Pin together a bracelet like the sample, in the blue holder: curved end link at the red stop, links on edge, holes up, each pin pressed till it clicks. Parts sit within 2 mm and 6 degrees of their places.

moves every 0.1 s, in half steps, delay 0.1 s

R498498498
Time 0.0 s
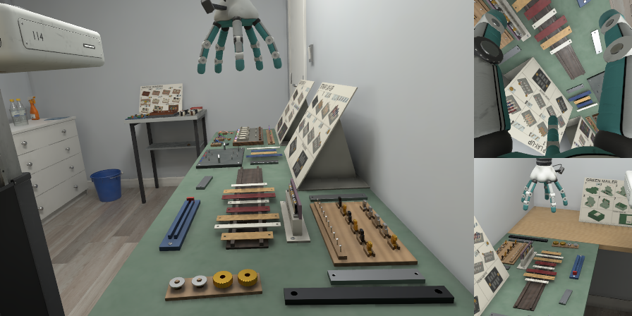C515 R501494438500600500501500600158t500410647i585472647m553573647r447573647l415472647e430363411

B495501500
B484503500
B475505500
B474505500
B485503500
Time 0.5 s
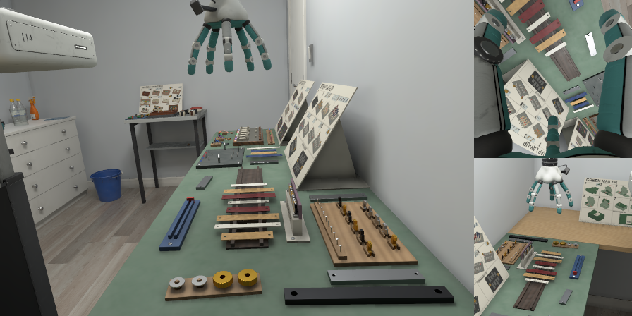C515 R493494440500600500501500600158t500410647i585472647m553573647r447573647l415472647e424363412

hold
hold
hold
hold
hold
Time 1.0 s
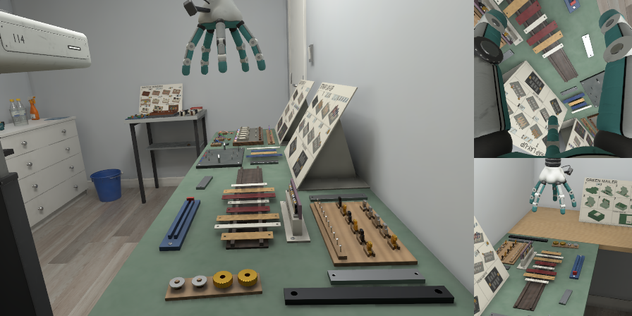C515 R492494440500600500501500600158t500410647i585472647m553573647r447573647l415472647e421363413

hold
hold
hold
Ri501500500l499500500
Ri507498497l493498497
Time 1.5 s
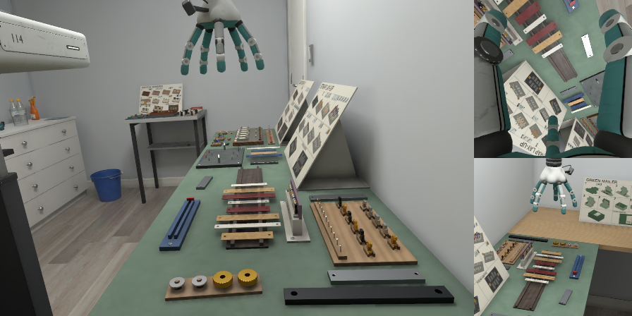C515 R491494441500600500501500600158t500410647i585472647m553573647r447573647l415472647e421363413

Ri514496493l486496493
Ri523493485l477493485
hold
Ri512496491l488496491
Ri507497494l493497494
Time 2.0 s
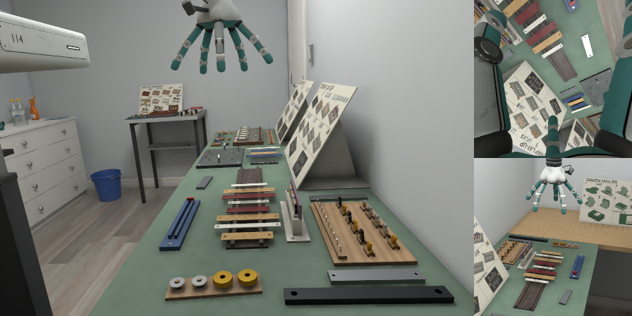C515 R491494441500600500501500600158t500410647i608465634m553573647r447573647l392465634e421363413

hold
Ri502499498l498499498
Rt500503500m498498500r502498500
R499498496t500506500m496495500r504495500
R501500494t500509500m495493500r505493500
R505502491t500510500m494492500r506492500
R509502490t500509500m494492500r506492500
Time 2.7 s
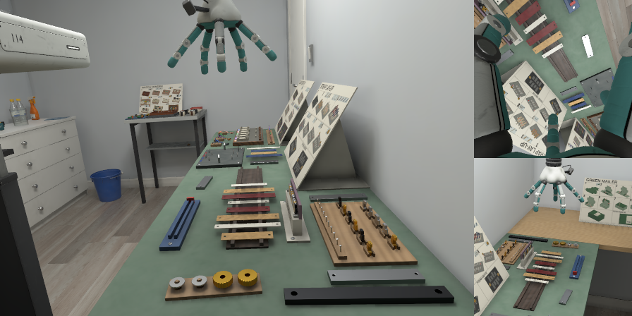C515 R492494440500600500501500600151t500416647i613463629m549568647r451568647l387463629e421363413

R512504488t500507500m494491500r506491500
R515504483t500505500m494491500r506491500
R519506481t500505500m494491500r506491500
R521508478500502500500t500506500m494491500r506491500
R524510476500506500500t500507500m494491500r506491500
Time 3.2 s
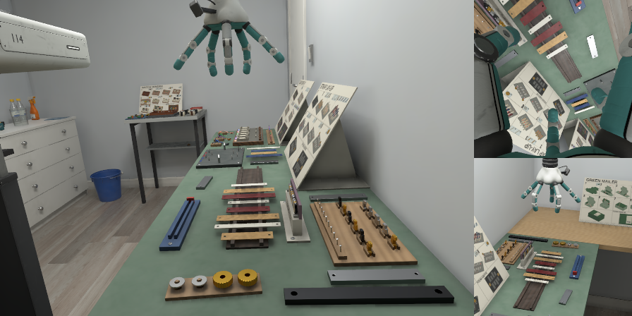C515 R497496436500600500501500600119t500429647i613463629m539553647r461553647l387463629e425365412

R528510475500512498500t500508500m493491500r507491500
R531512470500518498500t500508500m493491500r507491500
R535512468500524500500t500509500m493491500r507491500
R535514466500530500500t500508500m493491500r507491500
R537516465500536498500t500508500m493490500r507490500
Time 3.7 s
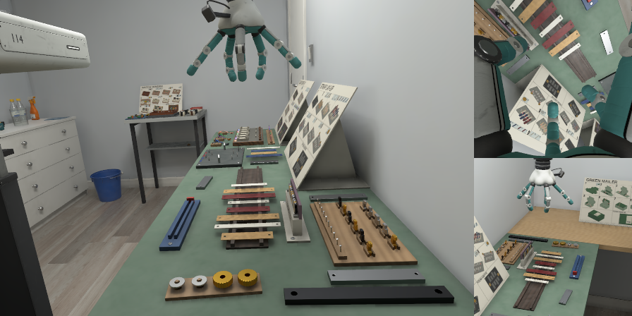C515 R505500430499600500514500599092t500440647i613463629m530541647r470541647l387463629e431369411

R539516465500536498500t500509500m493490500r507490500
R539514465500536500500t500510500m493490500r507490500
R539514465500536500500t500511500m493490500r507490500
R539516465500536498500t500511499m493490499r507490499
R539516465500536498500t500511499m493490499r507490499
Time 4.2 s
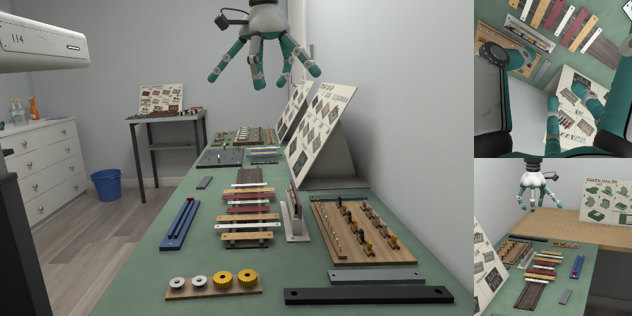C515 R516504421499600500547500588059t500455647i613463629m520527647r480527647l387463629e440375408

R537514465500534500500t500511500m493490500r507490500
R539514465500534500500t500511500m493491500r507491500
R539514465500536498500t500511500m497496500r503496500
R539516465500536498500t500511500m497496499r503496499
R537516465500536498500t500511500
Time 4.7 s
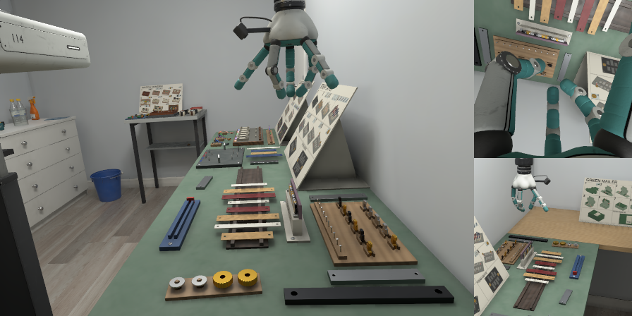C515 R527509411499600500574501567026t500472647i613463629m510514647r490514647l387463629e448382404

R537514465500536500500t500500499
R539514465500534500500t500499500i498501502l502501502
R539516467500534498500t500503500i500501500l500501500
R539516465500536498500t500504500i501500500l499500500
R539514465500536498500t500505500
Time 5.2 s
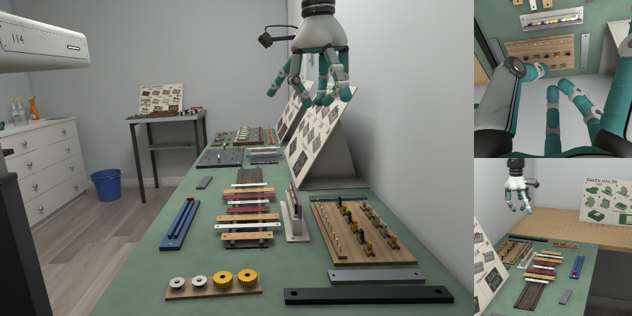C515 R538514402499600500592501538018t500479647i612464630m509512646r491512646l388464630e456391400

R537514465500534500500t500500499i499500500l501500500
R535514468500534500500t500500501i499500501l501500501
R533514470500530498500t500501500
R532512472500526498500i501499498l499499498
R528510475500520498500i502499498l498499498
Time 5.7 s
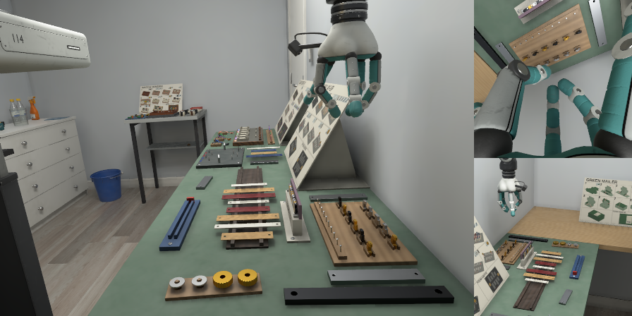C515 R550519393500600500600501504016t500483647i612464630m509512646r491512646l388464630e463404396

R523508478500514498500i501500499l499500499
R519508481500510500500t500501500
R517506483500506500500
R516504485502504498500
R510504488
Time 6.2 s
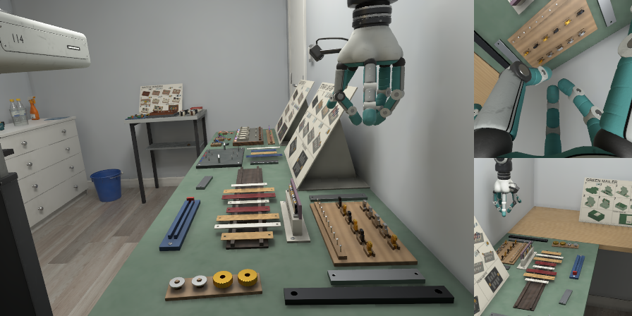C515 R556521388499600500600501493015t500484646i612464630m509512646r491512646l388464630e466411394

R507502491500500500500
R503500493
R501500496
hold
hold
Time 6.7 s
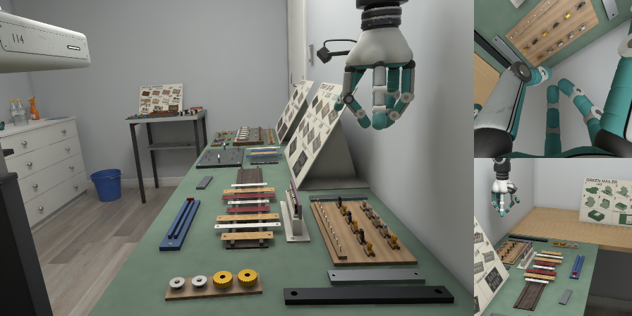C515 R559522386500600500600500493015t500484646i612464630m509512646r491512646l388464630e467414393

hold
hold
R496496499
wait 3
R498498498
R498508498e502514500
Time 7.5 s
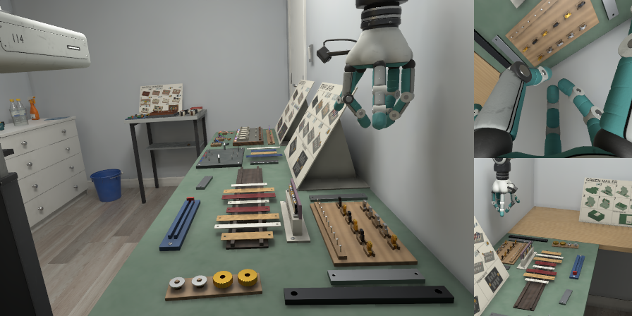C515 R558522386500600500600500493015t500484646i612464630m509512646r491512646l388464630e467414393

R498522498e502528500
R498534498e502540500
R498544498e502546500
R496542499e502544500
R496538499e502544500
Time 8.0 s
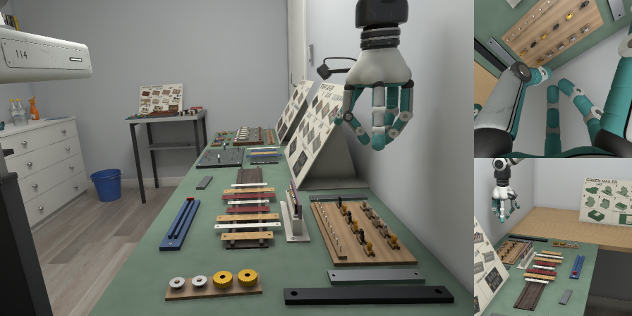C515 R558531386500600500600500493015t500484646i612464630m509512646r491512646l388464630e467421392

R498536498e500544500
R498538500e502546500
R498538500e502544500
R498534498e502542500
R498532498e500540500
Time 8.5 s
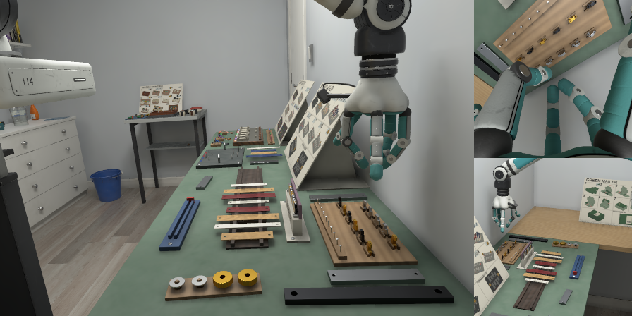C515 R558543386500600500600500493015t500484646i612464630m509512646r491512646l388464630e467434392

R498534498e500542500
R498540498e502546500
R498538498e502544500
R498534498e500540500
R498530500e500538500
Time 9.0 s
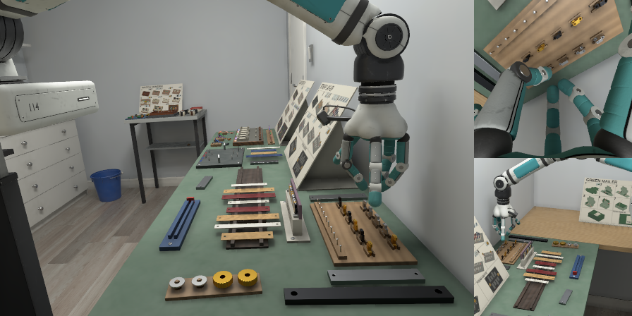C515 R558553386500600500600500493015t500484646i612464630m509512646r491512646l388464630e467443392

R498522500e498534500
R498510498e498522500
hold
hold
hold
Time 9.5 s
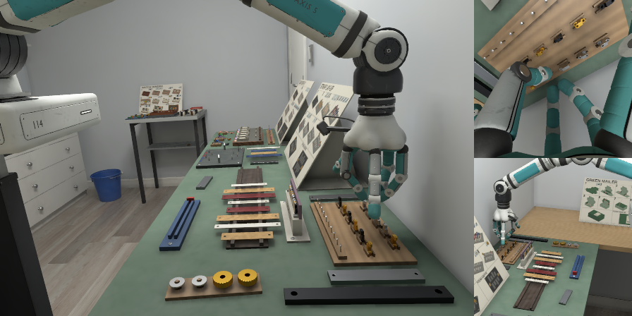C515 R558557386500600500600500493015t500484646i612464630m509512646r491512646l388464630e467449392

hold
R502506502
R509516505
R516530511
R521540515
R516540509
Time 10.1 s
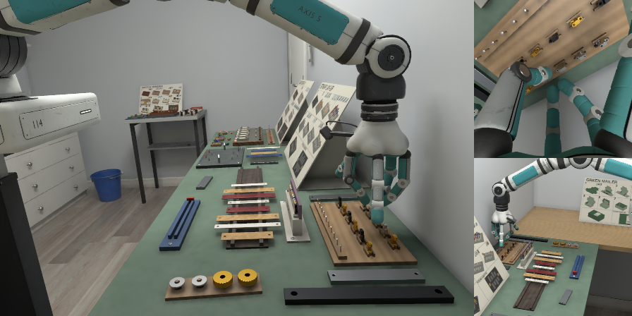C515 R561562387500600500600500493015t500484646i612464630m509512646r491512646l388464630e470457394

R509532503500502498500
R502522500
R498516500
R498508498
hold
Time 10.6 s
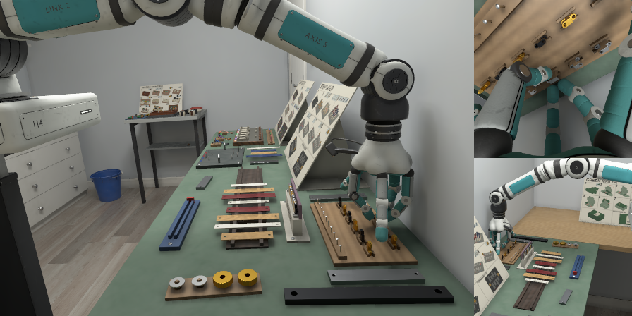C515 R563569389500600500600500492015t500484646i612464630m509512646r491512646l388464630e471463394

hold
Rt500501500m499499500r501499500
Rt500505500m497497500r503497500
hold
Rt500505500m497496500r503496500
Rt500505500m497496500r503496500
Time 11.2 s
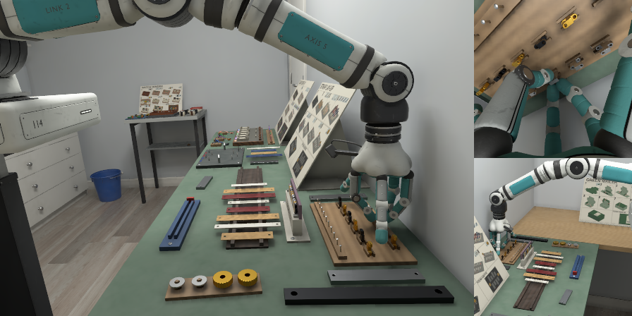C515 R563570388500600500600500492007t500489647i612464630m507510647r493510647l388464630e471463394

Rt500505500m497496500r503496500
Rt500501499m499499499r501499499
Ri499500501l501500501
Ri498500502l502500502
hold
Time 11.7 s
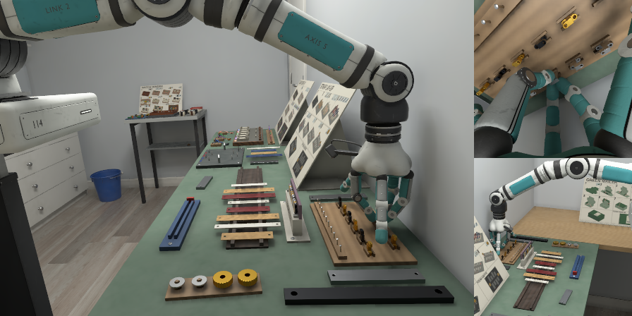C515 R563570388500600500600500492006t500490647i612464630m507509647r493509647l388464630e471463394

Ri499500501
hold
hold
R498488498
R498476500
R494456501
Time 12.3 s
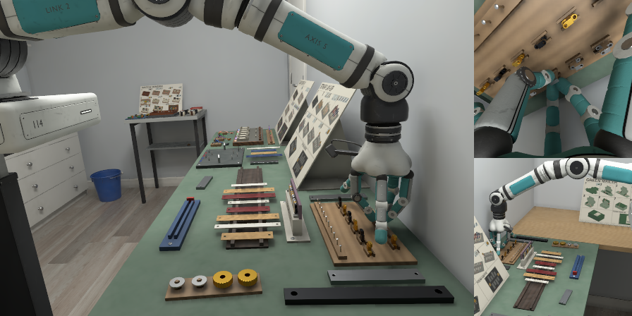C515 R563569388500600500600500492006t500490647i611464631m507509647r493509647l390464631e471463394

R485442505
R462432513
R439428521
R418440530
R403464537500502502500
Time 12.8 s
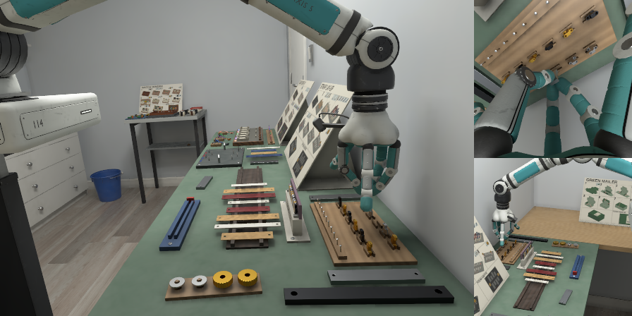C515 R556554391501600500600499492006t500490647i611464631m507509647r493509647l390464631e465443395

R391480541
R381490542
R372496546500502502500
R370498548
R370498548500502502500
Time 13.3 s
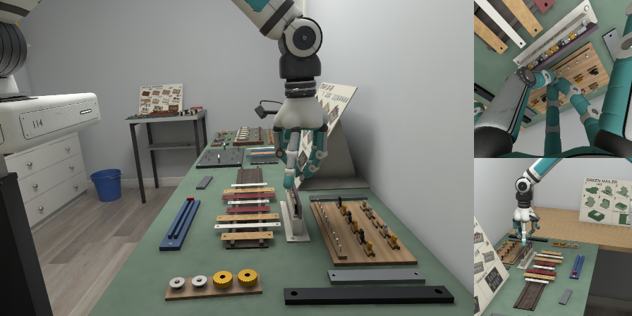C515 R522548405501600500599499490006t500490647i611464631m507509647r493509647l390464631e445414402

R372498546
R372500546500502502500
R372502546
R374508546
R378520545502502502500
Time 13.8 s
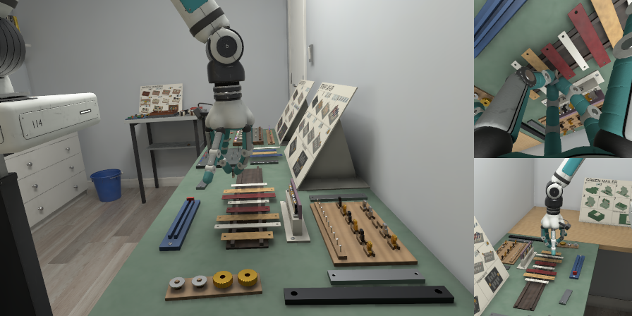C515 R490549417500600499599499489006t500490647i611464631m507509647r493509647l390464631e431403407

R395536538
R425550525
R456552514
R479542506
R492524501500500500500
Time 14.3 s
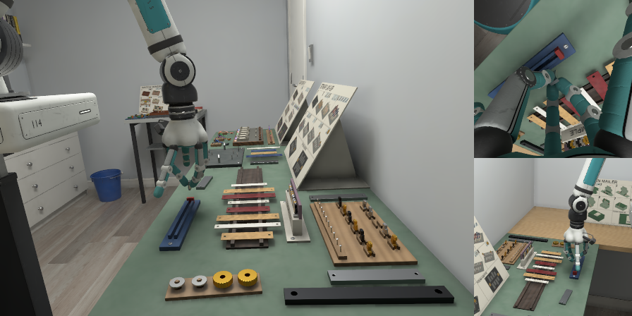C515 R466559426500600500599500488006t500490647i611464631m507509647r493509647l390464631e429403414

R498508498
hold
hold
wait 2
R500498498
hold
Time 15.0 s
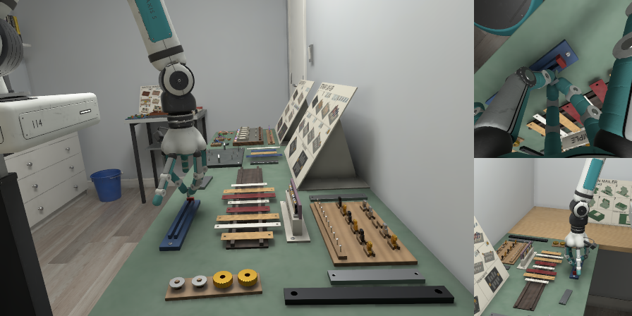C515 R466563427500600500599500488006t500490647i611464631m507509647r493509647l390464631e432405415

R500498498
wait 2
R497506496
R497512496500502500500
R497512496
R495512497
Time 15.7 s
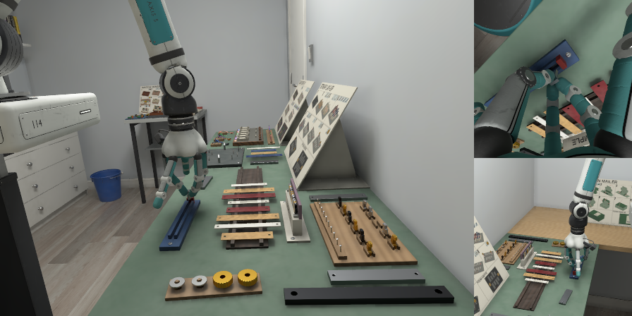C515 R466565427500600500599500487006t500490647i611464631m507509647r493509647l390464631e433406416

R496508499
R498504498
R498502498
R498502498
R498502498
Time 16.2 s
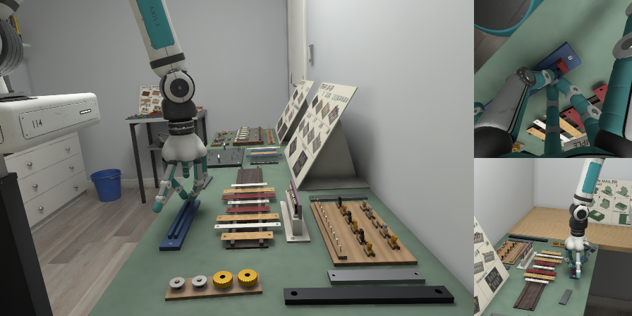C515 R465567426500600500599500487006t500490647i611464631m507509647r493509647l390464631e435407416

R498502498
R500502498
R500502498
hold
hold
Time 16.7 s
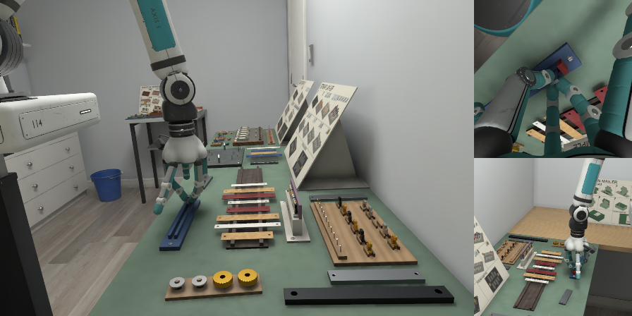C515 R465568426500600500599500487006t500490647i611464631m507509647r493509647l390464631e436408417

hold
R496502499
R496506501
R498506500
R498504498
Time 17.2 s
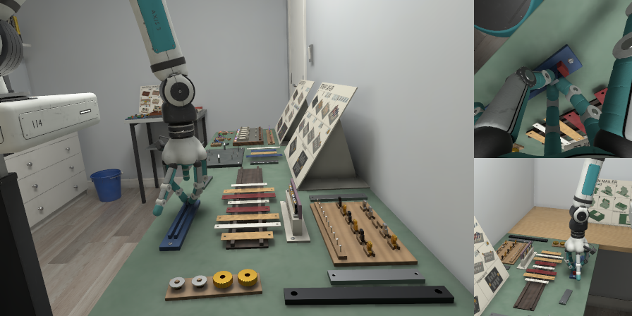C515 R465569427500600500599500487006t500490647i611464631m507509647r493509647l390464631e436409417

Rt500501500
Rt500499500m500501500r500501500
Rm501501500r499501500
Rt500499500r499501500
Rt500498500m501502500r499502500
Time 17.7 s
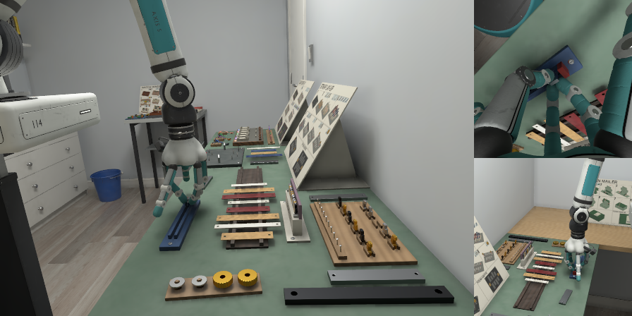C515 R465569427500600500599500487008t500489647i611464631m508509647r492509647l390464631e437409417

Rt500496500m502503500r498503500
Rm502503500r498503500
Rl499500499
Ri501500499
Rl498500498
R498494488i502500498r501500500l497499497
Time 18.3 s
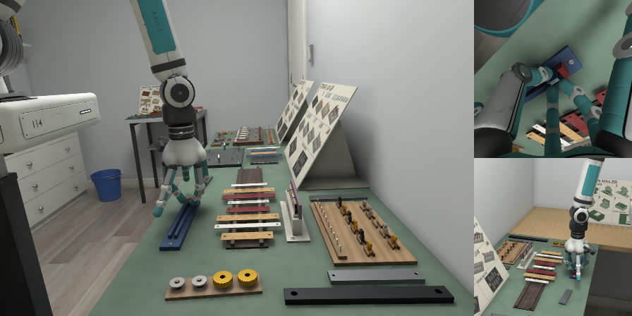C515 R465569427500600500599500487015t500485647i611464631m510512647r490513647l390464632e437409417

R498492478m499500500
R502492475i503499497
R509494480l496499497
R514500485
R515504491i503499497l498500498
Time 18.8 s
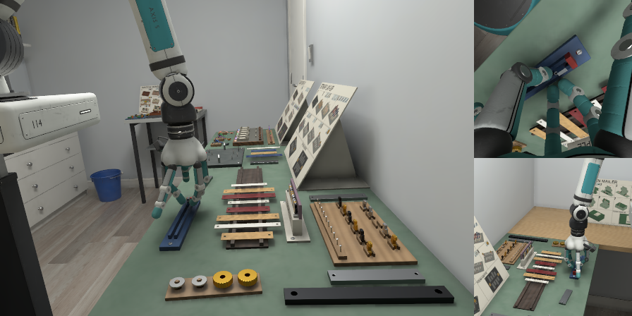C515 R466568422500600500599500487015t500485647i611464631m509513647r491513647l389464631e437408414

R508504499
R501502504
R499500506
R499498506
R499498504
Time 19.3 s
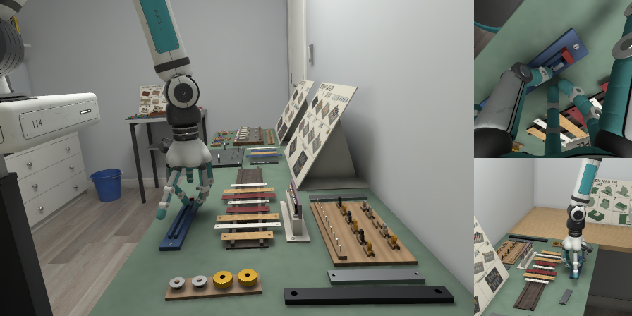C515 R468569422500600500599500487015t500485647i611464631m509513647r491513647l387464629e438409414

R498498502
hold
hold
R500490498
R500478498
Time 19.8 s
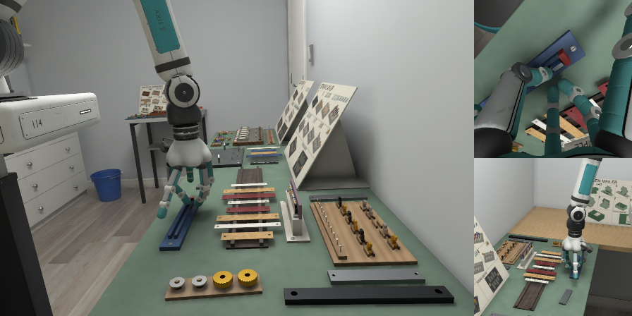C515 R468569423500600499599500487015t500485647i611464631m509513647r491513647l387464629e438409415

R502462498
R511450496
R538442487
R566442481
R593454474500498500500
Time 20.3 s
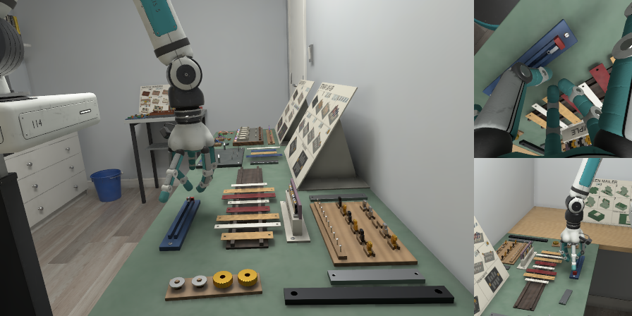C515 R473558422500600500599500487015t500485647i611464631m509513647r491513647l387464629e431403411

R613472471
R622486467500498500500
R624496467500498500500
R622498465500498500500
R620498465500496498500
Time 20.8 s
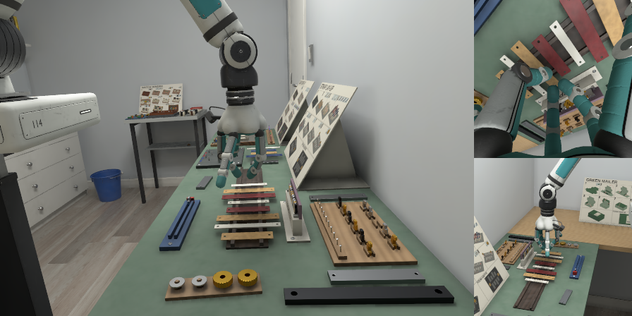C515 R503551414499600500599501489015t500485647i611464631m509513647r491513647l387464629e440410406

R620498467
R620502467500498498500
R616510468
R609518471500498498500
R585530477
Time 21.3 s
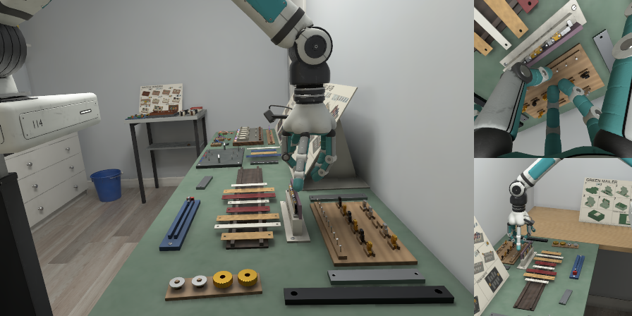C515 R537553405499600500600501491015t500485647i611464631m509513647r491513647l387464629e457428402

R558536482
R531532491
R511524496
R500512500
hold
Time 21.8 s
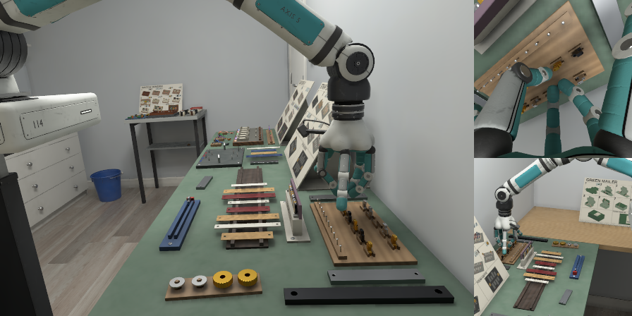C515 R552561402499600500600501492015t500485647i611464631m509513647r491513647l387464629e465444400

R498498498
hold
hold
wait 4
R498506502
R501514506
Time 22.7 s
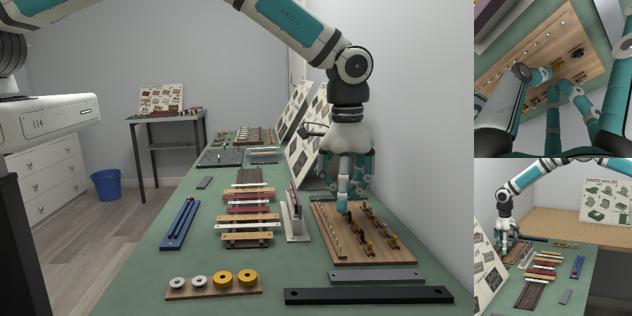C515 R552562402500600500600500492015t500485647i611464631m509513647r491513647l387464629e465444400

R501524506500498500500
R501528504
R500524502
R500516500
R500506498
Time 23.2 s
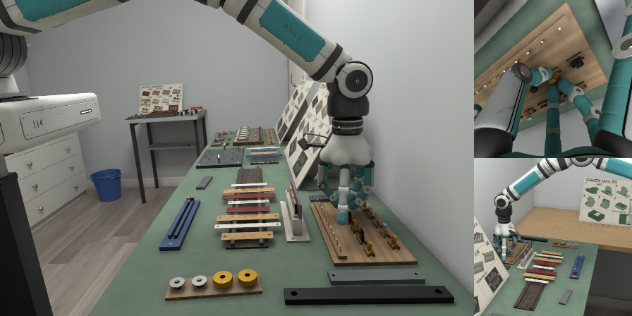C515 R552569403499600500600500493015t500485647i611464631m509513647r491513647l387464629e467449401

hold
hold
Rt500504500i501499498m498497500r502497500
R498498498t500505500m497496500r503495500
Rt500505500m497495500
Rt500505500i503499497m497495500r504495500
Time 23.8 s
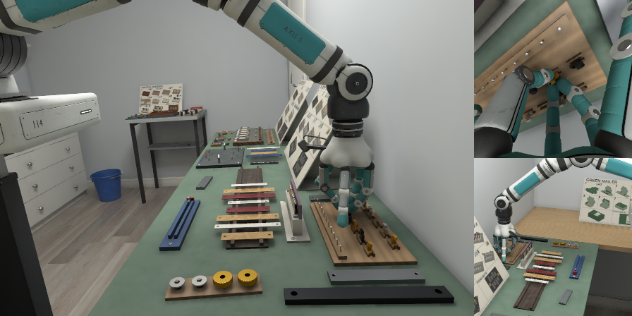C515 R552569403500600500600500493008t500489647i609464632m507510647r493510647l387464629e468450401

Rt500505500m496494501r505494501
Rt500502499m498498499r502498498l501500501
Ri503500498m498498497l502500502
Ri502500498l503500502
Ri501500499l503501502
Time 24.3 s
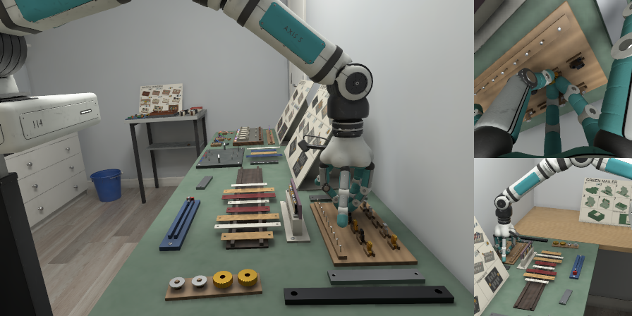C515 R552569403500600500600500493005t500490647i610464631m507508648r493508648l388464630e468450401

R498498498
Ri499500501l500500501
R498492498
R498484498
R496468499
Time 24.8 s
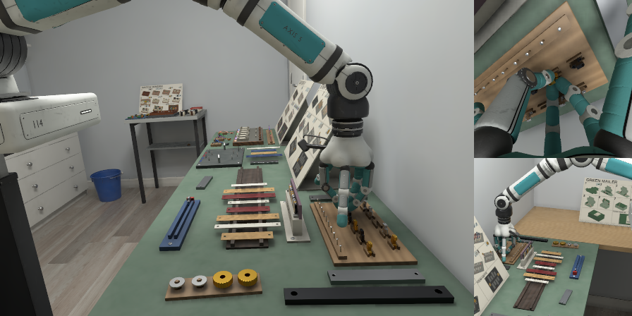C515 R552569403500600500600500493005t500490647i610464632m507508647r493508647l390464632e467449401

R492450499
R474436504500486500500i500500499
R451426508500462500500
R429434512500440500500i499500500
R419454516500422502500
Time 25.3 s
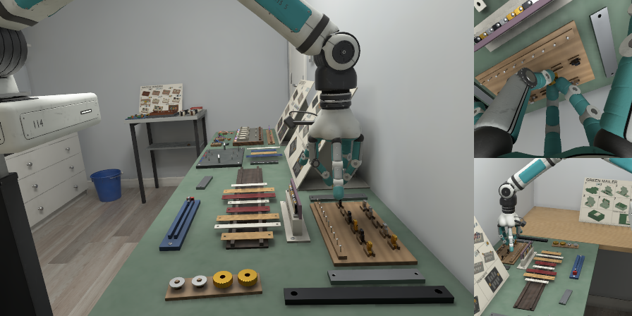C515 R545553405501600500599499512005t500490647i609465632m507508647r493508647l390464632e461435402

R416474516500412502500i500500501
R414486517500410502500
R412492517500410502500
R409496515500410502500i500501500
R409498515500410500500i501500499
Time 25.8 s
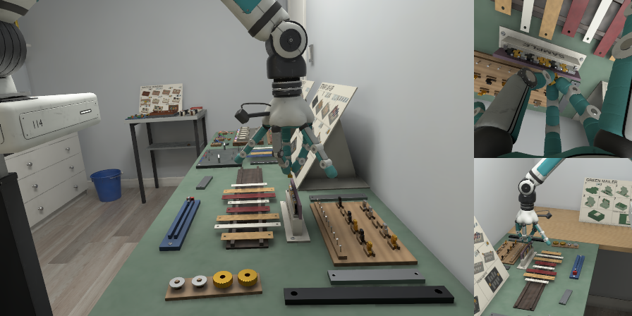C515 R521548410500600500557500582005t500490647i610464632m507508647r493508647l390464632e448417404

R412498517500410500500
R412498517500410502500
R411500515500410502500
R412500517500410502500
R412498517500410500500
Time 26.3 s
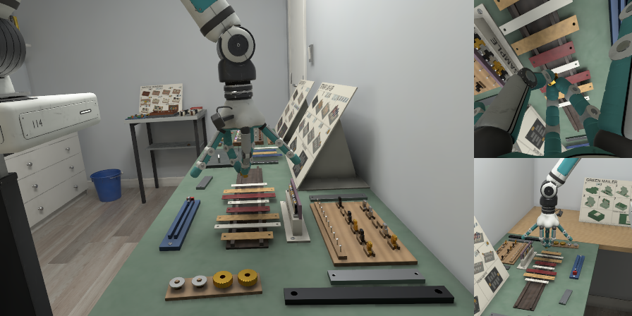C515 R495549416500600500466500594005t500490647i608465633m507508647r493508647l390464632e433405406

R412502517500410500500
R411508515500410502500
R415518514500410502500
R419532514500410500500
R431546512500422500500
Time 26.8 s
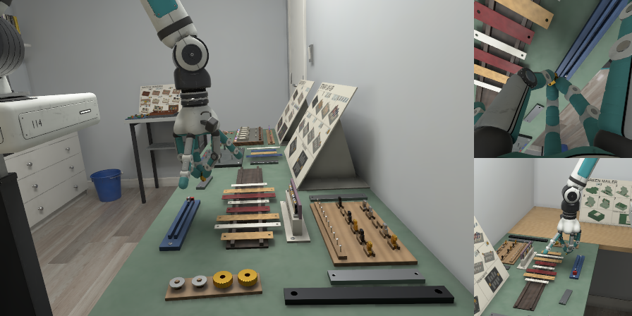C515 R471553421500600499406501535005t500490647i608465633m507508647r493508647l390464632e425400409

R449560509500444502500
R468556503502466502500
R486540500502486500500
R494522499
R498508498500500500500
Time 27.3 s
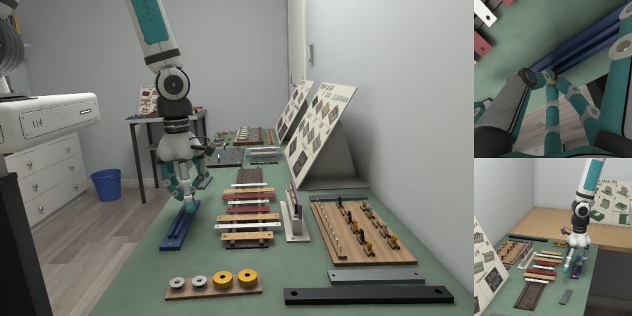C515 R464566422500600500400500507005t500490647i608465633m507508647r493508647l390464632e434406413

hold
hold
hold
R500498500500498500500
R502500500500494500500
R500502498
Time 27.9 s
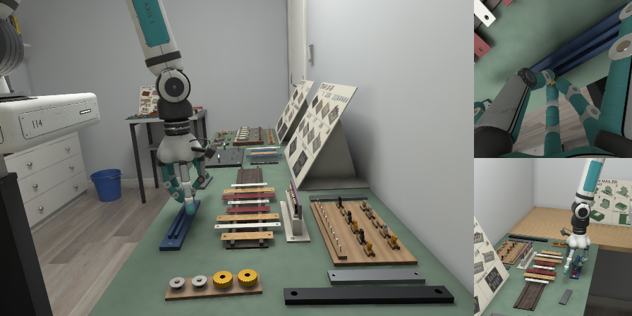C515 R464566422500600500400500505005t500490647i608465633m507508647r493508647l390464632e434406414

R498502498
R498502498
R498502498
R498502498
R498502498
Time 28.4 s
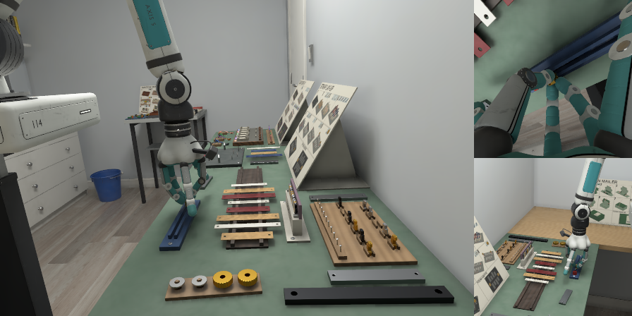C515 R464567422500600500400500504005t500490647i608465633m507508647r493508647l390464632e435407414

hold
hold
hold
R498504498
R498508498
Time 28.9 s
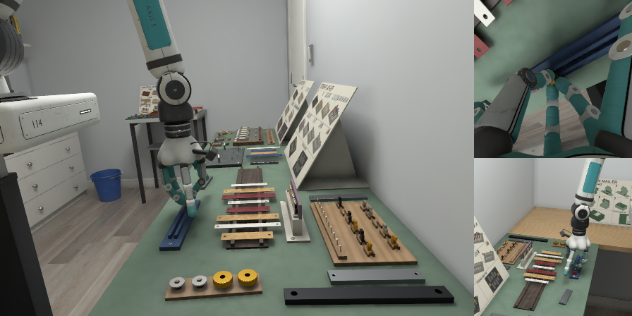C515 R464568422500600500400500504005t500490647i608465633m507508647r493508647l390464632e436408414

R500506500
R500502500
R498500502
R499500504
R499500504
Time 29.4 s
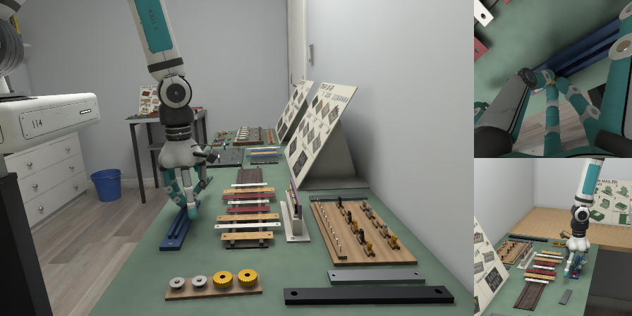C515 R464569423500600500400500504005t500490647i608465633m507508647r493508647l390464632e437408415

R499500504
R499498504m498499499
R499498504
R499500504
R498500502t500501499i502499498m499499499
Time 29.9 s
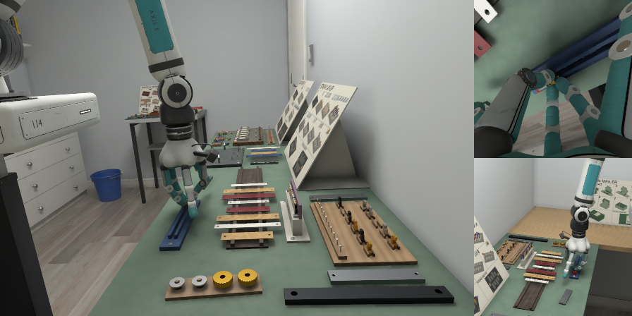C515 R464569425500600500400500504005t500490647i608465633m507508647r493508647l390464632e437409416

Ri501500499r501500500
Rt500499500i501500500m500501500r500501500
Rm500501500r499501500
Rt500499500m501501500
Rt500499500i500499500m501501500r499501500
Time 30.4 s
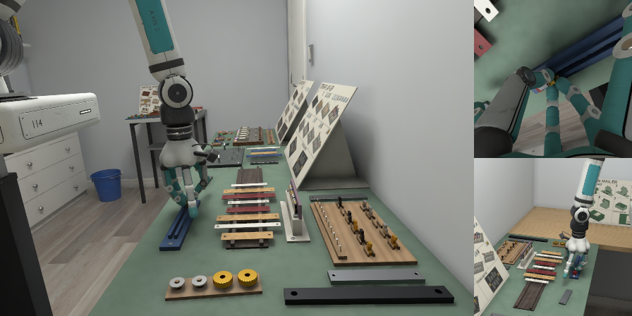C515 R464569425500600500400500504007t500489647i608465633m507509647r492509647l390464632e437409416

Rt500497500i498500502m502503500r498503500
Rt500496500i501499499m502504500r497505500l499500499
Ri503499497r498503500l498499498
Ri504499496r500502500
Rr501500500l498499498
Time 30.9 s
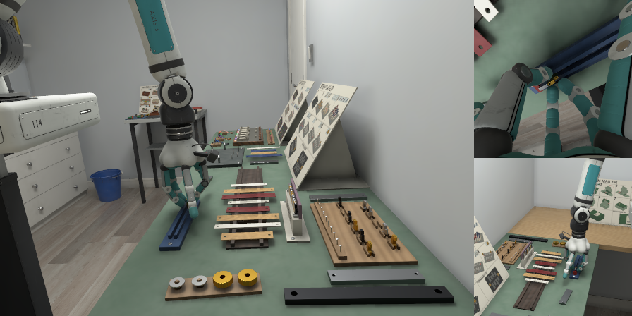C515 R464569425500600500400500504016t500485647i608465633m510513647r490513647l389464631e437409416

hold
Ri503499498m499500500
Ri505498496l499500499
Ri504499496
R498496498
R498488498i502499498
R500478498
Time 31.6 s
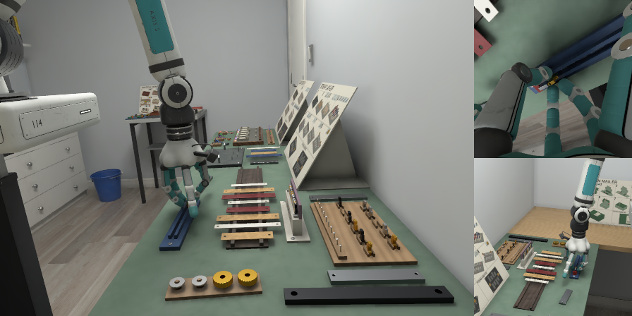C515 R464569425500600500400500504015t500484647i610464632m509513647r491512647l387463629e437409416

R504460497
R509442492500504500500
R527430477500526500500
R549428463500550500500
R563444455500570500500
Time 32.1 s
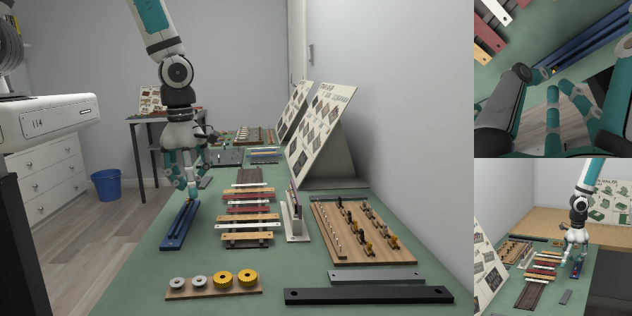C515 R467557423500600500401500512015t500484647i613463629m509513647r491513647l387463629e427401411

R571464451500584500500
R573480449500590500500
R574490447500592500500
R574496447498592500500
R574498447498590500500
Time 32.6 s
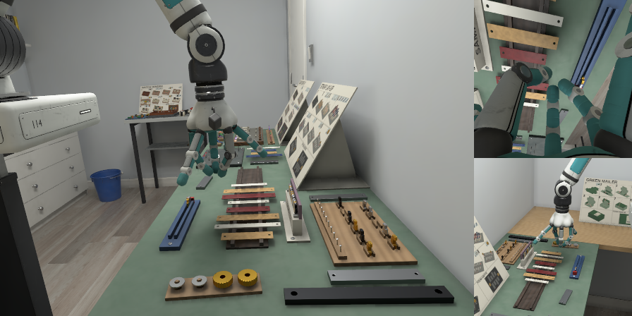C515 R489548408500600501446499584015t500484647i613463629m509513647r491512647l387463629e431403402

R572498447500590498500
R572498447500590498500
R572498447498590498500
R575500449498592500500
R575500449500592500500
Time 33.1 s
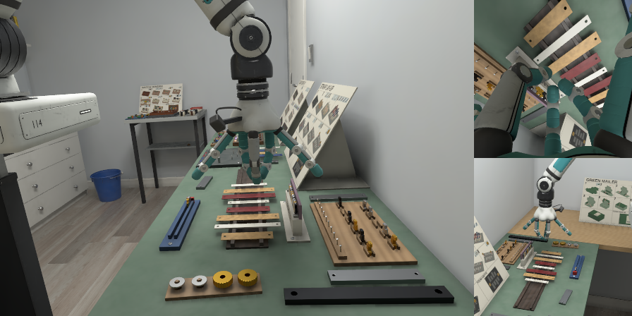C515 R508547395500600500521500598015t500484647i613463629m509513647r491513647l387463629e440409397

R574498447500590498500
R572498447500590498500
R571500450500592498500
R569516452500590498500
R561536455500586500500
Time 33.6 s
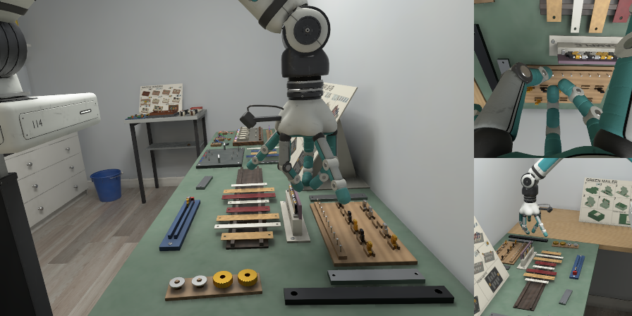C515 R530548380500600500592500538015t500484647i613463629m509513647r491512647l387463629e453423389

R538558471500568500500
R516568487498546498500
R502554498498524498500
R498532500500508498500
R498514500
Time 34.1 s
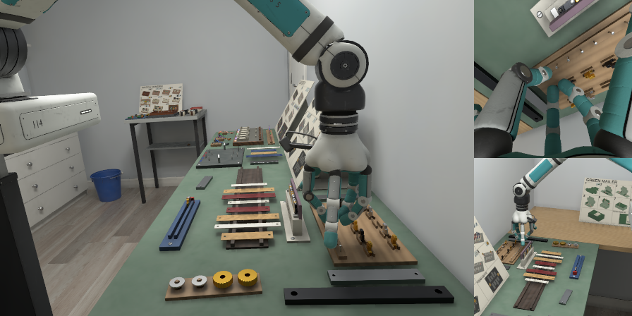C515 R538562375499600500600501493015t500484647i613463629m509513647r491512647l387463629e460435387

hold
hold
hold
R498502502
R497508505
R497516507
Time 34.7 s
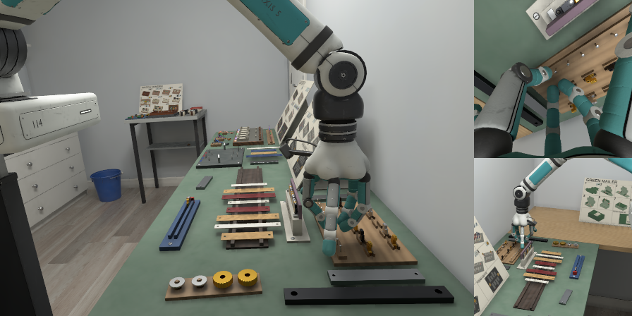C515 R538565375500600500600500493015t500484647i613463629m509513647r491512647l387463629e461436387

R497522507
R498520502
R498512500
R498504498
hold
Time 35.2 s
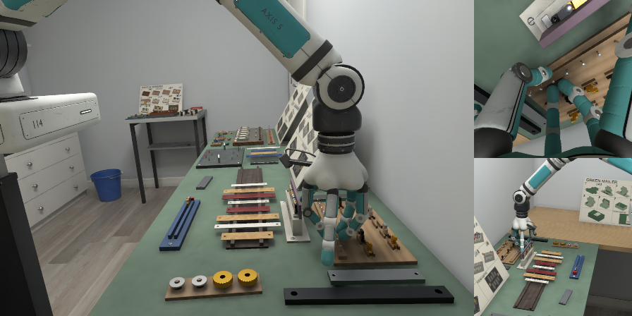C515 R538570376500600500600500493015t500484647i613463629m509513647r491512647l387463629e462439387

Rt500503500m499498500r501498500
Rt500506500m497495500r503496500
Rr503495500
Rt500506499m496495499r504495499
Rt500506500m495494501r504495500
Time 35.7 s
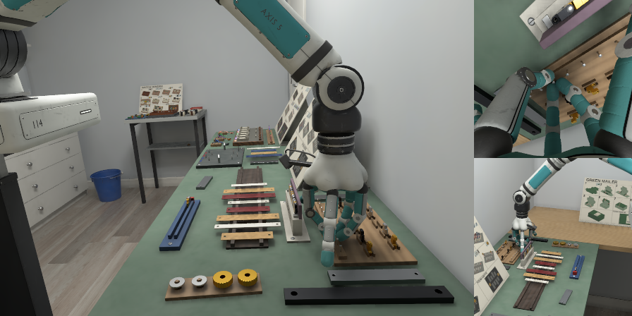C515 R538570376500600500600500493006t500490647i613463629m507509648r493509647l387463629e462439387

Rt500505500m495494502r505494502
Rt500501499i499501501r503496501
R498500500m500500496r501499496l502501502
Rt500501498i499501501
Ri498501502l503501503
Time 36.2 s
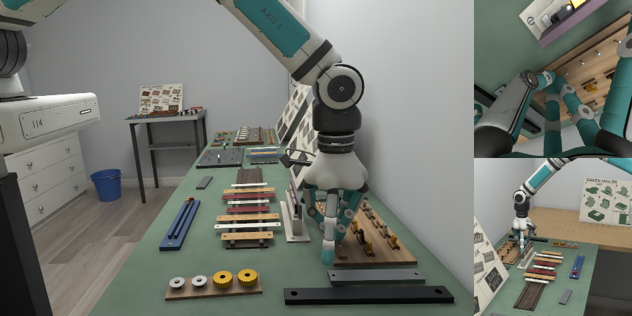C515 R538570376500600500600500493000t500491647i612464630m505506648r495505648l388464630e462439387

hold
hold
hold
Rm500499500
R500496500
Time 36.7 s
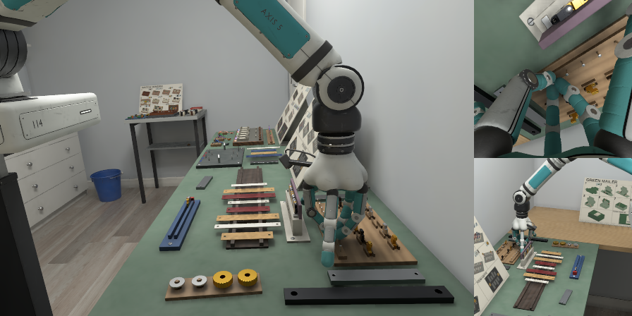C515 R538570376500600500600500493001t500492647i610464632m505507646r495507646l390464632e462439387

R500492500r500499500
R498486500t500501499r501500500
R498480500m499500500
R496464499
R490444502r500499500
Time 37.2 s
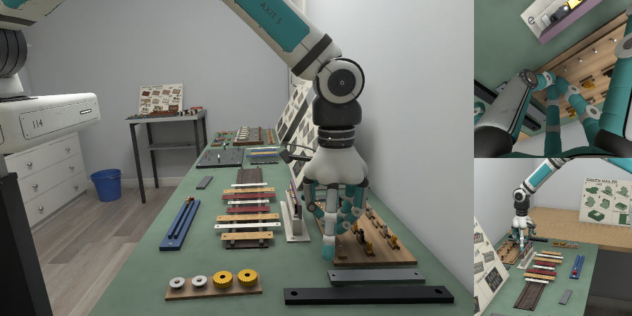C515 R538566377500600500600500493001t500492646i610465632m506507647r495507646l390465632e462437388

R472426515
R448420531
R420442552r501499499
R398472566
R388490572
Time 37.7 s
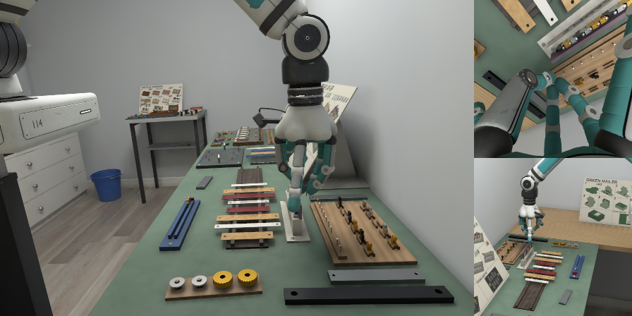C515 R524550385500600500600500492001t500492646i610465632m505507647r495507646l390464632e451420392

R386496572
R384500572
R384500572
R386498572502502502500
R388500572
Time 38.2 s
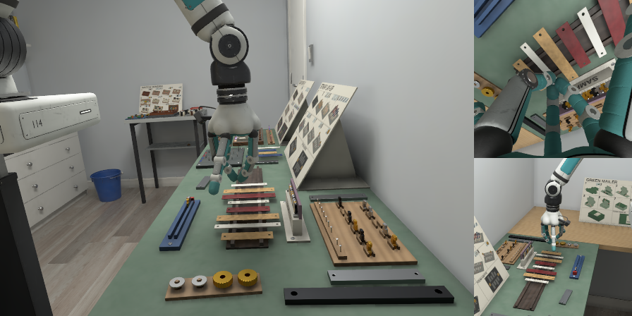C515 R493549406500600499600500492001t500492646i610465632m505507647r495507646l390464632e435405401

R390510569
R397518564500500500500
R417530551
R441540536
R468538518
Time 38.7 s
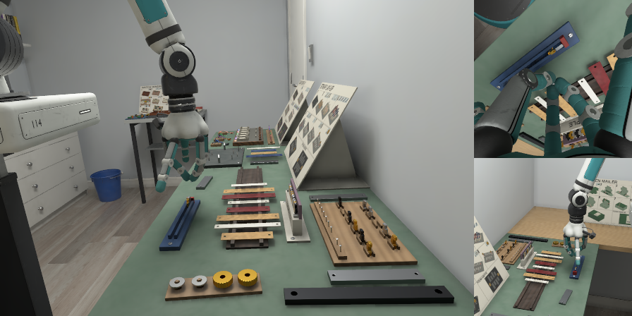C515 R466556424501600499600499492001t500492646i610465632m505507647r495507646l390464632e426400412

R487528506
R496514501
hold
hold
R498498498m499499499
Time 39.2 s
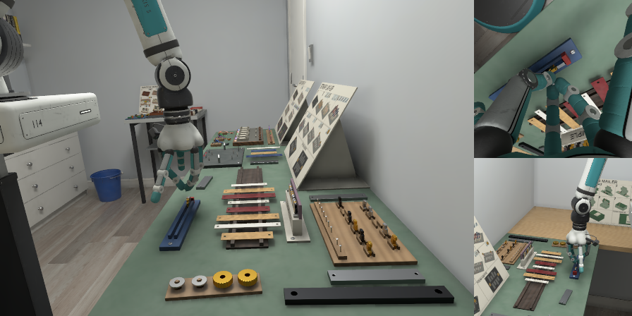C515 R464560425500600500600500492000t500492646i610465632m505507647r495506646l390464632e429403414

hold
hold
R500506500
R501516504
R501518504
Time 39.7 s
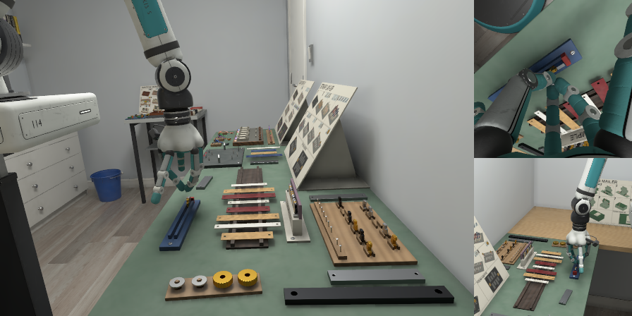C515 R464562426500600500600500492000t500492646i610465632m505507646r495506646l390464632e430404415

R500514500
R498510498
R498506498
R498504498
R498504498
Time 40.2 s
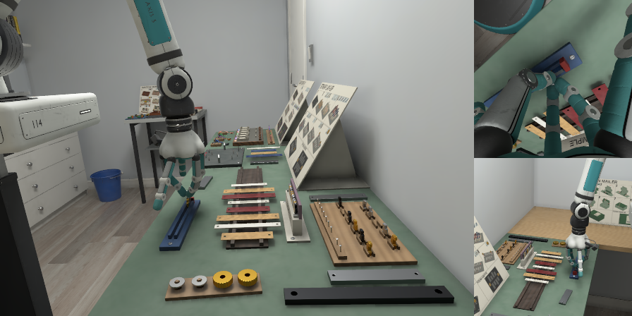C515 R465565426500600500600500492000t500492646i610465632m505507646r495506646l390464632e433406415

hold
hold
hold
R500502498
R500504498
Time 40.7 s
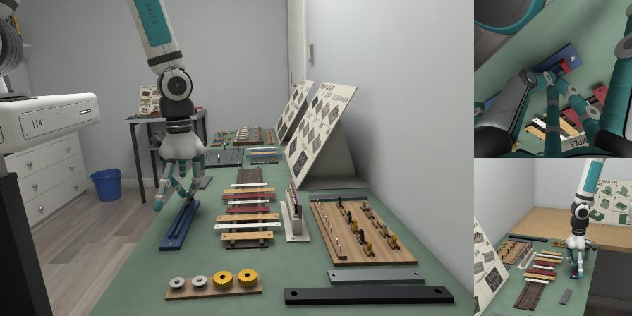C515 R464565426500600500600500492000t500492646i610465632m505507646r495506646l390464632e433406416

hold
hold
hold
Rt500499500m500501500r500501500
Rm501501500r499501500
Rt500499500m501501500r499501500
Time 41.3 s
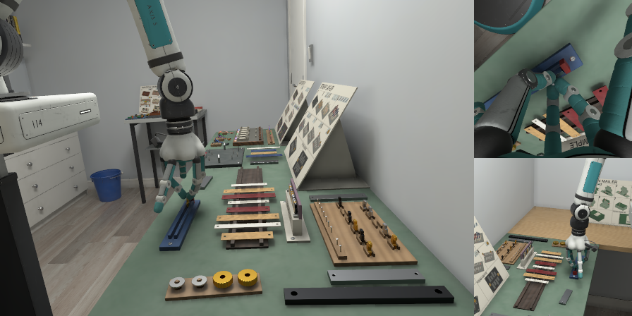C515 R465566426500600500600500492001t500492646i610465632m505507646r495507646l390464632e434407416

Rt500498500m501501500r499501500
Rt500496500i501500499m502503500r498503500l499500499
Rt500494500i502499498m503504500r497504500l498499498
Rr498504500
Ri502499498l498499498
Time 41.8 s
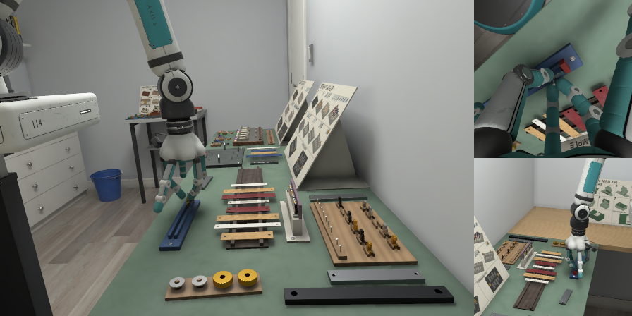C515 R465566426500600500600500492012t500486646i611464631m508511646r492511646l389464631e434407416

hold
hold
R500490498l499500499
R502482498
R504478497
R506480497
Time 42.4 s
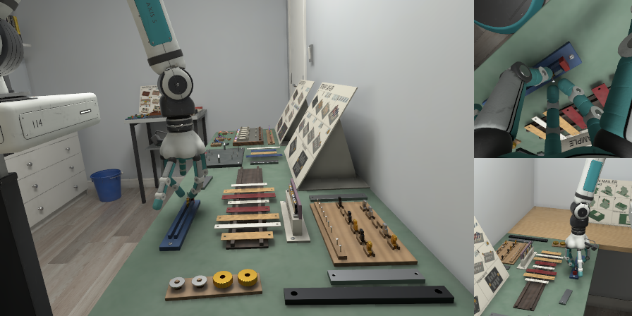C515 R465564426500600500600500492014t500485646i613464629m509512646r491512646l388464629e433405415

R512486498
R514492498
R510500498
R506504497
R502506498
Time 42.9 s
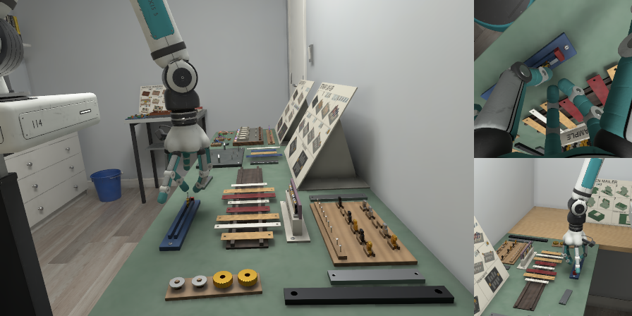C515 R468562426500600500600500492014t500485646i613464629m509512646r491512646l387463629e432405414

R500508498
R498512498
R498516498t500499501
R498518498t500497502
R498514498t500497502
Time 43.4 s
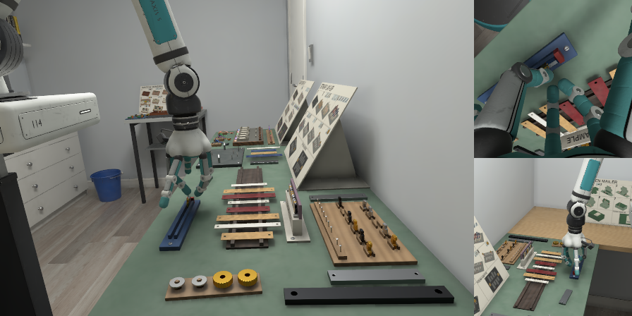C515 R468565426500600500600500492013t500487645i613464629m509512646r491512646l387463629e434406415

R498514498t500495503
R498514498t500494504
Rt500493504
R498506498t500492504
Rt500492505
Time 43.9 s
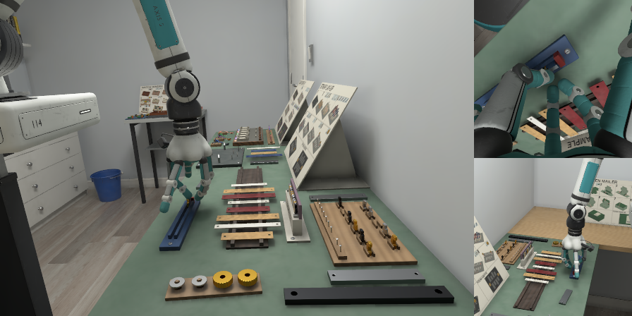C515 R468567426500600500600500492012t500488645i613464629m509512646r491512646l387463629e436408415

Rt500491505
R498504498t500490505
R498498498t500489505
R498488498
R500472498t500492504
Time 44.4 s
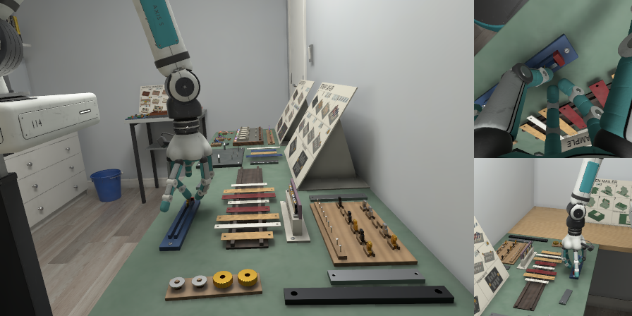C515 R469566426500600500600500492014t500485647i613464629m509512646r491512646l387463629e435408415

R511454494t500501499
R539444489t500506497
R566446485
R594460478t500504498
R611474475
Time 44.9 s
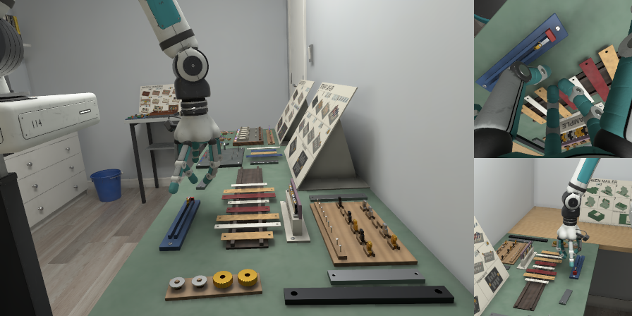C515 R477555424500600500600500492015t500483647i613463629m509512646r491512646l387463629e429403411

R619488474
R621496473500500500500
R621498473
R619498474
R619498474
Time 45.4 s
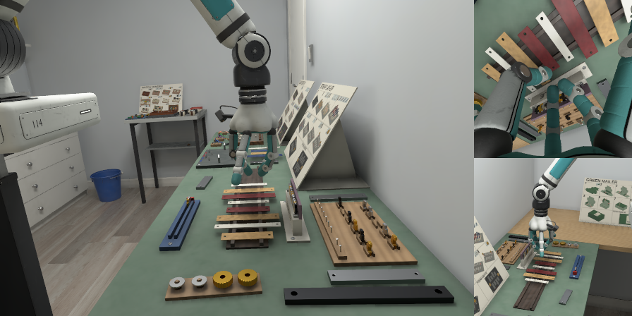C515 R513551416499600500600501492014t500484647i613463629m509512646r491512646l387463629e446415407

R619498474
R619500474500498498500
R619502474
R609508475
R598514477
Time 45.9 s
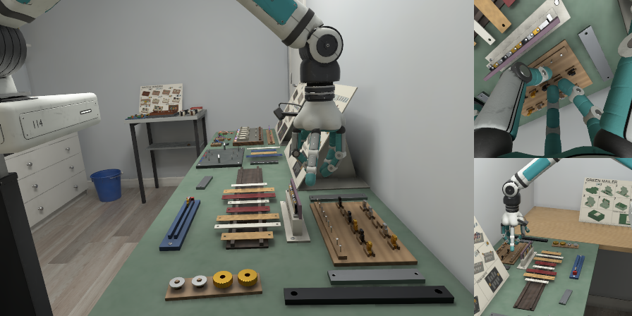C515 R543552410499600500600501493014t500484647i613463629m509512646r491512646l387463629e459432404

R578524483
R560534486
R537534490
R515526495
R502514498
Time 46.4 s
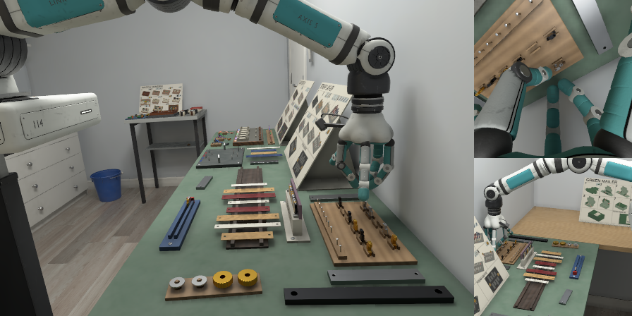C515 R563560406499600500600501492014t500484647i613463629m509512646r491512646l387464629e469457402

R498504498
hold
hold
R500506502
R501516506
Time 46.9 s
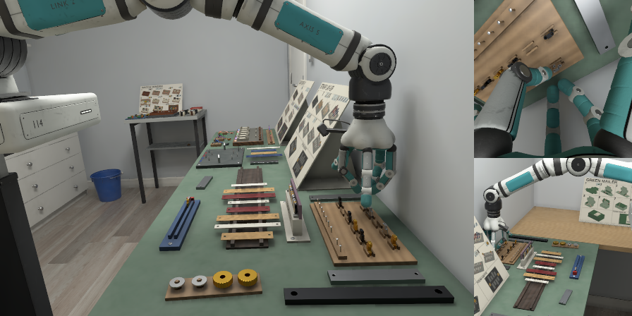C515 R564562406500600500600500492014t500484647i613463629m509512646r491512646l387464629e470459402

R501524506
R503528504
R500526500
R498516498
R498506498
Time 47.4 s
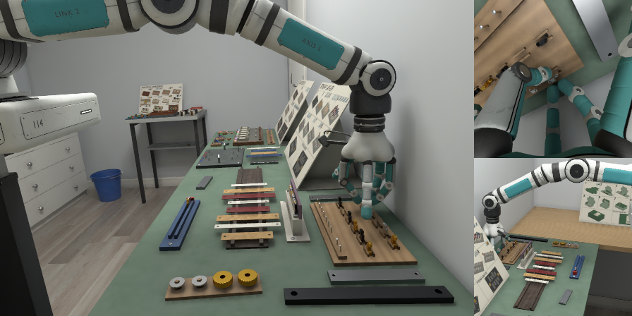C515 R565569407500600500600500492014t500484647i613463629m509512646r491512646l387463629e471465403

hold
hold
Rt500502500m499499500r500499500
Rt500505500m497496500r502497500
Rt500505500
Rt500505500m497496500r503497500
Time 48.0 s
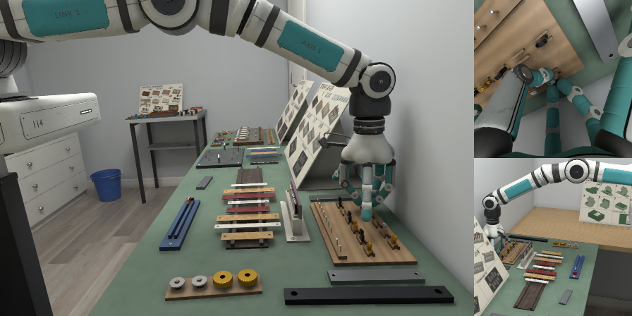C515 R565569407500600500600500492010t500487647i613463629m508510647r492511646l387463629e471466403

Rt500505500m497496500r503496500
Rt500502500m496495501r503496500
Rt500501499m498498499r501499499l501500501
Ri498500501l502500502
Rt500502498i498501502
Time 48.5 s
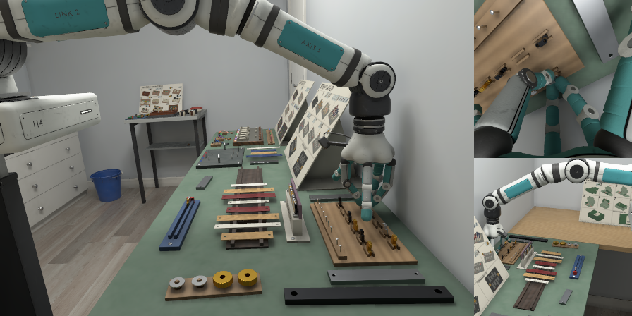C515 R565569407500600500600500492005t500490647i612464630m506508648r493509647l388463630e471466403

Ri498501502m499499498l502501502
hold
hold
R498488498i499500501l501500501
R496474499
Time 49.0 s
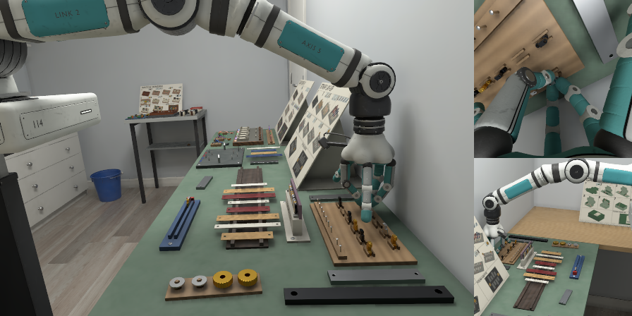C515 R565569407500600500600500492006t500490647i610464632m507508647r493509647l390464632e471466403

R492456499
R484442501500496500500l499500499
R464434502500480500500
R440432504500464500500i501500499
R420442507500444500500
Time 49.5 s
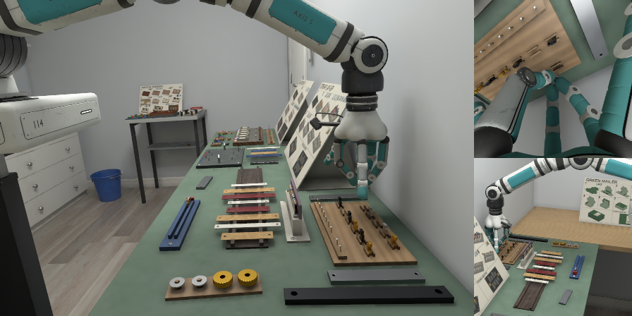C515 R559556408500600500600500503006t500490647i610464632m507508647r493509647l391465633e468451403

R408460509500422502500
R402478510500410502500i499500500
R400490511500408502500i499500501
R398496509500410502500
R398498509500410502500
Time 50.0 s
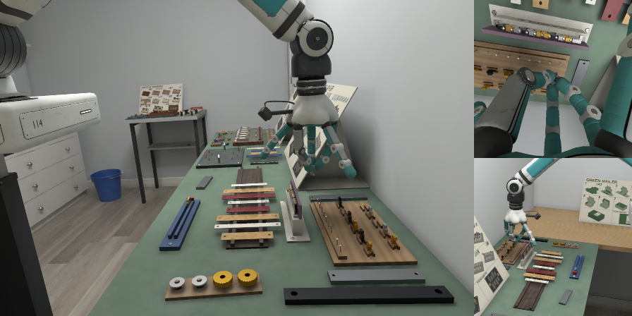C515 R531548411500600500563500577006t500490647i610464632m507508647r493509647l391465633e452421405

R400498511500408502500
R400498511500408500500i501500499
R398498509500408500500
R398498509500408502500i501500499
R400498511498408502500i499500500l498499498
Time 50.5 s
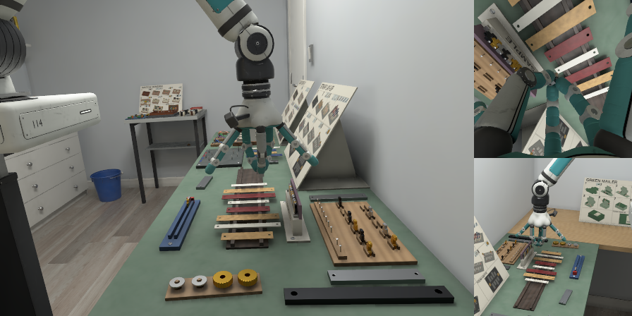C515 R506548414501600500489500599006t500490647i610464632m507508647r493509647l391465633e440410406

R400498511500410500500i499500501
R400502509500410500500
R400508509500408502500
R402520510500410502500
R406534510500412500500i501500499
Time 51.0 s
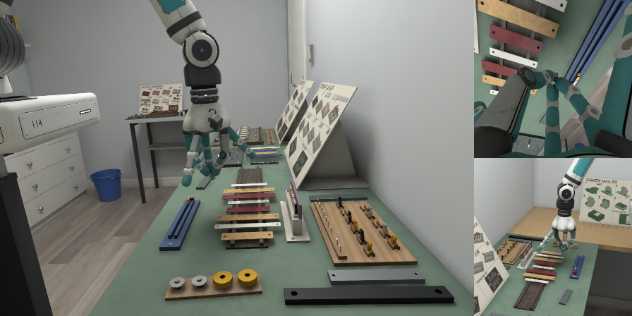C515 R479550418500600500417500555006t500490647i610464632m507508647r493509647l391465633e427401407

R424550507500428500500
R448562503500452502500
R472556501500474502500i499500501
R488538498500490500500i499500501
R495518497
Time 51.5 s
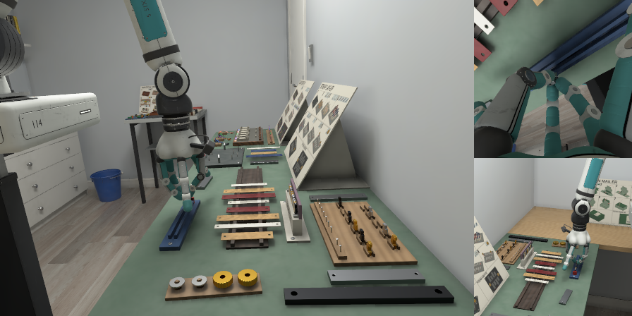C515 R464564420500600499400500509006t500490647i610464632m507508647r493509647l391465633e432404411

R498504498i501500499
R498500498502500500500
hold
hold
R500498502
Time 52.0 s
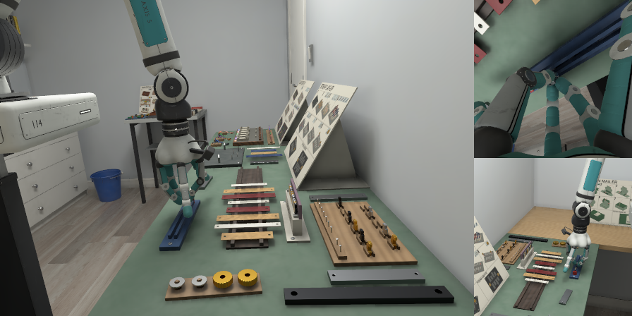C515 R464566419500600500400500509006t500490647i609465633m507508647r493509647l391465633e434406412

R499500504500502500500i502499498
R498502502
R498502500
R500502498
R500502498
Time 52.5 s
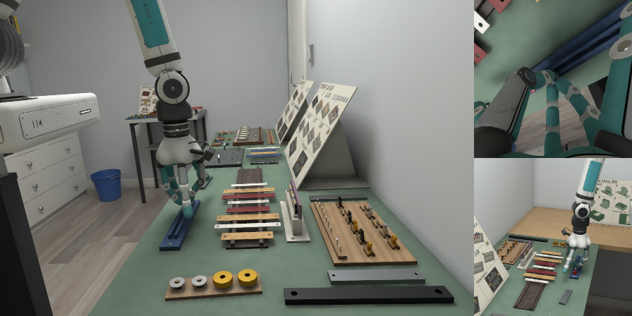C515 R464567420500600500400500509006t500490647i609465633m507508647r493509647l391465633e435407413

R498502498
R498502498
hold
hold
hold
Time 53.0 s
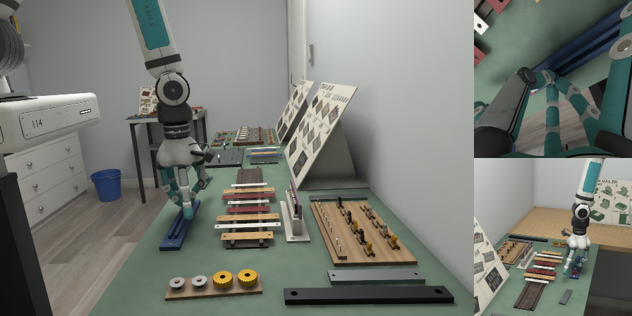C515 R464567420500600500400500509006t500490647i609465633m507508647r493509647l391465633e436407413

R498502498
R500506498
R500506500
R498504500
R498502502
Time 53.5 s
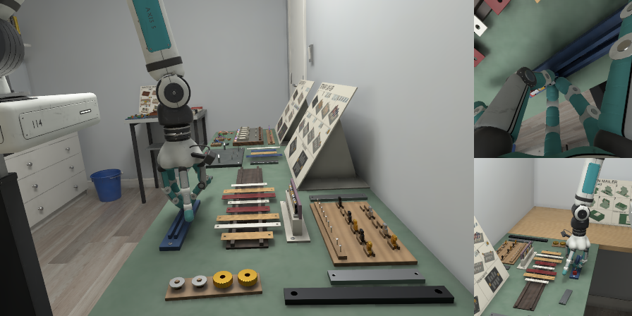C515 R464569421500600500400500509006t500490647i609465633m507508647r493509647l391465633e437408413

R499500504
R499498506
R499498506
R499498504
R498498502m499499499
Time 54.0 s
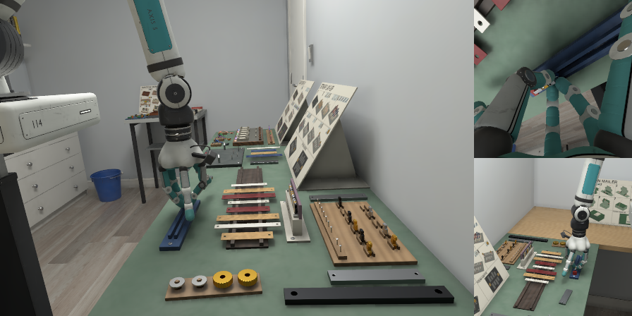C515 R464569422500600500400500509006t500490647i609465633m507508647r493509647l391465633e437408414

Rt500501500i501500499r501500500l499500499
Rt500499500i501500500m500501500r500501500l499500500
Rm500501500r499501500
Rt500499500i501500499m501501500l499500499
Rt500498500i500499500m501501500r499501500l500499500
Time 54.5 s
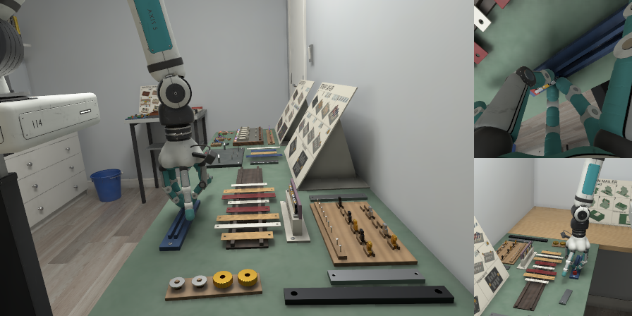C515 R464569423500600500400500509008t500489647i608465633m507509647r492510647l392465633e437408414

Rt500496500i501499499m502503500r498503500l499499499
Rt500496500i502499498l498499498
Ri503499498m501503499r499502500l497500498
Ri504499496l496499496
Rm500501500
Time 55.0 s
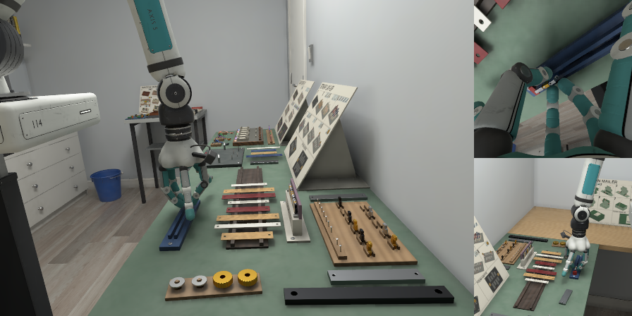C515 R464569423500600500400500509015t500485647i610464631m509512646r490513647l389464631e437408414

hold
hold
R498490498
R498478498
R501460496
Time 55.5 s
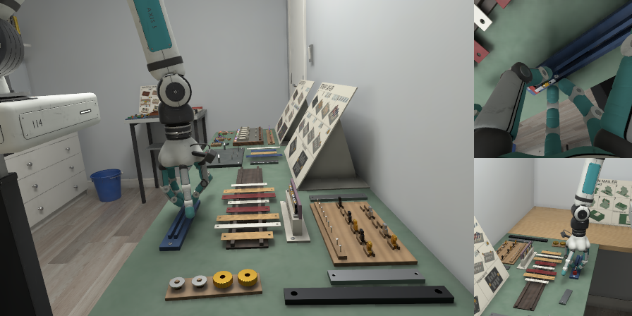C515 R464568423500600500400500509015t500485647i613463629m509513647r490513647l387463629e436408414

R509444490500504500500
R529430477500524500500
R549426463500546500500
R563442453500568500500
R570464448500584500500
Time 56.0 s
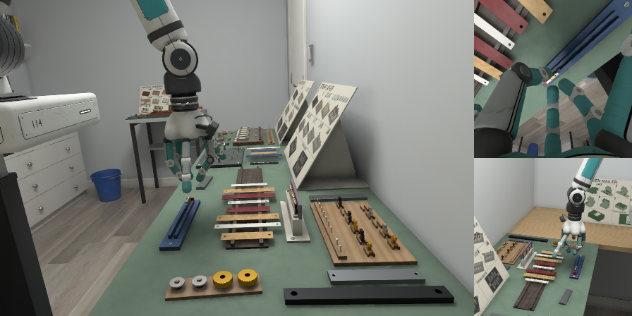C515 R472551417500600500406500534015t500485647i613463629m509513647r490513647l387463629e425399408

R574482445498590500500
R574492445498590500500
R574496445500590500500
R574498445500590500500
R572498443500590500500
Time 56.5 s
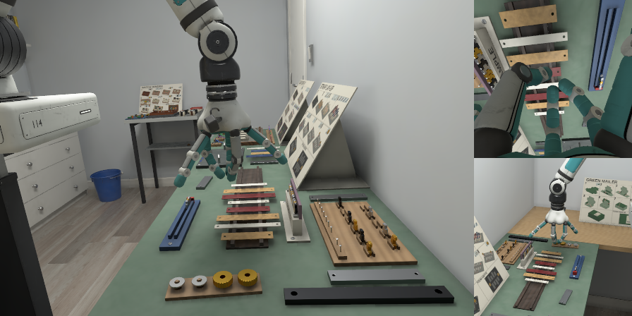C515 R493547402499600500464499593015t500485647i613463629m509513647r491513647l387463629e431403401

R572498443498590498500
R574498445498590498500
R574498445500590498500
R573498443500590498500
R574498445500590500500
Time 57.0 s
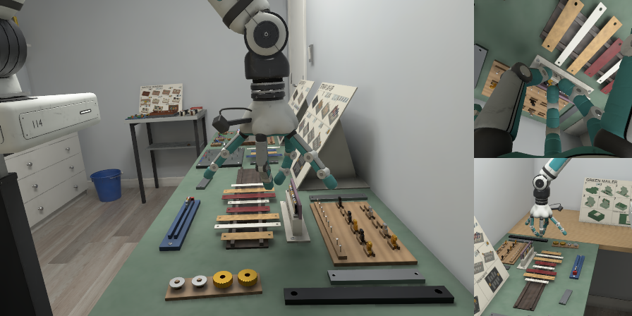C515 R514547387500600500548500588015t500485647i613463629m509513647r491513647l387463629e442411394

R574500445500590500500
R572502445500590498500
R568516448500588498500
R559536453500584500500
R538558471498566500500
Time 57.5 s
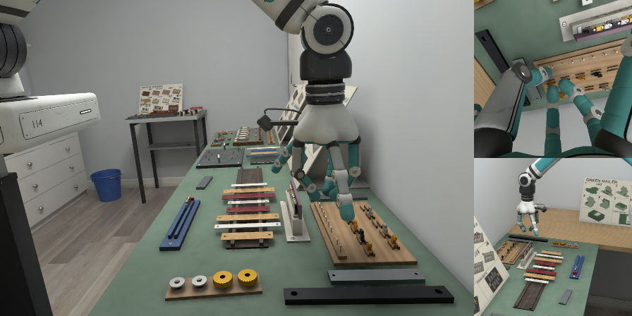C515 R534550372499600501598501521015t500485647i613463629m509513647r491513647l387463629e453424387

R516568487498542498500
R502554498500522498500
R498532500
R496512501
R498502500500500498500
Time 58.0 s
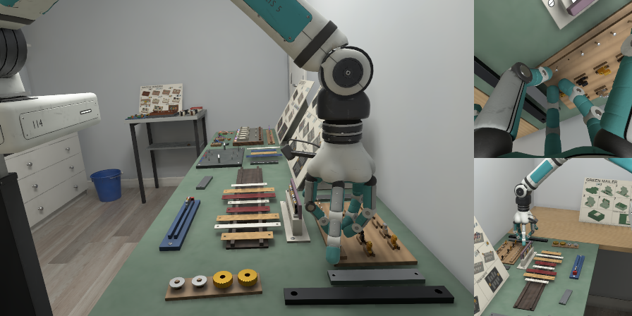C515 R537564369499600500600501492015t500485647i613463629m509513647r491513647l387463629e460436384

hold
hold
R498502502
R497508507
R497518507
R497522507
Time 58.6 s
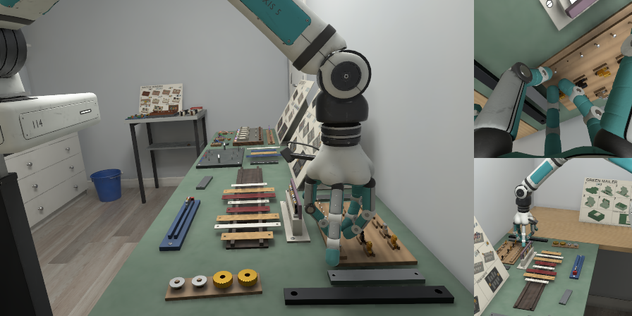C515 R537565370500600500600500492015t500485647i613463629m509513647r490513647l387463629e461437384

R498518502
R500512500
hold
hold
Rt500502500m499498500r501498500
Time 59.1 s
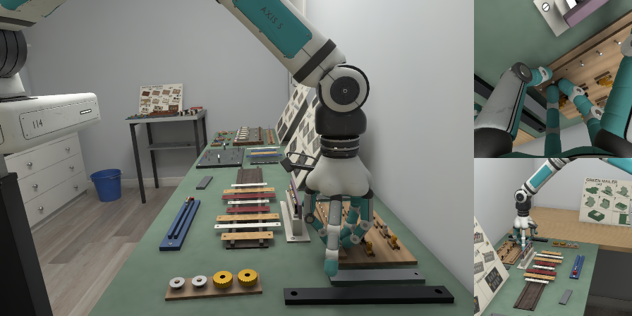C515 R537570371500600500600500492015t500485647i613463629m509513647r491513647l387463629e462439384

Rt500505500m497495500r503496500
Rt500505500
Rt500505500m496495500r504495500
Rt500505500m495494501r504495500
Rt500505500m495494501r505494501
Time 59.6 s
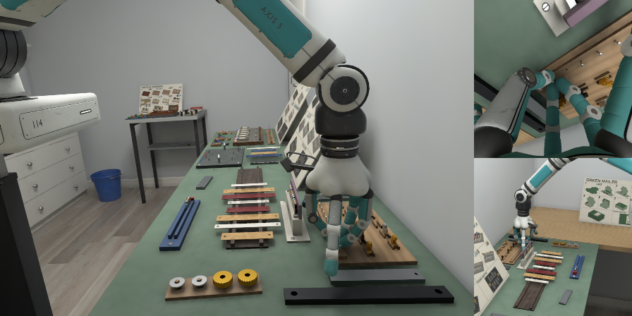C515 R537570371500600500600500492005t500490647i613463629m507508648r493508648l387463629e462439384

Rt500502499
Ri499501502m498498496r502498497l501501502
Ri498501502m499499496l502501502
Ri497501503r500499497l503501503
Rm500500499
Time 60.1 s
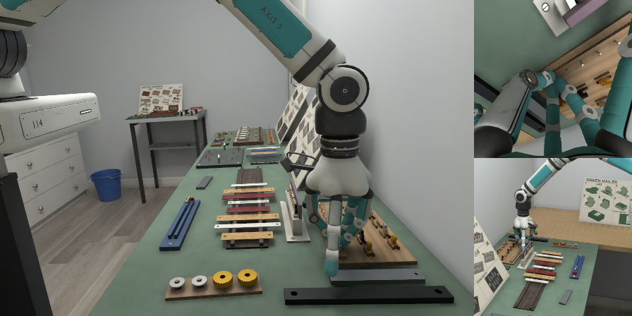C515 R538570371500600500600500492000t500491647i611464630m505505647r495506647l389464630e462439384

hold
hold
R498496500
R498492500
R498486500
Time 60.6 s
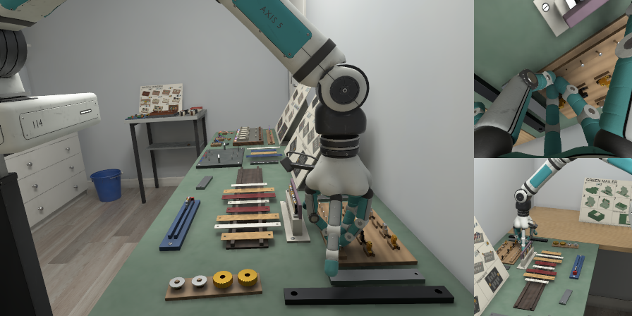C515 R537569371500600500600500492000t500492647i610464632m505506647r495506647l390464632e462439384

R498480500
R496462501
R490442504
R470426517
R447422533
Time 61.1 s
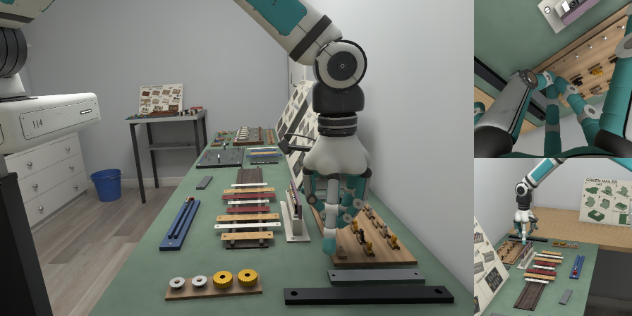C515 R536559372500600500600500492000t500492647i610464632m505506647r495506647l390464632e459433385

R420444554
R398472570
R389490578
R387496578
R387500576
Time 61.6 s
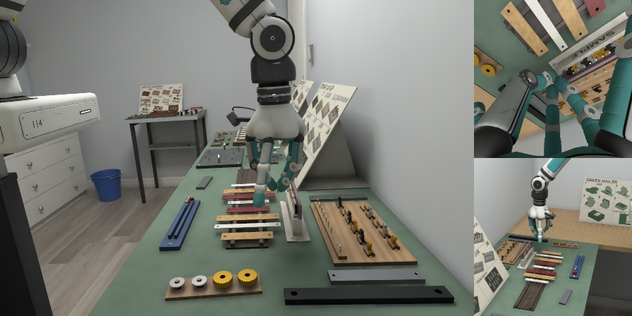C515 R508549391501600500600499492000t500492647i610464632m505506647r495506647l390464632e441410396

R387500576
R387500576
R387500576
R391508573500502502500
R398518568
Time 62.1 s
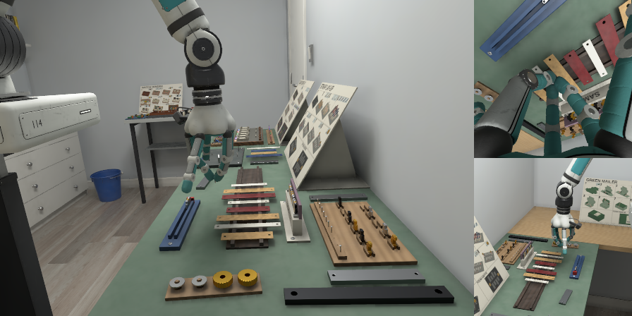C515 R481550411500600499600500492000t500492647i610464632m505506647r495506647l390464632e428401403

R418530554
R440540539
R467538520
R487528506502500500500
R496514501
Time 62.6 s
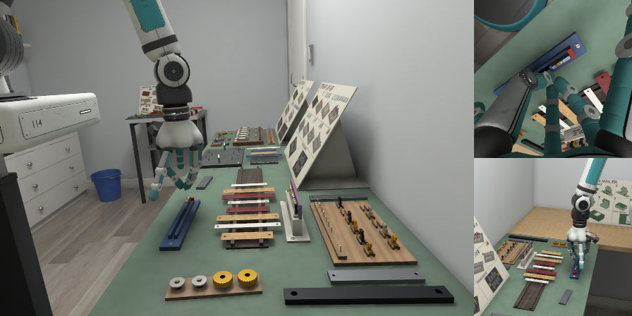C515 R464560423500600499600500491000t500492647i610464632m505506647r495506647l390464632e428402412

hold
hold
R500508502
R503518506
R503518504
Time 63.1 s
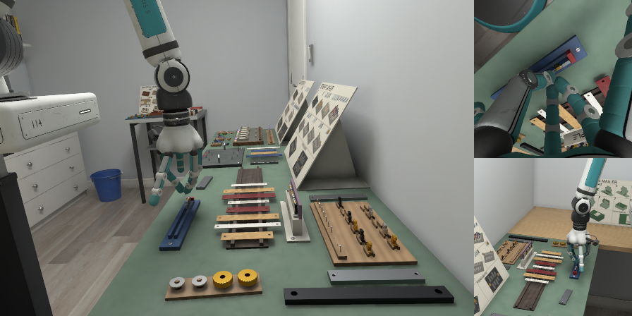C515 R464562423500600500600500491000t500492647i610464632m505506647r495506647l390464632e431404413

R500512500
R497508496
R498504498
R500504498
R500504498
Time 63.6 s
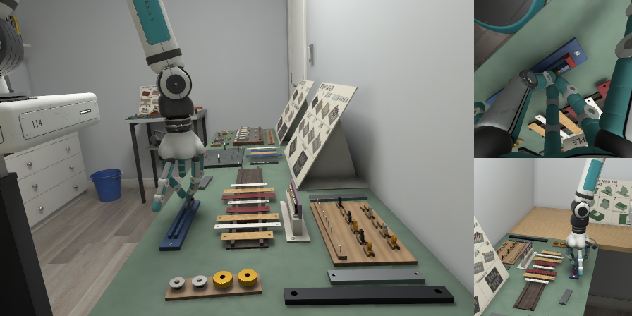C515 R465565424500600500600500491000t500492647i610464632m505506647r495506647l390464632e433405414

R498502498
hold
hold
hold
R498502498
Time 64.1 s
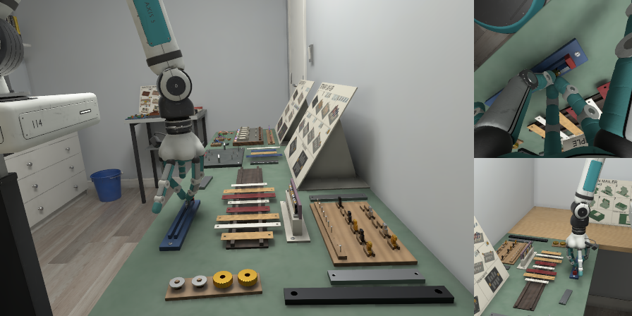C515 R465565424500600500600500491000t500492647i610464632m505506647r495506647l390464632e434406414

R498504498
hold
hold
Rt500501500r501500500
Rt500499500m500501500r500501500
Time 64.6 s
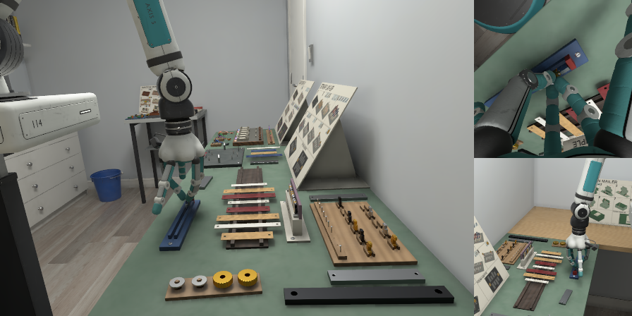C515 R465566424500600500600500491000t500492647i610464632m505506647r495506647l390464632e434406414

Rm501501500r499501500
Rt500499500m501502500
Rt500498500r499501500
Rt500497500m503504501r498503500
Rt500494500i501500499m505506500r496505500l499500499
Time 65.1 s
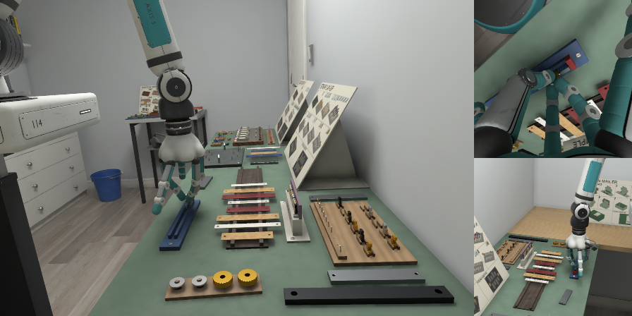C515 R464566424500600500600500491003t500490647i610464632m506507647r493507647l390464632e434406414

Ri502499498m504505500l498499498
Rm502503500r499503500
Ri502499498l498499498
hold
hold
Ri501500499m499500500l499500499
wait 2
R497490496
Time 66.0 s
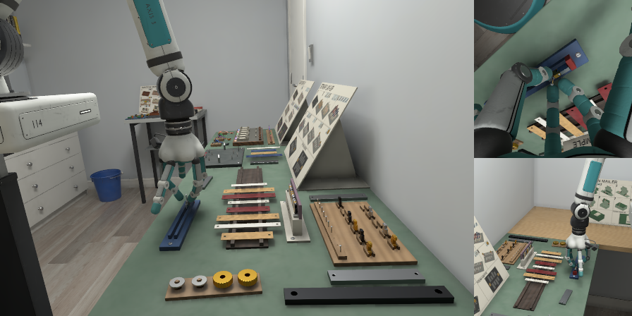C515 R464566424500600500600500491014t500485647i612463629m509512647r491512647l387463629e434406414

R499482494
R503480495
R508482497
R512486498
R514492498
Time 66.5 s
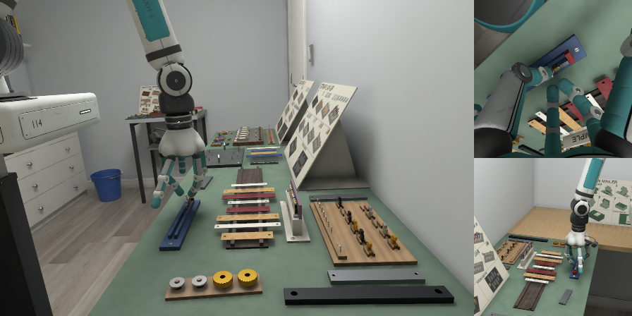C515 R465562423500600500600500491014t500485647i613463629m509512647r491512647l387463629e431404413

R510498496
R504504497
R502508500
R500510500
R498512498
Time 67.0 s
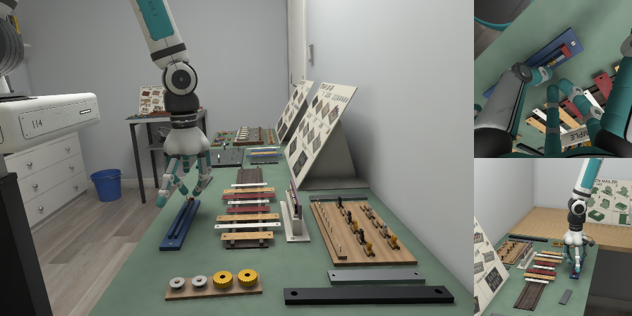C515 R468563423500600500600500491014t500485647i613463629m509512647r491512647l387463629e433405413

R498514498
R500516500
R500514500t500498501
R500514498
R500514498t500496502
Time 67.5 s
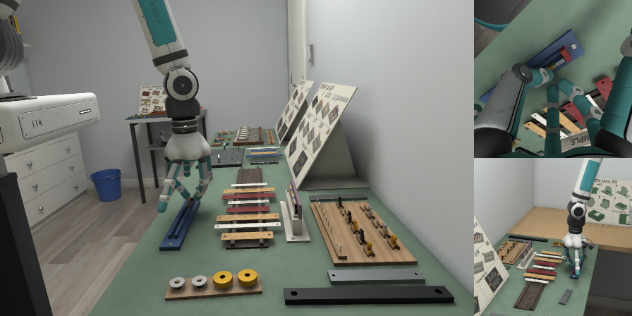C515 R468565423499600500600501491012t500487645i613463629m509512647r491512647l387463629e435407414

hold
Rt500495503
hold
Rt500494504
hold
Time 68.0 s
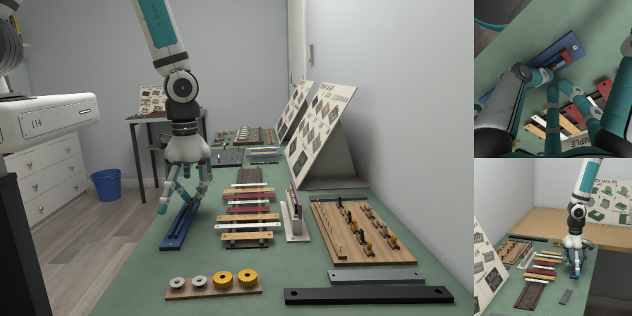C515 R468566423499600500600501491013t500487645i613463629m509512647r491512647l387463629e436408414

R500502500t500494504
R500494500
R502478498t500494503
R508460497
R527448493t500502499
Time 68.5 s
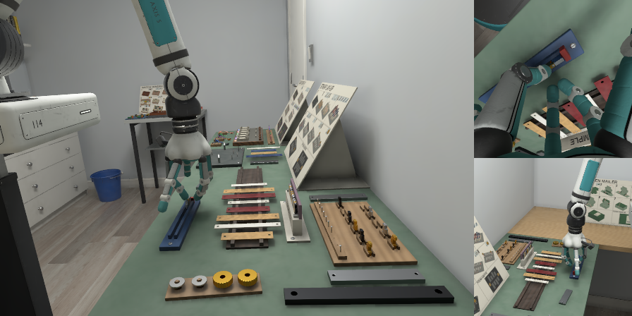C515 R469563423500600500600500491017t500481649i613463629m509512647r491512647l387463629e432405413

R555444491t500504498
R587452487
R609468484
R621484482t500501499
R625494481500498500500
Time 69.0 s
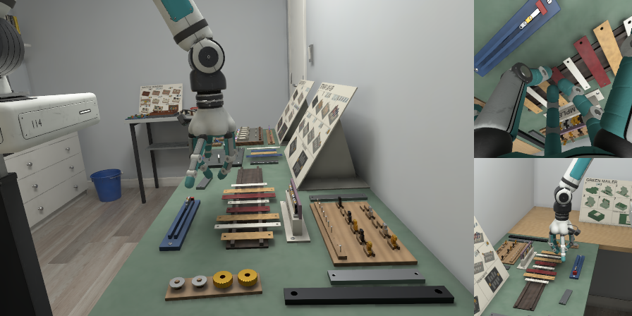C515 R490552420500600500600500491014t500484647i613463629m509512647r491512647l387463629e435406409

R623498481
R623498481
R623498481
R623500481
R619506482
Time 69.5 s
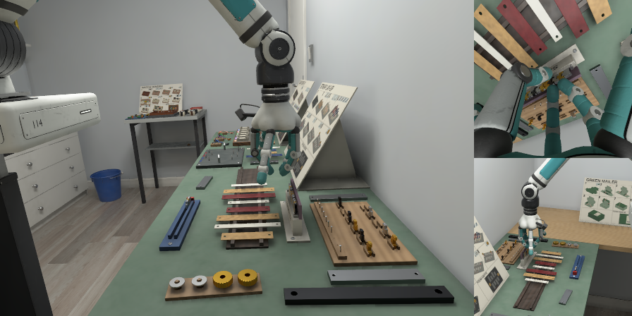C515 R525551415499600500600501492014t500485647i613463629m509512647r491512647l387463629e452422406

R613516483
R593526484
R569536488
R541534493
R518526497
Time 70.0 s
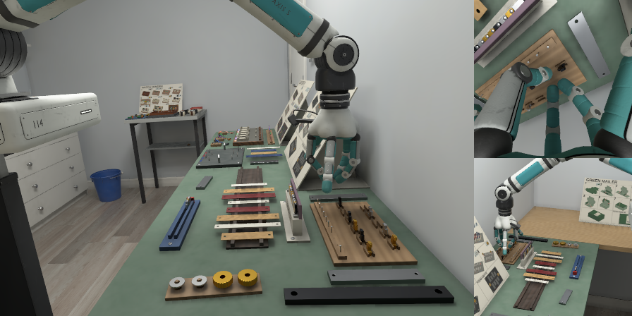C515 R551559411499600500600501492014t500485647i613463629m509512647r491512647l387463629e465443405

R502514498
R498506498
hold
hold
hold
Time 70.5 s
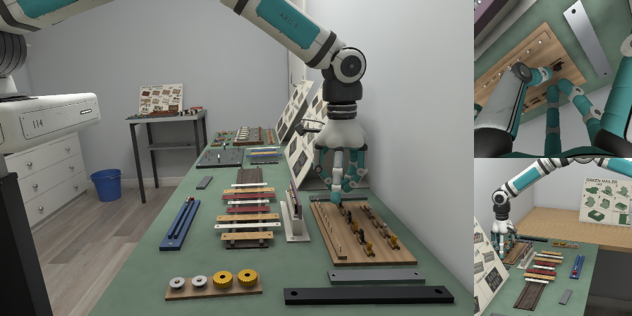C515 R552562411500600500600500492014t500485647i613463629m509512647r491512647l387463629e466445405

R500504502
R503514508
R503524508
R501528506
R498526502
R498516500
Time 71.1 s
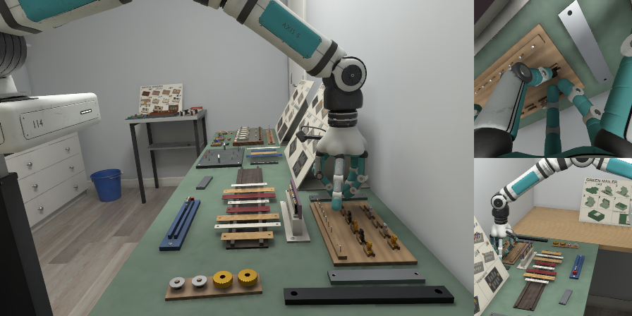C515 R553567413499600500600501492014t500485647i613463629m509512647r491512647l387463629e467449406

R498506498
R498500498
Rt500502500m498498500r502498500
Rt500505500m497495500r503495500
Rt500505500m497495500r504495500
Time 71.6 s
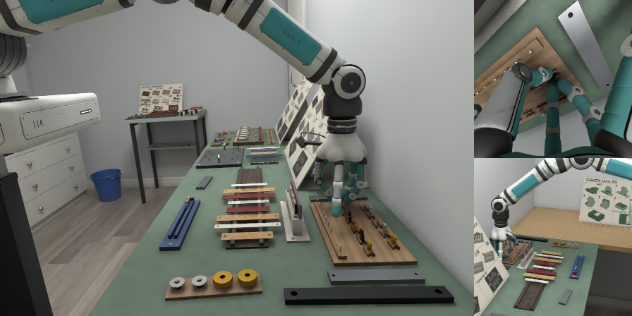C515 R553569413500600500600500492012t500486647i613463629m508511647r492511647l387463629e468451406

Rt500505500m496495499r504495499
Rt500505500m495494502r505494502
Rt500501499i499500501m498498498r503497499l501500501
Ri498501502r502498496l502501502
Rt500501498
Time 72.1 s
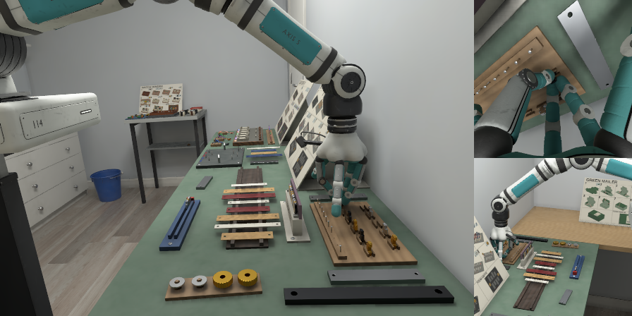C515 R553569413500600500600500492004t500489647i612464630m507507649r494507649l388464630e468451406

Ri498501502l502501502
Ri498500502l502500502
hold
hold
R500492498i500500499l500500499
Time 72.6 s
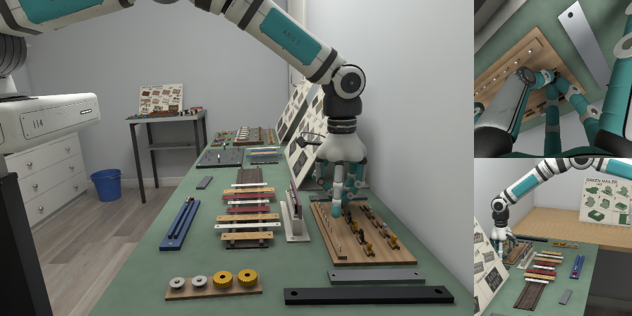C515 R553569413500600500600500492005t500489647i610464632m507508647r493508647l390464632e468451406

R498482498i501500499l499500499
R496464499i501500499l499500499
R489448498i500500501l500500501
R467432499
R437424500
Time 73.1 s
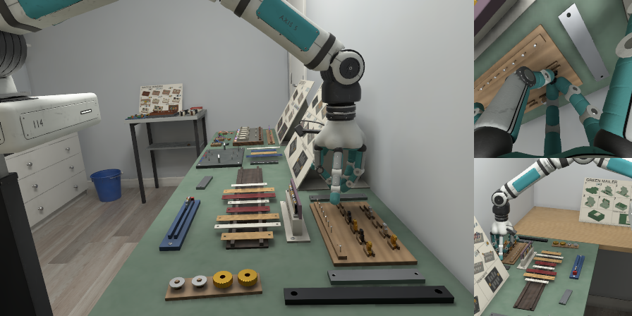C515 R551561413500600500600500492005t500489647i611464631m507508647r493508647l389464631e466445406

R405434502i500500499l500500499
R383456502500502500500
R370476502
R364490501500504502500
R362498501
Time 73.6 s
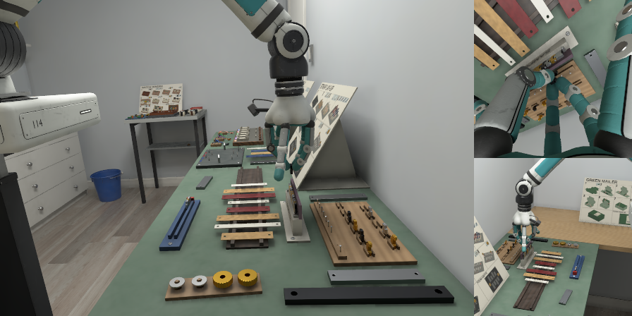C515 R519548414501600500600499490005t500489647i606465635m507508647r493508647l393465635e445414406

R362500501500502502500
R360500501500502502500
R360502501
R366514500500502502500
R374534501500504502500
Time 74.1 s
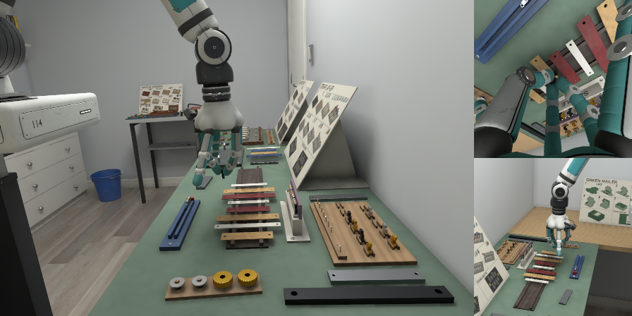C515 R484549415501600500599499489005t500489647i606465635m507508647r493508647l394465635e430402406

R397552501
R431562501
R463558498
R485542496
R493524497
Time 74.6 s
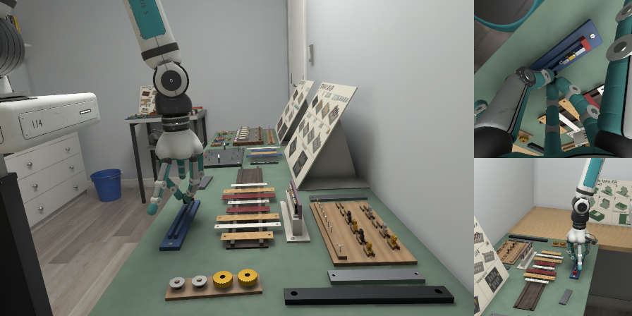C515 R464564416500600500599500487005t500489647i606465635m507508647r493508647l394465635e432404409

R498508498
hold
hold
hold
hold
R498500500500502500500
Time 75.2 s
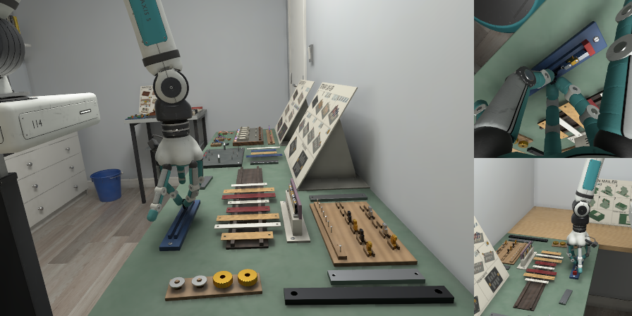C515 R464566416500600500599500487005t500489647i606465635m507508647r493508647l394465635e435406410

R498502502
R498502502500502500500
R498502500
R498502498
hold
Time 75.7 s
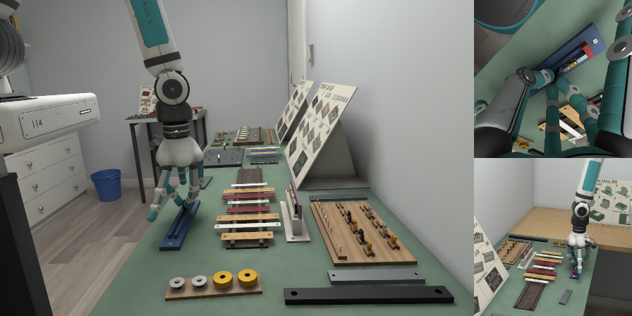C515 R464567417499600500599500486005t500489647i606465635m507508647r493508647l394465635e436407410

R498502498
R498502498
hold
hold
R498504498
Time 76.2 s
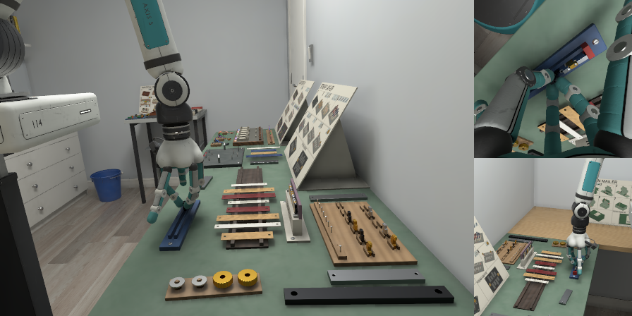C515 R464567417500600500599500486005t500489647i606465635m507508647r493508647l394465635e436407410

R498506498
R498506498
R498504498
R498502502
R499498504
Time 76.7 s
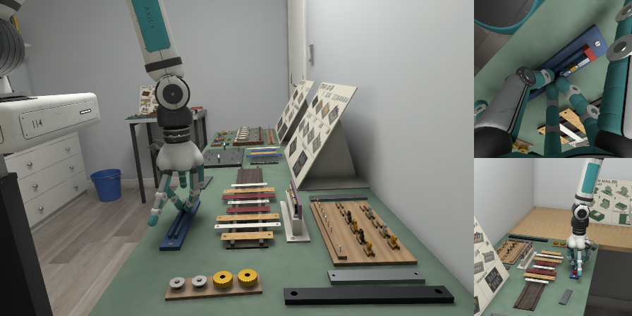C515 R464569417500600500599500486005t500489647i606465635m507508647r493508647l394465635e438408411

R499498504
R499500504
R499500506
R499498506
R499498504
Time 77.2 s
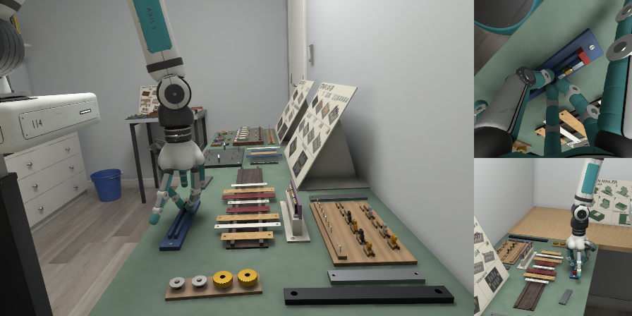C515 R465569419500600500599500486005t500489647i606465635m507508647r493508647l394465635e438408412

Rt500501499i504499497m498499499l496499497
Rt500501500i501500499m499500500r501500500l499500499
Rt500499500i500499500m500501500r500501500l500500501
Ri499500500r499501500
Rt500499500i501500499m501501500l499500499
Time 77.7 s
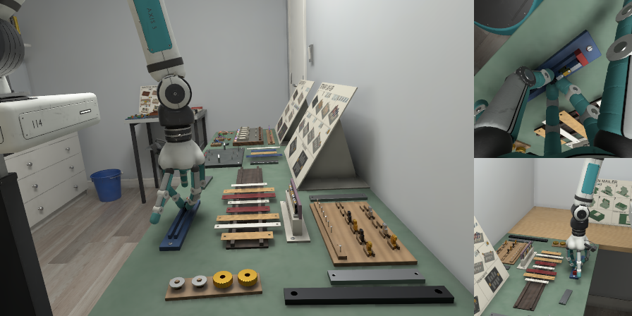C515 R465569419500600500599500486007t500488647i605465636m508508647r493508647l395466636e437408413

R498500500t500498500i501500499m501501500r499501500
Rt500497500i499501501m502503500r498503500
R498498498t500497500i500500501m503504500r498504500l498499499
Rm503504500
Ri503499497m501502500l498499498
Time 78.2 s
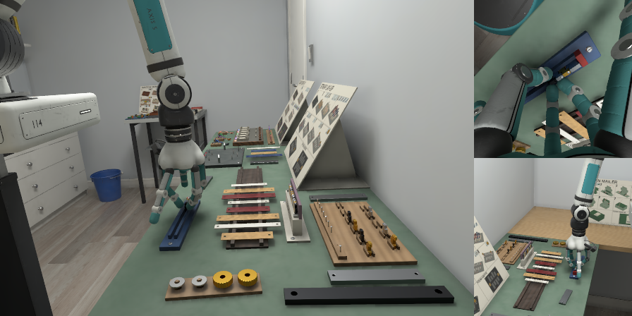C515 R464569420500600500599500486013t500485647i606466635m510511647r491511647l392465634e438409413

Ri505498496l497499497
Ri504499496m499500500
hold
Ri504499497
Ri503499497l494498494
hold
R498490498i504499497l497499498
R498478498i504499497l498499498
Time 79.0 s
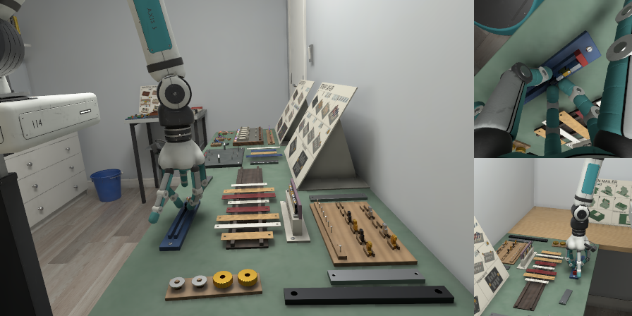C515 R464569420499600500599500486015t500485647i606466635m510512647r490513647l391465633e437408413

R502462498l496499496
R507448493i504498497l497499497
R529436481500504500500i504498496r501500500
R555434468500508500500
R584452455500514500500
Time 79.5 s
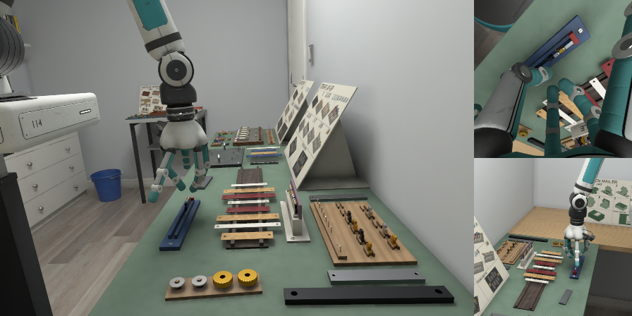C515 R471554416500600500599500483015t500485647i611464631m510512647r491513647l387463629e427400407

R604478444500518500500
R613494438500520500500
R613498436500520500500
R611498437500518498500
R611498439498518498500
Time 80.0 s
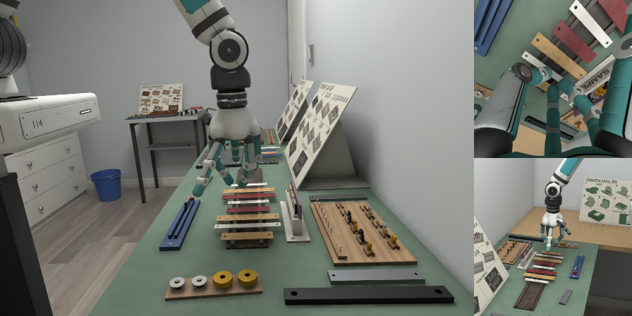C515 R498551401499600501594501467015t500485647i611464630m510512647r491513647l387463629e436406401

R613498438498520498500
R611500439500520498500
R606510442500518498500
R596524445500516498500
R570542460500512498500
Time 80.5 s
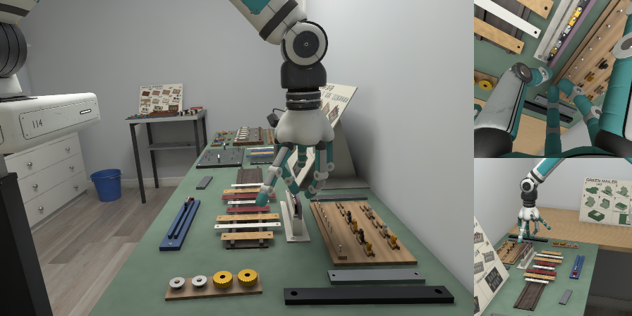C515 R529553385499600500587501451015t500485647i611464630m510512647r491513647l387463629e451421393

R541552477500508498500
R517544491
R504528497
R498512500
hold
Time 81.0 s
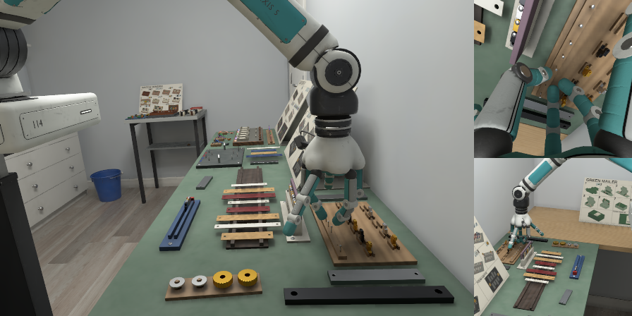C515 R538564380500600500584500446015t500485647i611464630m510512647r491513647l387463629e460435389

hold
R498498498
hold
R500504502
R501510506
R501518506
R503520506
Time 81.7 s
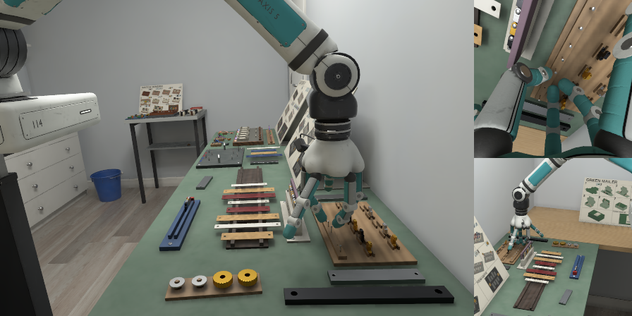C515 R538566381500600500585500447015t500485647i611464630m510512647r491513647l387463629e461436390

R501518504
R498512500
hold
hold
Rt500502500m498498500r501498500
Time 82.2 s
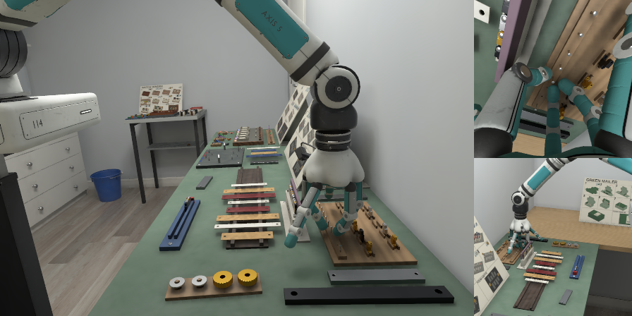C515 R538570382500600500585500447015t500485647i611464630m510512647r491513647l387463629e463439390

Rt500506500m496496500r503495500
Rm496496500
Rt500506499m496495499r504495499
Rt500506500m496494501r505494501
Rt500505500m495494502r505494502
Rt500500499i501500499m497497499r503497499l501500501
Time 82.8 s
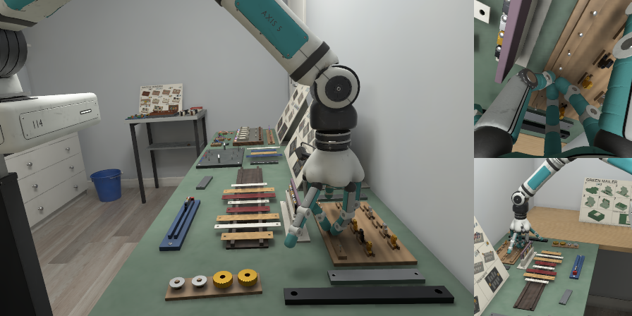C515 R538570382500600500585500447002t500492647i611464630m506507648r494508648l387463629e463439390

Rm499499495r501500496l502501502
Ri500501500m499499495r500500496
Rm500500498r499501498l502501502
Ri501500499
Rt500501500l502500501
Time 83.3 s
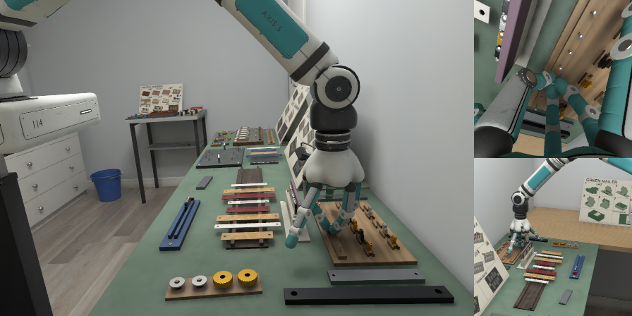C515 R538570382500600500585500447000t500491646i609465633m505506646r495506646l389464631e463439390

Ri502499498r501500500
hold
R498490500
R498478500m500499499
R496462501
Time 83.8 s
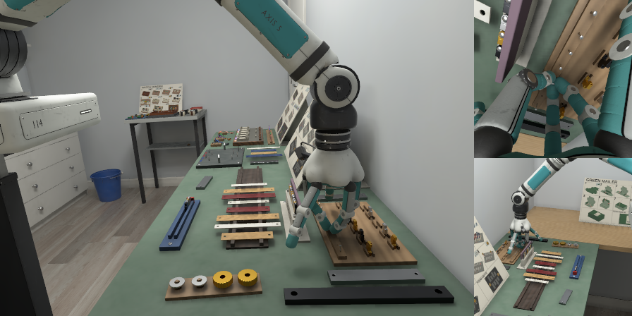C515 R538569382500600500585500447001t500492646i609465633m505507647r495507647l391464632e462438390

R492446501
R475428510500496500500
R453422522500490500500
R421440538500484500500
R397468550500480502500
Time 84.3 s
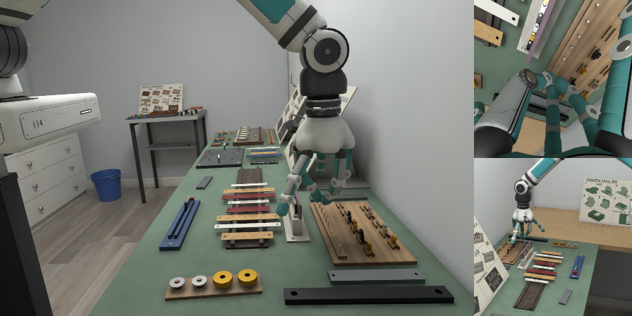C515 R533554385500600500586500450001t500492646i608465633m506507647r495507647l391464632e455425392

R386488556500478502500m499500500
R382496557500478500500
R382498557500478500500t500501499
R382498557500478502500
R382500557500480502500r501499499
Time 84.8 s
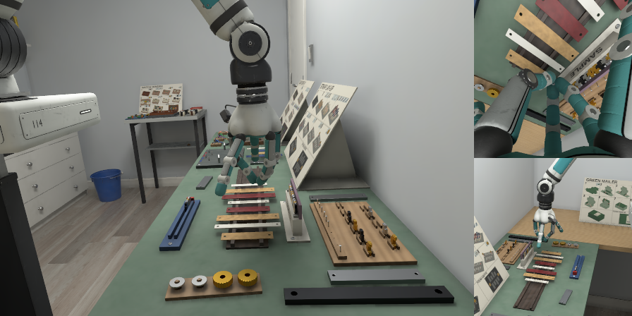C515 R503549400501600500595499468001t500492646i608465633m506507647r495507647l391464632e438407399

R384502556500480502500
R387510554502478502500
R395520550502480502500
R417532538500486502500r500499500
R444538526500492502500
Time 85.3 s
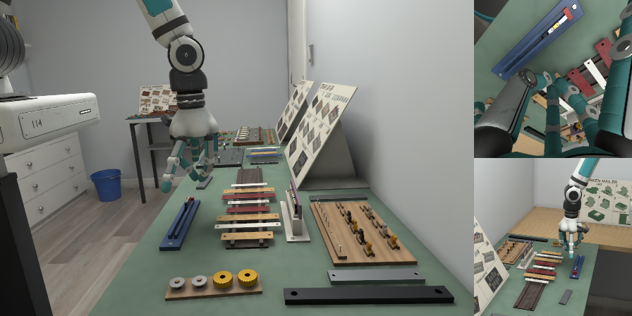C515 R469553417500600500599500489000t500492646i608465633m505507647r495506646l391464632e425400408

R469536511
R486526502r501499499
R496512499
R498502498
Rm500499499
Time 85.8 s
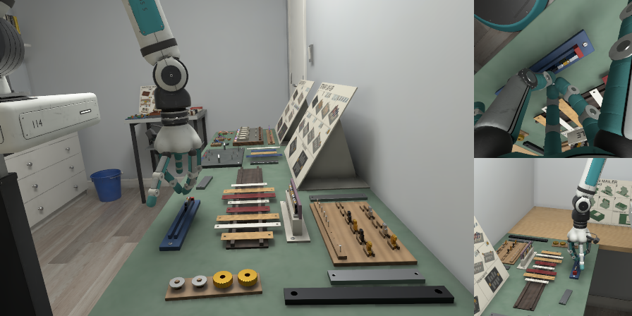C515 R464560420500600500600500491000t500492646i608465633m505507647r495506646l391464632e429402411

hold
R500500500
R501510504
R501518506
R500518502
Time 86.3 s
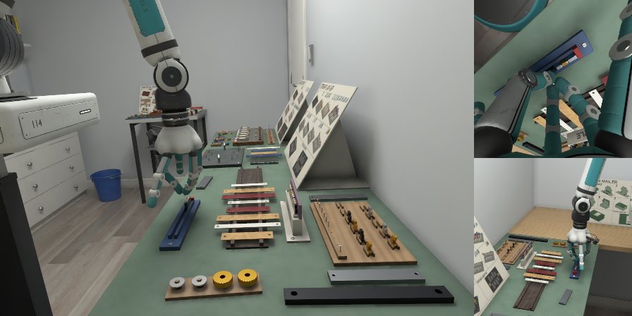C515 R464562420499600500600501491000t500492646i608465633m506507646r495506646l391464632e431404412

R500512500
R500508498
R500504498
R498504498
R498504498
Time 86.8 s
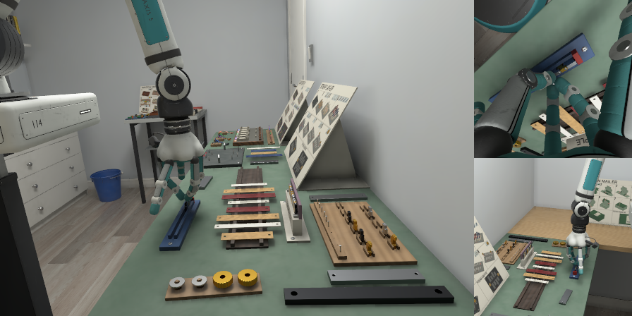C515 R464565421500600500600500491000t500492646i608465633m506507646r495506646l391464632e434406412

hold
hold
hold
R498500498
R497502496
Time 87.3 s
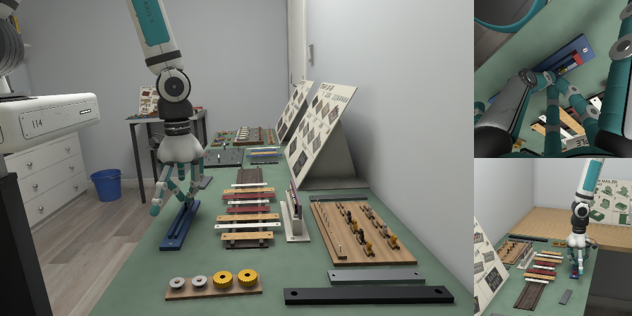C515 R464566421500600500600500491000t500492646i608465633m506507646r495506646l391464632e434406413

Rm499500500
Ri502499498
Ri501500499
Rt500499500i501500500m501500500r500501500
Rm501501500r499501500
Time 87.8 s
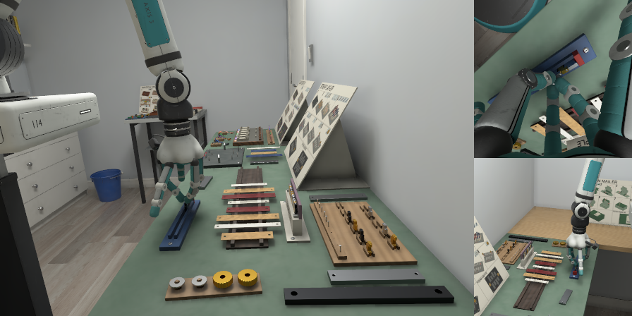C515 R464566421500600500600500491000t500492646i608465634m506507647r495506646l391464632e435406413

Rt500499500i501500499r499501500
Rt500498500i500499500m501502500r499501500
Rt500495500i502499498m502504500r497504500l498500499
Rt500494500i503499497m502504500r497505500l497499498
Rt500496501
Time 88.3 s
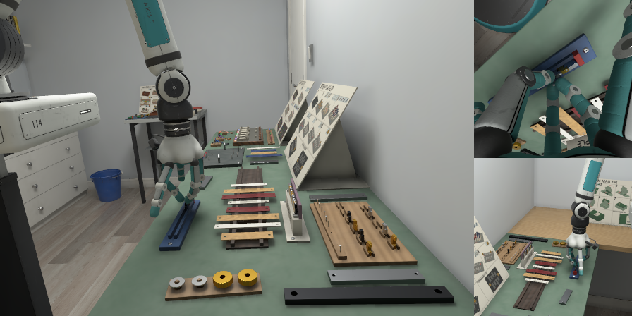C515 R464566421500600500600500491006t500489646i609464632m507509647r494508646l390464632e435406413

Rt500498501l499500499
hold
Ri503499498l499500499
Ri505498496
Ri504499496
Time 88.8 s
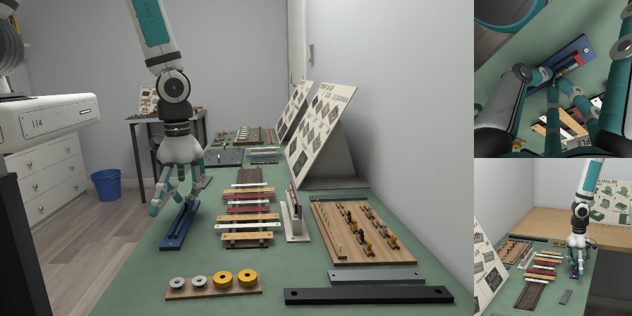C515 R464566421500600500600500491014t500485647i610464632m509512647r491512646l387463629e435406413

Ri503499497
hold
R500490498i503499496
R502482498
R504480497
R508482497
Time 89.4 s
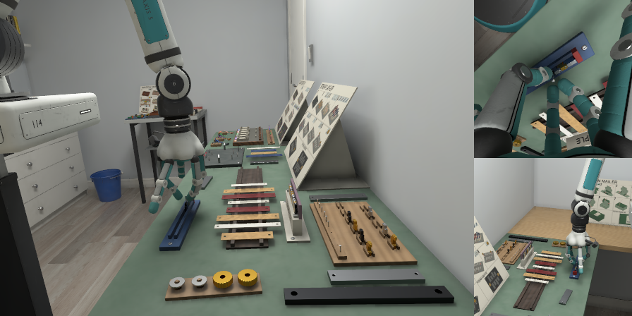C515 R465564420500600500600500491014t500485647i610465632m509512647r491512646l387463629e433405412

R514486498
R514492498
R510498496i504498496
R506504497
R502508500
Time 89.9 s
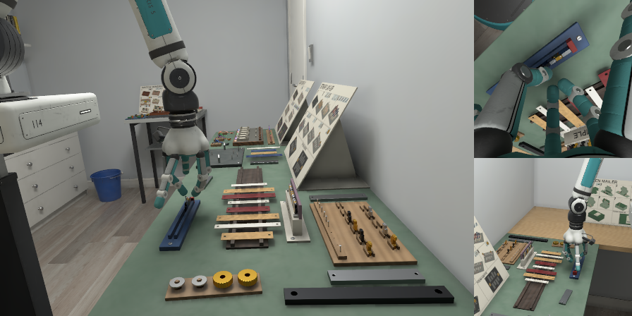C515 R468562420499600500600501491014t500485647i611464631m509512647r491512646l387463629e432404411

R498510500i503499497
R496512499t500499500
R496516499
R498516498t500496501
R498514498t500496502
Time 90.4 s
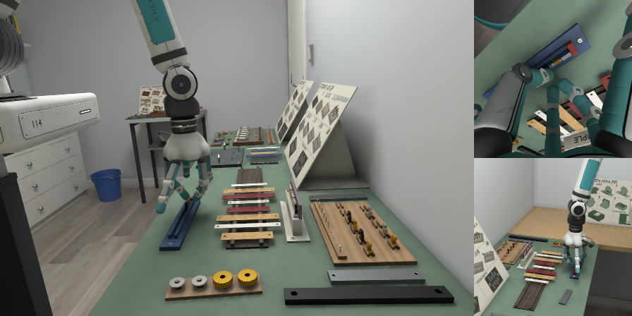C515 R468565420499600500600501491012t500488645i612463630m509512647r491512646l387463629e435406412

R498514498t500494503
R498514498t500493504
Rt500492505
Rt500492505
Rt500491505
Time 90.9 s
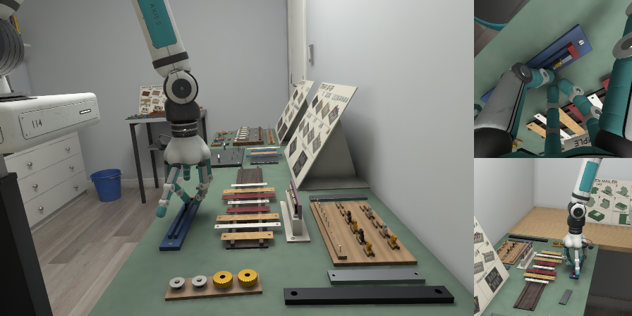C515 R468567420499600500600501491012t500488644i612463630m509512647r491512646l387463629e437408412

Rt500491505
Rt500490505
hold
Rt500489505
R498498498
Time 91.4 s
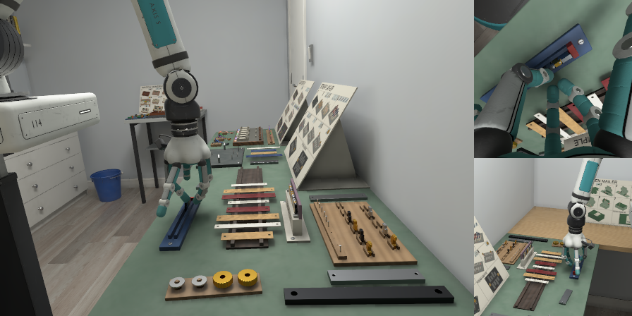C515 R468566420499600500600501491012t500487645i612463630m509512647r491512646l387463629e436407412

R498488498t500488506
R501470496
R512450490t500502499
R538442473t500507496
R568446458t500508496
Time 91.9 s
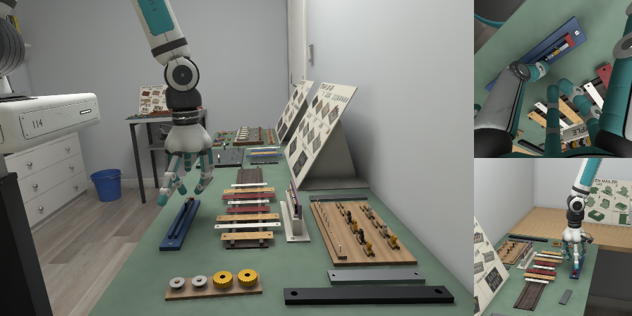C515 R470559419500600500600500491018t500478650i612463630m509512647r491512646l387463629e431404410

R592460446
R607478439500498498500
R615490434
R615496434
R615498434
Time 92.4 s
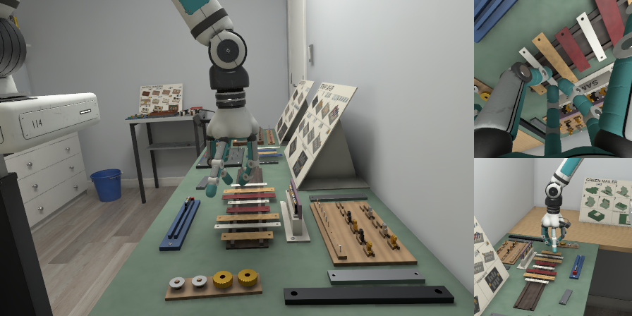C515 R498551403500600500600500492014t500484647i612463630m509512647r491512646l387463629e436406402

R613498434
R613498434
R615500434
R615500434
R613500434
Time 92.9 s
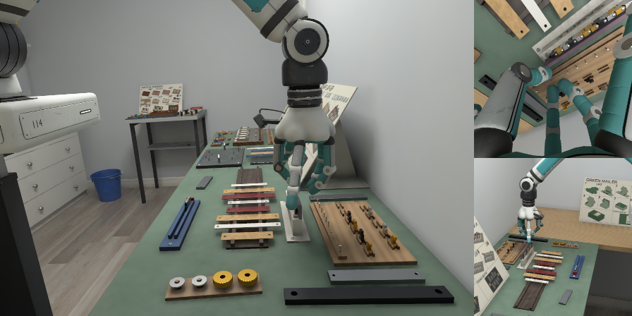C515 R530551385500600500600500492014t500484647i612463630m509512647r491512646l387463629e451421393

R603506440500498498500
R592512446
R579520454
R565532463
R543538477
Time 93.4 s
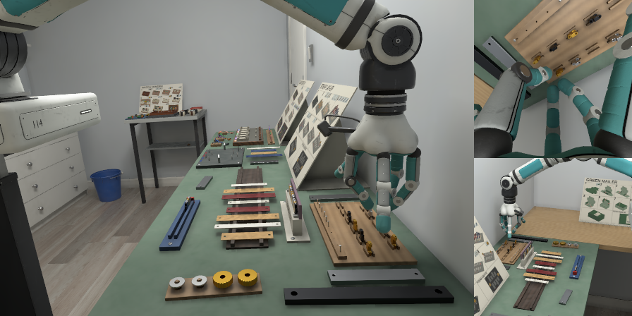C515 R556555370499600500600501493014t500484647i612463630m509512647r491512646l387463629e465445385

R520532488
R505518495
hold
hold
R498498500
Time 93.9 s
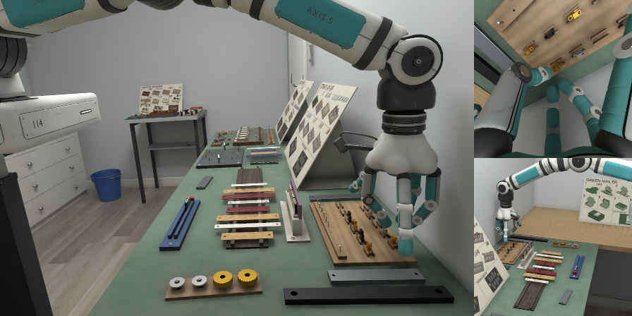C515 R561562367500600500600500493014t500484647i612463630m509512647r491512646l387463629e468458384

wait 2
R501506504
R501516508
R501526508
R501528504
R500524502
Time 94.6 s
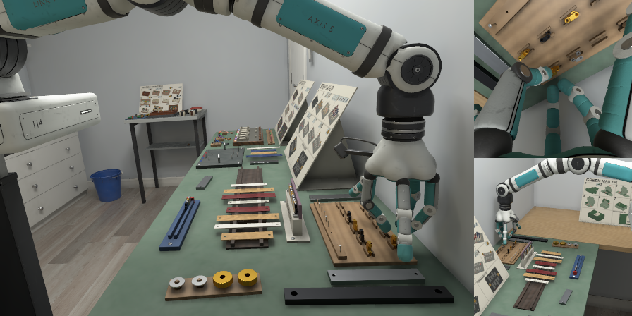C515 R562565369500600500600500493014t500484647i612463630m509512647r491512646l387463629e469461384

R500516500
R498508500
hold
hold
Rt500502500i501500499m499499500r501499500
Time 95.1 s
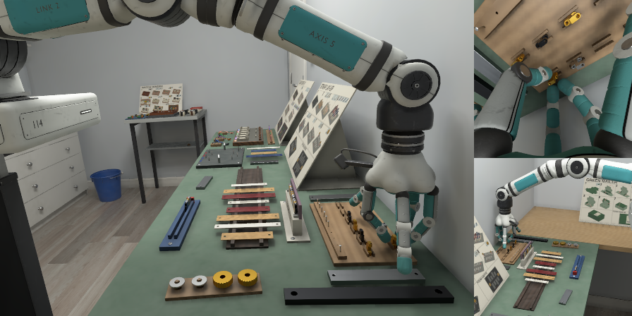C515 R562570369500600500600500493014t500484647i612463630m509512647r491512646l387463629e470464384

Rt500505500m497496500r503496500
Rt500505500
Rt500505500m497496500r503496500
Rt500505500m496495500r503496500
Rt500500499m496495501
Rt500501498i501500499m498499498r501499498l501500501
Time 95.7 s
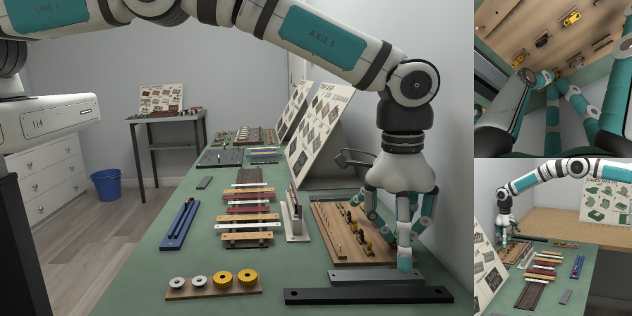C515 R562569369500600500600500493005t500490647i611464631m507508648r493509648l387463629e470464384

Rl502501502
Rt500502499i500500499m499500497l503501502
Rl502501502
Rl501500501
Rl501500501
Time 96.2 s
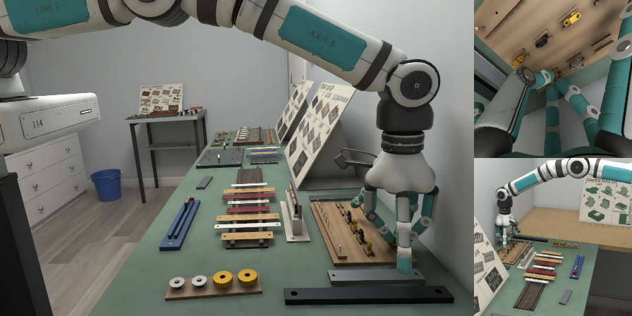C515 R562570369500600500600500493006t500489647i608465634m507508647r493509646l390464631e470464384

R498490500
R496478501
R494462501
R488448502500498500500
R469434511500488500500
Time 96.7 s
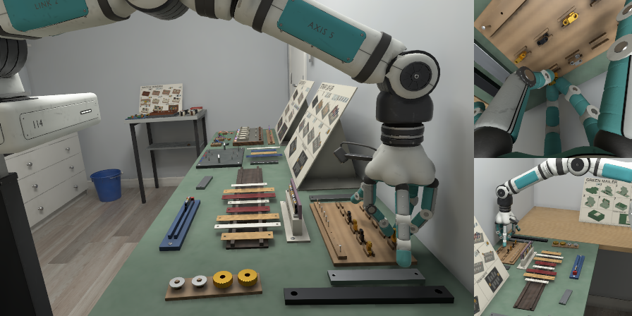C515 R562565369500600500600500493006t500489647i607465635m507508647r493509646l391464632e469460385

R447428523500472500500
R426438533500448502500
R411458537500426502500
R407476540500416502500
R407488540500416502500
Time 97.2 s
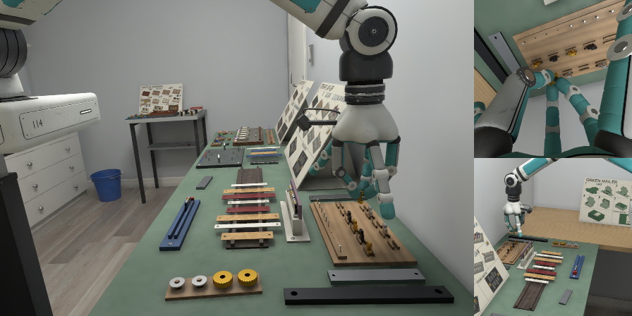C515 R546550376501600500595499531006t500489647i607465635m507508647r493509646l391464632e460433388

R409496540500416502500
R409498540500414500500
R407498540500414500500
R407498540500414502500
R409498538500414502500
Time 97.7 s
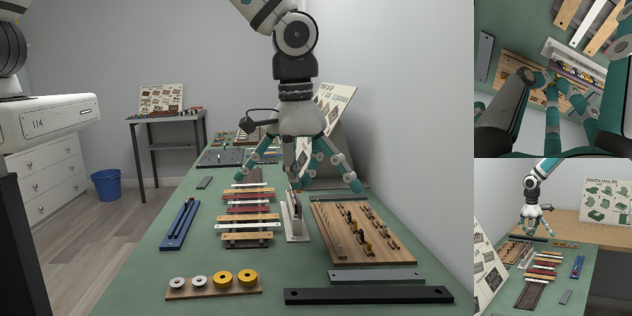C515 R521548388501600500542500591006t500489647i607465635m507508647r493509646l391464632e447415394

R409498540500414502500
R407498540500416502500
R407498540500416500500
R409498538500414500500
R409500538500414502500
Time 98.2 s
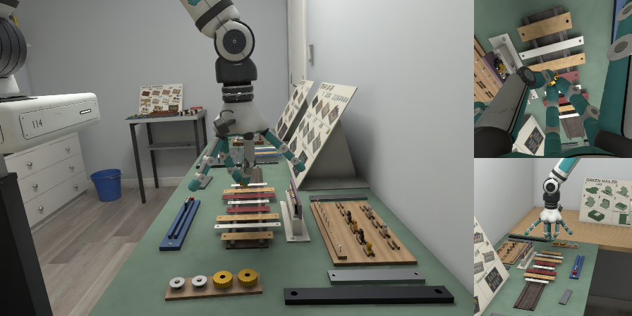C515 R496548399501600500463500593006t500489647i607465635m507508647r493509646l391464632e434405399

R409506538500414502500
R411514537500416500500
R415530537500420500500
R421544534500426502500
R441556522502446502500
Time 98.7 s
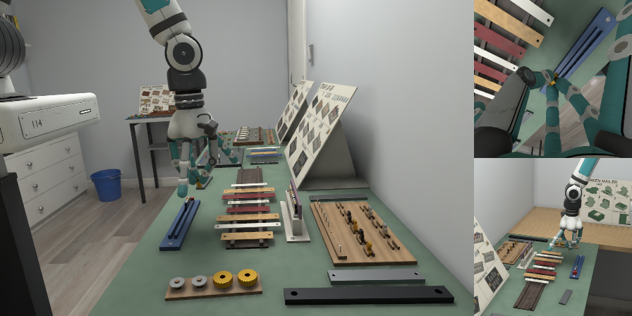C515 R470554411500600499405501530006t500489647i607465635m507508647r493509646l391464632e426400406

R466560512502468502500
R485546505500486500500
R494528501500496500500
R496512499
hold
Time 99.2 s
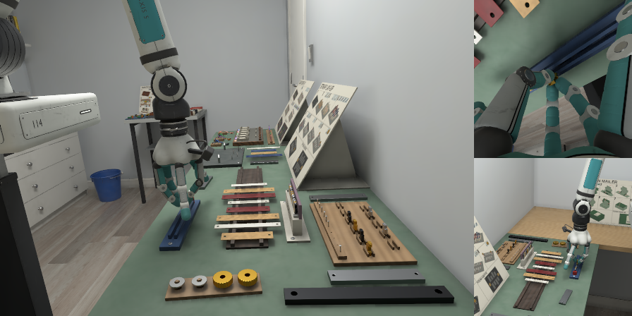C515 R463565414500600499400500508006t500489647i607465635m507508647r493509646l391464632e434405409

hold
hold
R500500500
R498500502
R498502500502498500500
R498502498
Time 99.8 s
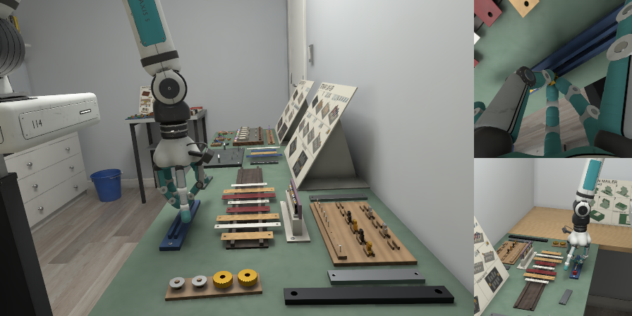C515 R463566415500600500400500509006t500489647i607465635m507508647r493509646l391464632e435406409

R500502498
R498502498
R498502498
R498502498
hold
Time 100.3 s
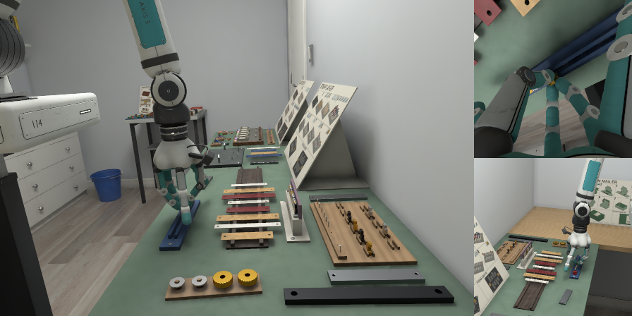C515 R463567415500600500400500508006t500489647i607465635m507508647r493509646l391464632e436407409

hold
hold
R498502498
R498506498
R498506498
R498504500
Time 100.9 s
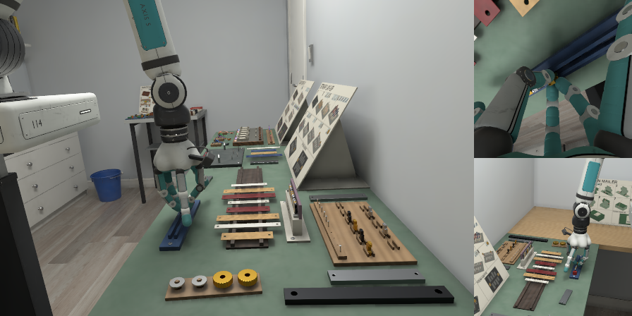C515 R463568415500600500400499508006t500489647i607465635m507508647r493509646l391464632e437407409

R498500502500500498500
R499498504
R499498506
R501500506
R499500504
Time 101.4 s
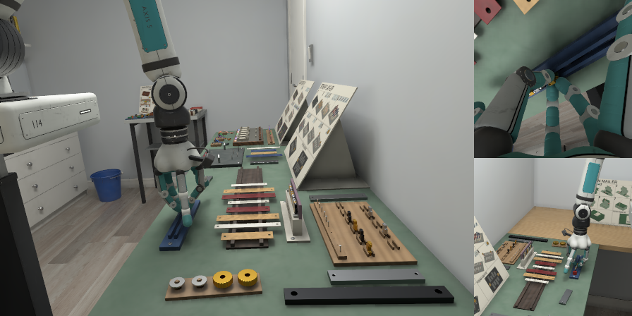C515 R463569416500600500400500508006t500489647i607465635m507508647r493509646l391464632e437408410

R498498502i503499497r501499500
R498498500500500500500t500501500i501500499m499500500r501500500
Rt500499500i501500500m500501500r500501500
hold
Rt500498500m501501500r499501500
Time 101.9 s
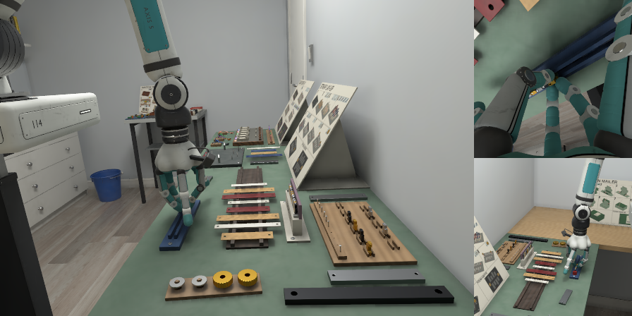C515 R464569417500600500400500508007t500489647i606466636m507509647r492509647l391464632e437408411

Ri501500500m501501500r499501500
Rt500497500i502499498m502504500r498503500l499500499
Rt500497500i503499497l498499498
Ri504498496r499502500l497499498
Ri504498497r500501500l497499498
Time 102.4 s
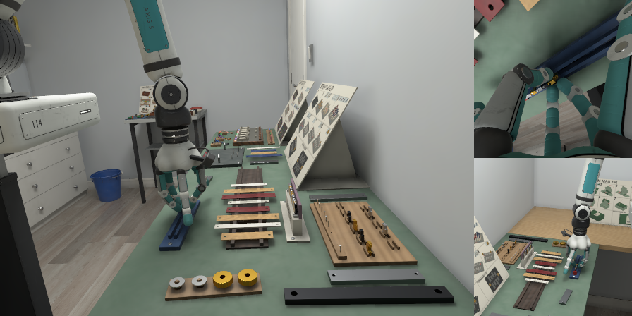C515 R464569417500600500400500508014t500485647i606466635m509512647r491512647l390464631e437408411

hold
Ri504499496
Ri504499496m500500499
Rl499500498
hold
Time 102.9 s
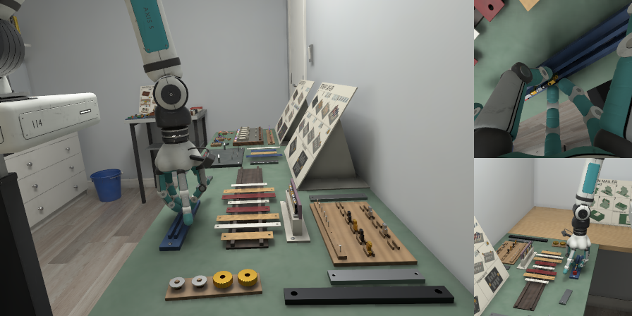C515 R464569417500600500400500508015t500485647i611464631m509513647r491512647l389464631e437408411

Rl497499497
R498488498l498499498
R500476498
R501460496l497499497
R507444491500506500500
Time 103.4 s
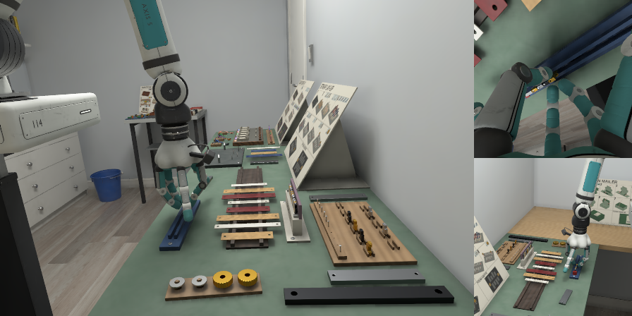C515 R464567417500600500400500508015t500485647i613463629m509513646r491512647l390464631e435406411

R527430477500524500500
R549428463500546500500
R563444453500568502500
R570464448500584502500
R574480445500590500500
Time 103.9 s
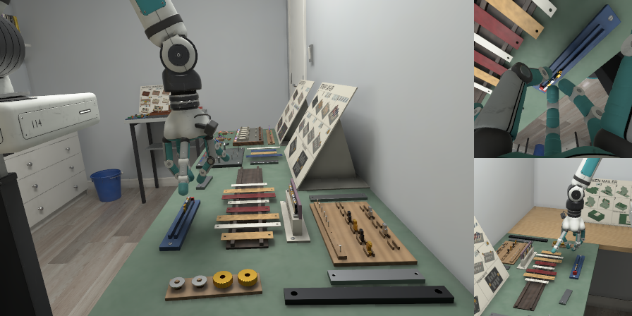C515 R473550410500600500408500540015t500485647i613463629m509513646r491512647l389464631e424399404

R573490443498590500500
R573496443498590500500
R574498445500590498500
R574498445500590498500
R574498445500590500500
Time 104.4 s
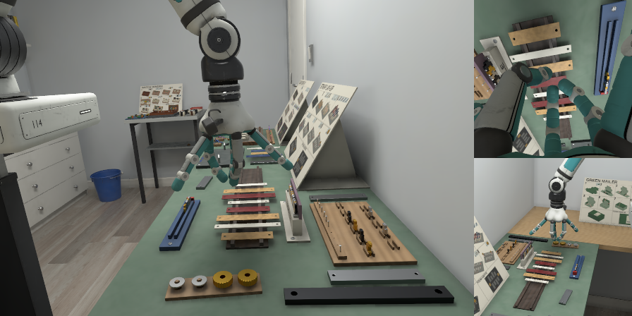C515 R496547393500600500480500598015t500485647i613463629m509513646r491512647l389464631e435405396

R574500445498590500500
R574500445498590500500
R572498445500590498500
R572498445500590498500
R574498445500590498500
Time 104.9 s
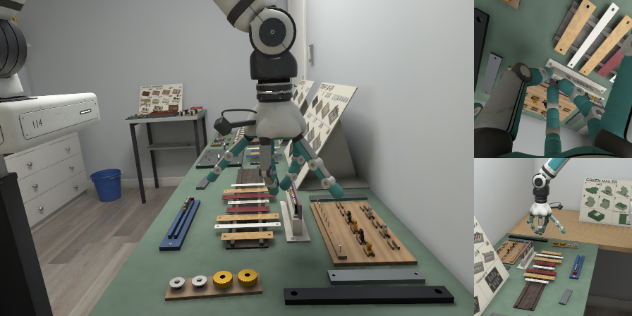C515 R515548380499600500555500584015t500485647i613463629m509513646r491512647l389464631e444413390

R574502445500590498500
R568516448500590500500
R559536453500584500500
R538558471498566498500
R514568487498544498500
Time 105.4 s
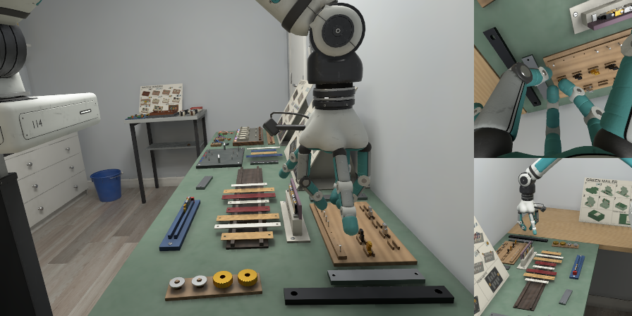C515 R535552365499600501599501514015t500485647i613463629m509513646r491512647l389464631e455428383

R502552498500522498500
R498532500500508498500
R498514500
hold
hold
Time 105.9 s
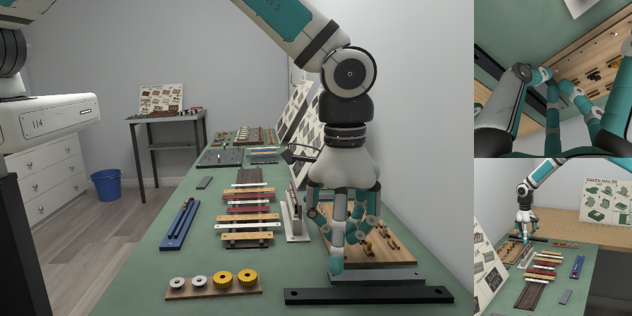C515 R537564364500600500600500493015t500485647i613463629m509513646r491512647l389464631e460437381

hold
R498502502
R497510507
R497518507
R497522507
R499518504
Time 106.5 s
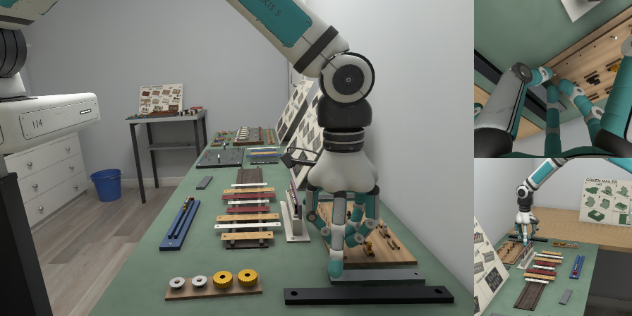C515 R537567365500600500600500493015t500485647i613463629m509513646r491512647l389464631e461438382

R500510500
R498504498
hold
hold
Rt500502500m499499500r501499500l499500498
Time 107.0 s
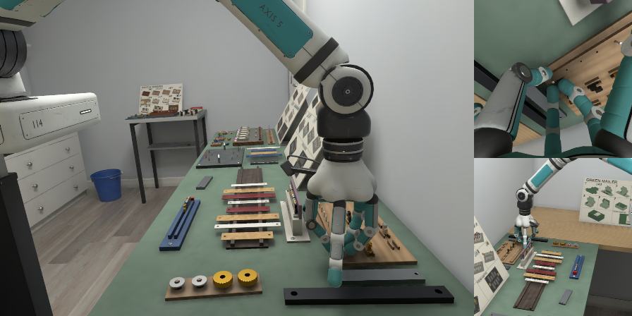C515 R537570365500600500600500493015t500485647i613463629m509513646r491512647l389464631e462440382

Rt500505500m497497500r503496500
Rt500505500
Rt500506500m497496500r503496500
Rt500506500m497496500r504496500
Rt500506500m497496500r504495501
Rm496495501r505494502
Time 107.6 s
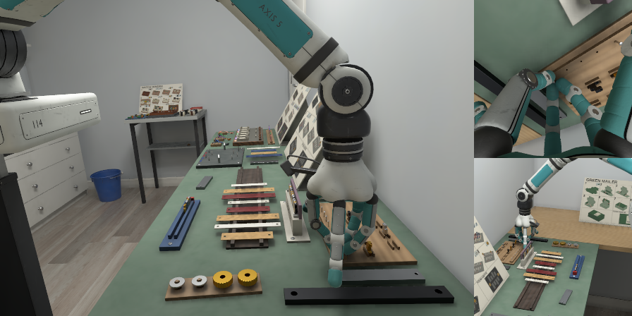C515 R537570365500600500600500493003t500493647i613463629m506509647r494508648l391465633e462440382

Rt500502499i499500501m499499499r502497499
Rt500501498i498501502r501499497l497499497
Ri497501503
Rr500501498
hold
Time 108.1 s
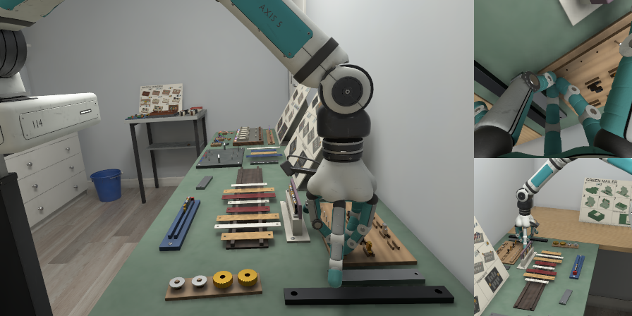C515 R537570365500600500600500493000t500493647i611464630m506508647r495506647l392465633e462440382

hold
R500496500m499499499r501499499l497499498
R500492500
R498488500
R498480500l499500499
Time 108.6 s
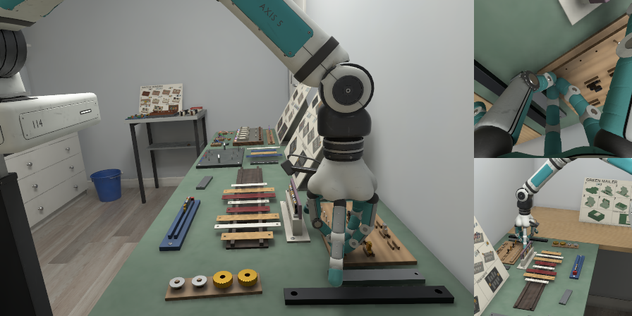C515 R537569365500600500600500493000t500494646i610464632m506508647r495507647l390464632e461439382

R496462501m500498499l501500501
R490442504
R470426517
R447420535l499500499
R420442556
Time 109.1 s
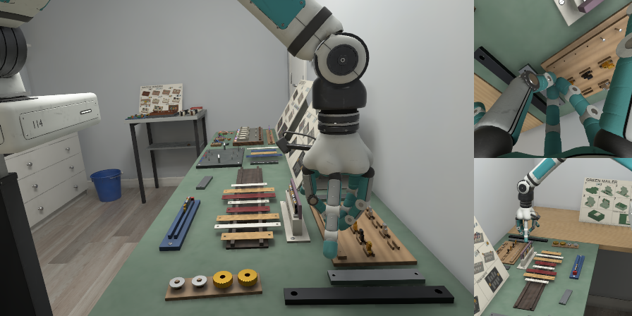C515 R534557367500600500600500493000t500494646i610464632m506508646r495507647l390464632e456430384

R398472570
R389492576
R387498578
R387498576
R387498576502502502500
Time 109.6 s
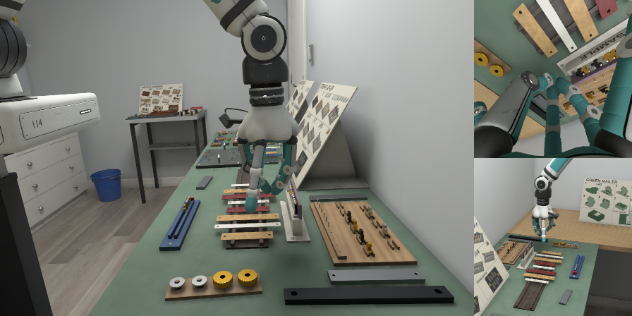C515 R505549388500600499600499493000t500494646i610464632m506507646r495507647l391465633e437407395

R387500576
R387502576
R391508573m498499500l498499498
R398518570
R418532554
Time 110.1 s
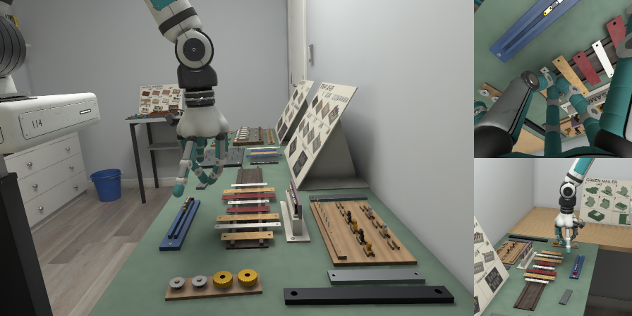C515 R474551409500600500600500492000t500494646i610464632m506508647r495507647l391465633e424399405

R442540538
R467536520
R485528507
R496514501
R500504498500500500500
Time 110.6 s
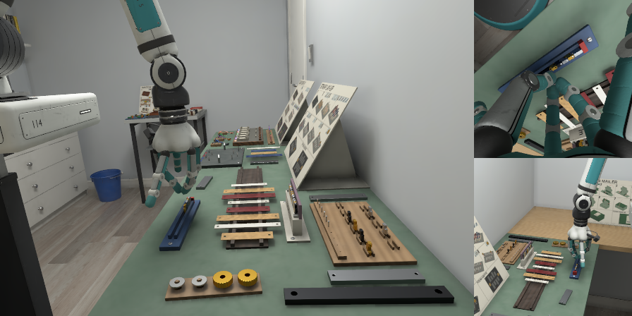C515 R463560417500600500600500492000t500494646i610464632m506508647r495507647l391465633e428402409

R500498498
hold
R500500500
R500510502
R499518504
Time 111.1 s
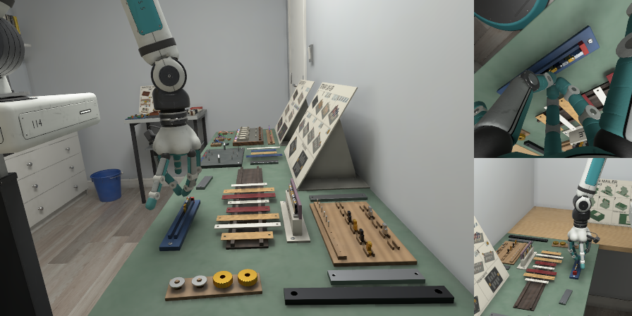C515 R464560417500600500600500492000t500494646i610464632m506508647r495507647l391465633e429402409

R498518502
R498512498
R498508498
R498506498
R498504498
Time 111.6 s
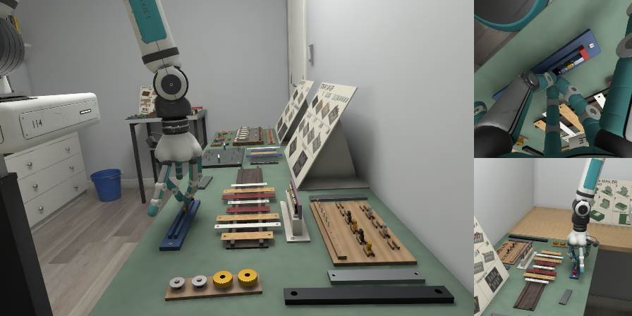C515 R464565418500600500600500492000t500494646i610464632m506508647r495507647l391465633e434405411

R498502498
hold
R500500498
hold
hold
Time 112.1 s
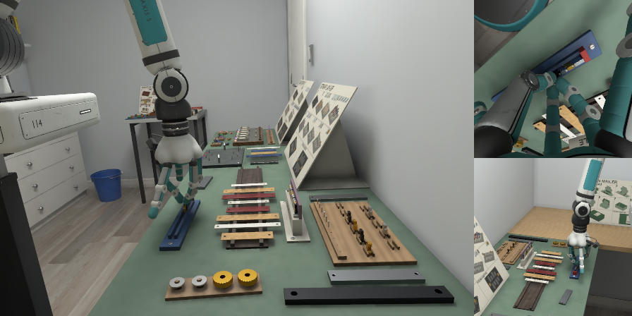C515 R464566418500600500600500492000t500494646i610464632m506508647r495507647l391465633e434406411

hold
hold
R497500496
R497502496
hold
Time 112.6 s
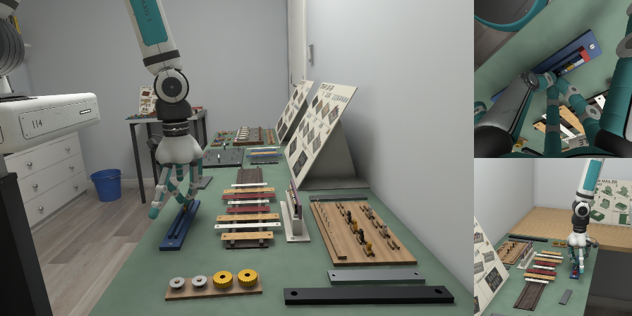C515 R464566418500600500600500492000t500494646i610464632m506508647r495507647l391465633e434406411

Rm500499499r500499500
Rt500501500r500499500l499500500
R497498496t500499500m500501500r500501500
Rm500501500r500501500
Rt500498500m501501500r499501500l501500501
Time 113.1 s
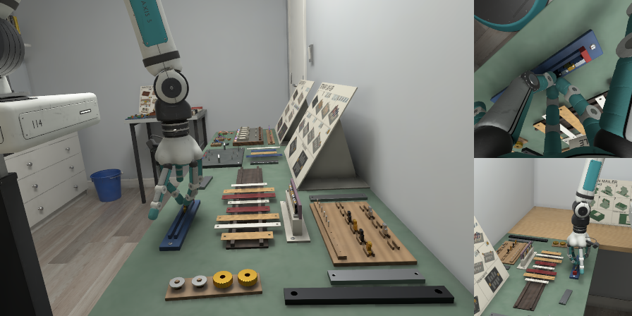C515 R464566418500600500600500492001t500493647i610464632m506508647r495507647l391465633e434406411

Rm501501500r499502500l502500502
Rt500496500m502503500r498503500l501500501
Rt500493500i501500499m503505500r497505500l498499498
Ri502499498m502503500l496499497
Rl496499496
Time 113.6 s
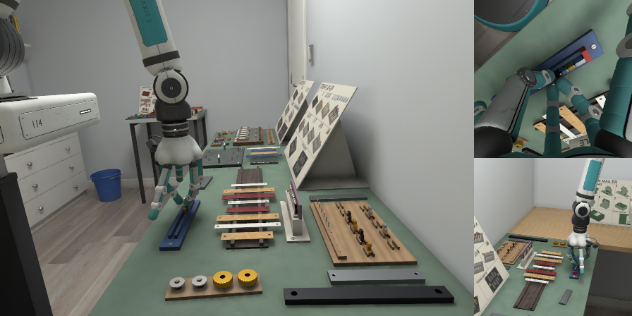C515 R464566418500600500600500492008t500489647i610464632m508511647r493510647l392465634e435406411

Ri502499498
Rl498499498
hold
Rl499500499
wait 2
R500490498
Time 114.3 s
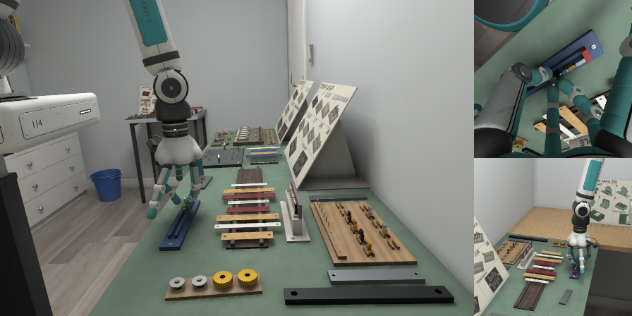C515 R464566418500600500600500492014t500485647i612463629m509512647r491512647l388464629e435406411

R502482498
R504480497
R508482497
R511486496
R513492496
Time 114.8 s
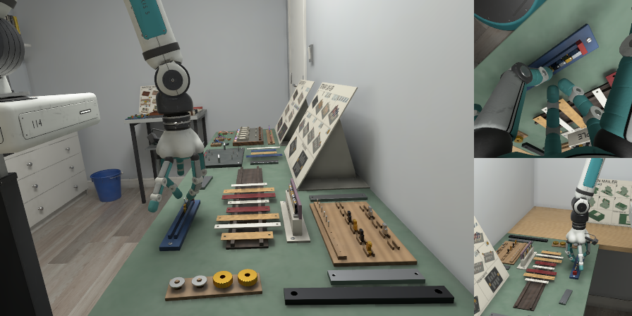C515 R465562418500600500600500492014t500485647i612463629m509512647r491512647l387464629e431404410

R512498498
R506504499
R500508498
R498510498
R500512500
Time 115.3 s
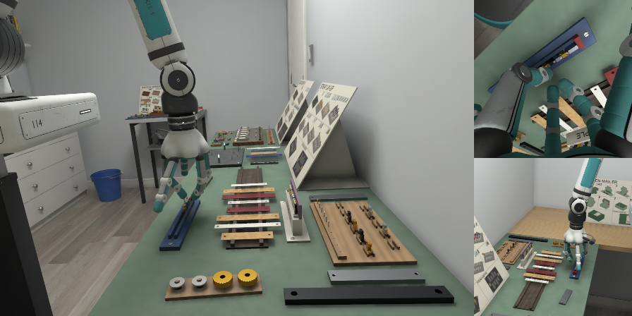C515 R468563417500600500600500492014t500486646i612463629m509512647r491512647l387464629e433404410

R500514500
R498516498t500498501
R498514498t500497502
R500514498
R500514498t500494504
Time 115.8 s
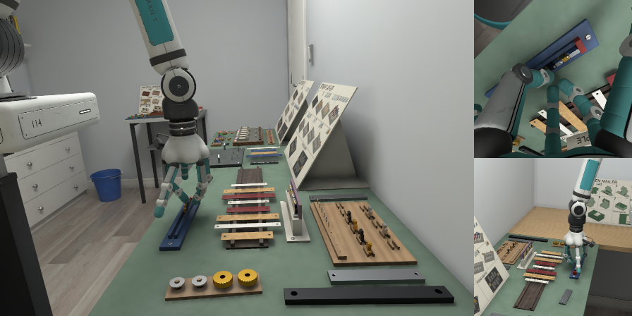C515 R468566418499600500600501492012t500489645i612463629m509512647r491512647l387464629e436407410

Rt500494503
Rt500493504
Rt500492504
Rt500491504
Rt500491504
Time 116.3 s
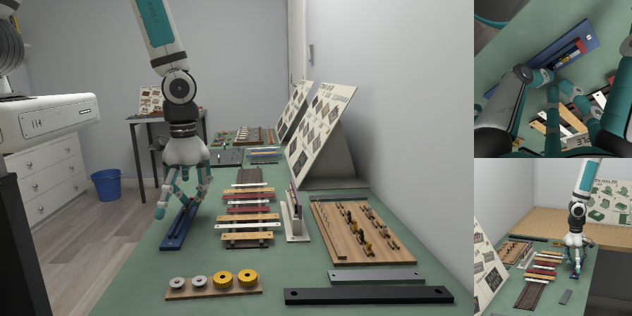C515 R468566418499600500600501492013t500488645i612463629m509512647r491512647l387464629e436407411

R498498498t500491504
R500484498t500491504
R503464493
R516446487t500502500
R545442468t500505498
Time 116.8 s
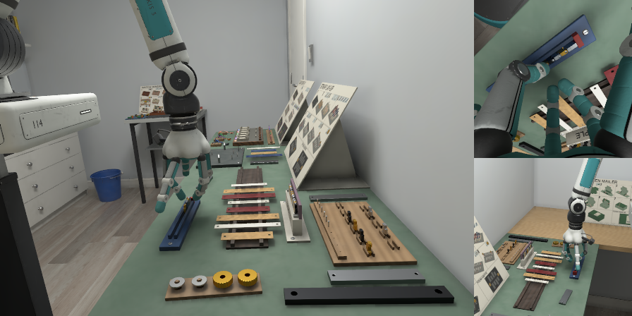C515 R469561417500600500600500492019t500478649i612463629m509512647r491512647l387464629e433405410

R576448449t500506498
R596464433
R607480427t500502499
R613494424
R615498422
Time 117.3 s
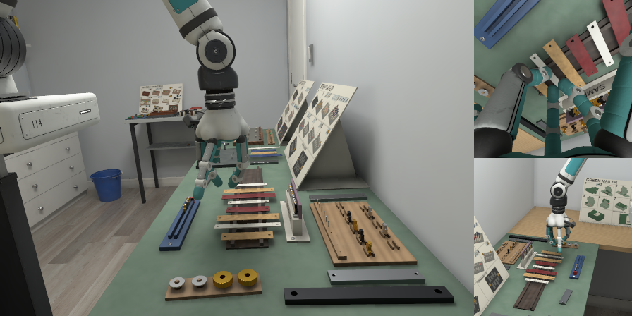C515 R496551399499600500600501492014t500485647i612463629m509512647r491512647l387464629e436406399

R613498422
R611498424
R611500424
R613500424500498498500
R611506424
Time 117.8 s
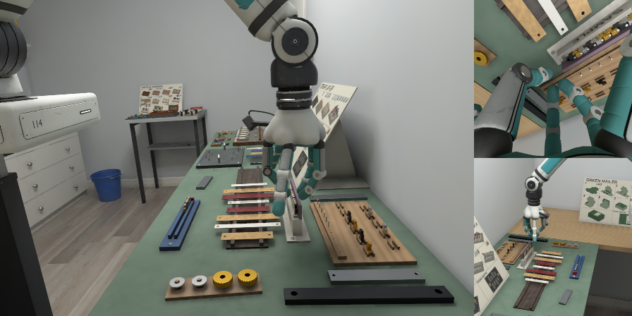C515 R525551380499600500600501492014t500485647i612463629m509512647r491512647l387464629e449418391

R604516430
R582530444
R560538459
R533536478
R511528492
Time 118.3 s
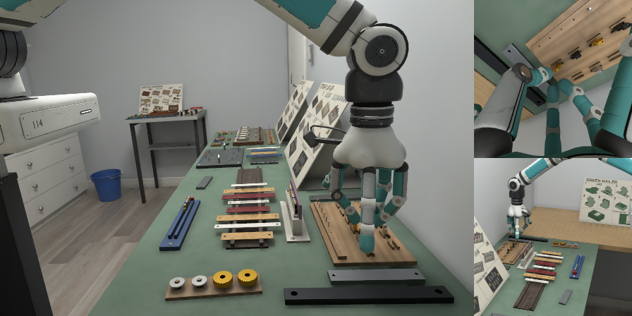C515 R548560364499600501600501493014t500485647i612463629m509512647r491512647l387464629e463443382

R502514498
hold
R498498500
hold
hold
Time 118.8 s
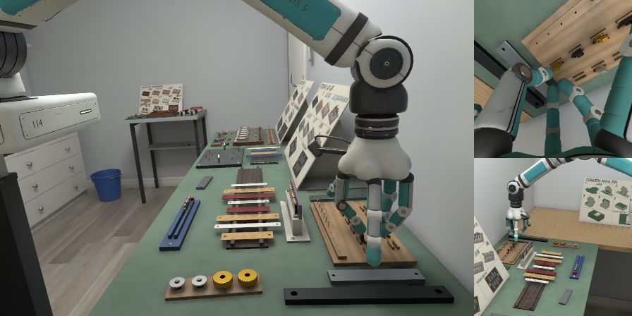C515 R549562364500600500600500493014t500485647i612463629m509512647r491512647l387464629e464445382

hold
R501506504
R501516506
R501526506
R501528504
R500524502
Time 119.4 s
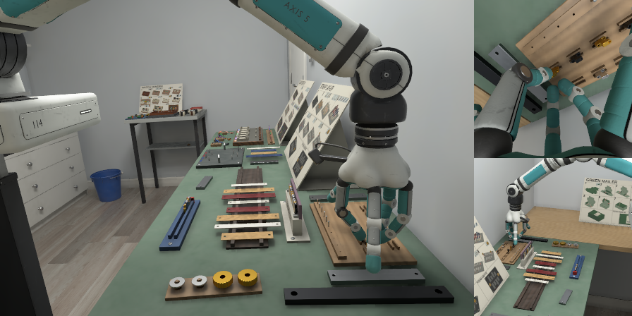C515 R549566365500600500600500493014t500485647i612463629m509512647r491512647l387464629e465447382

R500516500
R498508500
hold
hold
Rt500502500m499498500r501498500
Rt500505500m497496500r503496500
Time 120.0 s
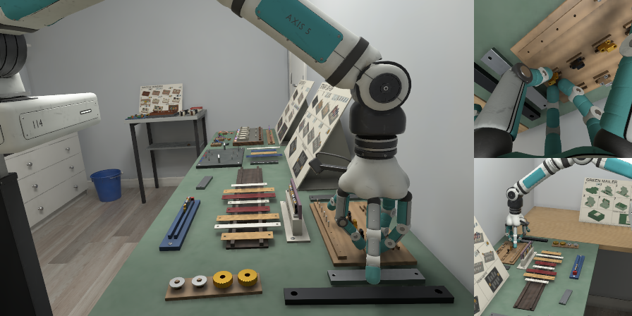C515 R549569365500600500600500493014t500485647i612463629m509512647r491512647l387464629e466450382

Rt500505500m497495500r503495500
Rt500505500m496495500r504495500
Rt500505500m496494501r504495500
Rt500502499m498498499r503497499
Ri499501501r502498497l501500502
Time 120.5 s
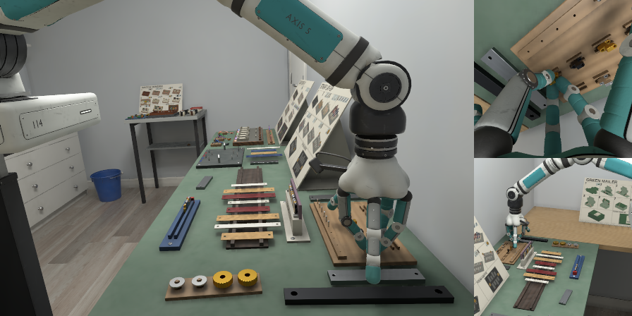C515 R549569365500600500600500493005t500490648i612463629m507508650r493508649l387464629e466450382

Ri498501502m498499497r502499497l502501502
Ri498501502l503501503
Rm498499498l502500501
Ri498500501
R498496500
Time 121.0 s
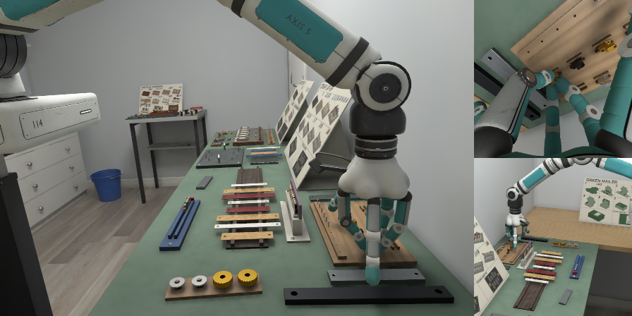C515 R549570365500600500600500493005t500490647i610464631m507508648r493509647l392465634e466450382

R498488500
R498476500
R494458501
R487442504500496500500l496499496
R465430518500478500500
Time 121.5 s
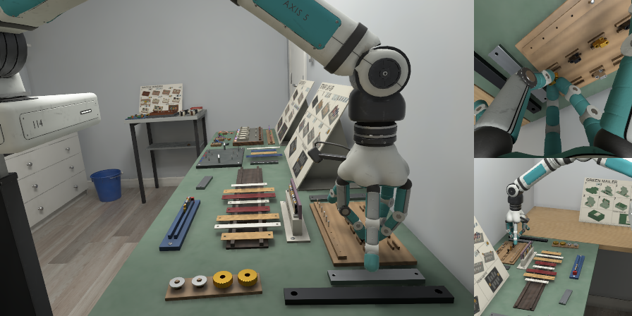C515 R548561366500600500600500494005t500490647i609464632m507508647r493509647l394465635e464443383

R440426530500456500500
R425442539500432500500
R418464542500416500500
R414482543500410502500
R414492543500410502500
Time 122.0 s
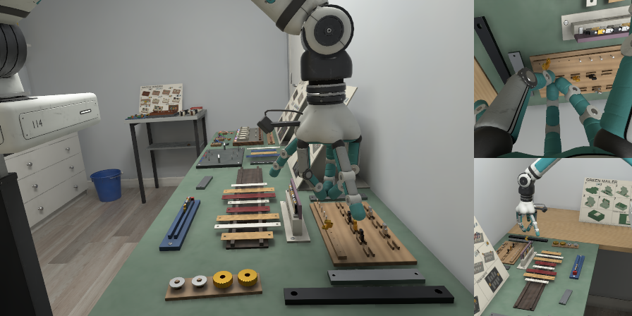C515 R531549375501600500587499549004t500491646i609464632m507508647r493508647l394465635e453424387

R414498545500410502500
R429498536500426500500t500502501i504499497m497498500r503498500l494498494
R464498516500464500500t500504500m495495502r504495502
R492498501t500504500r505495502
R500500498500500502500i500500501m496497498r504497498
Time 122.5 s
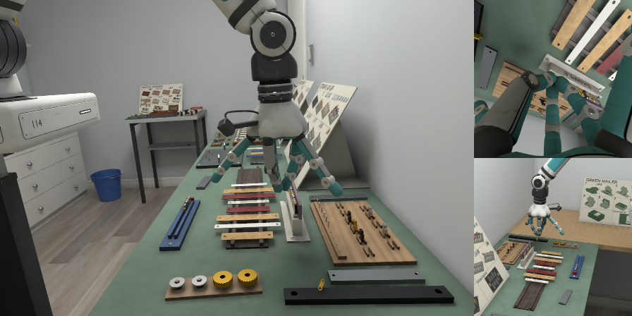C515 R515548384501600500545500589001t500494647i613463629m507507650r493507650l392465634e443413392

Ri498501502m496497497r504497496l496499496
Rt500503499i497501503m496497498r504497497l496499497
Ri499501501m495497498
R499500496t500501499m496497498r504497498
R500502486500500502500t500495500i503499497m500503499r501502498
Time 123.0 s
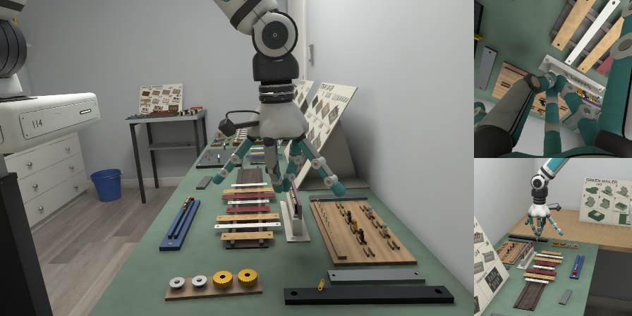C515 R515549384500600500545500589000t500494647i609465633m506506650r493506650l389464631e444413392

R503504471503506504500t500487499i504499496m504509497r496509498l498500498
R506510452503524504500t500485500m506511498r494511499
R508514438503546504500m504508497r493512500
R510516429502566502500t500494500m504507499r496506499l499499499
R510516427502580502500
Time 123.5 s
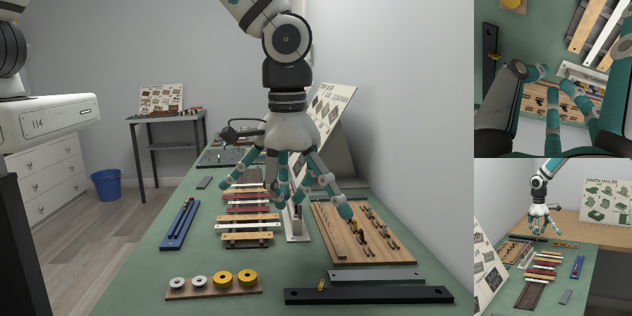C515 R517551372497600502566500575024t500479647i610465632m511515647r488517648l387464629e447417387

R510518427502584502500
R508520430502584502500m501501500
R508522430504584501500
R509524432504582499500
R508528438502574500500
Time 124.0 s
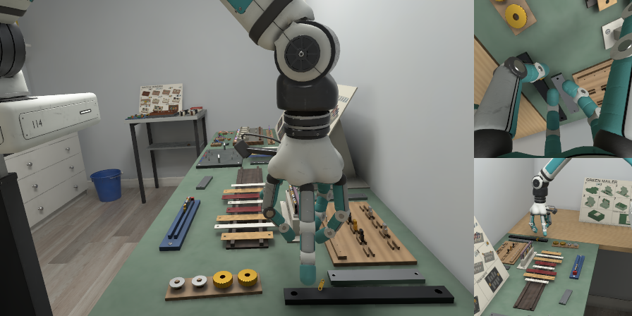C515 R520557353499600508600500505028t500478647i610465632m513518646r487518647l387463629e450424375

R506528450502556500500
R503524469504530497500
R500516486504512497500
R499508496
hold
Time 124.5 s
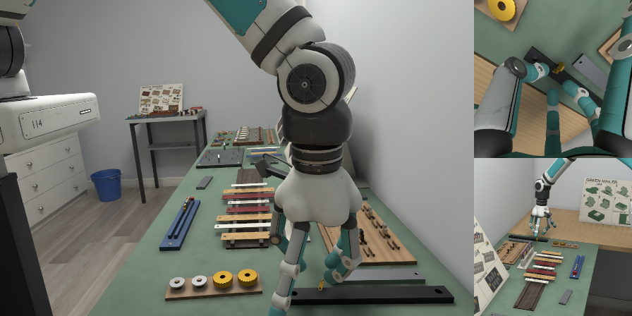C515 R521564343503599510595501469028t500478647i610465632m513518646r487518647l387463629e452431368

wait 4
R498498502
hold
hold
hold
R503506506t500503500m499498500r502497500
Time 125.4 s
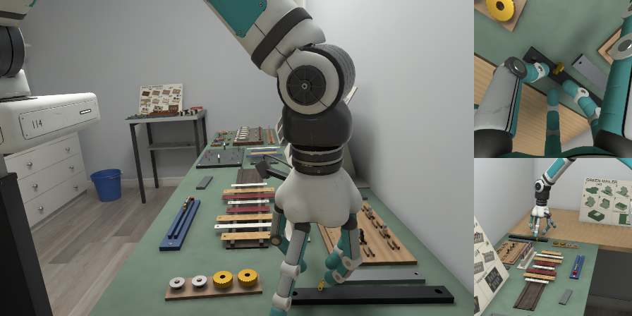C515 R521564344503599510595500469028t500478647i610465632m513518646r487518647l387463629e452431368

R506514509t500501499i503499497m500499499r501499499l501501501
R506524511t500501499i502499498r501499499l502501502
R504528510t500502500i503499497m499498500r501499500l500501500
R503522506t500501500m500500501r501499500l501500500
R500514500i502499498l501500501
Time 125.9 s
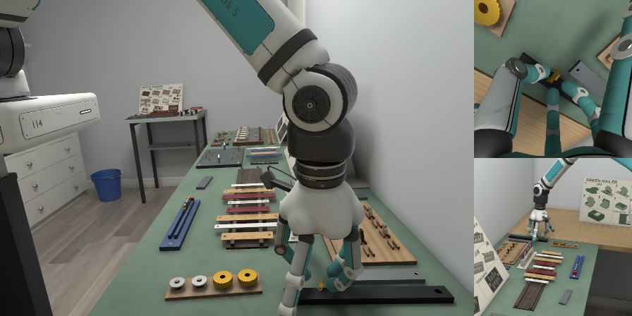C515 R523570346503599510595500469024t500480646i610465632m512516646r488516646l388464630e455435368

R498506498i503499497l499499499
Rm499499500
Ri502499498l501500501
Rl502501502
Ri501499499
hold
Ri501500499l501500501
Rl501500501
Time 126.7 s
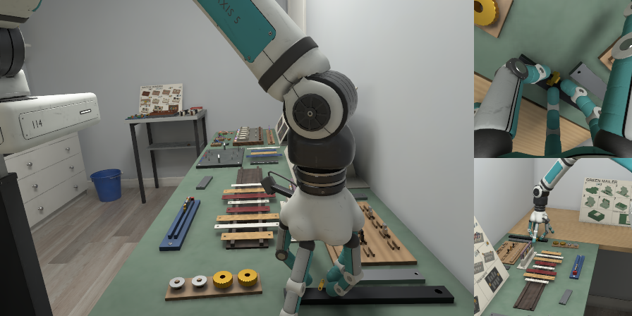C515 R523571346503599510595500469022t500481646i610464631m511515647r489515646l390464631e455436368

hold
Ri499500500l500500499
Ri499500501
hold
hold
Ri500501500
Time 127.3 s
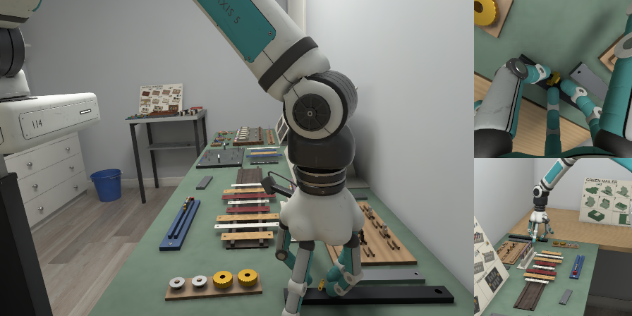C515 R523571346503599510595500469022t500481646i610464632m511515647r489515646l393465635e455436368

Ri501500499
hold
Ri499500500
hold
Ri499500501
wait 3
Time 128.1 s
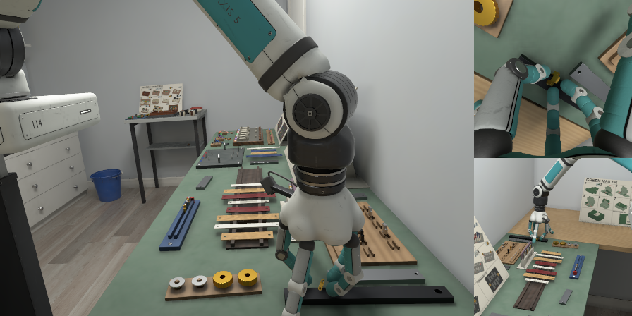C515 R523571346503599510595500469022t500481646i610464632m511515647r489515646l394465635e455436368

hold
hold
hold
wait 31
R499500504489500504500
R499498506479500506500
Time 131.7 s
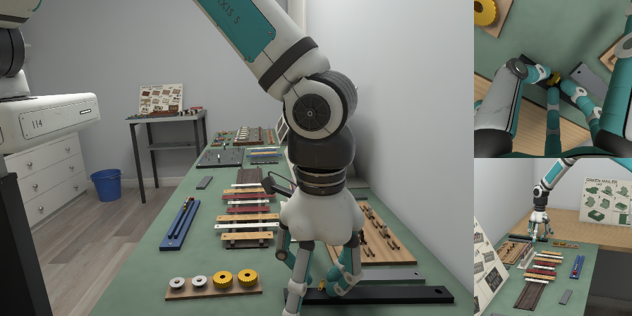C515 R523572346502600507595500469022t500481646i609465632m511515647r490515646l394465635e456436369

R499498506485500505500
hold
hold
Rt500502501i503499497m498498500r501498501l494498494
Rt500504501m497496500r502497501
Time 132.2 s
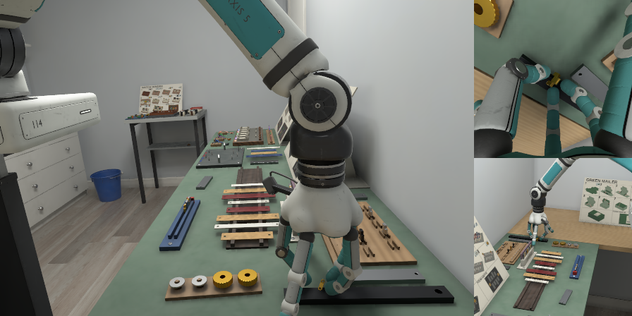C515 R523572346500600500595500469022t500481646i609465632m511515647r489515646l394465635e457436371

Ri503499497m497496500r502496500
R498498500t500505500m497496500r503495500
Rt500506500m497496500r503495500
Rt500506500m497495500r503496500
Rt500506500m497495500r504495500
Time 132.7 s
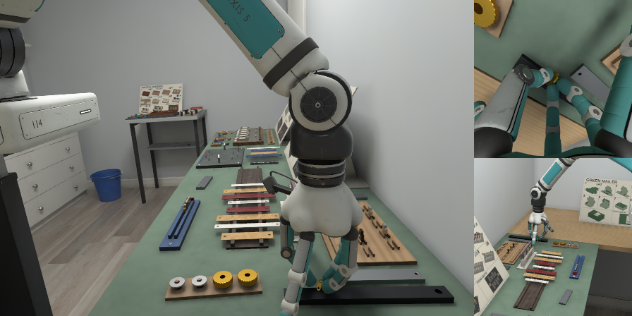C515 R523571346500600500595500469008t500488647i613463629m507510647r493509647l392465634e456436371

Rt500506499m496495500r505494501
Rt500502498m498498498r503497499
Rt500502498i498500502r502499497l496499496
R496502501500500500500i498501502l497499497
Ri497501502
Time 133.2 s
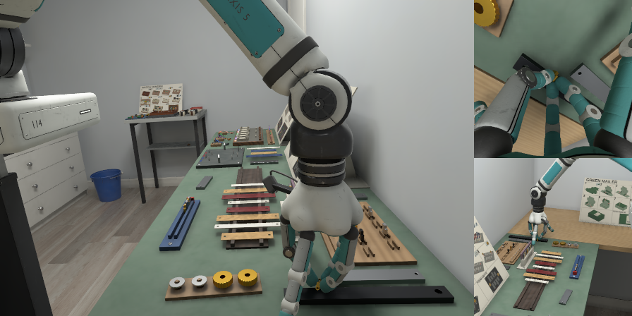C515 R523571346500600500595500469005t500489647i612463630m507508647r494507648l392465634e456435371

hold
Ri499500501
Rr502499499
R500498500
R500494502498500500500
R499490506498496500500
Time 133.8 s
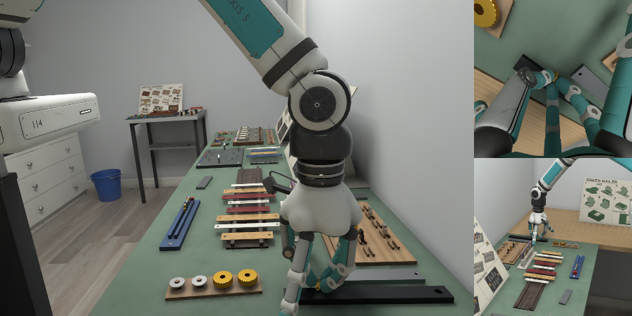C515 R523571346500600500595500469005t500490647i610464632m507508647r493508647l393465634e456435371

R496490511496480501500
R494494513494464501500
R494496515494450501500
R494496513494442499500
R494498513494442499500
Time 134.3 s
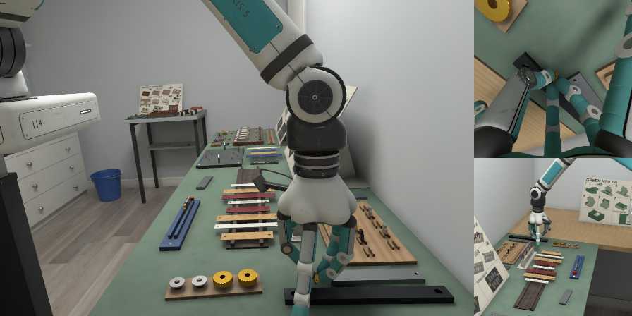C515 R523570349500600496600500494005t500490647i609464632m507508647r493508647l393465634e456433374

R494498515492442499500
R492498515493440497500
R492498514495442497500
R492498514493450497500
R492502514493460497500
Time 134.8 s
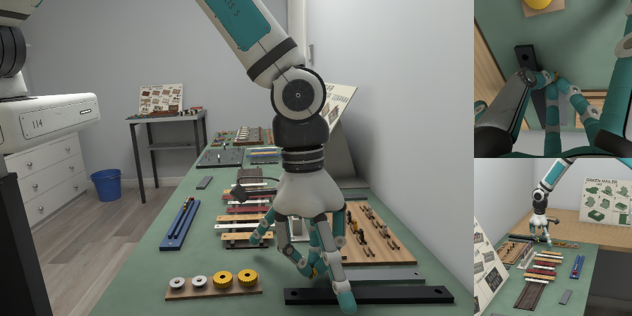C515 R522570353506599491587499549005t500490647i609464632m507508647r493508647l393465634e455429377

R496504511497478496500
R499504504
R498504500500500500500
R498504498
R498502500
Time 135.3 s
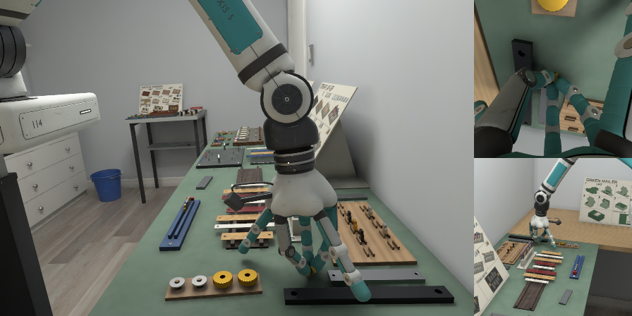C515 R521571355509599489576500564005t500490647i609464632m507508647r493508647l393465634e455429379

R496502501
R494502503
R496504503
R496504503
hold
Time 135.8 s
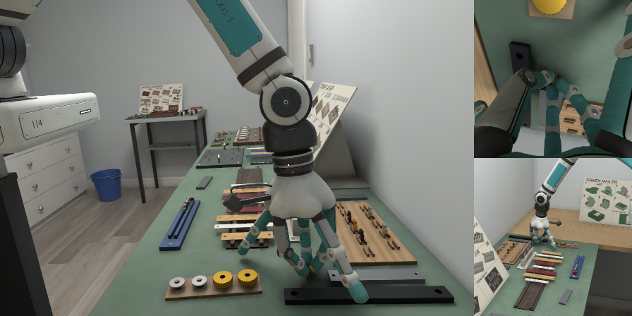C515 R521572355509599489577500564005t500490647i609464632m507508647r493508647l393465634e455429379

R496500501
hold
hold
hold
R498500500
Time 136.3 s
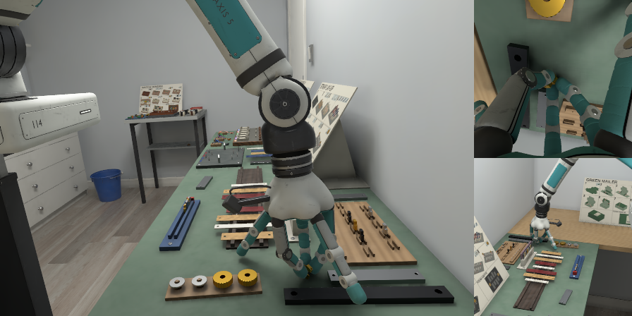C515 R520572356509599489577500564005t500490647i609464632m507509647r493508647l393465634e455429379

R496502503502500502500
R494502503
R496502503502500502500
R496502503502500502500
R498502500502500502500
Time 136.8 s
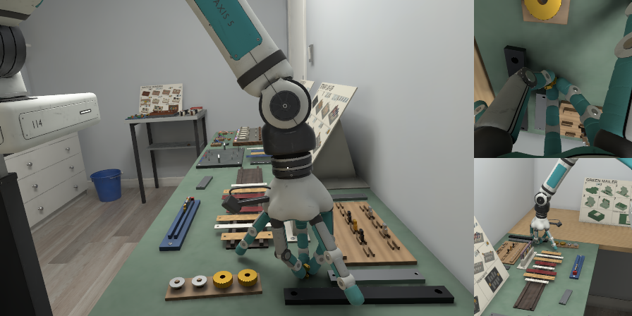C515 R520573357508599491577500564005t500490647i609464632m507509647r493508647l393465634e455429379

R498500500
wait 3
Rt500501499m499499499r501499499l498499498
Rt500501500m500499500r500499500l499500500
Rt500499500m500501500r500501500
Rt500499500m501501500r500501500
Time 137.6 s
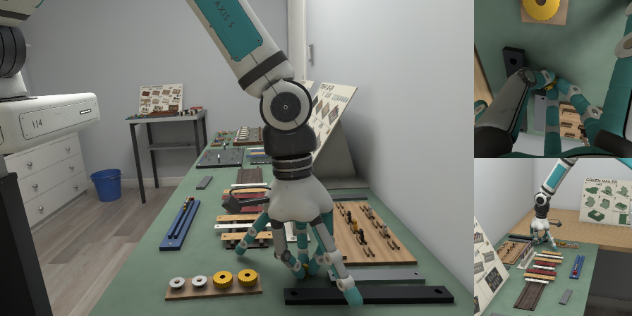C515 R519573357507599492577500564006t500490647i609464632m507509647r493508647l393465634e455430379

Rt500498500m501501500r499501500l500500501
Rm501502500r499502500l502500502
Rt500495500i501500499m502504500r497504500l499500500
Rt500496500i502500498m501503500r498504500l497499497
Ri503499498l495499496
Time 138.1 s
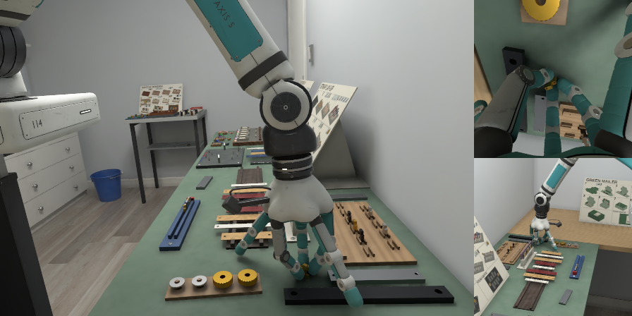C515 R519573357507599492577500564011t500487647i610464632m509511647r492510647l393465635e455430379

Rr500501500
R500496498502502502500t500500499m500500499
R501492496507508505500l496499496
R503490495510512509500i501500499l497499497
R501488496512512508500
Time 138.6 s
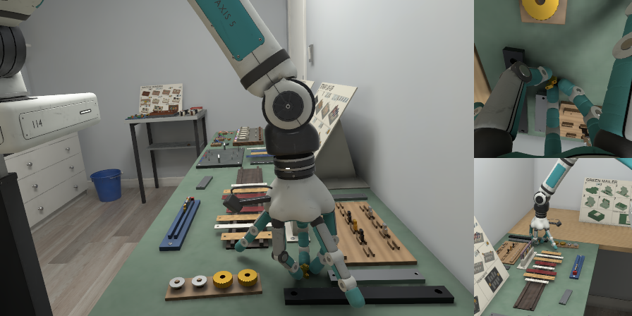C515 R520573356505600494578500562015t500484646i611464631m509512646r490513647l390465632e455430378

R502490498509510507500i502499498l497498497
hold
Rl497499497
Ri501500499l499500499
hold
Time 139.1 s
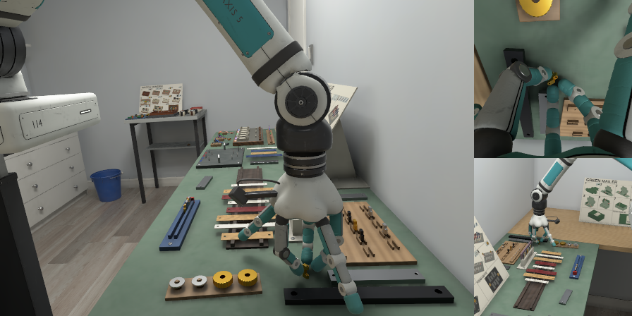C515 R520571356500600500582500557015t500484646i613463629m509512646r490513647l388463630e456432376

Rt500503500m498498500r503496499
Rt500504500m497497500r504495499
Rt500504500m497496500
Rt500504500m497496500r503496500
Rt500504500m497496500r503496500
Rt500505500m496496500r505495502
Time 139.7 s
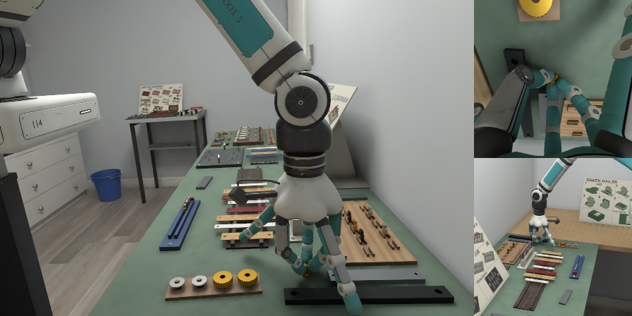C515 R520571356500600500582500557007t500489646i611464631m507509647r493508647l389464631e456432376

Rt500501499m498498498r502498498
Ri501500499m499499498l499500499
hold
Rl500500499
Ri501500499
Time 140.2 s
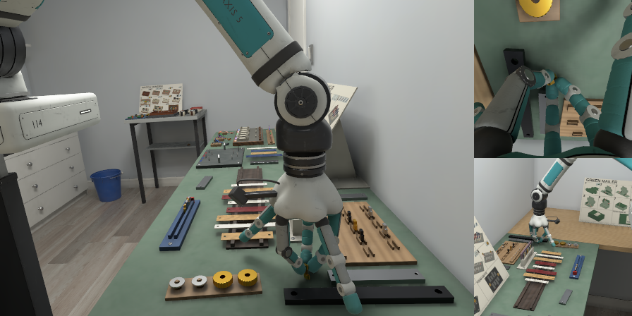C515 R520571356500600500582500557005t500489646i610464632m507508647r493507647l390464632e456432376

hold
Rl497499498
R500498498
R499498496i502499498
R499500496
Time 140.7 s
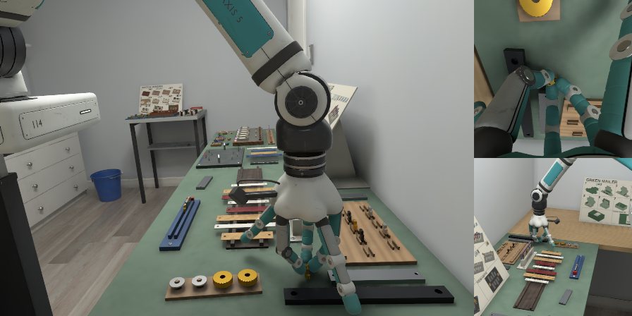C515 R520571356500600500582500557005t500489646i609465633m507508647r493507647l391465633e456432376

R499500496l501500501
R501498496
R501498494
Rl499500499
hold
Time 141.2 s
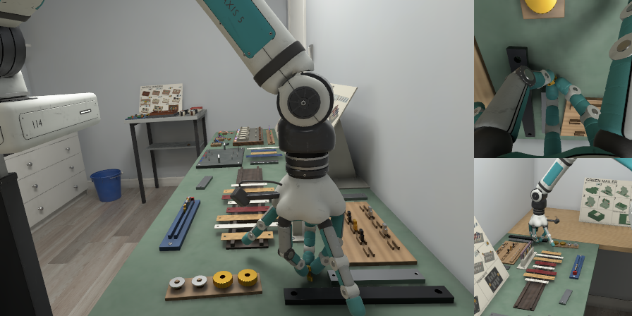C515 R521572355500600500582500557005t500489646i609465633m507508647r493507647l390464632e456433375

hold
R500498498506500501500
R499498496511500504500
R501498494513500506500l498499498
R501498494515500506500
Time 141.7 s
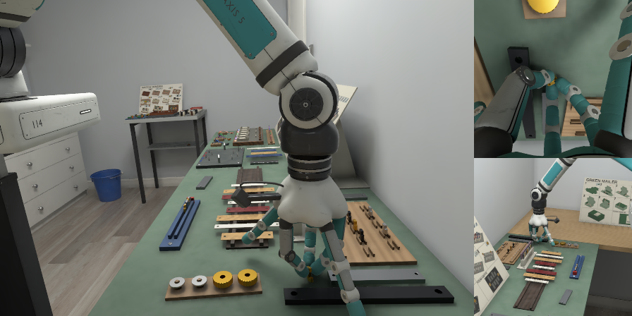C515 R521572354498600504582499557005t500489646i609465633m507508647r493507647l391465633e456434374

R499498496515500506500
R500498498513500504500r502499499
R500498498t500501500i501500499m499500500r501500500l499500499
Rt500499500i501500500m500501500r500501500l499500500
Rm501501500
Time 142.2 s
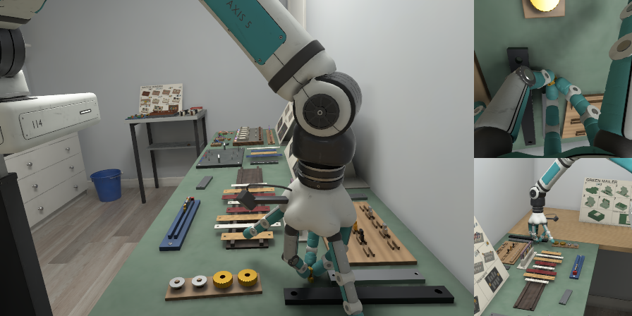C515 R521571354494599515583496556005t500489646i608465633m507508647r493508647l392465633e457438370

R498498500t500498500i501500499r499501500l499500499
Ri500499500m501501500l500500501
Rt500496500i502499499m502503500r498504500l498499499
Rt500497500i503499498r498504499l498499498
Ri503499497m501503500r499503499l497499497
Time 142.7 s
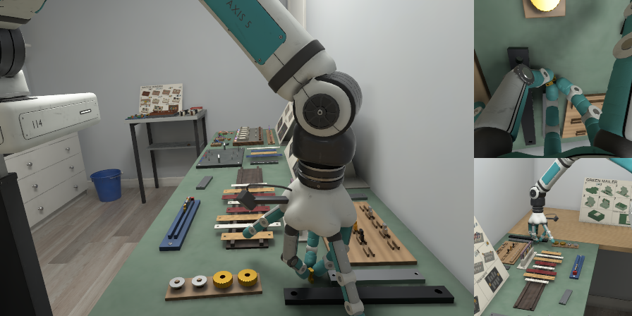C515 R521571354494599515583496556011t500486646i610464632m509510647r491510647l391465633e457438370

Rl497499497
hold
R498498500496506499500
R498498500491514497500i501500499
R500498500485522496500
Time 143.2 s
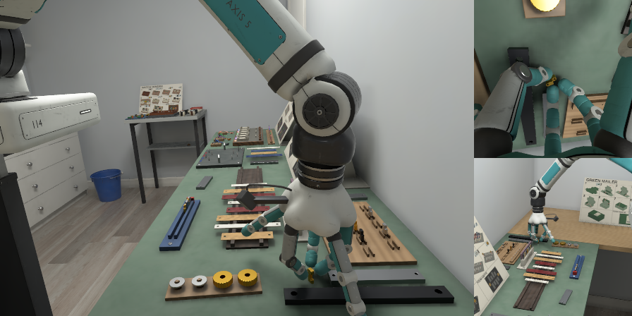C515 R521571353495599514584497555015t500485646i612464630m509512647r491512646l388464630e457437371

R500498498483526495500
R500496500485522494500
R498498500487516496500
hold
R498498500498502500500
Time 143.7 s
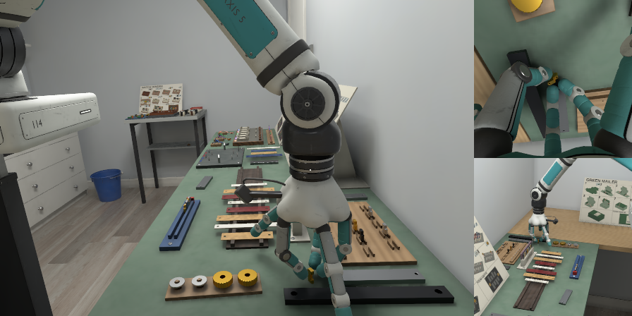C515 R522571353500600501593500538015t500485646i613464629m509512647r491512646l388463629e456433374

hold
hold
R500498498500504500500
R500498498500508500500t500502500m499499500r501499500
Rt500505500m497496500r503497500
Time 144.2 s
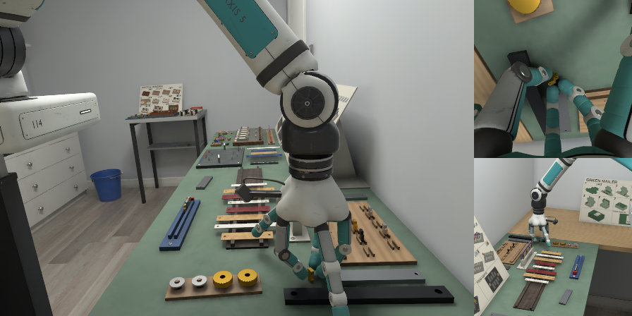C515 R522571353500600500593500535015t500485646i613464629m509512647r491512646l388463629e456433375

hold
Rt500505500m497496500r503496500
Rt500505500m496495500r503496500
Rt500503500m496495501r503496500
Rt500501499i499500501m498498498r501499499
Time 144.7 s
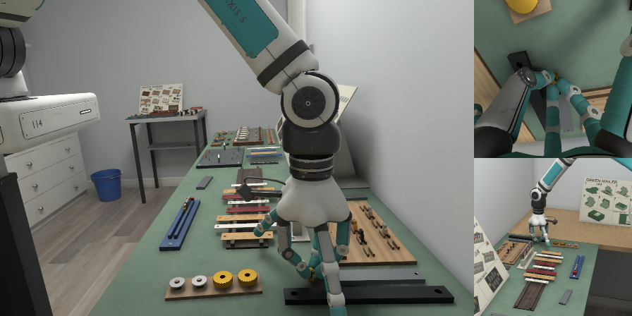C515 R522571353500600500594500533006t500490647i613464629m507509648r493509647l388463629e456433374

Ri498500502l501500501
Ri497501502l502501502
Ri497501502
Rl502501502
hold
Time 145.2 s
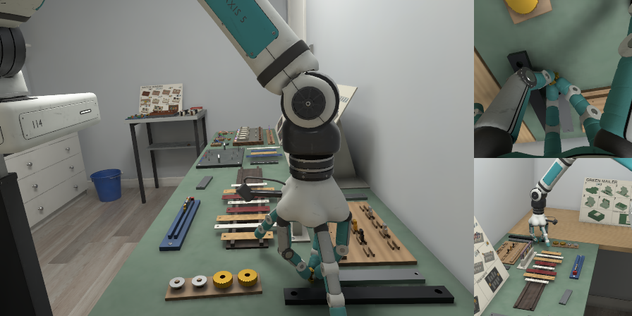C515 R522571353500600500594500533006t500490647i610464632m507508647r493509647l389464631e456433374

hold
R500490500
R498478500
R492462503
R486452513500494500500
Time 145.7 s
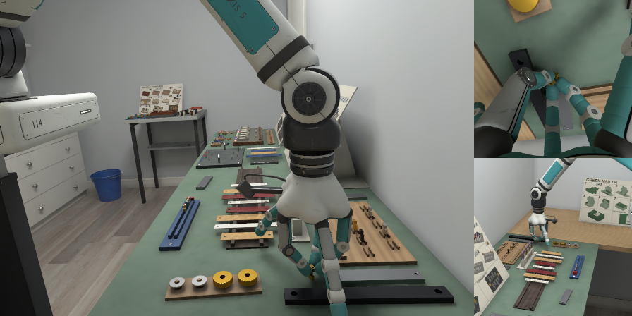C515 R522568353500600500594500533006t500490647i609464632m507508647r493509647l390465632e455430375

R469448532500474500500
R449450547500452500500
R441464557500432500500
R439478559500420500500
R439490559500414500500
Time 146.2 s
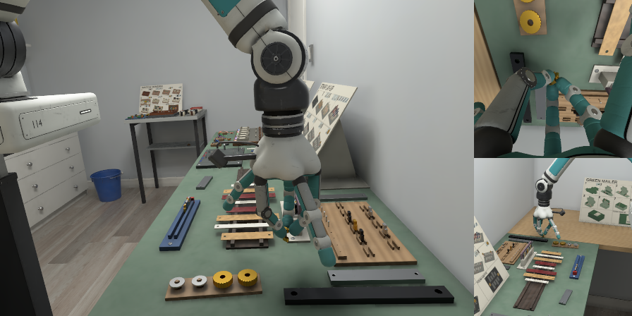C515 R512557362501600500578500563006t500490647i609464632m507508647r493509647l390465632e447418381

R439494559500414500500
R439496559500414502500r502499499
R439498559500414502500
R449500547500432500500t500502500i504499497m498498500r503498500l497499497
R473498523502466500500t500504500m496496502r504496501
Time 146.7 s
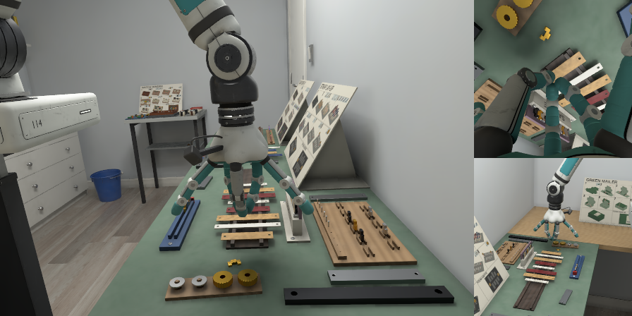C515 R496556379500600500506500600004t500491646i609464632m507508647r493508647l390465632e439409389

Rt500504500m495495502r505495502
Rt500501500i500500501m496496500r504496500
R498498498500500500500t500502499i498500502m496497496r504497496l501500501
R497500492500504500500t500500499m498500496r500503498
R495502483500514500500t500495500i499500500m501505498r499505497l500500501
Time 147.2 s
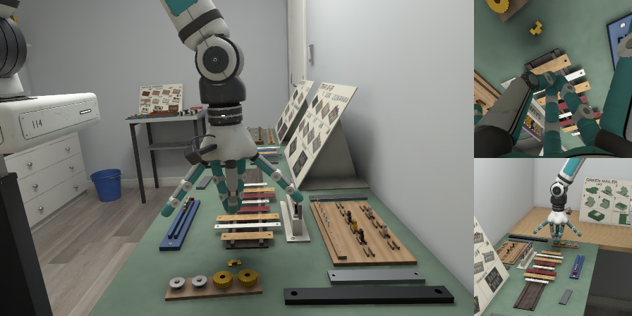C515 R493556382501600500491500600000t500493647i612464630m506505649r493505649l388464630e437408390

R496504474500542500500t500490500i502500498m505510500r497507498l499500499
R496506474500576500500t500489500i503499497m504508498r497507498
R496506476500592500500t500493500
R495504481500592500500r498503500l497499497
R495504483500590500500m501501500
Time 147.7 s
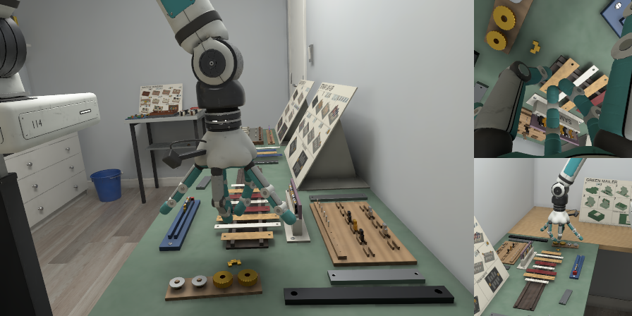C515 R492557376500600500548500588018t500482646i611464631m510514646r490513646l390465632e438409387

R497506482500590500500
R497508482500590500500
R495508485500590500500l498499498
R497508484500590500500
R497508484500590500500
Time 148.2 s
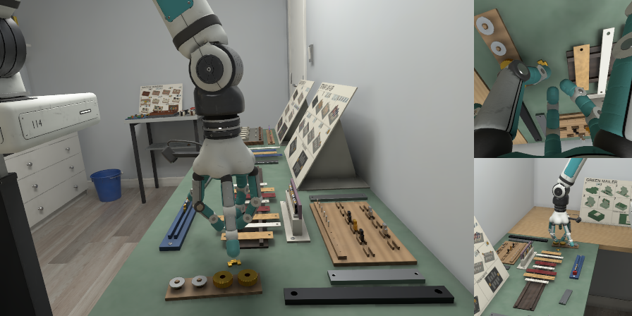C515 R491560372500600500596500528020t500482647i612463630m511514646r490514646l388464630e439410385

R495510485500590500500l500500499
R496512487500590500500
R496512489500590500500
R496514489500590500500
R496514490500590498500l498499498
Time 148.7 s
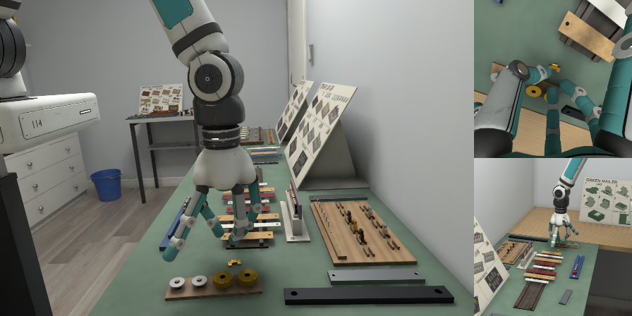C515 R491563368500600500579500438020t500482647i612463630m511514646r490514646l391465632e442413382

R497516492500588498500l498499498
R499518494500574500500
R499518496500552500500l496499496
R498512498500528500500
R498504500500510500500
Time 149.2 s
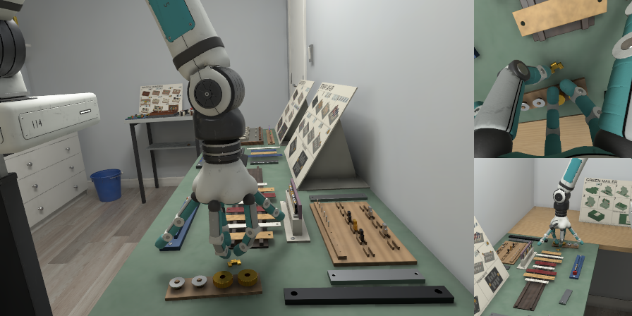C515 R490568366500600500524500403020t500482647i612463630m511514646r490514646l391465633e444416380

Rl498499498
hold
hold
R500506500501500496500l496499496
R504516501502500489500
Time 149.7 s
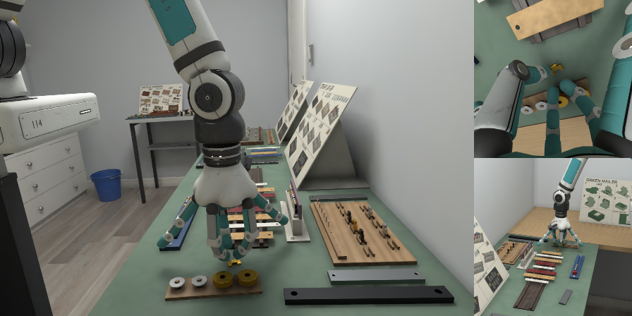C515 R491569367501600500522500402020t500482647i612463630m511514646r490514646l391464633e445416380

R504522501502500489500
R502522500
R500514500
hold
R498500500
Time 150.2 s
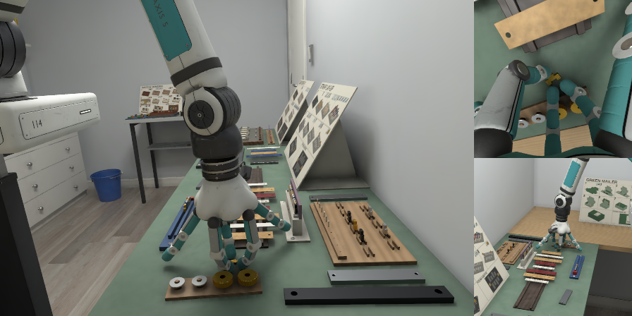C515 R492574367505600501522500402020t500482647i612463630m511514646r490514646l391465633e447419379

Rt500502500i501500499m499499500r501499500
Rt500505500m497496500r503497500
hold
Rt500505500m497496500r503497500
Rt500501500m497496500r502496500
Rt500501499m499499499r500499499
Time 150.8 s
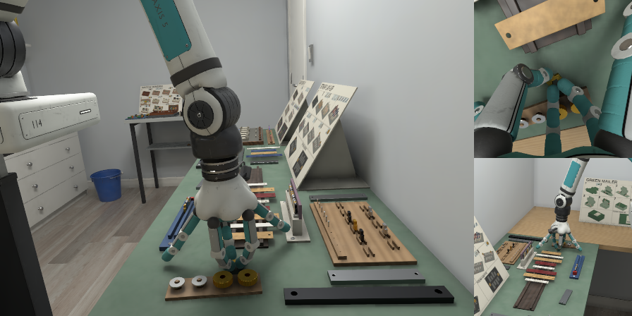C515 R492574367505600501522500402011t500487647i611464631m508511647r492512647l391465633e447419379

Ri501500499m500500499r499500499l497499497
hold
Ri501500499l498499498
hold
hold
Ri502499498
hold
hold
R500500498
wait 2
R492500503
R485500509500502500500
R480498512500504500500
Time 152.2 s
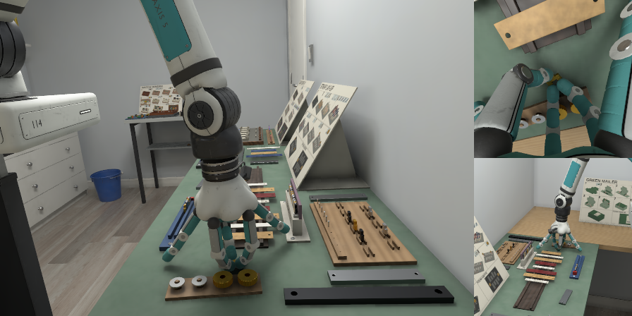C515 R491574367505600501522500402012t500487646i609465633m508511646r492512646l392465633e447419379

R480500514500506500500
R480500514500508500500
R480498514500508500500
R480498514500508500500m500499500
R482500513500510500500
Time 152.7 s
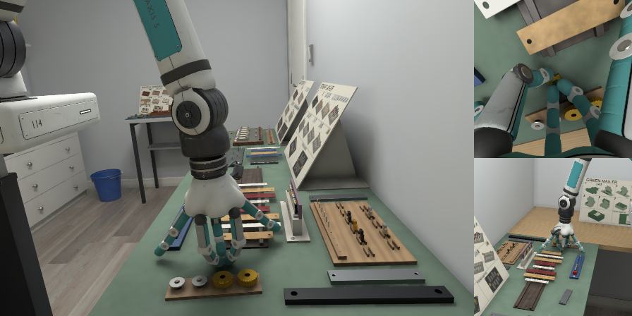C515 R486574371505600501516500401012t500487646i609465633m508511646r492512646l392465633e446417381

R482500513500510500500
R480500514500508500500
R480500514500508500500
R482498513500508500500m500499499
R480500514500508500500
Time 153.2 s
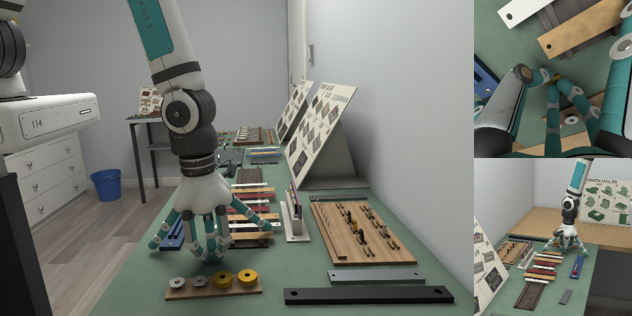C515 R482574375505600500507500400012t500487646i609465633m508511647r492512646l392465633e445416383

R480500512500510500500
R480500512500510500500
R482500513500508500500
R482498513502508500500
R480500514502508500500
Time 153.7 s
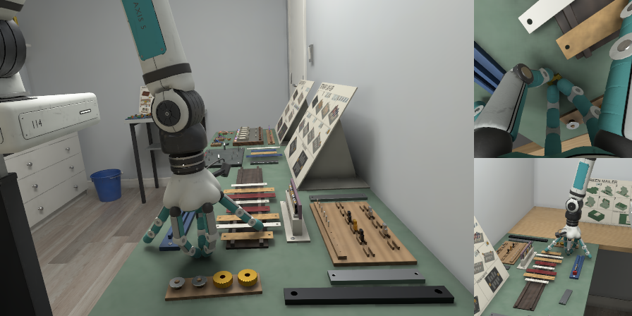C515 R476574379505600500498500400012t500487646i609465633m508511646r492512646l392465633e444414385

R480500514500508500500
R482498513500508500500
R484498511
R485500509500502500500i501500499l498500498
R489500506l499500499
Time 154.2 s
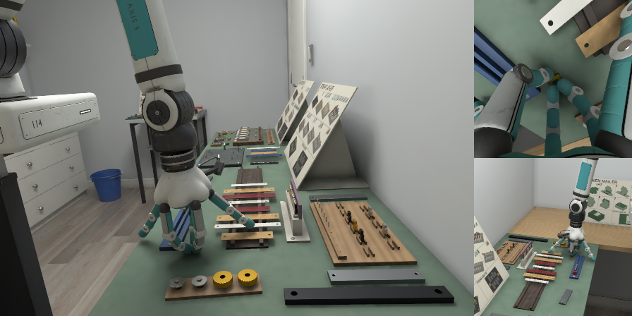C515 R472574382506600500492500400012t500487646i609465633m508511646r492512646l392465633e443413387

Rt500499500i501500500m500501500r500501500l499500500
Rm501501500
Rt500499500r499501500
Rt500498500i500499500m501501500r499501500l500499500
Rt500497500i501500500m501502500r498502500l499499500
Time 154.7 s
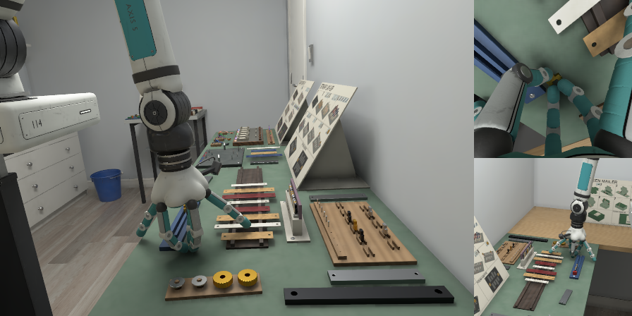C515 R471574383505600499492500400013t500486646i608465633m509512646r492513646l392465634e443413388

hold
Rt500499500m501501500r499500500
R500490498
R500482498i501499499
R502476498501500506500t500499500i503499497l497500498
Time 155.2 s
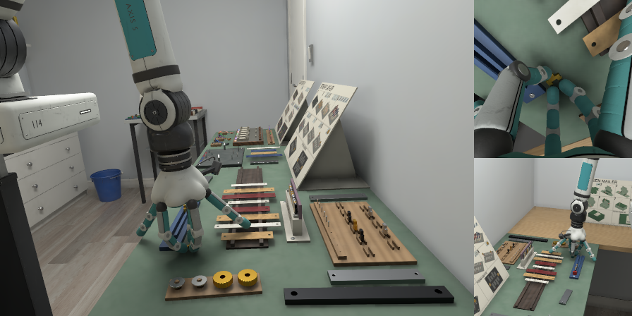C515 R471573383505600500492500400017t500483646i608465634m510514646r490514646l392465634e442411388

R505474495500500510500i504498496m500501500r500501500l496499496
R512478488499500508500r500501501l496499496
R513484484l497499497
R510492486i504499496
hold
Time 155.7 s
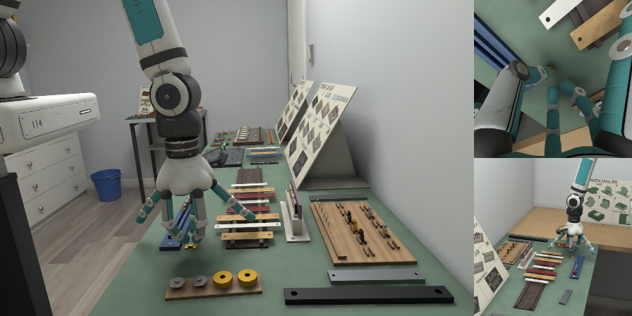C515 R473568381500600500492500400019t500483646i609464633m510514646r490514647l389464630e439409388

R498498500m501500501l499500499
R498498500i502499498
R500500498502500498500t500501501i504499496m500499501r501498500
R503504495501500494500t500501500m499499499r501499499
R507508493498500490500i503499497m499499499r501499499l501500501
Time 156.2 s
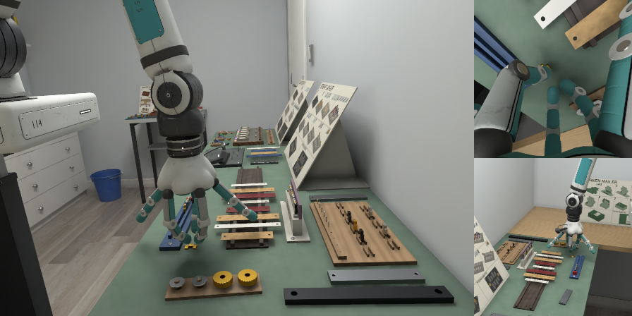C515 R474568380501600500492500400019t500483646i609465633m511514647r490514647l388464629e439409387

R509514490499500492500i504499496r500499500l500499500
R507520493t500501500i503499497m499499500r500499500l501500501
R503522495l502501502
R500520498i502499498
R494510499l502501502
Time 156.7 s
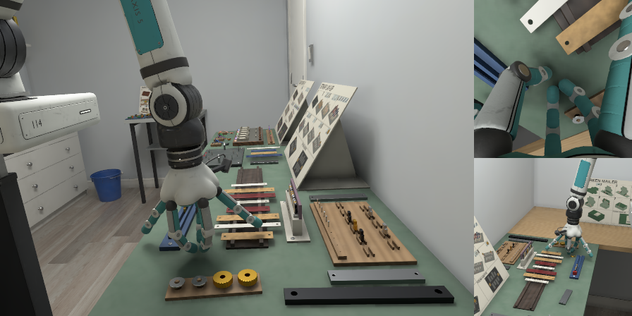C515 R476573378505600499491500400015t500484646i609465633m509513646r491513646l389464630e443414385

R490502500l498499498
R488498500i504499496l498499498
R488498500
R488500500
R488500500i502499498
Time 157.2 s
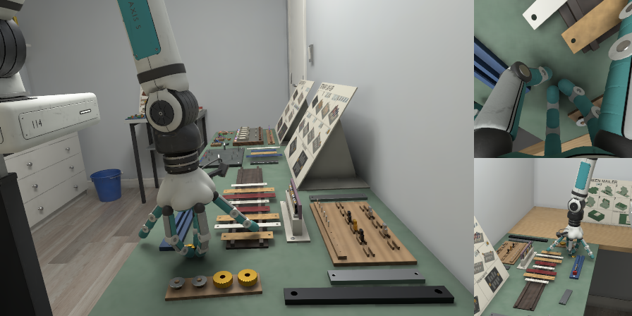C515 R474574378505600499492500400015t500484646i609465633m509512646r491513646l388463629e443413385

hold
R494500499r500500501
Ri504499496
R494498501
Rt500500501
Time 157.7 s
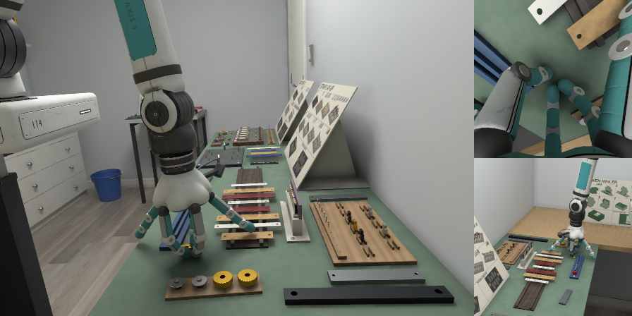C515 R473574378505600499492500400014t500485646i608465633m509512646r491512646l387463629e443413385

R496498499
R496496499
R496494499
R496492501
R496492501
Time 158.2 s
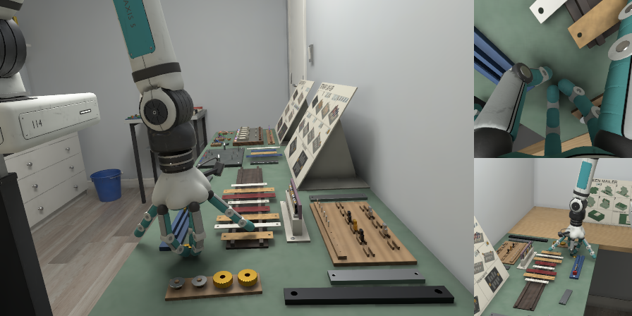C515 R472573379505600499491500400015t500485647i608465633m509512646r491512647l387463629e442412385

R494492499
R494492499
R492492501
R490492502t500500499
R490494500t500499499
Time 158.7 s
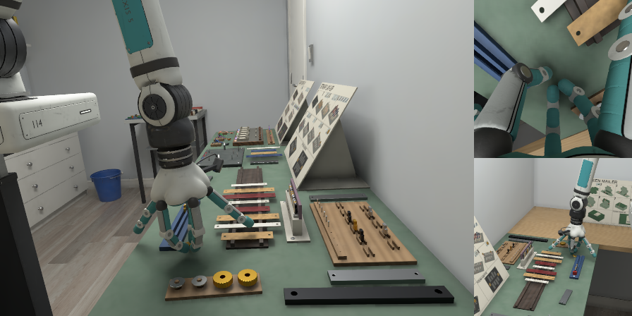C515 R472571379506600499491500400014t500485647i608465633m509512646r491512647l387463629e440410386

R490494500
R490494500
R490496500
R492496499t500498501
R490496500
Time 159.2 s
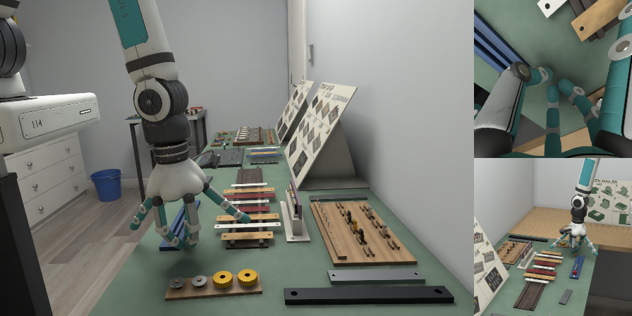C515 R471569379506600499491500400014t500485645i608465633m509512646r491512647l387463629e439409386

R490498500t500498502
R492498499
R492498499
R492500499
R494500499
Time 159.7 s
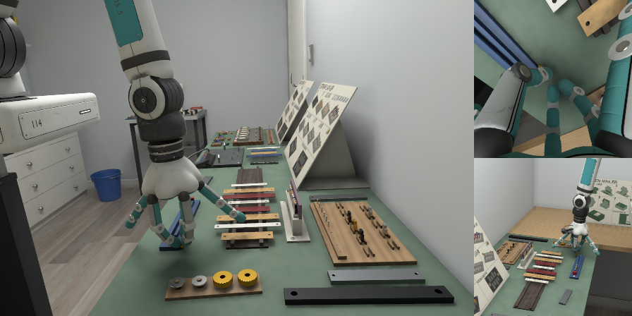C515 R468569379505600500492500400014t500485646i608465633m509512646r491512647l387463629e437408386

R494500499t500497502
R496498499
R496498499
hold
R498498498
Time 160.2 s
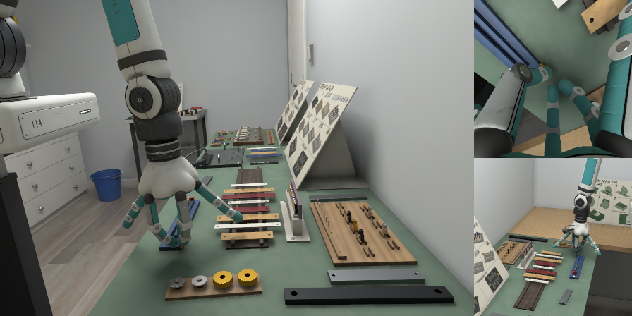C515 R467568379505600499492500400015t500484647i608465633m509512646r491512647l387463629e437408386

R498496498
R500492498t500499500
R500486500t500501499
R500484500500494500500
R498488502499466506500
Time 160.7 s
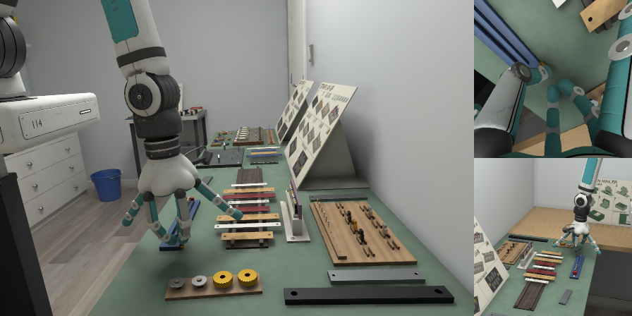C515 R467567379505600499492500400016t500483648i608465633m509512646r491512647l387463629e435407386

R498494502500436510500
R498498502499420508500
R497498505500414502500t500501500
R497496505500412500500
R496496503500412500500
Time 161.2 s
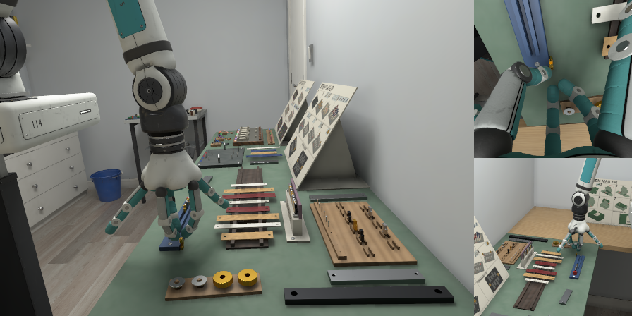C515 R467565380500600500548500412015t500484647i608465633m509513646r491512647l387463629e435406387

R496498503500414500500
R496498503500414500500
R497496505500422500500
R497496505500434500500
R496498501500462500500
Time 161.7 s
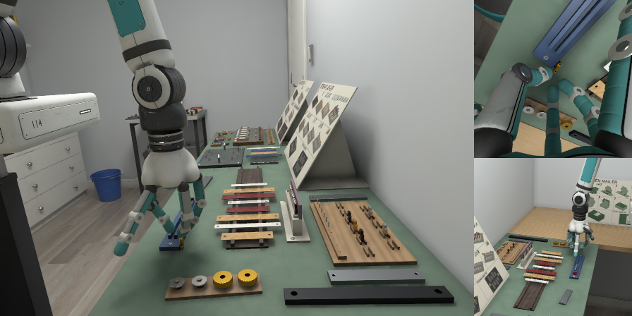C515 R467565381500600500597500474015t500485647i608465633m509513646r491512647l387463629e434406388

R498500498500488500500
hold
R498498500
R498498500
R500506502
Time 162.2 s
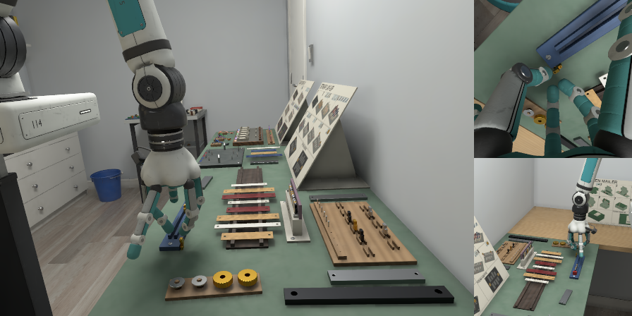C515 R466565382500600500600500491015t500485647i608465633m509513646r491512647l387463629e434406388

R503514506
R503520506
R501522504
R498520502
R498516500
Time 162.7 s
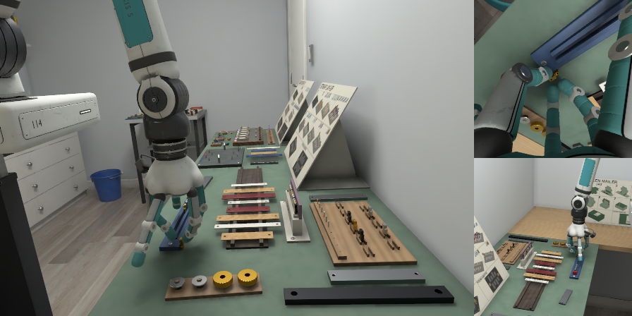C515 R467570383500600500600500491015t500485647i608465633m509513646r491512647l387463629e439409388

R498508498
hold
hold
Rt500502500i505498496r501498500
Rt500506500m498497501r503496500
Rr503495500
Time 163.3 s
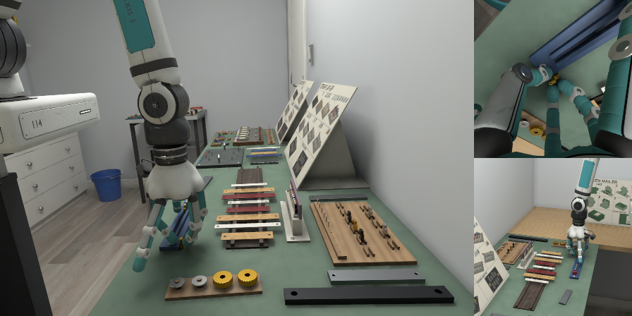C515 R467571383500600500600500491014t500485647i609465633m509513646r491512647l387463629e441410388

Rt500506499m497496500r504495499
Rt500506499m496495499r504494500
Rt500501499m496495499r501499499
Rt500502499i499500501m499498499r502498498l501500501
Ri498501502m499499498l502501502
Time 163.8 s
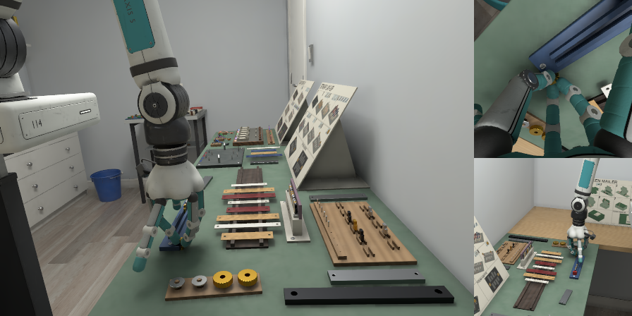C515 R467571383500600500600500491005t500491648i613463629m507509648r494508649l387463629e440410388

hold
Ri498501502l502501502
hold
hold
R498490500i499500501l501500501
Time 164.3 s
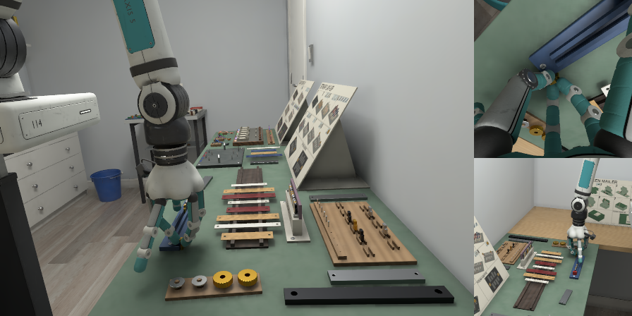C515 R467571383500600500600500491005t500491647i611464631m507509647r494508648l390464631e440410388

R498478500502496500500
R498466502502480500500
R499458504500458500500i501500499l499500499
R498458511500436500500
R496464515500420500500
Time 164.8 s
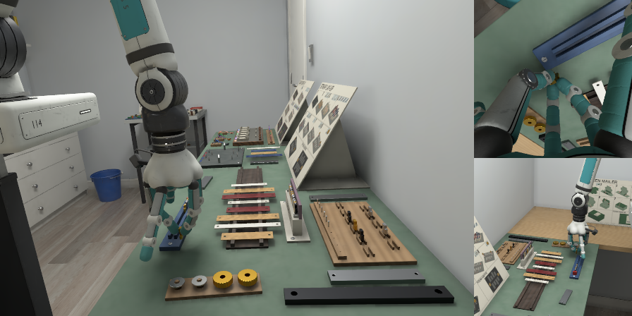C515 R467565384500600500600500508005t500491647i610464632m507509647r494508648l390464632e435406389

R495472519500412500500i499500500l501500500
R496478523500412500500
R494482525500414500500
R494486527500414500500
R493490530500414500500
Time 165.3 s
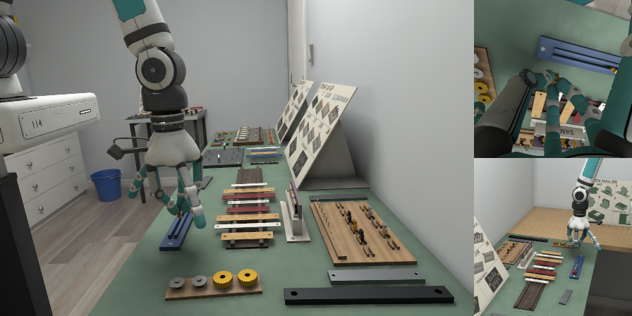C515 R466557390500600500563500577005t500491647i609465632m507509647r494508648l391464632e428401394

R493492532502414500500
R493494532502414500500
R493498532500414500500
R493500532500412500500
R493502532500412500500
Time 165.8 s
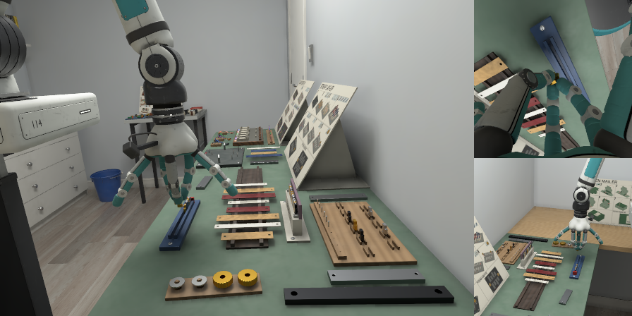C515 R465556398500600500485500599005t500491647i609464632m507509647r494508648l391464632e426399399

R493504530502414500500
R493508530502414500500
R494512527500414500500
R494516525500414500500
R496522523502416500500
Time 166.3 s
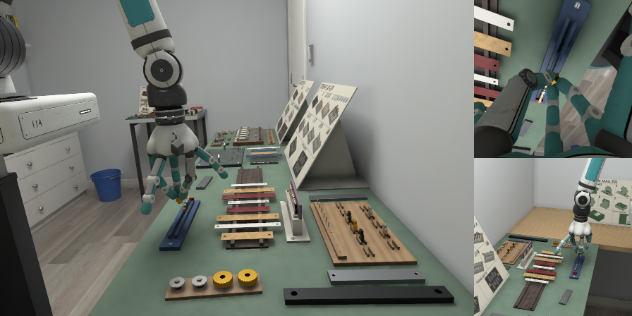C515 R464559408500600499412500548005t500491647i609464632m507509647r494508647l391464632e428401404

R495528519502422500500
R496528511500446500500
R497522505498474498500
R498512500500490498500
hold
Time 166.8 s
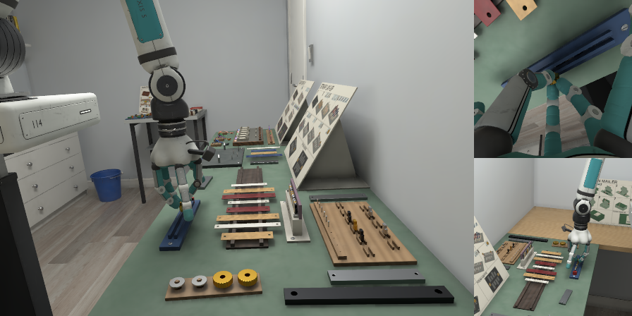C515 R463565412500600499400500500005t500491647i609464632m507509647r494508647l391464632e434405407

hold
hold
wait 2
R497498496
hold
hold
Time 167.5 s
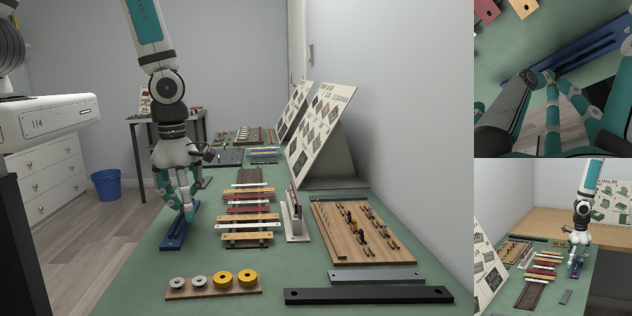C515 R463566412500600499400500499005t500491647i609464632m507509647r494508647l391464632e434405407

hold
R500500500498494500500
R502502502498488500500
R500502502
R498502500
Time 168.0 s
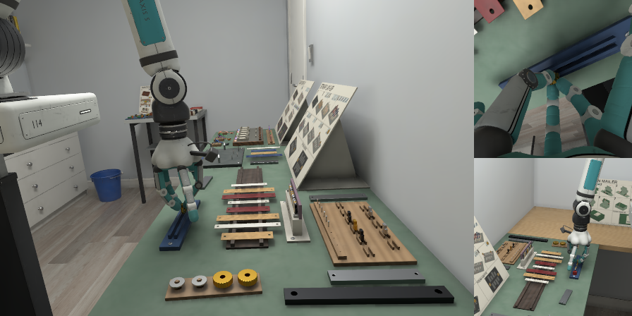C515 R464566412500600498400500494005t500491647i609464632m507509647r494508647l391464632e435406408

R498502498
R498502498
R498502498
R498502498
hold
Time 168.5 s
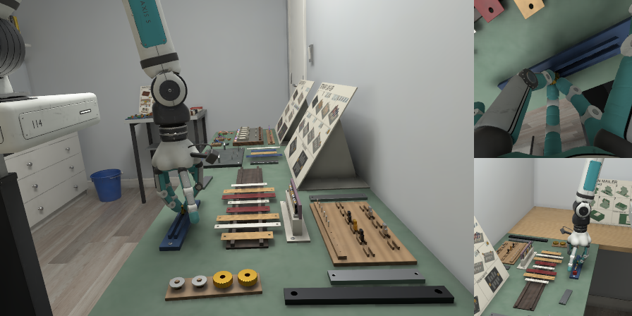C515 R464567412500600498400500494005t500491647i609464632m507509647r494508647l391464632e436407408

hold
hold
R498502498
R498506498
R498506498
R498504500
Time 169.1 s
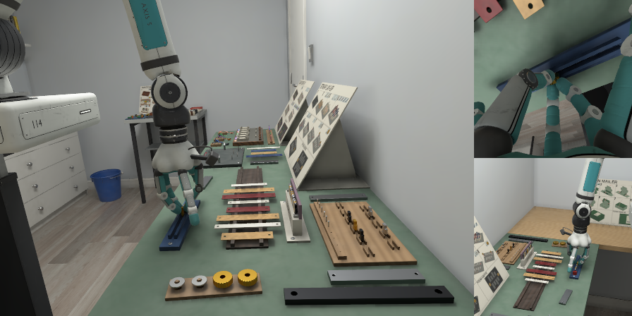C515 R463568412500600498400500494005t500491647i609464632m507509647r494508647l391464632e437407408

R498502502
R499500504i500500501
R499498506
R499498506
R499500504i499500500
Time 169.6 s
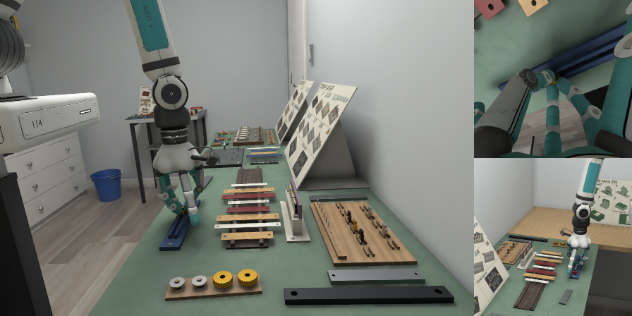C515 R464569414500600498400500494005t500491647i610464632m507509647r494508647l391464632e437408409

R498500502t500502499i501500499
Rt500501500i501500499m500499500r500499500
Rt500499500m501500500r500501500
Rm501501500r500501500
Rt500499500r499501500
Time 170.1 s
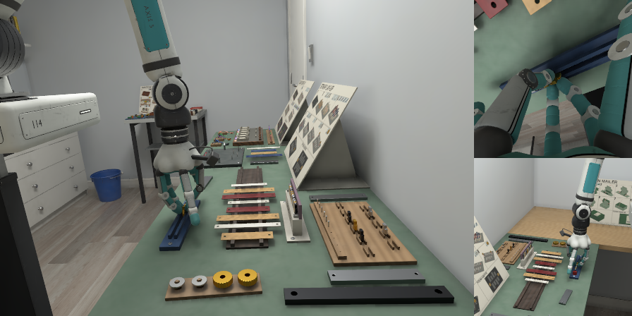C515 R464569415500600498400500494007t500490648i608465634m508510647r493509648l391464632e437408410

Rt500499500m501501500r499502500
Rt500497500m502503500r498504500
Rt500495500i503499497m503504500r496505500l499500499
Rt500496499i504499497m501503500r498503500l498499498
Rm500501500l497499498
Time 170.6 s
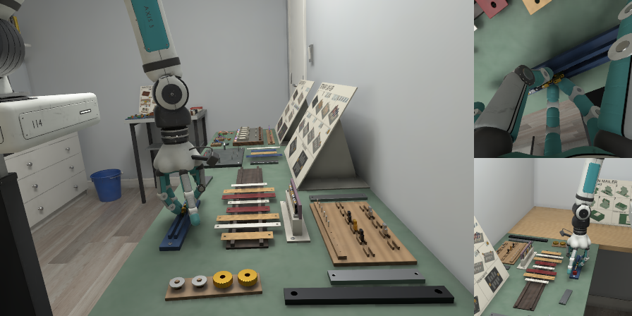C515 R464569415500600498400500494015t500485648i608465634m510513647r491512647l391464631e438408410

Rm499499499l498500499
Ri503499497m499499500l498500499
Rm499499500
Rr500500499
hold
R500498498502502500500
R497496492502516500500
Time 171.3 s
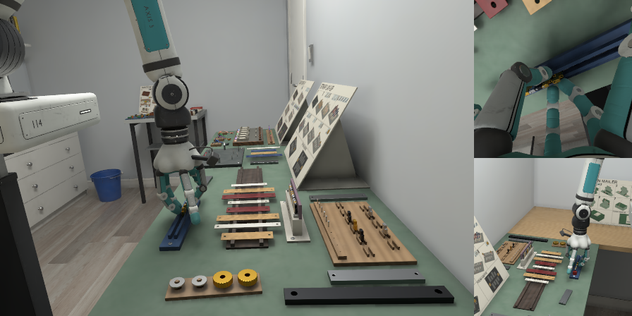C515 R464569415500600498400500494015t500484647i613464629m509513647r491513646l387463629e438408410

R495494485502528500500
R494494479502522500500
R494496477
R490496477
R486496480
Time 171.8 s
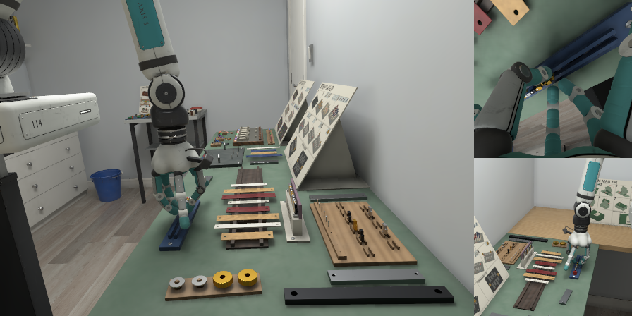C515 R463568410500600500400500509015t500484647i613464629m509513647r491513646l387463629e437407406

R482500487
R481504493
R488504500
R497502505
R499500506
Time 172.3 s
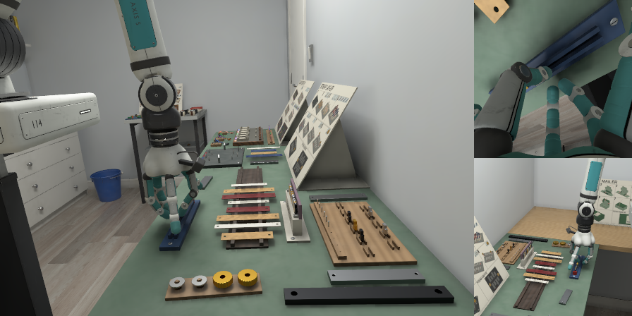C515 R459569409500600500400500509016t500484647i613464629m509513647r491513646l387463629e437407406

R499498504
R499498504
R499498506
hold
R498500502
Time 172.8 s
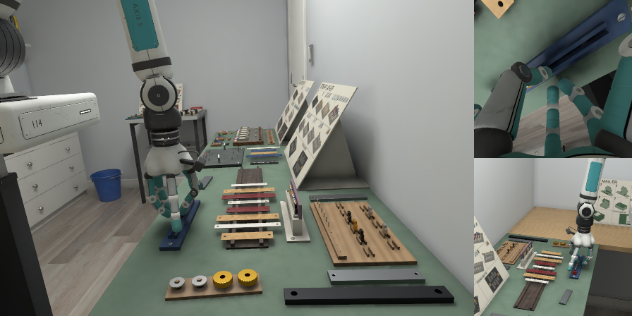C515 R460569410500600500400500509016t500484647i613464629m509513647r491513646l387463629e437407407

hold
R498498498
hold
hold
R498490498
R500476498
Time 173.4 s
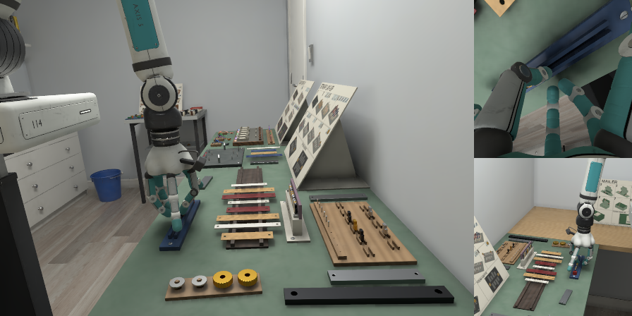C515 R460569411500600500400500509015t500484647i613464629m509513647r491513646l387463629e437407407

R506458499500502500500
R516446499500508500500
R545442501500528500500
R573444500500554500500
R589458501500574500500
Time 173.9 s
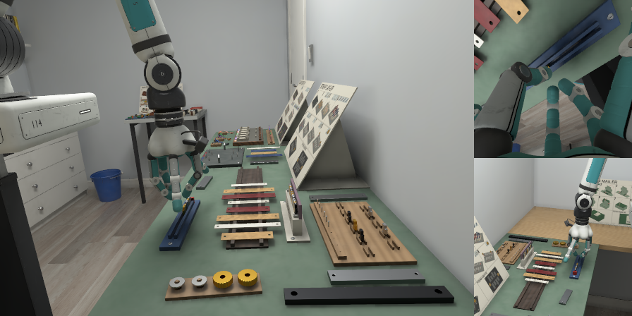C515 R465558411500600500402500519015t500484647i613464629m509513647r491513646l387463629e427400405

R596476502500586500500
R598490502500590500500
R598496502500590500500
R596498502500590500500
R596498502500592500500
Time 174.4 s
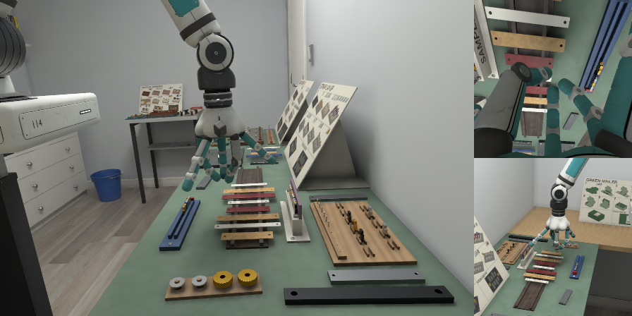C515 R491551412499600500445500583015t500484647i613464629m509512647r491513646l387463629e434405405

R598498502500592498500
R598498502500590498500
R598498502502590498500
R598500502502592498500
R596508502500592498500
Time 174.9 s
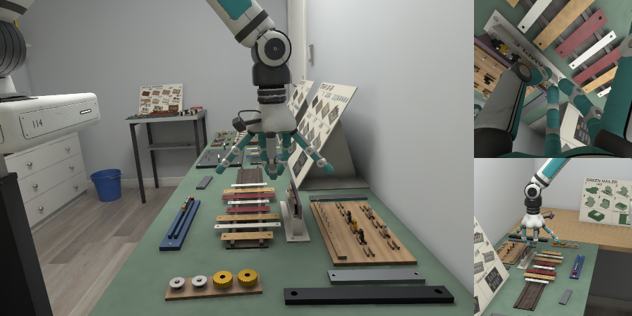C515 R521551413499600500537500593015t500484647i613464629m509513647r491513646l387463629e450419405

R589518501500586498500
R571538500500568498500
R547554500500548498500
R522548500500526498500
R506530499502508498500
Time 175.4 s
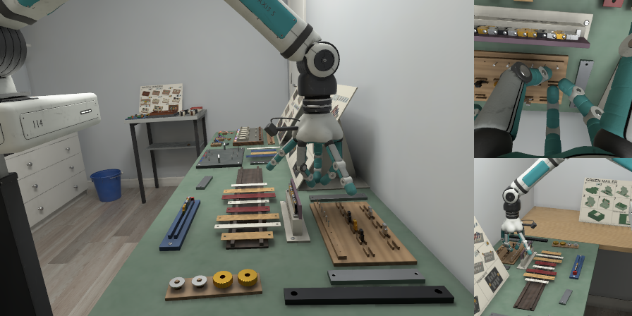C515 R541561413499600500585501553015t500484647i613464629m509513647r491513646l387463629e462436406

R500512498
hold
R498498498500500500500
hold
hold
R496504503
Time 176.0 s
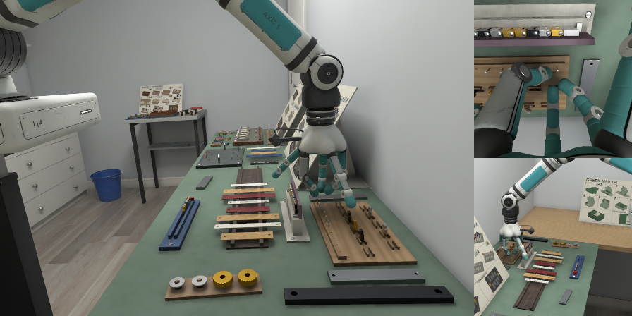C515 R542564413500600500586500551015t500484647i613464629m509513647r491513646l387463629e462437406

R495510505
R493516505
R495520505
R496518503
R496512499
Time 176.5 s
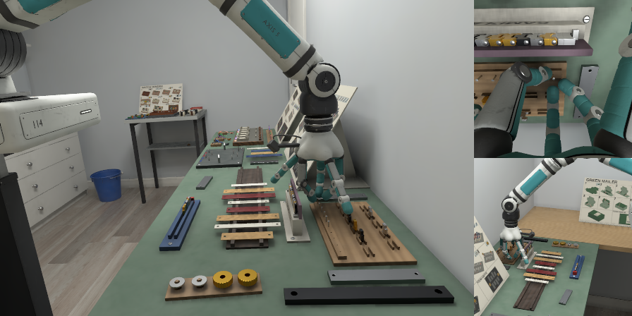C515 R541569415500600500586500551015t500484647i613464629m509513647r491513646l387463629e463439407

R498504498
hold
hold
Rt500502500m499498500r501499500
Rt500505500m497496500r503497500
Rt500505500m497496500
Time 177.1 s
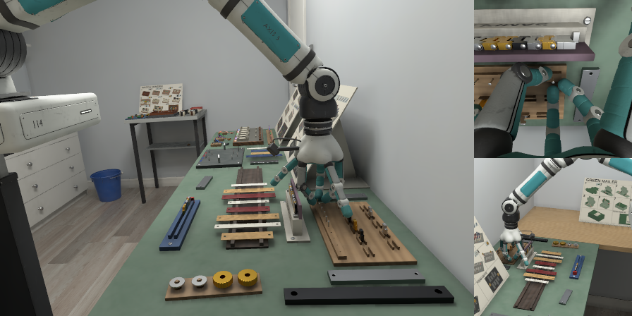C515 R541570415500600500586500551012t500486647i613464629m508511647r491512646l387463629e464440407

Rt500505500m496495500r503496500
Rt500505500m496495499r503496500
Rt500505500m495494502r503496500
Rt500505500m495495501r504495500
Rt500502499r502498500
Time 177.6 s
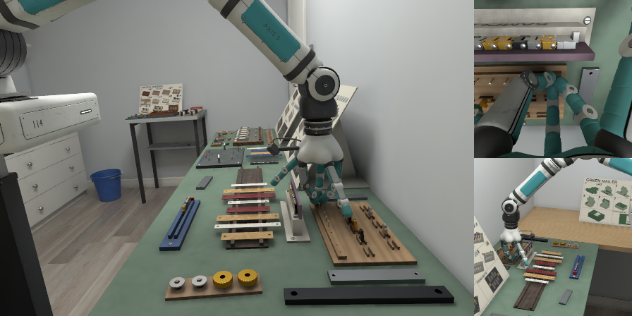C515 R541570415500600500586500551001t500492647i613464629m505505650r494508647l387463629e464440407

Ri498500501m499499496r501499498l501500501
Rt500501498i498500502l502500501
Ri498501502l502500502
Ri498501502
Rl502501502
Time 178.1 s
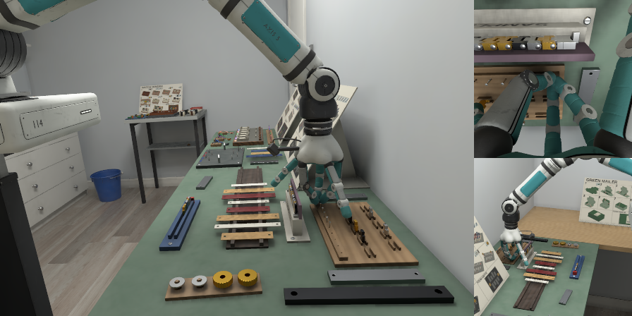C515 R541570415500600500586500551000t500492647i610464631m504503646r494509647l389463630e464440407

R498494498l501501501
R498486498
R498472498l501500500
R495458497t500502499
R486442498500504500500
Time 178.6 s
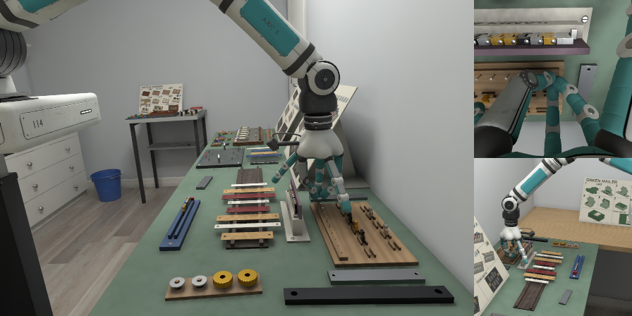C515 R541566415500600500586500551002t500492647i609465632m505504647r493509647l391465632e463438407

R469426497500508500500
R441428498500514500500
R408448497500522500500
R386472497500528500500
R376488497500530502500
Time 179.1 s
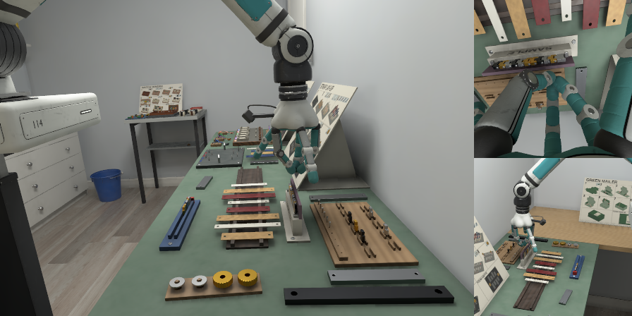C515 R525550415501600500592499539002t500492647i609465632m505504647r493509647l391464632e451421406

R374496497500528502500
R376498497500528502500
R374500497500530502500
R374502497500530502500
R378506496500528502500
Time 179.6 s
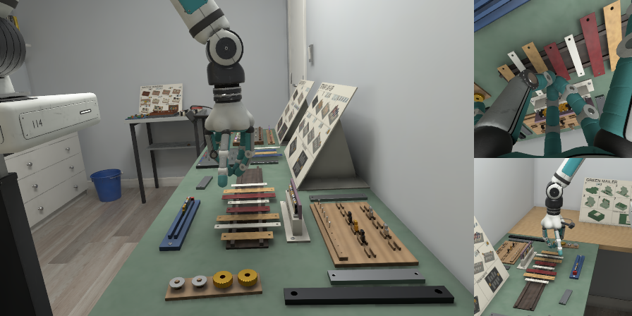C515 R490550415500600500599500511002t500492647i609465632m505504647r493509647l391464632e433405406

R386516495500526500500
R404528496500520500500
R429536498500512502500
R457536497500506502500
R479530497
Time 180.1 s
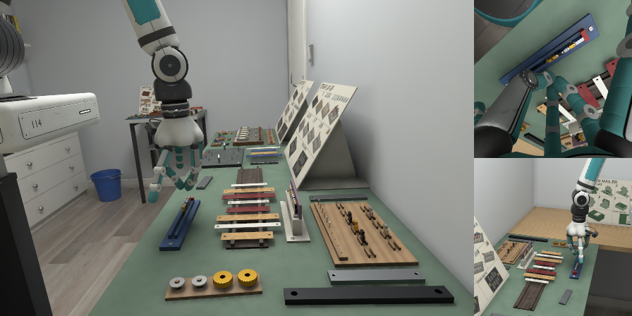C515 R465557414500600500600500493002t500492647i609465632m505504647r493509647l391464632e425400407

R493518497
R498506498
hold
R498498498
hold
R498494498t500501499m498500499l499500500
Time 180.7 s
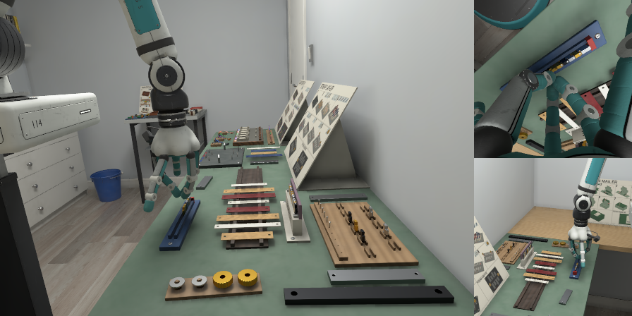C515 R463560414500600500600500492002t500492647i609465632m505504647r493509647l391464632e429402408

R498484498t500498500i502499499m501503500r500500499l498500499
R508474499t500494500i503499497m503507500r499503499l497499498
R524468498t500493500i503499497m504508500r498503499l497499498
R552468497500496500500
R583474496500488500500i502499498
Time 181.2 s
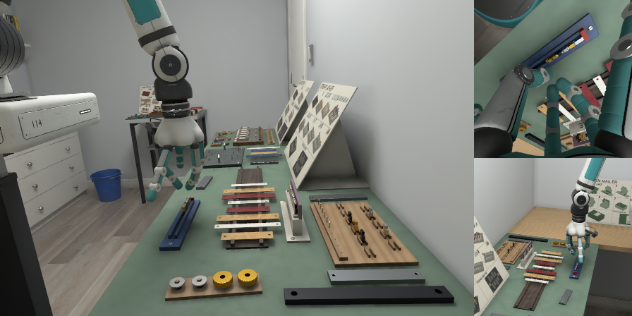C515 R469554414500600500600500493013t500485647i610464632m508511646r491512646l388463630e425400406

R609484496500478500500
R623490497500472500500i504499496
R630496498500468500500
R632498498500468500500
R629498496500468498500
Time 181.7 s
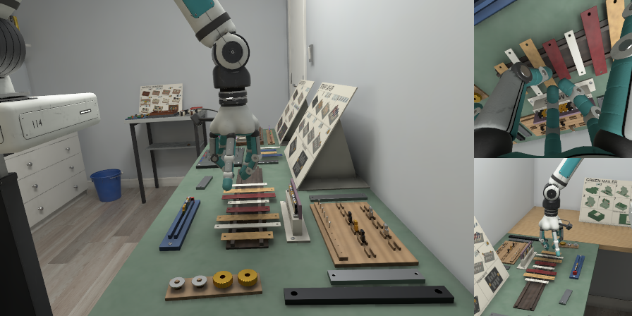C515 R503551414499600500598501520015t500484647i610464632m509513647r491512646l388464630e440410406

R629498496502468498500
R625504497502468498500
R621514498500468498500
R599530497500474498500
R564548497500482498500
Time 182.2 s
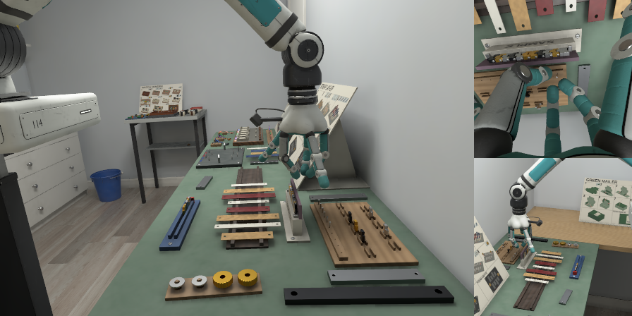C515 R535554413499600500589501546015t500484647i610464632m509513647r491512646l388464630e454425406

R534550498500490498500
R514538500
R502520500
R498506498
R498500498502500498500
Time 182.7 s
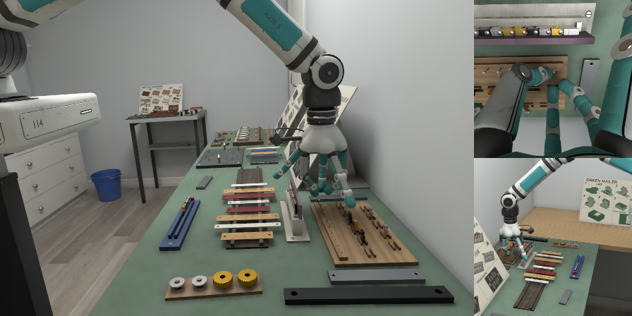C515 R542564413499600500586501551015t500484647i610464632m509513647r491512646l389464630e462438406

R498498498
hold
R496504499
R494516501
R494524501
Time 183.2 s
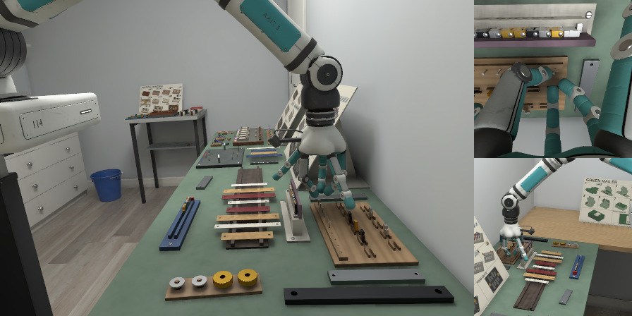C515 R541566413500600500586500551015t500484647i610464632m509513647r491512646l389464630e463438406

R498522500
R498514498
R498506498
hold
hold
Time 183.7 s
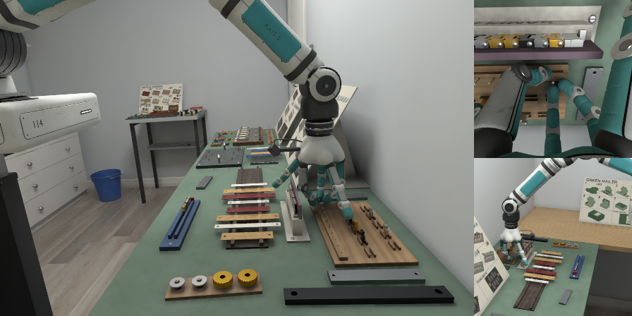C515 R541570414500600500586500551015t500484647i610464632m509513647r491512646l389464630e464441406

Rt500504500i502499497m498497500r502498500
Rt500505500m497496500r503497500
Rt500505500m497496500r503497500
Rt500506500m496495500r503496500
Rt500505500m496495500r503496500
Rt500506500m495494502r503496500
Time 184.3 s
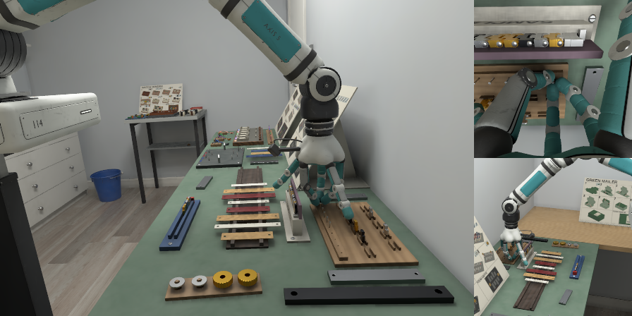C515 R541570414500600500586500551004t500491647i609465633m507508648r493509647l389464630e464441406

Rt500501500r505494502
Rt500502498i504499496m497498497r504497500l499500499
Ri503499497r501499497
Rt500503498m499499496l500500499
Ri503499498
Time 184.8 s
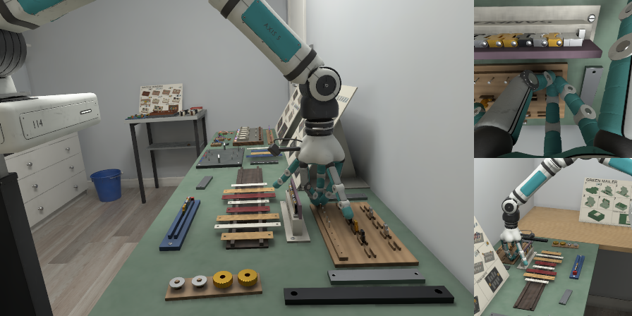C515 R541570414500600500586500551000t500492647i608465633m504505648r495506648l389464631e464441406

hold
Rl498499498
R498496500
R496492501i499500501
R496488501
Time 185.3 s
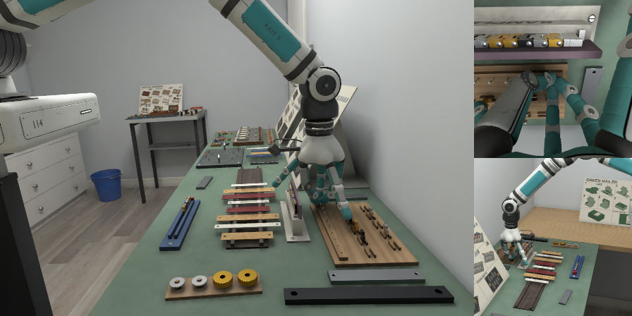C515 R541570414500600500586500551000t500493647i611464631m505506648r494507647l392465634e464441406

R496486499
R498474498i500500499
R497458496
R485438496500504500500
R465424496500510500500i500500501
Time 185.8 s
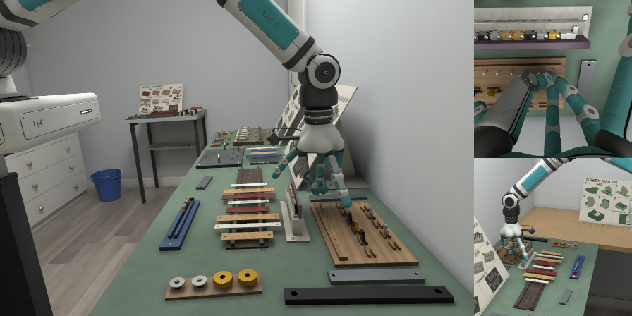C515 R540560414500600500587500550000t500493647i610464631m505506648r494507647l392465634e460433406

R433430497500516500500
R400454499500524500500
R382476500500528502500
R376490499500530502500
R374498497500530502500
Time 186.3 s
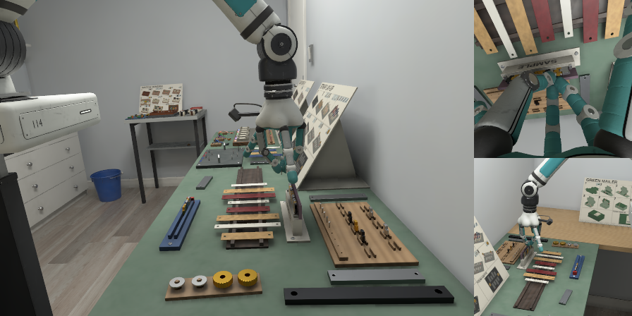C515 R513549414501600500596499529000t500493647i609464633m505506648r494507647l392465633e443412406

R374500497500528502500i501500499
R374500499500528502500
R374502499500528500500
R378508498500528500500
R386518499500526502500
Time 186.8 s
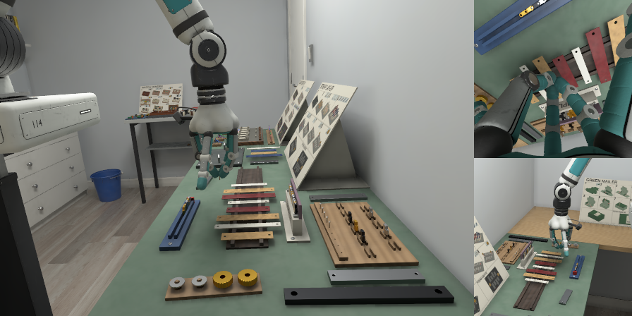C515 R482550414501600500600499505000t500493647i610464632m505506648r494507647l392465633e429402406

R408530497500520502500
R435538497500512502500
R461536498500506502500
R482528499
R494514499
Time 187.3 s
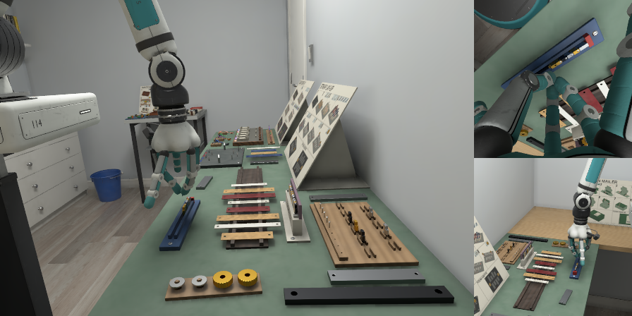C515 R464559414500600500600500491000t500493647i610464632m505506648r494507647l392465633e427401407

R498504498
hold
hold
R500508502
R501516508
R501516506
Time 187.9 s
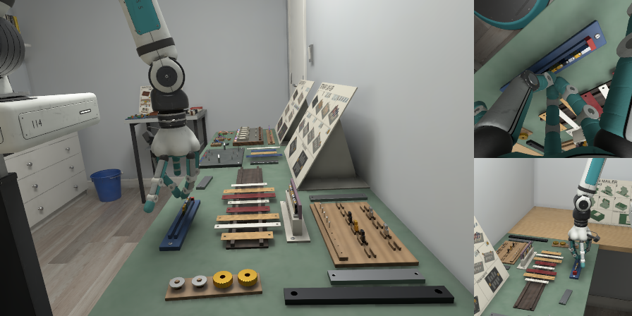C515 R463562415500600500600500492000t500493647i610464632m505506648r494507647l392465633e431403409

R500512500
R498508498
R498506498
R498504498
R498502498
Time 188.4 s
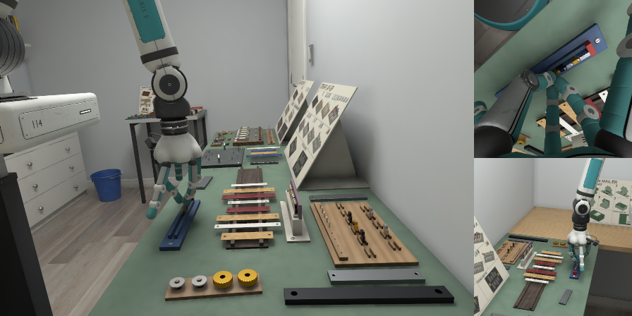C515 R464565416500600500600500492000t500493647i610464632m505506648r494507647l391465633e434405409

hold
R498500498
hold
hold
hold
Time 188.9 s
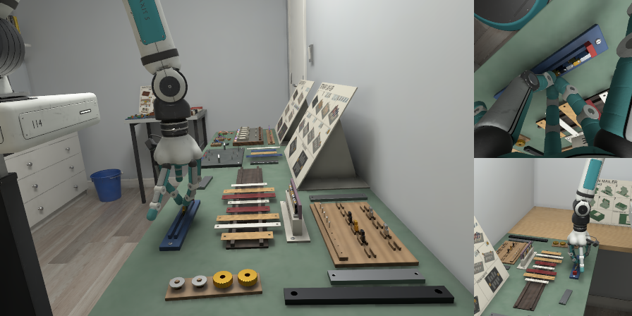C515 R464565416500600500600500492000t500493647i610464632m505506648r494507647l391464633e434405409

R497502496
R497506494
hold
hold
hold
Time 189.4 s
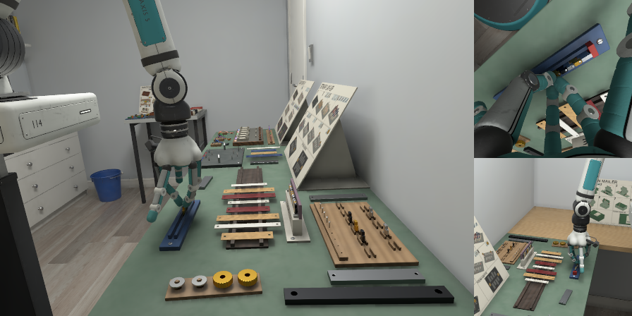C515 R464566415500600500600500492000t500493647i610464632m505505647r494507647l391464633e435406409

Ri499500500l498500499
Rt500501500i499500500m500499500l499500500
Rt500499500i501500500m500501500r500501500
Rr499501500
R498500498t500499500m501501500l501500501
Rt500499500m501502500r499501500
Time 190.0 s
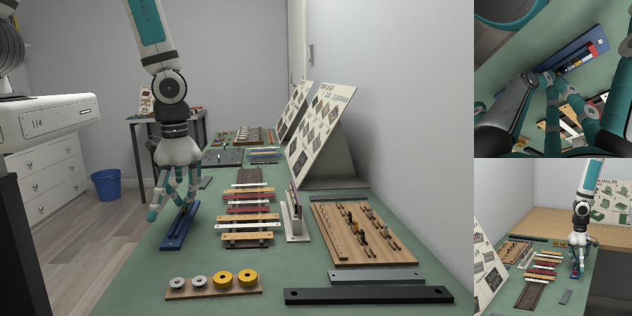C515 R464566415500600500600500492001t500492647i611464631m505506647r494507647l391465633e435406409

Rt500497500m503504500r498503500
Rt500493500i500500499m505508500r497505500l498499498
Ri501499499m504507500l497499497
Ri502499498r499502500l497499497
Ri502499498m501501501r500501500l496499496
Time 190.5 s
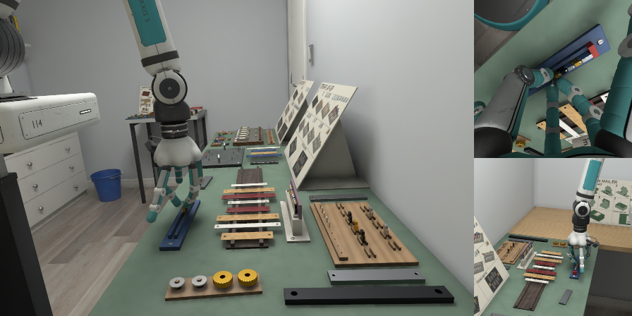C515 R464566415500600500600500492014t500485647i611464631m509512646r491512647l391464633e435406409

hold
Ri502499498m499499500
Ri502499498
Ri504499496
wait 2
R499490496
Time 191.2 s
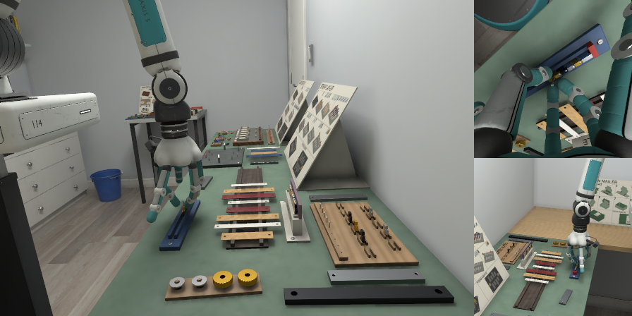C515 R464566415500600500600500492015t500485647i611464631m509512647r491512647l391465633e435406409

R501482494
R503478493
R505480495
R512486498
R514492498
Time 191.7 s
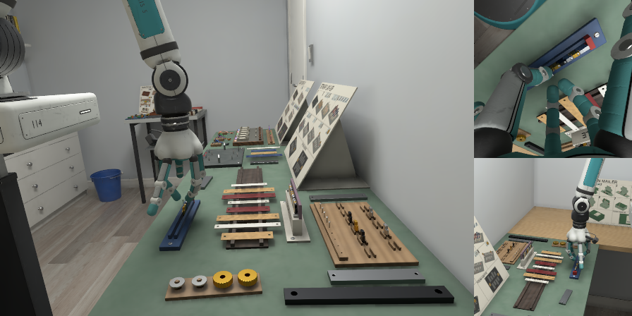C515 R465562415500600500600500492015t500485647i611464631m509512647r491512647l391465633e431403408

R510498496
R506504497
R502508500
R500510500
R498512500
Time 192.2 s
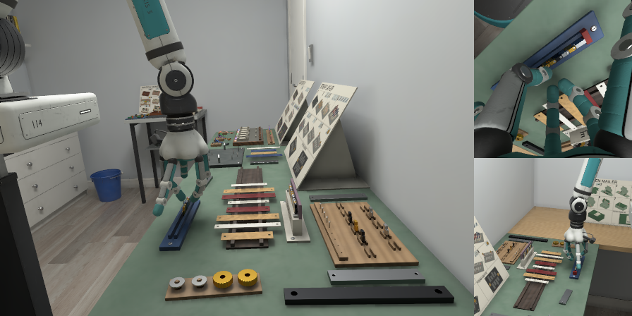C515 R467563415500600500600500492014t500485647i611464631m509512647r491512647l391465633e433404408

R498514500t500499500
R498516498
R498516498
R500514498
R502512500t500496503
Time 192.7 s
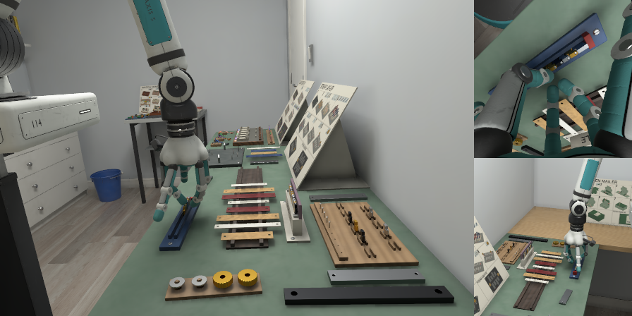C515 R467566415499600500600501492013t500488645i611464631m509512647r491512647l391465633e436407409

R502510498t500495503
hold
Rt500494503
hold
Rt500494504
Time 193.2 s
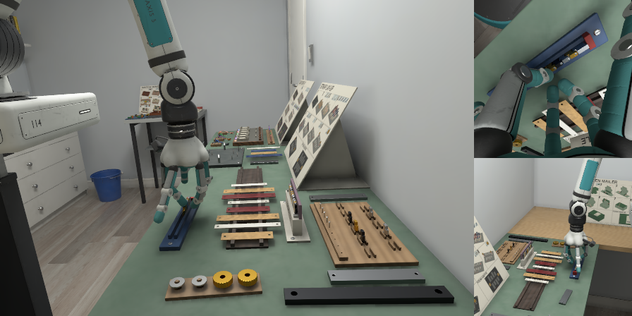C515 R467566415499600500600501492013t500487645i611464631m509512647r491512647l391465633e437407409

R500502498t500493504
R500494498
R502478498
R506460497
R525448494t500502499
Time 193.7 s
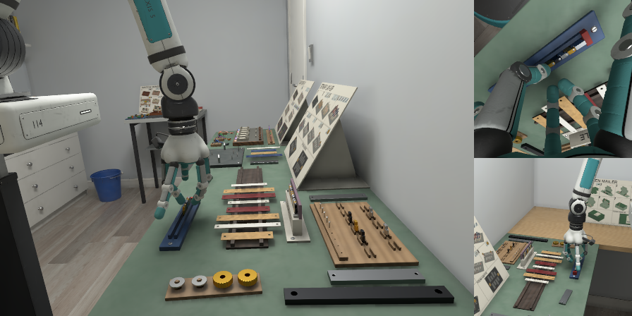C515 R468562415500600500600500492018t500480649i611464631m509512647r491512647l391465633e432404408

R555444487t500504498
R584452482t500504498
R605468476
R617484474
R621494473
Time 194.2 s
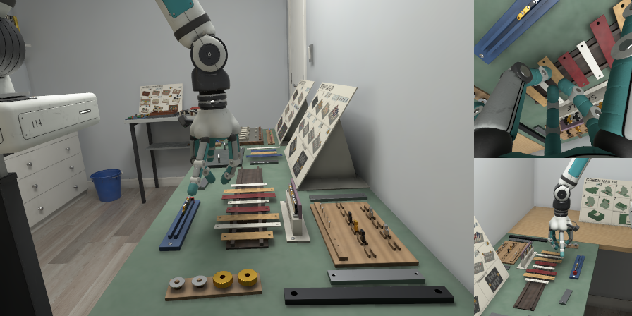C515 R489552410500600500600500492015t500484647i611464631m509512647r491512647l391465633e432403405

R622498475
R622498475500498498500
R619498474
R619498474
R619500474
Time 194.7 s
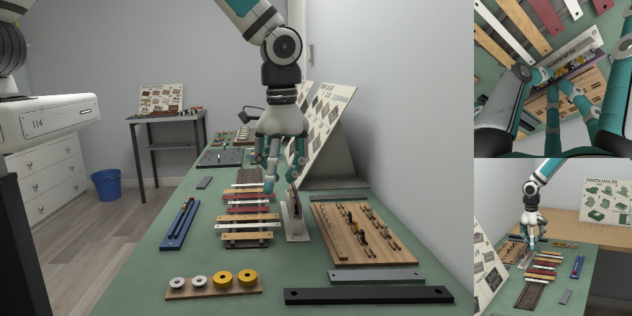C515 R523551404499600500600501492015t500484647i611464631m509512647r491512647l391465633e448417401

R621500473
R614506477
R602512479
R588520481500498498500
R568530484
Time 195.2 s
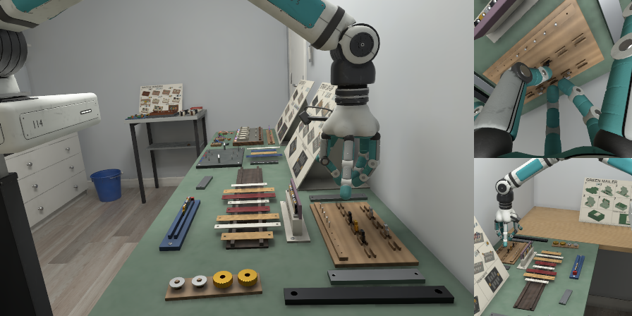C515 R554554397499600500600501493015t500484647i611464631m509512647r491512647l391465633e463439398

R545536490
R523530494
R508520497
hold
hold
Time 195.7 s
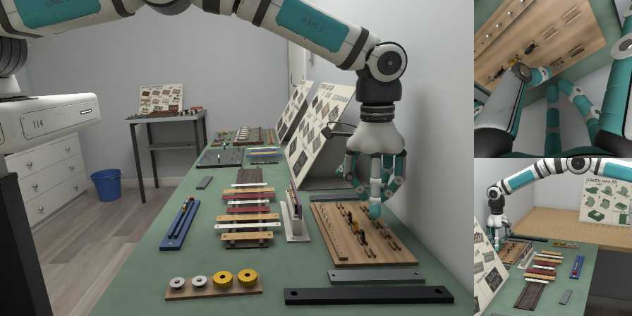C515 R563562395499600500600501493015t500484647i611464631m509512647r491512647l391465633e470458397

hold
hold
R499506504
R501516508
R501524508
R501528506
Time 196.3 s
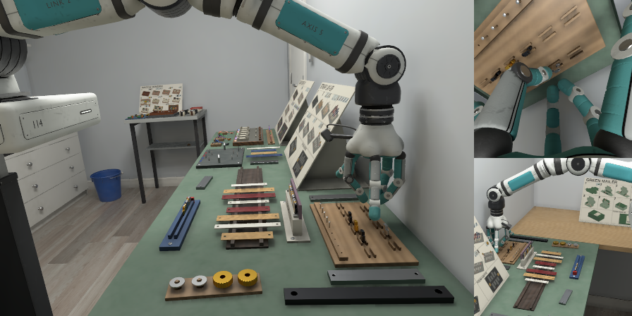C515 R563564396500600500600500493015t500484647i611464631m509512647r491512647l391465633e470459398

R499524504
R498516500
R498508498
hold
hold
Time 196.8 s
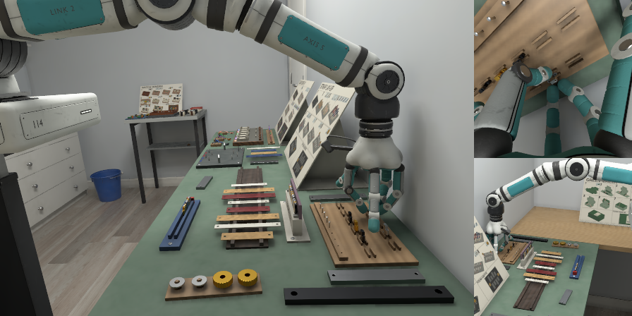C515 R564569397500600500600500493015t500484647i611464631m509512647r491512647l391465633e471464398

Rt500503500i502499498m499498500r501498500
Rt500506500m497496500r503496500
Rm497496500
Rt500506500m496495500r504495500
Rt500506499m496495500r504495499
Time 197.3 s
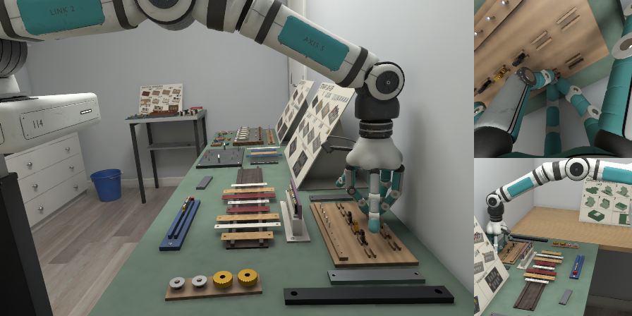C515 R564570397500600500600500493007t500489647i611464631m507509647r493509647l391465633e471464398

Rt500502499m497496500r503496500
Rt500502498i501500499m498498498r502498498l497499497
Rm499498497r501499498l498499498
Ri500500499
hold
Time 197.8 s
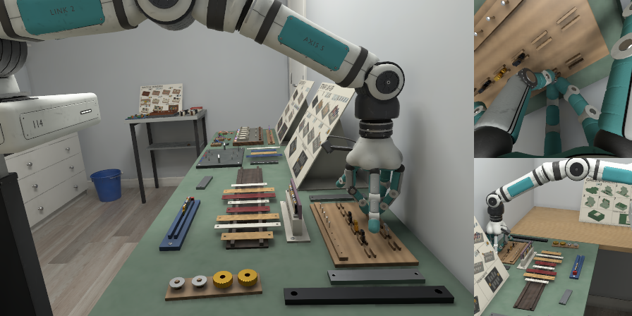C515 R564570397500600500600500493004t500490647i610464632m506508648r494508648l391465633e471464398

Rm500499499r500499499
hold
hold
R498488498
R498476498m498498499r502498499
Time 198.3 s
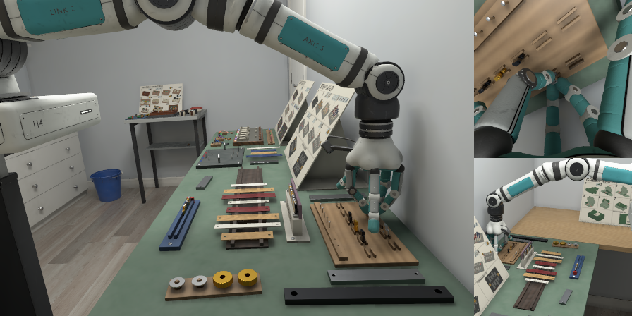C515 R564569397500600500600500493005t500490647i607465635m507509647r493509647l391464633e471464398

R494458499
R484442501
R462430502
R438428504500502500500
R416442508
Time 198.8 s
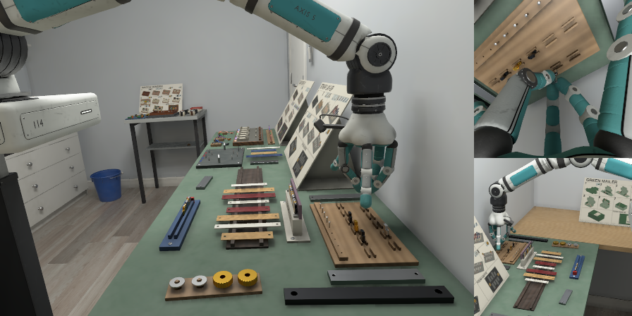C515 R556554398500600500600500493005t500490647i607465635m506509647r493508647l391464633e465443399

R400464509500502500500
R390480509500504502500
R378490511
R368496512500504502500
R362498511
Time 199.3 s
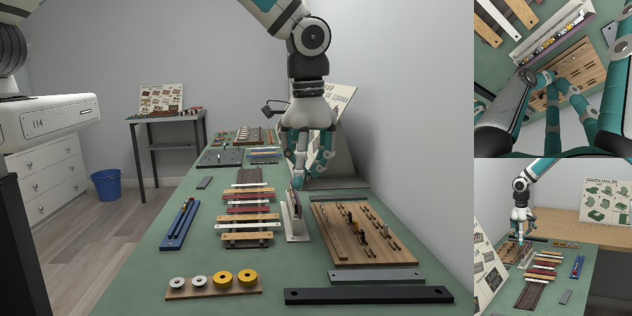C515 R525548402501600500599499490005t500490647i607465635m506509647r493508647l391464633e449417400

R362498511500504502500
R364498513
R364500513500504502500
R364504511
R368514510500504502500
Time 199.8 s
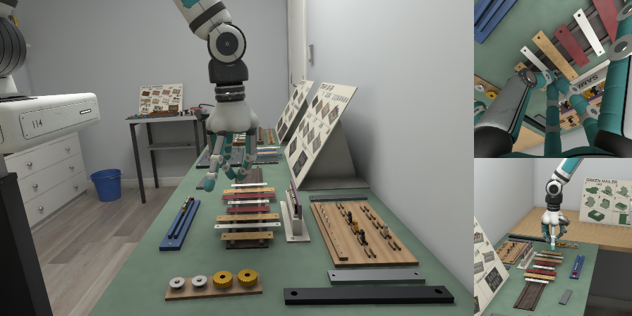C515 R492549405501600500599499487005t500490647i607465635m506509647r493508647l391464633e433404402

R376530511
R396548509500502502500
R430562506
R460560501
R482544499
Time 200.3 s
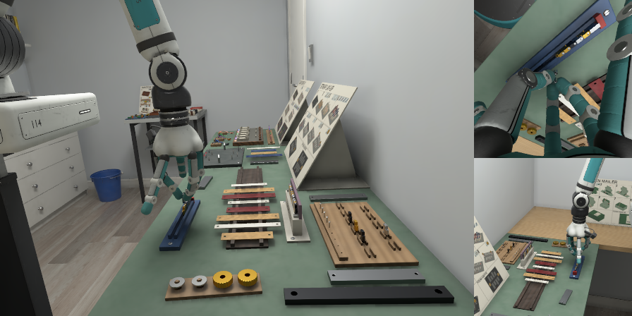C515 R465561408500600499599500485005t500490647i607465635m506509647r493508647l391464633e429401404

R494526499
R498510498
hold
hold
R500500498502504500500
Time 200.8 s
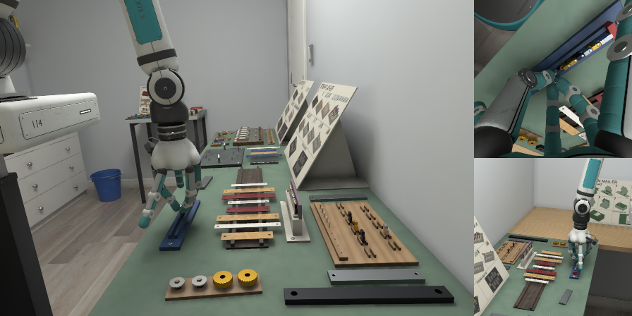C515 R464566408500600500599500485005t500490647i607465635m506509647r493508647l391464633e435405405

R500502498502508500500
R500502498
R498502498
R498502498
R498502498
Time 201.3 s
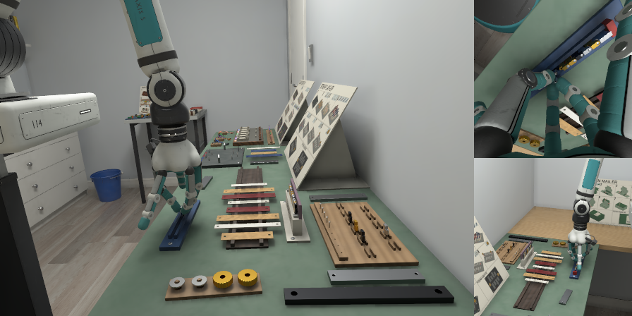C515 R464567408500600500598500481005t500490647i607465635m506509647r493508647l391464633e436406405

R498502498
R498502498
hold
hold
hold
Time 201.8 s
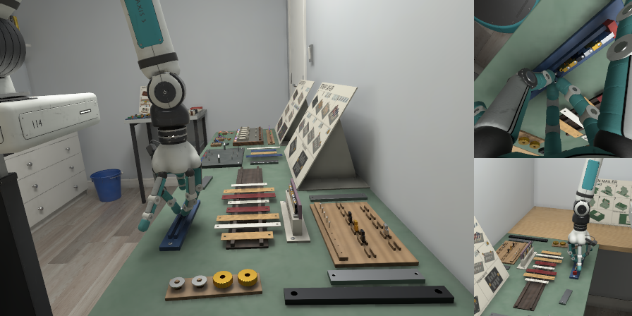C515 R464567408500600500598500481005t500490647i607465635m506509647r493508647l391464633e437407405

R498502498
R498506498
R498506498
R496504501
R496502503
R499500504
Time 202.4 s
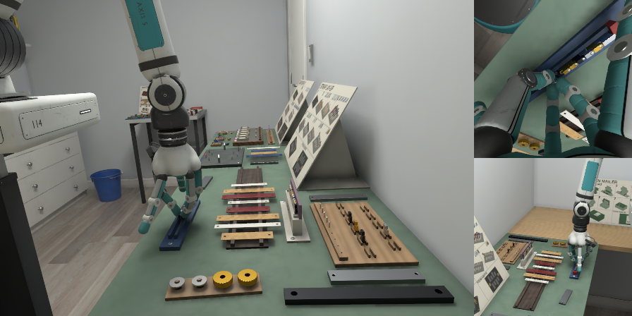C515 R464569408500600500598500481005t500490647i607465635m506509647r493508647l391464633e438408405

R499498506
R499500506
R499500504
R499498504
R499498504
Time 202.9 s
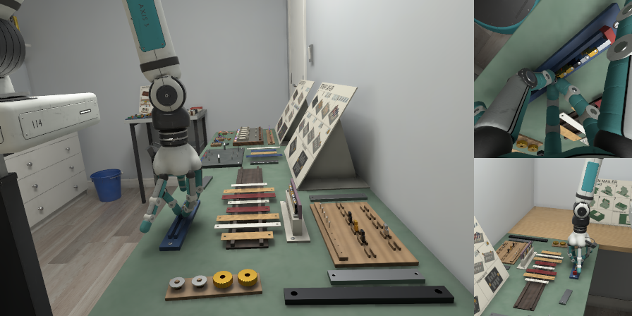C515 R464569410500600500598500481004t500490647i607465635m506508647r494508647l391464633e438408407

R498500502t500501499i503499497m500498499r500499499l499500499
R498500500t500501500i501500499m500499500r500499500
Rt500499500i501500500m500501500r500501500l499500500
Rm501501500r500501500
Rm501502500r499501500
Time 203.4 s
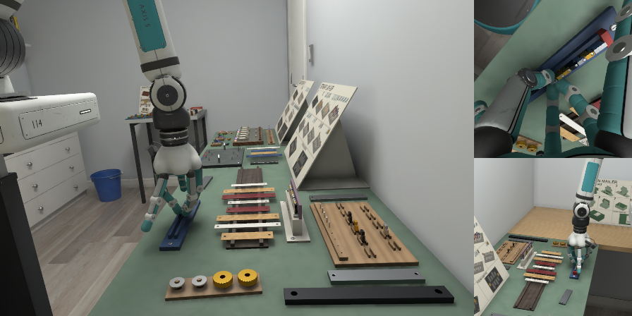C515 R464569411500600500598500481005t500489647i605466636m506508647r493509647l392465634e438408407

Rt500499500i501500500r499501500l500499500
Rt500497500i501500500m502503500r498503500l502500502
Rt500495500i502499499m502504500r498504500l499500499
Ri503499497l497500498
Rt500498500i504498496m501502500r499502500l496499496
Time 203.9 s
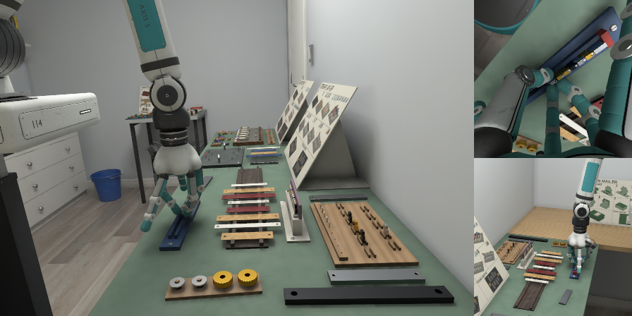C515 R464569411500600500598500481012t500486647i607465634m508511647r492511647l392464634e438408407

Ri504499496l496499497
Ri504499496l496499496
hold
hold
R500494500500488498500i506498494
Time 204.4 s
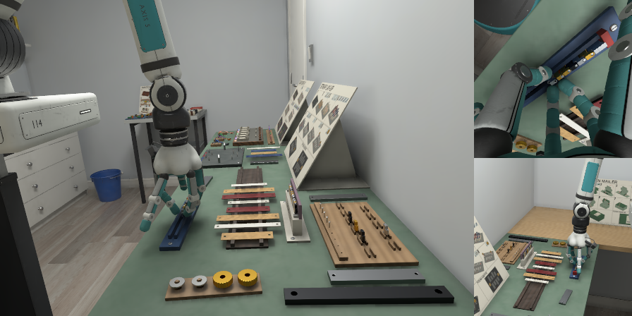C515 R464569411500600500598500481016t500484647i608465634m509513647r491513647l389464631e438408407

R500492498500480498500
R498494488500484500500
R496496478i504498496
R502496475
R507498479
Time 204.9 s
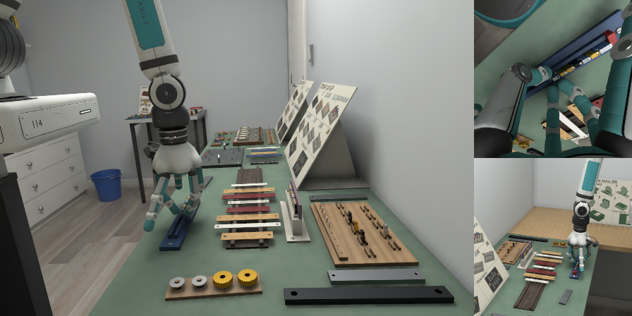C515 R464568409500600500600500492016t500484647i610464632m509513647r491513647l388464629e437407406

R512502486
R515504491
R510502498
R502500502
R499500504
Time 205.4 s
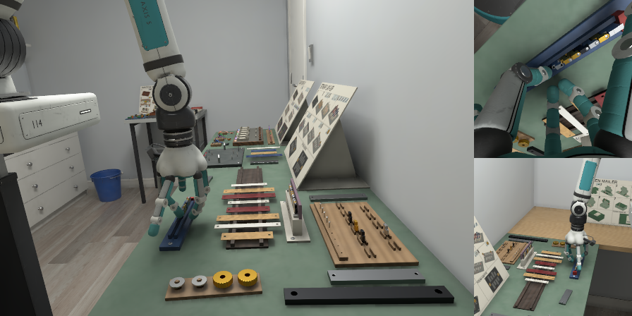C515 R467569406500600500600500492016t500484647i611464631m509513647r491513647l388464629e439408404

hold
R498498502
R498498502
hold
Rt500501499
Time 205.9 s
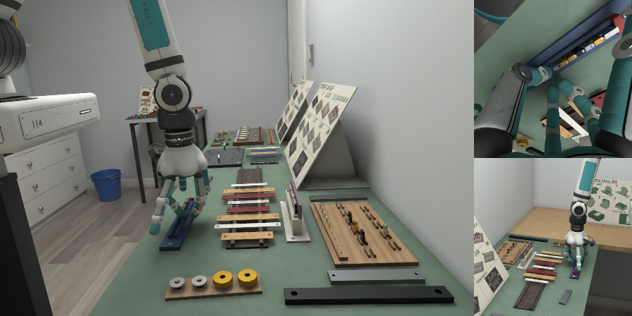C515 R467569407500600500600500492016t500484647i611464631m509513647r491513647l388464629e439408404

hold
hold
R498488498
R498476498
R504458499500498500500
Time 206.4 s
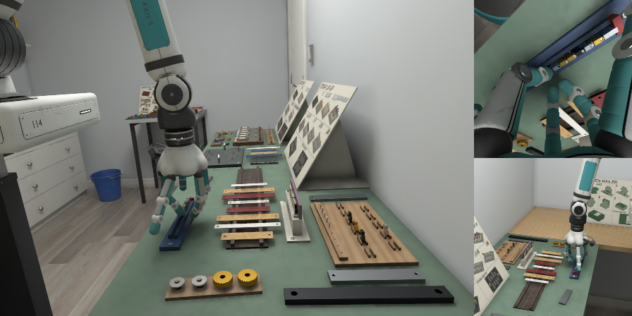C515 R467568407500600500600500492015t500485646i611464631m509513647r491513647l388464629e438408404

R516446499500490500500
R540442499500462500500
R561448500500434500500
R571462502500416500500
R575476501500410500500
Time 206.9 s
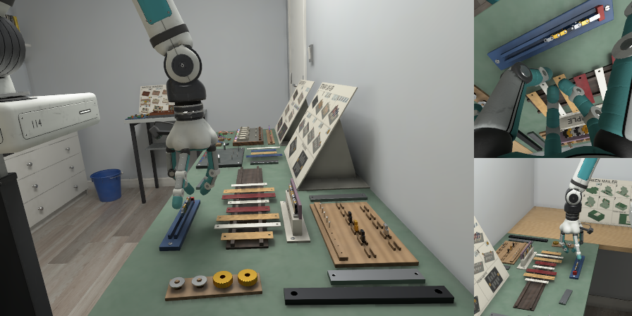C515 R476555408500600500598500520015t500485646i611464631m509513647r491513647l388464629e429402403

R575486501500408500500
R573492502500408500500
R573496502500408500500
R573498502500408498500
R573498502500408498500
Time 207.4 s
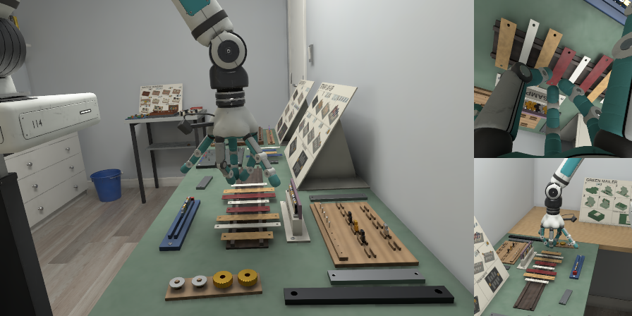C515 R497551409499600500548500588015t500485646i611464631m509513647r491513647l388464629e437407403

R573498502500408500500
R573498502500408500500
R573498502502408498500
R573500502502408498500
R573502502500408498500
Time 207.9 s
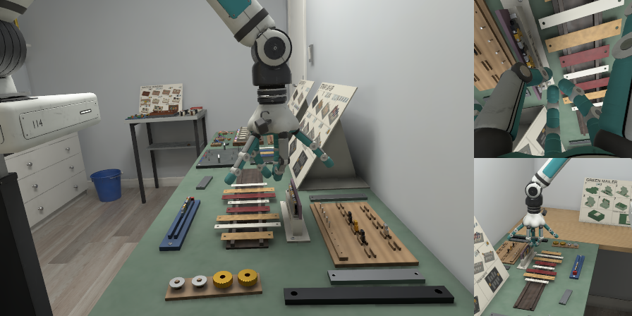C515 R518551409499600500462500593015t500485646i611464631m509513647r491513647l388464629e447416404

R573508502500408498500
R569518500500412500500
R557538501502424500500
R542552499502440498500
R522546498500466498500
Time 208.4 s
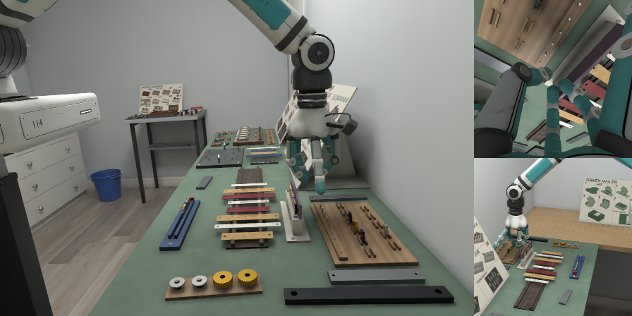C515 R537556410499600500406499534015t500485646i611464631m509513647r491513647l388464629e458430404

R506530499500488498500
R498514498
R498502498
hold
hold
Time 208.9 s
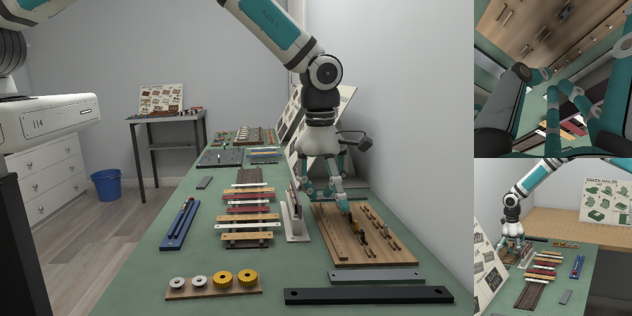C515 R540564410500600500402500519015t500485646i611464631m509513647r491513647l388464629e462436405

R499504496
R499510492
R498516490
R498520490
R497518494
R497512496
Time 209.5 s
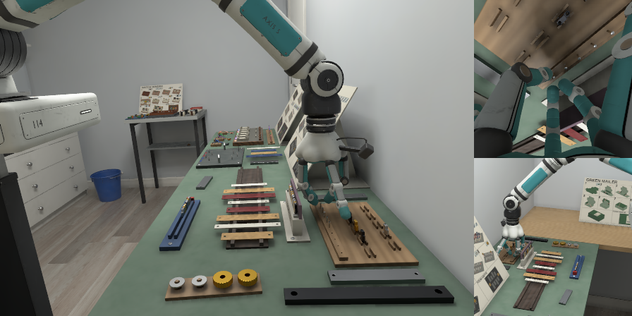C515 R541568409500600500402500519015t500485646i611464631m509513647r491513647l388464629e463439404

R498506498
hold
hold
Rt500503501m498496500r502497500
Rt500504501m497495500r503496500
Rt500505500m496495500r503496500
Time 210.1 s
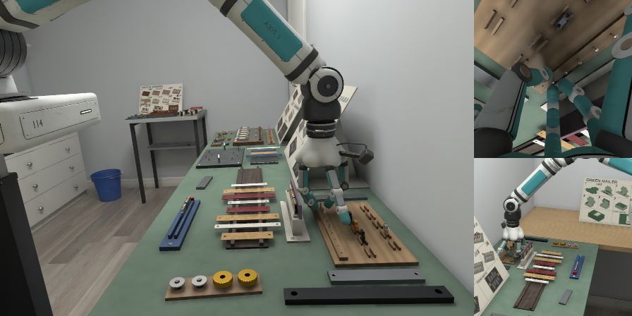C515 R541570409500600500402500519014t500486647i611464631m509512647r491512647l388464629e464440404

Rt500506499m496495499r504495499
Rt500506499m495494501r504495499
Rt500505500m495494501r505494501
Rt500501500i501500499
Rt500501499m499498497r501499498l501500501
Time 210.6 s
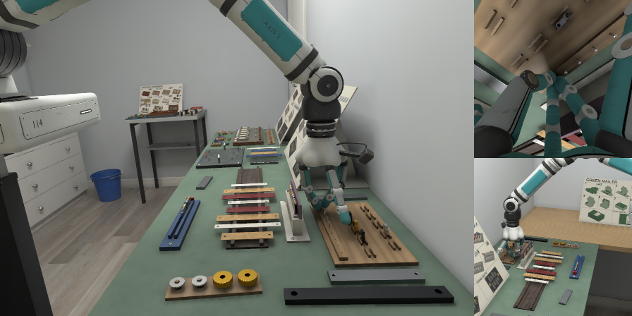C515 R541570409500600500402500519000t500493647i611464631m505506650r494507648l388464629e464440404

Rt500501498m500500496l502500502
Ri501500499
Ri501500499
hold
R498494498r500499499l501501501
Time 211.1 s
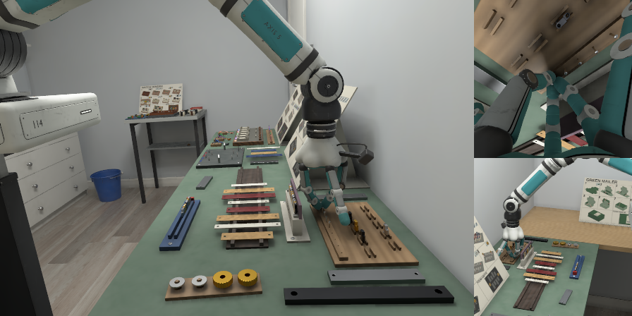C515 R541570409500600500402500519000t500492647i609464632m505506647r495507647l389464631e464440404

R498486498
R498474498i502499498
R496456499
R488438500500498500500
R462424500
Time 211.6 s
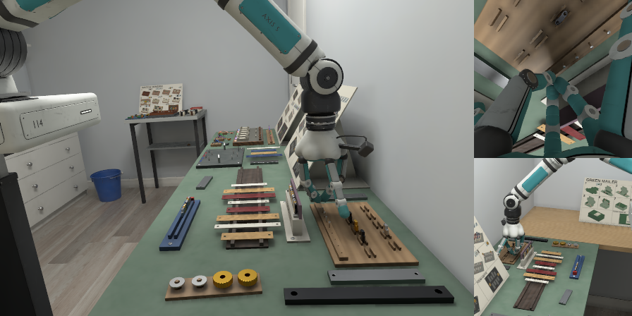C515 R540563409500600500402500519000t500492646i609465633m505506647r494507647l390465632e460433404

R429422502500496500500
R395446504500496500500
R371476506500496502500
R363492507500494502500m499499500
R361498507500494502500
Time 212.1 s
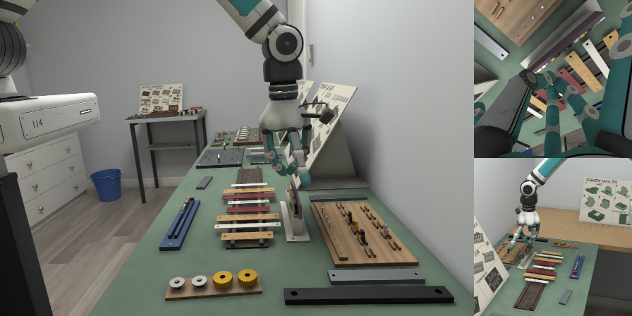C515 R518549410500600500401500516000t500492646i609465633m505506647r494507647l390465632e446415404

R361500507500494502500
R363502505500494500500
R365508505500494500500
R373518505500496502500
R401532505
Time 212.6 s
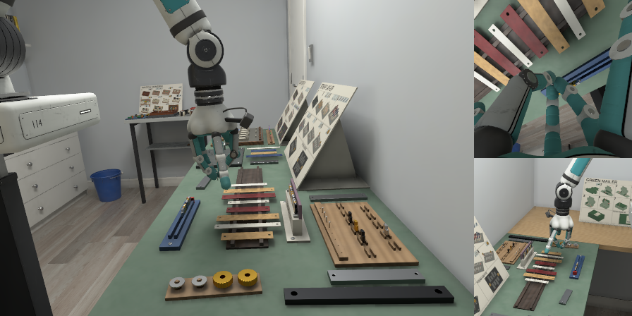C515 R481550413501600500401501510000t500492646i609465633m505506647r494507647l390465632e427401405

R430542504500498502500
R462538500
R486526498
R495512497
hold
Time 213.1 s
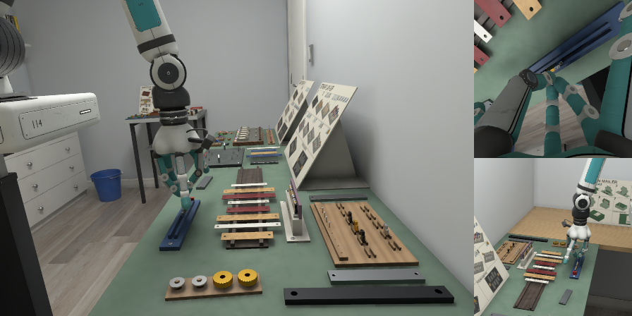C515 R464560414500600500400500509000t500492646i609465633m505506647r494507647l390465632e429402407

R498498498
hold
hold
R500500498
R497508492
R494516489
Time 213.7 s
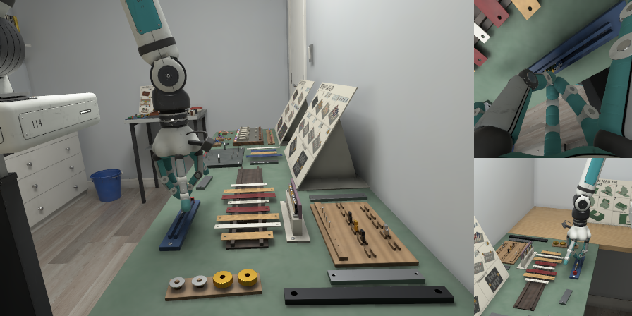C515 R464560414500600500400500509000t500492646i609465633m505506647r494507647l390465632e429402407

R494518491
R499514496
R500508498
R498504498
R498504498
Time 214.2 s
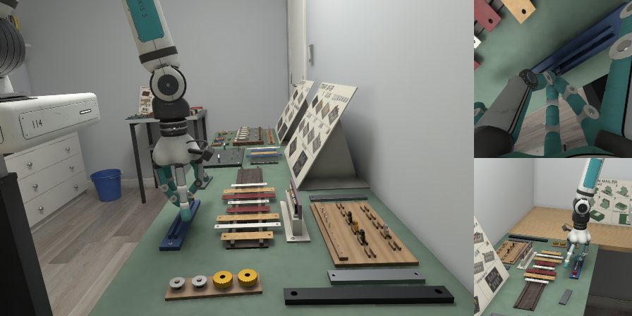C515 R464565412500600500400500509000t500492646i609465633m505506647r494507647l390465632e433405407

R498504498
hold
hold
hold
R498502498
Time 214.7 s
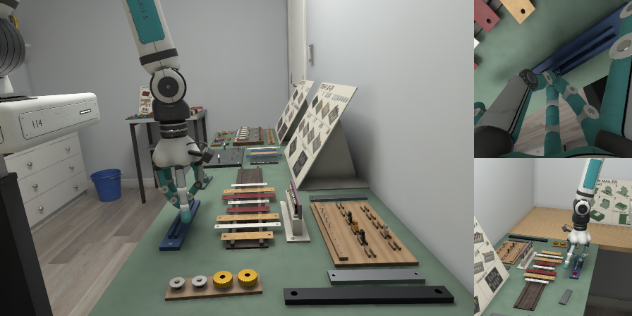C515 R464565412500600500400500509000t500492646i609465633m505506647r494507647l390465632e434405407

R498506498
hold
hold
hold
hold
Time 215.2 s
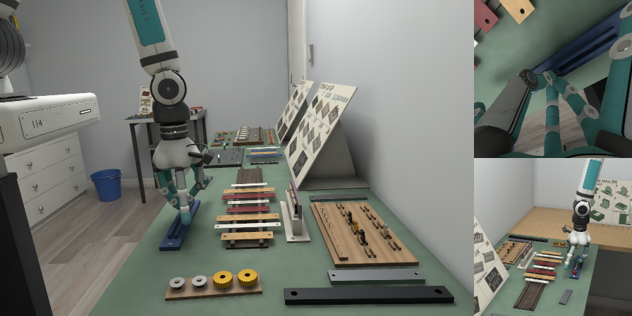C515 R464566412500600500400500509000t500492646i609465633m505506647r494507646l390465632e435406408

hold
R498498498
Ri501500499
Rt500499500i501500500m500501500r500501500
Rm501501500r499501500
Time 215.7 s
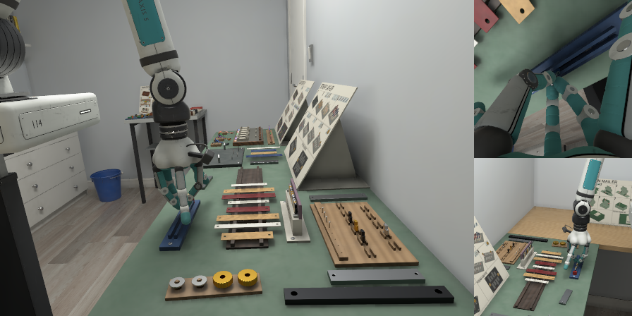C515 R464566412500600500400500509000t500492646i608465634m505506647r494507646l390465632e435406408

R500498498t500499500i501500499r499501500
Rt500498500i500499500m501501500r499501500
Rt500496500i500499500m503504500r498503500l499500499
R498498498t500494500i502499498m504506500r497505500l498499498
Ri503500497m503505500r498504500
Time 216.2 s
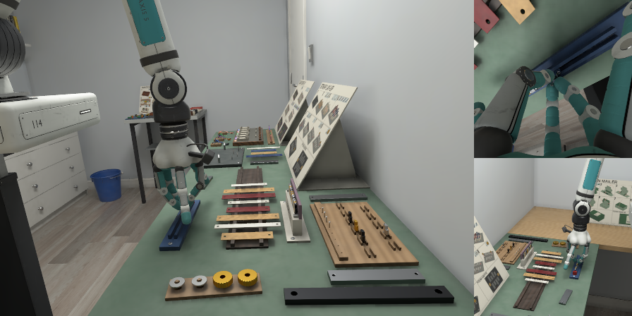C515 R464566412500600500400500509006t500489646i609464633m507508647r492509646l390465632e435406408

Ri503500497l498499498
Ri504499496
Ri504499496
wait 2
R498490500
R496482503
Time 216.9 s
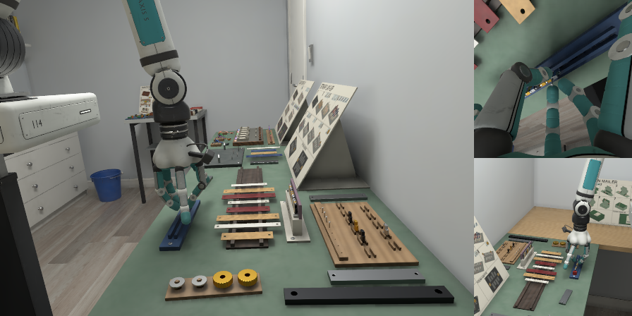C515 R464566413500600500400500509014t500485646i608465633m509512647r491512646l388464630e435406408

R494480501
R490480500
R486486500
R484492501
R486498498
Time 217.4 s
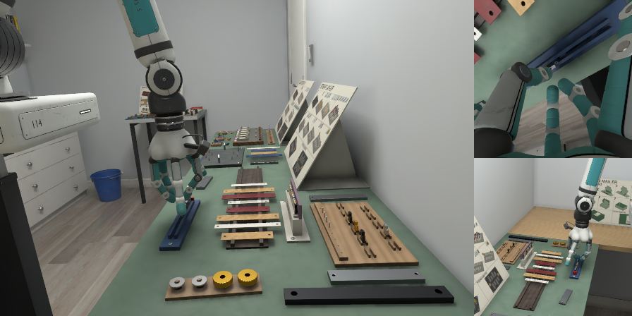C515 R462562413500600500400500509014t500485646i608465633m509512647r491512646l388464630e430402407

R491502497
R496508499
R498512498
R497512496
R497514496
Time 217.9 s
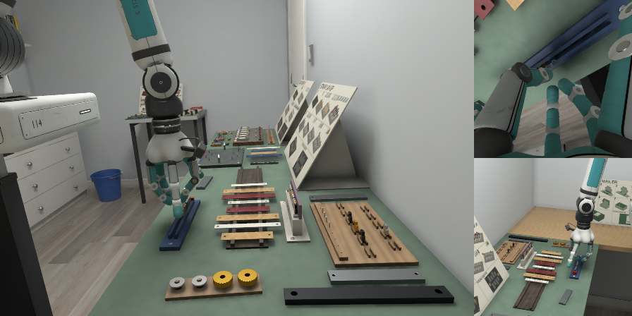C515 R460563413500600500400500509013t500487645i608465633m509512647r491512646l388464630e431403408

R498516498
R498514498t500497502
R497514496
R497514496t500494504
Rt500493504
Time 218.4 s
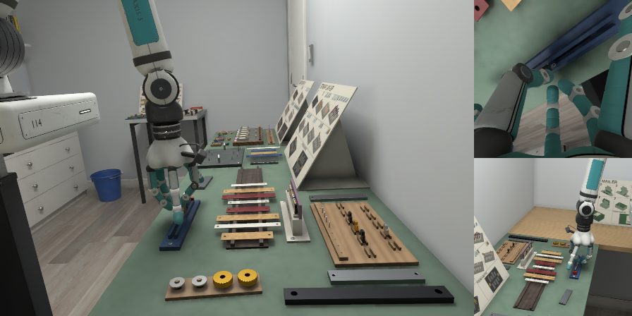C515 R460567413500600500400500509012t500488645i608465633m509512647r491512646l388464630e434405408

hold
Rt500492504
Rt500491504
Rt500491505
Rt500490505
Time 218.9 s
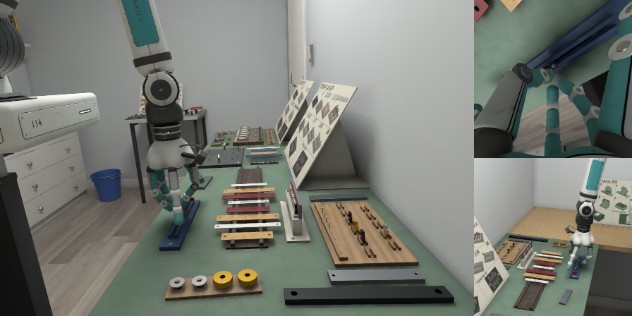C515 R460566413500600500400500509013t500488645i608465633m509512647r491512646l388464630e434405408

R498500498
R498492498t500489505
R504476497
R511456494t500497501
R531444489502516500500t500505497
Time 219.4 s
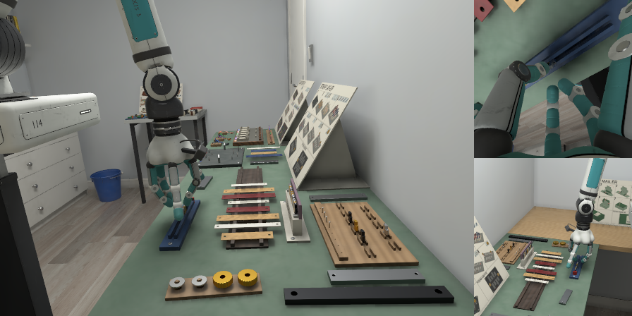C515 R461563413500600500400500509019t500477650i608465633m509512647r491512646l388464630e432404408

R560444484502540500500t500507497
R578458481500564500500
R582474480500580502500t500503499
R582486480500586502500
R580492480498588500500
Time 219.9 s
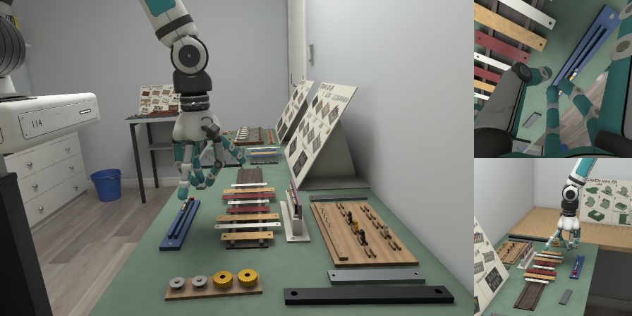C515 R479552409500600501419499558015t500484647i608465633m509512647r491512646l388464630e427401404

R580498478498590498500
R580498478500590498500
R580498480500588500500
R580498480500588500500
R580500478500588498500
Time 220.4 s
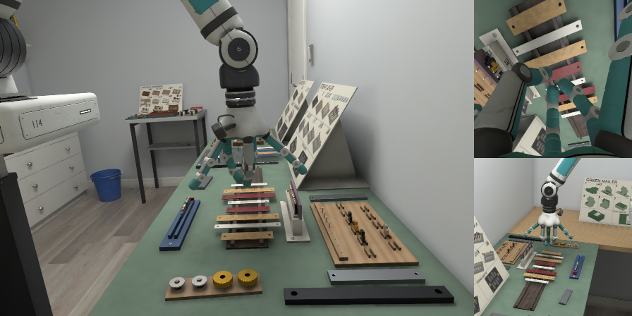C515 R502551403499600500490500600015t500485647i608465633m509512647r491512646l388464630e438408401

R580498478500590498500
R580498480500590498500
R580498480500588498500
R580500480500588498500
R580502480500590500500
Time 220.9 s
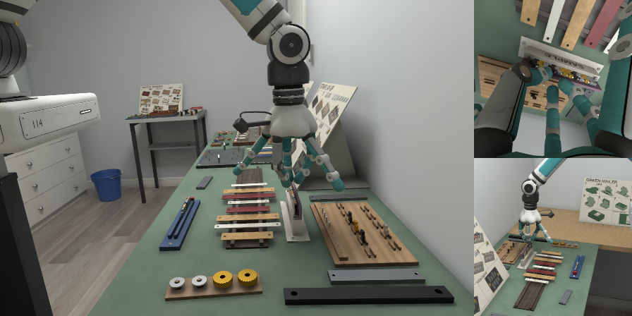C515 R525551398500600500569500573015t500485647i608465633m509512647r491512646l388464630e449418399

R580506480500588500500
R580512480500588498500
R572522480500574498500
R562534483500554498500
R543538489500534498500
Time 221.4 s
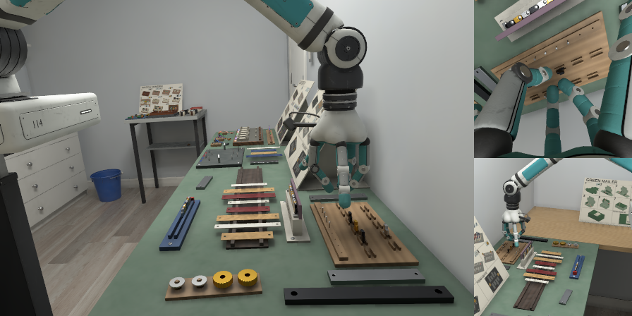C515 R546556393499600500600501504015t500485647i608465633m509512647r491512646l388464630e461434396

R519530495500514498500
R504516497
hold
R498500498
hold
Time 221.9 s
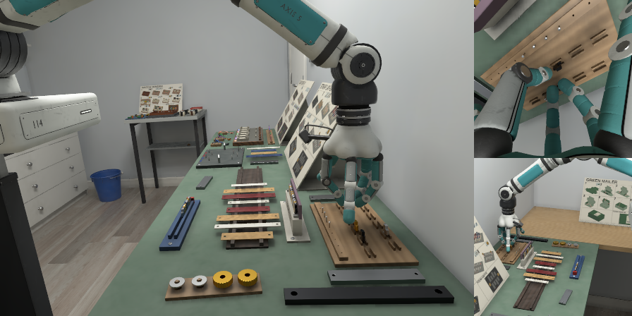C515 R551562392500600499600500494015t500485647i608465633m509512647r491512646l388464630e465443395

hold
R500502502
R501510506
R501520508
R501528508500502500500
R501528504
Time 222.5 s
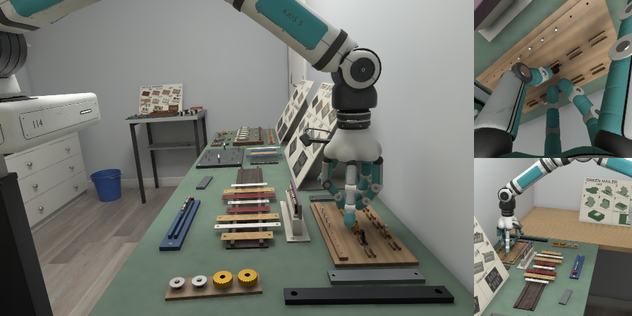C515 R551564393500600499600500494015t500485647i608465633m509512647r491512646l388464630e466445396

R500520500
R498512498
hold
hold
Rt500503500m498498500r501499500
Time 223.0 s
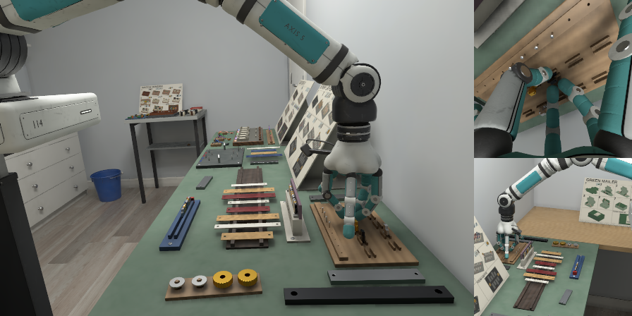C515 R552569394500600499600500493015t500485647i608465633m509512647r491512646l388464630e467449396

Rt500505500m496495500r503496500
Rt500505500
Rt500506500m496495499r503496500
Rt500506500m495494502r504496500
Rt500500499m498498500r504495500
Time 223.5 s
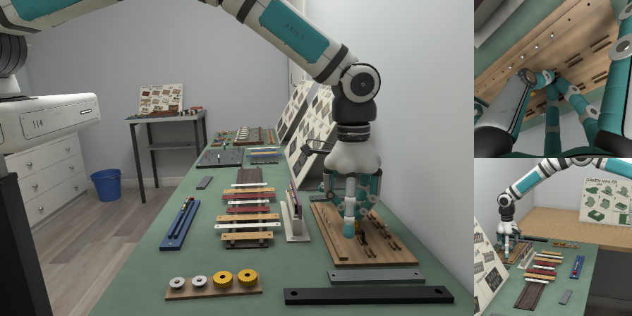C515 R552569394500600499600500493005t500490648i608465633m506508648r493509647l388464630e467449396

Rt500502498m498497496r502499498
Ri503499497l502500501
Rl502501502
hold
Ri503499497m498498499l501500501
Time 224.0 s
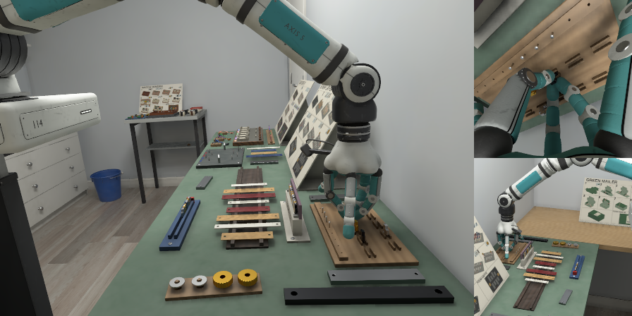C515 R552570394500600499600500493005t500490647i608465634m506508647r494509647l389464631e467449396

R498496498l501500501
R498488498
R498478498
R496462499
R488448500
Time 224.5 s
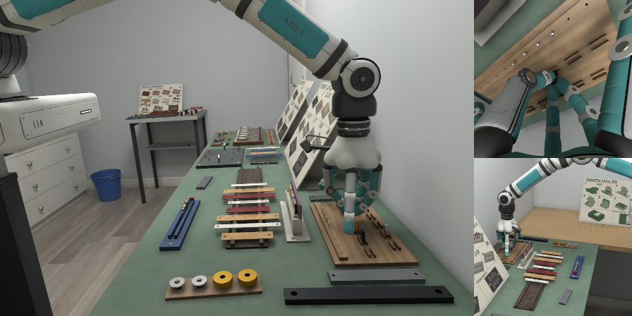C515 R551565394500600499600500493005t500490647i608465634m506508648r493509647l390464632e466446396

R468434503
R444430505502502500500
R414438508
R391456512500504502500
R379476514500506502500
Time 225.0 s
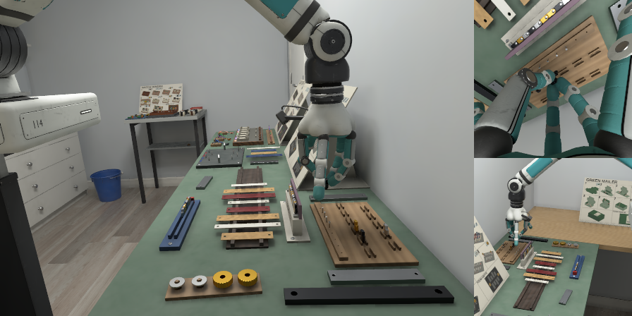C515 R533549396500600500600500491005t500490647i608465634m506508648r493509647l390464632e453423398

R374490513500506500500
R374498513500504502500
R375498515500504502500
R375498515500506502500
R374500513500506502500
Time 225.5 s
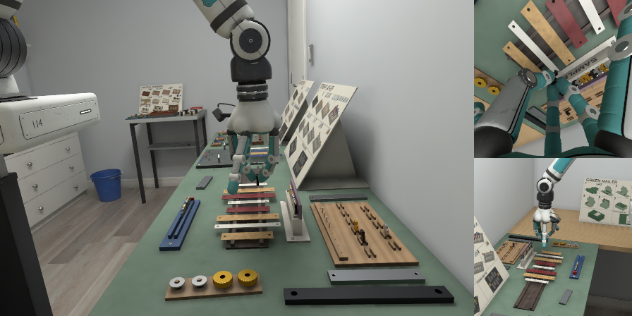C515 R502548400501600500599499487005t500490647i608465634m506508648r493509647l390464632e439408399

R374506513500504502500
R378514512500504502500
R389532513500504500500
R406550510500504500500
R436560507
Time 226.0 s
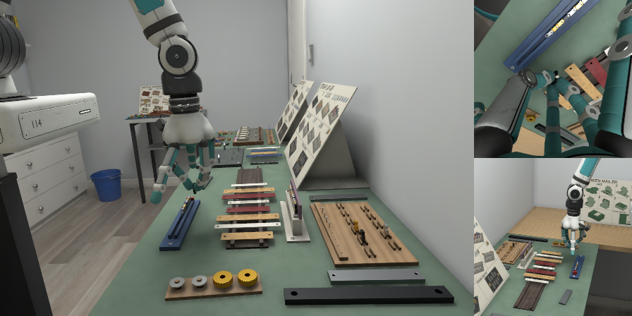C515 R470554404501600500598499482005t500490647i608465634m506508648r493509647l390464632e425399401

R466558502500502502500
R486542498
R494524499
R498510498
hold
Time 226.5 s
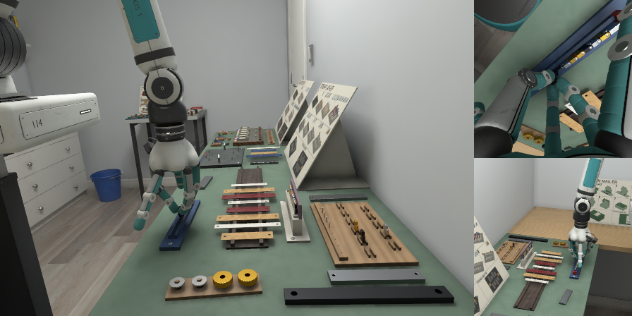C515 R463566405500600500598500481005t500490647i608465634m506508648r493509647l390464632e435405403

hold
hold
R498500500500502500500
R496502503
R496502503500502500500
R498502500
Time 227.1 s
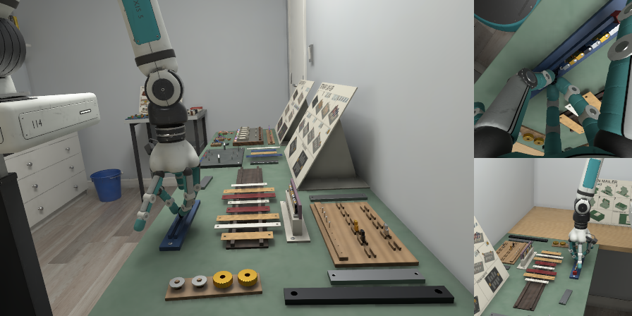C515 R463566406500600500598500480005t500490647i608465634m506508648r493509647l390464632e435406403

R498502498
R498502498
R498502498
R498502498
hold
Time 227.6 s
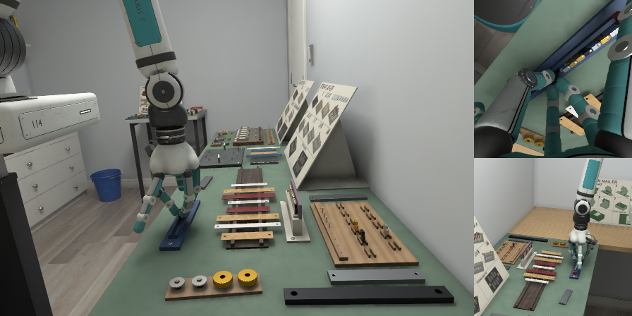C515 R463567406500600499598500479005t500490647i608465634m506508648r493509647l390464632e436407403

hold
hold
R500502500
R500506500
R498506500
R498504500
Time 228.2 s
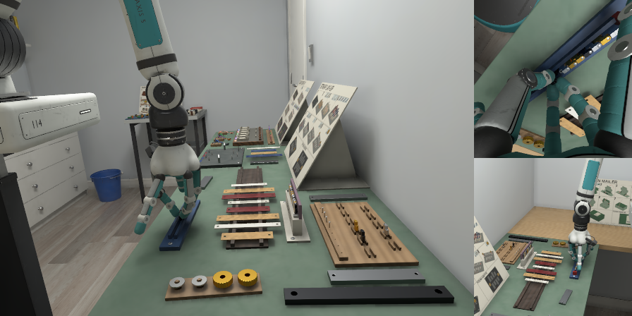C515 R463568406500600499598500479005t500490647i608465634m506508648r493509647l390464632e437407404

R498502502
R499500504
R497500505i503499497
R497500507
R499500506
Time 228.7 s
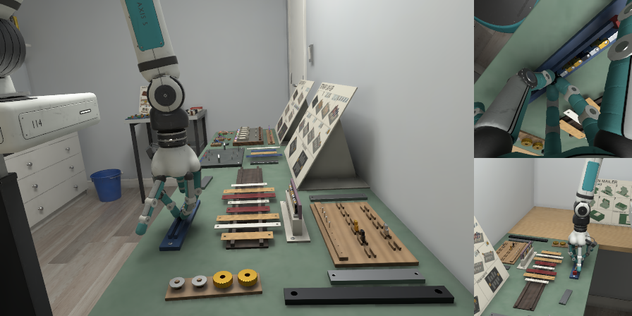C515 R463569407500600499598500479005t500490647i607465634m506508648r493509647l390464632e438408405

R499500506
R499500504
R498500502t500502499i503499497m500498499r501499500
R498500502t500501500i501500499m500499500r501500500
Rt500499500i501500500m500501500r501500500
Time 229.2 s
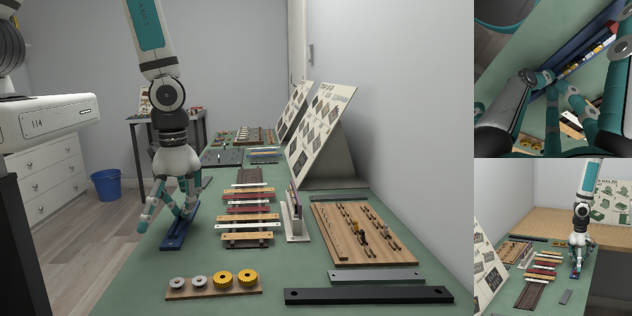C515 R464569409500600499598500479005t500490647i607466635m505508648r492509647l390464632e438408406

Rr500500499
Rt500499499m501501500r500501499
Ri501500500m501502500
Rt500497500i501500500m503504500r499503500
Rt500495500i502499499m505507500r498504500l499500499
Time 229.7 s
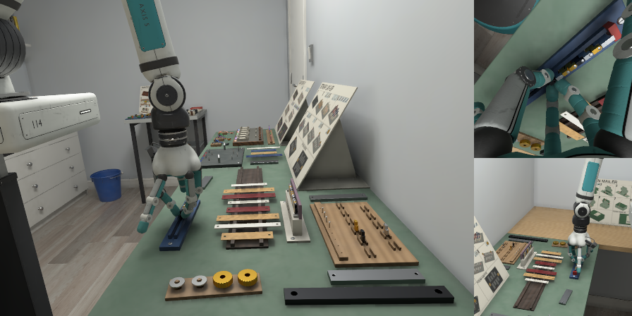C515 R464569409500600499598500479008t500488647i608466634m506509647r491510647l390464632e438408406

Rt500496500i503498497r499503500l498499498
Ri504498496m503503500r500501500
Ri504499497m500499500l498499498
Ri504499496
Rt500501500i503499497
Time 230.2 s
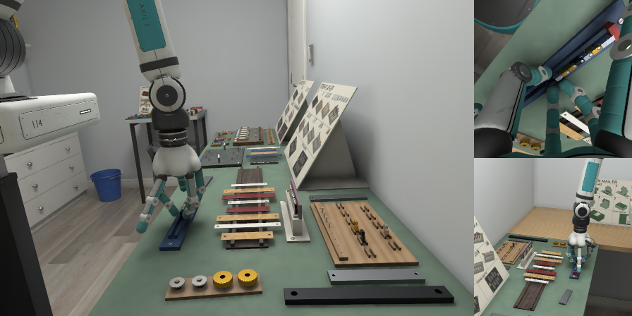C515 R464569409500600499598500479017t500484647i610464632m510514647r490513647l388463630e438408406

hold
hold
R499494496502486500500
R499492492502474500500
R497494484500482498500
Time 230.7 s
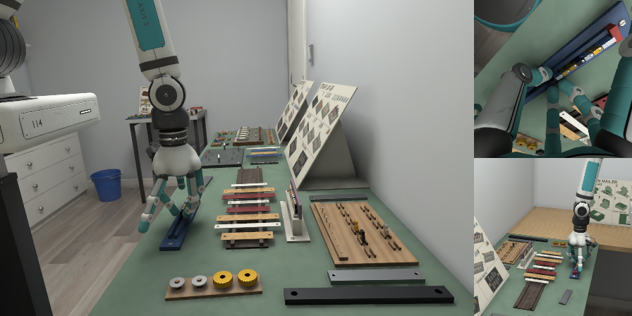C515 R464569409500600500599500486015t500485647i612464629m509513647r491513647l388463629e438408405

R498496478
R502496477500500500500
R508496478
R513500484
R513506492
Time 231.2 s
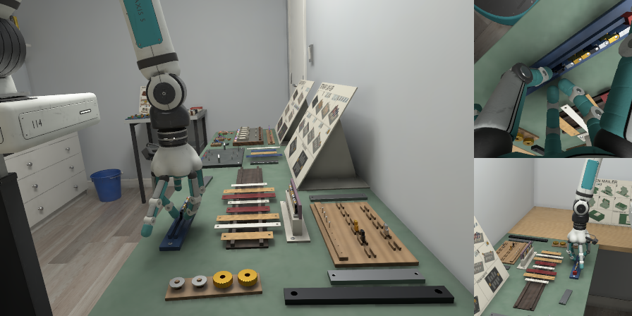C515 R465568404500600500600500491015t500485647i612464629m509513647r491513647l388463629e437407402

R508504501
R503500504
R499498504
R497500505
R499500504
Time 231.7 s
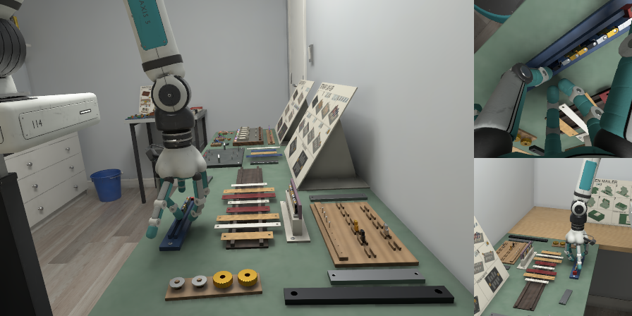C515 R467569404500600500600500492015t500485647i612464629m509513647r491513647l388463629e439408402

R498498502
hold
hold
Rt500499500
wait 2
R498488498
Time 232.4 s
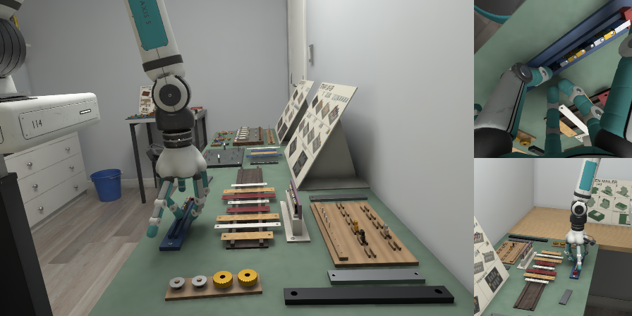C515 R467569405500600500600500491015t500484647i612464629m509513647r491513647l388463629e439408403

R500476498
R506460499500496500500
R516446499500488500500
R540442499500462500500
R562446498500434500500
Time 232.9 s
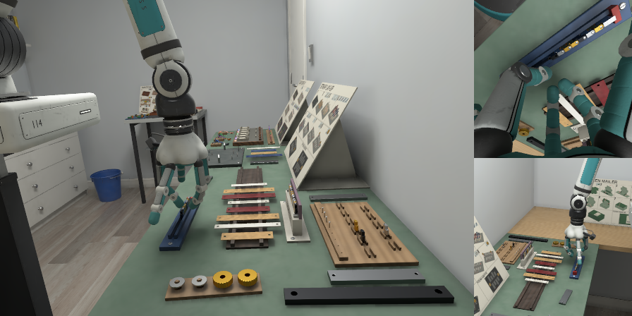C515 R470559405500600500600500500016t500484647i612464629m509513647r491513647l388463629e430402402

R573462498500418500500
R573476500500412500500
R573488500500408500500
R573492500500408500500
R573496500500408500500
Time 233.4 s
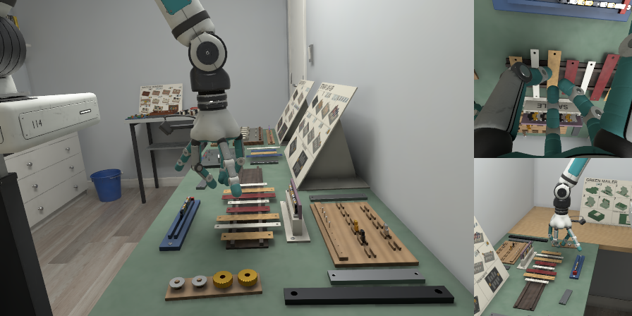C515 R488552405500600500575500566016t500484647i612464629m509513647r491513647l388463629e432404402

R575498497500408500500
R575498497500408500500
R573498500500408498500
R573498500502408498500
R573498498502408500500
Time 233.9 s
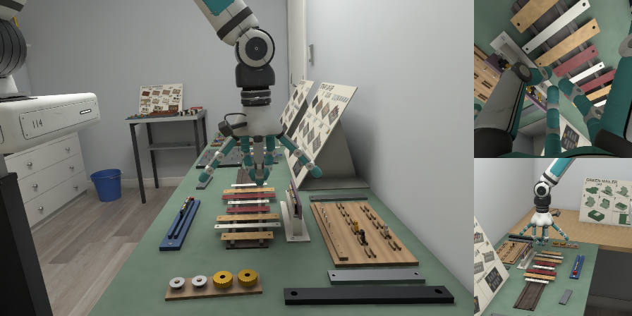C515 R509551405499600500497500600016t500484647i612464629m509513647r491513647l388463629e443411402

R575500497500408498500
R575502499500408498500
R573508500500408498500
R569518499500410498500
R557538499502424498500
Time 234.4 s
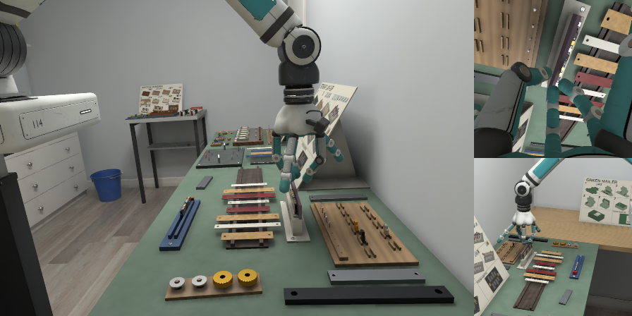C515 R532553405499600500416500554016t500484647i612464629m509513647r491513647l388463629e456426402

R540552497502442500500
R522546498500466498500
R508530499500486498500
R498514498
hold
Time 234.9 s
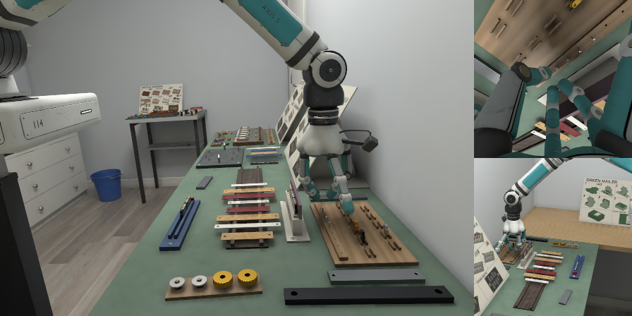C515 R540564405499600500402499519016t500484647i612464629m509513647r491513647l388463629e462436402

hold
hold
R499504496
R499510492
R498516490
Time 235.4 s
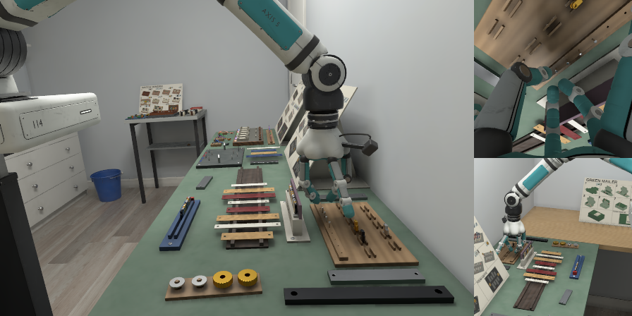C515 R540565405500600500402500519016t500484647i612464629m509513647r491513647l388463629e462436402

R496520490
R497518494
R499512496
hold
R498500498
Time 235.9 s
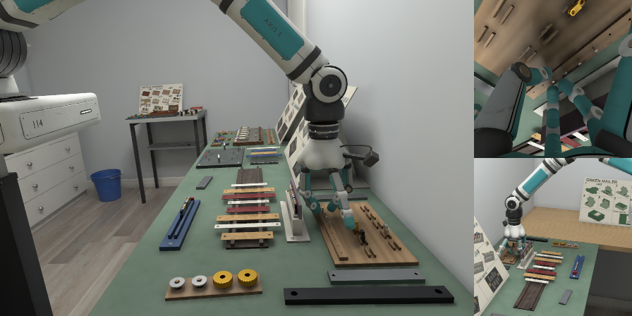C515 R540570403500600500402500519016t500484647i612464629m509513647r491513647l388463629e463439401

Rt500502500m499498500r501499500
Rt500505500m497496500r503496500
Rt500506500m497496500
Rt500506500m496495500r503496500
Rt500506500m496495500r503495500
Rt500506500m495494502r504495500
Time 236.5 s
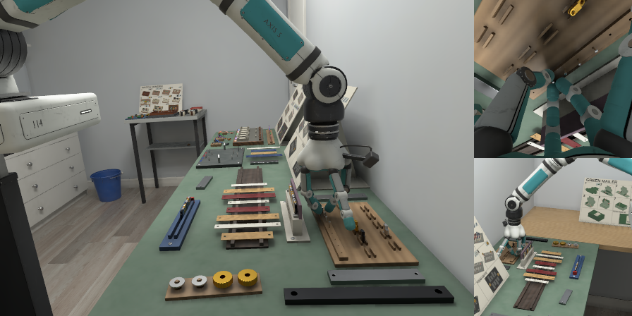C515 R540570403500600500402500519005t500491647i612464629m507508648r493509647l388463629e464440401

Rm495495501r505494502
Rt500502498m498497497r503497499l500500501
Ri498500501r502498496l502501502
R498502498t500502498i498501502
Ri498501502m500500498l502501501
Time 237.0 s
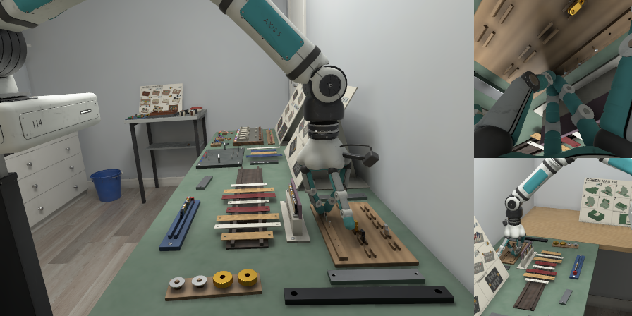C515 R540570403500600500402500519000t500492647i611464630m504505648r495506648l389464631e464440401

hold
hold
R498488498
R498476498
R496456499
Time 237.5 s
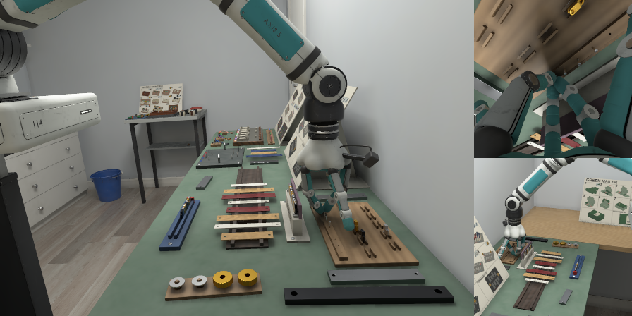C515 R540569403500600500402500519000t500493647i610465632m505506647r494507647l393465635e463439401

R490438500
R464424502500498500500
R432420505
R398444509500496500500
R374474511500494500500
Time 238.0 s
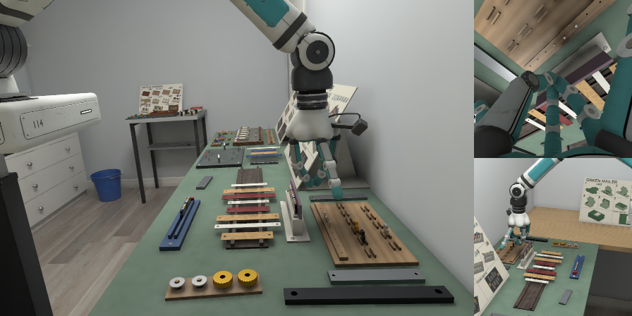C515 R533552404500600500402500518000t500493647i610465632m505506647r494507647l393465635e454424401

R364492511500494502500
R362498511500494502500
R360500512500494502500
R362500511500496502500
R366508511500496502500
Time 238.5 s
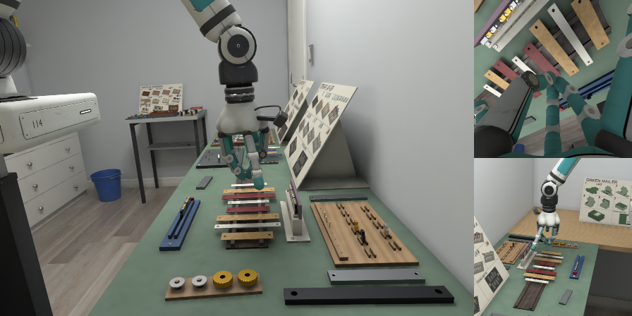C515 R492549408501600500401501512000t500493647i610465632m505506647r494507647l393465635e431403403

R372518512500494502500
R398530507
R426540504
R458538501
R484528499500498500500
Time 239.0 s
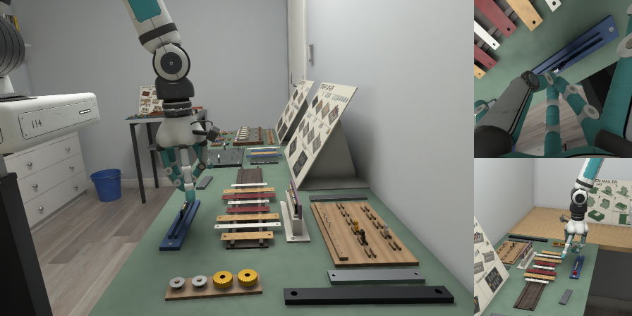C515 R465557411500600500400500509000t500493647i610465632m505506647r494507647l393465635e427401405

R496514499
hold
hold
R497508494
R496516490
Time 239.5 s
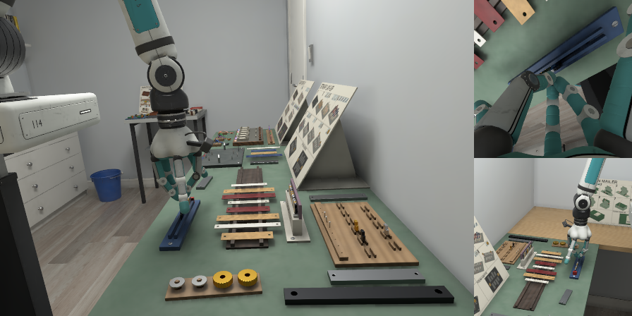C515 R464560411500600500400500508000t500493647i610465632m505506647r494507647l393465635e430402406

R496516490
R499512494
R500508498
R498506498
R498504498
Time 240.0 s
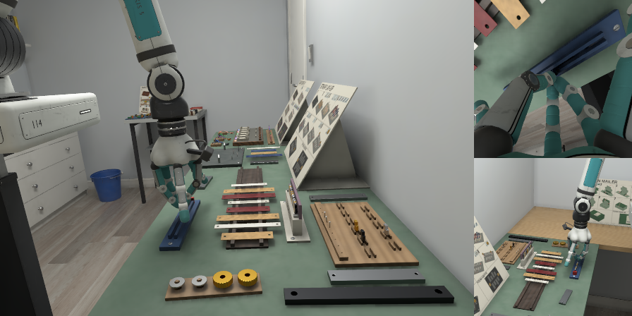C515 R464564410500600500400500508000t500493647i610465632m505506647r494507647l393465635e433405406

R498504498
hold
hold
hold
R500502498
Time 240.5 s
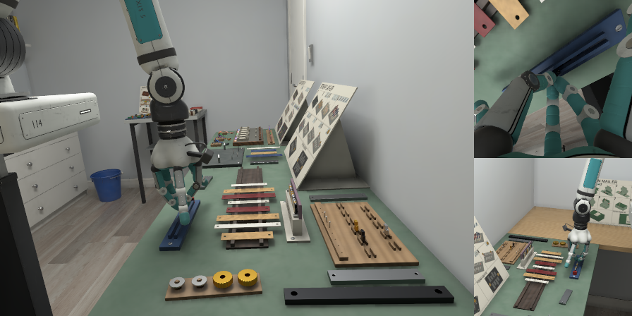C515 R464565410500600500400500508000t500493647i610465632m505506647r494507647l393465635e434405406

R500506498
hold
hold
hold
R498502498
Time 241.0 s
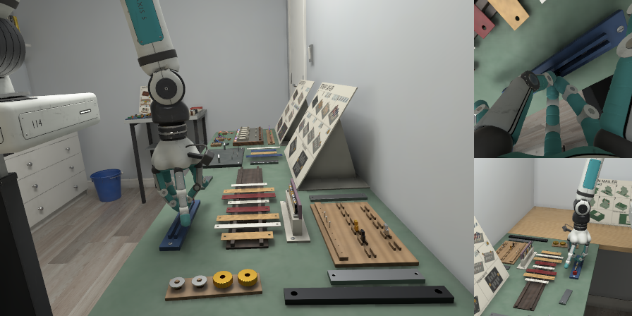C515 R464566410500600500400500508000t500493647i610465632m505506647r495507647l393465635e435406406

hold
hold
hold
R498500498r500499500l497499497
Rt500501500m499500500r500499500l499500499
Rt500499500m500501500r500501500l499500500
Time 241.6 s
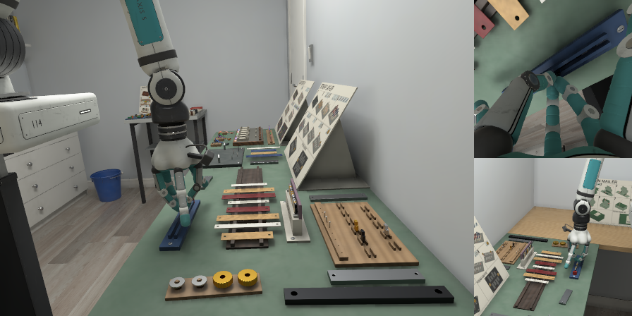C515 R464566410500600500400500508000t500493647i610465632m505505647r495507647l394465635e435406406

Rm501501500
Rt500499500r499501500
Rt500499500m501501500r499502500l499500500
Rt500497500m502503500r497504500l499500500
Rt500493500i501500499m505506500r494508501l498499498
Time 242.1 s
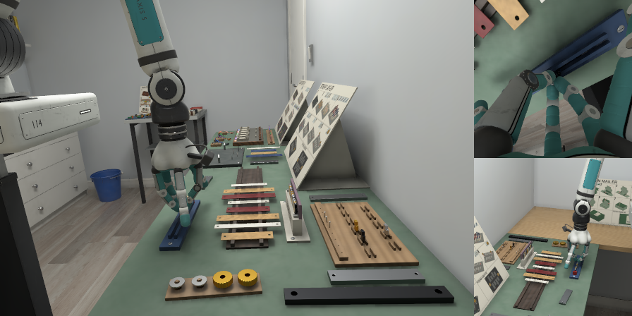C515 R464566410500600500400500508002t500491647i610465632m506506647r495507646l393466635e435406406

Ri502499498m504505500l496498497
Rm502504500r497504501l495498496
Rt500499499i502499498r500499500l496499496
Rr502498500
hold
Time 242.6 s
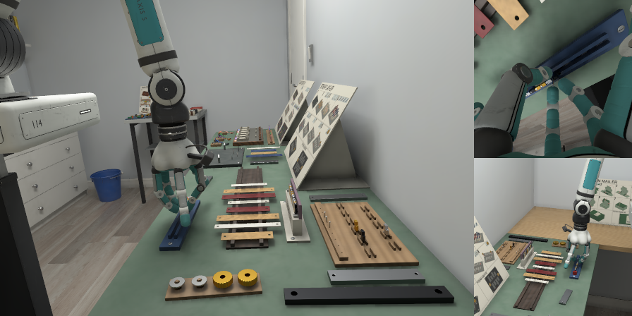C515 R464566410500600500400500508016t500485647i612464630m509512647r490513647l389464631e435406406

hold
R498488498
R496480501
R492478501
R490480500
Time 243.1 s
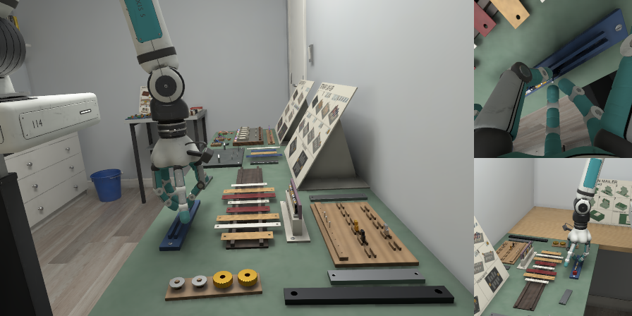C515 R463564410500600500400500508014t500485646i613464629m509512647r491512647l388464629e433404406

R486486498
R482492499
R486500500
R492504499
R496508499
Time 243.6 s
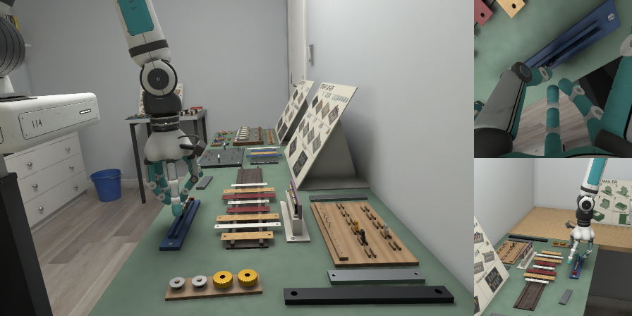C515 R460562410500600500400500508014t500485646i613464629m509512647r491512647l388464629e429402406

R498510498
R498512498
R498514498t500499501
R498516498t500498502
R498514498t500498502
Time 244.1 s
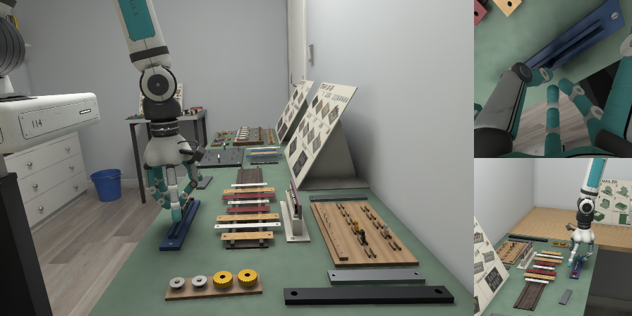C515 R460564411500600500400500508013t500486646i613464629m509512647r491512647l388464629e432404406

R497514496t500496503
R495514497t500494503
R498510498t500494503
Rt500493503
Rt500492504
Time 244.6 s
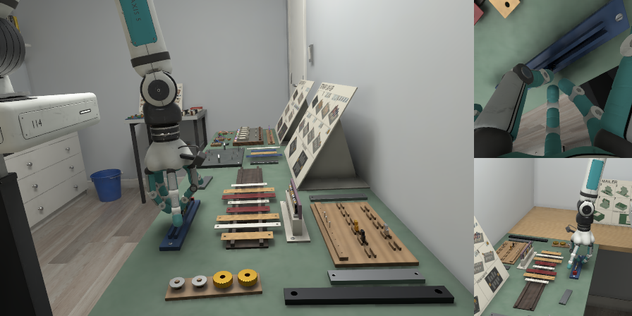C515 R460567410501600500400501508012t500488645i613464629m509512647r491512647l388464629e434405407

Rt500492504
Rt500491504
R498500498
R498490498t500490505
R504474497
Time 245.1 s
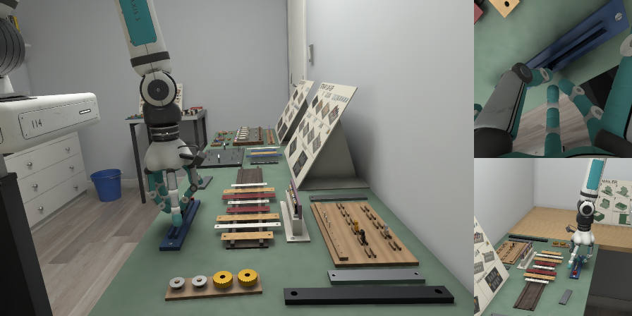C515 R460566410500600500400501508015t500484647i613464629m509512647r491512647l388464629e433405407

R511454494502502502500t500499501
R534444486502516502500t500505498
R567444474500536500500t500506497
R588456469500558500500
R594474468500578500500
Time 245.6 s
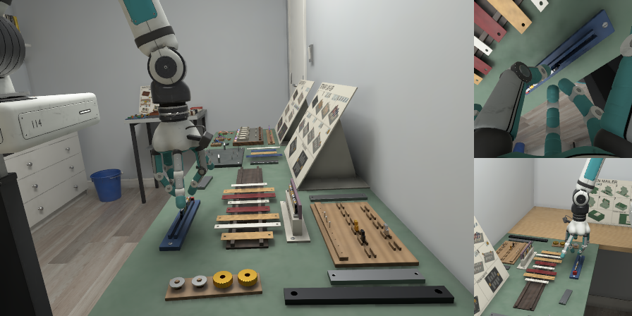C515 R468555408500600500402500522016t500483648i613464629m509512647r491512647l388464629e426400403

R592488468500588500500
R592494468498590500500
R592498468498590500500t500501500
R592500468500590498500
R590498469500592498500
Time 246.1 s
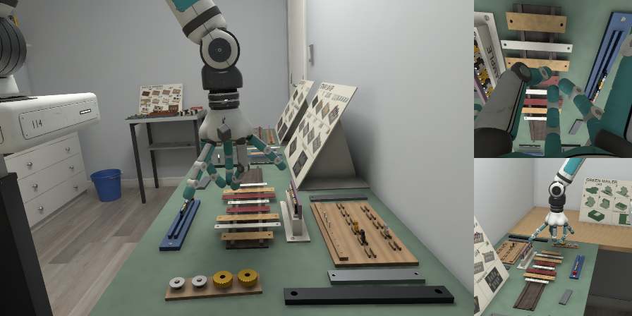C515 R494551399499600500449500586015t500484647i613464629m509512647r491512647l388464629e435406399

R590498469500592498500
R590498469500590498500
R590498469500590500500
R590498469500590500500
R590500469500592498500
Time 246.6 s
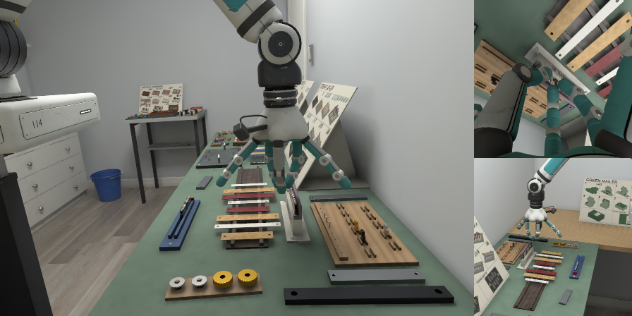C515 R520551391499600500533500594014t500485647i613464629m509512647r491512647l388464629e448417395

R590500470500592498500
R590500470500590498500
R592504468500590498500
R592512468500588498500
R582524472500574498500
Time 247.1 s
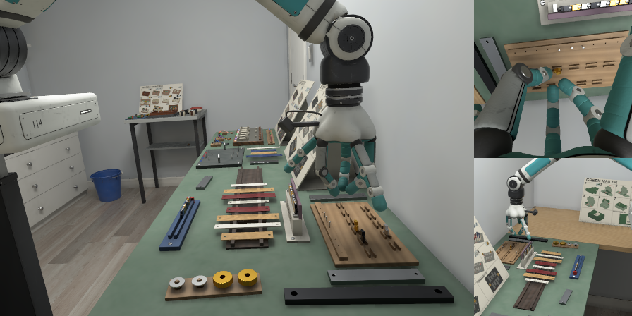C515 R548552381499600500596501527014t500485647i613464629m509512647r491512647l388464629e463439390

R571534476500552498500
R546536482500528498500
R521530490500512498500
R506516497
R500506500
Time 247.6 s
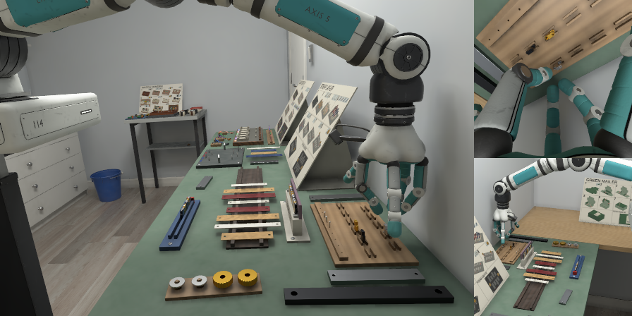C515 R562561377499600500600501493014t500485647i613464629m509512647r491512647l388464629e469458388

R498500500
hold
hold
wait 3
R498496500
hold
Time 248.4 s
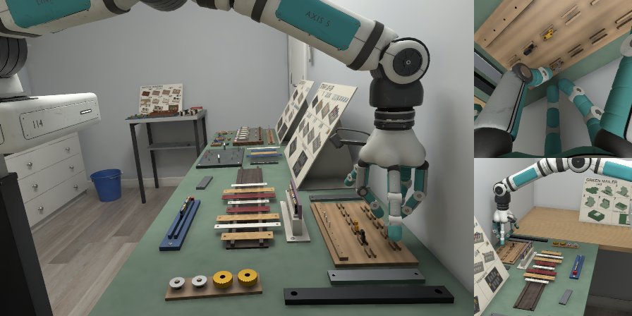C515 R562562377500600500600500493014t500485647i613464629m509512647r491512647l388464629e469458388

hold
R498500500
R499506504
R499514508
R501524508
R501528506
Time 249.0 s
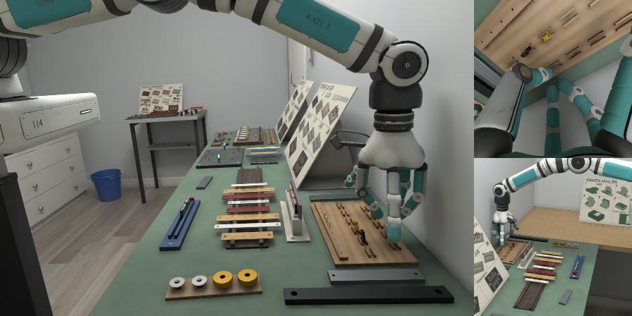C515 R562563378500600500600500493014t500485647i613464629m509512647r491512647l388464629e469459389

R500526502
R498518500
hold
hold
R498498498
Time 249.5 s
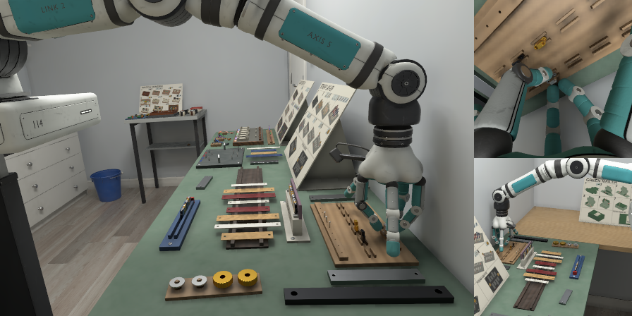C515 R563569379500600500600500493014t500485647i613464629m509512647r491512647l388464629e470463389

Rt500502500m498498500r501498500
Rt500506500m496496500r503496500
Rm496495500r503495500
R498498500t500506499m496495499r504495499
Rt500506500m495494501r505494501
Rt500502498i499500501m498498498r502498498
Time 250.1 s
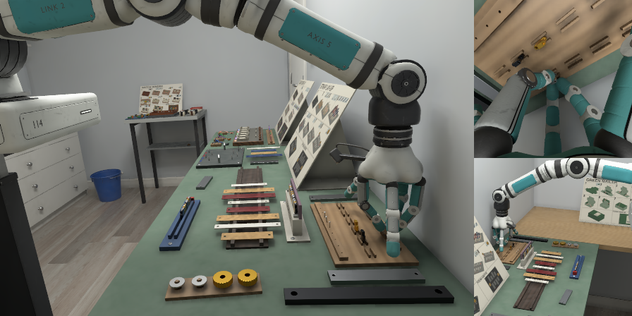C515 R563569379500600500600500493005t500490647i613464629m507509648r493508648l388464629e470464389

Rl501500502
Ri498501502l502500502
Rt500502499i498501502r502499498
Ri498501502
Rl499500499
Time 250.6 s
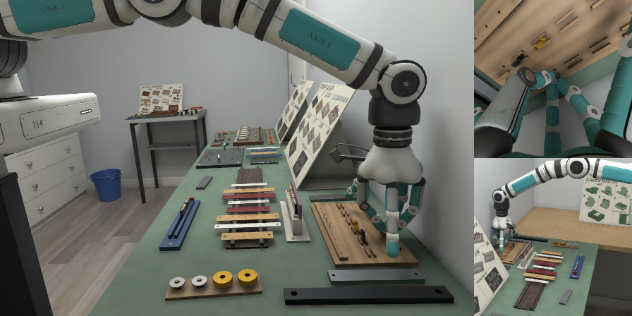C515 R563569379500600500600500493005t500490647i611464631m507509647r493508647l391464633e470464389

R498496498
R498488498
R496476499
R492458501
R486442502
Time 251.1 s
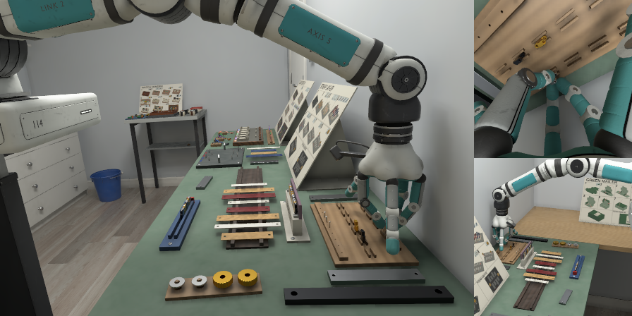C515 R562567379500600500600500493005t500490647i610465632m507509647r493508647l392465633e470462389

R463432508
R440430514
R420442518
R404464522
R393478526
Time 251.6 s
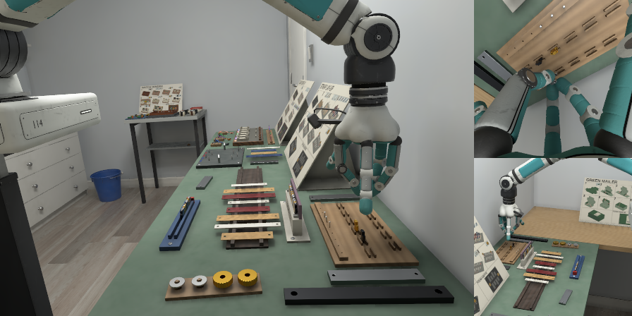C515 R550551382501600500600499493005t500490647i610465632m507509647r493508647l392465633e462437391

R379488529
R369496528
R365498531
R365498531
R365500531
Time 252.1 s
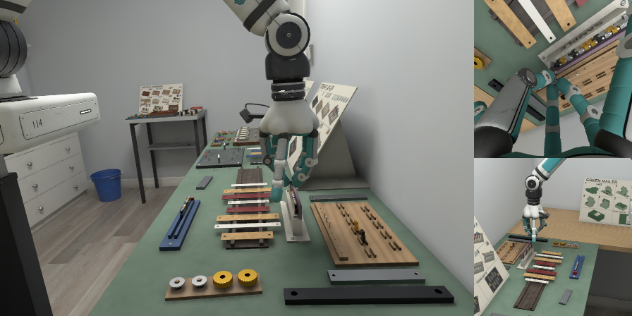C515 R517548390501600500600499493005t500490647i610465632m507509647r493508647l392465633e445413395

R365500531500502502500
R367502531
R369510530
R375528527
R393546524
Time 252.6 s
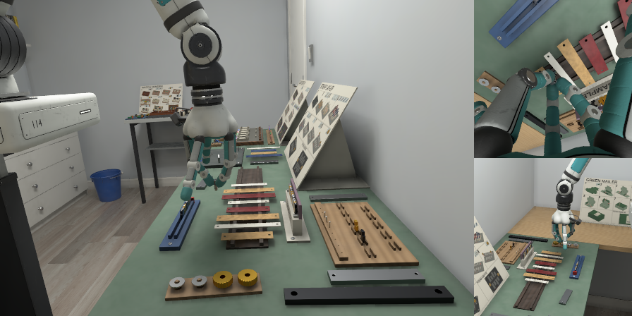C515 R481549399501600499600499492005t500490647i610465632m507509647r493508647l392465633e427400399

R426560517
R457562507
R482548503
R494528499
R496512499
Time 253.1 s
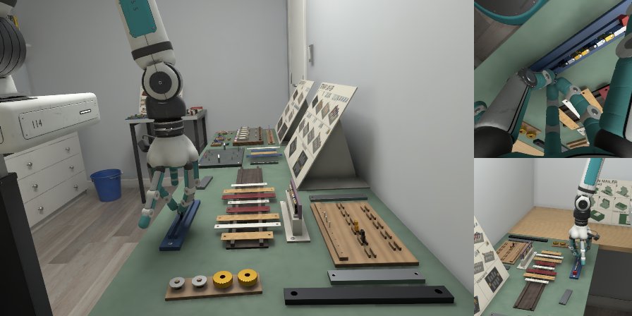C515 R463565404500600499600500492005t500490647i610465632m507509647r493508647l392465633e434405402

R498502498
hold
hold
hold
R498500500
R496502503
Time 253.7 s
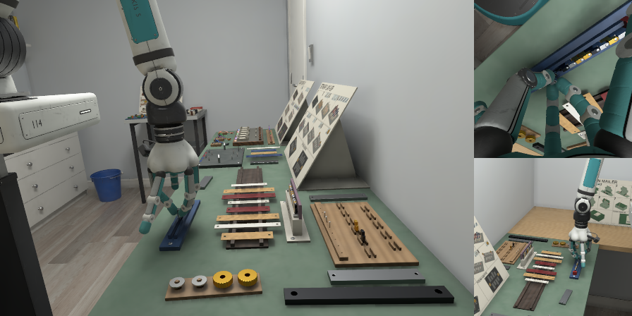C515 R463566404500600500600500492005t500490647i610465632m507509647r493508647l392465633e435405402

hold
R498502498
R498502498
R498502498
R498502498
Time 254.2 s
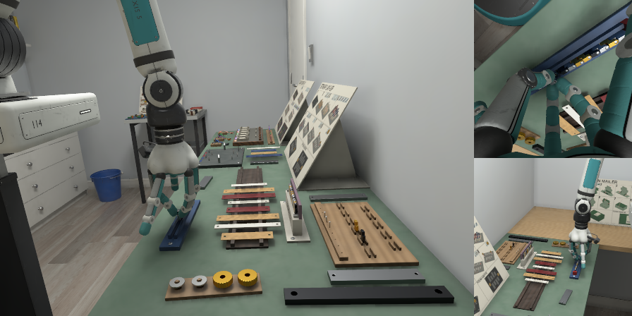C515 R463567404500600500600500492005t500490647i610465632m507509647r493508647l392465633e436406402

R500502498
hold
hold
hold
R498502498
R498506498
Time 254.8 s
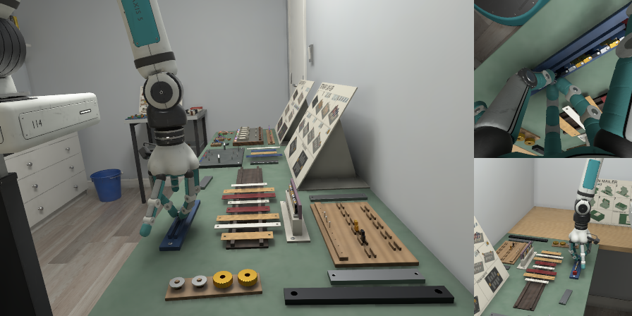C515 R463567404500600500600500492005t500490647i610465632m507509647r493508647l392465633e436406402

R498506500
R498504500
R498502502
R499500504
R497500507
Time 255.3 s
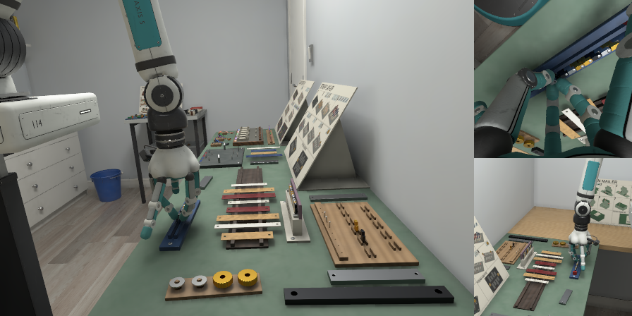C515 R463569405500600500600500492005t500490647i610465632m507509647r493508647l392465633e438408403

R497500507
R499498504
R498498502r501499499l498499498
Rt500501500m499500500l499500499
Rt500499500m500501500r500501500l499500500
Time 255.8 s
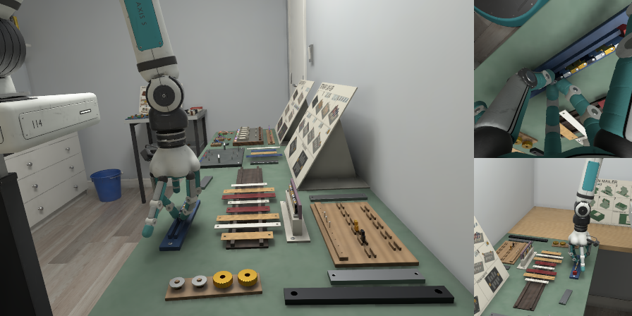C515 R463569407500600500600500492005t500490647i610465632m507509647r493508647l392465634e438408404

Rm501501500r500501500
Rt500499500r499501500
Rt500498500m501501500r499501500l500499500
Rt500496500m502503500r498503500l501500501
Rt500495500i502499498l498499498
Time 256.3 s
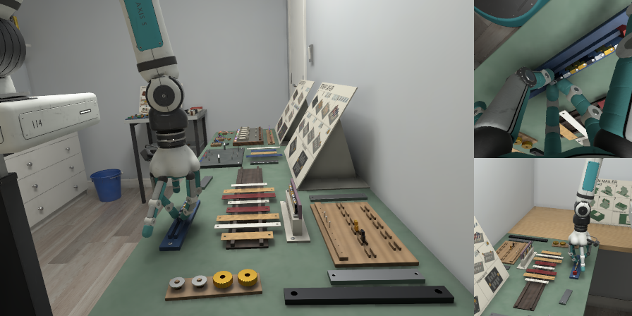C515 R463569407500600500600500492008t500489647i610465632m508510647r492510647l392465633e438408404

Rt500497500l497499497
Ri502499498m500501500r500501500l496499496
Rt500500499i502499498l497499497
Rm500500499
Ri501500499
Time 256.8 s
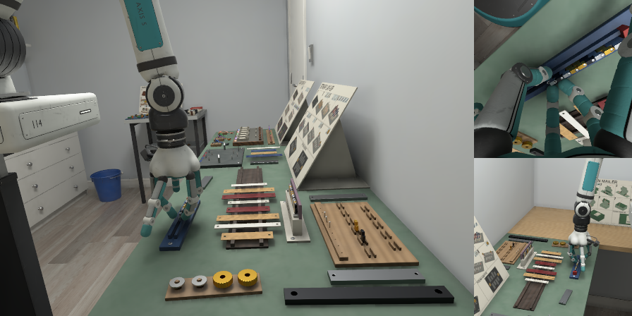C515 R463569407500600500600500492015t500485647i612463630m509513647r491512647l388464630e438408404

Rl499500499
hold
R498496498
R498488498
R500478498
R506460497500502500500
R517444493
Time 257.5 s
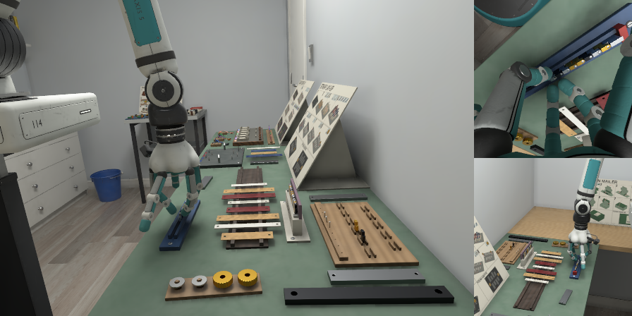C515 R463566406500600500600500492015t500484646i613464629m509512646r491512647l387464629e436406404

R548438486500508500500
R581440476500514500500
R608458467500520500500
R624478463500522500500
R631492462500524500500
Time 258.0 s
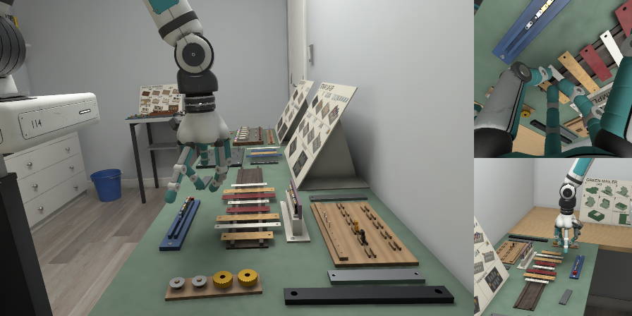C515 R484552401500600500598500480015t500484646i613464629m509512646r491512647l387464629e429401400

R631496462500526500500
R629498462500524498500
R629500462500524498500
R626508463500524498500
R616518466500522498500
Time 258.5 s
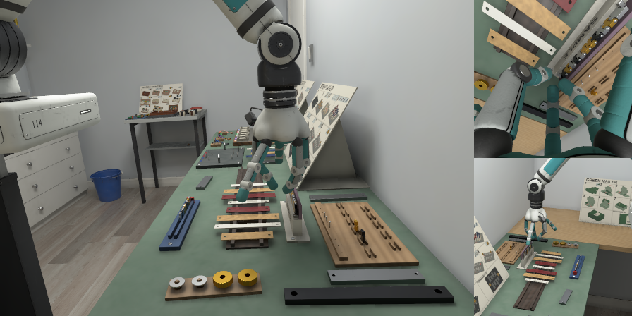C515 R520552390499600500590501457015t500484646i613464629m509512646r491512647l387464629e447415395

R587538475500516498500
R554554483500512498500
R525548492
R508532497
R498514500
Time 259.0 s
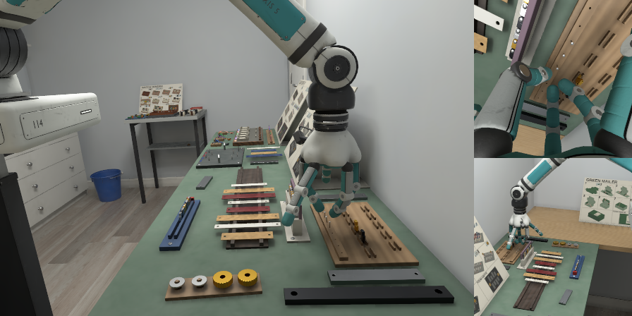C515 R538563385499600500585501447015t500484646i613464629m509512646r491512647l387464629e461435392

hold
R498498498
hold
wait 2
R500504502
R501510506
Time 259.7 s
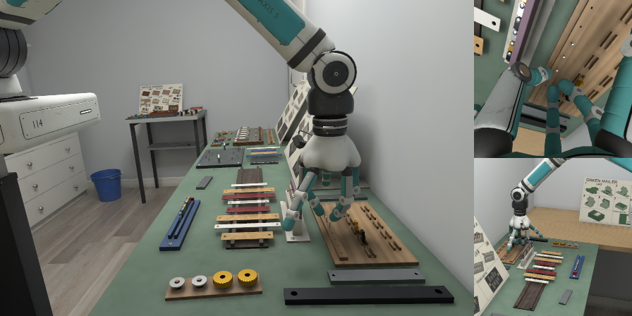C515 R538564385500600500585500447015t500484646i613464629m509512646r491512647l387464629e461435392

R501516508
R503520506
R502518502
R498512500
R498504500
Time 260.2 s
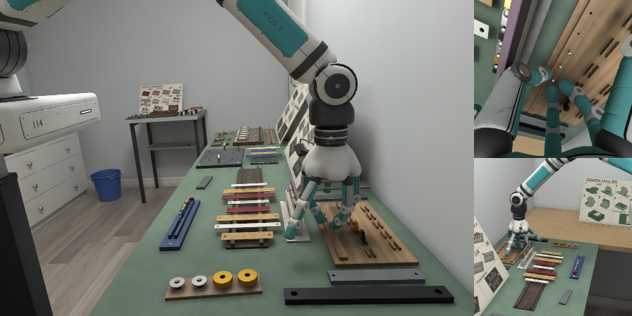C515 R539569387500600500585500447015t500484646i613464629m509512646r491512647l387464629e463439393

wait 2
R498498498t500501500m499499500r502498499
Rt500504500m497497500r504495499
hold
Rt500504500m497496500r503496500
Rt500504500m497496500r503496500
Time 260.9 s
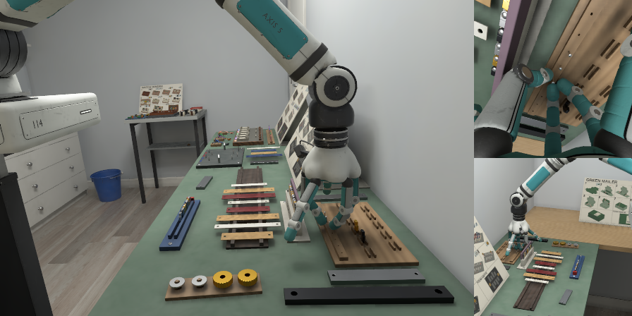C515 R539570387500600500585500447008t500488646i613464629m508510647r493509647l387464629e463439393

Rt500504500m496496500r504495502
Rt500505500m495495501r505495501
Rt500505500m495494501r504496500
Rt500501499i499500501m498497499r503498498l501500501
Ri498500502m499498496r502499498l502500502
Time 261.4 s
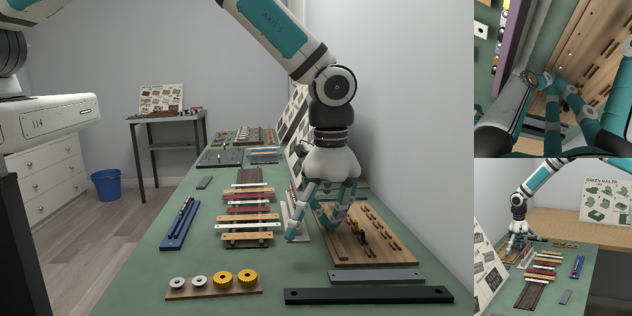C515 R539570387500600500585500447000t500492648i613464629m505507650r496505650l387464629e463439393

Rr501499498
Ri498501502l502501502
hold
hold
R498490498
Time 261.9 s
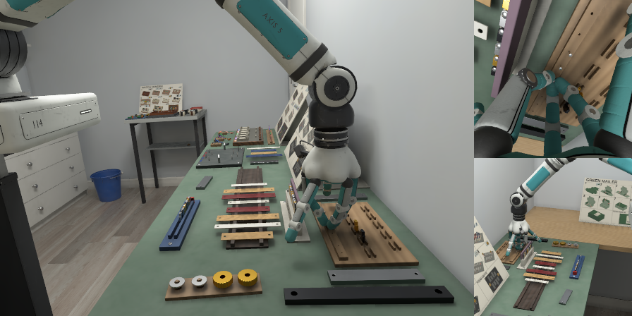C515 R539570387500600500585500447000t500491647i610464632m505507647r496505648l390464631e463439393

R498478498
R498462500
R494448501i499500501r502499499l501500501
R478432504500496500500
R457424509500492500500
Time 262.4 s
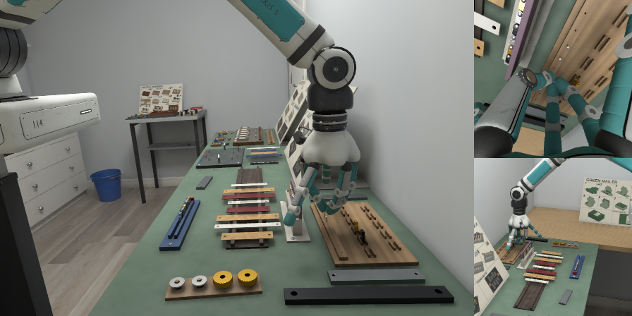C515 R538561387500600500585500447000t500491647i610464632m505507647r497504648l390464632e460434393

R424438517500486500500i501500499r501499500
R395462524500480500500
R381482528500478500500
R377494529500478502500i499500500
R377500529500478502500
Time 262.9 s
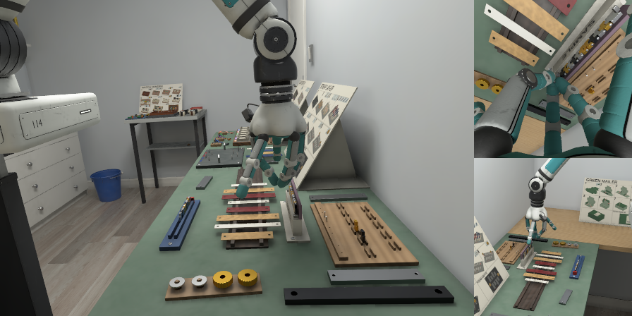C515 R513549393501600499593499462000t500491647i610464631m505507647r497504648l391464632e445413396

R377500529500478502500
R375500529500478502500
R377502529502478502500
R383510528502480502500
R393520524500482500500
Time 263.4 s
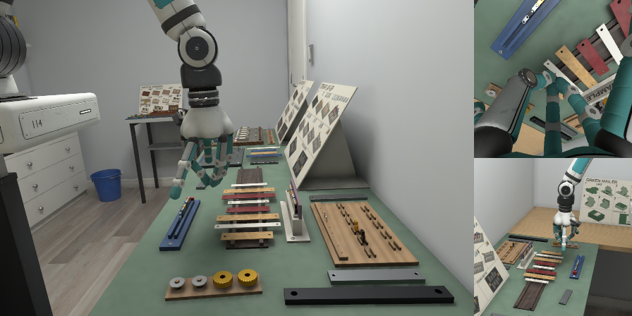C515 R476551403500600500599500484000t500491647i609465632m505507647r497503648l391464632e425399401

R418532518500486500500
R443540514500492502500
R468536505
R488524500
R496512499
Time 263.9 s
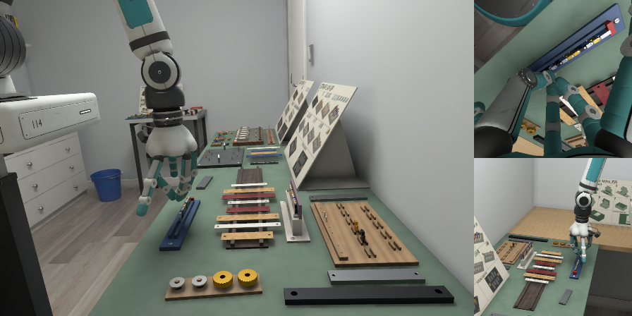C515 R463559406500600500600500491000t500491647i609465632m505507647r497503648l391464632e427400403

hold
hold
hold
R504506497
R506514497
R504514497
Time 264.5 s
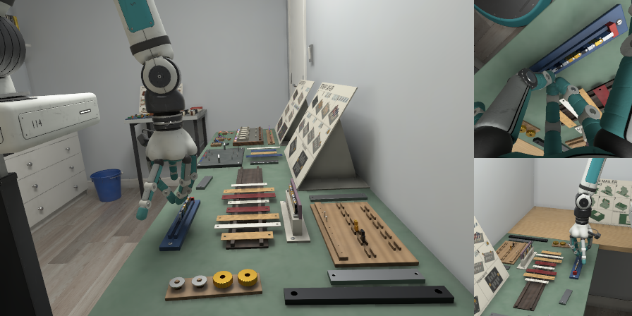C515 R463561406500600500600500491000t500491647i609465632m505507647r497503648l391464632e430402403

R500512498
R498508498
R498506498
R498504498
R500504498
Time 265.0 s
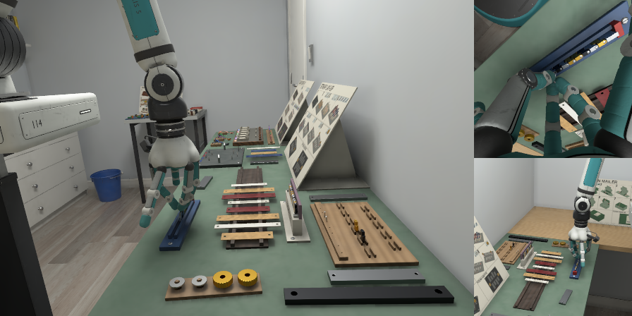C515 R463564406500600500600500491000t500491647i609465632m505507647r497503648l391464632e433404403

hold
hold
R498498498
hold
hold
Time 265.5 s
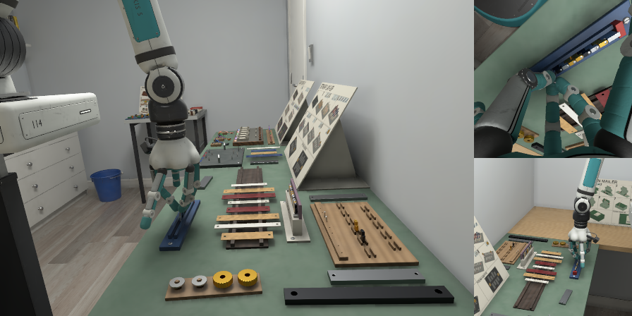C515 R464565406500600500600500491000t500491646i609465632m505507647r497503648l391464632e434405403

R498504500
R498508500
Rm498499499
R498502498
hold
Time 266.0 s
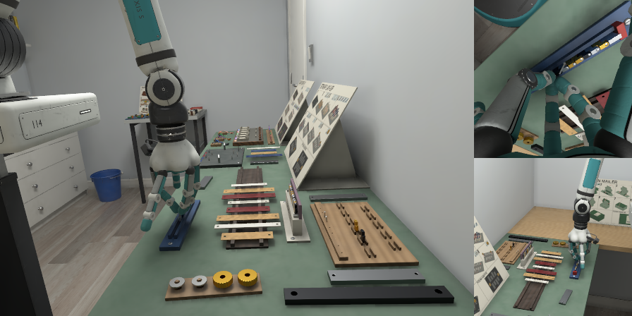C515 R464566406500600500600500491000t500491646i609465632m506507647r496503648l391464632e435406404

hold
hold
hold
R498498498
hold
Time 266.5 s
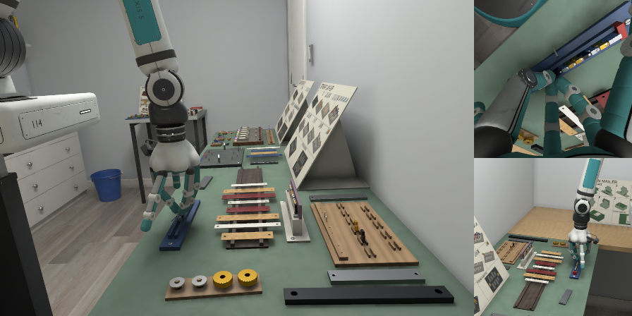C515 R464566406500600500600500491001t500491647i609465632m507507647r495503649l391464632e435406404

R498498498t500499500i501500500m498500499r501502499l499500499
Rt500496500i502499499m501503499r496509501l498499498
Rt500494500i503499497m502504499r498507497l497499497
Rm502504499r497508499
Rr498504499
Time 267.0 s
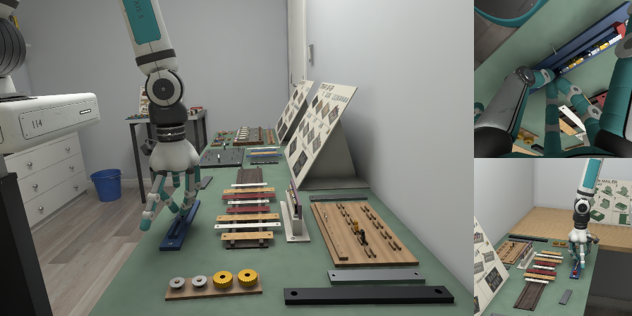C515 R463566406500600500600500491008t500488647i612464630m508510647r493508648l389464631e435406404

Ri504499496
Ri504499496
hold
Ri504499496
hold
Ri504499496
hold
R498496498
R498488498
R500478498
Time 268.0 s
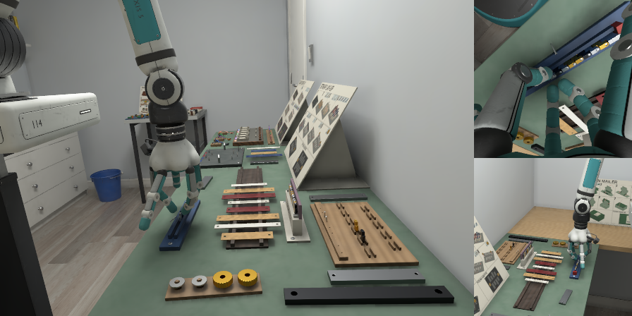C515 R463566406500600500600500491014t500485647i610465632m509512646r491512647l388463629e435405404

R506462497
R515448495
R549444488500506500500
R584450480500514500500
R611470475500520500500
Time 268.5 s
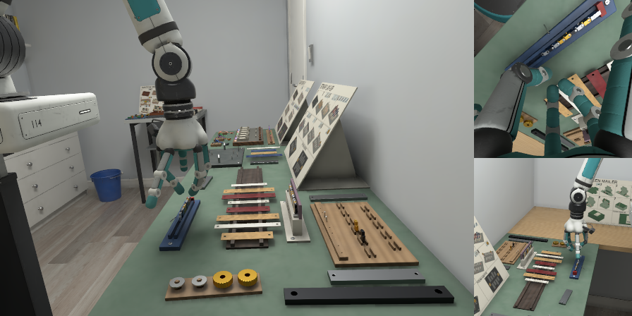C515 R471554405500600500599500488014t500485647i610465632m509512646r491512647l388463629e426400402

R625490473500524500500
R631498472500524500500
R631498472500524500500
R629498472500526498500
R629500472500526498500
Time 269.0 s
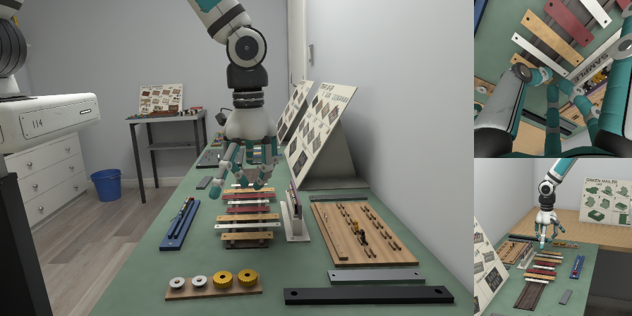C515 R510551397499600500593501463014t500485647i610465632m509512646r491512647l388463629e443412398

R625508473500524498500
R615520474500522498500
R586540481500516498500
R553554489500510498500
R523546494
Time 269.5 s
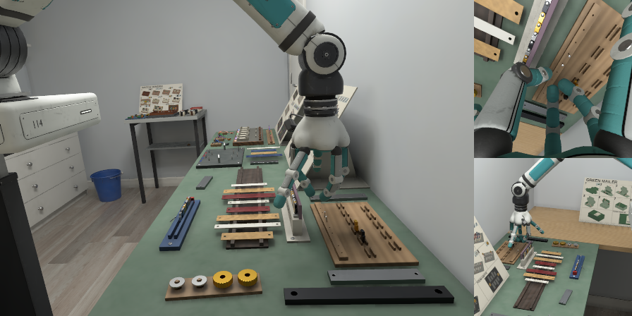C515 R537560391498600500585501447014t500485647i610465632m509512646r491512647l388463629e459432395

R506530497499502496500
R500512498
hold
hold
hold
R498504502
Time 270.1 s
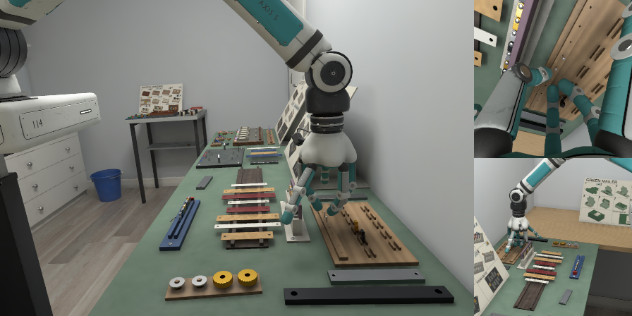C515 R538564391500600500585500447014t500485647i610465632m509512646r491512647l388463629e461435395

R499510506
R501518508
R501522508
R499518504
R498512500
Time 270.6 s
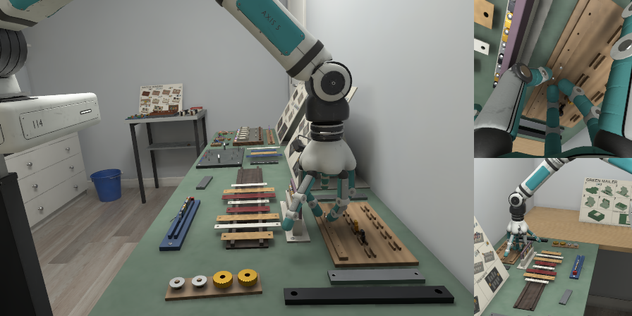C515 R539569393500600500585500447014t500485647i610465632m509512646r491512647l388463629e463438396

hold
hold
R498498498t500502500i503499497m499499500r502498500
Rt500505500m497496500r504495500
Rt500505500
Rt500505500m497496500r504495499
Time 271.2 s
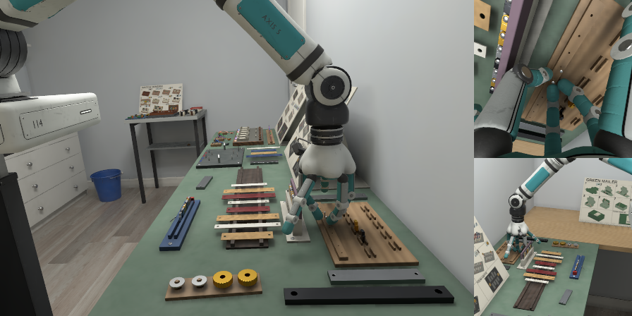C515 R539570393500600500585500447011t500487647i610465632m508511647r492511647l388463629e463439396

Rt500505500m496496500r505494501
Rt500505500m496496500
Rt500505499m495494501
Rt500502498i502499498m498497499r503498497l501500501
Rt500501498i501499499m499498496r502498497l502501502
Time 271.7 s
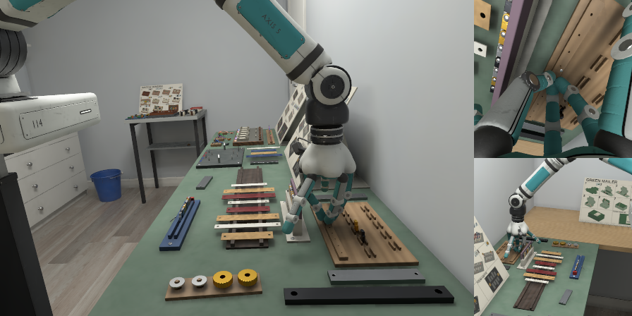C515 R539569392500600500585500447000t500492648i610465632m506508649r496505650l388463629e463438396

Rm499498496
Rr501500499l502501502
hold
hold
R500496498
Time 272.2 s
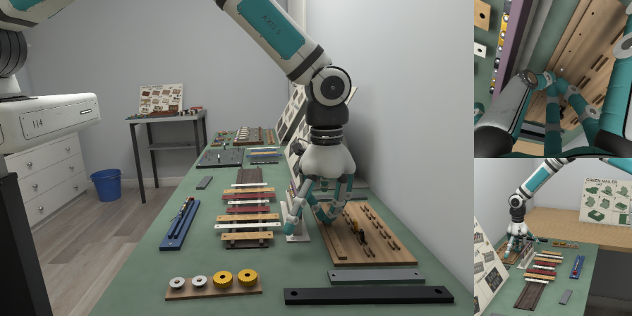C515 R539570393500600500585500447000t500492647i611464631m506507647r496505648l390464632e463439396

R500492498
R500490498
R500488498
R498474498
R494458499
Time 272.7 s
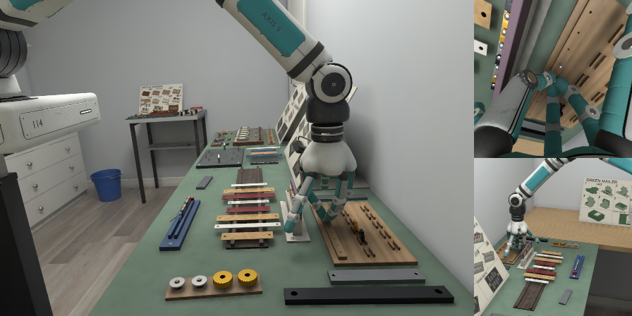C515 R539568392500600500585500447000t500492647i611464631m506507647r497505648l390464632e463438396

R482440503500496500500
R468424505500492500500
R439430510500488500500
R405452514500482502500
R383474518500480502500
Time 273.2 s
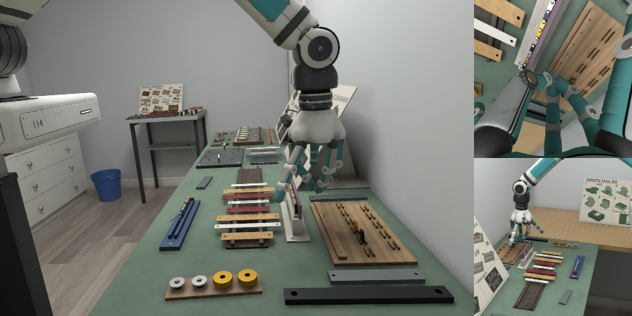C515 R529551395501600499588499453000t500492647i611464631m506507647r497505648l390464632e450419397

R377490519502478500500
R376498521500478500500
R376498521500478502500
R375500519500478502500
R375502519500478502500
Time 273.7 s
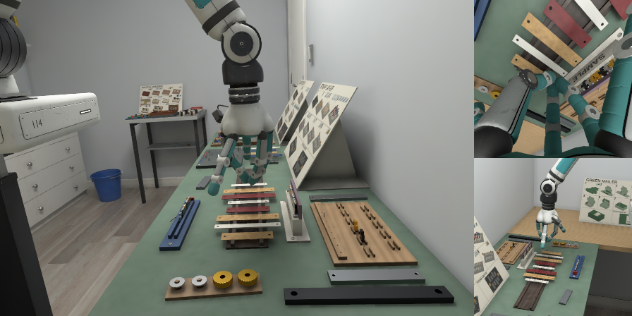C515 R495549401501600500596499473000t500492647i611464631m506507647r497505648l390464632e432403400

R379508518500478502500
R387516517500480502500
R407528514500484502500
R433538509500490502500
R460538505
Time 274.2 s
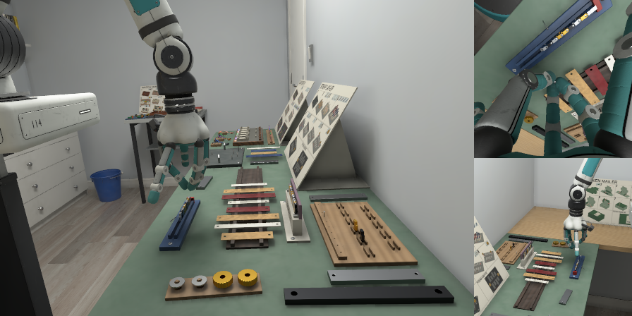C515 R468553405500600500599500489000t500492647i611464631m506507647r497505648l390464632e424399402

R482528501
R494516499
hold
hold
R498500498
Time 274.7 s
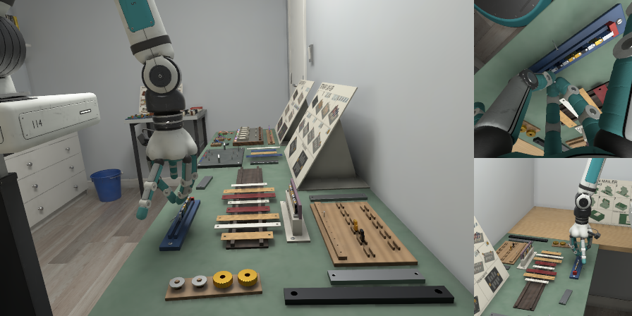C515 R463560406500600500600500491000t500492647i611464631m506507647r497505648l390464632e429401403

R500506500
R502514502
R502514500
R500512498
R498508498
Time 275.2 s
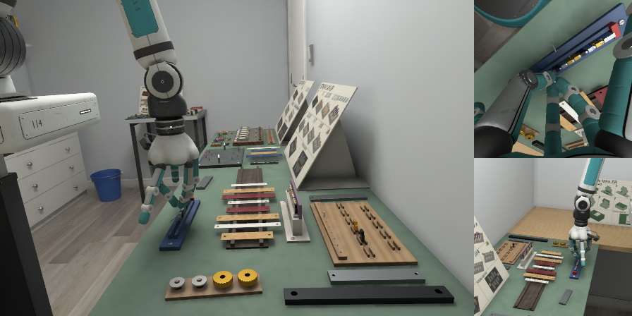C515 R463563407499600500600501491000t500492647i611464631m506507647r497505648l390464632e432403404

R498506498
R498504498
R498504498
hold
hold
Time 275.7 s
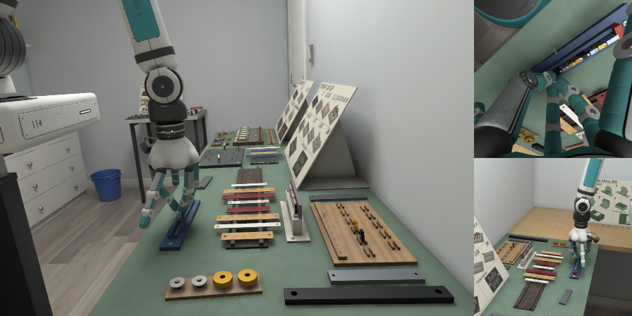C515 R463565407499600500600501491000t500492647i611464631m506507647r497505648l390464632e434405404

hold
hold
R497500496502498498500
hold
R497498496500500500500
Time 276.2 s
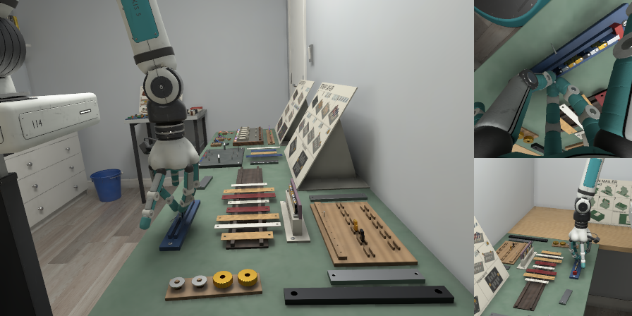C515 R463565406500600500600500492000t500492647i611464631m506507647r497505648l390464632e434405404

hold
hold
R498500500
hold
R500502500
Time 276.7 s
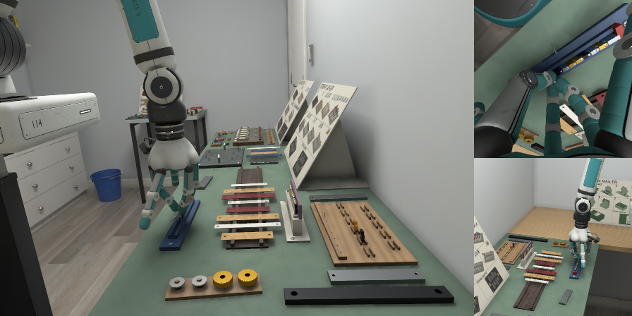C515 R463565407500600500600500492000t500492647i611464631m506507647r497505648l390464632e434405404

hold
R498500498
hold
Ri499500500m499499499r501499499
hold
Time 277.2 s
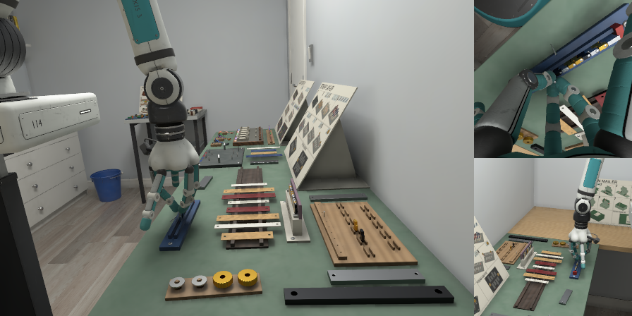C515 R463566407500600500600500492000t500492647i611464631m506507647r497505648l390464632e435405404

Rr501499500
Rt500501500i501500500m500499500r500500501
Rt500499500i499501502m501500500r499501499
Ri498501502m501501500
Rt500498500i501500500r499502499
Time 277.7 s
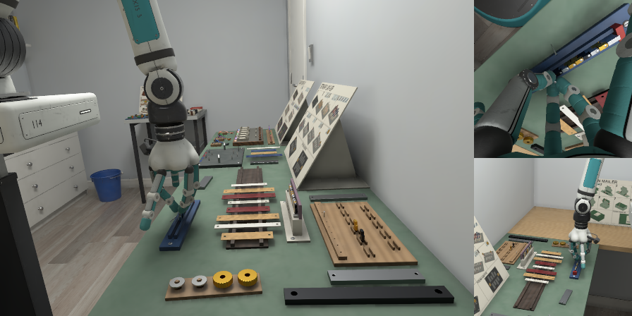C515 R463566407500600500600500492000t500492647i611464631m506507647r497504647l390464632e435405404

Rm501502500r498502500
Rt500497500m501502500r497505500l499500499
Rt500494500i503499497m502504500r496507500l498499498
Rt500495500i503499497r496506500
Rl498499498
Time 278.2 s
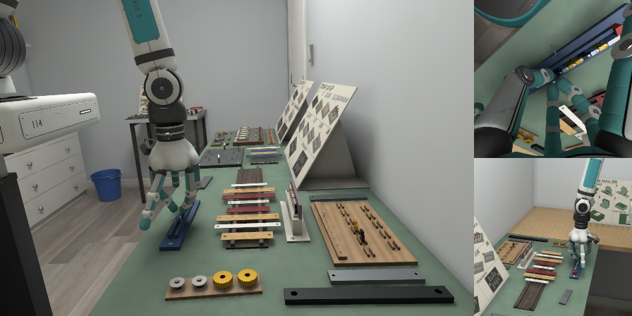C515 R463566407500600500600500492010t500487647i610464632m508511647r493510646l389464631e435405404

Ri504499497
hold
Ri502499498
Rm500500499
hold
hold
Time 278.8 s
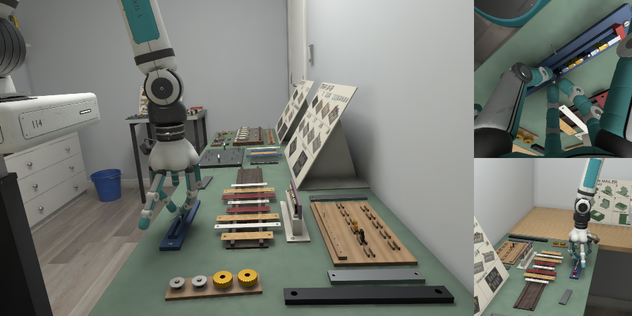C515 R463566407500600500600500492014t500485647i613463629m509512646r491512647l388463629e435405404

R498492500
R498484500
R502480500
R506482499
R512488498
R514492498
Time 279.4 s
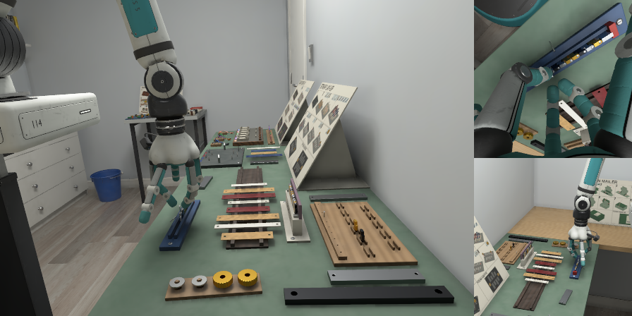C515 R464562407500600500600500492014t500485647i613463629m509512646r491512647l388463629e431403404

R511498496
R506504497
R502508498
R500510500
R498512500
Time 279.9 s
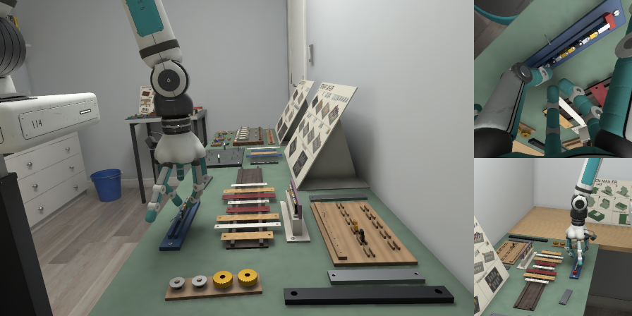C515 R467562407500600500600500492014t500485646i613463629m509512646r491512647l388463629e433404403

R498514500
R500516498t500498501
R500514498t500497501
R498514498t500496502
R500514498t500495503
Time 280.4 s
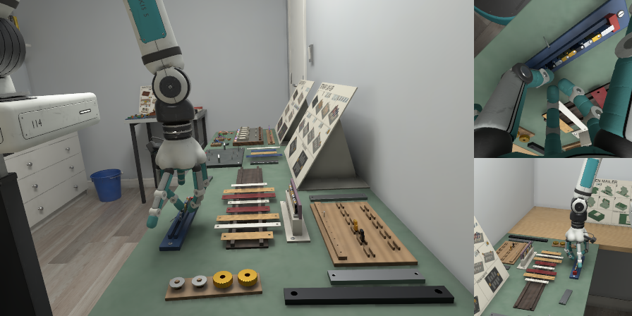C515 R467565407500600500600500492012t500488644i613463629m509512646r491512647l388463629e436406404

R500512498t500494504
Rt500493504
Rt500493504
Rt500492504
Rt500492505
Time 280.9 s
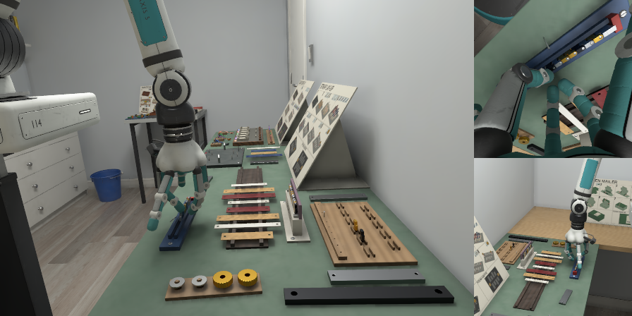C515 R467567407500600500600500492012t500488645i613463629m509512646r491512647l388463629e437407404

R498502500t500491505
R498494500t500491505
R500480498t500492504
R503460495t500494502
R525446490t500503498
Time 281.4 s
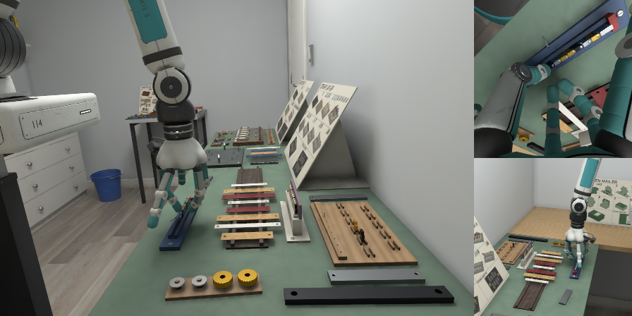C515 R467564407500600500600500492018t500480650i613463629m509512646r491512647l388463629e435405404

R554444481t500506497
R585454473
R608468467
R618482464
R621494461
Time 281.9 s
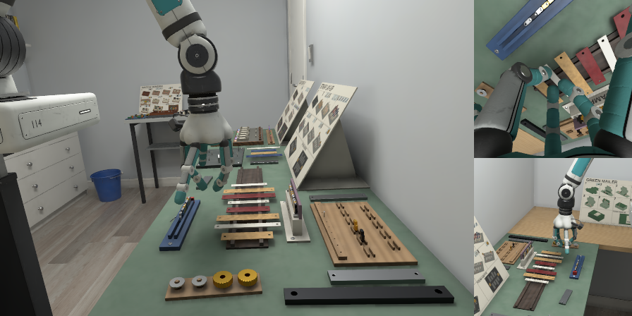C515 R485552402500600500600500492015t500484647i613463629m509512646r491512647l388463629e431403400

R621498461
R620498464500498498500
R620498464
R622500463
R618506464
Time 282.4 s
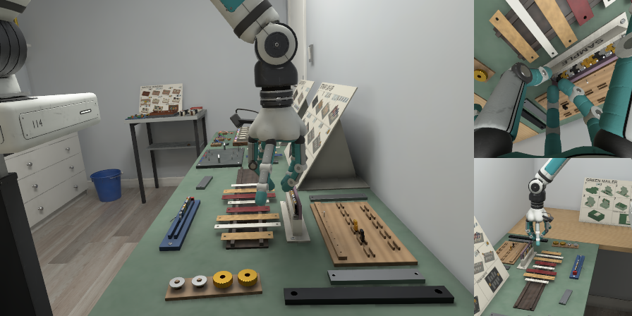C515 R519551392500600500600500493015t500484647i613463629m509512646r491512647l388463629e447416395

R612514467
R597524471
R571534478
R542536485
R519530493
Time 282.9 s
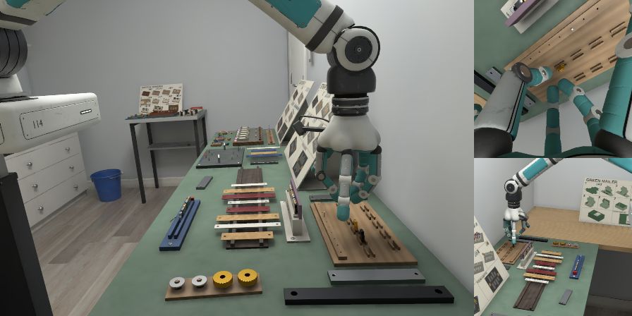C515 R547557383499600500600501492015t500484647i613463629m509512646r491512647l388463629e462438391

R506518497
hold
hold
hold
R501506506
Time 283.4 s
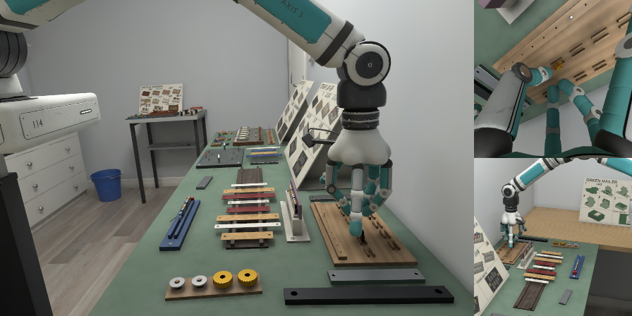C515 R550562382500600500600500492015t500484647i613463629m509512646r491512647l388463629e465443391

R502514512
R502524512
R501528508
R499526504
R498516500
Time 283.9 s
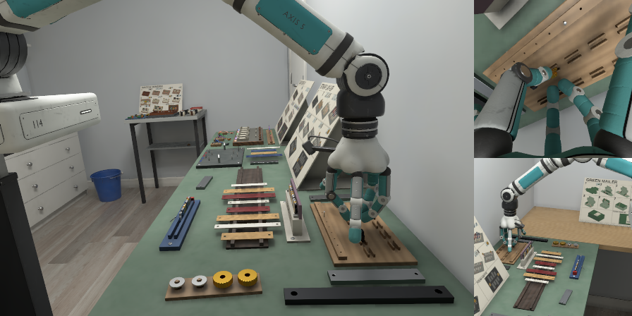C515 R551567385500600500600500493015t500484647i613463629m509512646r491512647l388463629e466447392

R498508498
hold
R498498498
Rt500503499m499499500r501499500
Rt500506499m497497500r503496500
hold
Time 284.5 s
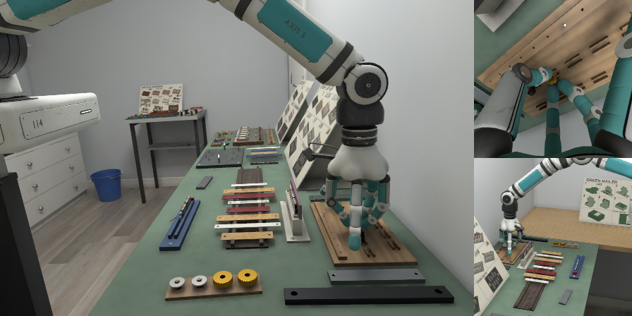C515 R551569385500600500600500492013t500486647i613463629m509512646r491512647l388463629e467448392

Rt500504500m497496500r503496500
Rt500504500m497496500r503495499
Rt500499500m497496500r504495500
Rt500501499m499499499r502498499
Ri499501501l501501502
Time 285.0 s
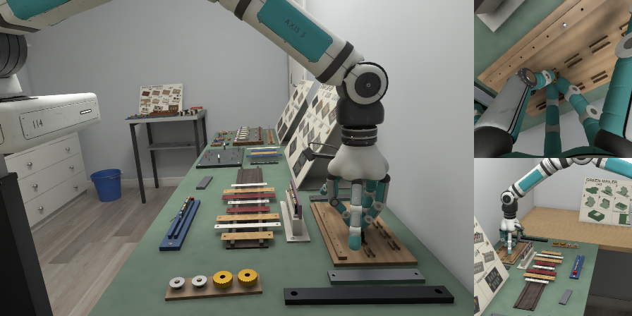C515 R551569385500600500600500492005t500489647i613463629m507508648r493507648l388463629e467448392

Rl502501502
Ri499501501
Ri498500502l502500502
hold
hold
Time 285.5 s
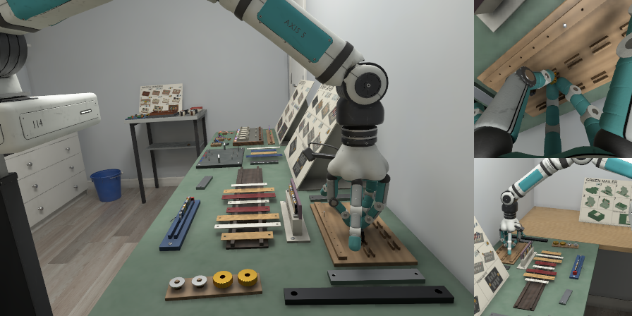C515 R551569385500600500600500492006t500489647i611464631m507509647r493508648l389464631e467448392

R498490498i500501500l500500499
R498478498i501500499
R496464501i501500499l499500499
R488450502i499500501
R470436503
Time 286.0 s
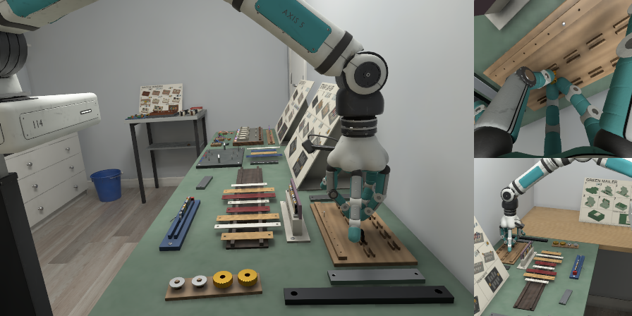C515 R550562385500600500600500492006t500490647i611464631m507509647r493508648l392465634e465443392

R446428507i499500501
R417438514i501500499
R394454518500502502500
R380474520
R376490521
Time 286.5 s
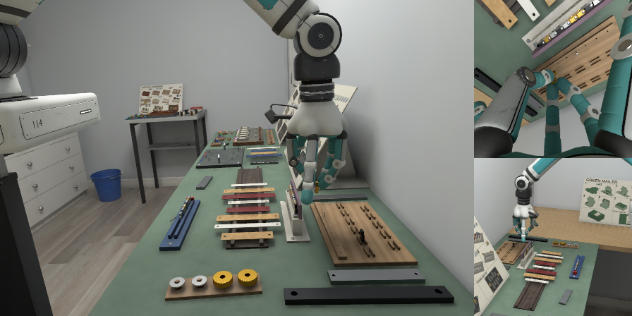C515 R530549388501600500600499492006t500490647i609465633m507509647r493508648l392465633e453423394

R374498521500502502500
R376498521i502499498
R376498521
R375500519
R375504519500502500500
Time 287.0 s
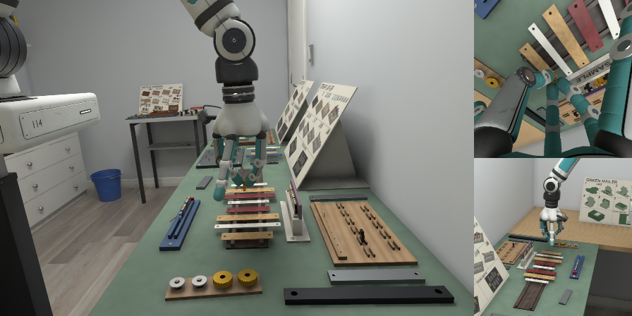C515 R496548395500600500600500491006t500490647i609465633m507509647r493508648l392465633e435406397

R378512521
R388530519500502502500
R405546514
R435556509
R462558504
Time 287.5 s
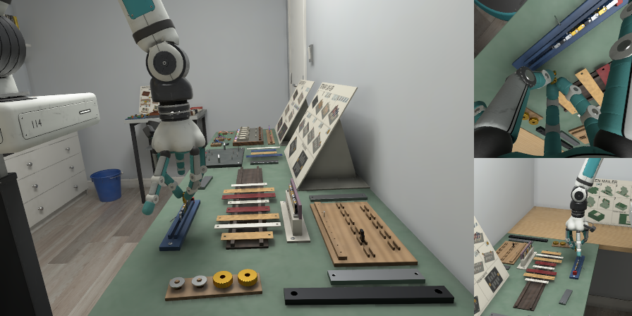C515 R466556400500600500599500489006t500490647i609465633m507509647r493508648l392465633e426400399

R482546501
R492528499
R498510500
hold
R498498498
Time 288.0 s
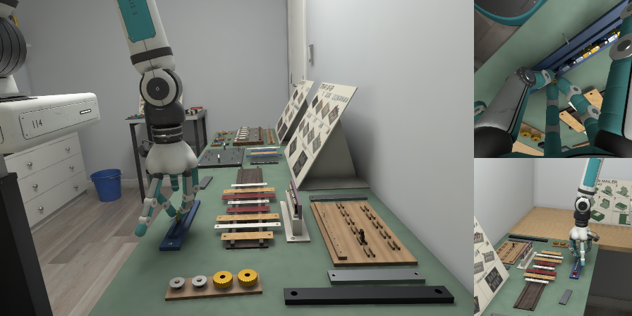C515 R463565401500600500599500489006t500490647i609465633m507509647r493508648l392465633e435405400

hold
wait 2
R500500500
R500502502500498500500
R498502502
R498502500
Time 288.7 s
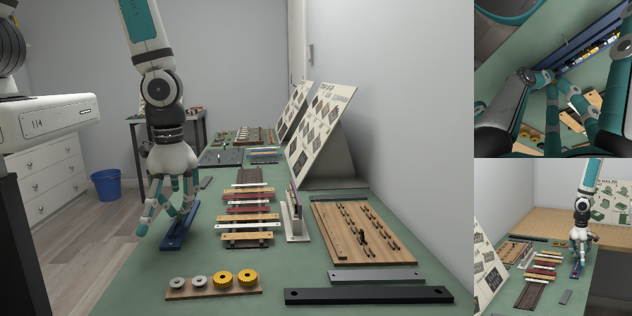C515 R463566401500600500599500490006t500490647i609465633m507509647r493508648l392465633e435405400

R498502498
R498502498
R498502498
R500502498
hold
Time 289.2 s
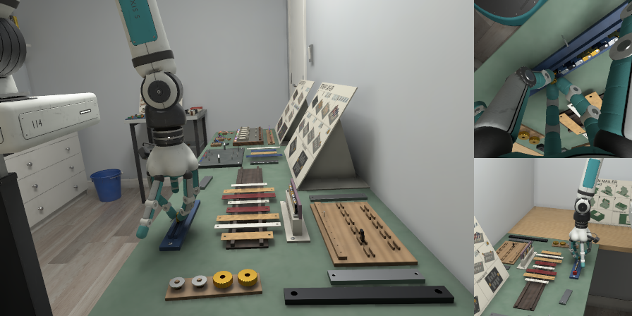C515 R463567401500600500599500490006t500490647i609465633m507509647r493508648l392465633e436406401

hold
hold
R498502500
R498506500
R498506500
R498504500
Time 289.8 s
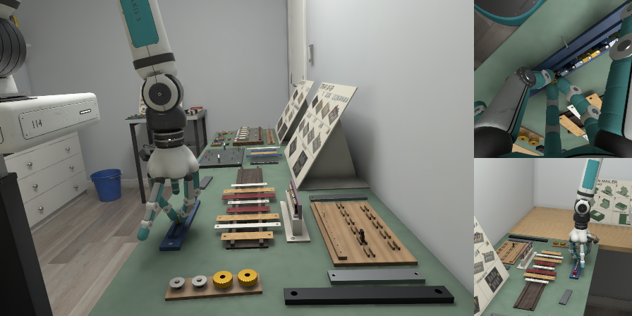C515 R463568402500600500599500490006t500490647i609465633m507509647r493508648l392465633e437407401

R498502502
R499500504
R497498507
R497498507
R499500504
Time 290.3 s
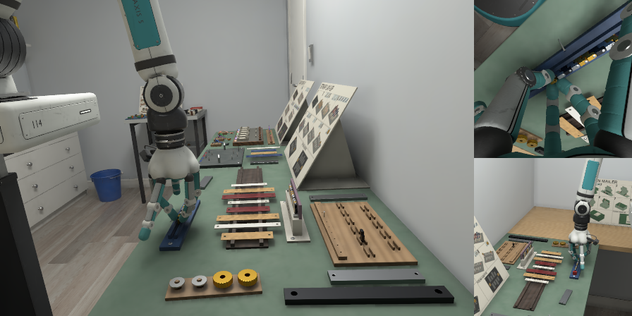C515 R463569403500600500599500490006t500490647i609465633m507509647r493508648l392465633e438407402

R498500502r501499499l498499498
Rt500501500i501500499m499500500r501500500l499500499
Rt500499500i501500500m500501500r500501500l499500500
Rm501501500
Rt500498500i501500499r499501500
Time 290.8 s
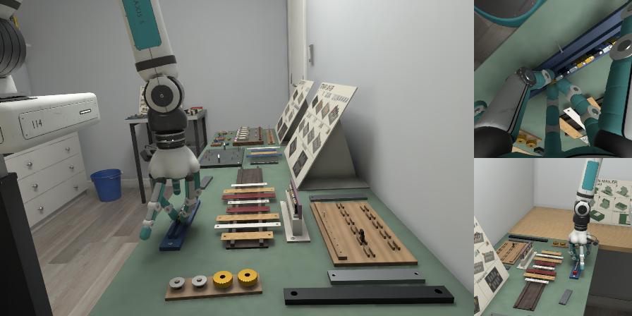C515 R463569404500600500599500490007t500489647i608465634m508509647r493509648l392465634e438408402

Ri500499500m501501500r499501500l500499500
Rt500497500i501500500m502503500r497504500l499500500
Rt500497500i502499498m501503500r498504499l497499498
Ri503499497r499503499l497499497
hold
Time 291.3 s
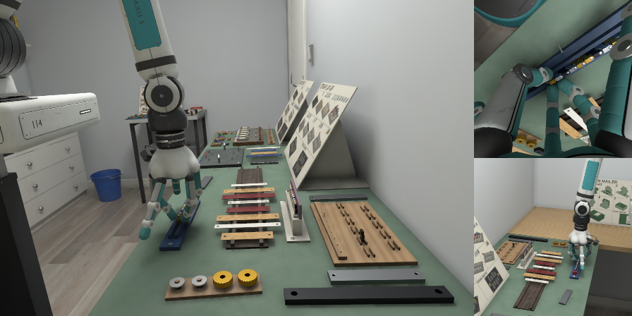C515 R463569404500600500599500490014t500485647i609465633m509512647r491512647l390464632e438408402

hold
Ri504499496l498500498
Rl499500499
hold
Ri503499498
R498496498
R498490498i503499497
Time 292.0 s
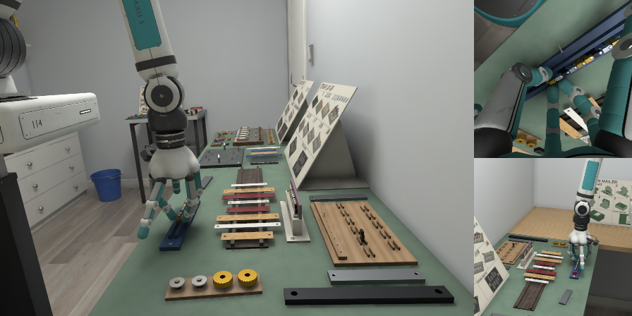C515 R463569404500600500599500490015t500485647i611464631m509512647r491513647l388464629e438408402

R500480498i502499498
R504464499500498500500
R512450498500492500500
R534444496500472500500
R556446497500450500500
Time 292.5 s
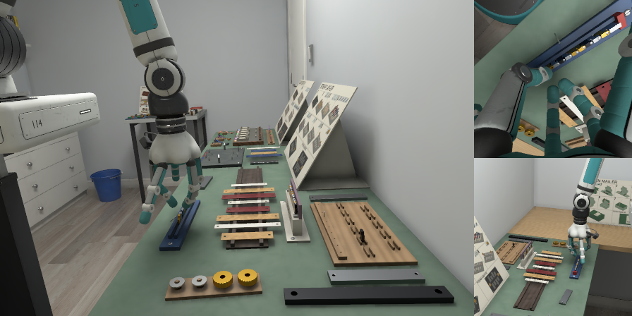C515 R467558404500600500600500500015t500485647i613463629m509513647r491513647l388464629e429401402

R566458495500430500500
R568474495500418500500
R570484496500416500500
R572490496500416500500
R572494494500414500500
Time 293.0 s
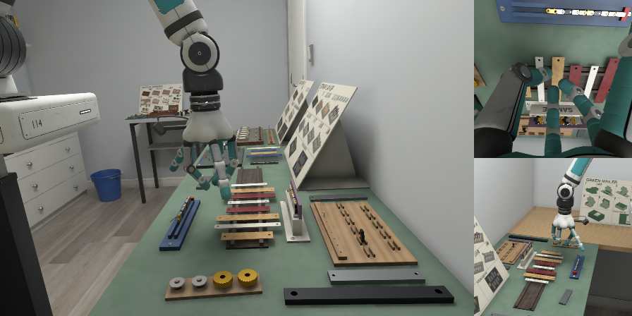C515 R485552403500600500579500562015t500485647i613463629m509513647r491513647l388464629e430402401

R570498494500414500500
R570498494502414500500
R570498496502414498500
R570498496500414498500
R570498496500414498500
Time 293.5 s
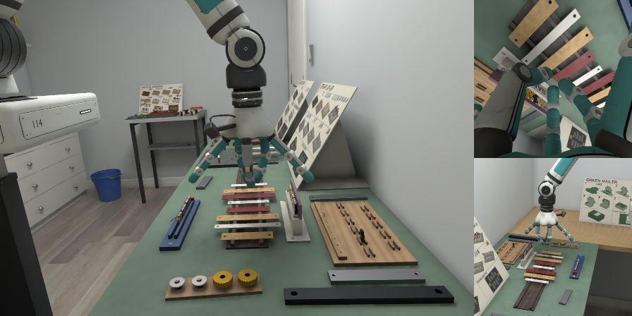C515 R505551402500600500508500600015t500485647i613463629m509513647r491513647l388464629e440409400

R570498494500416498500
R570500494500416500500
R572500494500414500500
R572502494500414498500
R568510495502416498500
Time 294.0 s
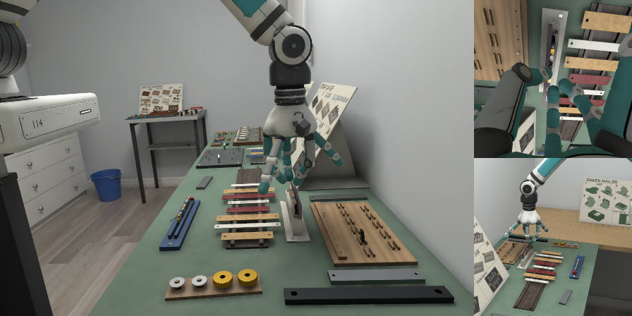C515 R527552401499600500426500568015t500485647i613463629m509513647r491513647l388464629e452421400

R564524495502418500500
R552540495500434498500
R536550498500454498500
R516542499500474498500
R504528497500490498500
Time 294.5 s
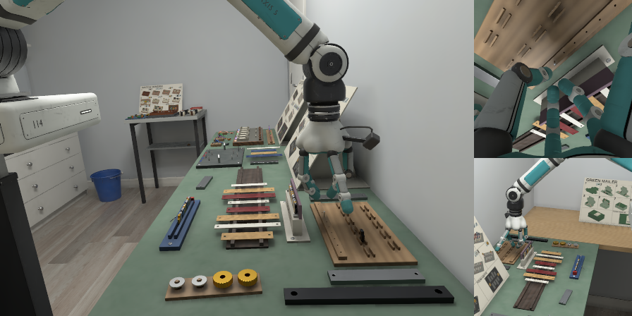C515 R540562400499600500402499522015t500485647i613463629m509513647r491513647l388464629e460433399

R500512498
R498502498
hold
hold
R497502494
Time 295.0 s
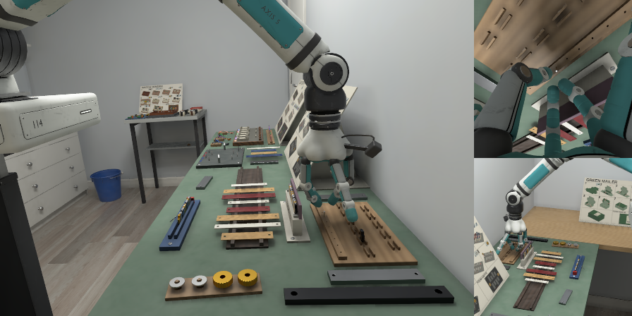C515 R540564400500600500402500520015t500485647i613463629m509513647r491513647l388464629e462436400

R497510492
R496518490
R499522492
R497518494
R498510498
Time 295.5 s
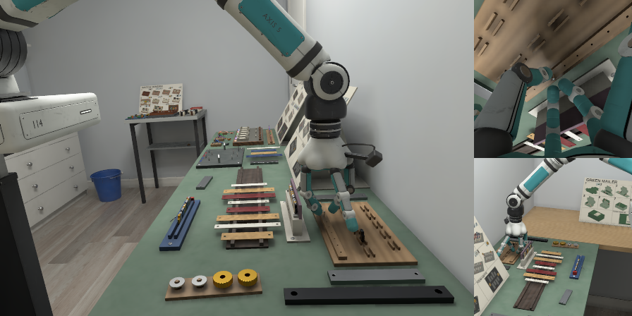C515 R540569398500600500402500520015t500485647i613463629m509513647r491513647l388464629e463438399

R498504498
hold
hold
Rt500502500m498498500r501498500
Rt500505500m496495500r503496500
Rt500505500r503496500
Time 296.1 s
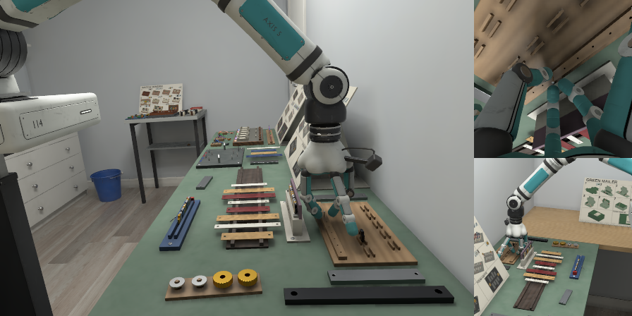C515 R540570398500600500402500520013t500486647i613463629m509512647r491512647l388464629e463439399

Rt500506500m496495499r503495500
Rt500506500m495493502r503495500
Rt500506500r505495501
Rt500502499m496495500r505495501
Ri498501502m498498496r502498497l501500501
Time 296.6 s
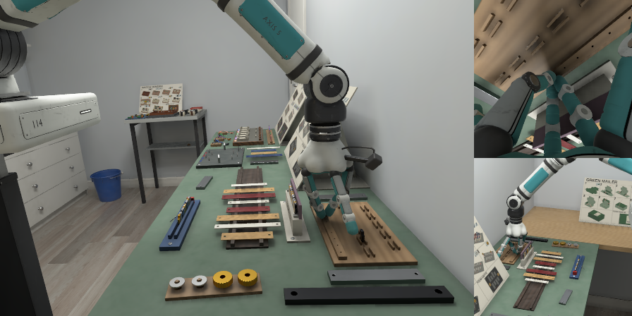C515 R540569398500600499402500520000t500493648i613463629m504505650r494507650l388464629e463439399

Ri497501502r501498496l502500502
Ri497501503m500500497
Rr500499498l502501502
R498496498
R498488498
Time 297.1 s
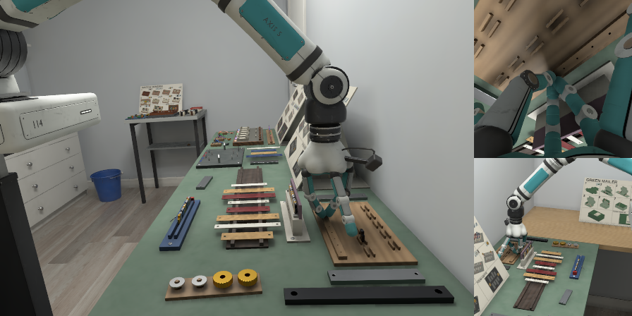C515 R540570398500600500402500520000t500492647i611464631m504505647r494507647l390464632e463439399

R498478498
R498462500
R494448499502506500500i501500499m499499499l501500500
R478434500502526500500
R462426500500550500500
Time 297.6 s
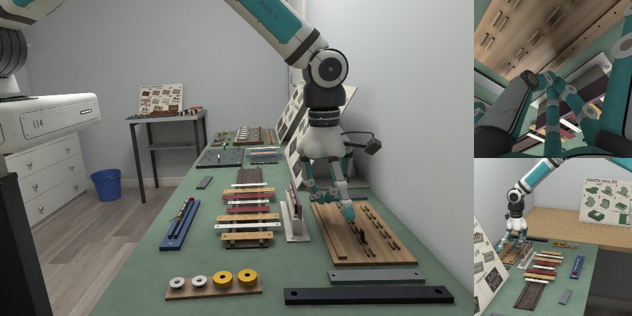C515 R539561398500600500403500524000t500492647i610464632m504504647r494507647l391465632e461434399

R446440503500568500500
R434464503500580502500
R427482502500586502500
R425492503500586500500
R423496503500586500500
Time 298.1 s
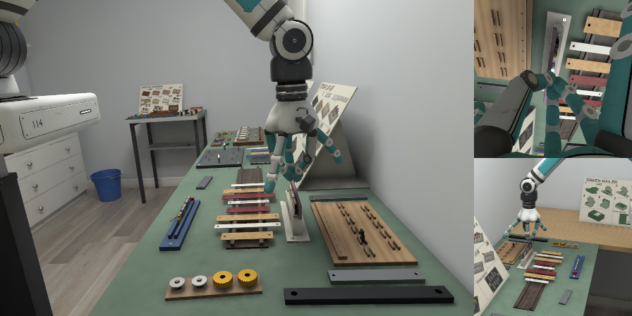C515 R522549399500600500442500582000t500492647i609465633m503504647r494507647l391465632e449418399

R423498503500586502500
R424498505500586502500
R424500505500586500500
R421498503500586500500
R421498503500584502500
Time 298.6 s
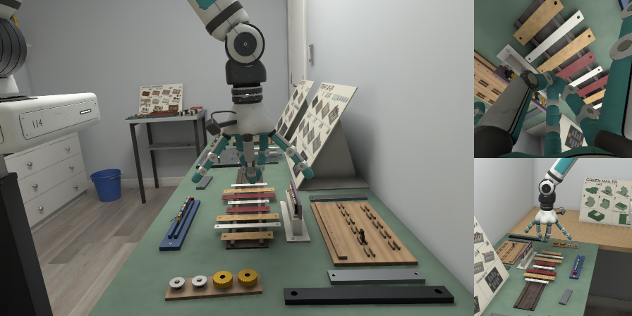C515 R501549401501600500521500598000t500492647i609465633m503504647r494507647l391465632e438408400

R423498503500584502500
R425500503500586500500
R423502503502586500500
R423506503502586500500
R423510503500586502500
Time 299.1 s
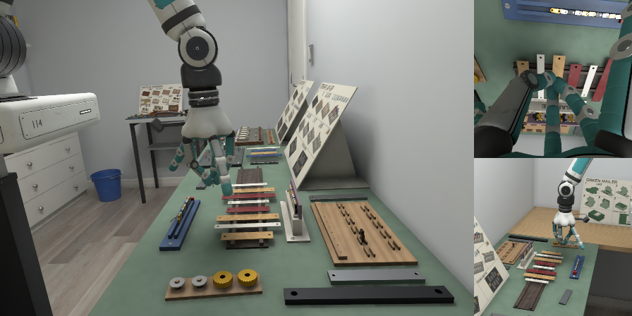C515 R480550402501600500586499552000t500492647i609465633m503504647r494507647l391465632e428401400

R425518503500582502500
R434530503500566500500
R446538503500546500500
R467534499500524500500
R486524498500508500500
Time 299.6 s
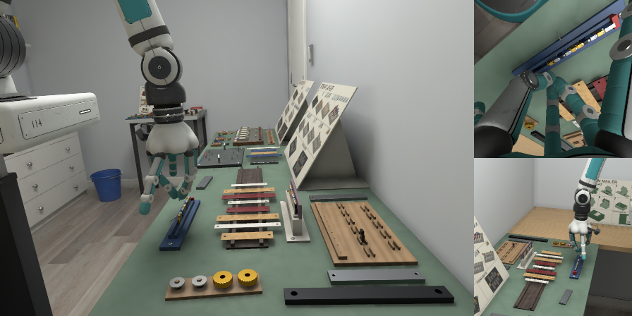C515 R463558404500600499600500493000t500492647i609465633m503504647r494507647l391465632e426399402

R496512499
hold
R498498498502500500500
R498498498
hold
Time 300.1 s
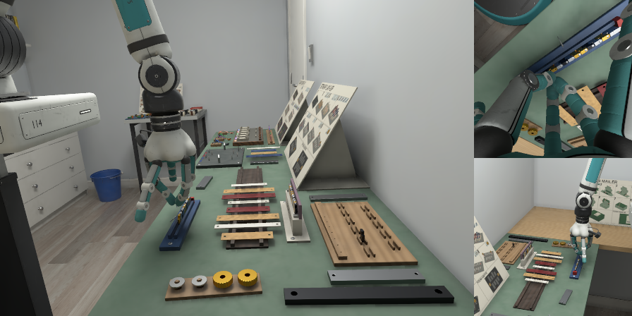C515 R462560404500600500600500492000t500492647i609465633m503504647r494507647l391465632e429401402

R500500498
R500510502
R501518506
R501516504
R500512500
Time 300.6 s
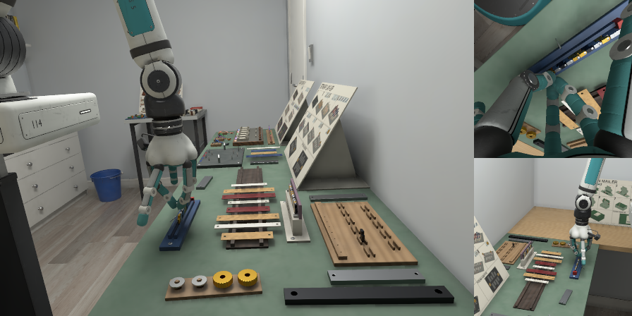C515 R463563405500600500600500492000t500492647i609465633m503504647r494507647l391465632e431403402

R500508498
R497506496
hold
R498502498
hold
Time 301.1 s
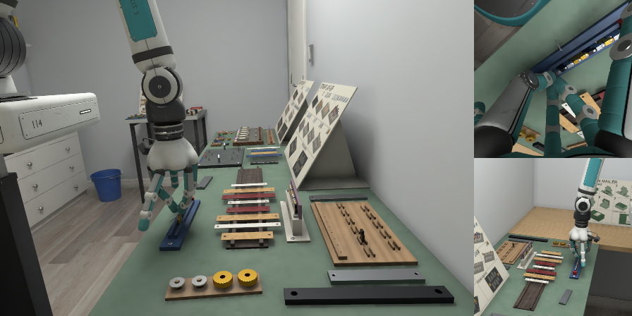C515 R463565405500600500600500492000t500493647i609465633m503504647r494507647l391465632e434404402

R498502498m500499500r500499500
hold
hold
Rm499500500
hold
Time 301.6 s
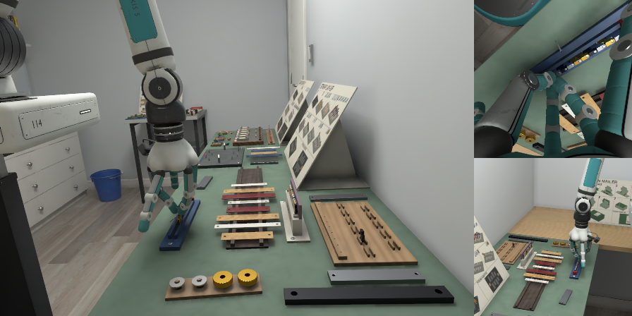C515 R463565405500600500600500492000t500493647i609465633m503504647r494507647l391465632e434405402

hold
R498496498
R498496500r502499499
R498498502
R496498503m499499500
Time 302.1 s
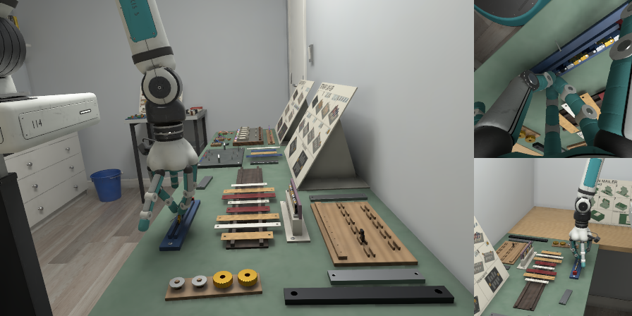C515 R463565405500600500600500492000t500493647i609465633m504504647r493507648l391465632e434405402

R498498502
R498500500
hold
R498500498
R498500498
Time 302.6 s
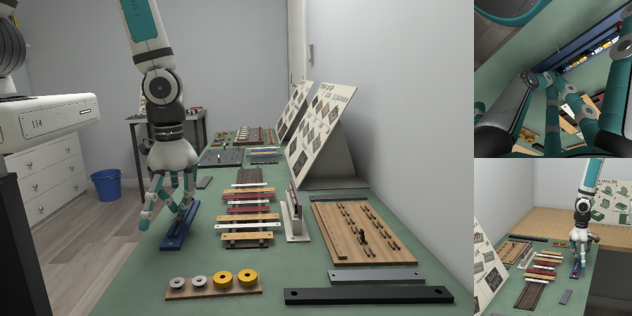C515 R463565405500600500600500492001t500492647i609465633m505504648r493508648l391465632e434405403

hold
R498500498
hold
hold
hold
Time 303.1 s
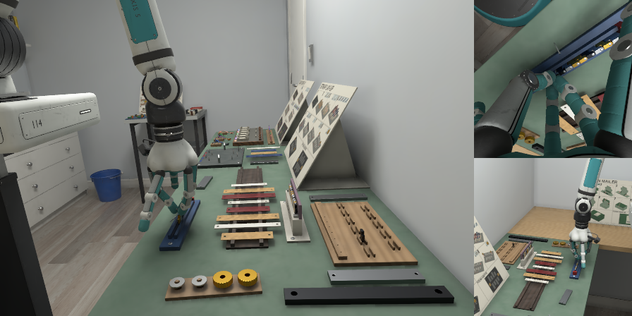C515 R463566405500600500600500492001t500492647i609465633m505504648r493508648l391465632e435405403

hold
Rt500499499i503499497m499502499r501500498l499500499
Rt500493500i504499496m504509501r498504499l498499499
Rt500490500m506511500r497506499l496499497
Rt500492500m507511501
Ri502499498m503505499
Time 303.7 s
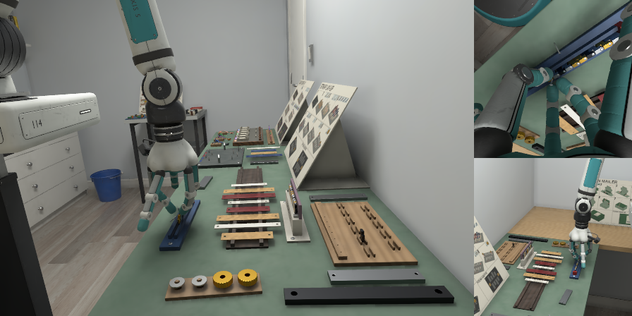C515 R463566405500600500600500492014t500484647i609465632m509512648r491512647l388464630e434405403

Rr499502500
hold
Ri504499496m500500499
R497498494
R497496492
R496494490
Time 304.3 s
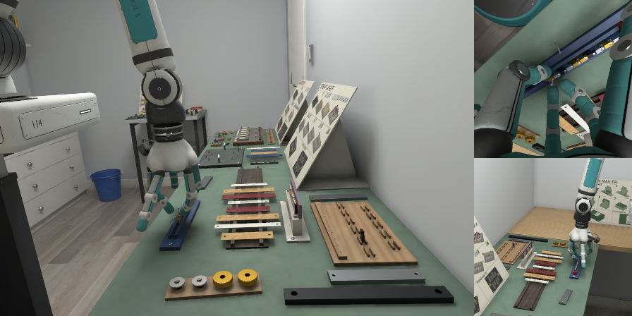C515 R463566405500600500600500492020t500482647i609465632m510515646r489514647l387463629e434405403

R494492489
R494490487
R496488489
hold
hold
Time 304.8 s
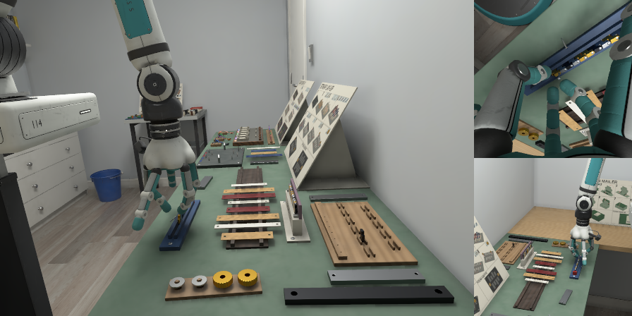C515 R462563402500600500600500492020t500482647i609465632m510515646r489514647l387463629e432403401

hold
hold
R503500506t500502500m499499500r501498500
R506500513m500499500r501499500
R508494509i502499498l502500502
R508486501t500501500i503498497m499498500r501499500l500499500
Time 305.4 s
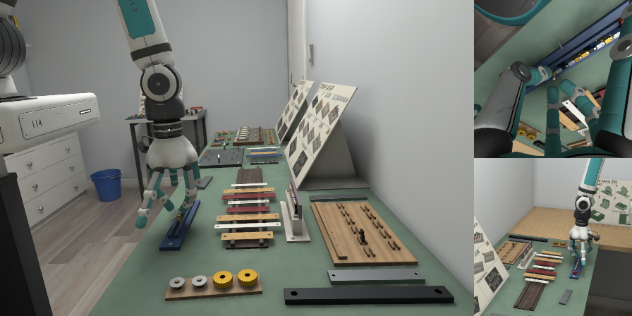C515 R463563404500600500600500492017t500484647i609465632m510514646r490513647l387463629e432404402

R511486496i503499497m499500500l501500501
R514492498m499500500l500500499
R510498498i503499497m499499500
R504504497l499500499
R502508498
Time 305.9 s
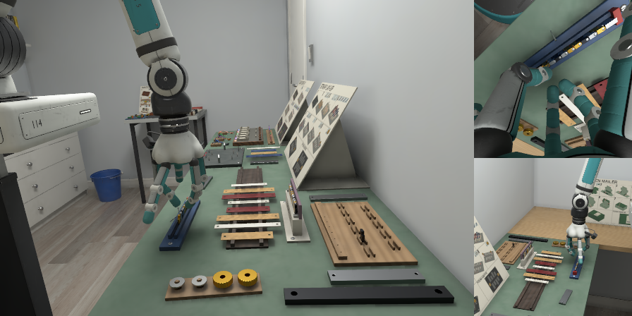C515 R466562404500600500600500492015t500484647i611464631m509513646r491513647l388463629e432403402

R500510500
R498512500
R498516498
R498516498
R500514498
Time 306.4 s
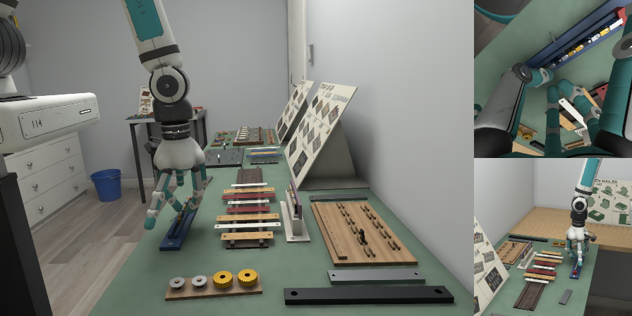C515 R467565404500600500600500492013t500487645i611464630m509512646r491513647l387463629e435405402

R500514498t500496502
R500514500t500495503
Rt500494503
R500506498t500494504
Rt500493504
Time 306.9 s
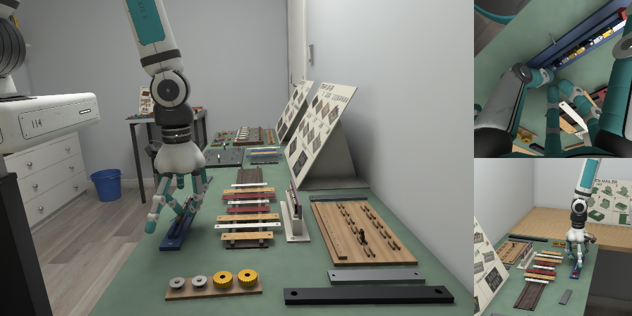C515 R467567404500600500600500492013t500488645i612464630m509512646r491513647l387463629e437407402

hold
Rt500492504
R500500500t500491505
R498492500
R500476498
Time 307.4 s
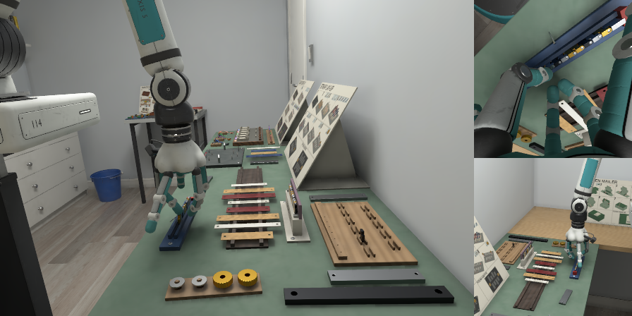C515 R467566404500600500600500492015t500484647i612464630m509512646r491513647l387463629e436406402

R507458495
R530446485t500504498
R559444476t500505497
R588454467t500505497
R606470458
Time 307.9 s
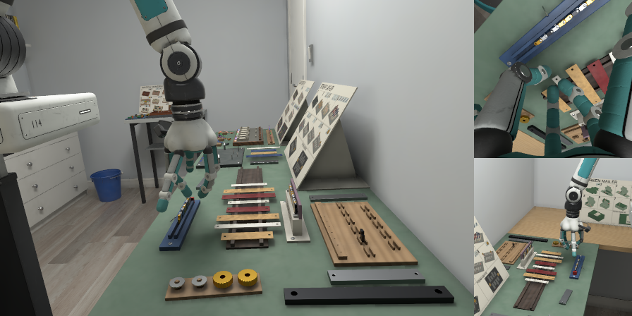C515 R476554401500600500600500492016t500483647i612464630m509512646r491513647l387463629e429401400

R616486454
R620496453
R620498453
R620498453
R618498456
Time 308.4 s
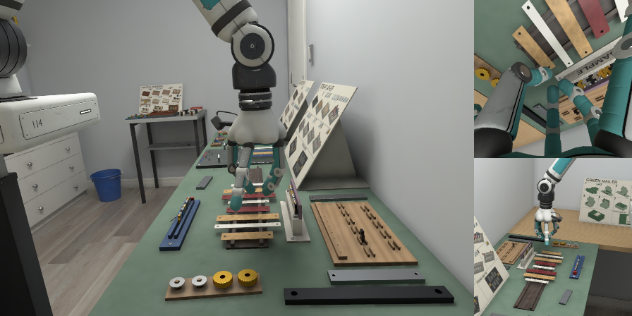C515 R509551388500600500600501492015t500485647i612464630m509512646r491513647l387463629e441410394

R618500454
R616506456
R612514457500498498500
R593526464
R569536474
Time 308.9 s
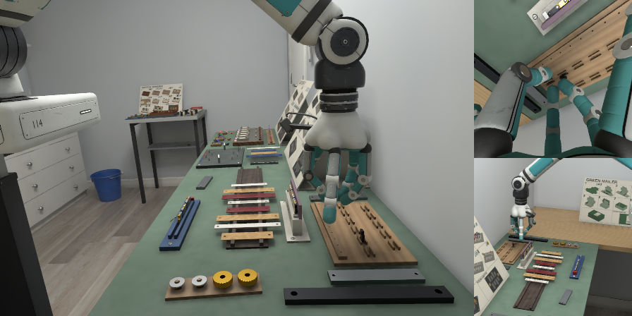C515 R543555375499600500600501493015t500485647i612464630m509512646r491513647l387463629e460435387

R542536483
R517528491
R504516497
hold
hold
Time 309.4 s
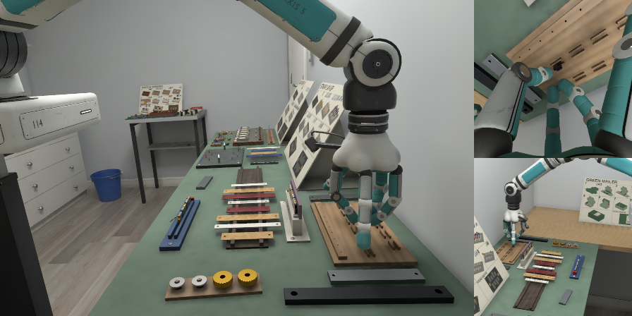C515 R549562373500600500600500493015t500485647i612464630m509512646r491513647l387463629e464444386

R498500500
R501506506
R502514510
R502522510
R501528506
R501524504
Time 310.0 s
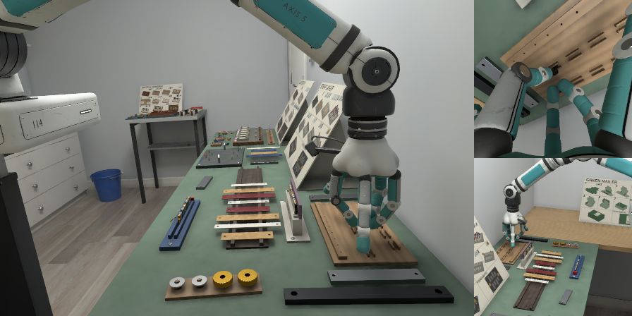C515 R550565375500600500600500493015t500485647i612464630m509512646r491513647l387463629e465446387

R498518500
R498508500
hold
hold
R498498498t500501500i501500499m499499500r501499500
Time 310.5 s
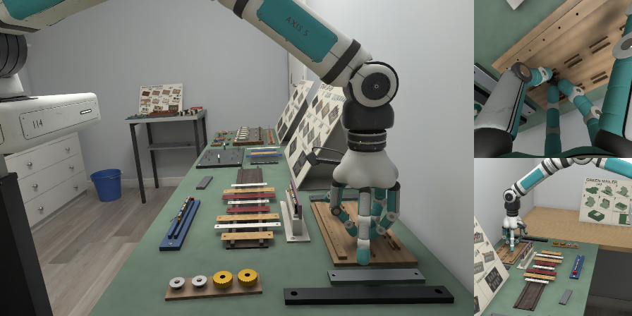C515 R550569375500600500600500493014t500485646i612464630m509512646r491512647l387463629e466449387

Rt500505500m497496500r503496500
hold
Rt500505500m497496500r503496500
Rt500505500m497495500r504495500
Rt500503500m496495500r504495500
Rt500501499m498498498r502498498l501500501
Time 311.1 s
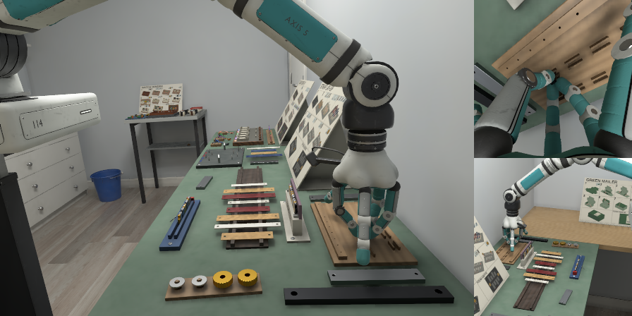C515 R550569375500600500600500493005t500490648i611464631m507508648r493508649l387463629e466449387

Ri501499499l502501502
hold
Ri501500499l502501502
hold
hold
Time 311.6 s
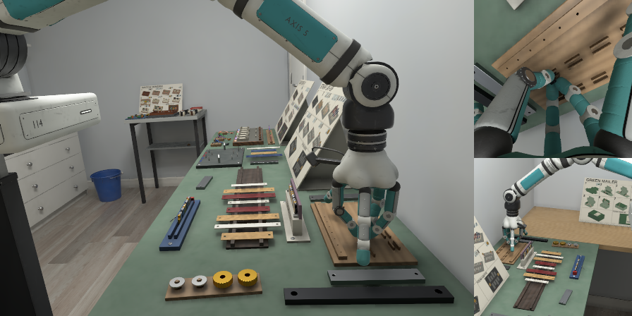C515 R550569375500600500600500493005t500489647i611464631m507508647r493508647l390464631e466449387

R498490500i499500501l501500501
R498478500
R496464501
R488450502
R470434505500502500500
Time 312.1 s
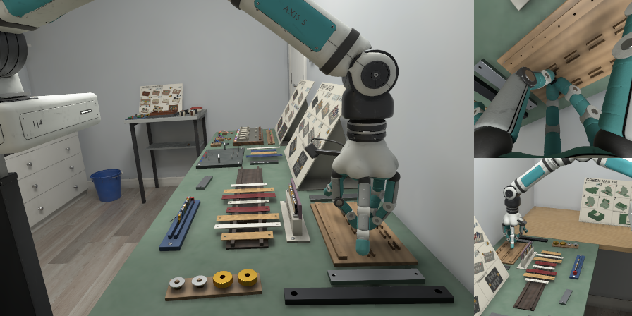C515 R549562376500600500600500493005t500489647i610464632m507508647r493508647l390464632e464443387

R447428511i501500499
R416438520500502500500
R391456527500502502500
R379476531500504502500
R377490531
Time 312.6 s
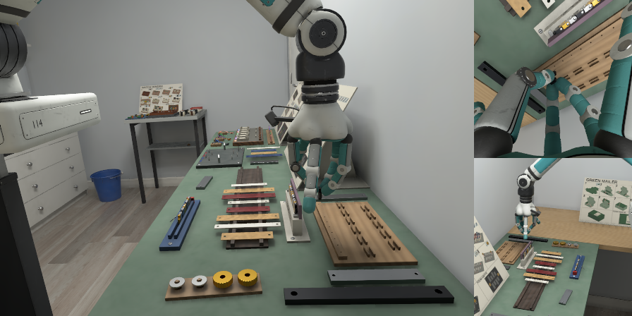C515 R529549381501600500600499491005t500490647i609465633m507508647r493508647l390464632e453423390

R377496529500502502500
R377498529500504502500
R375500529500504502500
R375500529500504502500
R377504529
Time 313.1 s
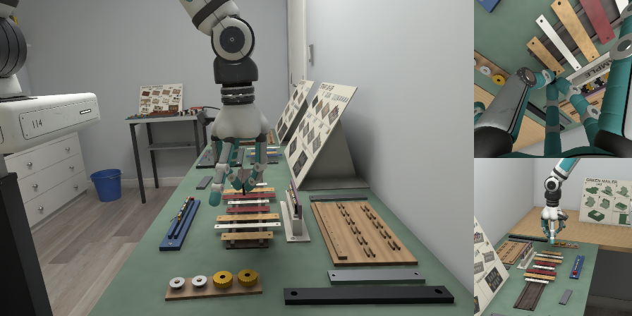C515 R495548390500600500599500487005t500490647i609465633m507508647r493508647l390464632e435406394

R381512530500502502500
R389530527500504502500
R404546522
R434556515
R461558509
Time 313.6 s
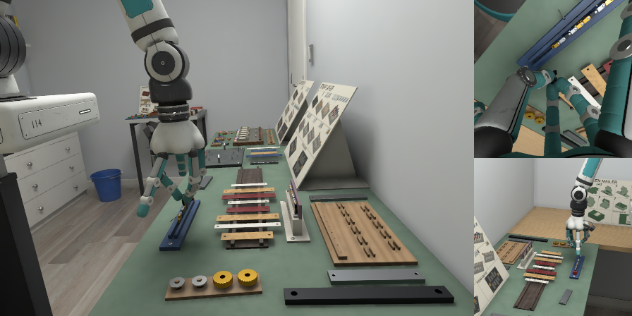C515 R466557397500600500599500485005t500490647i609465633m507508647r493508647l390464632e426400398

R482546503
R494528499
R498512498
hold
hold
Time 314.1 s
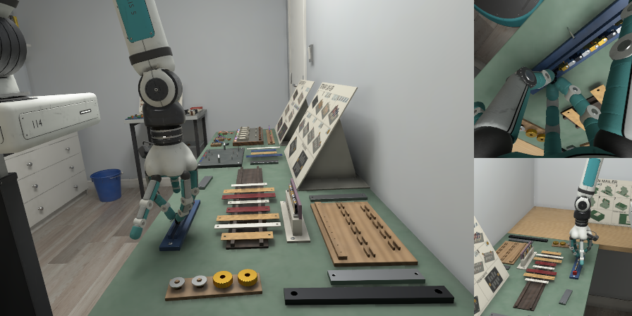C515 R463566398499600500599501485005t500490647i609465633m507508647r493508647l390464632e435405398

R498498498500508498500
R498500498500512498500
R498502498500508500500
R500504498
hold
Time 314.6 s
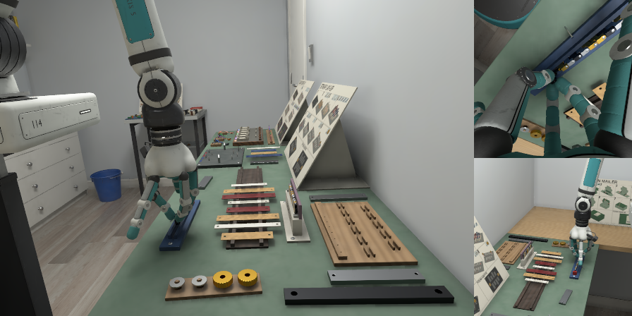C515 R463566398500600499598500479005t500490647i609465633m507508647r493508647l390464632e435405399

R498502498
R498502498
R498502498
hold
hold
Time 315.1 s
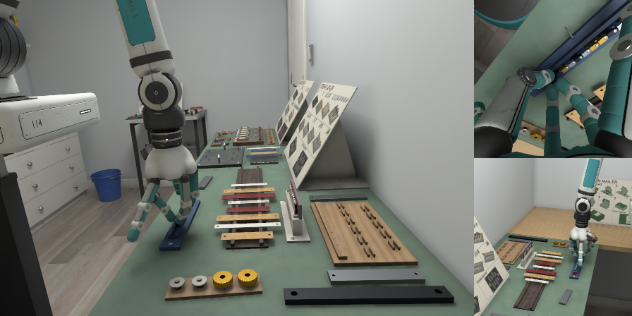C515 R463567398500600499598500479005t500490647i609465633m507508647r493508647l390464632e436406398

hold
R498502498
R498506500
R498506500
R498504500
R498502500
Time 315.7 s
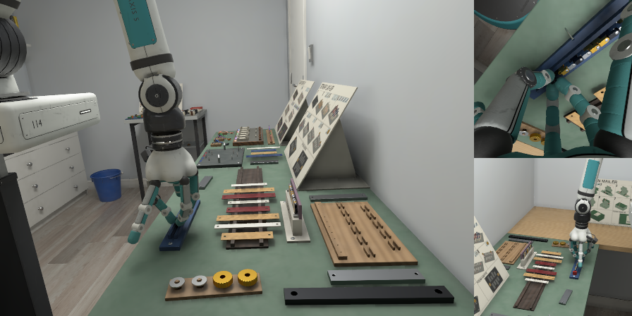C515 R463569398500600499598500479005t500490647i609465633m507508647r493508647l390464632e438407399

R499500504
R499498506
R499498504
R499500504
R499500504
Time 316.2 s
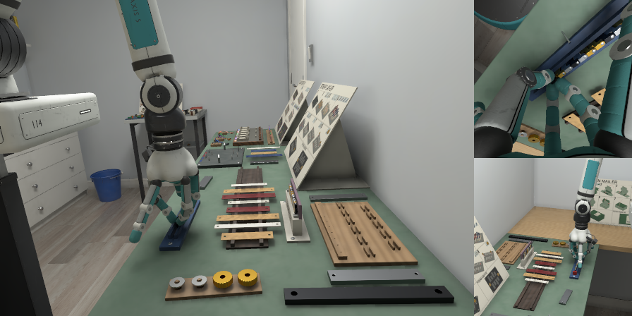C515 R463569400500600499598500479005t500490647i609465633m507508647r493508647l390464632e438407399

R499498504
R498498502i501499499m499499499r501499499
Rt500501500i501500500m499500500r501500500
Rt500499500m500501500r500501500
hold
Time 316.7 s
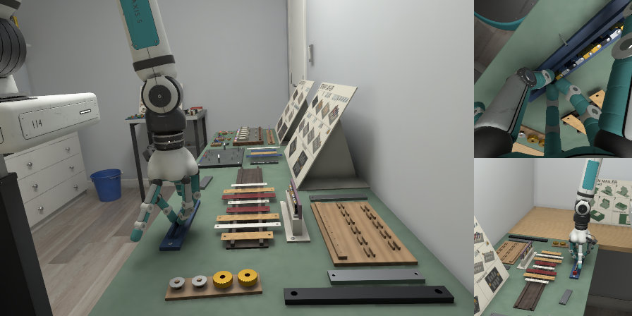C515 R463569401500600499598500479006t500489647i609465633m507508647r493508647l390464632e438407400

Rt500499500i499500501m501501500r499501500
Rt500498500i498501502m501501500r499501500
Rt500496500i498500502m502503500r498503500
Ri502499498m502503500l499500499
Ri504499496m501503500l498499498
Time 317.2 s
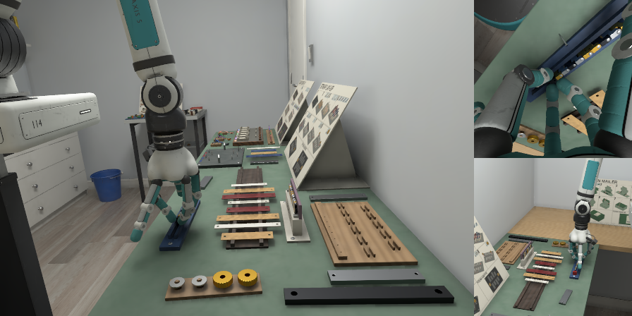C515 R463569401500600499598500479011t500486647i608465634m509510647r491510647l390464632e438407400

Ri504499496l497499498
hold
Rl499500499
hold
Rl498500498
Rl497499497
hold
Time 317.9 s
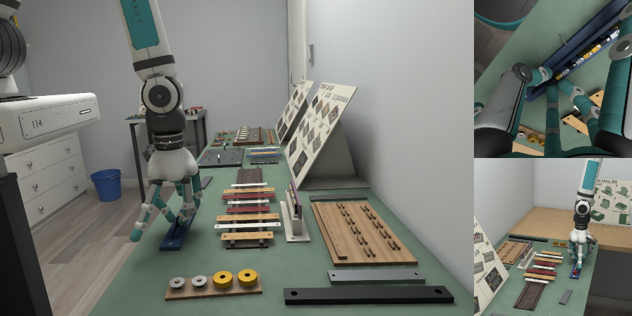C515 R463569401500600499598500479015t500485647i609465633m509513647r490512647l390464631e438407400

R498490498500506500500
R498480498500516500500
R498474500502546500500
R500472500502578500500
R502474502500590500500
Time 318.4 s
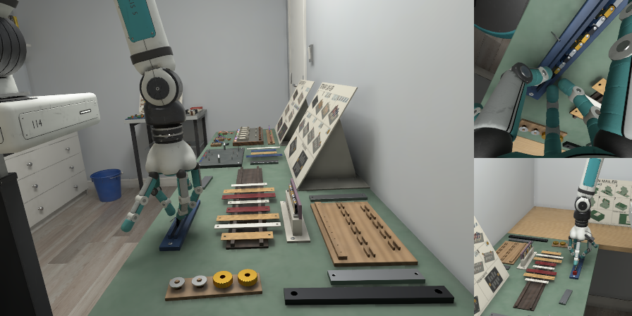C515 R463565401500600500589500454015t500485647i609465633m509513647r490512647l388464630e435405400

R505476503500590500500
R509478505500592500500
R512482508500592500500
R514488512500592500500
R518494511500592500500
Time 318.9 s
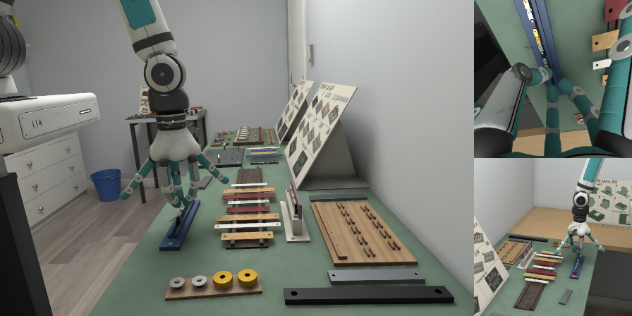C515 R466559403500600500522500402015t500485647i609465633m509513647r490512647l388464630e429402401

R518500511500592500500
R516504511500588500500
R514508510500570500500
R509510507500548500500
R505506503500524498500
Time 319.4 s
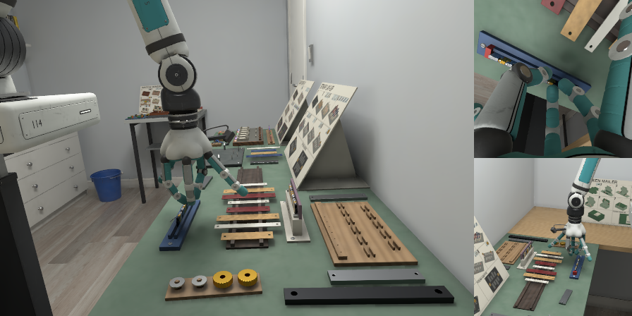C515 R471560406499600500448499414015t500485647i609465633m509513647r490512647l388464630e432403403

R500502500
hold
hold
B499500500
B490501500
B476502500
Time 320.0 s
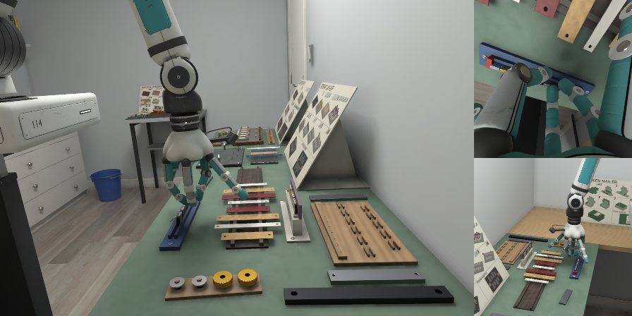C515 R471561407500600500443500418015t500485647i609465633m509513647r490512647l388464630e431404403

B464503500
B461503500
B469502500
B486501500
hold
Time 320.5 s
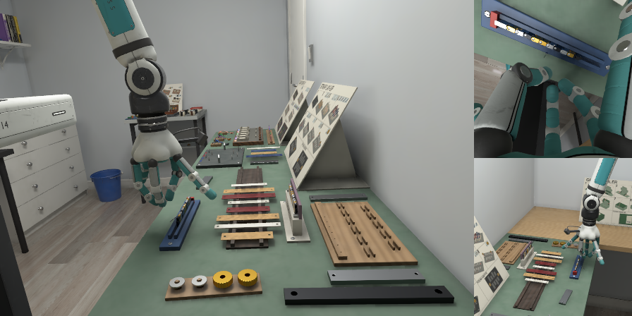C515 R453561408500600500443500418015t500485647i609465633m509513647r490512647l388464630e416404405

hold
R510508500 B499500500
R515512504
R517516505
R519516503
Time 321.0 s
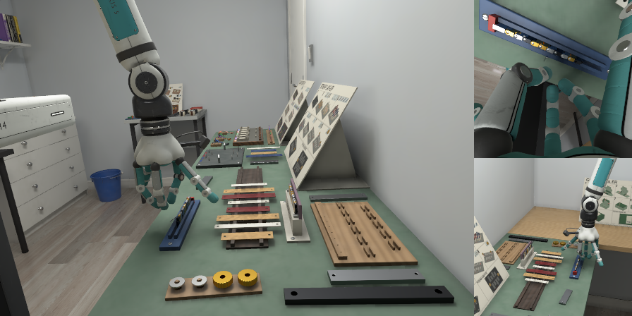C515 R456563409500600500443500418015t500485647i609465633m509513647r490512647l388464630e419407405

R512510500
hold
R498498498
hold
hold
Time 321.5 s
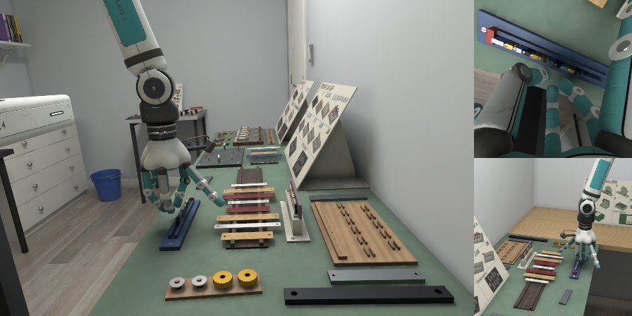C515 R458565409500600500443500418015t500485647i609465633m509513647r490512647l388464630e421408406

R498502498
R496508499500498498500
R494512499497498496500
R492514499497500494500
R494512499
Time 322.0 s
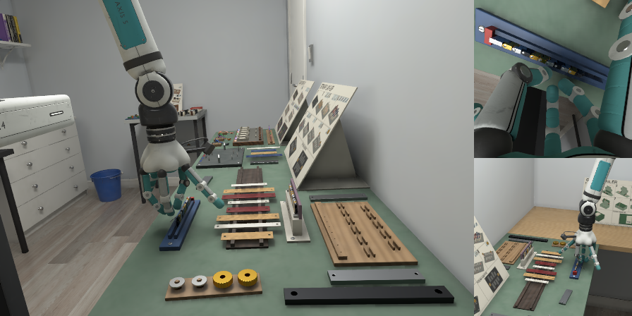C515 R458567409501600499444500417015t500485647i609465633m509513647r490512647l388464630e422409406

R496508499499500496500
hold
R498500498
hold
hold
hold
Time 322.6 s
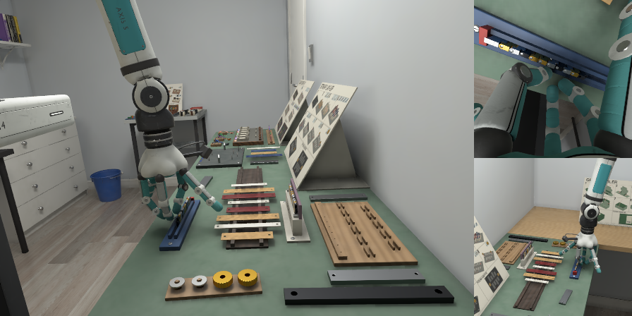C515 R457569409504600498443500418015t500485647i609465633m509513647r490512647l388464630e423410407

hold
hold
R499498496
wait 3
R498502498
R496506499498500500500
R496506499
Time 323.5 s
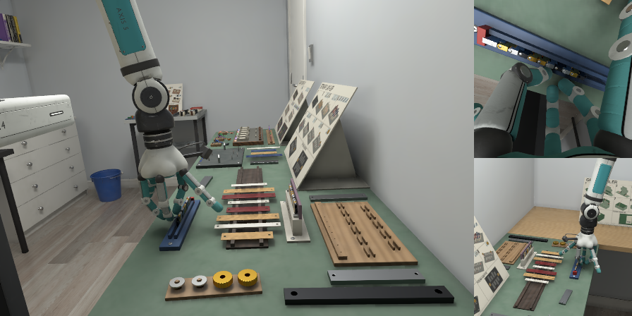C515 R457570409504600497443500418015t500485647i609465633m509513647r490512647l388464630e423410407

R498504500
R496504499
R494502499
R494502499
R494502499
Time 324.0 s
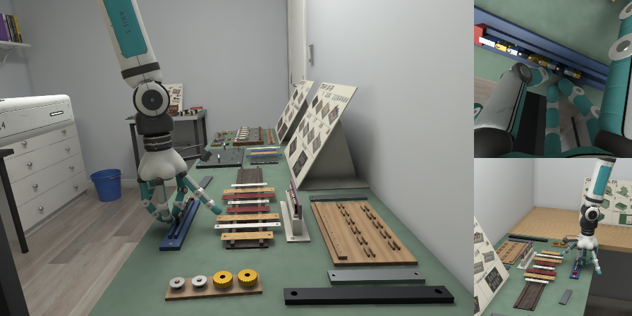C515 R456571409504600497444499417015t500485647i609465633m509513647r490512647l388464630e425411407

R494500499
R491502497
R491504497
R489504498t500499500
R490496500
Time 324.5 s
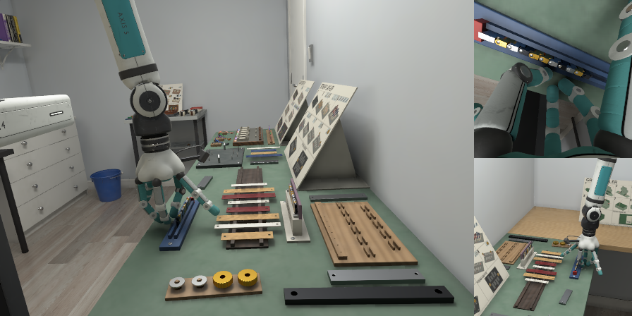C515 R455572409504600497443500418014t500486646i609465633m509513647r490512647l388464630e424411407

R496484499
R504468497
R508460497
R506472497
hold
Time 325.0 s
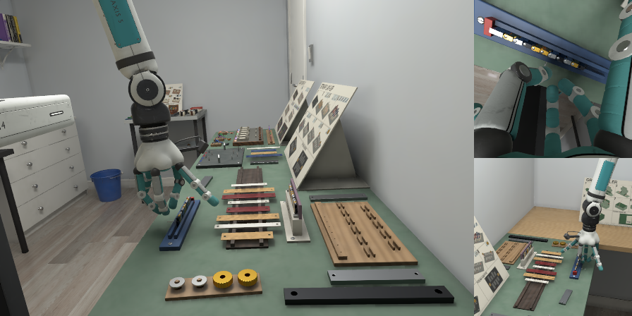C515 R456565409504600497443500418015t500484647i609465633m509513647r490512647l388464630e420407407

hold
hold
R495502497500498500500
R495506495500494500500
R492510491500492500500
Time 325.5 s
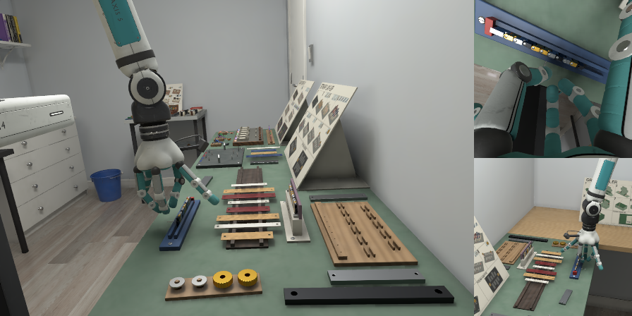C515 R456566409504600497445499417015t500484647i609465633m509513647r490512647l388464630e419407407

R490512490502490500500
R492512491502490498500
R495510493500494498500
R495514495
R495518497
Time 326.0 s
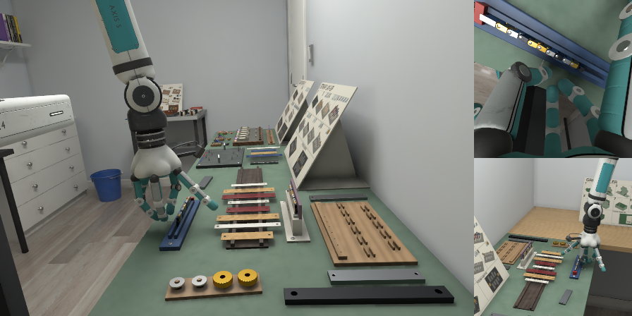C515 R454570407504600497451500413015t500484647i609465633m509513647r490512647l388464630e423410406

R498518498
R500514500
R498510498
R498506498
hold
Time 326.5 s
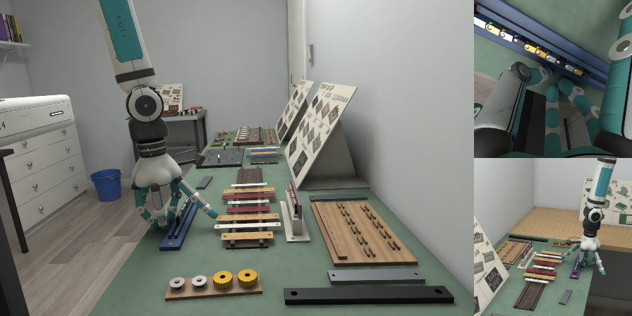C515 R454574407504600497451500413015t500484647i609465633m509513647r490512647l388464630e426412406

R500502498
R500502502r500501500
R501500504
R499500506r500501500
R499500506
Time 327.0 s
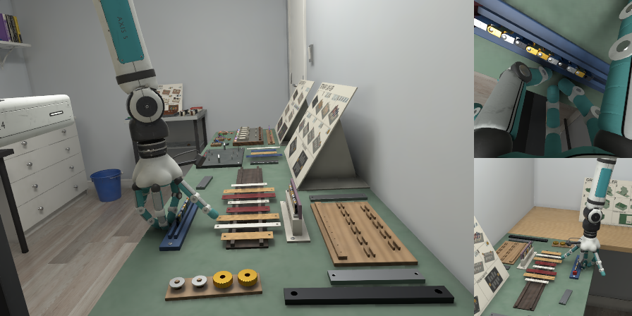C515 R454574408504600497451500413015t500484647i609465633m509513647r492512646l388464630e426413407

R499500506
R499500506
R497500507r499500501
R497500507r498500501
R497500507
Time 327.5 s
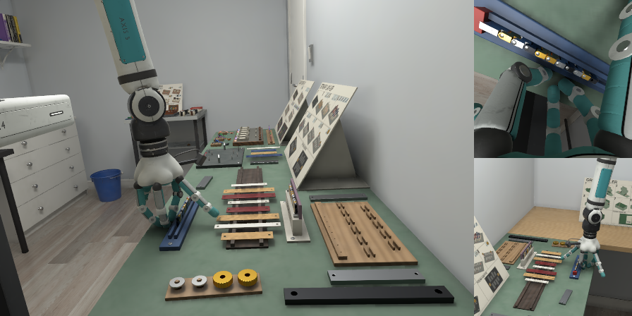C515 R454574410504600497451500413014t500485646i609465633m509513647r492512646l388464630e426413408

R497500505
R496500503r497501501
hold
R498500498
Rr497501501
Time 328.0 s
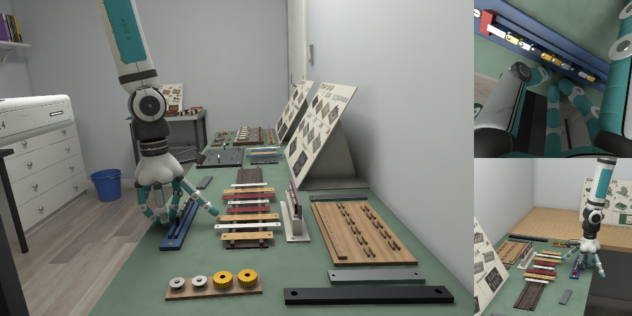C515 R454574411504600497451500413014t500485646i609465633m509513647r492512646l388464630e426413409

hold
R497496496t500500501r497501501
R495494495
R491488493r500500501
R487482496r501500500
R480484499t500500499r502500499
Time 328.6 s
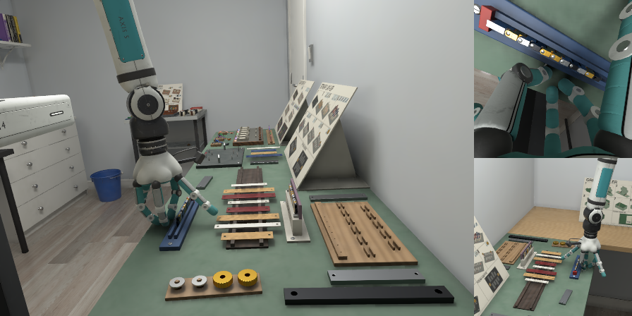C515 R453573411504600497451500413016t500485647i609465633m509513647r489513647l388464630e425412409

R474488500
R482492501r501500500
hold
R498500498
hold
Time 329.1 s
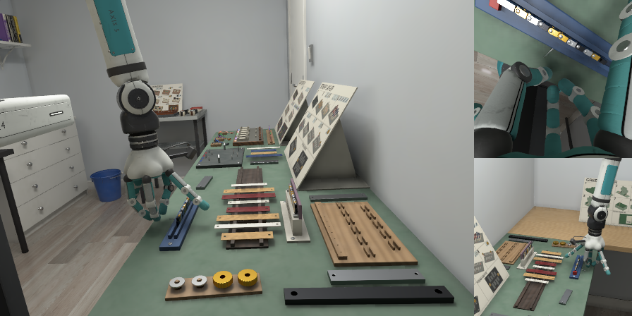C515 R449570411505600497451500413015t500485646i609465633m509513647r491513647l388464630e422409409

R500500500
R510500509
R521502515
R523506514
R520510511
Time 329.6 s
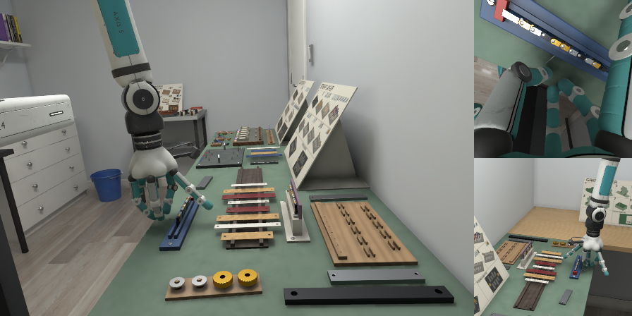C515 R452571413504600497451500413015t500485646i609465633m509513647r491513647l388464630e423410410

R509512505
R502510500
R500506498
R500504498
R497502494
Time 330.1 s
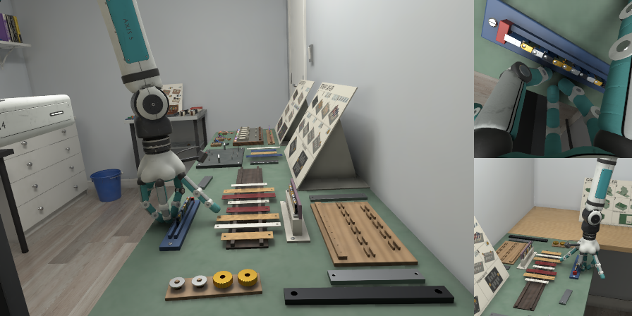C515 R455574414504600497451500413015t500485646i609465633m509513647r491513647l388464630e426413411

R497500492
R497500492r500501500
R493500493
R491500493
R491500493r499502501
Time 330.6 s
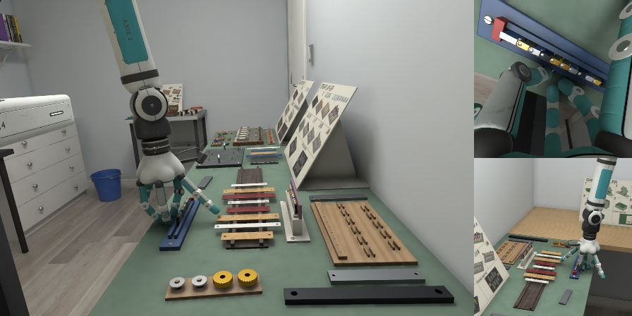C515 R454574413504600497451500413014t500485646i609465633m509512647r491511646l388464630e426413411

R491500493
R490500491t500500501
R490500491
R491500493
R491500493r499502501
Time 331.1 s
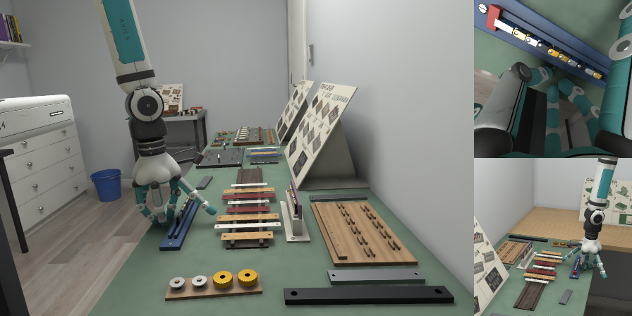C515 R453574412505600497451500413015t500485647i609465633m509512647r491512646l388464630e425412410

R490500491
R490500491
R493500493
R495500495
Rt500500499
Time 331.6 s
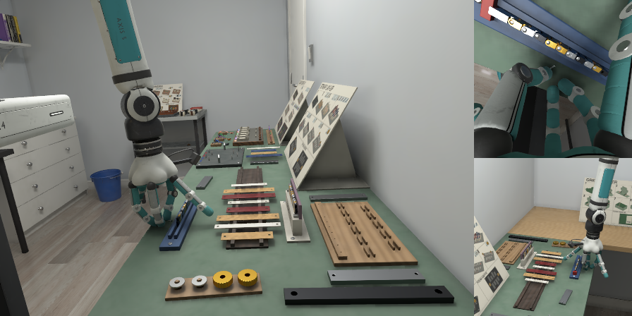C515 R451574411505600498451500413015t500484647i609465633m509512647r491513647l388464630e425412409

hold
hold
Rr499501501
R498500498
R496500499
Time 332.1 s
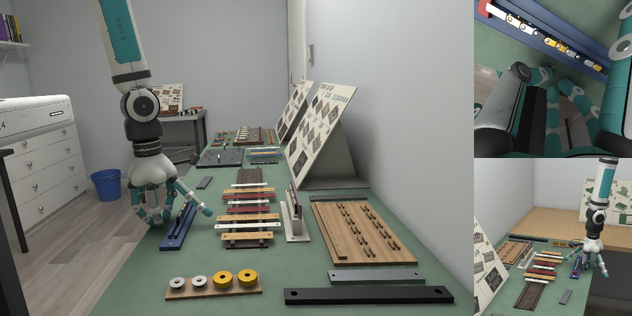C515 R451574411504600497451500413015t500484646i609465633m509512647r491512646l388464630e425412409

R494500501
R494500501
R492500501r498502502
R490500504
R489500504t500500501r497502502
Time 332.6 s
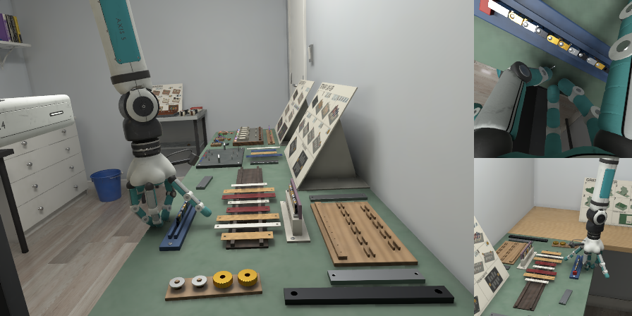C515 R450574411504600497451500413014t500485646i609465633m509512647r492512646l388464630e425412409

R489500504
R490500502r496502502
R490500502
R490500502t500499500
Rr496503502
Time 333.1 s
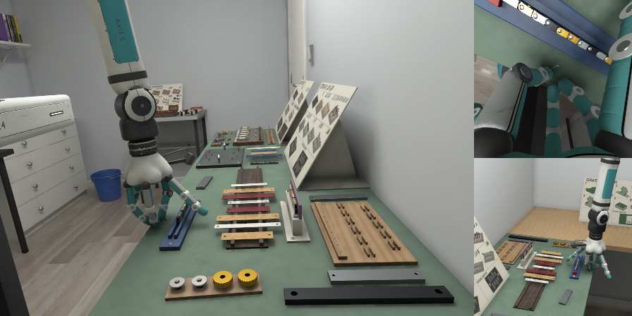C515 R447574412504600497451500413014t500485647i609465633m509512647r491512647l388464630e424412411

hold
hold
R498496498
R500492498t500499501r500500499
R505488491r502498499
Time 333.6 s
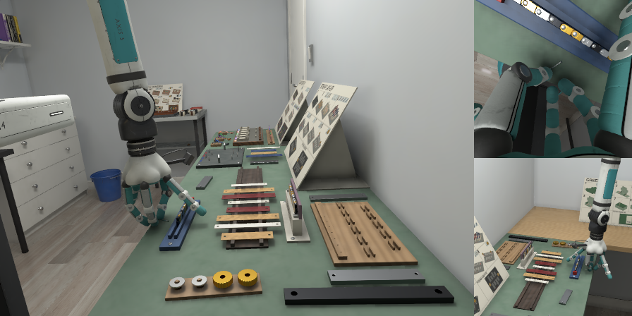C515 R447574413504600497451500413017t500485647i609465633m509512647r488514648l388464630e424411411

R509488484t500501500
R515496479t500501499r502499499
R514502477
R509506484
R503506493
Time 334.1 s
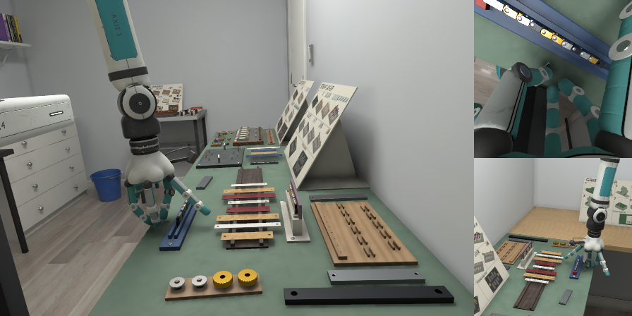C515 R450573409504600497451500413015t500485646i609465633m509512647r491512647l388464630e424411407

R500504498
R500502498
R500502500
R501500504
R503500506
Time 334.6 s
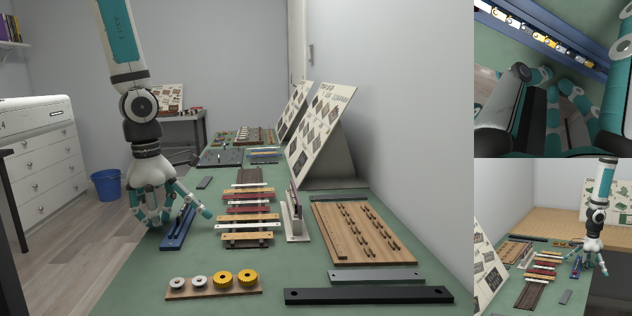C515 R451574408504600497451500413014t500485646i609465633m509512647r491512646l388464630e425412407

R505500505
R505500507r499500501
R505500507t500499501
R503500508
R503500508
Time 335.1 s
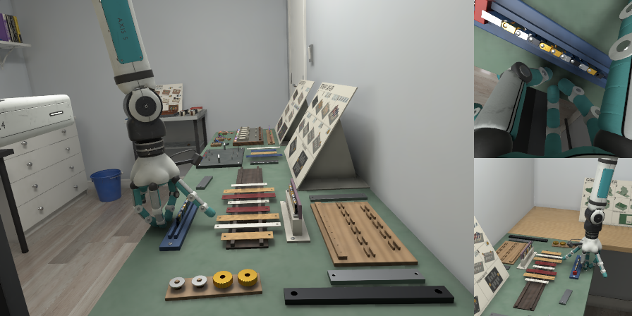C515 R452574410504600497451500413014t500485646i609465633m509512647r492512646l388464630e426412409

R501500508r498500501
R501500508
R499500508
R497500509
R497500509
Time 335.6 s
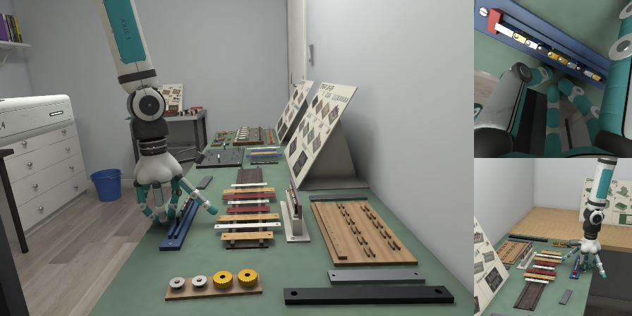C515 R453574413504600497451500413015t500484647i609465633m509512647r492512647l388464630e426413410

R497500509
R495500509
R495500509
R493500507r498501501
R493500507
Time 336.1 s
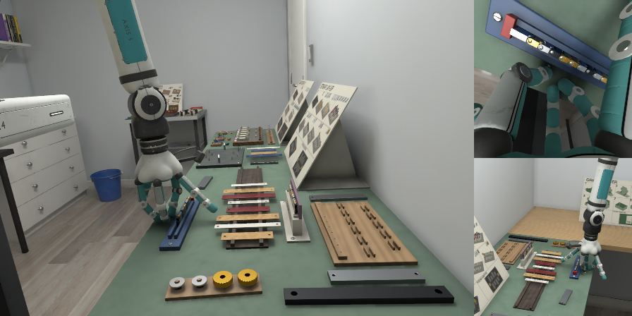C515 R453574416504600497451500413014t500485647i609465633m509512647r491512647l388464630e425413412

R491500508t500500499
R491500506r497501501
R491500506
R491500506
R496498501t500500501
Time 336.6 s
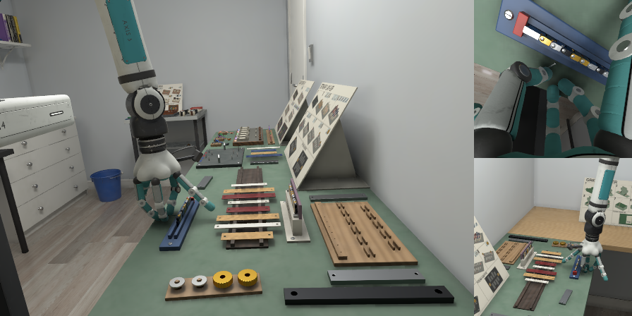C515 R451574418504600497451500413014t500485646i609465633m509512647r491512647l388463630e425412414

R500494498
R499488494
R492482491r501500500
R483476485r502500499
R474472480
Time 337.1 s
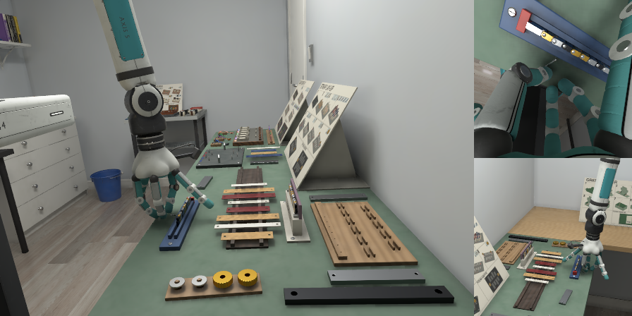C515 R451572418504600497451500413016t500485647i609465633m509512647r489513647l388463630e423411413

R475474482
R479478485
R488486492
hold
hold
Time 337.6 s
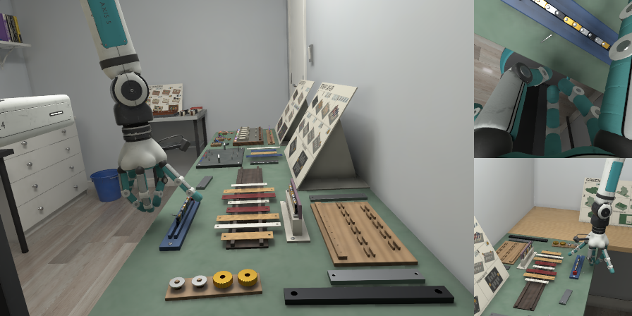C515 R445566414504600497451500413015t500485647i609465633m509512647r491513646l388463630e416405410

hold
R513508506
R527518516500504500500
R538526518
R541528513500504500500
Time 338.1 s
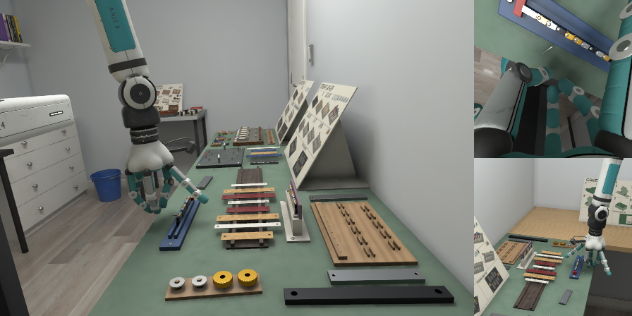C515 R450569416504600497449500414015t500485647i609465633m509512647r491513646l388463630e419407412

R528524507
R511514502
R500506498
R497504496
R497502494
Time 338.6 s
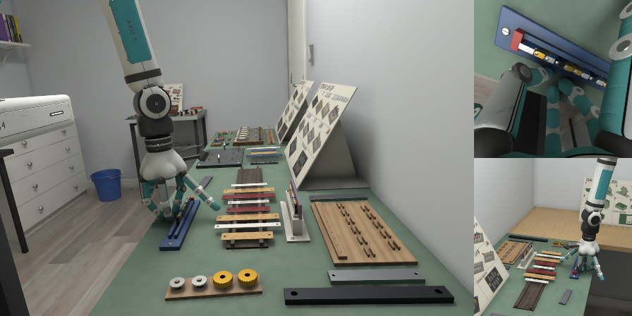C515 R455574418504600497448499415015t500485647i609465633m509512647r491513646l388463630e426413414

R497500492500502500500
R495500493500508500500
R491500493500516500500
R488500492500524500500
R487500494500528500500
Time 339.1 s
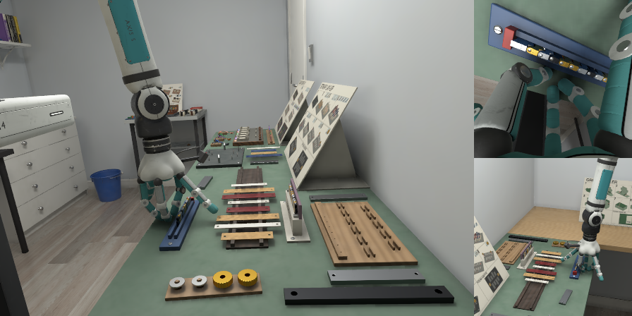C515 R454574417504600497441500419015t500485647i609465633m509512647r491513646l388463630e425413413

R487500494500530500500
R487500496500532500500t500499500
R487500496500532502500
R489500496502528502500
R489500496502526502500
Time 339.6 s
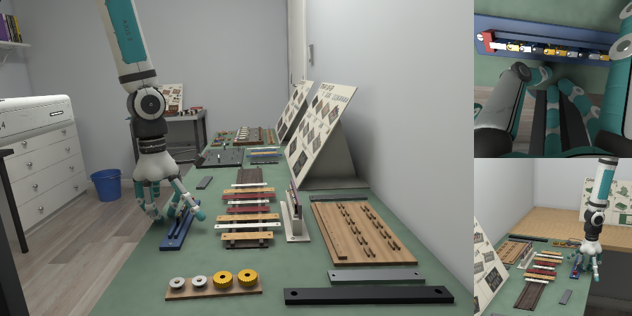C515 R451574416503600497419500442016t500484647i609465633m509512647r491513646l388463630e425412413

R489500496502522502500t500501499
R489500496502520502500
R489500496502518502500
R489498496
R489498494500504500500
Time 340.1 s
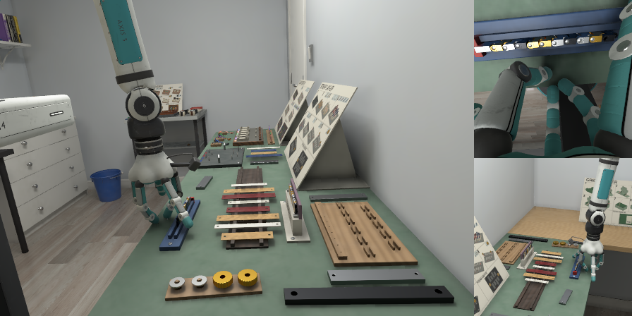C515 R449574415501600498410500456015t500484646i609465633m509512647r491513646l388463630e425412412

R489498496
R491498495t500501501
hold
hold
hold
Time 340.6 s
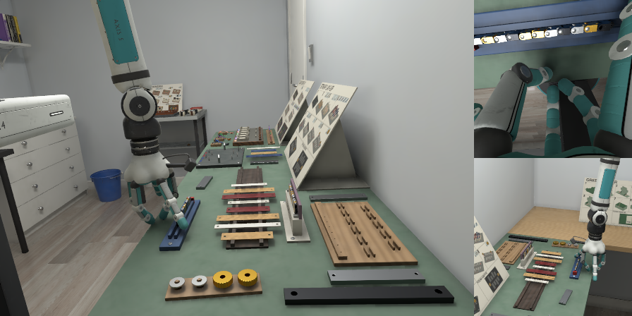C515 R447574415501600498410500456014t500485647i609465633m509512647r491513646l388463630e424412411

Rt500499500
R500498500
R500494500
R500488500
R496480499500494500500
R493472497498486500500
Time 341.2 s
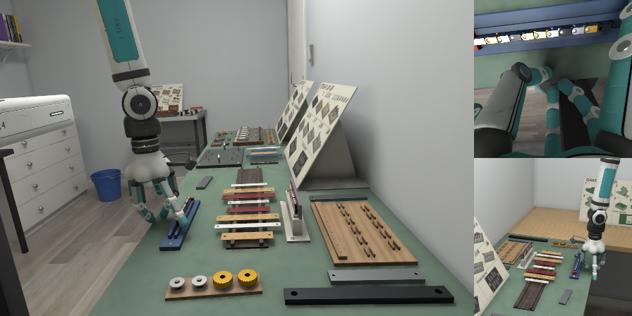C515 R447573415501600498410500456015t500484647i609465633m509512647r491513646l388463630e423411411

R489460496500476500500
R485452494502464502500
R486452490504452501500
R492458491505448503500
R497474494503466504500
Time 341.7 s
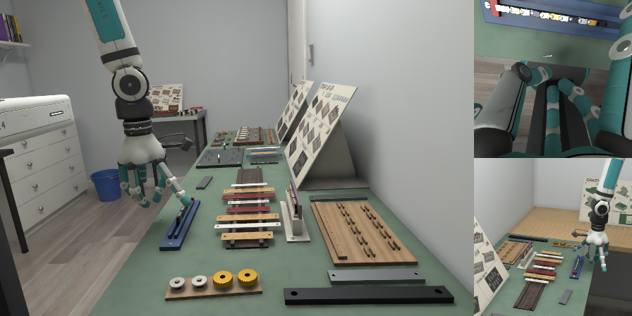C515 R445562414501600499426500433015t500484647i609465633m509512647r491513646l388463630e413403409

hold
hold
hold
hold
Rt500489504m506509504r494509504
Rt500465508m521528508r479528508
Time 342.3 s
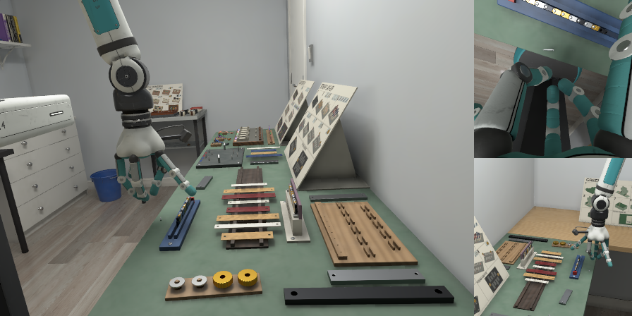C515 R445559414499600500437500423015t500484647i609465633m509512647r491513646l388463630e410401408

Rt500449505m534546504r466546504
Rt500442496m535548497r465548497
Rt500459493
Rt500476493m514520493r486520493
hold
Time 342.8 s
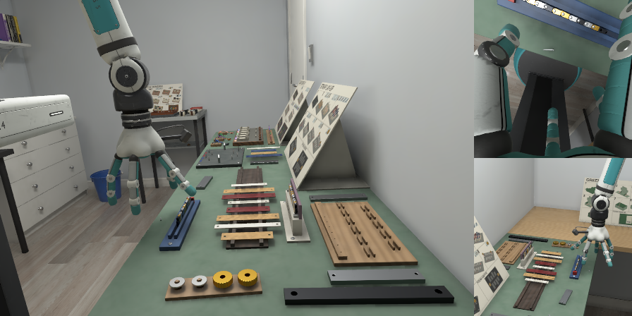C515 R445559414499600500437500423143t500419650i609465633m546563651r454563650l388463630e410401408

hold
hold
R502498498t500502500m500500499r500499500l499500499
R506500499t500511500m498497500r503496500
R510502500500494498500t500513500m496494500r505493500
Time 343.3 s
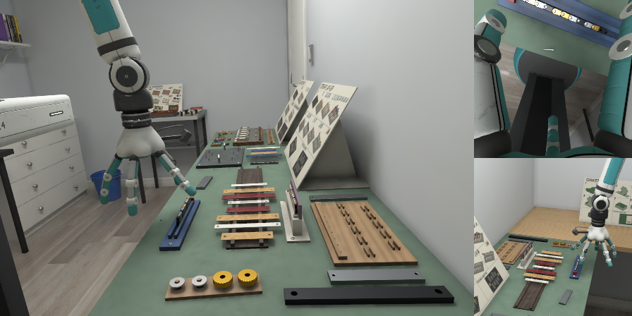C515 R445559414499600500437500423158t500411646i609465633m552572647r448572647l388464630e410401408

R512502500500484498500t500511500m494492500r506492500
R508500499500464500500t500507500m494492500r506492500
R504498499500448500500t500505500m494492500r506492500
R502498500500442500500t500505500m494492500r506491500
R502500498500442500500t500505500m493491500r507491500
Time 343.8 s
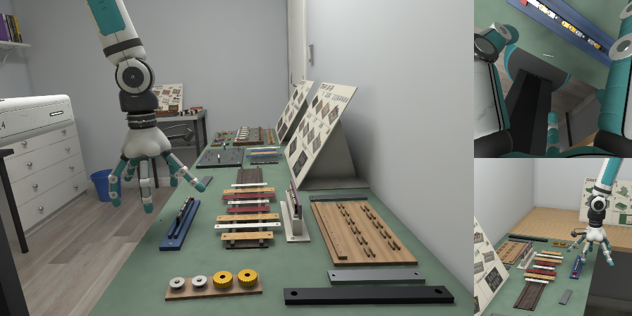C515 R448560414500600500463500407131t500427647i609465633m544560647r457559647l389464631e412402408

R500500498500446500500t500506500m493491500r507491500
R500498498500448500500t500506500m493491500r507491500
R500498498500446500500t500507500m494491500r507491500
R500498498500446500500t500507500m494490500r507490500
R500500498500448500500t500508500m493490500r507490500
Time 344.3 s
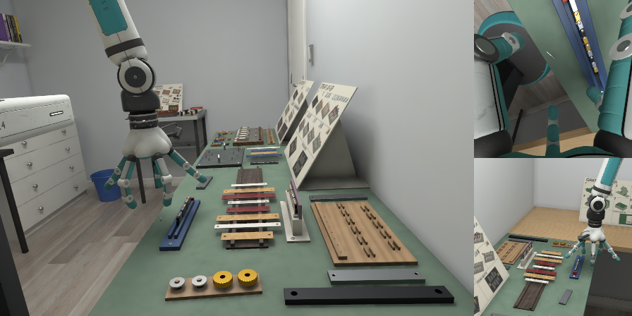C515 R448560414500600499510499401105t500435647i609465633m534548647r466547647l389464631e412402408

R500500498502448500500t500508500m493490500r507490498
R500498498502446500500t500508500m493491496r507490494
R500498498500446500500t500509500m493491492r507491491
R500500498500448500500t500510500m493491489r506491489
R502500500500448500500t500511496m494491489r506492491
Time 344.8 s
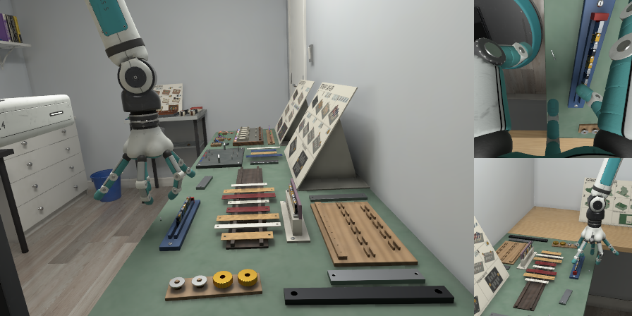C515 R449560414500600500558500419072t500448647i609465633m524533643r477532641l389464631e412402408

R502498498500448500500t500511492m494492493r506492495
R500498498500446500500t500511489m494492497r506491498
R500498498500446500500t500511489m494492499r506492499
R500500500500448500500t500510494m497496500r503495500
R500500500500448500500t500509497m497496500r503496500
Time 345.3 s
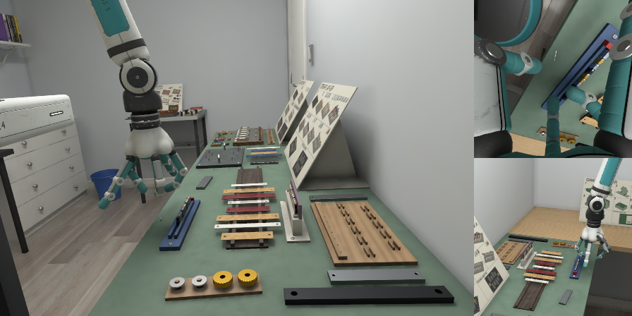C515 R449560414500600499591500458039t500466636i609465633m515520633r486519633l389464631e413402408

R502498498500446500500t500507499m497496500r502497500
R502498498502446500500t500506500
R500500498502448500500t500505500
R500500498500448500500t500505500
R500498498500446500500t500501499m499499499
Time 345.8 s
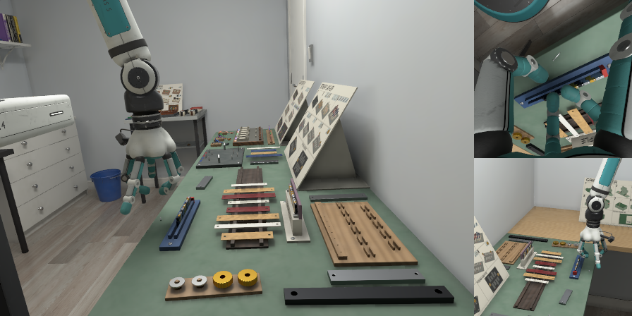C515 R450560414500600500600500508024t500478633i609465633m511515633r489515633l389464631e413403408

R500498498500446500500i503499497l499500499
R500498498500448498500t500502500i504499496m500499500l498499498
R500500498500448498500t500501500i503499497l499499499
R500500498500446500500i502499498
R500498500500446500500t500501500m500501500l499500498
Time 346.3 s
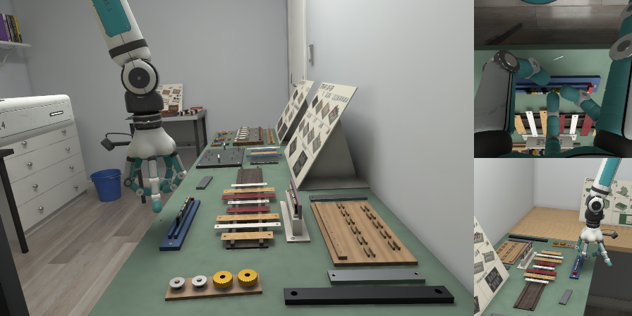C515 R451560414500600500580500560021t500480632i609465633m511514633r489515633l388464630e413403408

R500498500500448500500
R500498498500448500500i504499496
R502498498500446500500l498499498
R502498498500446500500l498499498
R500500498500448500500i502499498
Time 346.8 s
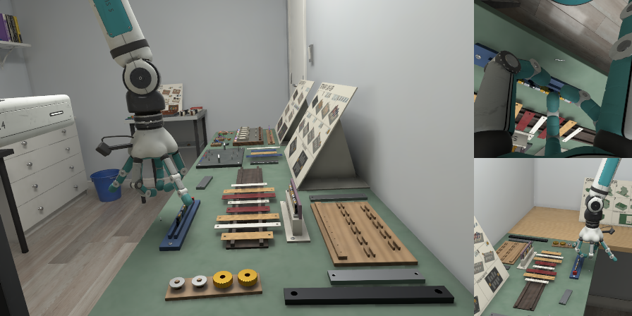C515 R451560414500600500545500590020t500481632i609465633m510515632r489515633l391465633e414403408

R500500498500448500500l496499496
R500498498500448500500
R500498498500448500500i504499496
R502498498502450500500
R502500500502460500500
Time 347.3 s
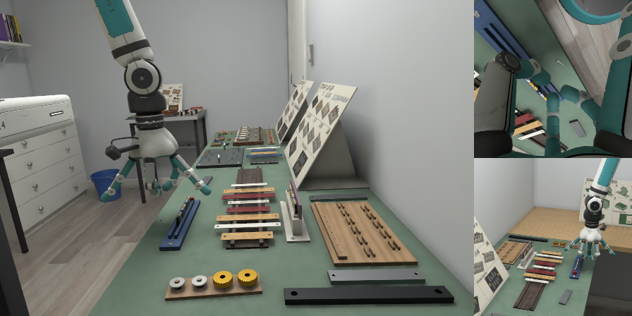C515 R452560414500600500495500600020t500481632i609465633m510515633r489515633l391465632e414403408

R502500500500470500500i502499498
R500498500500482500500
R500498498
Ri504499496
hold
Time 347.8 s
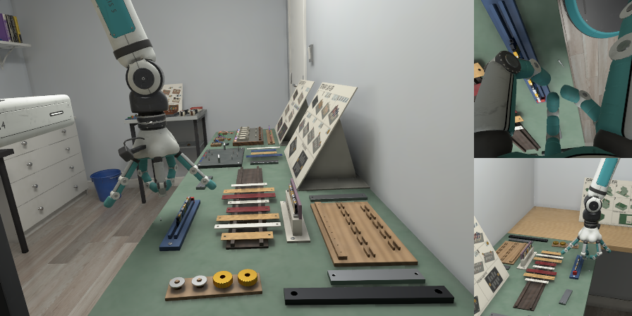C515 R453561415500600500472500596020t500481632i609465633m510515633r489515633l391465632e414404408

R498500498
R498512498i502499498
R498522498
R498528498
R498526498i504499496
R498514498
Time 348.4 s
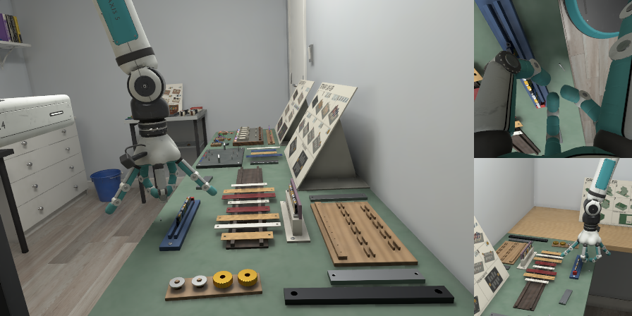C515 R452566415500600500472500596020t500481632i609465633m510515633r489515633l391465632e420408409

R498504498500500498500
hold
R498498498
R497498496
R495504497
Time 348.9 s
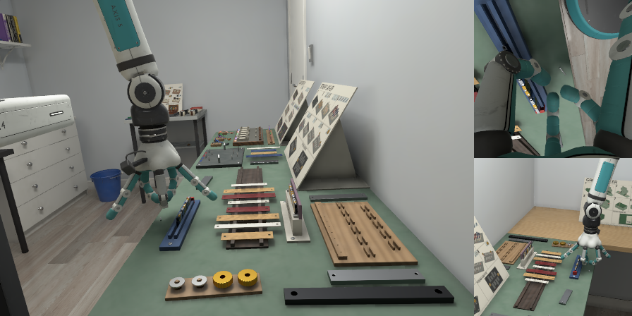C515 R452567415500600500472500596020t500481632i609465633m510515633r489515633l391465632e420408409

R493514497
R489526496
R485536494
R489532494
R493524497
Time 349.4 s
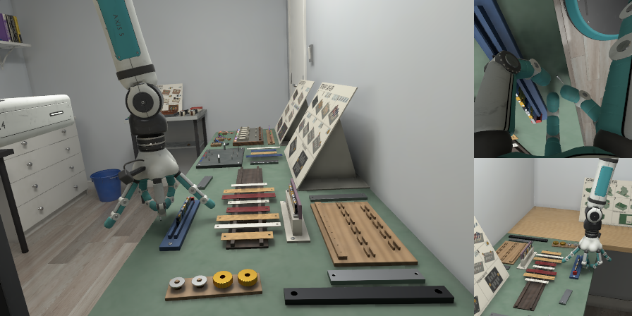C515 R450573414500600500472500596020t500481632i609465633m510515633r489515633l391465632e425412410

R496516499
R498510498
R500506498
hold
hold
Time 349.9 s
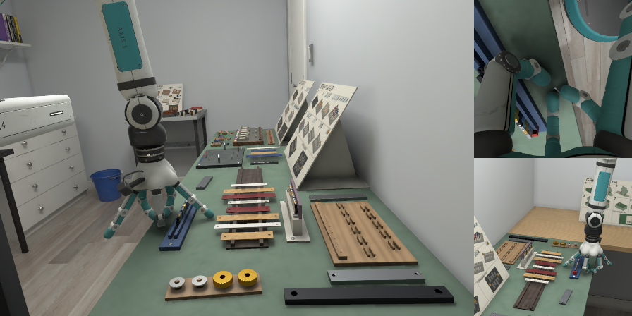C515 R450578414500600500472500596020t500481632i609465633m510515633r489515633l391465632e429416410

hold
Rt500503500m498497500r502497500l497499497
R498498498t500505500m497496500r503496500
Rm497496500r503496500
Rt500505500m498496500r503496500
Rt500501500m500499499r501499499
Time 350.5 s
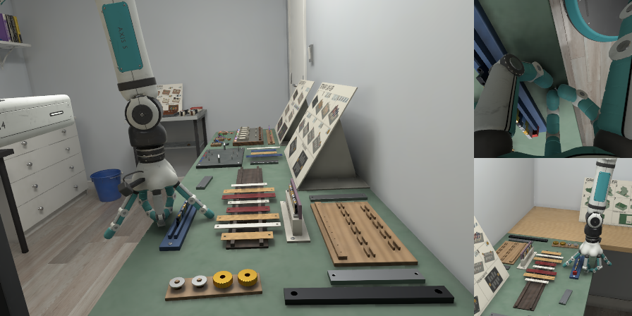C515 R450578414500600500472500596011t500486632i609465633m508511633r492511633l391465632e428415410

Ri503499497m499499499r501499499l498499498
Rt500500499i502499498
Rt500501500i504498496m499500500r501499500l497499497
Rt500501500i504499497r501500500
Ri503499497l498499498
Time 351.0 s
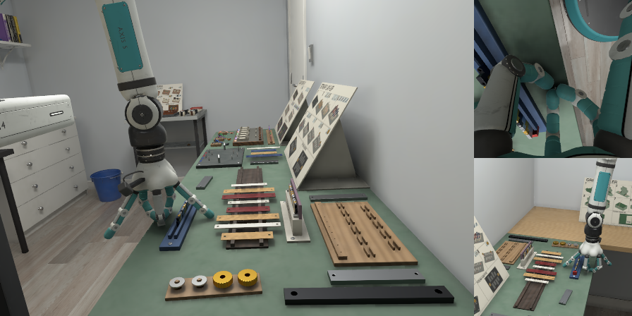C515 R450578414500600500472500596008t500488632i609464633m507510632r493510632l391464632e428415410

hold
Ri499500500
Ri498500501
hold
R498496498
R498494498i500500501
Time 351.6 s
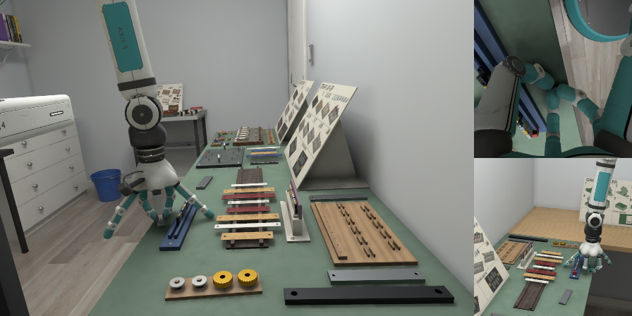C515 R450578414500600500472500596008t500488632i609464632m508510632r493510632l391464632e428415410

R500492498
R500488498
R498484498i500501500
R498478498i501500499
R498474498
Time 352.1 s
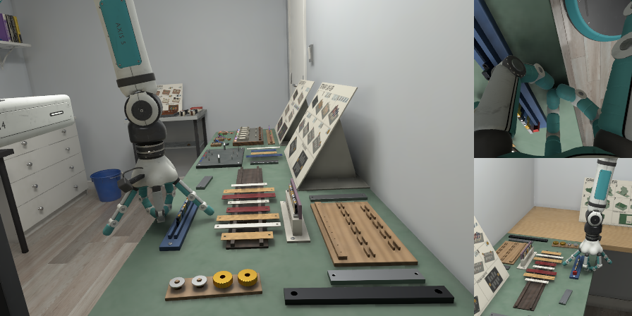C515 R450575414500600500472500596008t500488632i609465633m507510632r493510632l391464632e425412410

R498470498
R498468498
R498474498
hold
hold
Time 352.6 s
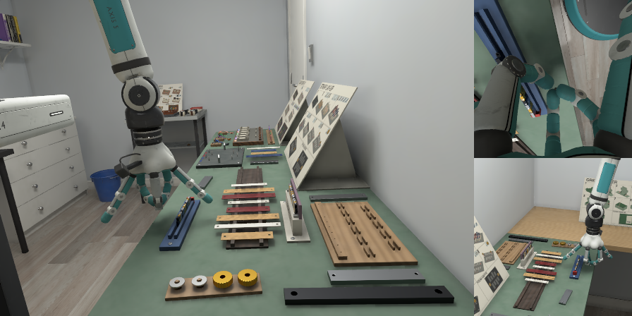C515 R450568414500600500472500596008t500488632i608465633m507510632r493510632l391464632e420408409

hold
R500498498
R502494498
R506490497
R511482492
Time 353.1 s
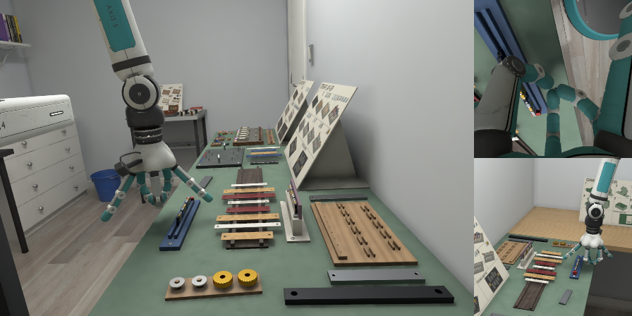C515 R450567414500600500472500596008t500488632i608465633m507510632r493510632l391464632e420407409

R520474486
R523472478500508500500
R519478470500520500500
R515486469500538500500
R510492474500562500500
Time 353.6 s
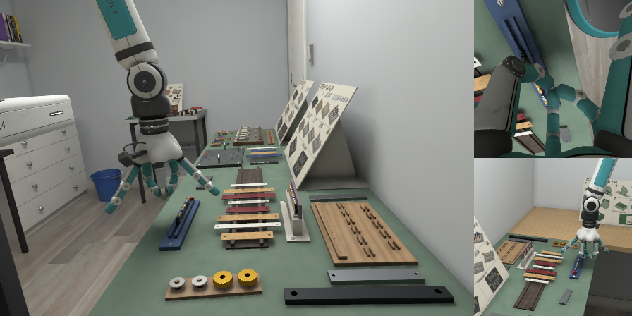C515 R455562409500600500479500598008t500488632i608465633m507510632r493510632l391464632e416405405

R505496481500576500500
R501498484500580500500
R502498486500580500500
R502496486500578500500
R501496484500578500500
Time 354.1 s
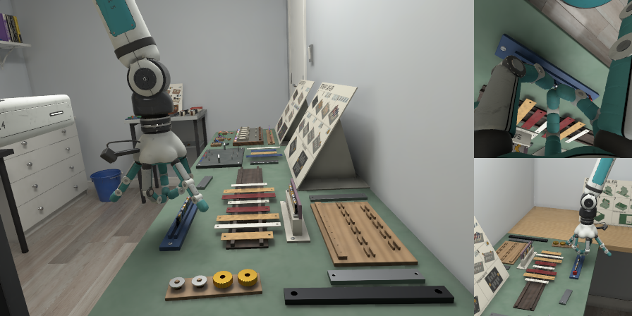C515 R457561404500600500546500589008t500488632i608465633m507510632r493510632l391464632e417405402

R501498484500580500500
R504498485500580500500
R504496485500578500500
R501496484500578500500
R501498484500580500500
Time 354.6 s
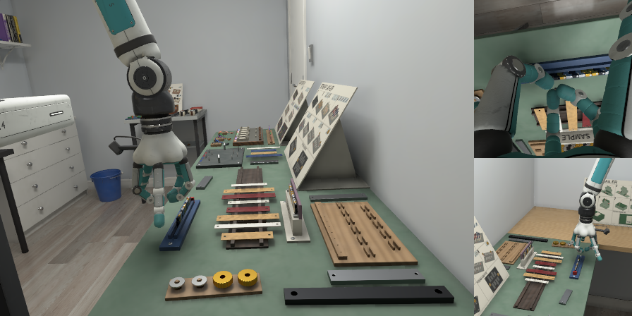C515 R458560400500600500594500533008t500488632i608465633m507510632r493510632l391464632e417405400

R504498485500580500500
R504496485500578500500
R502496486500578500500
R502496486500578500500
R502498486500578500500
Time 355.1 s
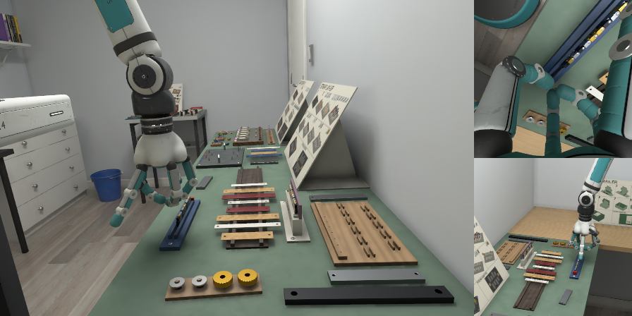C515 R460560396500600500588500452008t500488632i608465633m507510632r493510632l391464632e417405398

R503498483500580500500
R503498483500580500500
R502496486500578498500
R502496486500578498500
R503496483500578500500
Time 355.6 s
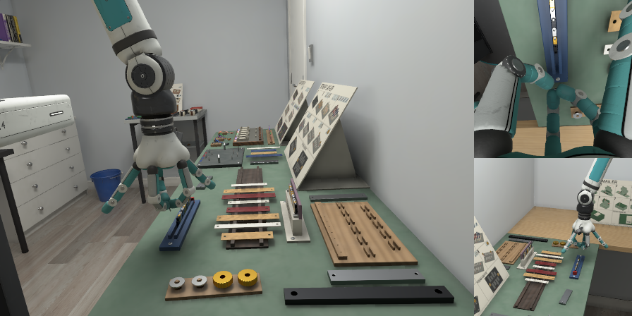C515 R461560392500600500538500407008t500488632i608465633m507510632r493510632l391464632e417405396

R505498481500566500500
R503498481500544500500
R502498488500522500500
R499498494500508500500
hold
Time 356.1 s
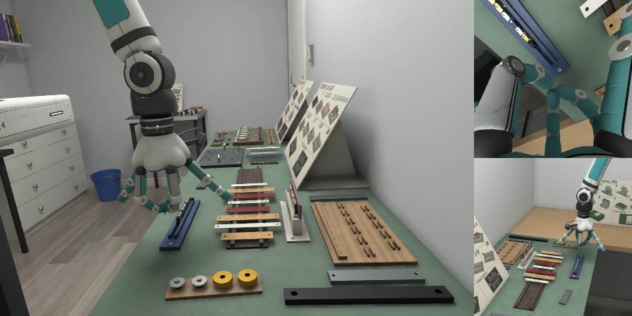C515 R462559388500600500487500401008t500488632i608465633m507510632r493510632l391464632e417405394

hold
hold
hold
R498498498502500500500
R498496498504500499500
R498496498508500499500
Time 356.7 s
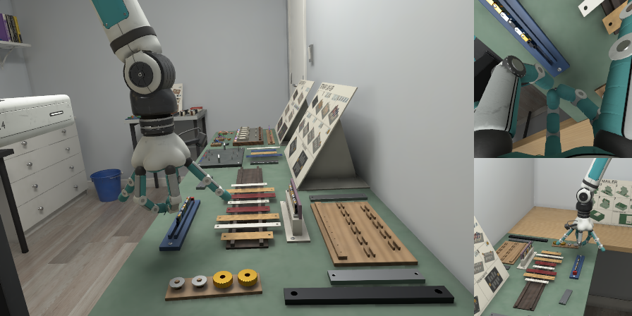C515 R462559388500600501487501401008t500488632i608465633m507510632r493510632l391464632e417405394

R498498498512500498500
R498500498516500497500
R498500500520500499500
R500500498524500498500
R500500498526500496500
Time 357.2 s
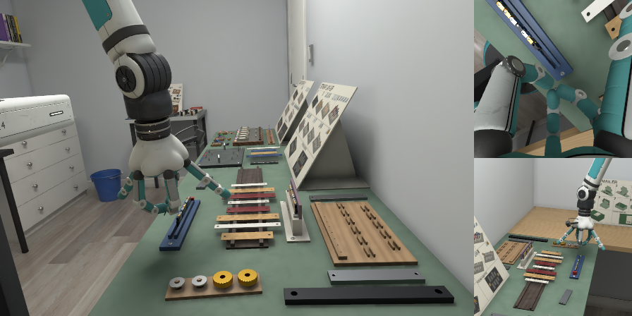C515 R462559389501599515487515402008t500488632i608465633m507510632r493510632l391464632e417406390

R498500498530500495500
R498502500532500495500
R500502500532500497500
R498502500534498496500
R498504498535498494500
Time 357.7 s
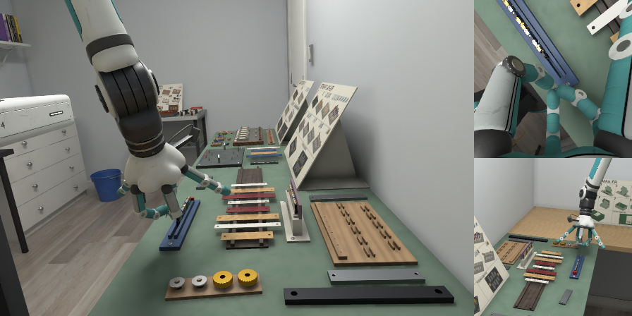C515 R462559390505589546488546412008t500488632i608465633m507510632r493510632l391464632e420411377

R498504498535500494500
R500504500536502496500
R498504500536500496500
R498506500534500494500
R498506500534500494500
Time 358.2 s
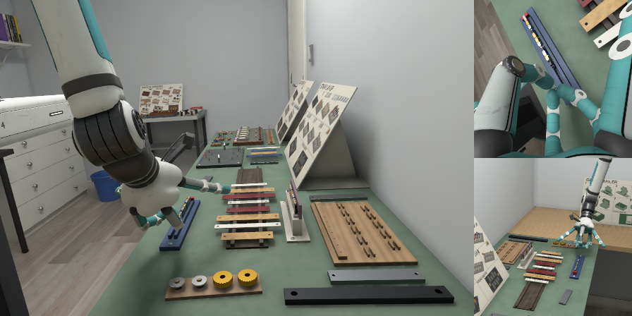C515 R462560390509571570491571430008t500488632i608465633m507510632r493510632l391464632e424420367

R496506503532500497500
R498506502532500497500
R498504502530500495500
R498504500526500496500
R498506500524500498500
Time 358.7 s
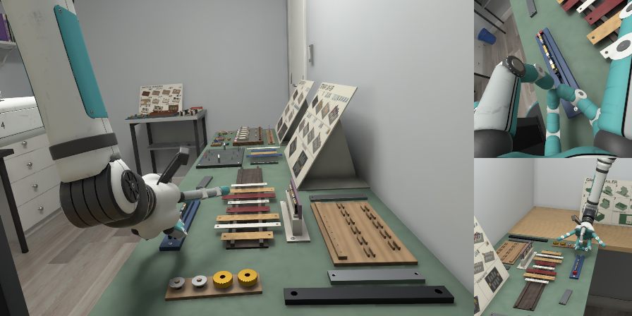C515 R462561391511547587494588453008t500488632i608465633m507510632r493510632l391464632e429434356

R498506502522500498500
R498504502518500497500
R498502502514500498500
R496502503510500498500
R498502500506502499500
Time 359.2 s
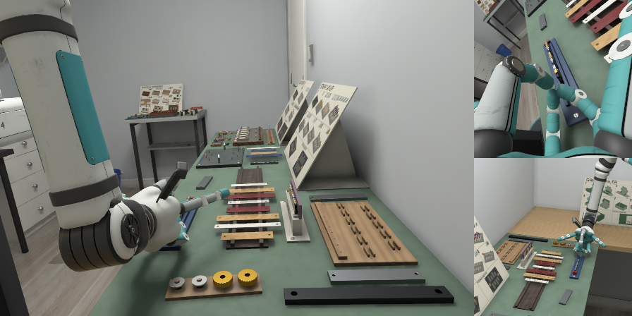C515 R462562392512531594496595469008t500488632i608465633m507510632r493510632l391464632e431445351

hold
R498500500502500500500
hold
hold
hold
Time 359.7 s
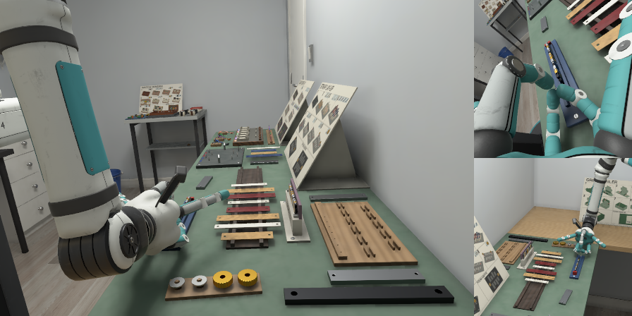C515 R462563392512529595496596471008t500488632i608465633m507510632r493510632l391464632e432447350

hold
R498498502
R499498504
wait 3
R498498511502500500500
R497496521506500499500
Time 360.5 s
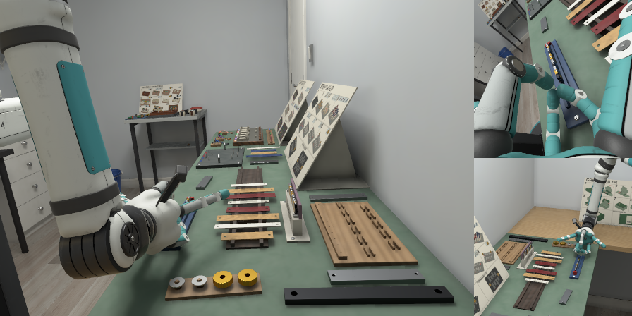C515 R462563392512529595496596471008t500488632i608465633m507510632r493510632l391464632e432447350

R499498531
R500500535502500500500
R501500532
R500500526
R499500520
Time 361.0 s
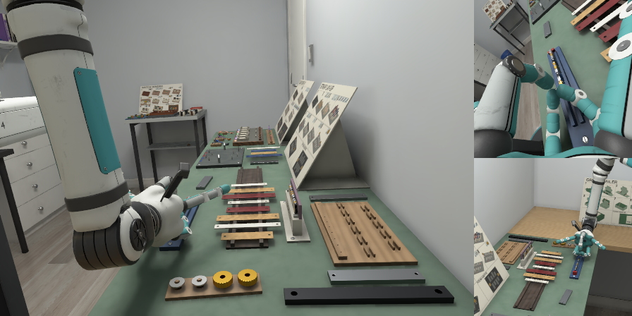C515 R463563400512526596497597474008t500488632i608465633m507510632r493510632l391464632e435447353

R498500514
hold
R498502502
hold
R498502500
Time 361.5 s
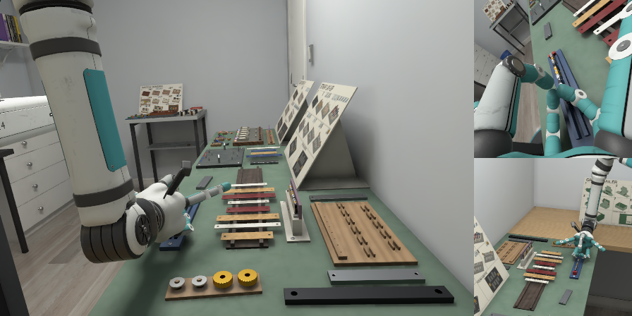C515 R463563403512526596497597474008t500488632i608465633m507510632r493510632l391464632e436448355

R498502500
R498502500
hold
R498500500
hold
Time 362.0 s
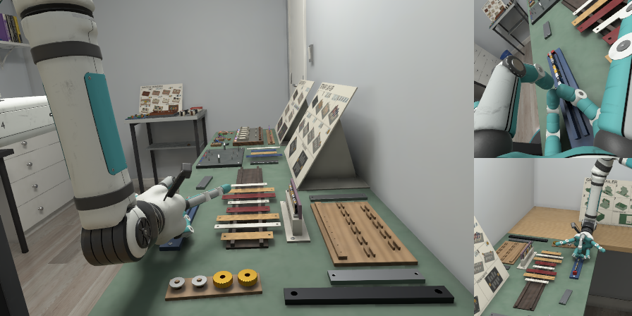C515 R463564403512526596497597474008t500488632i608465633m507510632r493510632l391464632e436448355

hold
R500496500
R500494502
R499496504
R499498506
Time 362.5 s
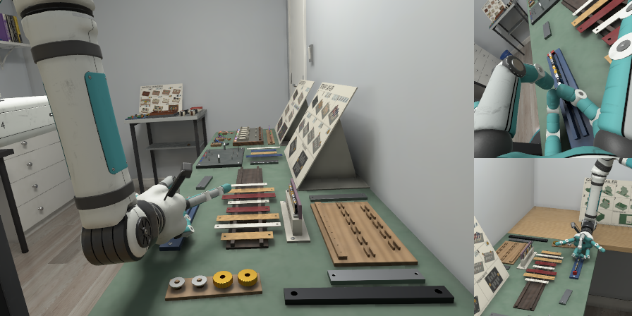C515 R463564403512526596497597474008t500488632i608465633m507510632r493510632l391464632e436448355

R499498508
R499498506
R498500502
R498502500
R498502500
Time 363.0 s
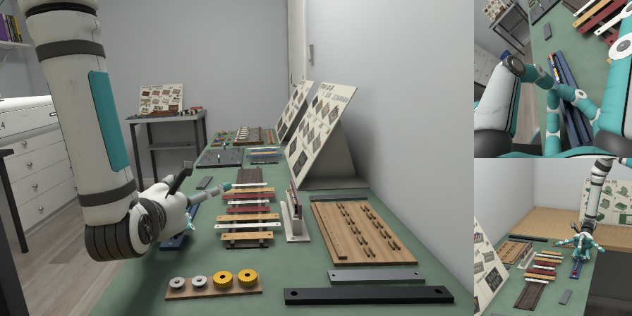C515 R463564405512526596497597474008t500488632i608465633m507510632r493510632l391464632e437448356

R498502500
hold
hold
hold
hold
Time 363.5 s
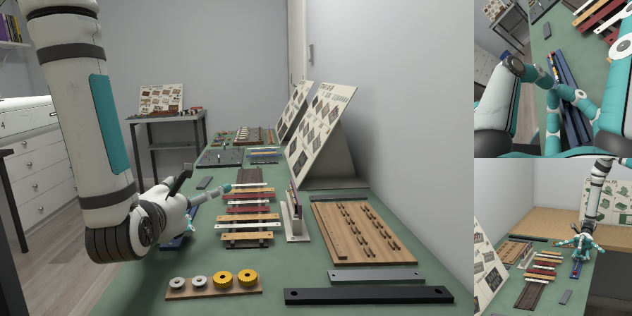C515 R463564405512526596497597474008t500488632i608465633m507510632r493510632l391464632e437449356

R500500498
hold
R497498496
hold
R498500498
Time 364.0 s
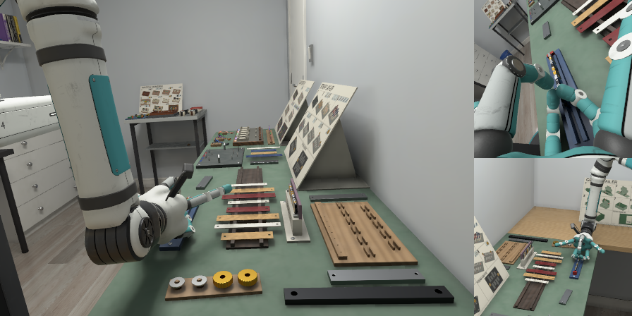C515 R463565404512526596497597474008t500488632i608465633m507510632r493510632l391464632e437449356

R498500498
hold
hold
hold
R498500498
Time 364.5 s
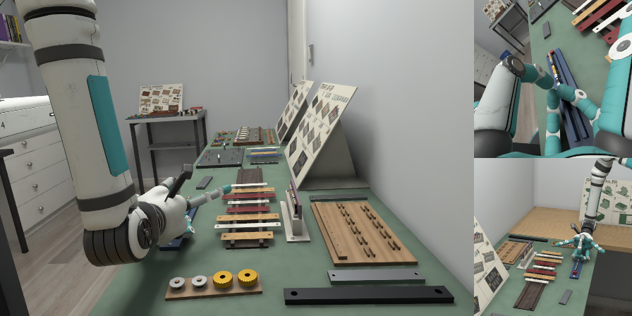C515 R463565404512526596497597474008t500488632i608465633m507510632r493510632l391464632e437449355

hold
R497498496
R497498496
hold
hold
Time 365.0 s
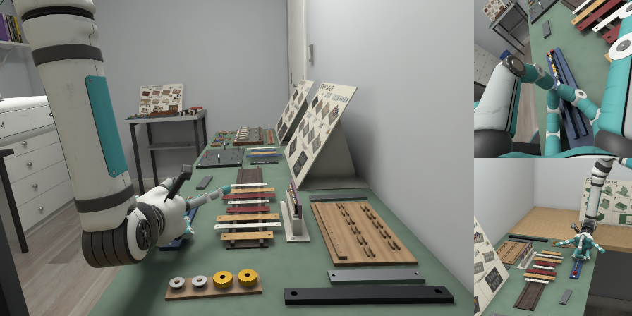C515 R463565403513526596497597474008t500488632i608465633m507510632r493510632l391464632e436449355

R498500502
hold
R498500502
R499500504
hold
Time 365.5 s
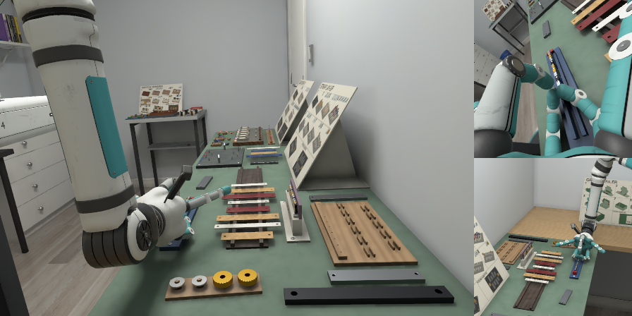C515 R463565403512526596497597474008t500488632i608465633m507510632r493510632l391464632e437449355

hold
hold
Ri503499497
Rt500498500i504499496m501501500r499501500l497499497
Rt500495500m503504500r497504500l496499497
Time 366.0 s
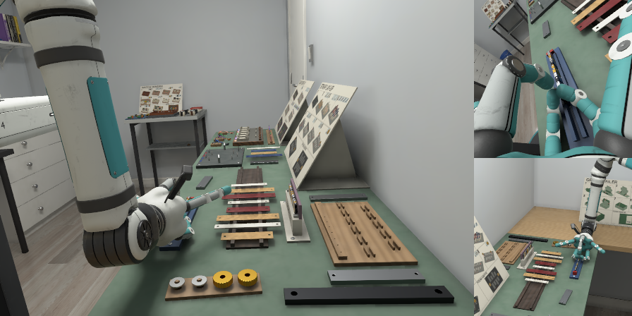C515 R463565404512526596497597474008t500488632i608465633m507510632r493510632l391464632e437449355

Rt500494500i503499498m504505500r496505500
hold
Rt500497501i504499496
Ri503499497
Rr499501500
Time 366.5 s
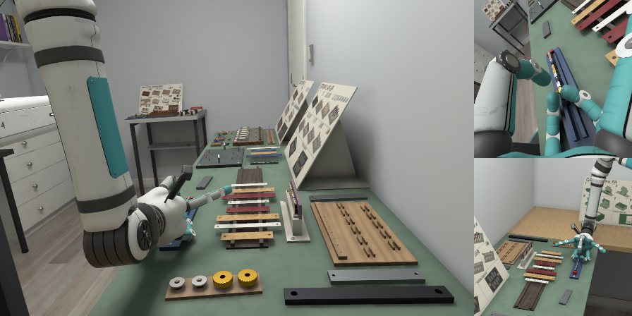C515 R463565404512526596497597474020t500482632i611464631m511515632r490514632l388463629e437449355

hold
hold
hold
R498498498
R497498496
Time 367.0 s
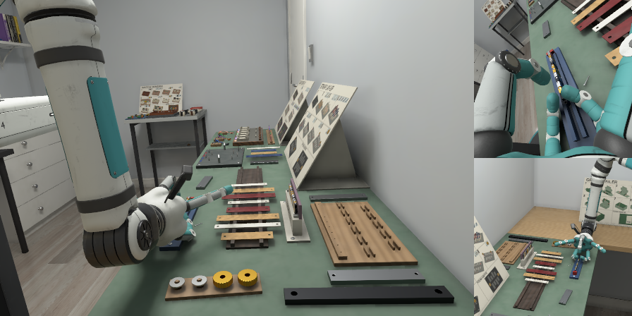C515 R463565404512526596497597474022t500481633i613464629m511515632r489515632l387463629e437449355

R499498492
R498498490
R498496488
R498492486
R497488484
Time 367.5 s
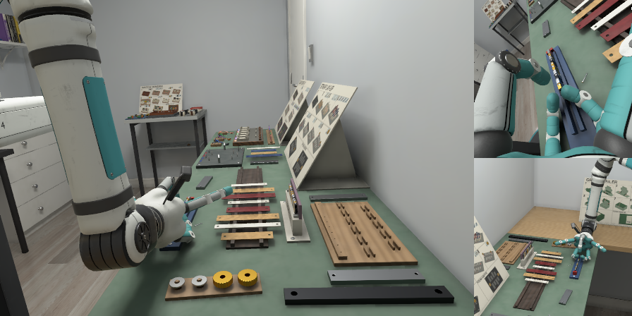C515 R463565402513526596497597474022t500481633i613464629m511515632r489515632l387463629e436449354

R498486486
R499488492498500500500
R498490498496500501500
R498492500492500501500
R498492500490500502500
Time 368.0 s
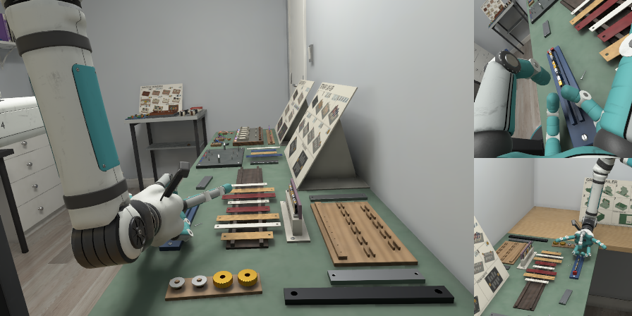C515 R463562399513528595496596473022t500481633i613464629m511515632r489515632l387463629e434446353

R498492500486500500500
R498492500482500501500
R498490500478500504500
R498490498476500504500
R498490498474498502500
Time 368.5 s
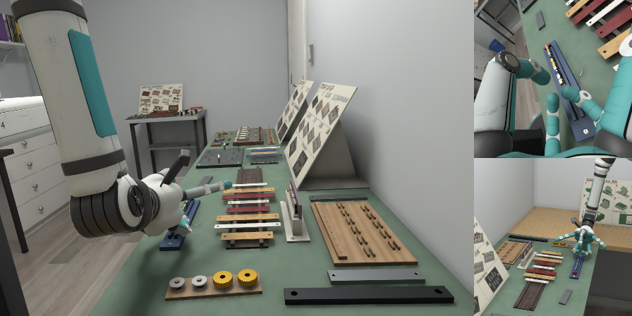C515 R462561398512542590494591459022t500481633i613464629m511515632r489515632l387463629e431437357

R498490500472498503500
R500490500470500503500
R500490500468500503500
R498490500468500503500
R498490500466500504500
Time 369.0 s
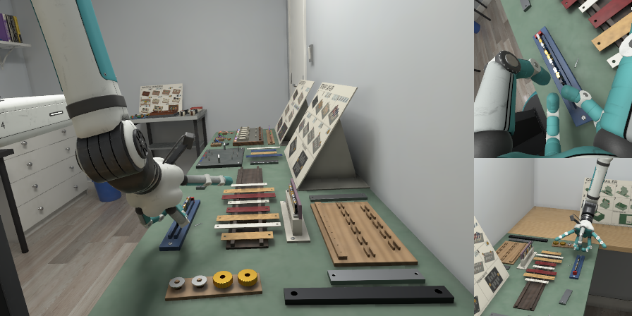C515 R463559398510565576492576436022t500481633i613463629m511515632r489515632l387463629e427423367

R498492500466500506500
R498492502466500506500
R498494500466500504500
R500494500466500504500
R498494500468500503500
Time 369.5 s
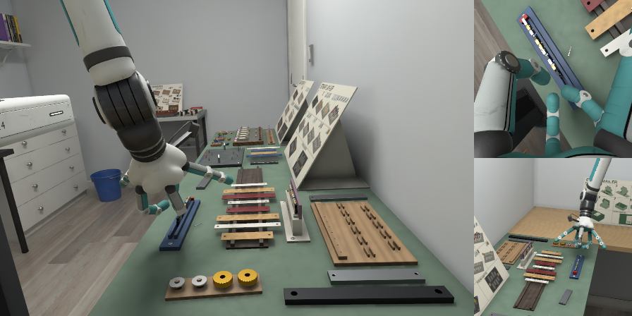C515 R462558397507585551489552415022t500481633i613463629m511515632r489515632l387463629e421411379

R498494500468500503500
R498494500470500505500
R500496500470500505500
R498496500472500503500
R498498500476500502500
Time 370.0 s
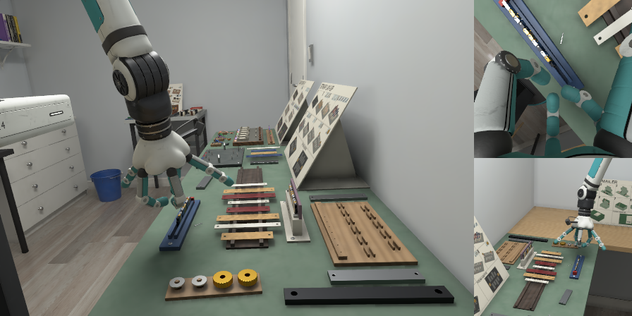C515 R462558396503597524487524404022t500481633i613463629m511515632r489515632l387463629e416405390

R498498500478500504500
R500498500480500503500
R500500498484500501500
R498500498488500500500
R498502498490500502500
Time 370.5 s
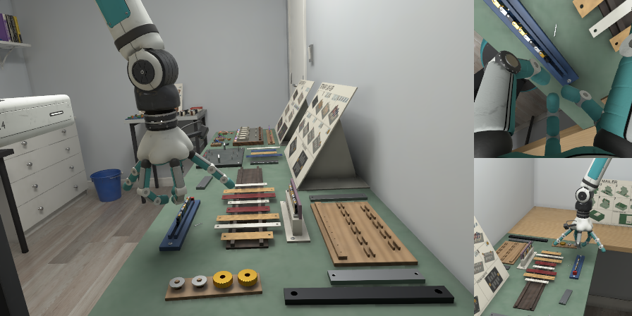C515 R463558396501600505487505401022t500481633i613463629m511515632r489515632l387463629e416404397

R498502498494500501500
hold
hold
hold
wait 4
R496498501500468500500
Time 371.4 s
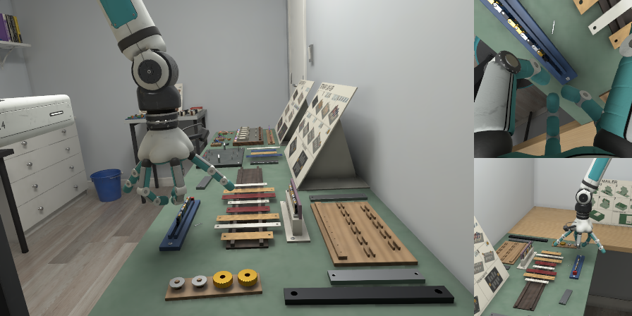C515 R462558396500600500487500401022t500481633i613463629m511515632r489515632l387463629e416405398

R497498505500434500500
R497498507500418500500
R499498506500410500500
R497498507500408500500
R497498507500408500500
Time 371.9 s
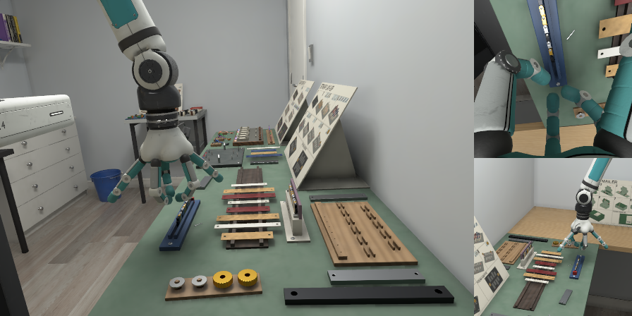C515 R462558397500600500544500410022t500481633i613463629m511515632r489515632l387463629e416404399

R497498507500406500500
R499496506500408500500
R499496506500418500500
R497498507500432500500
R496500503500460500500
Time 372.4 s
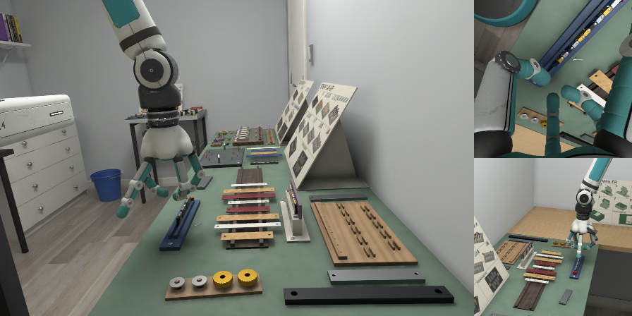C515 R462558400500600499597500475022t500481633i613463629m511515632r489515632l387463629e416404400

R498498500
hold
hold
Rm500500501r500500501
Rt500492506m505507507r495507507
Rt500471515m518524516r482524516
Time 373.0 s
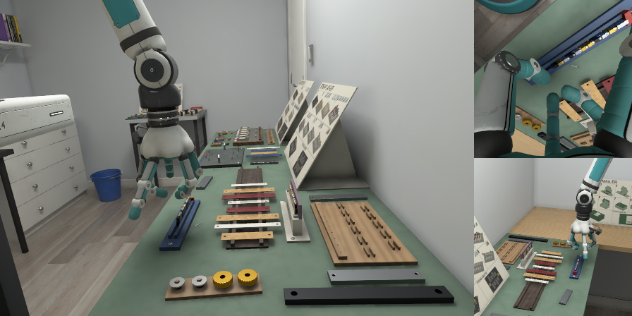C515 R462558400500600499600500492022t500481633i613463629m511515632r489515633l387463629e416404400

Rt500449516m532544516r468544516
Rt500442507m533546507r467546507
Rm523532499r477532499
Rt500478496m514519496r486519496
hold
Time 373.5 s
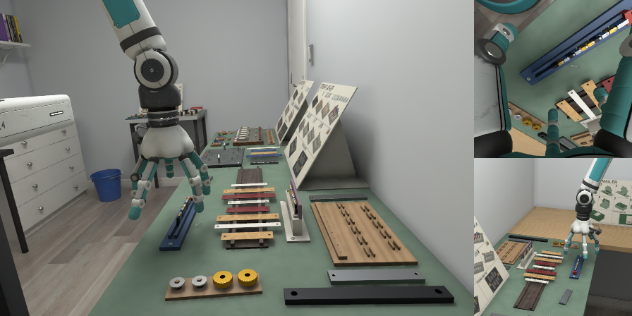C515 R462558400500600499600500492144t500418649i613463629m546564649r454564649l387463629e416404400

Rt500496499
hold
Rt500501500
Rt500509500m497497500r503497500
Rt500513500m495494500r505494500
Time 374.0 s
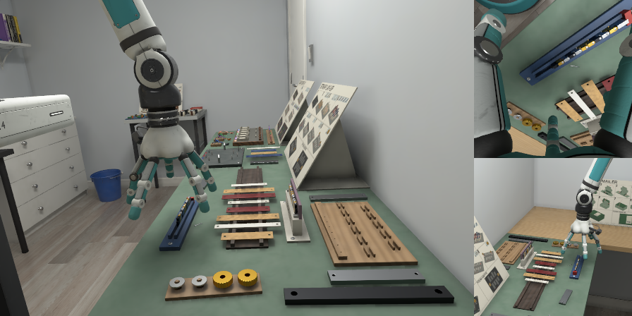C515 R462558400500600499600500492158t500410647i613463629m553573647r447573647l387463629e416404400

R500500498t500511499m494492499r506492499
Rt500508499m494492499r506492499
Rt500506500m494492499r506492499
Rt500505500m494492500r506492500
Rt500504500m494491500r506491500
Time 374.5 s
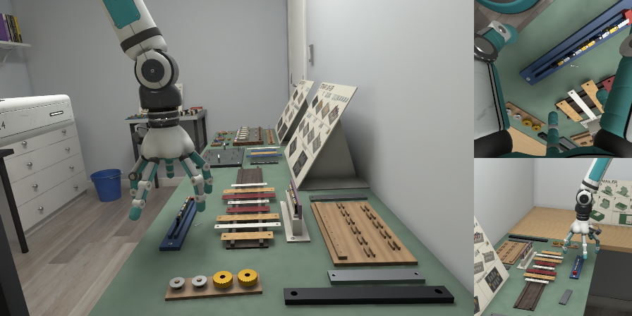C515 R462558400500600499600500492135t500426646i613463629m544562647r456562647l387463629e416404400

Rt500505500m494491500r506491500
Rt500506500m493490500r506491500
Rt500507500m493491500r507491500
Rt500508500m493490500r507491500
Rt500508500m493491500r507490500
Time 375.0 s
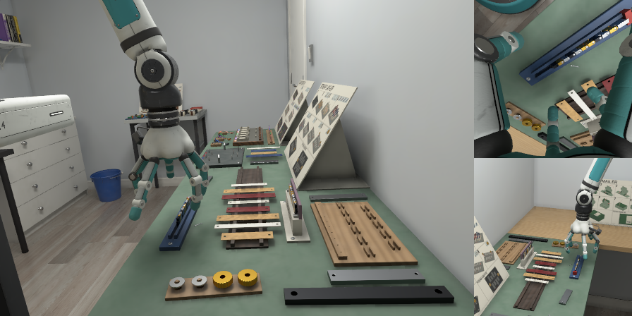C515 R462558400500600499600500492107t500435646i613463629m535548646r465549647l387463629e416404400

Rt500508500m493490500r507490500
Rt500508500m493490500r507490500
R498498498t500509500m493490500r507490500
Rt500510500m493490500r507490500
Rt500510500m493491500r507490500
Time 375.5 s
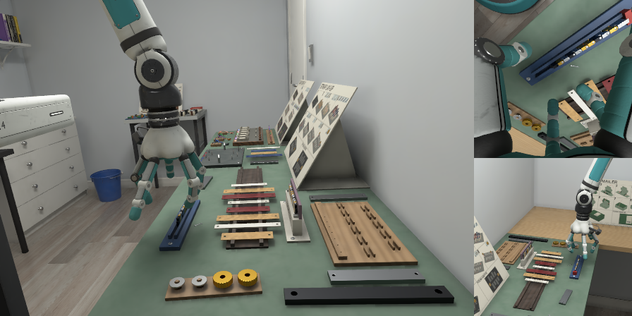C515 R462558400500600499600500492075t500447647i613463629m525534647r475534647l387463629e416404400

Rt500511500m493491500r507491500
Rt500511500m493491500r507491500
Rt500511500m493490500r507490500
Rt500511500m493490500r507490500
Rt500511500m497495500r504495500
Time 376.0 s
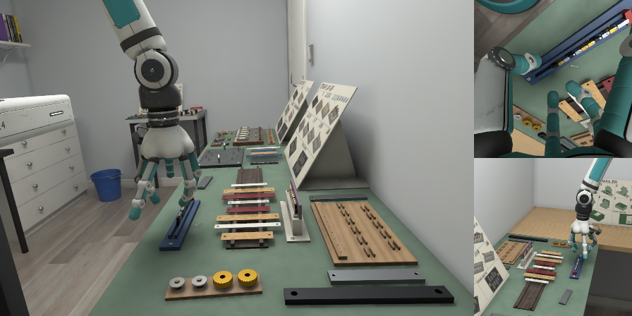C515 R462558400500600499600500492038t500466647i613463629m514519647r486519647l387463629e416404400

Rt500511500m497495499r504495499
Rt500511500m498497499
Rt500507500m499499499r501498499
Rt500500499i499500501m498498500r501498500l501501501
Rt500501500i501500500m499499500l500501500
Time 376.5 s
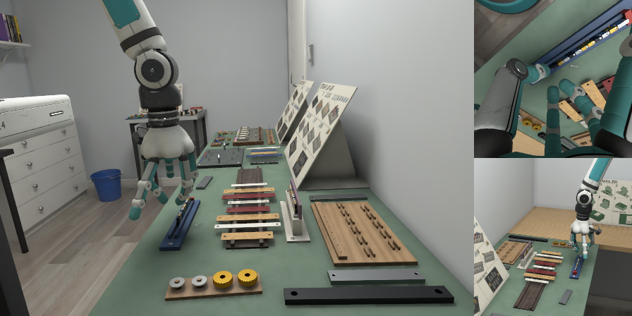C515 R462558400500600499600500492019t500481647i613463629m510513646r491513646l387463629e416404400

Rt500503500m500501500r500501500l499500500
Rt500502500i499500501m500501500r500500499l501500501
Rt500501500i499500500m500499500r500499500l500499500
Rt500501500m501500500r499500500
Ri500500499m500499500r500500501l501500501
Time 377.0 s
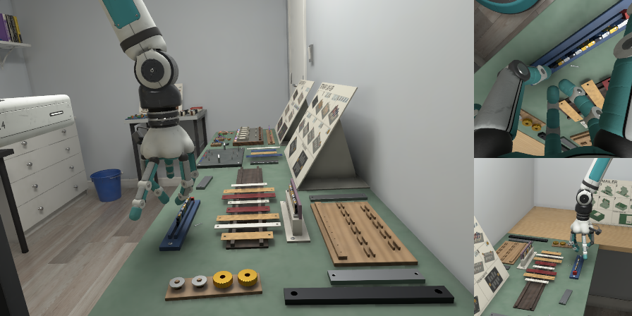C515 R462558400500600499600500492017t500482646i612464630m509513646r491513646l388464630e416404400

Ri503499497l499500500
Ri504499497r501500500l500501500
Rt500501500i503499497l501500501
Ri503499497r501499500l500500499
R500498500i500500499r501499500l499499499
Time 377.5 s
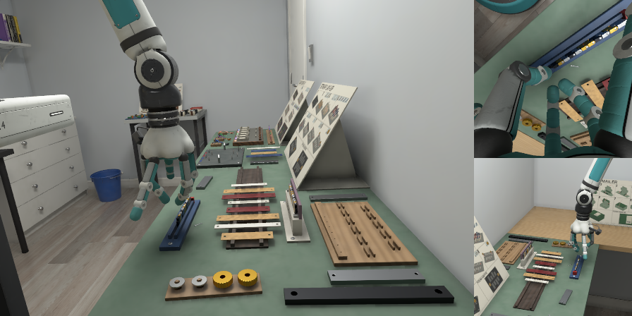C515 R462558400500600499600500492016t500483646i611464631m509513646r491513647l389464631e416404400

R502498500502502500500t500501500i502500499r500499500l497499497
R502500500i501500499r499500500
R502500500500504500500r499500500
R502500500500508500500
R504500499500510500500
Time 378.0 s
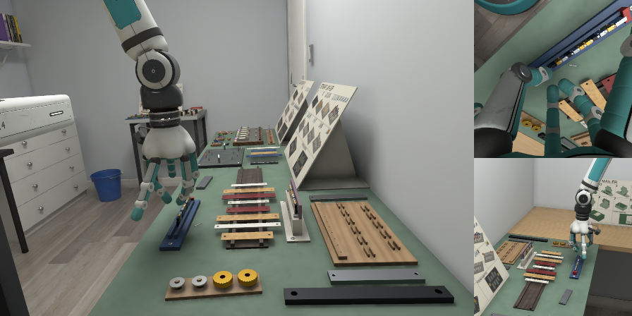C515 R463558401500600500600500490014t500485646i612464629m509512646r491512647l389464631e416404400

R504500499500512500500
R504498501500514500500
R504498501500514500500
R504500499500514500500
R504500499500514500500
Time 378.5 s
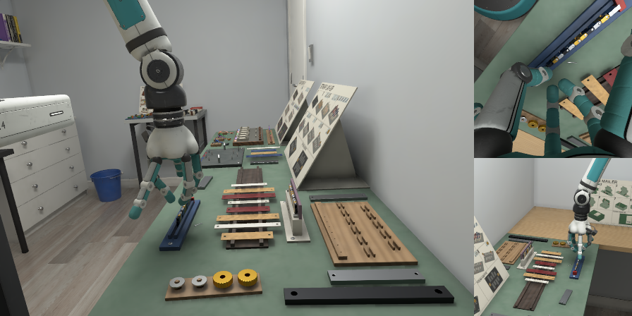C515 R464558401500600500598500478014t500485646i612464629m509512646r491512647l389464631e417405401

R504500499500514498500
R502500500500514498500
R502500500500514500500
R504500501500514500500
R504500501500514500500
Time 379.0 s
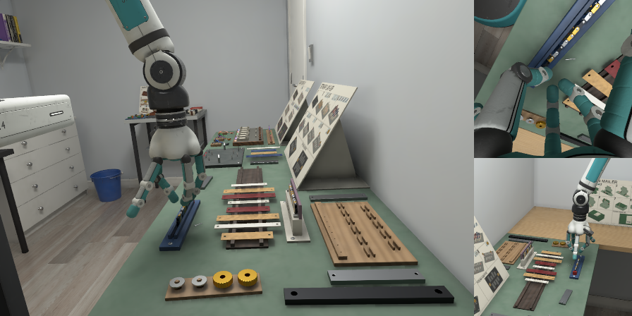C515 R466558401500600499593500464014t500485646i612464629m509512646r491512647l389464631e418406401

R504500499502514500500
R504500499502514500500
R504498499500514500500
R504498501500514500500
R504500501500514500500
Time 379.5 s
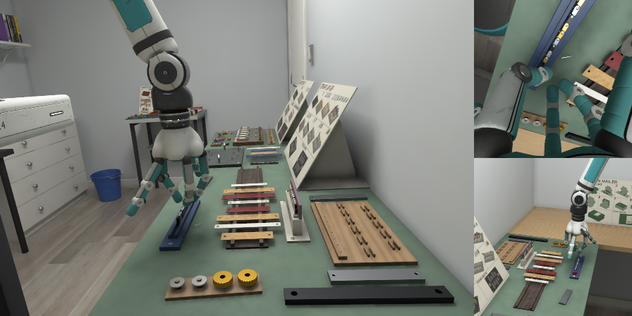C515 R468559402500600500588500452014t500485646i612464629m509512646r491512647l389464631e419407401

R504500499500514500500
R502500500500514500500
R502500500500514500500
R504500501500512500500
R504500501500512500500
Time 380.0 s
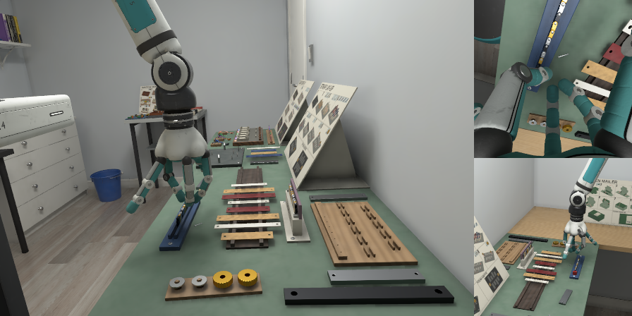C515 R469559402500600500581500441014t500485646i612464629m509512646r491512647l389464631e420407401

R504500499500514498500
R504500499500514498500
R504500499500514500500
R504498499500514500500
R504498499502514500500
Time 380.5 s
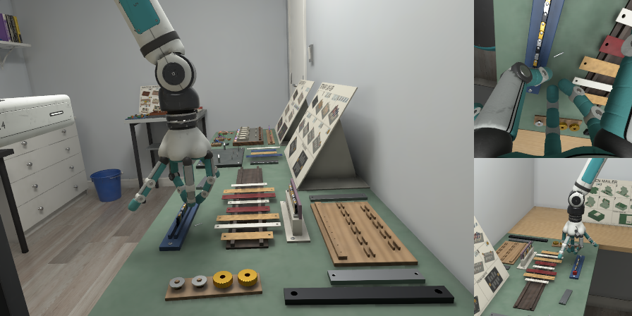C515 R471560403500600499573500431014t500485646i612464629m509512646r491512647l389464631e421408402

R504500501502514500500
R504500501500514500500
R504500501500512500500
R502500500500510500500
R502500500500506500500
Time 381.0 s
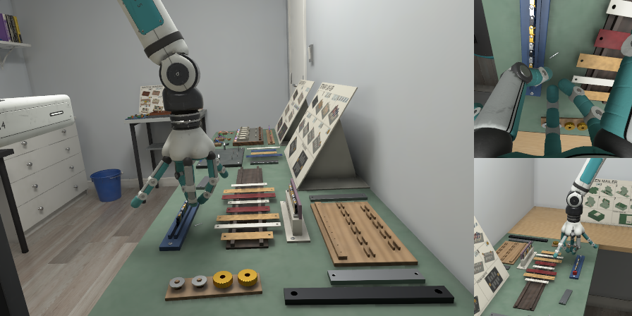C515 R472560403500600500563500422014t500485646i612464629m509512646r491512647l389464631e422409402

R502498500500504500500
R502498500
R500500498500502500500
R500500498
hold
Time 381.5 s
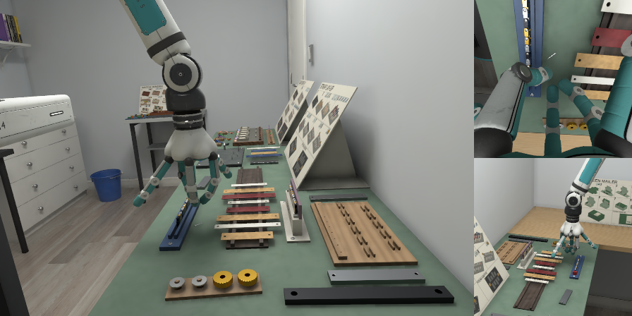C515 R473560403499600500560500420014t500485646i612464629m509512646r491512647l389464631e422409402

hold
hold
R500508498502500498500
R500520498501500496500
R498532498503500495500
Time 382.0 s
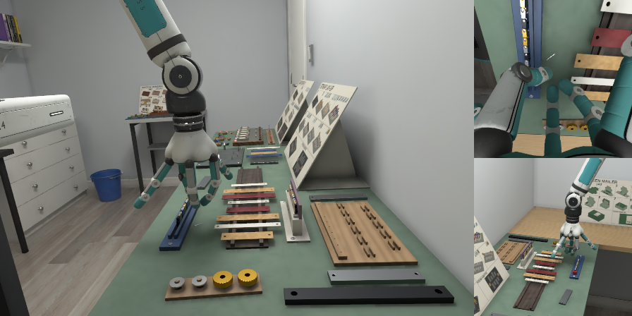C515 R473562403500600500560500420014t500485646i612464629m509512646r491512647l389464631e423410402

R498538498503500495500
R498534498503500495500
R498524498503500495500
R498520498
R498518498
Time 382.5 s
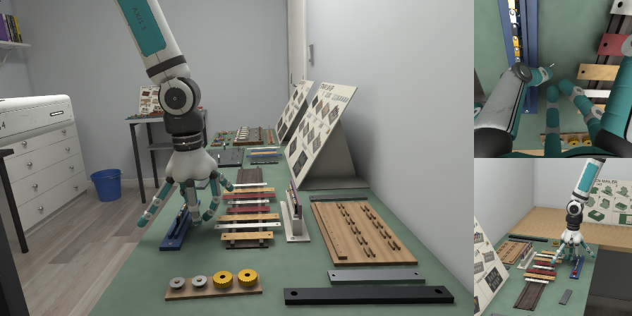C515 R473570404504600503560500420014t500485646i612464629m509512646r491512647l389464631e428415401

R498514498
R498508498
R498506498
R500504498
R501500496
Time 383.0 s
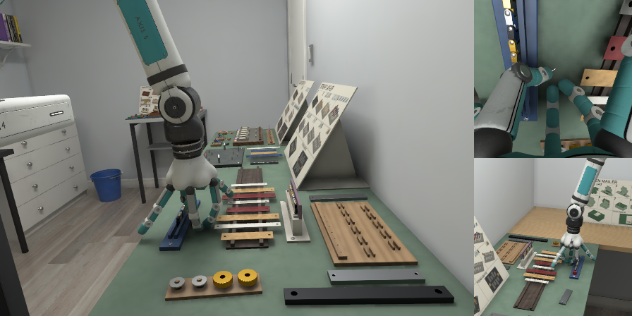C515 R473574403504600503560500420014t500485646i612464629m509512646r491512646l389464631e431417401

R503500493500502500500r500501500
R503500491500510500500
R500498490500518500500
R498498488500526500500
R498500488500532500500
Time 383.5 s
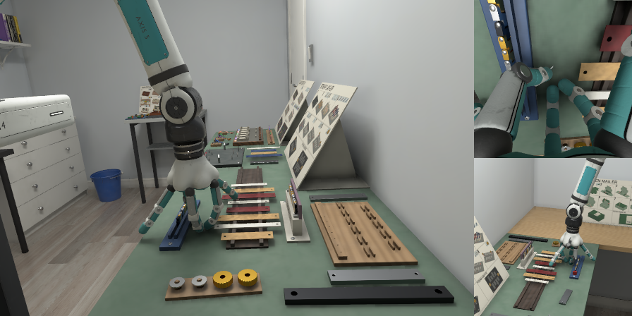C515 R474574402504600502551500414014t500485646i612464629m509512646r491512646l389464631e431418400

R498500488500534500500
R498500488500534498500
R496500489500536498500
R494500489500536500500
R494500487500534500500
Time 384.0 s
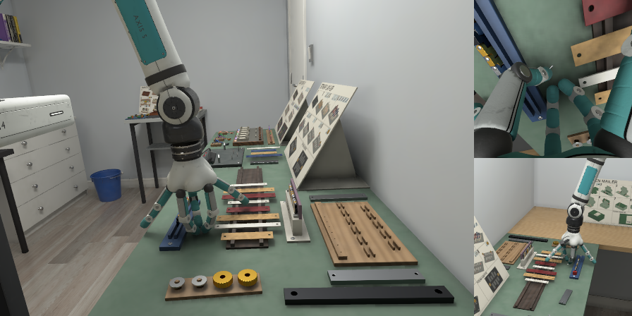C515 R474574399505600501520500402015t500485646i612464629m509512646r491512646l389464631e431417399

R494500487500532500500
R494500487500524500500
R496500487500516500500
R496500487
R496500487
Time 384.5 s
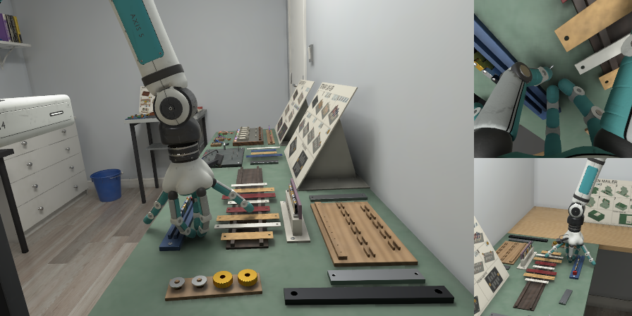C515 R473574396505600500497500400015t500485647i612464629m509512646r491512646l389464631e431417397

R495500485
R497500484
hold
R497500496
hold
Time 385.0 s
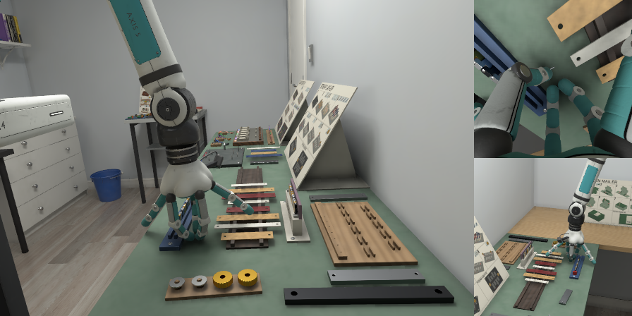C515 R473574393505600500498500400014t500485646i612464629m509512646r491512646l389464631e430417396

hold
R497500492t500500501
R496500487
R496500487
R496502487
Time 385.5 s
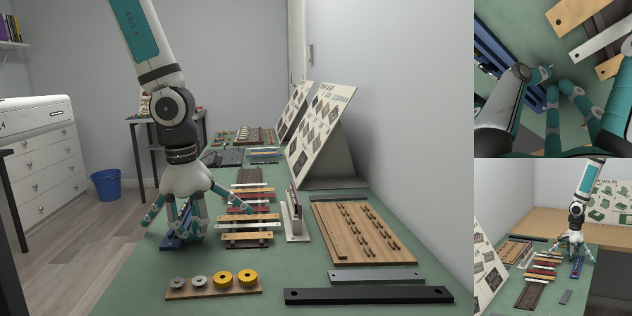C515 R472574392505600500498500400015t500484648i612464629m509512646r491512646l389464631e430417395

R498502488498494500500t500501499
R500500488500488500500
R500500490500480500500
R502500489500470500500
R504500489500464500500
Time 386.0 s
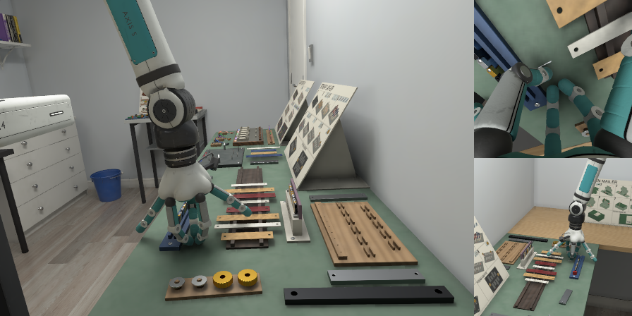C515 R472574389505600501510500400014t500485647i612464629m509512646r491512646l389464631e430417393

R504500489500462500500
R507498491500460498500r500501501
R507498493500458498500
R507500493500458500500
R507500493500460500500
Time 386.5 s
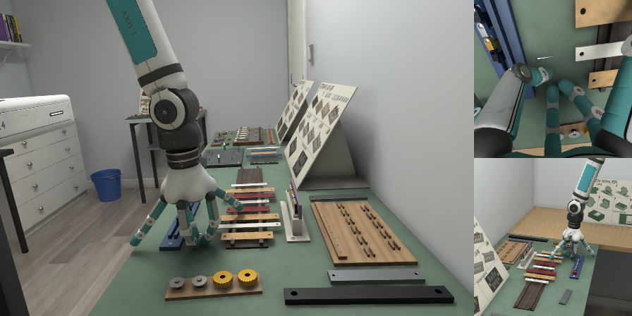C515 R474574387505600502546500411014t500485647i612464629m509512646r491512646l389464631e431418391

R507500495500460500500
R507500495500460500500
R507500495500462500500r500502501
R508500497500464500500
R506500497500470500500
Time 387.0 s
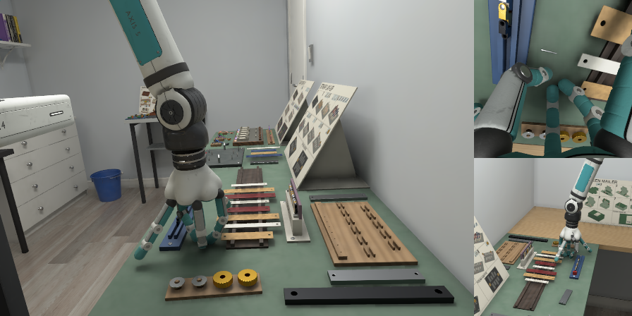C515 R476574386503600504576500435014t500485647i612464629m509512646r491511646l389464631e432419390

R506498497500478498500r500503501
R502498500500488498500t500499500
R498498500500496500500
R496494501r499502501
R496488501
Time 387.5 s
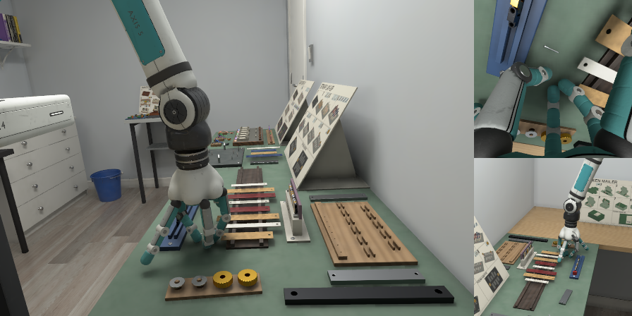C515 R477574386503600504584500446015t500484647i612464629m509512646r492513647l389464631e432419390

R496478499500496500500t500501500r500499500
R495466495498490500500
R495456493496476503500
R495452493494460503500
R493456495494448503500
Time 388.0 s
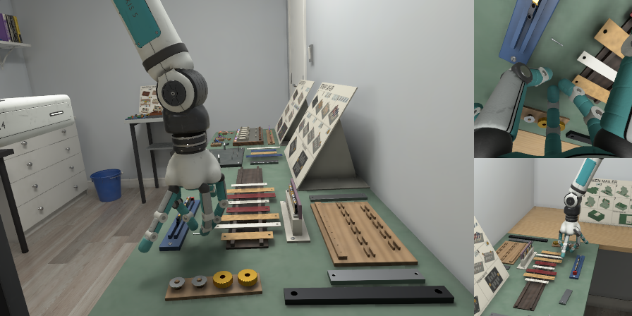C515 R477565385501600502591500459015t500485647i612464629m509512646r491513647l389464630e427414391

R491464497496444501500
R494478499498464500500
hold
hold
hold
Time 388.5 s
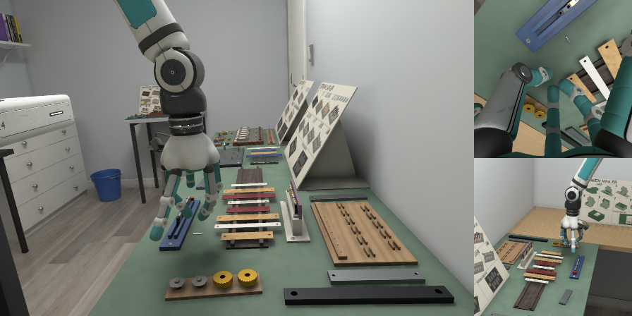C515 R475559384500600500599500489014t500485647i612464629m509512646r491513647l389464630e422410392

R498496500500506500500
R498492500500514500500
R496494503502524500500
R495496507502534498500
R495500507500544498500
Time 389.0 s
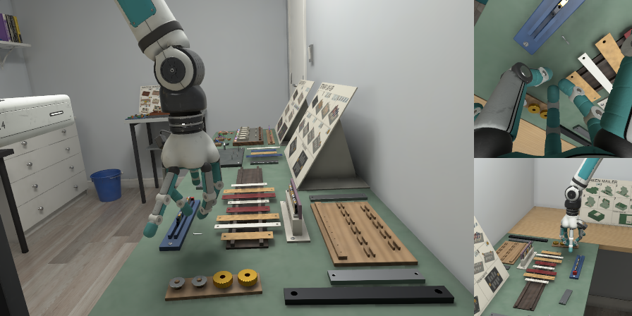C515 R475559385500600501597500475014t500485647i612464629m509512646r491513647l389464630e422409392

R493502509502550498500
R493504509502556498500
R493506509502562498500
R494508511502564498500
R492510512502566498500
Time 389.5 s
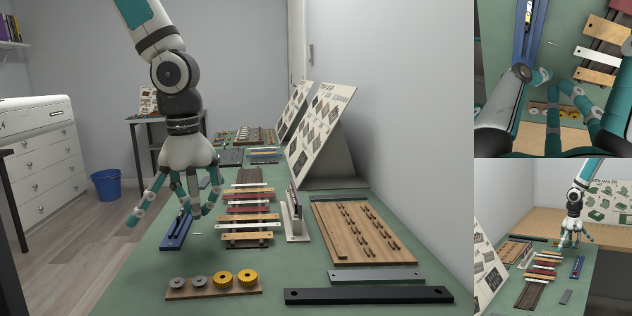C515 R474560388503600500571498429014t500485647i612464629m509512646r491513647l389464630e422409393

R492512512502566498500
R494514511502564498500
R494514511502558498500
R495512509502554498500
R495512507502546500500
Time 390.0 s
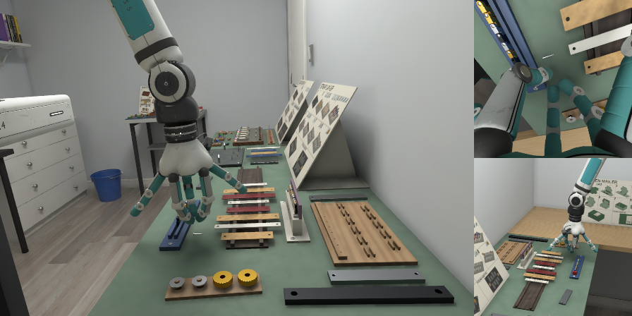C515 R473564391504600499519499402014t500485647i612464629m509512646r491513647l389464630e423410395

R495514505502538500500
R497512505502528498500
R496512503502516498500
R498518500500508500500
R498526498500502500500
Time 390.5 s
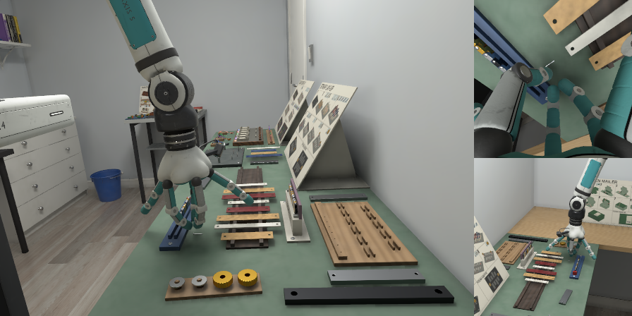C515 R472568393505600499491500400014t500485647i612464629m509512646r491513647l389464630e426412396

R498524498
R498518498
R498512500
R498506500
R498504498
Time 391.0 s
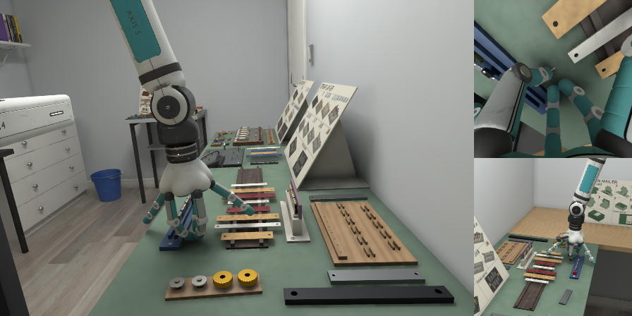C515 R472573393505600499491500400014t500485647i612464629m509512646r491513647l389464630e430416396

hold
R497502494
R499502492
R498500490500494500500r499501500
R498500490500488500500
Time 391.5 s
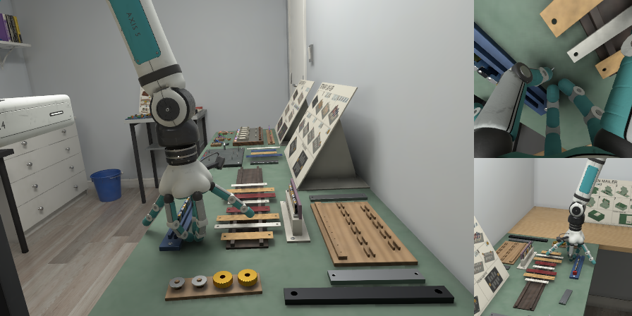C515 R472574392505600499492500400013t500485646i612464629m509512646r492511646l389464630e431417395

R498500490500490500500t500499500
R498500490500494500500
R498500490500490500500
R498500490500482500500
R500500490500474500500t500501500
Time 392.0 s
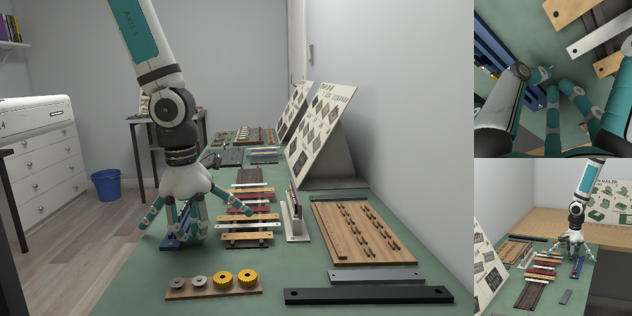C515 R472574390505600500504500400015t500484647i612464629m509512646r491512646l389464630e430417393

R502500489500468500500t500501500
R504500489500466500500
R504500489500464500500
R504502489500462498500t500502500
R505502491500460498500
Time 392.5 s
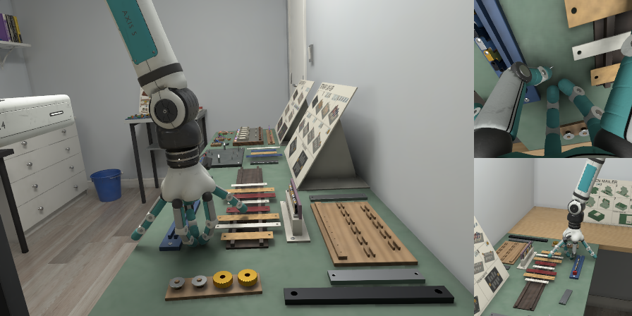C515 R474574388505600502533500406015t500484647i612464629m509512646r491512646l389464630e431418392

R507500493500458500500
R507502493498460500500
R507502493498460500500
R507502493500460500500
R507502495500460498500
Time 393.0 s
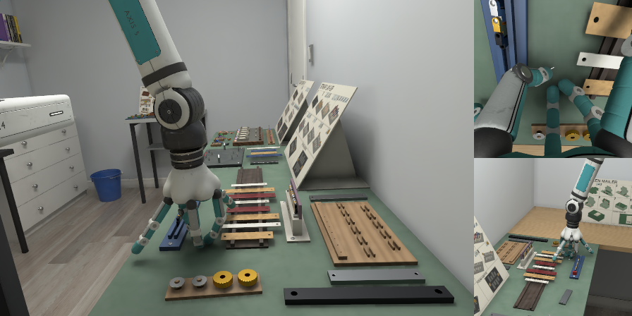C515 R476574386503600504569500428014t500485647i612464629m509512646r491512646l388464630e431419390

R507502495500464498500t500500499
R508502497500470500500
R506500497500476500500
R502500498500486498500
R498498498
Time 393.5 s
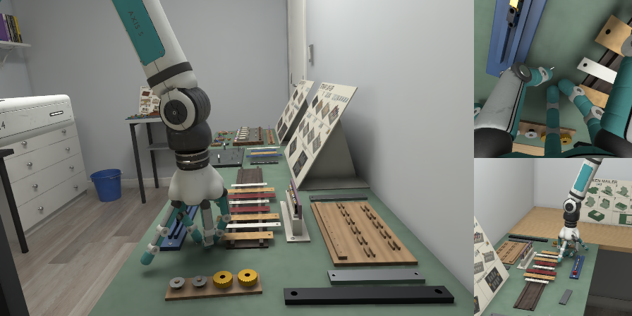C515 R478574386503600505585500447015t500485646i612464629m509512646r491512646l388464630e432420390

R496494501
R496488501500500500500
R496476499498498500500
R495466495498494502500t500500501
R495456495496478503500
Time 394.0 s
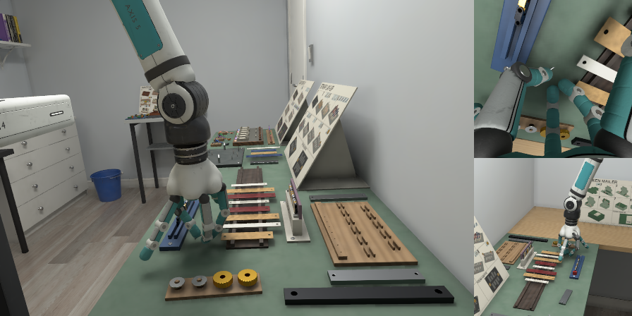C515 R477570386503600504586500449014t500485646i612464629m509512646r491512646l388464630e430418390

R495452495494462503500
R494456499494448501500
R492464503496444501500
R494478503498464500500
hold
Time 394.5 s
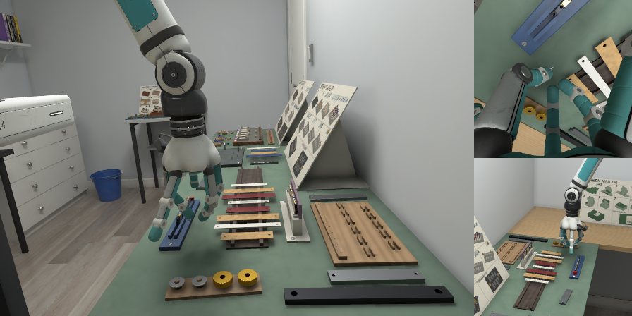C515 R476559385500600500599500488014t500485647i612464629m509512646r491512646l388464630e422410393

hold
Rt500499500
hold
R500504498500506500500
R501514496502512500500
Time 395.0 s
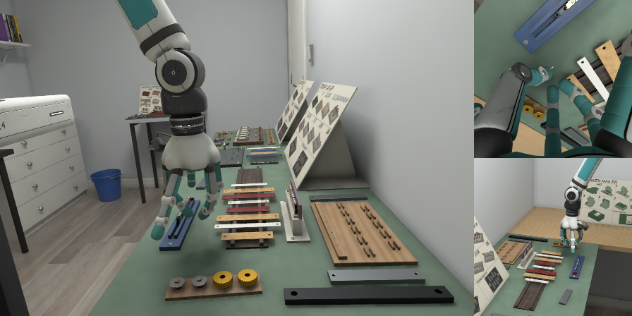C515 R476560385500600500599500488015t500484647i612464629m509512646r491512646l388464630e423410393

R505528495504522499500
R505538495506530499500
R505538495506530499500t500501499
R505530495506524497500
R501524496504514497500
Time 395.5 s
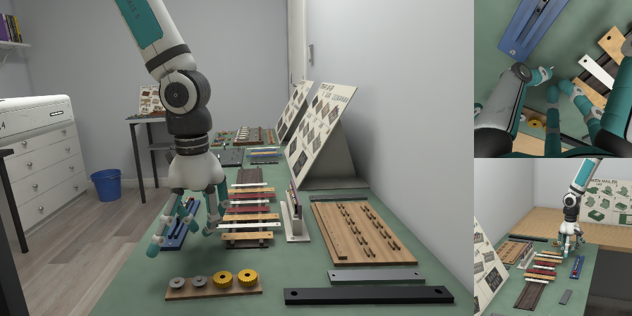C515 R478569384502600504593500464015t500485646i612464629m509512646r491512646l388464630e429416390

R500522498
R498518498500502500500
R498512500
R498508500
R498504498t500500501
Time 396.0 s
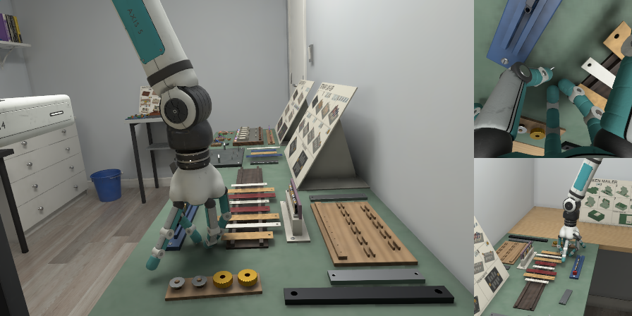C515 R478574384502600505592500461014t500485646i612464629m509512646r491512646l388464630e432419389

R498502498
R496500501t500499501
R494500501
R494500501
R492500501
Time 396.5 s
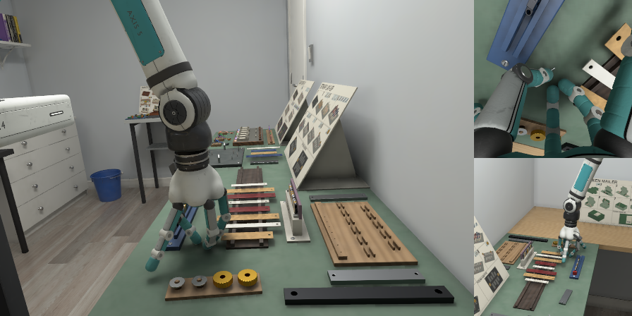C515 R477574385502600505592500461014t500486646i612464629m509512646r491512646l388464630e432420389

R492500501t500497501
R492500501
R490500502
Rt500498501
R496500501r500500501
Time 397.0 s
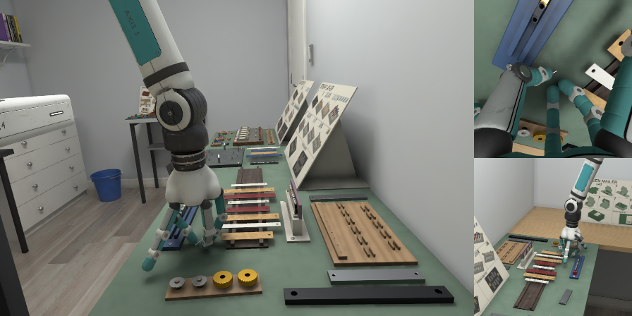C515 R475574385502600505592500461015t500485646i612464629m509512646r491512646l388464630e432419389

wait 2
R498500500
R498498500
R496492501500498500500
R498480500500496500500t500501500
R498466500498490500500
R498454500496472501500
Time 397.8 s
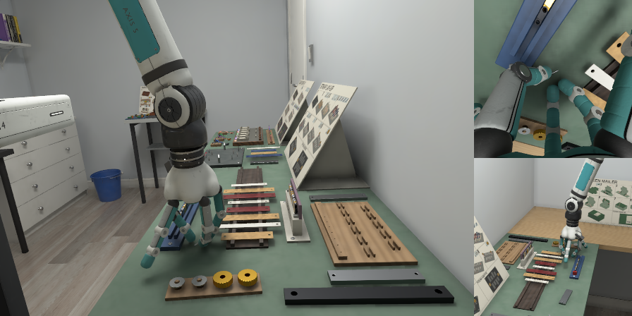C515 R475572385502600505593500463016t500483647i612464629m509512646r491512647l388464630e430418390

R498450502494452501500t500501499
R498454502494438501500
R496464501496436501500
R498480498498460500500
hold
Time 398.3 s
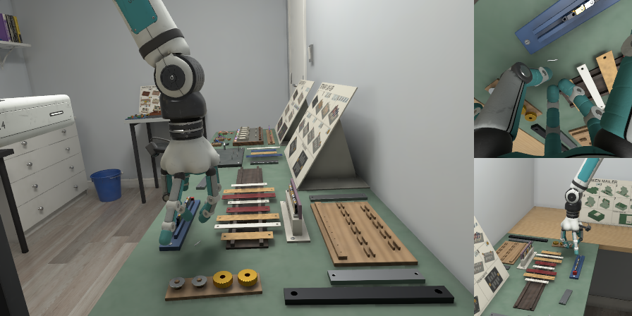C515 R475560386500600501600499507015t500485646i612464629m509512646r491512647l388464630e423410392

hold
R498500500500500500500
hold
R498498498
Rt500496502m502503502r498503501
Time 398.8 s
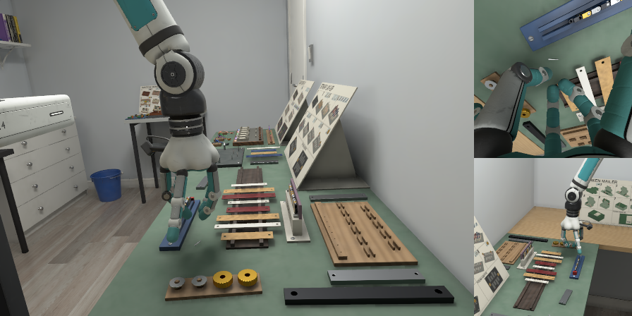C515 R475560386500600500599500513015t500485646i612464629m509512646r491512647l388464630e423410393

Rt500486504m509513505r489514505
Rt500459508m527538507r472538506
Rt500444503m533545503r467546503
Rt500445497m529540498r471540498
Rt500469495
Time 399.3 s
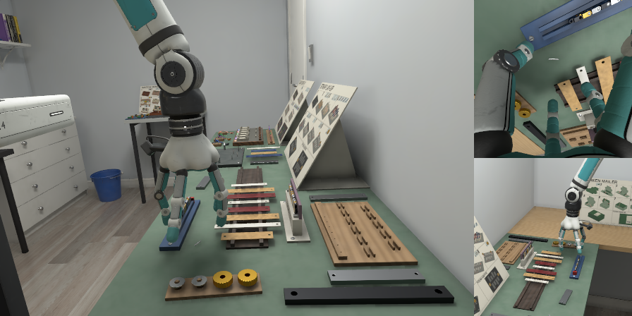C515 R475560386500600500599500513109t500437654i612464629m536550654r463550654l388464630e423410393

Rt500484495m509512496r492511496
Rt500491496m507510495r494508496
Rm506508496r495508496
Rt500497499r496506497
Rt500508500m500500499r499501498l499500499
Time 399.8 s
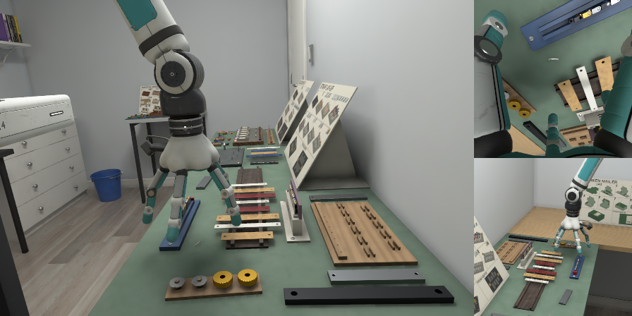C515 R475560386500600500599500513158t500410647i612464629m552572647r448571647l388464630e423410393

Rt500512500m497496500r502496499
R498500498500498500500t500512500m495493500r505493500
R498500498500494500500t500509500m494492500r506492500
R499500496500490500500t500506500m494491500r506492500
R499500496500486500500t500505500m494491500r506492500
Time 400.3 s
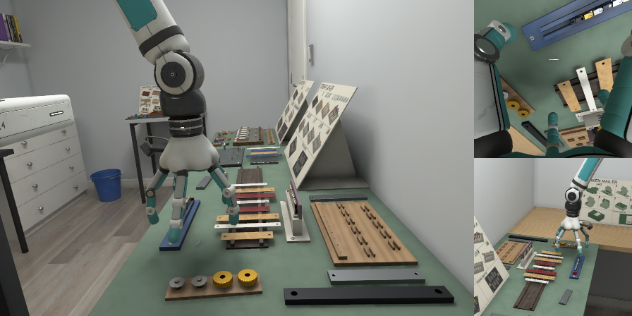C515 R475560386500600500599500516139t500425647i612464629m546563647r454563647l389464631e423410393

R497500496500484500500t500504500m494491500r506491500
R497498496500484500500t500505500m493491500r507491500
R498498498500484500500t500506500m493491500r507491500
R498500498500484500500t500507500m493491500r507491500
R498500498500484500500t500507500m493491500r506491500
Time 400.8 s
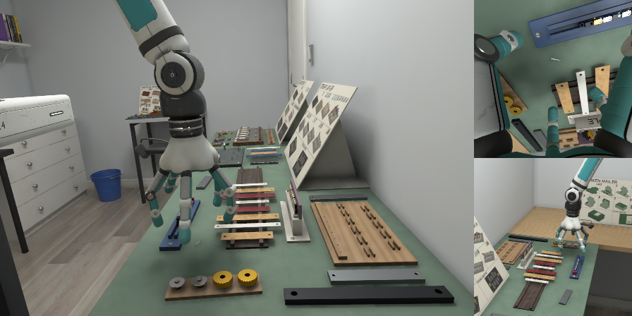C515 R475560385500600500595500531111t500433647i612464629m536550647r464550647l389464631e423410392

R499500496500484498500t500507500m493491500r507491500
R499500496500482498500t500508500m493491500r507491500
R497500496500482500500t500508499m493491497r507490497
R498500498500484500500t500508499m493490493r507490493
R498500498500484500500t500509499m493490489r507490490
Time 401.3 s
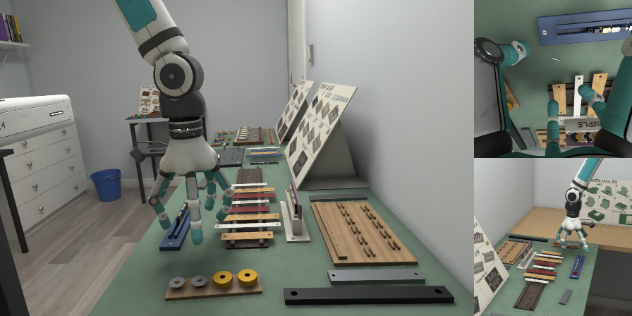C515 R475561384500600500589500546080t500445647i612464629m526536645r474536645l389464631e423410392

R497500496500484500500t500510500m494491489r506492489
R497498496500484500500t500511496m494492492r506492492
R498498498500484500500t500511492m494492496r506492496
R498500498500484500500t500511489m494492499r506491499
R499500496500484500500t500510490m494491499r506491499
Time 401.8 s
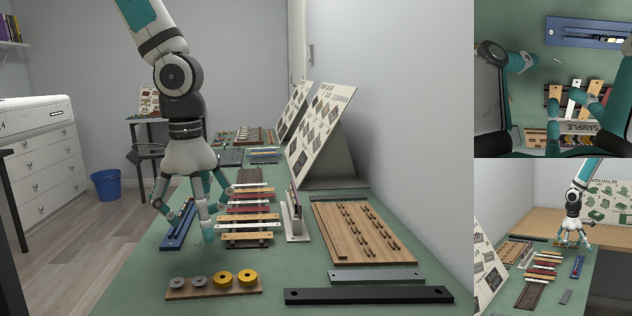C515 R475561384500600500580500560047t500462640i612464629m516522633r484523633l389464631e423410392

R499500496500484500500t500510494m497496500r503495500
R498500498500484500500t500509497m497496499r503496499
R498500498500484500500t500507499m498498500r502498500
R497500496500484500500t500505500
R497500496500484500500t500505500
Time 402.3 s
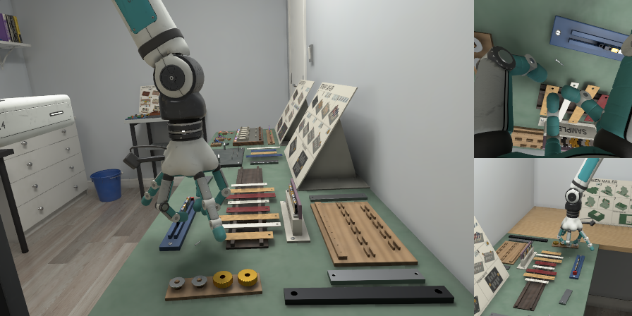C515 R475561384500600500570500571025t500476632i612464629m511515632r489515633l389464631e424411392

R498500498500484500500t500505500
R500498498500484500500t500501500m500499500r501499500
R499498496500484500500i499500501l499499499
R497500496500484500500t500502500i500499500r500499500l498499498
R498500498502484500500t500501500i499500501
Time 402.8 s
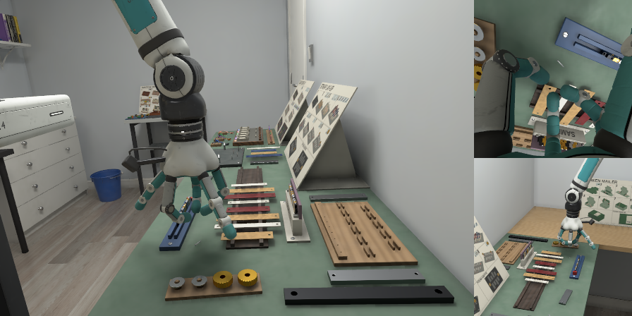C515 R475562383500600500558500581021t500479633i612464629m510514633r490514633l389464631e424411391

R498500498502484500500i498501502l500500499
R497500496500486500500t500501500i501500500r500501500l499500499
R497500496500490500500l498500498
R500500498500492498500l497499497
Rl496499496
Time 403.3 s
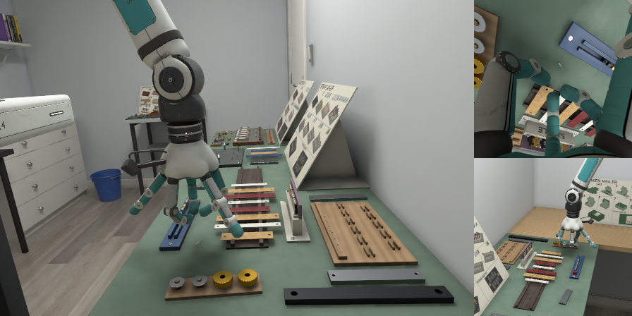C515 R475562383500600500547500588020t500482632i613463629m510514633r490515633l390464632e424411391

R498500498
R498506498
R498512498
R500514498
R498514500
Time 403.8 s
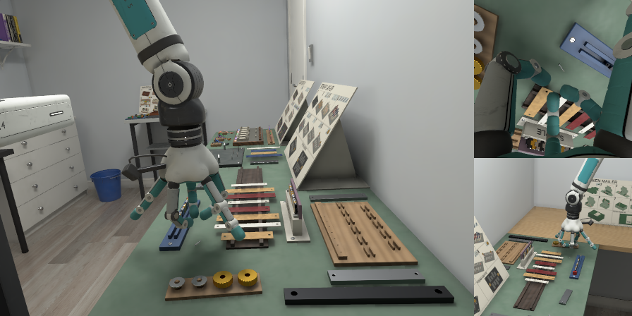C515 R475564382500600500546500589020t500482632i612464630m510514633r490515633l389464631e425412391

R498514500
R498510498
R498504498
hold
hold
R496506501
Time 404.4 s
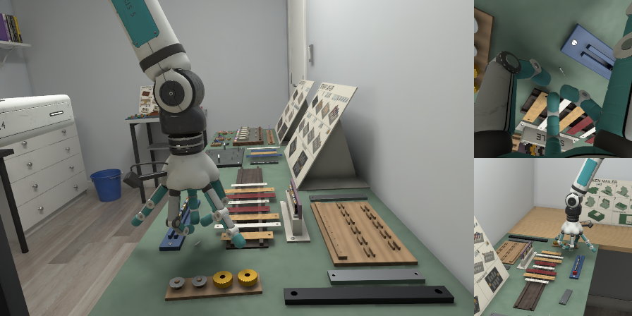C515 R475567382500600500546500589020t500482632i612464630m510514633r490515633l389464631e427414390

R494516501
R490528504
R489534506
R490532504
R494524501500500500500
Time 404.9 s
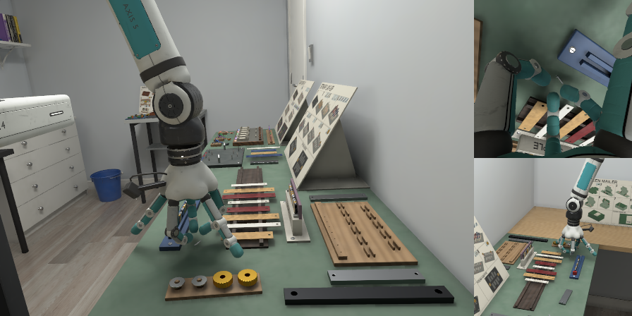C515 R473573383500600500546500589020t500482632i612464630m510514633r490515633l389464631e430418390

R496516499
R498510498
R498506500
hold
hold
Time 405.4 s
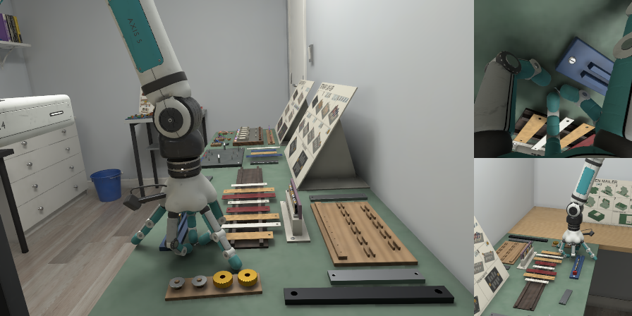C515 R472578384500600500546500589020t500482632i612464630m510514633r490515633l389464631e433421390

hold
Rt500503500m498497500r502497500l498499498
Rt500505500m497496500r503496500
R500498498t500505500m497496500r503495500
Rm499499500r501498500
Rt500500499i500500499m499499499r501499499l499500499
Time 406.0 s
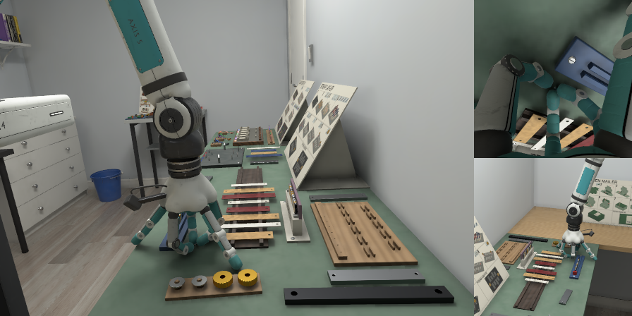C515 R473578384500600500546500589011t500487632i612464630m508511633r492511633l389464631e433421390

Rt500501500i501500499m499499500r501498500l499500498
Rr501499500l499500499
Ri502499498r500499499
Ri501499499r501499499l498499498
Rt500501500i503499497l496499496
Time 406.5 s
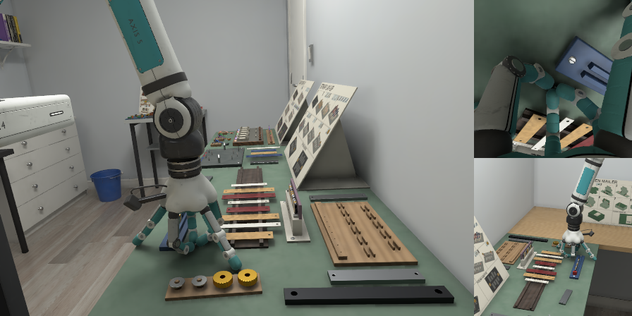C515 R473578384500600500546500589008t500488632i610464632m507510633r493510633l390465632e433421390

Rr501500500
hold
hold
Rl496498496
hold
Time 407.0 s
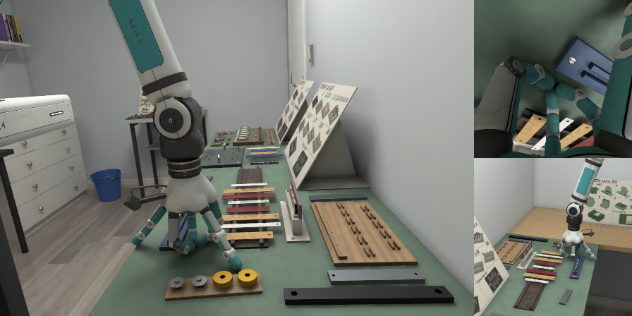C515 R473578384500600500546500589007t500489632i611464631m507510633r493509633l390465632e433421390

R498496498
R498494498l499500499
R498492500
R498488500
R498484498
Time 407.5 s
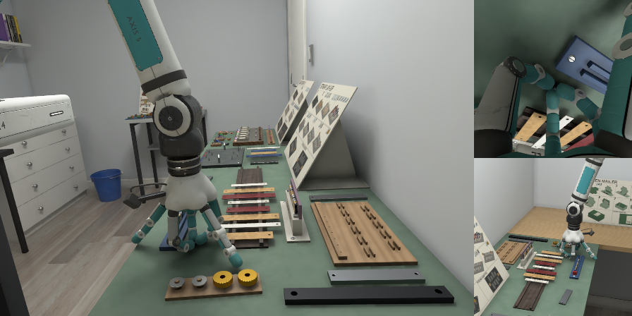C515 R473577384500600500546500589007t500489632i611464631m507510633r493510633l388464630e433420390

R498478498l498499498
R498474498
R498470500
R500468500l500500499
R498474500
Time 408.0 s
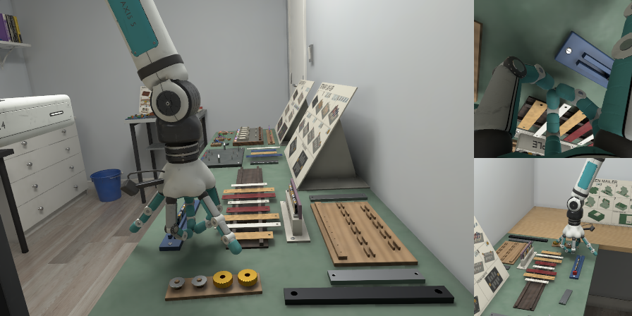C515 R473569384500600500546500589007t500489632i611464631m507510633r493510633l387463629e428415391

hold
R498496498
Rl498499498
Rl498499498
hold
R496492501l496499496
R494482501500504500500
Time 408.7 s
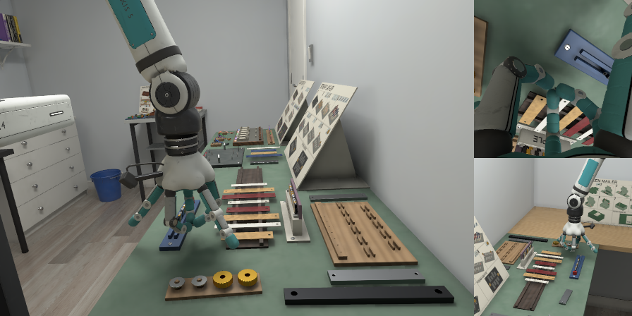C515 R472568384500600500546500589007t500489632i611464631m507510633r493510633l392465633e427414391

R490476502500516500500l497499498
R488476502500534500500
R490480504500558500500l496499496
R490488504500574500500
R492492501500580500500
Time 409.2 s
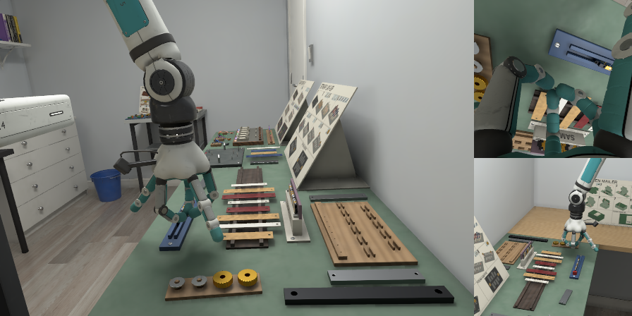C515 R470562385500600500568500573007t500489632i611464631m507510633r493510633l389464631e423410392

R492492501500582500500
R490494502500582500500
R488496502502580500500
R488496502502580500500
R490496502500582500500
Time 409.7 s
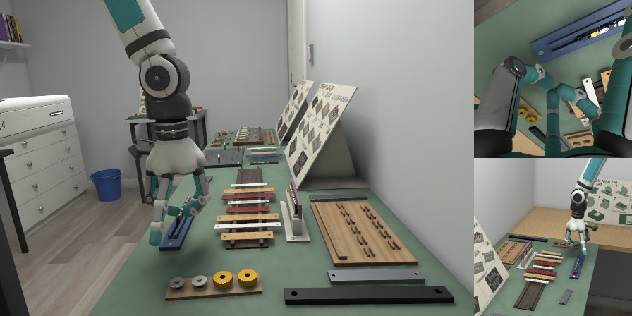C515 R468561386500600500600500505007t500489632i611464631m507510633r493510633l387464629e421408392

R490496504500582500500
R490496504500580500500
R488496502500580500500
R488496502500582500500
R489496504500582500500
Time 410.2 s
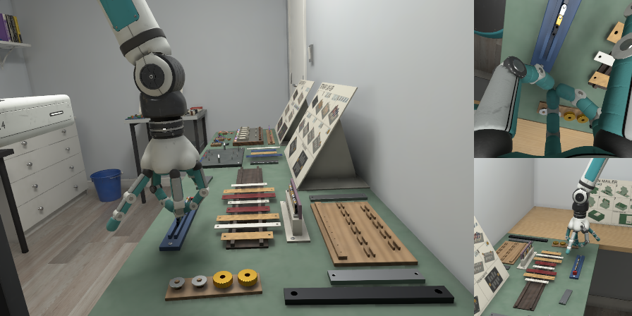C515 R465560387500600500569500428007t500489632i611464631m507510633r493510633l387464629e419407393

R490496504500580500500
R490496502500580500500
R488496502500576500500
R486494502500562500500
R489494504500544500500
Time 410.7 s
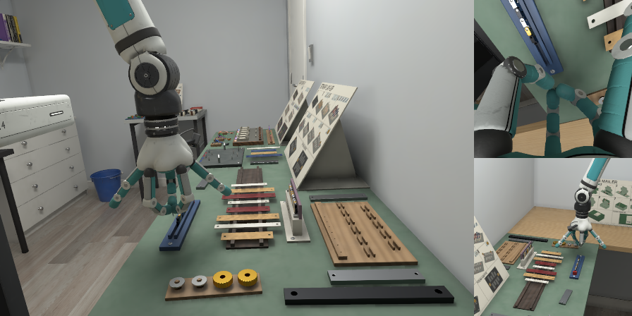C515 R463560387500600500508500400007t500489632i611464631m507510633r493510633l387464629e418406394

R492498501500522498500
hold
hold
R498498498502500500500
hold
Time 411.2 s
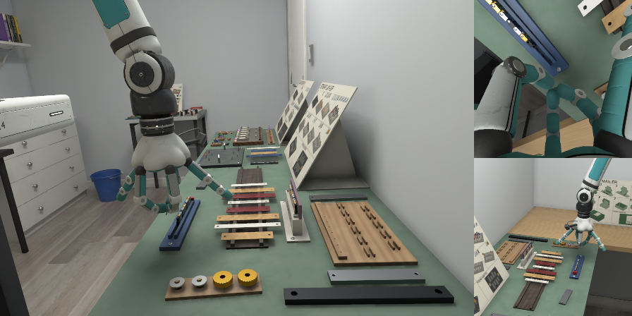C515 R462559388500600499487500401007t500489632i611464631m507510633r493510633l387464629e417405394

R498496498504500499500
R498496500510500500500
R498498500514500500500
R500500498516500497500
R500500498520500497500
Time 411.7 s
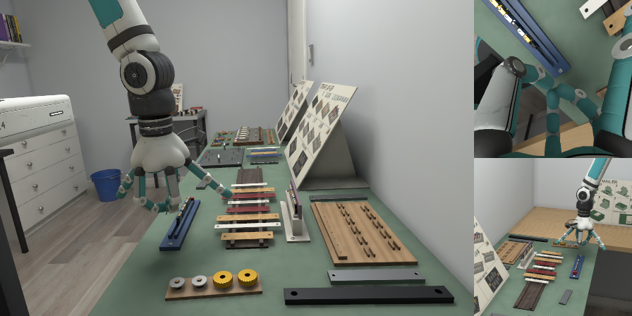C515 R462559388500600506487506401007t500489632i611464631m507510633r493510633l387464629e416405392

R498500498524500498500
R498500498526500498500
R498500498528500495500
R500502498530500495500
R498502498534500494500
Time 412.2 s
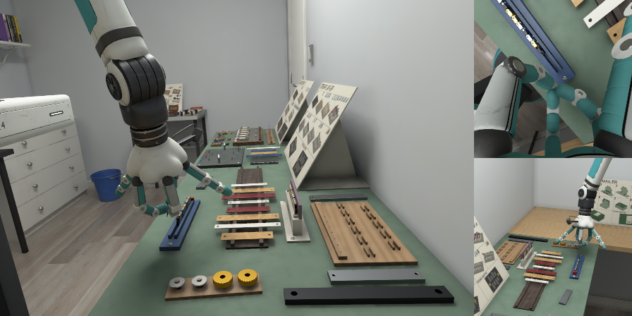C515 R462559389503596528487528405007t500489632i611464631m507510633r493510633l387464629e417407384

R498502500534500496500
R498504500534500496500
R498504500535500494500
R500504500535500494500
R498504500536500496500
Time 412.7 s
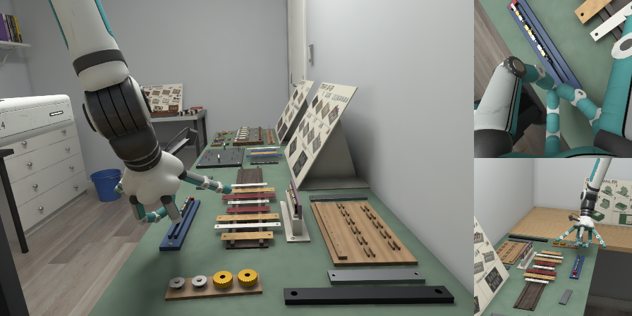C515 R462560390507582557489557419007t500489632i611464631m507510633r493510633l387464629e422415372

R498506500536500496500
R498506500534500494500
R498504500532500495500
R498504500532500495500
R498506502530500497500
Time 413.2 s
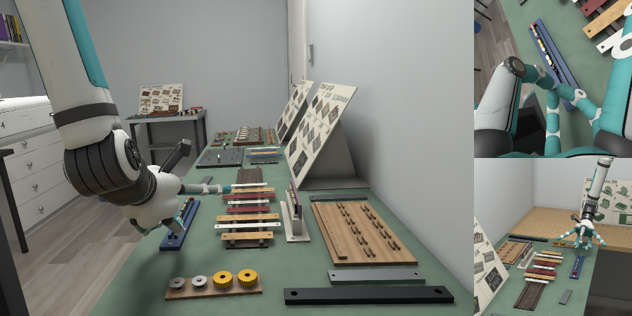C515 R462561391510559580492581441007t500489632i611464631m507510633r493510633l387464629e427428360

R496506503528500497500
R496506503524500496500
R498506502520500497500
R498504502518500497500
R498502500516500497500
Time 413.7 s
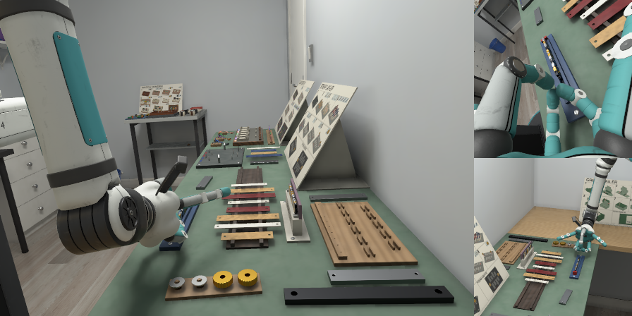C515 R462562391512538592495593463007t500489632i611464631m507510633r493510633l387464629e430441352

R498502500510500500500
R498502502506500499500
hold
hold
hold
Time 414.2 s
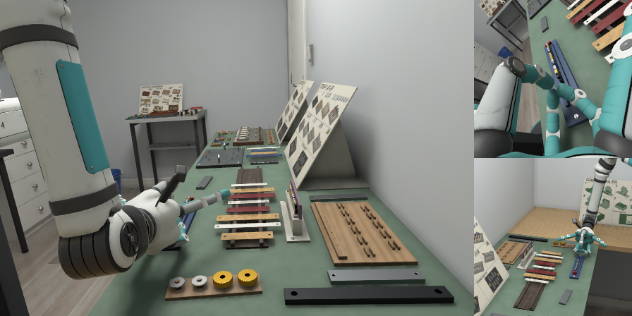C515 R462563392512529595497596471007t500489632i611464631m507510633r493510633l387464629e432447350

hold
hold
hold
R500498502
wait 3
R498498511504500499500
R498498523508500501500
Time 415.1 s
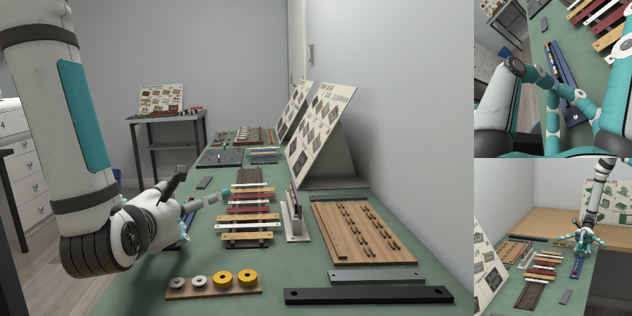C515 R462563392512529595496596471007t500489632i611464631m507510633r493510633l387464629e432447350

R499498533
R500500535
R500500535
R499500531
R502500522
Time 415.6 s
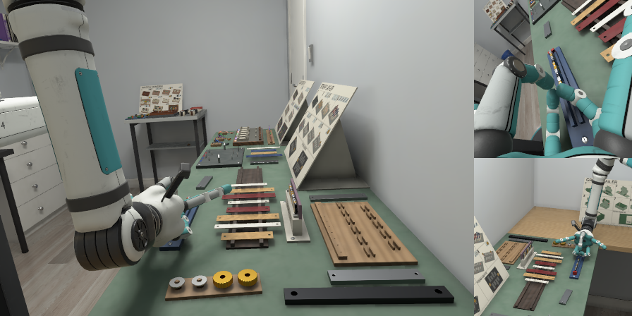C515 R463563400512526596496597474007t500489632i611464631m507510633r493510633l387464629e435448354

R500500514
R498500511
R497502505
R498502502
R500502500
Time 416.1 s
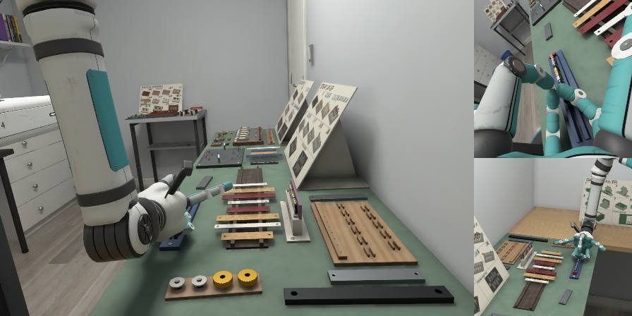C515 R463563404512526596496597474007t500489632i611464631m507510633r493510633l387464629e436448356

R498502500
R498502498
R498502498
hold
R498500500
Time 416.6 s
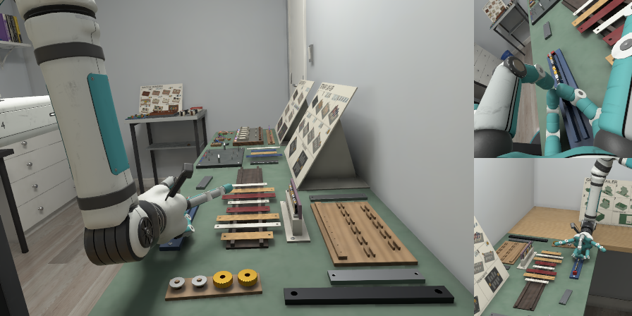C515 R463564404512526596496597474007t500489632i611464631m507510633r493510633l387464629e436449355

hold
hold
hold
hold
R498500498
hold
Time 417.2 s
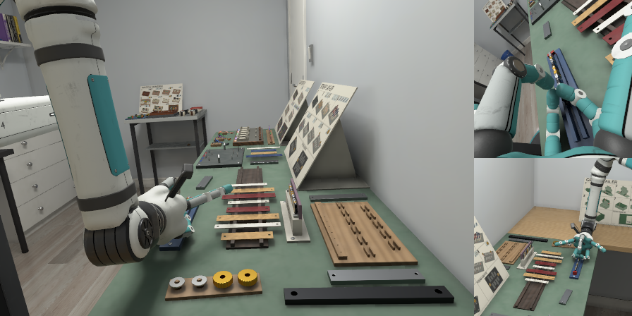C515 R463564404512526596496597474007t500489632i611464631m507510633r493510633l387464629e437449355

R498500498
hold
R500500500
hold
hold
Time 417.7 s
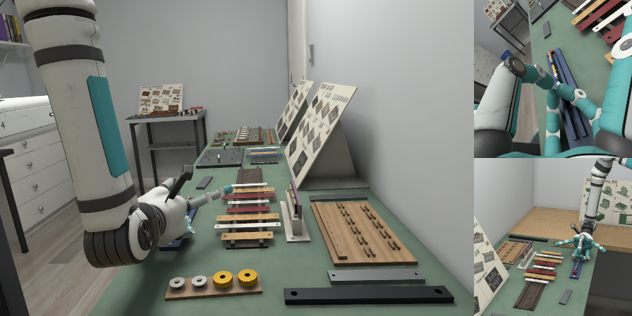C515 R463565403512526596496597474007t500489632i611464631m507510633r493510633l387464629e436449355

hold
hold
R496500499
hold
hold
hold
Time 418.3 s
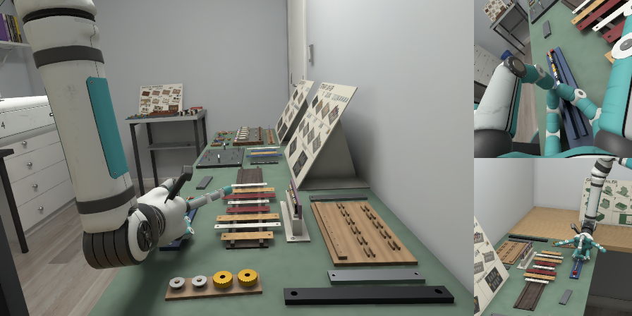C515 R463565403512526596496597474007t500489632i611464631m507510633r493509633l387464629e436449355

hold
R498500500
hold
R498500500
hold
R498500500
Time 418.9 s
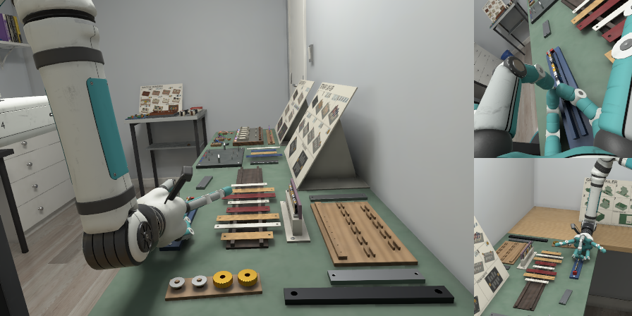C515 R463565403512526596496597474007t500489632i611464631m507510633r493509633l387464629e436450355

hold
hold
hold
Rt500496500m502503500r498503500
Rt500493500m504506500r496506500
Rt500490500m505508500r494508500
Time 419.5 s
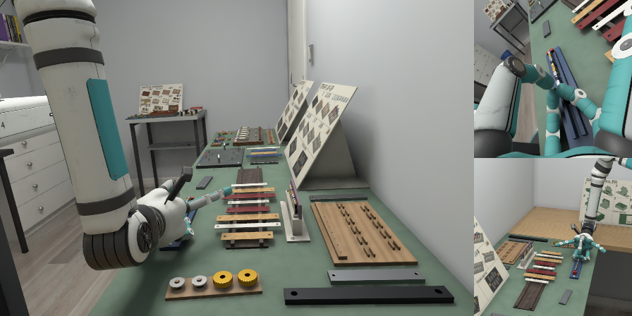C515 R463566403512526596496597474011t500487632i611464631m508511633r492511632l387464629e437450355

Rt500490500m506508500r494509500
Rm504506500
hold
hold
hold
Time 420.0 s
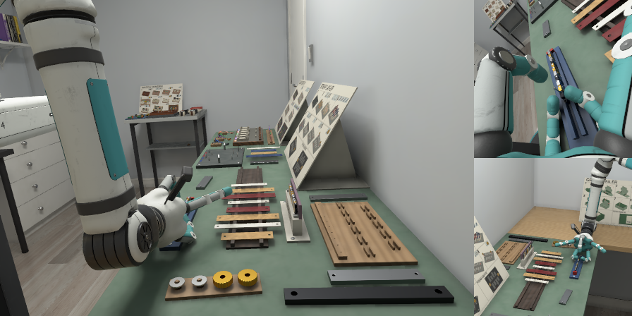C515 R463565403512526596496597474033t500476632i611464631m514519633r486520632l387464629e437450355

Rm501501500
hold
R500498500m501502500
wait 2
R498498500
R498496500
hold
R498496500
Rm499499500
hold
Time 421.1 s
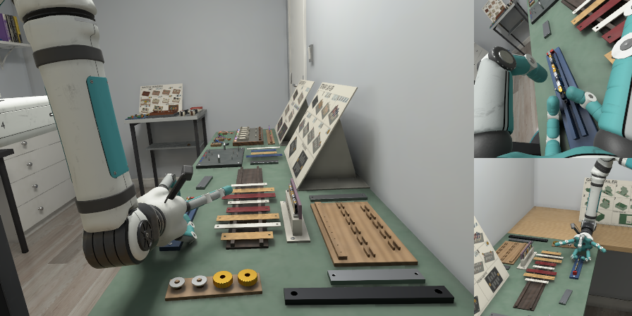C515 R463565403512526596496597474035t500475632i611464631m515521633r486521632l387464629e436449355

hold
R498498498
R497496494
R496496490
R498494488
R498492486
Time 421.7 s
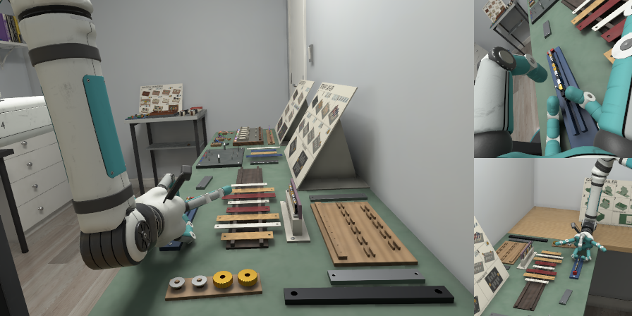C515 R463564401512526596496597474034t500475632i611464631m514520632r486521632l387464629e436449354

R497488484
R497484482
R497482484
R496488490498500500500
R497492496496500499500
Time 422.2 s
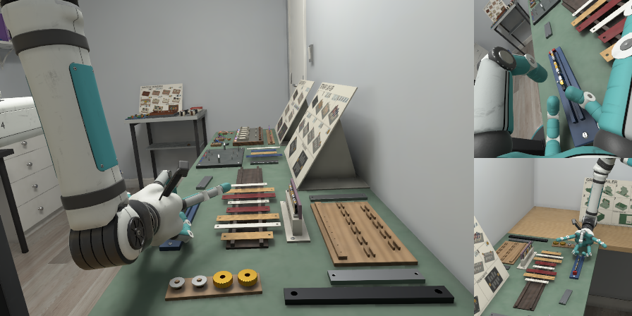C515 R462561397512526596496597474034t500475632i611464631m514520632r486521632l387464629e433447352

R500492500492500499500
R498492500488500502500
R498492500486500502500
R498492502482500501500
R498492502478500502500
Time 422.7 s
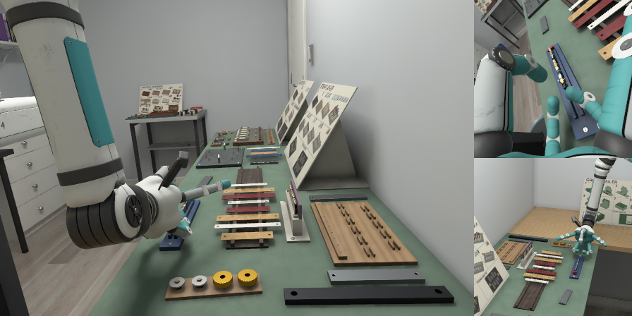C515 R462560397512536593495593465034t500475632i611464631m514520632r486521632l387464629e432440354

R498492500476500504500
R500490500474500504500
R500490500472500503500
R498490502470500503500
R498492502470500503500
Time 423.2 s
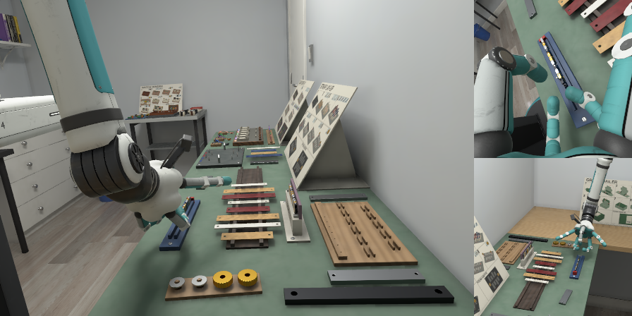C515 R462558397511558581492582443034t500475632i611464631m514520632r486521632l387464629e428427362

R498492500468500503500
R498492500466500506500
R498492502466500506500
R498492502466498504500
R498494502466498504500
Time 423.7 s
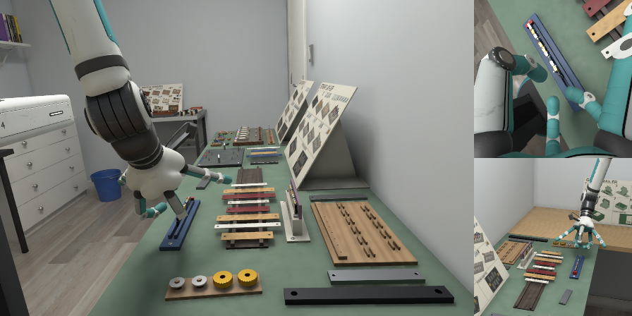C515 R462557397507582557489558419034t500475632i611464631m514520632r486521632l387464629e421412376

R498494502466500504500
R498494502466500504500
R498496500468500505500
R500496500470500505500
R500496500472500503500
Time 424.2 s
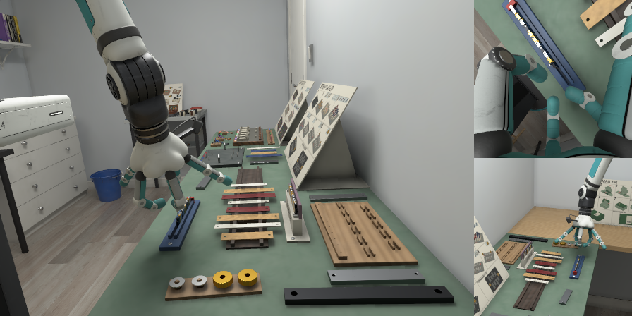C515 R462557396503595530487530405034t500475632i611464631m514520632r486521632l387464629e416406388

R498498502474500502500
R498500502474500502500
R498498500476500502500
R498498500480500503500
R498500500484500503500
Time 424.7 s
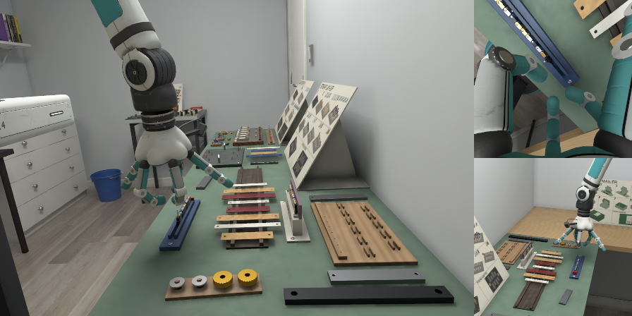C515 R462557396501600509487509401034t500475632i611464631m514520632r486521632l387464629e415404395

R500502500488500502500
R498502498492500501500
R498502498494496499500
R496500503498468498500
R497498507500438500500
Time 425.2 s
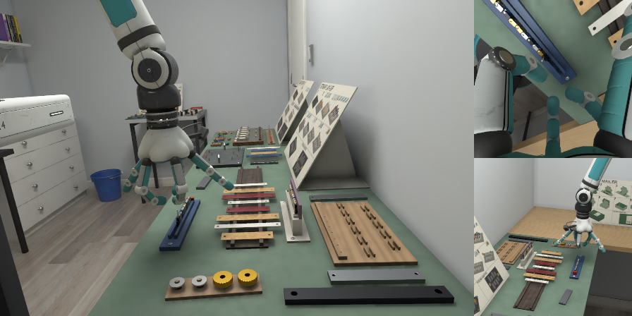C515 R463558396500600500492500400034t500475632i611464631m514520632r486521632l387464629e416404398

R497498507500420500500
R497498507500410500500
R497498507500408500500
R499498506500408500500
R499498506500408500500
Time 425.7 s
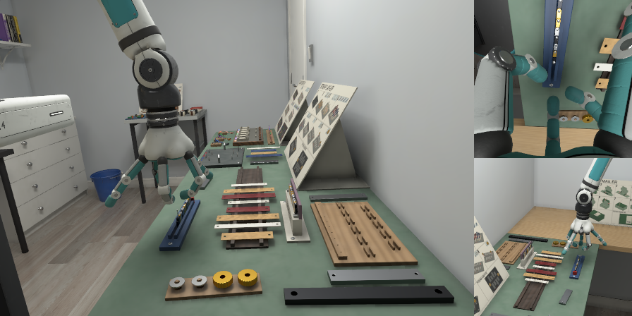C515 R462557398500600500566500425034t500475632i611464631m514520632r486521632l387464629e416404399

R497496507500408500500
R497496507500418500500
R497498505500432500500
R498498502500460500500
hold
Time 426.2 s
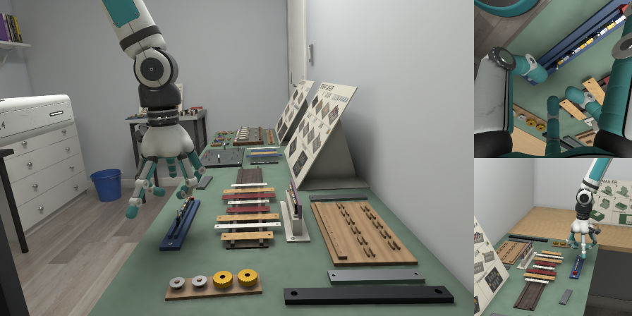C515 R462557400500600500600500490034t500475632i611464631m514520632r486521632l387464629e415404400

hold
hold
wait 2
R497500496
hold
hold
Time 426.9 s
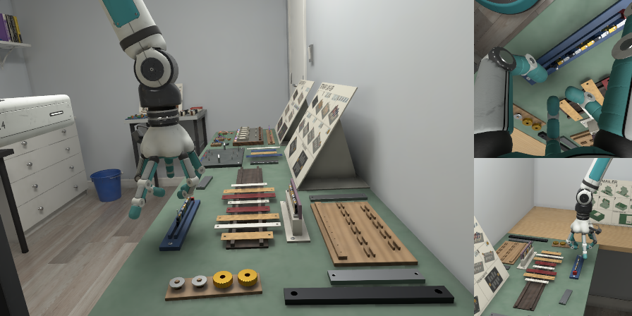C515 R462557400500600500600500492034t500475632i611464631m514520632r486521632l387464629e415404400

hold
Rt500497503m502502503r498502503
Rt500484511m510513512r491512511
Rt500463516m524532517r476532517
Rt500448512m533545511r467545512
Rt500456504m529540502r471540503
Rt500472498
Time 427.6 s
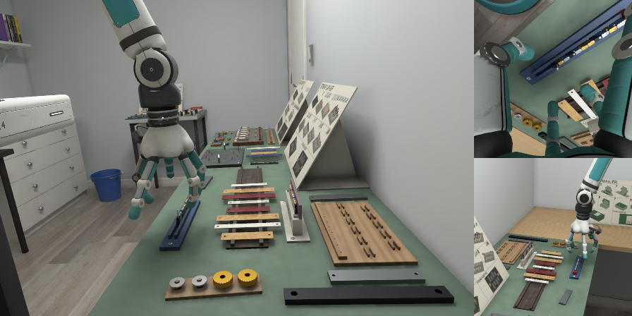C515 R462557400500600500600500492105t500440649i611464631m536549650r464549650l387464629e415404400

Rt500486497
Rr498503498
hold
Rt500508500m498497500r502498500
Rt500512500m496494500r504495500
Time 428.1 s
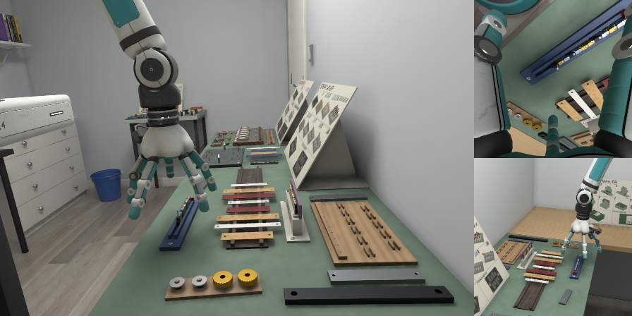C515 R462557400500600500600500492158t500410647i611464631m553573647r448572647l387464629e415404400

Rt500512500m494492500r505492500
Rt500508499m494492499r506492499
Rt500506500m494492500r506492500
Rt500505500m494492500r506492500
Rt500504500m494492500r506491500
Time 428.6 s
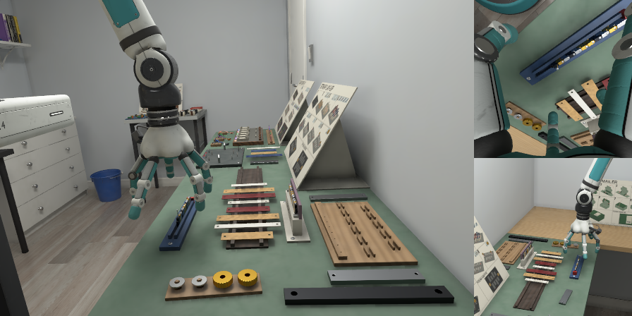C515 R462557400500600500600500492133t500426647i611464631m544560647r456561647l387464629e415404400

Rt500505500m493491500r506491500
Rt500506500m493491500r506491500
Rt500507500m493491500r507491500
Rt500508500m493491500r507491500
Rt500508500m493491500r507491500
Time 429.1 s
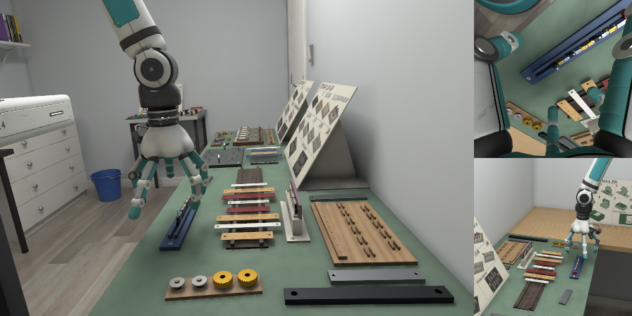C515 R462557400500600500600500492108t500434647i611464631m535549647r464549647l387464629e415404400

Rt500508500m493491500r507491500
Rt500508500m493490500r507490500
Rt500508500m493490500r507490500
Rt500509500m493490500r507490500
Rt500510500m493490500r507490500
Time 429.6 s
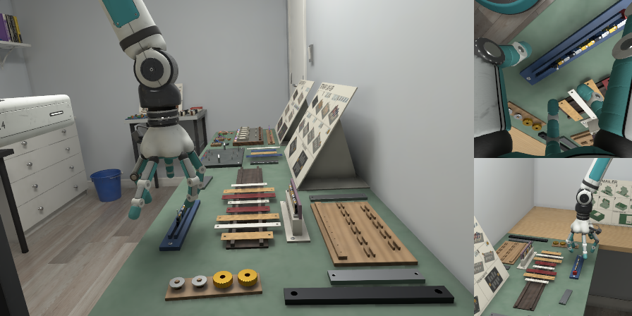C515 R462557400500600500600500492074t500448647i611464631m524533647r476534647l387464629e415404400

Rt500511500m493490500r507490500
Rt500511500m493490500r507490500
Rt500511500m493490500r507490500
Rt500511500m493490500r507490500
Rt500511500m496494499r504495499
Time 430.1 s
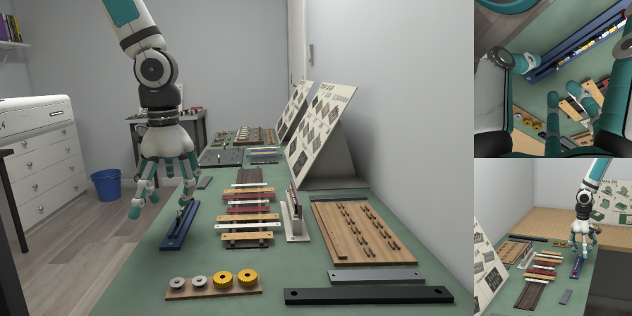C515 R462557400500600500600500492039t500465647i611464631m514519647r486520647l387464629e415404400

Rt500511500m496494499r504495499
Rt500511499r503496499
Rt500511500
Rt500501499i501500499m499498499l501500501
Rt500500501i501499498m499500500l500499500
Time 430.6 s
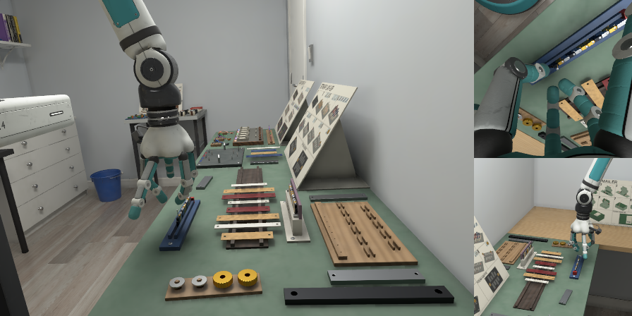C515 R462557400500600500600500492018t500480647i611464631m509513647r491513647l387464629e415404400

Rt500502500
Rt500501500i502499498m499500500l500500501
Rt500502499i502499498r500499500l502501502
Rt500503500i504499497m501500500r500500501l500501500
Rt500502500i502500498m500499500r500499500l500501500
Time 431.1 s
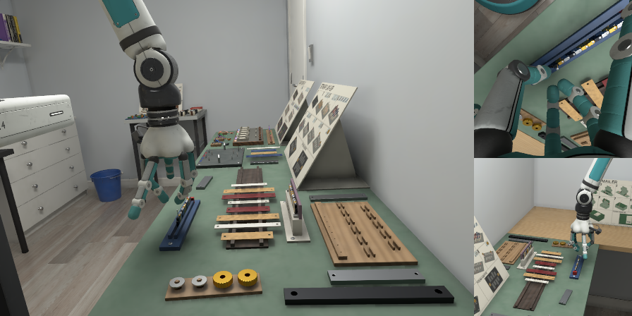C515 R462557400500600500600500492016t500482646i610464632m508512647r491512646l388463630e415404400

R500498500l499500499
Rt500501500i502500498m501500500r500501500l496499496
Rm500501500r500501500l496498496
hold
R500500498
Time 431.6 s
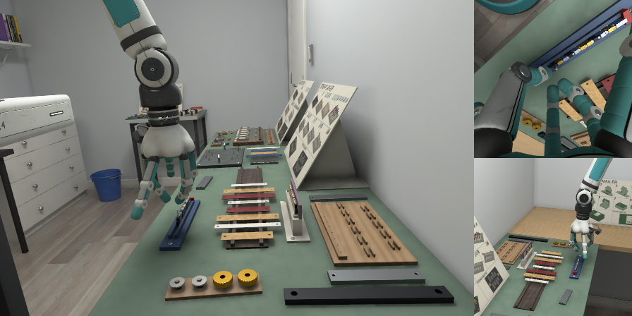C515 R462557400500600500600500492014t500485647i612464629m509512646r491512647l390464632e415404400

hold
R500498500
R500498500
hold
R500500498
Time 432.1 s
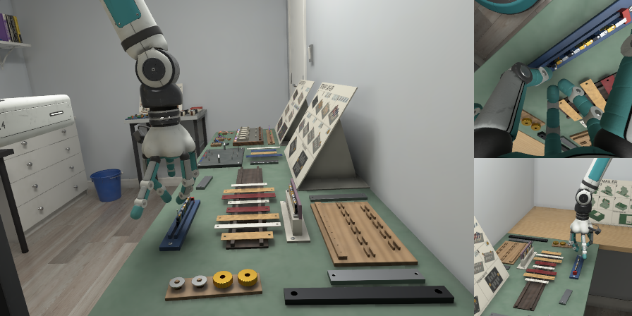C515 R463557401500600500600500492014t500485647i613464629m508513647r491512647l388463630e416404401

R500500500
hold
R500498500
hold
R502500500
hold
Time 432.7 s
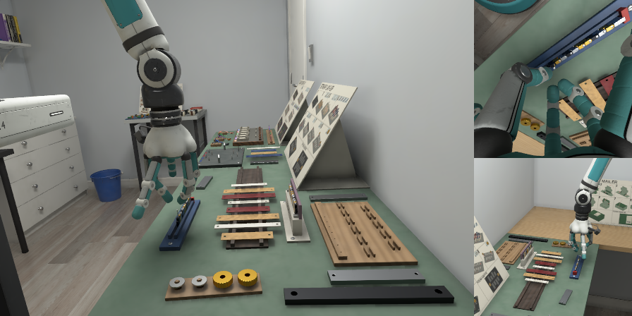C515 R463557401500600500600500492014t500485647i613464629m508513647r491512647l388463630e416404401

hold
R500498500
R502498500
hold
R500500500
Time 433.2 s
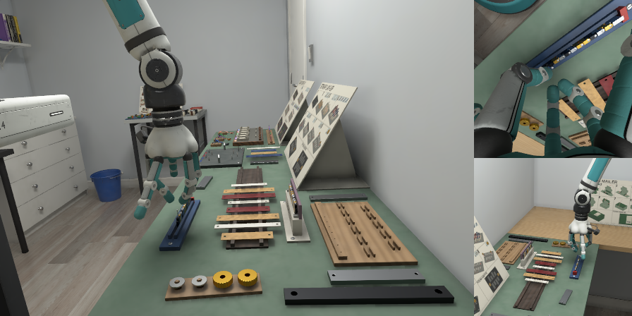C515 R464558401500600500600500492014t500485647i613464629m508513647r491512647l388463630e417405401

R500500500
hold
R500498498
R500498500
R500500500
hold
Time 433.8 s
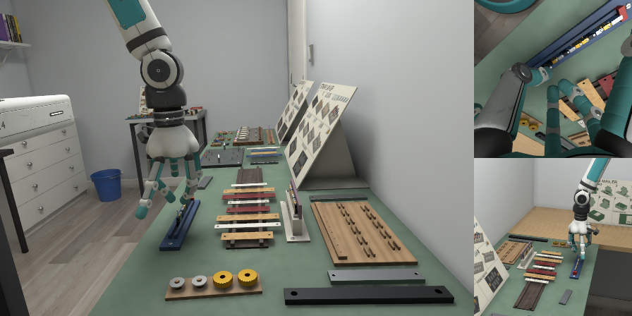C515 R464558402500600500600500492014t500485647i613464629m508513647r491512647l388463630e417405401

R500498498
R500498498
hold
R500500500
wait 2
R498498498
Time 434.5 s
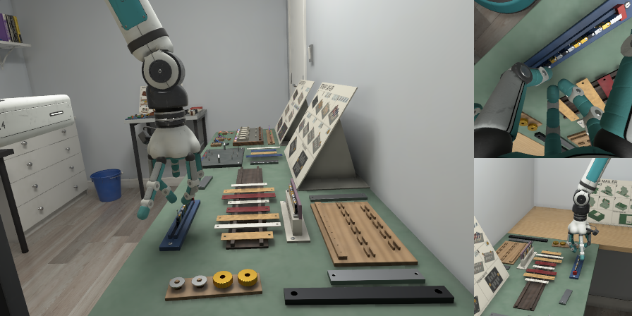C515 R465558402500600500600500492014t500485647i613464629m508513647r491512647l388463630e417405401

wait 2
R498500498
R498504498
R498506498
R500508498
R500508498
R498506498
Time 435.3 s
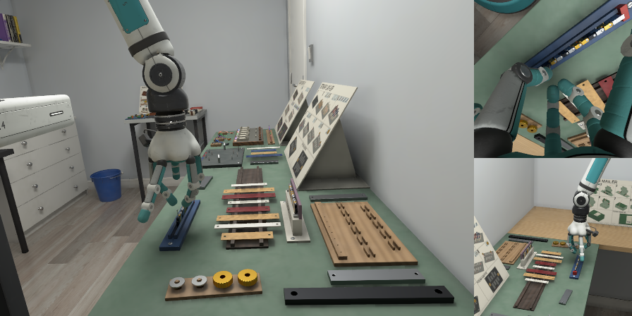C515 R465560402500600500600500492014t500485647i613464629m508513647r491512647l388463630e419406401

R498504498
hold
hold
hold
R502500498
R506500497
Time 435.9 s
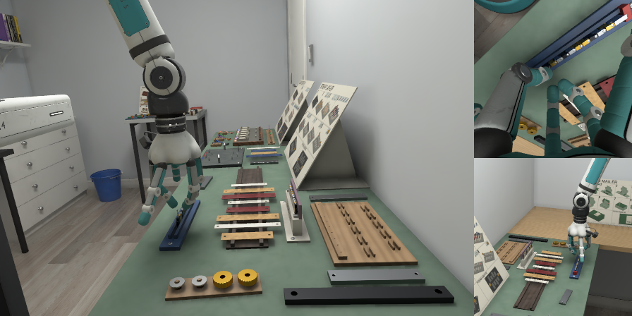C515 R465561402500600500600500492014t500485647i613464629m508513647r491512647l388463630e420407401

R506502497
R504506497
R502508498
R500510500
R498512500
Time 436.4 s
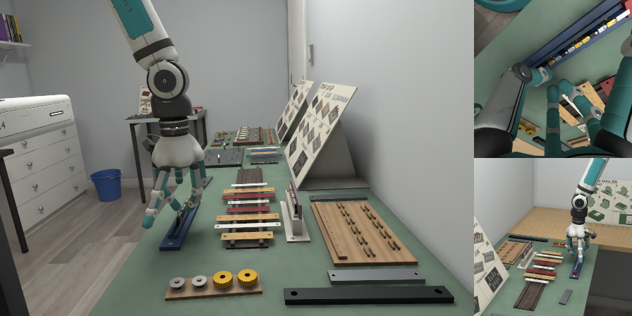C515 R467563401500600500600500492013t500486646i613464629m508513647r491512647l388463630e422409401

R496516499
R496518499t500497502
R498514498t500496502
R498514498
R498514498t500493503
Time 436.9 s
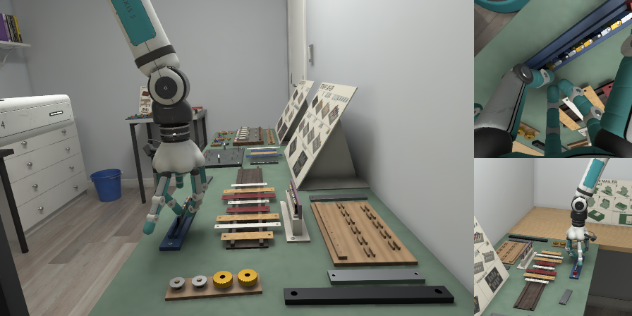C515 R467566402500600500600500492012t500489644i613464629m508513647r491512647l388463630e424411401

R498512498t500493504
Rt500492504
hold
Rt500491504
Rt500491505
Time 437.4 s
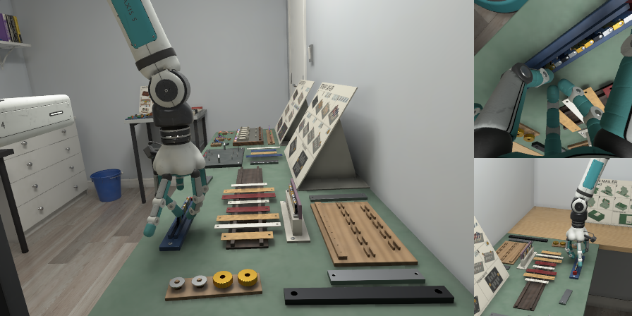C515 R467566401500600500600500492013t500487645i613464629m508513647r491512647l388463630e425411401

Rt500491505
hold
R496500499t500491505
R494492499
R488492498t500492504
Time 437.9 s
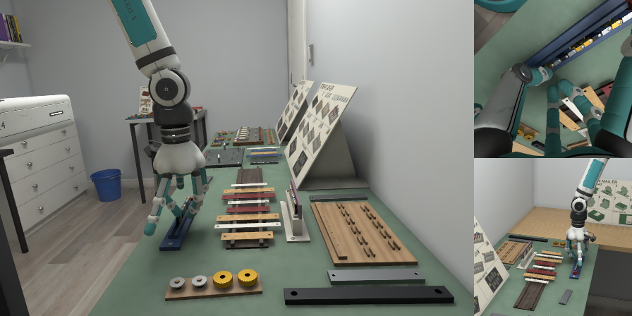C515 R467566401500600500600500492015t500484648i613464629m508513647r491512647l388463630e424411401

R479496495t500498500
R481502495t500505497
R489508494t500506497
R493512495t500505498
R496514499
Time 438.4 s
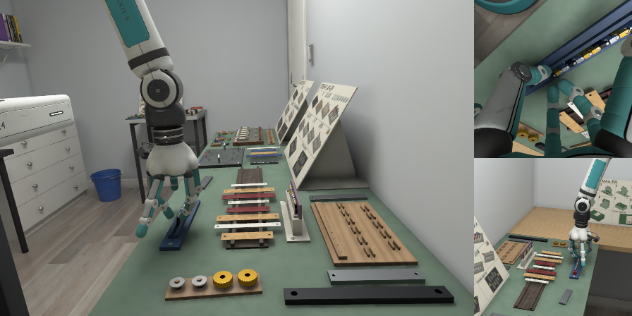C515 R463567401500600500600500492016t500483648i613464629m508513647r491512647l388463630e423410401

R498510498
R498506498
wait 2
Rt500502499m500499500r500499500l499500499
Rt500505499m498496500r502496500
Rt500506500r503496500
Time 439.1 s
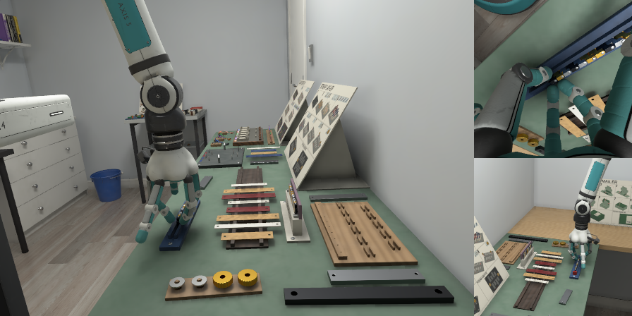C515 R463569401500600500600500492014t500485647i613464629m508513647r491512647l388463630e425412401

Rm497496500r503496500
Rt500505500m497496500r504495500
Rt500500499m499499500r504495501
Rt500502498m498498498
Ri498500502m498498498r502499497l499500499
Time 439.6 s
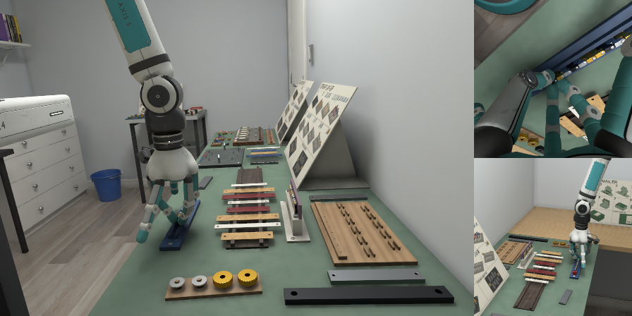C515 R463569401500600500600500492005t500490648i613464629m507509648r493508649l389464631e425411401

Rt500503499
R498500498i497501503l500500499
hold
R499498496l499499499
R499498494l497499497
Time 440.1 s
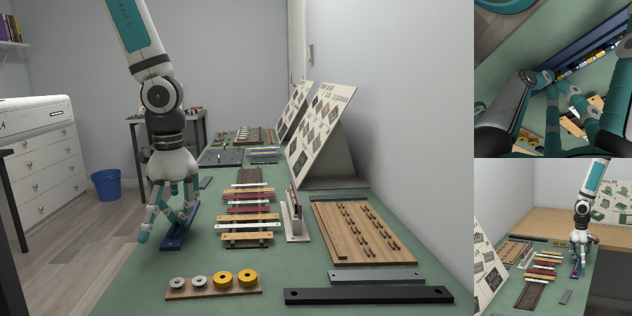C515 R463569401500600500600500492005t500490647i611464631m507509647r494508647l392465633e425411401

Rt500501500m499499500r501499500l498499499
Rt500499500i501500500m500501500r500501500l500501500
hold
Rm500501500r499501500l501501501
R498500498t500499500m501501500r499501500l502500502
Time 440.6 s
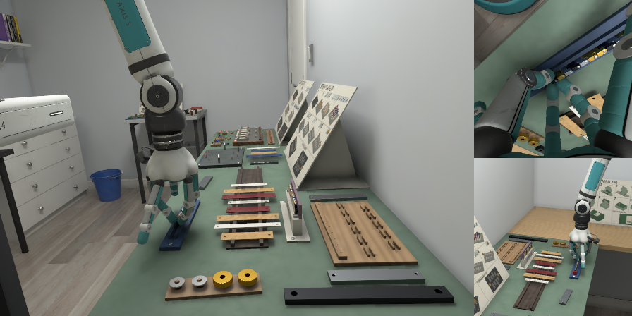C515 R463569400500600500600500492007t500489647i611464631m508509648r493509647l392465633e425411400

Rt500498500m501502500r499502500
Rt500495500i501499499m502503500r498504500l499499499
Ri502499498l496499497
Ri503499497m501502500r499502500l496499496
Rm500501499l496499496
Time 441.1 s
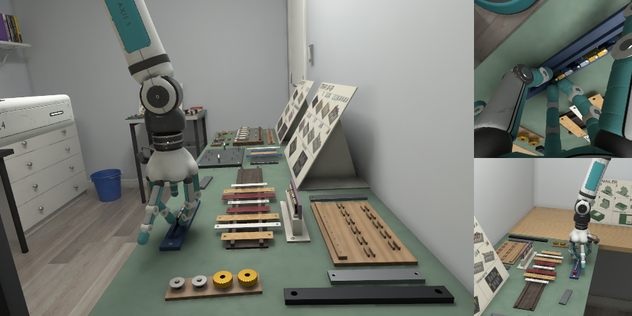C515 R463569400500600500600500492015t500484647i610464632m510512647r491512647l391465633e425412400

Rt500500499l497499497
Ri503499497
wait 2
R498498500
R498498502t500501500i502499498m499499500r502498499
R498498502t500504500m497496500r504495499
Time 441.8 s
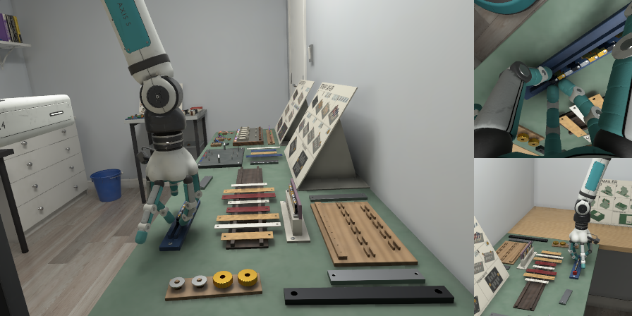C515 R463569400500600500600500492015t500484646i611464631m509513646r491512647l388464630e425412400

hold
Rt500504500m497496500r503496500
Rt500504500m497496500r503496500
Rt500504500m496496499r504495501
Rt500499500m495494502r502498501
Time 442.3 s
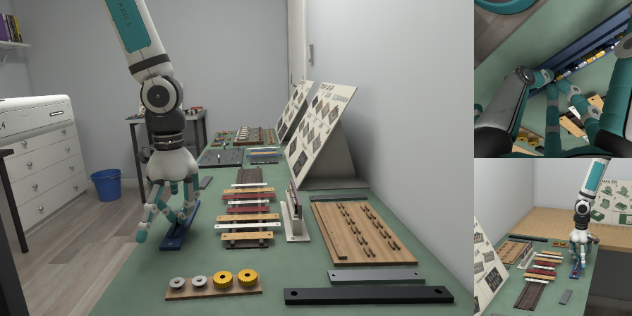C515 R463569401500600500600500492005t500489647i613463629m507509648r494508648l388464630e425411401

Rt500501499m497498498r502498498
Ri499500501l501500501
Rl502500502
R499500496
Ri499501501l502501502
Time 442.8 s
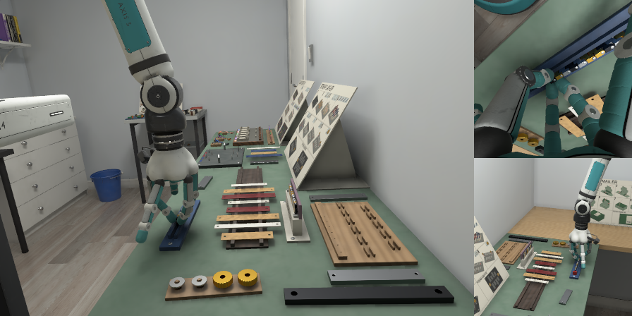C515 R463569401500600500600500492005t500489647i612463630m507507648r493507648l388464630e425411401

R497498496m498499499r502499499l501500500
R497498496t500501500i500500499m499500500r501500500l499500499
Rt500499500i501499499m500501500r499500500
Rr499501500
Rt500498500i499500501m500501500
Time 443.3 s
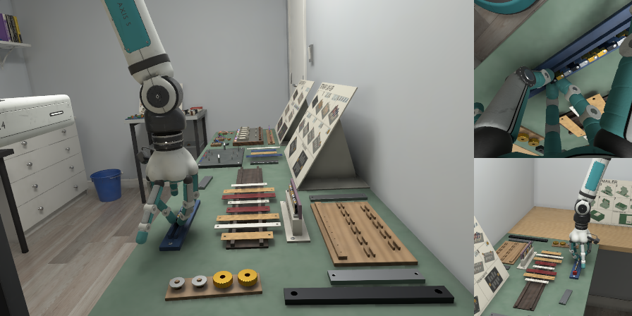C515 R463569400500600500600500492006t500489647i611464630m507508648r493507648l389464630e425411400

Ri500500501m501501500r499501500
Rt500497500m502503500r498503500
Rt500496500i501500499m502504499r498505499
Rt500498500l499500499
Ri501500499
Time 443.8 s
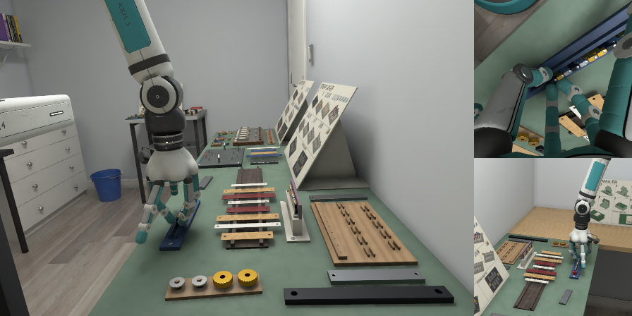C515 R463569400500600500600500492012t500485647i612463630m509511647r491510647l388464630e425412400

Rm500501500r500501500
Ri503499497
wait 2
R498490498t500497500m502502500r498503500
R498478498t500494500m504505500r496505500
R498462498t500493500m504506500r496506500
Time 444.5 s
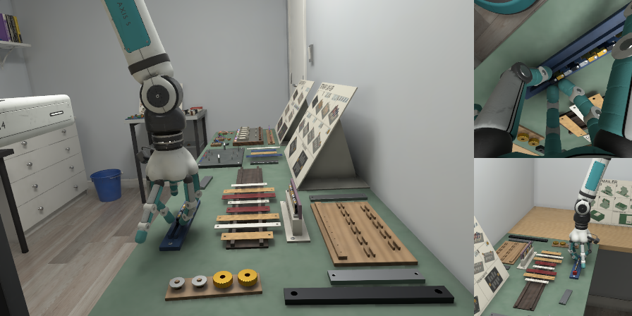C515 R463568400500600500600500492016t500484647i611464631m509513647r490513647l387464629e425411400

R500444498
R500426498
R498418498
R498424498
R500436500
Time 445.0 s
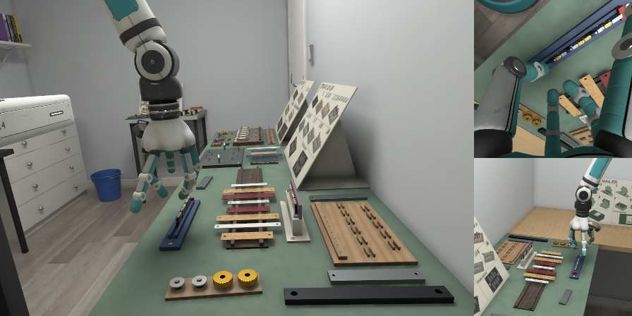C515 R463550400501600500600499492030t500477647i611464631m513519647r486519647l387464629e408399400

R500456500
R498474498
R498488498
hold
hold
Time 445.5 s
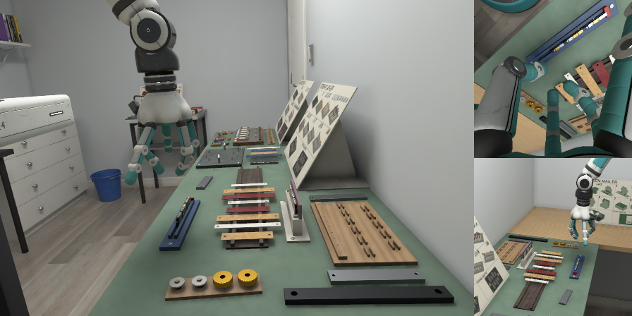C515 R463541400500600500600500492030t500477647i611464631m513519647r486519647l387464629e402397400

hold
hold
hold
hold
hold
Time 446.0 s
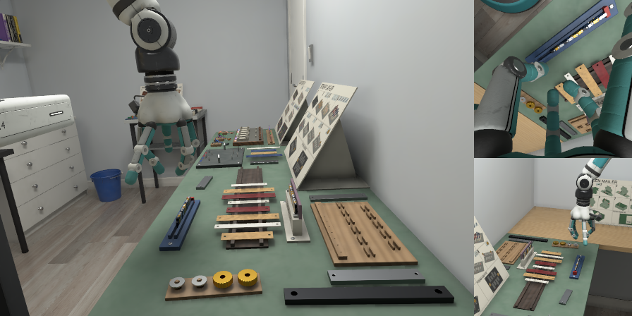C515 R463541400500600500600500492030t500477647i611464631m513519647r486519647l387464629e402397400

hold
hold
hold
hold
hold
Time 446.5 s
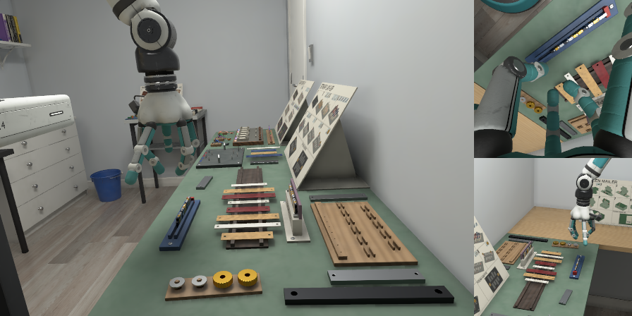C515 R463541400500600500600500492030t500477647i611464631m513519647r486519647l387464629e402397400

done
